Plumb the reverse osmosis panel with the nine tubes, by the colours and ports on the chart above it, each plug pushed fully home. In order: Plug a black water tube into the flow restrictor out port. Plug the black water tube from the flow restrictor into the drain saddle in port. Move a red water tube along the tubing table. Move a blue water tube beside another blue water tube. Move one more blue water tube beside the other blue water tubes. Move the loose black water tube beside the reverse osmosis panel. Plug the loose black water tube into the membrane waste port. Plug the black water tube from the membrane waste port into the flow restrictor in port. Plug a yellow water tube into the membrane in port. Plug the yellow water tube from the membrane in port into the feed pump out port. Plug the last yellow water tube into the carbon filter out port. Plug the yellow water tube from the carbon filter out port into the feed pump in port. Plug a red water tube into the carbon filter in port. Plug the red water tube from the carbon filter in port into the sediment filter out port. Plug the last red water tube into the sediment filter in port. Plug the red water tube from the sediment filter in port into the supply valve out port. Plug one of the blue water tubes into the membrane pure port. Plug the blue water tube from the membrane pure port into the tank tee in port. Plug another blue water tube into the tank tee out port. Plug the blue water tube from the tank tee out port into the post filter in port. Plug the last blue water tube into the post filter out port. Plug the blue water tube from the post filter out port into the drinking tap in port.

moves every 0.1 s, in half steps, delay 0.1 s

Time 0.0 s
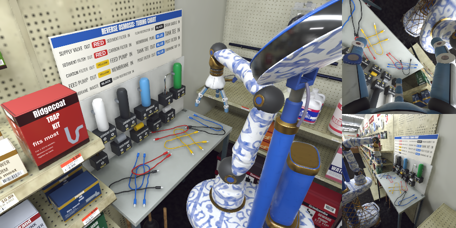C533 R549640488500600500462500408142t500418647i571541647m429541647e581595416

hold
R500500500500514500500t500506500i495497500m505497500
R500500500500538500500t500512500i490494500m510494500
R500500500500564500500t500511500i490494500m510494500
R500500500500588500500t500509499i491495499m509495499
R500500500500602500500t500506500i491495500m509495500
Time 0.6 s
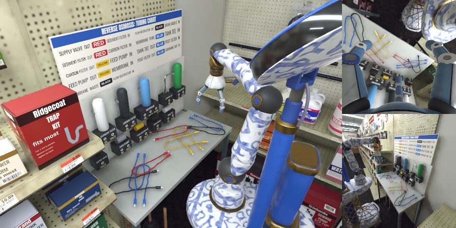C533 R549640488500600500425500434120t500432647i559534647m441534647e578594414

R500500500500604500500t500505500i490495500m510495500
R500500500500606500500t500506500i490494500m510494500
R500500500500606500500t500507500i490494500m510494500
R500500500500604500500t500508500i490494500m510494500
R500500500499604502500t500508500i490494500m510494500
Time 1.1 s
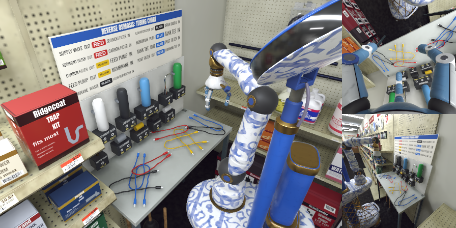C533 R549640488500600501404500528090t500442647i544525647m456525647e574594412

R500498500499598502500t500508500i490494500m510494500
R500498500500584500500t500508500i490494500m510494500
R500500500500556500500t500508500i495497500m505497500
R500500500500524500500t500511500i495497500m505497500
Rt500512500
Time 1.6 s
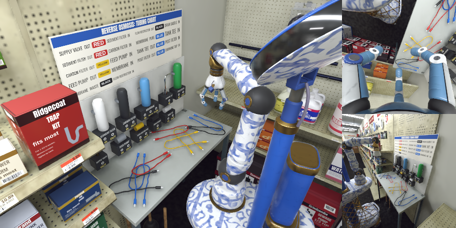C533 R549640488500600500439500580063t500456647i532518647m468518647e572593412

Rt500501499i498499499m502499499
Rt500508498i487492496m513492496
Rt500504500i499500500m501500500 B500499499
B497495493
Rt500501501 B493488481
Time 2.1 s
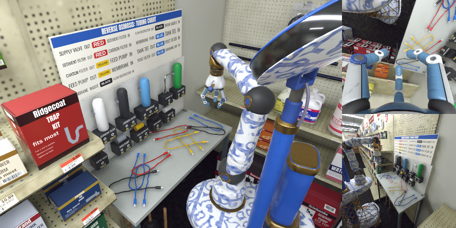C533 R550640489500600500440500580049t500465646i527516646m473516646e572593413

B488480470
B484474460
B481469453
B480467449
B480467449
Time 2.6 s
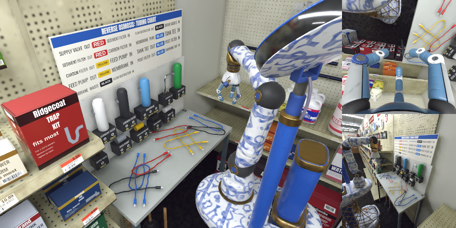C533 R577640502500600500453500588051t500466647i529517647m471517647e587593422

B481469452
B483472458
B487478467
R498500500 B492486479
B497494491
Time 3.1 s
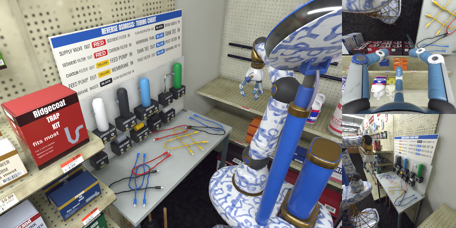C533 R603640509500600500466500594052t500466647i529517647m471517647e601593429

hold
hold
hold
hold
hold
E502500
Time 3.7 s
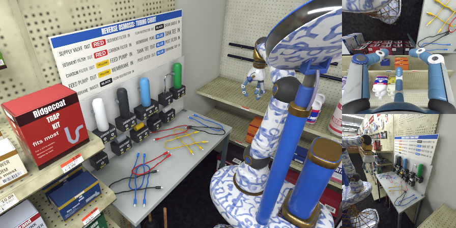C533 R603640509500600500466500594052t500466647i529517647m471517647e602593429

E518498
E548494
E580489
E604486
E610485
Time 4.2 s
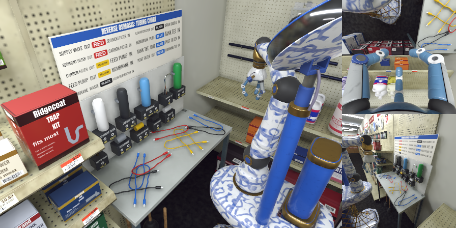C533 R603640509500600500466500594052t500466647i529517647m471517647e601593429

E597487
E566491
hold
hold
hold
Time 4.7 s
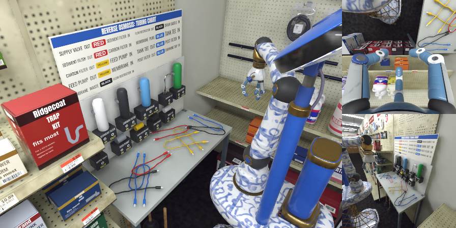C533 R603640509500600500466500594052t500466647i529517647m471517647e601593429

hold
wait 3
R499500501
R496502504500500497500
R490504507499498496500
R484508510497496494500e483498511
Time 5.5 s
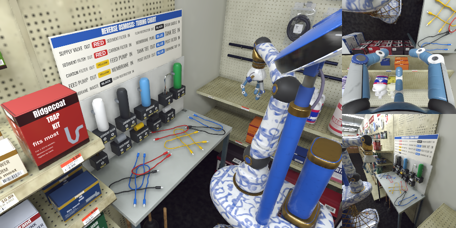C533 R602640510502600500465501594052t500466647i529517647m471517647e601593430

R479514515497494491500e476498515
R474520519497494489500e474498522
R471526525495492489500e474498528
R467532529495492489500e474498536
R464542532492490489500e477500542
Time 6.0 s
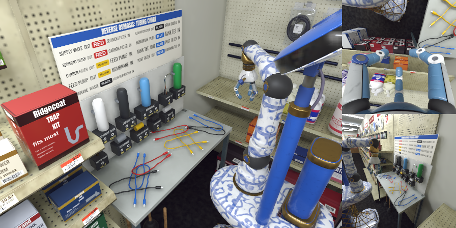C533 R595646515512599496460508591052t500466647i529517647m471517647e594593437

R464550532490488490500
R464558532489486494500
R461564532489486497500e494508554
R461566529490484501500e505510557
R464568526490484507500e518512558
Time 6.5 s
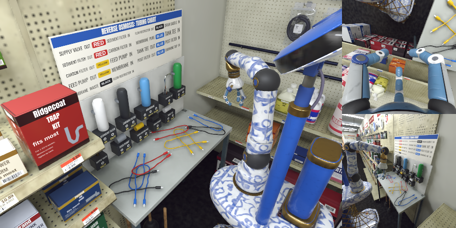C533 R585663524518598488449520584052t500466647i529517647m471517647e591594452

R463566522489484511500e525514557
R460558519491484517500e535516553
R460548516494486520500e546516545
R463536514498488524500e555518536
R464526512502494525500e563518528
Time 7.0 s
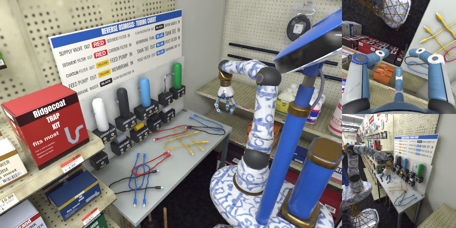C533 R574677528506598482435518574052t500466647i529517647m471517647e602599467

R466516516507504527500e569520522
R469508522511516528500e573524515
R473500526515530527500e579528507
R477490531517542529500e581528500
R481480532515548530500e578528494
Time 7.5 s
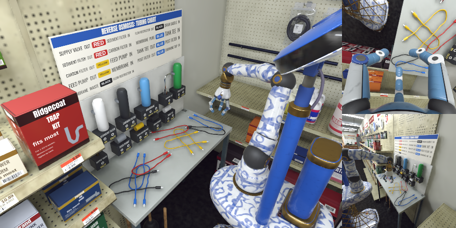C533 R565679535480598495449494586052t500466647i529517647m471517647e622606470

R485472534515548530500e572530488
R490466530512544530500e564528485
R494464523510538527500e551524484
R496468515507530521500e541520485
R497474511505522517500e531516489
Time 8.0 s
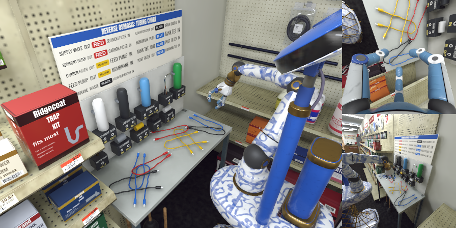C533 R562670543458589516489477597052t500466647i529517647m471517647e637612467

R498482510504514513500e520510492
R499492504501506507500e510506496
R500498500e504502499
Re503500500
R500500500500500500500
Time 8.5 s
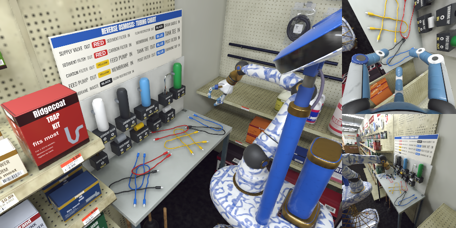C533 R562667544454587521496475597052t500466647i529517647m471517647e640614466

hold
R499510501
R497530503
R494552503
R493570504
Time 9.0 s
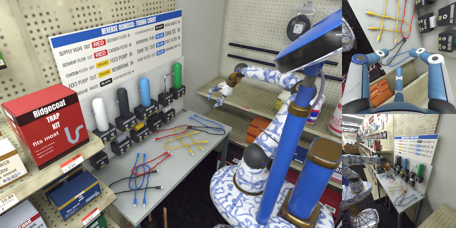C533 R561674544454587521497475597052t500466647i529517647m471517647e640614467

R491574506
R490568504e501514521
R491556503e500512520
R493540501e497508514
R494524500e497504508
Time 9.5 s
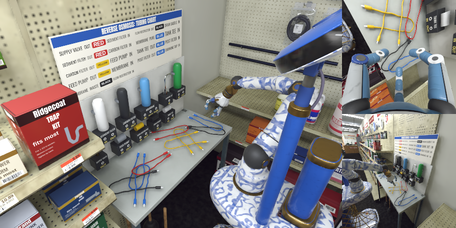C533 R559690545454587520496475597052t500466647i529517647m471517647e640618473

R497510500
hold
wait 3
R500500503
R497500517500496506500e501510516
R490502541500488514500e502528537
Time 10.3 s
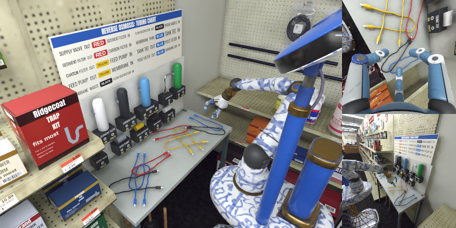C533 R558692546454586521496475597052t500466647i529517647m471517647e640619475

R486510566501480521500e502546559
R483522586502476525500e496562576
R483538595507476527500e486570583
R483554592510476524500e476572579
R482558579511480520500e471566567
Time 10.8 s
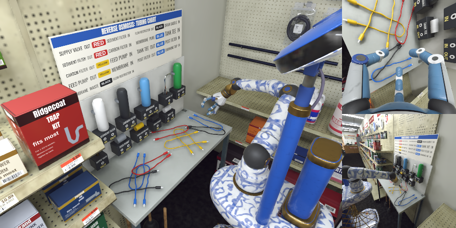C533 R553697566434574510482471594052t500466647i529517647m471517647e637636495

R485552559511486514500e475554549
R491534534510494507500e484530527
R497514511506498503500e494508508
hold
hold
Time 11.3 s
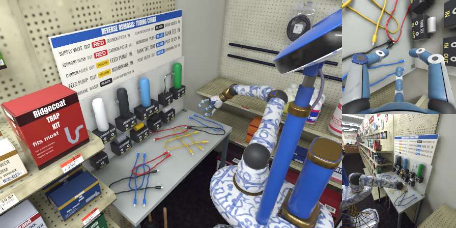C533 R550706577426567508476463590052t500466647i529517647m471517647e633643502

hold
R500498500
hold
R501498501
hold
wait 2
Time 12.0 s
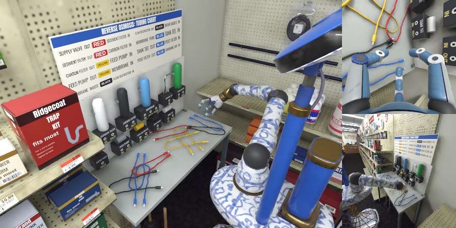C533 R551706577426567508477463590052t500466647i529517647m471517647e633643502

R497518500
R492540500
R486560503
R483570503
R484568501
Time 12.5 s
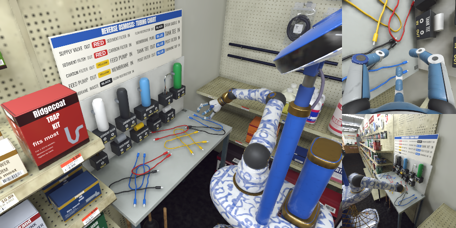C533 R548718578426567508476463590052t500466647i529517647m471517647e632649505

R486558500
R489544500
R492532500
R494518500
hold
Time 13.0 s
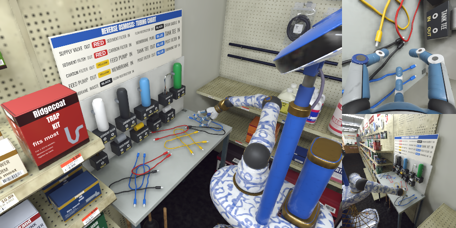C533 R545729578426567508477463590052t500466647i529517647m471517647e630656508

hold
hold
hold
R483510505t500506500i495497500m505497500
R465520509t500511500i490494500m510494500
R460524511t500512500i490494500m510494500
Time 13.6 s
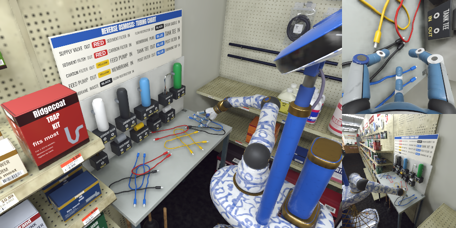C533 R541731579426567508477463590041t500472647i525515647m475515647e627657510

R465524509500502500500t500504499i495497498m505497498
R474522508t500514495i483490492m517490492
R484522504t500502499i498498499m502498499
R491520503t500510496i488493494m512493494
R496518501t500496503i505503504m494503504
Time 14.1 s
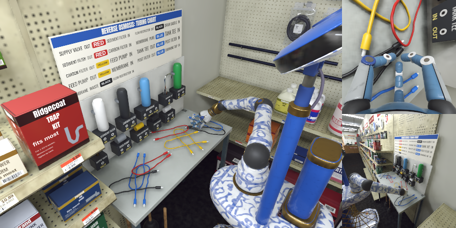C533 R535738581426567509477463590013t500484644i512507643m488507643e623662513

R497518500t500503499i496498499m504498499
R497516500t500494503i507504504m493504504
Rt500493503
Rt500490505m493504504
R499510501t500489505m492503503
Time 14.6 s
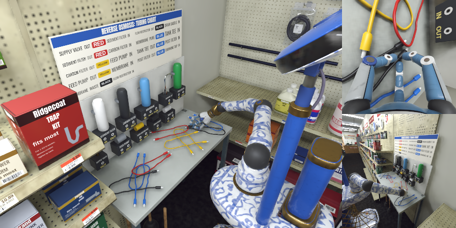C533 R535739581426567509477463590015t500487643i516509646m488509644e622664514

Rt500488506m491503504
Rt500486506m490502504
Rt500485506
Rt500493505i498499501m496499503
R497514500t500499503i497498500m500497501
R497516500t500500502i496498500m502497501
R496518501t500501502i495497500m503495500
R499518501t500500502m502495500
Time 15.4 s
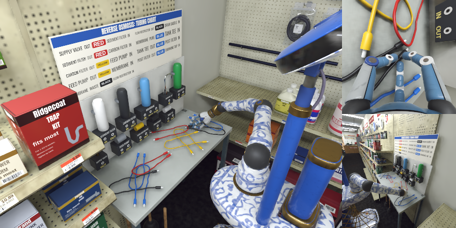C533 R535740581426567509478463590010t500491644i514508647m490509646e622664514

R499516501t500500503i495497500m502495501
Rt500500502i499500499m497497500
Rt500499501i493496497m503494498
Rt500502499i490494495m507491496
R496508504
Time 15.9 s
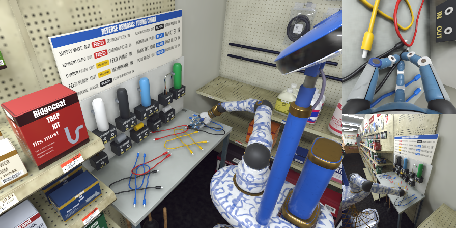C533 R535740580426566509478463590006t500494645i512507647m492510647e622664514

R497500503
R503490500m506492496
R511480497
R521468496
R528464498m507493495e523480486
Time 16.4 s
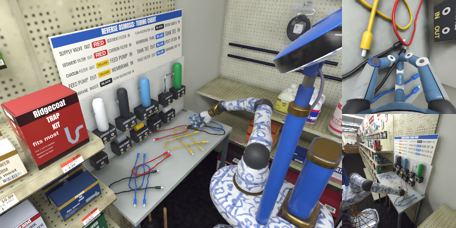C533 R536737580426567509477463590003t500492646i507503645m491508647e624660512

R525468498
R518478496
R509486497
hold
hold
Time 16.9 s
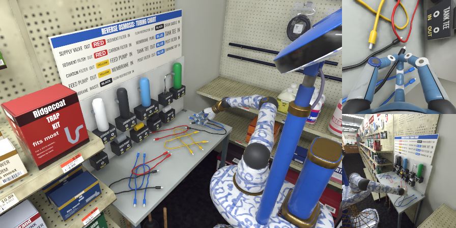C533 R541730580426567509477463590002t500492646i507503645m492508647e628657510

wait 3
R501502501
hold
R500500500
hold
hold
R503496503501502507500
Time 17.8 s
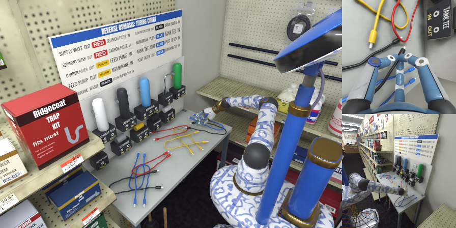C533 R541731580426567509477463590003t500491646i507503645m492508647e627658510

R507492507504506516500
R511490509507510524500
R511490509507510530500
R513488510509512533500
R514486512509512533500
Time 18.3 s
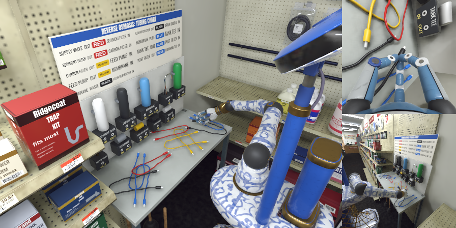C533 R543728582416551517491456589002t500491646i507503645m492508647e639669506

R514484512508512534500
R515486513508514534500
R517484512509516533500
R520482509511518531500
R523478509509520530500
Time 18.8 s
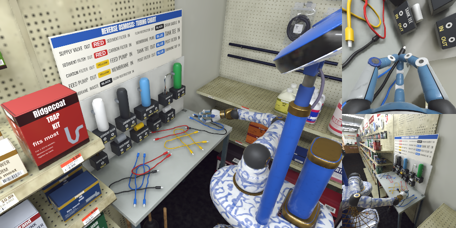C533 R547722586408522532518450585002t500491646i507503645m492508647e648690498

R528474509510524527500
R535468508510528521500
R540464503508532514500
R540466498505534511500
R540470492507534510500
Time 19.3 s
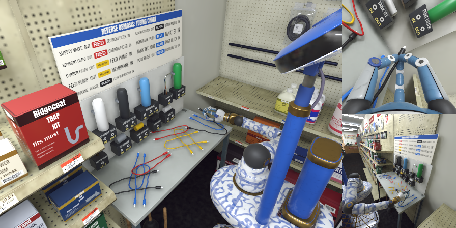C533 R557713589417501556548449572002t500491646i506503645m492508647e656704485

R538472488508534509500
R537476486508534509500
R536480482507534507500e502554451
R534482478507536504500e508526462
R530480474508536506500e512508472
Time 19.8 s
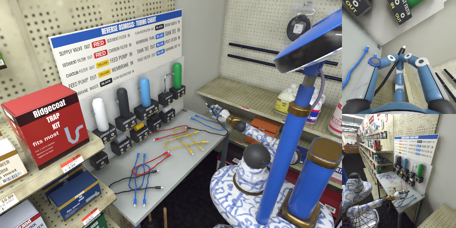C533 R568707586440492579571450549002t500491646i506503645m492508647e658716472

R526482472508536506500e509504480
R520488469506536503500i496498498e506500489
R519490468504534501500e504494499
R515494469504532501500e501492507
R512496475501528501500e498490516
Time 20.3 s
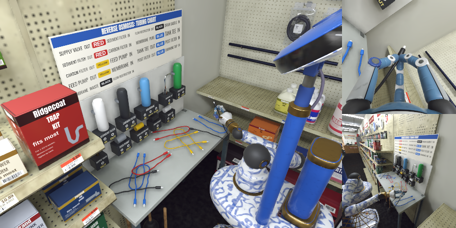C533 R576702578469485594585450520002t500491646i506503645m492508647e660715469

R507498482500522500500e497490517
R504500487501514499500e496492515
R502500493501508499500e497496508
hold
hold
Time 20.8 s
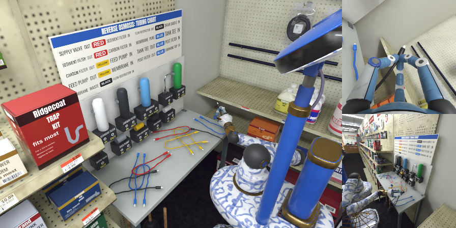C533 R578701574483483597587451507002t500491646i506504645m492508647e660714472

hold
hold
R496486501507500502500e500490511
R491470503517500503500e497482523
R487454504525500503500e494474534
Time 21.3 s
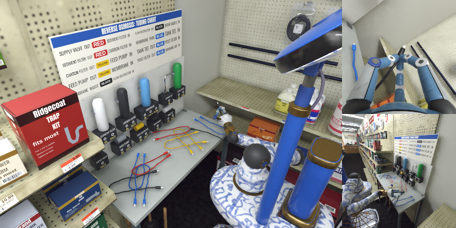C533 R578699574483479596587451505002t500491646i506504645m492508647e659712474

R486442505531500506500e489466544
R483432505534498506500e487456549
R482426507534498506500e487444552
R483420505530494505500e491426548
R484416504523488503500e497430531
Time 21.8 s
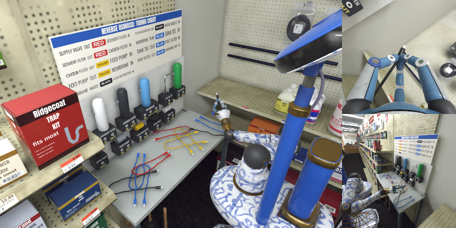C533 R573681575483452586590456493002t500491646i506503645m492508647e657697487

R489414503513484502500
R491412503503480500500
R494410503497476497500
R494410503493474496500
R494412503492472494500
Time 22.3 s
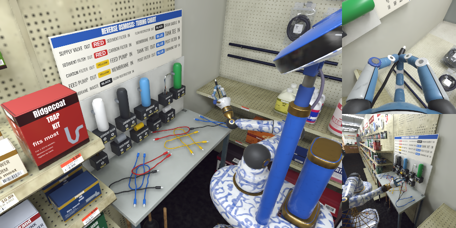C533 R570657576468447579590456507002t500491646i506503645m492508647e661678485

R496412501492472494500
R497412503492472494500
R497410503492472494500
R496410504493474496500
R496412504492474497500
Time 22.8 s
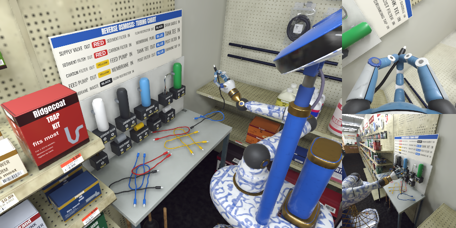C533 R568633576446455571582453533002t500491646i506503645m492508647e664662478

R494414503490474496500
R496420501493474496500
R497436503494480497500
R500454506496486499500
R500474500499492499500
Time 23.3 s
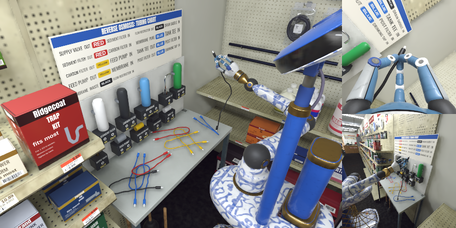C533 R566613577430462561571454553002t500491646i506503645m492508647e661667484

R500492500
hold
hold
hold
hold
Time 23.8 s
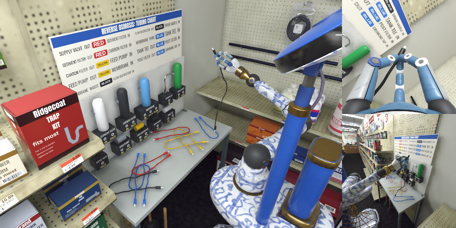C533 R566611576429463559570454555002t500491646i506503645m492508647e661668484

hold
hold
hold
hold
hold
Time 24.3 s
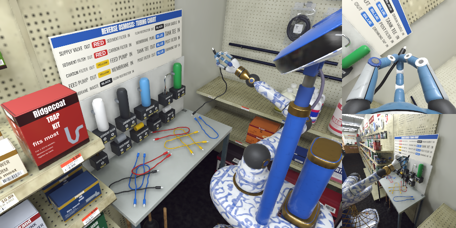C533 R566611576429462559570454554002t500491646i506503645m492508647e661668484

hold
hold
hold
hold
hold
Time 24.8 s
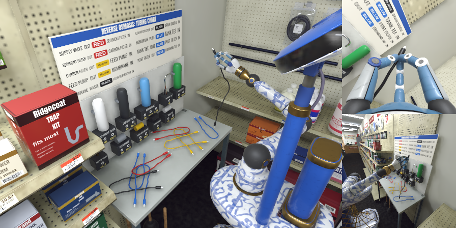C533 R566611576429462559570454554002t500491646i506503645m492508647e661668484

hold
hold
hold
hold
hold
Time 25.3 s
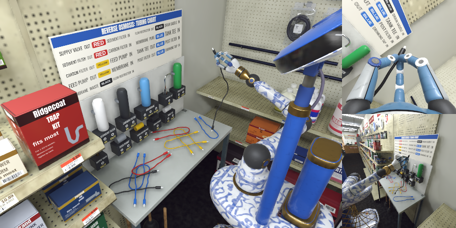C533 R566611576429462559570454554002t500491646i506503645m492508647e661668484

hold
hold
hold
hold
hold
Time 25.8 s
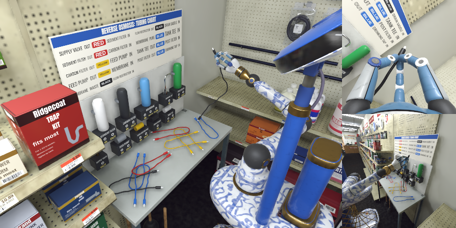C533 R566611576429462559570454554002t500491646i506503645m492508647e661668484

hold
hold
hold
hold
hold
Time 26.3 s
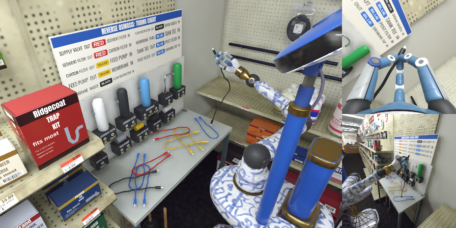C533 R566611576429462559570454554002t500491646i506503645m492508647e661668484

hold
hold
hold
hold
hold
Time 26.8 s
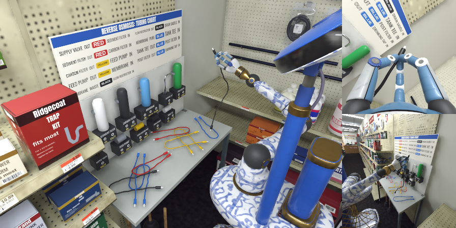C533 R566611576429462559570454554002t500491646i506503645m492508647e661668484

hold
hold
hold
hold
hold
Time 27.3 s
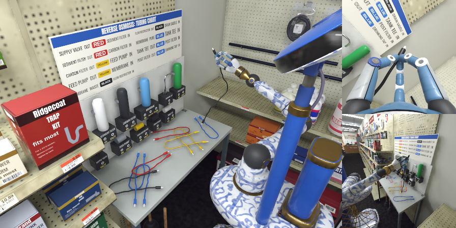C533 R566611576429462559570454554002t500491646i506503645m492508647e661668484

hold
hold
hold
hold
hold
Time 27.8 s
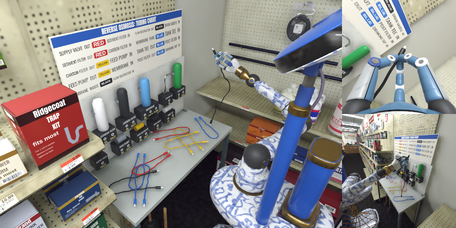C533 R566611576429462559570454554002t500491646i506503645m492508647e661668484

hold
hold
hold
hold
hold
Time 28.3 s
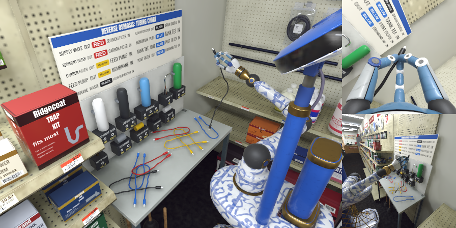C533 R566611576429462559570454554002t500491646i506503645m492508647e661668484

hold
hold
hold
hold
hold
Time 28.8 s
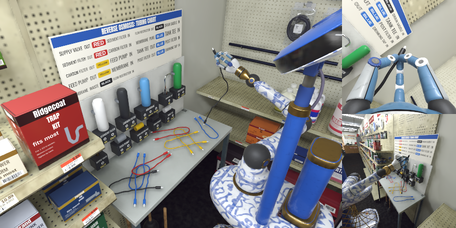C533 R566611576429462559570454554001t500491646i506503645m492508647e661668484

hold
hold
R475498485
R445498470
R426498458e488408481
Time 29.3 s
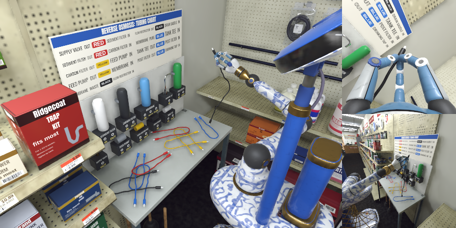C533 R562611574429462559570454555001t500491646i506503645m492508647e661660482

R417498455e476402484
R413498453e463398488
R409498449e453402489
R409500449e445410495
R407500451i496498498e438418499
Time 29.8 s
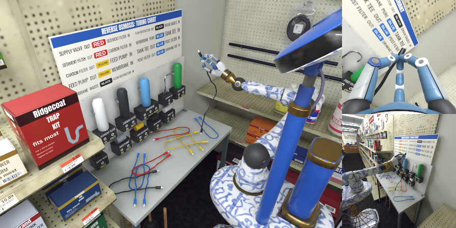C533 R539611561429463559570454555001t500491646i506503645m492508647e650634480

R407498451t500505498i495497497m507493495e432426502
R407498448t500506497i494497496m508492494e429434502
R407498448m509492494e425440503
R409498449e421446505
R407500451e418452504
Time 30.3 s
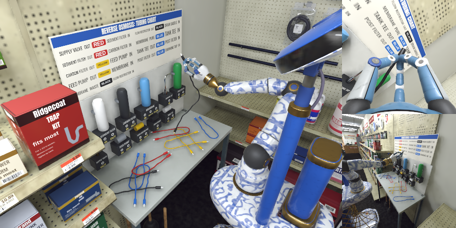C533 R513611548429463559570454555001t500492646i505503644m492508647e630617481

R409500449e415458502
R409500449e414464500
R409498449t500507496i493496496m511491493e412470499
R407498448t500509495i491494494m513490491e412476499
R409500449t500511495i489493493m514488490e414484500
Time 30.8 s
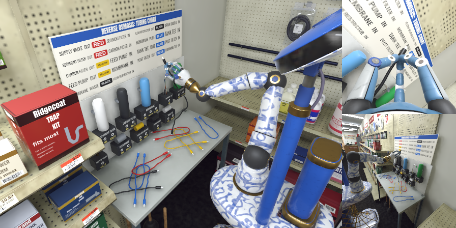C533 R488611534429462559570454555000t500492645i505503644m493507647e607608482

R409502449t500512493i487493491m516488488
R412504452t500513493i488493491m518487487
R426514458t500514492i487492491m519486486
R444526468
R469532483t500512494i490493493m516488489
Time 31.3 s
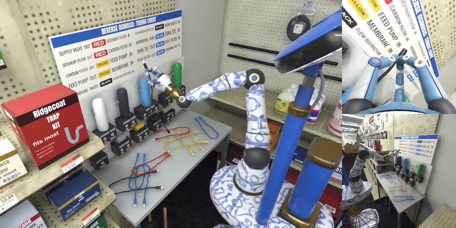C533 R466613521429462560570454554000t500492646i502502643m493507646e586608484

R489534494t500507496i495497497m510491493
R500520500t500506497i497498498m508492494
hold
R500500500
hold
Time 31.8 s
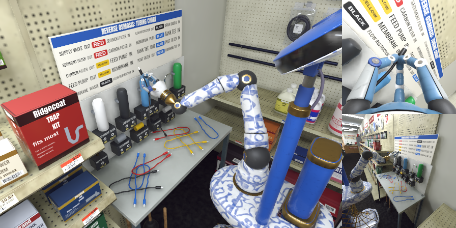C533 R464618520429463560570454555000t500492646i503502643m493507647e583610486

hold
hold
hold
hold
hold
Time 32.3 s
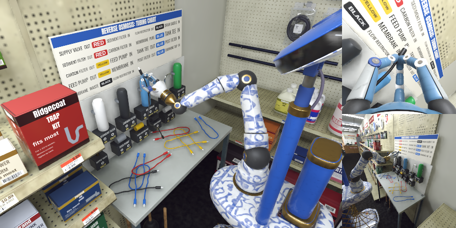C533 R463618520429463560570454555000t500491646i503502643m493507647e583610486

hold
R504524496501498501500
R510552493503498503500
R511576492503500503500e481536541
R514590486503500503500t500508496i495496497m511491493
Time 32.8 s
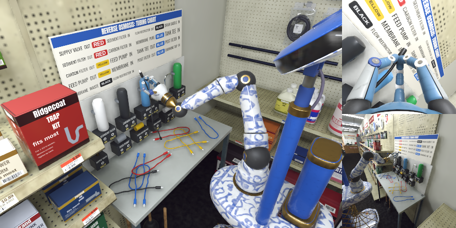C533 R465626519429461558570454555000t500491646i503502643m493507647e581614491

R520600483t500510495i493495495m512490491
R529600481500500500500t500511494i491494494m514489490
R534598478497502494500t500513493i490493493m516488488
R540596475493502490500t500514492i488492491m518487487
R543594475487502487500t500515492i487492491m519486486e500528523
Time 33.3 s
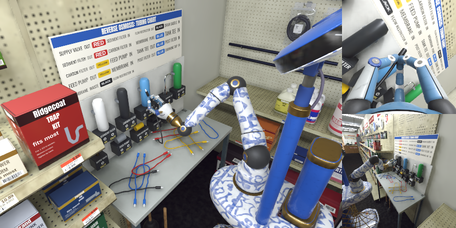C533 R472652514428463559569453555000t500492646i502502643m493507646e576625500

R543592478483502483500e504526521
R538592485481502477500e508520517
R534594492478502474500t500515491i487492490
R525590503476502473500
R518582510476502473500
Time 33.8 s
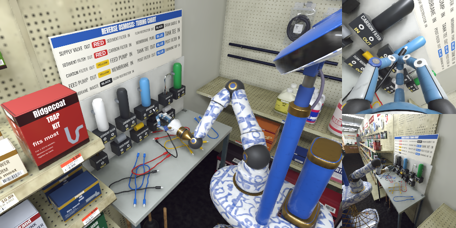C533 R483678509424488564561451562000t500492646i502502643m493507647e578630505

R513576516475502471500
R510572519475502471500
R510566524475502471500
R508560528475502471500e527488496
R508554534474502470500e527484493
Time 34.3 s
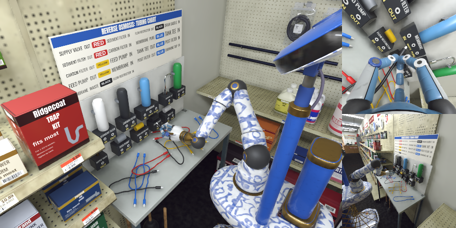C533 R486700515427521565549451572000t500492646i502501643m493507647e583630505

R508550540472500471500e524480488
R512550550474500473500
R516550560475502474500
R522548574478502477500
R523544584482500481500
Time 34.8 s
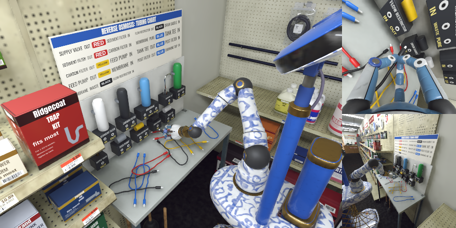C533 R489715528437553557539458582000t500492646i502501643m494507646e587626503

R512532581486500486500
R496522568493500490500e487510507
R482510548497500494500
R477502531
R486498514
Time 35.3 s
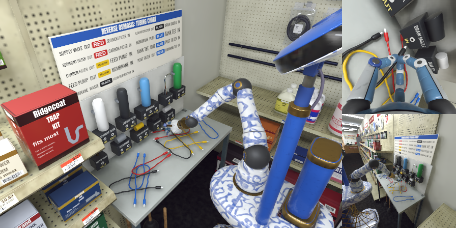C533 R489722546443563552535461585000t500492646i502501643m494507647e584628504

Rt500513493i490494493m516488488
Rt500508496i496497497m510491493
R500500500t500507497i497498499m508492495
Rm508492494
hold
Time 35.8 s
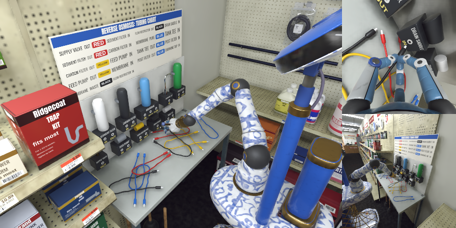C533 R488722548443563552535461585000t500491647i503502643m493507647e583628504

Rm509492494
hold
hold
R499500501497500497500
R494500506492498491500
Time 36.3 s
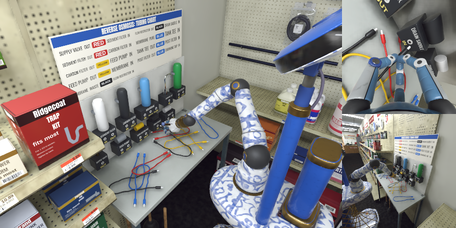C533 R488722548443564552535461585000t500491647i503502644m493507647e583628504

R490498507489496486500
R487498507487496484500t500509495i495497497m510491493
R489502505487496484500t500511494i493496495m512490491
R491498506490498487500t500512493i491495494m514489490
R491490506t500514493i489494493m516488489
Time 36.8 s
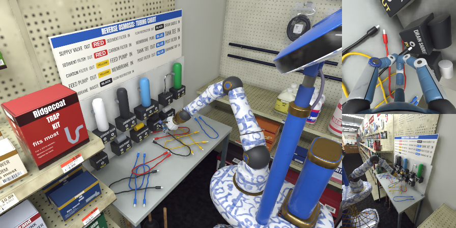C533 R485723549451575543527466590000t500491647i502501643m493507647e565619491

R494490503t500515491i488493491m518487487
R501498501500500500500t500513493i490494493m515489489
Rt500508496i495497498m509492494
R501502499i496498498m508493494
Rt500508496
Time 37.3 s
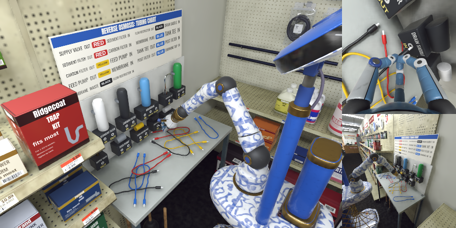C533 R484722550451576542527467590000t500491647i503501644m493507647e562618488

Rm509492494
hold
hold
R499498504499502499500e514506514
R499500504496504493500e529516530
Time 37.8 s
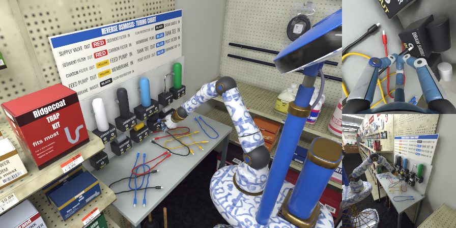C533 R484722550452576543527467590000t500491647i503501643m493507647e564619490

R501502501490504490500
R499502501487504487500
R497502503486504483500
R497502503487504484500
R499502501490502490500
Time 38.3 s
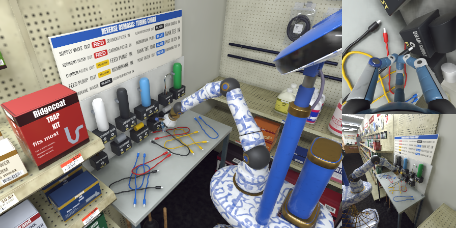C533 R484723550463586536527473592000t500491647i503501643m493506647e570626499

R500500500494502494500t500510495i494497497m511492493
Rt500512494i492495495m513490491
Rt500513493i490494494m515489490
Rt500514492i488493492m517489488
Rt500516490i486492490m519488486
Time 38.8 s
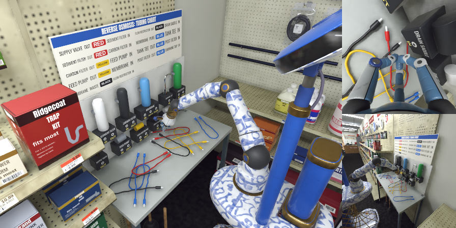C533 R484723550467588534527475593000t500491647i503501644m493505647e570628500

Rt500515492i487493492m517489488
Rt500507496i495499498m508493494
Rt500502498i501502501m502497498
Rt500502498i502503501m502497498
Rt500496499i507505502m497500499
Rt500484501i517511503m486507501
Rt500476501i523514502m478513501
Rt500480501i519511501m481512501
Rt500489500
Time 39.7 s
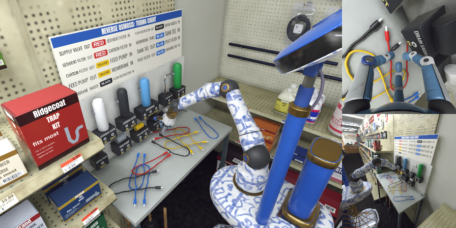C533 R484723550467588534527475593038t500472647i522514647m477512647e570627500

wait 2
Rt500500499
hold
R501498499t500501500i500499500m501500500
R506480494t500501500m501500499
R510458487
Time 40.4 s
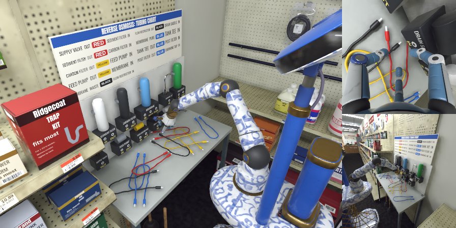C533 R485722550467588534527475593053t500465647i530518647m470518647e570626500

R512448475501498501500
R508452462503496503500
R491490445504492507500
R471532430505490511500
R466552433507488510500e445484461
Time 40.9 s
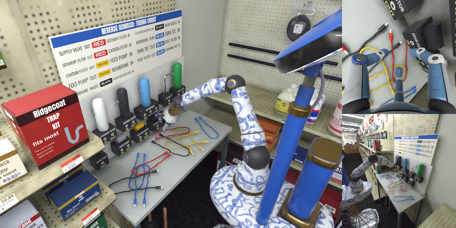C533 R485715540462585535525473593052t500466646i530517647m471517646e571617491

R473552446506490509500e436490459
R479542462503494506500e444498468
R486534474500496503500e458504480
R493520487e477504491
Re492502497
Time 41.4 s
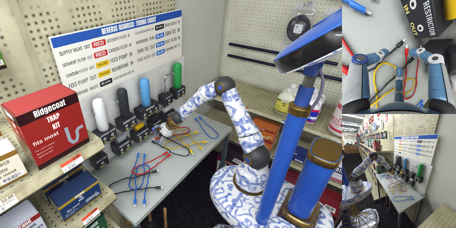C533 R478726529454582535520471594052t500466646i530517647m471517646e559617484

hold
hold
hold
R490514510t500505500i495497500m504498500
R479530518500498500500t500510500i490494500m508495500
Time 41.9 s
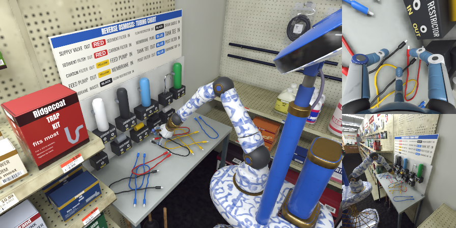C533 R477728529454582535520471594050t500467646i529517647m471517646e557618485

R476534521500496500500t500512500i489494500m510494500
R481530515t500505500i495497499m509495500
R487526510t500505500i496498499m504497500
R490522507500498500500t500501499m501499499
R494518506t500507498i491495497m506496497
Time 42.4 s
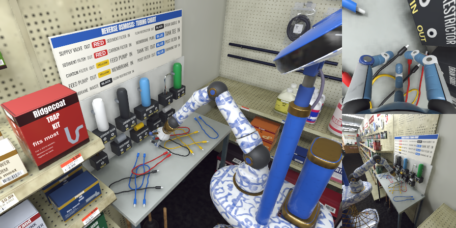C533 R473736533454582534518472594027t500479646i519511646m481511646e553625490

R497516503t500501500i499499500m502499500
R499516501t500506498i493496497m508495497
R499516501t500498501i503502502m498501502
hold
Rt500494503
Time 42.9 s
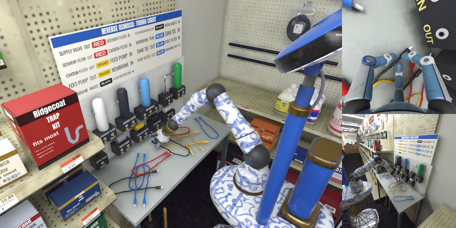C533 R472740533453582533518472594017t500485644i516509646m486508645e552628492

Rt500493504
Rt500492504m495502502
Rt500491504m494503502
Rt500491504
R499508501t500497503i497498500m499500502
R497510503t500501502i495497500m502498501
R497514503t500502502
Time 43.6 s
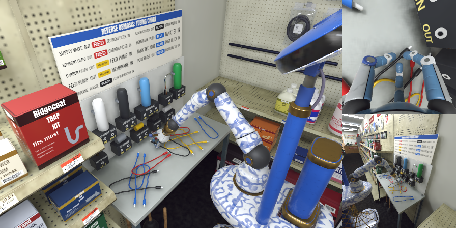C533 R472739533453582533518472594016t500486645i515509647m486510646e552628492

R497516506t500503501i495497499m503496500
R499518504t500503501i499500499m503497500
Rt500503501i499501500m503497501
Rt500503501m503497500
Rt500503501i499501500m498499500
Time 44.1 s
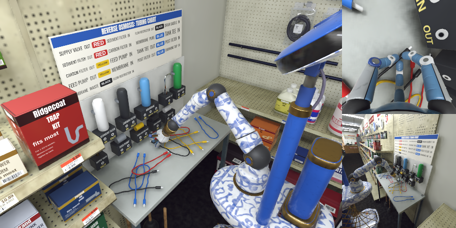C533 R472740533453581534518471594009t500492646i515508647m490508647e553629493

Rt500500501m500498500
R500510506t500504497i491495496m507493496
R500502506
R501492504
R504480499t500505498
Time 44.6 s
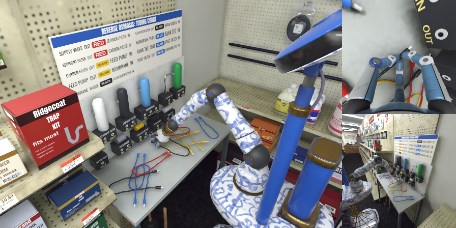C533 R472739534453582533518472594006t500492646i512506645m491507646e552628491

R509468492
R513464490m508494496
R511468492t500507497i497498499m509493495
R509476494t500507496i496498498
hold
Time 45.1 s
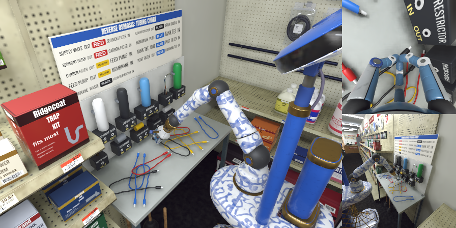C533 R474731532454582534518471594002t500493646i507504644m491507647e555621487

Rt500507496m510492494
R500500500
hold
hold
hold
R507490485501502501500
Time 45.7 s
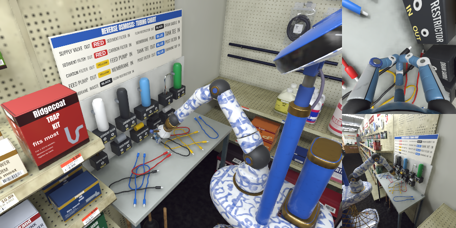C533 R475731531454582534518472594002t500493646i507504643m491507647e555621487

R515482469503502503500
R515472452507504507500
R509468452508506511500
R489472477507504510500t500508496i496498498
R472486505503502506500t500510495i494497496m512491492
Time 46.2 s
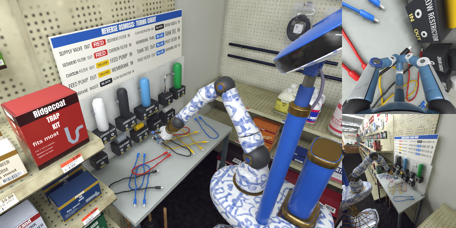C533 R477724522450577539523468592001t500493646i507504643m491507646e561616485

R469496517t500508496i496498498m510492494
R476498518501500501500i498498499
R489498511
hold
hold
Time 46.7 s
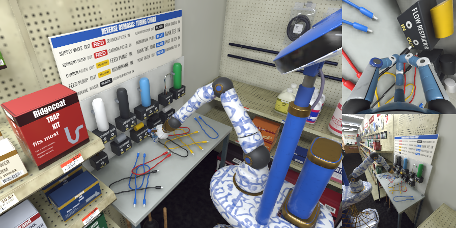C533 R471723526449576541524467591001t500493646i506504644m491507647e558617485

hold
hold
R493498504499502499500
R487496510
R484496510
R487496510500502500500
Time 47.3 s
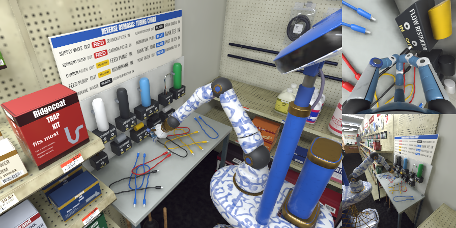C533 R469722527450576541525468591001t500493646i506504644m491507647e555618483

R489498508
R490498507
R496502507
R497506508
R497506508
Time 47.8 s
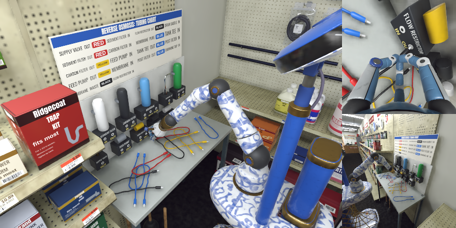C533 R467723529450576541525468591001t500493646i506504644m491507647e553619483

R496504507
R494500506
R493496504i496498498
Rt500510495i495497496m513491492
R494498503t500511494i493495495m515490491
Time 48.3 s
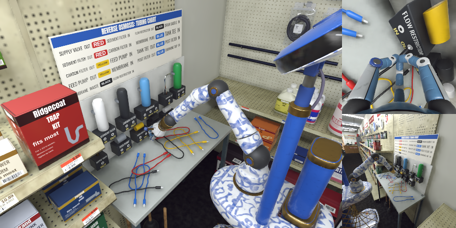C533 R466723530450576541525468591001t500493646i506504643m491507647e552620483

Rt500513493i491494494m516489489
Rt500514492i490494494m518488488
Rt500516491i489493492m520487486
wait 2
R496498504
R493498507
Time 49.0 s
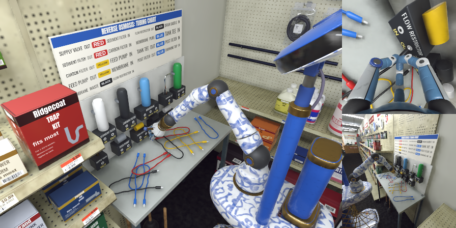C533 R466723530450576541525468591000t500493646i504503642m492507646e552620483

hold
hold
hold
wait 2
R496502507501500501500t500523484i482488484m528482476
R494502508504500504500t500528480i476485478m533479469
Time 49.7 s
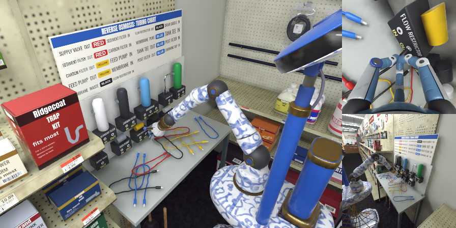C533 R465723531450576541525468591000t500493646i504503642m492507646e552620483

R494502508506500506500t500528479i476485477m534478468
R491500508506500506500i478486478
R490500510504500504500i479486479
R489500511504500504500
R487500513
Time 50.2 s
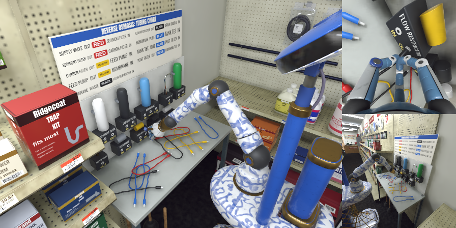C533 R464723531447573543526466590000t500494646i501503641m492507646e554622487

R488500514
R486500514
R487502513
hold
hold
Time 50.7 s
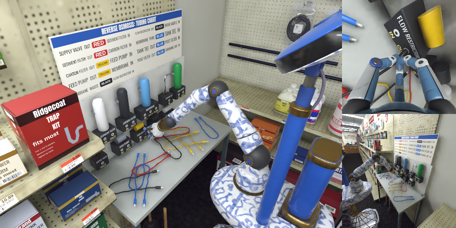C533 R463723532447572544527465590000t500493646i501503641m492507646e553622487

R496500507
R500500503
R503500500
R504500499
hold
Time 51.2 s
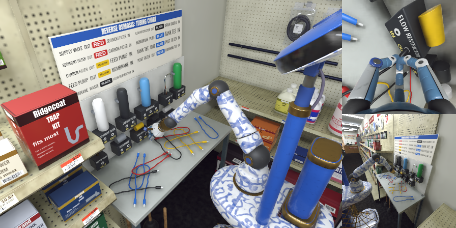C533 R464723532447572544527465590000t500493646i501503641m492507646e554622487

hold
hold
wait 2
Re510506513
Re525518534
R500500500e537528550
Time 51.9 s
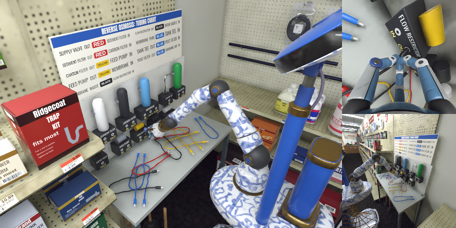C533 R464723532446572544527465590000t500493646i501503641m492507646e557624491

Re542538557
Re543546559
R501500501e543554559
Re543564559
Re540574556
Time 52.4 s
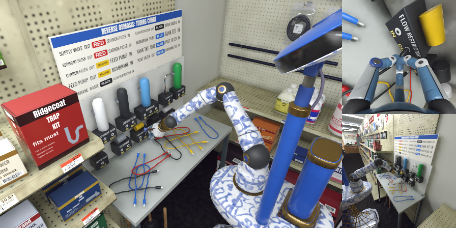C533 R464723531447572544527465590000t500494646i501503641m492507646e568636506

Re536576549
hold
Re510520510
hold
Rt500525483i483487484m530481474
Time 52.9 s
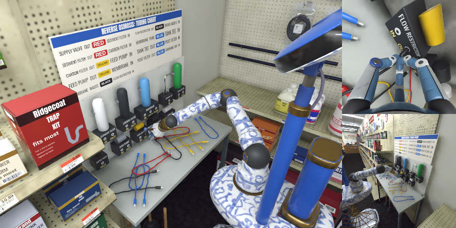C533 R464723532446572544527465590000t500494646i501503641m492507646e573647512

Rt500519488i489491491m524484482
Rt500516490i492493493m521486485
Rt500502496i504499499m508494493
Rt500483500i520509504m489505499
Rt500475501i527514506m480510501
Rt500474501m478512501
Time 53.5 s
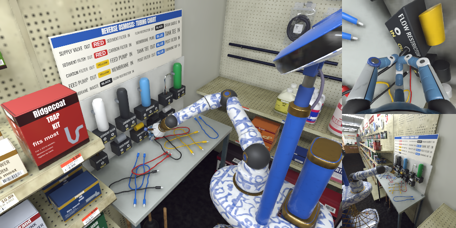C533 R464723532446572544527465590013t500484645i511507643m488508645e573647512

Rt500487500i513507502m486507501
Rt500496500m495503500
R500500500m499500500
hold
hold
R503492497
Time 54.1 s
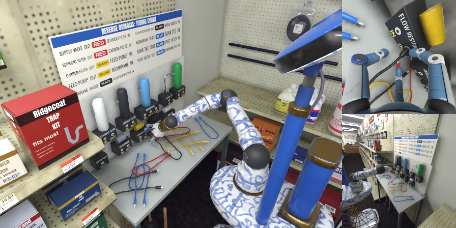C533 R464723532446572544527465590052t500466646i529517647m470517646e573647512

R511476492
R521460485499502501500
R531448483
R541456496497506497500e536462488
R549486525492516491500e528480495
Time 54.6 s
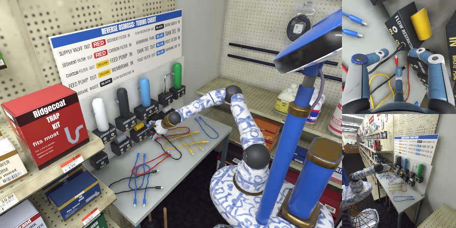C533 R471713529447572545529465589052t500466646i529517647m470517646e580638510

R554514550489524489500e518496502
R556532557489524489500e514508506
R552540553490522490500e511516509
R542542546492518491500e505520511
R528540534494512494500e503520511
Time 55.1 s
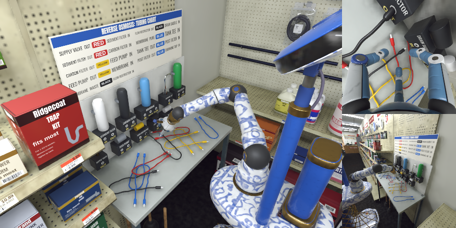C533 R485721543464581546543471585052t500466646i529517647m470517646e584641512

R518534524497506497500
R511522514
R507510507
hold
hold
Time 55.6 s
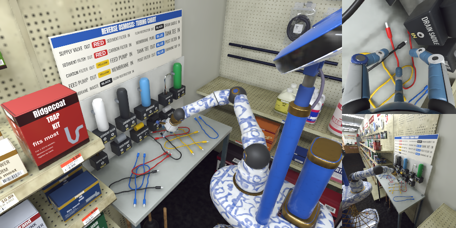C533 R488727547466582546545471584052t500466646i529517647m470517646e585643513

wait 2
R487514515506504503500t500504500i496498500m504498500
R476526529511510509500t500510500i491495500m509495500
R470532532514510509500t500511500i490494500m510494500
R476530529513510507500t500507498i490494497m510495497
R481530524510508507500t500501500i499499500m501500500e480536508
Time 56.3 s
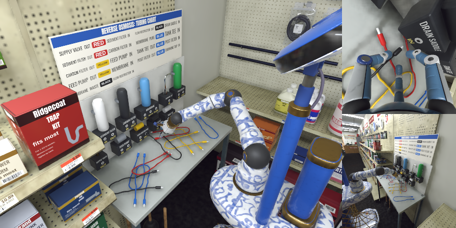C533 R483733553465576555553467578030t500477646i519511646m480511646e578650515

R487530515507504504500t500502499i497498499m503498499e486536508
R494528508t500513496i485491493m515491493
R499524501t500500501i500500501m500500501
R503514494501500501500t500502500i497498499m503498499
R507506487t500494503i508505504m492504504
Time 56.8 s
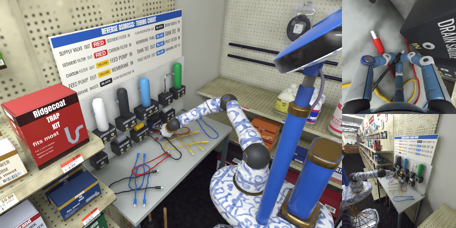C533 R481739555465573558555466576017t500483644i514508644m486509644e576656516

R510506482t500493503
R512506480t500491504m496502502
Rt500491504m496501502
R504508496t500490504m495500501
R501510499t500489504
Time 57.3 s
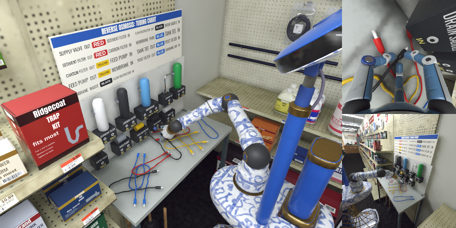C533 R483739552464573559555466576023t500483645i519511647m484511646e577655516

Rt500488504m495501501
Rt500487504m495501502
Rt500486504m494501502
Rt500485505
Rt500485505
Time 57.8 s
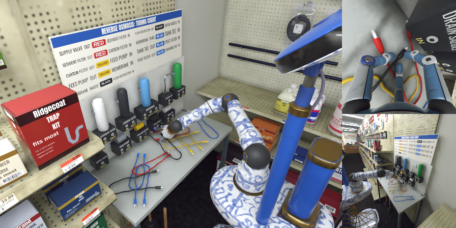C533 R483739552464572559556466576024t500482645i519511647m483511646e577655516

Rt500494504i497498500m498499502
R500514497t500501502i496497500m502498501
R500516497t500503502i495497500m503497501
R503518500t500503501i495497500m504496500
R504518501t500502501i495497500m503495500
Rt500501502i495497500m502495501
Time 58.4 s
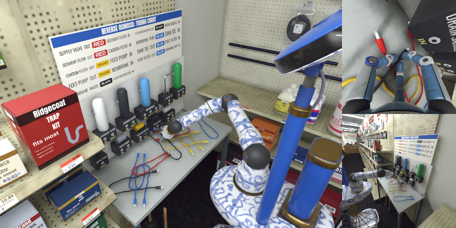C533 R483739551464573559555466576011t500490645i514508647m489510646e577655516

Rt500500502i500500499m502496500
Rt500501502m503495500
Rt500502502m503494500
Rt500499500i494497498m503494498
Rt500503498i489494496m507491495
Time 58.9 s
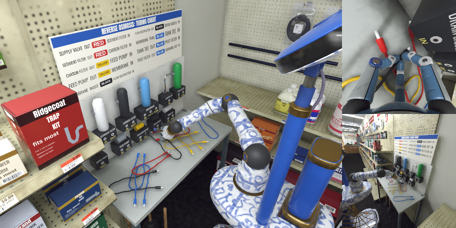C533 R483740551464572559555466576007t500494646i513508646m492510648e577655516

Rm508491494
R501512504m507492495
R501508504
R503500503
R506494500
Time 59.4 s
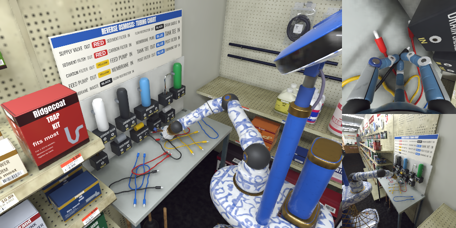C533 R483739551464572559555466576006t500492646i512505646m492509647e577655516

R510488493
R513484487i494497497e514490500
R513482487t500505498
R511476489t500506497i495497497m509491494
R510470487i494496497
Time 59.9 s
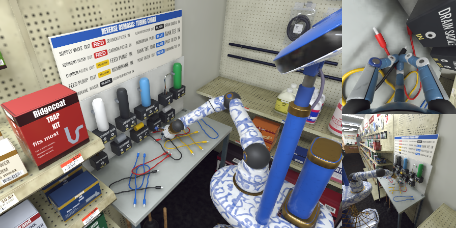C533 R486735549465573559555466576002t500492646i507504645m492509647e580651515

R507472490
R503478494
R501488499i495497497
R501496499t500505498i497498498m507492495
hold
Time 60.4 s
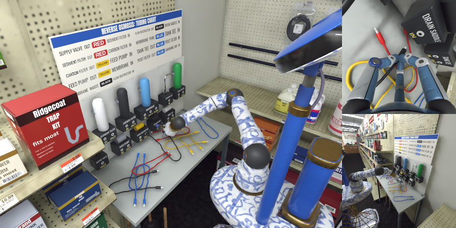C533 R487730547465573558555466576002t500492646i506504645m492508647e582646514

hold
R501500499t500506497i495497497m508492494
R511494492503494503500t500507497m510491494
R523488486508488506500
R530484482514482509500i495497497e555496502
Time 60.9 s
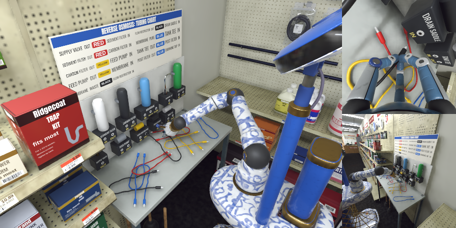C533 R489729546462571559553465577001t500493646i505503644m492509647e586645514

R529484483517476512500
R523484486517472514500t500507496i495497497m511490493
R516484490515472516500t500509495i493495496m513489491
R500486503513478513500t500511494i491494494m515488489
R484490515508486509500t500512493i489493493m517487488
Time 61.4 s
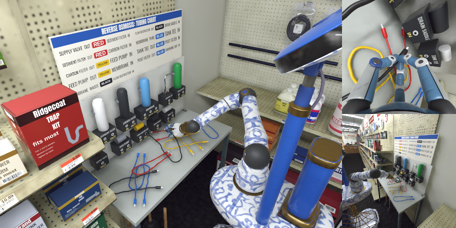C533 R494724542441557557540459582000t500493646i504503644m492508647e602648515

R474496522t500511494i491494494m514488490
R474500522t500507497i496497498m509491494
R484500513
R494498503
hold
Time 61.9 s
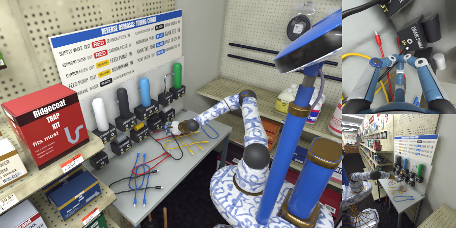C533 R489723547437554556537458583000t500493646i504503644m492508647e599649515

Rm510490493
hold
R500500500
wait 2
R491498506497496497500
R483494511493492493500e485478493
R483494511493492493500t500508496i494496497m511490493e480474491
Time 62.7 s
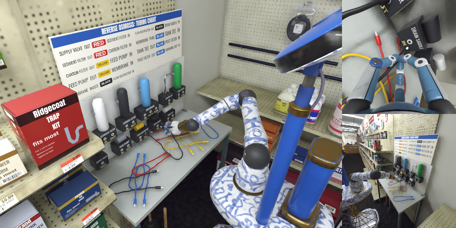C533 R487723548437556554535459584000t500493646i504503644m492508647e597647515

R486494508496494493500e480474491
R494496506499496496500i495497497m510490493e489484494
R497498503499498499500e497494497
R500498500e499498499
hold
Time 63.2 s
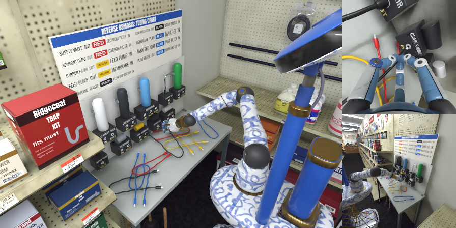C533 R485722549437560550530460587000t500493646i504503644m492508648e595644513

hold
hold
R496500501
R493500504
R493502507
R497504508
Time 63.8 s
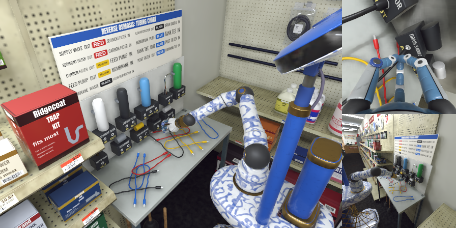C533 R484722550437560550530460587000t500493646i504503644m492508648e593644514

R497504508
R496504507
R493502504i494496496m512490492
R490498504501500501500t500510495i493495495m514489491
R490498504t500512494i491494494m516488489
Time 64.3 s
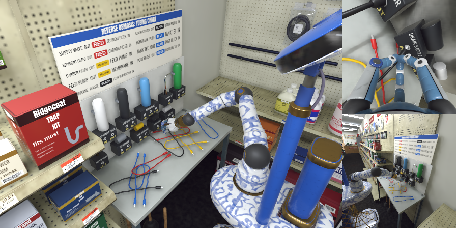C533 R483723551437560550530460587000t500492647i503502644m492507648e593644514

Rt500514493i490494493m518487488
Rt500515491i488492491m519486486
Rt500517490i487491490m521485484
hold
Rt500516491i487492491m521486485
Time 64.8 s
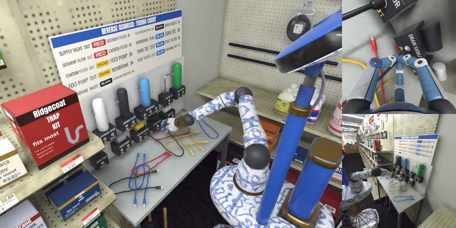C533 R483723551437560550530460586000t500493647i502502643m492507647e592645514

Rt500512494i492495495m516489490
Rt500508496i497498498m510492493
Rt500506497i500499500m508493495
R499500501i499498499m509493494
R501500499t500508496i498497499m510492494
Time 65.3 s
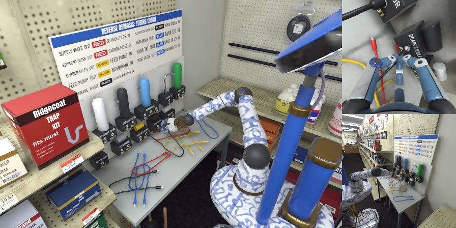C533 R483723551437560550530460586000t500492647i503503643m491507647e593645514

R503500497t500509496i496497498m512492493
R504498499t500510495i495496497m513491492
R501498501t500511494i494496496m514490491
R500498503t500510495i495496497m513491492
R497500503t500508496i497497498m511492493
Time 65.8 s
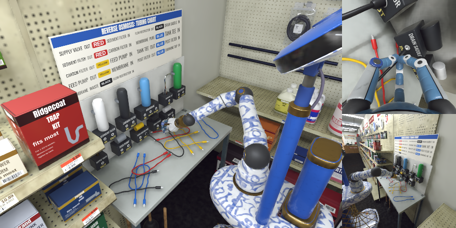C533 R484723551437560550530460586000t500492647i502503643m492507647e593644514

R496500504
R494500506
R493498504
R494498503t500509495i496496497m512491492
Rt500511494i494495496m514490491
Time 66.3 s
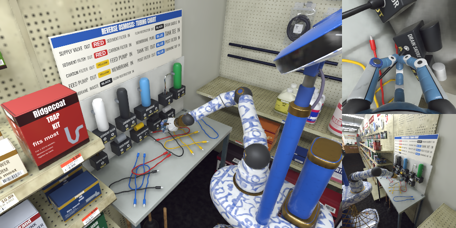C533 R483723552437560550530460586000t500492647i502503643m492507647e592644514

Rt500512493i492494494m516489489
Rt500514492i491493493m518488488
Rt500515491i489492491m520487486
Rt500517490i487491490m521486484
hold
hold
R496500504
R494500506
R494500506
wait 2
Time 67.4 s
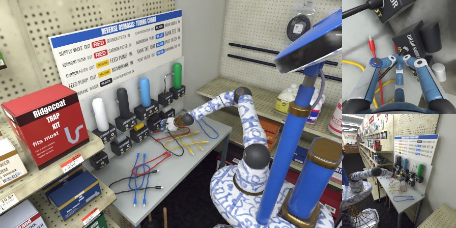C533 R482723552437560550530460586000t500492647i502502643m492506647e592644514

hold
hold
R496500504503500503500t500524484i479487481m530481474
R493500507503500506500t500527480i476484476m533479469
R493500507503500506500t500528480i475484475m534479468
R491502508506500506500m534479467
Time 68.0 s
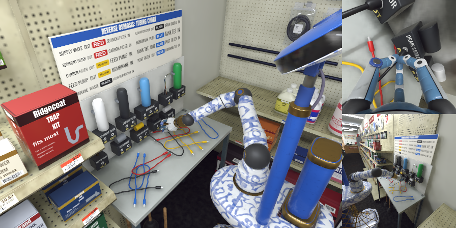C533 R482723553436557551531459586000t500493646i501502643m492506647e593647515

R490502507506500506500t500529479i474484474m535478466
R489500508504500504500t500527482i477485478m532480471
R487500510503500503500t500523485i481487483m529482476
R487500513t500519488i485490487m524485481
R486500514t500515491i489492492m520487486
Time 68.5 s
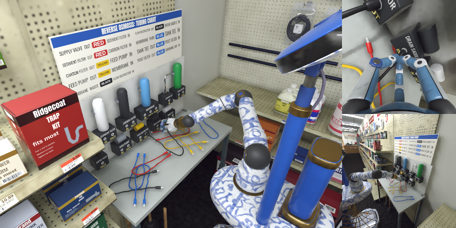C533 R481723554434554552532458585000t500492646i501502643m492506647e593650516

R487500510t500511494i494495496m515490491
Rt500507497i499498500m509494495
Rt500507497i501499500
R494502506m509495495
R499502501
R501500499
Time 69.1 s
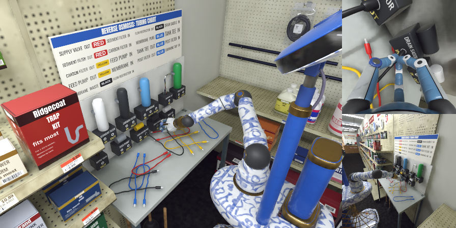C533 R481723554434554552532458585000t500492647i502502643m491505647e593650516

R506500497i499498500m510494495
R504500499t500509496i497497499m511493494
Rt500510495i496497498m513493493
Ri495496497m514492492
Rt500511494i494495496m515491491
Rt500512493i493495495m516491490
Rt500513493m517490490
Rt500514493i492494494m518490489
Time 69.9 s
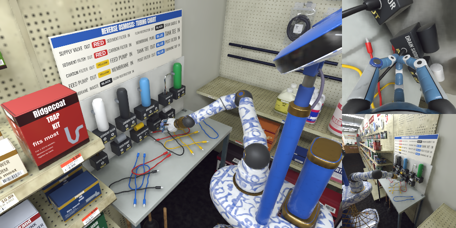C533 R481723553434554552533458585000t500492647i501502643m491506647e594650516

Rt500515492i491493493m519489488
hold
Rt500505495i500498497m510494492
Rt500487499i516508503m493504498
Rt500476499i527514504m481511499
Rt500477500i525514504m479512500
Rt500485501m485508501
Rt500495500
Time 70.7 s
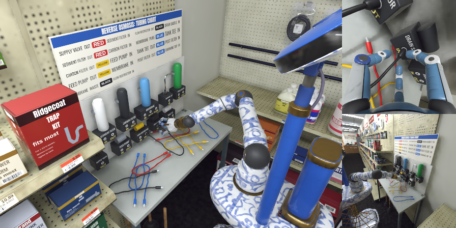C533 R482723553434554552533458584048t500467646i527516646m472516646e595650516

hold
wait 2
R501498499
R511484489e516492496
R524466479
R539452468
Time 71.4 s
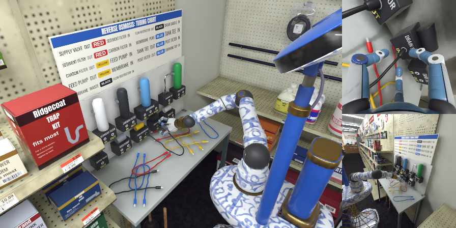C533 R483720551434554553533458584051t500466646i529517646m470517647e598647515

R550446460
R562452451497500497500
R570462443496500496500e557440456
R572468439493500493500e556438448
R569470442492500491500
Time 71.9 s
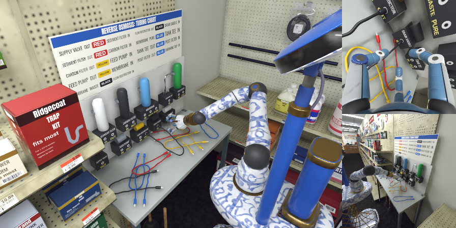C533 R499708539435556552532458585052t500466646i529517646m470517647e612631504

R560474447490500490500
R552476455490500487500
R537478467492500489500
R523482478493500493500
R511490489
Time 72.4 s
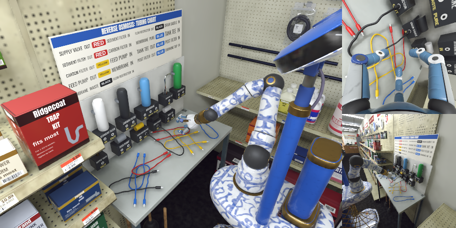C533 R513702526441565548528462588052t500466646i529517646m470517647e616612485

hold
R500500500499500499500
hold
hold
hold
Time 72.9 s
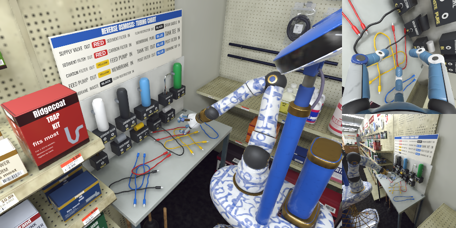C533 R514701526442567546528463589052t500466646i529517646m470517647e615611483

R494498497500496500500
R482496487503488500500
R464494471507478499500
R447492454510466499500
R432488435513454499500
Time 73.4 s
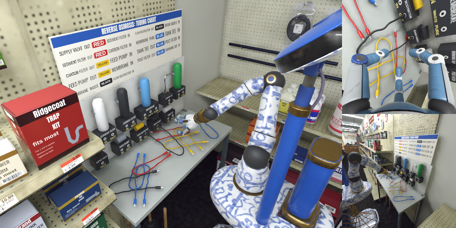C533 R507700519436565540513458590052t500466646i529517646m470517647e612611484

R421488413516444499500
R415488387520432497500
R416490364521420496500
R424494342526410495500
R437498324530404496500
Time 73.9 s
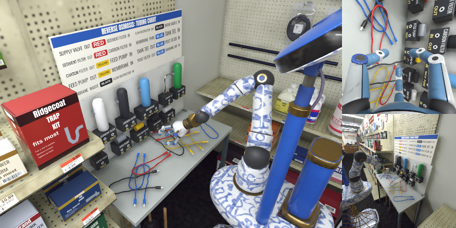C533 R485697486423564503456443569052t500466646i529517646m470517647e599609486

R456500311528398498500
R476504309528394498500
R493504312530394499500e424504493
R508502319528394500500e422506492
R522500331524394502500e417508486
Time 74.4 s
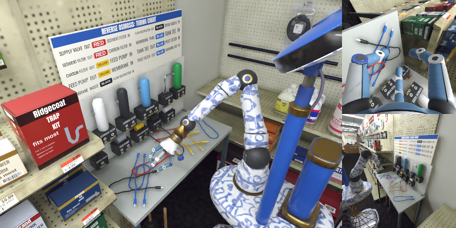C533 R480698433446571455425435487052t500466646i529517646m470517647e578608483

R532498338521394502500e414510478
R545496348520396503500e413510468
R557496361521394505500e414510458
R567496374521394505500e416510448
R574496389521394505500e423510438
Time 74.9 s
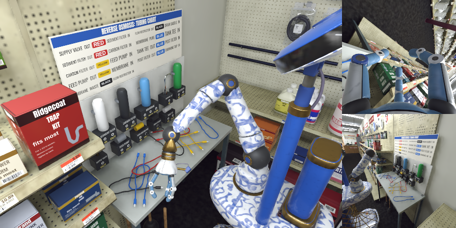C533 R495698393498582443479444420052t500466646i529517646m470517647e556610472

R578496405521396505500e430510428
R578494419521398505500e437508421
R573490432521402505500e447508414
R570486443521406505500e457508410
R564484451520410503500e467508409
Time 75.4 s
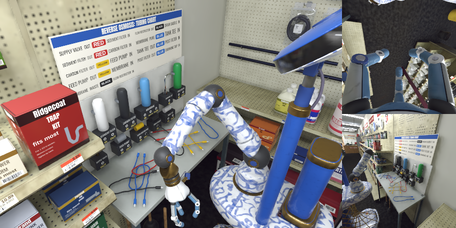C533 R517696374534592478559461429052t500466646i529517646m470517647e540612450

R560480458521414502500e476508406
R554476464521418502500e484508406
R549472467521426502500e494506411
R544470471521432502500e501506415
R540470472521438502500e508506419
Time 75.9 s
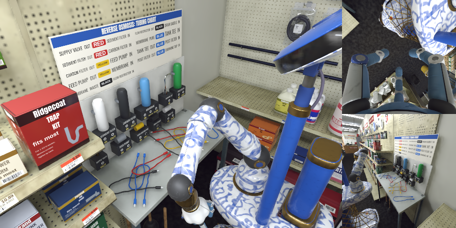C533 R531689365532592523594472483052t500466646i529517646m470517647e537614426

R537470475521444502500e512506427
R534468478520450500500e515506435
R530468479517456500500e516504442
R527472482516464502500e519504451
R524476485514470503500e518504458
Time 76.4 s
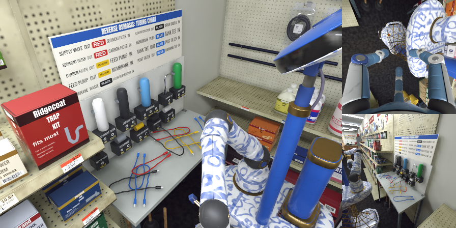C533 R539681360514586550594473521052t500466646i529517646m470517647e541615409

R520478486511476500500e515504466
R516484490508482500500
R510490493506488500500
R506494497503494500500
hold
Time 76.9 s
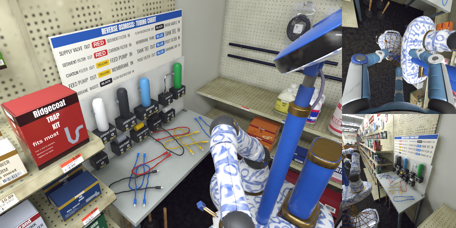C533 R542677358505582557590471534052t500466646i529517646m470517647e544616403

R501498501
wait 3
R499504501500502500500
R499512504497508497500
R498522510493516493500
R496532515490526490500
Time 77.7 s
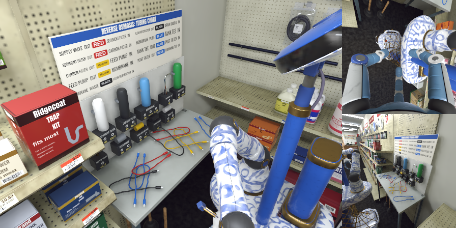C533 R542678358509583555591470530052t500466646i529517646m470517647e543616405

R497540517487538487500
R497546517485548484500e467506555
R498546518483558483500e464508569
R500544517483570480500e466508580
R500538511483582477500e472506592
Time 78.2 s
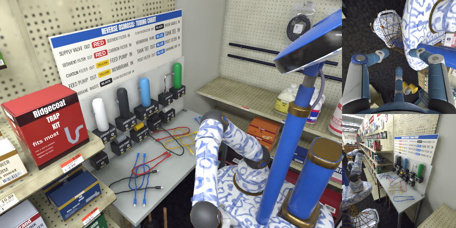C533 R543690362540585534591459494052t500466646i529517646m470517647e535617421

R494532506483592474500e479506602
R484522504486600472500e487508610
R470512501489608469500e497508617
R455504502492614466500e508508620
R438500510495618463500e521510622
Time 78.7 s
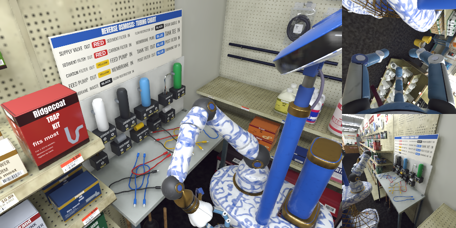C533 R539697361564572472542437434052t500466646i529517646m470517647e532619449

R423500522496618459500e534510621
R412502538499616456500e545510612
R409504555501614455500e555508605
R411510569499608453500e562508596
R420516581499600456500e565508584
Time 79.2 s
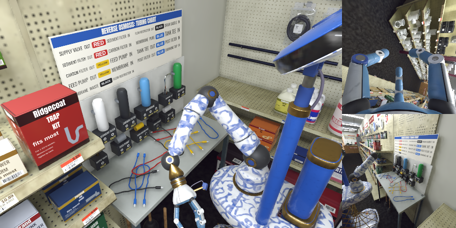C533 R516697369525552418441442445052t500466646i529517646m470517647e545622478

R432520588499592459500e567508572
R448522590499582462500e564506560
R463524586499570465500e559506549
R476524573499558470500e552506536
R485520559499544476500
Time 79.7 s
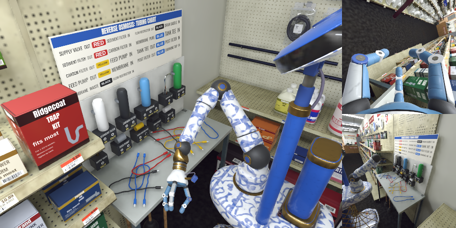C533 R500703392478551417404472509052t500466646i529517646m470517647e561623493

R491516542499532484500
R495510524500518492500
R498502510
hold
R500500500500500500500
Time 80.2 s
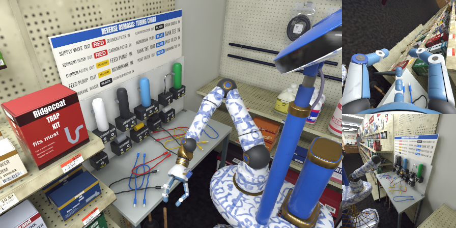C533 R498706400467554423406483528052t500466646i529517646m470517647e565624495

hold
hold
R493498501501504499500
R470498509504512499500
R439500520504526499500
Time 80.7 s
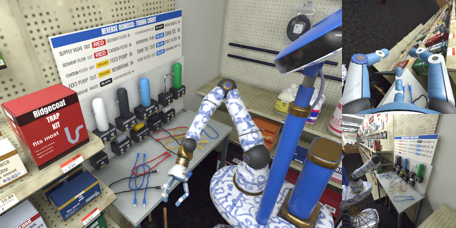C533 R496706401465555424406483531052t500466646i529517646m470517647e565623495

R408498534506542497500
R386494552509554494500
R375490566510566490500e469504488
R373488582509578489500e465512490
R385488595507586485500e462516490
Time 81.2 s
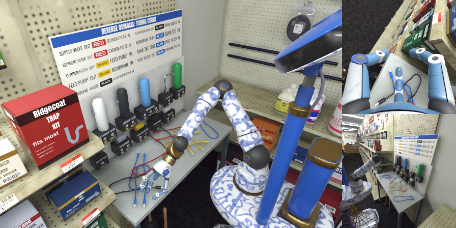C533 R467705415439562451429485569052t500466646i529517646m470517647e557624491

R405484600505590482500e458516488
R435486599503592477500e455514482
R468490590502590473500e457512475
R496492573502586470500e457510470
R519490557502578467500e458506468
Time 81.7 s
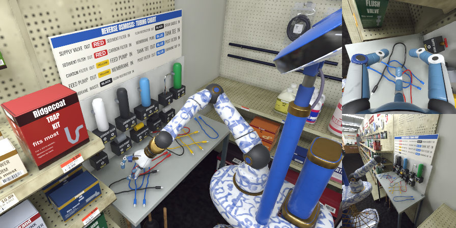C533 R448702442437577507499490600052t500466646i529517646m470517647e546628487

R536490540502568467500e462506470
R545488523503558469500e466506471
R545488512505546473500e472506474
R540488503503534477500e479504478
R528492500502522484500e486504486
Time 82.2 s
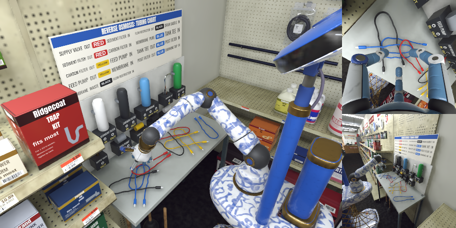C533 R459699450471590534547482587052t500466646i529517646m470517647e539630481

R514496500503510492500
R504498501501504496500
hold
hold
R505506511503508500500
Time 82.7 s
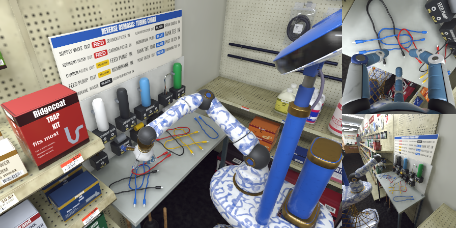C533 R462698451479591536552479583052t500466646i529517646m470517647e538630479

R511512523506516503500
R512512527507524504500
R512512527510532504500
R512516530511536503500
R514518534511536503500
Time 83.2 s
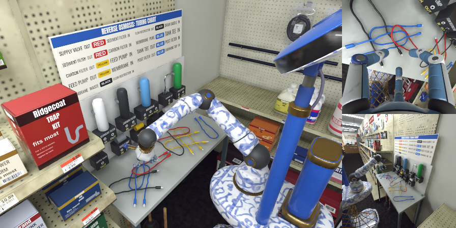C533 R465702457485588546569476569052t500466646i529517646m470517647e537629478

R516520537513536502500
R518520538513536502500e486514497
R518522541511536500500
R519524543511534500500
R518526541513534499500
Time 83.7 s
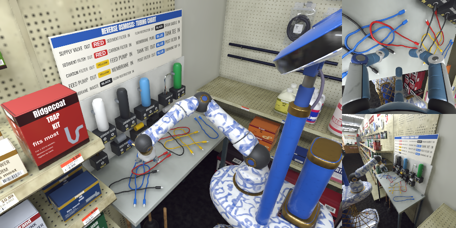C533 R470707468501582557588472539052t500466646i529517646m470517647e533633477

R518526541511536497500
R519528543511536497500
R519530543513536496500
R518532541511536495500e479524490
R516532540510534496500e479524490
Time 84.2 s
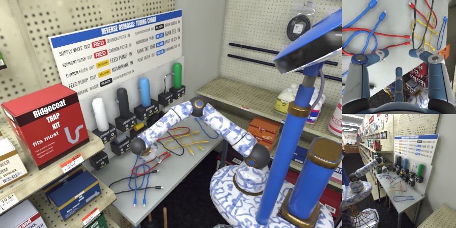C533 R476715480524575562594467504052t500466646i529517646m470517647e528640475

R518532538510534496500e479526490
R518534536511534495500e476528484
R512532530509530494500e478530486
R511528526507526496500e480530488
R511528523e487518493
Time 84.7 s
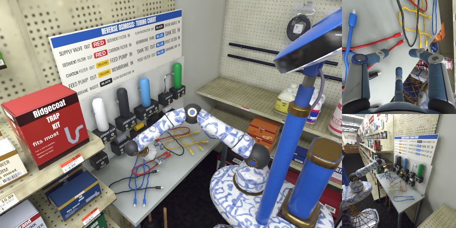C533 R480724489546568557589463472052t500466646i529517646m470517647e522647472

R511526520501504499500e497506500
R507516510
hold
R500500500
hold
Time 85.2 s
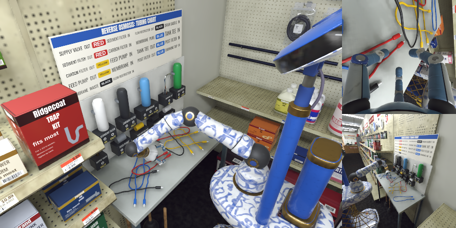C533 R482728493550567555587463467052t500466646i529517646m470517647e522648472

hold
hold
R513510513500496500500t500505500i496497500m505497500
R525520526500494500500t500510500i491495500m510495500
R531524529500494500500t500511500i490494500m510494500
R525524526500494500500t500502500i497498499m504498499
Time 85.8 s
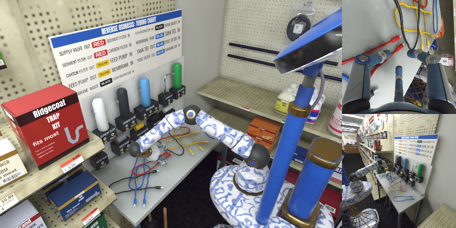C533 R486732497548567557588463471034t500475646i522513646m478513647e524647476

R518522519500496500500t500512496i485491493m516491493
R513522513t500504500i497498500m503498500
R507520507500498500500t500508497i491495496m510494496
R504516504t500497502i505503503m496502503
R501516501t500504499i495498499m505497498
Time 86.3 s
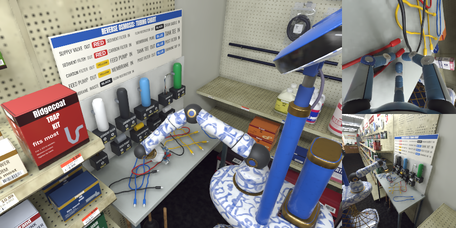C533 R489738500546566559589462473015t500483644i513507643m488507644e525648478

R501516501t500512495i486492493m514492492
R501510501t500500501i500500501m500500501
Rt500492504i508505504m491505505
Rt500489505m488506505
Rt500488504
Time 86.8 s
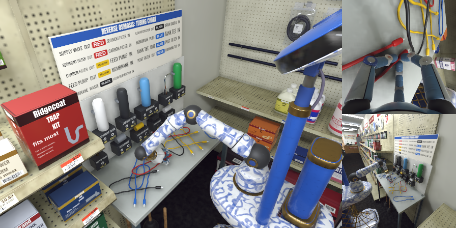C533 R490739500546567559589463473014t500487644i515509646m488508645e525649478

Rt500488505m491504503
Rt500487505m491503503
Rt500494504i499499500m497500502
R500510500t500500502i497498500m501497501
R500514500t500501502m502497501
R501516501t500502501i496498500m503495500
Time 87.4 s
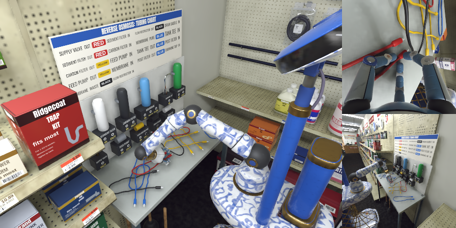C533 R489739500546566559589463473016t500487645i515509646m487511646e524650478

R501516501t500501502i496498500m502495500
R503514500t500500503m501495501
Rt500499503i496498500m501494501
Rt500497502i497498499m500494499
Rt500502499i491495496m506491496
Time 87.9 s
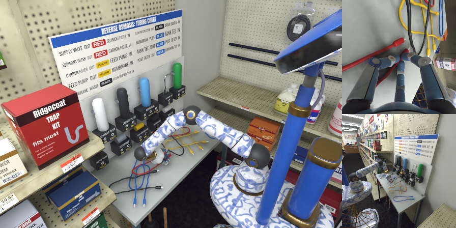C533 R489740500546566559589463473006t500494645i512507647m492510647e524650478

R504508501
R503500500
R497488494
R490478487499500501500
R482468476i495497497m506492495
R476464470t500505498i495497497m507491495
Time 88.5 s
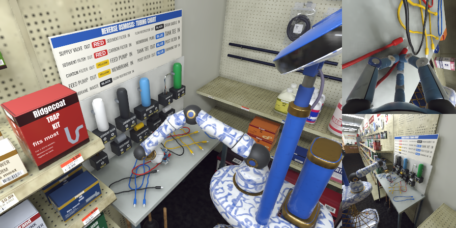C533 R488737498546567559589463473002t500493645i506504645m492509647e524648476

R479468473i494496497m508491494
R485476481
R493486490
R497496497t500505498i496497497
Rm509491494
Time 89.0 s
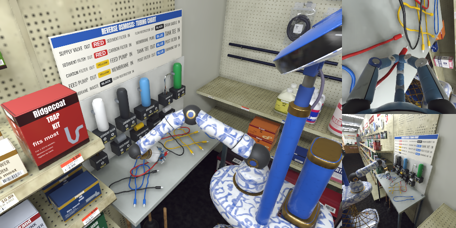C533 R484730493546567559589463473001t500493645i505503644m492509647e523646473

hold
R500500500
R494496503506496497500t500506497
R487492507513490493500
R482490507520484489500
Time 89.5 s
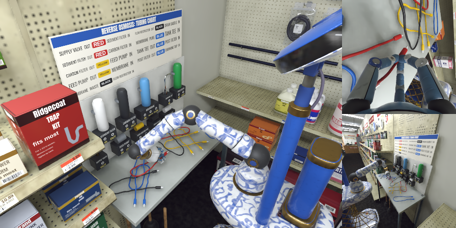C533 R483730494545564561589462474000t500493645i505503644m492509647e521648471

R476488510526480489500
R474486511527480488500i495497497m510490493
R474486511527480488500t500508496i493495496m512489492
R474484511528478489500t500510495i491494494m514488490
R474484511528476489500t500511494i489493493m515487489e482510459
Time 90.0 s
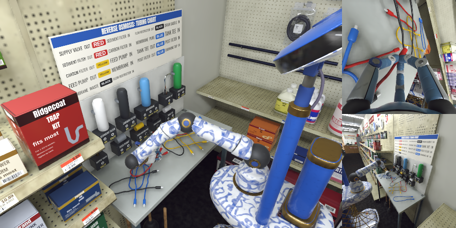C533 R476726497539543581589458480000t500493645i504503644m492509647e516653462

R473484510527476488500t500513493i488492491m517486487e485510459
R472484508526476489500t500514492i486491489m519485485
R469482508526476492500
R469480505526474492500
R467478501523472492500
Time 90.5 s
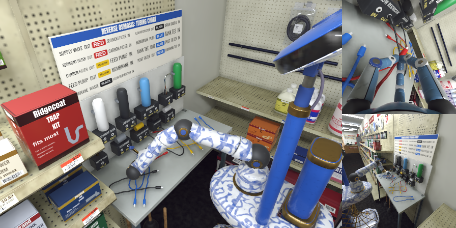C533 R467720500522518596588453488000t500493645i504503644m493508647e513655453

R462478498521470493500
R460476494518468496500t500510495i492494494m513488490
R459472490516466499500t500511494i490493493m515487489
R461470485513464502500t500510495i492494494m513488490
R462474481510464502500t500508496i494495496m511489492
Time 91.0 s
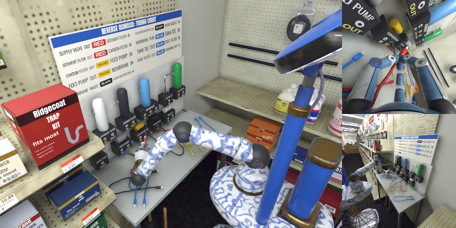C533 R456713499493500600587451506000t500493645i503503644m493508647e513652449

R465476478510466502500t500506497i497497498m508491494
R471476476510466502500
R475478471508464503500
R479480470508464503500
R483482469508464503500
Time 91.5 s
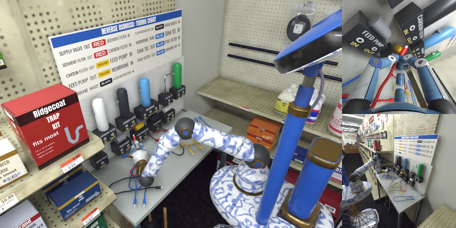C533 R446706492461491592582451530000t500493646i503503644m492508647e515644446

R488484467507464504500
R492486466506464503500
R495486469506464503500
R499486470504464504500
R503488472504464504500
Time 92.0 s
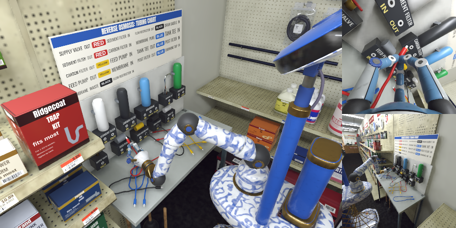C533 R443702482433484573569451553000t500493646i503503644m492508647e518638445

R507490473504464504500t500507497i496496497m510491493
R512492475503464503500t500509496i494495496m512490492
R517492478503464503500t500510495i492494494m514488490
R519494479503466503500t500512494i490493493m516487489
R516496482501468501500t500513493i489491492m518486487
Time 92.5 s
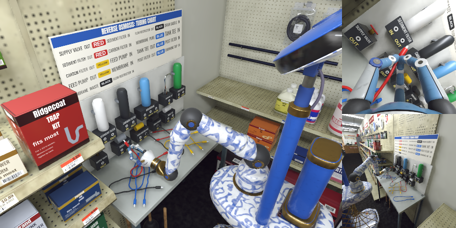C533 R446700474413480546549452572000t500493646i502504643m493508647e521633447

R514496486501472501500t500515491i487490490m519485485
R511496489501478501500
R509498492501484501500
R504498496t500510495i493493495m514488490
Rt500506497i498496498m509491494
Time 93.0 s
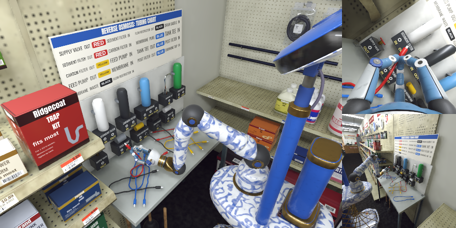C533 R449699470406479527534451581000t500494646i502503643m493508647e522632449

hold
Ri497496498
hold
hold
R507486502501494507500
R513472502503488514500
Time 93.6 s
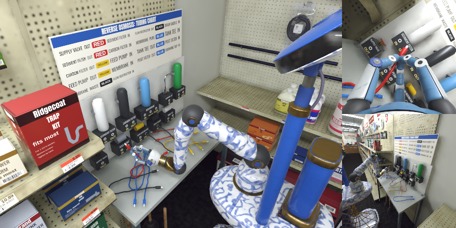C533 R449697470406477525533451581000t500493646i502504644m493508647e522632450

R518460505503484520500t500508496i496496497m510490493
R523452506502480525500t500510495i494494495m512489491
R525446506502476528500t500511494i492493494m514488490
R525442506504476527500t500513493i490493493m516487488
R527436505502474525500t500514492i489492492m518486487e527486560
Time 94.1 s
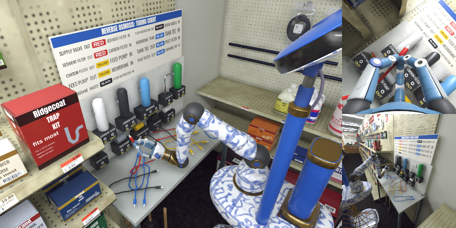C533 R455684470410457507528456586000t500493646i502503643m493508647e524631455

R531430506503470523500t500516491i487491490m520485485e552476594
R537422512504468518500e568464587
R539416509505466511500m519485485e578452563
R540414506506464503500e591442545
R541412508506462497500e597438528
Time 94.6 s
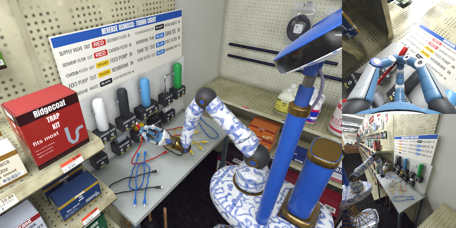C533 R465662471418446481507457590000t500493646i502503643m493508647e543620474

R539414509506462492500e588438504
R538414508507464490500
R538414508506464492500
R538414508506464492500
R538416508506464492500
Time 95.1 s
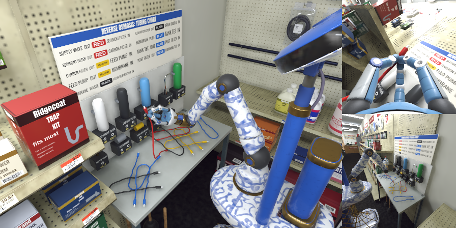C533 R476639473426454451473454585000t500493646i502503643m493508647e563606470

R537418506506466492500
R534424506504470493500
R528432506503474494500
R523448503503478494500
R517462503501484496500
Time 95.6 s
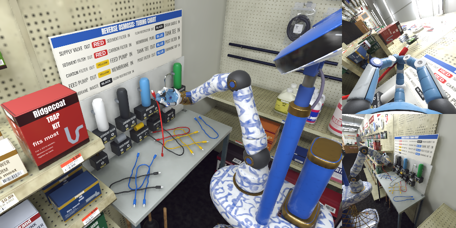C533 R485621473438462431448453572000t500493646i502503643m493508647e570601466

R510478502500490500500
Rt500511494i493494495m513488490
Rt500507497i498497499m508491494
hold
Rt500508496i497497498m509491494
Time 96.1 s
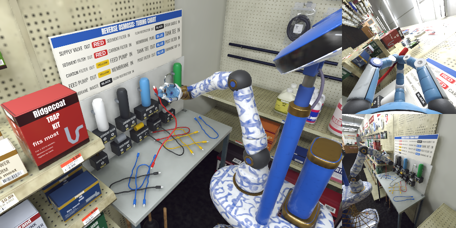C533 R486618474441463428445453569000t500492647i503502644m493508647e570601466

hold
hold
hold
hold
hold
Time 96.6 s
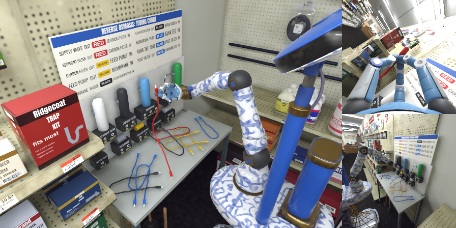C533 R486618473441462428445453569000t500492647i503502643m493508647e570601466

hold
hold
R504524504499500501500
R507552510496500501500
R510576516494500503500e494526551
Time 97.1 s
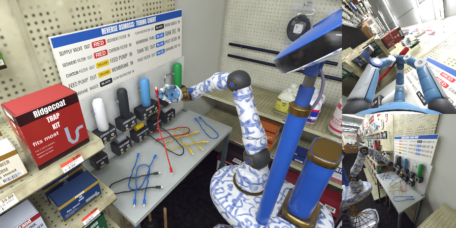C533 R487624475441461429446454570000t500492647i503502643m493508647e569603469

R514592517496500504500t500509495i495496497m510490493e502538571
R521598522499500501500e510544579
R525600523503500497500t500511494i493495496m512489491e519548579
R532596527509498494500t500513493i491494494m514488489e530546574
R536594532514498489500t500514492i490493493m516487488e540544567
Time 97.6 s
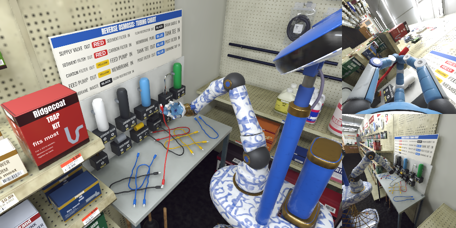C533 R493650480441460429446454571000t500492647i502502643m493508647e572615489

R541592533519500485500t500516491i488492491m518486486e539534549
R541590530523500481500t500517490i487491490m519485485e525522529
R536586523527498476500
R531582515529498475500
R525576503530500476500
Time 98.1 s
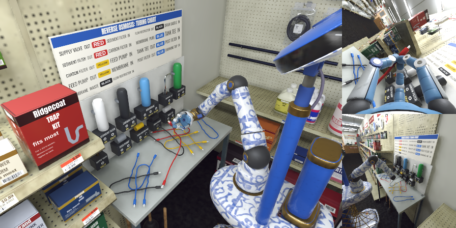C533 R503675487437487424437451560000t500492647i502502643m494507647e578621497

R520570497530500476500
R513564493529500475500
R510562490530500474500
R506560486530498474500
R504560485530498476500
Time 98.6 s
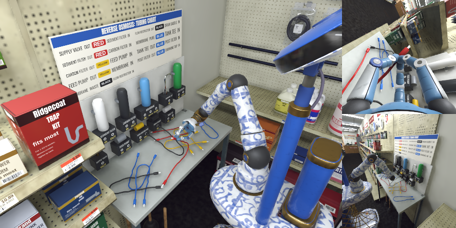C533 R507694485438522425426451547000t500492647i502502643m494507647e576617493

R500560483530500476500
R497560480529500475500
R493560476530500474500
R490560476530500474500
R489560474529500475500
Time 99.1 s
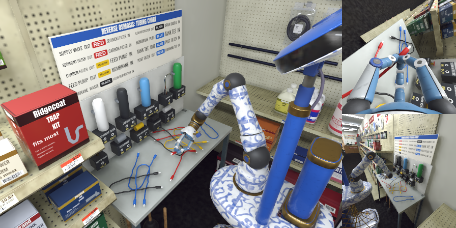C533 R506713480447554435416458534000t500492647i502501643m494507647e570612485

R486560474530500476500
R485562470530500476500
R482562467526502478500
R476560467519502485500
R476556467511500492500
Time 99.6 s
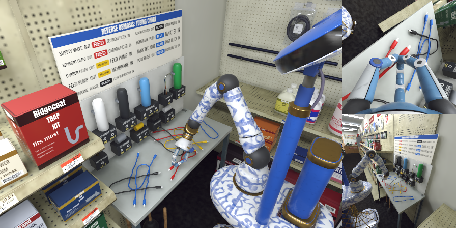C533 R501731472459576450409468526000t500492647i502501643m494507647e560612479

R479544473507500496500
R485530481
R492516489
R499506496500500500500t500515492i489494493m516487488
Rt500510495i495497497m510490493
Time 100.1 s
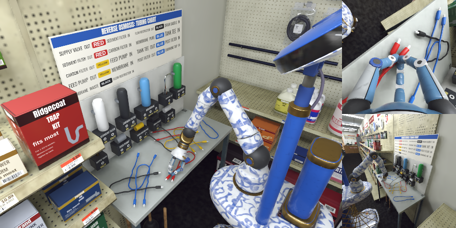C533 R498738467461579452408469525000t500492647i502501643m494507647e555616481

R500498500t500508495i497498498m508491494
hold
Rt500509495
hold
hold
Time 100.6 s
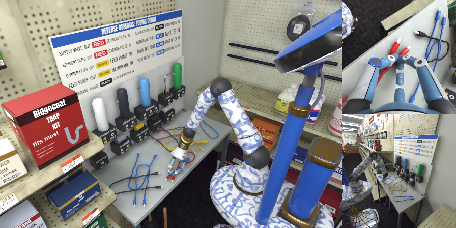C533 R498738467461579453408469525000t500491647i503501643m494507647e555616481

Rt500509496i497498499m508492494
Rt500501498i504502501m501496497
Rt500486500i517510504m487504500
Rt500477500i525515504m479509500
Rt500478500i522513502m480510501
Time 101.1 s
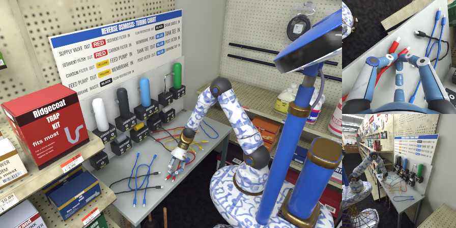C533 R498738467461579453408469525024t500478647i517509646m483510646e555616481

Rm487507500
Rt500490500
Rt500492501
Rt500492501m497501500
Rt500493502
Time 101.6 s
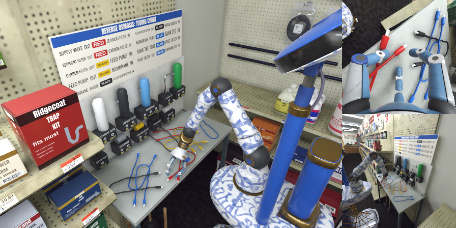C533 R498738467461579452408469525050t500468645i529517646m471517646e555616480

R501500501t500493502m498501501
R508482509t500498501i496498500m503498500
R517460517t500505499i491495497m509495497
R521442524t500513497i486492495m515491495
R521436524t500500501i504502501m497502501
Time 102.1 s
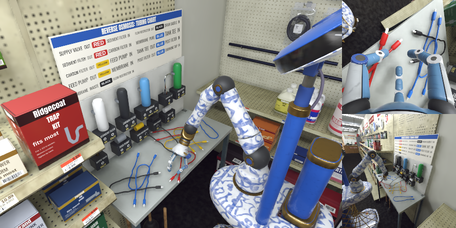C533 R501730471460579453408469525036t500471645i521512644m479512644e559611476

R517444520i508505503
R510460513
R504480507
Rt500499500
hold
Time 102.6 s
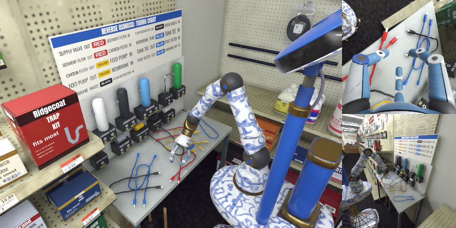C533 R503721474461579453408469525051t500466647i529517647m471517647e564606471

R500500500
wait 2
R483496491499494501500
R464494480499488501500
R448492472496480501500e473518510
R438492468494472503500e463526516
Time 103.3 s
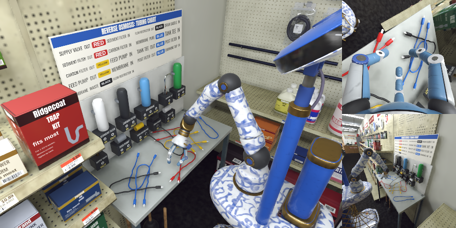C533 R497720470465578448407469517051t500466647i529517647m471517647e560608472

R428490464493466504500
R420490458493464504500
R417494455493466504500
R416498454493466504500
R414502452493466504500
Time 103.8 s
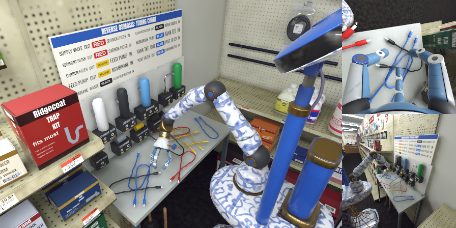C533 R476718458483573434407467488051t500466647i529517647m471517647e543620474

R416510451493466504500
R422518451491468503500
R430526454491470503500e425590481
R443532458493472501500e433590471
R454534464496478501500e445582470
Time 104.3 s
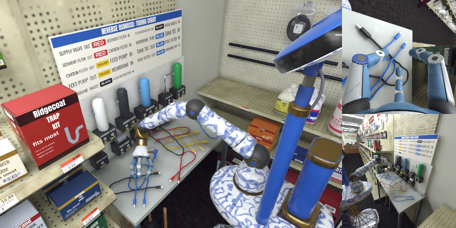C533 R456723446504568427415464462052t500466647i529517647m471517647e523643470

R468532473497490503500
R479526481499498501500
R487512490
hold
hold
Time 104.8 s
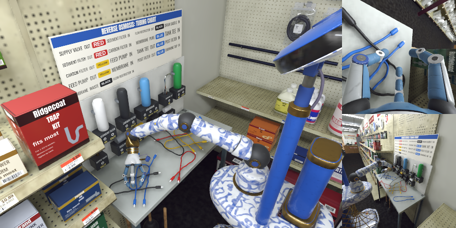C533 R451728441508567426417463458052t500466647i529517647m471517647e517653466

R501500501
hold
hold
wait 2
R505508482503506500500t500503500i498498500m502498500
R508518462504510501500t500509500i493496500m507496500
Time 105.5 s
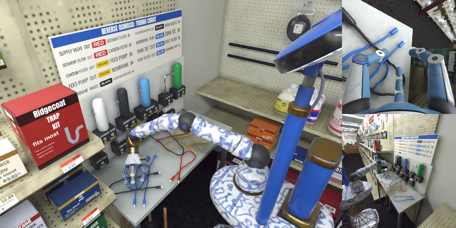C533 R451729441507567426417463459051t500466647i529517647m471517647e518651466

R509522458506512500500t500513500i489494500m510494500
R509522463506512500500t500504500i497499500m503499500
R507522473506508500500t500506498i492496497m508496497
R505522482503504500500t500503500i498498500m502499500
R500520489i497498500m503498500
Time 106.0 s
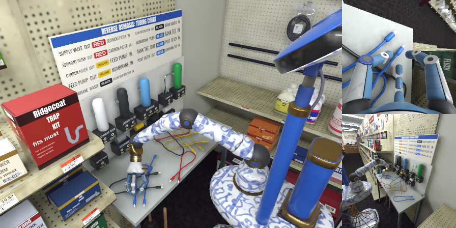C533 R453735431500570429413465465029t500478646i519511646m481512645e519645462

R500518494500502500500t500501500i499499500m501499500
R503516497t500508497i490494496m510494496
R501516499t500501500i499500500m500499500
R500512500t500505499i494497498m505497498
Rt500494503i504502502m497502502
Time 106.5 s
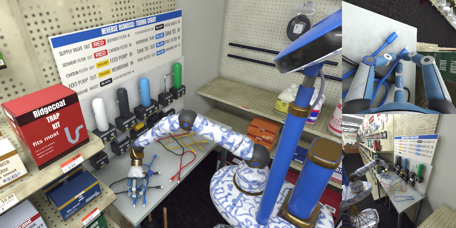C533 R453739430499570429413465466015t500486644i514508645m486508644e518647462

Rt500492504m496502503
R499504499t500489504m494503503
Rt500488504m494502503
Rt500487505m493502503
Rt500495503i498499500m498500502
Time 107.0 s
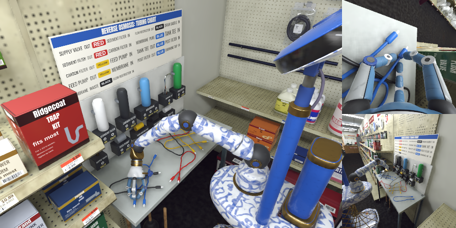C533 R453739430499570429413464466019t500485644i517510646m486510646e518647462

R497510500t500500502i496498500m502498501
R496514499t500501502m502497501
R496516499t500501502i496498500m503496500
R497516500t500500502i499499500m502496500
Rt500500503i501500500m502496501
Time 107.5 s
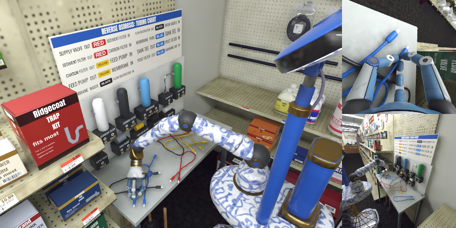C533 R453740430499570429413464466009t500491644i514508647m491509646e517648462

hold
Rt500498501i494497498m502495498
R496514496t500502499i490494496m506492496
R496508496
R497500497
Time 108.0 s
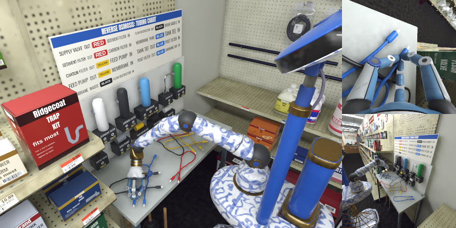C533 R453740430499570429413465466007t500492645i512507646m491508647e517648462

R497490500
R499478504
R501468510
R503464511
R500468508
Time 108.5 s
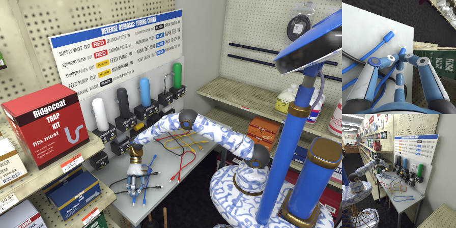C533 R453734431499570429413465466004t500491646i508504644m491508647e519644461

R500476506e507488507
R500488503
R500496503
hold
hold
R496494504493504501500
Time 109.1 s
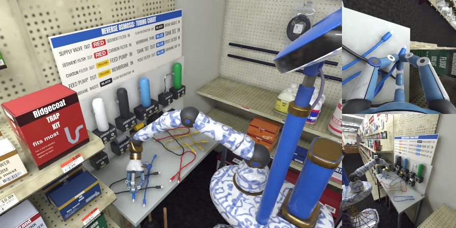C533 R452730432499570429413465466004t500491646i508504644m491508647e520642462

R490490507484508504500
R484490513477512505500
R481488515473516507500
R480484517470518507500m507494495
R481484515470518507500
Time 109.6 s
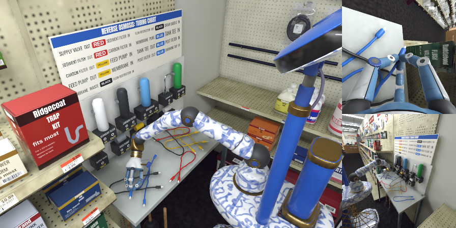C533 R448727435488556418412456482003t500491646i508504644m491508647e521647471

R480484517469518508500
R480484517469518508500
R480482520469520508500
R481482521472520508500
R483482522472522508500
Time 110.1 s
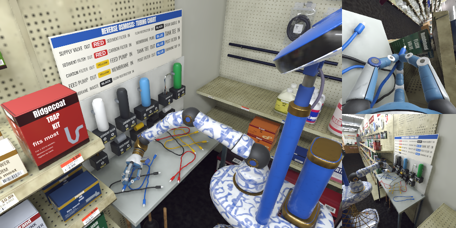C533 R442722439470530409414450511003t500491645i508504644m491508647e524655480

R483480525473524510500
R485478528476526510500
R487476532479528510500e531502537
R490474535481530510500t500504498i496498498m508493495e535496539
R492474535484532510500t500505498m509492494
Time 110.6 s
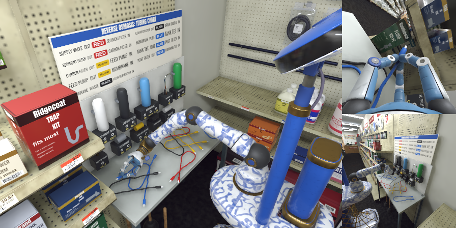C533 R437715447448507415425449542003t500491645i507504644m491508647e531657490

R494474537487534510500t500506497i495497497m510492493
R499474537490534510500t500505498i495498498m509492494
R505476537491534508500
R507478535491534508500
R509478533494534508500
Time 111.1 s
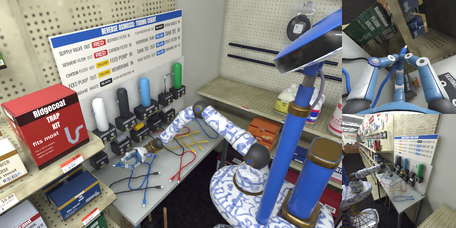C533 R436708457424493436447449568002t500492645i506504644m491508647e540652498

R512480533494534508500t500506497i494497497m511491493
R517482531494534508500i495497497m510492494
R519484529496534507500
R522484526497536508500
R522486523498536507500
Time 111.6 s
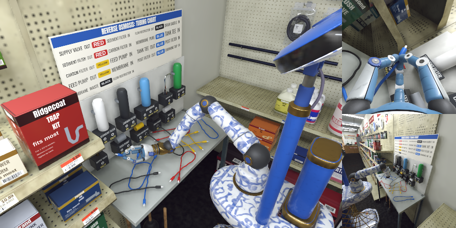C533 R439702467408485464476450583002t500492645i506503644m491508647e548649502

R524488519497534506500i494497497m511491493
R524490516497536506500t500508496i492496495m513490491
R525490512500536506500t500506497i494497497m511491493
R528492509500536506500t500508496i492496496m513490492
R530492505499536504500t500510495i490495494m515489490
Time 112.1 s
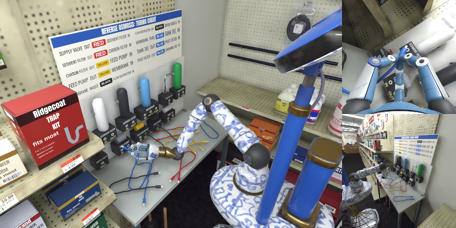C533 R446699473402480497507450587002t500492645i506503644m491507647e550649503

R528494503500536503500t500511494i488494492m517488488
R524494502500532503500t500513493i487493491m519487487
R521494502500526503500t500514492i485491489m520486485
R518496502500522503500
R513498502500516503500
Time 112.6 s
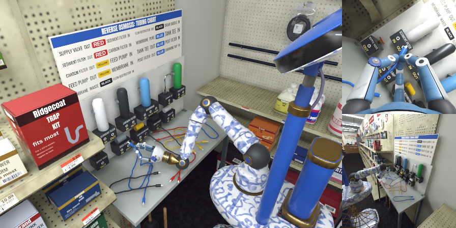C533 R453698475406478525533451581001t500492645i506503644m492507647e546652502

R506498500500508503500
Rt500510495i491495494m514489490
Rt500506497i496498497m509492494
hold
hold
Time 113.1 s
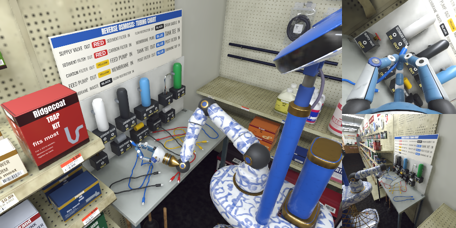C533 R454697475407477530538451579001t500492646i506503644m491507647e545653502

hold
R500482497503500509500
R501460496505500517500
R500442494508500526500
R499430493511500531500
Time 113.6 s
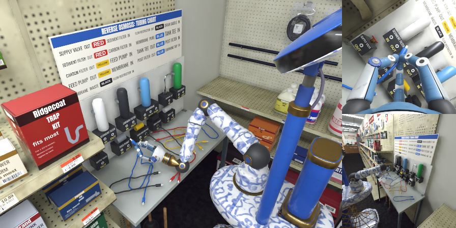C533 R455692474410468529542453578002t500492646i506503644m491507647e544653501

R500420492511502531500i494497497m511491493
R502414493510504527500t500508496i492496496m513490492
R502412493505508520500t500507497i494497497m511491493
R500410494503510511500t500506497i495497497m510492494
R500408494500512503500t500507496i493496496m512491492
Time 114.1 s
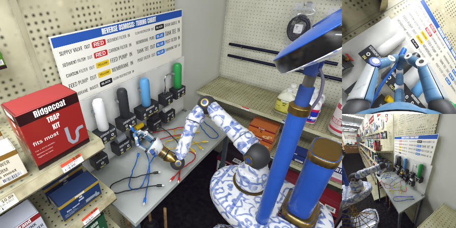C533 R455668472421447530555458572001t500492646i506503644m491507647e545645498

R500408494497514497500t500509495i491495494m514490490e526444486
R500408494497514494500t500511494i489494493m516489489e530444485
R501408496496516493500t500512494i488493492m518488488
R503408494494516491500t500514492i486492490m519487486
R502408493494516491500i485491489m520486485
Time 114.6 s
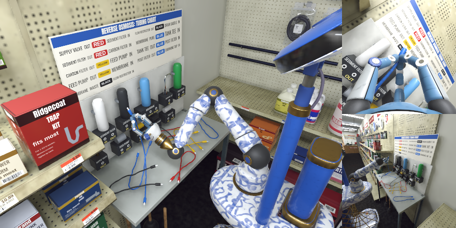C533 R455644471424451542563457565001t500492645i506503644m492507647e553628492

R500408494494516491500
R501410496494516491500e532454472
R503412494494514491500e527462474
R501418496496514493500e523464472
R501432496497512494500e516472476
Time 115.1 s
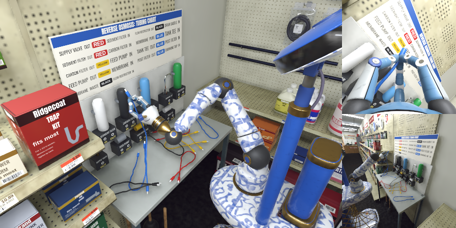C533 R455620470427459555568455558000t500492645i505503644m492507647e560616484

R501450496497508494500t500512494i488493492m517488488
R500472500t500507496i494496496m511491492
R500490500t500505497i496498497m509492494
hold
Rm510492494
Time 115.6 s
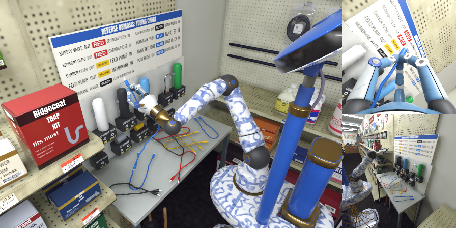C533 R455611470428463559569454555001t500492645i506503644m492507647e562613482

hold
hold
hold
hold
hold
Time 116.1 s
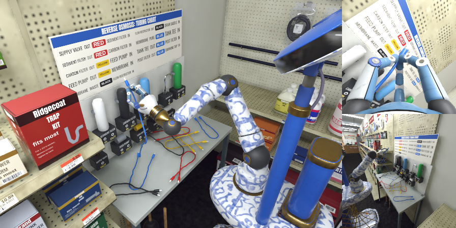C533 R455611470428462559569454555001t500492645i506503644m492507647e562613482

hold
hold
hold
hold
hold
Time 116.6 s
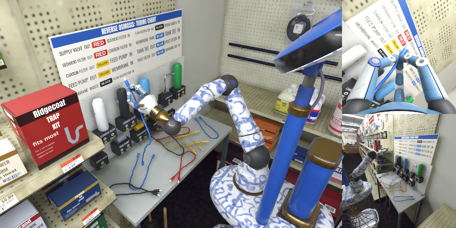C533 R455611470428462559569454555001t500492645i506503644m492507647e562613482

hold
hold
hold
hold
hold
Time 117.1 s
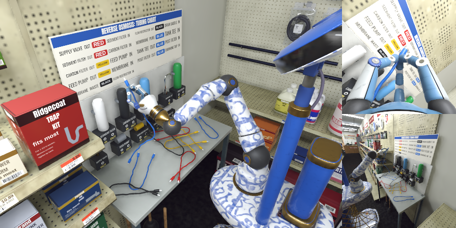C533 R455611470428462559569454555001t500492645i506503644m492507647e562613482

hold
hold
hold
hold
hold
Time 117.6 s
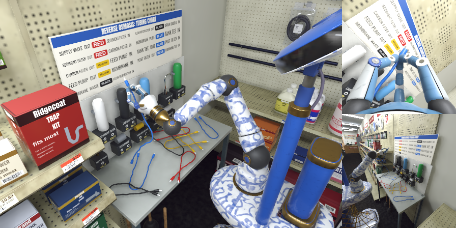C533 R455611470428462559569454555001t500492645i506503644m492507647e562613482

hold
hold
hold
hold
hold
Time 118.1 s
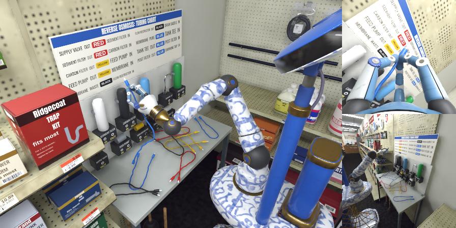C533 R455611470428462559569454555001t500492645i506503644m492507647e562613482

hold
hold
hold
hold
hold
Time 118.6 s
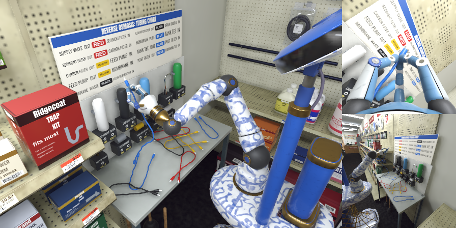C533 R455611470428462559569454555001t500492645i506503644m492507647e562613482

hold
hold
hold
hold
hold
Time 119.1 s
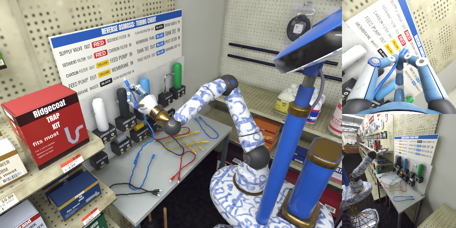C533 R455611470428462559569454555001t500492645i506503644m492507647e562613482

hold
hold
hold
hold
hold
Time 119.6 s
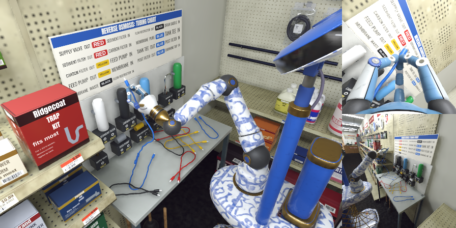C533 R455611470428462559569454555001t500492645i506503644m492507647e562613482

R500496500
R497476503504502504500
R494454506508502511500
R491434508514500517500
R494426514517500520500
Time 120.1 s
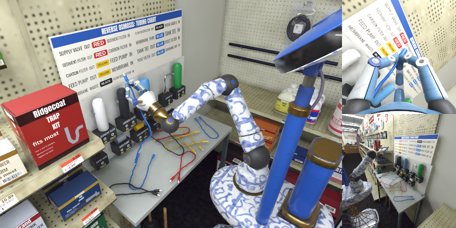C533 R454601471432454557573456552001t500492645i506503644m492507647e562612480

R512446530515500519500t500507497i494497497m511492493e518498510
R533474549514498514500t500508496i492496496m513491492e538502525
R553498566t500510495i490495494m515489490e562498529
R564512572501500501500t500511494i489494493m517488489e579496529
R568512576497500497500t500513493i487493491m519487487e586500528
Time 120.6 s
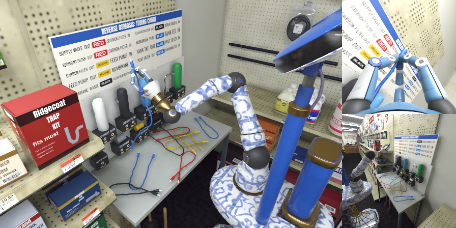C533 R464595484437443552577459549000t500492645i505503644m492507647e575611486

R567508580496500496500t500514492i485492490m520486485e593506527
R568504582496502496500e593512524
R568500579497502497500t500512494i488493492m517488488
R568498579496500496500t500507496i494497496m512491492
R567498580496500496500t500506498i496498498m510492494
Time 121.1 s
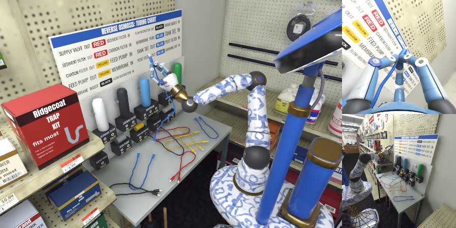C533 R482597506434448554575457550000t500492646i505503644m492507647e602615492

R567498580496500496500
R567500580496500496500t500506497
R568500579497500497500t500506497i495497497
R568500579497500497500
R567498580496500496500
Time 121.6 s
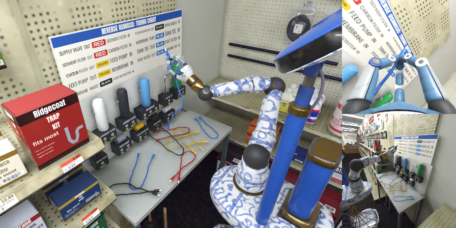C533 R500597528432452556573456552001t500492646i505503644m492507648e625624493

R568498579496500496500
R568500579496500496500
R567500580496500496500
R564502580496500493500
R563504579496500493500
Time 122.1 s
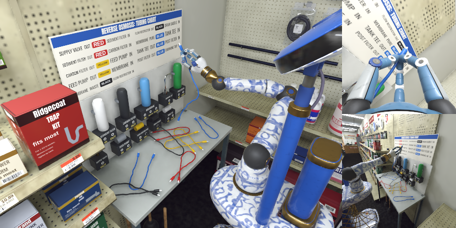C533 R518597550430458558571455553000t500492646i505503644m492507648e640634491

R555510580496500496500
R547518583496500496500
R530528582
R512538578497500497500
R489550569
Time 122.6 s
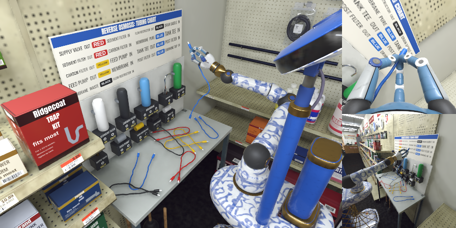C533 R528603572428462559569454555000t500493646i505503644m492507648e642647497

R475556558
R468554550
R468550542
R474540531
R481530521
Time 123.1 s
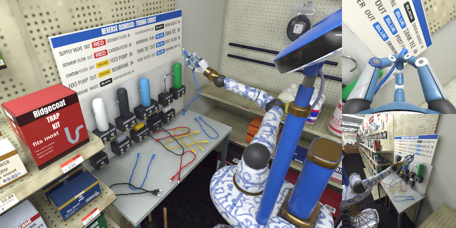C533 R521616585428462559569454555000t500492646i505503644m492507648e634661508

R490514513
hold
hold
R501500499
hold
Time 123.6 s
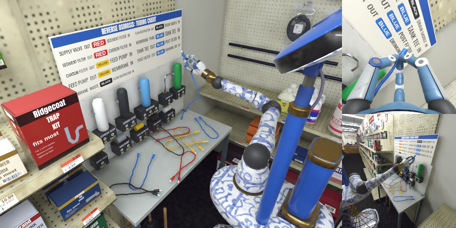C533 R520618587428462559570454555000t500492646i505503644m492507648e632663509

hold
hold
hold
hold
R504522496
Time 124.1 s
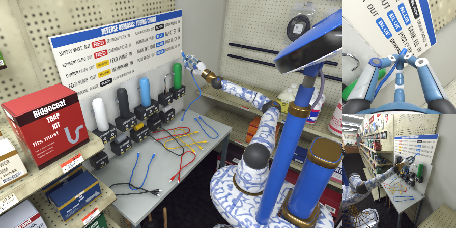C533 R520618587428462559570454555000t500492646i505503644m492507648e632663509

R509548492501500501500
R511572489504500504500
R516590487504500504500
R521598485t500507496i494497496m512491492
R527598482499500499500t500509495i492495495m514490491
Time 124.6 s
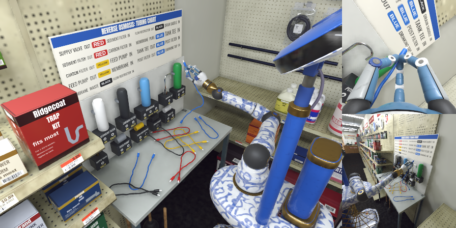C533 R524638584430459558571454554000t500493646i505503644m492507647e636685508

R534596481496500496500t500510495i490494494m516488490
R541592479493498493500t500512494i488493493m518487488
R546590481489498486500t500513493i487492491m519486486
R548588484486500483500t500515491i485491489m521485484
R547590491482500479500
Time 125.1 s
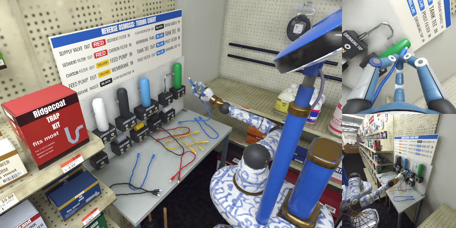C533 R535664579427471561567452557000t500493646i505503644m492507648e648697496

R541592502479498476500
R534588512476498473500
R524584519476500470500
R517578523476500470500
R510574527475500471500
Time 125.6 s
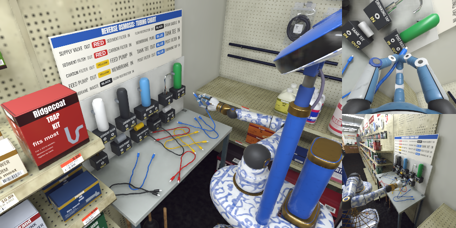C533 R543689582423502564554450567000t500493646i505503644m492507647e656680492

R505574528475500471500
R501574530476500470500
R497572531476500470500
R491572531475500471500
R485572531475502471500
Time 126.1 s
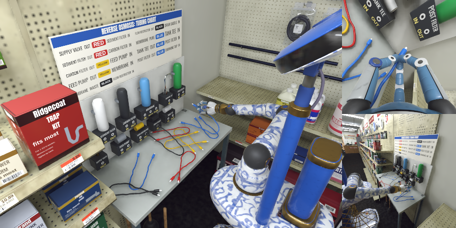C533 R543711590427535559541454579000t500493646i504502644m492507647e644660501

R484570532476502470500
R481570532478502471500
R478570532481502474500
R474564531485500481500
R471556528492500489500
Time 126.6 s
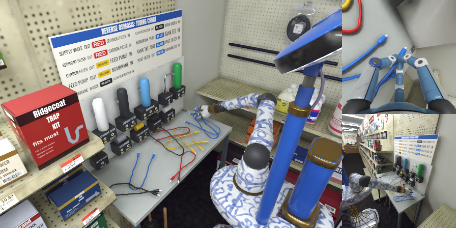C533 R537731599438561550531461586000t500493646i504502644m492507647e620653512

R476544521
R480532514
R490518507
Rt500514492i487493491m519487486
Rt500515491i486492489m521486484
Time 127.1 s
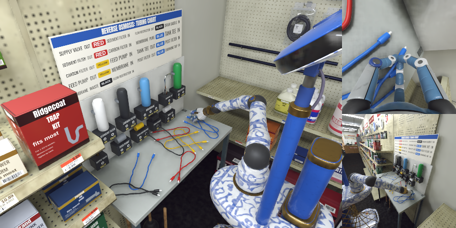C533 R533737603440563550531461587000t500493646i504502644m493507647e613657515

hold
hold
Ri486492490m520486485
Rt500505496i495497495m511491491
Rt500487500i512507501m492502498
Rt500477501i524514503m480509500
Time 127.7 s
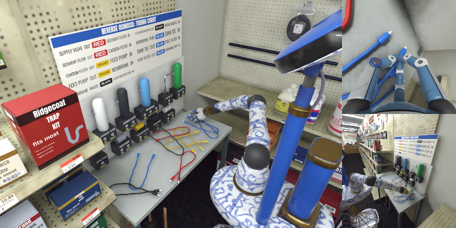C533 R533737603440563550531460587000t500492645i504502643m492507647e613657515

Rt500478501i525515504m477511500
R500506500t500484500i516509502m473511502
Rt500493500m475509502
Rm477507502
Rm477505503
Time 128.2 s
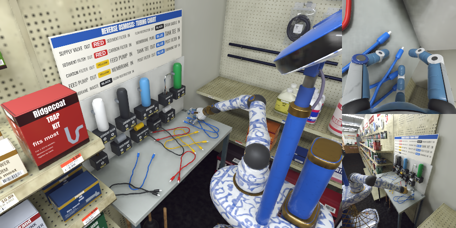C533 R533737603440563550531460586048t500466646i529517647m480521643e613657515

Rm477502503
R503506497m484498502
R513490490m486496502
R526472481t500499501m488493502
R530452474m493491501
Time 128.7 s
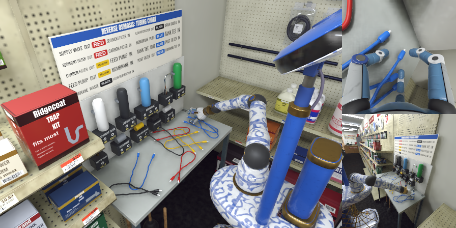C533 R535735602440563550531460587060t500466646i529517647m460523647e616653513

R530444474m502493501
R524452479t500501500m510497500
R517464486m513500499
R507480493m510501499
R503494497
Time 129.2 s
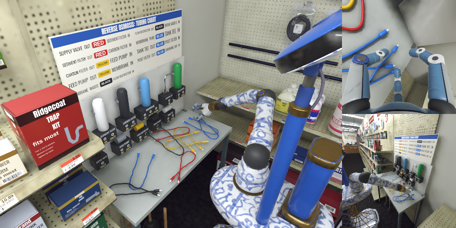C533 R541723596440563550531461587054t500466647i529517647m467517647e622644508

hold
hold
hold
R486492483500502500500
R472482463500504500500
R458476443500510500500
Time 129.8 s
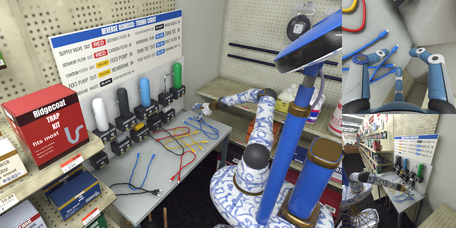C533 R540722593440563550532461586052t500466647i529517647m470517647e620640506

R449474430499518499500
R442474423499522499500
R439474420499526499500
R440476419499528499500
R439476417499528499500
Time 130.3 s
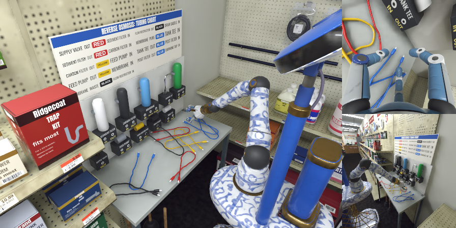C533 R526715574451563560547462579052t500466647i530517647m470517647e596617495

R439480417499528499500
R439482417499526499500e402462434
R438486416499526499500e415474438
R438490416497526497500e423484444
R435492416497526497500e431492452
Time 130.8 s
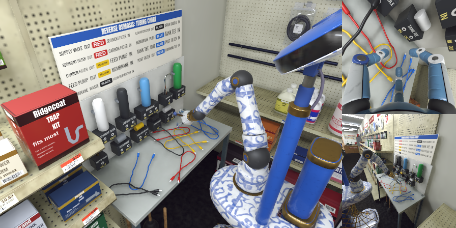C533 R510711551467564570565462566052t500466647i530517647m470517647e571607478

R435494416499526499500e437500464
R435498416499528499500e438510474
R435502416499528499500e438518482
R433506414499526499500
R435510416497526500500
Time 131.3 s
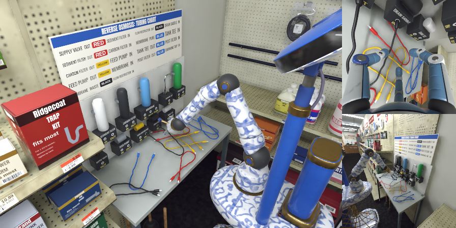C533 R494710529486565575580462547052t500466647i530517647m470517647e555610471

R435514418497528500500
R435516418499530499500
R436522420499530499500
R437528421497530500500
R440536427499532501500
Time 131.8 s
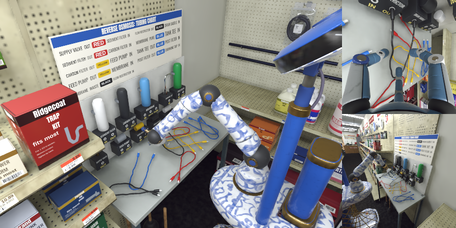C533 R477714506507566575589463525052t500466647i530517647m470517647e534624466

R443544433500530500500
R451546444500522500500
R462544456500514500500
R474536470
R480528480
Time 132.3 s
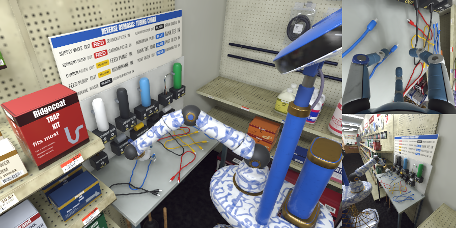C533 R465726491523567571593462505052t500466647i530517647m470517647e518643459

R490514490
hold
hold
hold
hold
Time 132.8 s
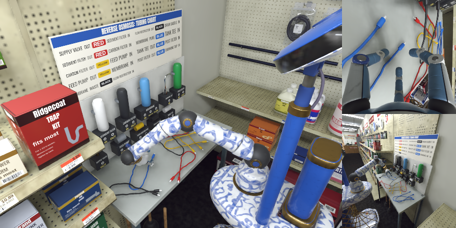C533 R463728489522567571593463506052t500466647i530517647m470517647e517645458

Re501508516
Re504520535
R501502501e504530547
Re505534548
Re505538545
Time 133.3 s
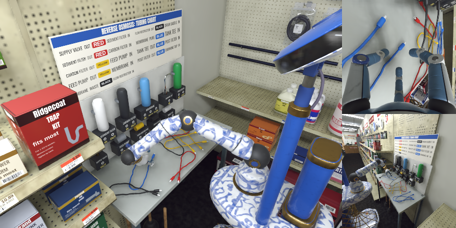C533 R463728489522567571593463506052t500466647i530517647m470517647e518650467

Re505544543
Re504552541
R501500501500502500500e504546533
Re501526516
hold
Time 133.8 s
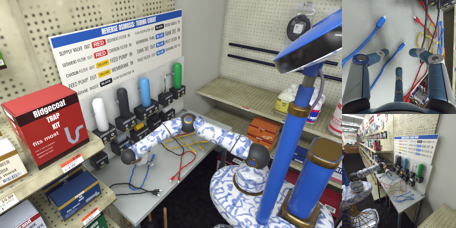C533 R463728489523568570593463505052t500466647i530517647m470517647e520661476

hold
R507510516501498499500t500503500i498499500m502499500e507494507
R515520533t500509500i493496500m507496500e514486514
R519524537500498500500t500513500i489494500m511494500
R517524531t500506500i490494500m510494500
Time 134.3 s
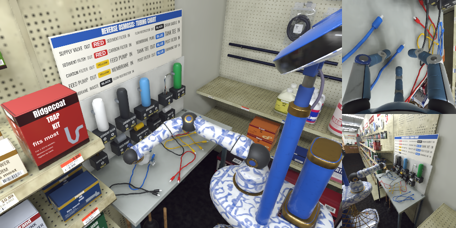C533 R465732494522567571593463506038t500475647i524514647m476514647e521659478

R511524523500498500500t500505500i495497500m505497500
R507522516t500503499i498499499m502499499
R506520509t500509497i492496496m508496496
R503518506t500501500i499499500m502499500
R500516503
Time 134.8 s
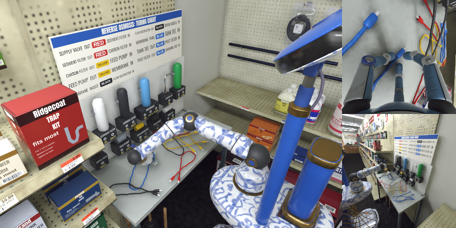C533 R467738498522567571592463507018t500483645i515509645m485509645e522662481

R501514501
R501510501
Rt500497501
Rt500495501m498500500
R503508500t500494502
Rm497499501
Rt500493503
Rt500497503i498499500m499498501
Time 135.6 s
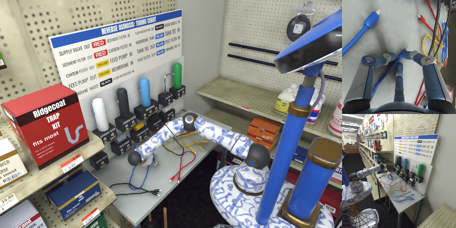C533 R467739499521567572593463507021t500483645i517509647m484510646e522663481

R501510501t500501502i496498500m502497501
R501514501t500502501i496498500m503497500
R503516500t500502501i495498500m503497500
R503516500t500501502i495498500m502496501
Rt500500503i495498500m501496501
R503514503t500500503i500499500m501496501
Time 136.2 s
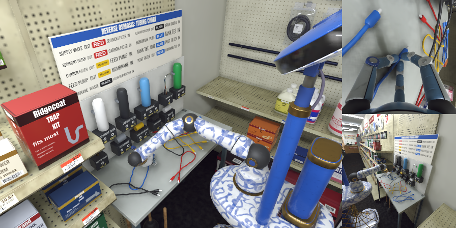C533 R467740498521566572593463507007t500491644i512507647m491509646e522663480

Rt500501502m503495500
R504512504t500499500i493496497m503494498
R504506504t500502498i489494495m507492495
R504500504
R501490501
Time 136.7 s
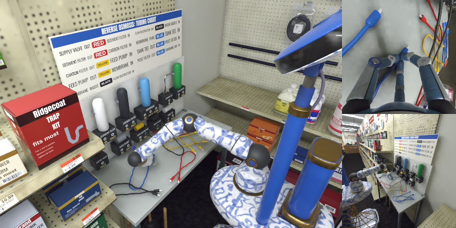C533 R467740498521566572593463507005t500492645i511506647m492508647e522663481

R500478497
R499468493t500505498
R499462490i495497497m508492495
R497468491t500506498i494497497m509492495
R497476494
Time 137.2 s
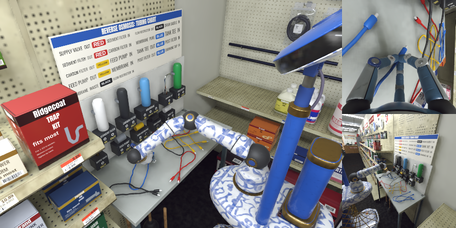C533 R467732497521567571593463507001t500492645i505503644m492508647e523658480

R499488496m509492494
Rt500506497
hold
hold
R500496508506496500500i495497497
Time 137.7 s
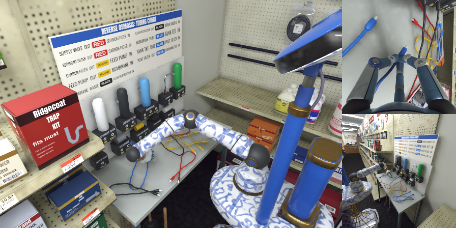C533 R466730496521567571592463507000t500492646i504502644m492508647e523657480

R501494518516492499500
R502492528523488497500
R502490534527484496500
R502488537530482496500
R502488537531484498500
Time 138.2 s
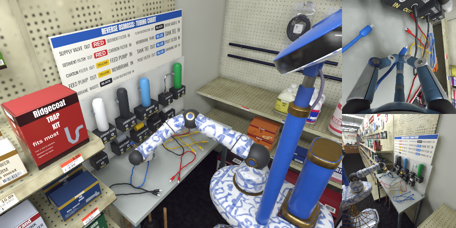C533 R467728503514552584591459510000t500492646i504502644m492508647e523655479

R502488537531484498500e500504503
R502488537531482498500
R501488535530482496500t500507497i494496496m510491493
R498486533530480496500t500506497i495497497m509492494
R495484527528478498500
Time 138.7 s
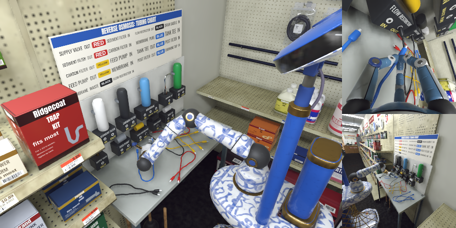C533 R466724514501526597588454512000t500492646i504503644m492508647e523655479

R493480521527476499500
R486476508523474500500
R480472497518472502500
R475468483514468503500
R472468471511466503500
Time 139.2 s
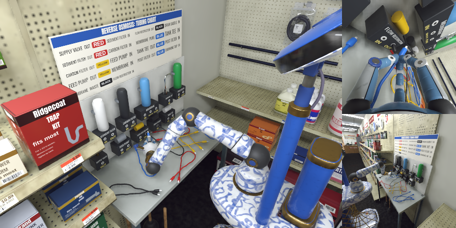C533 R462717516476505597584451523000t500492646i503503644m492508647e524651478

R475470466508466503500
R479472464508466503500
R486476463510466504500
R492478460508466506500
R498480463507466504500t500507496i494495496m510491493
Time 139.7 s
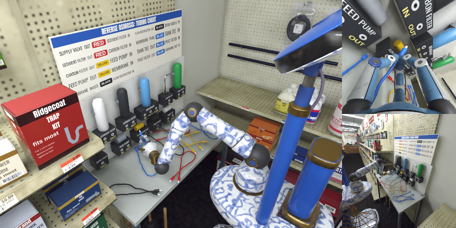C533 R455709506447495584575451545000t500492646i503503644m492508647e526643476

R502482465507466504500t500509496i492494495m512490492
R506486466507466504500t500511494i490493493m514489490
R510488468504466504500t500512494i489493492m516488489
R517488472504466504500t500513492i487492490m518487487
R522492473503466503500t500515491i486491488m519486485
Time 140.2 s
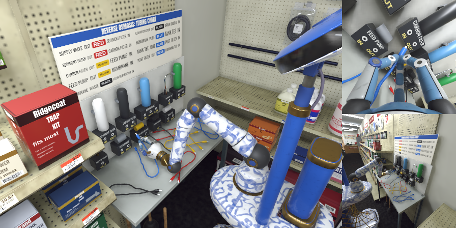C533 R456705496423489563559451564000t500492646i503503644m493507647e530637477

R520494478503470503500i486491489
R517496480503474503500
R513496485501480501500
R510496490501486501500
R506498497500492500500t500510495i491494494m514489491
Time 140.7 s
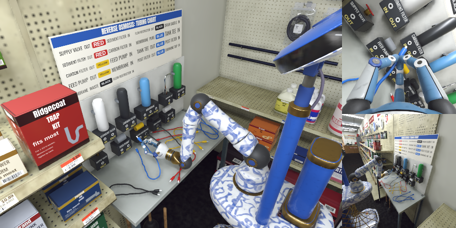C533 R461703489410486542543451575000t500493646i502503644m493507647e534634478

Rt500506497i496496497m509492494
hold
hold
hold
Re505506511
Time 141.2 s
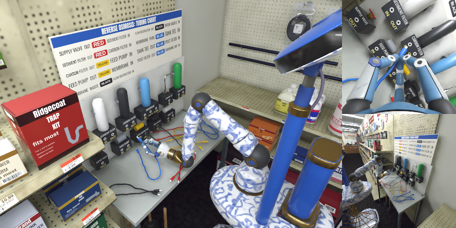C533 R461703489409486540541451576000t500492646i503503644m493507647e534633479

Re522518543
R500502500e539530571
Re559550601
Rt500507496i495496496m510491493e562554593
Rt500509495i493495495m512490491e560560581
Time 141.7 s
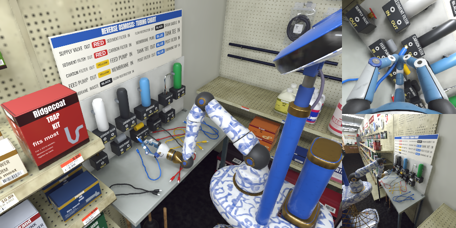C533 R461703489410487541542451576000t500492646i503503644m493507647e544642496

Rt500511495i491494494m514489490e563568576
R501500501t500512494i489493493m516488489e564578569
Rt500513493i488492491m518487487e567588563
Rt500515491i486490489m520486485e557580548
R501498501
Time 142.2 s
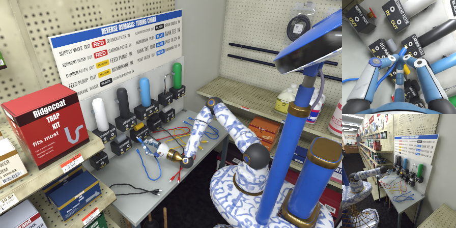C533 R461703489410487541542451576000t500492646i502503644m493507647e560663513

hold
R499498499501498501500t500512493i489492492m516488488
Rt500507496i495496496m510491493
Rt500506497i496496497m509492494
hold
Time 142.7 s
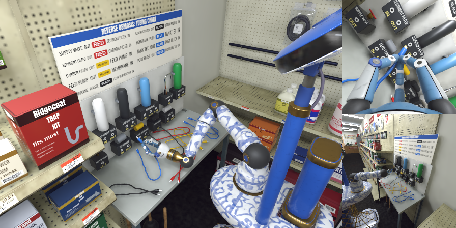C533 R461703489410486540542450576000t500492646i502502644m493507647e561664513

R501490501503500506500
R501476501505500514500
R500464500511500523500
R499454499514500528500e490518498
R499446499514500531500t500509496i494496496m511491492
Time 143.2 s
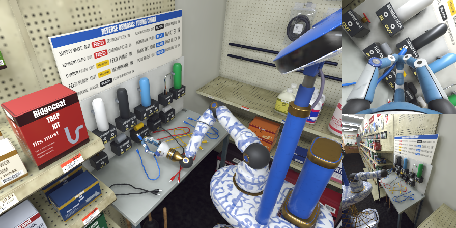C533 R461697489412473539548452573000t500492646i503502644m492507647e560666513

R501440501515500533500t500510495i492495495m513489491
R501430501515500533500t500512493i490494493m515488489
R503416503514500531500t500513493i488492492m517487488
R507406504510500521500t500512493i490493493m515488489
R510398504505500511500t500510495i492495495m513490491
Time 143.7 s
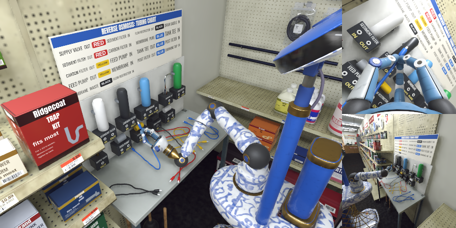C533 R462676489424445534560458568000t500492646i502502644m493507647e559661512

R511396506503500506500t500507497i496497498m509492494
R513394507501500504500
R514396506
R514396506e553432488
R514394506t500508496e554436484
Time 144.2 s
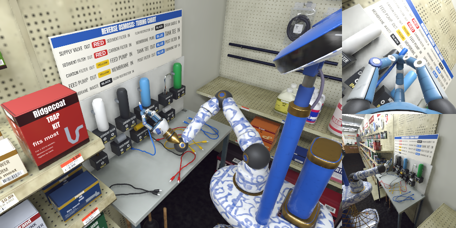C533 R465648491426441533562460567000t500491647i502503644m492507647e571642510

R514394506
R514394506t500509496i495496497m511491493
R515396507t500508496m510491494
R521398513
R528400520499502499500m510491493e568456470
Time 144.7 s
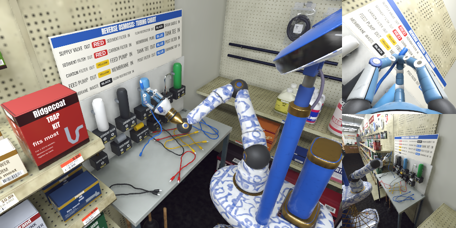C533 R469619493426441532562459567000t500491647i502503644m493507647e587625502

R539410535499504499500
R549420547499504499500
R557438562497506497500
R564458572496506496500
R568476576496506496500
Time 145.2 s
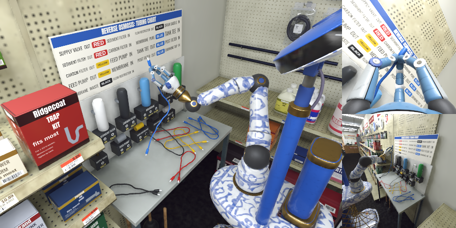C533 R481599505426444537563459566000t500491647i502502644m493507647e609619495

R568488579499508496500
R568494579499508496500
R568498582496508496500
R570500580496508496500
R568500579496508493500
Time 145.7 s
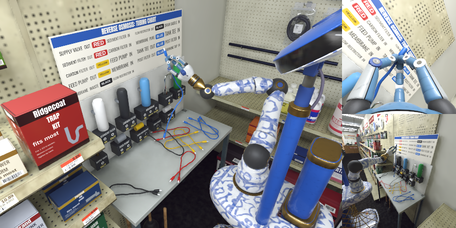C533 R500596527426449544566458562000t500491647i502502644m493507647e629626492

R568500582496508493500
R570500580496508496500
R568500579496508496500
R567498580496508493500
R567500580496508493500
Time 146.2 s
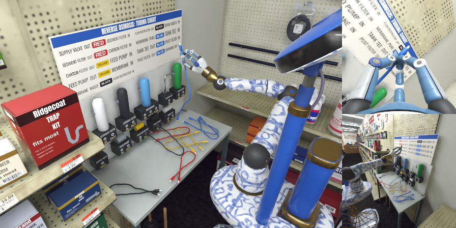C533 R518597549427455551568456559000t500491647i502502644m493507647e641634490

R567502580497508494500
R560508581496508496500
R550514583496508496500
R534524581497506494500
R520536581497506494500
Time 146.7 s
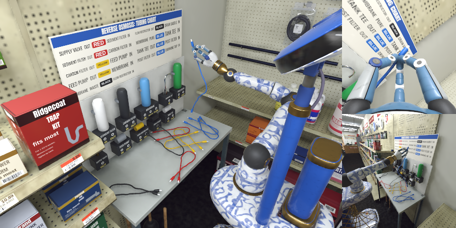C533 R534599572428460557570454556000t500491647i502502644m493507647e645644493

R499548574
R476556562t500510495i493495495m512491492
R467556552i494495496m511491492
R465554545t500509496m511491493
R473544535t500508496i495497497m510492493
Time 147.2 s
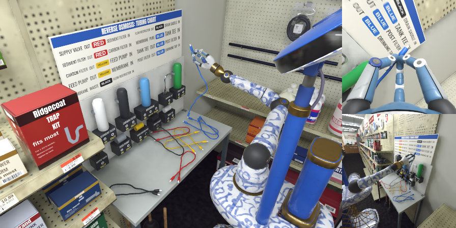C533 R530612590429462559570454555000t500491647i502502644m493507647e636660506

R478532524
R487516513
hold
R500500500
hold
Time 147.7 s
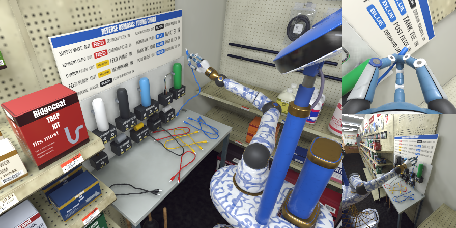C533 R526618595429462559570454554000t500491647i502502644m492507647e633664509

hold
R500498500
hold
hold
hold
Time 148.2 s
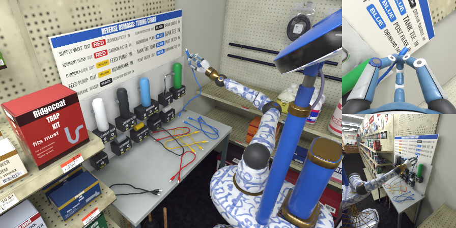C533 R526618595429462559570454554000t500491647i502502644m492507647e633664509

hold
hold
hold
R504522496
R509550492501500501500
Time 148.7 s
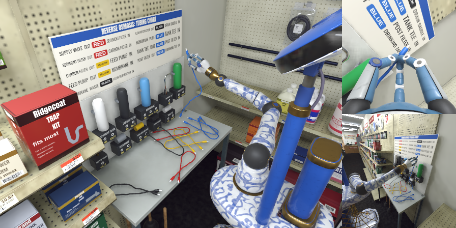C533 R526619595429462559570454554000t500491647i502502644m492507647e634666509

R513574490504500504500
R516590487504500504500
R521596485t500510495i493496496m512490492
R527596482500500500500t500512494i491494494m514489490
R534596481496498496500t500513493i489493493m516488489
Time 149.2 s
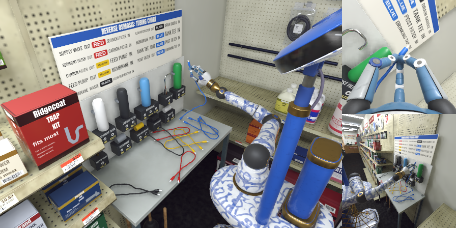C533 R531641591430459559571454553000t500491647i502502644m493507647e638692506

R540594478490498490500t500515492i487492491m518487487
R547590479487500484500t500516490i486491489m520486485
R548588484483500480500t500517490i485491488m520485484
R544588491481498477500
R538586499478498474500i485491489
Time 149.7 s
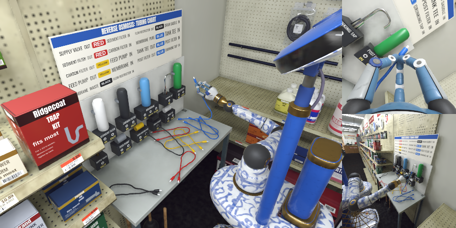C533 R543667586426475562566452558000t500492647i502502644m493507647e652694494

R530578508475498471500
R522572514476500470500
R517568520476500470500
R511566523475500471500
R505564526475500471500
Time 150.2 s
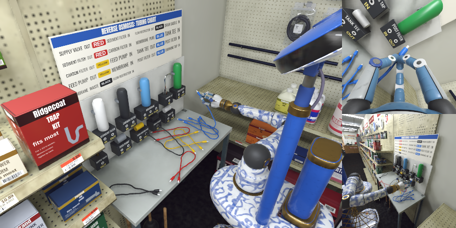C533 R549689590423508564552450569000t500492647i502502644m493507647e655674493

R502562525476500470500
R500560525476500470500
R494562525475500471500
R490562527475502471500
R488562528476502470500
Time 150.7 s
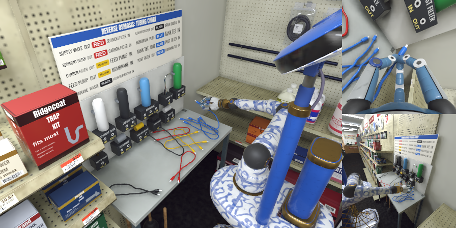C533 R549707597429541558539455580000t500492647i502502644m493507647e641656502

R485560528476500470500
R484560529476500470500e413478540
R480562531478502471500e412498541
R477566531479502473500e410514540
R473564529485502481500
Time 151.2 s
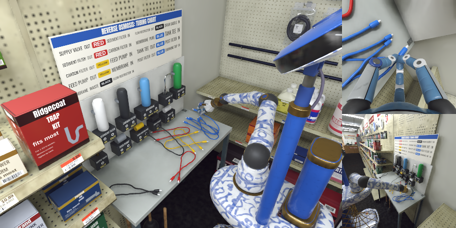C533 R545725605444569546529464589000t500492647i502502644m493507647e619654513

R470556526493502490500
R474544519497500494500
R481532515
R489518508t500514492i488493491m517487487
Rt500510495i494496496m511491492
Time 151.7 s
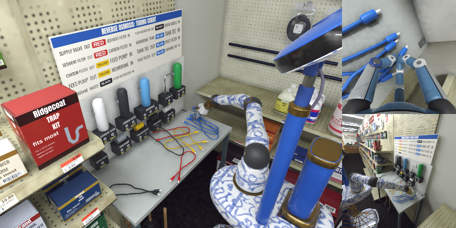C533 R539738611449575542526467591000t500492647i502502644m493507647e608663518

Rt500508496i495497497m509492494
hold
hold
hold
Rt500507496i496497498m508492494
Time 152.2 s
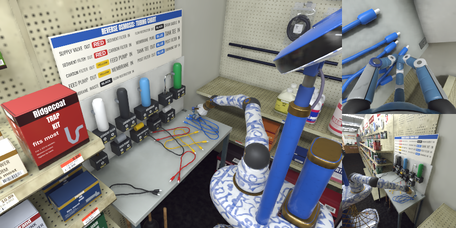C533 R538738611449575542526467591000t500491647i502502644m493507647e608663518

Rt500496499i507503501m498498498
Rt500482500i520511503m485506500
Rt500482500i526515503m479510500
Rt500481500m479510500
R500500500t500486500m488506500
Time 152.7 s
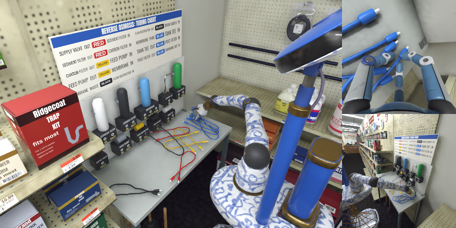C533 R538738611449575542526467591034t500477646i522513647m478513647e608662518

Rt500488501m492503500
Rt500489501
Rm495502501
Rt500491502m495501501
R503498497t500491502i499499500
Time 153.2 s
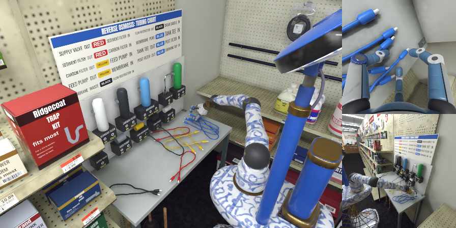C533 R539737611449575542526467591051t500467645i529517647m471518646e608662518

R511478489t500500501i494496498m503497499
R521456482t500507499i488493496m511493497
R526438478t500515496i484491493m518490494
R524438479t500499500i506504501m497502501
R519450485t500494502
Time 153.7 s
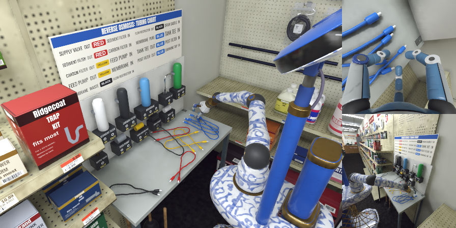C533 R543727607449575543526467590029t500474644i517509642m481511643e614651513

R513468490499500501500
R506486494
hold
hold
hold
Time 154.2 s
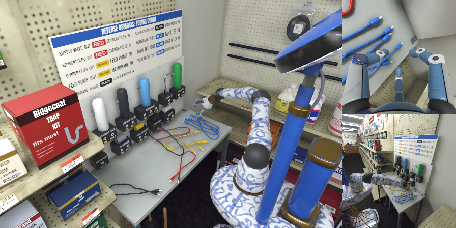C533 R545722605449575542527467591052t500466646i529517646m470517646e616648512

hold
R511484492
R521466482
R529450469
R530442459501498501500
R529436450501496501500e547456454
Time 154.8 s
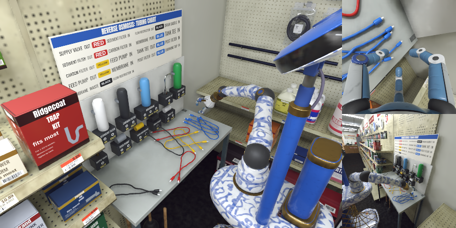C533 R550714600449575543527467590052t500466646i529517646m470517646e622639505

R523434441501494504500e549458450
R518436438501492504500
R514438439501492504500
R512446446501492504500
R509454455501492504500
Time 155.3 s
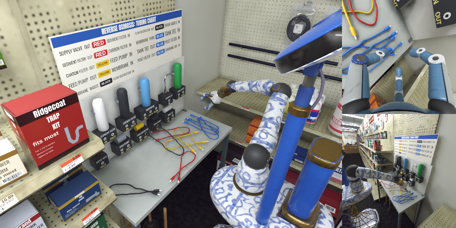C533 R556696584445572542523465591052t500466646i529517646m470517646e633627491

R508464465
R506474475500496503500
R502486487
hold
hold
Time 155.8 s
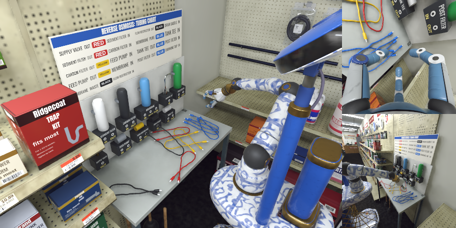C533 R557689577442571541521464591052t500466646i529517646m470517646e636625485

hold
hold
R496500499501498501500
R483498494501494504500
R465492487504490507500e497504506
R445488481505486511500e493500507
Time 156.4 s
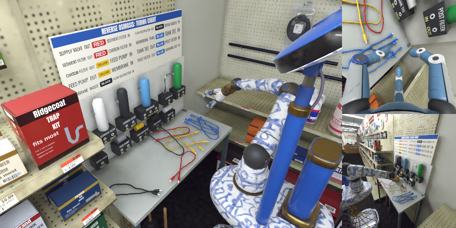C533 R555689576439569539519464592052t500466646i529517646m470517646e637626486

R431484475507482516500e494504511
R421480471510478519500e494508514
R411474463512478521500e493510515
R406470460515478524500e493512515
R404470456517480526500e491514520
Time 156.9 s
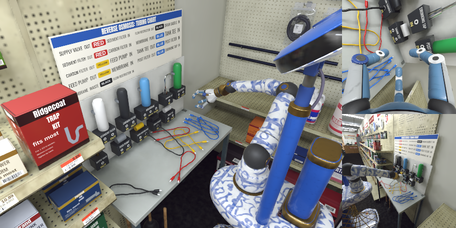C533 R533683568423555532508458590052t500466646i529517646m470517646e634627490

R406472455517482523500e490516521
R412476452517486520500e488516522
R417484452517490517500e487518524
R424494448514492512500e485520525
R430508442511492503500e483520525
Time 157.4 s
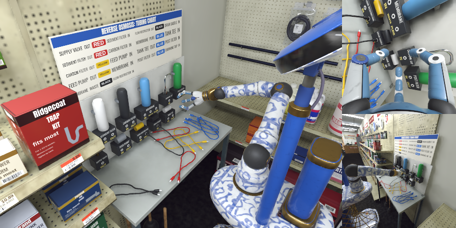C533 R508677555411535528505446584052t500466646i529517646m470517646e629630496

R439524434509492494500e480518525
R446538424507490487500e478516524
R455550413505484482500e477516522
R463558399502478476500e476514521
R472562385498472472500e473508518
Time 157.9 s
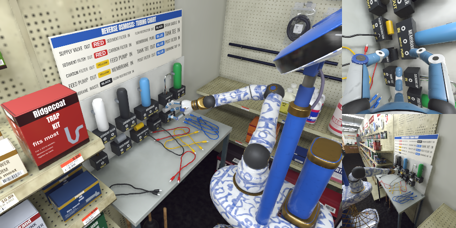C533 R494687534412543520490441580052t500466646i529517646m470517646e624636502

R481562371498466472500e470504515
R491558361496458473500e474508517
R502550359495454474500e477518519
R510540362492454477500e480522520
R517528369492454483500e481522518
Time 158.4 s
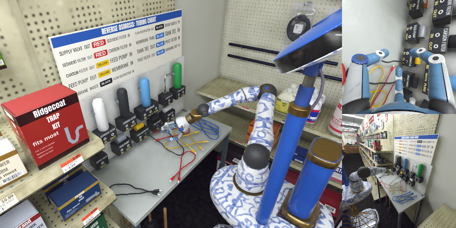C533 R492702497423563489449451570052t500466646i529517646m470517646e617637506

R522518382490454487500e483520517
R524510396489458491500e484518515
R522504411490464496500e487516513
R518500432492472497500e491514511
R513498454494480497500e491512508
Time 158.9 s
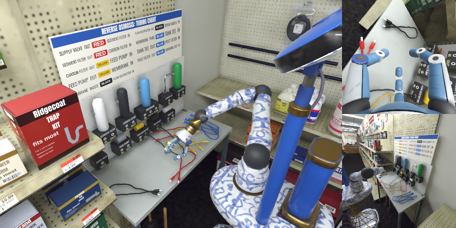C533 R499706467439567458422461550052t500466646i529517646m470517646e613640509

R509498475496488499500e496508504
R504498490e500506503
hold
R500500500
hold
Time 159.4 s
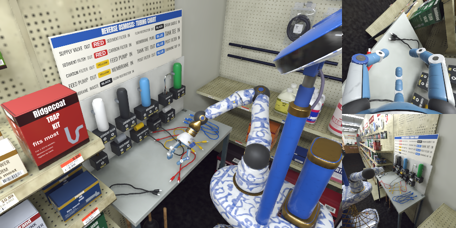C533 R501706462443567452419463545052t500466646i529517646m470517646e613641509

hold
B505500500
B514500501
B524500503
B528500503
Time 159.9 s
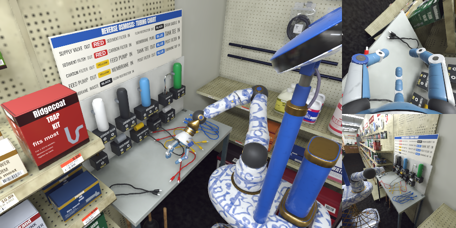C533 R496706465443567452418463544052t500466646i529517646m470517646e608641513

B526500502
B519500502
hold
hold
hold
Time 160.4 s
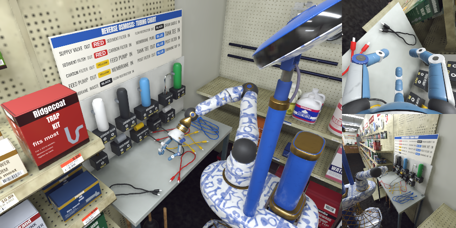C533 R490706469444567451418463544052t500466646i529517646m470517646e601641518

hold
hold
hold
hold
hold
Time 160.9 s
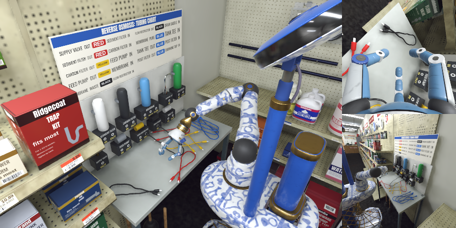C533 R490706469444567451418463544052t500466646i529517646m470517646e601641518

hold
R501500501
R500504506501502499500
R500510511504506496500e499496499
R501514516506510494500e500496497
R502516523507512493500e502492496
R502518528510514493500e500488494
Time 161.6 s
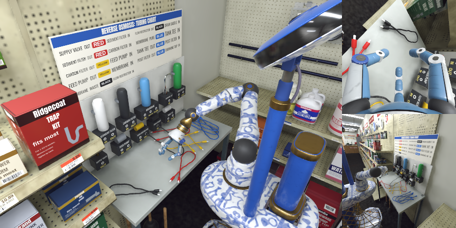C533 R490708473443570457420464547052t500466646i529517646m470517646e601640518

R501520535512516492500e497486494
R500520541513520493500e500484492
R502518545514524495500e500482489
R500516550516526496500e500478489
R499512554514528498500e497476489
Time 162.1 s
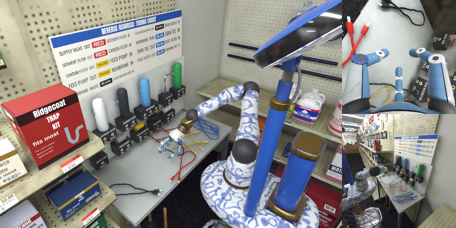C533 R490714484441577476427462557052t500466646i529517646m470517646e601637516

R496506556513528502500e498476486
R494500555514528506500e499474484
R493496554514530509500e498474483
R492488552512528513500e498474483
R490482548511526514500e499476484
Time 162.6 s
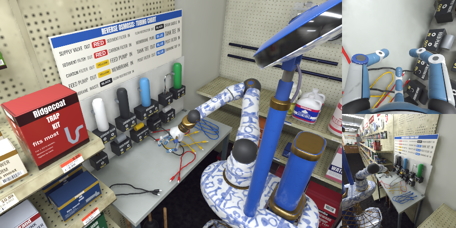C533 R488715500435576501446452569052t500466646i529517646m470517646e601630512

R489478541508524517500e499478484
R486474532505520523500e499480484
R485470522502516523500e499478484
R484466512499510523500e495476483
R480462502499506523500e489474480
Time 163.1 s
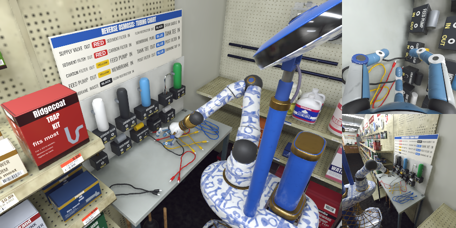C533 R484708509424562517469441575052t500466646i529517646m470517646e599623507

R478460491499502523500e484470477
R474458481498498521500e478466471
R470456471495494518500e474462467
R466454461494492517500e470460462
R464454451495488515500e466460458
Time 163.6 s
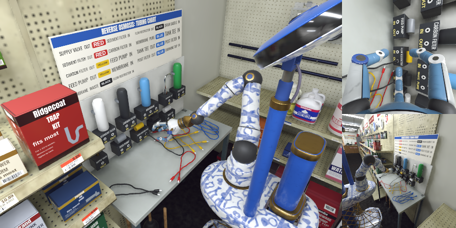C533 R477696504413548515479439576052t500466646i529517646m470517646e593613498

R467458443493484513500e467462454
R472464436491480508500e469464453
R476472432491480505500e469468453
R482478429490480501500e471470453
R489486430492480497500e476474451
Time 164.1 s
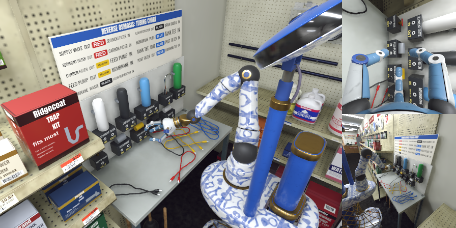C533 R469686487409541497471442576052t500466646i529517646m470517646e584602484

R495492433492480494500e478478454
R499498438492482491500e481482457
R503502445493484487500e484484460
R505506451493486487500e485488464
R507508458496488487500e487490469
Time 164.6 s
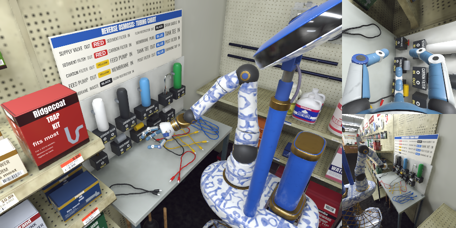C533 R469685469415548480454451574052t500466646i529517646m470517646e578597471

R509510466496490487500e491492473
R508508473497492489500e492494477
R508508479499494490500e495496480
R507506485499496493500e496496484
R504504490499498496500
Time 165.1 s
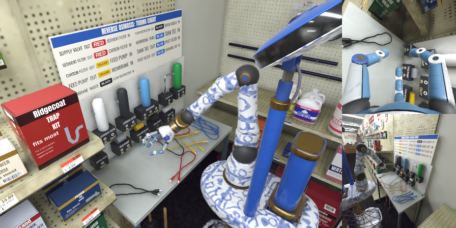C533 R471688461422556472444458571052t500466646i529517646m470517646e576595464

hold
hold
R501500499499500499500
hold
R500502500500496500500
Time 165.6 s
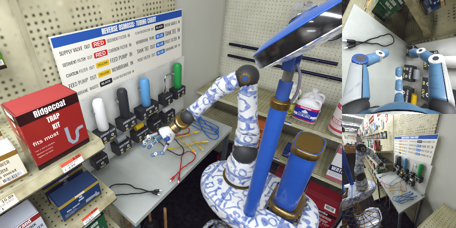C533 R472688460423557472443459572052t500466646i529517646m470517646e576595464

R497506500501488499500
R494510500501480499500
R492510500501474499500
R493512498501468499500
R493514498501464499500
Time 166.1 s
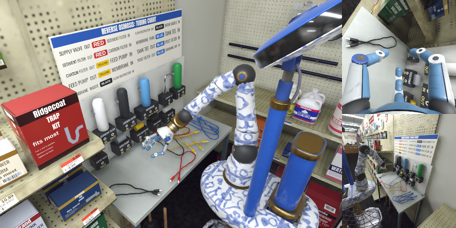C533 R470690459429558460432459560052t500466646i529517646m470517646e574600478

R493516498500464497500
R493518498502464496500
R493520496503462497500
R490520496501462499500
R490520496501464499500e457536539
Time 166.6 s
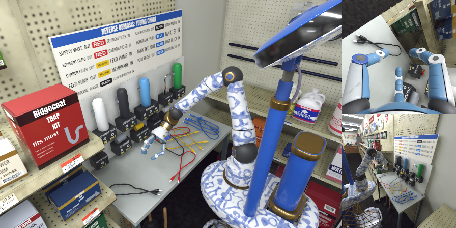C533 R469695458449560438414460532052t500466646i529517646m470517646e563608489

R490522496503464497500e457536533
R490522496503464497500e450534520
R490524493501464499500e440530504
R489524491503464500500e436526494
R489524491503464500500e437528491
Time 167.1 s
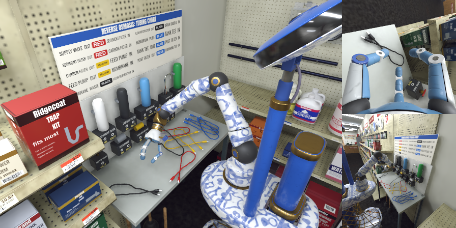C533 R467701456473561426408461501052t500466646i529517646m470517646e548617494

R489524491503464500500e438532490
R489526491504464499500e438534487
R490528490504464499500e438536484
R490528490503464500500e440538480
R490528490503464500500e440538475
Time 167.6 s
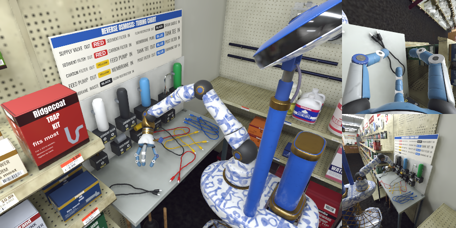C533 R465709454500563422413461468052t500466646i529517646m470517646e531627490

R490526490503464500500e440538466
R493528490503464500500e442538462
R492528488503464500500e444542462
R492526488503464500500e449544461
R493526490503464500500e450544456
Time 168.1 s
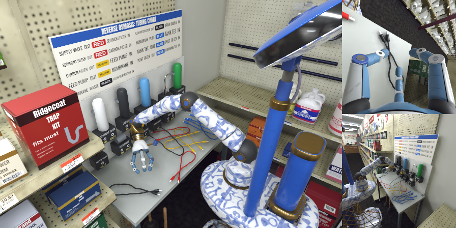C533 R463716451526565428430462440052t500466646i529517646m470517646e516639481

R495526489503464503500e453542454
R495528489503464503500e456546454
R495526489503464500500e464550457
R496522490503468500500e470544460
R499522490501476501500e478532463
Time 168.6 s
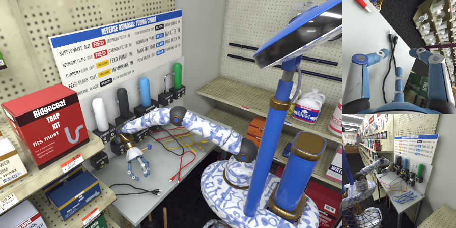C533 R462723449548566442454463419052t500466646i529517646m470517646e505651469

R500526489501488501500e485520470
R500526492500496500500e491516479
hold
hold
hold
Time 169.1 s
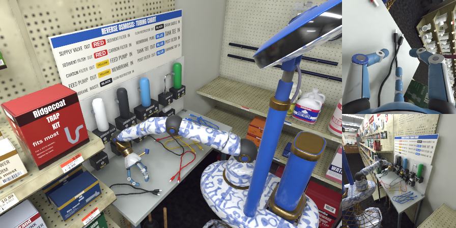C533 R462729447552567446461463416052t500466646i529517646m470517646e503655464

R500500500
hold
hold
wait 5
R519504485500492500500t500504500i497498500m503498500e501482477
R538510470500486500500t500510500i492495500m508496500e501466452
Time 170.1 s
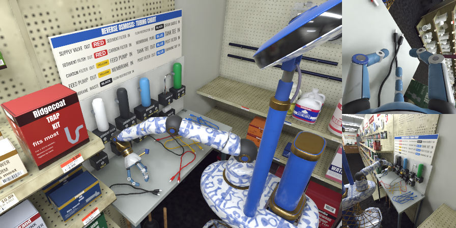C533 R464729446553567447463462415051t500467646i529517646m471517646e503653462

R545512463501482501500t500511500i490494500m510495500e503462442
R545510466503482500500t500502499i497498499m504498499e503468442
R546510467501482499500t500507497i490494496m510494496e504474449
R545512466500484500500t500502500i498499500m503498500e505478453
R542514468500484500500t500504499i496498499m504498499e504484455
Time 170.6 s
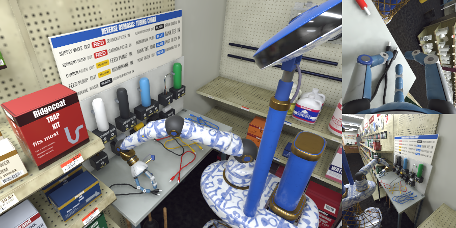C533 R477733437560567456477463410025t500479645i517510644m483510644e504645448

R535516473500486500500t500508497i490494496m509494496e504490460
R524522482500492500500t500499501i501500501m499500501
R512524492501496499500t500503500i496498499m504497499
R501522499t500495503i506504504m494504504
R493518501e493518493
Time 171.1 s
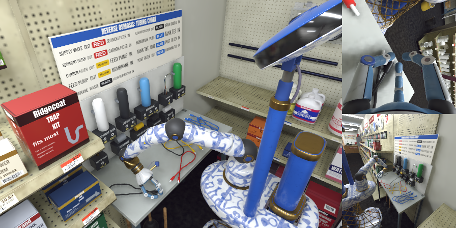C533 R482738433564567461483463409016t500484644i514508644m486508644e504645442

R486512505t500492503m495503502e492522491
R479512509t500490503e490526496
R474512511t500488504i501500500
R474512511t500486505
R476512512t500483506
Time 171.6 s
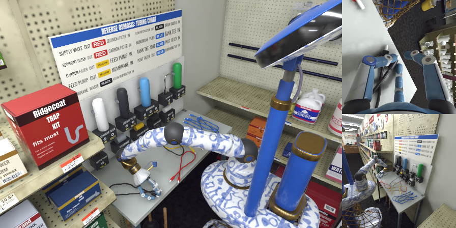C533 R478738434563567462483464408022t500487643i519511647m481511647e502650441

R476512512t500482507
R478512512t500480507
R478512512t500478507
R477508511t500488504
R476508509
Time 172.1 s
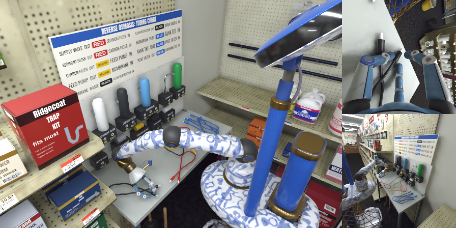C533 R472738437564567462483464408027t500479646i519511647m481511646e500656444

R481510507t500488504
R490510504
R501512499
R510512496
R511512495t500487504
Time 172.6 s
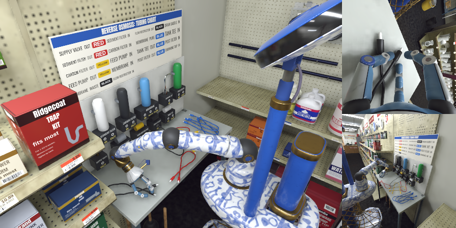C533 R470739437564567462483464408026t500480646i519511647m482511646e499658445

Rt500486504
hold
Rt500485504m498500501
hold
Rt500485505
R503510500t500493504i497499500m501499501
R497510503t500499501i495497498m503497499
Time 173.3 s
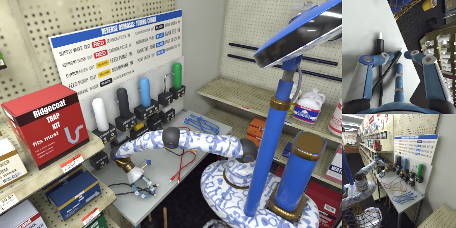C533 R471739437563567462483464408026t500479645i519511647m482511646e500657444

R490508504t500507498i487493494m512492495
R480508505t500513494i481489489m518489489
R480508505m516491491
R487504504499500501500t500503499i497498499m504497498
Rt500498502i502501503m498500502
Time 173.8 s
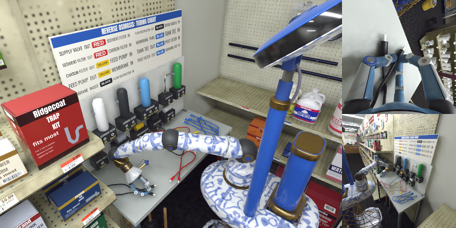C533 R468739438564567461483463409003t500488643i507504641m493506642e498662446

R499504501t500497502i503502503m496500502
Rt500497502i503502503m496501502
Rt500497502
Ri502501501m496500502
Rt500498502i500500501m498499501
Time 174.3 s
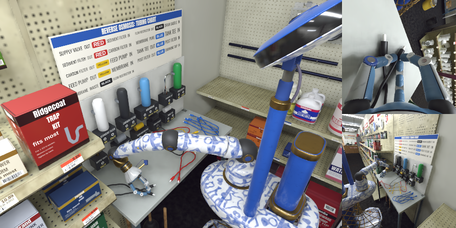C533 R467740438563567461483463409008t500488644i510506645m491507644e498662446

R500506500t500500501i496498498m502497499
R500508500
R500510500t500500501m503497499
R500512500i496497498
hold
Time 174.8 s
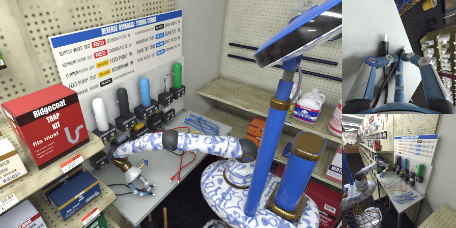C533 R467740439564567461483463409007t500489644i510506645m491507645e498663447

Ri495497498
hold
R500510497
R500504497
R500496497
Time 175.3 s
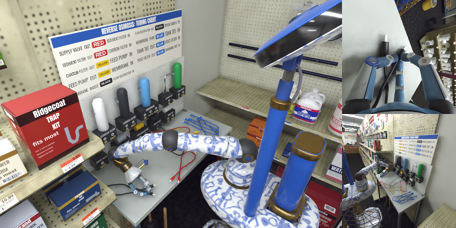C533 R467740439564567461483463409007t500489644i510506645m491507645e498663446

R499486499t500501500m503496498
R496476501m504496498
R493468504i498498499
R490464504
R490468504
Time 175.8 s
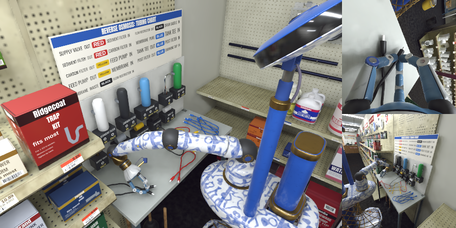C533 R466734439563567461483463409004t500488645i506504643m491506645e499660447

R494476503
hold
R500496500
hold
hold
R499496499497508497500
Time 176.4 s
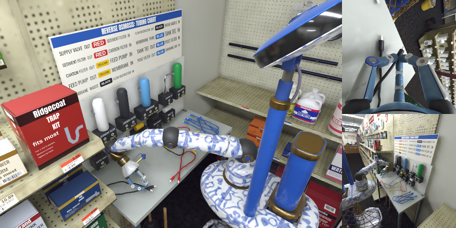C533 R465730439563567461483463409004t500488645i506503643m491506645e499659447

R497490497493518496500
R496484496492526494500
R496482496490532493500
R496482496489534491500
R496480496489534491500
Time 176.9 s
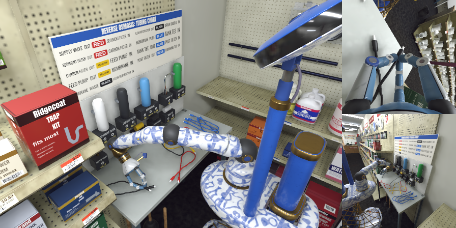C533 R463726437557561444462459417004t500488645i506503643m491506645e500656452

R494478494489534491500
R494478494487536493500
R494478497486536494500
R496480498485534493500
R493480501483534494500
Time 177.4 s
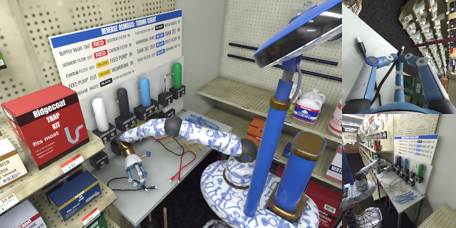C533 R461720435539549422435454439003t500488645i506503643m491506645e503649458

R491478503483534497500e518472530
R493478504483534497500
R491476505483532497500
R490478504482532498500
R490478507479532498500
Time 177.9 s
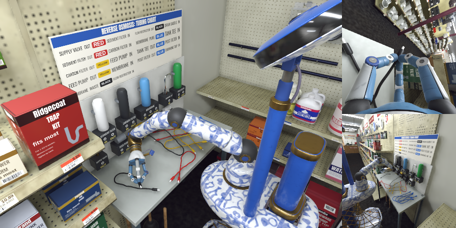C533 R458714435513534407419450470003t500488645i506503643m491506645e508642465

R490478510479532501500
R490478510480532500500
R490478510480532500500
R490478510480532502500
R490478510482532504500
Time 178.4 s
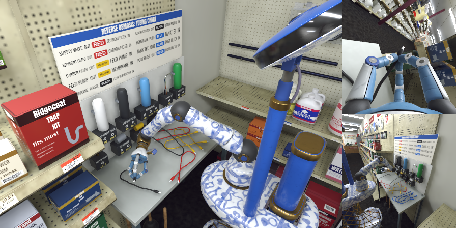C533 R454707438484516403415448506003t500488645i506503643m491506645e512637471

R490478512483532505500
R490480512483534505500
R490478515484534507500
R490478515486534508500
R490480515486534508500
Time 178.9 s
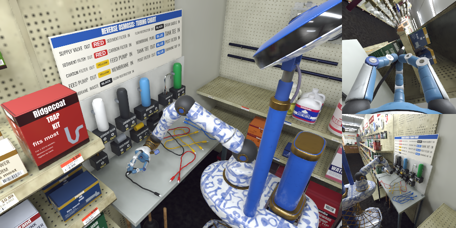C533 R450701441454499411425447540003t500488645i506503643m491506645e517632474

R490480515487534510500m504497498
R490480518488534508500
R492478518488534508500
R492478518490534510500
R491480520491536511500t500503499e503492494
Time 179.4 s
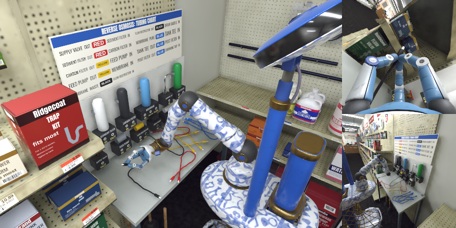C533 R447695447429485432447448567003t500488645i506503643m491506645e520629476

R491478520491536511500
R491476517491534511500
R492476518491534511500i498499500
R494476520493536513500
R495474521494536511500m505496497
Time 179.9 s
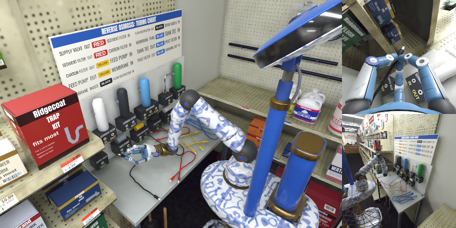C533 R444688453413473460477450584003t500489645i506503644m491506645e521627475

R495474521494536511500
R498472521495536513500
R498472521497536511500t500503499
R497472523498536510500
R497474520498534510500
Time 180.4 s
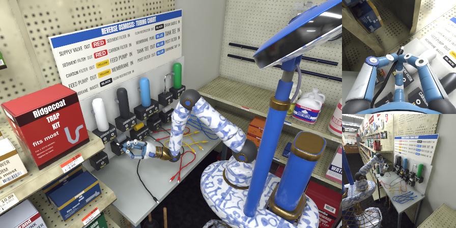C533 R443681460408462492511453587002t500489645i505503644m491506645e521626473

R498478516498528510500i498499499
R498482513498522507500
R500486511498516507500
R500492506498508504500
hold
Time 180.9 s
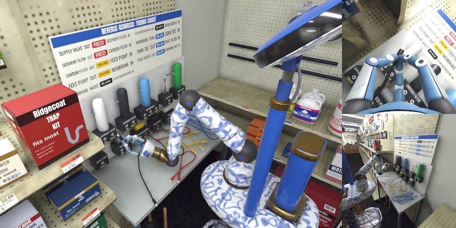C533 R443676464411456512533455583002t500489645i505503644m491506645e520626471

hold
hold
Re502504514
R500500500e512516550
R500502500e521528580
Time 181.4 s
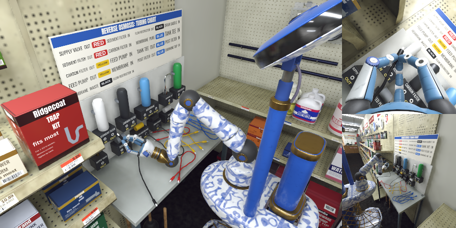C533 R442676464411456512533455583002t500489645i505503644m491506645e521628476

Re526540591
Re530548593
Re533556590
R501500501e536566590
Re539578587
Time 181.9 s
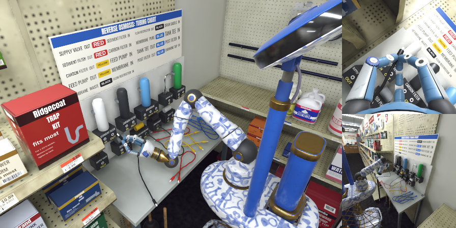C533 R442676464411456513534456583002t500489645i505503644m491506645e529642500

Re542588579
Re544600569
Re547612563
R501500499e548618553
Re543614536
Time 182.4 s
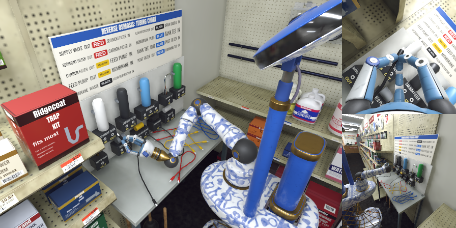C533 R442676464411456513534456583002t500489645i505503644m491506645e540670518

Re529572519
hold
hold
hold
R500500500
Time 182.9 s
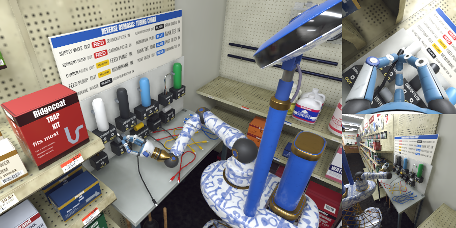C533 R442676464411456512533455583002t500489645i505503644m491506645e543679520

R500498500
R497480503501500504500
R496458504501500507500
R494438508503500511500
R491424511502502514500
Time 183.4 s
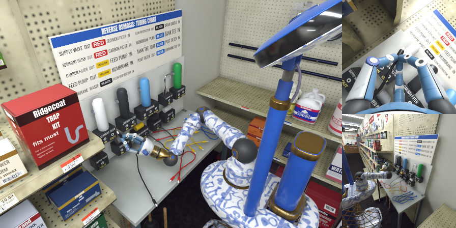C533 R442669465413453512535456583002t500489645i505503644m491506645e544675520

R488416514501506513500
R487412515500512508500e490470493
R484410518500520503500
R481410521497526497500
R481416521495530491500
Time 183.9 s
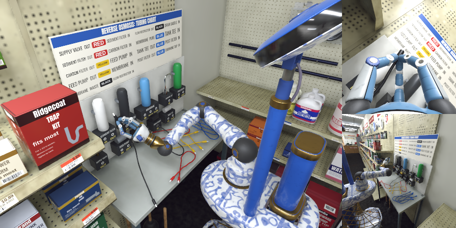C533 R438646470418446521547458578002t500489645i505503644m491506645e540664517

R482424522495532489500t500501501i501501502m497500501
R482432522493534487500t500502501
R481434521493534487500t500503501i499500502m498500501
R481440518493530487500t500504500i498499501
R485448517495526489500t500505500i497498500e474470464
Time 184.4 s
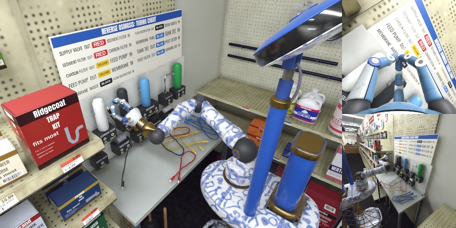C533 R433626476423456547564456563003t500491647i506504646m489506646e533651508

R488458514497522491500t500506500i496497500
R493472507497514494500t500505497i494495496m506497497
Rt500512493i486490490m515492492
R501498501t500518489i479486484m521488487
R500500500t500514492i484489488m515492491
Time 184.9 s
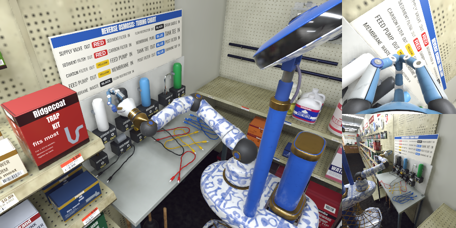C533 R431619479428462558569454556000t500494647i504504647m492504645e530647504

Rt500506497i492494495m506497497
Rt500503498i496497497m502499499
Rt500503498m502499499
hold
hold
Re504490499
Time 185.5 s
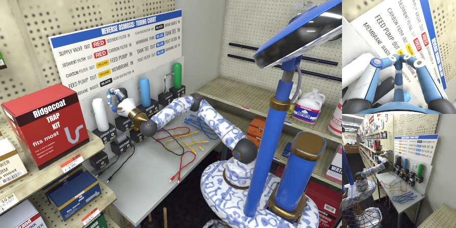C533 R431619479428462558569454556000t500493647i505505647m492504646e529647504

Rt500503498e517448486
Re529414470
Re532404458
Re531408448
R500498500e530414438
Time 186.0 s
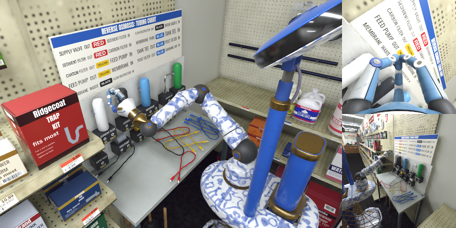C533 R430619479428461558569454555000t500492647i505504647m492504646e536627495

Re529422431
Re526428428
R501498499i496497498e523438426
R501498499e520448423
Re517456425
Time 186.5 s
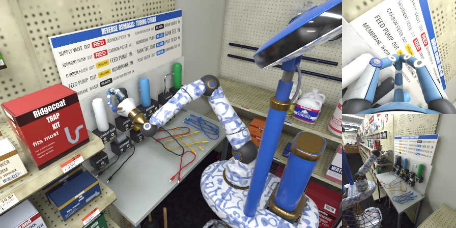C533 R430619479428461558569454555000t500492647i505504647m492504646e542610475

Re513464430
Re511472434
Re510480438
R501498499i496498497e508484448
Re504492469
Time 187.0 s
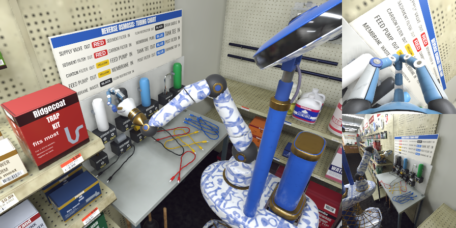C533 R431619479428462558569454555000t500492647i505504647m492504646e545603459

hold
hold
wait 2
Rt500501498i498498498m502500499
Rt500490501i508504501m493505501
Rt500479500i521512501m483511501
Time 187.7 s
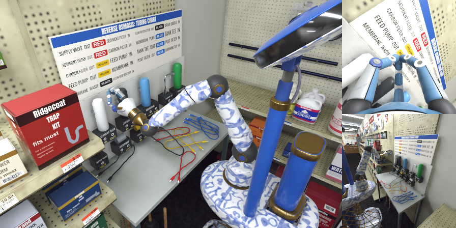C533 R431619479428462558569454555001t500492646i505505646m491504646e545602457

Rt500474500i524514501m480512501
Ri518510500
Rt500492500
Ri503501499
hold
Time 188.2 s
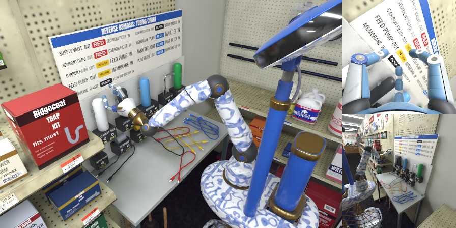C533 R431619479428462558569454555053t500465646i529518647m471517647e545602457

hold
Rt500501500
R509500495i500499500
R526500481
R536508471499496499500
R532530472496490496500
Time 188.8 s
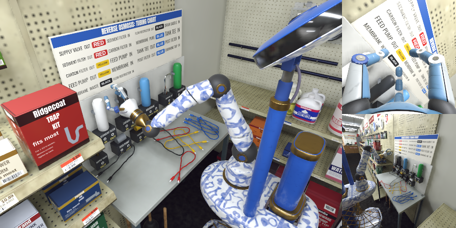C533 R435620475427463557568453557052t500466647i530517646m471517647e548601455

R520546484493484490500
R507548493489478486500
R501546499489472483500
R499550501491470481500
R499556501489472480500
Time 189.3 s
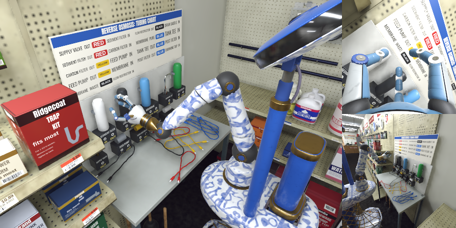C533 R437634472412477542547451573052t500466647i529517646m471517647e556598455

R499558501492472480500
R497562503493472479500
R496564504493470479500
R497566503495470477500
R497570503496470479500
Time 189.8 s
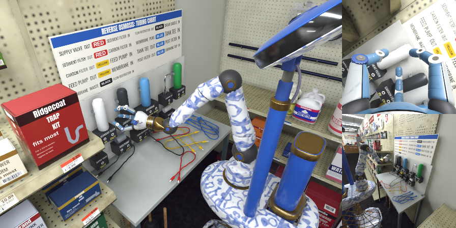C533 R436651472402497518517450585052t500466647i529517646m471517647e558598459

R494570503498470480500
R493572504499470479500
R493572504501472477500
R491574503501470477500
R491574503502470479500
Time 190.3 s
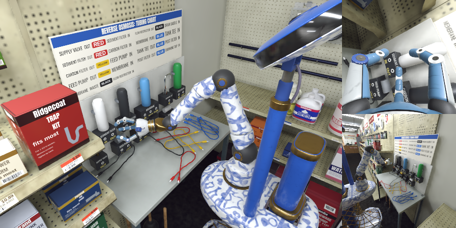C533 R434672471402517491483451585052t500466647i529517646m471517647e552603472

R490574504502470479500
R490572504505470479500
R490572504506470480500
R489572503506472480500
R489570503508472479500
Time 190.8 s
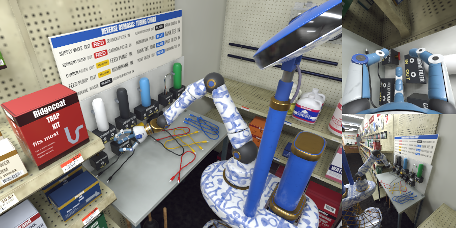C533 R432693472413536467452453574052t500466647i529517646m471517647e546615488

R489568503509470480500
R489568503510470482500
R486566502512470480500
R486560502512472480500
R486556502513472482500
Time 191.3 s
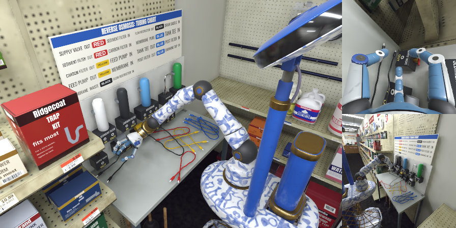C533 R429711472432553449427458553052t500466647i529517646m471517647e533626491

R486554502515472483500
R484550501514474486500
R486546502512480489500
R486540502509488492500
R484536504
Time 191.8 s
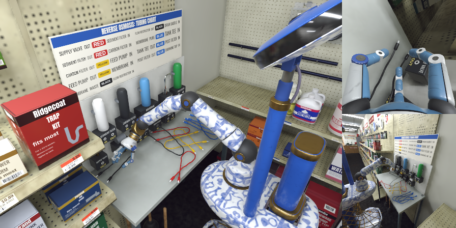C533 R425725473451566443413463532052t500466647i529517646m471517647e520638487

R489526503
hold
hold
R500500500
hold
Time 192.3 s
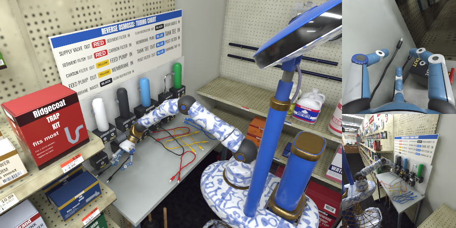C533 R424729473451567444413463532052t500466647i529517646m471517647e518641487

R500500500500498500500
hold
hold
R486510488t500502500i499499500m502499500
R472520477500498500500t500508500i494496500m507496500
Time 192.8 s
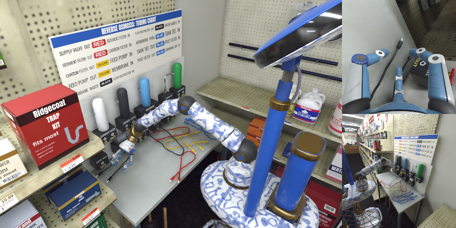C533 R423729472452567443412463531051t500466647i529517646m471517647e517643486

R471524472500496500500t500512500i490494500m511494500
R476524478t500511500i490494500m510494500
R483522483500498500500t500503499i497498499m504498499
R489522488t500508497i490495496m510494495e493522501
R493520493t500500501i499500500m501500500
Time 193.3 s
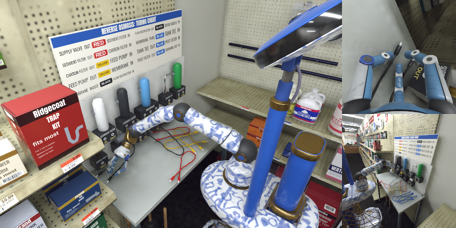C533 R417736467454567442411463528025t500479645i518510645m483510645e512651484

R497516497t500505499i494497498m506496498
R500516497t500509496i489493494m512493494
R500514497t500501500i501500501m499500501
R500508500t500495503i505503504m494504504
R500504500t500492504m490506505
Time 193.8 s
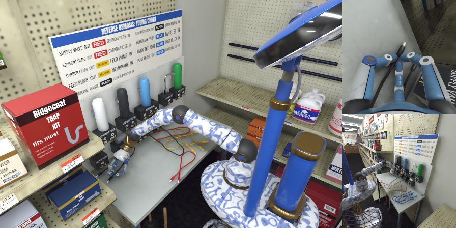C533 R416739466453567442412463529014t500486644i514508645m487507645e511653484

Rt500492504
Rt500491504
Rt500490504m494501502
Rt500489504m494501502
R501508499t500496503i497498500m498499501
R501510499t500501502i495497500m502497501
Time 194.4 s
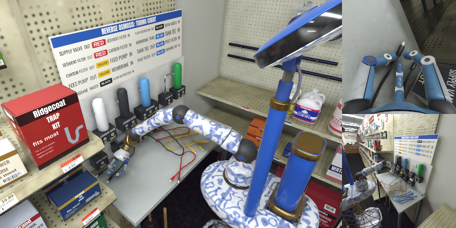C533 R416739466453567442412463529019t500485645i517510647m485510646e511653484

R501514499
R499516499t500502501i495497499m503496500
R499516499t500502502i495497500m503496501
Ri496497500m502496501
Rt500501502i500500499m500497501
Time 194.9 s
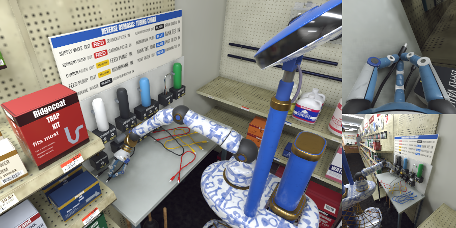C533 R416740466453567442412463529007t500492646i511506648m490509647e511654484

Rt500499501i497498499m501496499
Rt500504498i490494495m507492495
R499508499t500503498
R499500499
R500490500
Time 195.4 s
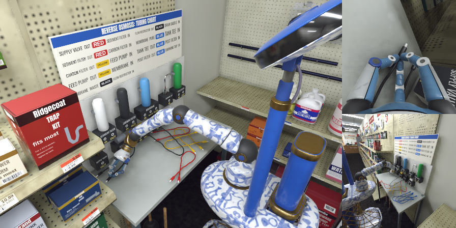C533 R416739466453567442412463529005t500492646i510505647m491508647e511653484

R501478504
R503468509m507493496
R504464510t500505498i495497497m509492495
R505468509t500506497i494497496m509492494
R503476506
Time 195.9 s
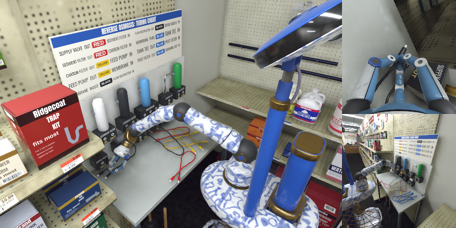C533 R417732468453567442412463529000t500492646i504502644m491507647e513648484

R501488504
Ri495497497m509492494
R500498500
hold
hold
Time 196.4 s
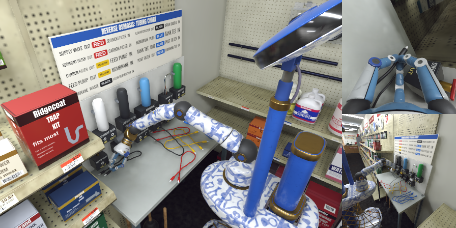C533 R417730469453567442412463529000t500492646i504502644m491507647e513647483

hold
hold
hold
R504496499496502507500
R509492497488508514500
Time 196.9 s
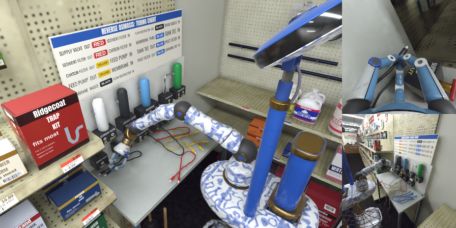C533 R417730468452565442412462529000t500492646i504502644m491507647e514647484

R511486497481512518500e534492548
R514484498478512521500e541500558
R514484498477514525500t500508496i493496496m511491493
R516484496477516525500t500509495i491495494m513490491
R517482495477516525500t500511494i489494493m515489490
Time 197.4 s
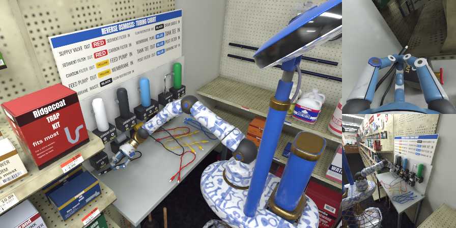C533 R420725467433542439426453548000t500492646i504502644m492507647e524647499

R518480496477518525500t500512493i488493491m517488488
R521476499480520525500t500514492i486492490m518487487
R525474501481520524500t500515492i485491489m519487486
R532470502484524524500
R535466505485528522500
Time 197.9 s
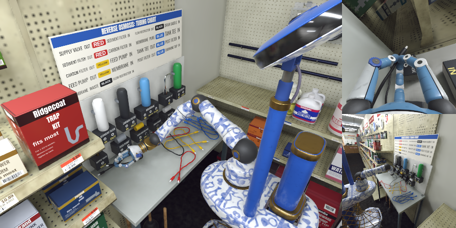C533 R426718467415515449449450570000t500492646i503502644m492507646e539656514

R538464508490530521500
R538464508492530518500
R538466508494532517500m519486486
R535468508495534518500
R532470511497534517500
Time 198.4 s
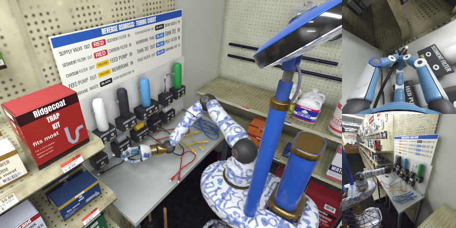C533 R436707470403497476481449584000t500493646i503503644m492507647e549657520

R529470511498534516500
R528470509500534517500
R524472508501534518500
R520472506501534518500
R518470505501534518500
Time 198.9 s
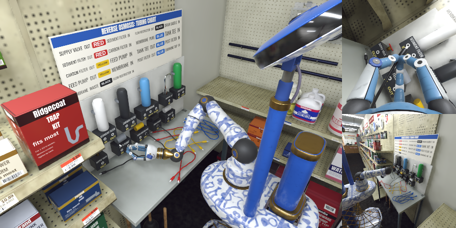C533 R443699474402482507515450585000t500493646i503503644m492507647e546661520

R514470503502534520500
R511470503504534521500
R507472502505530520500
R506476500504526516500
R506482500502520514500
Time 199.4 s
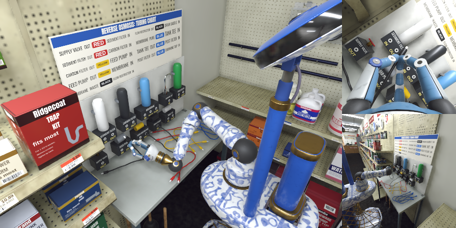C533 R447691476412467533546452575000t500493646i503503644m492507647e537670516

R503486500503514511500
Rt500512493i488492491m516488488
Rt500508496i494496496m511491493
R500498500t500506497i496497498m509493495
hold
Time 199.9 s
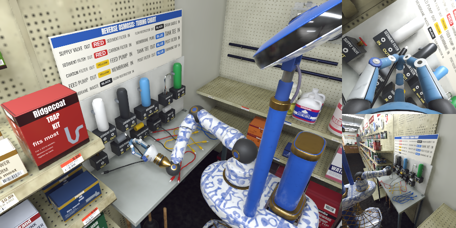C533 R447690476416463538553453571000t500492646i502503644m492507647e534672514

Rm509492494
Ri496496497
R499488501501502504500
R496464501504502510500
R493442501505500514500
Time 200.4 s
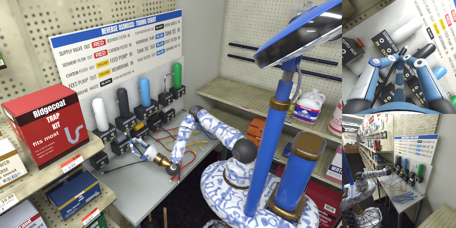C533 R447686477417459539555454570000t500492646i502503644m492507647e534671514

R490426504509500519500
R487416504509502519500
R484410504507504516500
R482406504503506509500e504458493
R480404505500508503500e509456495
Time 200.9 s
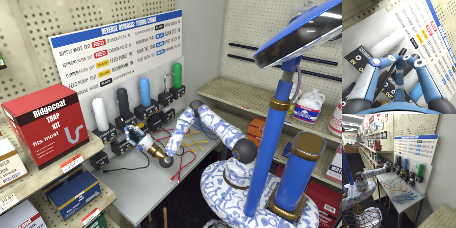C533 R443663477425446538563459566000t500492646i502503644m492507647e534660512

R477400505497512497500t500508496i495496496m511492493e507450490
R474398505495514491500t500509495i493495495m513491492e505446485
R474398505493516487500t500511494i491494494m515489490e503444480
R473398506492516486500t500513493i489493492m516488488e501448477
R474404505490514487500t500514492i488492491m518487487
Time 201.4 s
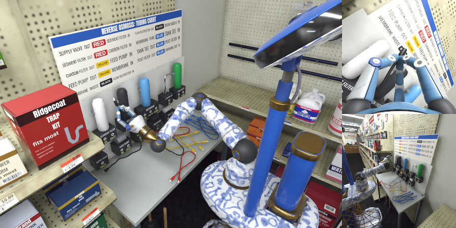C533 R436635480427454550568456559000t500492646i502503644m492507647e535646508

R479414504492512488500t500515491i486491489m520486485
R483430502495510491500
R486446502496508493500
R490466501497506494500
Rt500513493i489492492m517488488
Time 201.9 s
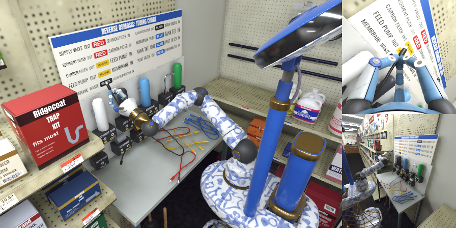C533 R432618481429462559570454555000t500492646i502502644m492507647e534637501

Rt500508496i494495496m511492493
Rt500507496i496496497m509493494
hold
hold
hold
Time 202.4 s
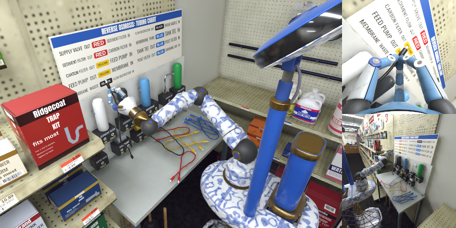C533 R432618481429462559570454555000t500492646i502502644m492507647e534637501

R500498500t500507497
hold
hold
hold
hold
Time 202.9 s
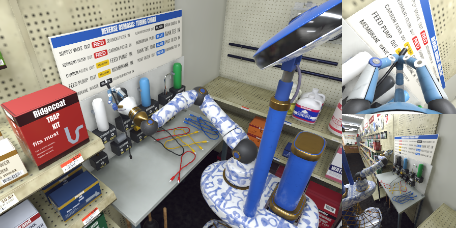C533 R432618481429462559570454555000t500492646i502502644m492507647e534637501

hold
hold
hold
hold
hold
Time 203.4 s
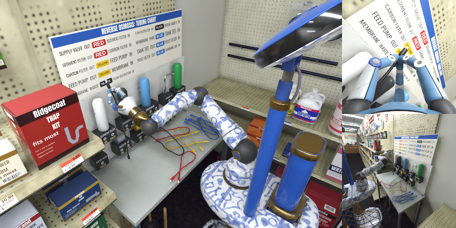C533 R432618481429462559570454555000t500492646i502502644m492507647e534637501

hold
hold
hold
hold
hold
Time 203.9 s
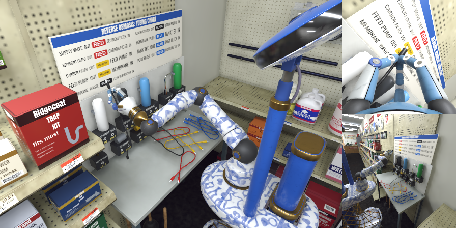C533 R432618481429462559570454555000t500492646i502502644m492507647e534637501

hold
hold
hold
hold
hold
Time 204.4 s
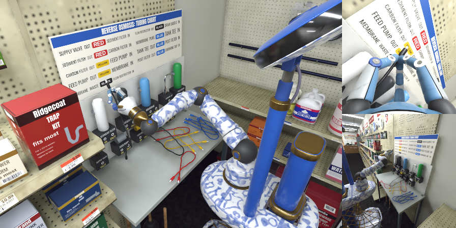C533 R432618481429462559570454555000t500492646i502502644m492507647e534637501

hold
hold
hold
hold
hold
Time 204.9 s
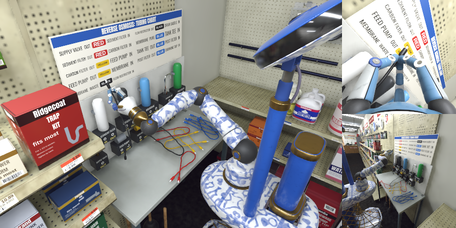C533 R432618481429462559570454555000t500492646i502502644m492507647e534637501

hold
hold
hold
hold
hold
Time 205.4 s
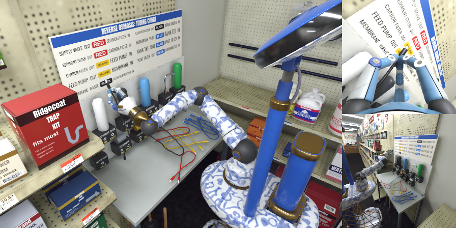C533 R432618481429462559570454555000t500492646i502502644m492507647e534637501

hold
hold
hold
hold
hold
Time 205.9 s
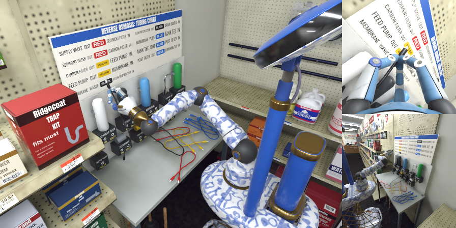C533 R432618481429462559570454555000t500492646i502502644m492507647e534637501

hold
hold
hold
hold
hold
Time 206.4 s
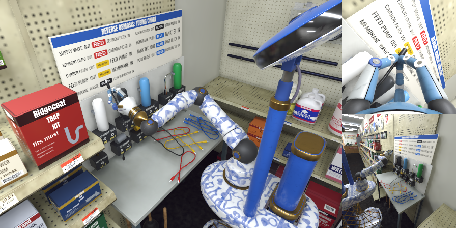C533 R432618481429462559570454555000t500492646i502502644m492507647e534637501

hold
hold
hold
hold
hold
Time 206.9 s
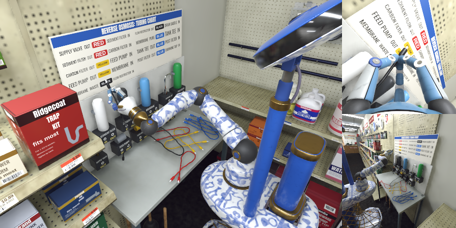C533 R432618481429462559570454555000t500492646i502502644m492507647e534637501

hold
hold
R489500483e482506490
R478504466e467510477
R478530454501500501500
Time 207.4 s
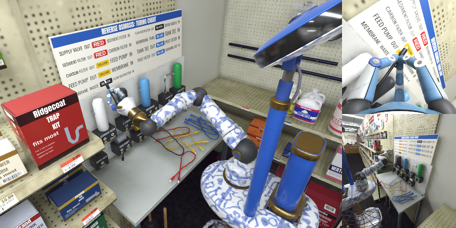C533 R429618477429462559570454555000t500492646i502502644m492507647e530638499

R488556456503500503500
R501576469503500503500
R512590480503500503500
R524592488t500508496i495496497m510492493e481544507
R531590489499500499500t500510495i493495495m512491492
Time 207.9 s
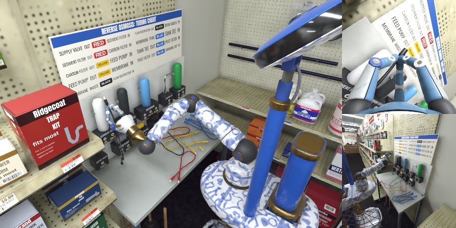C533 R431639469430459558571454554000t500492646i502502644m492507647e523647496

R540588492496500496500t500511494i491494494m514489490
R547582494493502493500t500513493i489493492m516488489
R550574497492502491500t500514492i488492491m518487487e497540514
R548568495492500488500t500516491i486491489m520486485e501604535
R545560498492500488500e506660541
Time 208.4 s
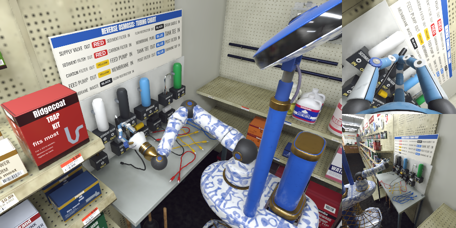C533 R443661467426468560567452557000t500492646i502502644m492507647e522662502

R544554502492502491500
R537542501494502494500e515622513
R527530499496502496500e514612503
R517520503e509560497
R507506502500500500500t500513493i490493493m516488489e506514503
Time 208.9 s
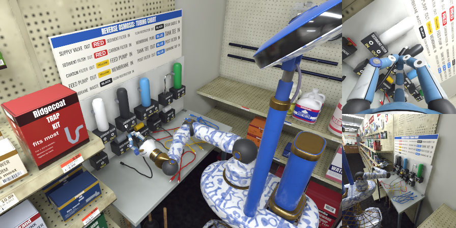C533 R451672467425476562564452559000t500492646i502502643m492507647e525691506

Rt500508496i495496497m510492493e503502503
Rt500507496i496497497m509492494
R500500500
hold
Ri496496498
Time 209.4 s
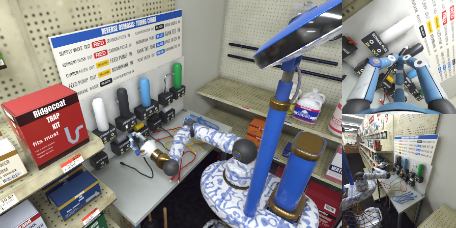C533 R451672467425476562564451559000t500491646i502503643m492507647e525691506

hold
hold
R511510523496500496500
R524520546490500490500t500508496
R535530566486500486500
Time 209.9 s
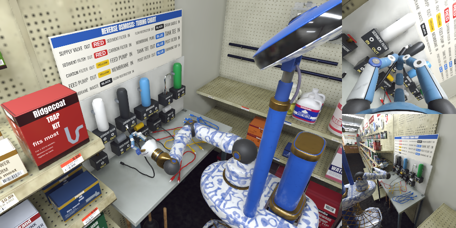C533 R454674472424481562562451561000t500491646i502502644m492507647e530692510

R541538580485500481500e587528550
R545540587484500480500e603528553
R546538589482500478500
R546538589482500478500t500509496i495497497m511492493e613488547
R547540590482500478500t500511494i493495495m513491491e621476540
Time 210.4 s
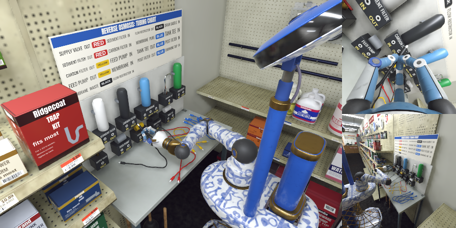C533 R465686495423505563553450569000t500491647i502502644m492507647e558696524

R549534592479500475500t500512494i491494494m515489490e625458533
R549524592477500473500t500514492i489493492m517488488e623458521
R547510587475500471500t500515492i488492491m518487487
R545496579475500471500t500516491i486491489m520486485
R541482569475500471500e568460499
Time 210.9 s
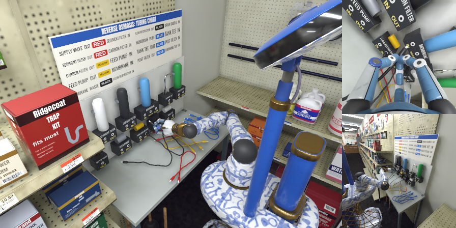C533 R478692519428536559541453578000t500492646i501502644m492507647e588686529

R535476563475500471500e547456497
R521476560478500474500e527458499
R504480557484500480500
R486488544490500490500t500514492i489493492m517488488
R478496529t500509495i495496496m511491492
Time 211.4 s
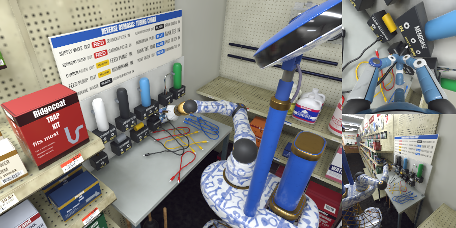C533 R482687534437559551532460586000t500492646i501502643m493507647e594677528

R484500515t500507496i496497497m509493494
R494500506500500500500
Ri496497498
hold
hold
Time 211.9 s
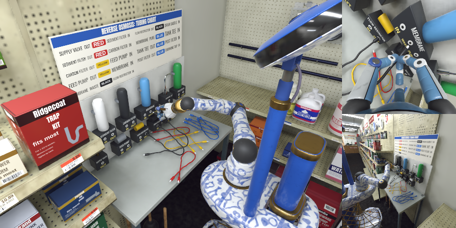C533 R480687536437559551532460586000t500491646i502502644m492507647e593676528

R493498504496502493500
R486496511492504488500e467486503
R483496511490504490500e466486502
R488496508492502491500
R496496504
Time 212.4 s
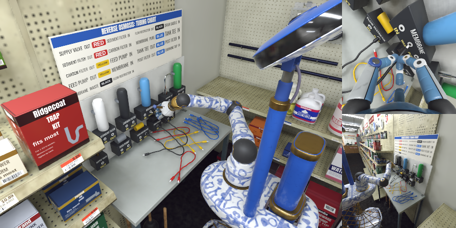C533 R477687539444567548531463588000t500491646i502502644m492507647e587673529

hold
hold
hold
hold
R496500504
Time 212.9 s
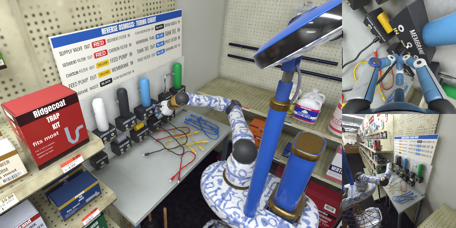C533 R477687539444567548531463588000t500491646i502502644m492507647e587672529

R493500510
R494502511
R497504508
R497506508
R496504507499502499500
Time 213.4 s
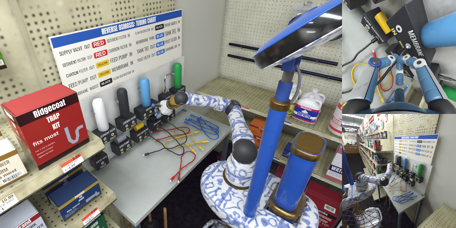C533 R476688541444567548531463588000t500491646i502502644m492507647e586673529

R493498504497504497500
R489494503497504494500t500509496i495497497m510492493
Rt500511495i493496496m512491492
R496498501500502500500t500513493i492494494m515490490
Rt500514492i490494492m517489488
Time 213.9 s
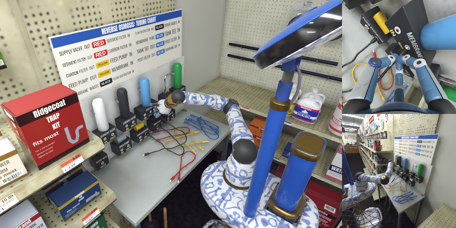C533 R474687541447570548532464588000t500491647i502501644m492506647e583670529

Rt500516491i488492491m519488487
Rt500517490i486492489m521487485
hold
Ri486492490
hold
Rt500520488i483490486m524485482
R496500504501500501500t500528480i474485474m533480469
R494500506504500504500t500529479i473484473m534480468
R491500508506500506500t500529479
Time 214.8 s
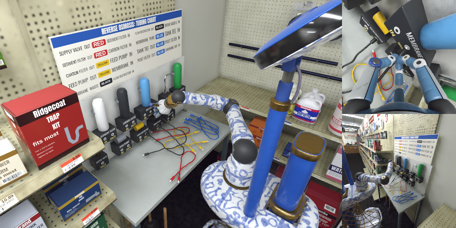C533 R474687542446568549533463587000t500492646i500501642m492505646e583671529

R490502510506500506500m534480467
R490500510503500506500
R490500510503500506500
R490502510e499512501
R487502510t500526483i477486479m531482473e493512501
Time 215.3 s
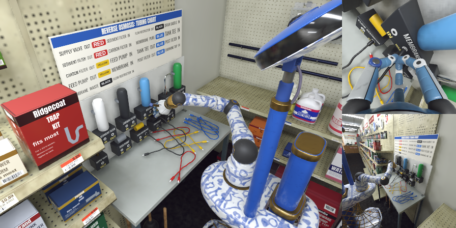C533 R473687543444565551534462586000t500492646i500501642m492505646e583672529

R486502511t500522486i481489484m527485478
R486502511t500519489i485491488m523487483
Rt500518490i486491489m522487484
R491502508t500514493i491494494m517490489
R496502504t500510495i496497497m512494493
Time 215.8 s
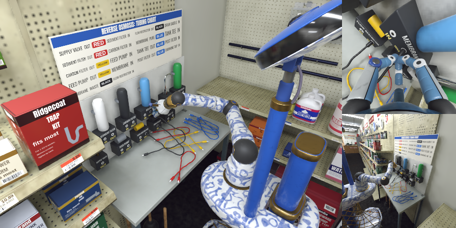C533 R472687543444565551534462586000t500491647i501501643m491504646e582673529

R500502500t500506497i500499500m508496496
R503502497m508496496
R507502496t500507497i498498499m509495495
Rt500508496i496497498m510494494
Rt500509495i495497497m511494493
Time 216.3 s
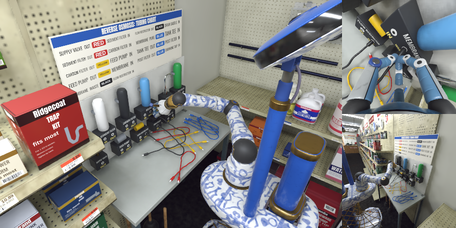C533 R473687543443565551534462586000t500491647i502502643m491505647e584673529

Rt500510495i494496497m512493493
Rt500511495i493495496m513492492
Rt500511494i492495495m514492491
Rt500512493i491494494m516491490
Rt500513492i490493493m517490489
Rt500514492m518489488
Ri490493492
Rt500505496i498498497m509495493
Rt500488499i515508502m492504498
Rt500480500i526514504m481511500
Rt500476501i526514504m478512501
Rt500485501m485508502
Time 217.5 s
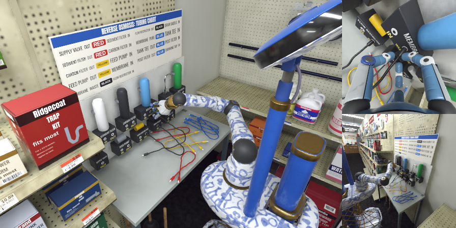C533 R473687543443565551534462586037t500473647i522513646m477514646e584673529

Rm494503500
hold
hold
hold
R503496497
R510480490
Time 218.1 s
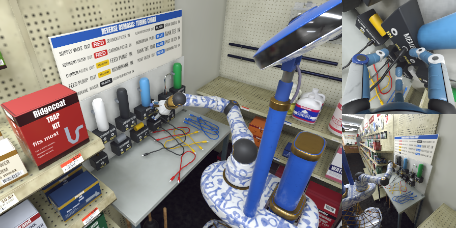C533 R473687543443565551534462586052t500466647i530517647m471517646e584673529

R519464479
R522456462500498500500e506476497
R517462448499492499500e500480497
R497488439496482493500e492490500
R479518434493472490500e479506501
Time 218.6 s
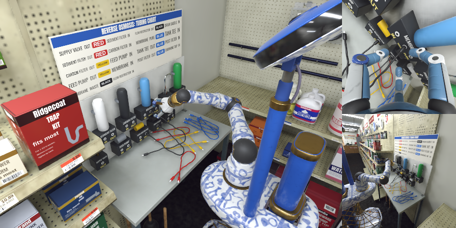C533 R477679531441566547528462588052t500466647i530517647m471517646e585667528

R468536431492466488500e472518502
R466546430492466488500e469522502
R469556430493466490500e470526501
R473566434495466489500e476532501
R481576446495466489500e484542501
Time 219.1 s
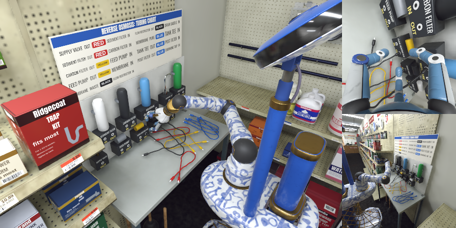C533 R469693512438575523495466594052t500466647i530517647m471517646e577674529

R490586460495466489500e494552500
R501594477496468487500e504554499
R507598493497472489500e517556498
R515586505497480494500e526550495
R520572512499490496500e528542495
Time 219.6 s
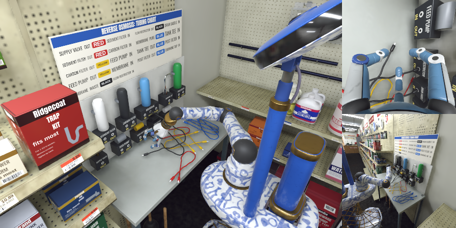C533 R469718506442581505467471590052t500466647i530517647m471517646e580688529

R517554512500496497500
R512536510500498500500
R507518507
hold
R500500500
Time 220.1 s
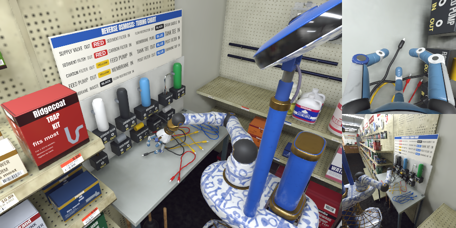C533 R472727508442582504465471589052t500466647i530517647m471517646e584693528

hold
hold
hold
R484514504499498493500t500507500i495498500m505498500
R470528506500496486500t500512499i490495500m509495500
R466534505499496484500t500512499i490494500m510494500e446498499
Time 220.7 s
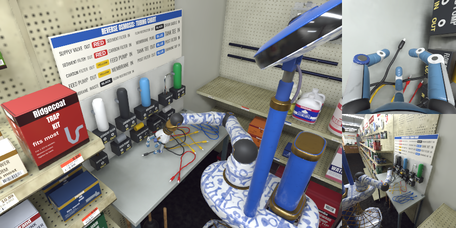C533 R468730509447585503462473589041t500473647i526515647m475515646e579692528

R472530505499496487500t500505500i496497500m505497500
R479528504500498492500t500503500i495497500m504498500
R487524501502498496500t500503499i495497498m504498498
R494520500t500511495i485492493m514492493
R497518500500500500500t500501499i497499499m502499499
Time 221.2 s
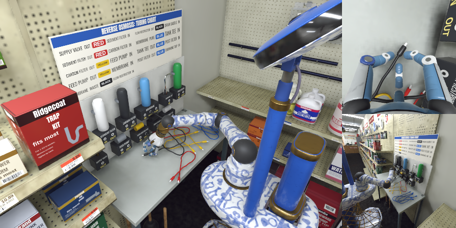C533 R463737510453588501458476588018t500483645i514508644m485509644e572693527

R497516500t500506497i492495496m508495496
R497516500t500503500i496497499m504498499
Rt500504499
Rt500493504i507503505m492505505
Rt500491504i509501504m491505505
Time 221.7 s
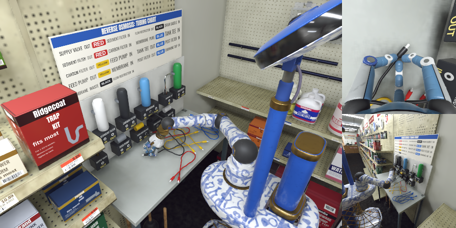C533 R463739510452588501458476588010t500487644i510510643m490506643e572693527

Rt500490504i510501505
Rt500488505i507500503
Rt500487505i503500501m493503503
Rt500486506i499499499
Rt500485506i497499498m492504503
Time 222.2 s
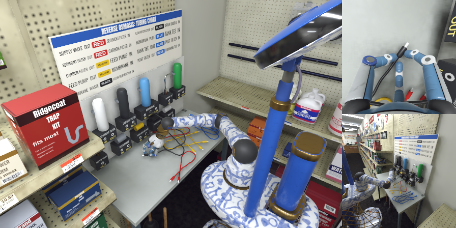C533 R463739510453588501458476588019t500486644i520510648m487508645e572693527

Rt500484506m491504504
R501512499t500498503i494497499m500499502
R504516499t500500503i495498500
R506520500t500501502i500501500m502498501
R503524503t500502502m502496501
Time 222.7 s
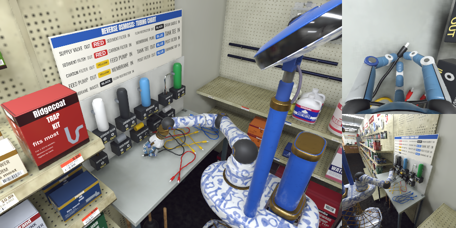C533 R464739509452588501458476588015t500489645i517512648m489509646e573693527

R500524503t500502502i501498499m502496501e500500500
Rm501496501
Rt500499500i494494497m502495498
Rt500502499i490492496m505492496
R497520506
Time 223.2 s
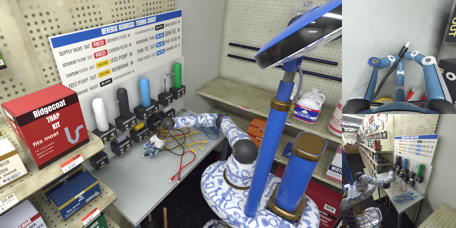C533 R464740509452588501458476588012t500492644i517513647m491509646e573693527

R498512504m505493497e496488501
R503502506m506492497e500480503
R511490506t500504499i494493497m507492496
R525478506t500505498i494493496m508492495
R537466507t500508497i494493496m509491494
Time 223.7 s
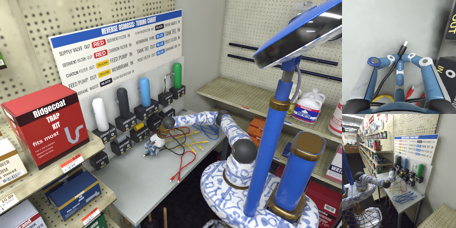C533 R467737510453588501458476588006t500491646i509508644m492508646e576688528

R537466507t500506497i497495498m507493495
R530472505t500505498i500499500m505493496
R518482502t500506497i500499500m506492496e514496500
R507492502i499499499m507492495
hold
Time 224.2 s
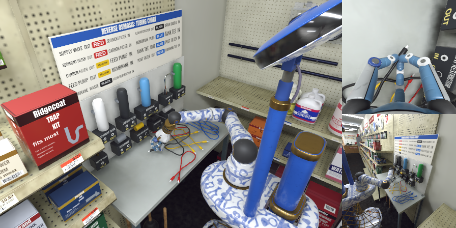C533 R473731511453588501458476588002t500491646i507504642m493508646e582686529

hold
Ri499499500
hold
R501496499
R506478492500502500500
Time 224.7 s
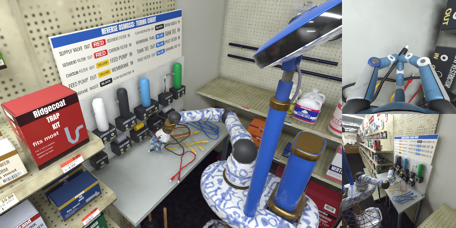C533 R473731511453588501458477588002t500491646i506504643m493508646e582685529

R509458483500504503500t500507497
R510440476500514506500e504474502
R508432470501522510500e504472502
R502440473502528514500t500508496i497498498m509491494e501474501
R493454479502532517500t500507497i498499499m508492495e490480501
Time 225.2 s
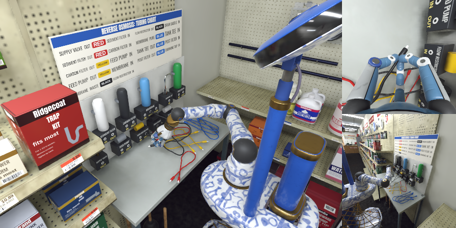C533 R475716505447584510474473593002t500492646i506504643m493508646e583678529

R486472486504532516500t500507496m509491494
R483484491505530514500t500509495i496497498m511490493
R483500497505532514500t500507497i499499500m508491495
R480510502505532514500e462508498
R480522508508532514500t500508496i498498498m509491494e460516499
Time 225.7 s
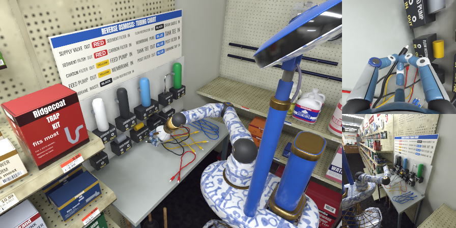C533 R471713504442576530507468594002t500492646i506504643m493508646e575676529

R484530512510532513500t500510495i495497497m511489492
R490534518511532512500t500512494i493496496m513488491
R495536524511530512500t500513493i492495495m515487489e469528494
R491534534508520509500t500514492i490494494m517486488
R483528541t500516491i489493493m519485486
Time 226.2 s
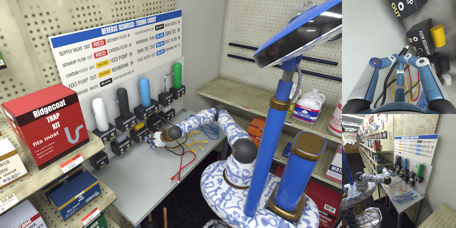C533 R467721511445566551535463586000t500492646i504502642m493508646e567682528

R478516535i490494493
R477506525
R486500514
Rt500512494i495497497m513488491
R501500501500502500500t500510495i497498498m511489492
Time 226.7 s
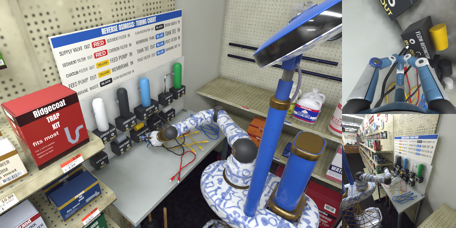C533 R463723517445566551535462586000t500492646i503502642m493508647e566682528

R500500500t500508496i500499500m509491494
hold
hold
Ri499499499
hold
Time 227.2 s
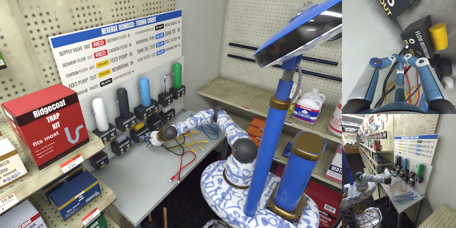C533 R463723517445566552536462585000t500492647i504503643m493508647e566682528

R497500503
R491498505e497506500
R487496510501498501500e496508498
R487494510
R488496508
R490498507
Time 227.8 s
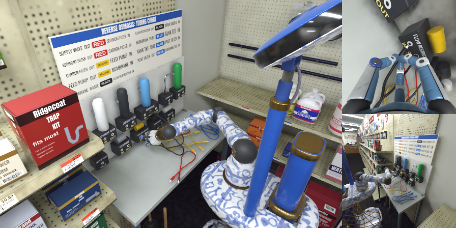C533 R460722519445565552535462585000t500492647i505503642m493508647e565683527

R493500507
R497504508
R497506508
R497504508
R496502504
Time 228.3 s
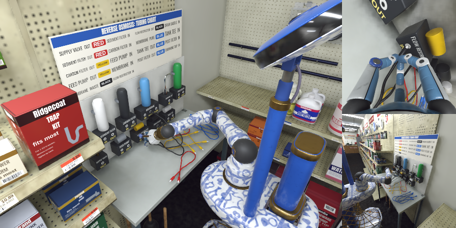C533 R458723521445565552535462585000t500492647i505503642m493508647e565683527

R493498504
R493498504t500509495i497498499m510490493
R496498504t500511495i496497498m512489492
Rt500512493i494496496m514488490
Rt500514492i492495494m516487488
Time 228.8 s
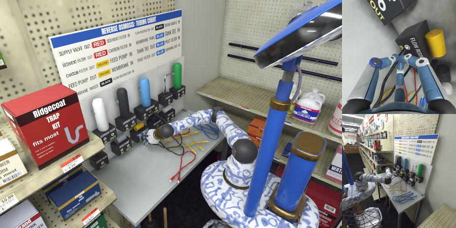C533 R458723521445565552535462586000t500492647i504503643m493508647e564682527

Rt500515491i490494493m518485487
Rt500517490i489494492m519484485
hold
Ri490494493
hold
R496500504501500501500t500524485i481489485m528480476
R496500507503500503500t500529479i476486478m533477468
R493500510504500504500i476486477m533477467
R491502511506502506500
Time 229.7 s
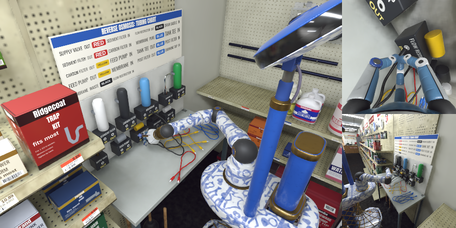C533 R457723522444564552536462585000t500493647i503502642m494508646e565683527

R488502511506502506500
R488502511504500504500i477487479m532477469
R490500512504500504500t500525483i481489483m528479474
R488500514t500521487i485491488m524482480
R486502514t500517490i489494492m520484485
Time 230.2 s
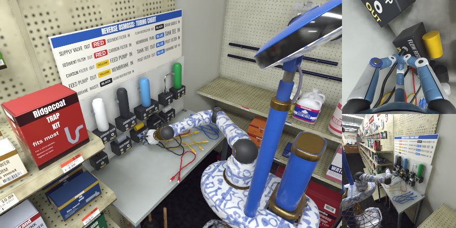C533 R456723522442560555537460584000t500493646i503502642m494508646e564683527

R486502514t500513493i494496496m515487489
Rt500509495i499499499m510490493e500508500
Rt500506497i502501502m506492496
R491502511
R496502507
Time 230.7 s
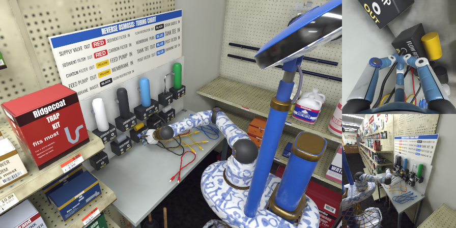C533 R455723523442560555537460584000t500491647i503501642m493507647e564684527

R500502503
R503502500t500508497i501501501
R504502499t500509496i500500499m509492494
Ri498499499m510491494
Rt500510495i497498498m511490493
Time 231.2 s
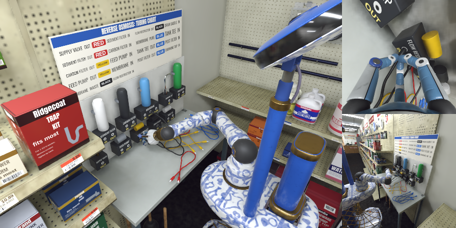C533 R456723522441560555538460584000t500492647i505503643m493508647e565684527

Rt500511494i496497497m512490492
Rt500512494i495497497m513489491
Rt500513493i494496496m514488490
Rt500514493i493496496m515488490
Rt500514492i492495495m516487488
Rt500515492m517487488
Rt500511493i495497496m513489490
Rt500497497i507504501m499497496
Rt500480499i521512504m483506499
Rt500476500i526515505m478510500
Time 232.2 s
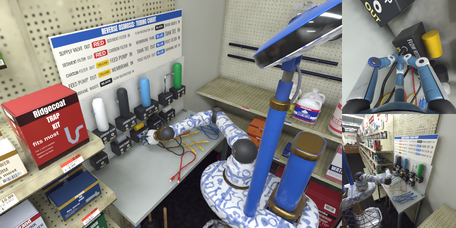C533 R456723523442560555538460583010t500485645i510505643m490508645e565684527

Rt500479501m478510501
Rt500491500m489506501
hold
hold
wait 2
R506490494
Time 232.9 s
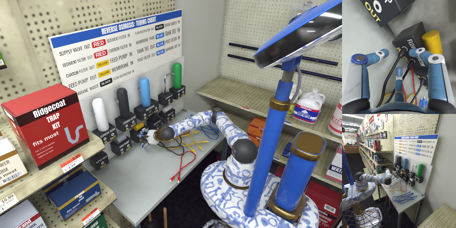C533 R456723523441560555538460584052t500466646i529517646m471517646e565684527

R517472483
R522448474e506476503
R518428466500502500500e494466503
R505416465499506499500
R488410467499510499500e452446488
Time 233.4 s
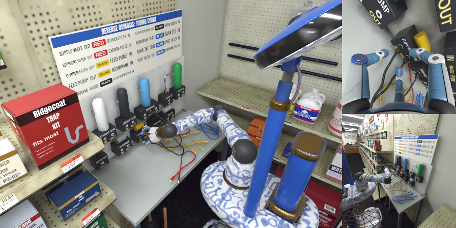C533 R460710517442559555539460583052t500466646i530517646m470517646e563676527

R482414473499518499500e437450480
R489422480497528497500e433428470
R502432484497536497500e444408465
R512440489497538497500e456414462
R521448493497538497500e470426465
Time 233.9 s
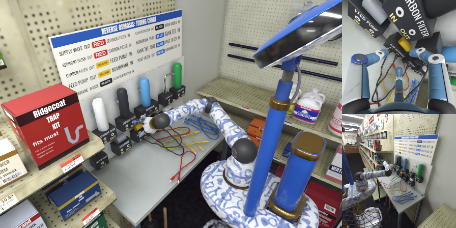C533 R459690511457562566556461573052t500466646i530517646m470517646e549656519

R530454499496538498500e481432468
R535462502496536498500e492438472
R542468504497536497500e499444473
R548474510496538498500e508446476
R553480515496538498500e516444476
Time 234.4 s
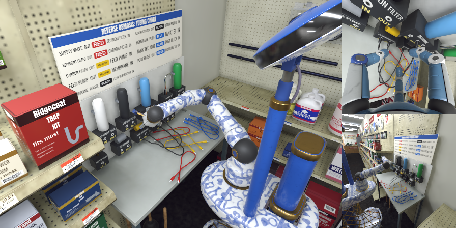C533 R470679511482565574577463551052t500466646i530517646m470517646e547640512

R559488518496536498500e525442477
R563496520496536498500e530444477
R566502526494538500500e534448478
R567506527494538500500e536452477
R569512529494536500500e535456475
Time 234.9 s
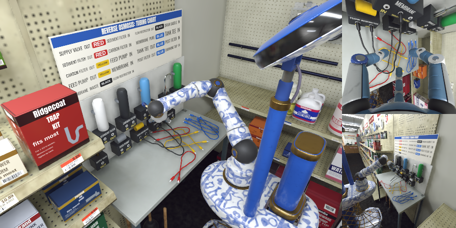C533 R487678517508568573591464523052t500466646i530517646m470517646e556625506

R569516531494536500500e535458475
R567522536494536500500e530462474
R566528537494536500500e525468474
R566532537496538501500e520474478
R563534540497538503500e517490495
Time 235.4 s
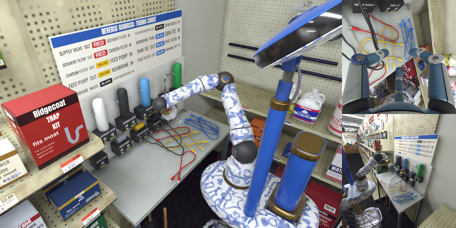C533 R506684526532571563593465493052t500466646i530517646m470517646e564615499

R558540544496536504500
R553548544494536503500
R548552545496536501500
R543554545497536503500
R536558546497536503500e502544540
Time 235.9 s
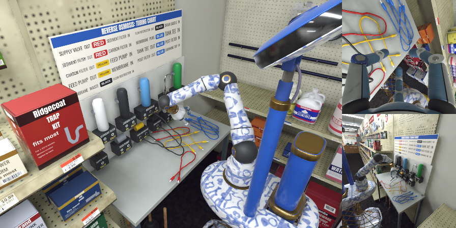C533 R522697538549574546586466462052t500466646i530517646m470517646e567621506

R530562546497534503500e496552542
R521566549498534504500e492556541
R513570548500534503500
R503570547500526503500
R490568542
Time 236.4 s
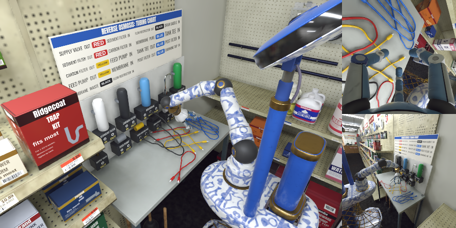C533 R528715550559576525570467436052t500466646i530517646m470517646e563637517

R486556532
R487542524
R493526515
R497512506
R499502501
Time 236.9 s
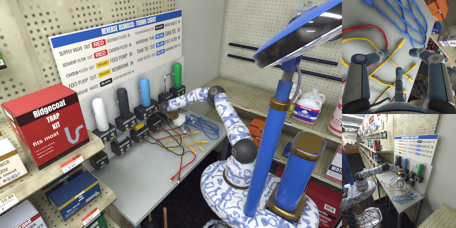C533 R526727557560577524568467434052t500466646i530517646m470517646e559645519

hold
hold
hold
R514512503503502494500t500504500i496498500m505497500
R530528508503504489500t500510500i491495500m509494500
R530532508503504489500t500511500i490495500m510494500
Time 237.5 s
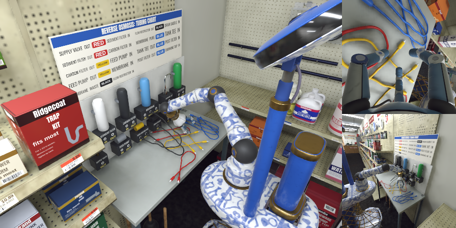C533 R528729558562575525567467434047t500469646i528516646m473516647e559647520

R525528506504504490500t500505501i496498500m504498500
R518526505504502493500t500507498i490494496m511494496e500522508
R511524503t500501500i499499500m502499500
R507520502501500499500t500504499i496498499m504497499
R503516500t500514494i484491492m516491491
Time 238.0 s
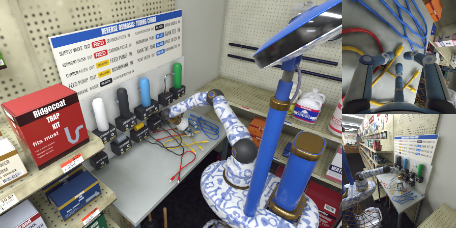C533 R533736560567570525563464431024t500479646i518510645m483510645e558652522

R501516501t500500501i501501501m499500501
R501516501t500506498i491495496m509495496
Rt500493504i508505505m491505505
R501504499t500493503
Rt500491504m491505504
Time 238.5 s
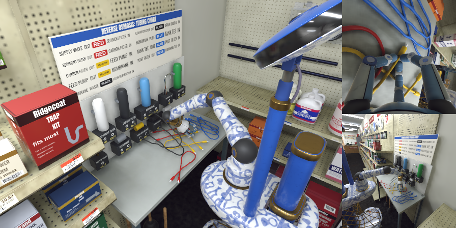C533 R534739560567570525563465431012t500487644i512507644m488507644e558653522

Rt500490504
Rt500489504i501500500
Rt500489505m493502503
Rt500495504i498498500m498500502
R501510501t500500502i496498500m501498501
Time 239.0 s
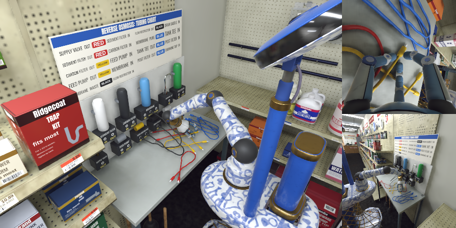C533 R534739559567570526563465431020t500484645i517510646m485510646e558653522

R501514501t500502501i496498500m503497500
R503516500t500502501i495498500m503496500
R504516499t500501502i496498500m502496501
R504514499t500500503i500499500m501496501
Rt500501502i500500499m502495500
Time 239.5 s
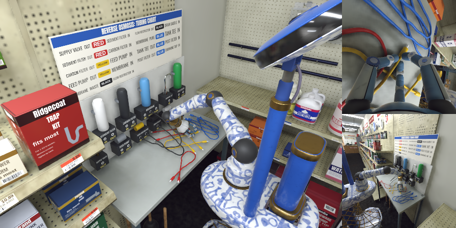C533 R533740560567569526563465431008t500491645i513508647m491509646e557654522

Rt500499500i494496497m502495498
Rt500502499i490494496m506492496
R507508499
R504500499i491495496
R501490499
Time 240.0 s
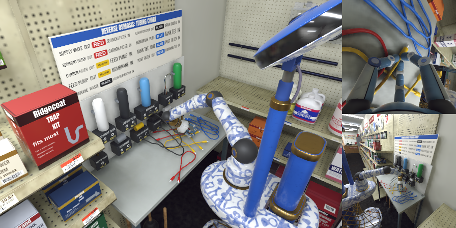C533 R533740560567569526563465431006t500492645i512506647m491508646e557653522

R499478499m506494496
R494466497t500504498i494497497m507493495
R492462494t500505498i494497497m508492495
R492470494m509492495
R494478497t500505497
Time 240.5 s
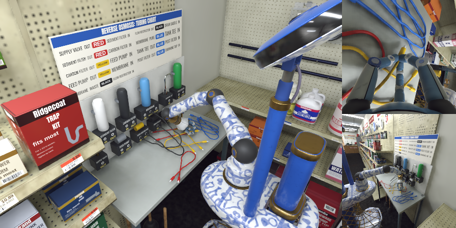C533 R532733559567570526563465431002t500492646i506503644m491508646e558649520

R496488498i494497497
Rt500506497
R500498500
hold
hold
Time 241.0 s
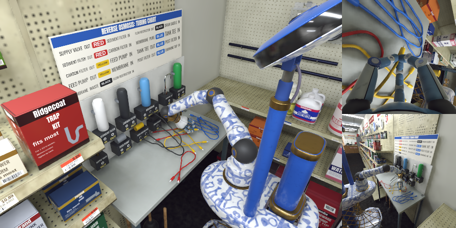C533 R532730558567570525563464431001t500491646i505503644m492507647e557648520

hold
R517498512502496493500
R538494525506492486500
R556490535510486482500e520494503
R565488543512482478500
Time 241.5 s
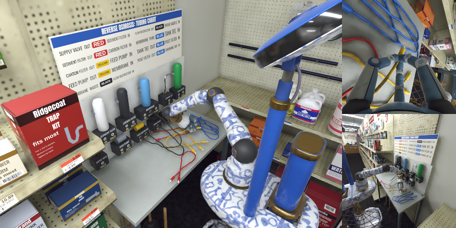C533 R539729563571562532564462433001t500491646i505503644m492507647e560647520

R571486546512482475500
R570482547513482473500t500507497i494497496m510492494
R564474544515482472500t500509496i492495495m512491492
R558466541516482474500t500510495i490494494m514490491
R550458535518482475500t500512494i488493492m516489489e514486498
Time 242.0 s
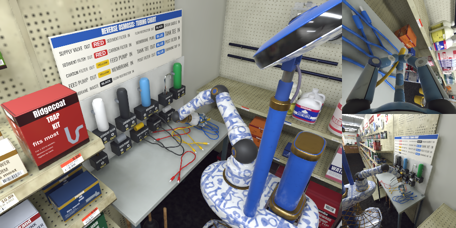C533 R557722577576539551564454439000t500492646i505503644m492507647e564643520

R543452531519482474500t500513493i486492491m518488488
R533450526520482475500t500514492i485491489m519487486
R522448520520482478500t500514492
R512448513520480478500t500512493i488493491m517488488
R505446509520480478500t500510494i489494493m515489490
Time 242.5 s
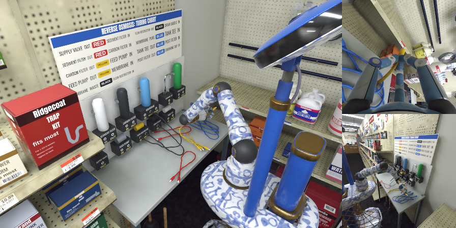C533 R565708584571511569565451441000t500492646i504503644m492507647e565637517

R500446506520478481500t500512493i488493491m517488488
R497448503520476484500t500514492i486491489m519487486
R493448498522476485500i485491489
R490450496520474486500e505480487
R489452494519472488500
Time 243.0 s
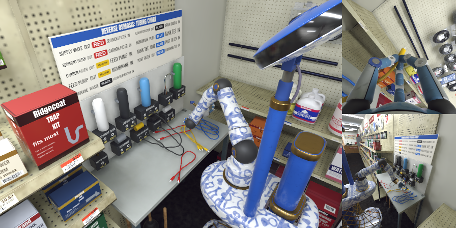C533 R563693584554486583570452447000t500492645i504503644m492507647e565631513

R490452493519472491500
R486454491517472492500
R485454490517470492500
R485456490519470493500
R486458491517470495500
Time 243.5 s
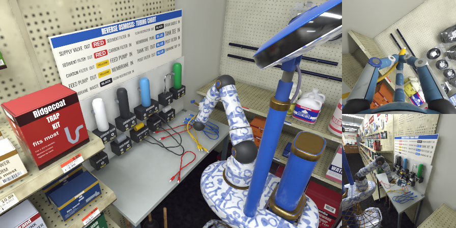C533 R558680582528469591580454460000t500492645i504503644m492507646e567624508

R486462491516474493500
R489466491513478493500
R492474494510482496500t500512493i488493491m516488488
R496482496507488499500t500507496i493496496m511492493
R496490498504494499500t500506497i495497497m509493494
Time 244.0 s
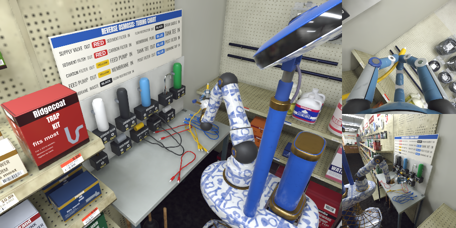C533 R555671580509459591585455471000t500492646i504503644m492507647e568620505

hold
hold
hold
hold
hold
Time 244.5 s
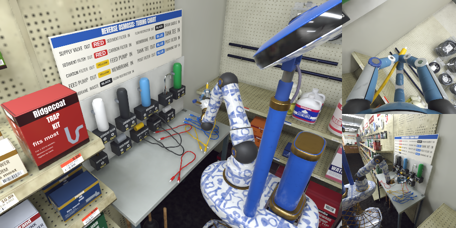C533 R555671580508458590585455471000t500492646i504503644m492507647e568620505

hold
Re520502506
Re552510517
R501500501500498500500e577518526
Rt500508496i493496495m511491493e587528528
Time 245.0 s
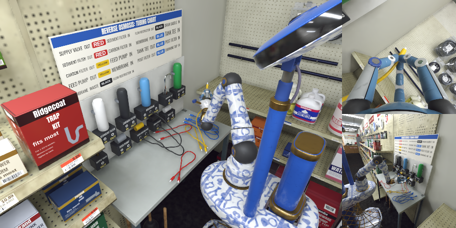C533 R555671580508458591585455472000t500492646i504503644m492507647e578622509

Rt500509495i491495494m513490491e590536528
Rt500511495i489494493m515489490e593546525
Rt500512493i487493491m517488488e593554522
Rt500514492i486492489m518487486e591564521
R501500499t500514492i485491489m519486486e590574516
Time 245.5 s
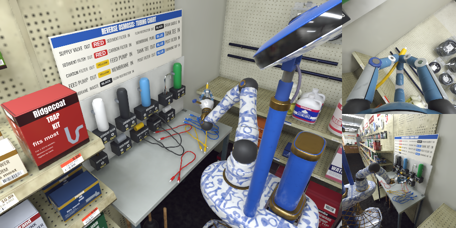C533 R555671580508459591585455472000t500493646i504503644m492507646e602635515

Re586586512
R500502500e582596508
Re575604503
Re567614497
Re560622490
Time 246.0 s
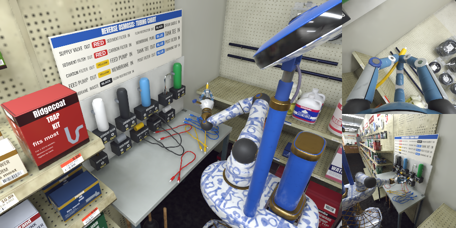C533 R555671580508459591585455472000t500493646i504503644m492507646e623662517

Re543612487
hold
hold
Rt500511494i489493492m516488489e501504499
R500500500t500507497i494496497m510492494
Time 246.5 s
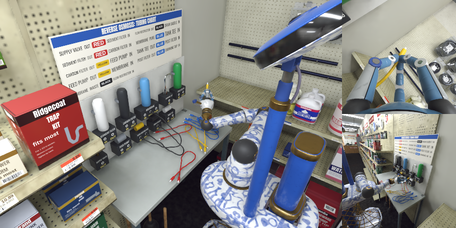C533 R555671580508458590585455472000t500492646i504503644m492507646e628676515

Rt500506497i496497497m509492494
Rm509492494
R499498499i495497497
R496480498504500499500
R493456498510500499500
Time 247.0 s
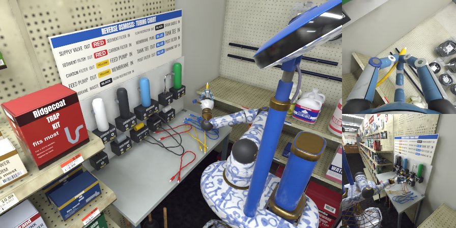C533 R554669580507457590585455471000t500492646i504503644m492507647e628675515

R492434497514500498500
R489418494517498498500e499468499
R489412494514490500500
R490412496510480499500i494496496m510491493
R493416496504472496500t500509496i492495495m512490492
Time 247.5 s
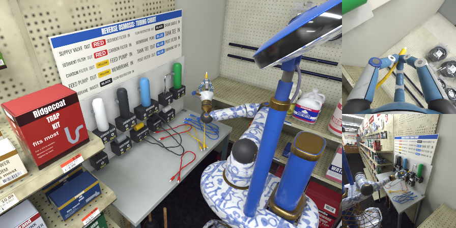C533 R551647579500446584586458472000t500492646i504503645m492507647e630665513

R496422496499466496500t500510494i490494493m514489490
R496432496494462497500t500512494i488493492m516488489
R497440497493462496500t500513492i487492490m518487487e555468436
R499446499493462496500t500515491i485491488m520486485e551478438
R501450499492462497500
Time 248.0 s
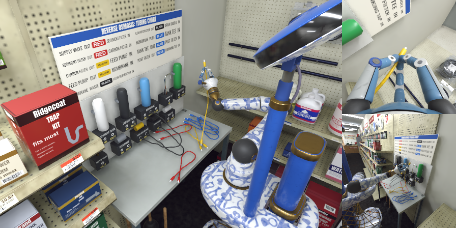C533 R549629578471450581589454503000t500492646i503503644m492507647e643654498

R500450497490462496500
R499450499490462496500
R500450500490462496500
R500452500492462497500
R500454500492464497500
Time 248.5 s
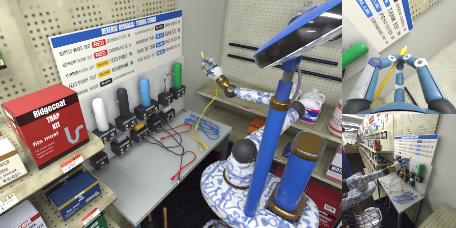C533 R548616577443457571581453537000t500492646i503503644m493507647e650653487

R501460501493468496500
R500468500494476497500
R500476500496482498500
R500486500497488500500t500511494i489493493m515488490
Rt500507497i495496497m509492494
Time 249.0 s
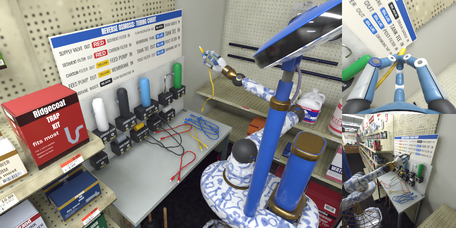C533 R547608577429462560570454554000t500492646i503503644m492507647e651658489

Rt500506497i496497497
Rm509492494
hold
hold
hold
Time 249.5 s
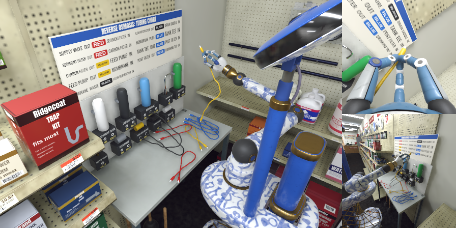C533 R547608577429462559570454555000t500492646i504503644m492507647e651659490

hold
hold
hold
hold
hold
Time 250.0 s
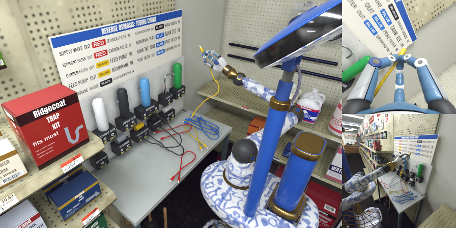C533 R547608577429462559570454555000t500492646i504503644m492507647e651659490

hold
hold
hold
hold
hold
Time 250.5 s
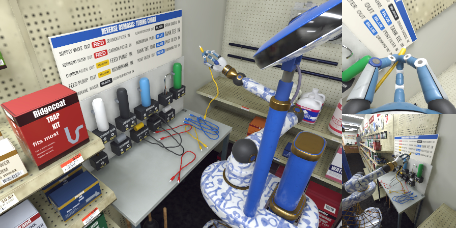C533 R547608577429462559570454555000t500492646i504503644m492507647e651659490

hold
hold
hold
hold
hold
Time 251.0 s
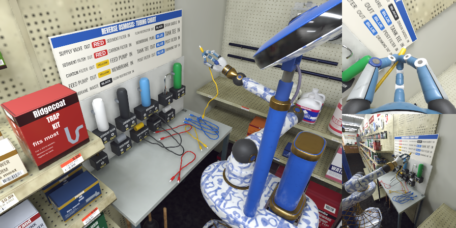C533 R547608577429462559570454555000t500492646i504503644m492507647e651659490

hold
hold
hold
hold
hold
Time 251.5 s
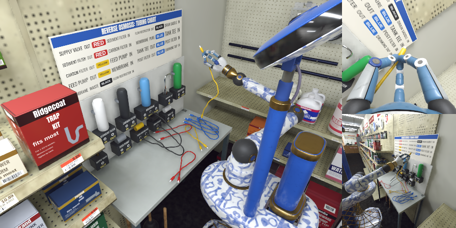C533 R547608577429462559570454555000t500492646i504503644m492507647e651659490

hold
hold
hold
hold
hold
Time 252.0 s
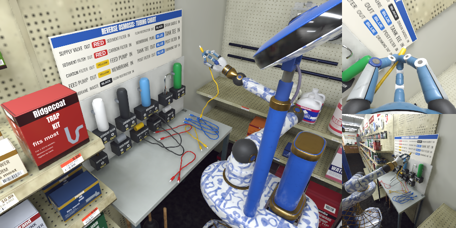C533 R547608577429462559570454555000t500492646i504503644m492507647e651659490

hold
hold
hold
hold
hold
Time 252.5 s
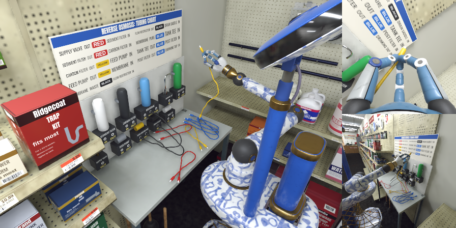C533 R547608577429462559570454555000t500492646i504503644m492507647e651659490

hold
hold
hold
hold
hold
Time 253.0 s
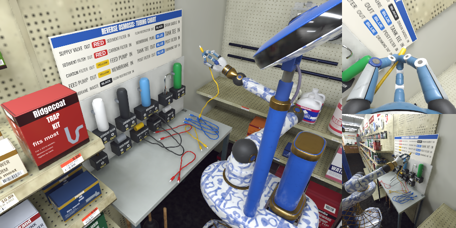C533 R547608577429462559570454555000t500492646i504503644m492507647e651659490

hold
hold
hold
hold
hold
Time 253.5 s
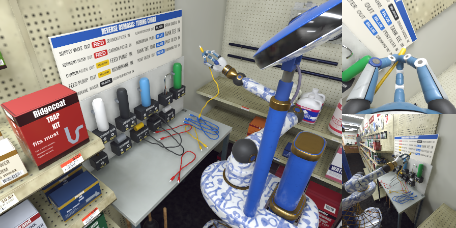C533 R547608577429462559570454555000t500492646i504503644m492507647e651659490

hold
hold
Re500506503
Re497518511
Re498520510
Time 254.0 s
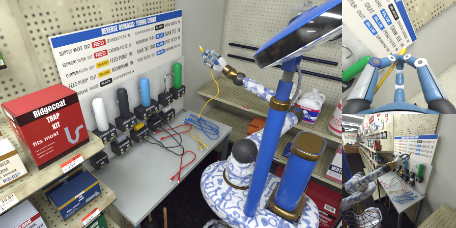C533 R547608577429462559570454555000t500492646i504503644m492507647e651660490

Re498520510
Re495520513
Re497516508
R500498500e496518510
R500498500e494524514
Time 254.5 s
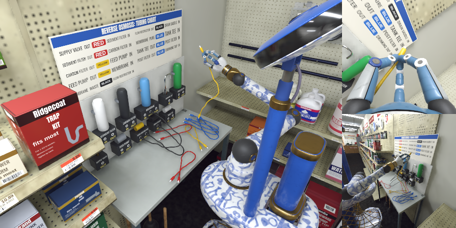C533 R547608577429462559570454555000t500492646i504503644m492507647e650666493

Re494526514
Re494530514
Re491534517
Re491528514
hold
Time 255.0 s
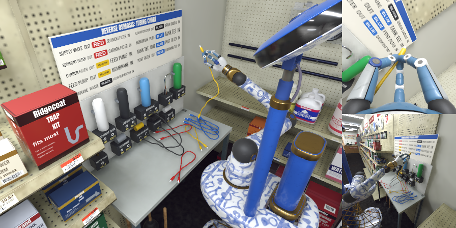C533 R547608577429462559570454555000t500492646i504503644m492507647e648673497

hold
hold
hold
R493476498501500501500
R486450497504500504500
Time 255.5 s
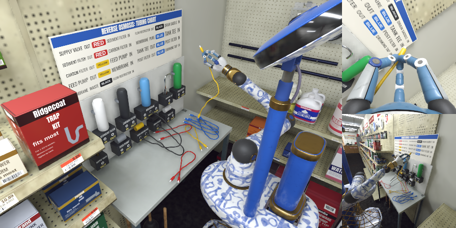C533 R547606576429462559570454555000t500492646i504503644m492507647e647673498

R479430495506500506500
R476416492507500507500
R471410487508500509500t500508496i494496496m510491493e455478543
R464412479507500510500t500509495i492495495m512490492
R454422469505502509500t500511494i490494493m514489490
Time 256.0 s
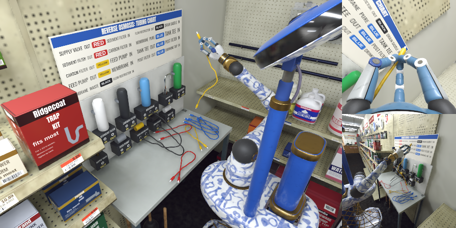C533 R539584573431454556573456552000t500492646i504503644m492507647e638665507

R445432453506502506500t500512493i488493492m516488489
R436444442t500514492i487492490m518487487
R431456436503500503500t500515491i485491488m520486485
R428466430e453464520
R427474426i485491489e457460513
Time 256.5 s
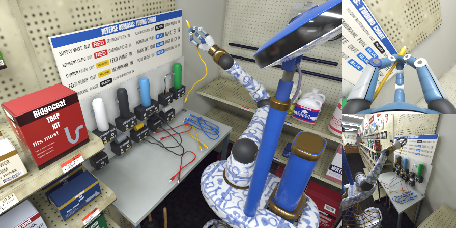C533 R522570558433450555574456551000t500492646i503502644m493507647e624656515

R428480422500498500500e450462514
R427484423t500513493i488492491m517488488e446462513
R427488423499496499500t500508496i494496496m511491493e445458509
R428490422499496499500t500507497i495497497m509492494e445458506
R430492421499494499500e442458503
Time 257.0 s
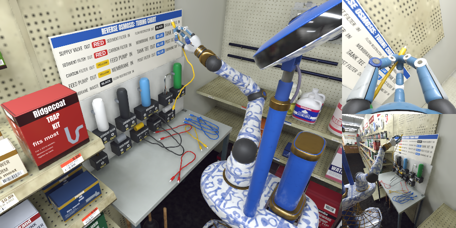C533 R502566536432451554573456553000t500492646i504502644m492507647e609645518

R430494421499494499500i495497497e443458499
R431498419500494497500e442456494
R433500418500494497500e441456490
R433498418497492497500e438456487
R431500419497492497500e434458483
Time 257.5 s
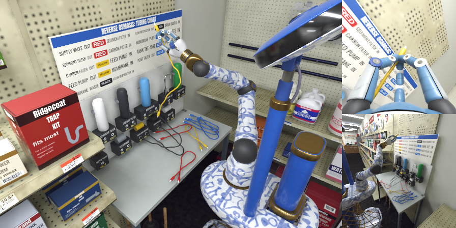C533 R484565514427453550569456558000t500492646i504503644m492507647e593633516

R431504422499494499500
R433508423500494497500
R432514426499496496500
R432522429497498497500e431470471
R432530435497498497500e430478473
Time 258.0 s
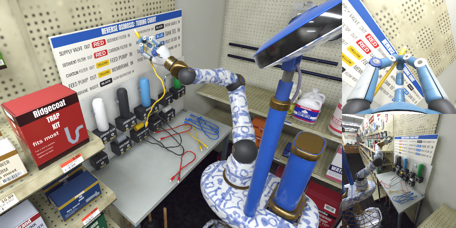C533 R465569493424455548565455561000t500492646i504503644m492507647e575623509

R434538442e434480472
R438546446499500496500t500508496i494496496m510491493e436484470
R439550450499502496500t500507497i495497497m509492494
R440554458497504497500t500508496i494496496m510491493
R443558463497504497500t500509495i492495495m512490492
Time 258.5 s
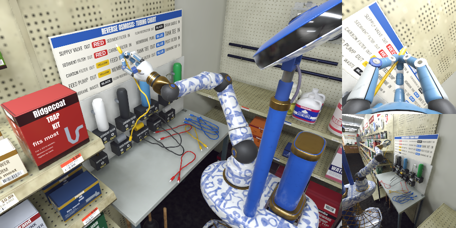C533 R448581479424458550565455561000t500492646i504503644m493507647e557619501

R446564466499504496500t500511494i490494493m514489490
R448566469499506496500t500512493i488492492m516488489e434516477
R448566472497506497500t500514492i486491490m518486487
R448568472499506499500t500512493i488493492m516488489
R450566473500506497500t500508496i494496496m510491493
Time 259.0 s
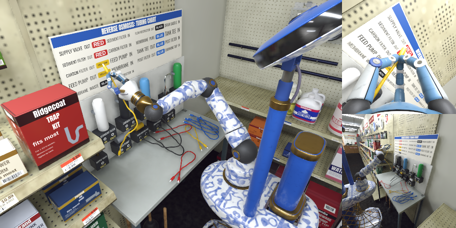C533 R433599471426460554568455558000t500492646i503503644m493507647e539623493

R450566473499506496500t500507497i495497497m509492494
R453564473497504497500e438538473
R457560475497504497500
R464548482499504499500i495496496
R473534487499504499500m510491494
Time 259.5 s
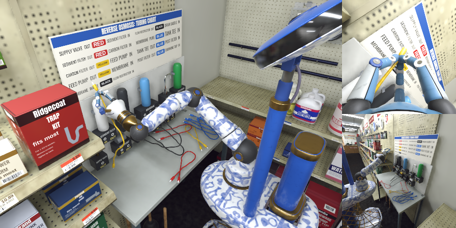C533 R421616464428462558570454555000t500492647i504503645m493508647e523632485

R487518493
R497506497
Rt500508496
hold
hold
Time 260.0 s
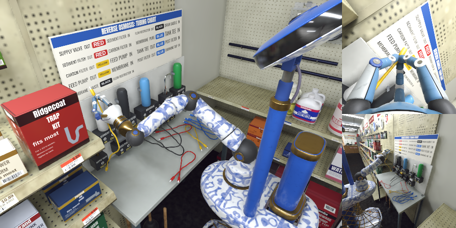C533 R419618464429463560570454555000t500492647i504502644m493507647e521634484

hold
hold
hold
hold
hold
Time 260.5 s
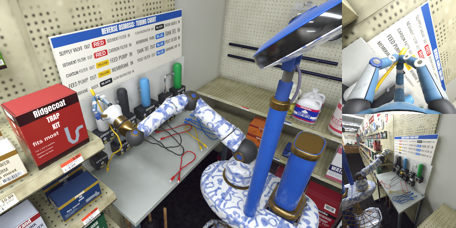C533 R419618463429463559570454555000t500492647i504502644m493507647e521633484

hold
hold
hold
hold
hold
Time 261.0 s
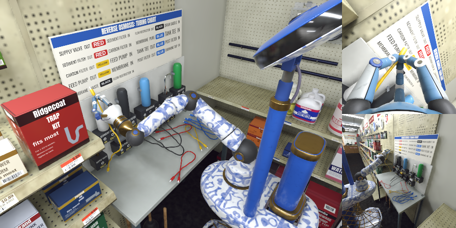C533 R419618464429463559570454555000t500492647i504502644m493507647e521633484

hold
hold
R503522497501500501500
R507548493503500503500
R512570489503500503500
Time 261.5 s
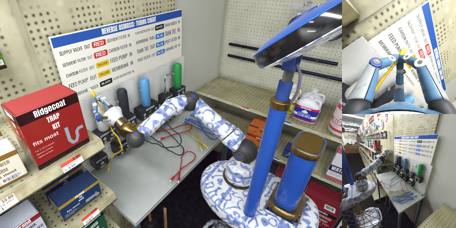C533 R420623463429461559570454554000t500492647i504502644m493507647e520635484

R516586488503500503500i493496496m511491493e480538508
R524594488t500510494i491495494m513490491e480542508
R531596489t500512494i490494493m515488490e483542508
R541592491497502497500t500513492i488493491m517487488
R547588494493502493500t500515491i486492490m518486486
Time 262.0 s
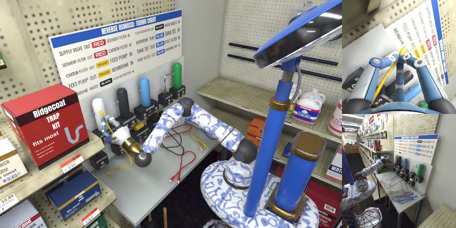C533 R427648460429461558570454554000t500492647i503502644m493507647e516645486

R554586496490502490500t500516491i485491489m520485485e497514508
R558582500489500488500e507442463
R563574514488502487500e517410445
R567566530485506484500e523432467
R562562548483504483500e530450491
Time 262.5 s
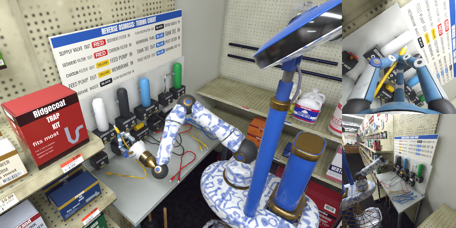C533 R443670462425475561564452559000t500492647i503502644m493507647e518634480

R558556561483504483500e537448498
R556548571485504481500e545444498
R552544578485504481500e552454517
R550542582483504483500
R549540583483504483500
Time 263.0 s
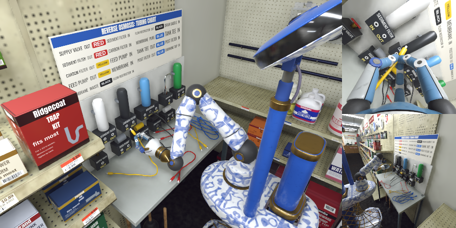C533 R458684481423495564558450565000t500492647i503502644m493507647e531623484

R549536580482502481500
R548532582484502480500
R546522583481502477500
R543510583477502475500e609438493
R539496573475502474500e611432466
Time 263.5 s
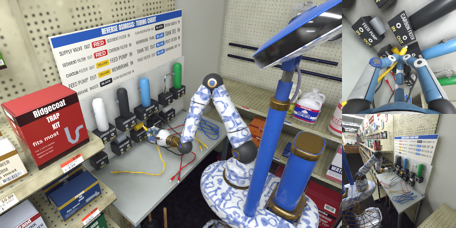C533 R470693504426521564549451572000t500492647i503502644m493507647e553611489

R532486566477500473500
R524480560477500473500
R518478557477500473500
R506480555478500477500
R492484552483500483500
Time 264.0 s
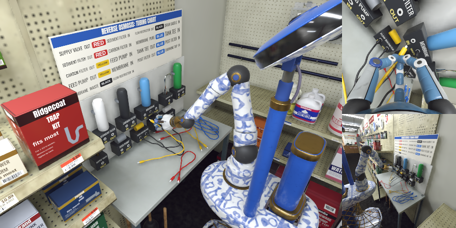C533 R476689521435550558539456581000t500492647i502502644m493507647e571598472

R481490541490500490500
R477496525
R484500512t500514492i488492491m517487487
Rt500509495i494496496m511490492
Rt500508496i496497497m509492494
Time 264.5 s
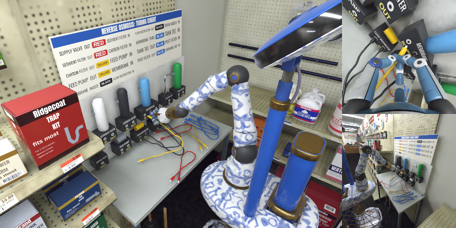C533 R472688527438555555537458583000t500492647i502502644m493507647e569599474

hold
hold
hold
hold
hold
R494498506496502496500
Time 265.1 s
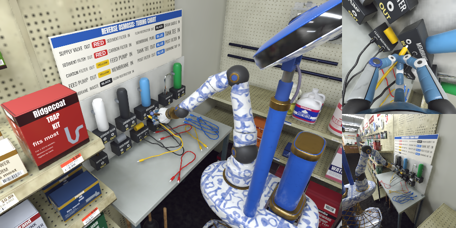C533 R472688527438555555537458583000t500492647i503502644m493507647e569599474

R486498508493502493500
R481496507493502493500
R486496505494502494500
R493496504
hold
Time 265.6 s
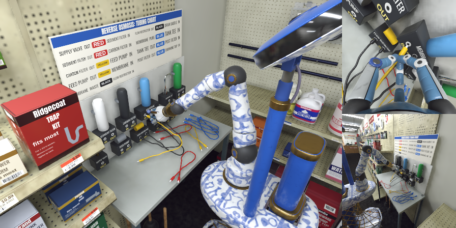C533 R469688529442561554536460584000t500492647i503502644m493507647e566599472

R500500500
hold
hold
hold
R497500503
R494502506
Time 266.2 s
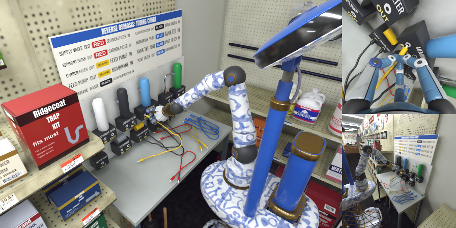C533 R469688529442561554536460584000t500492647i503502644m493507647e565600473

R494504508
R496504507
R497504506
R497504506
R494500506499500499500
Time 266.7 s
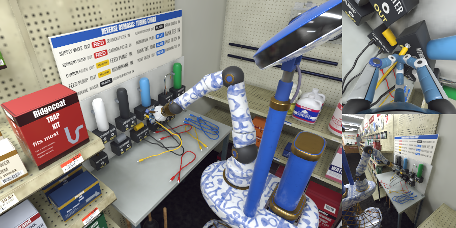C533 R468689531442561554536460584000t500492647i503502644m493507647e564601475

R491496505i494496497m511491493
Rt500510494i492495495m513490491
R496498504t500512494i490494494m515489490
Rt500514492i489493492m517488488
Rt500515491i487492490m519487486
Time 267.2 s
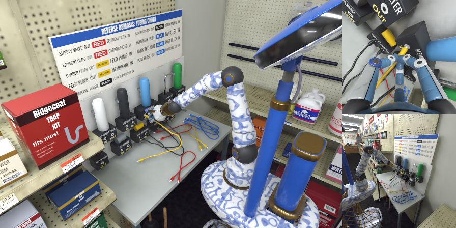C533 R467688531442562553536461585000t500492647i502502644m492506647e564601475

Rt500517490i486491489m521486484
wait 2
R494502506501500501500t500524484i478487480m529481475
R493502507504500504500t500529480i472484473m534478467
R490502510504500504500t500529479i472483472m534478466
R487502512504500504500
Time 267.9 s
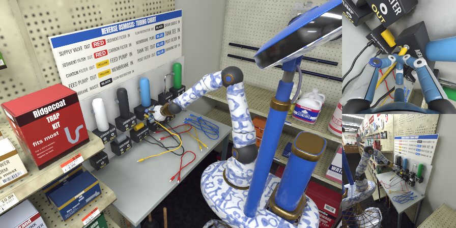C533 R466689532441560554537460584000t500492646i502501643m493506647e564601476

R487502512506502506500
R488502511
R486502514503500503500
R484500515
R484502515
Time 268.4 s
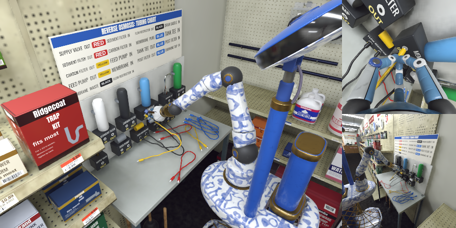C533 R465688533440557556538459583000t500492646i501501643m492505647e564602479

R484502515i473484473m534480467
Rt500526482i476486478m531481472
R487502512t500522486i480489483m528484478
R494502506m527484478
R499502501t500523485i479488482m528483476
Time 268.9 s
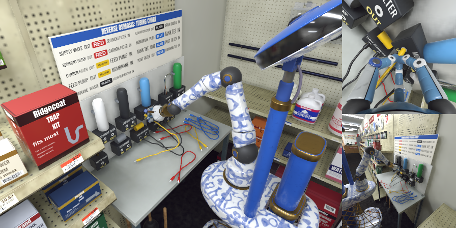C533 R465688533440557556538459583000t500492646i501501643m492505647e563603479

R501502499t500524484i479487481m529483475
R503502497i478487480m530482474
R501502499t500525483i477486479m531482473
Rt500526482i477486478m532481472
R500500500t500527482i476486477m532481471
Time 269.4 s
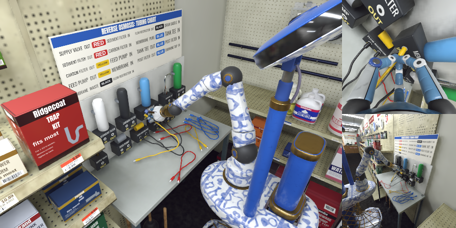C533 R466688532439556556538458583000t500492646i501501643m492505647e564602478

Rt500527481i475485476m533481470
Rt500526483i477486479m531482473
Rt500521487i482489485m526485480
Rt500515492i489493492m519489487
hold
Rt500514492i490493492m518489487
Rt500505495i498498497m510494492
Rt500488499i515508502m492504498
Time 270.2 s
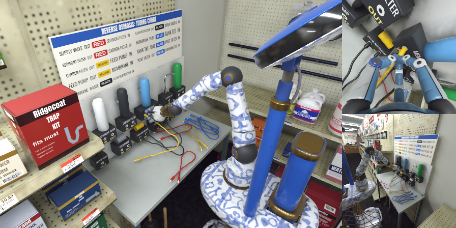C533 R466688532439556556538459583000t500492647i501502643m492505647e564602478

Rt500480500i527514504m481511500
Rt500478501i526514504m479512500
Rt500484501m485508501
Rt500492500
Rt500497500m498501500
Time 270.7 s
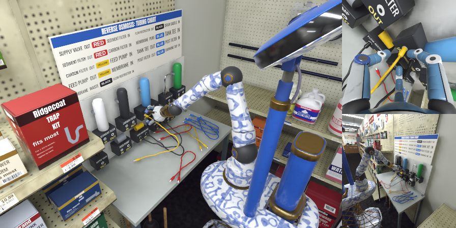C533 R466688532439556556538459583049t500467646i528516646m471517646e564602478

hold
hold
R501498499
R512484489
R520466478
R524456458500498500500
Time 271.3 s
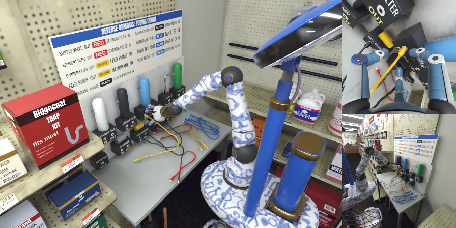C533 R467686531439556556538459583052t500465646i529517646m470517646e566599473

R520460445499494499500
R503482442496484496500
R484508443493474493500
R474524447492470488500
R471530450492468488500
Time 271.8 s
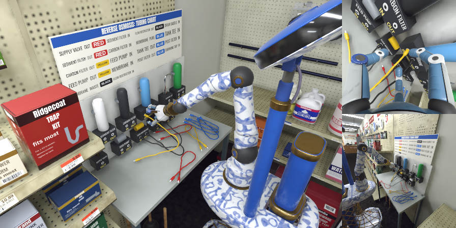C533 R468682516435560546524460588052t500466646i529517646m470517646e569596462

R470536451493468490500
R470540457495468489500
R470546460495466489500
R473550463495466489500
R477554470496468487500
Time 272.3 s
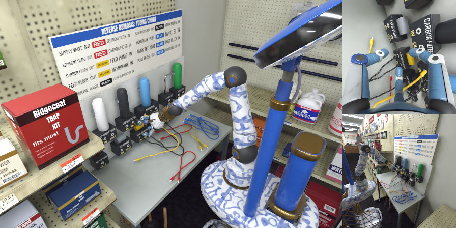C533 R460693503431570521492464593052t500466646i529516646m470517646e563600471

R479556473496468487500
R486560480497466489500
R492564488499466487500
R496566496499468487500e458532534
R503568500500470489500
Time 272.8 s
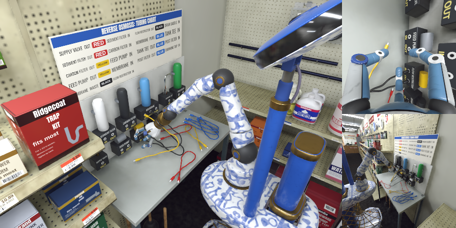C533 R456710496437578499460469586052t500466646i529516646m470517646e552608482

R511562509502476490500
R515554513502484493500
R515544513500492497500
R514532512
R507516507
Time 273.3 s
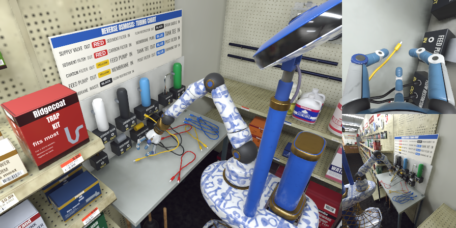C533 R459725499443582490444471578052t500466646i529516646m470517646e549615492

R501506501
R500500500
hold
hold
hold
R487516498502498496500t500505500i496498500m504497500
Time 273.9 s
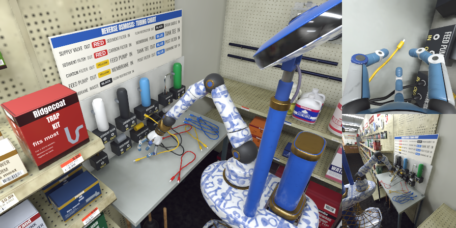C533 R459726499443582490445471578052t500466646i529516646m470517646e549616492

R475530497502496493500t500511500i491495500m509495500
R472536496500494494500t500511500i490495500m510494500
R477532499500496497500t500503500i499499500m502499500
R486526500501498499500t500508497i490494496m511494496
R489522497t500502500i498499500m502499500
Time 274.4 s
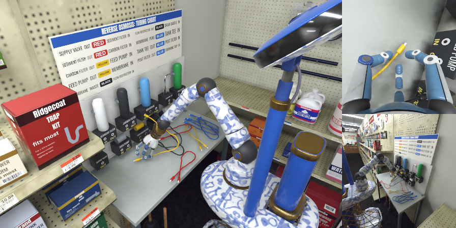C533 R453735499447584488440473576030t500477646i520511646m480512646e539622492

R493520498501500499500t500503501i498499501m502499501
R497518500t500503499i495497498m505497498
R499516499t500517492i479488488m521488488
R500514500t500502499i498499499m502499499
R500508500t500506498i493496497m507496497
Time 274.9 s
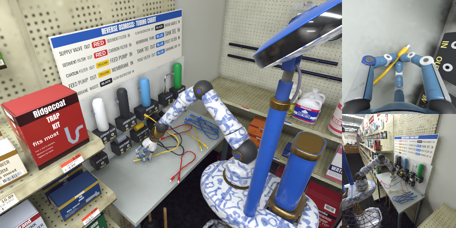C533 R452740498448584489440473575003t500488642i507503640m493504641e537625494

Rt500490505i511507507m488506507
Rt500489505i512507507m488507506
Rt500488505i513508506m486507506
Rt500488505i504503502m491504504
Rt500489505i500500499
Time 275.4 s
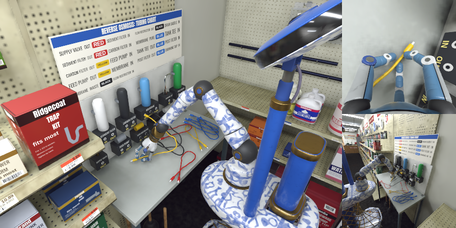C533 R452739499447584489440473575022t500484645i519511647m485510646e537625494

Rt500488505m493502503
Rm493502502
Rt500488504m493502502
R500510497t500487504m493502502
R496508496i500500501m493501502
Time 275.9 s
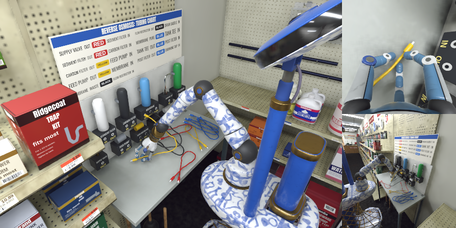C533 R452739499447584489440473576022t500483646i518510646m483511647e537625494

R489506497t500486504
R483508497
R482512495
R485514495
Rm497501501
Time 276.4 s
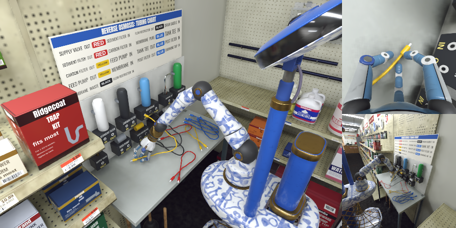C533 R450738498448584489440473576028t500478647i518510647m480511647e535625492

R493514498t500492503
Rm498500501
Rt500493503
Rm499500501
Rt500494503
Rm499500501
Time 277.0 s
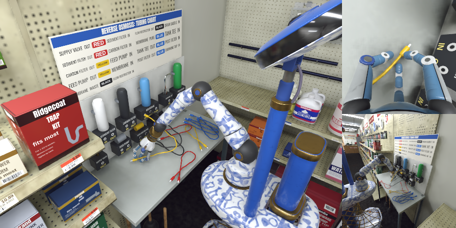C533 R449738498448585488440474576027t500478647i518510647m481511647e534625492

Rt500495502i499499499m500499500
R493516498t500504501i495497500m505497500
R490518498t500505500m506496499
R489520500t500505500i496497500
R493518501t500503501i501501499m503497500
R497520500t500503501m503498500
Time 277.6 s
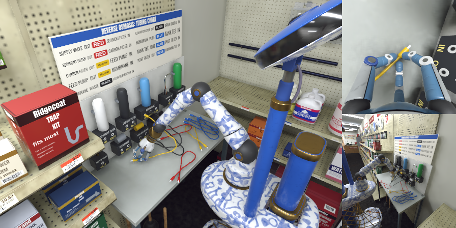C533 R448739498447584488440473575013t500487646i514507646m488507646e534627493

Rt500503501m503498500
Rt500502502i501501501m502497501
R496516501t500502502m498499501
R496512501t500501499i495497498m504495498
R494506503t500503498i491494496m507493496
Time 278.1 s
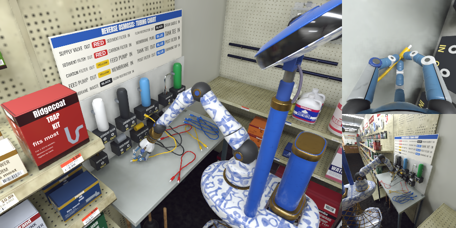C533 R448740497447584488440473575010t500493646i517510647m491509647e534627492

R501496504
R511484506i492496497
R525472509
R535464511t500505498
R534466512t500506497i498499499m508493495
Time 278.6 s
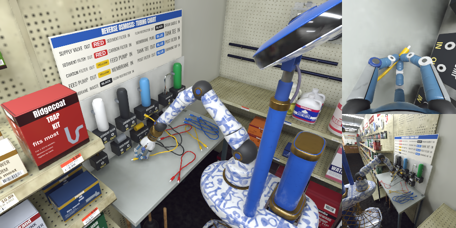C533 R452735499447584489440473576004t500492646i509505643m491507647e539622492

R528474509i497498499m509492495
R517484506t500507496i497498498m510492493
Ri498499499m509492494
Rt500507497
hold
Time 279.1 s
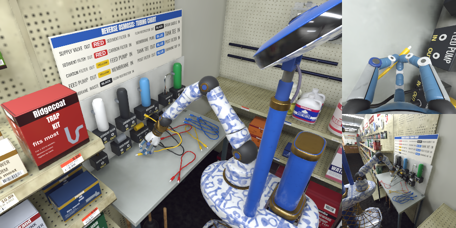C533 R457730501448584489440473576002t500492646i507504642m491507646e543618491

hold
hold
R495490489499506501500
R489482477500514503500
R488480476500524503500
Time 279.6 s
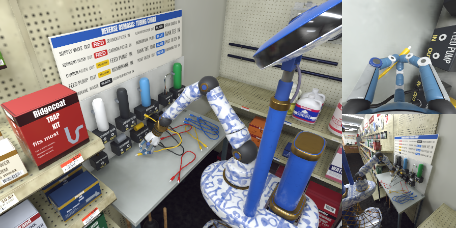C533 R456729499447584490443473578002t500493646i507504642m491508647e543617489

R489484477500530503500
R492486480500534506500
R493488484500536506500
R496492487501536504500
R497494489501536504500t500507496i498498499m510491494
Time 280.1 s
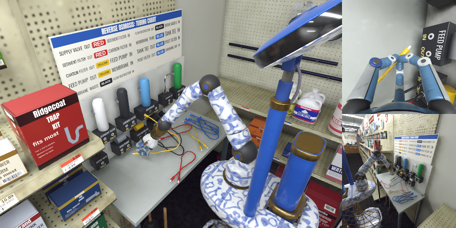C533 R453725495443582507470472591002t500493646i507504642m491508647e542612481

R497496491501536504500t500509495i496497498m512490492
R499496493501536504500t500507496i498498499m510491494
R499498493503536506500
R499498496504536504500t500507497i500499500m509492495
R499498496503536503500t500509496i497498499m511491493e481504480
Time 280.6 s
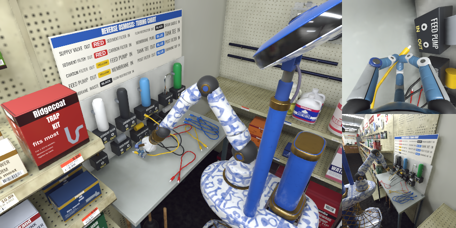C533 R453724493445579527503470595001t500492646i506504642m491507647e538611474

R496498496503536503500t500510494i495497497m514490491
R487498504503526503500t500509495i497498498m512490492
R476496512501516501500t500508496i498498499m511491494
R473496521501508501500i499499499m510491494
R474498522t500507496
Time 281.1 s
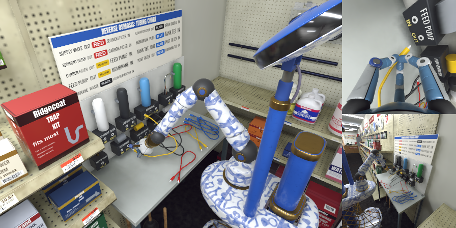C533 R450723495452577541527469591001t500492646i506504643m492508647e533614472

R483500514t500508496i499499499
hold
hold
hold
hold
R493496504500504500500
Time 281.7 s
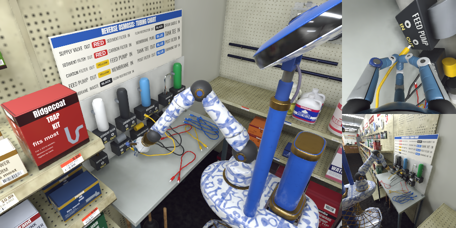C533 R447724498451577541527468591001t500492646i506504643m492507647e532615472

R488494508500508500500
R488494508500508500500
R490494507500506500500
R490496507
R491500508500502500500
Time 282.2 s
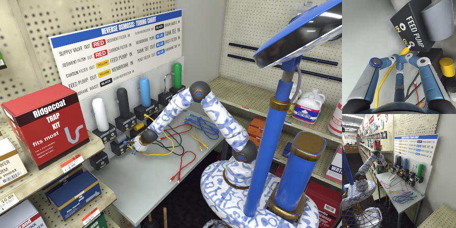C533 R444722499454577544532468589001t500492646i506504643m492507647e530616472

R494504508
R497506508
R498506507
R498504507
R496500507
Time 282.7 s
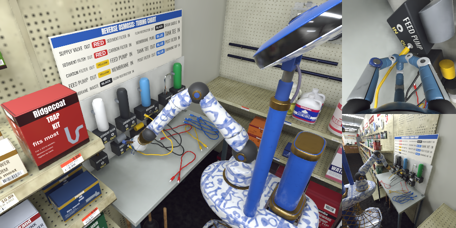C533 R443724501454577544532468589001t500492646i506504643m492507647e529618473

R491496505
Rt500509495i497498498m512490492
Rt500511494i495497497m514489491
Rt500513493i493496496m516488489
Rt500514492i492495495m518487488
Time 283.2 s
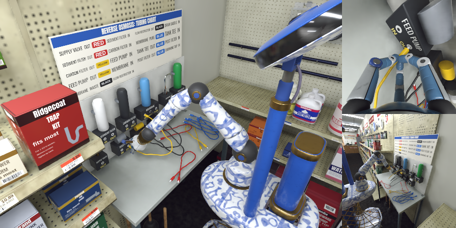C533 R442723502454577544532469589000t500493646i505504642m492507647e529618474

Rt500515491i491494494m519486486
Rt500516491i490493493m520486485
hold
hold
R496500507
R493500507
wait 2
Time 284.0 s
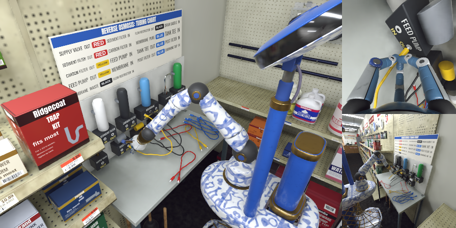C533 R442723502454577544532469589000t500493646i504503642m492507647e529618474

R496498507
hold
hold
hold
R496502507503500503500t500519488i487492490m524483481
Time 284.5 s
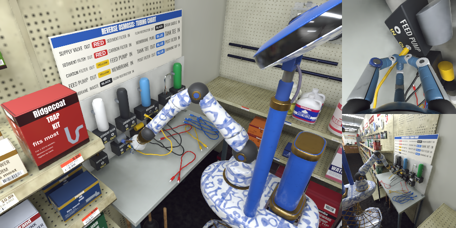C533 R441723502454577544532469589000t500493646i504503642m492507647e529618474

R494502508504500504500t500527481i478486480m533478469
R493500510504500504500t500528479i477486478m534478467
R491500511506500506500
R491502511506500506500i480487480m534478467
R490502512504500504500t500527481i481488482m532478470
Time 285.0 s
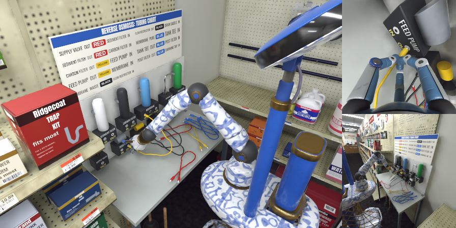C533 R441723503451574546533467588000t500493646i501502640m493507646e528619473

R488500514t500524484i485490486m529480475
R487500515503500503500t500520488i489492491m525483481
R484500515t500516491i493495495m520485485
R483500517t500502499i506502504m504495498
Rt500505498i503501503m507493496
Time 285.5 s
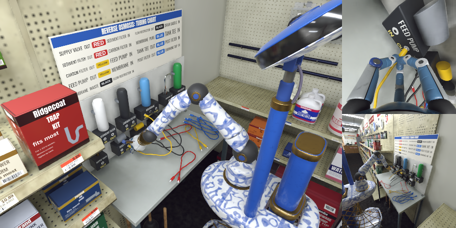C533 R440723503450573547533467588000t500493646i501502641m492507647e528619473

hold
R496502507
R500504503i503501502
R503504500
R504502496t500508496i501500501
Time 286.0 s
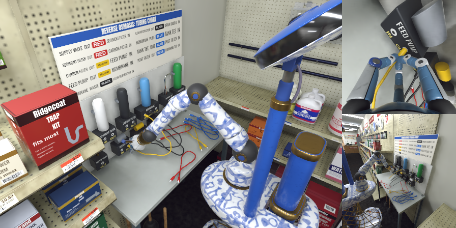C533 R440723504450573547534466588000t500491647i503503642m490505647e528619473

Ri500499500m511494494
R501502499t500509495i498498499m512493493
Rt500510495m513493493
Rt500511494i497497498m514492492
Rt500512494i496497497m515491491
Rt500513493i495496496m516491490
Ri494495496m517490489
Rt500514492i493495495m518490488
hold
Rt500505495i501499499m509494493
Rt500488499i516508503m493504498
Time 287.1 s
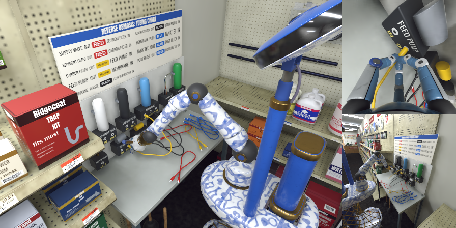C533 R440723503450572547534466588000t500492647i502503642m491506647e528619473

R501500499t500478500i526514505m481511500
Rt500475501i524513505m479511501
Rt500485500i516509502
Ri507504501m494503500
Rt500499500i502501500
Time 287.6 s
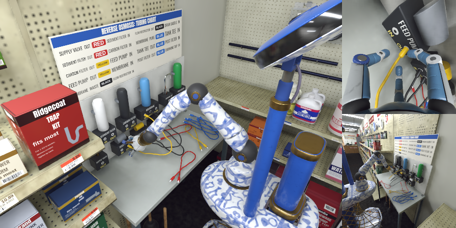C533 R441723503450573547534466588051t500466646i528517647m471517647e528619473

hold
hold
R501496499
R509482492
R516466485
R523446478
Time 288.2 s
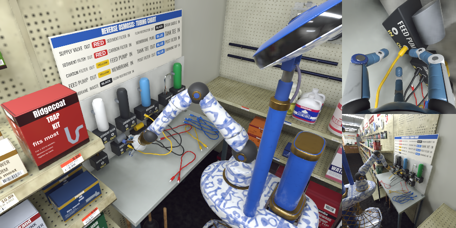C533 R442719501450572547534466588052t500466646i529517647m471517647e530616471

R526434472
R528426465
R528420462
R528418462
R528418462500498500500
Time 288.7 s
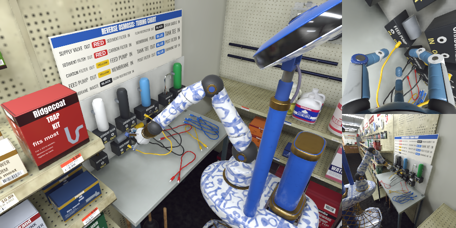C533 R450699492450572547534466588052t500466646i529517647m471517647e545603462

R526420464500496500500
R525424465501496499500
R522434471503494500500
R518446475503492503500
R515458481501494501500
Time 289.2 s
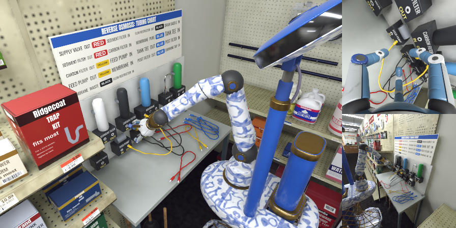C533 R456680484446571546529465589052t500466646i529517647m471517647e561596453

R510470485
R504484493
hold
hold
hold
R500498500
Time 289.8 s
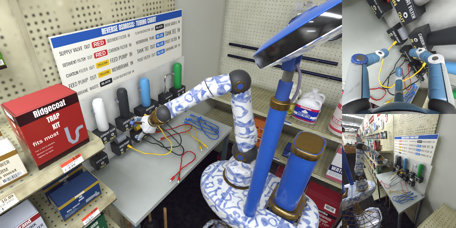C533 R458676482446571545528465589052t500466646i529517647m471517647e564595451

R494498500500496500500
R482500498503490503500
R466500494506480503500
R449498487508468506500e484506524
R438498482508456509500e481510535
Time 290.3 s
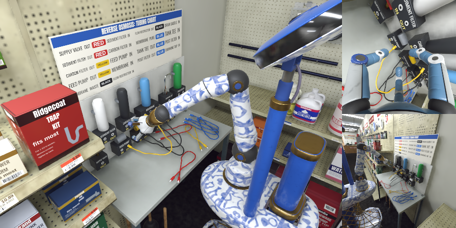C533 R450676480438568539516462591052t500466646i529517647m471517647e561596454

R431498471510444510500e479512542
R429496457512434513500e479514548
R435492446512426516500e482518559
R451486439511418517500e488524569
R469474447508414520500e495530582
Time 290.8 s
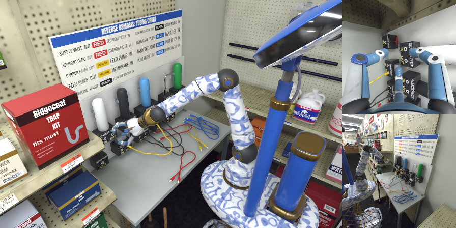C533 R433675466418557499465451580052t500466646i529517647m471517647e556601468

R488460478501418524500e505536598
R512454519498422524500e516546612
R548462554501426521500e531556617
R586476584505432517500e548564614
R618494612510438510500e563568606
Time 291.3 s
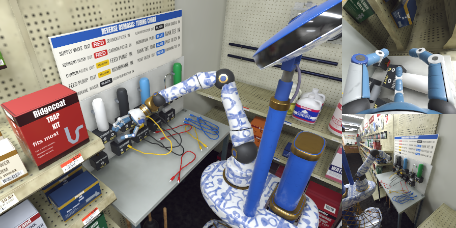C533 R441665471428543445432439541052t500466646i529517647m471517647e562612495

R644512634514446500500e573572597
R666530648519454493500e581572583
R684544656522462485500e588572566
R694552655520472478500e588570552
R697554646519482474500e587566539
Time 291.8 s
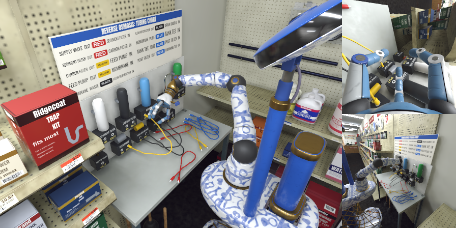C533 R486673510456558432419441502052t500466646i529517647m470517647e586630515

R693550631515488472500e580560526
R681544606511494471500e568552516
R661538582508498470500e558544508
R636530561506500475500e547536505
R601522542503500480500e532524502
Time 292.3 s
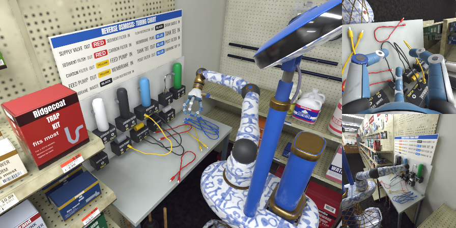C533 R532684537473572437408460495052t500466646i529517647m470517647e606644518

R564514524500500486500e517514500
R529506511e506506500
Re500502500
hold
R500500500
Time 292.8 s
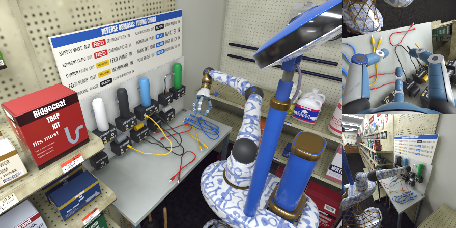C533 R541686541477574437406466495052t500466646i529517647m470517647e608646518

R501500499501500499500
R501514499501494499500
R499536499499486499500
R496556498497480500500
R496566496496476501500
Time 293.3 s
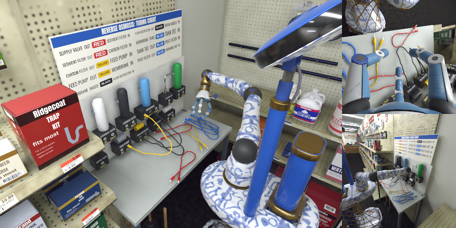C533 R541693540483574434407466486052t500466646i529517647m470517647e606650521

R497572494496474501500e470526518
R496574496497474500500e466522516
R496574496499474499500e461518515
R497574497497472500500e460522513
R497570497497474500500e459520512
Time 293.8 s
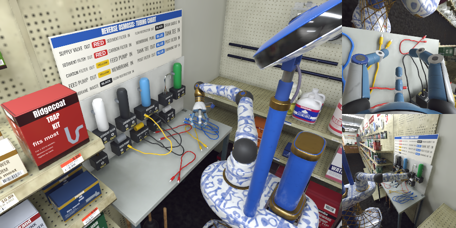C533 R541714539500570429413465465052t500466646i529517647m470517647e596657525

R496566496500476500500e463520510
R497558494500478500500
R499546496500482500500
R499528499500490500500e482506504
hold
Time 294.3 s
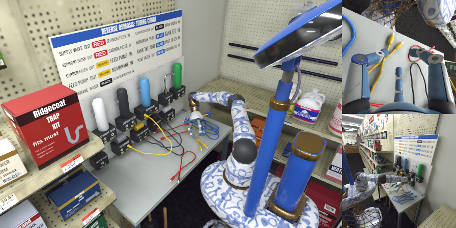C533 R540728538512569429421464451052t500466646i529517647m470517647e589662528

hold
R501500501
hold
R500500500
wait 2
R503508477t500503500i497498500m503499500
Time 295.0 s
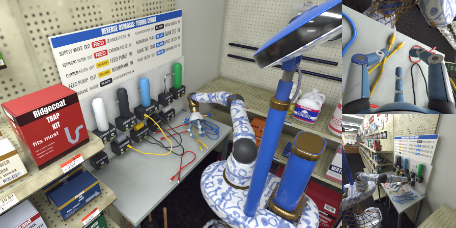C533 R540728538513570429421464451052t500466646i529517647m470517647e588662528

R508516456500502500500t500508500i492496500m508496500
R510518449500504500500t500511500i490494500m510494500
R508518451t500507498i491495497m509494497
R507520458500504500500t500501500i499499500m501499500
R505522468t500501500i499500500m501500500
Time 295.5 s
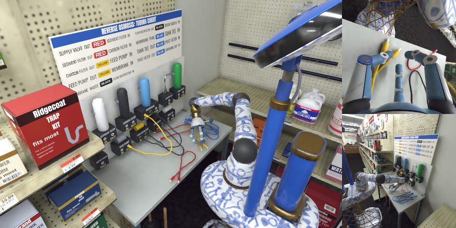C533 R542733526511570429420465452030t500476645i519511645m481511645e597659526

R505524479t500511496i486492494m514492494
R502524490t500500501i499500501m501500501
R500520500t500502500i496498499m504498499
R498514510t500497502i506503503m494504503
R498512516t500496503
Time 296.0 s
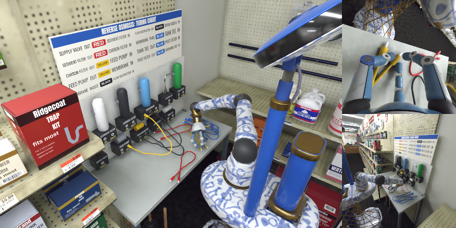C533 R543738524511570429419465453018t500484644i515509645m485509645e597661526

R498510521t500493504
R498504521499500501500t500493503i502501501
R497504523t500492503m497500501
R497504523t500491503
R498506521t500490503
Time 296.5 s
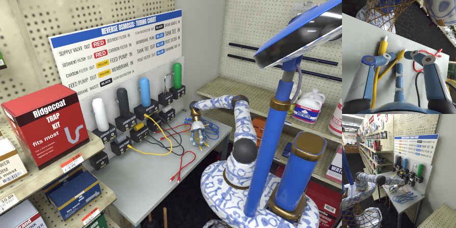C533 R542739529510569429419464453024t500482646i519511647m482512646e594664527

R500506508t500490503m497499501
R500508497t500489503
Rt500488504
Rt500488504m496499501
Rt500487504
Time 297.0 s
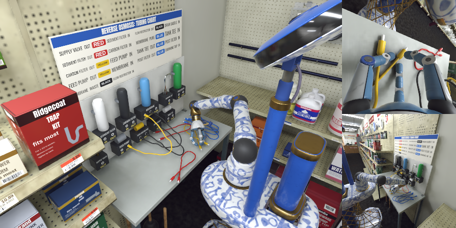C533 R542739530510570429419464453025t500481645i519511647m483511646e594664527

Rm495499501
Rt500486505
Rm495500502
Rt500494504i497498500m499499502
R501512501t500501502i495497500m503498501
R501516504t500503501m504497500
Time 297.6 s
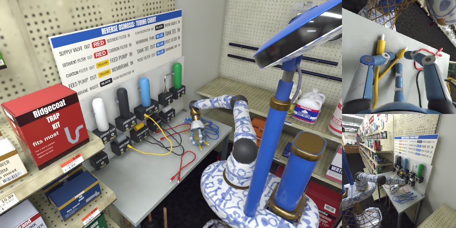C533 R542739530511570429419464453023t500482646i517510647m483511647e593664527

R498516504t500503501i495497500m504496500
R497516503t500501502i495497500m503496500e501514501
Rt500500503i495497500m502496501e504516502
R499512499t500499503i499499499m501495501
Rt500500502m502495500
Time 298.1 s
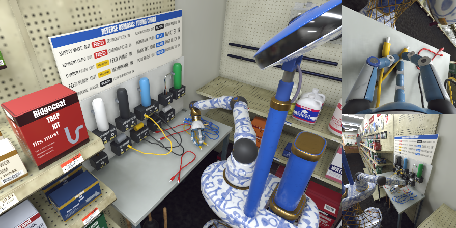C533 R542740531510569429419464453008t500492645i513507648m491509647e593666528

Rm501495500
Rt500501499i490494495m506492495
R497510497t500501499
R497504497i490495496m506492496
R497496497
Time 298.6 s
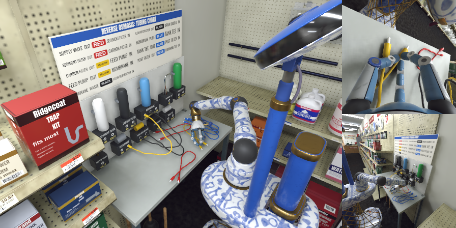C533 R542740531511569429419464453006t500493644i513505647m492509646e593666528

R499486501
R498476504
R500468508
R500464511t500504498i495497497m507493494
R498468510t500505498i494497497m508492494
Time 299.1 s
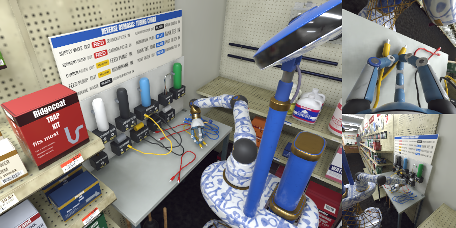C533 R542734532510570429419464453002t500491645i507503645m492508647e593662527

R497476506
hold
hold
R501500501
hold
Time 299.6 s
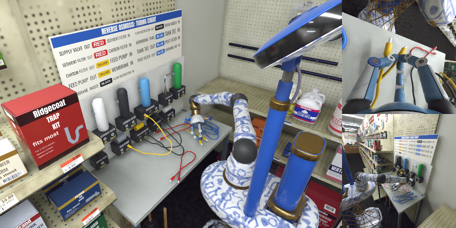C533 R541730533510570429419464453001t500491645i506503644m492508647e593661527

hold
R502492493494506500500
R502482484489512500500
R502472479484520501500
R503468475480524502500
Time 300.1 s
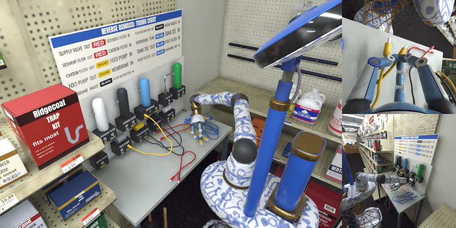C533 R542727531506565425417462460001t500491645i506503644m492508647e596660526

R505466473476526504500t500506497i493496496m509491494
R505464473474526502500t500508496i491495495m511490492
R505462476476526504500t500509496i490494494m513489491
R505464482477528505500t500511494i490494493m515488489e551510487
R506464486477528505500t500512493i488493491m517487487e551508484
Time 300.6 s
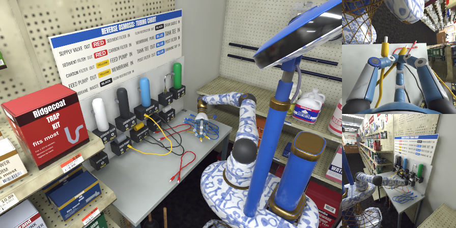C533 R542717524484548414411454490000t500492645i504502644m493507646e608660523

R507464490477528508500t500514492i486492489m519486486
R504464496479528509500
R506464500479528509500i486492490
R506464503480530511500
R506464506483530511500
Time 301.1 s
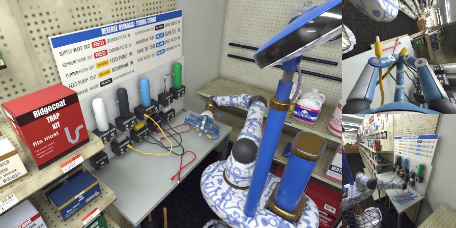C533 R543707522458529414417450523000t500492645i503502643m493507646e621661518

R507464510483528511500
R507464510481528512500
R505466511481530512500t500511494i489494492m515488489
R507464513483530514500t500513493i487493491m517487487
R505462514486530514500t500514492i486492490m518486486
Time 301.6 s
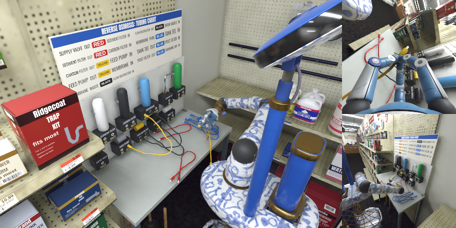C533 R544696525434510426433448553000t500492645i503502643m494507646e633662510

R505462514487530515500e546512464
R507462516487530515500
R505460517488530517500
R504460518490530518500
R504460521490530518500
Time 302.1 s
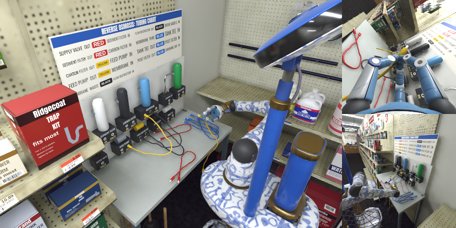C533 R544685530416491447459448574000t500492645i503502643m494507646e644664501

R505460523491530517500
R505460523492530518500
R502460523492530518500
R502460523492530518500
R502464520494528517500
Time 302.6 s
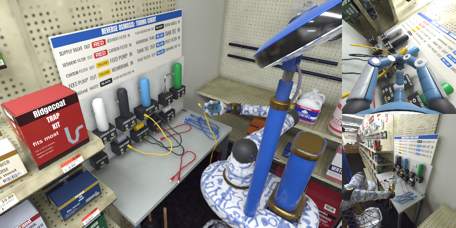C533 R545673538407474473490450586000t500492645i503502643m494507646e652668491

R502470517494524514500
R502476514494518511500
R501482510497512508500
R501490504498508504500i487492490
hold
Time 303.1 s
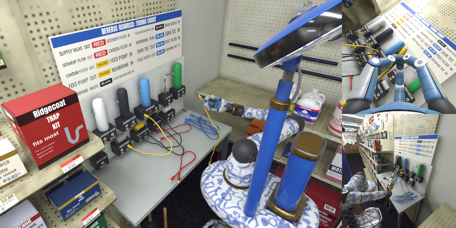C533 R545666542407463491510453588000t500492645i503502643m494507646e655671487

hold
hold
hold
hold
hold
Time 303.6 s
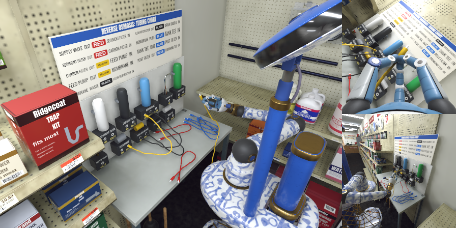C533 R546666542407463492511454588000t500492645i503502643m494507646e655671486

hold
hold
hold
hold
hold
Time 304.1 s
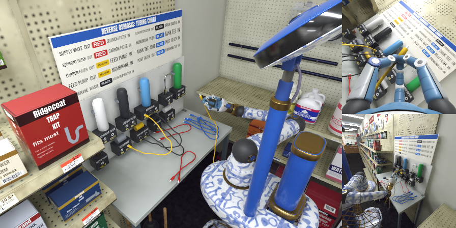C533 R546666542407463492511454588000t500492645i503502643m494507646e655671486

hold
hold
hold
hold
hold
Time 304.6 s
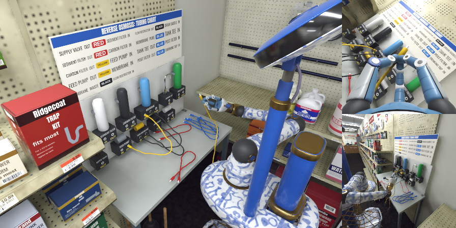C533 R546666542407463492511454588000t500492645i503502643m494507646e655671486

hold
hold
hold
hold
hold
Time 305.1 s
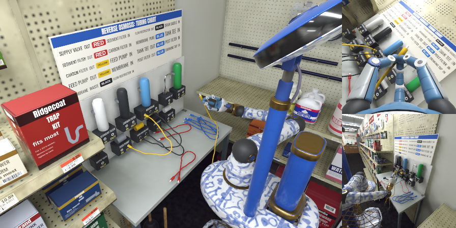C533 R546666542407463492511454588000t500492645i503502643m494507646e655671486

hold
hold
hold
hold
hold
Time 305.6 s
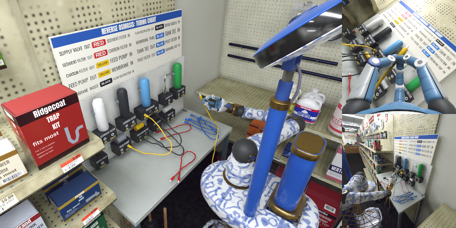C533 R546666542407463492511454588000t500492645i503502643m494507646e655671486

hold
hold
hold
hold
Re501512499
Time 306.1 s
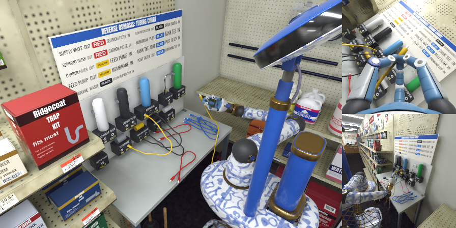C533 R546666542407463492511454588000t500492645i503502643m494507646e655671486

R497500500e504540496
hold
Re502560496
R500500500
Re500572494
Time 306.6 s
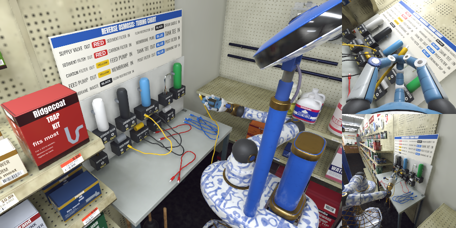C533 R545666542407463492511454588000t500492645i503502643m494507646e656676486

hold
hold
R500478506500506506500
R500454514501514510500
R501438518501522513500
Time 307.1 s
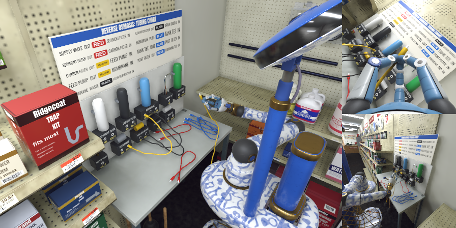C533 R545663543408461495515454588000t500492645i503502643m494507646e656677485

R501428521501526516500
R499424523501526516500
R498422524501526516500
R498420527502526514500
R498416527501526513500
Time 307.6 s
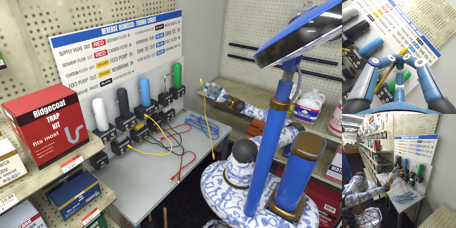C533 R545643550415449514540456581000t500492645i503502643m494507646e656684485

R495414530500526508500
R494412531500526506500
R492410532500524506500
R491410534500524503500
R487408529500524500500
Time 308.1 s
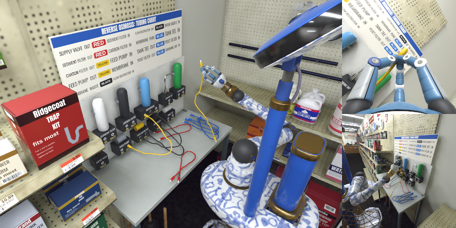C533 R543618559423444532559458569000t500492645i503502643m494507646e649689495

R482406525499522501500
R473406515499520501500
R466406505497520500500e429478568
R456408489497518500500e446440551
R448412475497516500500e449426543
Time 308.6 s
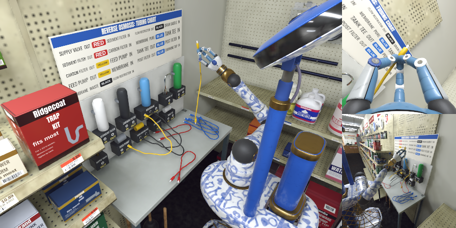C533 R536593563429446546570458558000t500492645i503501643m494507646e632683512

R436420462499512499500e455416531
R432428452499508499500e461402517
R431434442499506499500e462402509
R428442439497504497500e453412509
R427454435497502497500
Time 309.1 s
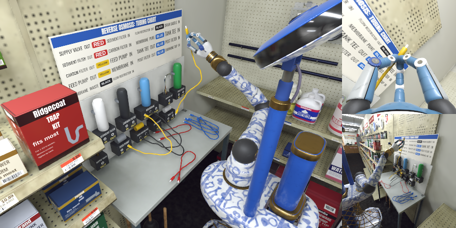C533 R519574551432448552573457552000t500492645i503501643m494507646e621658517

R425462430497502497500t500512494i490494493m515488489
R427470426497500497500t500507496i495497497m509492493
R434478428499498499500t500506497i497499499m507493495e445448500
R459488454e462474503
Ri496498498
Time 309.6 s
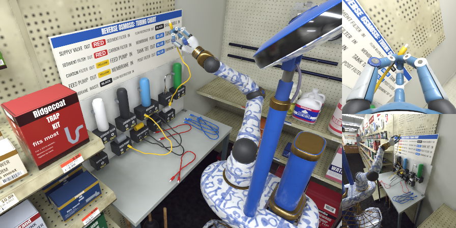C533 R500565532431451553572457554000t500491646i504502643m494507646e607643518

R500500500
hold
hold
hold
R471498467500496497500
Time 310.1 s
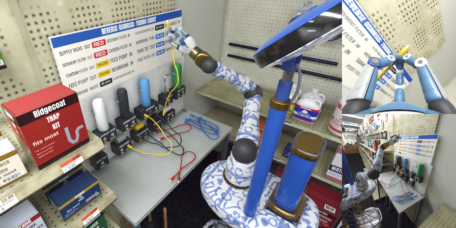C533 R499565532431451553572457554000t500491646i504502643m494507646e607643518

R439496431500494497500
R427496415499494499500e435456493
R431498416497494497500e432458490
R433498418497494497500
R431500416499494499500
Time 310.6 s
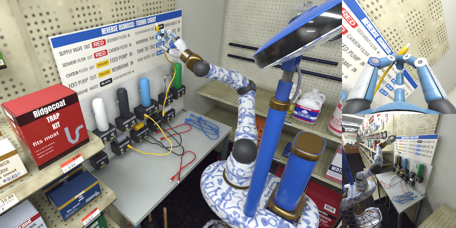C533 R484565513427453550569456558000t500491646i504502643m493507646e591631515

R430502418499494499500
R430504421500494497500e431460471
R431510422500496497500e430466470
R431520428497496497500e432470466
R432528432497498497500t500508496i495498497m509492494e433474464
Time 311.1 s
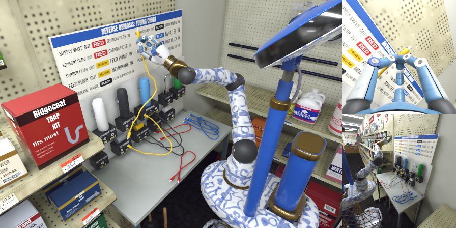C533 R465567491424455548565455561000t500491646i504502643m493506646e572621507

R435536438e433480464
R436544445499500496500t500507497i496498498m508493495e434486466
R436552450499502496500
R440558458497504497500t500508496i494497497m510492493
R444562462497504497500t500510494i492496495m512490491
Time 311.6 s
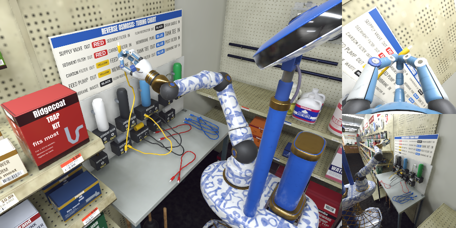C533 R447579476424457549565455561000t500491646i504502643m494506646e554617497

R447564468499504496500t500512494i490495494m514489490
R447568473499506496500t500513493i488494493m516488489e436520476
R448570475497506497500t500515492i487493491m517487487e433526479
R450570473497506497500t500510495i492496496m512491492e436528476
R451570475499506496500t500507497i496498498m507493495e436530473
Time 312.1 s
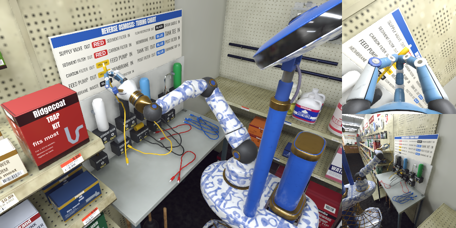C533 R432597468426460554567455559000t500491646i503501643m494506646e536622490

R451570475500506497500m508493495e437536472
R452568476499506499500
R457562478497506497500
R466550482
R476536487500502497500
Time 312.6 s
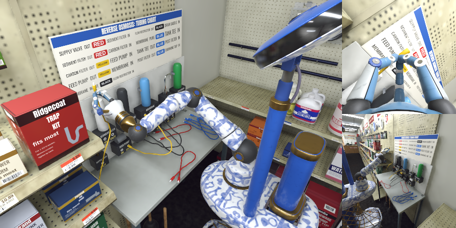C533 R420615461428462559570454555000t500491647i504501644m494506647e521632482

R487518493
hold
hold
Rt500509496i494497497m510493494
Rt500510494i491496495m512492492
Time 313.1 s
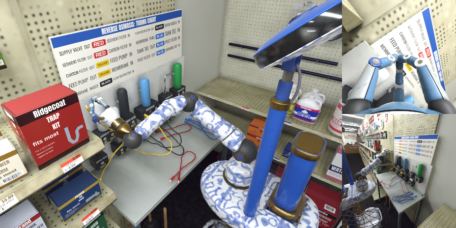C533 R417619460428463559570453555000t500491647i504501644m494505646e519633480

Rt500512494i489495494m514491491
Rt500513493i487494492m515490489
Rt500514492i486493491m517489488
Rt500516491i484491489m519488486
Rt500510495i491495495m512492492
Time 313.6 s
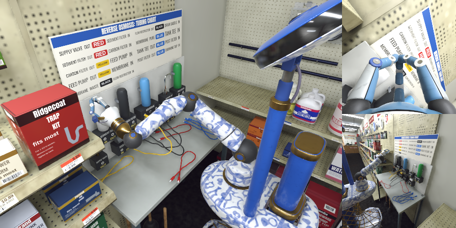C533 R417619460428463559569453555000t500492646i504502644m494505646e519633480

Rt500503498i499501500m503497497
Rt500502498i500502500m502497498
Rt500502498i500502500m502497498
hold
Rt500495500i505504501m496502500
Rt500483501i516510502m485508501
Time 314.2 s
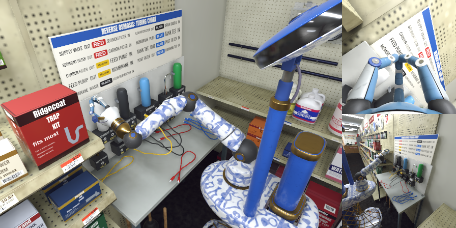C533 R417619460428463559569453555000t500491646i506504645m493504646e519633480

Rt500476501i522514502m478513501
Rt500481500i519511501m481511500
hold
Ri505502500
Rm499501500
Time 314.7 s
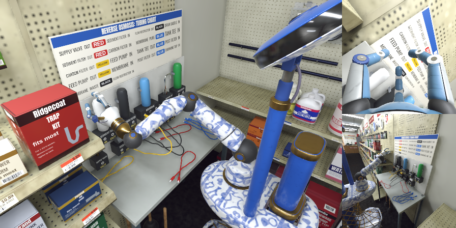C533 R417619460428463559569453555052t500466646i529518647m471516646e519633480

Ri500499500
hold
R503500497
R519500485
R535504473
R533524474494494494500e507500510
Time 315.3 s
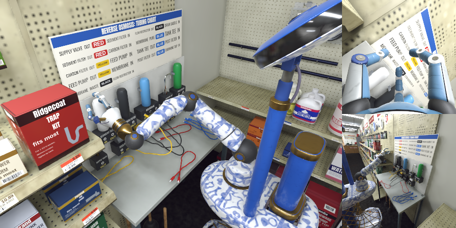C533 R421619457428463559569453555052t500466646i529517647m470517646e520632480

R522546485488488487500e509508524
R509556497485484481500e513512534
R498560504484480477500e517514541
R494566508484478474500e520518547
R493572510484478474500e521522549
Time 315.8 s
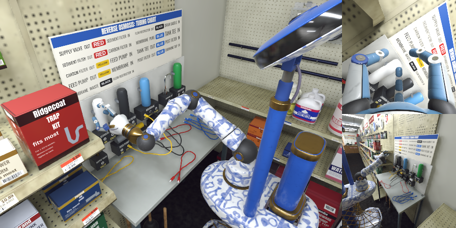C533 R423635455415484550550450571052t500466646i529517647m470517646e524635490

R493578510486478474500e523526547
R490584510488476473500e523530547
R491588511488476473500e522534546
R490592512489478471500e522532543
R488594511491478470500e520534539
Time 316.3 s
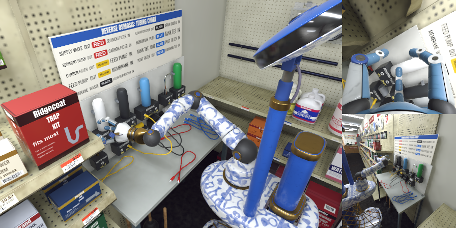C533 R420659458406511531521450584052t500466646i529517647m470517646e529643502

R488596511491476470500
R488596511491476470500
R488596511494476470500e516522523
R488596511496476470500e511522517
R488594514498476469500e505516511
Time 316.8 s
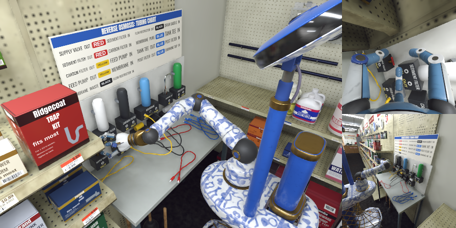C533 R416687460408539509490454588052t500466646i529517647m470517646e533651509

R487590512498476469500e500506503
R487586510498478469500e492500494
R488582508501478469500e486492486
R488576508502476470500e478492480
R488568508502478470500e474502478
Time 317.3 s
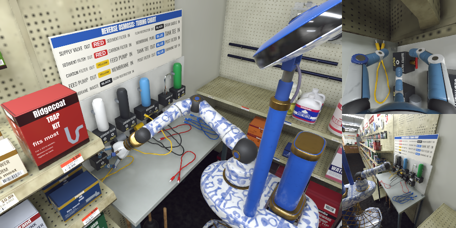C533 R413711462423563491459461582052t500466646i529517647m470517646e530652507

R488560508505478470500e471518481
R491550505505480473500
R493540501505484479500
R494534500503488486500
R496530501
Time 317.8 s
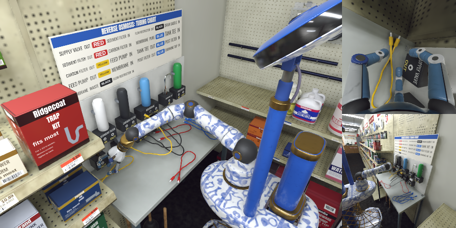C533 R411725463440578483439469572052t500466646i529517647m470517646e523659503

R499518501
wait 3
R500500500
hold
hold
R504500507500508497500t500505500i495497500m504498500
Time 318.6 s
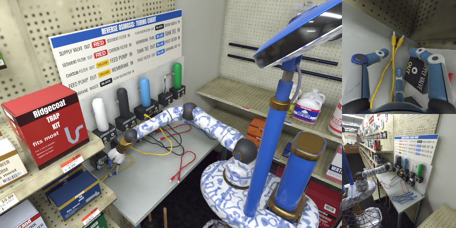C533 R411727463441579483438469572052t500466646i529517647m470517646e523660503

R510500516499518493500t500511500i490494500m509495500
R514500523499528490500t500512500i490494500m510494500
R518500530500532489500t500512500i490494500m510494500
R518500530500534489500t500502499i497498499m503498499
R518502533499536487500t500507497i490494495m509495496
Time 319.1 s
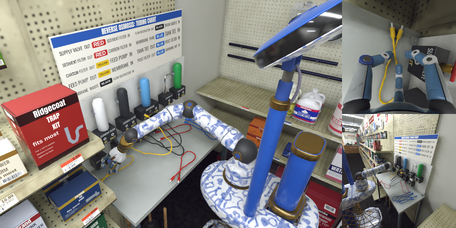C533 R414727469444583495453474584025t500480647i518510647m481511647e523654500

R516500532499536487500t500503500i497499500m503498500
R518502530499536487500t500503500i496498499m504498499
R516500532500536489500t500507497i491495495m509495495
R518502533500534489500t500498501i502501501m498501501
R515506530500532489500t500503499i497498499m503498499
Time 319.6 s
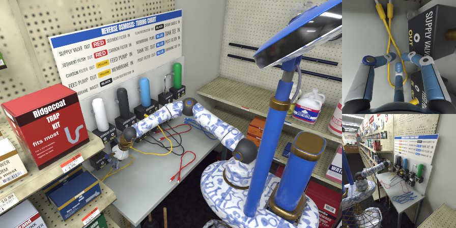C533 R419728478455588511482479596007t500487644i509505642m490506643e521650497

R511510529499528490500t500497503i506503504m495503504
R502520526499522493500t500501500i498499500m502499500
R495530521502514496500t500497501i504502502m497502502
R491534514
R494532508t500498501
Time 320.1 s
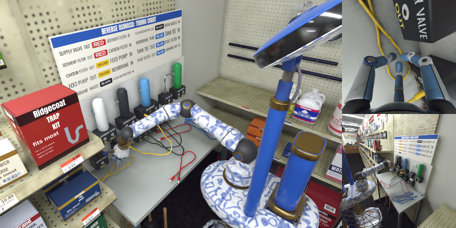C533 R420734485464591519500480598014t500484646i512507645m487508646e518654494

R501524504500500500500
R508520503499502499500
R521510505499504499500
R534502506499506499500
R541500508497506497500
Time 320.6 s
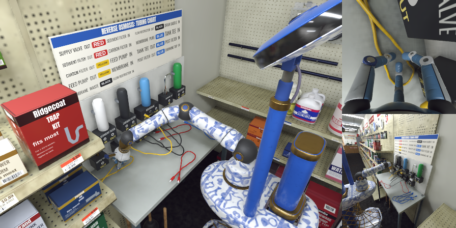C533 R423739487465592519502480598017t500484646i514508646m485508646e519654496

R544500505497508494500e522488520
R547500497497510494500
R548502487497510494500
R549500479496510493500
R544500474495510491500
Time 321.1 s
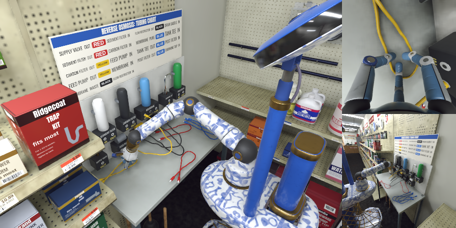C533 R436739486470593520509482598017t500484646i514508646m485509646e525648500

R527500482t500498501
R510500493
hold
hold
R503502497499502499500
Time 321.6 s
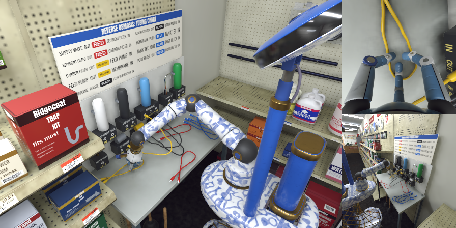C533 R441739483474595519512484598018t500483647i514508646m485509646e526647500

R519502485497504497500
R538500470496506496500
R545500463497508494500
R543500461497506494500
R541500459499504496500t500498501
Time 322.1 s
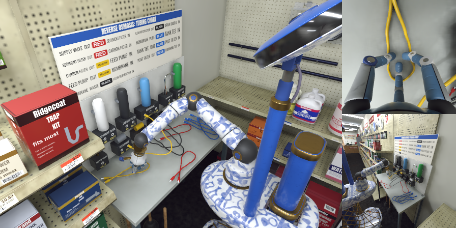C533 R450739475478596518517486598017t500483647i514508646m485509646e528642499

R539500457497504497500
R538502453497502497500e503490494
R535500453e500492494
R535500453
R535502453497500497500
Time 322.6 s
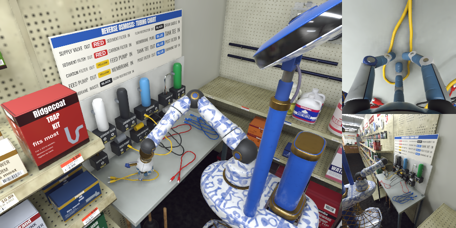C533 R460739463479596517518487597018t500483647i514508646m485509646e528638497

R535502453
R535500453
R537500451500500497500
R532498456t500498500
R520486472499500499500
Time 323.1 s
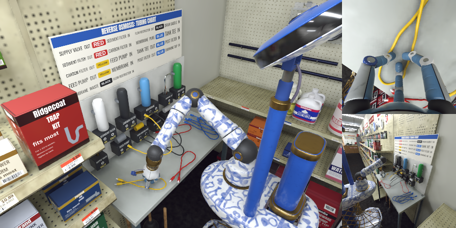C533 R470739450481597516518487597018t500482647i514508646m485509646e527634492

R506468489t500500499e513488502
R499450499499500499500
R497442503t500501500
R497446503t500501500
R497458503
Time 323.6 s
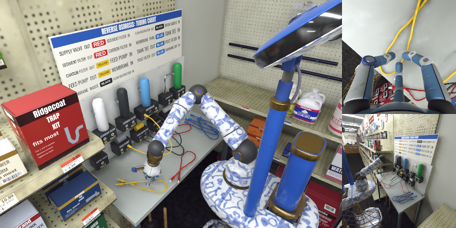C533 R470727449481597515518488598018t500482646i514508646m485509646e532628492

R497478500
R500494500
hold
hold
hold
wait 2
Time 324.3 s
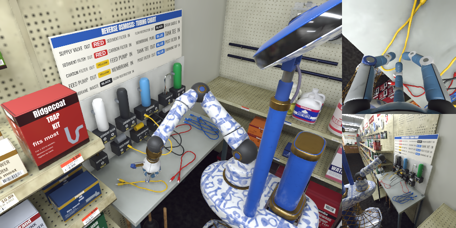C533 R470724449481597515518488598018t500483646i514508646m485509646e533627492

hold
hold
hold
hold
hold
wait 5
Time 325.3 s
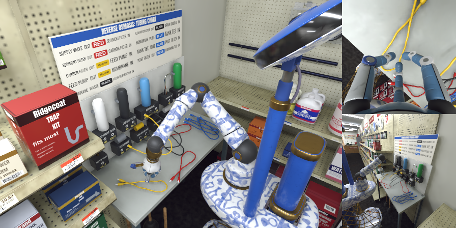C533 R470724449481597515518488598018t500483646i514508646m485509646e533627492

hold
hold
hold
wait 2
Rt500495500i505503500m496503500
Rt500490500i510506500m491505500
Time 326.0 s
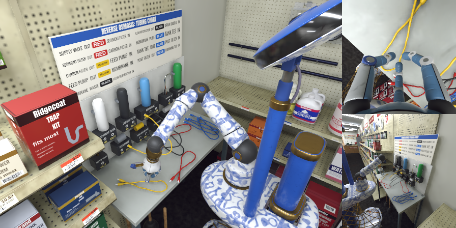C533 R470724449481597515518488598020t500482646i515509646m484509646e533627492

Rt500485500i513508500m487508500
Ri511507500m489506500
hold
hold
Rt500499500
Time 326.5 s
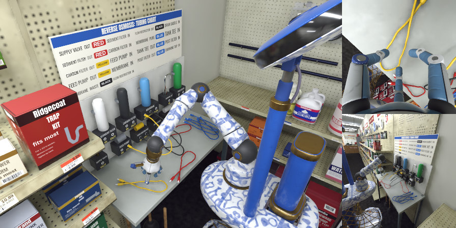C533 R470724449481597515518488598051t500467646i529517646m471517646e533627492

hold
R500490500
R503470497
R506452494
R503438494501498501500
R494444497503492503500e518482499
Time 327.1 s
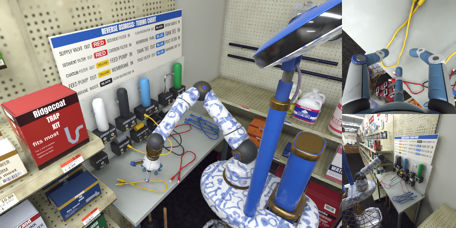C533 R471716448481597515518488598052t500466646i530517646m471517646e537622491

R482474501507482507500
R467504506508474512500
R462518509508470514500
R459520509510470516500
R456520509508470517500
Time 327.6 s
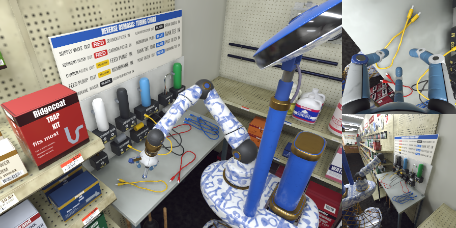C533 R463713450469594516499482598052t500466646i530517646m471517646e536624492

R454524510505470517500
R453526512505470517500
R453526512505470517500
R456528509504470518500e494534525
R462528509504472518500
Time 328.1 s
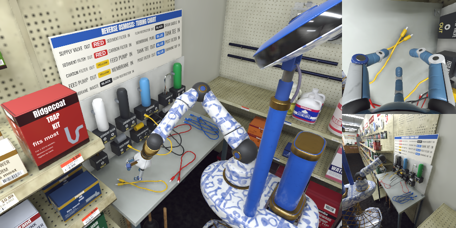C533 R450720452452587510475475594052t500466646i530517646m471517646e534631496

R469526508501476516500
R474522505500482511500
R477520505500490508500
R482518504500494506500
hold
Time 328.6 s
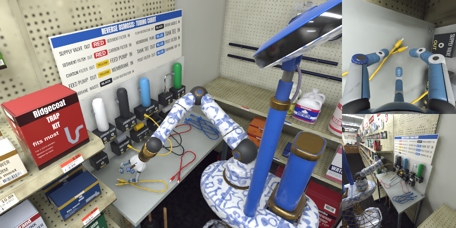C533 R442726453442581502463471588052t500466646i530517646m471517646e532637500

hold
hold
hold
hold
R477508497500496500500t500504500i497498500m503498500
R455518493500492503500t500510500i492495500m508495500
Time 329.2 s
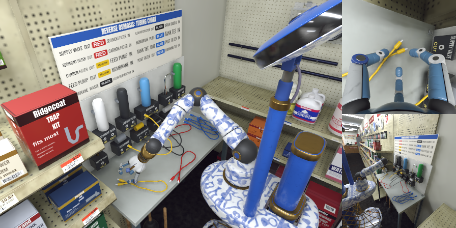C533 R441727453441581501462471588052t500466646i530517646m471517646e531638500

R448524492500492503500t500511500i490494500m510494500
R449522493500492503500t500502500i498499500m503499500e469538494
R452520493500492503500t500507498i491495497m509495497
R456522495500492503500t500502500i497498500m502499500
R468524495500494503500t500505498i495497498m505497498
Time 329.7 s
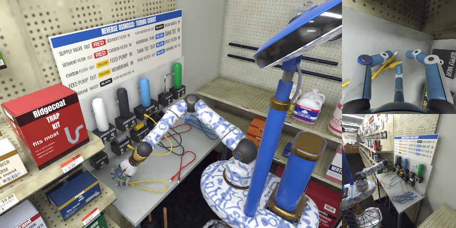C533 R427733451440580497456470584028t500478646i519511645m481511645e522648497

R479526498500496503500t500499501i502501501m499501501
R489526500t500502499i497498499m503498499
R497522500t500507497i490494496m509494496
R511516500t500514494i483490491m515490491
R520510500t500496502i504503502m492501503
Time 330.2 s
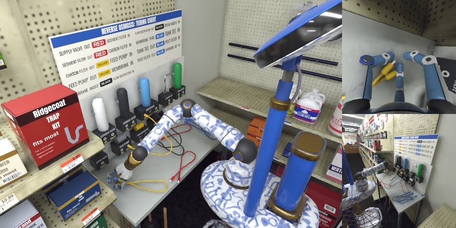C533 R423739450439579495454469583012t500484643i512507643m492509642e520652496

R521504502m484505507
R524502502500500500500m481506508
R524504502t500495502m483504506e514500514
R523506503t500495502i502501501m485502504e512506516
R525508503t500495502m486500503
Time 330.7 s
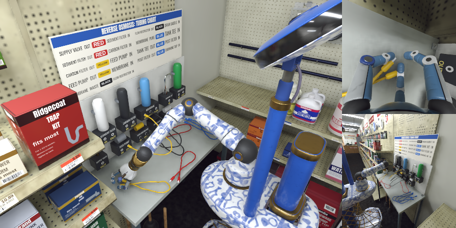C533 R428739450438579495453469583026t500481645i518511646m484515647e523651499

R525508503t500495502
R525508503
R524510502t500495502m489496502
R524510502t500494502m490495501
R524510502m491493501
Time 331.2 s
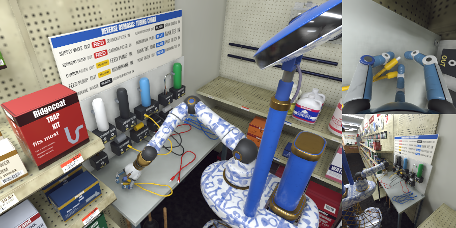C533 R434738451438579495454468583030t500480646i519511646m480518648e526649502

R524510502t500493503m492492501
R523510503m492491501
Rt500493503m492491501
R501512501m492491501
R490512498t500493503
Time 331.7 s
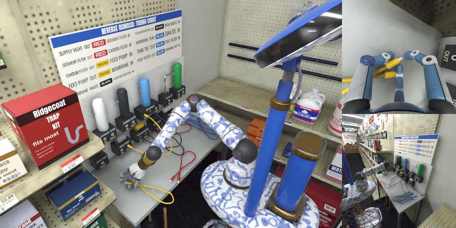C533 R439738452438578495454469583028t500479646i519511646m480513647e528648503

R482514498
R484514498t500493502
Rt500493502
Rm493496501
Rt500493502m493497501
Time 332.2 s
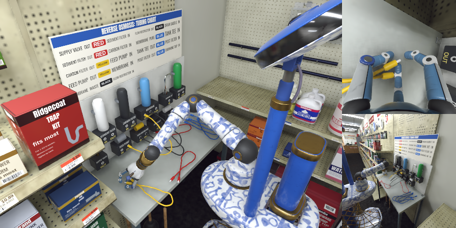C533 R437738452439579495454469583027t500478647i519511646m480508646e527648502

Rm493498501
Rm493498502
Rm493499502
Rt500492503
R496514498t500502501i496497500m502500501
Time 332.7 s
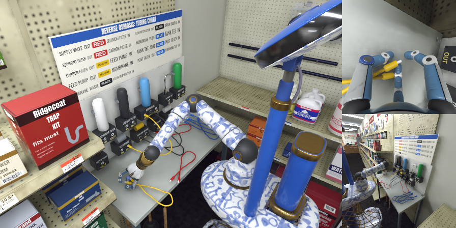C533 R437738452439579495454469583027t500479646i519511646m480509646e527648502

R496516498t500504501m504500501
R494518500t500504501i496497500
Rt500502501i496498500m503498501
R497514503t500501502i496498500m502497501
Rt500501502i496498500m502497501
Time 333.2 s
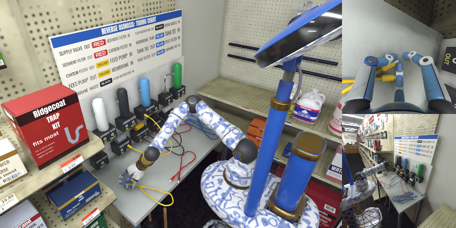C533 R436740451438579495453469583011t500489644i513508647m489509646e527649502

Rt500500502i496497500m497499501
Ri496497500
Rt500495502i495497500
Ri495498500
R498506504i495497499
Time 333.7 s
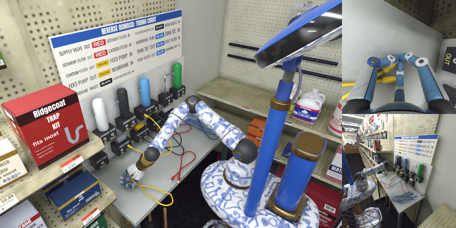C533 R436740451438579495454469583004t500492644i507504647m490508645e526650502

R498500504t500501500i493496495m503495498
R500490503t500508496i487492490m511492493
R504480502t500513493i482490485m517489488e507490502
R508470500t500510495i486492490m513492492
R510464502t500508497i488493492m509495495
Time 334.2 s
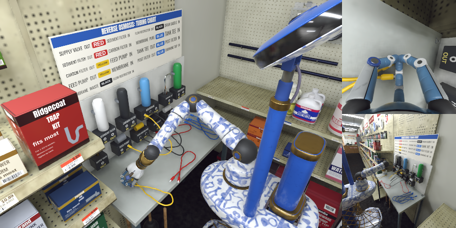C533 R437736451439579495454469583000t500493644i504502645m493504643e528647503

R510466502t500497503i501501502m496502504
R507472502t500501502i499500501m499501503
R504482499t500502501m500500502
Rt500505500i498498500m503498501
Rm504498500
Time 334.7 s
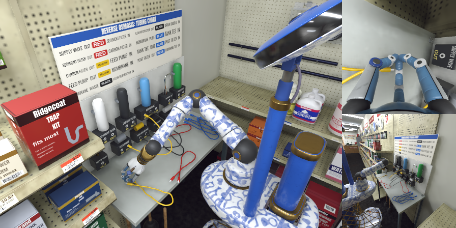C533 R439730451439579495454469583001t500492647i506504648m491505647e531641502

Rm505497500
Rt500505498i493495496m506497497
Rt500506497m506496496
Ri494495496
Ri493495496
hold
hold
hold
Ri494496496
Rt500505497
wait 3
Rt500502498i496497497m504498497
Rt500491500i507504499m494503499
Rt500482500i519511500m482510500
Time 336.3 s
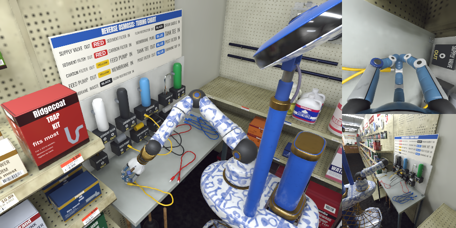C533 R439730451439579495454469583001t500491646i507505647m492505646e531641502

Rt500476500i523514500m479512500
Rt500481500i518510500
Rm491505500
hold
hold
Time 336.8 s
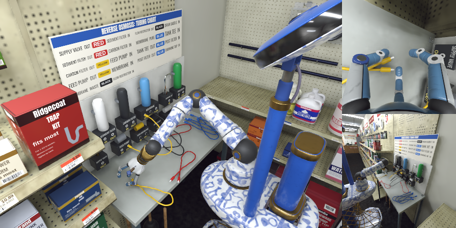C533 R439730451439579495454469583052t500466647i530518647m471517647e531641502

Ri500499500
hold
R507496502
R520490503
R527486505
R524488505
R517492503
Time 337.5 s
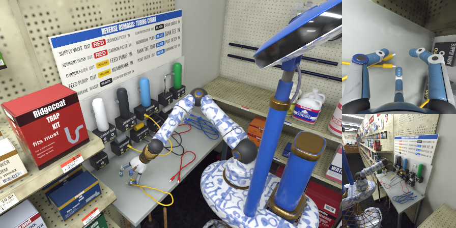C533 R443728452439579495454469583052t500466647i529517647m471517647e535638503

hold
R503498500
hold
hold
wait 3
R507500496500506500500
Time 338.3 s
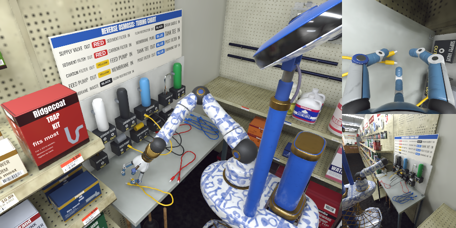C533 R445727453439579495454469583052t500466647i529517647m471517647e536637503

R514498492500514500500
R522498488500522497500
R526498486500526497500e488498487
R529500484500528497500e483500485
R529500484500528497500
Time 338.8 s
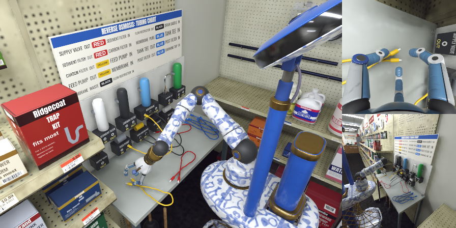C533 R450727450440580505468470590052t500466647i529517647m471517647e533637500

R524498485500524497500
R522498488500520497500
R516500490500516497500
R512500492501512499500
R507500496
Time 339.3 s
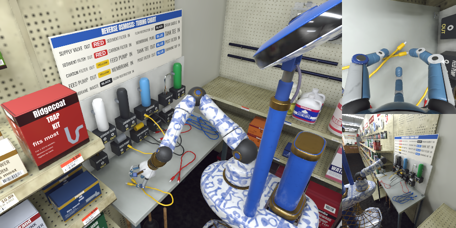C533 R456727447444581517486471595052t500466647i529517647m471517647e529635496

R504500499500502500500
hold
hold
hold
R490500501499494493500
R479504504499488484500
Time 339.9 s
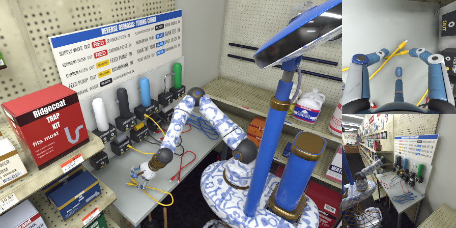C533 R456727447444581517487471595052t500466647i529517647m471517647e529635495

R469506505499484479500e493514504
R463508505498480474500
R462508503495478472500
R460508505495478472500
R460508505496476473500
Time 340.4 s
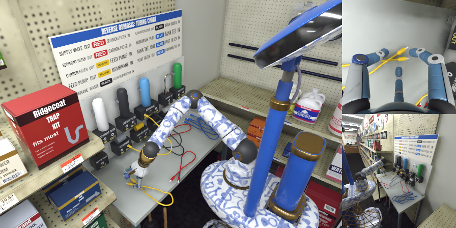C533 R448729448462592507465478591052t500466647i529517647m471517647e525641495

R460508505496476473500
R465510503496480476500
R473512504498484480500
R482516501499488487500
R487522501500492492500
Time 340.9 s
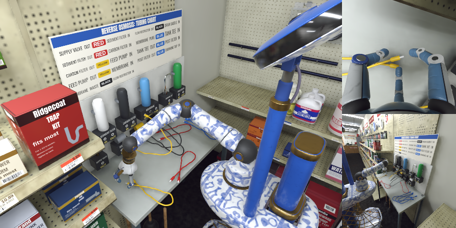C533 R439732448484599499445492583052t500466647i529517647m471517647e516652491

R493524501
R499522501
R499516493
R493510484
R488506478
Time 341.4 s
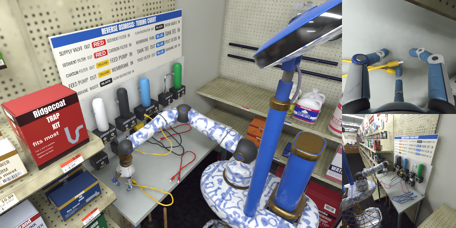C533 R438738447486599499443493582052t500466647i529517647m470517647e513656489

R486502474
R487500471
R486496474
R492482483
R500468494500502503500
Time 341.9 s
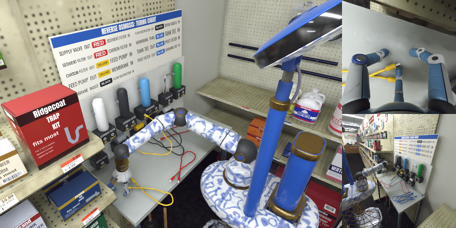C533 R434738441487599499443493582052t500466647i529517647m470517647e510657484

R516466502500506511500
R531472506501510521500
R542478507501514527500e548448542
R548484504501516530500e550448535
R548488504501516533500e548444524
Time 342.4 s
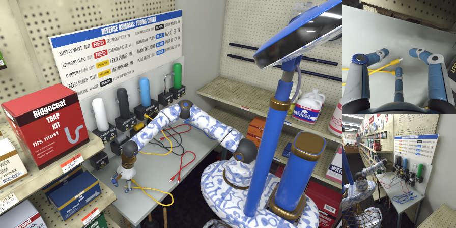C533 R440730441470595502453483586052t500466647i529517647m470517647e520644492

R549488505502516531500e544448514
R545490504501516527500
R538492502501514524500
R528494504500510520500
R521496502500508514500
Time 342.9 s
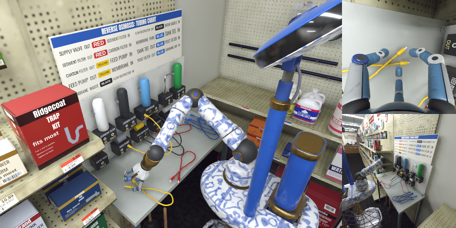C533 R452727443446584509471472591052t500466647i529517647m470517647e529634494

R513498502
R503498500
R500498500500500500500
hold
R500500500
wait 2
R487520504501500501500t500503500i497498500m503499500
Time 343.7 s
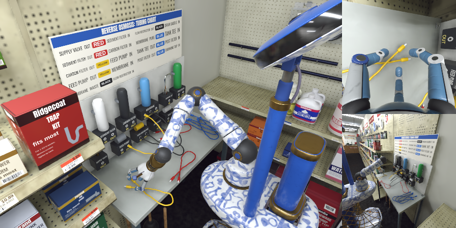C533 R453727443442581510475471592052t500466647i529517647m470517647e529634494

R476540509t500509500i492496500m507496500
R476542509500500503500t500513500i489494500m510494500
R486536505t500506500i496497500m505497500
R491528503t500505498i493496497m507496497
R494524503t500503500i497499500m502499500
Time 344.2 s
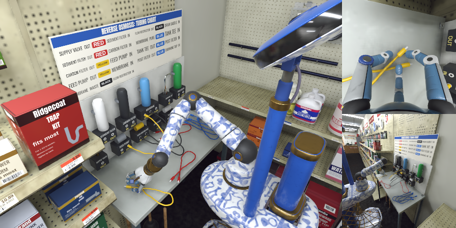C533 R449736445441580510475470592032t500477647i521512647m479512647e524641495

R497520500t500502499i497499499m502499499
R500518500t500507497i491495496m508495496e493522507
R499514501t500513495i484490491m516490492e494516506
R497510503500502500500t500512495i483490491m516489492
Rt500506498i490494495m509493496
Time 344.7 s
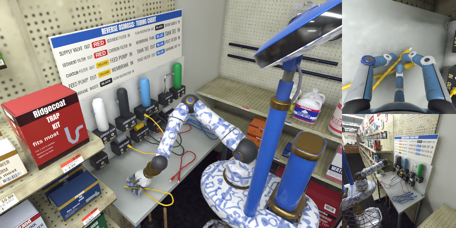C533 R448740445441580510475470592006t500489642i510506641m492506641e522645495

Rt500489505i510506506m488506507
R501500501t500486506i511507507m485507508
Rt500485506i511507506m484508508
Rt500486506i507505504m486506506
Rt500486505i503502501m487505504
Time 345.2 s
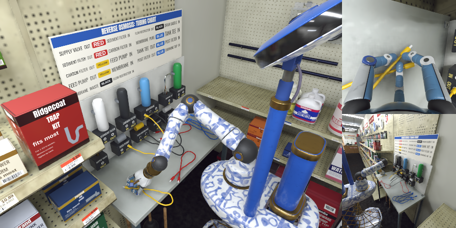C533 R448739445440580511476470592018t500485644i516509646m486510646e522644495

Rt500486505i501500500m487504504
Rt500486505i499499499
Rt500486505m488502503
Rt500486505m487502503
Rt500485505
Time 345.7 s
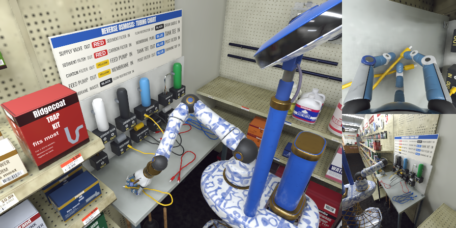C533 R448739445440580511476470592022t500483645i518510646m484511647e522644495

Rt500485505
Rt500484505m488501503
Rm488500503
R499510499t500484505
R494510497t500484505m488500503
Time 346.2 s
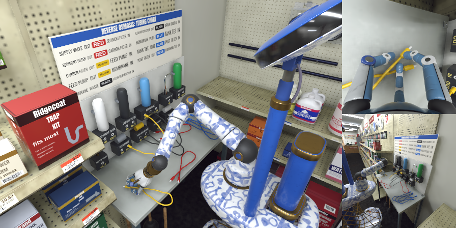C533 R448739445440579511476470592024t500481646i517510646m482512647e522644495

R492510497t500484505
R490512496m490499502
R490516496
Rm493498502
Rt500487503m494497502
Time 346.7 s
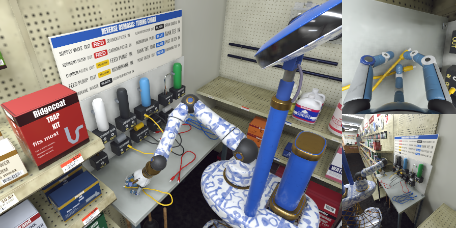C533 R447738444441580511476470592028t500479647i517510646m479512647e522644494

Rt500488503
Rm495496502
Rt500499501i497499499m501497500
Rt500506498i492496496m508494496
Rt500511496i487493494m513491493
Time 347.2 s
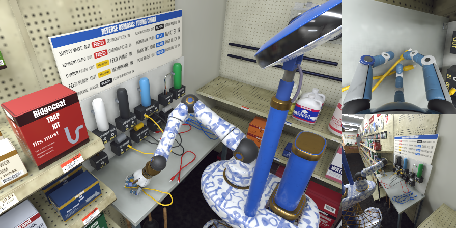C533 R447739444441580510476470592020t500482645i514508645m484511646e521644494

R496514501t500513494i483490490m517489490
R499512501t500508497i488493494m511493494
R500516500t500502500i493496498m503498499
R500518500t500497502i499499501m497501502
Ri499497501
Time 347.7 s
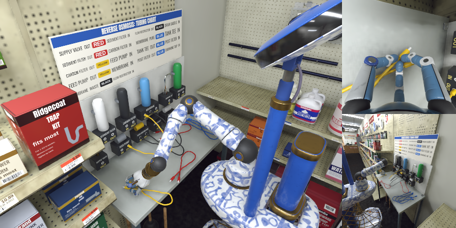C533 R446740444440579511476469592008t500489643i511508643m491506642e521645494

Rt500498501i498497500m498500501
hold
hold
R497510500
R497502500
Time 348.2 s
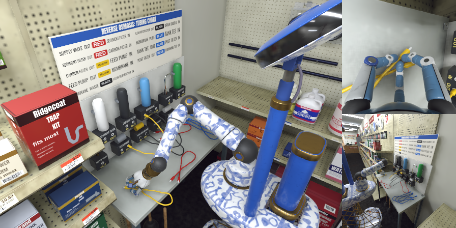C533 R446740444440579511476469592008t500489643i511508643m491507643e521645494

R500490500
R504480499t500499501m499499501
R509468497t500501500i498498500m500499500e514480503
R510464499t500502499i497498499m502498499
R508468500t500500502i502501503m499500503
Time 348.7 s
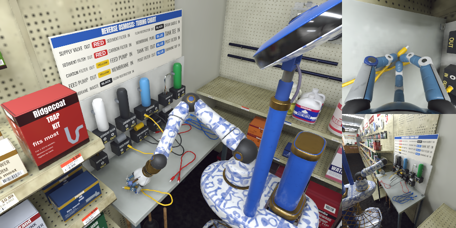C533 R448734444441580511476470592006t500488644i508505643m490506643e524640494

R507478499t500500502i502501503
R503488497t500501502i501501503m500500503
Rt500503501i498499501m503498501
Rt500504500i497498500m504498500
Rt500505500i496498500m505497500
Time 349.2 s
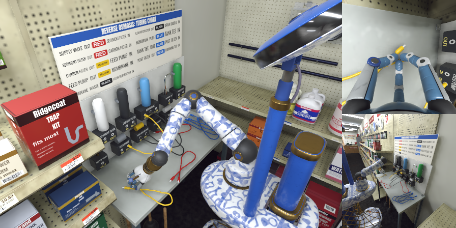C533 R449731443441580511476470592004t500491647i508505646m491505647e525638494

Rt500505500i496498500m505497500
Rt500504500i496497500
Rt500504498i495497498m506497497
Rt500506497i494496496m507496496
Ri494496496m507496496
Rm507496496
Ri494496497
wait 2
Rt500503498i496498497m504497497
Rt500491500i507504499m493504499
Rt500481500i519510500m481511500
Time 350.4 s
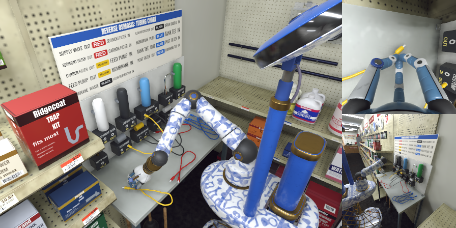C533 R449731443441580511476470592000t500493647i507504647m493504647e525638494

Rt500478499i522512500m478513499
Rt500482499
Rm491505500
hold
hold
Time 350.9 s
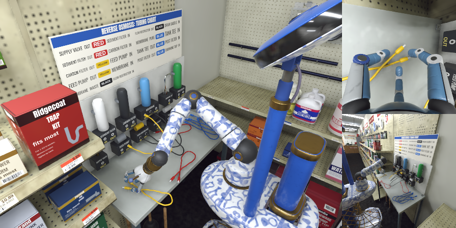C533 R449731443441580511476470592051t500467646i529516647m471517647e525638494

hold
hold
R510494502
R525486503
R535482505
R534482504
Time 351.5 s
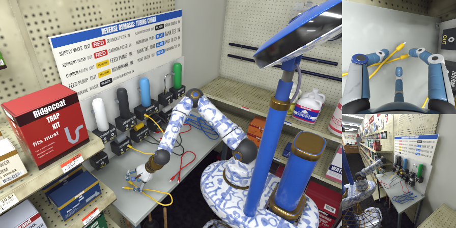C533 R453728444441580511476470592052t500466646i529517647m471517647e529634495

R521488502
R508496500
hold
hold
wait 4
R518500496499500499500t500504500i496498500m505497500
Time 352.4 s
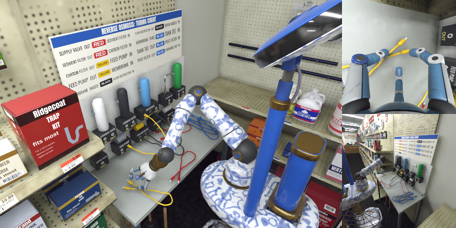C533 R456727444441580511476470592052t500466646i529517647m471517647e531632495

R538502494499500496500
R553506491499500493500t500504500i496498500m505497499e513492505
R558508489499502493500t500504500i496498500m505497499e511494506
R558506489499502493500t500504500i496498500m503498500e511492503
R554506490499500493500t500501500m502499500
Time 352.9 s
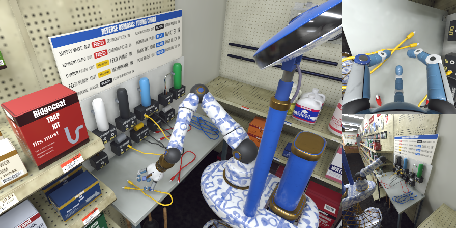C533 R468728442444582510475472593039t500472646i524514647m477513646e534630496

R543506493499500493500t500506498i491495497m509495497
R530504494t500501500i498499499m502499499
R516502496t500506498i492495497m508495497
Rt500499502i503502502m496502502
Rt500498501i504502502
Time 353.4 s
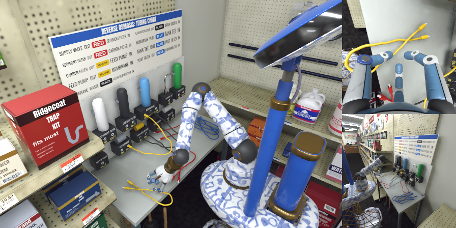C533 R477729441447584510474473593024t500478645i517510644m484509644e535628496

R500500500
hold
hold
hold
R493518501t500504500i496498500m504498500
R489534503
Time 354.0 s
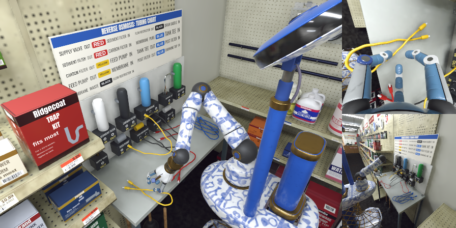C533 R477730441447584510474473593033t500475646i521512647m479512647e534630496

R489534503t500504500
R493526501t500504499i494497498m506497498e481528507
R497520500t500501500i499500500m501500500
R499518501
R499516501i502501501
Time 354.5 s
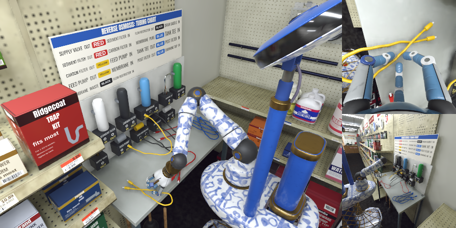C533 R474738441448585510474473593022t500480646i516510646m484510646e529636497

R497514500m499500500
R499510501t500499501
hold
Rt500497502m497499501
Rt500496503
Rt500498502i497498500m500498501
R498512504t500502502i495497500m502497501
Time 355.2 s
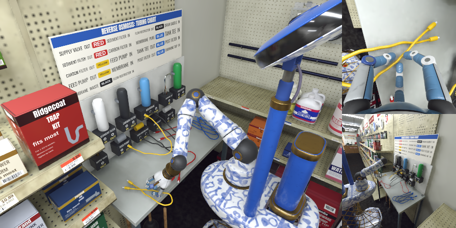C533 R474739441447584509474474593020t500483645i517510647m485510646e529637497

R498514504501502499500m503497500
R498516504t500502502i495497500m502497501
R497516503501500499500t500501502i495497500m501497501
Rt500500502i495497499m501497501
Rt500500503i493496499m501496502
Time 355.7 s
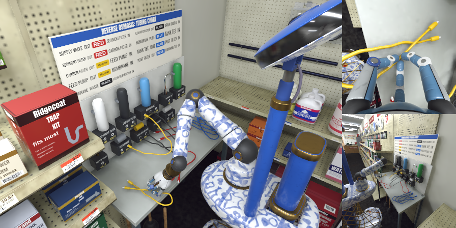C533 R474740441447585509474474593007t500492644i512507648m492509646e528638497

Rt500500502i492496498m497498501
Rt500495502i492495498
R496508504t500500501i492495496m502495499
R496500504t500505498i485491491m509490495
R497490503t500512494i478487484m516487489
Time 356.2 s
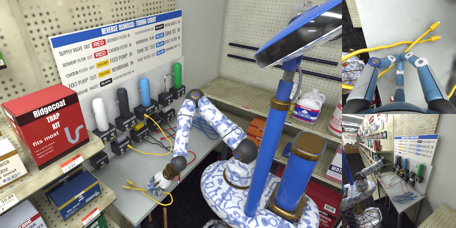C533 R474740441448585510474473593002t500493646i508504648m492508646e528637496

R499482501t500514492i478487484m519486486
Rt500512493i484491488m516488489
R499498501t500507497i490495494m509492494
R499498501t500505497i492496495m507493495e501504504
R500494500t500506497
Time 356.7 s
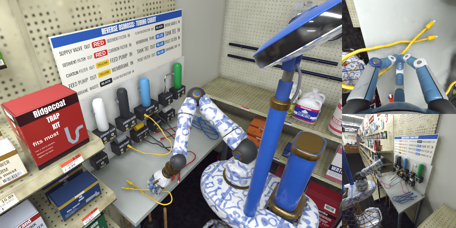C533 R474737441448585510474473593000t500493646i504503646m493507646e530635496

Rm508493495
R500498500
hold
hold
R499478501501502507500
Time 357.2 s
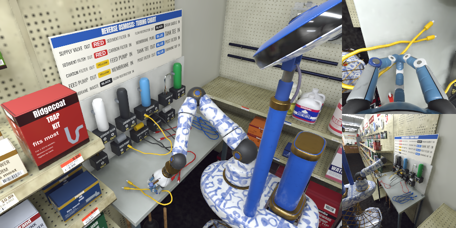C533 R474737441448585510474473593000t500492646i504503646m493507646e530635496

R494454503502504514500
R494442503504504518500e523470495
R493438504505506523500e521470493
R491438511505512523500t500508496i491494494m510492493e517472486
R491444517507520521500t500510495i489493492m512491492e506474480
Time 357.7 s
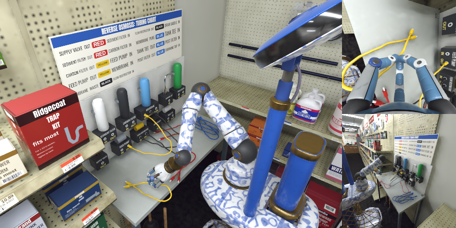C533 R472721443435574516486467593000t500492646i504503645m493507646e536627494

R491460522507528516500t500511494i487492491m514490490e494482476
R494478528505532511500t500513493i485491489m515489489e484492474
R494498534503534506500t500514492i484490488m517488487e476506481
R494516534499536499500t500515491i483489486m518487486e471518489
R494530534496534493500t500512493i486491489m515489489
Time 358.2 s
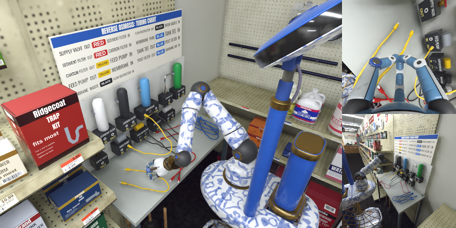C533 R470717451437568537516464592000t500493646i503503645m493506646e532626490

R496540531493530490500t500511494i487492491m513490491
R498542524492522488500t500509495i489493493m511491492
R497542520492516488500t500508496i491494494m509492493
R497540514493510490500t500506497i493495495m508493495
R498538507492506491500e490530515
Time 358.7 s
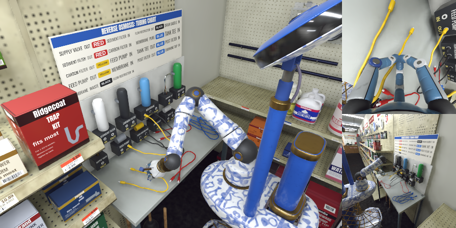C533 R469729458453577543530468590000t500492646i504503646m493507646e526634491

R501536504492504491500e493530515
R500534506493502493500e494526514
R500532503493500493500
R500528503494500494500
R499518501496500496500
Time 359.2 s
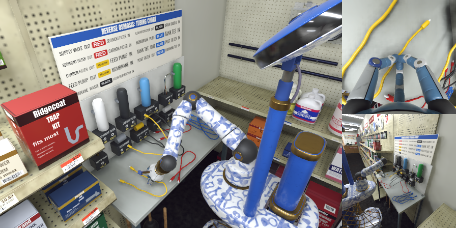C533 R469738459459582539530471591000t500492646i504503645m493506646e525640495

hold
hold
hold
Rt500504498i495497497m505496496
Rt500492500i507504500m494502499
Rt500479500i520512501m482509500
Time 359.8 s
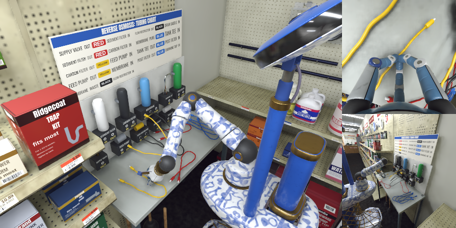C533 R469739459460583539529472591000t500491646i505503646m493505646e525641495

Ri524514501m479512501
Rt500482500
Rt500485501m491505501
Rt500486502m493503501
Rt500488502m493502501
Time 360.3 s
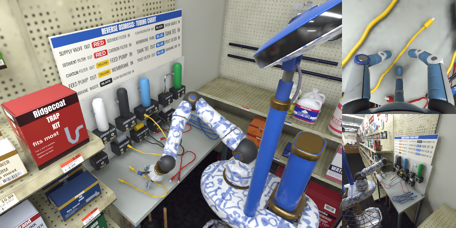C533 R469738459460583539530472591046t500470645i529517646m474516646e525640495

Rt500488502
R500506500500500500500t500489503m494502501
R501494499t500492503i499499500m497500501
R504474496t500501501i493496498m505496499
R500454497t500510498i487492496m514492496
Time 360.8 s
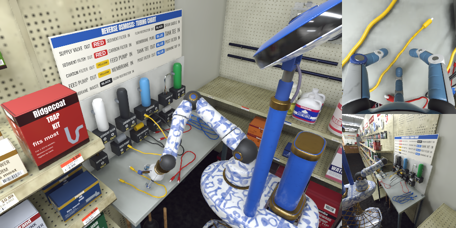C533 R469736459459583538530472591052t500463647i528516646m471517646e526638495

R496440504t500517495i482490493m519489493e527466502
R481450518501500501500t500498501i506504502m495503502
R462476536503498503500i512507504
R451496544504496504500
R451502544504496504500e501514513
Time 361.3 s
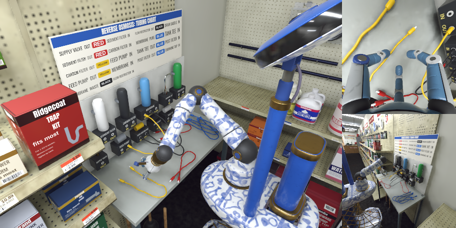C533 R462726465458582539529471591048t500467647i527516646m473516647e531633496

R458504537m498501500e500516511
R467502529503498503500e500512508
R480500519
R493500510
hold
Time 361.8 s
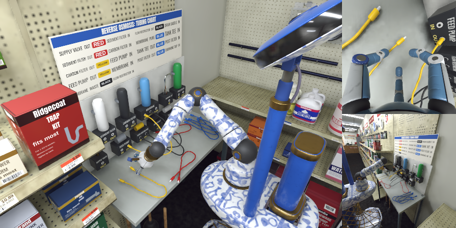C533 R455727472456580540528470591051t500466647i529517647m471517647e531636498

hold
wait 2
R486514505501498501500t500506500i495497500m505497500
R471528511t500512500i490494500m510494500
R466532510t500512500i490494500m511494500
R473530509500498500500t500503499i496498499m504498499
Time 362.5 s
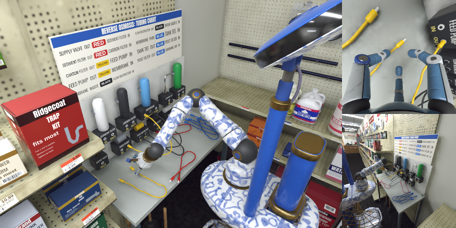C533 R450731473455580540527469591036t500475647i523513647m477513647e528640498

R481526507t500508497i490494496m510494496
R489524505t500501500i499499500m501499500
R493520504t500506499i494496498m507496498
R497518503t500510496i488493494m512493494
R499518501t500501500i499500500m501500500
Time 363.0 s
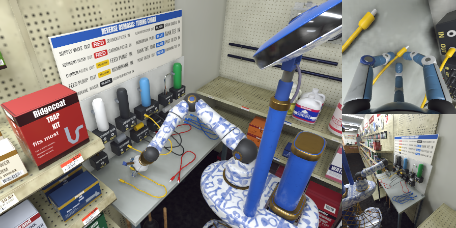C533 R446737475455580540527469591017t500483645i514508645m486508645e525645498

R499516501t500495502i505503503m494504503e496514504
R500508500t500493503e498514507
R500506500t500493503i505503502e500510506
Rt500492503i502501501m495502502e500500500
Rt500491504
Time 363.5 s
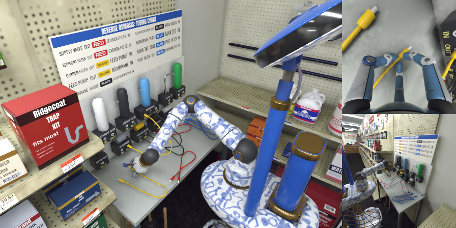C533 R446739475454580540527470591017t500486644i517510646m486509645e524647499

Rt500490505m494502503
Rt500489505m493502503
Rt500494504i498499500m497500502
R500510500t500500502i496497500m501498501
R500514500t500501502m502498501
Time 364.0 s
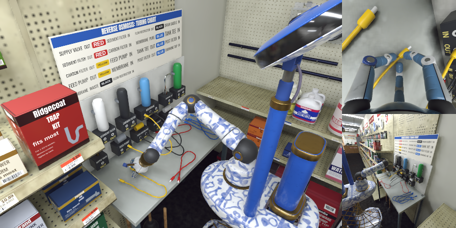C533 R446739475454580540527470591017t500486645i516509647m486510646e524647498

R499518501t500501502i496497500m502497501
R500518503t500501502i499500500m502496501
R500518506499500499500t500501502m502496501
R500518506t500501502m502496501
Rt500501501m498498500
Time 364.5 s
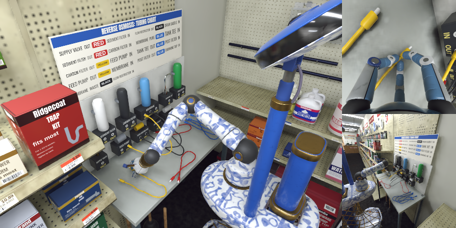C533 R446740474453579539527470592009t500493645i516509647m491509647e524647498

Ri493496497m503495498
R500512508t500502498i490494495m506492496
R500504508t500502499
R501492504i490495496
R504482499
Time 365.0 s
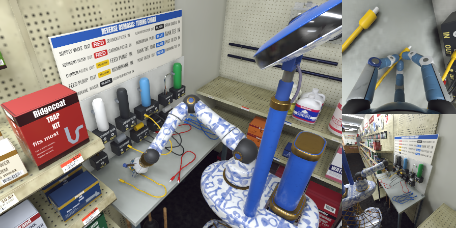C533 R446739475454580539527470592006t500492646i511506645m491508647e525646498

R507468496
R509462495t500505498i497498499m507493496e514480503
R506468494i496498498m509492494e510484502
R504478496t500506497
R503488497
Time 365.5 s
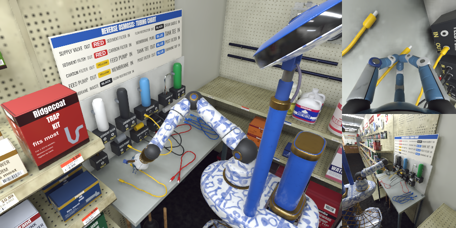C533 R448731473454580539527470592002t500492646i506504644m492508647e527641498

hold
hold
R505480509
R514456520
R522434532e551456513
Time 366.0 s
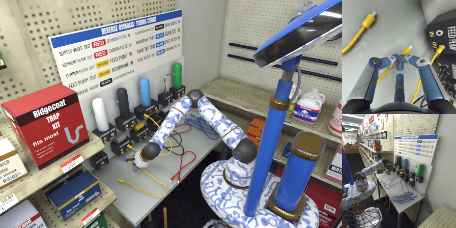C533 R449726475454580539526470592002t500493646i506504644m492508647e531637499

R526422542e565450516
R530418549t500507496i495497497m511491493e573448513
R530416552501500501500t500509495i493496495m513489491e578448509
R533418555t500510494i491495494m515488490e580454506
R534420559t500512494i490494494m517488489e582460505
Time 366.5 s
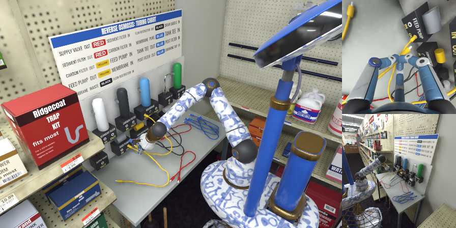C533 R457704488454579540526470592000t500493645i505503642m492507646e551623502

R532424563501500501500t500513493i489493493m518487487e581468503
R527432566t500514492i488493492m519486486e571478505
R506450561e542494507
R486468555t500512493i491494493m517488488e511506509
R475484540t500511494i493495495m515489490e493512510
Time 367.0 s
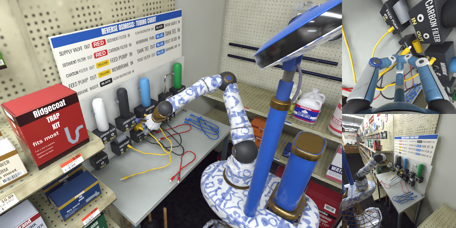C533 R461689504453579540526470592000t500493646i504503643m492507647e566619504

R474496528t500506497i498499499m509492494
R484500512501500501500
R496500504
hold
R500500500
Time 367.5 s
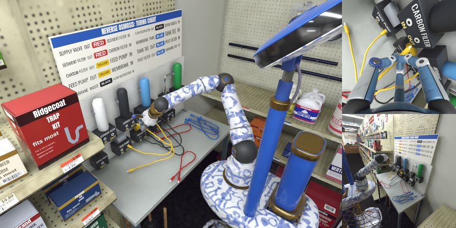C533 R458688508453579540527469591000t500493646i505503643m492507647e564621505

hold
hold
hold
hold
hold
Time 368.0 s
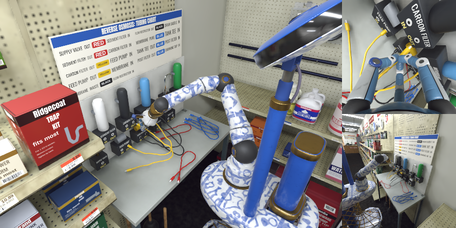C533 R457688508453578540527469591000t500493646i505503643m492507647e564621505

hold
hold
hold
hold
hold
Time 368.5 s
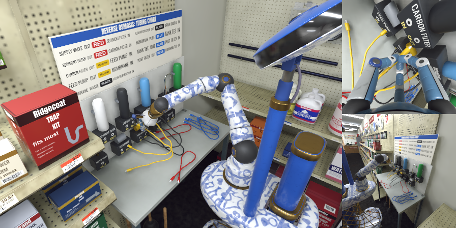C533 R457688508453578540527469591000t500493646i505503643m492507647e564621505

R493498504504498504500
R486498511507496507500
R484498510507496507500
R488498508506496506500
R493498504
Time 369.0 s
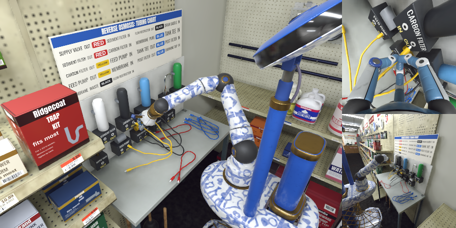C533 R454688510448574542526466591000t500493646i505503643m492507647e563621505

R499498501500498503500
hold
hold
R500500500
hold
hold
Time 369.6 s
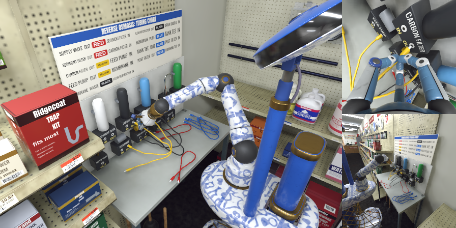C533 R454687510447573542525466591000t500493646i505503643m492507647e564621505

R496500504
R494502508
R496506510
R497506508
R496506507
R496504507
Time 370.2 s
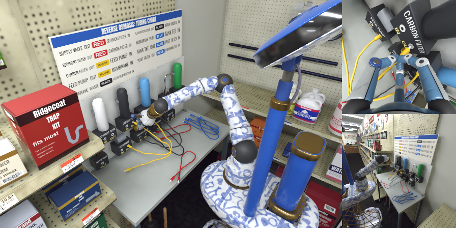C533 R453689512447573542525467591000t500493646i505503643m492507647e563623506

R493498507500502497500
R491494505499504496500t500507496i497498498m510491493
R491496503t500509496i495497497m512490492
Rt500511495i493496496m514489491
Rt500512494i491495495m516488489
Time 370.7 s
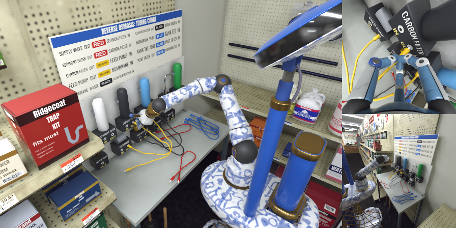C533 R452688513449575542526467591000t500493646i504503643m492507647e561623506

Rt500514492i490494493m518487487
Rt500515491i488492491m520486485
hold
hold
R494500506
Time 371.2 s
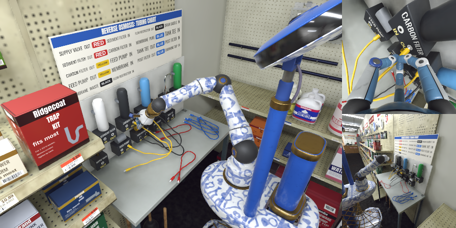C533 R452688513449575542526467591000t500493646i504503643m492507647e561623506

R493500507
R494500506
hold
hold
hold
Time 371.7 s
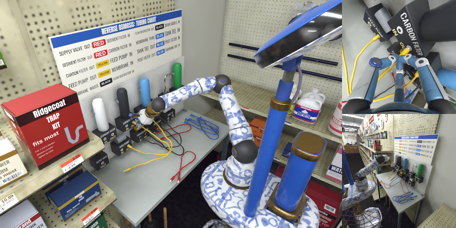C533 R451688513449575542526467591000t500493646i504503643m492507647e560623506

hold
R494502506501500501500t500522485i480488482m528481475
R493502510501500504500t500527481i474485476m534478468
R491502511503500506500t500528480i474484475m534478467
R491502511506500506500
R490502510506500506500
R488502511504500504500
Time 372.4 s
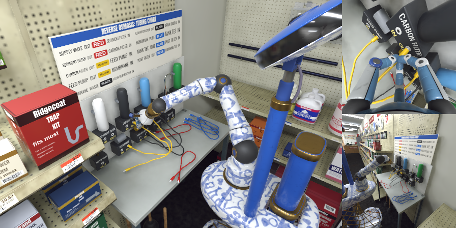C533 R451688514446572544527465590000t500493646i503503642m493506646e561623506

R488502514
R487502515
R486502514
R488502511
hold
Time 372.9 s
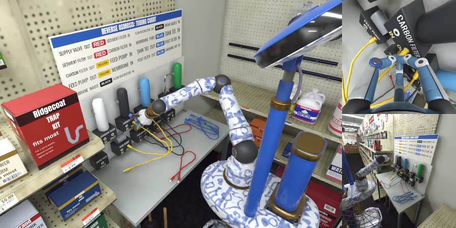C533 R449688515445571545527465589000t500493646i503502642m492506646e560623506

hold
R494502508
R498502504
R501502501
R503502500e504502504
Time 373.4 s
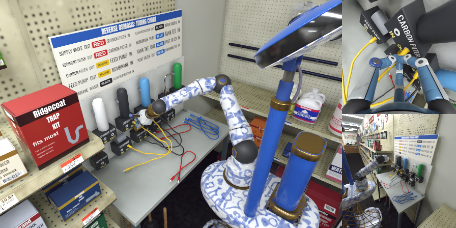C533 R450688514445571545528465589000t500493646i503502642m492506646e561623506

R503500500
hold
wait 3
Rt500523483i479487480m530481472
Rt500505494i496497494m512492489
Rt500483500i518510503m488506499
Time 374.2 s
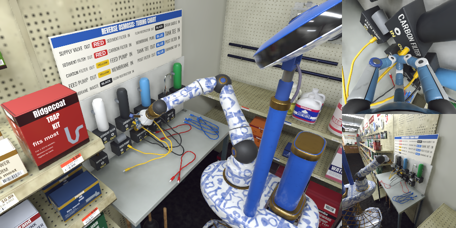C533 R450688514445570545528464589000t500492645i503502642m492506646e561623506

Rt500477501i526515505m479511500
Rt500473502i526515506m477512501
Rt500486501i514508502m486508501
Rt500495500m495503500
Rt500501500
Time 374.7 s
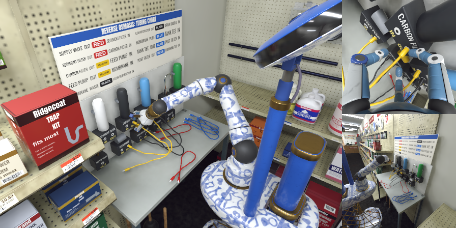C533 R450688514445571545528464589053t500465646i530517646m470518646e561623506

hold
hold
R506490494
R514468486
R519454471
R518456452500496500500
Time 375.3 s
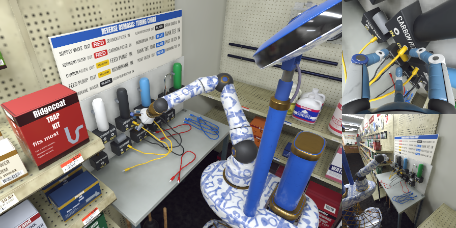C533 R453682511445570545528464589053t500466646i530517646m470517646e564619503

R504476438499486499500e510488490
R487504437496474496500e494510508
R476528437496466493500e484524518
R472540436496464493500
R473546434497462494500
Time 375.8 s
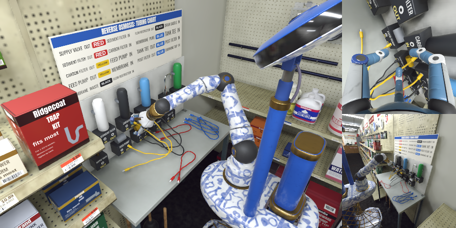C533 R450685493439574530504466594053t500466646i530517646m470517646e562621504

R476552440497462494500
R480558444496462493500
R483562450496464493500
R487564460497464494500e475552529
R491568470499462493500e479558531
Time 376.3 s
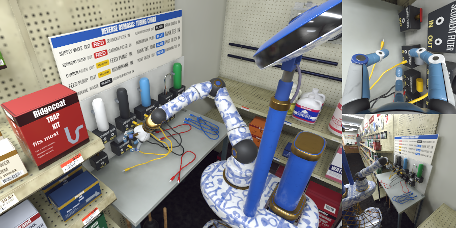C533 R444701478438578506470468590053t500466646i530517646m470517646e554632510

R498572483499462493500e488558531
R504574496500464494500e495562532
R511570509500468494500
R515566522499474496500
R516554526500484497500
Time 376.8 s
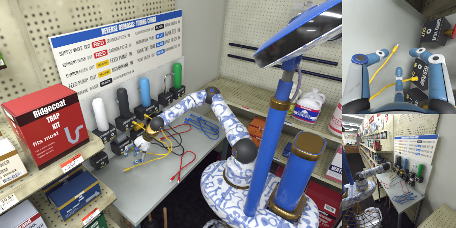C533 R446720478443582487441471576053t500466646i530517646m470517646e553648518

R516540523
R512524516500498500500
R505510509
hold
hold
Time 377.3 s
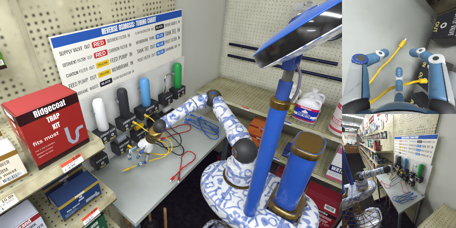C533 R448726481444582486439471574053t500466646i530517646m470518646e555651521

hold
hold
hold
hold
R484514498501498499500t500501500i499499500
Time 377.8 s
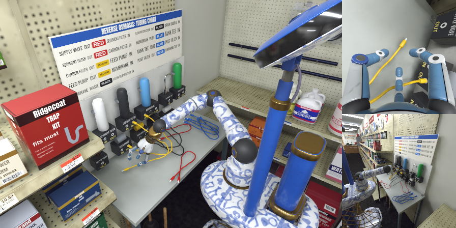C533 R448726481444582486439471574053t500466646i530517646m470518646e555651521

R469530496500496497500t500507500i494497500m505497500
R465534495500496497500t500512500i490494500m509494500
R470530495501496499500t500512500i490494500m509494500
R479528495t500505500i496498500m509495500
R484526498t500503500i496498500m504498500
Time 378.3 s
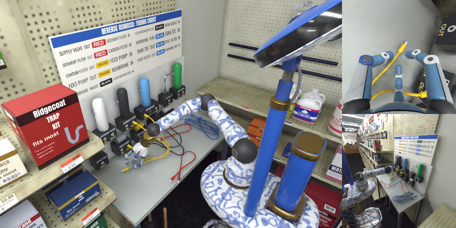C533 R440735480446583484436472572029t500479646i520512646m479511646e546658519

R492520500t500501500i499500500m500501500e493520501
R496516498t500506498i492495497m506497497
R499516499500500500500t500501500i498499500m502499500
R499516499t500504499i495497498m505497498
R500510500t500508497i489494495m511494495
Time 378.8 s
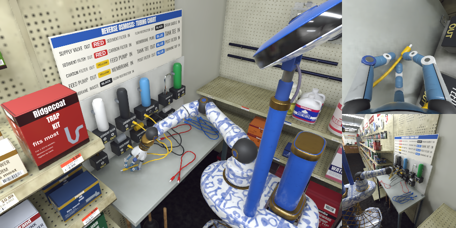C533 R439739479446583484436472571019t500484645i515509645m484509645e544661519

Rt500495502i502501501m498501502
Rt500491503
Rt500488505m493504504
Rt500489505m493503503
Rt500489505
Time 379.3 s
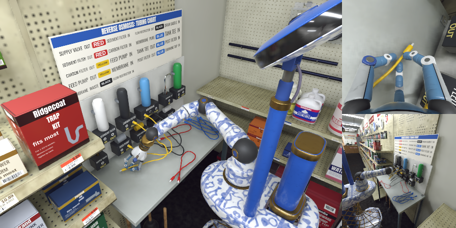C533 R439739480446583484436472572018t500485645i517510646m486509646e544661519

Rt500488504m493502502
Rt500487504m493502502
hold
R497508500t500487504m493502502
R490506498t500487505m493502503
R485508495t500487505
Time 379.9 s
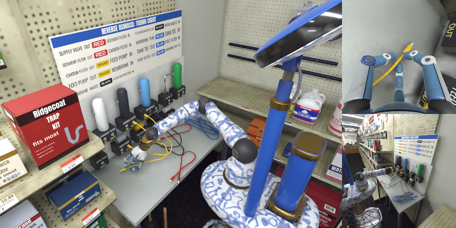C533 R439739480446583484436472572023t500481645i517510646m483510646e544661519

R482510495
R484514498
hold
Rm497500501
Rt500491503
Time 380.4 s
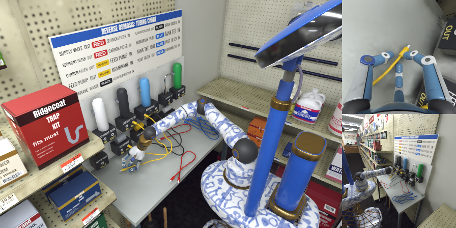C533 R436738479447583484436473571026t500479647i517510646m481511647e542662518

hold
Rt500492503
Rm498500500
hold
Rt500493503m498499500
R494516500t500503501i496498500m504497500
R494518500t500505500
R493520501t500505500i496498500m504497500
R496520501t500503501i496497500m503497500
R499520501t500502502i501500501m502498501
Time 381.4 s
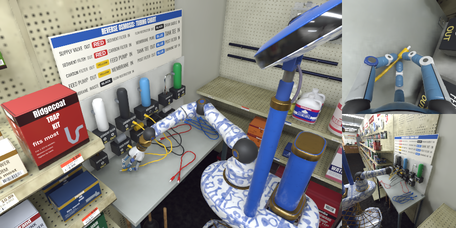C533 R436739479446582484436472572012t500488645i514508646m488508646e542663518

Rt500502501i500501500m502497500
Rt500503501m503497501
R496518501t500503501
R496514501t500499500i497497499m501497499
R494508503t500503498i491494496m506494496
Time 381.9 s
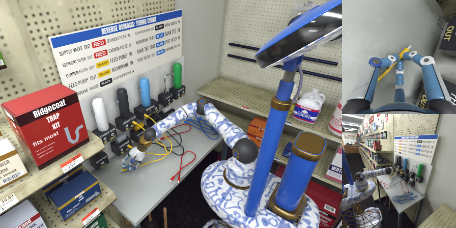C533 R436739479446582484436472572009t500492646i515509647m491508647e542662518

R500498506t500504498
R511488506
R524474510
R534464515
R534464515i498499499m507493495
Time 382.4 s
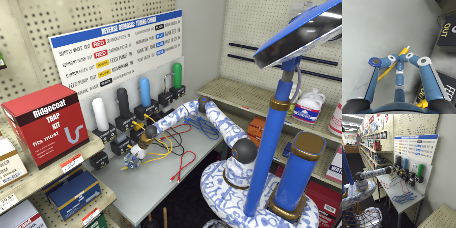C533 R440734481446583484436472572003t500492646i508504643m491508646e547658519

R527472513t500506497i497498499m508493495
R515484507i496498498m510492494
R506492503t500508496i495497498
R503498500m511491493
Rt500506497i498499499m509492495
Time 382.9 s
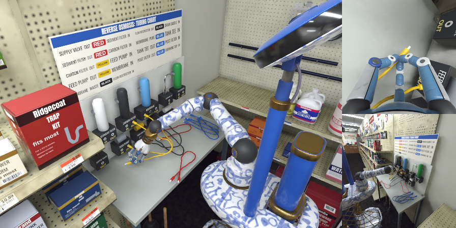C533 R444730483446583484436472571001t500492646i506504643m491507646e551655520

hold
hold
Rt500507497
R497498497
R485486490500504500500i498498499e487500495
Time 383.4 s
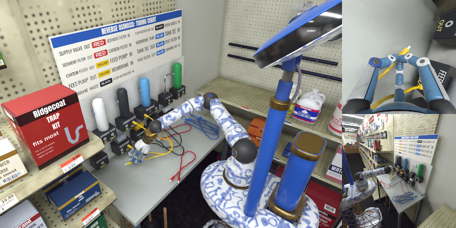C533 R444730483446583484436472571002t500492646i506504643m491507647e551655520

R474474481500508500500e476490487
R471468481500518503500
R472466482498528504500m510492494
R479468484500534506500
R486474488501536504500
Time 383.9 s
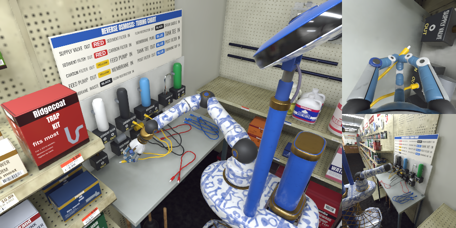C533 R437722479442582495452471583001t500492646i506504643m491507647e544648514

R492478494501536504500t500508496i496498498m511491493
R499482499500536506500t500510495i494496497m513490492
R506488503501536504500t500512494i493495495m515489490e488484484
R510492504501536504500t500513493i491494494m517488489
R511496506501536504500t500515492i490493493m518487487
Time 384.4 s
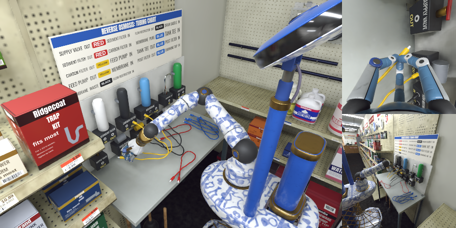C533 R437718479441579515484469594000t500493646i504503643m492507647e540641509

R515502507501536504500t500513493i492495495m516488489
R518506508501536504500t500511494i494496496m514489490
R518508508503536503500t500507496i499498499m510492494
R520512506503536503500t500509496i497497498m512490493
R517516506503534503500t500511494i494496496m514489491e473510487
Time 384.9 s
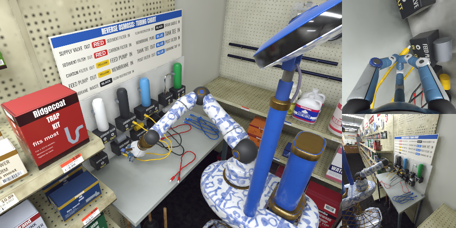C533 R442720482446576536517468593000t500492647i505503643m492508647e535639504

R507518513504524502500t500513493i492495495m516488489
R494520520503514500500t500514492i490494494m518487488
R482514525t500510495i496497498m512490492
R477504522500502500500t500508496i499498499m510491494
R486500514
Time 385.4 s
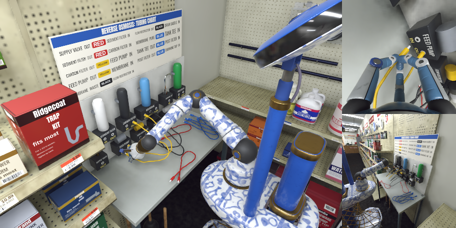C533 R439724487451575543529467590000t500492647i504503643m492507647e531643503

hold
hold
hold
hold
R493494504500502500500
R486490508499506499500
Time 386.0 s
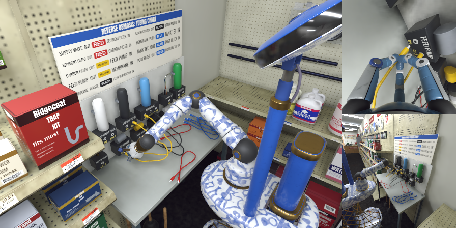C533 R438723488451575544529467590000t500492647i505503643m492507647e531643503

R486492508499508499500
R488494508
R491496508500502500500
R493498507
R494502508
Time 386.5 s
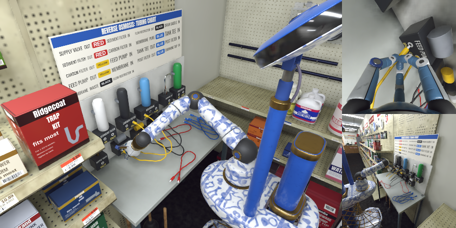C533 R435722490453576545532467589000t500492647i505503643m492507647e529643501

R497506508
R497506508
R497504506
R494500506
R491498505
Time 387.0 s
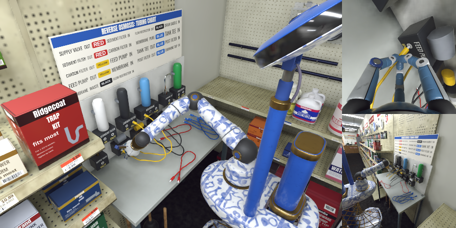C533 R434723492453576545532467589000t500492647i505503643m492507647e529644502

Rt500509495i497497498m511491493
R496498504t500511494i495496497m513490491
Rt500513493i493495495m515489489
Rt500514492i491494494m517487488
R498500504t500516491i490493493m519486486
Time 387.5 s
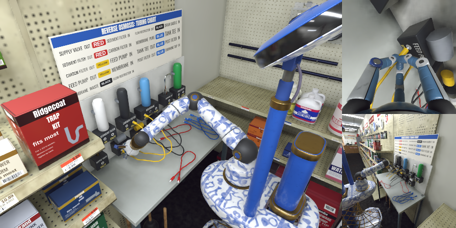C533 R434723492453576545532468589000t500493647i504503643m492507647e529644502

Rt500517490i488492492m521485485e501508504
hold
hold
R496500504
R493500507
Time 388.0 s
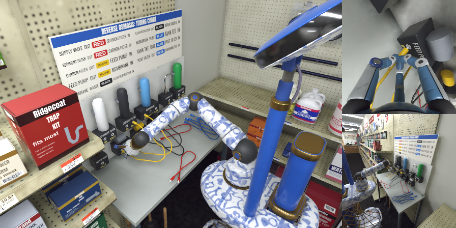C533 R434723492453576545532468589000t500493647i503503643m492507647e529645502

hold
hold
hold
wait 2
R496500507503500503500t500524484i481488483m529481475
R494500508504500504500t500529479i475485476m534478467
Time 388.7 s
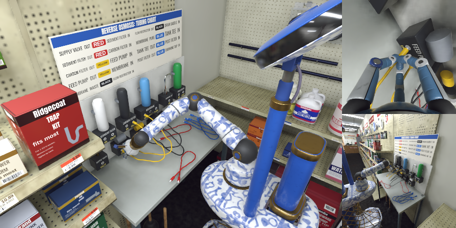C533 R433723493453576545532467589000t500493646i503503642m492507647e529645502

R493500510506500506500i475485476m535477466
R493502510506500506500
R491502511503502506500m534478467
R490502512503502506500t500526482i480487481m531479471
R488502514504500504500t500523485i484489486m527482476
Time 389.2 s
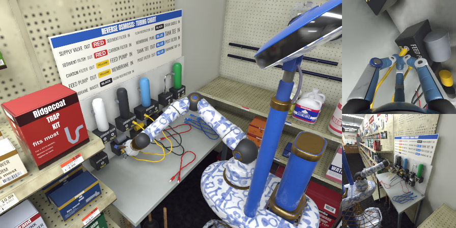C533 R433723493450572547534466588000t500493646i501502641m493507647e528646502

R487502515t500519489i488492491m523484482
R485500517t500515491i493494494m519487486
R485502517t500511494i498497498m514490491
R487502515t500507497i503500501m508493495
R493500513t500506497
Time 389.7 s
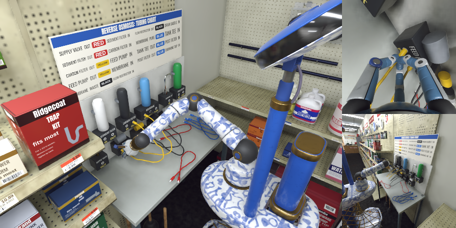C533 R431722494449572548534466588000t500492647i502502641m491507647e528646502

R496502510t500507497i503500502
R498504504t500501500i504501505m502499499
R503502500
R504502496i503501504
Ri500500503
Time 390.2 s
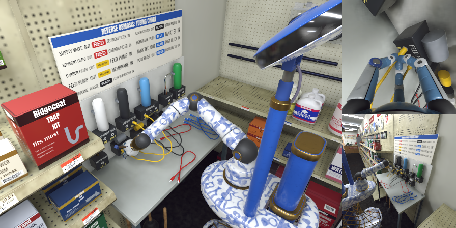C533 R432722494449571548534465587001t500490648i504502645m490506648e528645502

hold
Ri499499502
Ri498498501
Rt500512494i492495494m513492492
Rt500523486i479487482m526484481
Rt500532477i469482467m535479467
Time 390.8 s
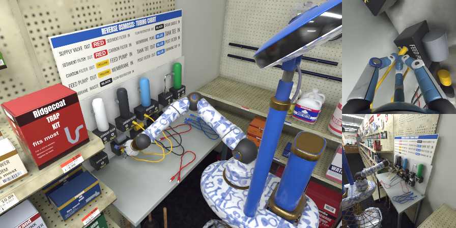C533 R432722493449571548535465587000t500491648i501501646m492506647e528645502

Ri469481466m535479466
hold
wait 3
Rt500528480i471483470m532481470
Rt500512490i487492486m517490485
Rt500487498i514508499m491504498
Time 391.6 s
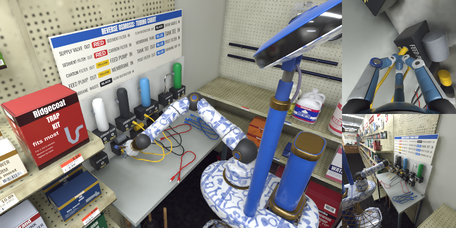C533 R432722493449571548535465587000t500492647i502501645m493505646e528645502

Rt500479500i527515502m478512501
Rt500476501i527516504m476513502
Rt500484501
Rt500493500m494503500
Ri502501500
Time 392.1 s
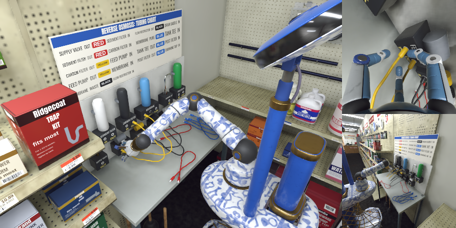C533 R432723493449571548534465587052t500466646i528516647m470518647e528645502

Rm501499500
hold
R504492496
R513472488
R519452476e516470496
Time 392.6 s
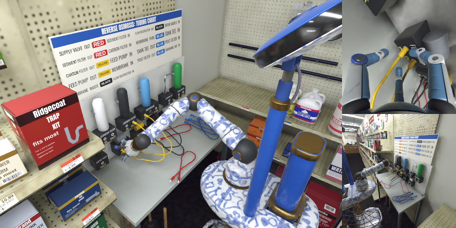C533 R433721493449571548534465587052t500466646i530517647m470517647e529643501

R519434465e516462490
R510424452499498499500e512456480
R494422439499494499500e501460472
R486426433499486499500e498468472
R492432433500476497500e512470483
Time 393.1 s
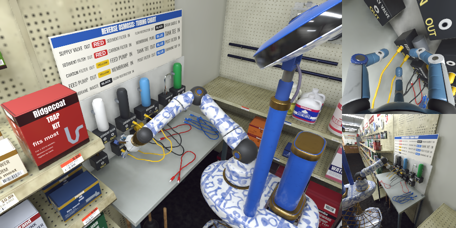C533 R435703480447572546531466589052t500466646i530517647m470517647e532633496

R504438438499466499500e526472498
R517448445499464499500e537474509
R528460451499464499500e541478517
R536472457499462499500e548484524
R546482464497462497500e554492531
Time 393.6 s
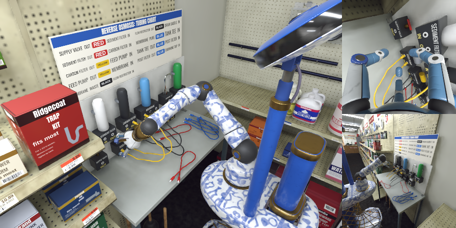C533 R439689464437573527501466594052t500466646i530517647m470517647e541626498

R556490472497462497500e560498537
R563498476499462496500e563506543
R568508485499464496500
R572516489497464497500
R577522493499462499500
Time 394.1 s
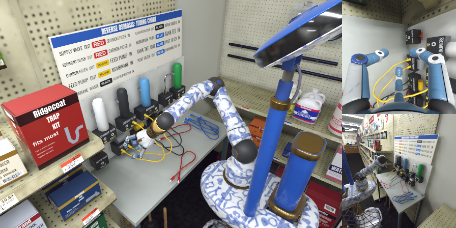C533 R455688457434575504468466589052t500465646i530517647m470517647e559628509

R579526499500462497500e575544550
R581532503499462496500
R580538506499462496500
R579542510500462497500
R577546515500464497500
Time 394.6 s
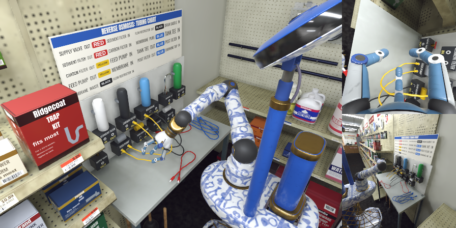C533 R477696456437576482439467572052t500465646i530517647m470517647e580641521

R576550519500464494500e576586530
R573552522500462494500
R567556527502462496500
R562556530500462497500
R554558531502462496500
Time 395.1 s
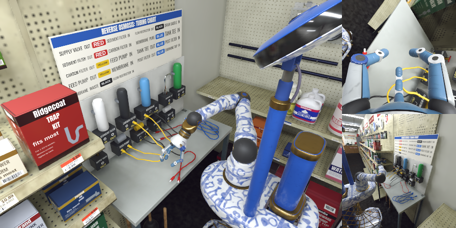C533 R497710462449578463417468546052t500465646i530517647m470517647e601665526

R546558534502466496500
R535554533502476496500
R526550533500486497500
R519540526501492499500
R512528519501498499500
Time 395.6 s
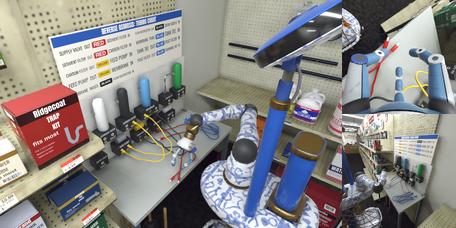C533 R507724470460578452408469526052t500465646i530517647m470517647e611679524

R505514509
hold
hold
hold
hold
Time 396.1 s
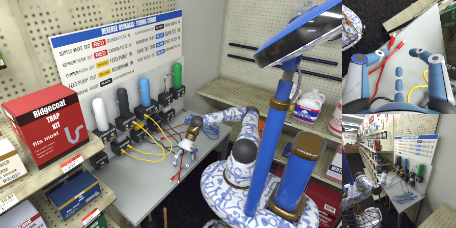C533 R508727472461579452408469525052t500465646i530517647m470517647e611680524

R512508516503502497500t500504500i496498500m504498500
R526516530506504494500t500509500i491495500m509495500
R533518535506506494500t500511500i490494500m510494500e537504484
R532520536506506494500i494496500m506496500
R530520535506506494500t500507498i490494496m510494496
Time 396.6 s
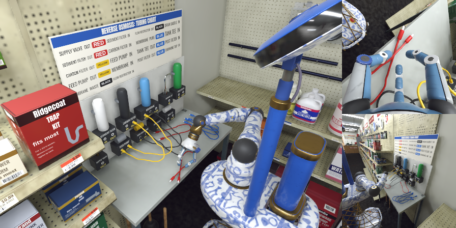C533 R514731479462582457408472528031t500476646i521512647m479512647e619680521

R528520532506504494500t500501500i498499500m502499500
R522522523506504494500t500503499i495498498m504498498
R514524514t500513495i484491492m516491492
R507522507t500500501i501501501m499501501
R503518503501500499500t500506498i492495497m508495497
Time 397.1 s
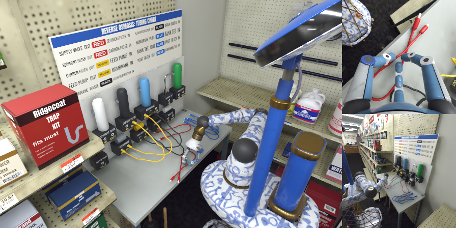C533 R520737485463584461408473529007t500486643i508505642m491505642e624681518

R499516499t500494504i509505505m491505505
R497516497t500496502
R499510499
Rm497502501
R499506501t500495502m496502501
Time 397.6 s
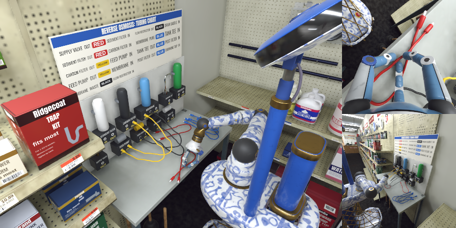C533 R519739485464585461408474529019t500484645i517510647m486509645e623681518

Rt500494503m496502502
Rt500493503m495502502
R499508501t500500503i495497500m501499502
R499512501t500501502
R499514501t500502502i495497500m502498501
R497516500t500501502i495497500m502497501
R499516499t500500502i495497499m501496501
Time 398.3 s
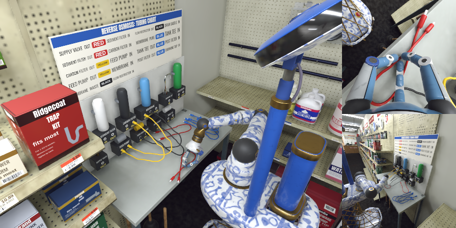C533 R520740485464585461408474529007t500491644i512507647m491509645e623681518

Rt500500502i494496499m501496501
Rt500500503i493496499m497498501
Rt500495503
R494510500t500497502i495497497m499496500
R494504500t500502499i487492492m507491496
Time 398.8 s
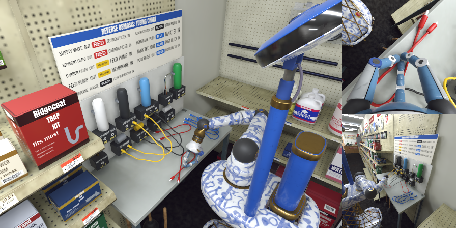C533 R520740485463585461408474529005t500493645i510506649m492509646e623681518

R496496498t500509496i480488487m514487491
R496484498t500513493i477487484m519485487e499500501
R499482499t500511494i482491488m515489489
R500494500t500506497i489495493m510492494
R500500500t500505498i491496495m508494495
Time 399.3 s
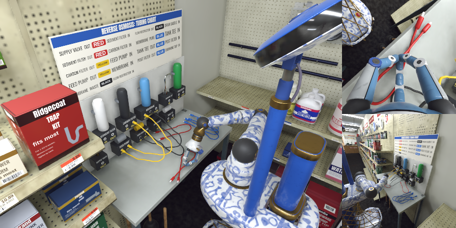C533 R519738485464585461408474529000t500493645i506502646m492506646e623681518

R500496500
R500494500m508493495
hold
hold
hold
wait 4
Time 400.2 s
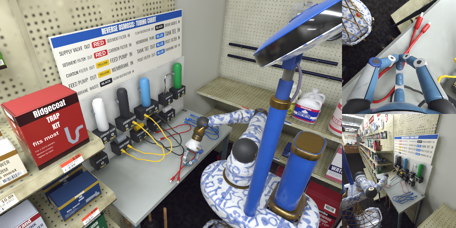C533 R519737485464585461408474529000t500492646i505502646m492507647e623681518

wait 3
Rm509493494
hold
R499498499500502500500
R483488488500506500500
R464478474500510500500
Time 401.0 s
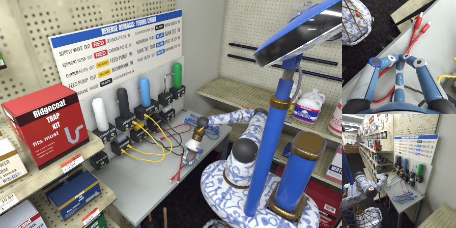C533 R518736484463585462409474531000t500492646i505502646m492507647e622680519

R446470461500514500500
R435464452500520500500
R429464452500528500500t500507497i490494494m509493494e417460529
R430470453500534500500t500509495i488493492m511492492e410458522
R436478462500536500500t500510494i486492490m513490491e413462516
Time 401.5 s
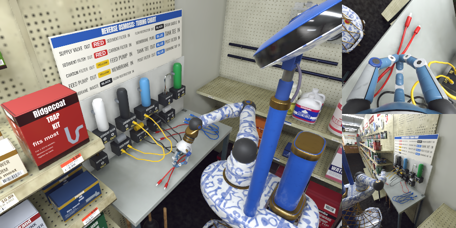C533 R501728472457586472417475550000t500492646i505503646m493506646e600669527

R443486469500536500500t500512494i484491489m515489490e415466509
R448492475500536500500t500513492i483490487m517488488e418470504
R451496478501536499500t500515492i481489486m518488487e418476501
R451496478501536499500e415482498
R454496478501536501500e414486491
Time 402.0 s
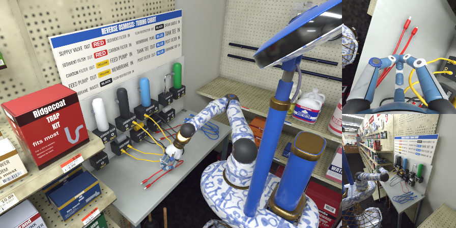C533 R486725465451586488438476575000t500493646i504503646m494506646e576661527

R455496479501536501500e414486485
R455496479500536500500e413490481
R457498481500536500500e413494475
R458498482503536500500e416494473
R461498482501536501500m518487487e420490466
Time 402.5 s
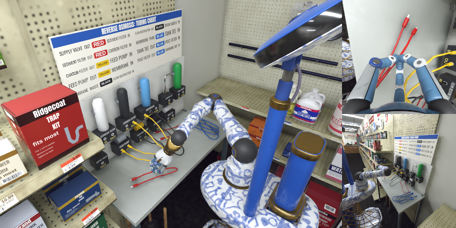C533 R474725460450586505466475591000t500493646i504503646m494506646e553658522

R461498482501536501500e424490464
R464498485503536503500t500510495i487492491m512491492e429494463
R465500484503534503500t500506497i491495495m507494495e433500462
R469502485501530501500t500508496i489494493m509492494e443500463
R473500489500528503500t500507496i491495494m508493495
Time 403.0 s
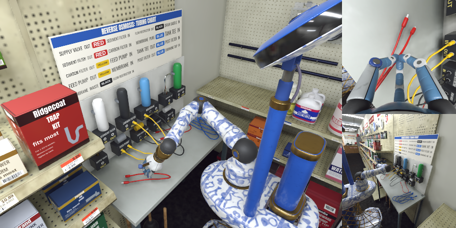C533 R464725456453586522498474597000t500492646i505503646m493506646e534657512

R479498492500522503500
R486500494501514501500
R493500496
R499498499501502501500
hold
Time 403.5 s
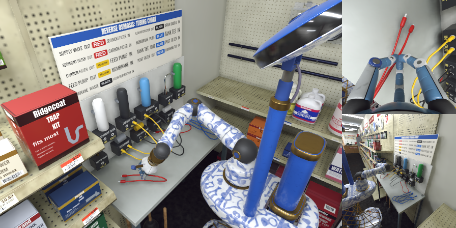C533 R460724455455585528510474596000t500492646i505503646m493506646e529657507

R500500500
R500500500500498500500
R500494500500492500500
R503486500501486501500
R504478499501478504500
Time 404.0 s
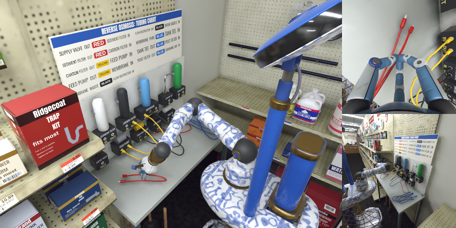C533 R460723455453584526504473596000t500492646i505503646m493506646e531656508

R503474497501472507500e532496522
R502474493501470507500e532498522
R502476487503468506500e528496518
R501482477501466504500e522500515
R499492470500466503500e514502509
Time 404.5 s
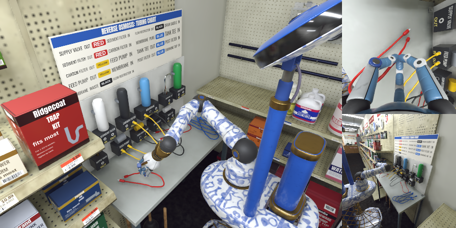C533 R461717451443581512478471593000t500492646i505503646m493506646e538654513

R495506460500468500500e497512503
R491522450499468499500
R490548449499474496500
R491568456500482494500t500508496i490494494m509493494e462540484
R491570470500490494500t500510495i488493492m511492492e466542485
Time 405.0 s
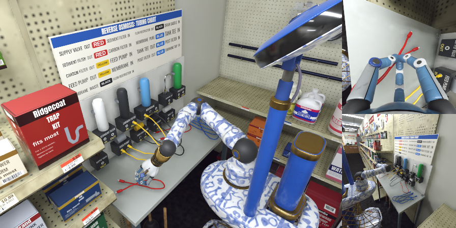C533 R459726439444583498455472585000t500492646i505503646m493506646e532661511

R492562483500494494500t500511494i486492490m513490491e475536488
R496548493499496496500t500513493i484491489m515489490e487528495
R499536499499498496500t500514492i482490487m517488488e494524500
R499518501t500512493i484491489m514490490e497512500
Rt500508496i490495494m508493495
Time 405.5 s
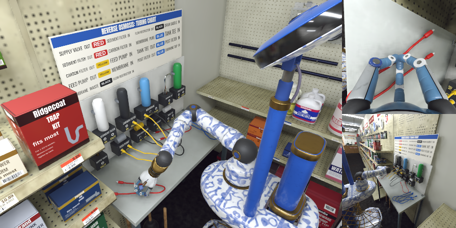C533 R457738437447585496451474583000t500492646i505502646m494505646e528668509

Rt500507497i491495495m507494496
hold
Rt500508496i488494493m510494494
Rt500505496i491495494m507496495
Rt500493499i504503498m495502499
Rt500479501i519511500m482510501
Rt500481501i523514501m478513502
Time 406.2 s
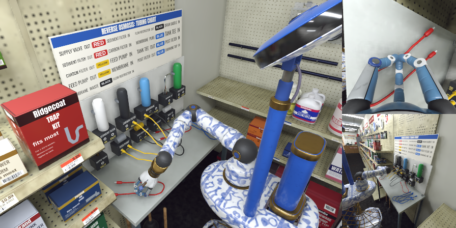C533 R457738436447585496451474583004t500488645i507503645m491505645e528668509

Rt500482500m482510501
Rt500490500
Rt500492500i504503500
Rt500494501m496502500
hold
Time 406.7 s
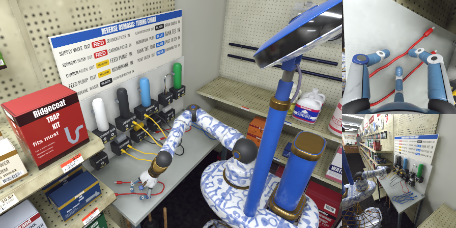C533 R457738437447585496451474583051t500467646i529517647m471517646e528667510

Rt500495501m497501501
R506490500
R516468502
R514446509t500500501m501500500e520468509
R505432517500502500500t500503500m501499500e525462512
R479442533500506503500e522468509
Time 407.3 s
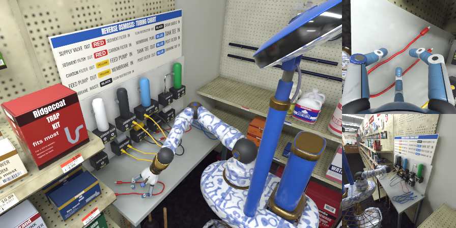C533 R460729438447585496451474583055t500463647i529517647m469518647e532661511

R445464552501510504500m501499500e513490507
R426488559500510506500m501500500
R429506551500510506500
R444516540500510506500
R460520527e489522497
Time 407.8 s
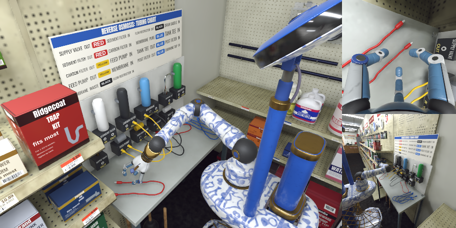C533 R444724451444583500459472587052t500466647i529517647m471517647e533661511

R476516515
R491508505501502501500
hold
R500500500501500501500
R500500500
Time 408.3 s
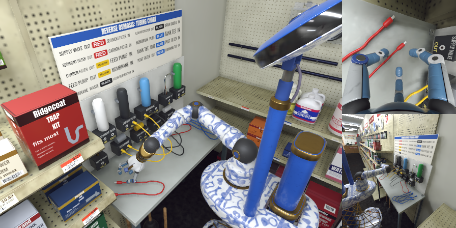C533 R440727454443582502462472588052t500466647i529517647m471517647e531663511

hold
hold
hold
R486520502500498500500t500506500i495497500m505497500
R474538502500496500500t500511500i490494500m510494500
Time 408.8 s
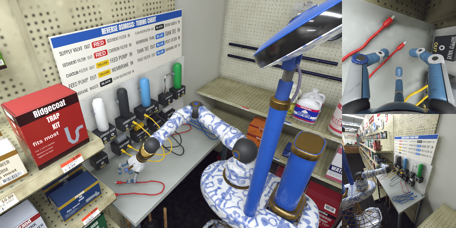C533 R439728454443582502461471588050t500467647i528517647m472516647e531664511

R474542502t500512500i490494500m511494500
R483536502500498500500t500503499i496498499m504498499e492526497
R490528501t500508497i490494496m511494495e492528497
R494524500t500501500i499499500m501499500e497518500
R497522500t500506499i493496498m507496498e496512498
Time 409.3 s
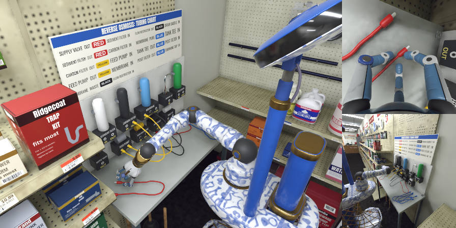C533 R434738454443582500459471587021t500480645i516509645m485509645e528671509

R499518499t500509496i488493494m512493494
R500512500t500498501i501501501m499500501
Rt500499501i499499500m501499500
R500506500t500494504i506503504m492505504
Rt500493504i506503503
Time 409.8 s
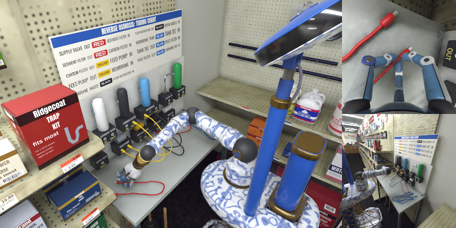C533 R434739454442582500460471587013t500486643i513508644m488507644e528672509

Rt500491505i507503504
Rt500490505i502501501m495502503
Rt500489505i499500500m494502503
Rt500488505
Rt500495504i496498499m498499502
R499512499t500500502i494497499m501498501
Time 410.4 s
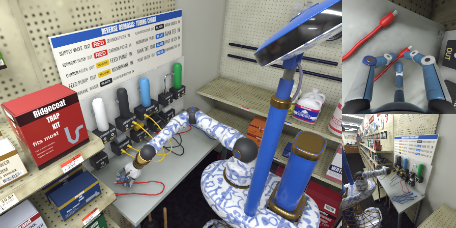C533 R434739454443582500460471587019t500485645i517510647m486510646e528671509

R496514498t500502502m502497501
R496518501t500502501i496497500m503496500
Rt500502501i500499500m503497500
R497518503t500503501m503497500
R497518503
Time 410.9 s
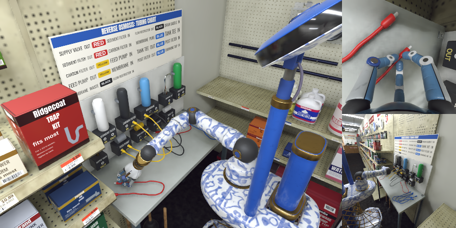C533 R434739454442581500460471587010t500491645i516508647m490508646e528672509

Rt500499500i495498498m502497499
R496516504t500503498i490495496m506494496
R496510504
R497502503i490495496
R500492503
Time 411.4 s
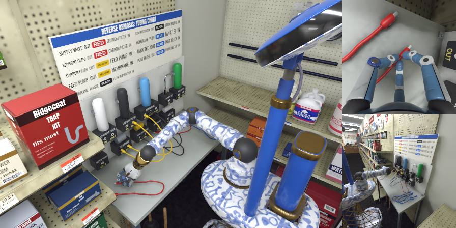C533 R434739454442582500460471587009t500491645i515507646m491507646e528671509

R504480502
R508468500
R510462499m507494496e507484504
R510468499t500505498i498498499m508493496e507490504
R508478500i497498498m509493495e506490503
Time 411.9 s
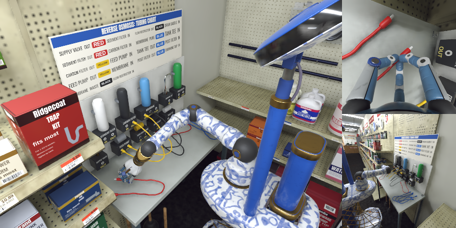C533 R436732454443582501460471587002t500491646i507504643m491507646e529667510

R503488500e504490502
Rt500506497
hold
hold
R507482510500504500500
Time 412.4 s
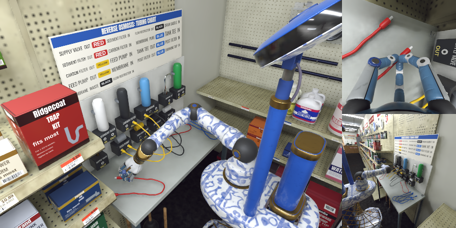C533 R436730454443582500460471587002t500492646i506504643m491507646e530666510

R512462522500510500500
R520444533500518500500
R526434542500528500500e527460511
R530428549500532500500t500507497i497498499m510493494e529460511
R531426553500534500500t500508496i495497498m512491493e532454508
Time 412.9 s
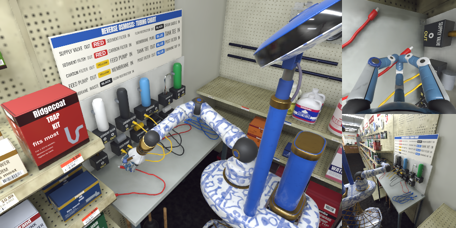C533 R442715464443582511477471593002t500492646i506504643m491507646e536656513

R534426556500534500500t500510495i493496496m514490491e537452507
R534428559500532500500t500512493i491495494m516489489e538452505
R534430564501534499500t500513493i490494493m518488488e537456504
R531432567501534499500t500514491i488493491m519487486e535456499
R528440567501534499500e531464498
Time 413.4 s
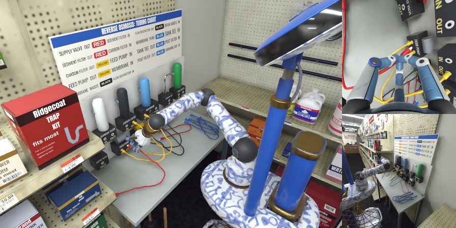C533 R451696481449581528507471596000t500492646i505503643m492506646e547644515

R522450567503534500500e526470498
R504466562501522501500t500514492e517486500
R486478555500508500500e508498503
R478492543t500512494i491495494m516489489e497506503
R477498528t500507497i496498498m511492494e492506500
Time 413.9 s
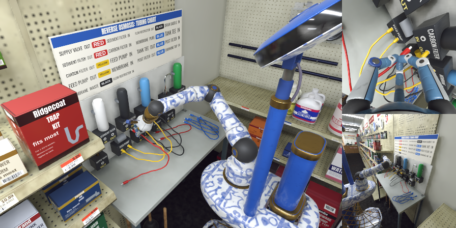C533 R451688497454581536522471593000t500492646i505503643m492507646e551641515

R484500512t500506497i498499499m509493495e493504498
hold
hold
hold
hold
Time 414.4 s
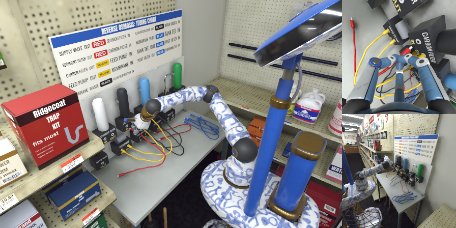C533 R449688498454581536522471593000t500492646i505503643m492507647e550642515

hold
hold
hold
R493498507501500501500
R487496512503498503500
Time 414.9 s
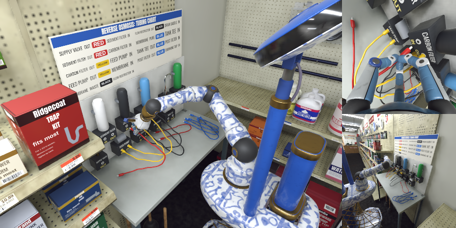C533 R449687499454581537522471593000t500492646i505503643m492507647e549642515

R484496512503498503500
R486496511503498503500
R488498508
R491500508501500501500
R494504508
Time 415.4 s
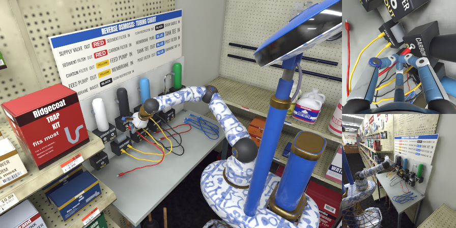C533 R445687502452579538522469593000t500492646i505503643m492507647e548642514

R497506508
R498506510
R498506507
R494502506
R491498505t500508496i497498498m511492493
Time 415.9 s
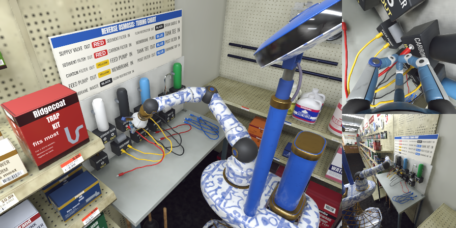C533 R444688504452579538522469593001t500492646i505503643m491507647e548643515

Rt500510495i495497497m513491492
Rt500511494i493496495m515490490
Rt500513493i491495494m516489489
Rt500514492i489494493m518488487
Rt500515491i488493491m520487485
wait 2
R494500506m520487486
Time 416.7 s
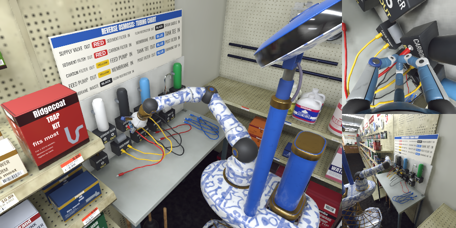C533 R444688504452579538522469593000t500492646i505503643m492506646e548643515

R493500507
hold
Rt500514492i490494493m518488487
R496500504t500515492i488493492m520487486
hold
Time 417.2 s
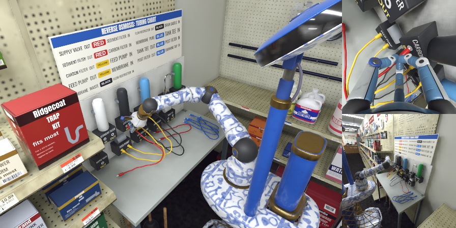C533 R443688504452579538522469593000t500492646i505503643m492506646e548643514

Rt500515491
Ri488493491
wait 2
R494502506503500503500t500523485i479488483m528482476
R493502507504500504500t500527480i474485475m533479468
R491502508504500504500t500528480m534479467e498510504
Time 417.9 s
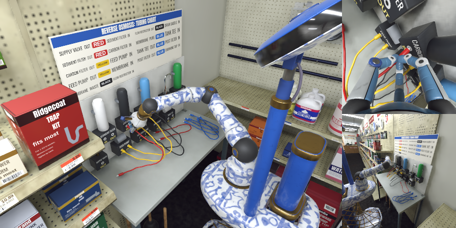C533 R443688504451578539522468592000t500492646i504502643m493506646e548643514

R490502510503500506500i474485475
R491502511503500506500
R491502511504500504500
R488502511
R488504511
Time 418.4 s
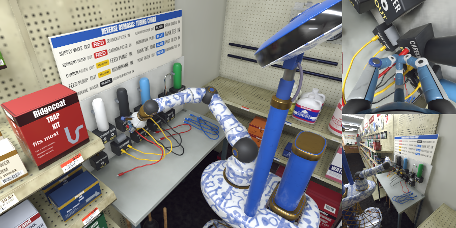C533 R442688505448575540523467592000t500493646i503502642m492505646e548644515

R488504511501502501500
R487502512
R488502514501500501500
R491502511
R496504507
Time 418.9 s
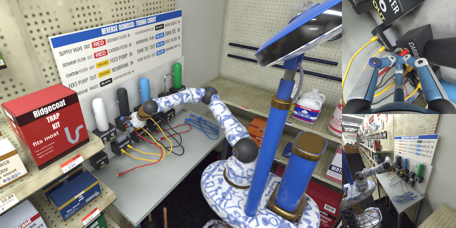C533 R441688506448575541523467591000t500492646i502502642m492505646e548644515

R498504504
R501502501
R504502499
hold
R500500500
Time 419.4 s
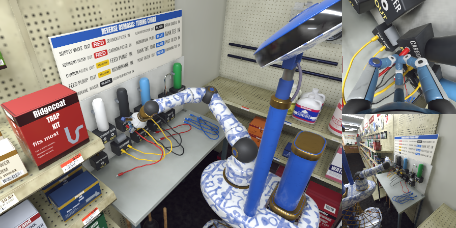C533 R442688505447575541524466591000t500493646i502502642m492505646e549643515

hold
hold
Rt500523485i481488483m529483475
Rt500518490i487492490m523486483
Rt500513493i492495494m518489488
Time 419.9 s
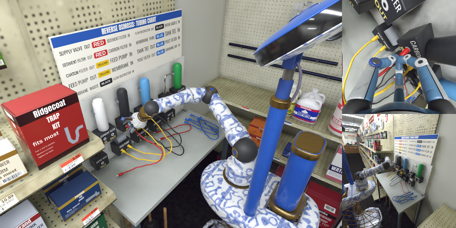C533 R442688505448575541524466591000t500492646i502502642m492505647e549643515

hold
Rt500515491i491494493m520488486
Rt500505496i499498498m511493492
Rt500487500i515507503m493503498
Rt500480500i526514505m481511500
Rt500475501i525513505m479512500
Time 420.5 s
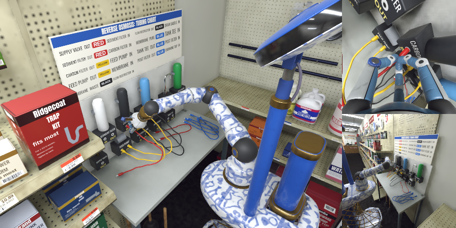C533 R442688505448575541524466591009t500486645i509505643m489507645e549643515

Ri516509502m484509501
Rt500493500m493504500
hold
hold
Rm498501500
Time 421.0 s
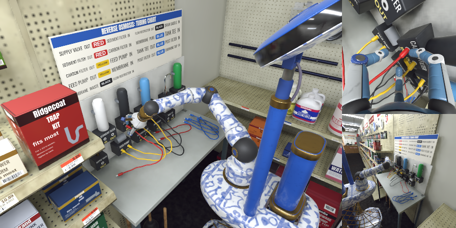C533 R442688505448575541524466591051t500466646i529517646m472517646e549643515

R503496500
R510480493m497501501
R517462483
R519450471500496500500m499500500e510476493
R515450461499492499500m501500500e506480492
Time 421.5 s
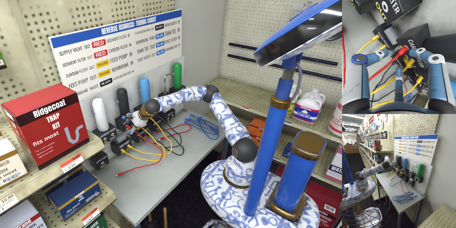C533 R445682502447574541523466591053t500466646i530517646m469518647e551639514

R501474460499482499500e500496497
R485502464499472499500
R475520465497466497500
R473526463499464496500
R473530460499464496500
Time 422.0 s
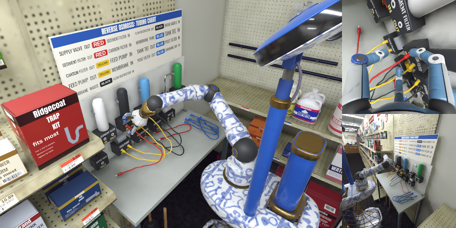C533 R442680492441576527501467594053t500466646i530517646m470517647e549642515

R474534458497466497500
R473536460499466499500e480542508
R473538460499464499500
R474542461499464499500
R477546464499466499500
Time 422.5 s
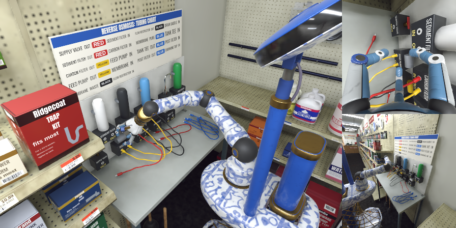C533 R435690480438578506469468590053t500466646i530517646m470517647e544652516

R478550466500466497500
R482550470500466497500
R489552474499464496500e487550504
R493554481500464497500e491554505
R497554489500466497500e493552504
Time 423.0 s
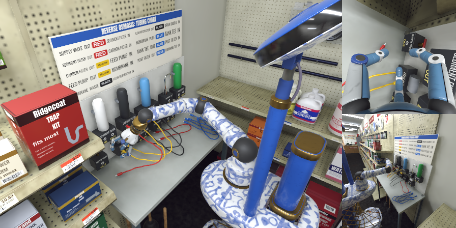C533 R430704471442580486441470575053t500466646i530517646m470517647e539664516

R506554494500466497500
R514556503500466497500
R520554512500468497500
R525550518501476499500
R529544522501484499500
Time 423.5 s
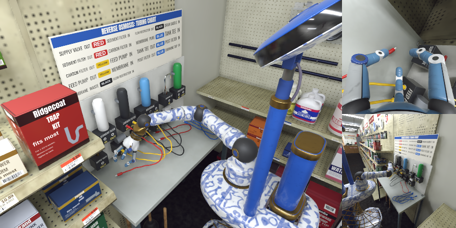C533 R433719471451582470420471553053t500466646i530517646m470518647e541676519

R528534520
R521526516
R512514510m500499500
hold
hold
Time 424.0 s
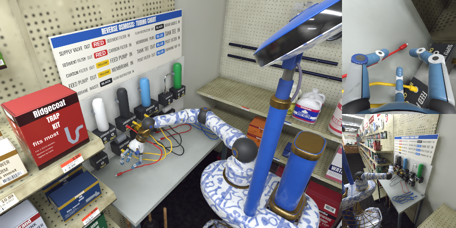C533 R439726475452582468417471548052t500466646i530517646m471518647e546679521

R500500500m499498500
hold
hold
hold
Rm498498499
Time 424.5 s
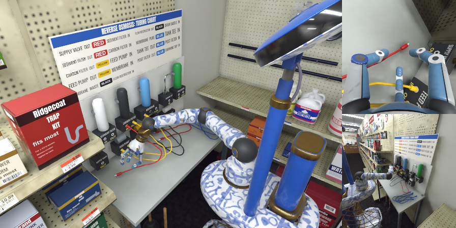C533 R439726475453582468417471548052t500466646i530517646m472518647e546679521

R497502500t500502500i498499500m502497500
R486514494500498500500t500508500i493496500m507495500
R473528487501496499500t500511500i490494500m509494500
R469534485502496496500t500511500i490494500m509495500
R471532487500496497500t500506498i491495497m509495497e467522479
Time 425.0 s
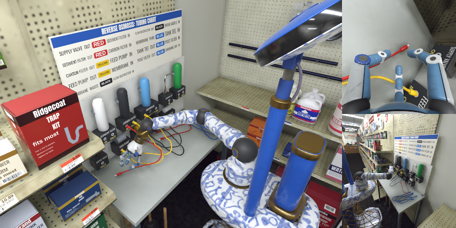C533 R435730473454583468416472547034t500475646i522513647m479512646e540681518

R479528490501496499500t500501500i499499500m501500500
R486528494t500503499i496498498m504498498
R492522497t500513495i484491492m516491492
R496516498t500500501i501500501m499500501
R499516499t500506498i492495496m508495496
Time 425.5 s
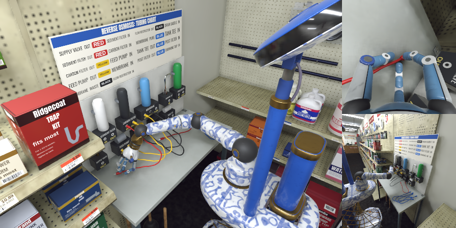C533 R430737471456584467415473544007t500486643i509506642m491505642e536685515

R499516499t500494503i508505504m491505504
R500510500i506504503m493504504
Rt500493504m490505505
Rt500492504m492504504
Rt500491504
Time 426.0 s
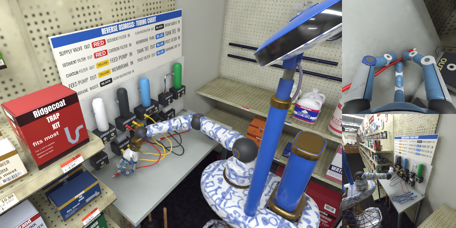C533 R430739471456583467415472545017t500486644i517510646m486509645e536686515

Rt500490504m491504503
Rt500489504
Rt500488504m490504503
Rt500488505
R500510500t500498503i497498500m499498502
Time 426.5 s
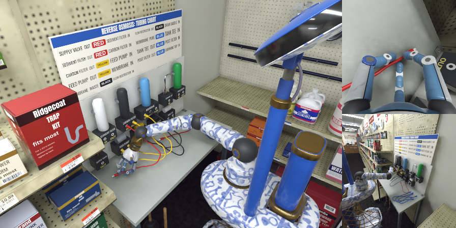C533 R430739471455583467415472545021t500484645i517510646m484511646e536686515

R500514500t500501502m502497501
R500518500t500502501i496498500
R497520500t500503501i496498500m503496500
R497518500t500501502m502496501
Rt500500502i496497500m501496501
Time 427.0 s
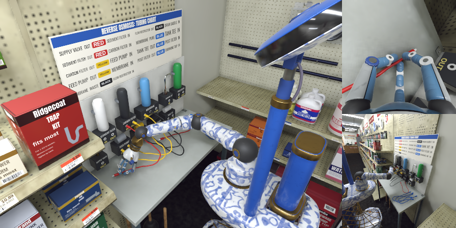C533 R430739471456583467415472545009t500491644i513508647m490509646e536686515

R497516500t500501502i495497500m501495501
Rt500501502i494496499m498497500
R497514500t500496501i493496498
R496508501t500502499i490495495m505493497
R500500503t500507496i483490490m512488492
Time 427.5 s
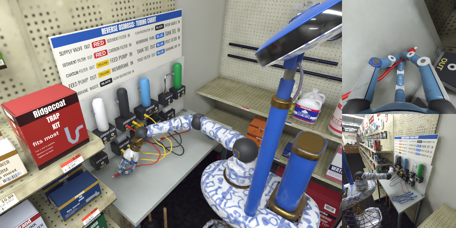C533 R430739471456583467415472545007t500492645i513507648m491509646e536686515

R510488504t500514493i477487484m519485487
R520476509i477487484m520485486
R531466515t500510495i483492489m515488490
R535464516t500505498i491498495m510491494
R529468513e529490516
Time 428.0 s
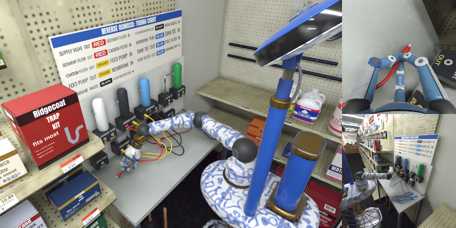C533 R435734474456584468415472545002t500493645i507501645m491509647e542682519

R520478509e517498509
Ri492499496m509491494
R503498503
hold
hold
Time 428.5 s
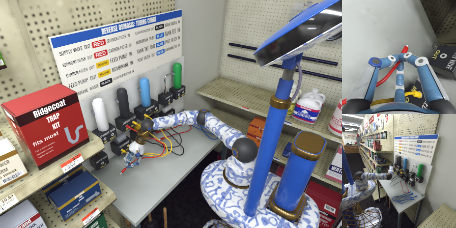C533 R439730475456584467415472544003t500493645i508501645m491509647e544682520

hold
R500496500
R497474497499502501500
R494450494499506501500
R493436493497516506500
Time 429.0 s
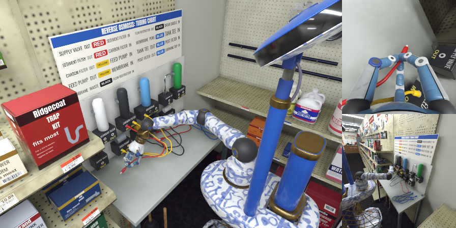C533 R438727475455583467415472546003t500493645i508501645m491509647e544679520

R495432491494526508500
R497434491493530510500e514466506
R497440491494532511500e517468506
R499448493495534513500e515468505
R502454493495536513500e514468503
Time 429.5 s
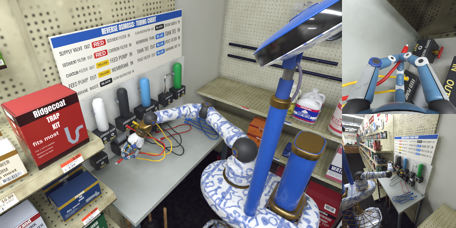C533 R437709473441578477433468567003t500493645i508501645m491509647e548669522

R503460492497536514500i491498495m511490493e508472500
R504466493497534514500t500507496i489497494m513489492
R503472494498534513500t500509495i487496492m514488490
R504476496500536511500t500505498i492499496m509491494
R506480494501536513500t500505497i491498495m510490493e486486491
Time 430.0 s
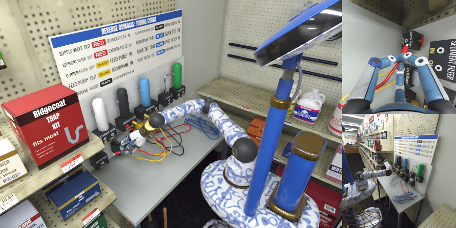C533 R437699472428569498463464585002t500493645i508501645m491509647e548661521

R506482494502534514500t500507496i489497494m512489492e482490490
R504484496502534514500t500509495i487496492m514488490e471492484
R506488497504536513500t500510495i485495491m516487489
R506490497504536513500t500512493i483494489m518486487
R506492497505536511500t500513493i481493488m520485486
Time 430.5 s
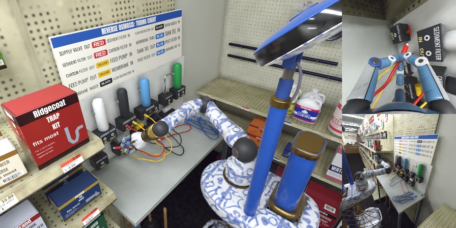C533 R439695472423559524497460591002t500493645i508501645m491509647e541658517

R506492497505536511500
R504492499507536510500e449494463
R503492500510536510500
R500494503508534509500
R491490514507526507500
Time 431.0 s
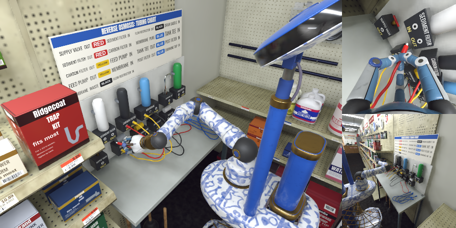C533 R440692472429548551531456584002t500494645i508500645m491509647e528656507

R481488524504518504500
R475492526t500511494i484495490m517486488
R474498522t500506497i490498495m511489493
R484500515t500504498i492499496m509490494
hold
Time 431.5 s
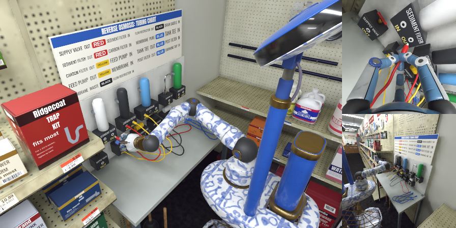C533 R434690478434545560541456580002t500493645i508501645m491509647e526655505

R500498500
hold
hold
hold
R493496504497506497500e492506494
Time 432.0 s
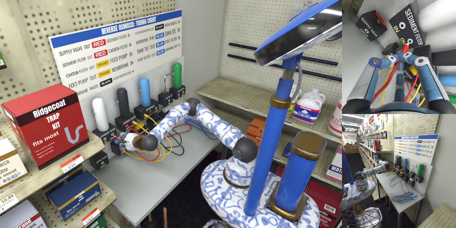C533 R434690478434545560541456580003t500493645i508500645m491509647e526655505

R487492507495510491500e485504487
R486492508493510490500
R489494505493508493500
R494496503
hold
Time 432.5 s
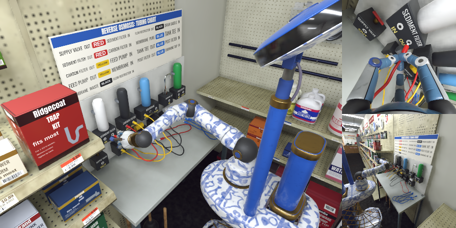C533 R431689480441552562544457579003t500493645i508500645m491509647e523655502

hold
hold
hold
R497500503
R496500507
R496500510
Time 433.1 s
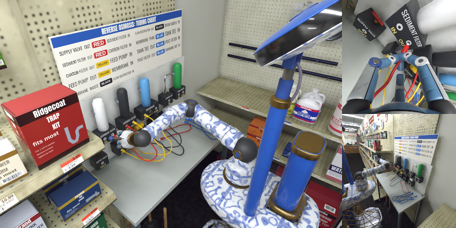C533 R431689480441552562544457579003t500493645i508500645m491509647e523655502

R497502508
R497504508
R494502508
R493498507499502499500t500506497i489498495m511489493
R491498505t500508496i487497494m514489491
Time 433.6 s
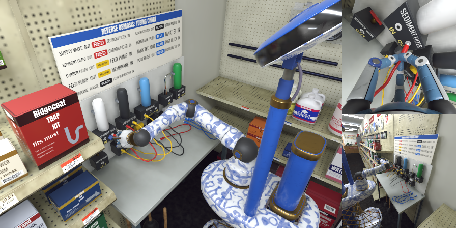C533 R430690482441553562544457579003t500493645i508500645m491509647e523655502

R491498505t500510494i486496492m516488489
Rt500512494i484495491m517486488
Rt500513493i482494489m519485486
Rt500514492i482494488m520485485
hold
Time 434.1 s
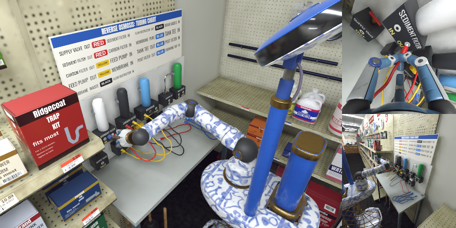C533 R429689482442553562544457579002t500493645i507500645m491509647e523655502

hold
Rm520485486
R497502503
R500502500
R504500499
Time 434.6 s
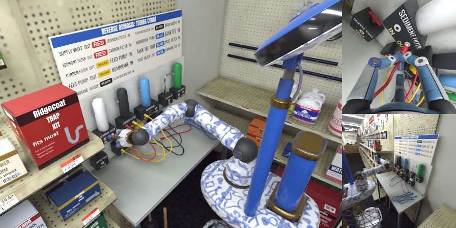C533 R430689482442553562544457579002t500493645i507500645m491509647e523655502

R503500497
hold
Rt500512493i483495490m519486487
R499500501t500508496i489498494m513489491
R496500504t500505498i492500497m509491494
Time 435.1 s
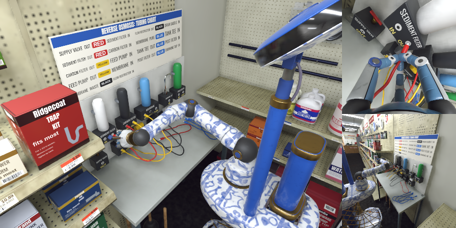C533 R430689482442553562545457579002t500493645i508500645m491509647e523655502

R491500505i491499496m510491493
R491500505t500507496i489498494m512489492
R493500507t500509495i487497493m515488490
Rt500511494i485496492m517488489
Rt500513493i484495490m519487487
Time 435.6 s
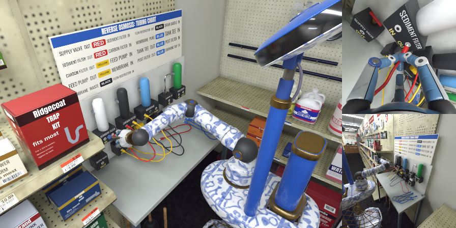C533 R429689482442553562544457579002t500492645i507500644m491508647e523655502

Rt500514492i482494489m520485486
hold
hold
R499500501
R504500499
R504500499
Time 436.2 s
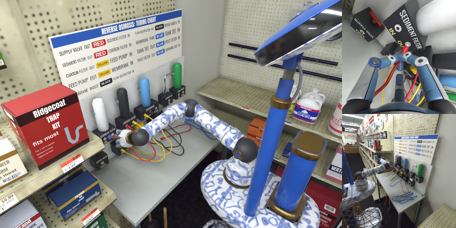C533 R430689482442553562544457579002t500493645i507500644m491508647e523655502

R503500500
hold
Rt500509495i487497493m515489490
R497500503t500505497i492500497m510492494
R494500506e497508500
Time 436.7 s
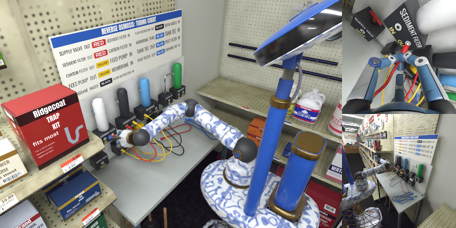C533 R430689482442553562545457579002t500492645i508500644m491508647e523655502

R493500507
R493500507t500507497i490499496m512491493
Rt500509495i488498494m514490491
Rt500511495i486497493m516489490
Rt500512493i485496491m518488488
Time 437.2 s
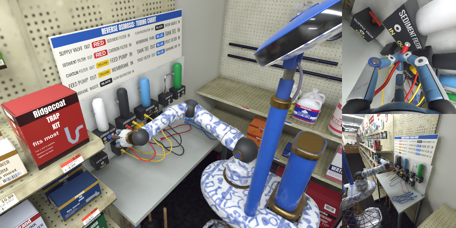C533 R429689482442553562544457579002t500492645i507500644m491508647e523656502

Rt500514493i483495490m519487487
Rt500514492i482494489m520486486
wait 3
Rt500512493i484495491m518487488
R494502506t500509495i488497494m514489491
R493502507t500507497i490499496m512491493
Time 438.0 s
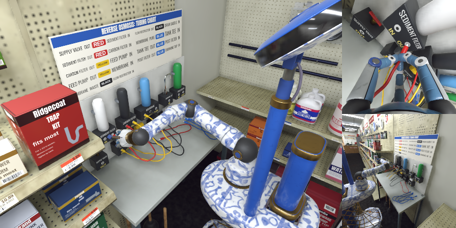C533 R429689482442553562544457579002t500492645i507500644m491508647e523656502

R493502510t500506497i492500497m510492494
R491502511t500505498i494501498m508493495
R488502511t500504498i495501499m508494496
R488502511i495502499m507495497
R491502511t500503498i496502499m506496497
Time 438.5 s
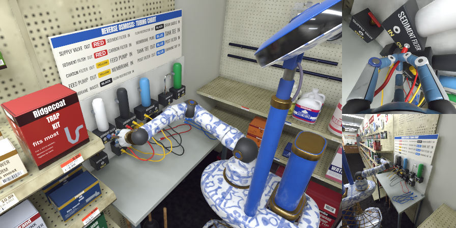C533 R428689483442553562544457579003t500492646i508499644m490506646e523656502

hold
R493504510t500503499i497503500
hold
Rm506497498
hold
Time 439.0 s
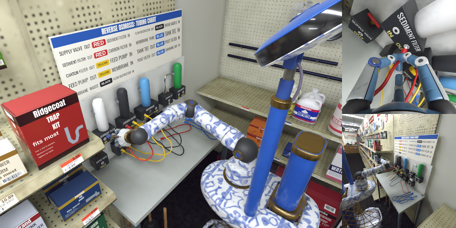C533 R428689483442553562544457579003t500491646i507499644m489506646e523656502

hold
R494504511501500501500
R493504513503500503500t500510495i489499495m514492493
R490504515504500504500t500519488i478492485m526486482
R487504518506500506500t500528480i469487473m536480469
R487504518504502504500t500528480
R485504517504500504500t500527481m535481471
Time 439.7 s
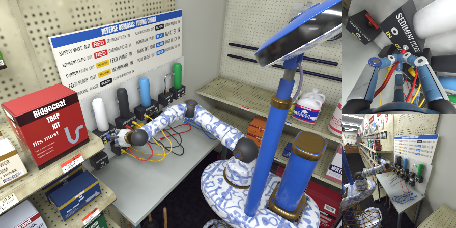C533 R427689484440549563546456577001t500492646i506499643m489505645e523656502

R483504517t500524484i474489479m531483476
R483504519t500520487i478491484m527485481
R478504521t500516491i483494489m523488486
R477504522t500512493i487497493m518491490
R477504522t500508496i492499497m514494494
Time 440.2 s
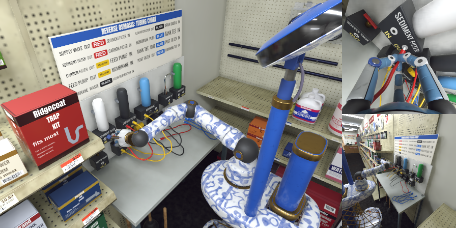C533 R427689485440548564546456577002t500491646i506499643m488505646e523656501

Rt500505498i496502500m510497497
R483506517m511497497
R488508511i496501499
R493506507
R496504504500500503500
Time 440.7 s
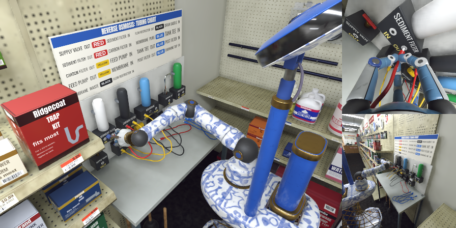C533 R427689485440548564547456577003t500492646i506502645m486504646e523655502

R496504504
Rm513497496
R494502506t500506497i495498497m514497495
Ri494497496m515496494
Rt500507496i493496496m516496494
Rt500508495i492495495m517495493
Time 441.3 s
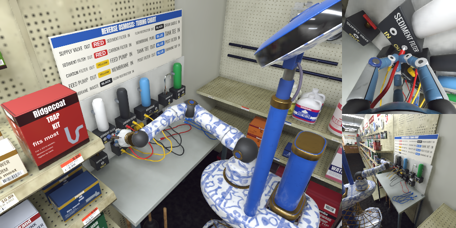C533 R427689485440548564547456577003t500492646i505503644m486503646e523655502

Rt500509495i491495494m518494492
Rt500510495i491494494m519494492
Rt500510494i490494493m520494491
Rt500511494i489494492m521493490
R496504504t500512493i488493491m522492489e500508503
R500504500t500513493i487493491m523492489e500508503
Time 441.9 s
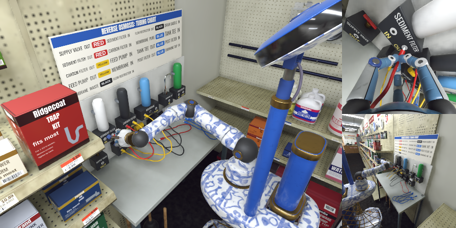C533 R427689484440548564547456577002t500492646i504502644m486503646e523656502

R501502499t500513492i486492490m524491488
R504500496t500514492i485491489m524491487
R504500496t500515491i484491488m525490486
Rt500516490i483490487m526490485
hold
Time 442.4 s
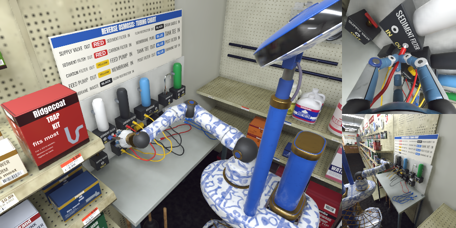C533 R429689484440547564547456577002t500492646i505502644m487503646e523656502

Rt500515491i484491488
Rm525490486
hold
hold
hold
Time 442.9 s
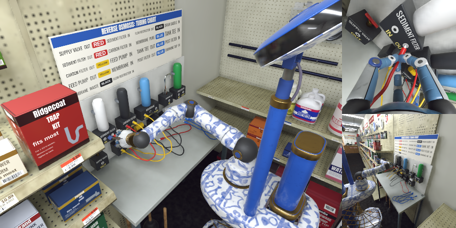C533 R428689483440547564547456577002t500492646i505502644m487503646e523656502

R501500499i484492489
R503500497m524490487
R502500496t500512493i487494491m522492489
R502498496t500508496i493497496m516496494
Rt500506497i495498497m514497495
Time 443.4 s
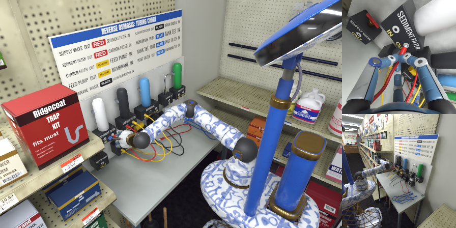C533 R429689483440547564547456577002t500492646i505502645m486503646e523656502

hold
R501500501
hold
hold
hold
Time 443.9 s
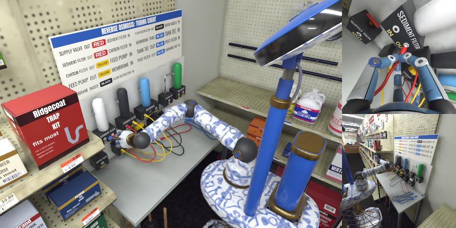C533 R429689483440547564547456577003t500491646i506502645m486503647e523656502

hold
hold
hold
R499500501
R497500503
R496500504
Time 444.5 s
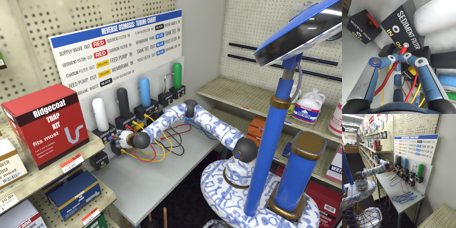C533 R429689483440547564547456577003t500491646i506502645m486503647e523656502

R496500504t500507496i493497496m515496494
R496500504t500509495i491496494m517495492
R494500506t500511494i489495493m519494491
Rt500512493i487494491m520493489
R496500504t500513492i486493490m522492488
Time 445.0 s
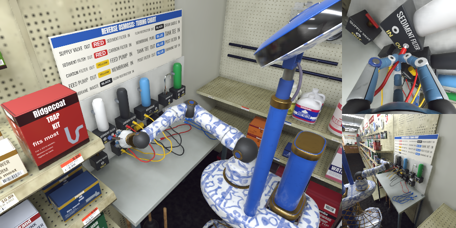C533 R428689483440548564547456577002t500492646i505502644m487503646e523656502

Rt500515491i484492488m524491486
Ri484492489
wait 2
R496498501
R496496498
R496494498
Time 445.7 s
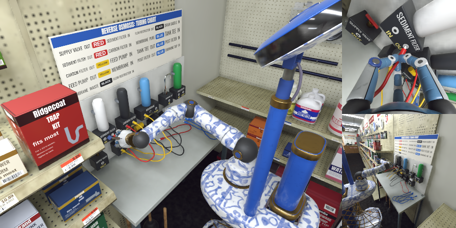C533 R428689483440548564547456577002t500492646i505502644m487503646e522656501

R494494500
R494496503
R494496503
R493498504
hold
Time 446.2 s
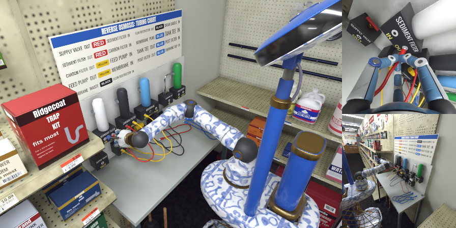C533 R427688482440548564547456577002t500492646i505502644m487503646e522655501

R496500507
R496500507
hold
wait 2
R496500507t500522486i476487480m532486477
R493498510t500527481i471484473m537483470
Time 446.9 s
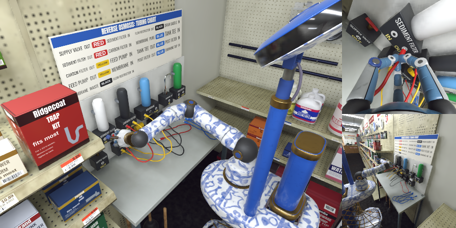C533 R427688483440548564547456577001t500492646i505502644m487503646e522655501

R493498510t500527480i471484472m538482469
R493500510
R491502511
R490502512i471484472
R490502512
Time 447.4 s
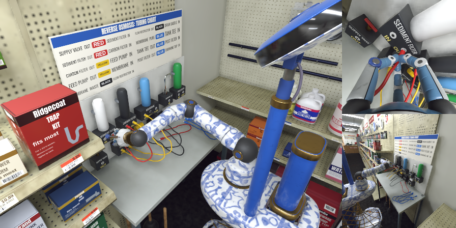C533 R426687484440548564547456577001t500493645i504502644m487503646e522655500

R488502514
R487502515
R487502515e500510503
hold
hold
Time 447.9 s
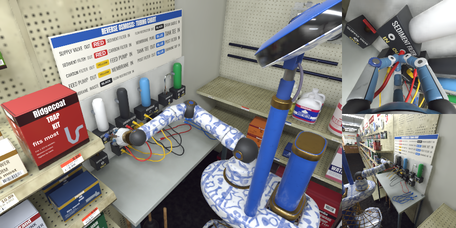C533 R424687485440548564547456577001t500493645i504502644m487503646e522656500

R498502507
R501504504
R503502500
R503500497
hold
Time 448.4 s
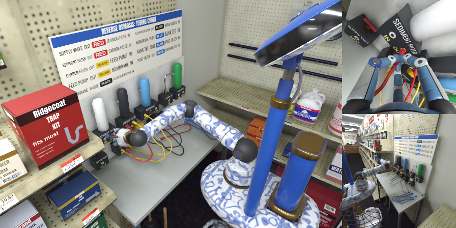C533 R426687484440548564547456577001t500493645i504502644m487503646e522655501

hold
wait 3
Rt500522484i475486477m534485474
Rt500504494i493497492m516495489
Rt500482500i516510501m493509499
R499500499t500480501i524516503m484514501
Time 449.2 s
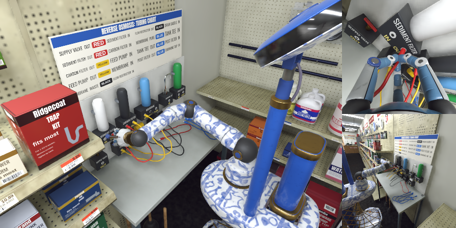C533 R426688484440548564547456577006t500489644i507502642m486504644e522655501

Rt500475503i525517504m481516502
Rt500487501i514509502m485512501
Ri505503501m495504501
Rm501499500
hold
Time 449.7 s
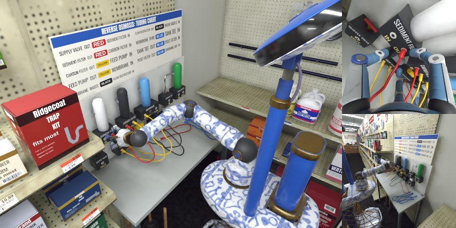C533 R426687483440547564547456577054t500466646i530518647m469519647e522655501

hold
R506490494
R516474482
R534458478
R551448484499498499500
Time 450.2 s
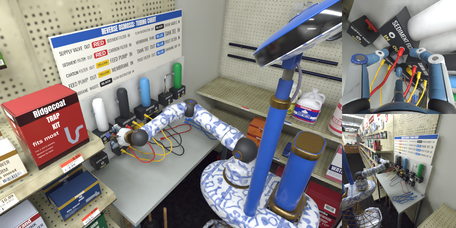C533 R430682480439547564547456577053t500466646i530518647m470517646e523652500

R566448509496496496500e553448527
R575460539493494493500
R579470560489492488500
R580478567486490486500e605496563
R579484568486488486500e606510559
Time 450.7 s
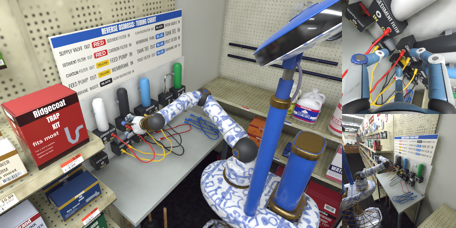C533 R450673490439556556538459583053t500466646i530518647m470517646e545644513

R579490571486488486500e608518552
R579496574488488484500e606524545
R579500574488490484500e600530535
R576506574488490484500e600536529
R575514575489488486500e594540521
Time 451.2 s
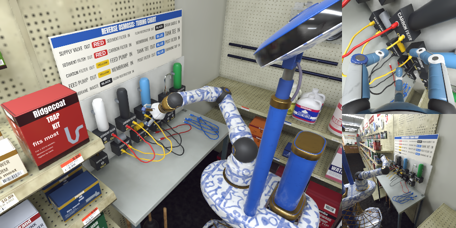C533 R471673509442570542523464591053t500466646i530518647m470517646e573651525

R572518575489490486500e589540515
R572522575490490484500e579538508
R569526572492490486500e572540503
R568532574492490486500e566542500
R565538574492490486500e558540497
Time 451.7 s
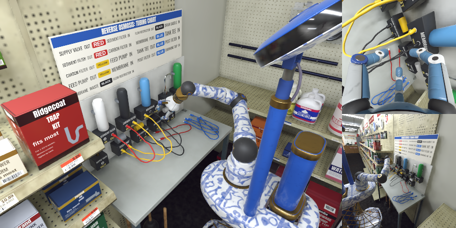C533 R490680529448580530509470595053t500466646i530518647m470517646e595663527

R563542572492490486500e548538496
R559546571492492486500e541532494
R556552568493492484500e536532494
R544542552496494487500
R521520525
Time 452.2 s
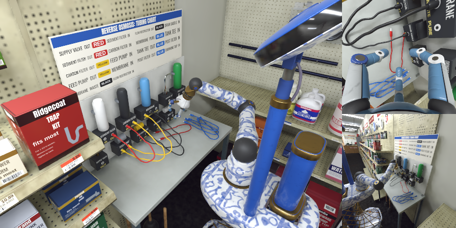C533 R506692547457588520497477597053t500466646i530518647m470517646e606672526

hold
R499498499500500500500
hold
R500500500
R511514514500498497500t500505500i495497499m504497500
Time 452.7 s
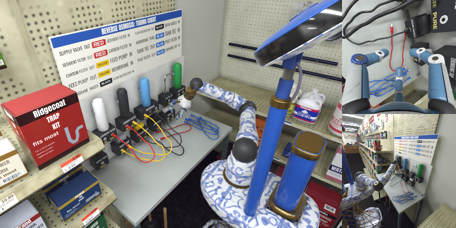C533 R506693548457588520497477597053t500466646i530518647m470517646e606672525

R532540542497494491500t500510500i490494499m509494500
R545560559495492489500t500511500i489494500m510494500
R547568563495492489500t500511500i490494500m510494500e509532497
R544570560496492487500t500503499i496498498m504498498e506536497
R541574558497494489500t500512495i485491492m516491492
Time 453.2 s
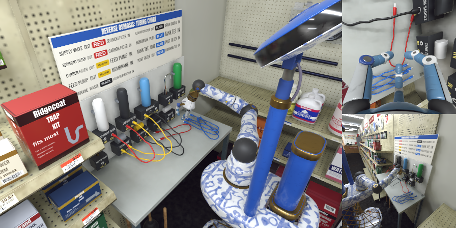C533 R517708562465593513488482598025t500479646i517510646m482510646e609679525

R537572553499496493500t500503501i497498501m503498501
R530564546i501500503m500500503
R522552534t500500501i500500501m501500501
R516538526501500499500t500500501i502501501m499501501
R512524516
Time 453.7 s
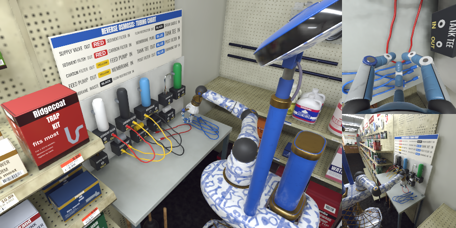C533 R524724574468594511485483597014t500484646i513507645m488507646e611685523

R506510506
hold
hold
hold
hold
R486516505e484516504
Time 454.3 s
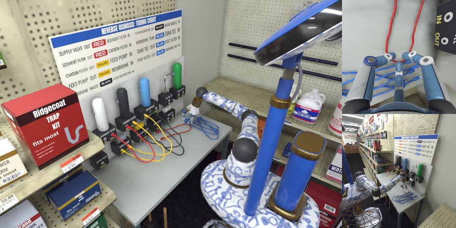C533 R525725574468594512485483597017t500483647i515509647m486508647e611686523

R473532509
R471538511
R477538508
R483534505
R491528503
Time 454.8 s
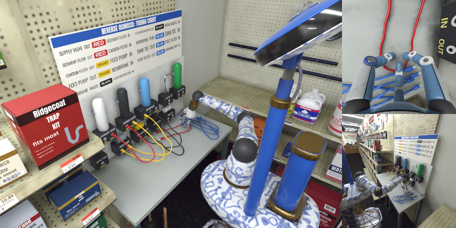C533 R519735577468594511485483597017t500483647i515509647m486508647e605690525

R506518492
R520510481
R532504472
R538500467
R540498464e551488481
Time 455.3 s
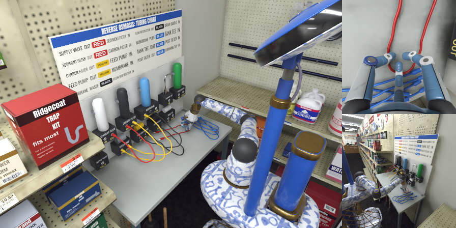C533 R524738571468594512485482597017t500483647i515509647m486508647e613693521

R540500464
R539500466
R539500466t500499500
R538500464
R535500461e539508474
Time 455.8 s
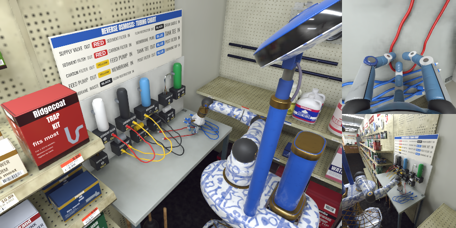C533 R535738562468594512485482597017t500483647i515509647m486508647e626691515

R532500458e537508473
R531498457e533506474
R529498458e536492474
R529500458e539474474
R531500457
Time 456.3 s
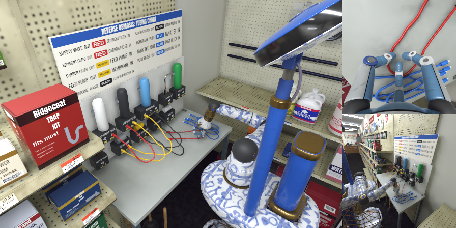C533 R544738550468594512485482597017t500483647i515509647m486508647e637690507

R531500457
R531500457
R528498460
R521486469e520498478
R513472482
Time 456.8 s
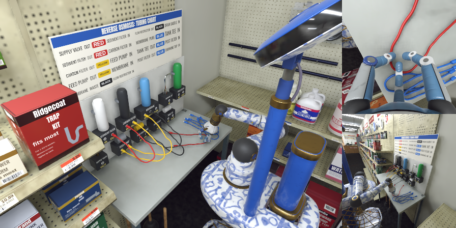C533 R552737539468594512485482597017t500483647i515509647m486508647e646689499

R504454493
R500440500e496470510
R499444501e497474508
R499460501
R499478501
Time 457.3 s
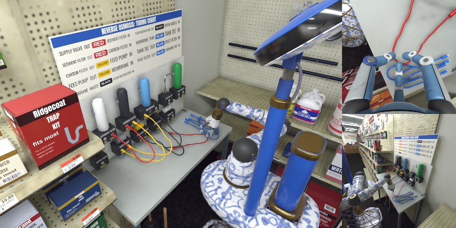C533 R552724538468594512485483597017t500483647i515509647m486508647e646682500

hold
hold
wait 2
Rt500495500i505503500m495503500
Rt500489500i509505500m490506500
Rt500485500i513508500m486508500
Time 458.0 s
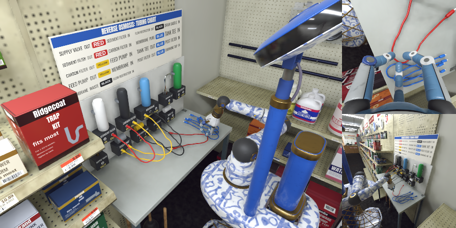C533 R552723538468594512485483597027t500478647i519511646m482511647e645681500

Rt500488500i511506500
hold
hold
hold
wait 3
R503488497
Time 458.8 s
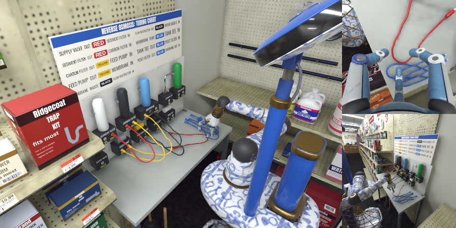C533 R552723538468594512485483597052t500466647i529517647m471517647e645681500

R507468496
R509450497
R508436500500500503500e501472501
R487448510503498509500e496490507
R457482524507494519500e487522515
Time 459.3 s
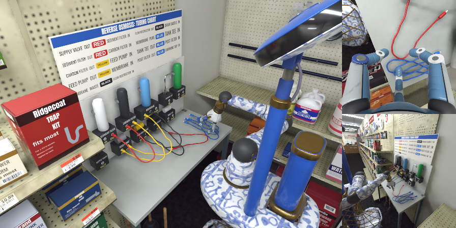C533 R554711538467594512485482597052t500466647i529517647m471517647e646676500

R431510535508492526500e475544523
R421518539509492530500e473560523
R418524539509492530500e467564523
R418530539509492530500e468562519
R420534538509492530500e476532515
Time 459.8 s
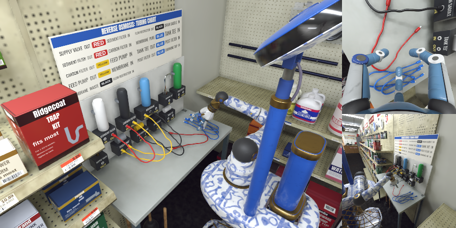C533 R534714548445582514483472595052t500466647i530517647m471517647e638690507

R426542535511494529500e481514512
R436544531508496526500e483514511
R447544526505496520500e484514510
R461540517505496514500e484508510
R471532511e490494510
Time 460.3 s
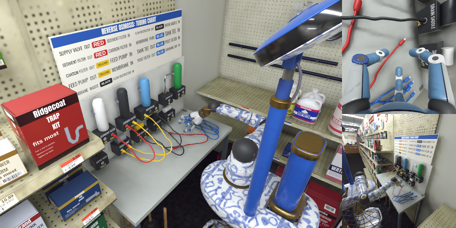C533 R515724556428567515485464592052t500466647i530517647m471517647e633692510

R483522505e494486508
hold
hold
R500500500
hold
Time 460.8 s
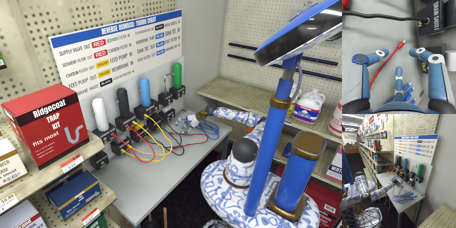C533 R512728557426566515485462591052t500466647i530517647m471517647e632691511

hold
hold
R482510504t500506500i495497500m505497500
R464520509t500512500i490495500m510494500
R459524509t500513500i490494500m511494500
R464522506t500504498i495497498m505497498
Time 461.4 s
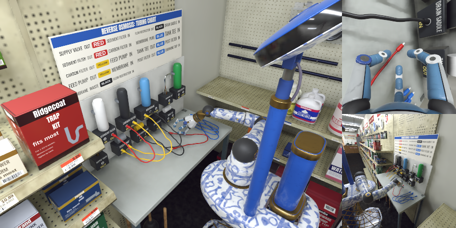C533 R506732559426566515485462591033t500477647i522513647m479512647e626692515

R474522505t500513494i483490492m517490491
R483522505500500500500t500502500i497499500m502499500
R490520501t500508497i491495496m509495496
R494518500t500515493i483490489m518490489
R497516500t500500501i500500501m500500501
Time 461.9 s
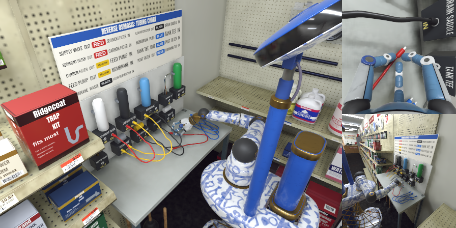C533 R501737560426566515485462591001t500490641i507504640m494504640e622694517

R500516500t500490505i510506506m489506506
R500510500i510507506m489507506e499496501
Rm489506505
Rt500494502m488505505
Rt500494503m487504506
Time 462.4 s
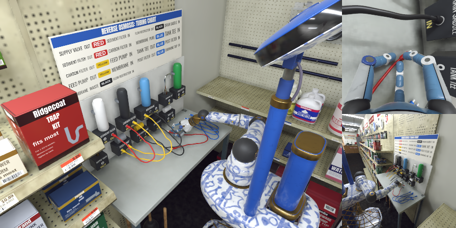C533 R501739560426565515485462591016t500484645i517510646m490509643e622694517

Rt500493503m486504506
Rt500493503m485504506
Rt500493503m486503504
hold
Rt500492503
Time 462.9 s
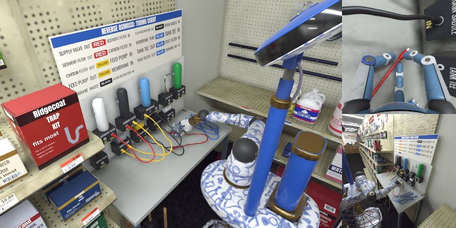C533 R501739560426565515485462591022t500482646i517510646m483512647e622694517

R500510500t500501502i497498501m501497501
R500512500t500503501m503496500
R499516501t500503501i496497500m504495500
R499518501t500503501i495497500m504495500
R499516501t500502501i495497499m503495500
R499514501t500501502i495497499m502495500
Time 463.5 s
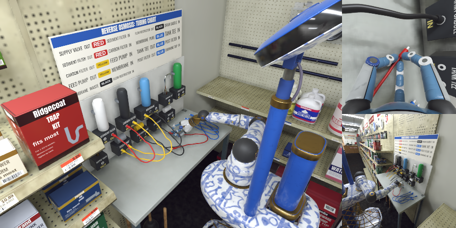C533 R502740559426565515485462591007t500492645i512507647m491509646e622694517

Rt500501502i499499499m502495500
Rt500498502i498499499m499497500
R497510503t500503498i490494495m507492495
R497504503
R499494501m507492496
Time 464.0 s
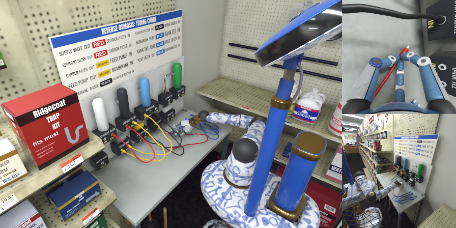C533 R502740559426565515485462591005t500493645i512506647m492509647e622694517

R503482500t500503499
R507472499
R510464499t500505498i494497497m508492495
R510464499t500506497i493496496m509492494e507486499
R507472499
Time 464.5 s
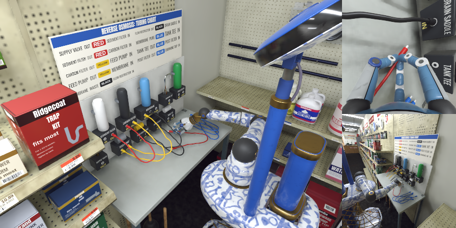C533 R503733559426566515485462591001t500492646i506503645m492508647e624690516

R504482499
hold
hold
hold
R508488500503504509500
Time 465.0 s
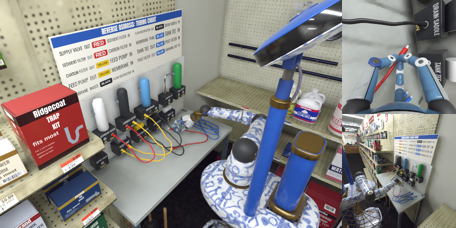C533 R504730559426566515485462591001t500492646i506503645m492508647e625689516

R517472500507508516500
R524460499508512523500
R527452499509516527500
R531448501511516531500t500507497i493496496m510491494e551518455
R533448499512516533500e548520452
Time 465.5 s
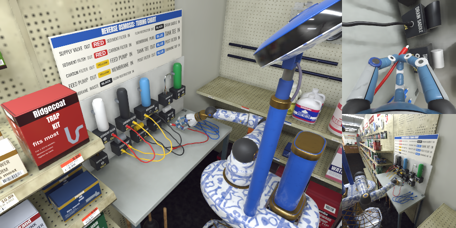C533 R509720560417550527503455589001t500492646i506503645m492508647e636693507

R531448498511516531500t500508496i491495494m512490492e539522454
R530444499512516530500t500510494i488493492m514489490e534532454
R528438498513518531500t500512493i487492491m516488488e527546453
R528434495516518532500t500513493i486492490m518487487e518562450
R530430494518516530500t500515492i486491490m519486486e511564451
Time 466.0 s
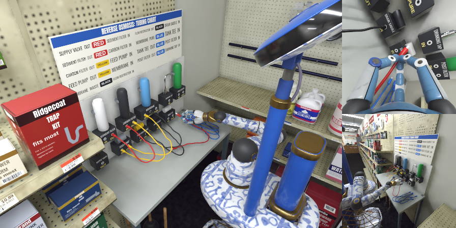C533 R517703560413520545530450581000t500493646i503503644m493507647e645703494

R531426492519516529500e502562456
R528422492519516529500e494564462
R527420491519516529500i486491489e491554470
R527420491519516529500m519486485e496530479
R527420491521516527500e500512489
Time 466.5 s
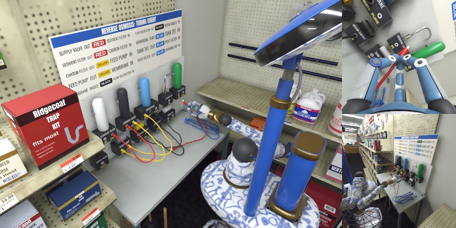C533 R526682558420489559555449566000t500493646i503503644m493507647e645715485

R527414491521514527500e497506497
R526406489521512527500e496500507
R523398489516504523500e502476517
R517396489512498519500e512448524
R513394488510492513500e518428524
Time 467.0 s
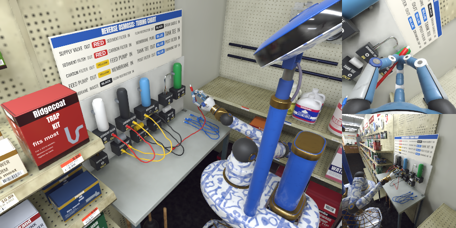C533 R533655555430462561571454553000t500493646i502503643m493507647e647708488

R510392488508488512500e511430523
R510392488507488510500
R509394489507488510500
R509404489508488509500
R507416490507490507500
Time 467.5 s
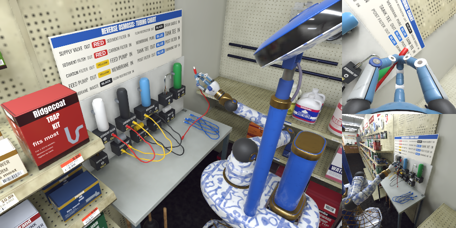C533 R536626551428452550569457557000t500493646i502503643m493507647e650690493

R506434492504492507500
R504452493504494507500
R503474497
R500490500
hold
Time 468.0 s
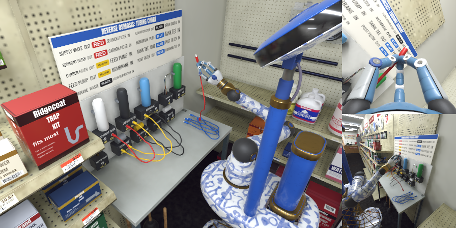C533 R537613549428447545568458560000t500493646i502503643m493507647e649685495

hold
hold
hold
hold
hold
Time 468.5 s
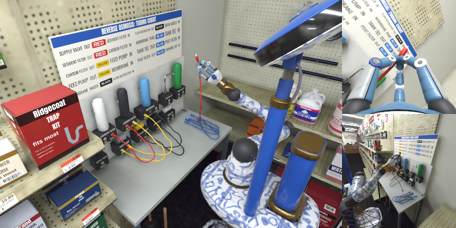C533 R537613549428447545568458560000t500493646i502503643m493507647e649685495

hold
hold
hold
hold
hold
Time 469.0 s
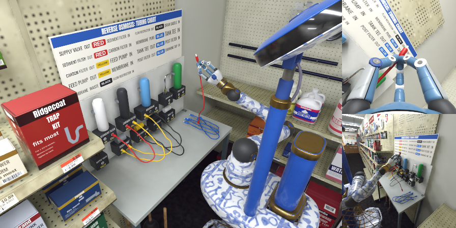C533 R537613549428447545568458560000t500493646i502503643m493507647e649685495

hold
hold
hold
hold
hold
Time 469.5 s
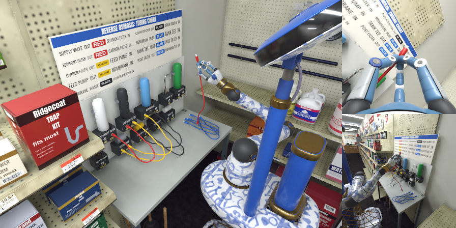C533 R537613549428447545568458560000t500493646i502503643m493507647e649685495

hold
hold
hold
hold
hold
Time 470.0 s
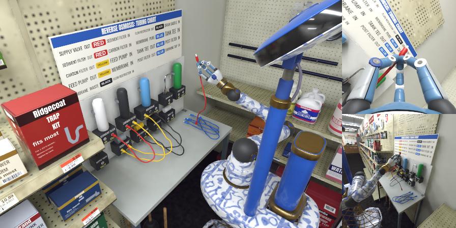C533 R537613549428447545568458560000t500493646i502503643m493507647e649685495

hold
hold
hold
hold
hold
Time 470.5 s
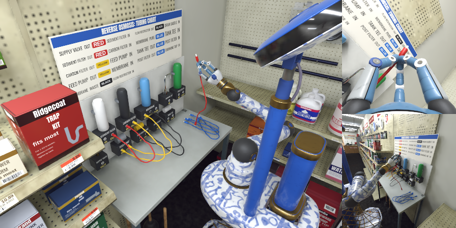C533 R537613549428447545568458560000t500493646i502503643m493507647e649685495

hold
hold
hold
hold
hold
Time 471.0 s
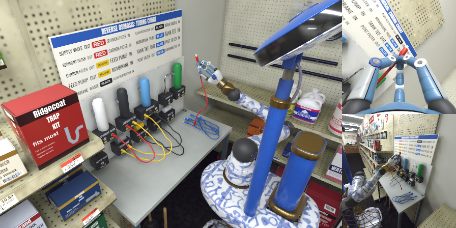C533 R537613549428447545568458560000t500493646i502503643m493507647e649685495

hold
hold
hold
hold
hold
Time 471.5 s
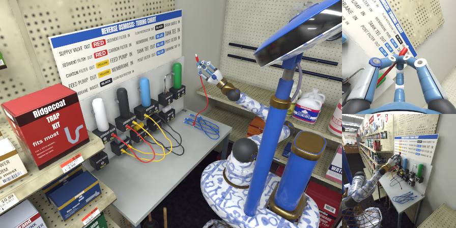C533 R537613549428447545568458560000t500493646i502503643m493507647e649685495

hold
hold
hold
hold
hold
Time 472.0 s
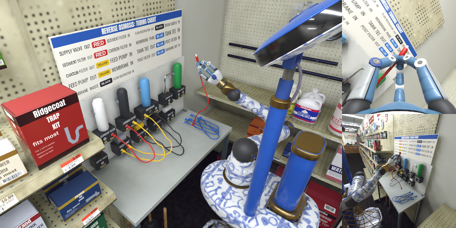C533 R537613549428447545568458560000t500493646i502503643m493507647e649685495

hold
hold
hold
hold
hold
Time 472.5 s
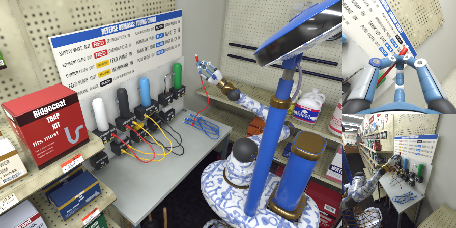C533 R537613549428447545568458560000t500493646i502503643m493507647e649685495

hold
hold
hold
hold
hold
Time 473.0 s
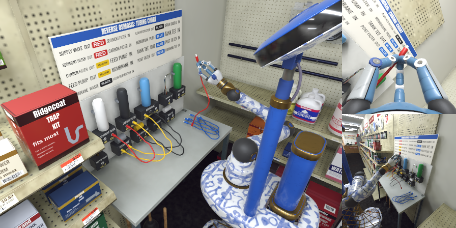C533 R537613549428447545568458560000t500493646i502503643m493507647e649685495

hold
hold
hold
hold
hold
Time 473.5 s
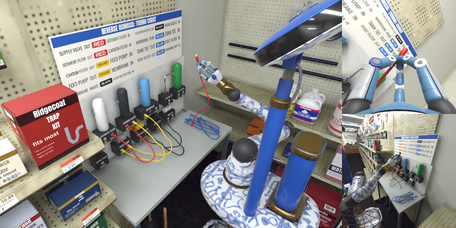C533 R537613549428447545568458560000t500493646i502503643m493507647e649685495

hold
hold
hold
hold
hold
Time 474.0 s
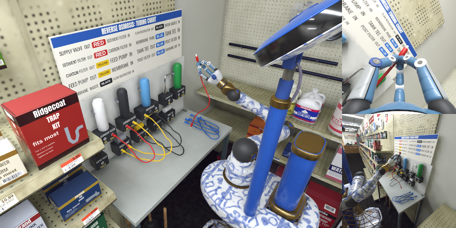C533 R537613549428447545568458560000t500493646i502503643m493507647e649685495

hold
hold
hold
hold
hold
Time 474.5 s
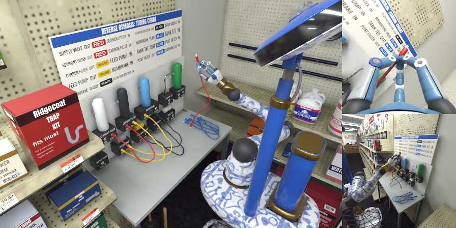C533 R537613549428447545568458560000t500493646i502503643m493507647e649685495

hold
hold
hold
hold
hold
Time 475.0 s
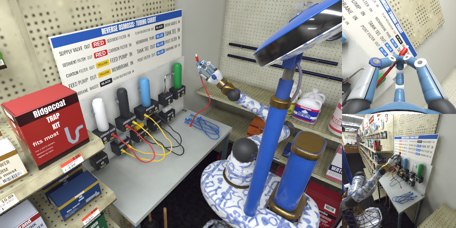C533 R537613549428447545568458560000t500493646i502503643m493507647e649685495

hold
hold
hold
hold
hold
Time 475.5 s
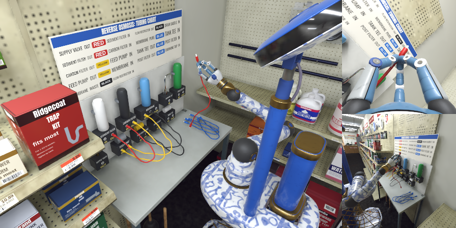C533 R537613549428447545568458560000t500493646i502503643m493507647e649685495

hold
R503482494500492500500
R503462489500486500500
R499456482500484500500
R492458477500482500500
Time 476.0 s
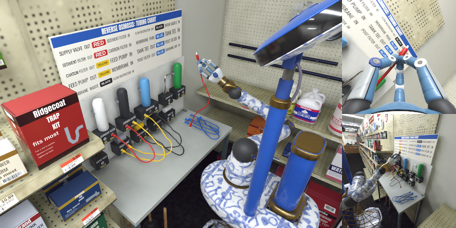C533 R537608547425447540564458564000t500493646i502503643m493507647e650681495

R485462470500484500500t500510494i492494494m514489490
R481464466500484500500t500506497i497497498m508492494
R473468457500484500500
R469474453501486501500
R462482445501488501500
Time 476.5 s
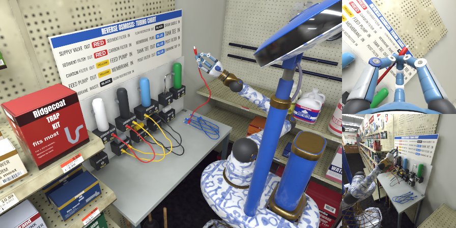C533 R532598537420448528553458573000t500492646i503502644m492508647e648674497

R455486441500488500500
R446492435500488500500
R442494431501488501500
R439496428501490501500
R438498426500492500500
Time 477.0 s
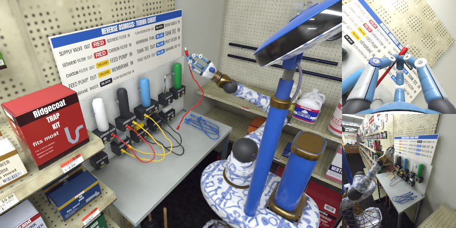C533 R518595520417447519545458579000t500492646i503503644m492508647e641667504

R437498425501492499500
R437498425501492499500
R437498428500494500500
R435498426500496500500e430448534
R435498426500496500500
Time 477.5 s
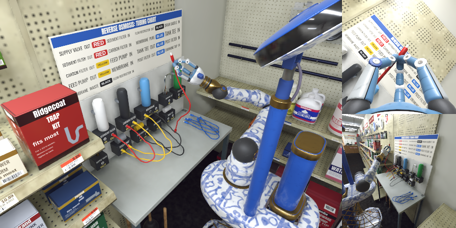C533 R501595499416447514540458581000t500492646i503503644m492508647e626653513

R435500426500496500500
R435500426500496500500
R435498426500496500500
R435500426500496500500
R434500428
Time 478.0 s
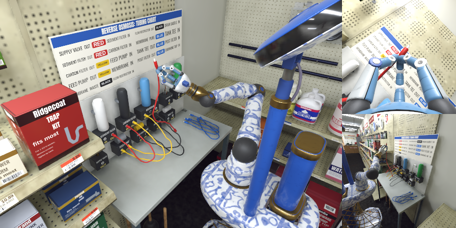C533 R483595479416447510537458583000t500492646i503503644m492508647e601637517

R429504432500498500500
R425510436500498500500t500508496i495496497m510491493
R419520441
R413526450t500510495i493495496m512490492
R413530461t500511494i491494494m514489490
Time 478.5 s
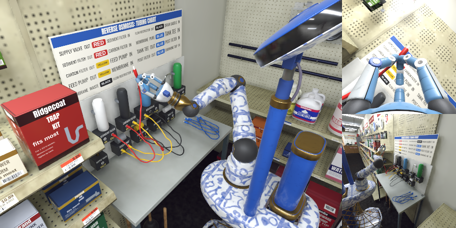C533 R463598461416447509536458583000t500492646i503503644m493508647e571625511

R417534468500502497500t500513493i489493493m516488489
R426542474500504497500t500514492i488492491m517487487
R433548479500506497500t500516491i486491490m519486486
R438556484499508493500e424520478
R445564489499510490500
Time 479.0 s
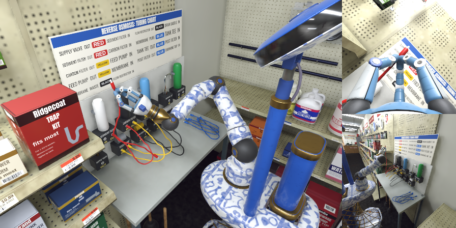C533 R442609454416447512538458582000t500492646i502502643m493507647e548627504

R453568495499510490500
R460568499497510489500
R470568501497510489500t500513492i489493492m516487488
R482570501497512489500t500512494i491494494m514488490
R492572500496510487500t500507497i496497498m508492495
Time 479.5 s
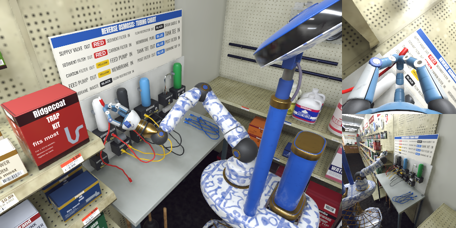C533 R431628453413455521542455579000t500492646i502502643m493507647e534633500

R499574499496510484500t500508496i495497497m510491494e473528498
R501570499495510483500t500510495i493495496m512490492
R501566499493510481500t500509495i494496497m511491493
R503556497492508480500t500511494i492495495m513490491
R504546499492506480500t500513493i490494493m515489489
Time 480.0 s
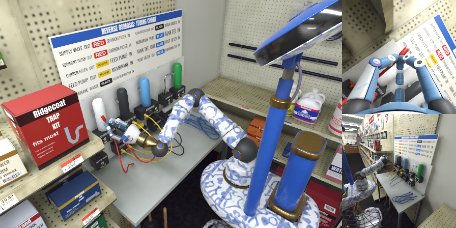C533 R431647453410470531542452577000t500491647i503502644m493507647e528639499

R504536499493504484500t500514492i489493492m516488488
R503530497497504489500t500516491i487492490m518487486
R501518499t500514492i489493492m516488488
R501508499t500509496i495497497m510491494
R500502500499500499500t500508496i496497498m509492494
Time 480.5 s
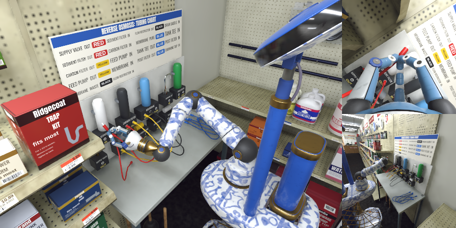C533 R431655452408480535540450577000t500492647i502502644m493507647e526640498

R500500500
Ri495497497
hold
hold
hold
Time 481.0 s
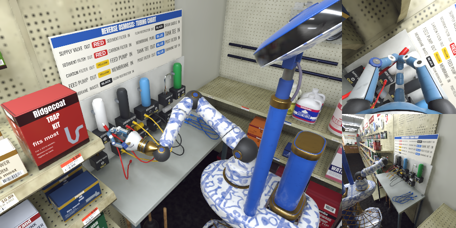C533 R431656452408481535539451578000t500491647i503502644m493507647e527640498

hold
hold
hold
hold
R500496500500500503500
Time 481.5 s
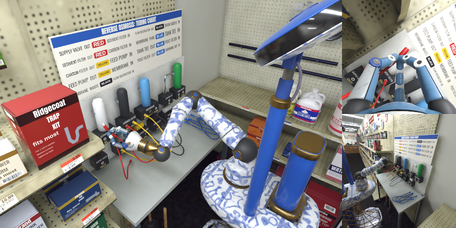C533 R431656452408481535539451578000t500491647i503502644m493507647e527640498

R499478496504494510500
R497460494505488517500e512496510
R497448494507484521500e518496513
R496444496507482521500t500510495i494496496m511491493
R494446494507482521500t500512494i492495495m513490491
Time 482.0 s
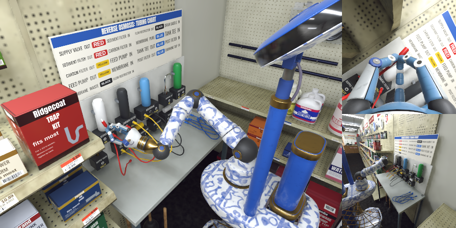C533 R431646451409468525539453579000t500491647i503502644m493507647e530639500

R496450496505482520500t500513493i490494494m515489490
R494458497502484514500t500515492i489493492m516487488
R497462497503488511500t500516491i487492491m518487487
R500470497503494509500t500514492i489493492m516488488
R499476499t500510495i495497497m510491493
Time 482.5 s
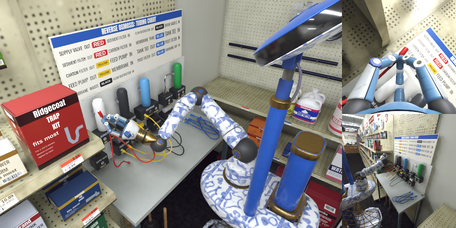C533 R430634449412455512534455583000t500492647i502501644m494507647e534637502

R499480501500500503500t500509496m509492494
R500484500
R500488500i495497497
R500492500
hold
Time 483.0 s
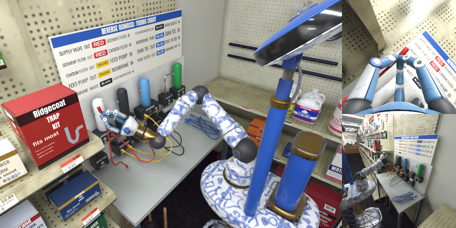C533 R429630449412453512535456583000t500491647i503502644m493507647e535635501

R500498500
hold
hold
hold
hold
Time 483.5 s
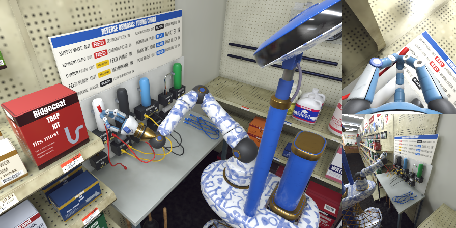C533 R429629449412453512535456583000t500491648i503502644m493507647e535635501

hold
hold
hold
hold
hold
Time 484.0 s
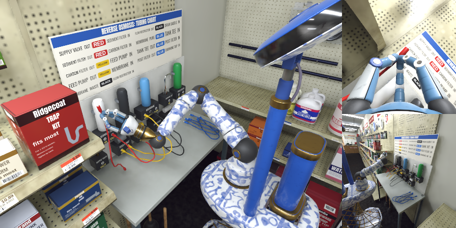C533 R429629449412453512535456583000t500491648i503502644m493507647e535635501

hold
hold
R503510492501492499500
R505522482500482497500
R508534473500474494500e509522521
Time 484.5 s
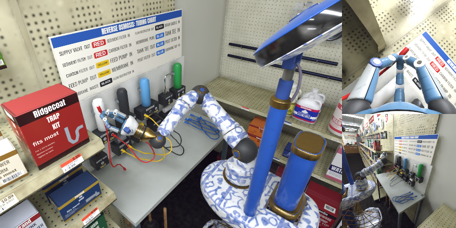C533 R430631448412454508531455584000t500491648i503502644m493507647e535636503

R506548466500470492500
R509570466499476484500t500511494i493496496m512490492
R509590469499488479500t500513493i491495494m514489490
R509598475501500475500t500514492i489494493m516488489
R506602480501508472500t500516491i487492491m518487487
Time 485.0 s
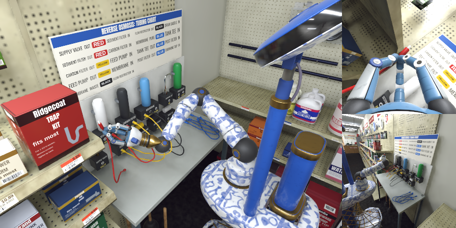C533 R432650439406466492510454588000t500491647i503502644m493507647e534642505

R506602486501514472500t500517490i486492489m519486485
R505602487502516470500t500518490i485491489m520485485e461524479
R504600490499516467500
R503594494497518467500
R500584500497520467500
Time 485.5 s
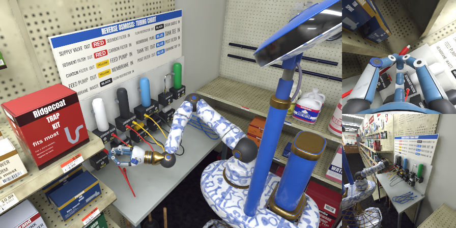C533 R433678436400493505508451587000t500492647i502501643m494507647e524648500

R498574507495520469500
R497566511494520470500e476522484
R495558515492522469500e479520484
R494556517492522469500e482520487
R493554515491520470500
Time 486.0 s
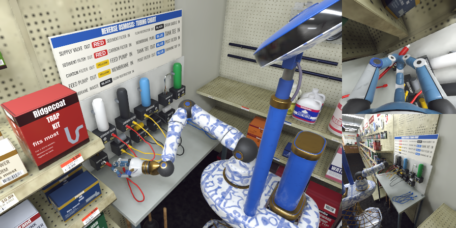C533 R432698440405522524511453588000t500492647i502501643m494507647e517654495

R491552520491522470500
R490548521491522470500
R490542524489522471500
R488536525488522473500
R485530528486522474500
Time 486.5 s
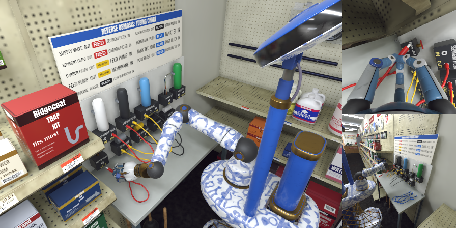C533 R430712446421548538517457589000t500492647i502501643m494507647e514658491

R482526531485522476500e492518494
R481524532485522476500e492520494
R478522535484522477500t500516491i488493492m517487487e492522494
R472518538486518480500t500514492i490494493m515488489
R468514539489514483500t500509495i495498498m509492494
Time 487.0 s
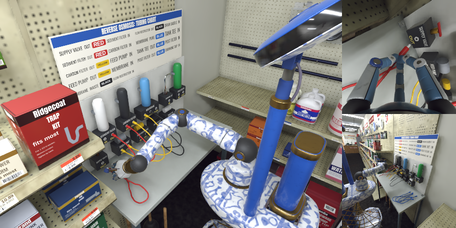C533 R425720455444570544526465590000t500491647i502501644m494507647e511663489

R468508533t500510495i494497497m510491493
R472502526499502499500t500512493i492496495m512490491
R485498517t500514492i490495493m515488489
R496498504t500510495i495497497m509492493
Rm509492494
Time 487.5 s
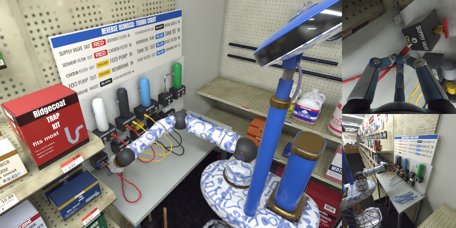C533 R418722461450575544529467590000t500491647i502501644m494507647e510664488

hold
hold
hold
R503504492499494499500
R508510482499486499500
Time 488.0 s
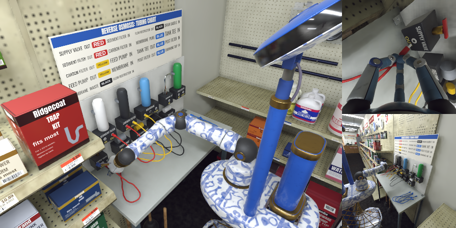C533 R418722461450575544528467590000t500491647i503501644m493507647e510664488

R511514473497478497500
R512518466497472497500
R515520464497470497500e511512520
R518522461497468494500e511516520
R519524457497468494500
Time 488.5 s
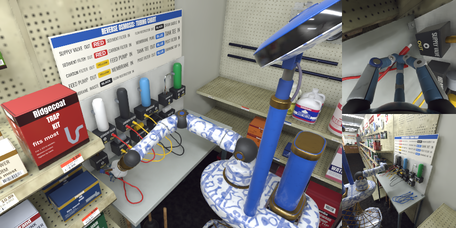C533 R421727452443577530506468594000t500491647i503501644m493507647e513666493

R522524454497468497500i494497497m511491493
R528524451497468497500m510491493
R535524450499470499500t500511494i493496496m512490492
R535522453499474499500t500510495i495497497m509491494e505512509
R531522457499478499500e504514507
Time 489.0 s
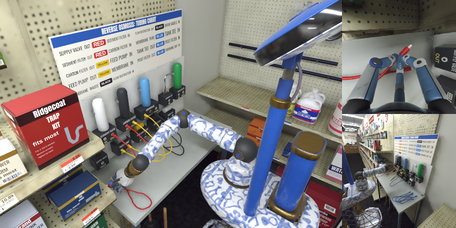C533 R429734439439578512477469592000t500491647i503501644m494507647e515668496

R522522468499484499500e503516506
R513520482499492499500t500510495
R506512492500496500500
hold
hold
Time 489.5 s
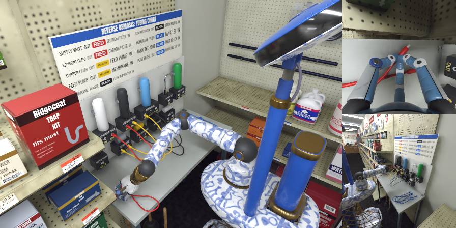C533 R433738433439579505468469589000t500491648i503501644m493507647e515671496

hold
Rt500508496i496498498m508493494
Rt500500497i503502500m500497496
Rt500492499i511507502m492501499
Rt500490500i514509503m490503500
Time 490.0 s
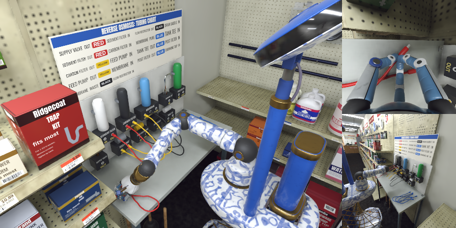C533 R433738433439579505468469589001t500489647i504502644m492507646e515671496

Rt500492500m491504501
Rt500496500
Ri502501500m498501500
Rt500498500
R501500501500498503500
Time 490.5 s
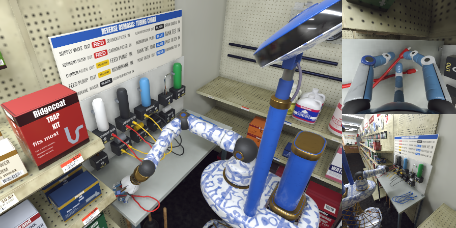C533 R433738433439579505468469589023t500481646i517510647m483510646e515671496

R501500501500494506500t500498501
R499498501500492508500
R497498500500490508500
R497500500501492507500
R497502500t500501500
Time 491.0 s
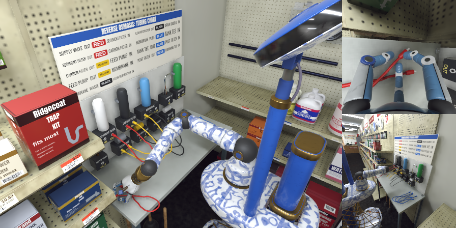C533 R433738433434575501464467587024t500479647i517510647m483510646e517672499

hold
hold
hold
R500506500
R500512500
Rt500499500
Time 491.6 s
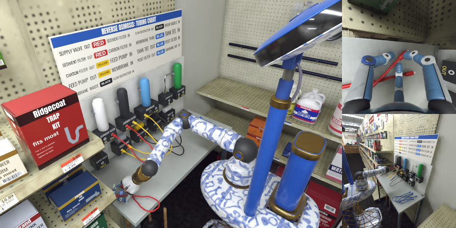C533 R432738432433574501464466587022t500482646i517510647m483510646e517672499

Rt500497501
hold
Rt500495502
Rt500494502m498499501
hold
R500508503t500498502i498499500m500499501
R503512506t500501502i496498500m503498501
R503514509t500502501
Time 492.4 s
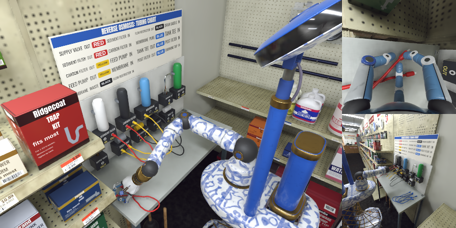C533 R433739432433574501464467587017t500485645i516509647m486510646e517672499

R500516508t500502501i496497500m503497500
R498518504t500501502i496497500m503496500
Ri496497500
Rt500500503i499500500m502496501
Rt500501502i499500499m503495500
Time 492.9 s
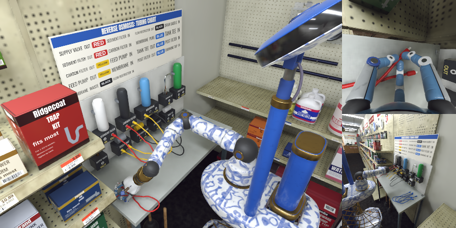C533 R433739433432574500464466587008t500492645i514507648m491509647e517673499

R497514506t500497501i496499498m500497499
R496508507t500502498i489494495m506492495
R497502506
R500490503t500504499m507493496e501498501
R504480502
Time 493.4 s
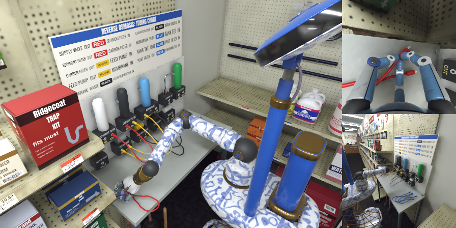C533 R433739433433574501464466587003t500491645i508504645m492507646e518672500

R506472500
R507470499t500505498i496498498m508493495
R507474499i495497497m509492494
R506480500
R503488500
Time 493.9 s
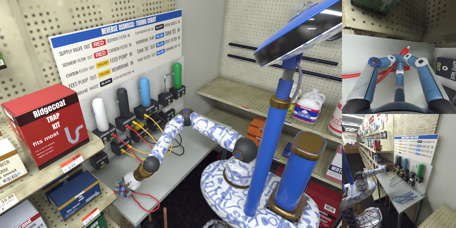C533 R435732433433574501464466587000t500492645i505503644m492508647e519667500

hold
hold
hold
R503480506500506506500
R505460511501512510500e504486502
R508440514502518514500e506482503
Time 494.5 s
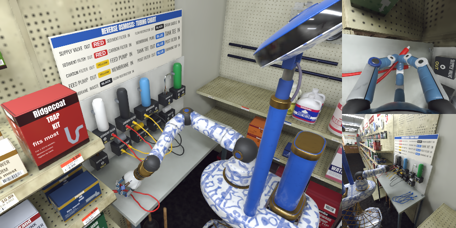C533 R435728434431572503467465588000t500492646i505502644m492508647e520665501

R510426516504524518500t500506497i495497497m510491494e502472496
R511420517504526521500t500508496i493496496m512490492e500466492
R509418521504528521500t500509495i491495494m514489490e499462487
R503418533504532516500t500511494i489494493m516488489e500460489
R498422544503534509500t500513493i487493491m518487487e500462486
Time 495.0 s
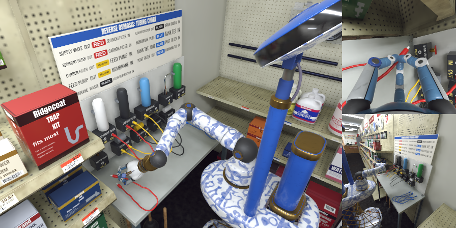C533 R438708440423559522495460591000t500492645i504502644m492507647e520656499

R489432558500534500500t500514492i486492490m519486486
R480444566497534494500
R477452572493532490500t500512493i488493492m516488488
R474458572493530487500t500510495i490494494m514489490e500486494
R469466566496524490500t500505498i496498498m509492495e496494493
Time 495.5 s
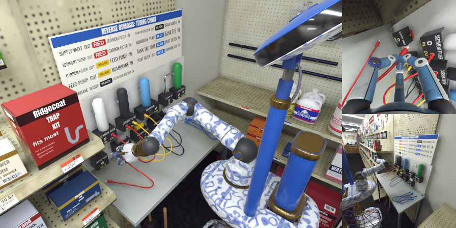C533 R433691458435563542521462590000t500492645i504502644m493507647e522649498

R463478554497516494500t500506497i495497497m510492494e495496491
R468490542t500509496i493496496m512490492e496502496
R475496526500502500500t500511494i491495494m514489490
R486500514t500509495i492496495m512490491
Rt500507497i495498498m509492494
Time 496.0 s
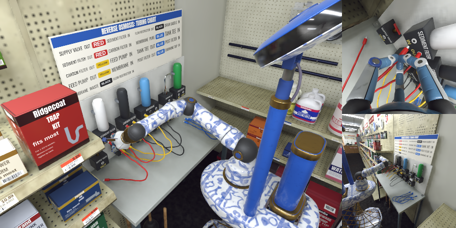C533 R426688470442567547529463588000t500492646i504502644m493507647e521649497

Ri495498497
hold
hold
hold
hold
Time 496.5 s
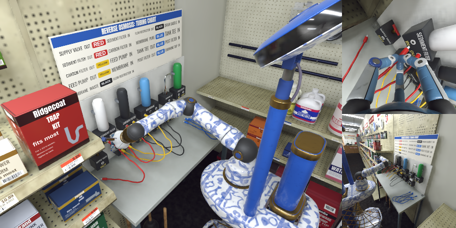C533 R425688470442567547528463588000t500492646i504502644m492507647e521649497

Ri495497497
hold
hold
hold
hold
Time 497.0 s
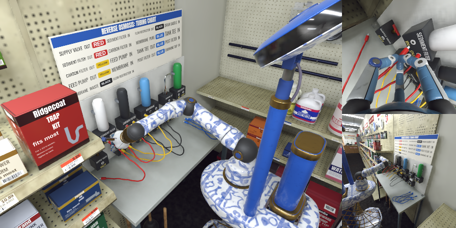C533 R425688470442567547528463588000t500492646i504502644m492507647e521649497

hold
hold
hold
hold
hold
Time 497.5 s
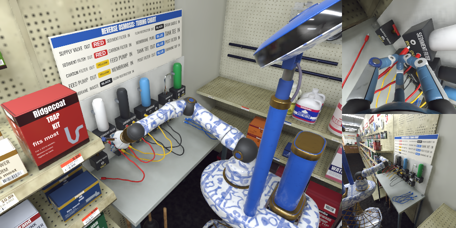C533 R425688470442567547528463588000t500492646i504502644m492507647e521649497

R494498503
R489496505501500501500
R487494507503498503500
R488496508
R491498508
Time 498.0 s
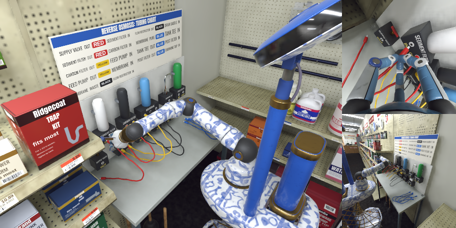C533 R423687471441565547528462588000t500492646i504502644m492507647e520649496

R493500507
R494502508
R497504508
R497504508
R497504506
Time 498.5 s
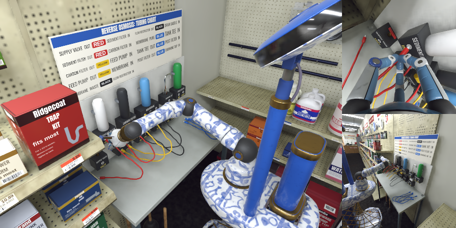C533 R421688473441565547528462588000t500492646i504502644m492507647e521650497

R496500504
R494498506
R496498504
R497498503t500508496i493496496m512490492
Rt500510494i491495494m514489490
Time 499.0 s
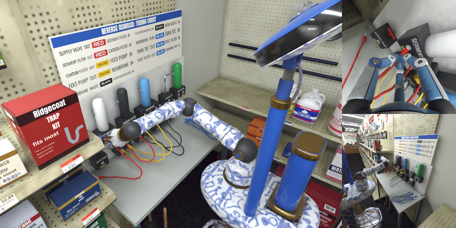C533 R420688474441565547528462588000t500492646i504502644m492507647e520650496

Rt500512494i489494493m516488489
Rt500513492i487493491m518487487
Rt500515492i486492490m519486486
Rt500516491i485492489m520486485
hold
R497500503
R496500504
R494500506
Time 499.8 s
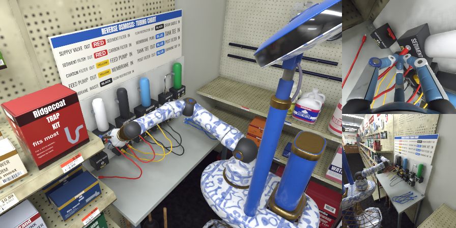C533 R420687474441565547528462588000t500492646i504502644m493507647e520650496

R494500506
hold
hold
R498500504
hold
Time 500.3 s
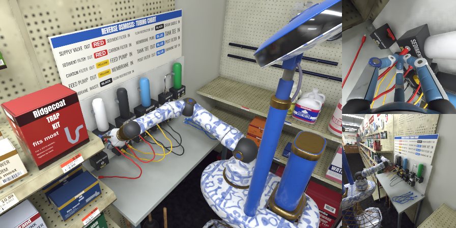C533 R420687474441565547528462588000t500492646i504502644m493507647e520650496

hold
hold
R497500506503500503500t500523485i477487480m528481475
R496502507504500504500t500527480i472484473m534478467
R494502508504500507500t500528479i471484472m534478466
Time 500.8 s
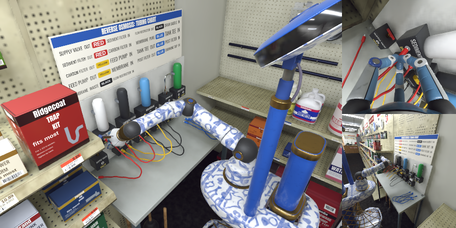C533 R420688474440564548528461588000t500492646i503502643m493506647e520650496

R493502510504500507500e500510506
R491502511504500504500
R490502512504500504500
R490502512t500528480
R488502514
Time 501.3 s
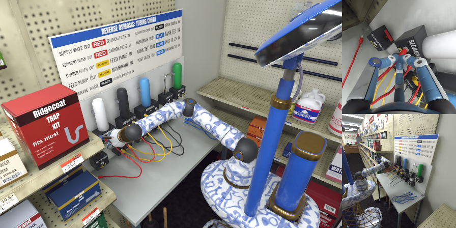C533 R419687475437560549530460587000t500492646i503501643m493506647e521651497

R487502515
R487504512
hold
hold
R496502507
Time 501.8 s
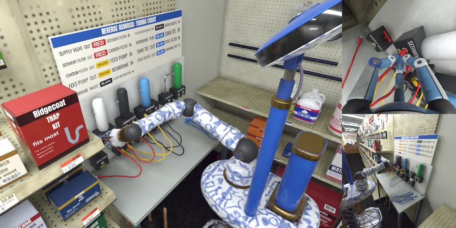C533 R418688476437560549530460587000t500492646i502501643m493506647e520651497

R500502503
R503502500
R503500497
R503500497
hold
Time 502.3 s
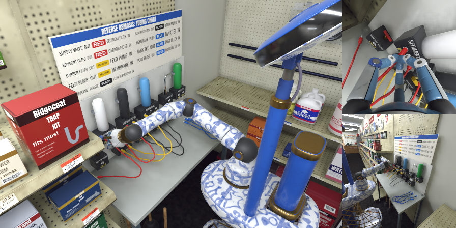C533 R419688475437560550530460586000t500492646i502501643m493506647e521651497

Rt500523484i477487480m529481474
Rt500518489i484491487m523485482
Rt500513492i489494492m517488487
hold
Rm518488487
hold
Rt500513493i489494493
Rt500504496i498499497m509493492
Rt500487500i514508502m492503498
Rt500479501i525514504m480510500
Rt500476501i525514504m478511500
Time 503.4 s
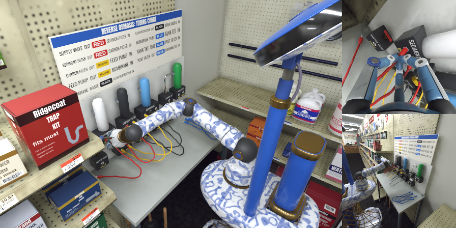C533 R419688475437560550530460586009t500485646i509505643m489507645e521651497

Rt500485500i516509502m484508501
Rt500494500m493504500
hold
hold
hold
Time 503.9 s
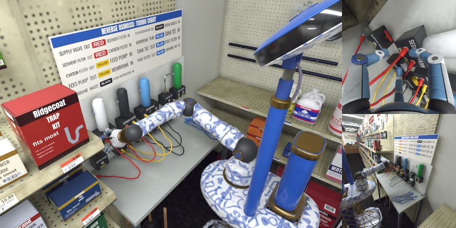C533 R419688475437560550530460586052t500466647i529517647m471517646e521650497

R501496499
R510482490
R520468481
R524458464499500499500e500478489
R518458444496496496500e491482479
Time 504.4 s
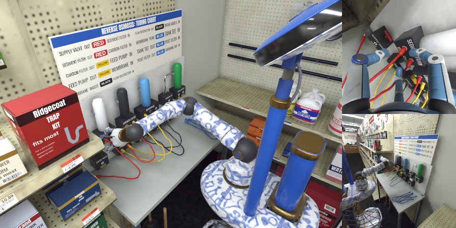C533 R422683472437560550530460586052t500466647i529517647m470517646e521647496

R499480426495492491500e475490463
R482508420493490490500e463508455
R475544433495488491500
R478572454496484496500
R485588478497484497500
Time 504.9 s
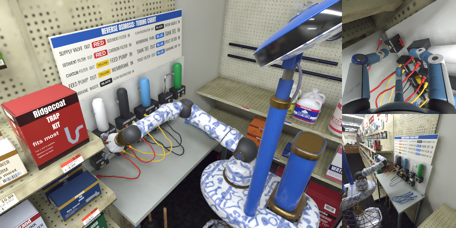C533 R420685453437566541519462591052t500466647i529517647m470517646e514650488

R489594494499486499500e494550517
R489594503500488500500e497554520
R488590508499490501500e501552521
R487584512499490501500e500544514
R485576517500492500500e501544513
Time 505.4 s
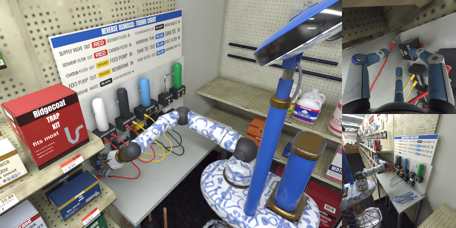C533 R416710452434567533509463592052t500466647i529517647m470517646e513663492

R484568518500494500500
R483560519
R487546518500496500500
R491532511
R496516507
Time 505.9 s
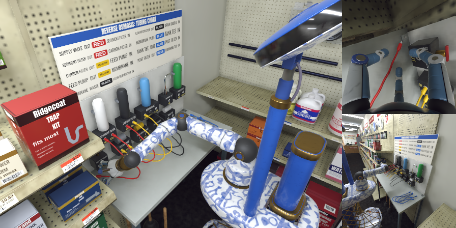C533 R412727457432567530504463593052t500466647i529517647m470517646e513671493

hold
hold
hold
hold
R487510512501498504500t500506500i495497500m504497500
R474522525503496506500t500511500i490494500m509495500
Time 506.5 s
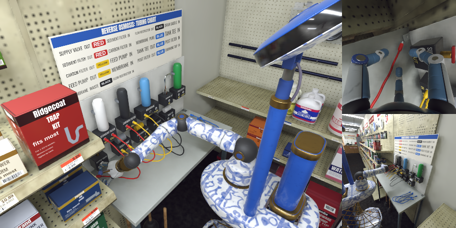C533 R411728458432567530504463593052t500466647i529517647m470517646e513672493

R474526528503494506500t500512500i490494500m510494500
R478524524503496506500t500501500i498499500m502499500e503524506
R483522517501498504500t500509497i489494496m511494496e501524501
R488522508500498503500t500503500i498499500m502499500
R493518504500498503500i498499501m503499501
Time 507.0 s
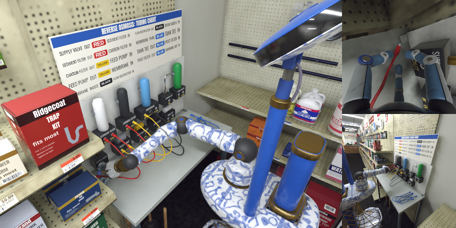C533 R404735464428563529503461592024t500480645i517510645m482510645e513678494

R497516503t500505498i493496497m506496497
R499518501t500516492i479488488m520488489
R500516500t500499501i502501501m499500501
R500508500
Rt500491504i513507506m491506505
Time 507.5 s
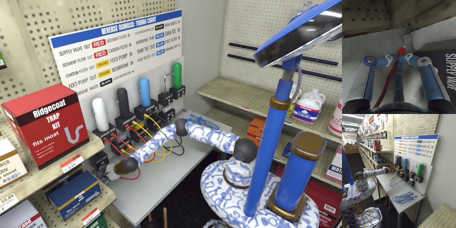C533 R403739464427562529503461592009t500487643i509505643m489507644e513680493

Rt500490504i506503502m492504503
Rt500490504i502501500m493503503
Rt500489504m493502503
Rt500489504i499500500m493502503
Rt500489504
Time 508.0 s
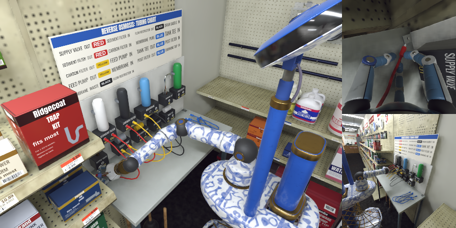C533 R403739464427562529503461592022t500483645i518510646m484511646e513679493

Rt500489504m493501502
Rt500488504
R496506504m493500502
R493506507t500487504m493500502
R493508510
R491512511m494500501
hold
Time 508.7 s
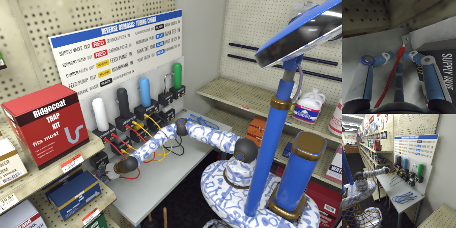C533 R403738465427562528503461592024t500479646i516508646m481510647e513679493

Ri502503501
Rm496500501
Ri503504501
Rt500492503m497500501
Ri504505502
Ri504506502
Rt500493503i505506502m498500501
Rt500499502i501503502m501499500
R494516508t500504501i498500502m505497500
R494520508t500505500i497500501
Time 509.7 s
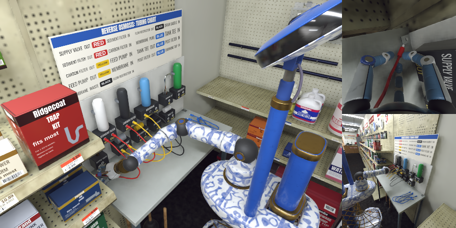C533 R403738465427562528503461592020t500482647i515507646m483510647e513679493

R496520507t500505500i496499500m505497500
R497518506t500503501i496499500m503497500
R497516506t500502502i496499501m502496501
Rt500501502i501501501m502496501
Rt500497501m503495500
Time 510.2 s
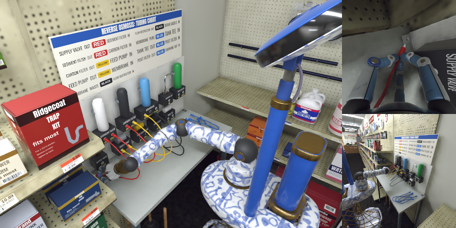C533 R403739465427562528503461592007t500491646i511506647m491509647e513680493

Rt500502499i493496497m505494497
Rt500504498i490494495m507493495
R497514506
R497508506
R498500504
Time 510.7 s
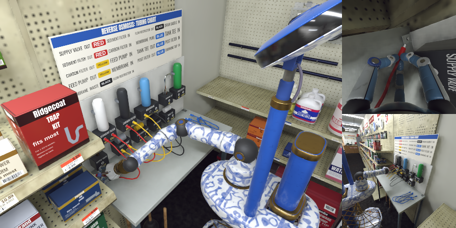C533 R402739465427562528503461592006t500492645i510506647m491508647e513680493

R509494495e504496504
R523486484e503496506
R533484474e504492507
R535484470
R526476478
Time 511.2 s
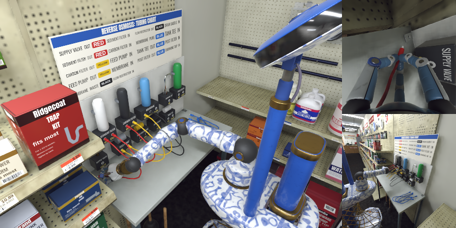C533 R409736461427562528503461592003t500491646i507504645m491508647e514678495

R517470486
R509472492
R502478496
R500488500
hold
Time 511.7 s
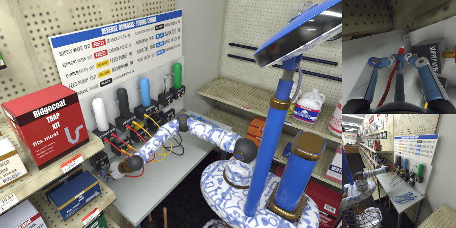C533 R411730459427563528503461592003t500491646i507504645m491508647e514673496

R500498500
hold
hold
hold
R514494495501506504500
R530490488504512507500e499504499
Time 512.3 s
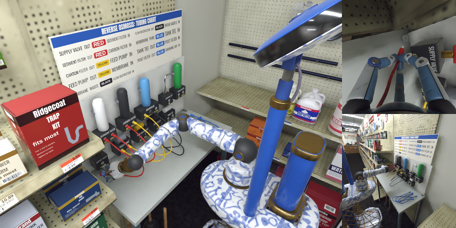C533 R411730459427562529503461592003t500491646i507504645m491508647e514673496

R536488485508520512500
R534488487510526516500
R530490488511530517500
R527490488512532519500
R523490492514532517500
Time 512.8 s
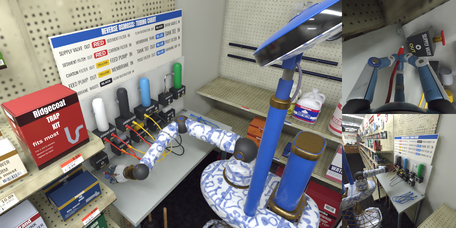C533 R420726456428550549528457586003t500491646i507503645m491508647e510675489

R517492498515530516500
R503492509512524513500
R487492518508516509500
R478496524
R475498523
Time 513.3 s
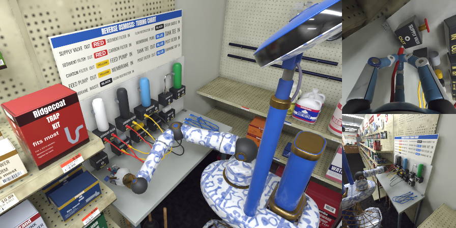C533 R421724458435536567550454573003t500491646i507503645m491508647e505676481

R484498515
Re501510501
R500500500
hold
hold
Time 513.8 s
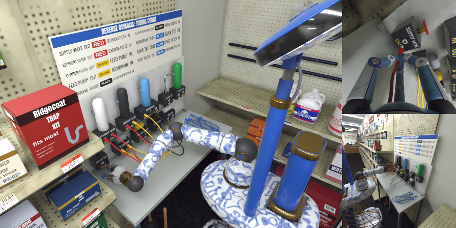C533 R418724461435536567550453573003t500491646i507503645m491508647e505677481

hold
R493496504497502497500
R484492510496502496500
R483490511494502494500
R487490510494502494500
R494494506
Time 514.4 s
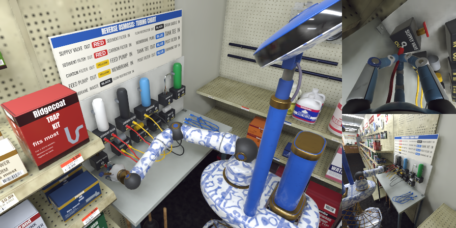C533 R415722463438541567549454574003t500491646i507503645m491508647e505675481

hold
R500500500
hold
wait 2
R497500503
R493500507
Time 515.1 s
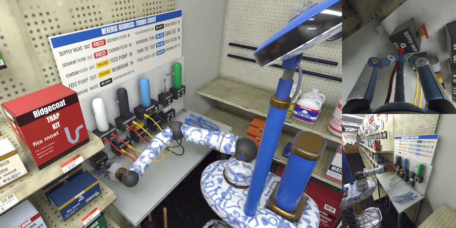C533 R414722463438542567549454574002t500491646i507503645m491508647e505675481

R494500508
R496502507
R497504506
R498504507
R496502507503500503500
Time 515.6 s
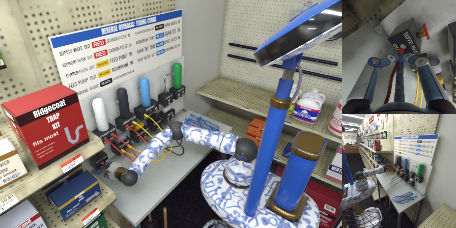C533 R413723465438542567549454574002t500491646i507503645m491508647e505676481

R494502506504500504500e499510499
R494504506506500506500i495498498
R496504507506500506500
R496502507504500504500
R494502506
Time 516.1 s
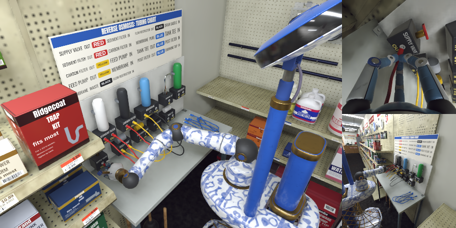C533 R413723465436536568551453572002t500491646i506503645m491507647e505677481

hold
hold
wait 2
R498500504
R503500500
R504500499
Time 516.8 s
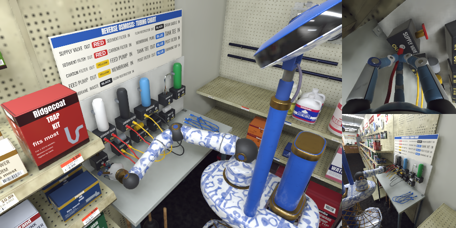C533 R413723465436536568551453572002t500491646i506502645m491507647e505677481

hold
R501498499
R500498500
R497498503
R494498506
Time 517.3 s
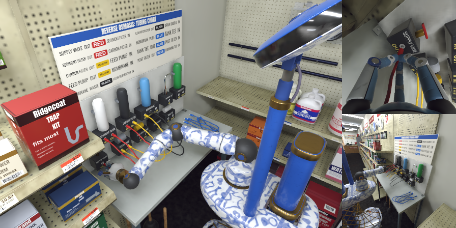C533 R413723465436536568551453572002t500491646i506502645m491507647e505677481

R494500506
R494500506
hold
hold
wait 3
R497500506503500503500
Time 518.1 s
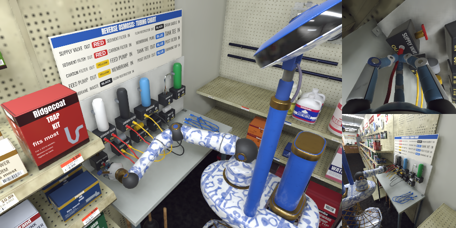C533 R413723466436536568551453572002t500491646i506502645m491507647e505677481

R494502508504500504500
R491502511504500504500
R490502512504500504500
R490500512504500504500
R490500512504500504500
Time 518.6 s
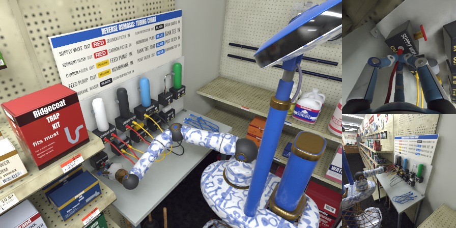C533 R412723467435532569552453571001t500491646i505502645m491507647e505678480

R491500514
R490502515
R487502515
R485502517
R488502517
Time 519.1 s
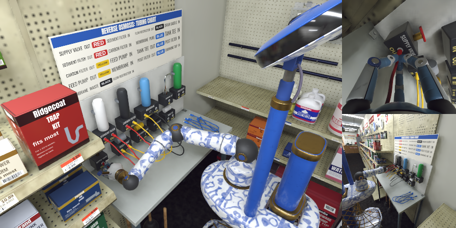C533 R411723467434530569553453570001t500491645i505503645m491507646e505678480

hold
R497500508
R501502504
R506502500
R506500497
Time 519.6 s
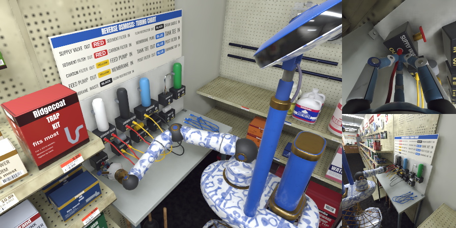C533 R411723467434530569553453570001t500491646i505503645m491507646e505678480

R503500497
Rt500506497i495497497m508494495
Ri494497496m509494494
Rt500507497i493496496m510493494
Rt500508496i492496495m511492493
Rt500509496i492495495m512492493
Rt500505497i496498497m508494495
Rt500504498i497498498m507495496
Rm506495496
Rt500497500i504502500m500499498
Rt500485501i516509502m489505500
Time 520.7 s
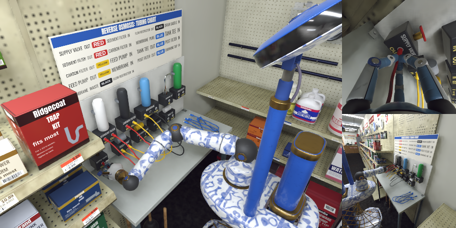C533 R411723467435530570553453570003t500490646i505503645m490507646e505678480

Rt500481500i523514502m482510500
Rt500480501i520512502m482509501
Rt500488500
Rm495503500
hold
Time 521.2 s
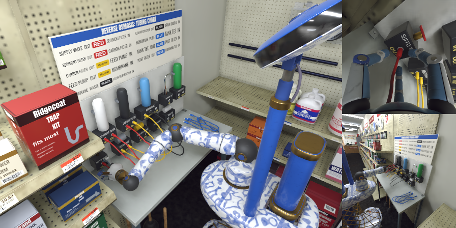C533 R411723467435530570553453570051t500466647i529517647m471517647e505678480

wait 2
R503498497
R512486483e501502501
R523470467e499490499
R534450454497498497500
R541436447493496493500
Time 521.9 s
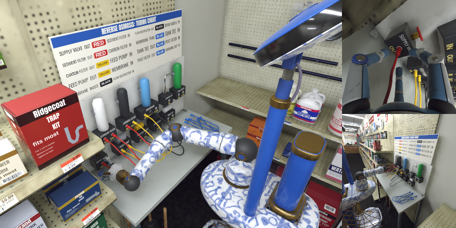C533 R415719462434530569553453571052t500466646i529517647m471517647e505675480

R544422447488494487500
R544412450482492481500
R543406459481490477500e518420510
R545404469481490477500e529398511
R545404493479492475500e545394521
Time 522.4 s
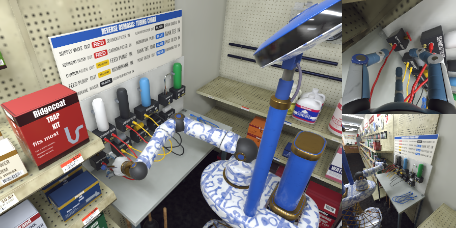C533 R427697449435549558539456581052t500466646i529517647m471517647e509655483

R548406521477496475500e557408537
R547412549478498477500e561436550
R545420565481500477500e560462554
R543428575482500478500e561470550
R545434579484500480500e570458544
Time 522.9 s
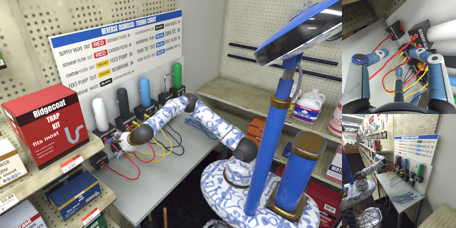C533 R440674458446571545528465589052t500466646i529517647m471517647e526639496

R552450583486502483500e574466546
R559468588489502486500e572488553
R560484592492500491500e574506557
R561494593493500493500e575514556
R563496592496502493500e575516550
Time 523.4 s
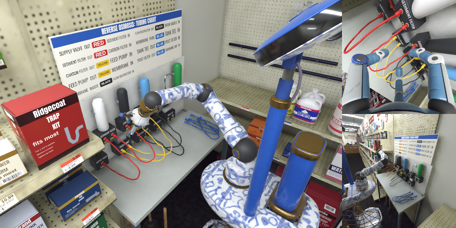C533 R455665481455581537523471593052t500466646i529517647m471517647e546636510

R561498591496502493500e575518544
R563498592496502493500e574522540
R563498592495500491500e580508529
R561496591493500493500e587496519
R563498589494502494500e579506516
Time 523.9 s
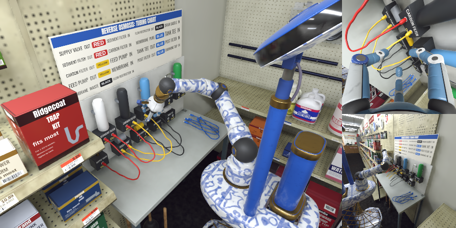C533 R472665506460586533522474594052t500466646i529517647m471517647e569639520

R564500591497502494500e572520517
R560502583499500496500e563524514
R538502549
R512502516
hold
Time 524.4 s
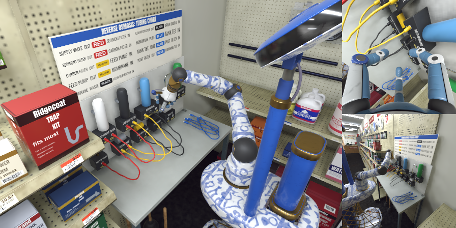C533 R486665525463588530521476595052t500466646i529517647m471517647e582644523

hold
R530506535
R561514569
R574518581501500504500e575542509
R573520580e573544505
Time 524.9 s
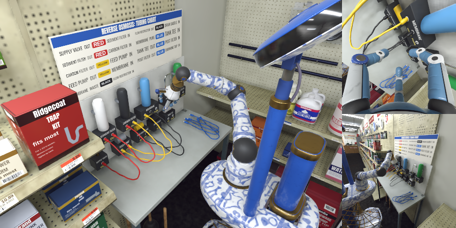C533 R494667535463587531522476595052t500466646i529517647m471517647e593649524

R572522578503500503500e569544500
R573522580506502503500e565542496
R573520580e561538492
R572520578503500503500e554538490
R572522578503500503500e550536488
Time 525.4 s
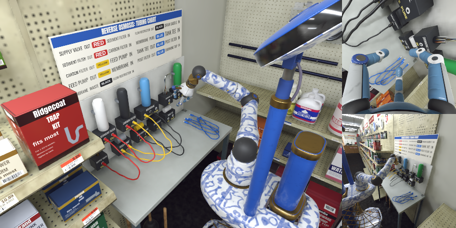C533 R514673556460585533523474594052t500466646i529517647m471517647e611661523

R573524580504502504500e544536488
R570530577504500504500e543542487
R566540572506500503500e537542487
R559556568507502504500e536550485
R554570562507502507500
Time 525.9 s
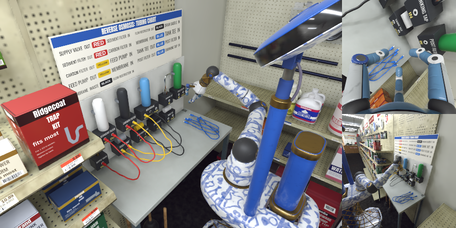C533 R532682578456582536523472593052t500466646i529517647m471517647e622673519

R551578559507500507500
R550580555507500507500e527568479
R545580553507502507500e517572481
R543582553507502507500e519552479
R534582550507500504500e517526483
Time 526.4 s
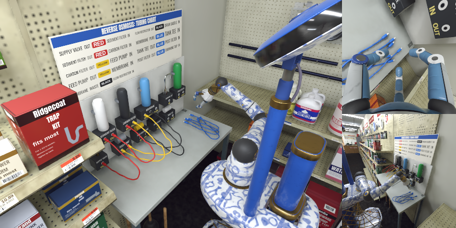C533 R545703594450577540526469591052t500466646i529517647m471517647e628690514

R522580546506500503500e507520490
R505574540e497510500
R494566534
R489552527e486506508
R490536518e490496507
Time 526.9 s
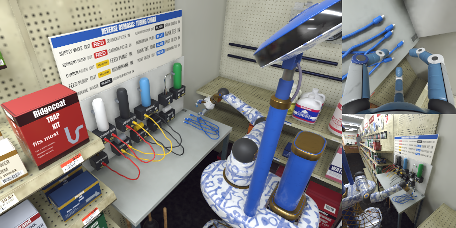C533 R548723605449575542526467591052t500466646i529517647m471517647e627693514

R494518508e497492503
Re500492503
hold
hold
hold
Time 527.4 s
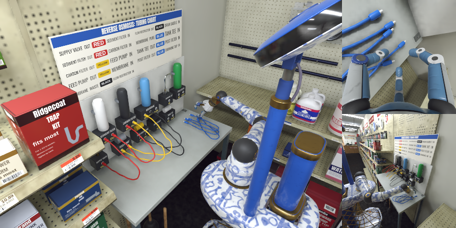C533 R547727607449575542526467590052t500466646i529517647m471517647e627692515

R486512511500504500500t500503500i497498500m502498500
R471524519500508500500t500508500i492495500m507496500
R467530520499510499500t500512500i489494500m510494500
R473528518499510499500t500508500i496498499
R480524514t500508497i489494495m510494496
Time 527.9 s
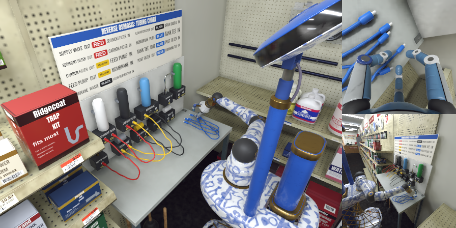C533 R541733611452575545532467589031t500477647i521512647m479512647e620693518

R487524507501504499500t500502500i497498500m502499500
R493520504t500504499i495497498m506497498
R497516503t500514494i484491491m517490491
R499516501t500500501i499500500m501500500
R499516501t500506497i491495496m508495496
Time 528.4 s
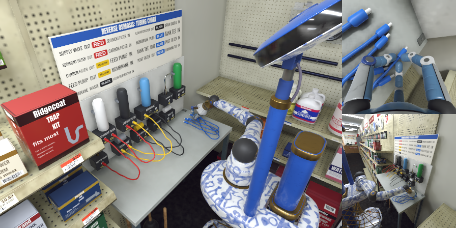C533 R539738613453575546533467588005t500487643i508505641m491505642e618695519

Rt500491505i509505506m490505506
R500506500i509505505m492504504
Rt500491504i512506506m490505505
Rt500490504i508504503m495503502
Rt500489504i502501501m494502502
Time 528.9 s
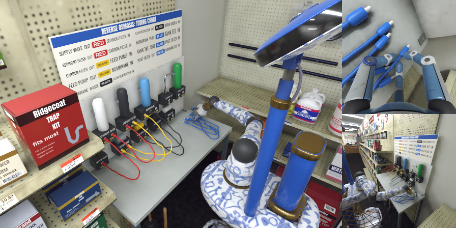C533 R539739613453575547534466588020t500485645i519511648m486509646e618695519

Rt500488504i499499499m494502502
Rt500487504i498499499m494502502
R496506501t500487504i498499499m494502502
R494506503t500487505m494502502
R493508504t500487505m494501502
R493510504
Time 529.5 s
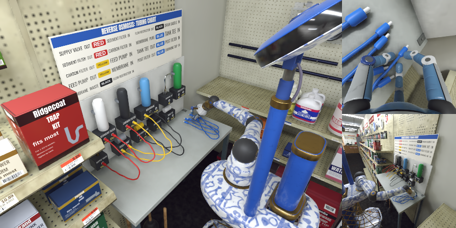C533 R539738613453575547534467588024t500481646i518510647m482511647e617694519

R494512503
hold
Rt500489504
Rm497500501
Rt500488504
hold
R496514501t500497502i497499500m501499500
R496516501t500504501i496498500m504497500
R497520503t500504500i496498500m504497500
R498520504t500504501i496497500m504497500
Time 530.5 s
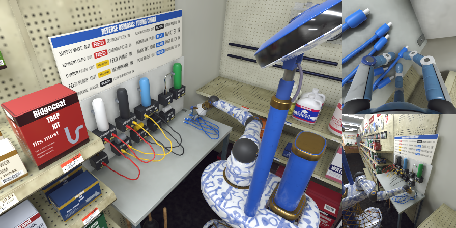C533 R538739613453575546533467588017t500486646i515509647m485510646e617695519

R500518503t500502502i498499500m502497501
Rt500501502i500500499m502497501
R500516503t500502502i500500499m502497501
Rt500502501m503496500
Rt500500499i496497498m502495498
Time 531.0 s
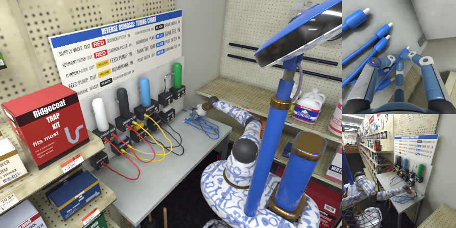C533 R538739613453575547534466588009t500493646i514509647m491509647e617695519

R500510506t500504498i491494496m507492495
R500502503t500504498m507492496
R503490500
R504480496i494497498
R510468490
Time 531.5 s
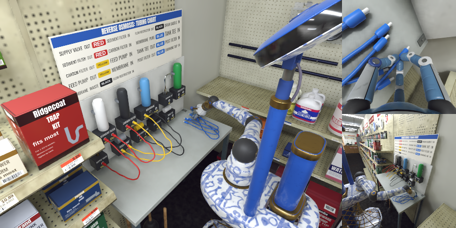C533 R538738613453575546534467588005t500492646i510505645m491508647e618693519

R516462488m507493495
R512468489
R507478493
R503488497
hold
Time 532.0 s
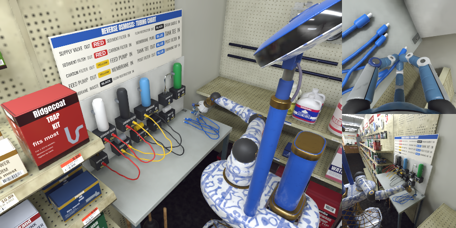C533 R541730611453575546534466588004t500492646i508504644m491508647e621690518

hold
hold
R500478494504496507500
R502454490510494513500
R506434486515492519500e536516474
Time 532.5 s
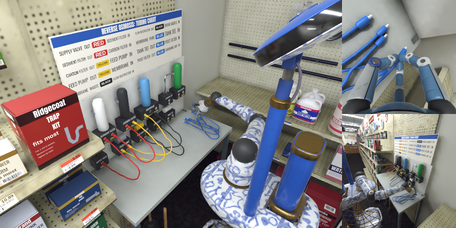C533 R541727610450573547533466588004t500492646i508504644m491508647e624690517

R506424483519488523500
R506416483521486525500
R505412482521486527500e533510474
R502408479521486527500e533502474
R501406477521488527500
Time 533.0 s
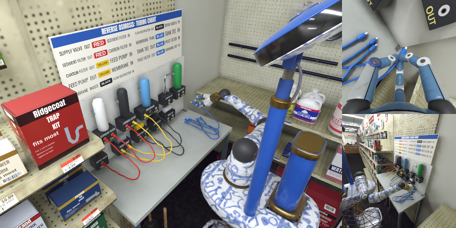C533 R542704605431550552532458585003t500492646i508504644m491508647e634692509

R494406473521488527500e523506478
R487406469518488527500e519496485
R481408463516490526500
R478408460515492524500m507494496
R476410460515492524500
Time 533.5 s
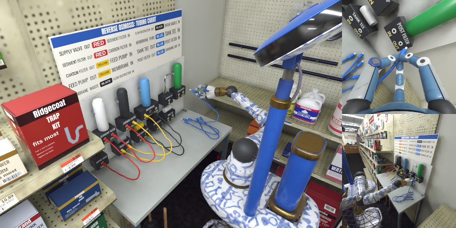C533 R539678597417523551535452580003t500492646i508504644m491508647e639692505

R473414457514490523500
R466426444511490520500t500506497i497499498m508493495e510488493
R456444431510492516500t500507497i496498498m509493494e517474489
R451472420505492509500m509492494e520472486
R448498414500492500500t500508496i496498498m510492493
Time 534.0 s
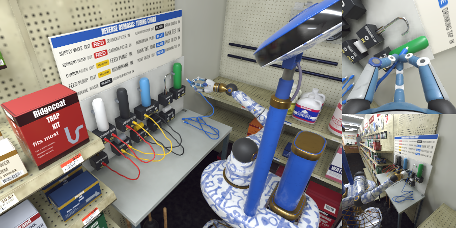C533 R529658581411504546538450578002t500492646i506504643m491508647e642687503

R455522415495494491500t500508496i495497498m511491493
R462542417490494484500t500509495i494496497m513490492
R474560423488496476500t500510495i493496496m514489491e514462486
R480572430487498471500t500511494i492495495m515489490
R478574433484500468500t500512493i491495494m516488489
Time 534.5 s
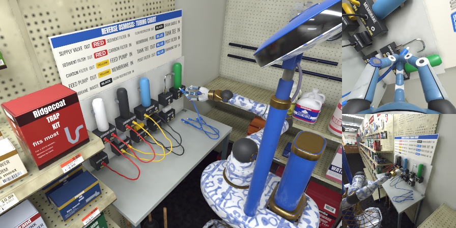C533 R519669559411519542528451582001t500492646i505503643m491508647e647675498

R469572436482504467500t500513493i490494493m517488489e481458518
R448558439484510468500i489493493m518487488e454464547
R429544446485518473500t500514492i488493492m518487487e425464572
R420530460488526478500t500515491i487492491m519486486e396456582
R417520474489528483500t500516491m520486486e376450579
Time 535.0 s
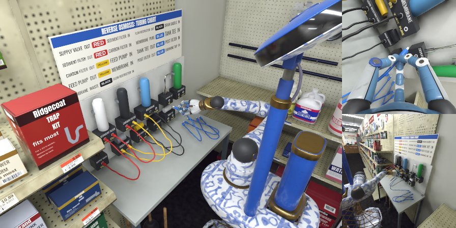C533 R507686543424547546525456586000t500492646i505503643m492507647e632665512

R421510495493524490500e381462564
R432502515497518494500e401476544
R451500524497510497500
R467500523499504499500
R483500514
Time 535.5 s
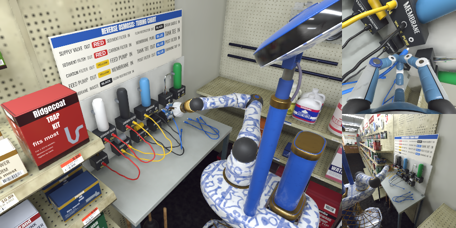C533 R489688545436554555536458583000t500493646i505504643m492507647e609659523

Rt500513493i490493493m517488488
Rt500509496i496497497m511491493
Rt500507496i497498498m509492494
hold
Rt500508496i497498498
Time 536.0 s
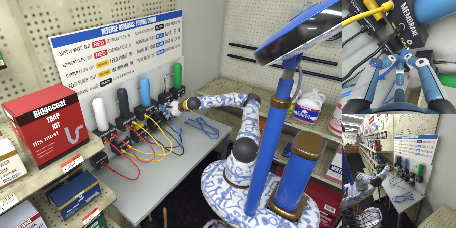C533 R488688546436554555536458583000t500492646i505503643m492507647e609659523

hold
hold
hold
R496498504497498497500
R490496510494494494500
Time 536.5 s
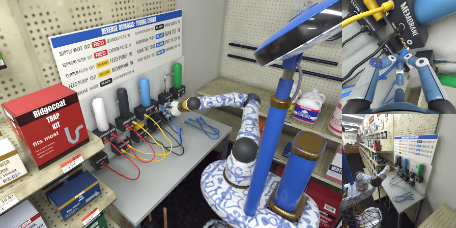C533 R488688546436555555536458583000t500492646i505503643m492508647e608658523

R487496512495492491500
R487496510493490490500
R488496508493492493500
R490494507494494497500
hold
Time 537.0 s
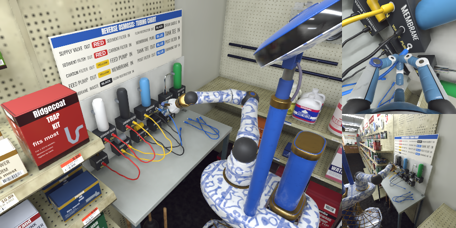C533 R485688548437562547527461588000t500493646i505503643m492508647e605655523

hold
hold
hold
hold
R497502503
R494504506500500497500
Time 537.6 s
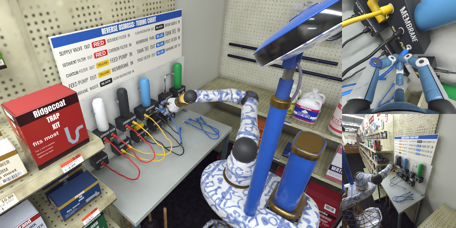C533 R484687549437562546526462589000t500493646i505503643m492508647e605655523

R494504508
R496504507500500500500
R496504507
R496504507e496512504
R493500504499500499500
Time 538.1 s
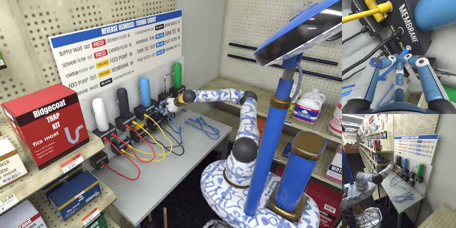C533 R483689551437563546526461589000t500493646i505503643m492508647e604656524

R491496503497502497500i496497498m511491493
R493496504t500510495i494496497m513490492
Rt500512494i492495495m515489490
Rt500513492i491494493m517488488
Rt500515492i489493492m519487487
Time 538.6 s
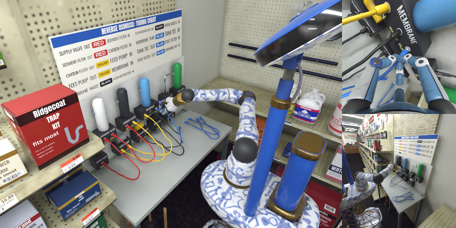C533 R482688551438564545526462589000t500493646i504503643m492507647e602655524

Rt500517490i487492490m520486485
hold
hold
R496500504i487492491
R494502506
hold
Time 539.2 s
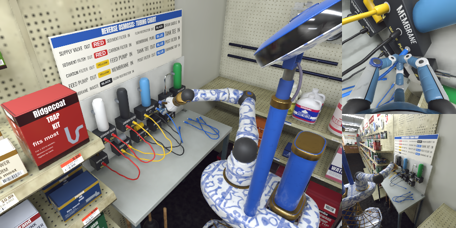C533 R482688551438564545526462589000t500493646i504503643m492507647e601655524

R496500504
hold
hold
hold
R496502504503500503500t500523485i479487482m528481476
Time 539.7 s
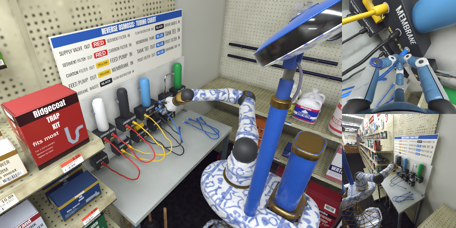C533 R481688551438564545526462589000t500493646i504503643m492507647e601655524

R494502506504500504500t500528480i474484475m533478468
R491502508504500504500t500529479i474484474m534478467
R490502507504500504500
R488502508504500504500
R488502511504500504500
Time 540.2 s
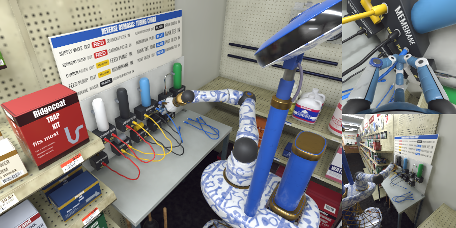C533 R481688552436561547527460588000t500493646i504502643m493507647e602657524

R487502512t500527481i476486478m532479470
R487504512t500524484i479487482m529481475
R488502511t500523485i481489484m527482477
R487502512t500519489i485491489m522485483
Rt500515492i490494493m518488487
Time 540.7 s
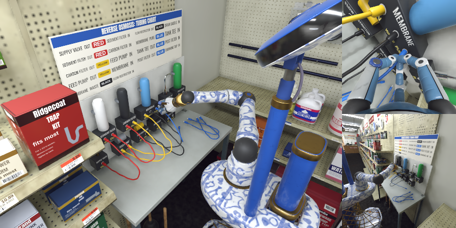C533 R480688552435559548528460587000t500493646i503502643m492507647e601657525

Rt500511495i495497497m513490492
R491504508t500507497i500499500m507494495
R497504503t500506497i501500501m507494496
R501504499
R504502499t500507497i499500500m509493495
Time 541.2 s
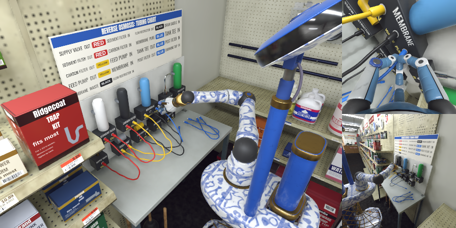C533 R480688552435559548528459587000t500492647i504502643m491507647e602657524

Rt500508496i498499499m510492494
Rt500509495i497498498m511492493
R500500500t500510495i496498498m512491493
Rt500511495i495497497m513490492
Rt500511494i494496496m514490491
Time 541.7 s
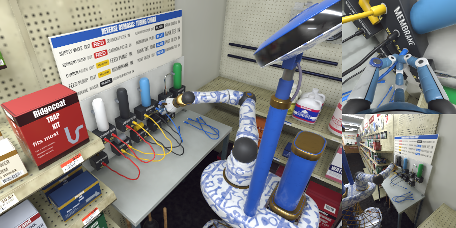C533 R481688552435559548528459587000t500492647i504502643m492507647e603657524

Rt500512493i493496495m515489490
Rt500513493i492495495m516488489
Rt500514492i491495494m517488488
Rt500515491i490494493m518487487
R496500504e496512504
R491502508e493508504
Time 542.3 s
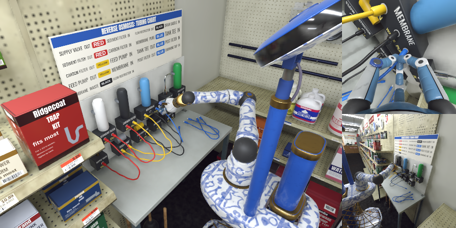C533 R481688552435559548528459587000t500493647i503502642m492507647e602658525

R488502511t500517490i489493492m520486485e490504504
R486504511t500518489i487492490m522485483e490504504
R487506512t500517490i489493492m520487485
R488508511t500513493i494496496m515490490
R487510510t500508496i499499500m510493494
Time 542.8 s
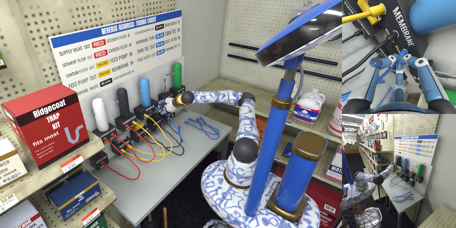C533 R480688553435559548528460587000t500492647i503502642m492506647e601658525

Rt500507497i501500501m508494496
R486508511
R484504510
R484502510
R484500510
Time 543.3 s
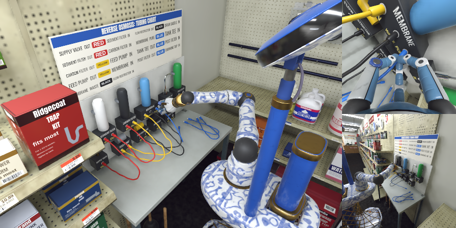C533 R480688553436559548528459587000t500492647i502502641m491506647e601658525

R486498511
R487498512
R488500511
R488500511
R490502512
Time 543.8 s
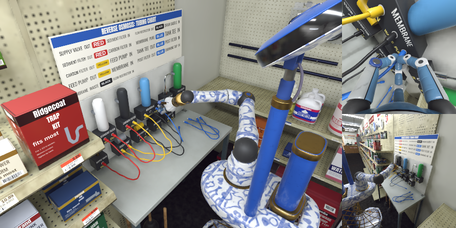C533 R480687553436560548528460587000t500491648i502502641m490504647e601657525

R491506514
R490508512
R488510511
R487512510
hold
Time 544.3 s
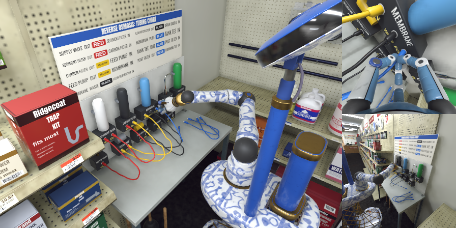C533 R480688553435559548528459587000t500491648i503502641m490504647e601657525

R486508508
R487504510
R491502505
R497502503
R501502499
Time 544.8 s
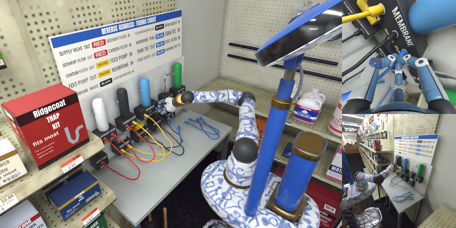C533 R480688553436559548528459587000t500491648i503502642m490504647e602657525

R504502496i500500501m510495495
R504502496t500510495i499499500m511495494
Ri498498499m512494494
Rt500511494i497497498m513493493
Rt500512494i496496497m514492492
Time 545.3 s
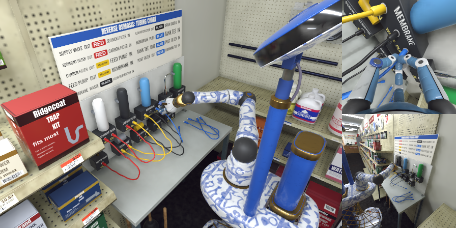C533 R481688552435559548528459587000t500492647i503503643m491505647e603657524

Rt500512493i495496496m515492491
Rt500513493i494495496m516491490
Rt500514492i493495495m517490489
Rt500515492i492494495m518490489
hold
Rt500505495i500499498m509495493
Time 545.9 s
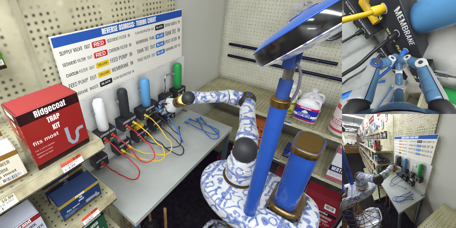C533 R481688552435559548528459587000t500492647i502503643m491505647e603657524

Rt500487499i515507503m493504499
Rt500475500i526513504m481511500
Rt500475500i525514504m479511500
R500498500t500486500m485508501
Rm494504500e500510503
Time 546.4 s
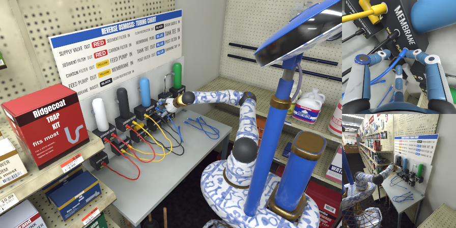C533 R481688552435559548528459587049t500466647i527516646m472516646e603657524

Ri502501500
hold
hold
R501496499
R513480490
R526464484
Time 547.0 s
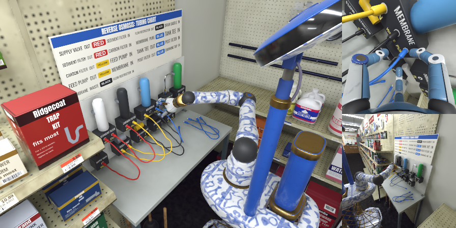C533 R481687552435559548528459587052t500466647i530517646m471517646e604657524

R547456488496508498500
R561458503493518496500
R565474521493528493500e526470481
R561494535490532490500e513478488
R558504544488534490500e504478490
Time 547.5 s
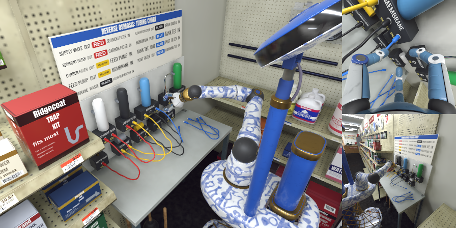C533 R496679553445563555540462584052t500466647i530517646m471517646e611649519

R557510545489536491500e502476490
R551522539489536491500e496484496
R540536534489534491500e486492502
R529556528489534491500e476500509
R519574520489534494500e470510515
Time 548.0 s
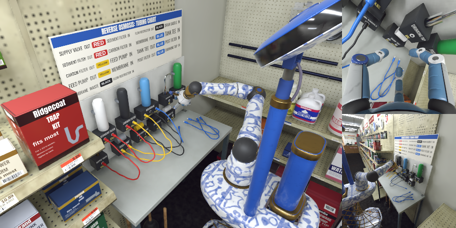C533 R510685564469573561562467571052t500466647i530517646m471517646e609646519

R511588514489534494500e463522522
R507594510489532494500e458530523
R501594504492524497500e464534520
R500588500494518497500e473536518
R499580496496514498500e477538516
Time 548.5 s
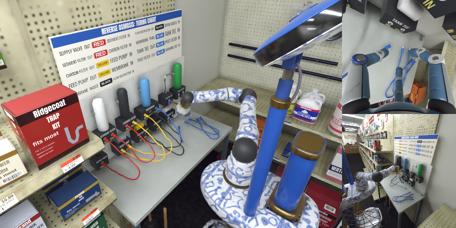C533 R513710567489580559578470555052t500466647i530517646m471517646e600654524

R496572493497508500500e481534512
R497558494499506499500e487530510
R499542496500504500500
R497522497
hold
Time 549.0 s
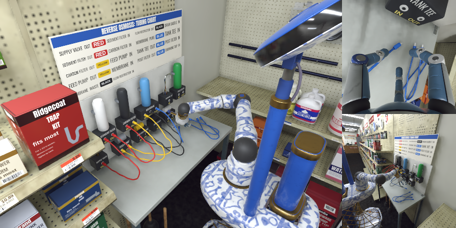C533 R512726566494581559582470549052t500466647i530517646m471517646e597661527

hold
hold
hold
R494518511494500500500t500506500i495497500m504497500
R485538522490500498500t500511500i491495500m509494500
R485542522490500498500t500512500i490494500m510494500
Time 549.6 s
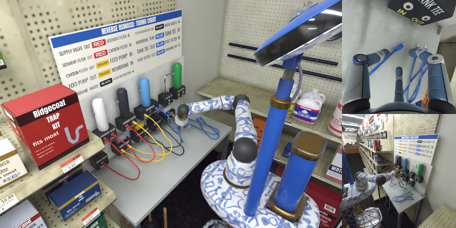C533 R511730568494583555582472551043t500471647i526515647m474515647e594664527

R491536514493498498500t500501500i499499500m502499500
R497528508t500509497i489494496m511494496e497520503
R500524506499500501500t500503500i498499500m502499500e497522503
R500520503i497499501m503498501
R500518503t500509496i489494495m511494495
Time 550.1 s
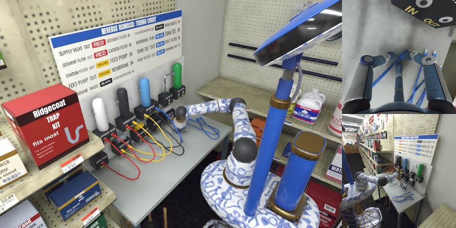C533 R509738571494585552581473552025t500480646i518510646m482510646e592669528

R500512500t500500501i500500501m500500501
hold
Rt500494503
Rt500493503i503501502m495502502
Rt500491503i502501501m495502502
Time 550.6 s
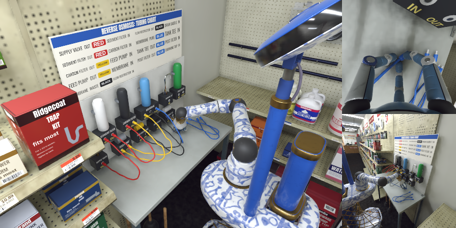C533 R509739571494585553581474552018t500486644i518510647m486508645e592669528

Rt500490503m494503502
Rt500490504m493503503
Rt500489504
Rt500489504i499499499m493503503
Rt500488504m493503503
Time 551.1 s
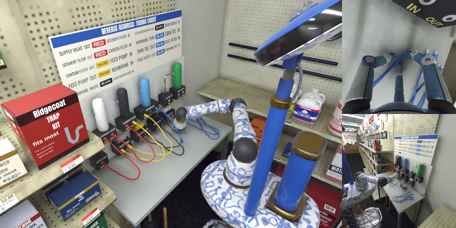C533 R509739571494585553581474552021t500483645i519511647m485510646e592669528

Rt500488505m492503503
Rt500488505i499500500
Rt500487505m492502503
hold
Rt500487504m492502502
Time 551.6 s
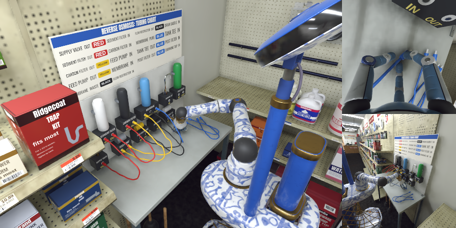C533 R509739571494585553581474552022t500482646i517510647m484510647e592669528

R500512500t500500502i495497500m502497501
R504514496t500503501m503497500
R506518494t500504501i495497500m504496500
R506518497t500503501i500500499m504496500
R503520500t500503501m503497500
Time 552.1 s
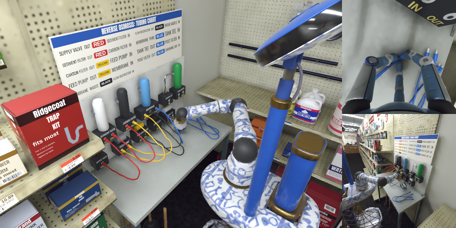C533 R510739570493584553581473552013t500489646i517509648m489508646e593669528

Rt500503501m503497500
Rt500502501i498499499m503496500
Rt500499500i495497498m501496499
R504514504t500503498i490494496m506493496
R504508504
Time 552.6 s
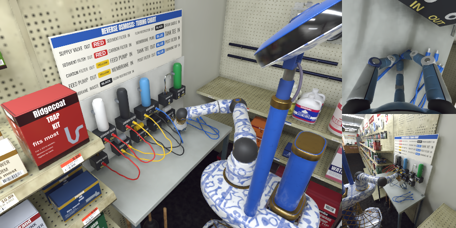C533 R510739570493584553581474552011t500491645i517510647m491507646e593669528

R504498504
R503488503
R501476501e504492499
R500464500
R500464500t500505498m507494496
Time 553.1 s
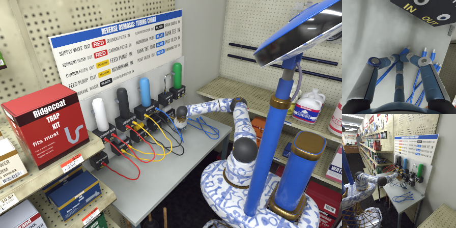C533 R510734570494585552581474552004t500491645i508505644m491507646e594666528

R500470500t500506498i498499499
R500482500i498498499m508493495
R500492500t500506497i498498499m509493495
Rt500506497i498498499m509492495
hold
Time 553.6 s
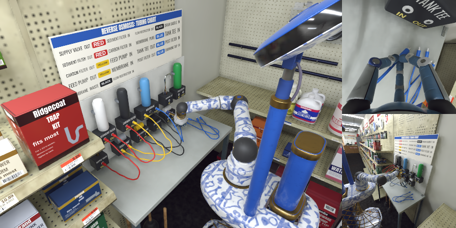C533 R510730570494585552581473552002t500492646i507504643m492507647e594664527

hold
R502496496501492501500i498499499
R503494494504482502500t500507497
R504492493506474503500e540500492
R504490490507470504500m509492494e547508491
R506490489508468506500t500508496i497498498m511491493e554502487
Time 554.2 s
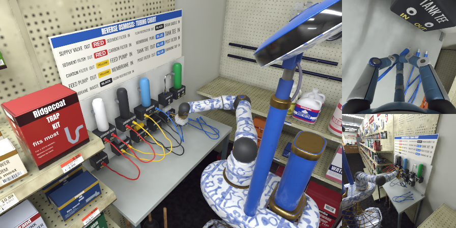C533 R510729569485583554573473563002t500492646i507504643m492507647e601664526

R507490490508466506500t500507497i498498499m510492494e554498484
R506490492507464504500e556502483
R506488492507464504500t500508496i496497498m512491493e550506483
R506490492507466504500t500510494i493496496m514489491
R504490490508466506500t500512493i492495494m516488489
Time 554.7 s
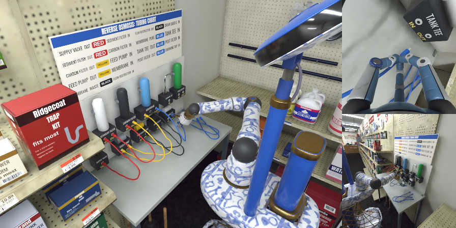C533 R511726566464578551551470581001t500493646i506504643m492507647e615664521

R503490492508464506500t500510494i494496496m514489491
R502488496506466506500t500509495i497497498m512491492e536504482
R493490504504470504500t500510494i495496497m514489491
R484492512506476503500t500512493i493495495m516488489
R476496518503486503500t500507496i499499499m510492494
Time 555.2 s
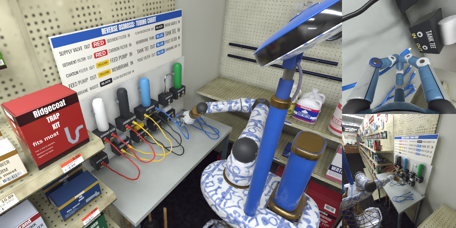C533 R510723565447573543526466590000t500493646i505503643m492507647e621664518

R474500519
R486502514500500500500
R496500504
hold
hold
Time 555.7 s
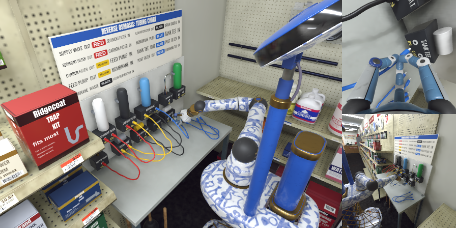C533 R506723568445572541523466591001t500492646i506504643m492507647e618664520

hold
hold
R493498504501494501500
R487496510503490503500
R486496511504488504500
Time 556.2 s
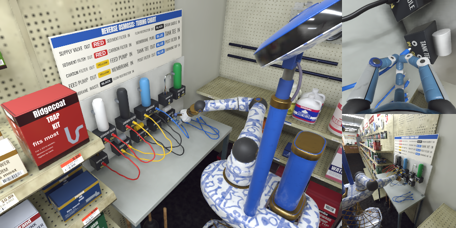C533 R505722569442571540520465592001t500492646i506504643m492507647e618664520

R490496510504490504500
R494498506
hold
hold
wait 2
R496500504e497510503
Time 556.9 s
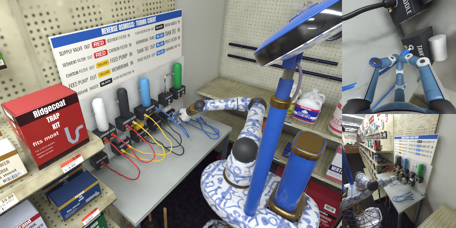C533 R503722571439570538516464592001t500492646i506504643m492507647e617664521

R491500505
R493504507
R496506507
R496504507
R496502507
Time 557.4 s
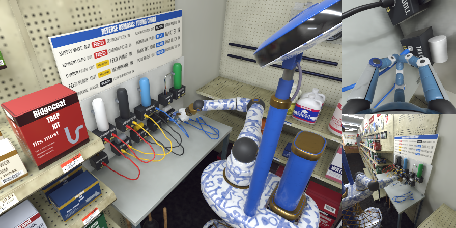C533 R501723572439570538516464592001t500492646i506504643m492507647e615666522

R494498506499500499500
R491496503t500509496i497498498m511492493
R491496503499500499500t500510495i495497497m513490492
Rt500512494i493496496m515489490
Rt500513493i492495495m517488489
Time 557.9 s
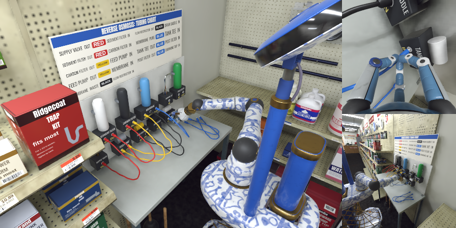C533 R500722573440571537516465592000t500492646i505504642m492507647e614665522

Rt500515492i491494494m519487487
Rt500516490i489493492m520486485
Rt500516491
Ri490493493
hold
Rt500519488i486491489m524484481
R496500504503498503500t500527480i477486479m533479469
R493500507504498504500t500528479i476486477m534478467
R490500507504500504500t500528479
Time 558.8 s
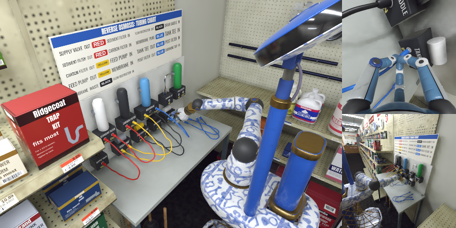C533 R500722574439570538516464592000t500493646i501502641m493506646e614666522

R487500507506500506500
R487500510506500506500i478486479
R488500508503500506500
R486500508
R484500510503500503500
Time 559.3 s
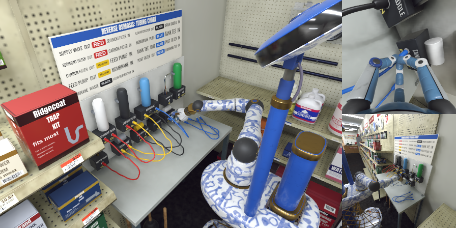C533 R499722574437566540518462591000t500493646i501502641m493506646e614668522

R486502511
R487500510
hold
R490500507t500527481i480488481m532479470
R493500504t500524484i484490485m529482475
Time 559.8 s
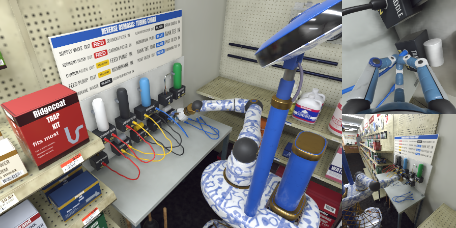C533 R498722575437566540518462591000t500493646i501502641m493506646e613668523

R497500500t500523486i485490487m528482477
R501502499t500524485i484490486m528482476
R504502499t500524484i483489485m529481475e509510497
Rt500525483i482489484m530481473
Rt500526482i482488483m531480472
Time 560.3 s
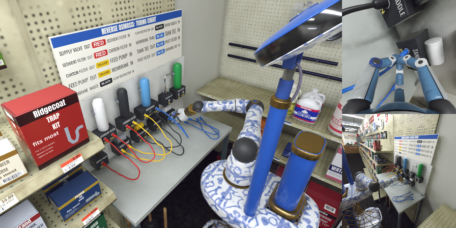C533 R499723574436566540518461591000t500493646i501502641m493506646e615669522

Ri481488482m532480471
Rt500527481i480487481m532479470
Rt500528480i480487480m533479468
Ri479487479m534478467
Rt500529479
hold
Rt500528480i479487480m533479468
Rt500516488i489492489m523485480
Rt500493498i510505502m499499496
Rt500480500i526514506m480509500
Rt500474502i529516507m477512501
Rt500478501i520511504m479511501
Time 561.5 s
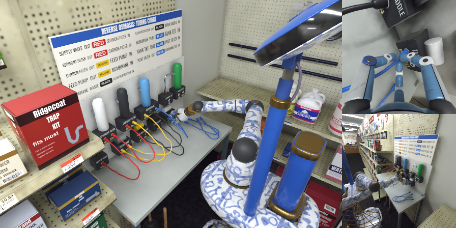C533 R499723574436565541518461590034t500475646i521512646m479513646e615669522

Rt500491500m491505500
Rm498501500
hold
hold
R501496499
R511480495
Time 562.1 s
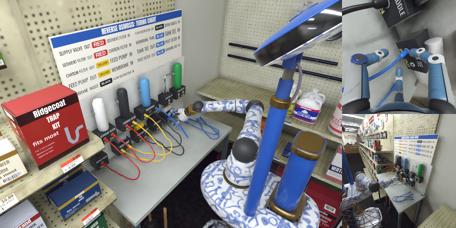C533 R499722574436565541518461590053t500465646i529517646m470517646e615669522

R527464491499500499500
R548454496497504497500e536462477
R565454504494506494500e542462471
R577472520492510491500e539466471
R584494533489514488500e530476477
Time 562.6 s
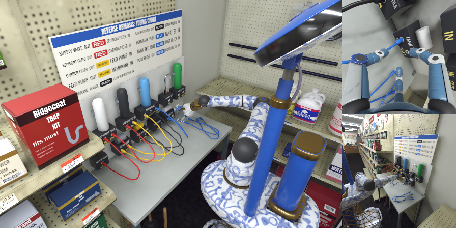C533 R514713575441569541521464591053t500465646i530517646m470517646e624659516

R580516537490514487500e523492484
R570532533493512490500e522506488
R555546525494508494500e514518495
R539552521496502496500e510526499
R525546515e508528500
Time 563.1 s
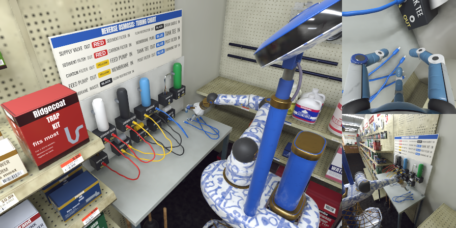C533 R531722583450576541526468591053t500465646i530517646m470517646e630662513

R517534509
R508518503
hold
R500500500
R500500500
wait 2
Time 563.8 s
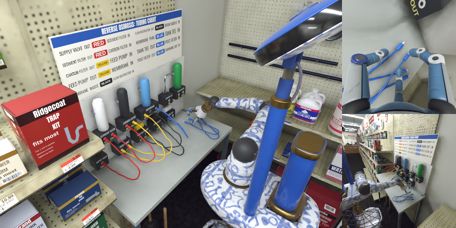C533 R533727584450576541526468591053t500465646i530517646m470517646e630665513

R487518510t500505500i495497500m504498500
R477536519t500510500i491494500m509495500
R477540519t500511500i490494500m510494500
R484534512i497498500m507496500
R491528505t500507498i490494496m509494497
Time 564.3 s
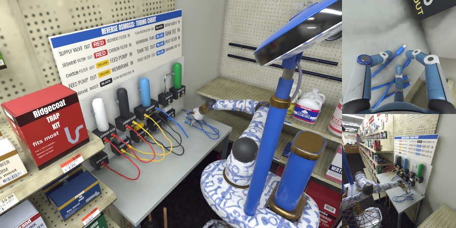C533 R529735588450577541525468591031t500477646i521512647m479512646e625669517

R496522504t500501500i498499500m501499500
R499520501t500503499i495498498m504498498e497516503
R499518501t500513494i484491491m517491491e497518503
Rt500499501i501501501m499501501
R500504500t500505499i492495497m508495497
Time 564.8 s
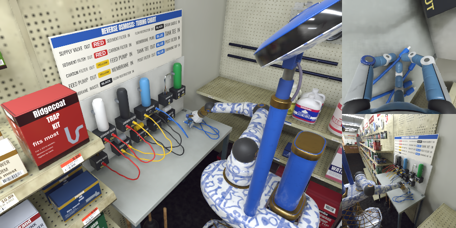C533 R528740589450576541526468591007t500487642i509505641m491506642e624673518

Rt500506498i491495496m509494495
R500502500t500492504i506504503m494503503
Rt500489506m490506505
Rt500487506m489506505
Rt500487505
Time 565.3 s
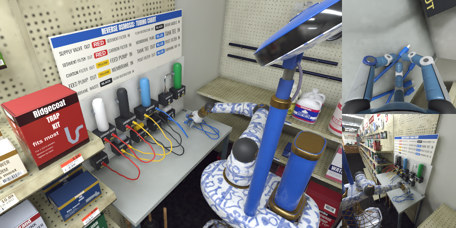C533 R528739589450576541526468591017t500485645i515509646m486509645e625673518

Rt500487504
R499508499499498499500t500490504
R497510500t500500502i497498500m502498501
R496514501t500502502
R496516504t500502501m503497500
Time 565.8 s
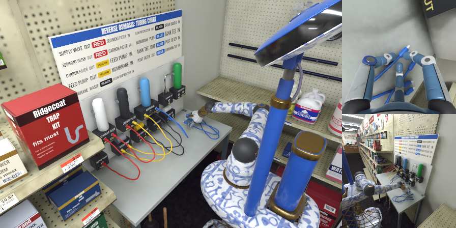C533 R528739588450576540525468591015t500487645i515509646m487510646e624673518

R497518506t500502501i497498500m503496500
Rt500501502i497498501
R499514501i501500500m501497501
Rt500501502m502496501
Rt500497501i499498499m498498500
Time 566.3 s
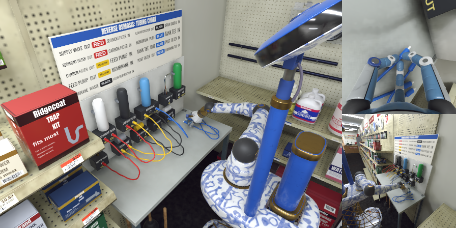C533 R527740588450576541525468591008t500493645i514509647m491509646e624673518

R498510504t500502499i491494496m505493496
R498504504i490494496m506493496
R501494501i492495497m505493497
R503484497i492495497m505494497
R504472496
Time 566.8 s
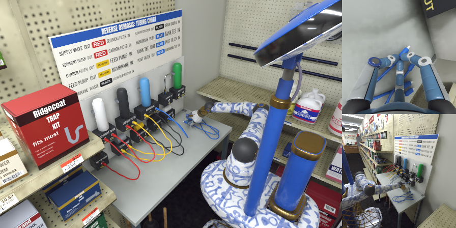C533 R528738589450577540525468591004t500492645i508505644m491508646e624671518

R507464493t500504498i496498498m506494496
R507466493t500505498i496498498m507493495e513484490
R506472494m508493495
R503482497i496497498
Rt500505498m508492495
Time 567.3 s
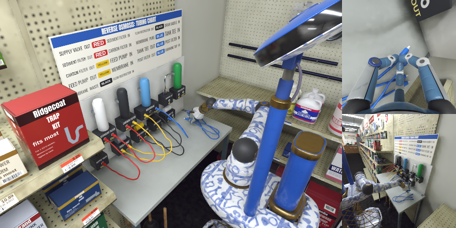C533 R529730587450577540525468591002t500492645i506504644m491508646e626667516

hold
hold
Rt500506497
R495496491501502501500
R484488477504502504500
R473480460506502506500
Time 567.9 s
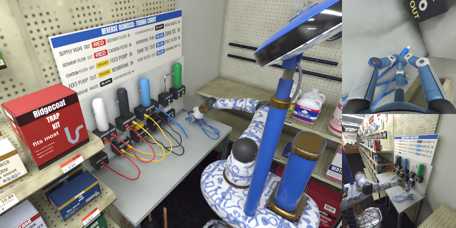C533 R528729585449575542526467591001t500492646i506504644m492508646e627666515

R463474447507502507500e512492492
R457474452505502509500
R453480473504502507500
R455488496504500504500
R466494510
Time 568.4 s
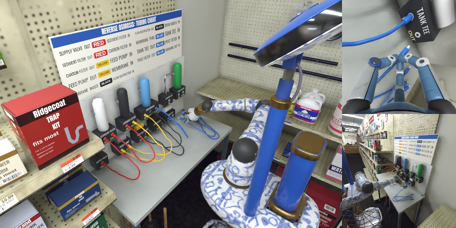C533 R516723576446570546530464589001t500492646i506504644m492508646e625665517

R480498514
hold
R499500501
hold
hold
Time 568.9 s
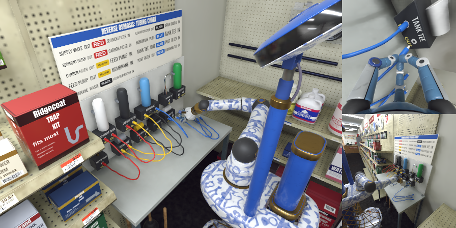C533 R514723578445570546529464589001t500492646i506504644m492508646e622665518

hold
R493498504500502500500e496508504
R487496510
R484496510501502501500
R486496508501502501500
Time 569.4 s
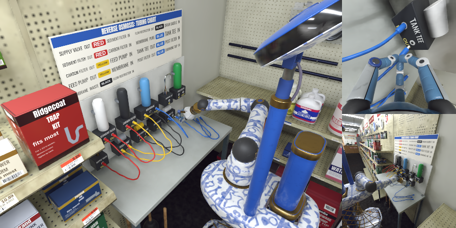C533 R511723580446569547531464588001t500492646i506504644m492508646e620666519

R488498508
R491500508
R493502507
R496504507
R498506507
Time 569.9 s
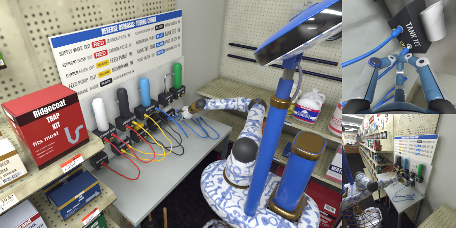C533 R509723582446569548531464588001t500492646i506504644m492508646e617666521

R497504506
R494500506
R491498503
R493498501t500507497i496497497m509492494
Rt500508496i494496496m511490493
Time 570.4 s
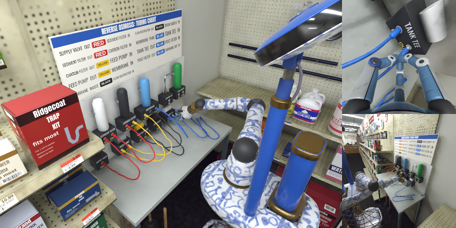C533 R508723583446569548531464588001t500492646i505504644m492508646e616666521

R497498503t500510495i492495495m513489491
Rt500511494i490494494m515488490
Rt500513493i489493492m517487488
Rt500514492i488492491m519486486
hold
hold
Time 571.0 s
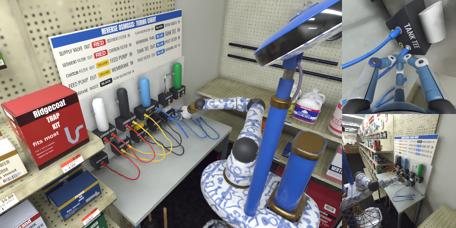C533 R508723583446569548531464588000t500493645i504503643m492507646e616666521

R496500504
R493500507
hold
hold
hold
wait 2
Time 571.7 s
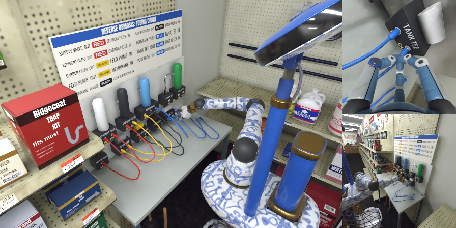C533 R507723583446569548531464588000t500493645i504503643m492507646e615666522

R496502504503500503500t500522486i480488482m527482477
R494502506504500504500t500526481i474485475m532479469e501520501
R493500507504500504500t500527481i474484475
R490500507506500506500m532479469
R488500508506500506500
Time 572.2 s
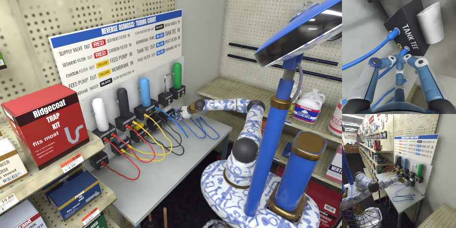C533 R507723584444566550533462587000t500493645i503503643m493507646e616669521

R488500508504500504500
R487500510
R486502511
R484502512
R486502511501500501500
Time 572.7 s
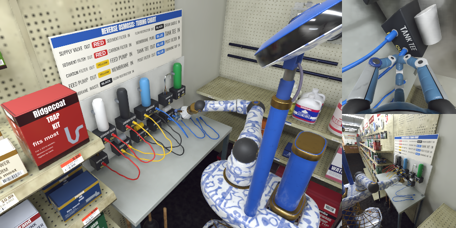C533 R506723585443565551533462586000t500493645i502502642m492506646e616670522

hold
hold
R493502504
R499502501
R503502500t500506497i497497499m510493494
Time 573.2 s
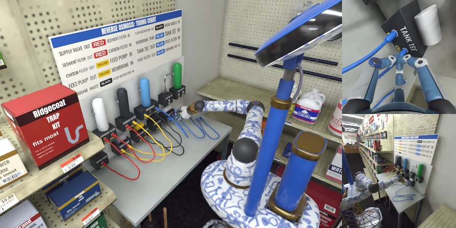C533 R506723584443564551534462586000t500493645i502502642m492506646e616670522

R506502497t500517489i484490488m523485482
Rt500527481i474484475m533479468
Rt500527480
hold
Rm533480468
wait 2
Rt500523484i478486480m530482473
Rt500504494i496496494m512492489
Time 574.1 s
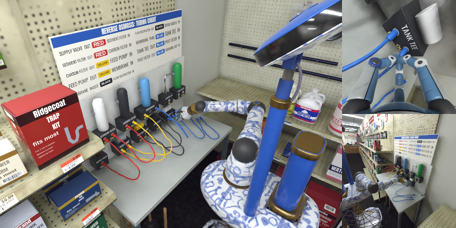C533 R507723584442564551534461586000t500493646i502502642m492506646e617670521

Rt500483500i519510503m488506499
Rt500480501i528515505m479512501
Rt500473503i528515506m476513502
Rt500485501i515508502m486508501
Rt500494500i505503500m495502500
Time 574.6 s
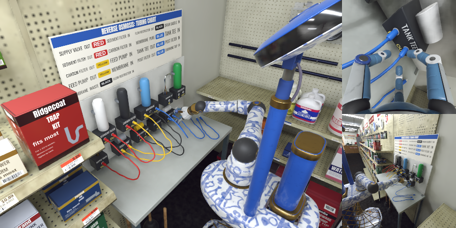C533 R507723584442564551534461586052t500466646i529516647m470517647e617670521

hold
Rm501499500
hold
R506490497
R516474490e520486489
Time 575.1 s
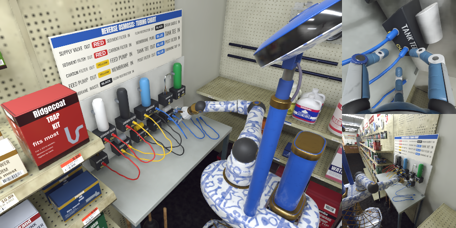C533 R507722584442564551534461586052t500466646i530517646m470517646e618669521

R530460488499504499500e524474485
R544452491494510497500e526460481
R552460503492516494500
R556476516489522491500
R555492525488526490500
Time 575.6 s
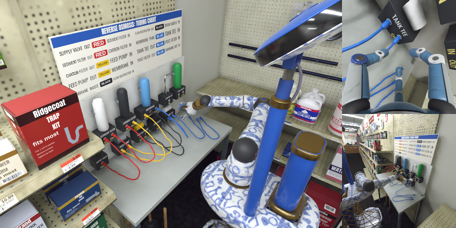C533 R520713584451569554542464584052t500466646i530517646m471517646e624660516

R553502530488530490500e492480500
R547514532489530491500e490492504
R542526535490528493500e486500508
R535538533493526493500e481510512
R525548529494524494500
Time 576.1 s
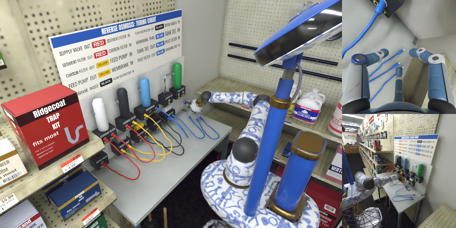C533 R532718593471577557560469573052t500466646i530517646m471517646e621658517

R515546524497518497500
R511534520499514499500
R508522512499508499500
hold
R500502500
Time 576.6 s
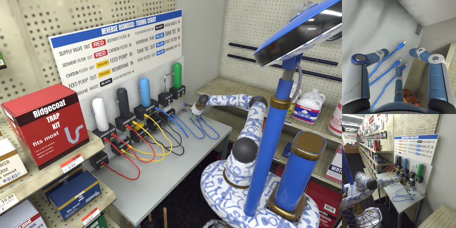C533 R535727597479579558567469567052t500466646i530517646m471517646e618662520

hold
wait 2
R495514513500502500500t500505500i496497500m505498500
R490530524501504501500t500510500i491495500m509495500
R487534524503504500500t500511500i490494500m510494500e480530514
R491530520503504500500t500503500i498499500m501499500
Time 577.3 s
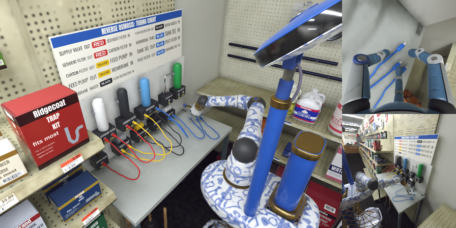C533 R534731601479578558569469566039t500473646i524514647m476514647e614666522

R494526514t500508498i489494496m511494496
R497522508t500502500i498499500m502499500
R497518506t500503501i497499501m503499501
R497516503t500508497i490495496m509494496
R499516501t500501501i500500501m500500501
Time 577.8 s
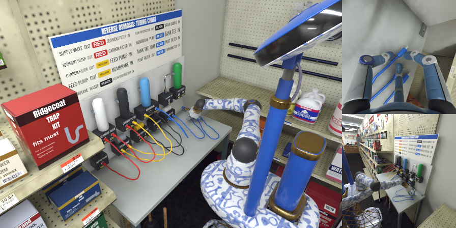C533 R532737604480578559570469565024t500479646i517510646m483510646e612669523

R500514500t500499501i502501501m498501501
R500508500
R501508501t500495502
Rt500494503
Rt500493503m496501502
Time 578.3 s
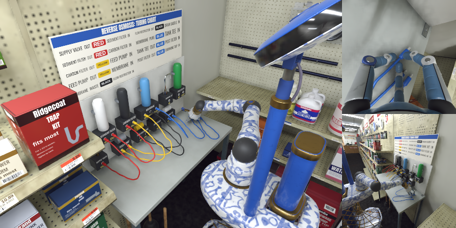C533 R532739604480578560570469565019t500485645i517510646m485509645e611670524

Rt500492503
Rt500491503m495502502
Rt500496503i499499501m499500502
R501510501t500500502i497498500m502498501
R501514501t500501502i496497500
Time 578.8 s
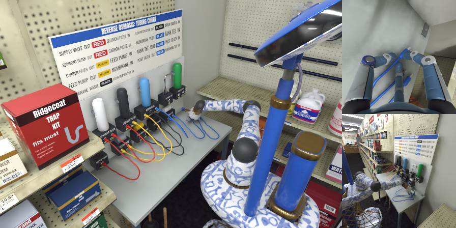C533 R532739604480578560570469565019t500484645i517510647m486510646e611670524

R501516504t500502501i495497500m503497500
R501516504t500501502m503497501
Rt500500502i500499500m502497501
R501516504t500501502i500499499m503496500
Rt500502502m499498500
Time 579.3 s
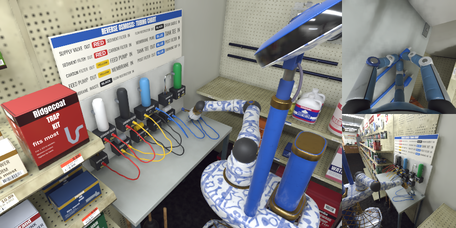C533 R532739603480577560570468564009t500491645i514509647m491508647e611671524

R503514506t500500501
R503508506t500502499i491495496m507493496
R504500504e500502500
R504490502m507492496e504502499
R503478497e506490497
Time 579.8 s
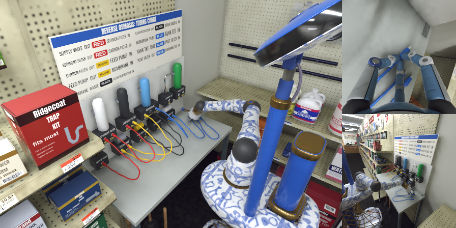C533 R532739604480578560570468565006t500492646i512506646m492508647e612671523

R502468493t500504498
R502464490t500505498i496498499m508492495
R503468492t500505497i496497498m509492494
R503476494t500506497
R502488496i496498498m510492494
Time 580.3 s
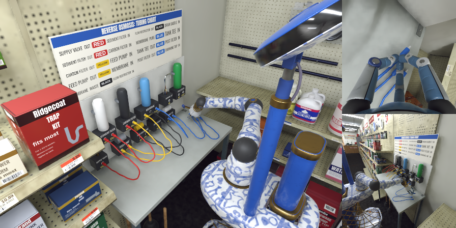C533 R533731602480578560570468564001t500492646i506504644m492507647e614665522

hold
hold
hold
R502476493501492501500
R503450486501484501500e530478482
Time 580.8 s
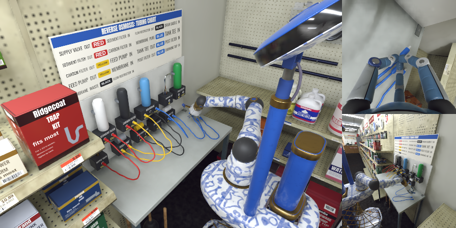C533 R533728601479578559568468566001t500492646i506504644m492507647e615663521

R506426478501476501500i496497497m511491493e536468477
R508412473501470501500e543464470
R506404472503466503500t500508496i494496496m513490492
R502402470503464503500t500510495i492495495m514489490
R495406469501464501500t500512494i490494494m516488489e523476478
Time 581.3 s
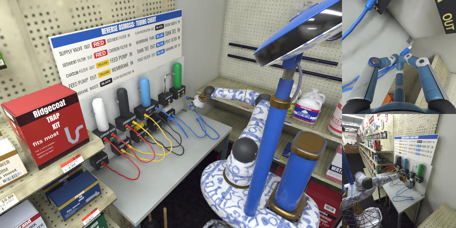C533 R534705593462576553548467581000t500492646i505503643m492507647e625654514

R485412470500466500500t500513493i489494493m518487487e513490488
R474428484499470501500t500515491i488493491m520486485e494496503
R463448499499476501500e477498514
R462472512t500512493i490494493m517488488e467500520
R470490518500496500500t500507497i496498498m511491493
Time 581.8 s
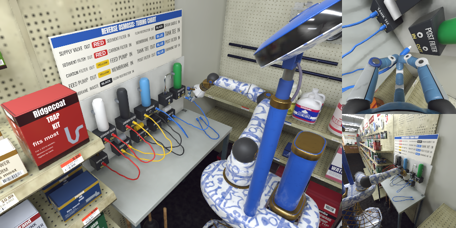C533 R527688590450576543528467590000t500492646i504502643m493507647e623652515

R484498512t500506497i498499499m509492494
hold
R500500500m510492494
hold
hold
hold
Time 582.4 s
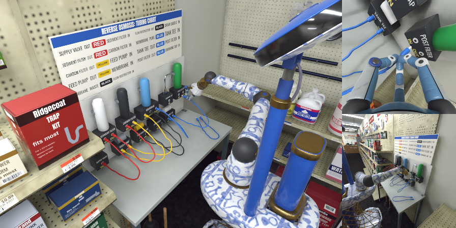C533 R525688592450576543527467590000t500492646i504503643m492507647e620652516

hold
R493498504500498500500
R484496510499494499500
R483496511499494499500
R487496510499496499500
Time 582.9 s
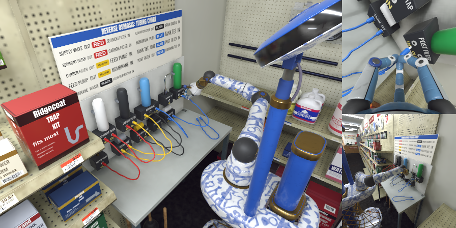C533 R522687593449576540524468591000t500492646i504503643m492507647e617653518

R490496507
R490500507
R494504508
R497506508
R497506508
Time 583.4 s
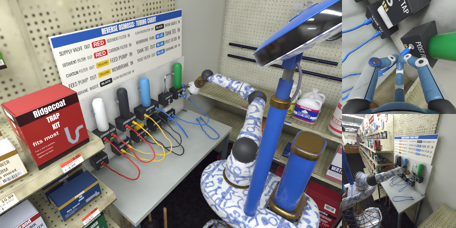C533 R520688596449577540524468592000t500492646i504503643m492507647e614653519

R496504507
R494500506
R491496503t500508496i495498497m512491492
R490496501t500510495i494496496m514490491
Rt500512494i492495495m516488489
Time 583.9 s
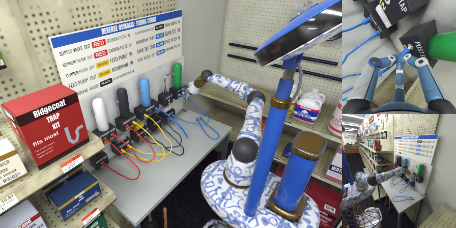C533 R519688596449577540524468592000t500492646i504502643m492507647e613653520

Rt500513493i490494493m518488487
Rt500515492i488493492m520487486
Rt500515491i488493491m521486485
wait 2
R493500504
R491500505
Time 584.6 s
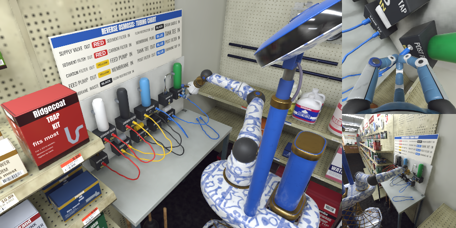C533 R519688596450577540524468592000t500492646i504502643m493506647e613653520

R491500505
hold
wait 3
R491498503
R491496503
R493496501
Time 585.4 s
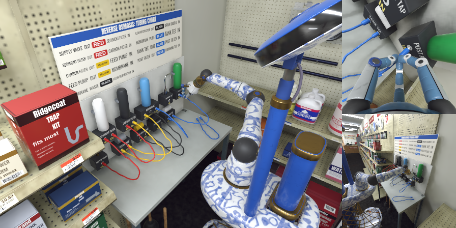C533 R519688597450577540524468592000t500492646i504502643m492506647e612653520

R494494503
R494496503
hold
Ri488493491
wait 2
R494500503503498503500t500523485i481489484m529482475
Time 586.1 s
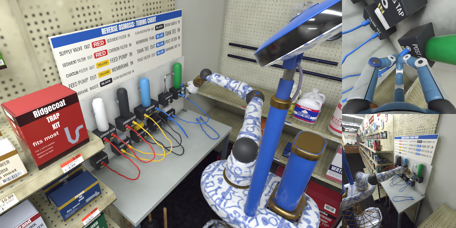C533 R518687597450577540524468592000t500492646i502502642m493506647e612653520

R491500505504498504500t500527480i476486477m534479467
R490500507506500506500t500528480i475485476m534479466
R489500505506500506500
R487500507506500506500
R486500508506500506500
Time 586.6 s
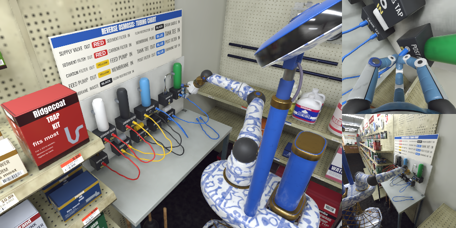C533 R518687597447574542524466591000t500492646i501501641m493505647e613654520

R484500510
R484500510i477486477
R483500511
R484500510
hold
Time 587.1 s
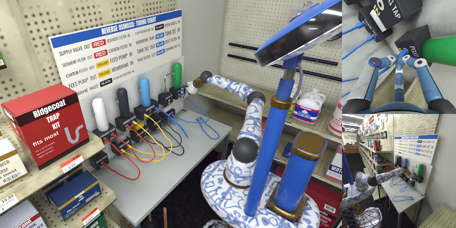C533 R517687598446572543525465590000t500492646i501501641m492505647e613655520

hold
R491500503
R496500498
R500500497
R503500497
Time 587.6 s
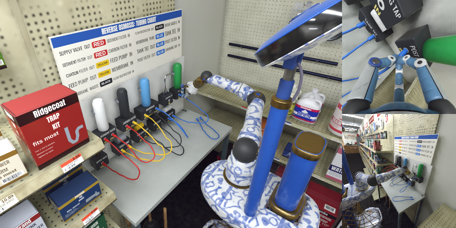C533 R517687598446572543525465590000t500492646i501502641m493505647e614655520

hold
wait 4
Rt500524483i481488481m531481471
R500498500t500505493i498498495m512492488
Rt500483500i520511504m488506498
Rt500480501i529515506m479512500
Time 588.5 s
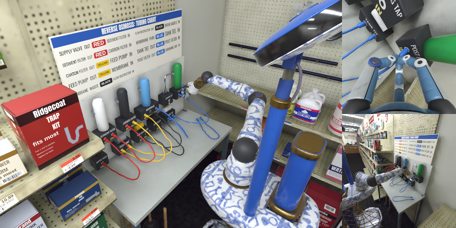C533 R518687598445572543525465590000t500490644i501502640m492505646e615655520

Rt500475503i526514507m476513502
Rt500486502m486508502
Rt500494500
Ri502501500
hold
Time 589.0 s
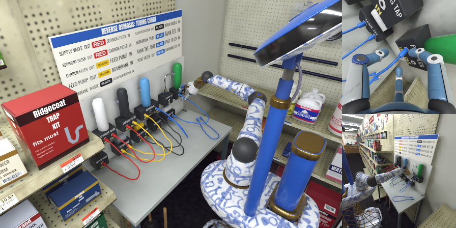C533 R518687597445572543525465590052t500466646i529517647m470517647e615655519

hold
R504490496
R512472489
R530456488499502499500
R548450493496506496500
R568462504492510494500
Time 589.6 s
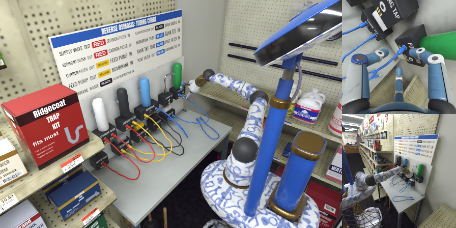C533 R522680596446572544526465590053t500466646i530517647m470517647e618650516

R580486520489514491500
R586508529489518488500
R588524529488520487500
R584540522490520490500e519510493
R575556515493518493500
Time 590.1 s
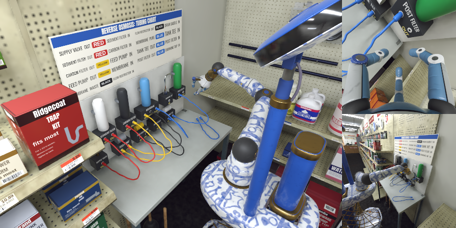C533 R545681601460581543537471588053t500466646i530517647m470517647e623649513

R565568510494518494500
R558576506496518496500
R545580501497514497500
R535580499499510499500
R520578498499506499500
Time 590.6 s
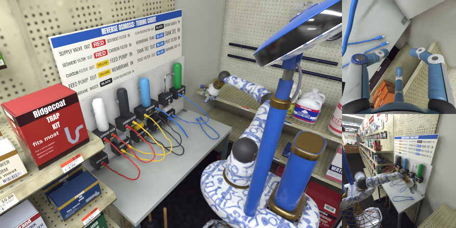C533 R561701603469584545549473583053t500466646i530517647m470517647e631655510

R509576495499504499500
R500572494499502499500e507534504
R499568496e506532503
R497560494499500499500e503526503
R497544494e500524506
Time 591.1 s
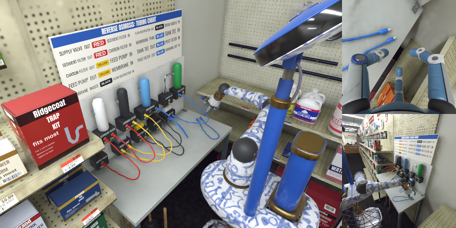C533 R563721603471585545551473582053t500466646i530517647m470517647e632663511

R499528496e500512503
R499512499e500502500
Re500502500
hold
hold
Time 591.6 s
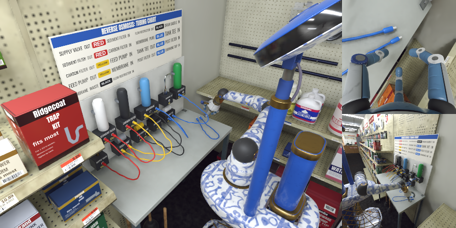C533 R563726602472585545551474582053t500466646i530517647m470517647e633665511

hold
R496506498t500505500i494497500m505497500
R492514500t500511500i490494500m510494500
R489516500t500511500i489494500m510494500
R490516498t500502500i495498499m504498499
R490516498t500512496i483491492m516491493
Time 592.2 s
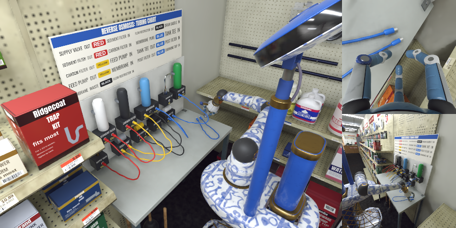C533 R561729602472585545551474582032t500476646i520512647m479512647e631666512

R490516498t500504500i498499500m503498500
R489514500t500508497i490494496m510494496
R489514500500498500500t500497502i505503503m496502503
R490516498t500504499i496497498m505497498
R490516498t500497502i506503503m495503503
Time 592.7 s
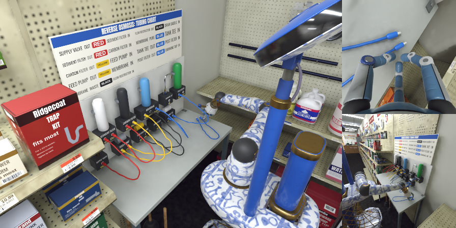C533 R558733602471585544550474582016t500482645i512508644m487508645e630668514

R490516498
R489516500
R489516500
R490516498
R490514498
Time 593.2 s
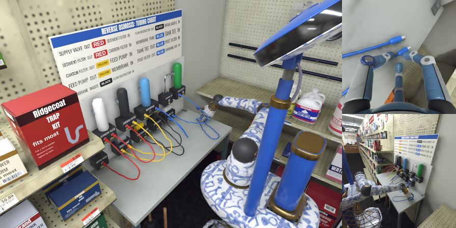C533 R555738601471585544550474583023t500480646i517510647m483510647e628670515

R492514500
R494512500
Rt500497502
Rt500495503m497499501
Rm496498501
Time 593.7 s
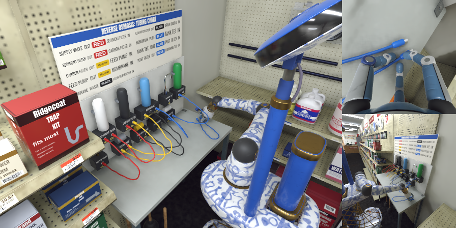C533 R554739601471585545550474582020t500484645i517510647m485511646e627670516

Rt500493503
hold
Rt500497503i498499500m499497501
R499512501t500501502i496497500m502496501
R499514501t500502502i496497500
R500516503t500502502i498499500m503496501
R501518504t500502501i499501499m503497500
R501518504t500502501m503496500
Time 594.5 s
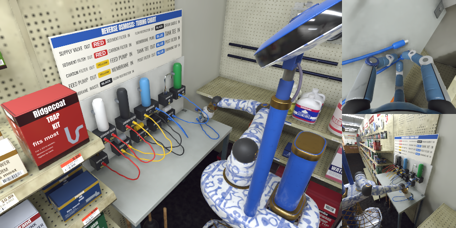C533 R553739601471584545550473582011t500490645i516507647m490508646e627671516

R501518504499500499500t500502501m503496500
Rt500498501m499498500
R501516504t500502498i491496496m506493496
R504510504e500508500
R508502506t500503499e501506499
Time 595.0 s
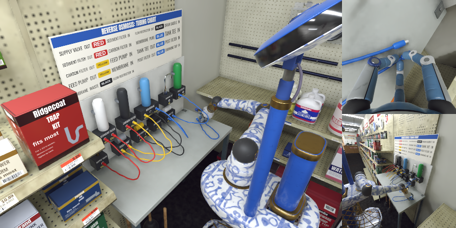C533 R553739601471584545550473583009t500492645i516507646m491508646e628671516

R517490509e506502497
R524478510
R528470512i495500499
R528464512i497500500m507494496
R521468508t500505498i497499499m508493495
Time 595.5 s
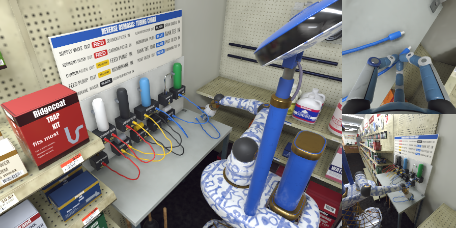C533 R559734603471585544550474583003t500491645i508504643m492507646e630669514

R513476505
R504486502i498499499m508493495
R500496500t500506498i498499499
hold
Rm509492495
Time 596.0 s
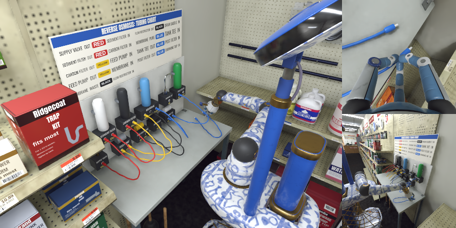C533 R561730604471585544550474583002t500492646i507504643m492508646e630668513

Ri497498499
R500496500t500506497
R501478501506502503500
R503456506513502507500
R504434507520504512500
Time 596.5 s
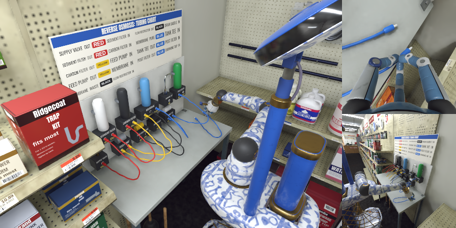C533 R561727605470583547551472581001t500492646i506504643m492507647e632666512

R504418510522504515500e530480471
R498408507521504513500e523478475
R494404506517504509500t500508496i495497498m512491493e513474482
R487404501511502506500t500507497i497498499m509492494
R482404498507500504500
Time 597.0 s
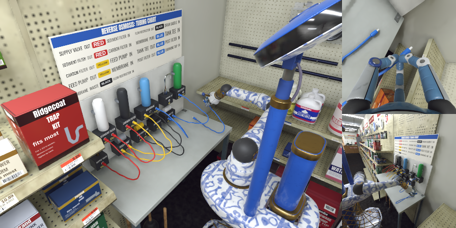C533 R560703607464570562557464574001t500492646i506504643m492507647e637658506

R475406494503498503500m510492494
R465412489500496500500i497498498
R445436477496490498500m510491494e471472513
R429462469492482494500e466486522
R430488470489476491500t500508496i497498498m511491493
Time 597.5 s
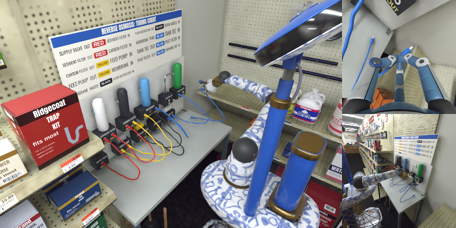C533 R550682603461570560553464577000t500492646i505503643m492507647e630648508

R441510473489472491500m510491493
R464524482489470491500
R482528492490470493500
R481526507492474494500m511491493
R474520516496482496500m510491493
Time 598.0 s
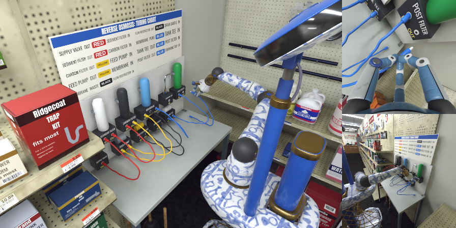C533 R538686597453578541528469591000t500492646i505503643m492507647e622653515

R471512522497490497500
R475504521
R487500512
hold
R500498500
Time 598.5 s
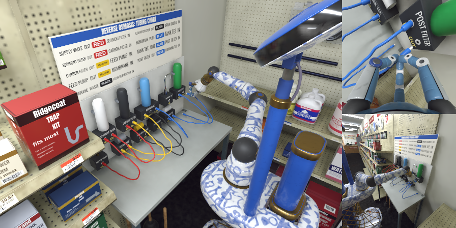C533 R532688602452580536521470593000t500492646i505503643m492507647e616655519

hold
hold
hold
hold
hold
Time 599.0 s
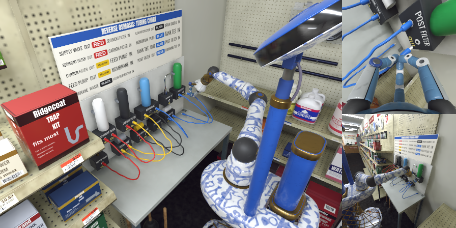C533 R532688602452580537521470593000t500492646i505503643m492507647e616655519

hold
hold
hold
hold
hold
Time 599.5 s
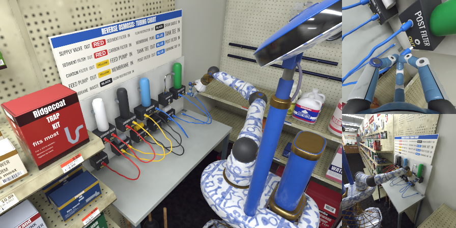C533 R532688602452580537521470593000t500492646i505503643m492507647e616655519

hold
hold
hold
hold
R493496504497500497500
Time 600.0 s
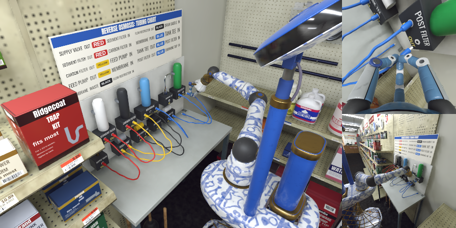C533 R532688602452580537521470593000t500492646i505503643m492507647e616655519

R483494508496500496500
R481494509496500493500
R486494508497502494500
R490496507
R493500507
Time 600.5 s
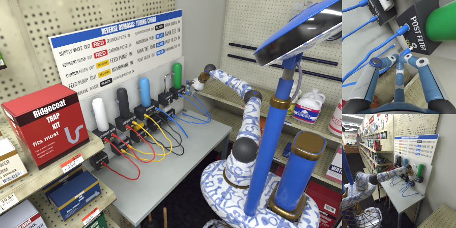C533 R529687604456583534521472594000t500492646i505503643m492507647e608653522

R493504507
R496506507
R497506508
R497506508
R494500506i498498499m510491494
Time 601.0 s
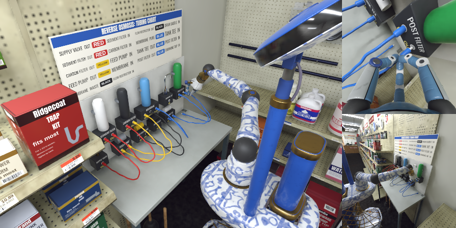C533 R528688606456583534521472594000t500492646i505503643m492507647e606654523

R491496503
Rt500509495i496497497m512490492
R494498503t500511494i494496496m514489490
Rt500513493i492495495m516488489
Rt500514492i491495494m518487487
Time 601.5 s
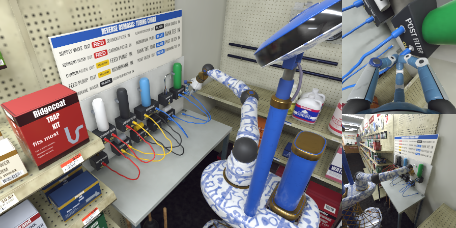C533 R527688606456583534521472594000t500492646i504502642m492507647e605653523

Rt500516491i489494492m520486485
Ri489493492m521486485
hold
hold
R494502503
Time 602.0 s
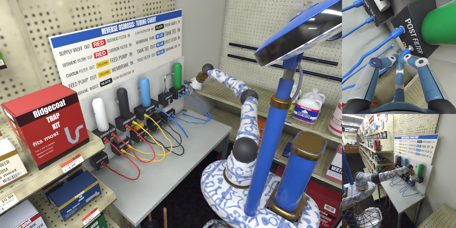C533 R527688606456583534521472594000t500492646i504502642m493507647e605653523

R493502504
R493500504
hold
hold
hold
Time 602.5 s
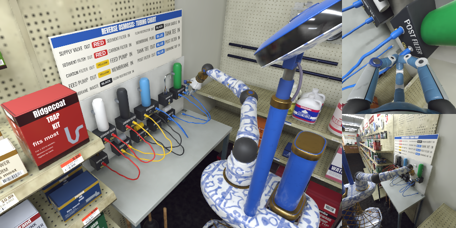C533 R526688606456583534521472594000t500492646i504502642m493507647e604653523

hold
R493502504501498501500
R491502505503498503500t500524485i480488484m529481475
R490500507506500506500t500528480i475485477m534478467
R490500507506500506500t500529479i475485476m534478466
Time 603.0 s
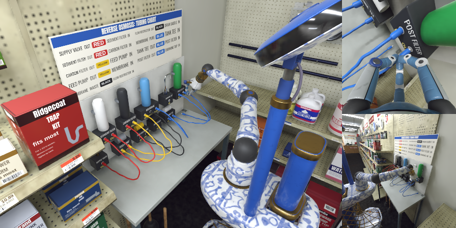C533 R526688607455582535521471594000t500492646i503502642m493506647e605654523

R490500507504500504500m534478466
R487502507504500504500
R486502508
R484502510
R483502511
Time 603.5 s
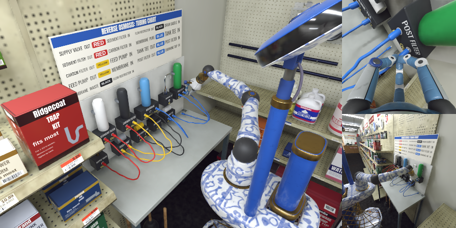C533 R525687607453580538522469593000t500492646i502502642m493506647e605655523

R484502510
R488502508t500528480i477487479m534479468
Ri479487480m533479469
R491502503
R497502500t500524484i483489484m529481474
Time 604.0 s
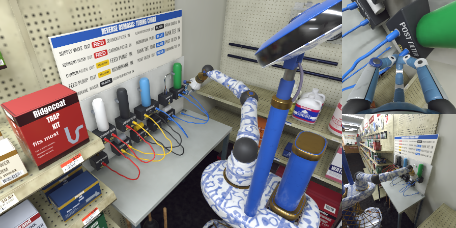C533 R524687608453580537522469593000t500492646i501501641m493506647e605655523

R501502499i483489485
R503502497t500525484i482489484m530481474
R501502499t500525483i481488483m531481472
R500502500t500526482i480488482m532480471
Ri480487481m532479470
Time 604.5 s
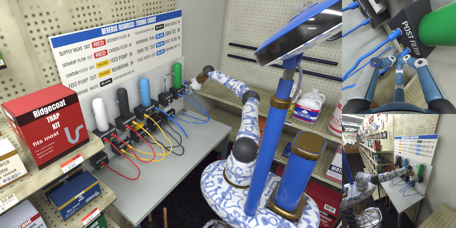C533 R525688607452579538522469593000t500493646i501502641m493506647e607655523

Rt500527481i479487480m533479469
Rt500528480i478486479m534479468
Rt500526481i480487481m532480470
Rt500521487i486491488m526483479
Rt500515491i493495494m519487486
Rt500514492i494495495m518488487
Rt500505496i501500499m509493492
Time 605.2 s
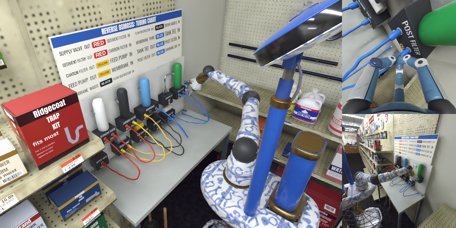C533 R525688607452579538522469593000t500492646i502502642m492506647e607655522

Rt500487500i516508504m492503498
Rt500477500i526514505m480510499
Rt500474501i524513505m478511501
Rt500484500i520511503m484508501
R500500500t500494500i508504501m493503500
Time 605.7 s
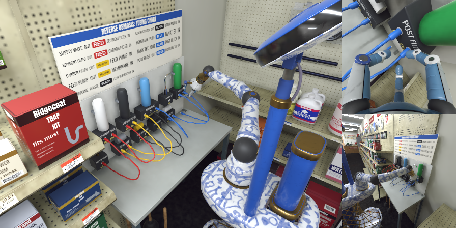C533 R525688607452579538522469593049t500466646i527516647m472516647e607655522

Rm498501500
Rt500501500
Ri499500500
R501496499
R509478495
R519460491
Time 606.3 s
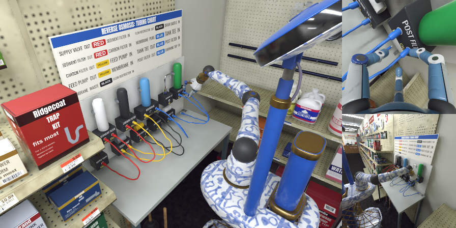C533 R526686607452579538522469593052t500466646i529517647m470517647e608654522

R537452498501500501500
R555460511500502503500
R571484534501504504500
R575514550503504503500
R565546554503502503500
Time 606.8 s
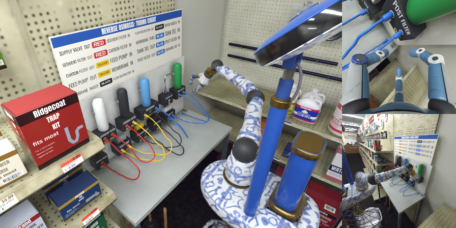C533 R542680613451577540525469592052t500466646i529517647m470517647e612654520

R550568549503502503500
R526584539503502503500
R506594527504502502500
R494600520506500503500
R490600515504500504500
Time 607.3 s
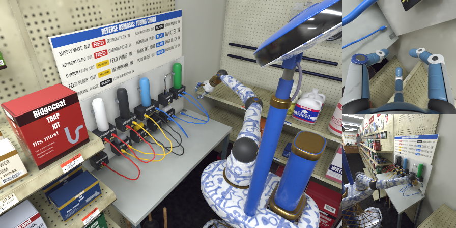C533 R548703623449575542526467591052t500466646i529517647m470517647e613668523

R484600512504498504500
R479598507504496504500
R470590498504496504500
R461578491503494503500
R451550478501492501500e492538500
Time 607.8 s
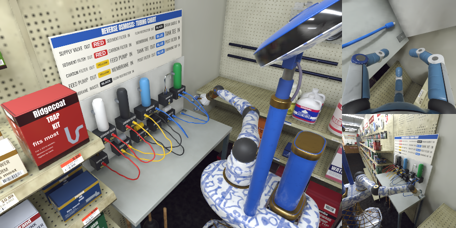C533 R540728624444571542524465591052t500466646i529517647m470517647e611683524

R448526469501492501500e500522497
R457508472501492501500
R468502478500494500500
R483500488
hold
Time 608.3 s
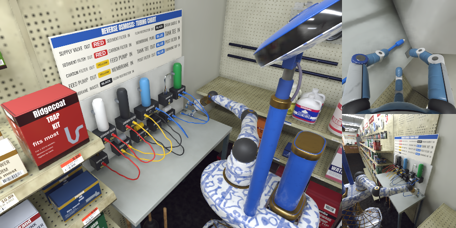C533 R530731617442571539519465592052t500466646i529517647m470517647e611685524

R500498500
hold
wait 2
R494506500t500505500i495497500m505497500
R489512500t500511500i490494500m510494500
R487512501t500511500i489494500m510494500
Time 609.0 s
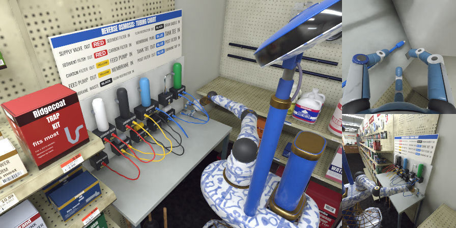C533 R529732617441571539519465592042t500471646i525515647m474515647e610686524

R487512501t500503499i496497498m504498498
R486512500t500512495i484490492m516491492
R486512500499500499500t500503500i498498500m503498500
R486514500t500508497i490494495m510494496
R486514500t500496503i505503504m495503504
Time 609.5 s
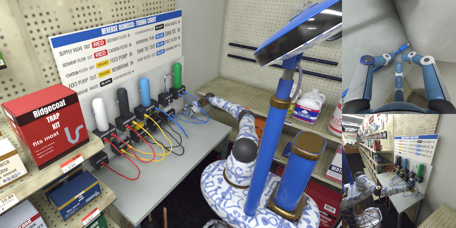C533 R525736618442571539519465592016t500483644i513507644m487508644e606687525

R487512501t500502500i497499499m503498499
R487512501t500511496i487493493m513492493
R484514501t500498502i504503502m497502502
R487512501500498497500t500492503
R493508501t500488505i510506505
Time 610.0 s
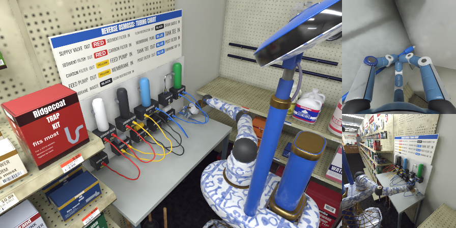C533 R522739618442572538518465592012t500487644i513508645m488507645e603688526

R497506500500500500500t500489504m495503502
Rt500488505m495502502
Rt500487505m494502502
Rt500486505m494502502
Rt500486505m494502502
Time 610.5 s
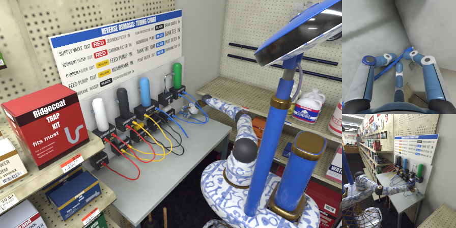C533 R522739618442571539518465592019t500484645i517510646m485510646e603688526

Rt500485505m494502502
R493508504m494501502
R487506510t500485505m494501502
R481508515t500485505
R478514518t500487505
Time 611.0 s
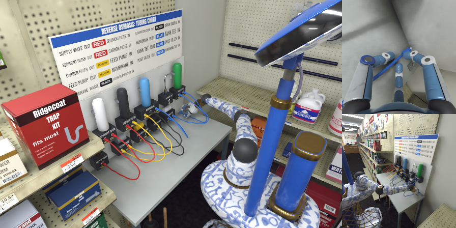C533 R520738620442572538518465592026t500479646i517510646m481511647e599688526

R484516515
Rt500489504m498500501
Rt500490504
Rm499500501
Rt500491504
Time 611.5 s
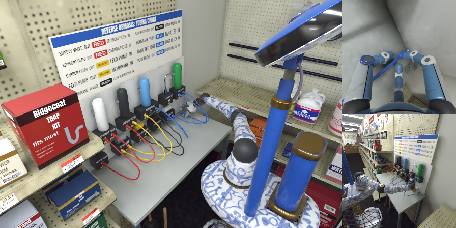C533 R518738621441572538518466592026t500478647i517510646m480511647e596688527

Rt500491503m500499500
Rt500491503
Rt500492503m500499500
Rt500494503m501499500
R496518504t500505500i496498500m506497499
R497522503t500506500
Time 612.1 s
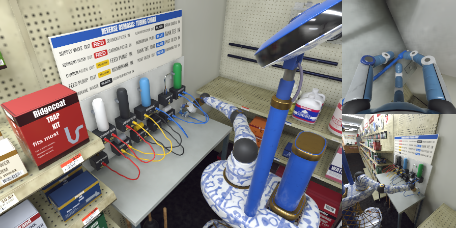C533 R518738621441572538518466592024t500480647i517510646m482510647e596688527

R500522503t500505500i496497500m505497500
R501520504t500502501i496497500m503497500
Rt500501502i496497500m502496501
R500516503t500501502i499500500m502496501
Rt500497502i497499499m499497500
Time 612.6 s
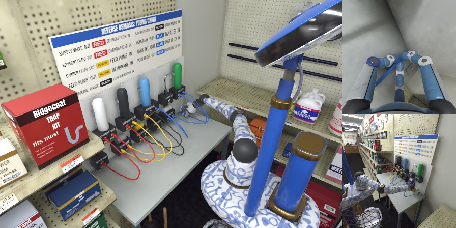C533 R518739621441571538518465592008t500492645i514506648m491509646e596689527

Rt500503499i489495495m506493496
hold
hold
R503512506i491498496m507492496
R505504509t500503499i491499496m508491496
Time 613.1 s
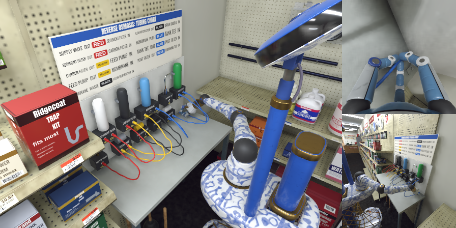C533 R518739621441571539518465592005t500493645i510502646m491509646e596689527

R512498510t500504498i490498495m509491495
R522490509t500505497i488498494m510490493
R530484505t500507497i488498495m511490493
R533482499t500508496i488497494m512489492
R528486501m513489491
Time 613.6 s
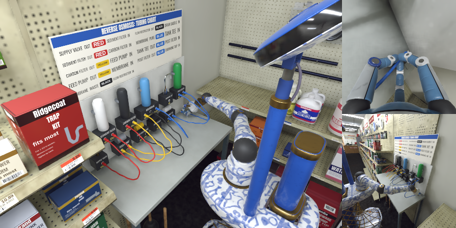C533 R523737622442572538518465592002t500492645i507501644m491509647e600688527

R521488502t500509495i488496493m515488490
R517488506t500507497i491498496m511490493
R515488510t500505498i493499497m509491495
R510490507
Rt500506497m510491494
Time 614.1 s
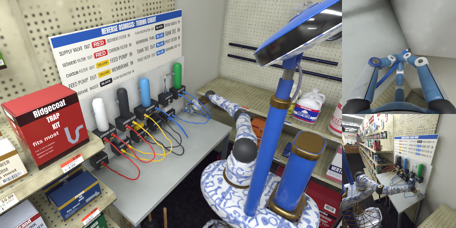C533 R528734624442572538518465592002t500492646i507501645m491508647e601686526

hold
hold
hold
hold
hold
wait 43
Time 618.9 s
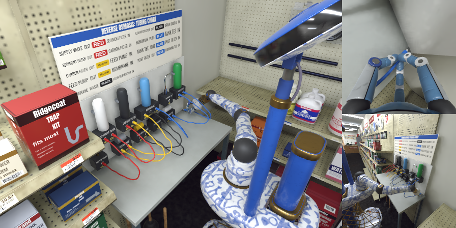C533 R529733624442572538518465592002t500492646i507501645m491508647e601686526

hold
R520492512500504500500
R542484524501510501500
R559470533504514504500
R564454535506516506500
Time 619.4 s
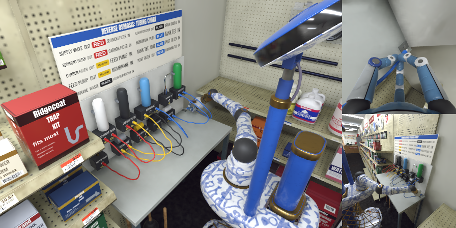C533 R537730629443570543524464590002t500492646i507501645m491508647e603685526

R552430522505514509500
R534410509507510510500
R523400501510508510500
R516398496510506510500
R513398488510504510500
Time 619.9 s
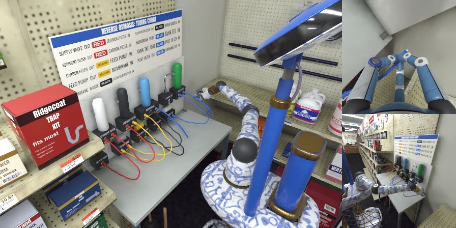C533 R546706632443562553536461585002t500492646i507501645m491508647e613676523

R512400478511504512500
R514402468512504513500t500508496i491498495m512490492e556476472
R512406461512504513500t500510495i489497494m514489491
R510410455514502514500t500511494i487495492m516488489
R504412446514502514500t500513493i485494491m517487488
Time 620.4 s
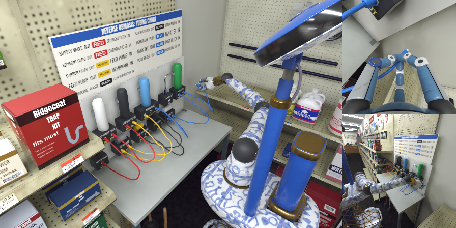C533 R549679623439549562544456578001t500492646i506501644m491508647e628668515

R489424436512502513500t500514492i484493489m519486486
R469440427510502510500t500515491i483493488m520485485
R451460422508502509500e529464467
R440478419506502506500
R434490419501500504500t500512493i485494491m517487488
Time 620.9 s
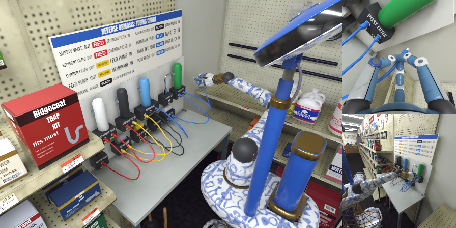C533 R540665603437537569551453572001t500492646i506501644m492508647e638656505

R431498419500500503500t500514492i484493489m519486486e500474492
R434510422497500500500t500509495i489497494m513489491e494490503
R435520423494500497500t500506497i493499497m509491494e486494511
R434530425492500494500e477490516
R435538426490498490500e470488520
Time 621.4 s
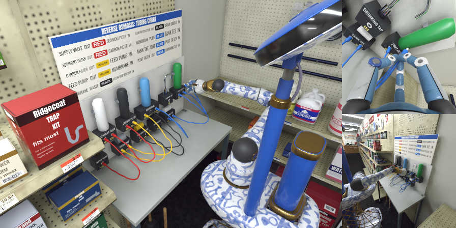C533 R522669581438540568551454573002t500492646i506501645m491508647e635652506

R446550435489488488500
R460558444490478490500t500508496i491498495m511490492
R481558460493472493500t500507496i492498496m510491493
R495554477494468494500t500509496i490497495m512489492e514518495
R493544496496470496500t500510494i488496493m514488490e506518503
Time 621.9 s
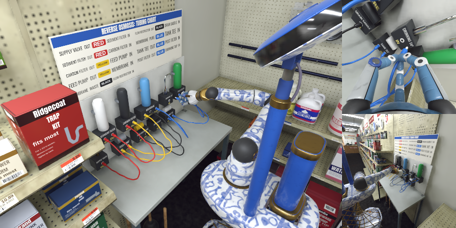C533 R513684568430550552531456584002t500492646i506500645m491508647e634653507

R484532510497476497500t500512493i486495491m516487488e493516513
R476518518499486499500t500514492i484494490m518486487
R475508521t500512494i486495492m516487489
R486500514t500507496i492498496m510491493
Rt500506497i493499497m509491494
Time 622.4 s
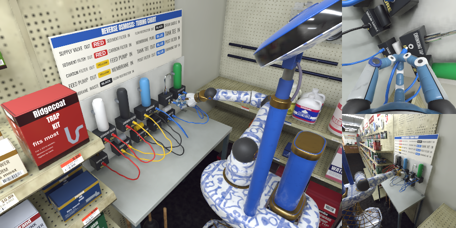C533 R508689571425551543521456588001t500492646i506501644m492508647e630656511

hold
hold
hold
R496500501499506499500
R491498505497510497500
R487498507497512497500
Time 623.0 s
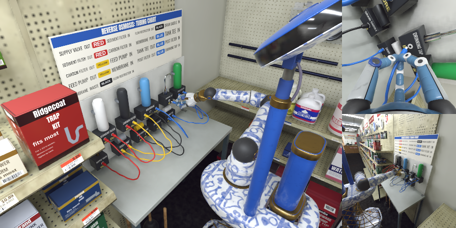C533 R508689572427552545523457587002t500492646i506501645m492508647e628654512

R488498508497514497500
R491498505499514499500
R493498504499510499500
hold
R499498501500502500500
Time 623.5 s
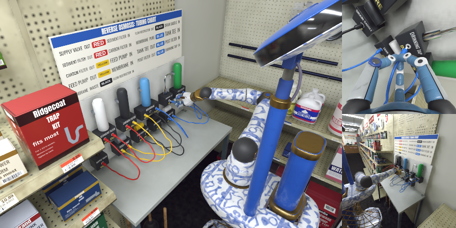C533 R505688574433554551531458585002t500492646i506501645m492508647e624652514

hold
hold
hold
R499498501
R496498504
R494502506
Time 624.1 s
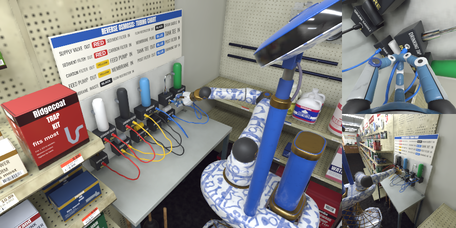C533 R505688574433554551532458585002t500492646i506501645m492508647e623652514

R496504507
R496502507
R496502507
R491500503499504499500
R489498500499508499500
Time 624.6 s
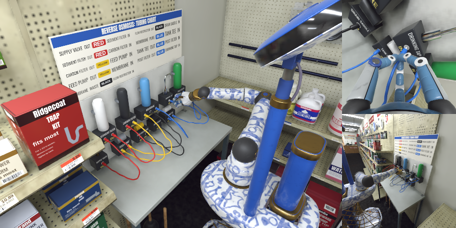C533 R503689576434554552532459585002t500492646i506501645m491508647e621652515

R492498500501506499500t500508496i492498496m510491493
Rt500509495i490497495m512490492
Rt500511494i488496493m514489490
Rt500512493i486495491m516487488
R497500500t500514492i485494490m518486487
Rt500515491i483493488m520485485
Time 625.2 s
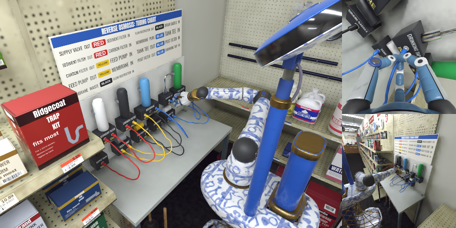C533 R503688575436554554534458584001t500492646i506500644m492508647e620651516

Ri483493489
hold
Rm519486486
R497500503500500503500t500522485i475488479m528481476
R496500504501500504500t500527480i470485472m533478468
R491500505504500504500i469485472
R488502508504500504500i469485472
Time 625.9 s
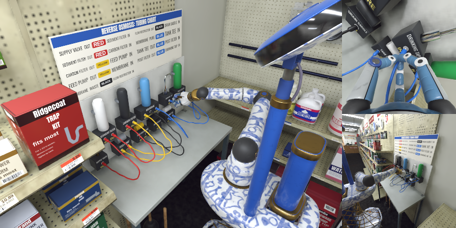C533 R502688576435553554535458583000t500493645i506501644m493507646e621652516

R487502510504500504500
R488502508504500504500
R486504508504500504500
R486502511
R484502512
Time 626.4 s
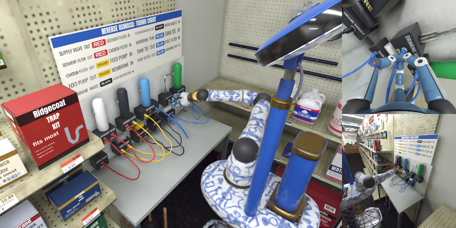C533 R501688576433548556537456582000t500493645i505500643m493507646e621655517

R483502514
R481502515
hold
R483504511
R487504507
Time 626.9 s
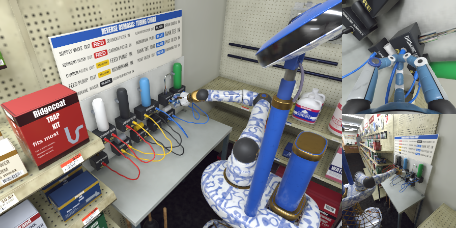C533 R501688577433548556537456582000t500492645i505500643m493506646e620655517

R493502504
R499502501e503506500
R501502501e503508500
hold
hold
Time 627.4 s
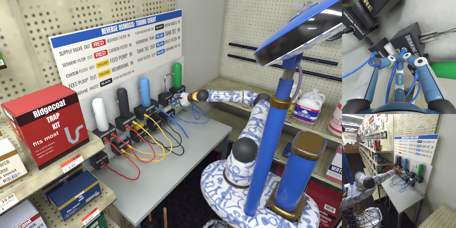C533 R502688576433548556537456582000t500492645i506500644m493506646e622656516

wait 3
R493500504
R487500510
R483502511
R481504512
R483506514
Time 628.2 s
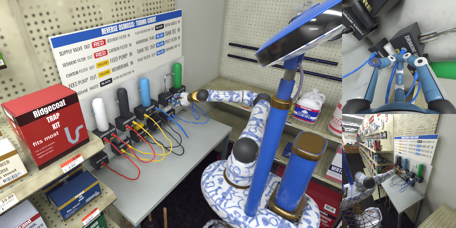C533 R501688577433548556537456582000t500492645i505500643m493506646e620656517

R486508511
R487508510
R487510510
R486508508
R483504508
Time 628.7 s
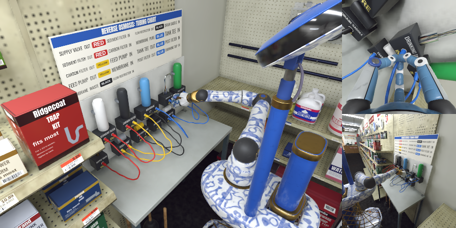C533 R500689577433548556537456582000t500492645i505500643m493506646e620656517

R483502508
R483500508
R484498510
R487498512
R487496512
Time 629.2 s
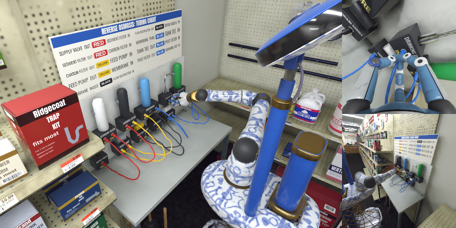C533 R500688577433548556537456582000t500492645i505500643m493506646e620655517

hold
R487500512
R488504514
R487506512
R487508512
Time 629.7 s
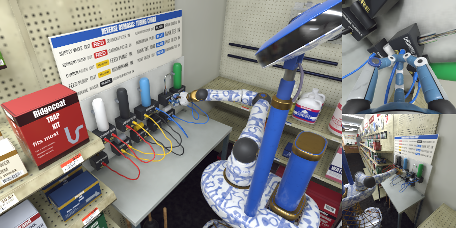C533 R500688577433548556537456582000t500492645i505500643m493506646e620655517

R486510511500500500500e491514508
R484510510
R484506510
R486502508
R490502507
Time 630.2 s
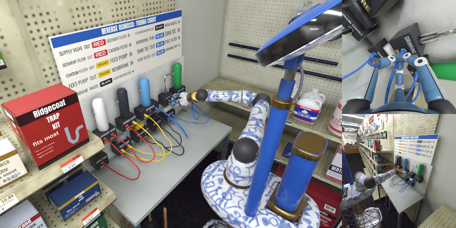C533 R500688577433548556537456582000t500492645i505500643m493506646e620656517

R497500503
R501500499
R504500496
R504500496
Rt500523485i474488479m527482476
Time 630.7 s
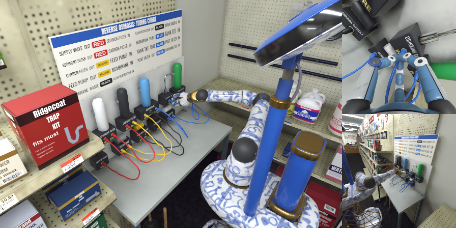C533 R501688577433548556537456582000t500492645i506500644m493506646e621656517

Rt500522486m527482477
R503498497t500525483i472487476m530481473
Rt500528480i469485471m532479468
hold
Ri469485472
hold
Rt500527481i470486472m531479469
Rt500515489i480492484m521485481
Rt500492498i504505498m497499496
Rt500482501i521515503m480509501
Rt500474502i525518503m476511501
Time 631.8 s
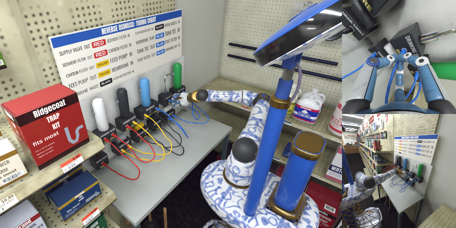C533 R501689577433548556537456582012t500485644i511505643m488509645e621656517

Ri520513503m478510501
Rt500491501i509506501m491505501
Ri502501500m498501500
Rm502499500
hold
R501498499
R512486492
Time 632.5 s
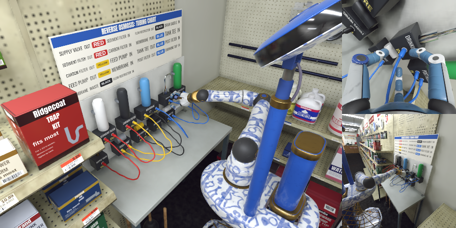C533 R501688576433548556537456582052t500466647i530517646m470517646e621655516

R523470481e523482481
R532456467499500499500e530470471
R536450454497500497500e535456461
R533448439494500494500e531444454
R527452427492500491500e524442452
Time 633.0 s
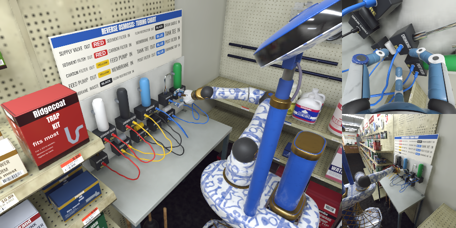C533 R509678568434550556537457582052t500466647i530517646m471517646e629646508

R525454421490498490500e520444451
R523454420490498490500e518450452
R522456418489498488500e517458457
R522458421489498488500e512466461
R519462430490500490500e511474468
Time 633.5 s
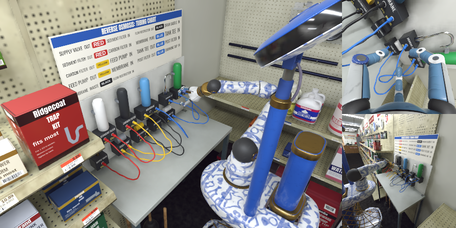C533 R516667546439560551532460586052t500466647i530517646m471517646e635633495

R516468441492500491500
R512476455493498493500
R509482466494498494500
R505490482
R500496494
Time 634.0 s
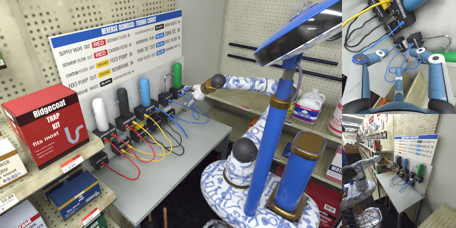C533 R520660533443567548530463588052t500466647i530517646m471517646e636630490

hold
hold
hold
hold
hold
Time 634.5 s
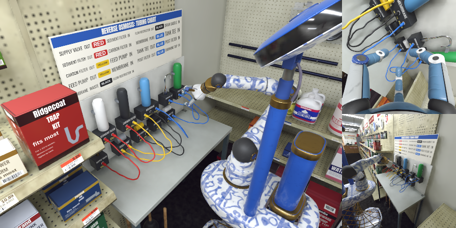C533 R520660533443567547529463588052t500466647i530517646m471517646e636630490

hold
hold
hold
hold
hold
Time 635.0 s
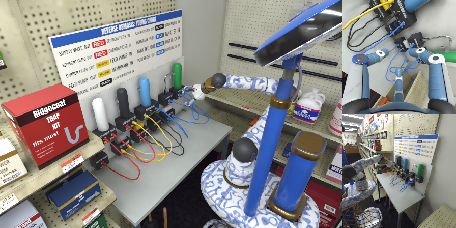C533 R520660533443567547529463588052t500466647i530517646m471517646e636630490

done
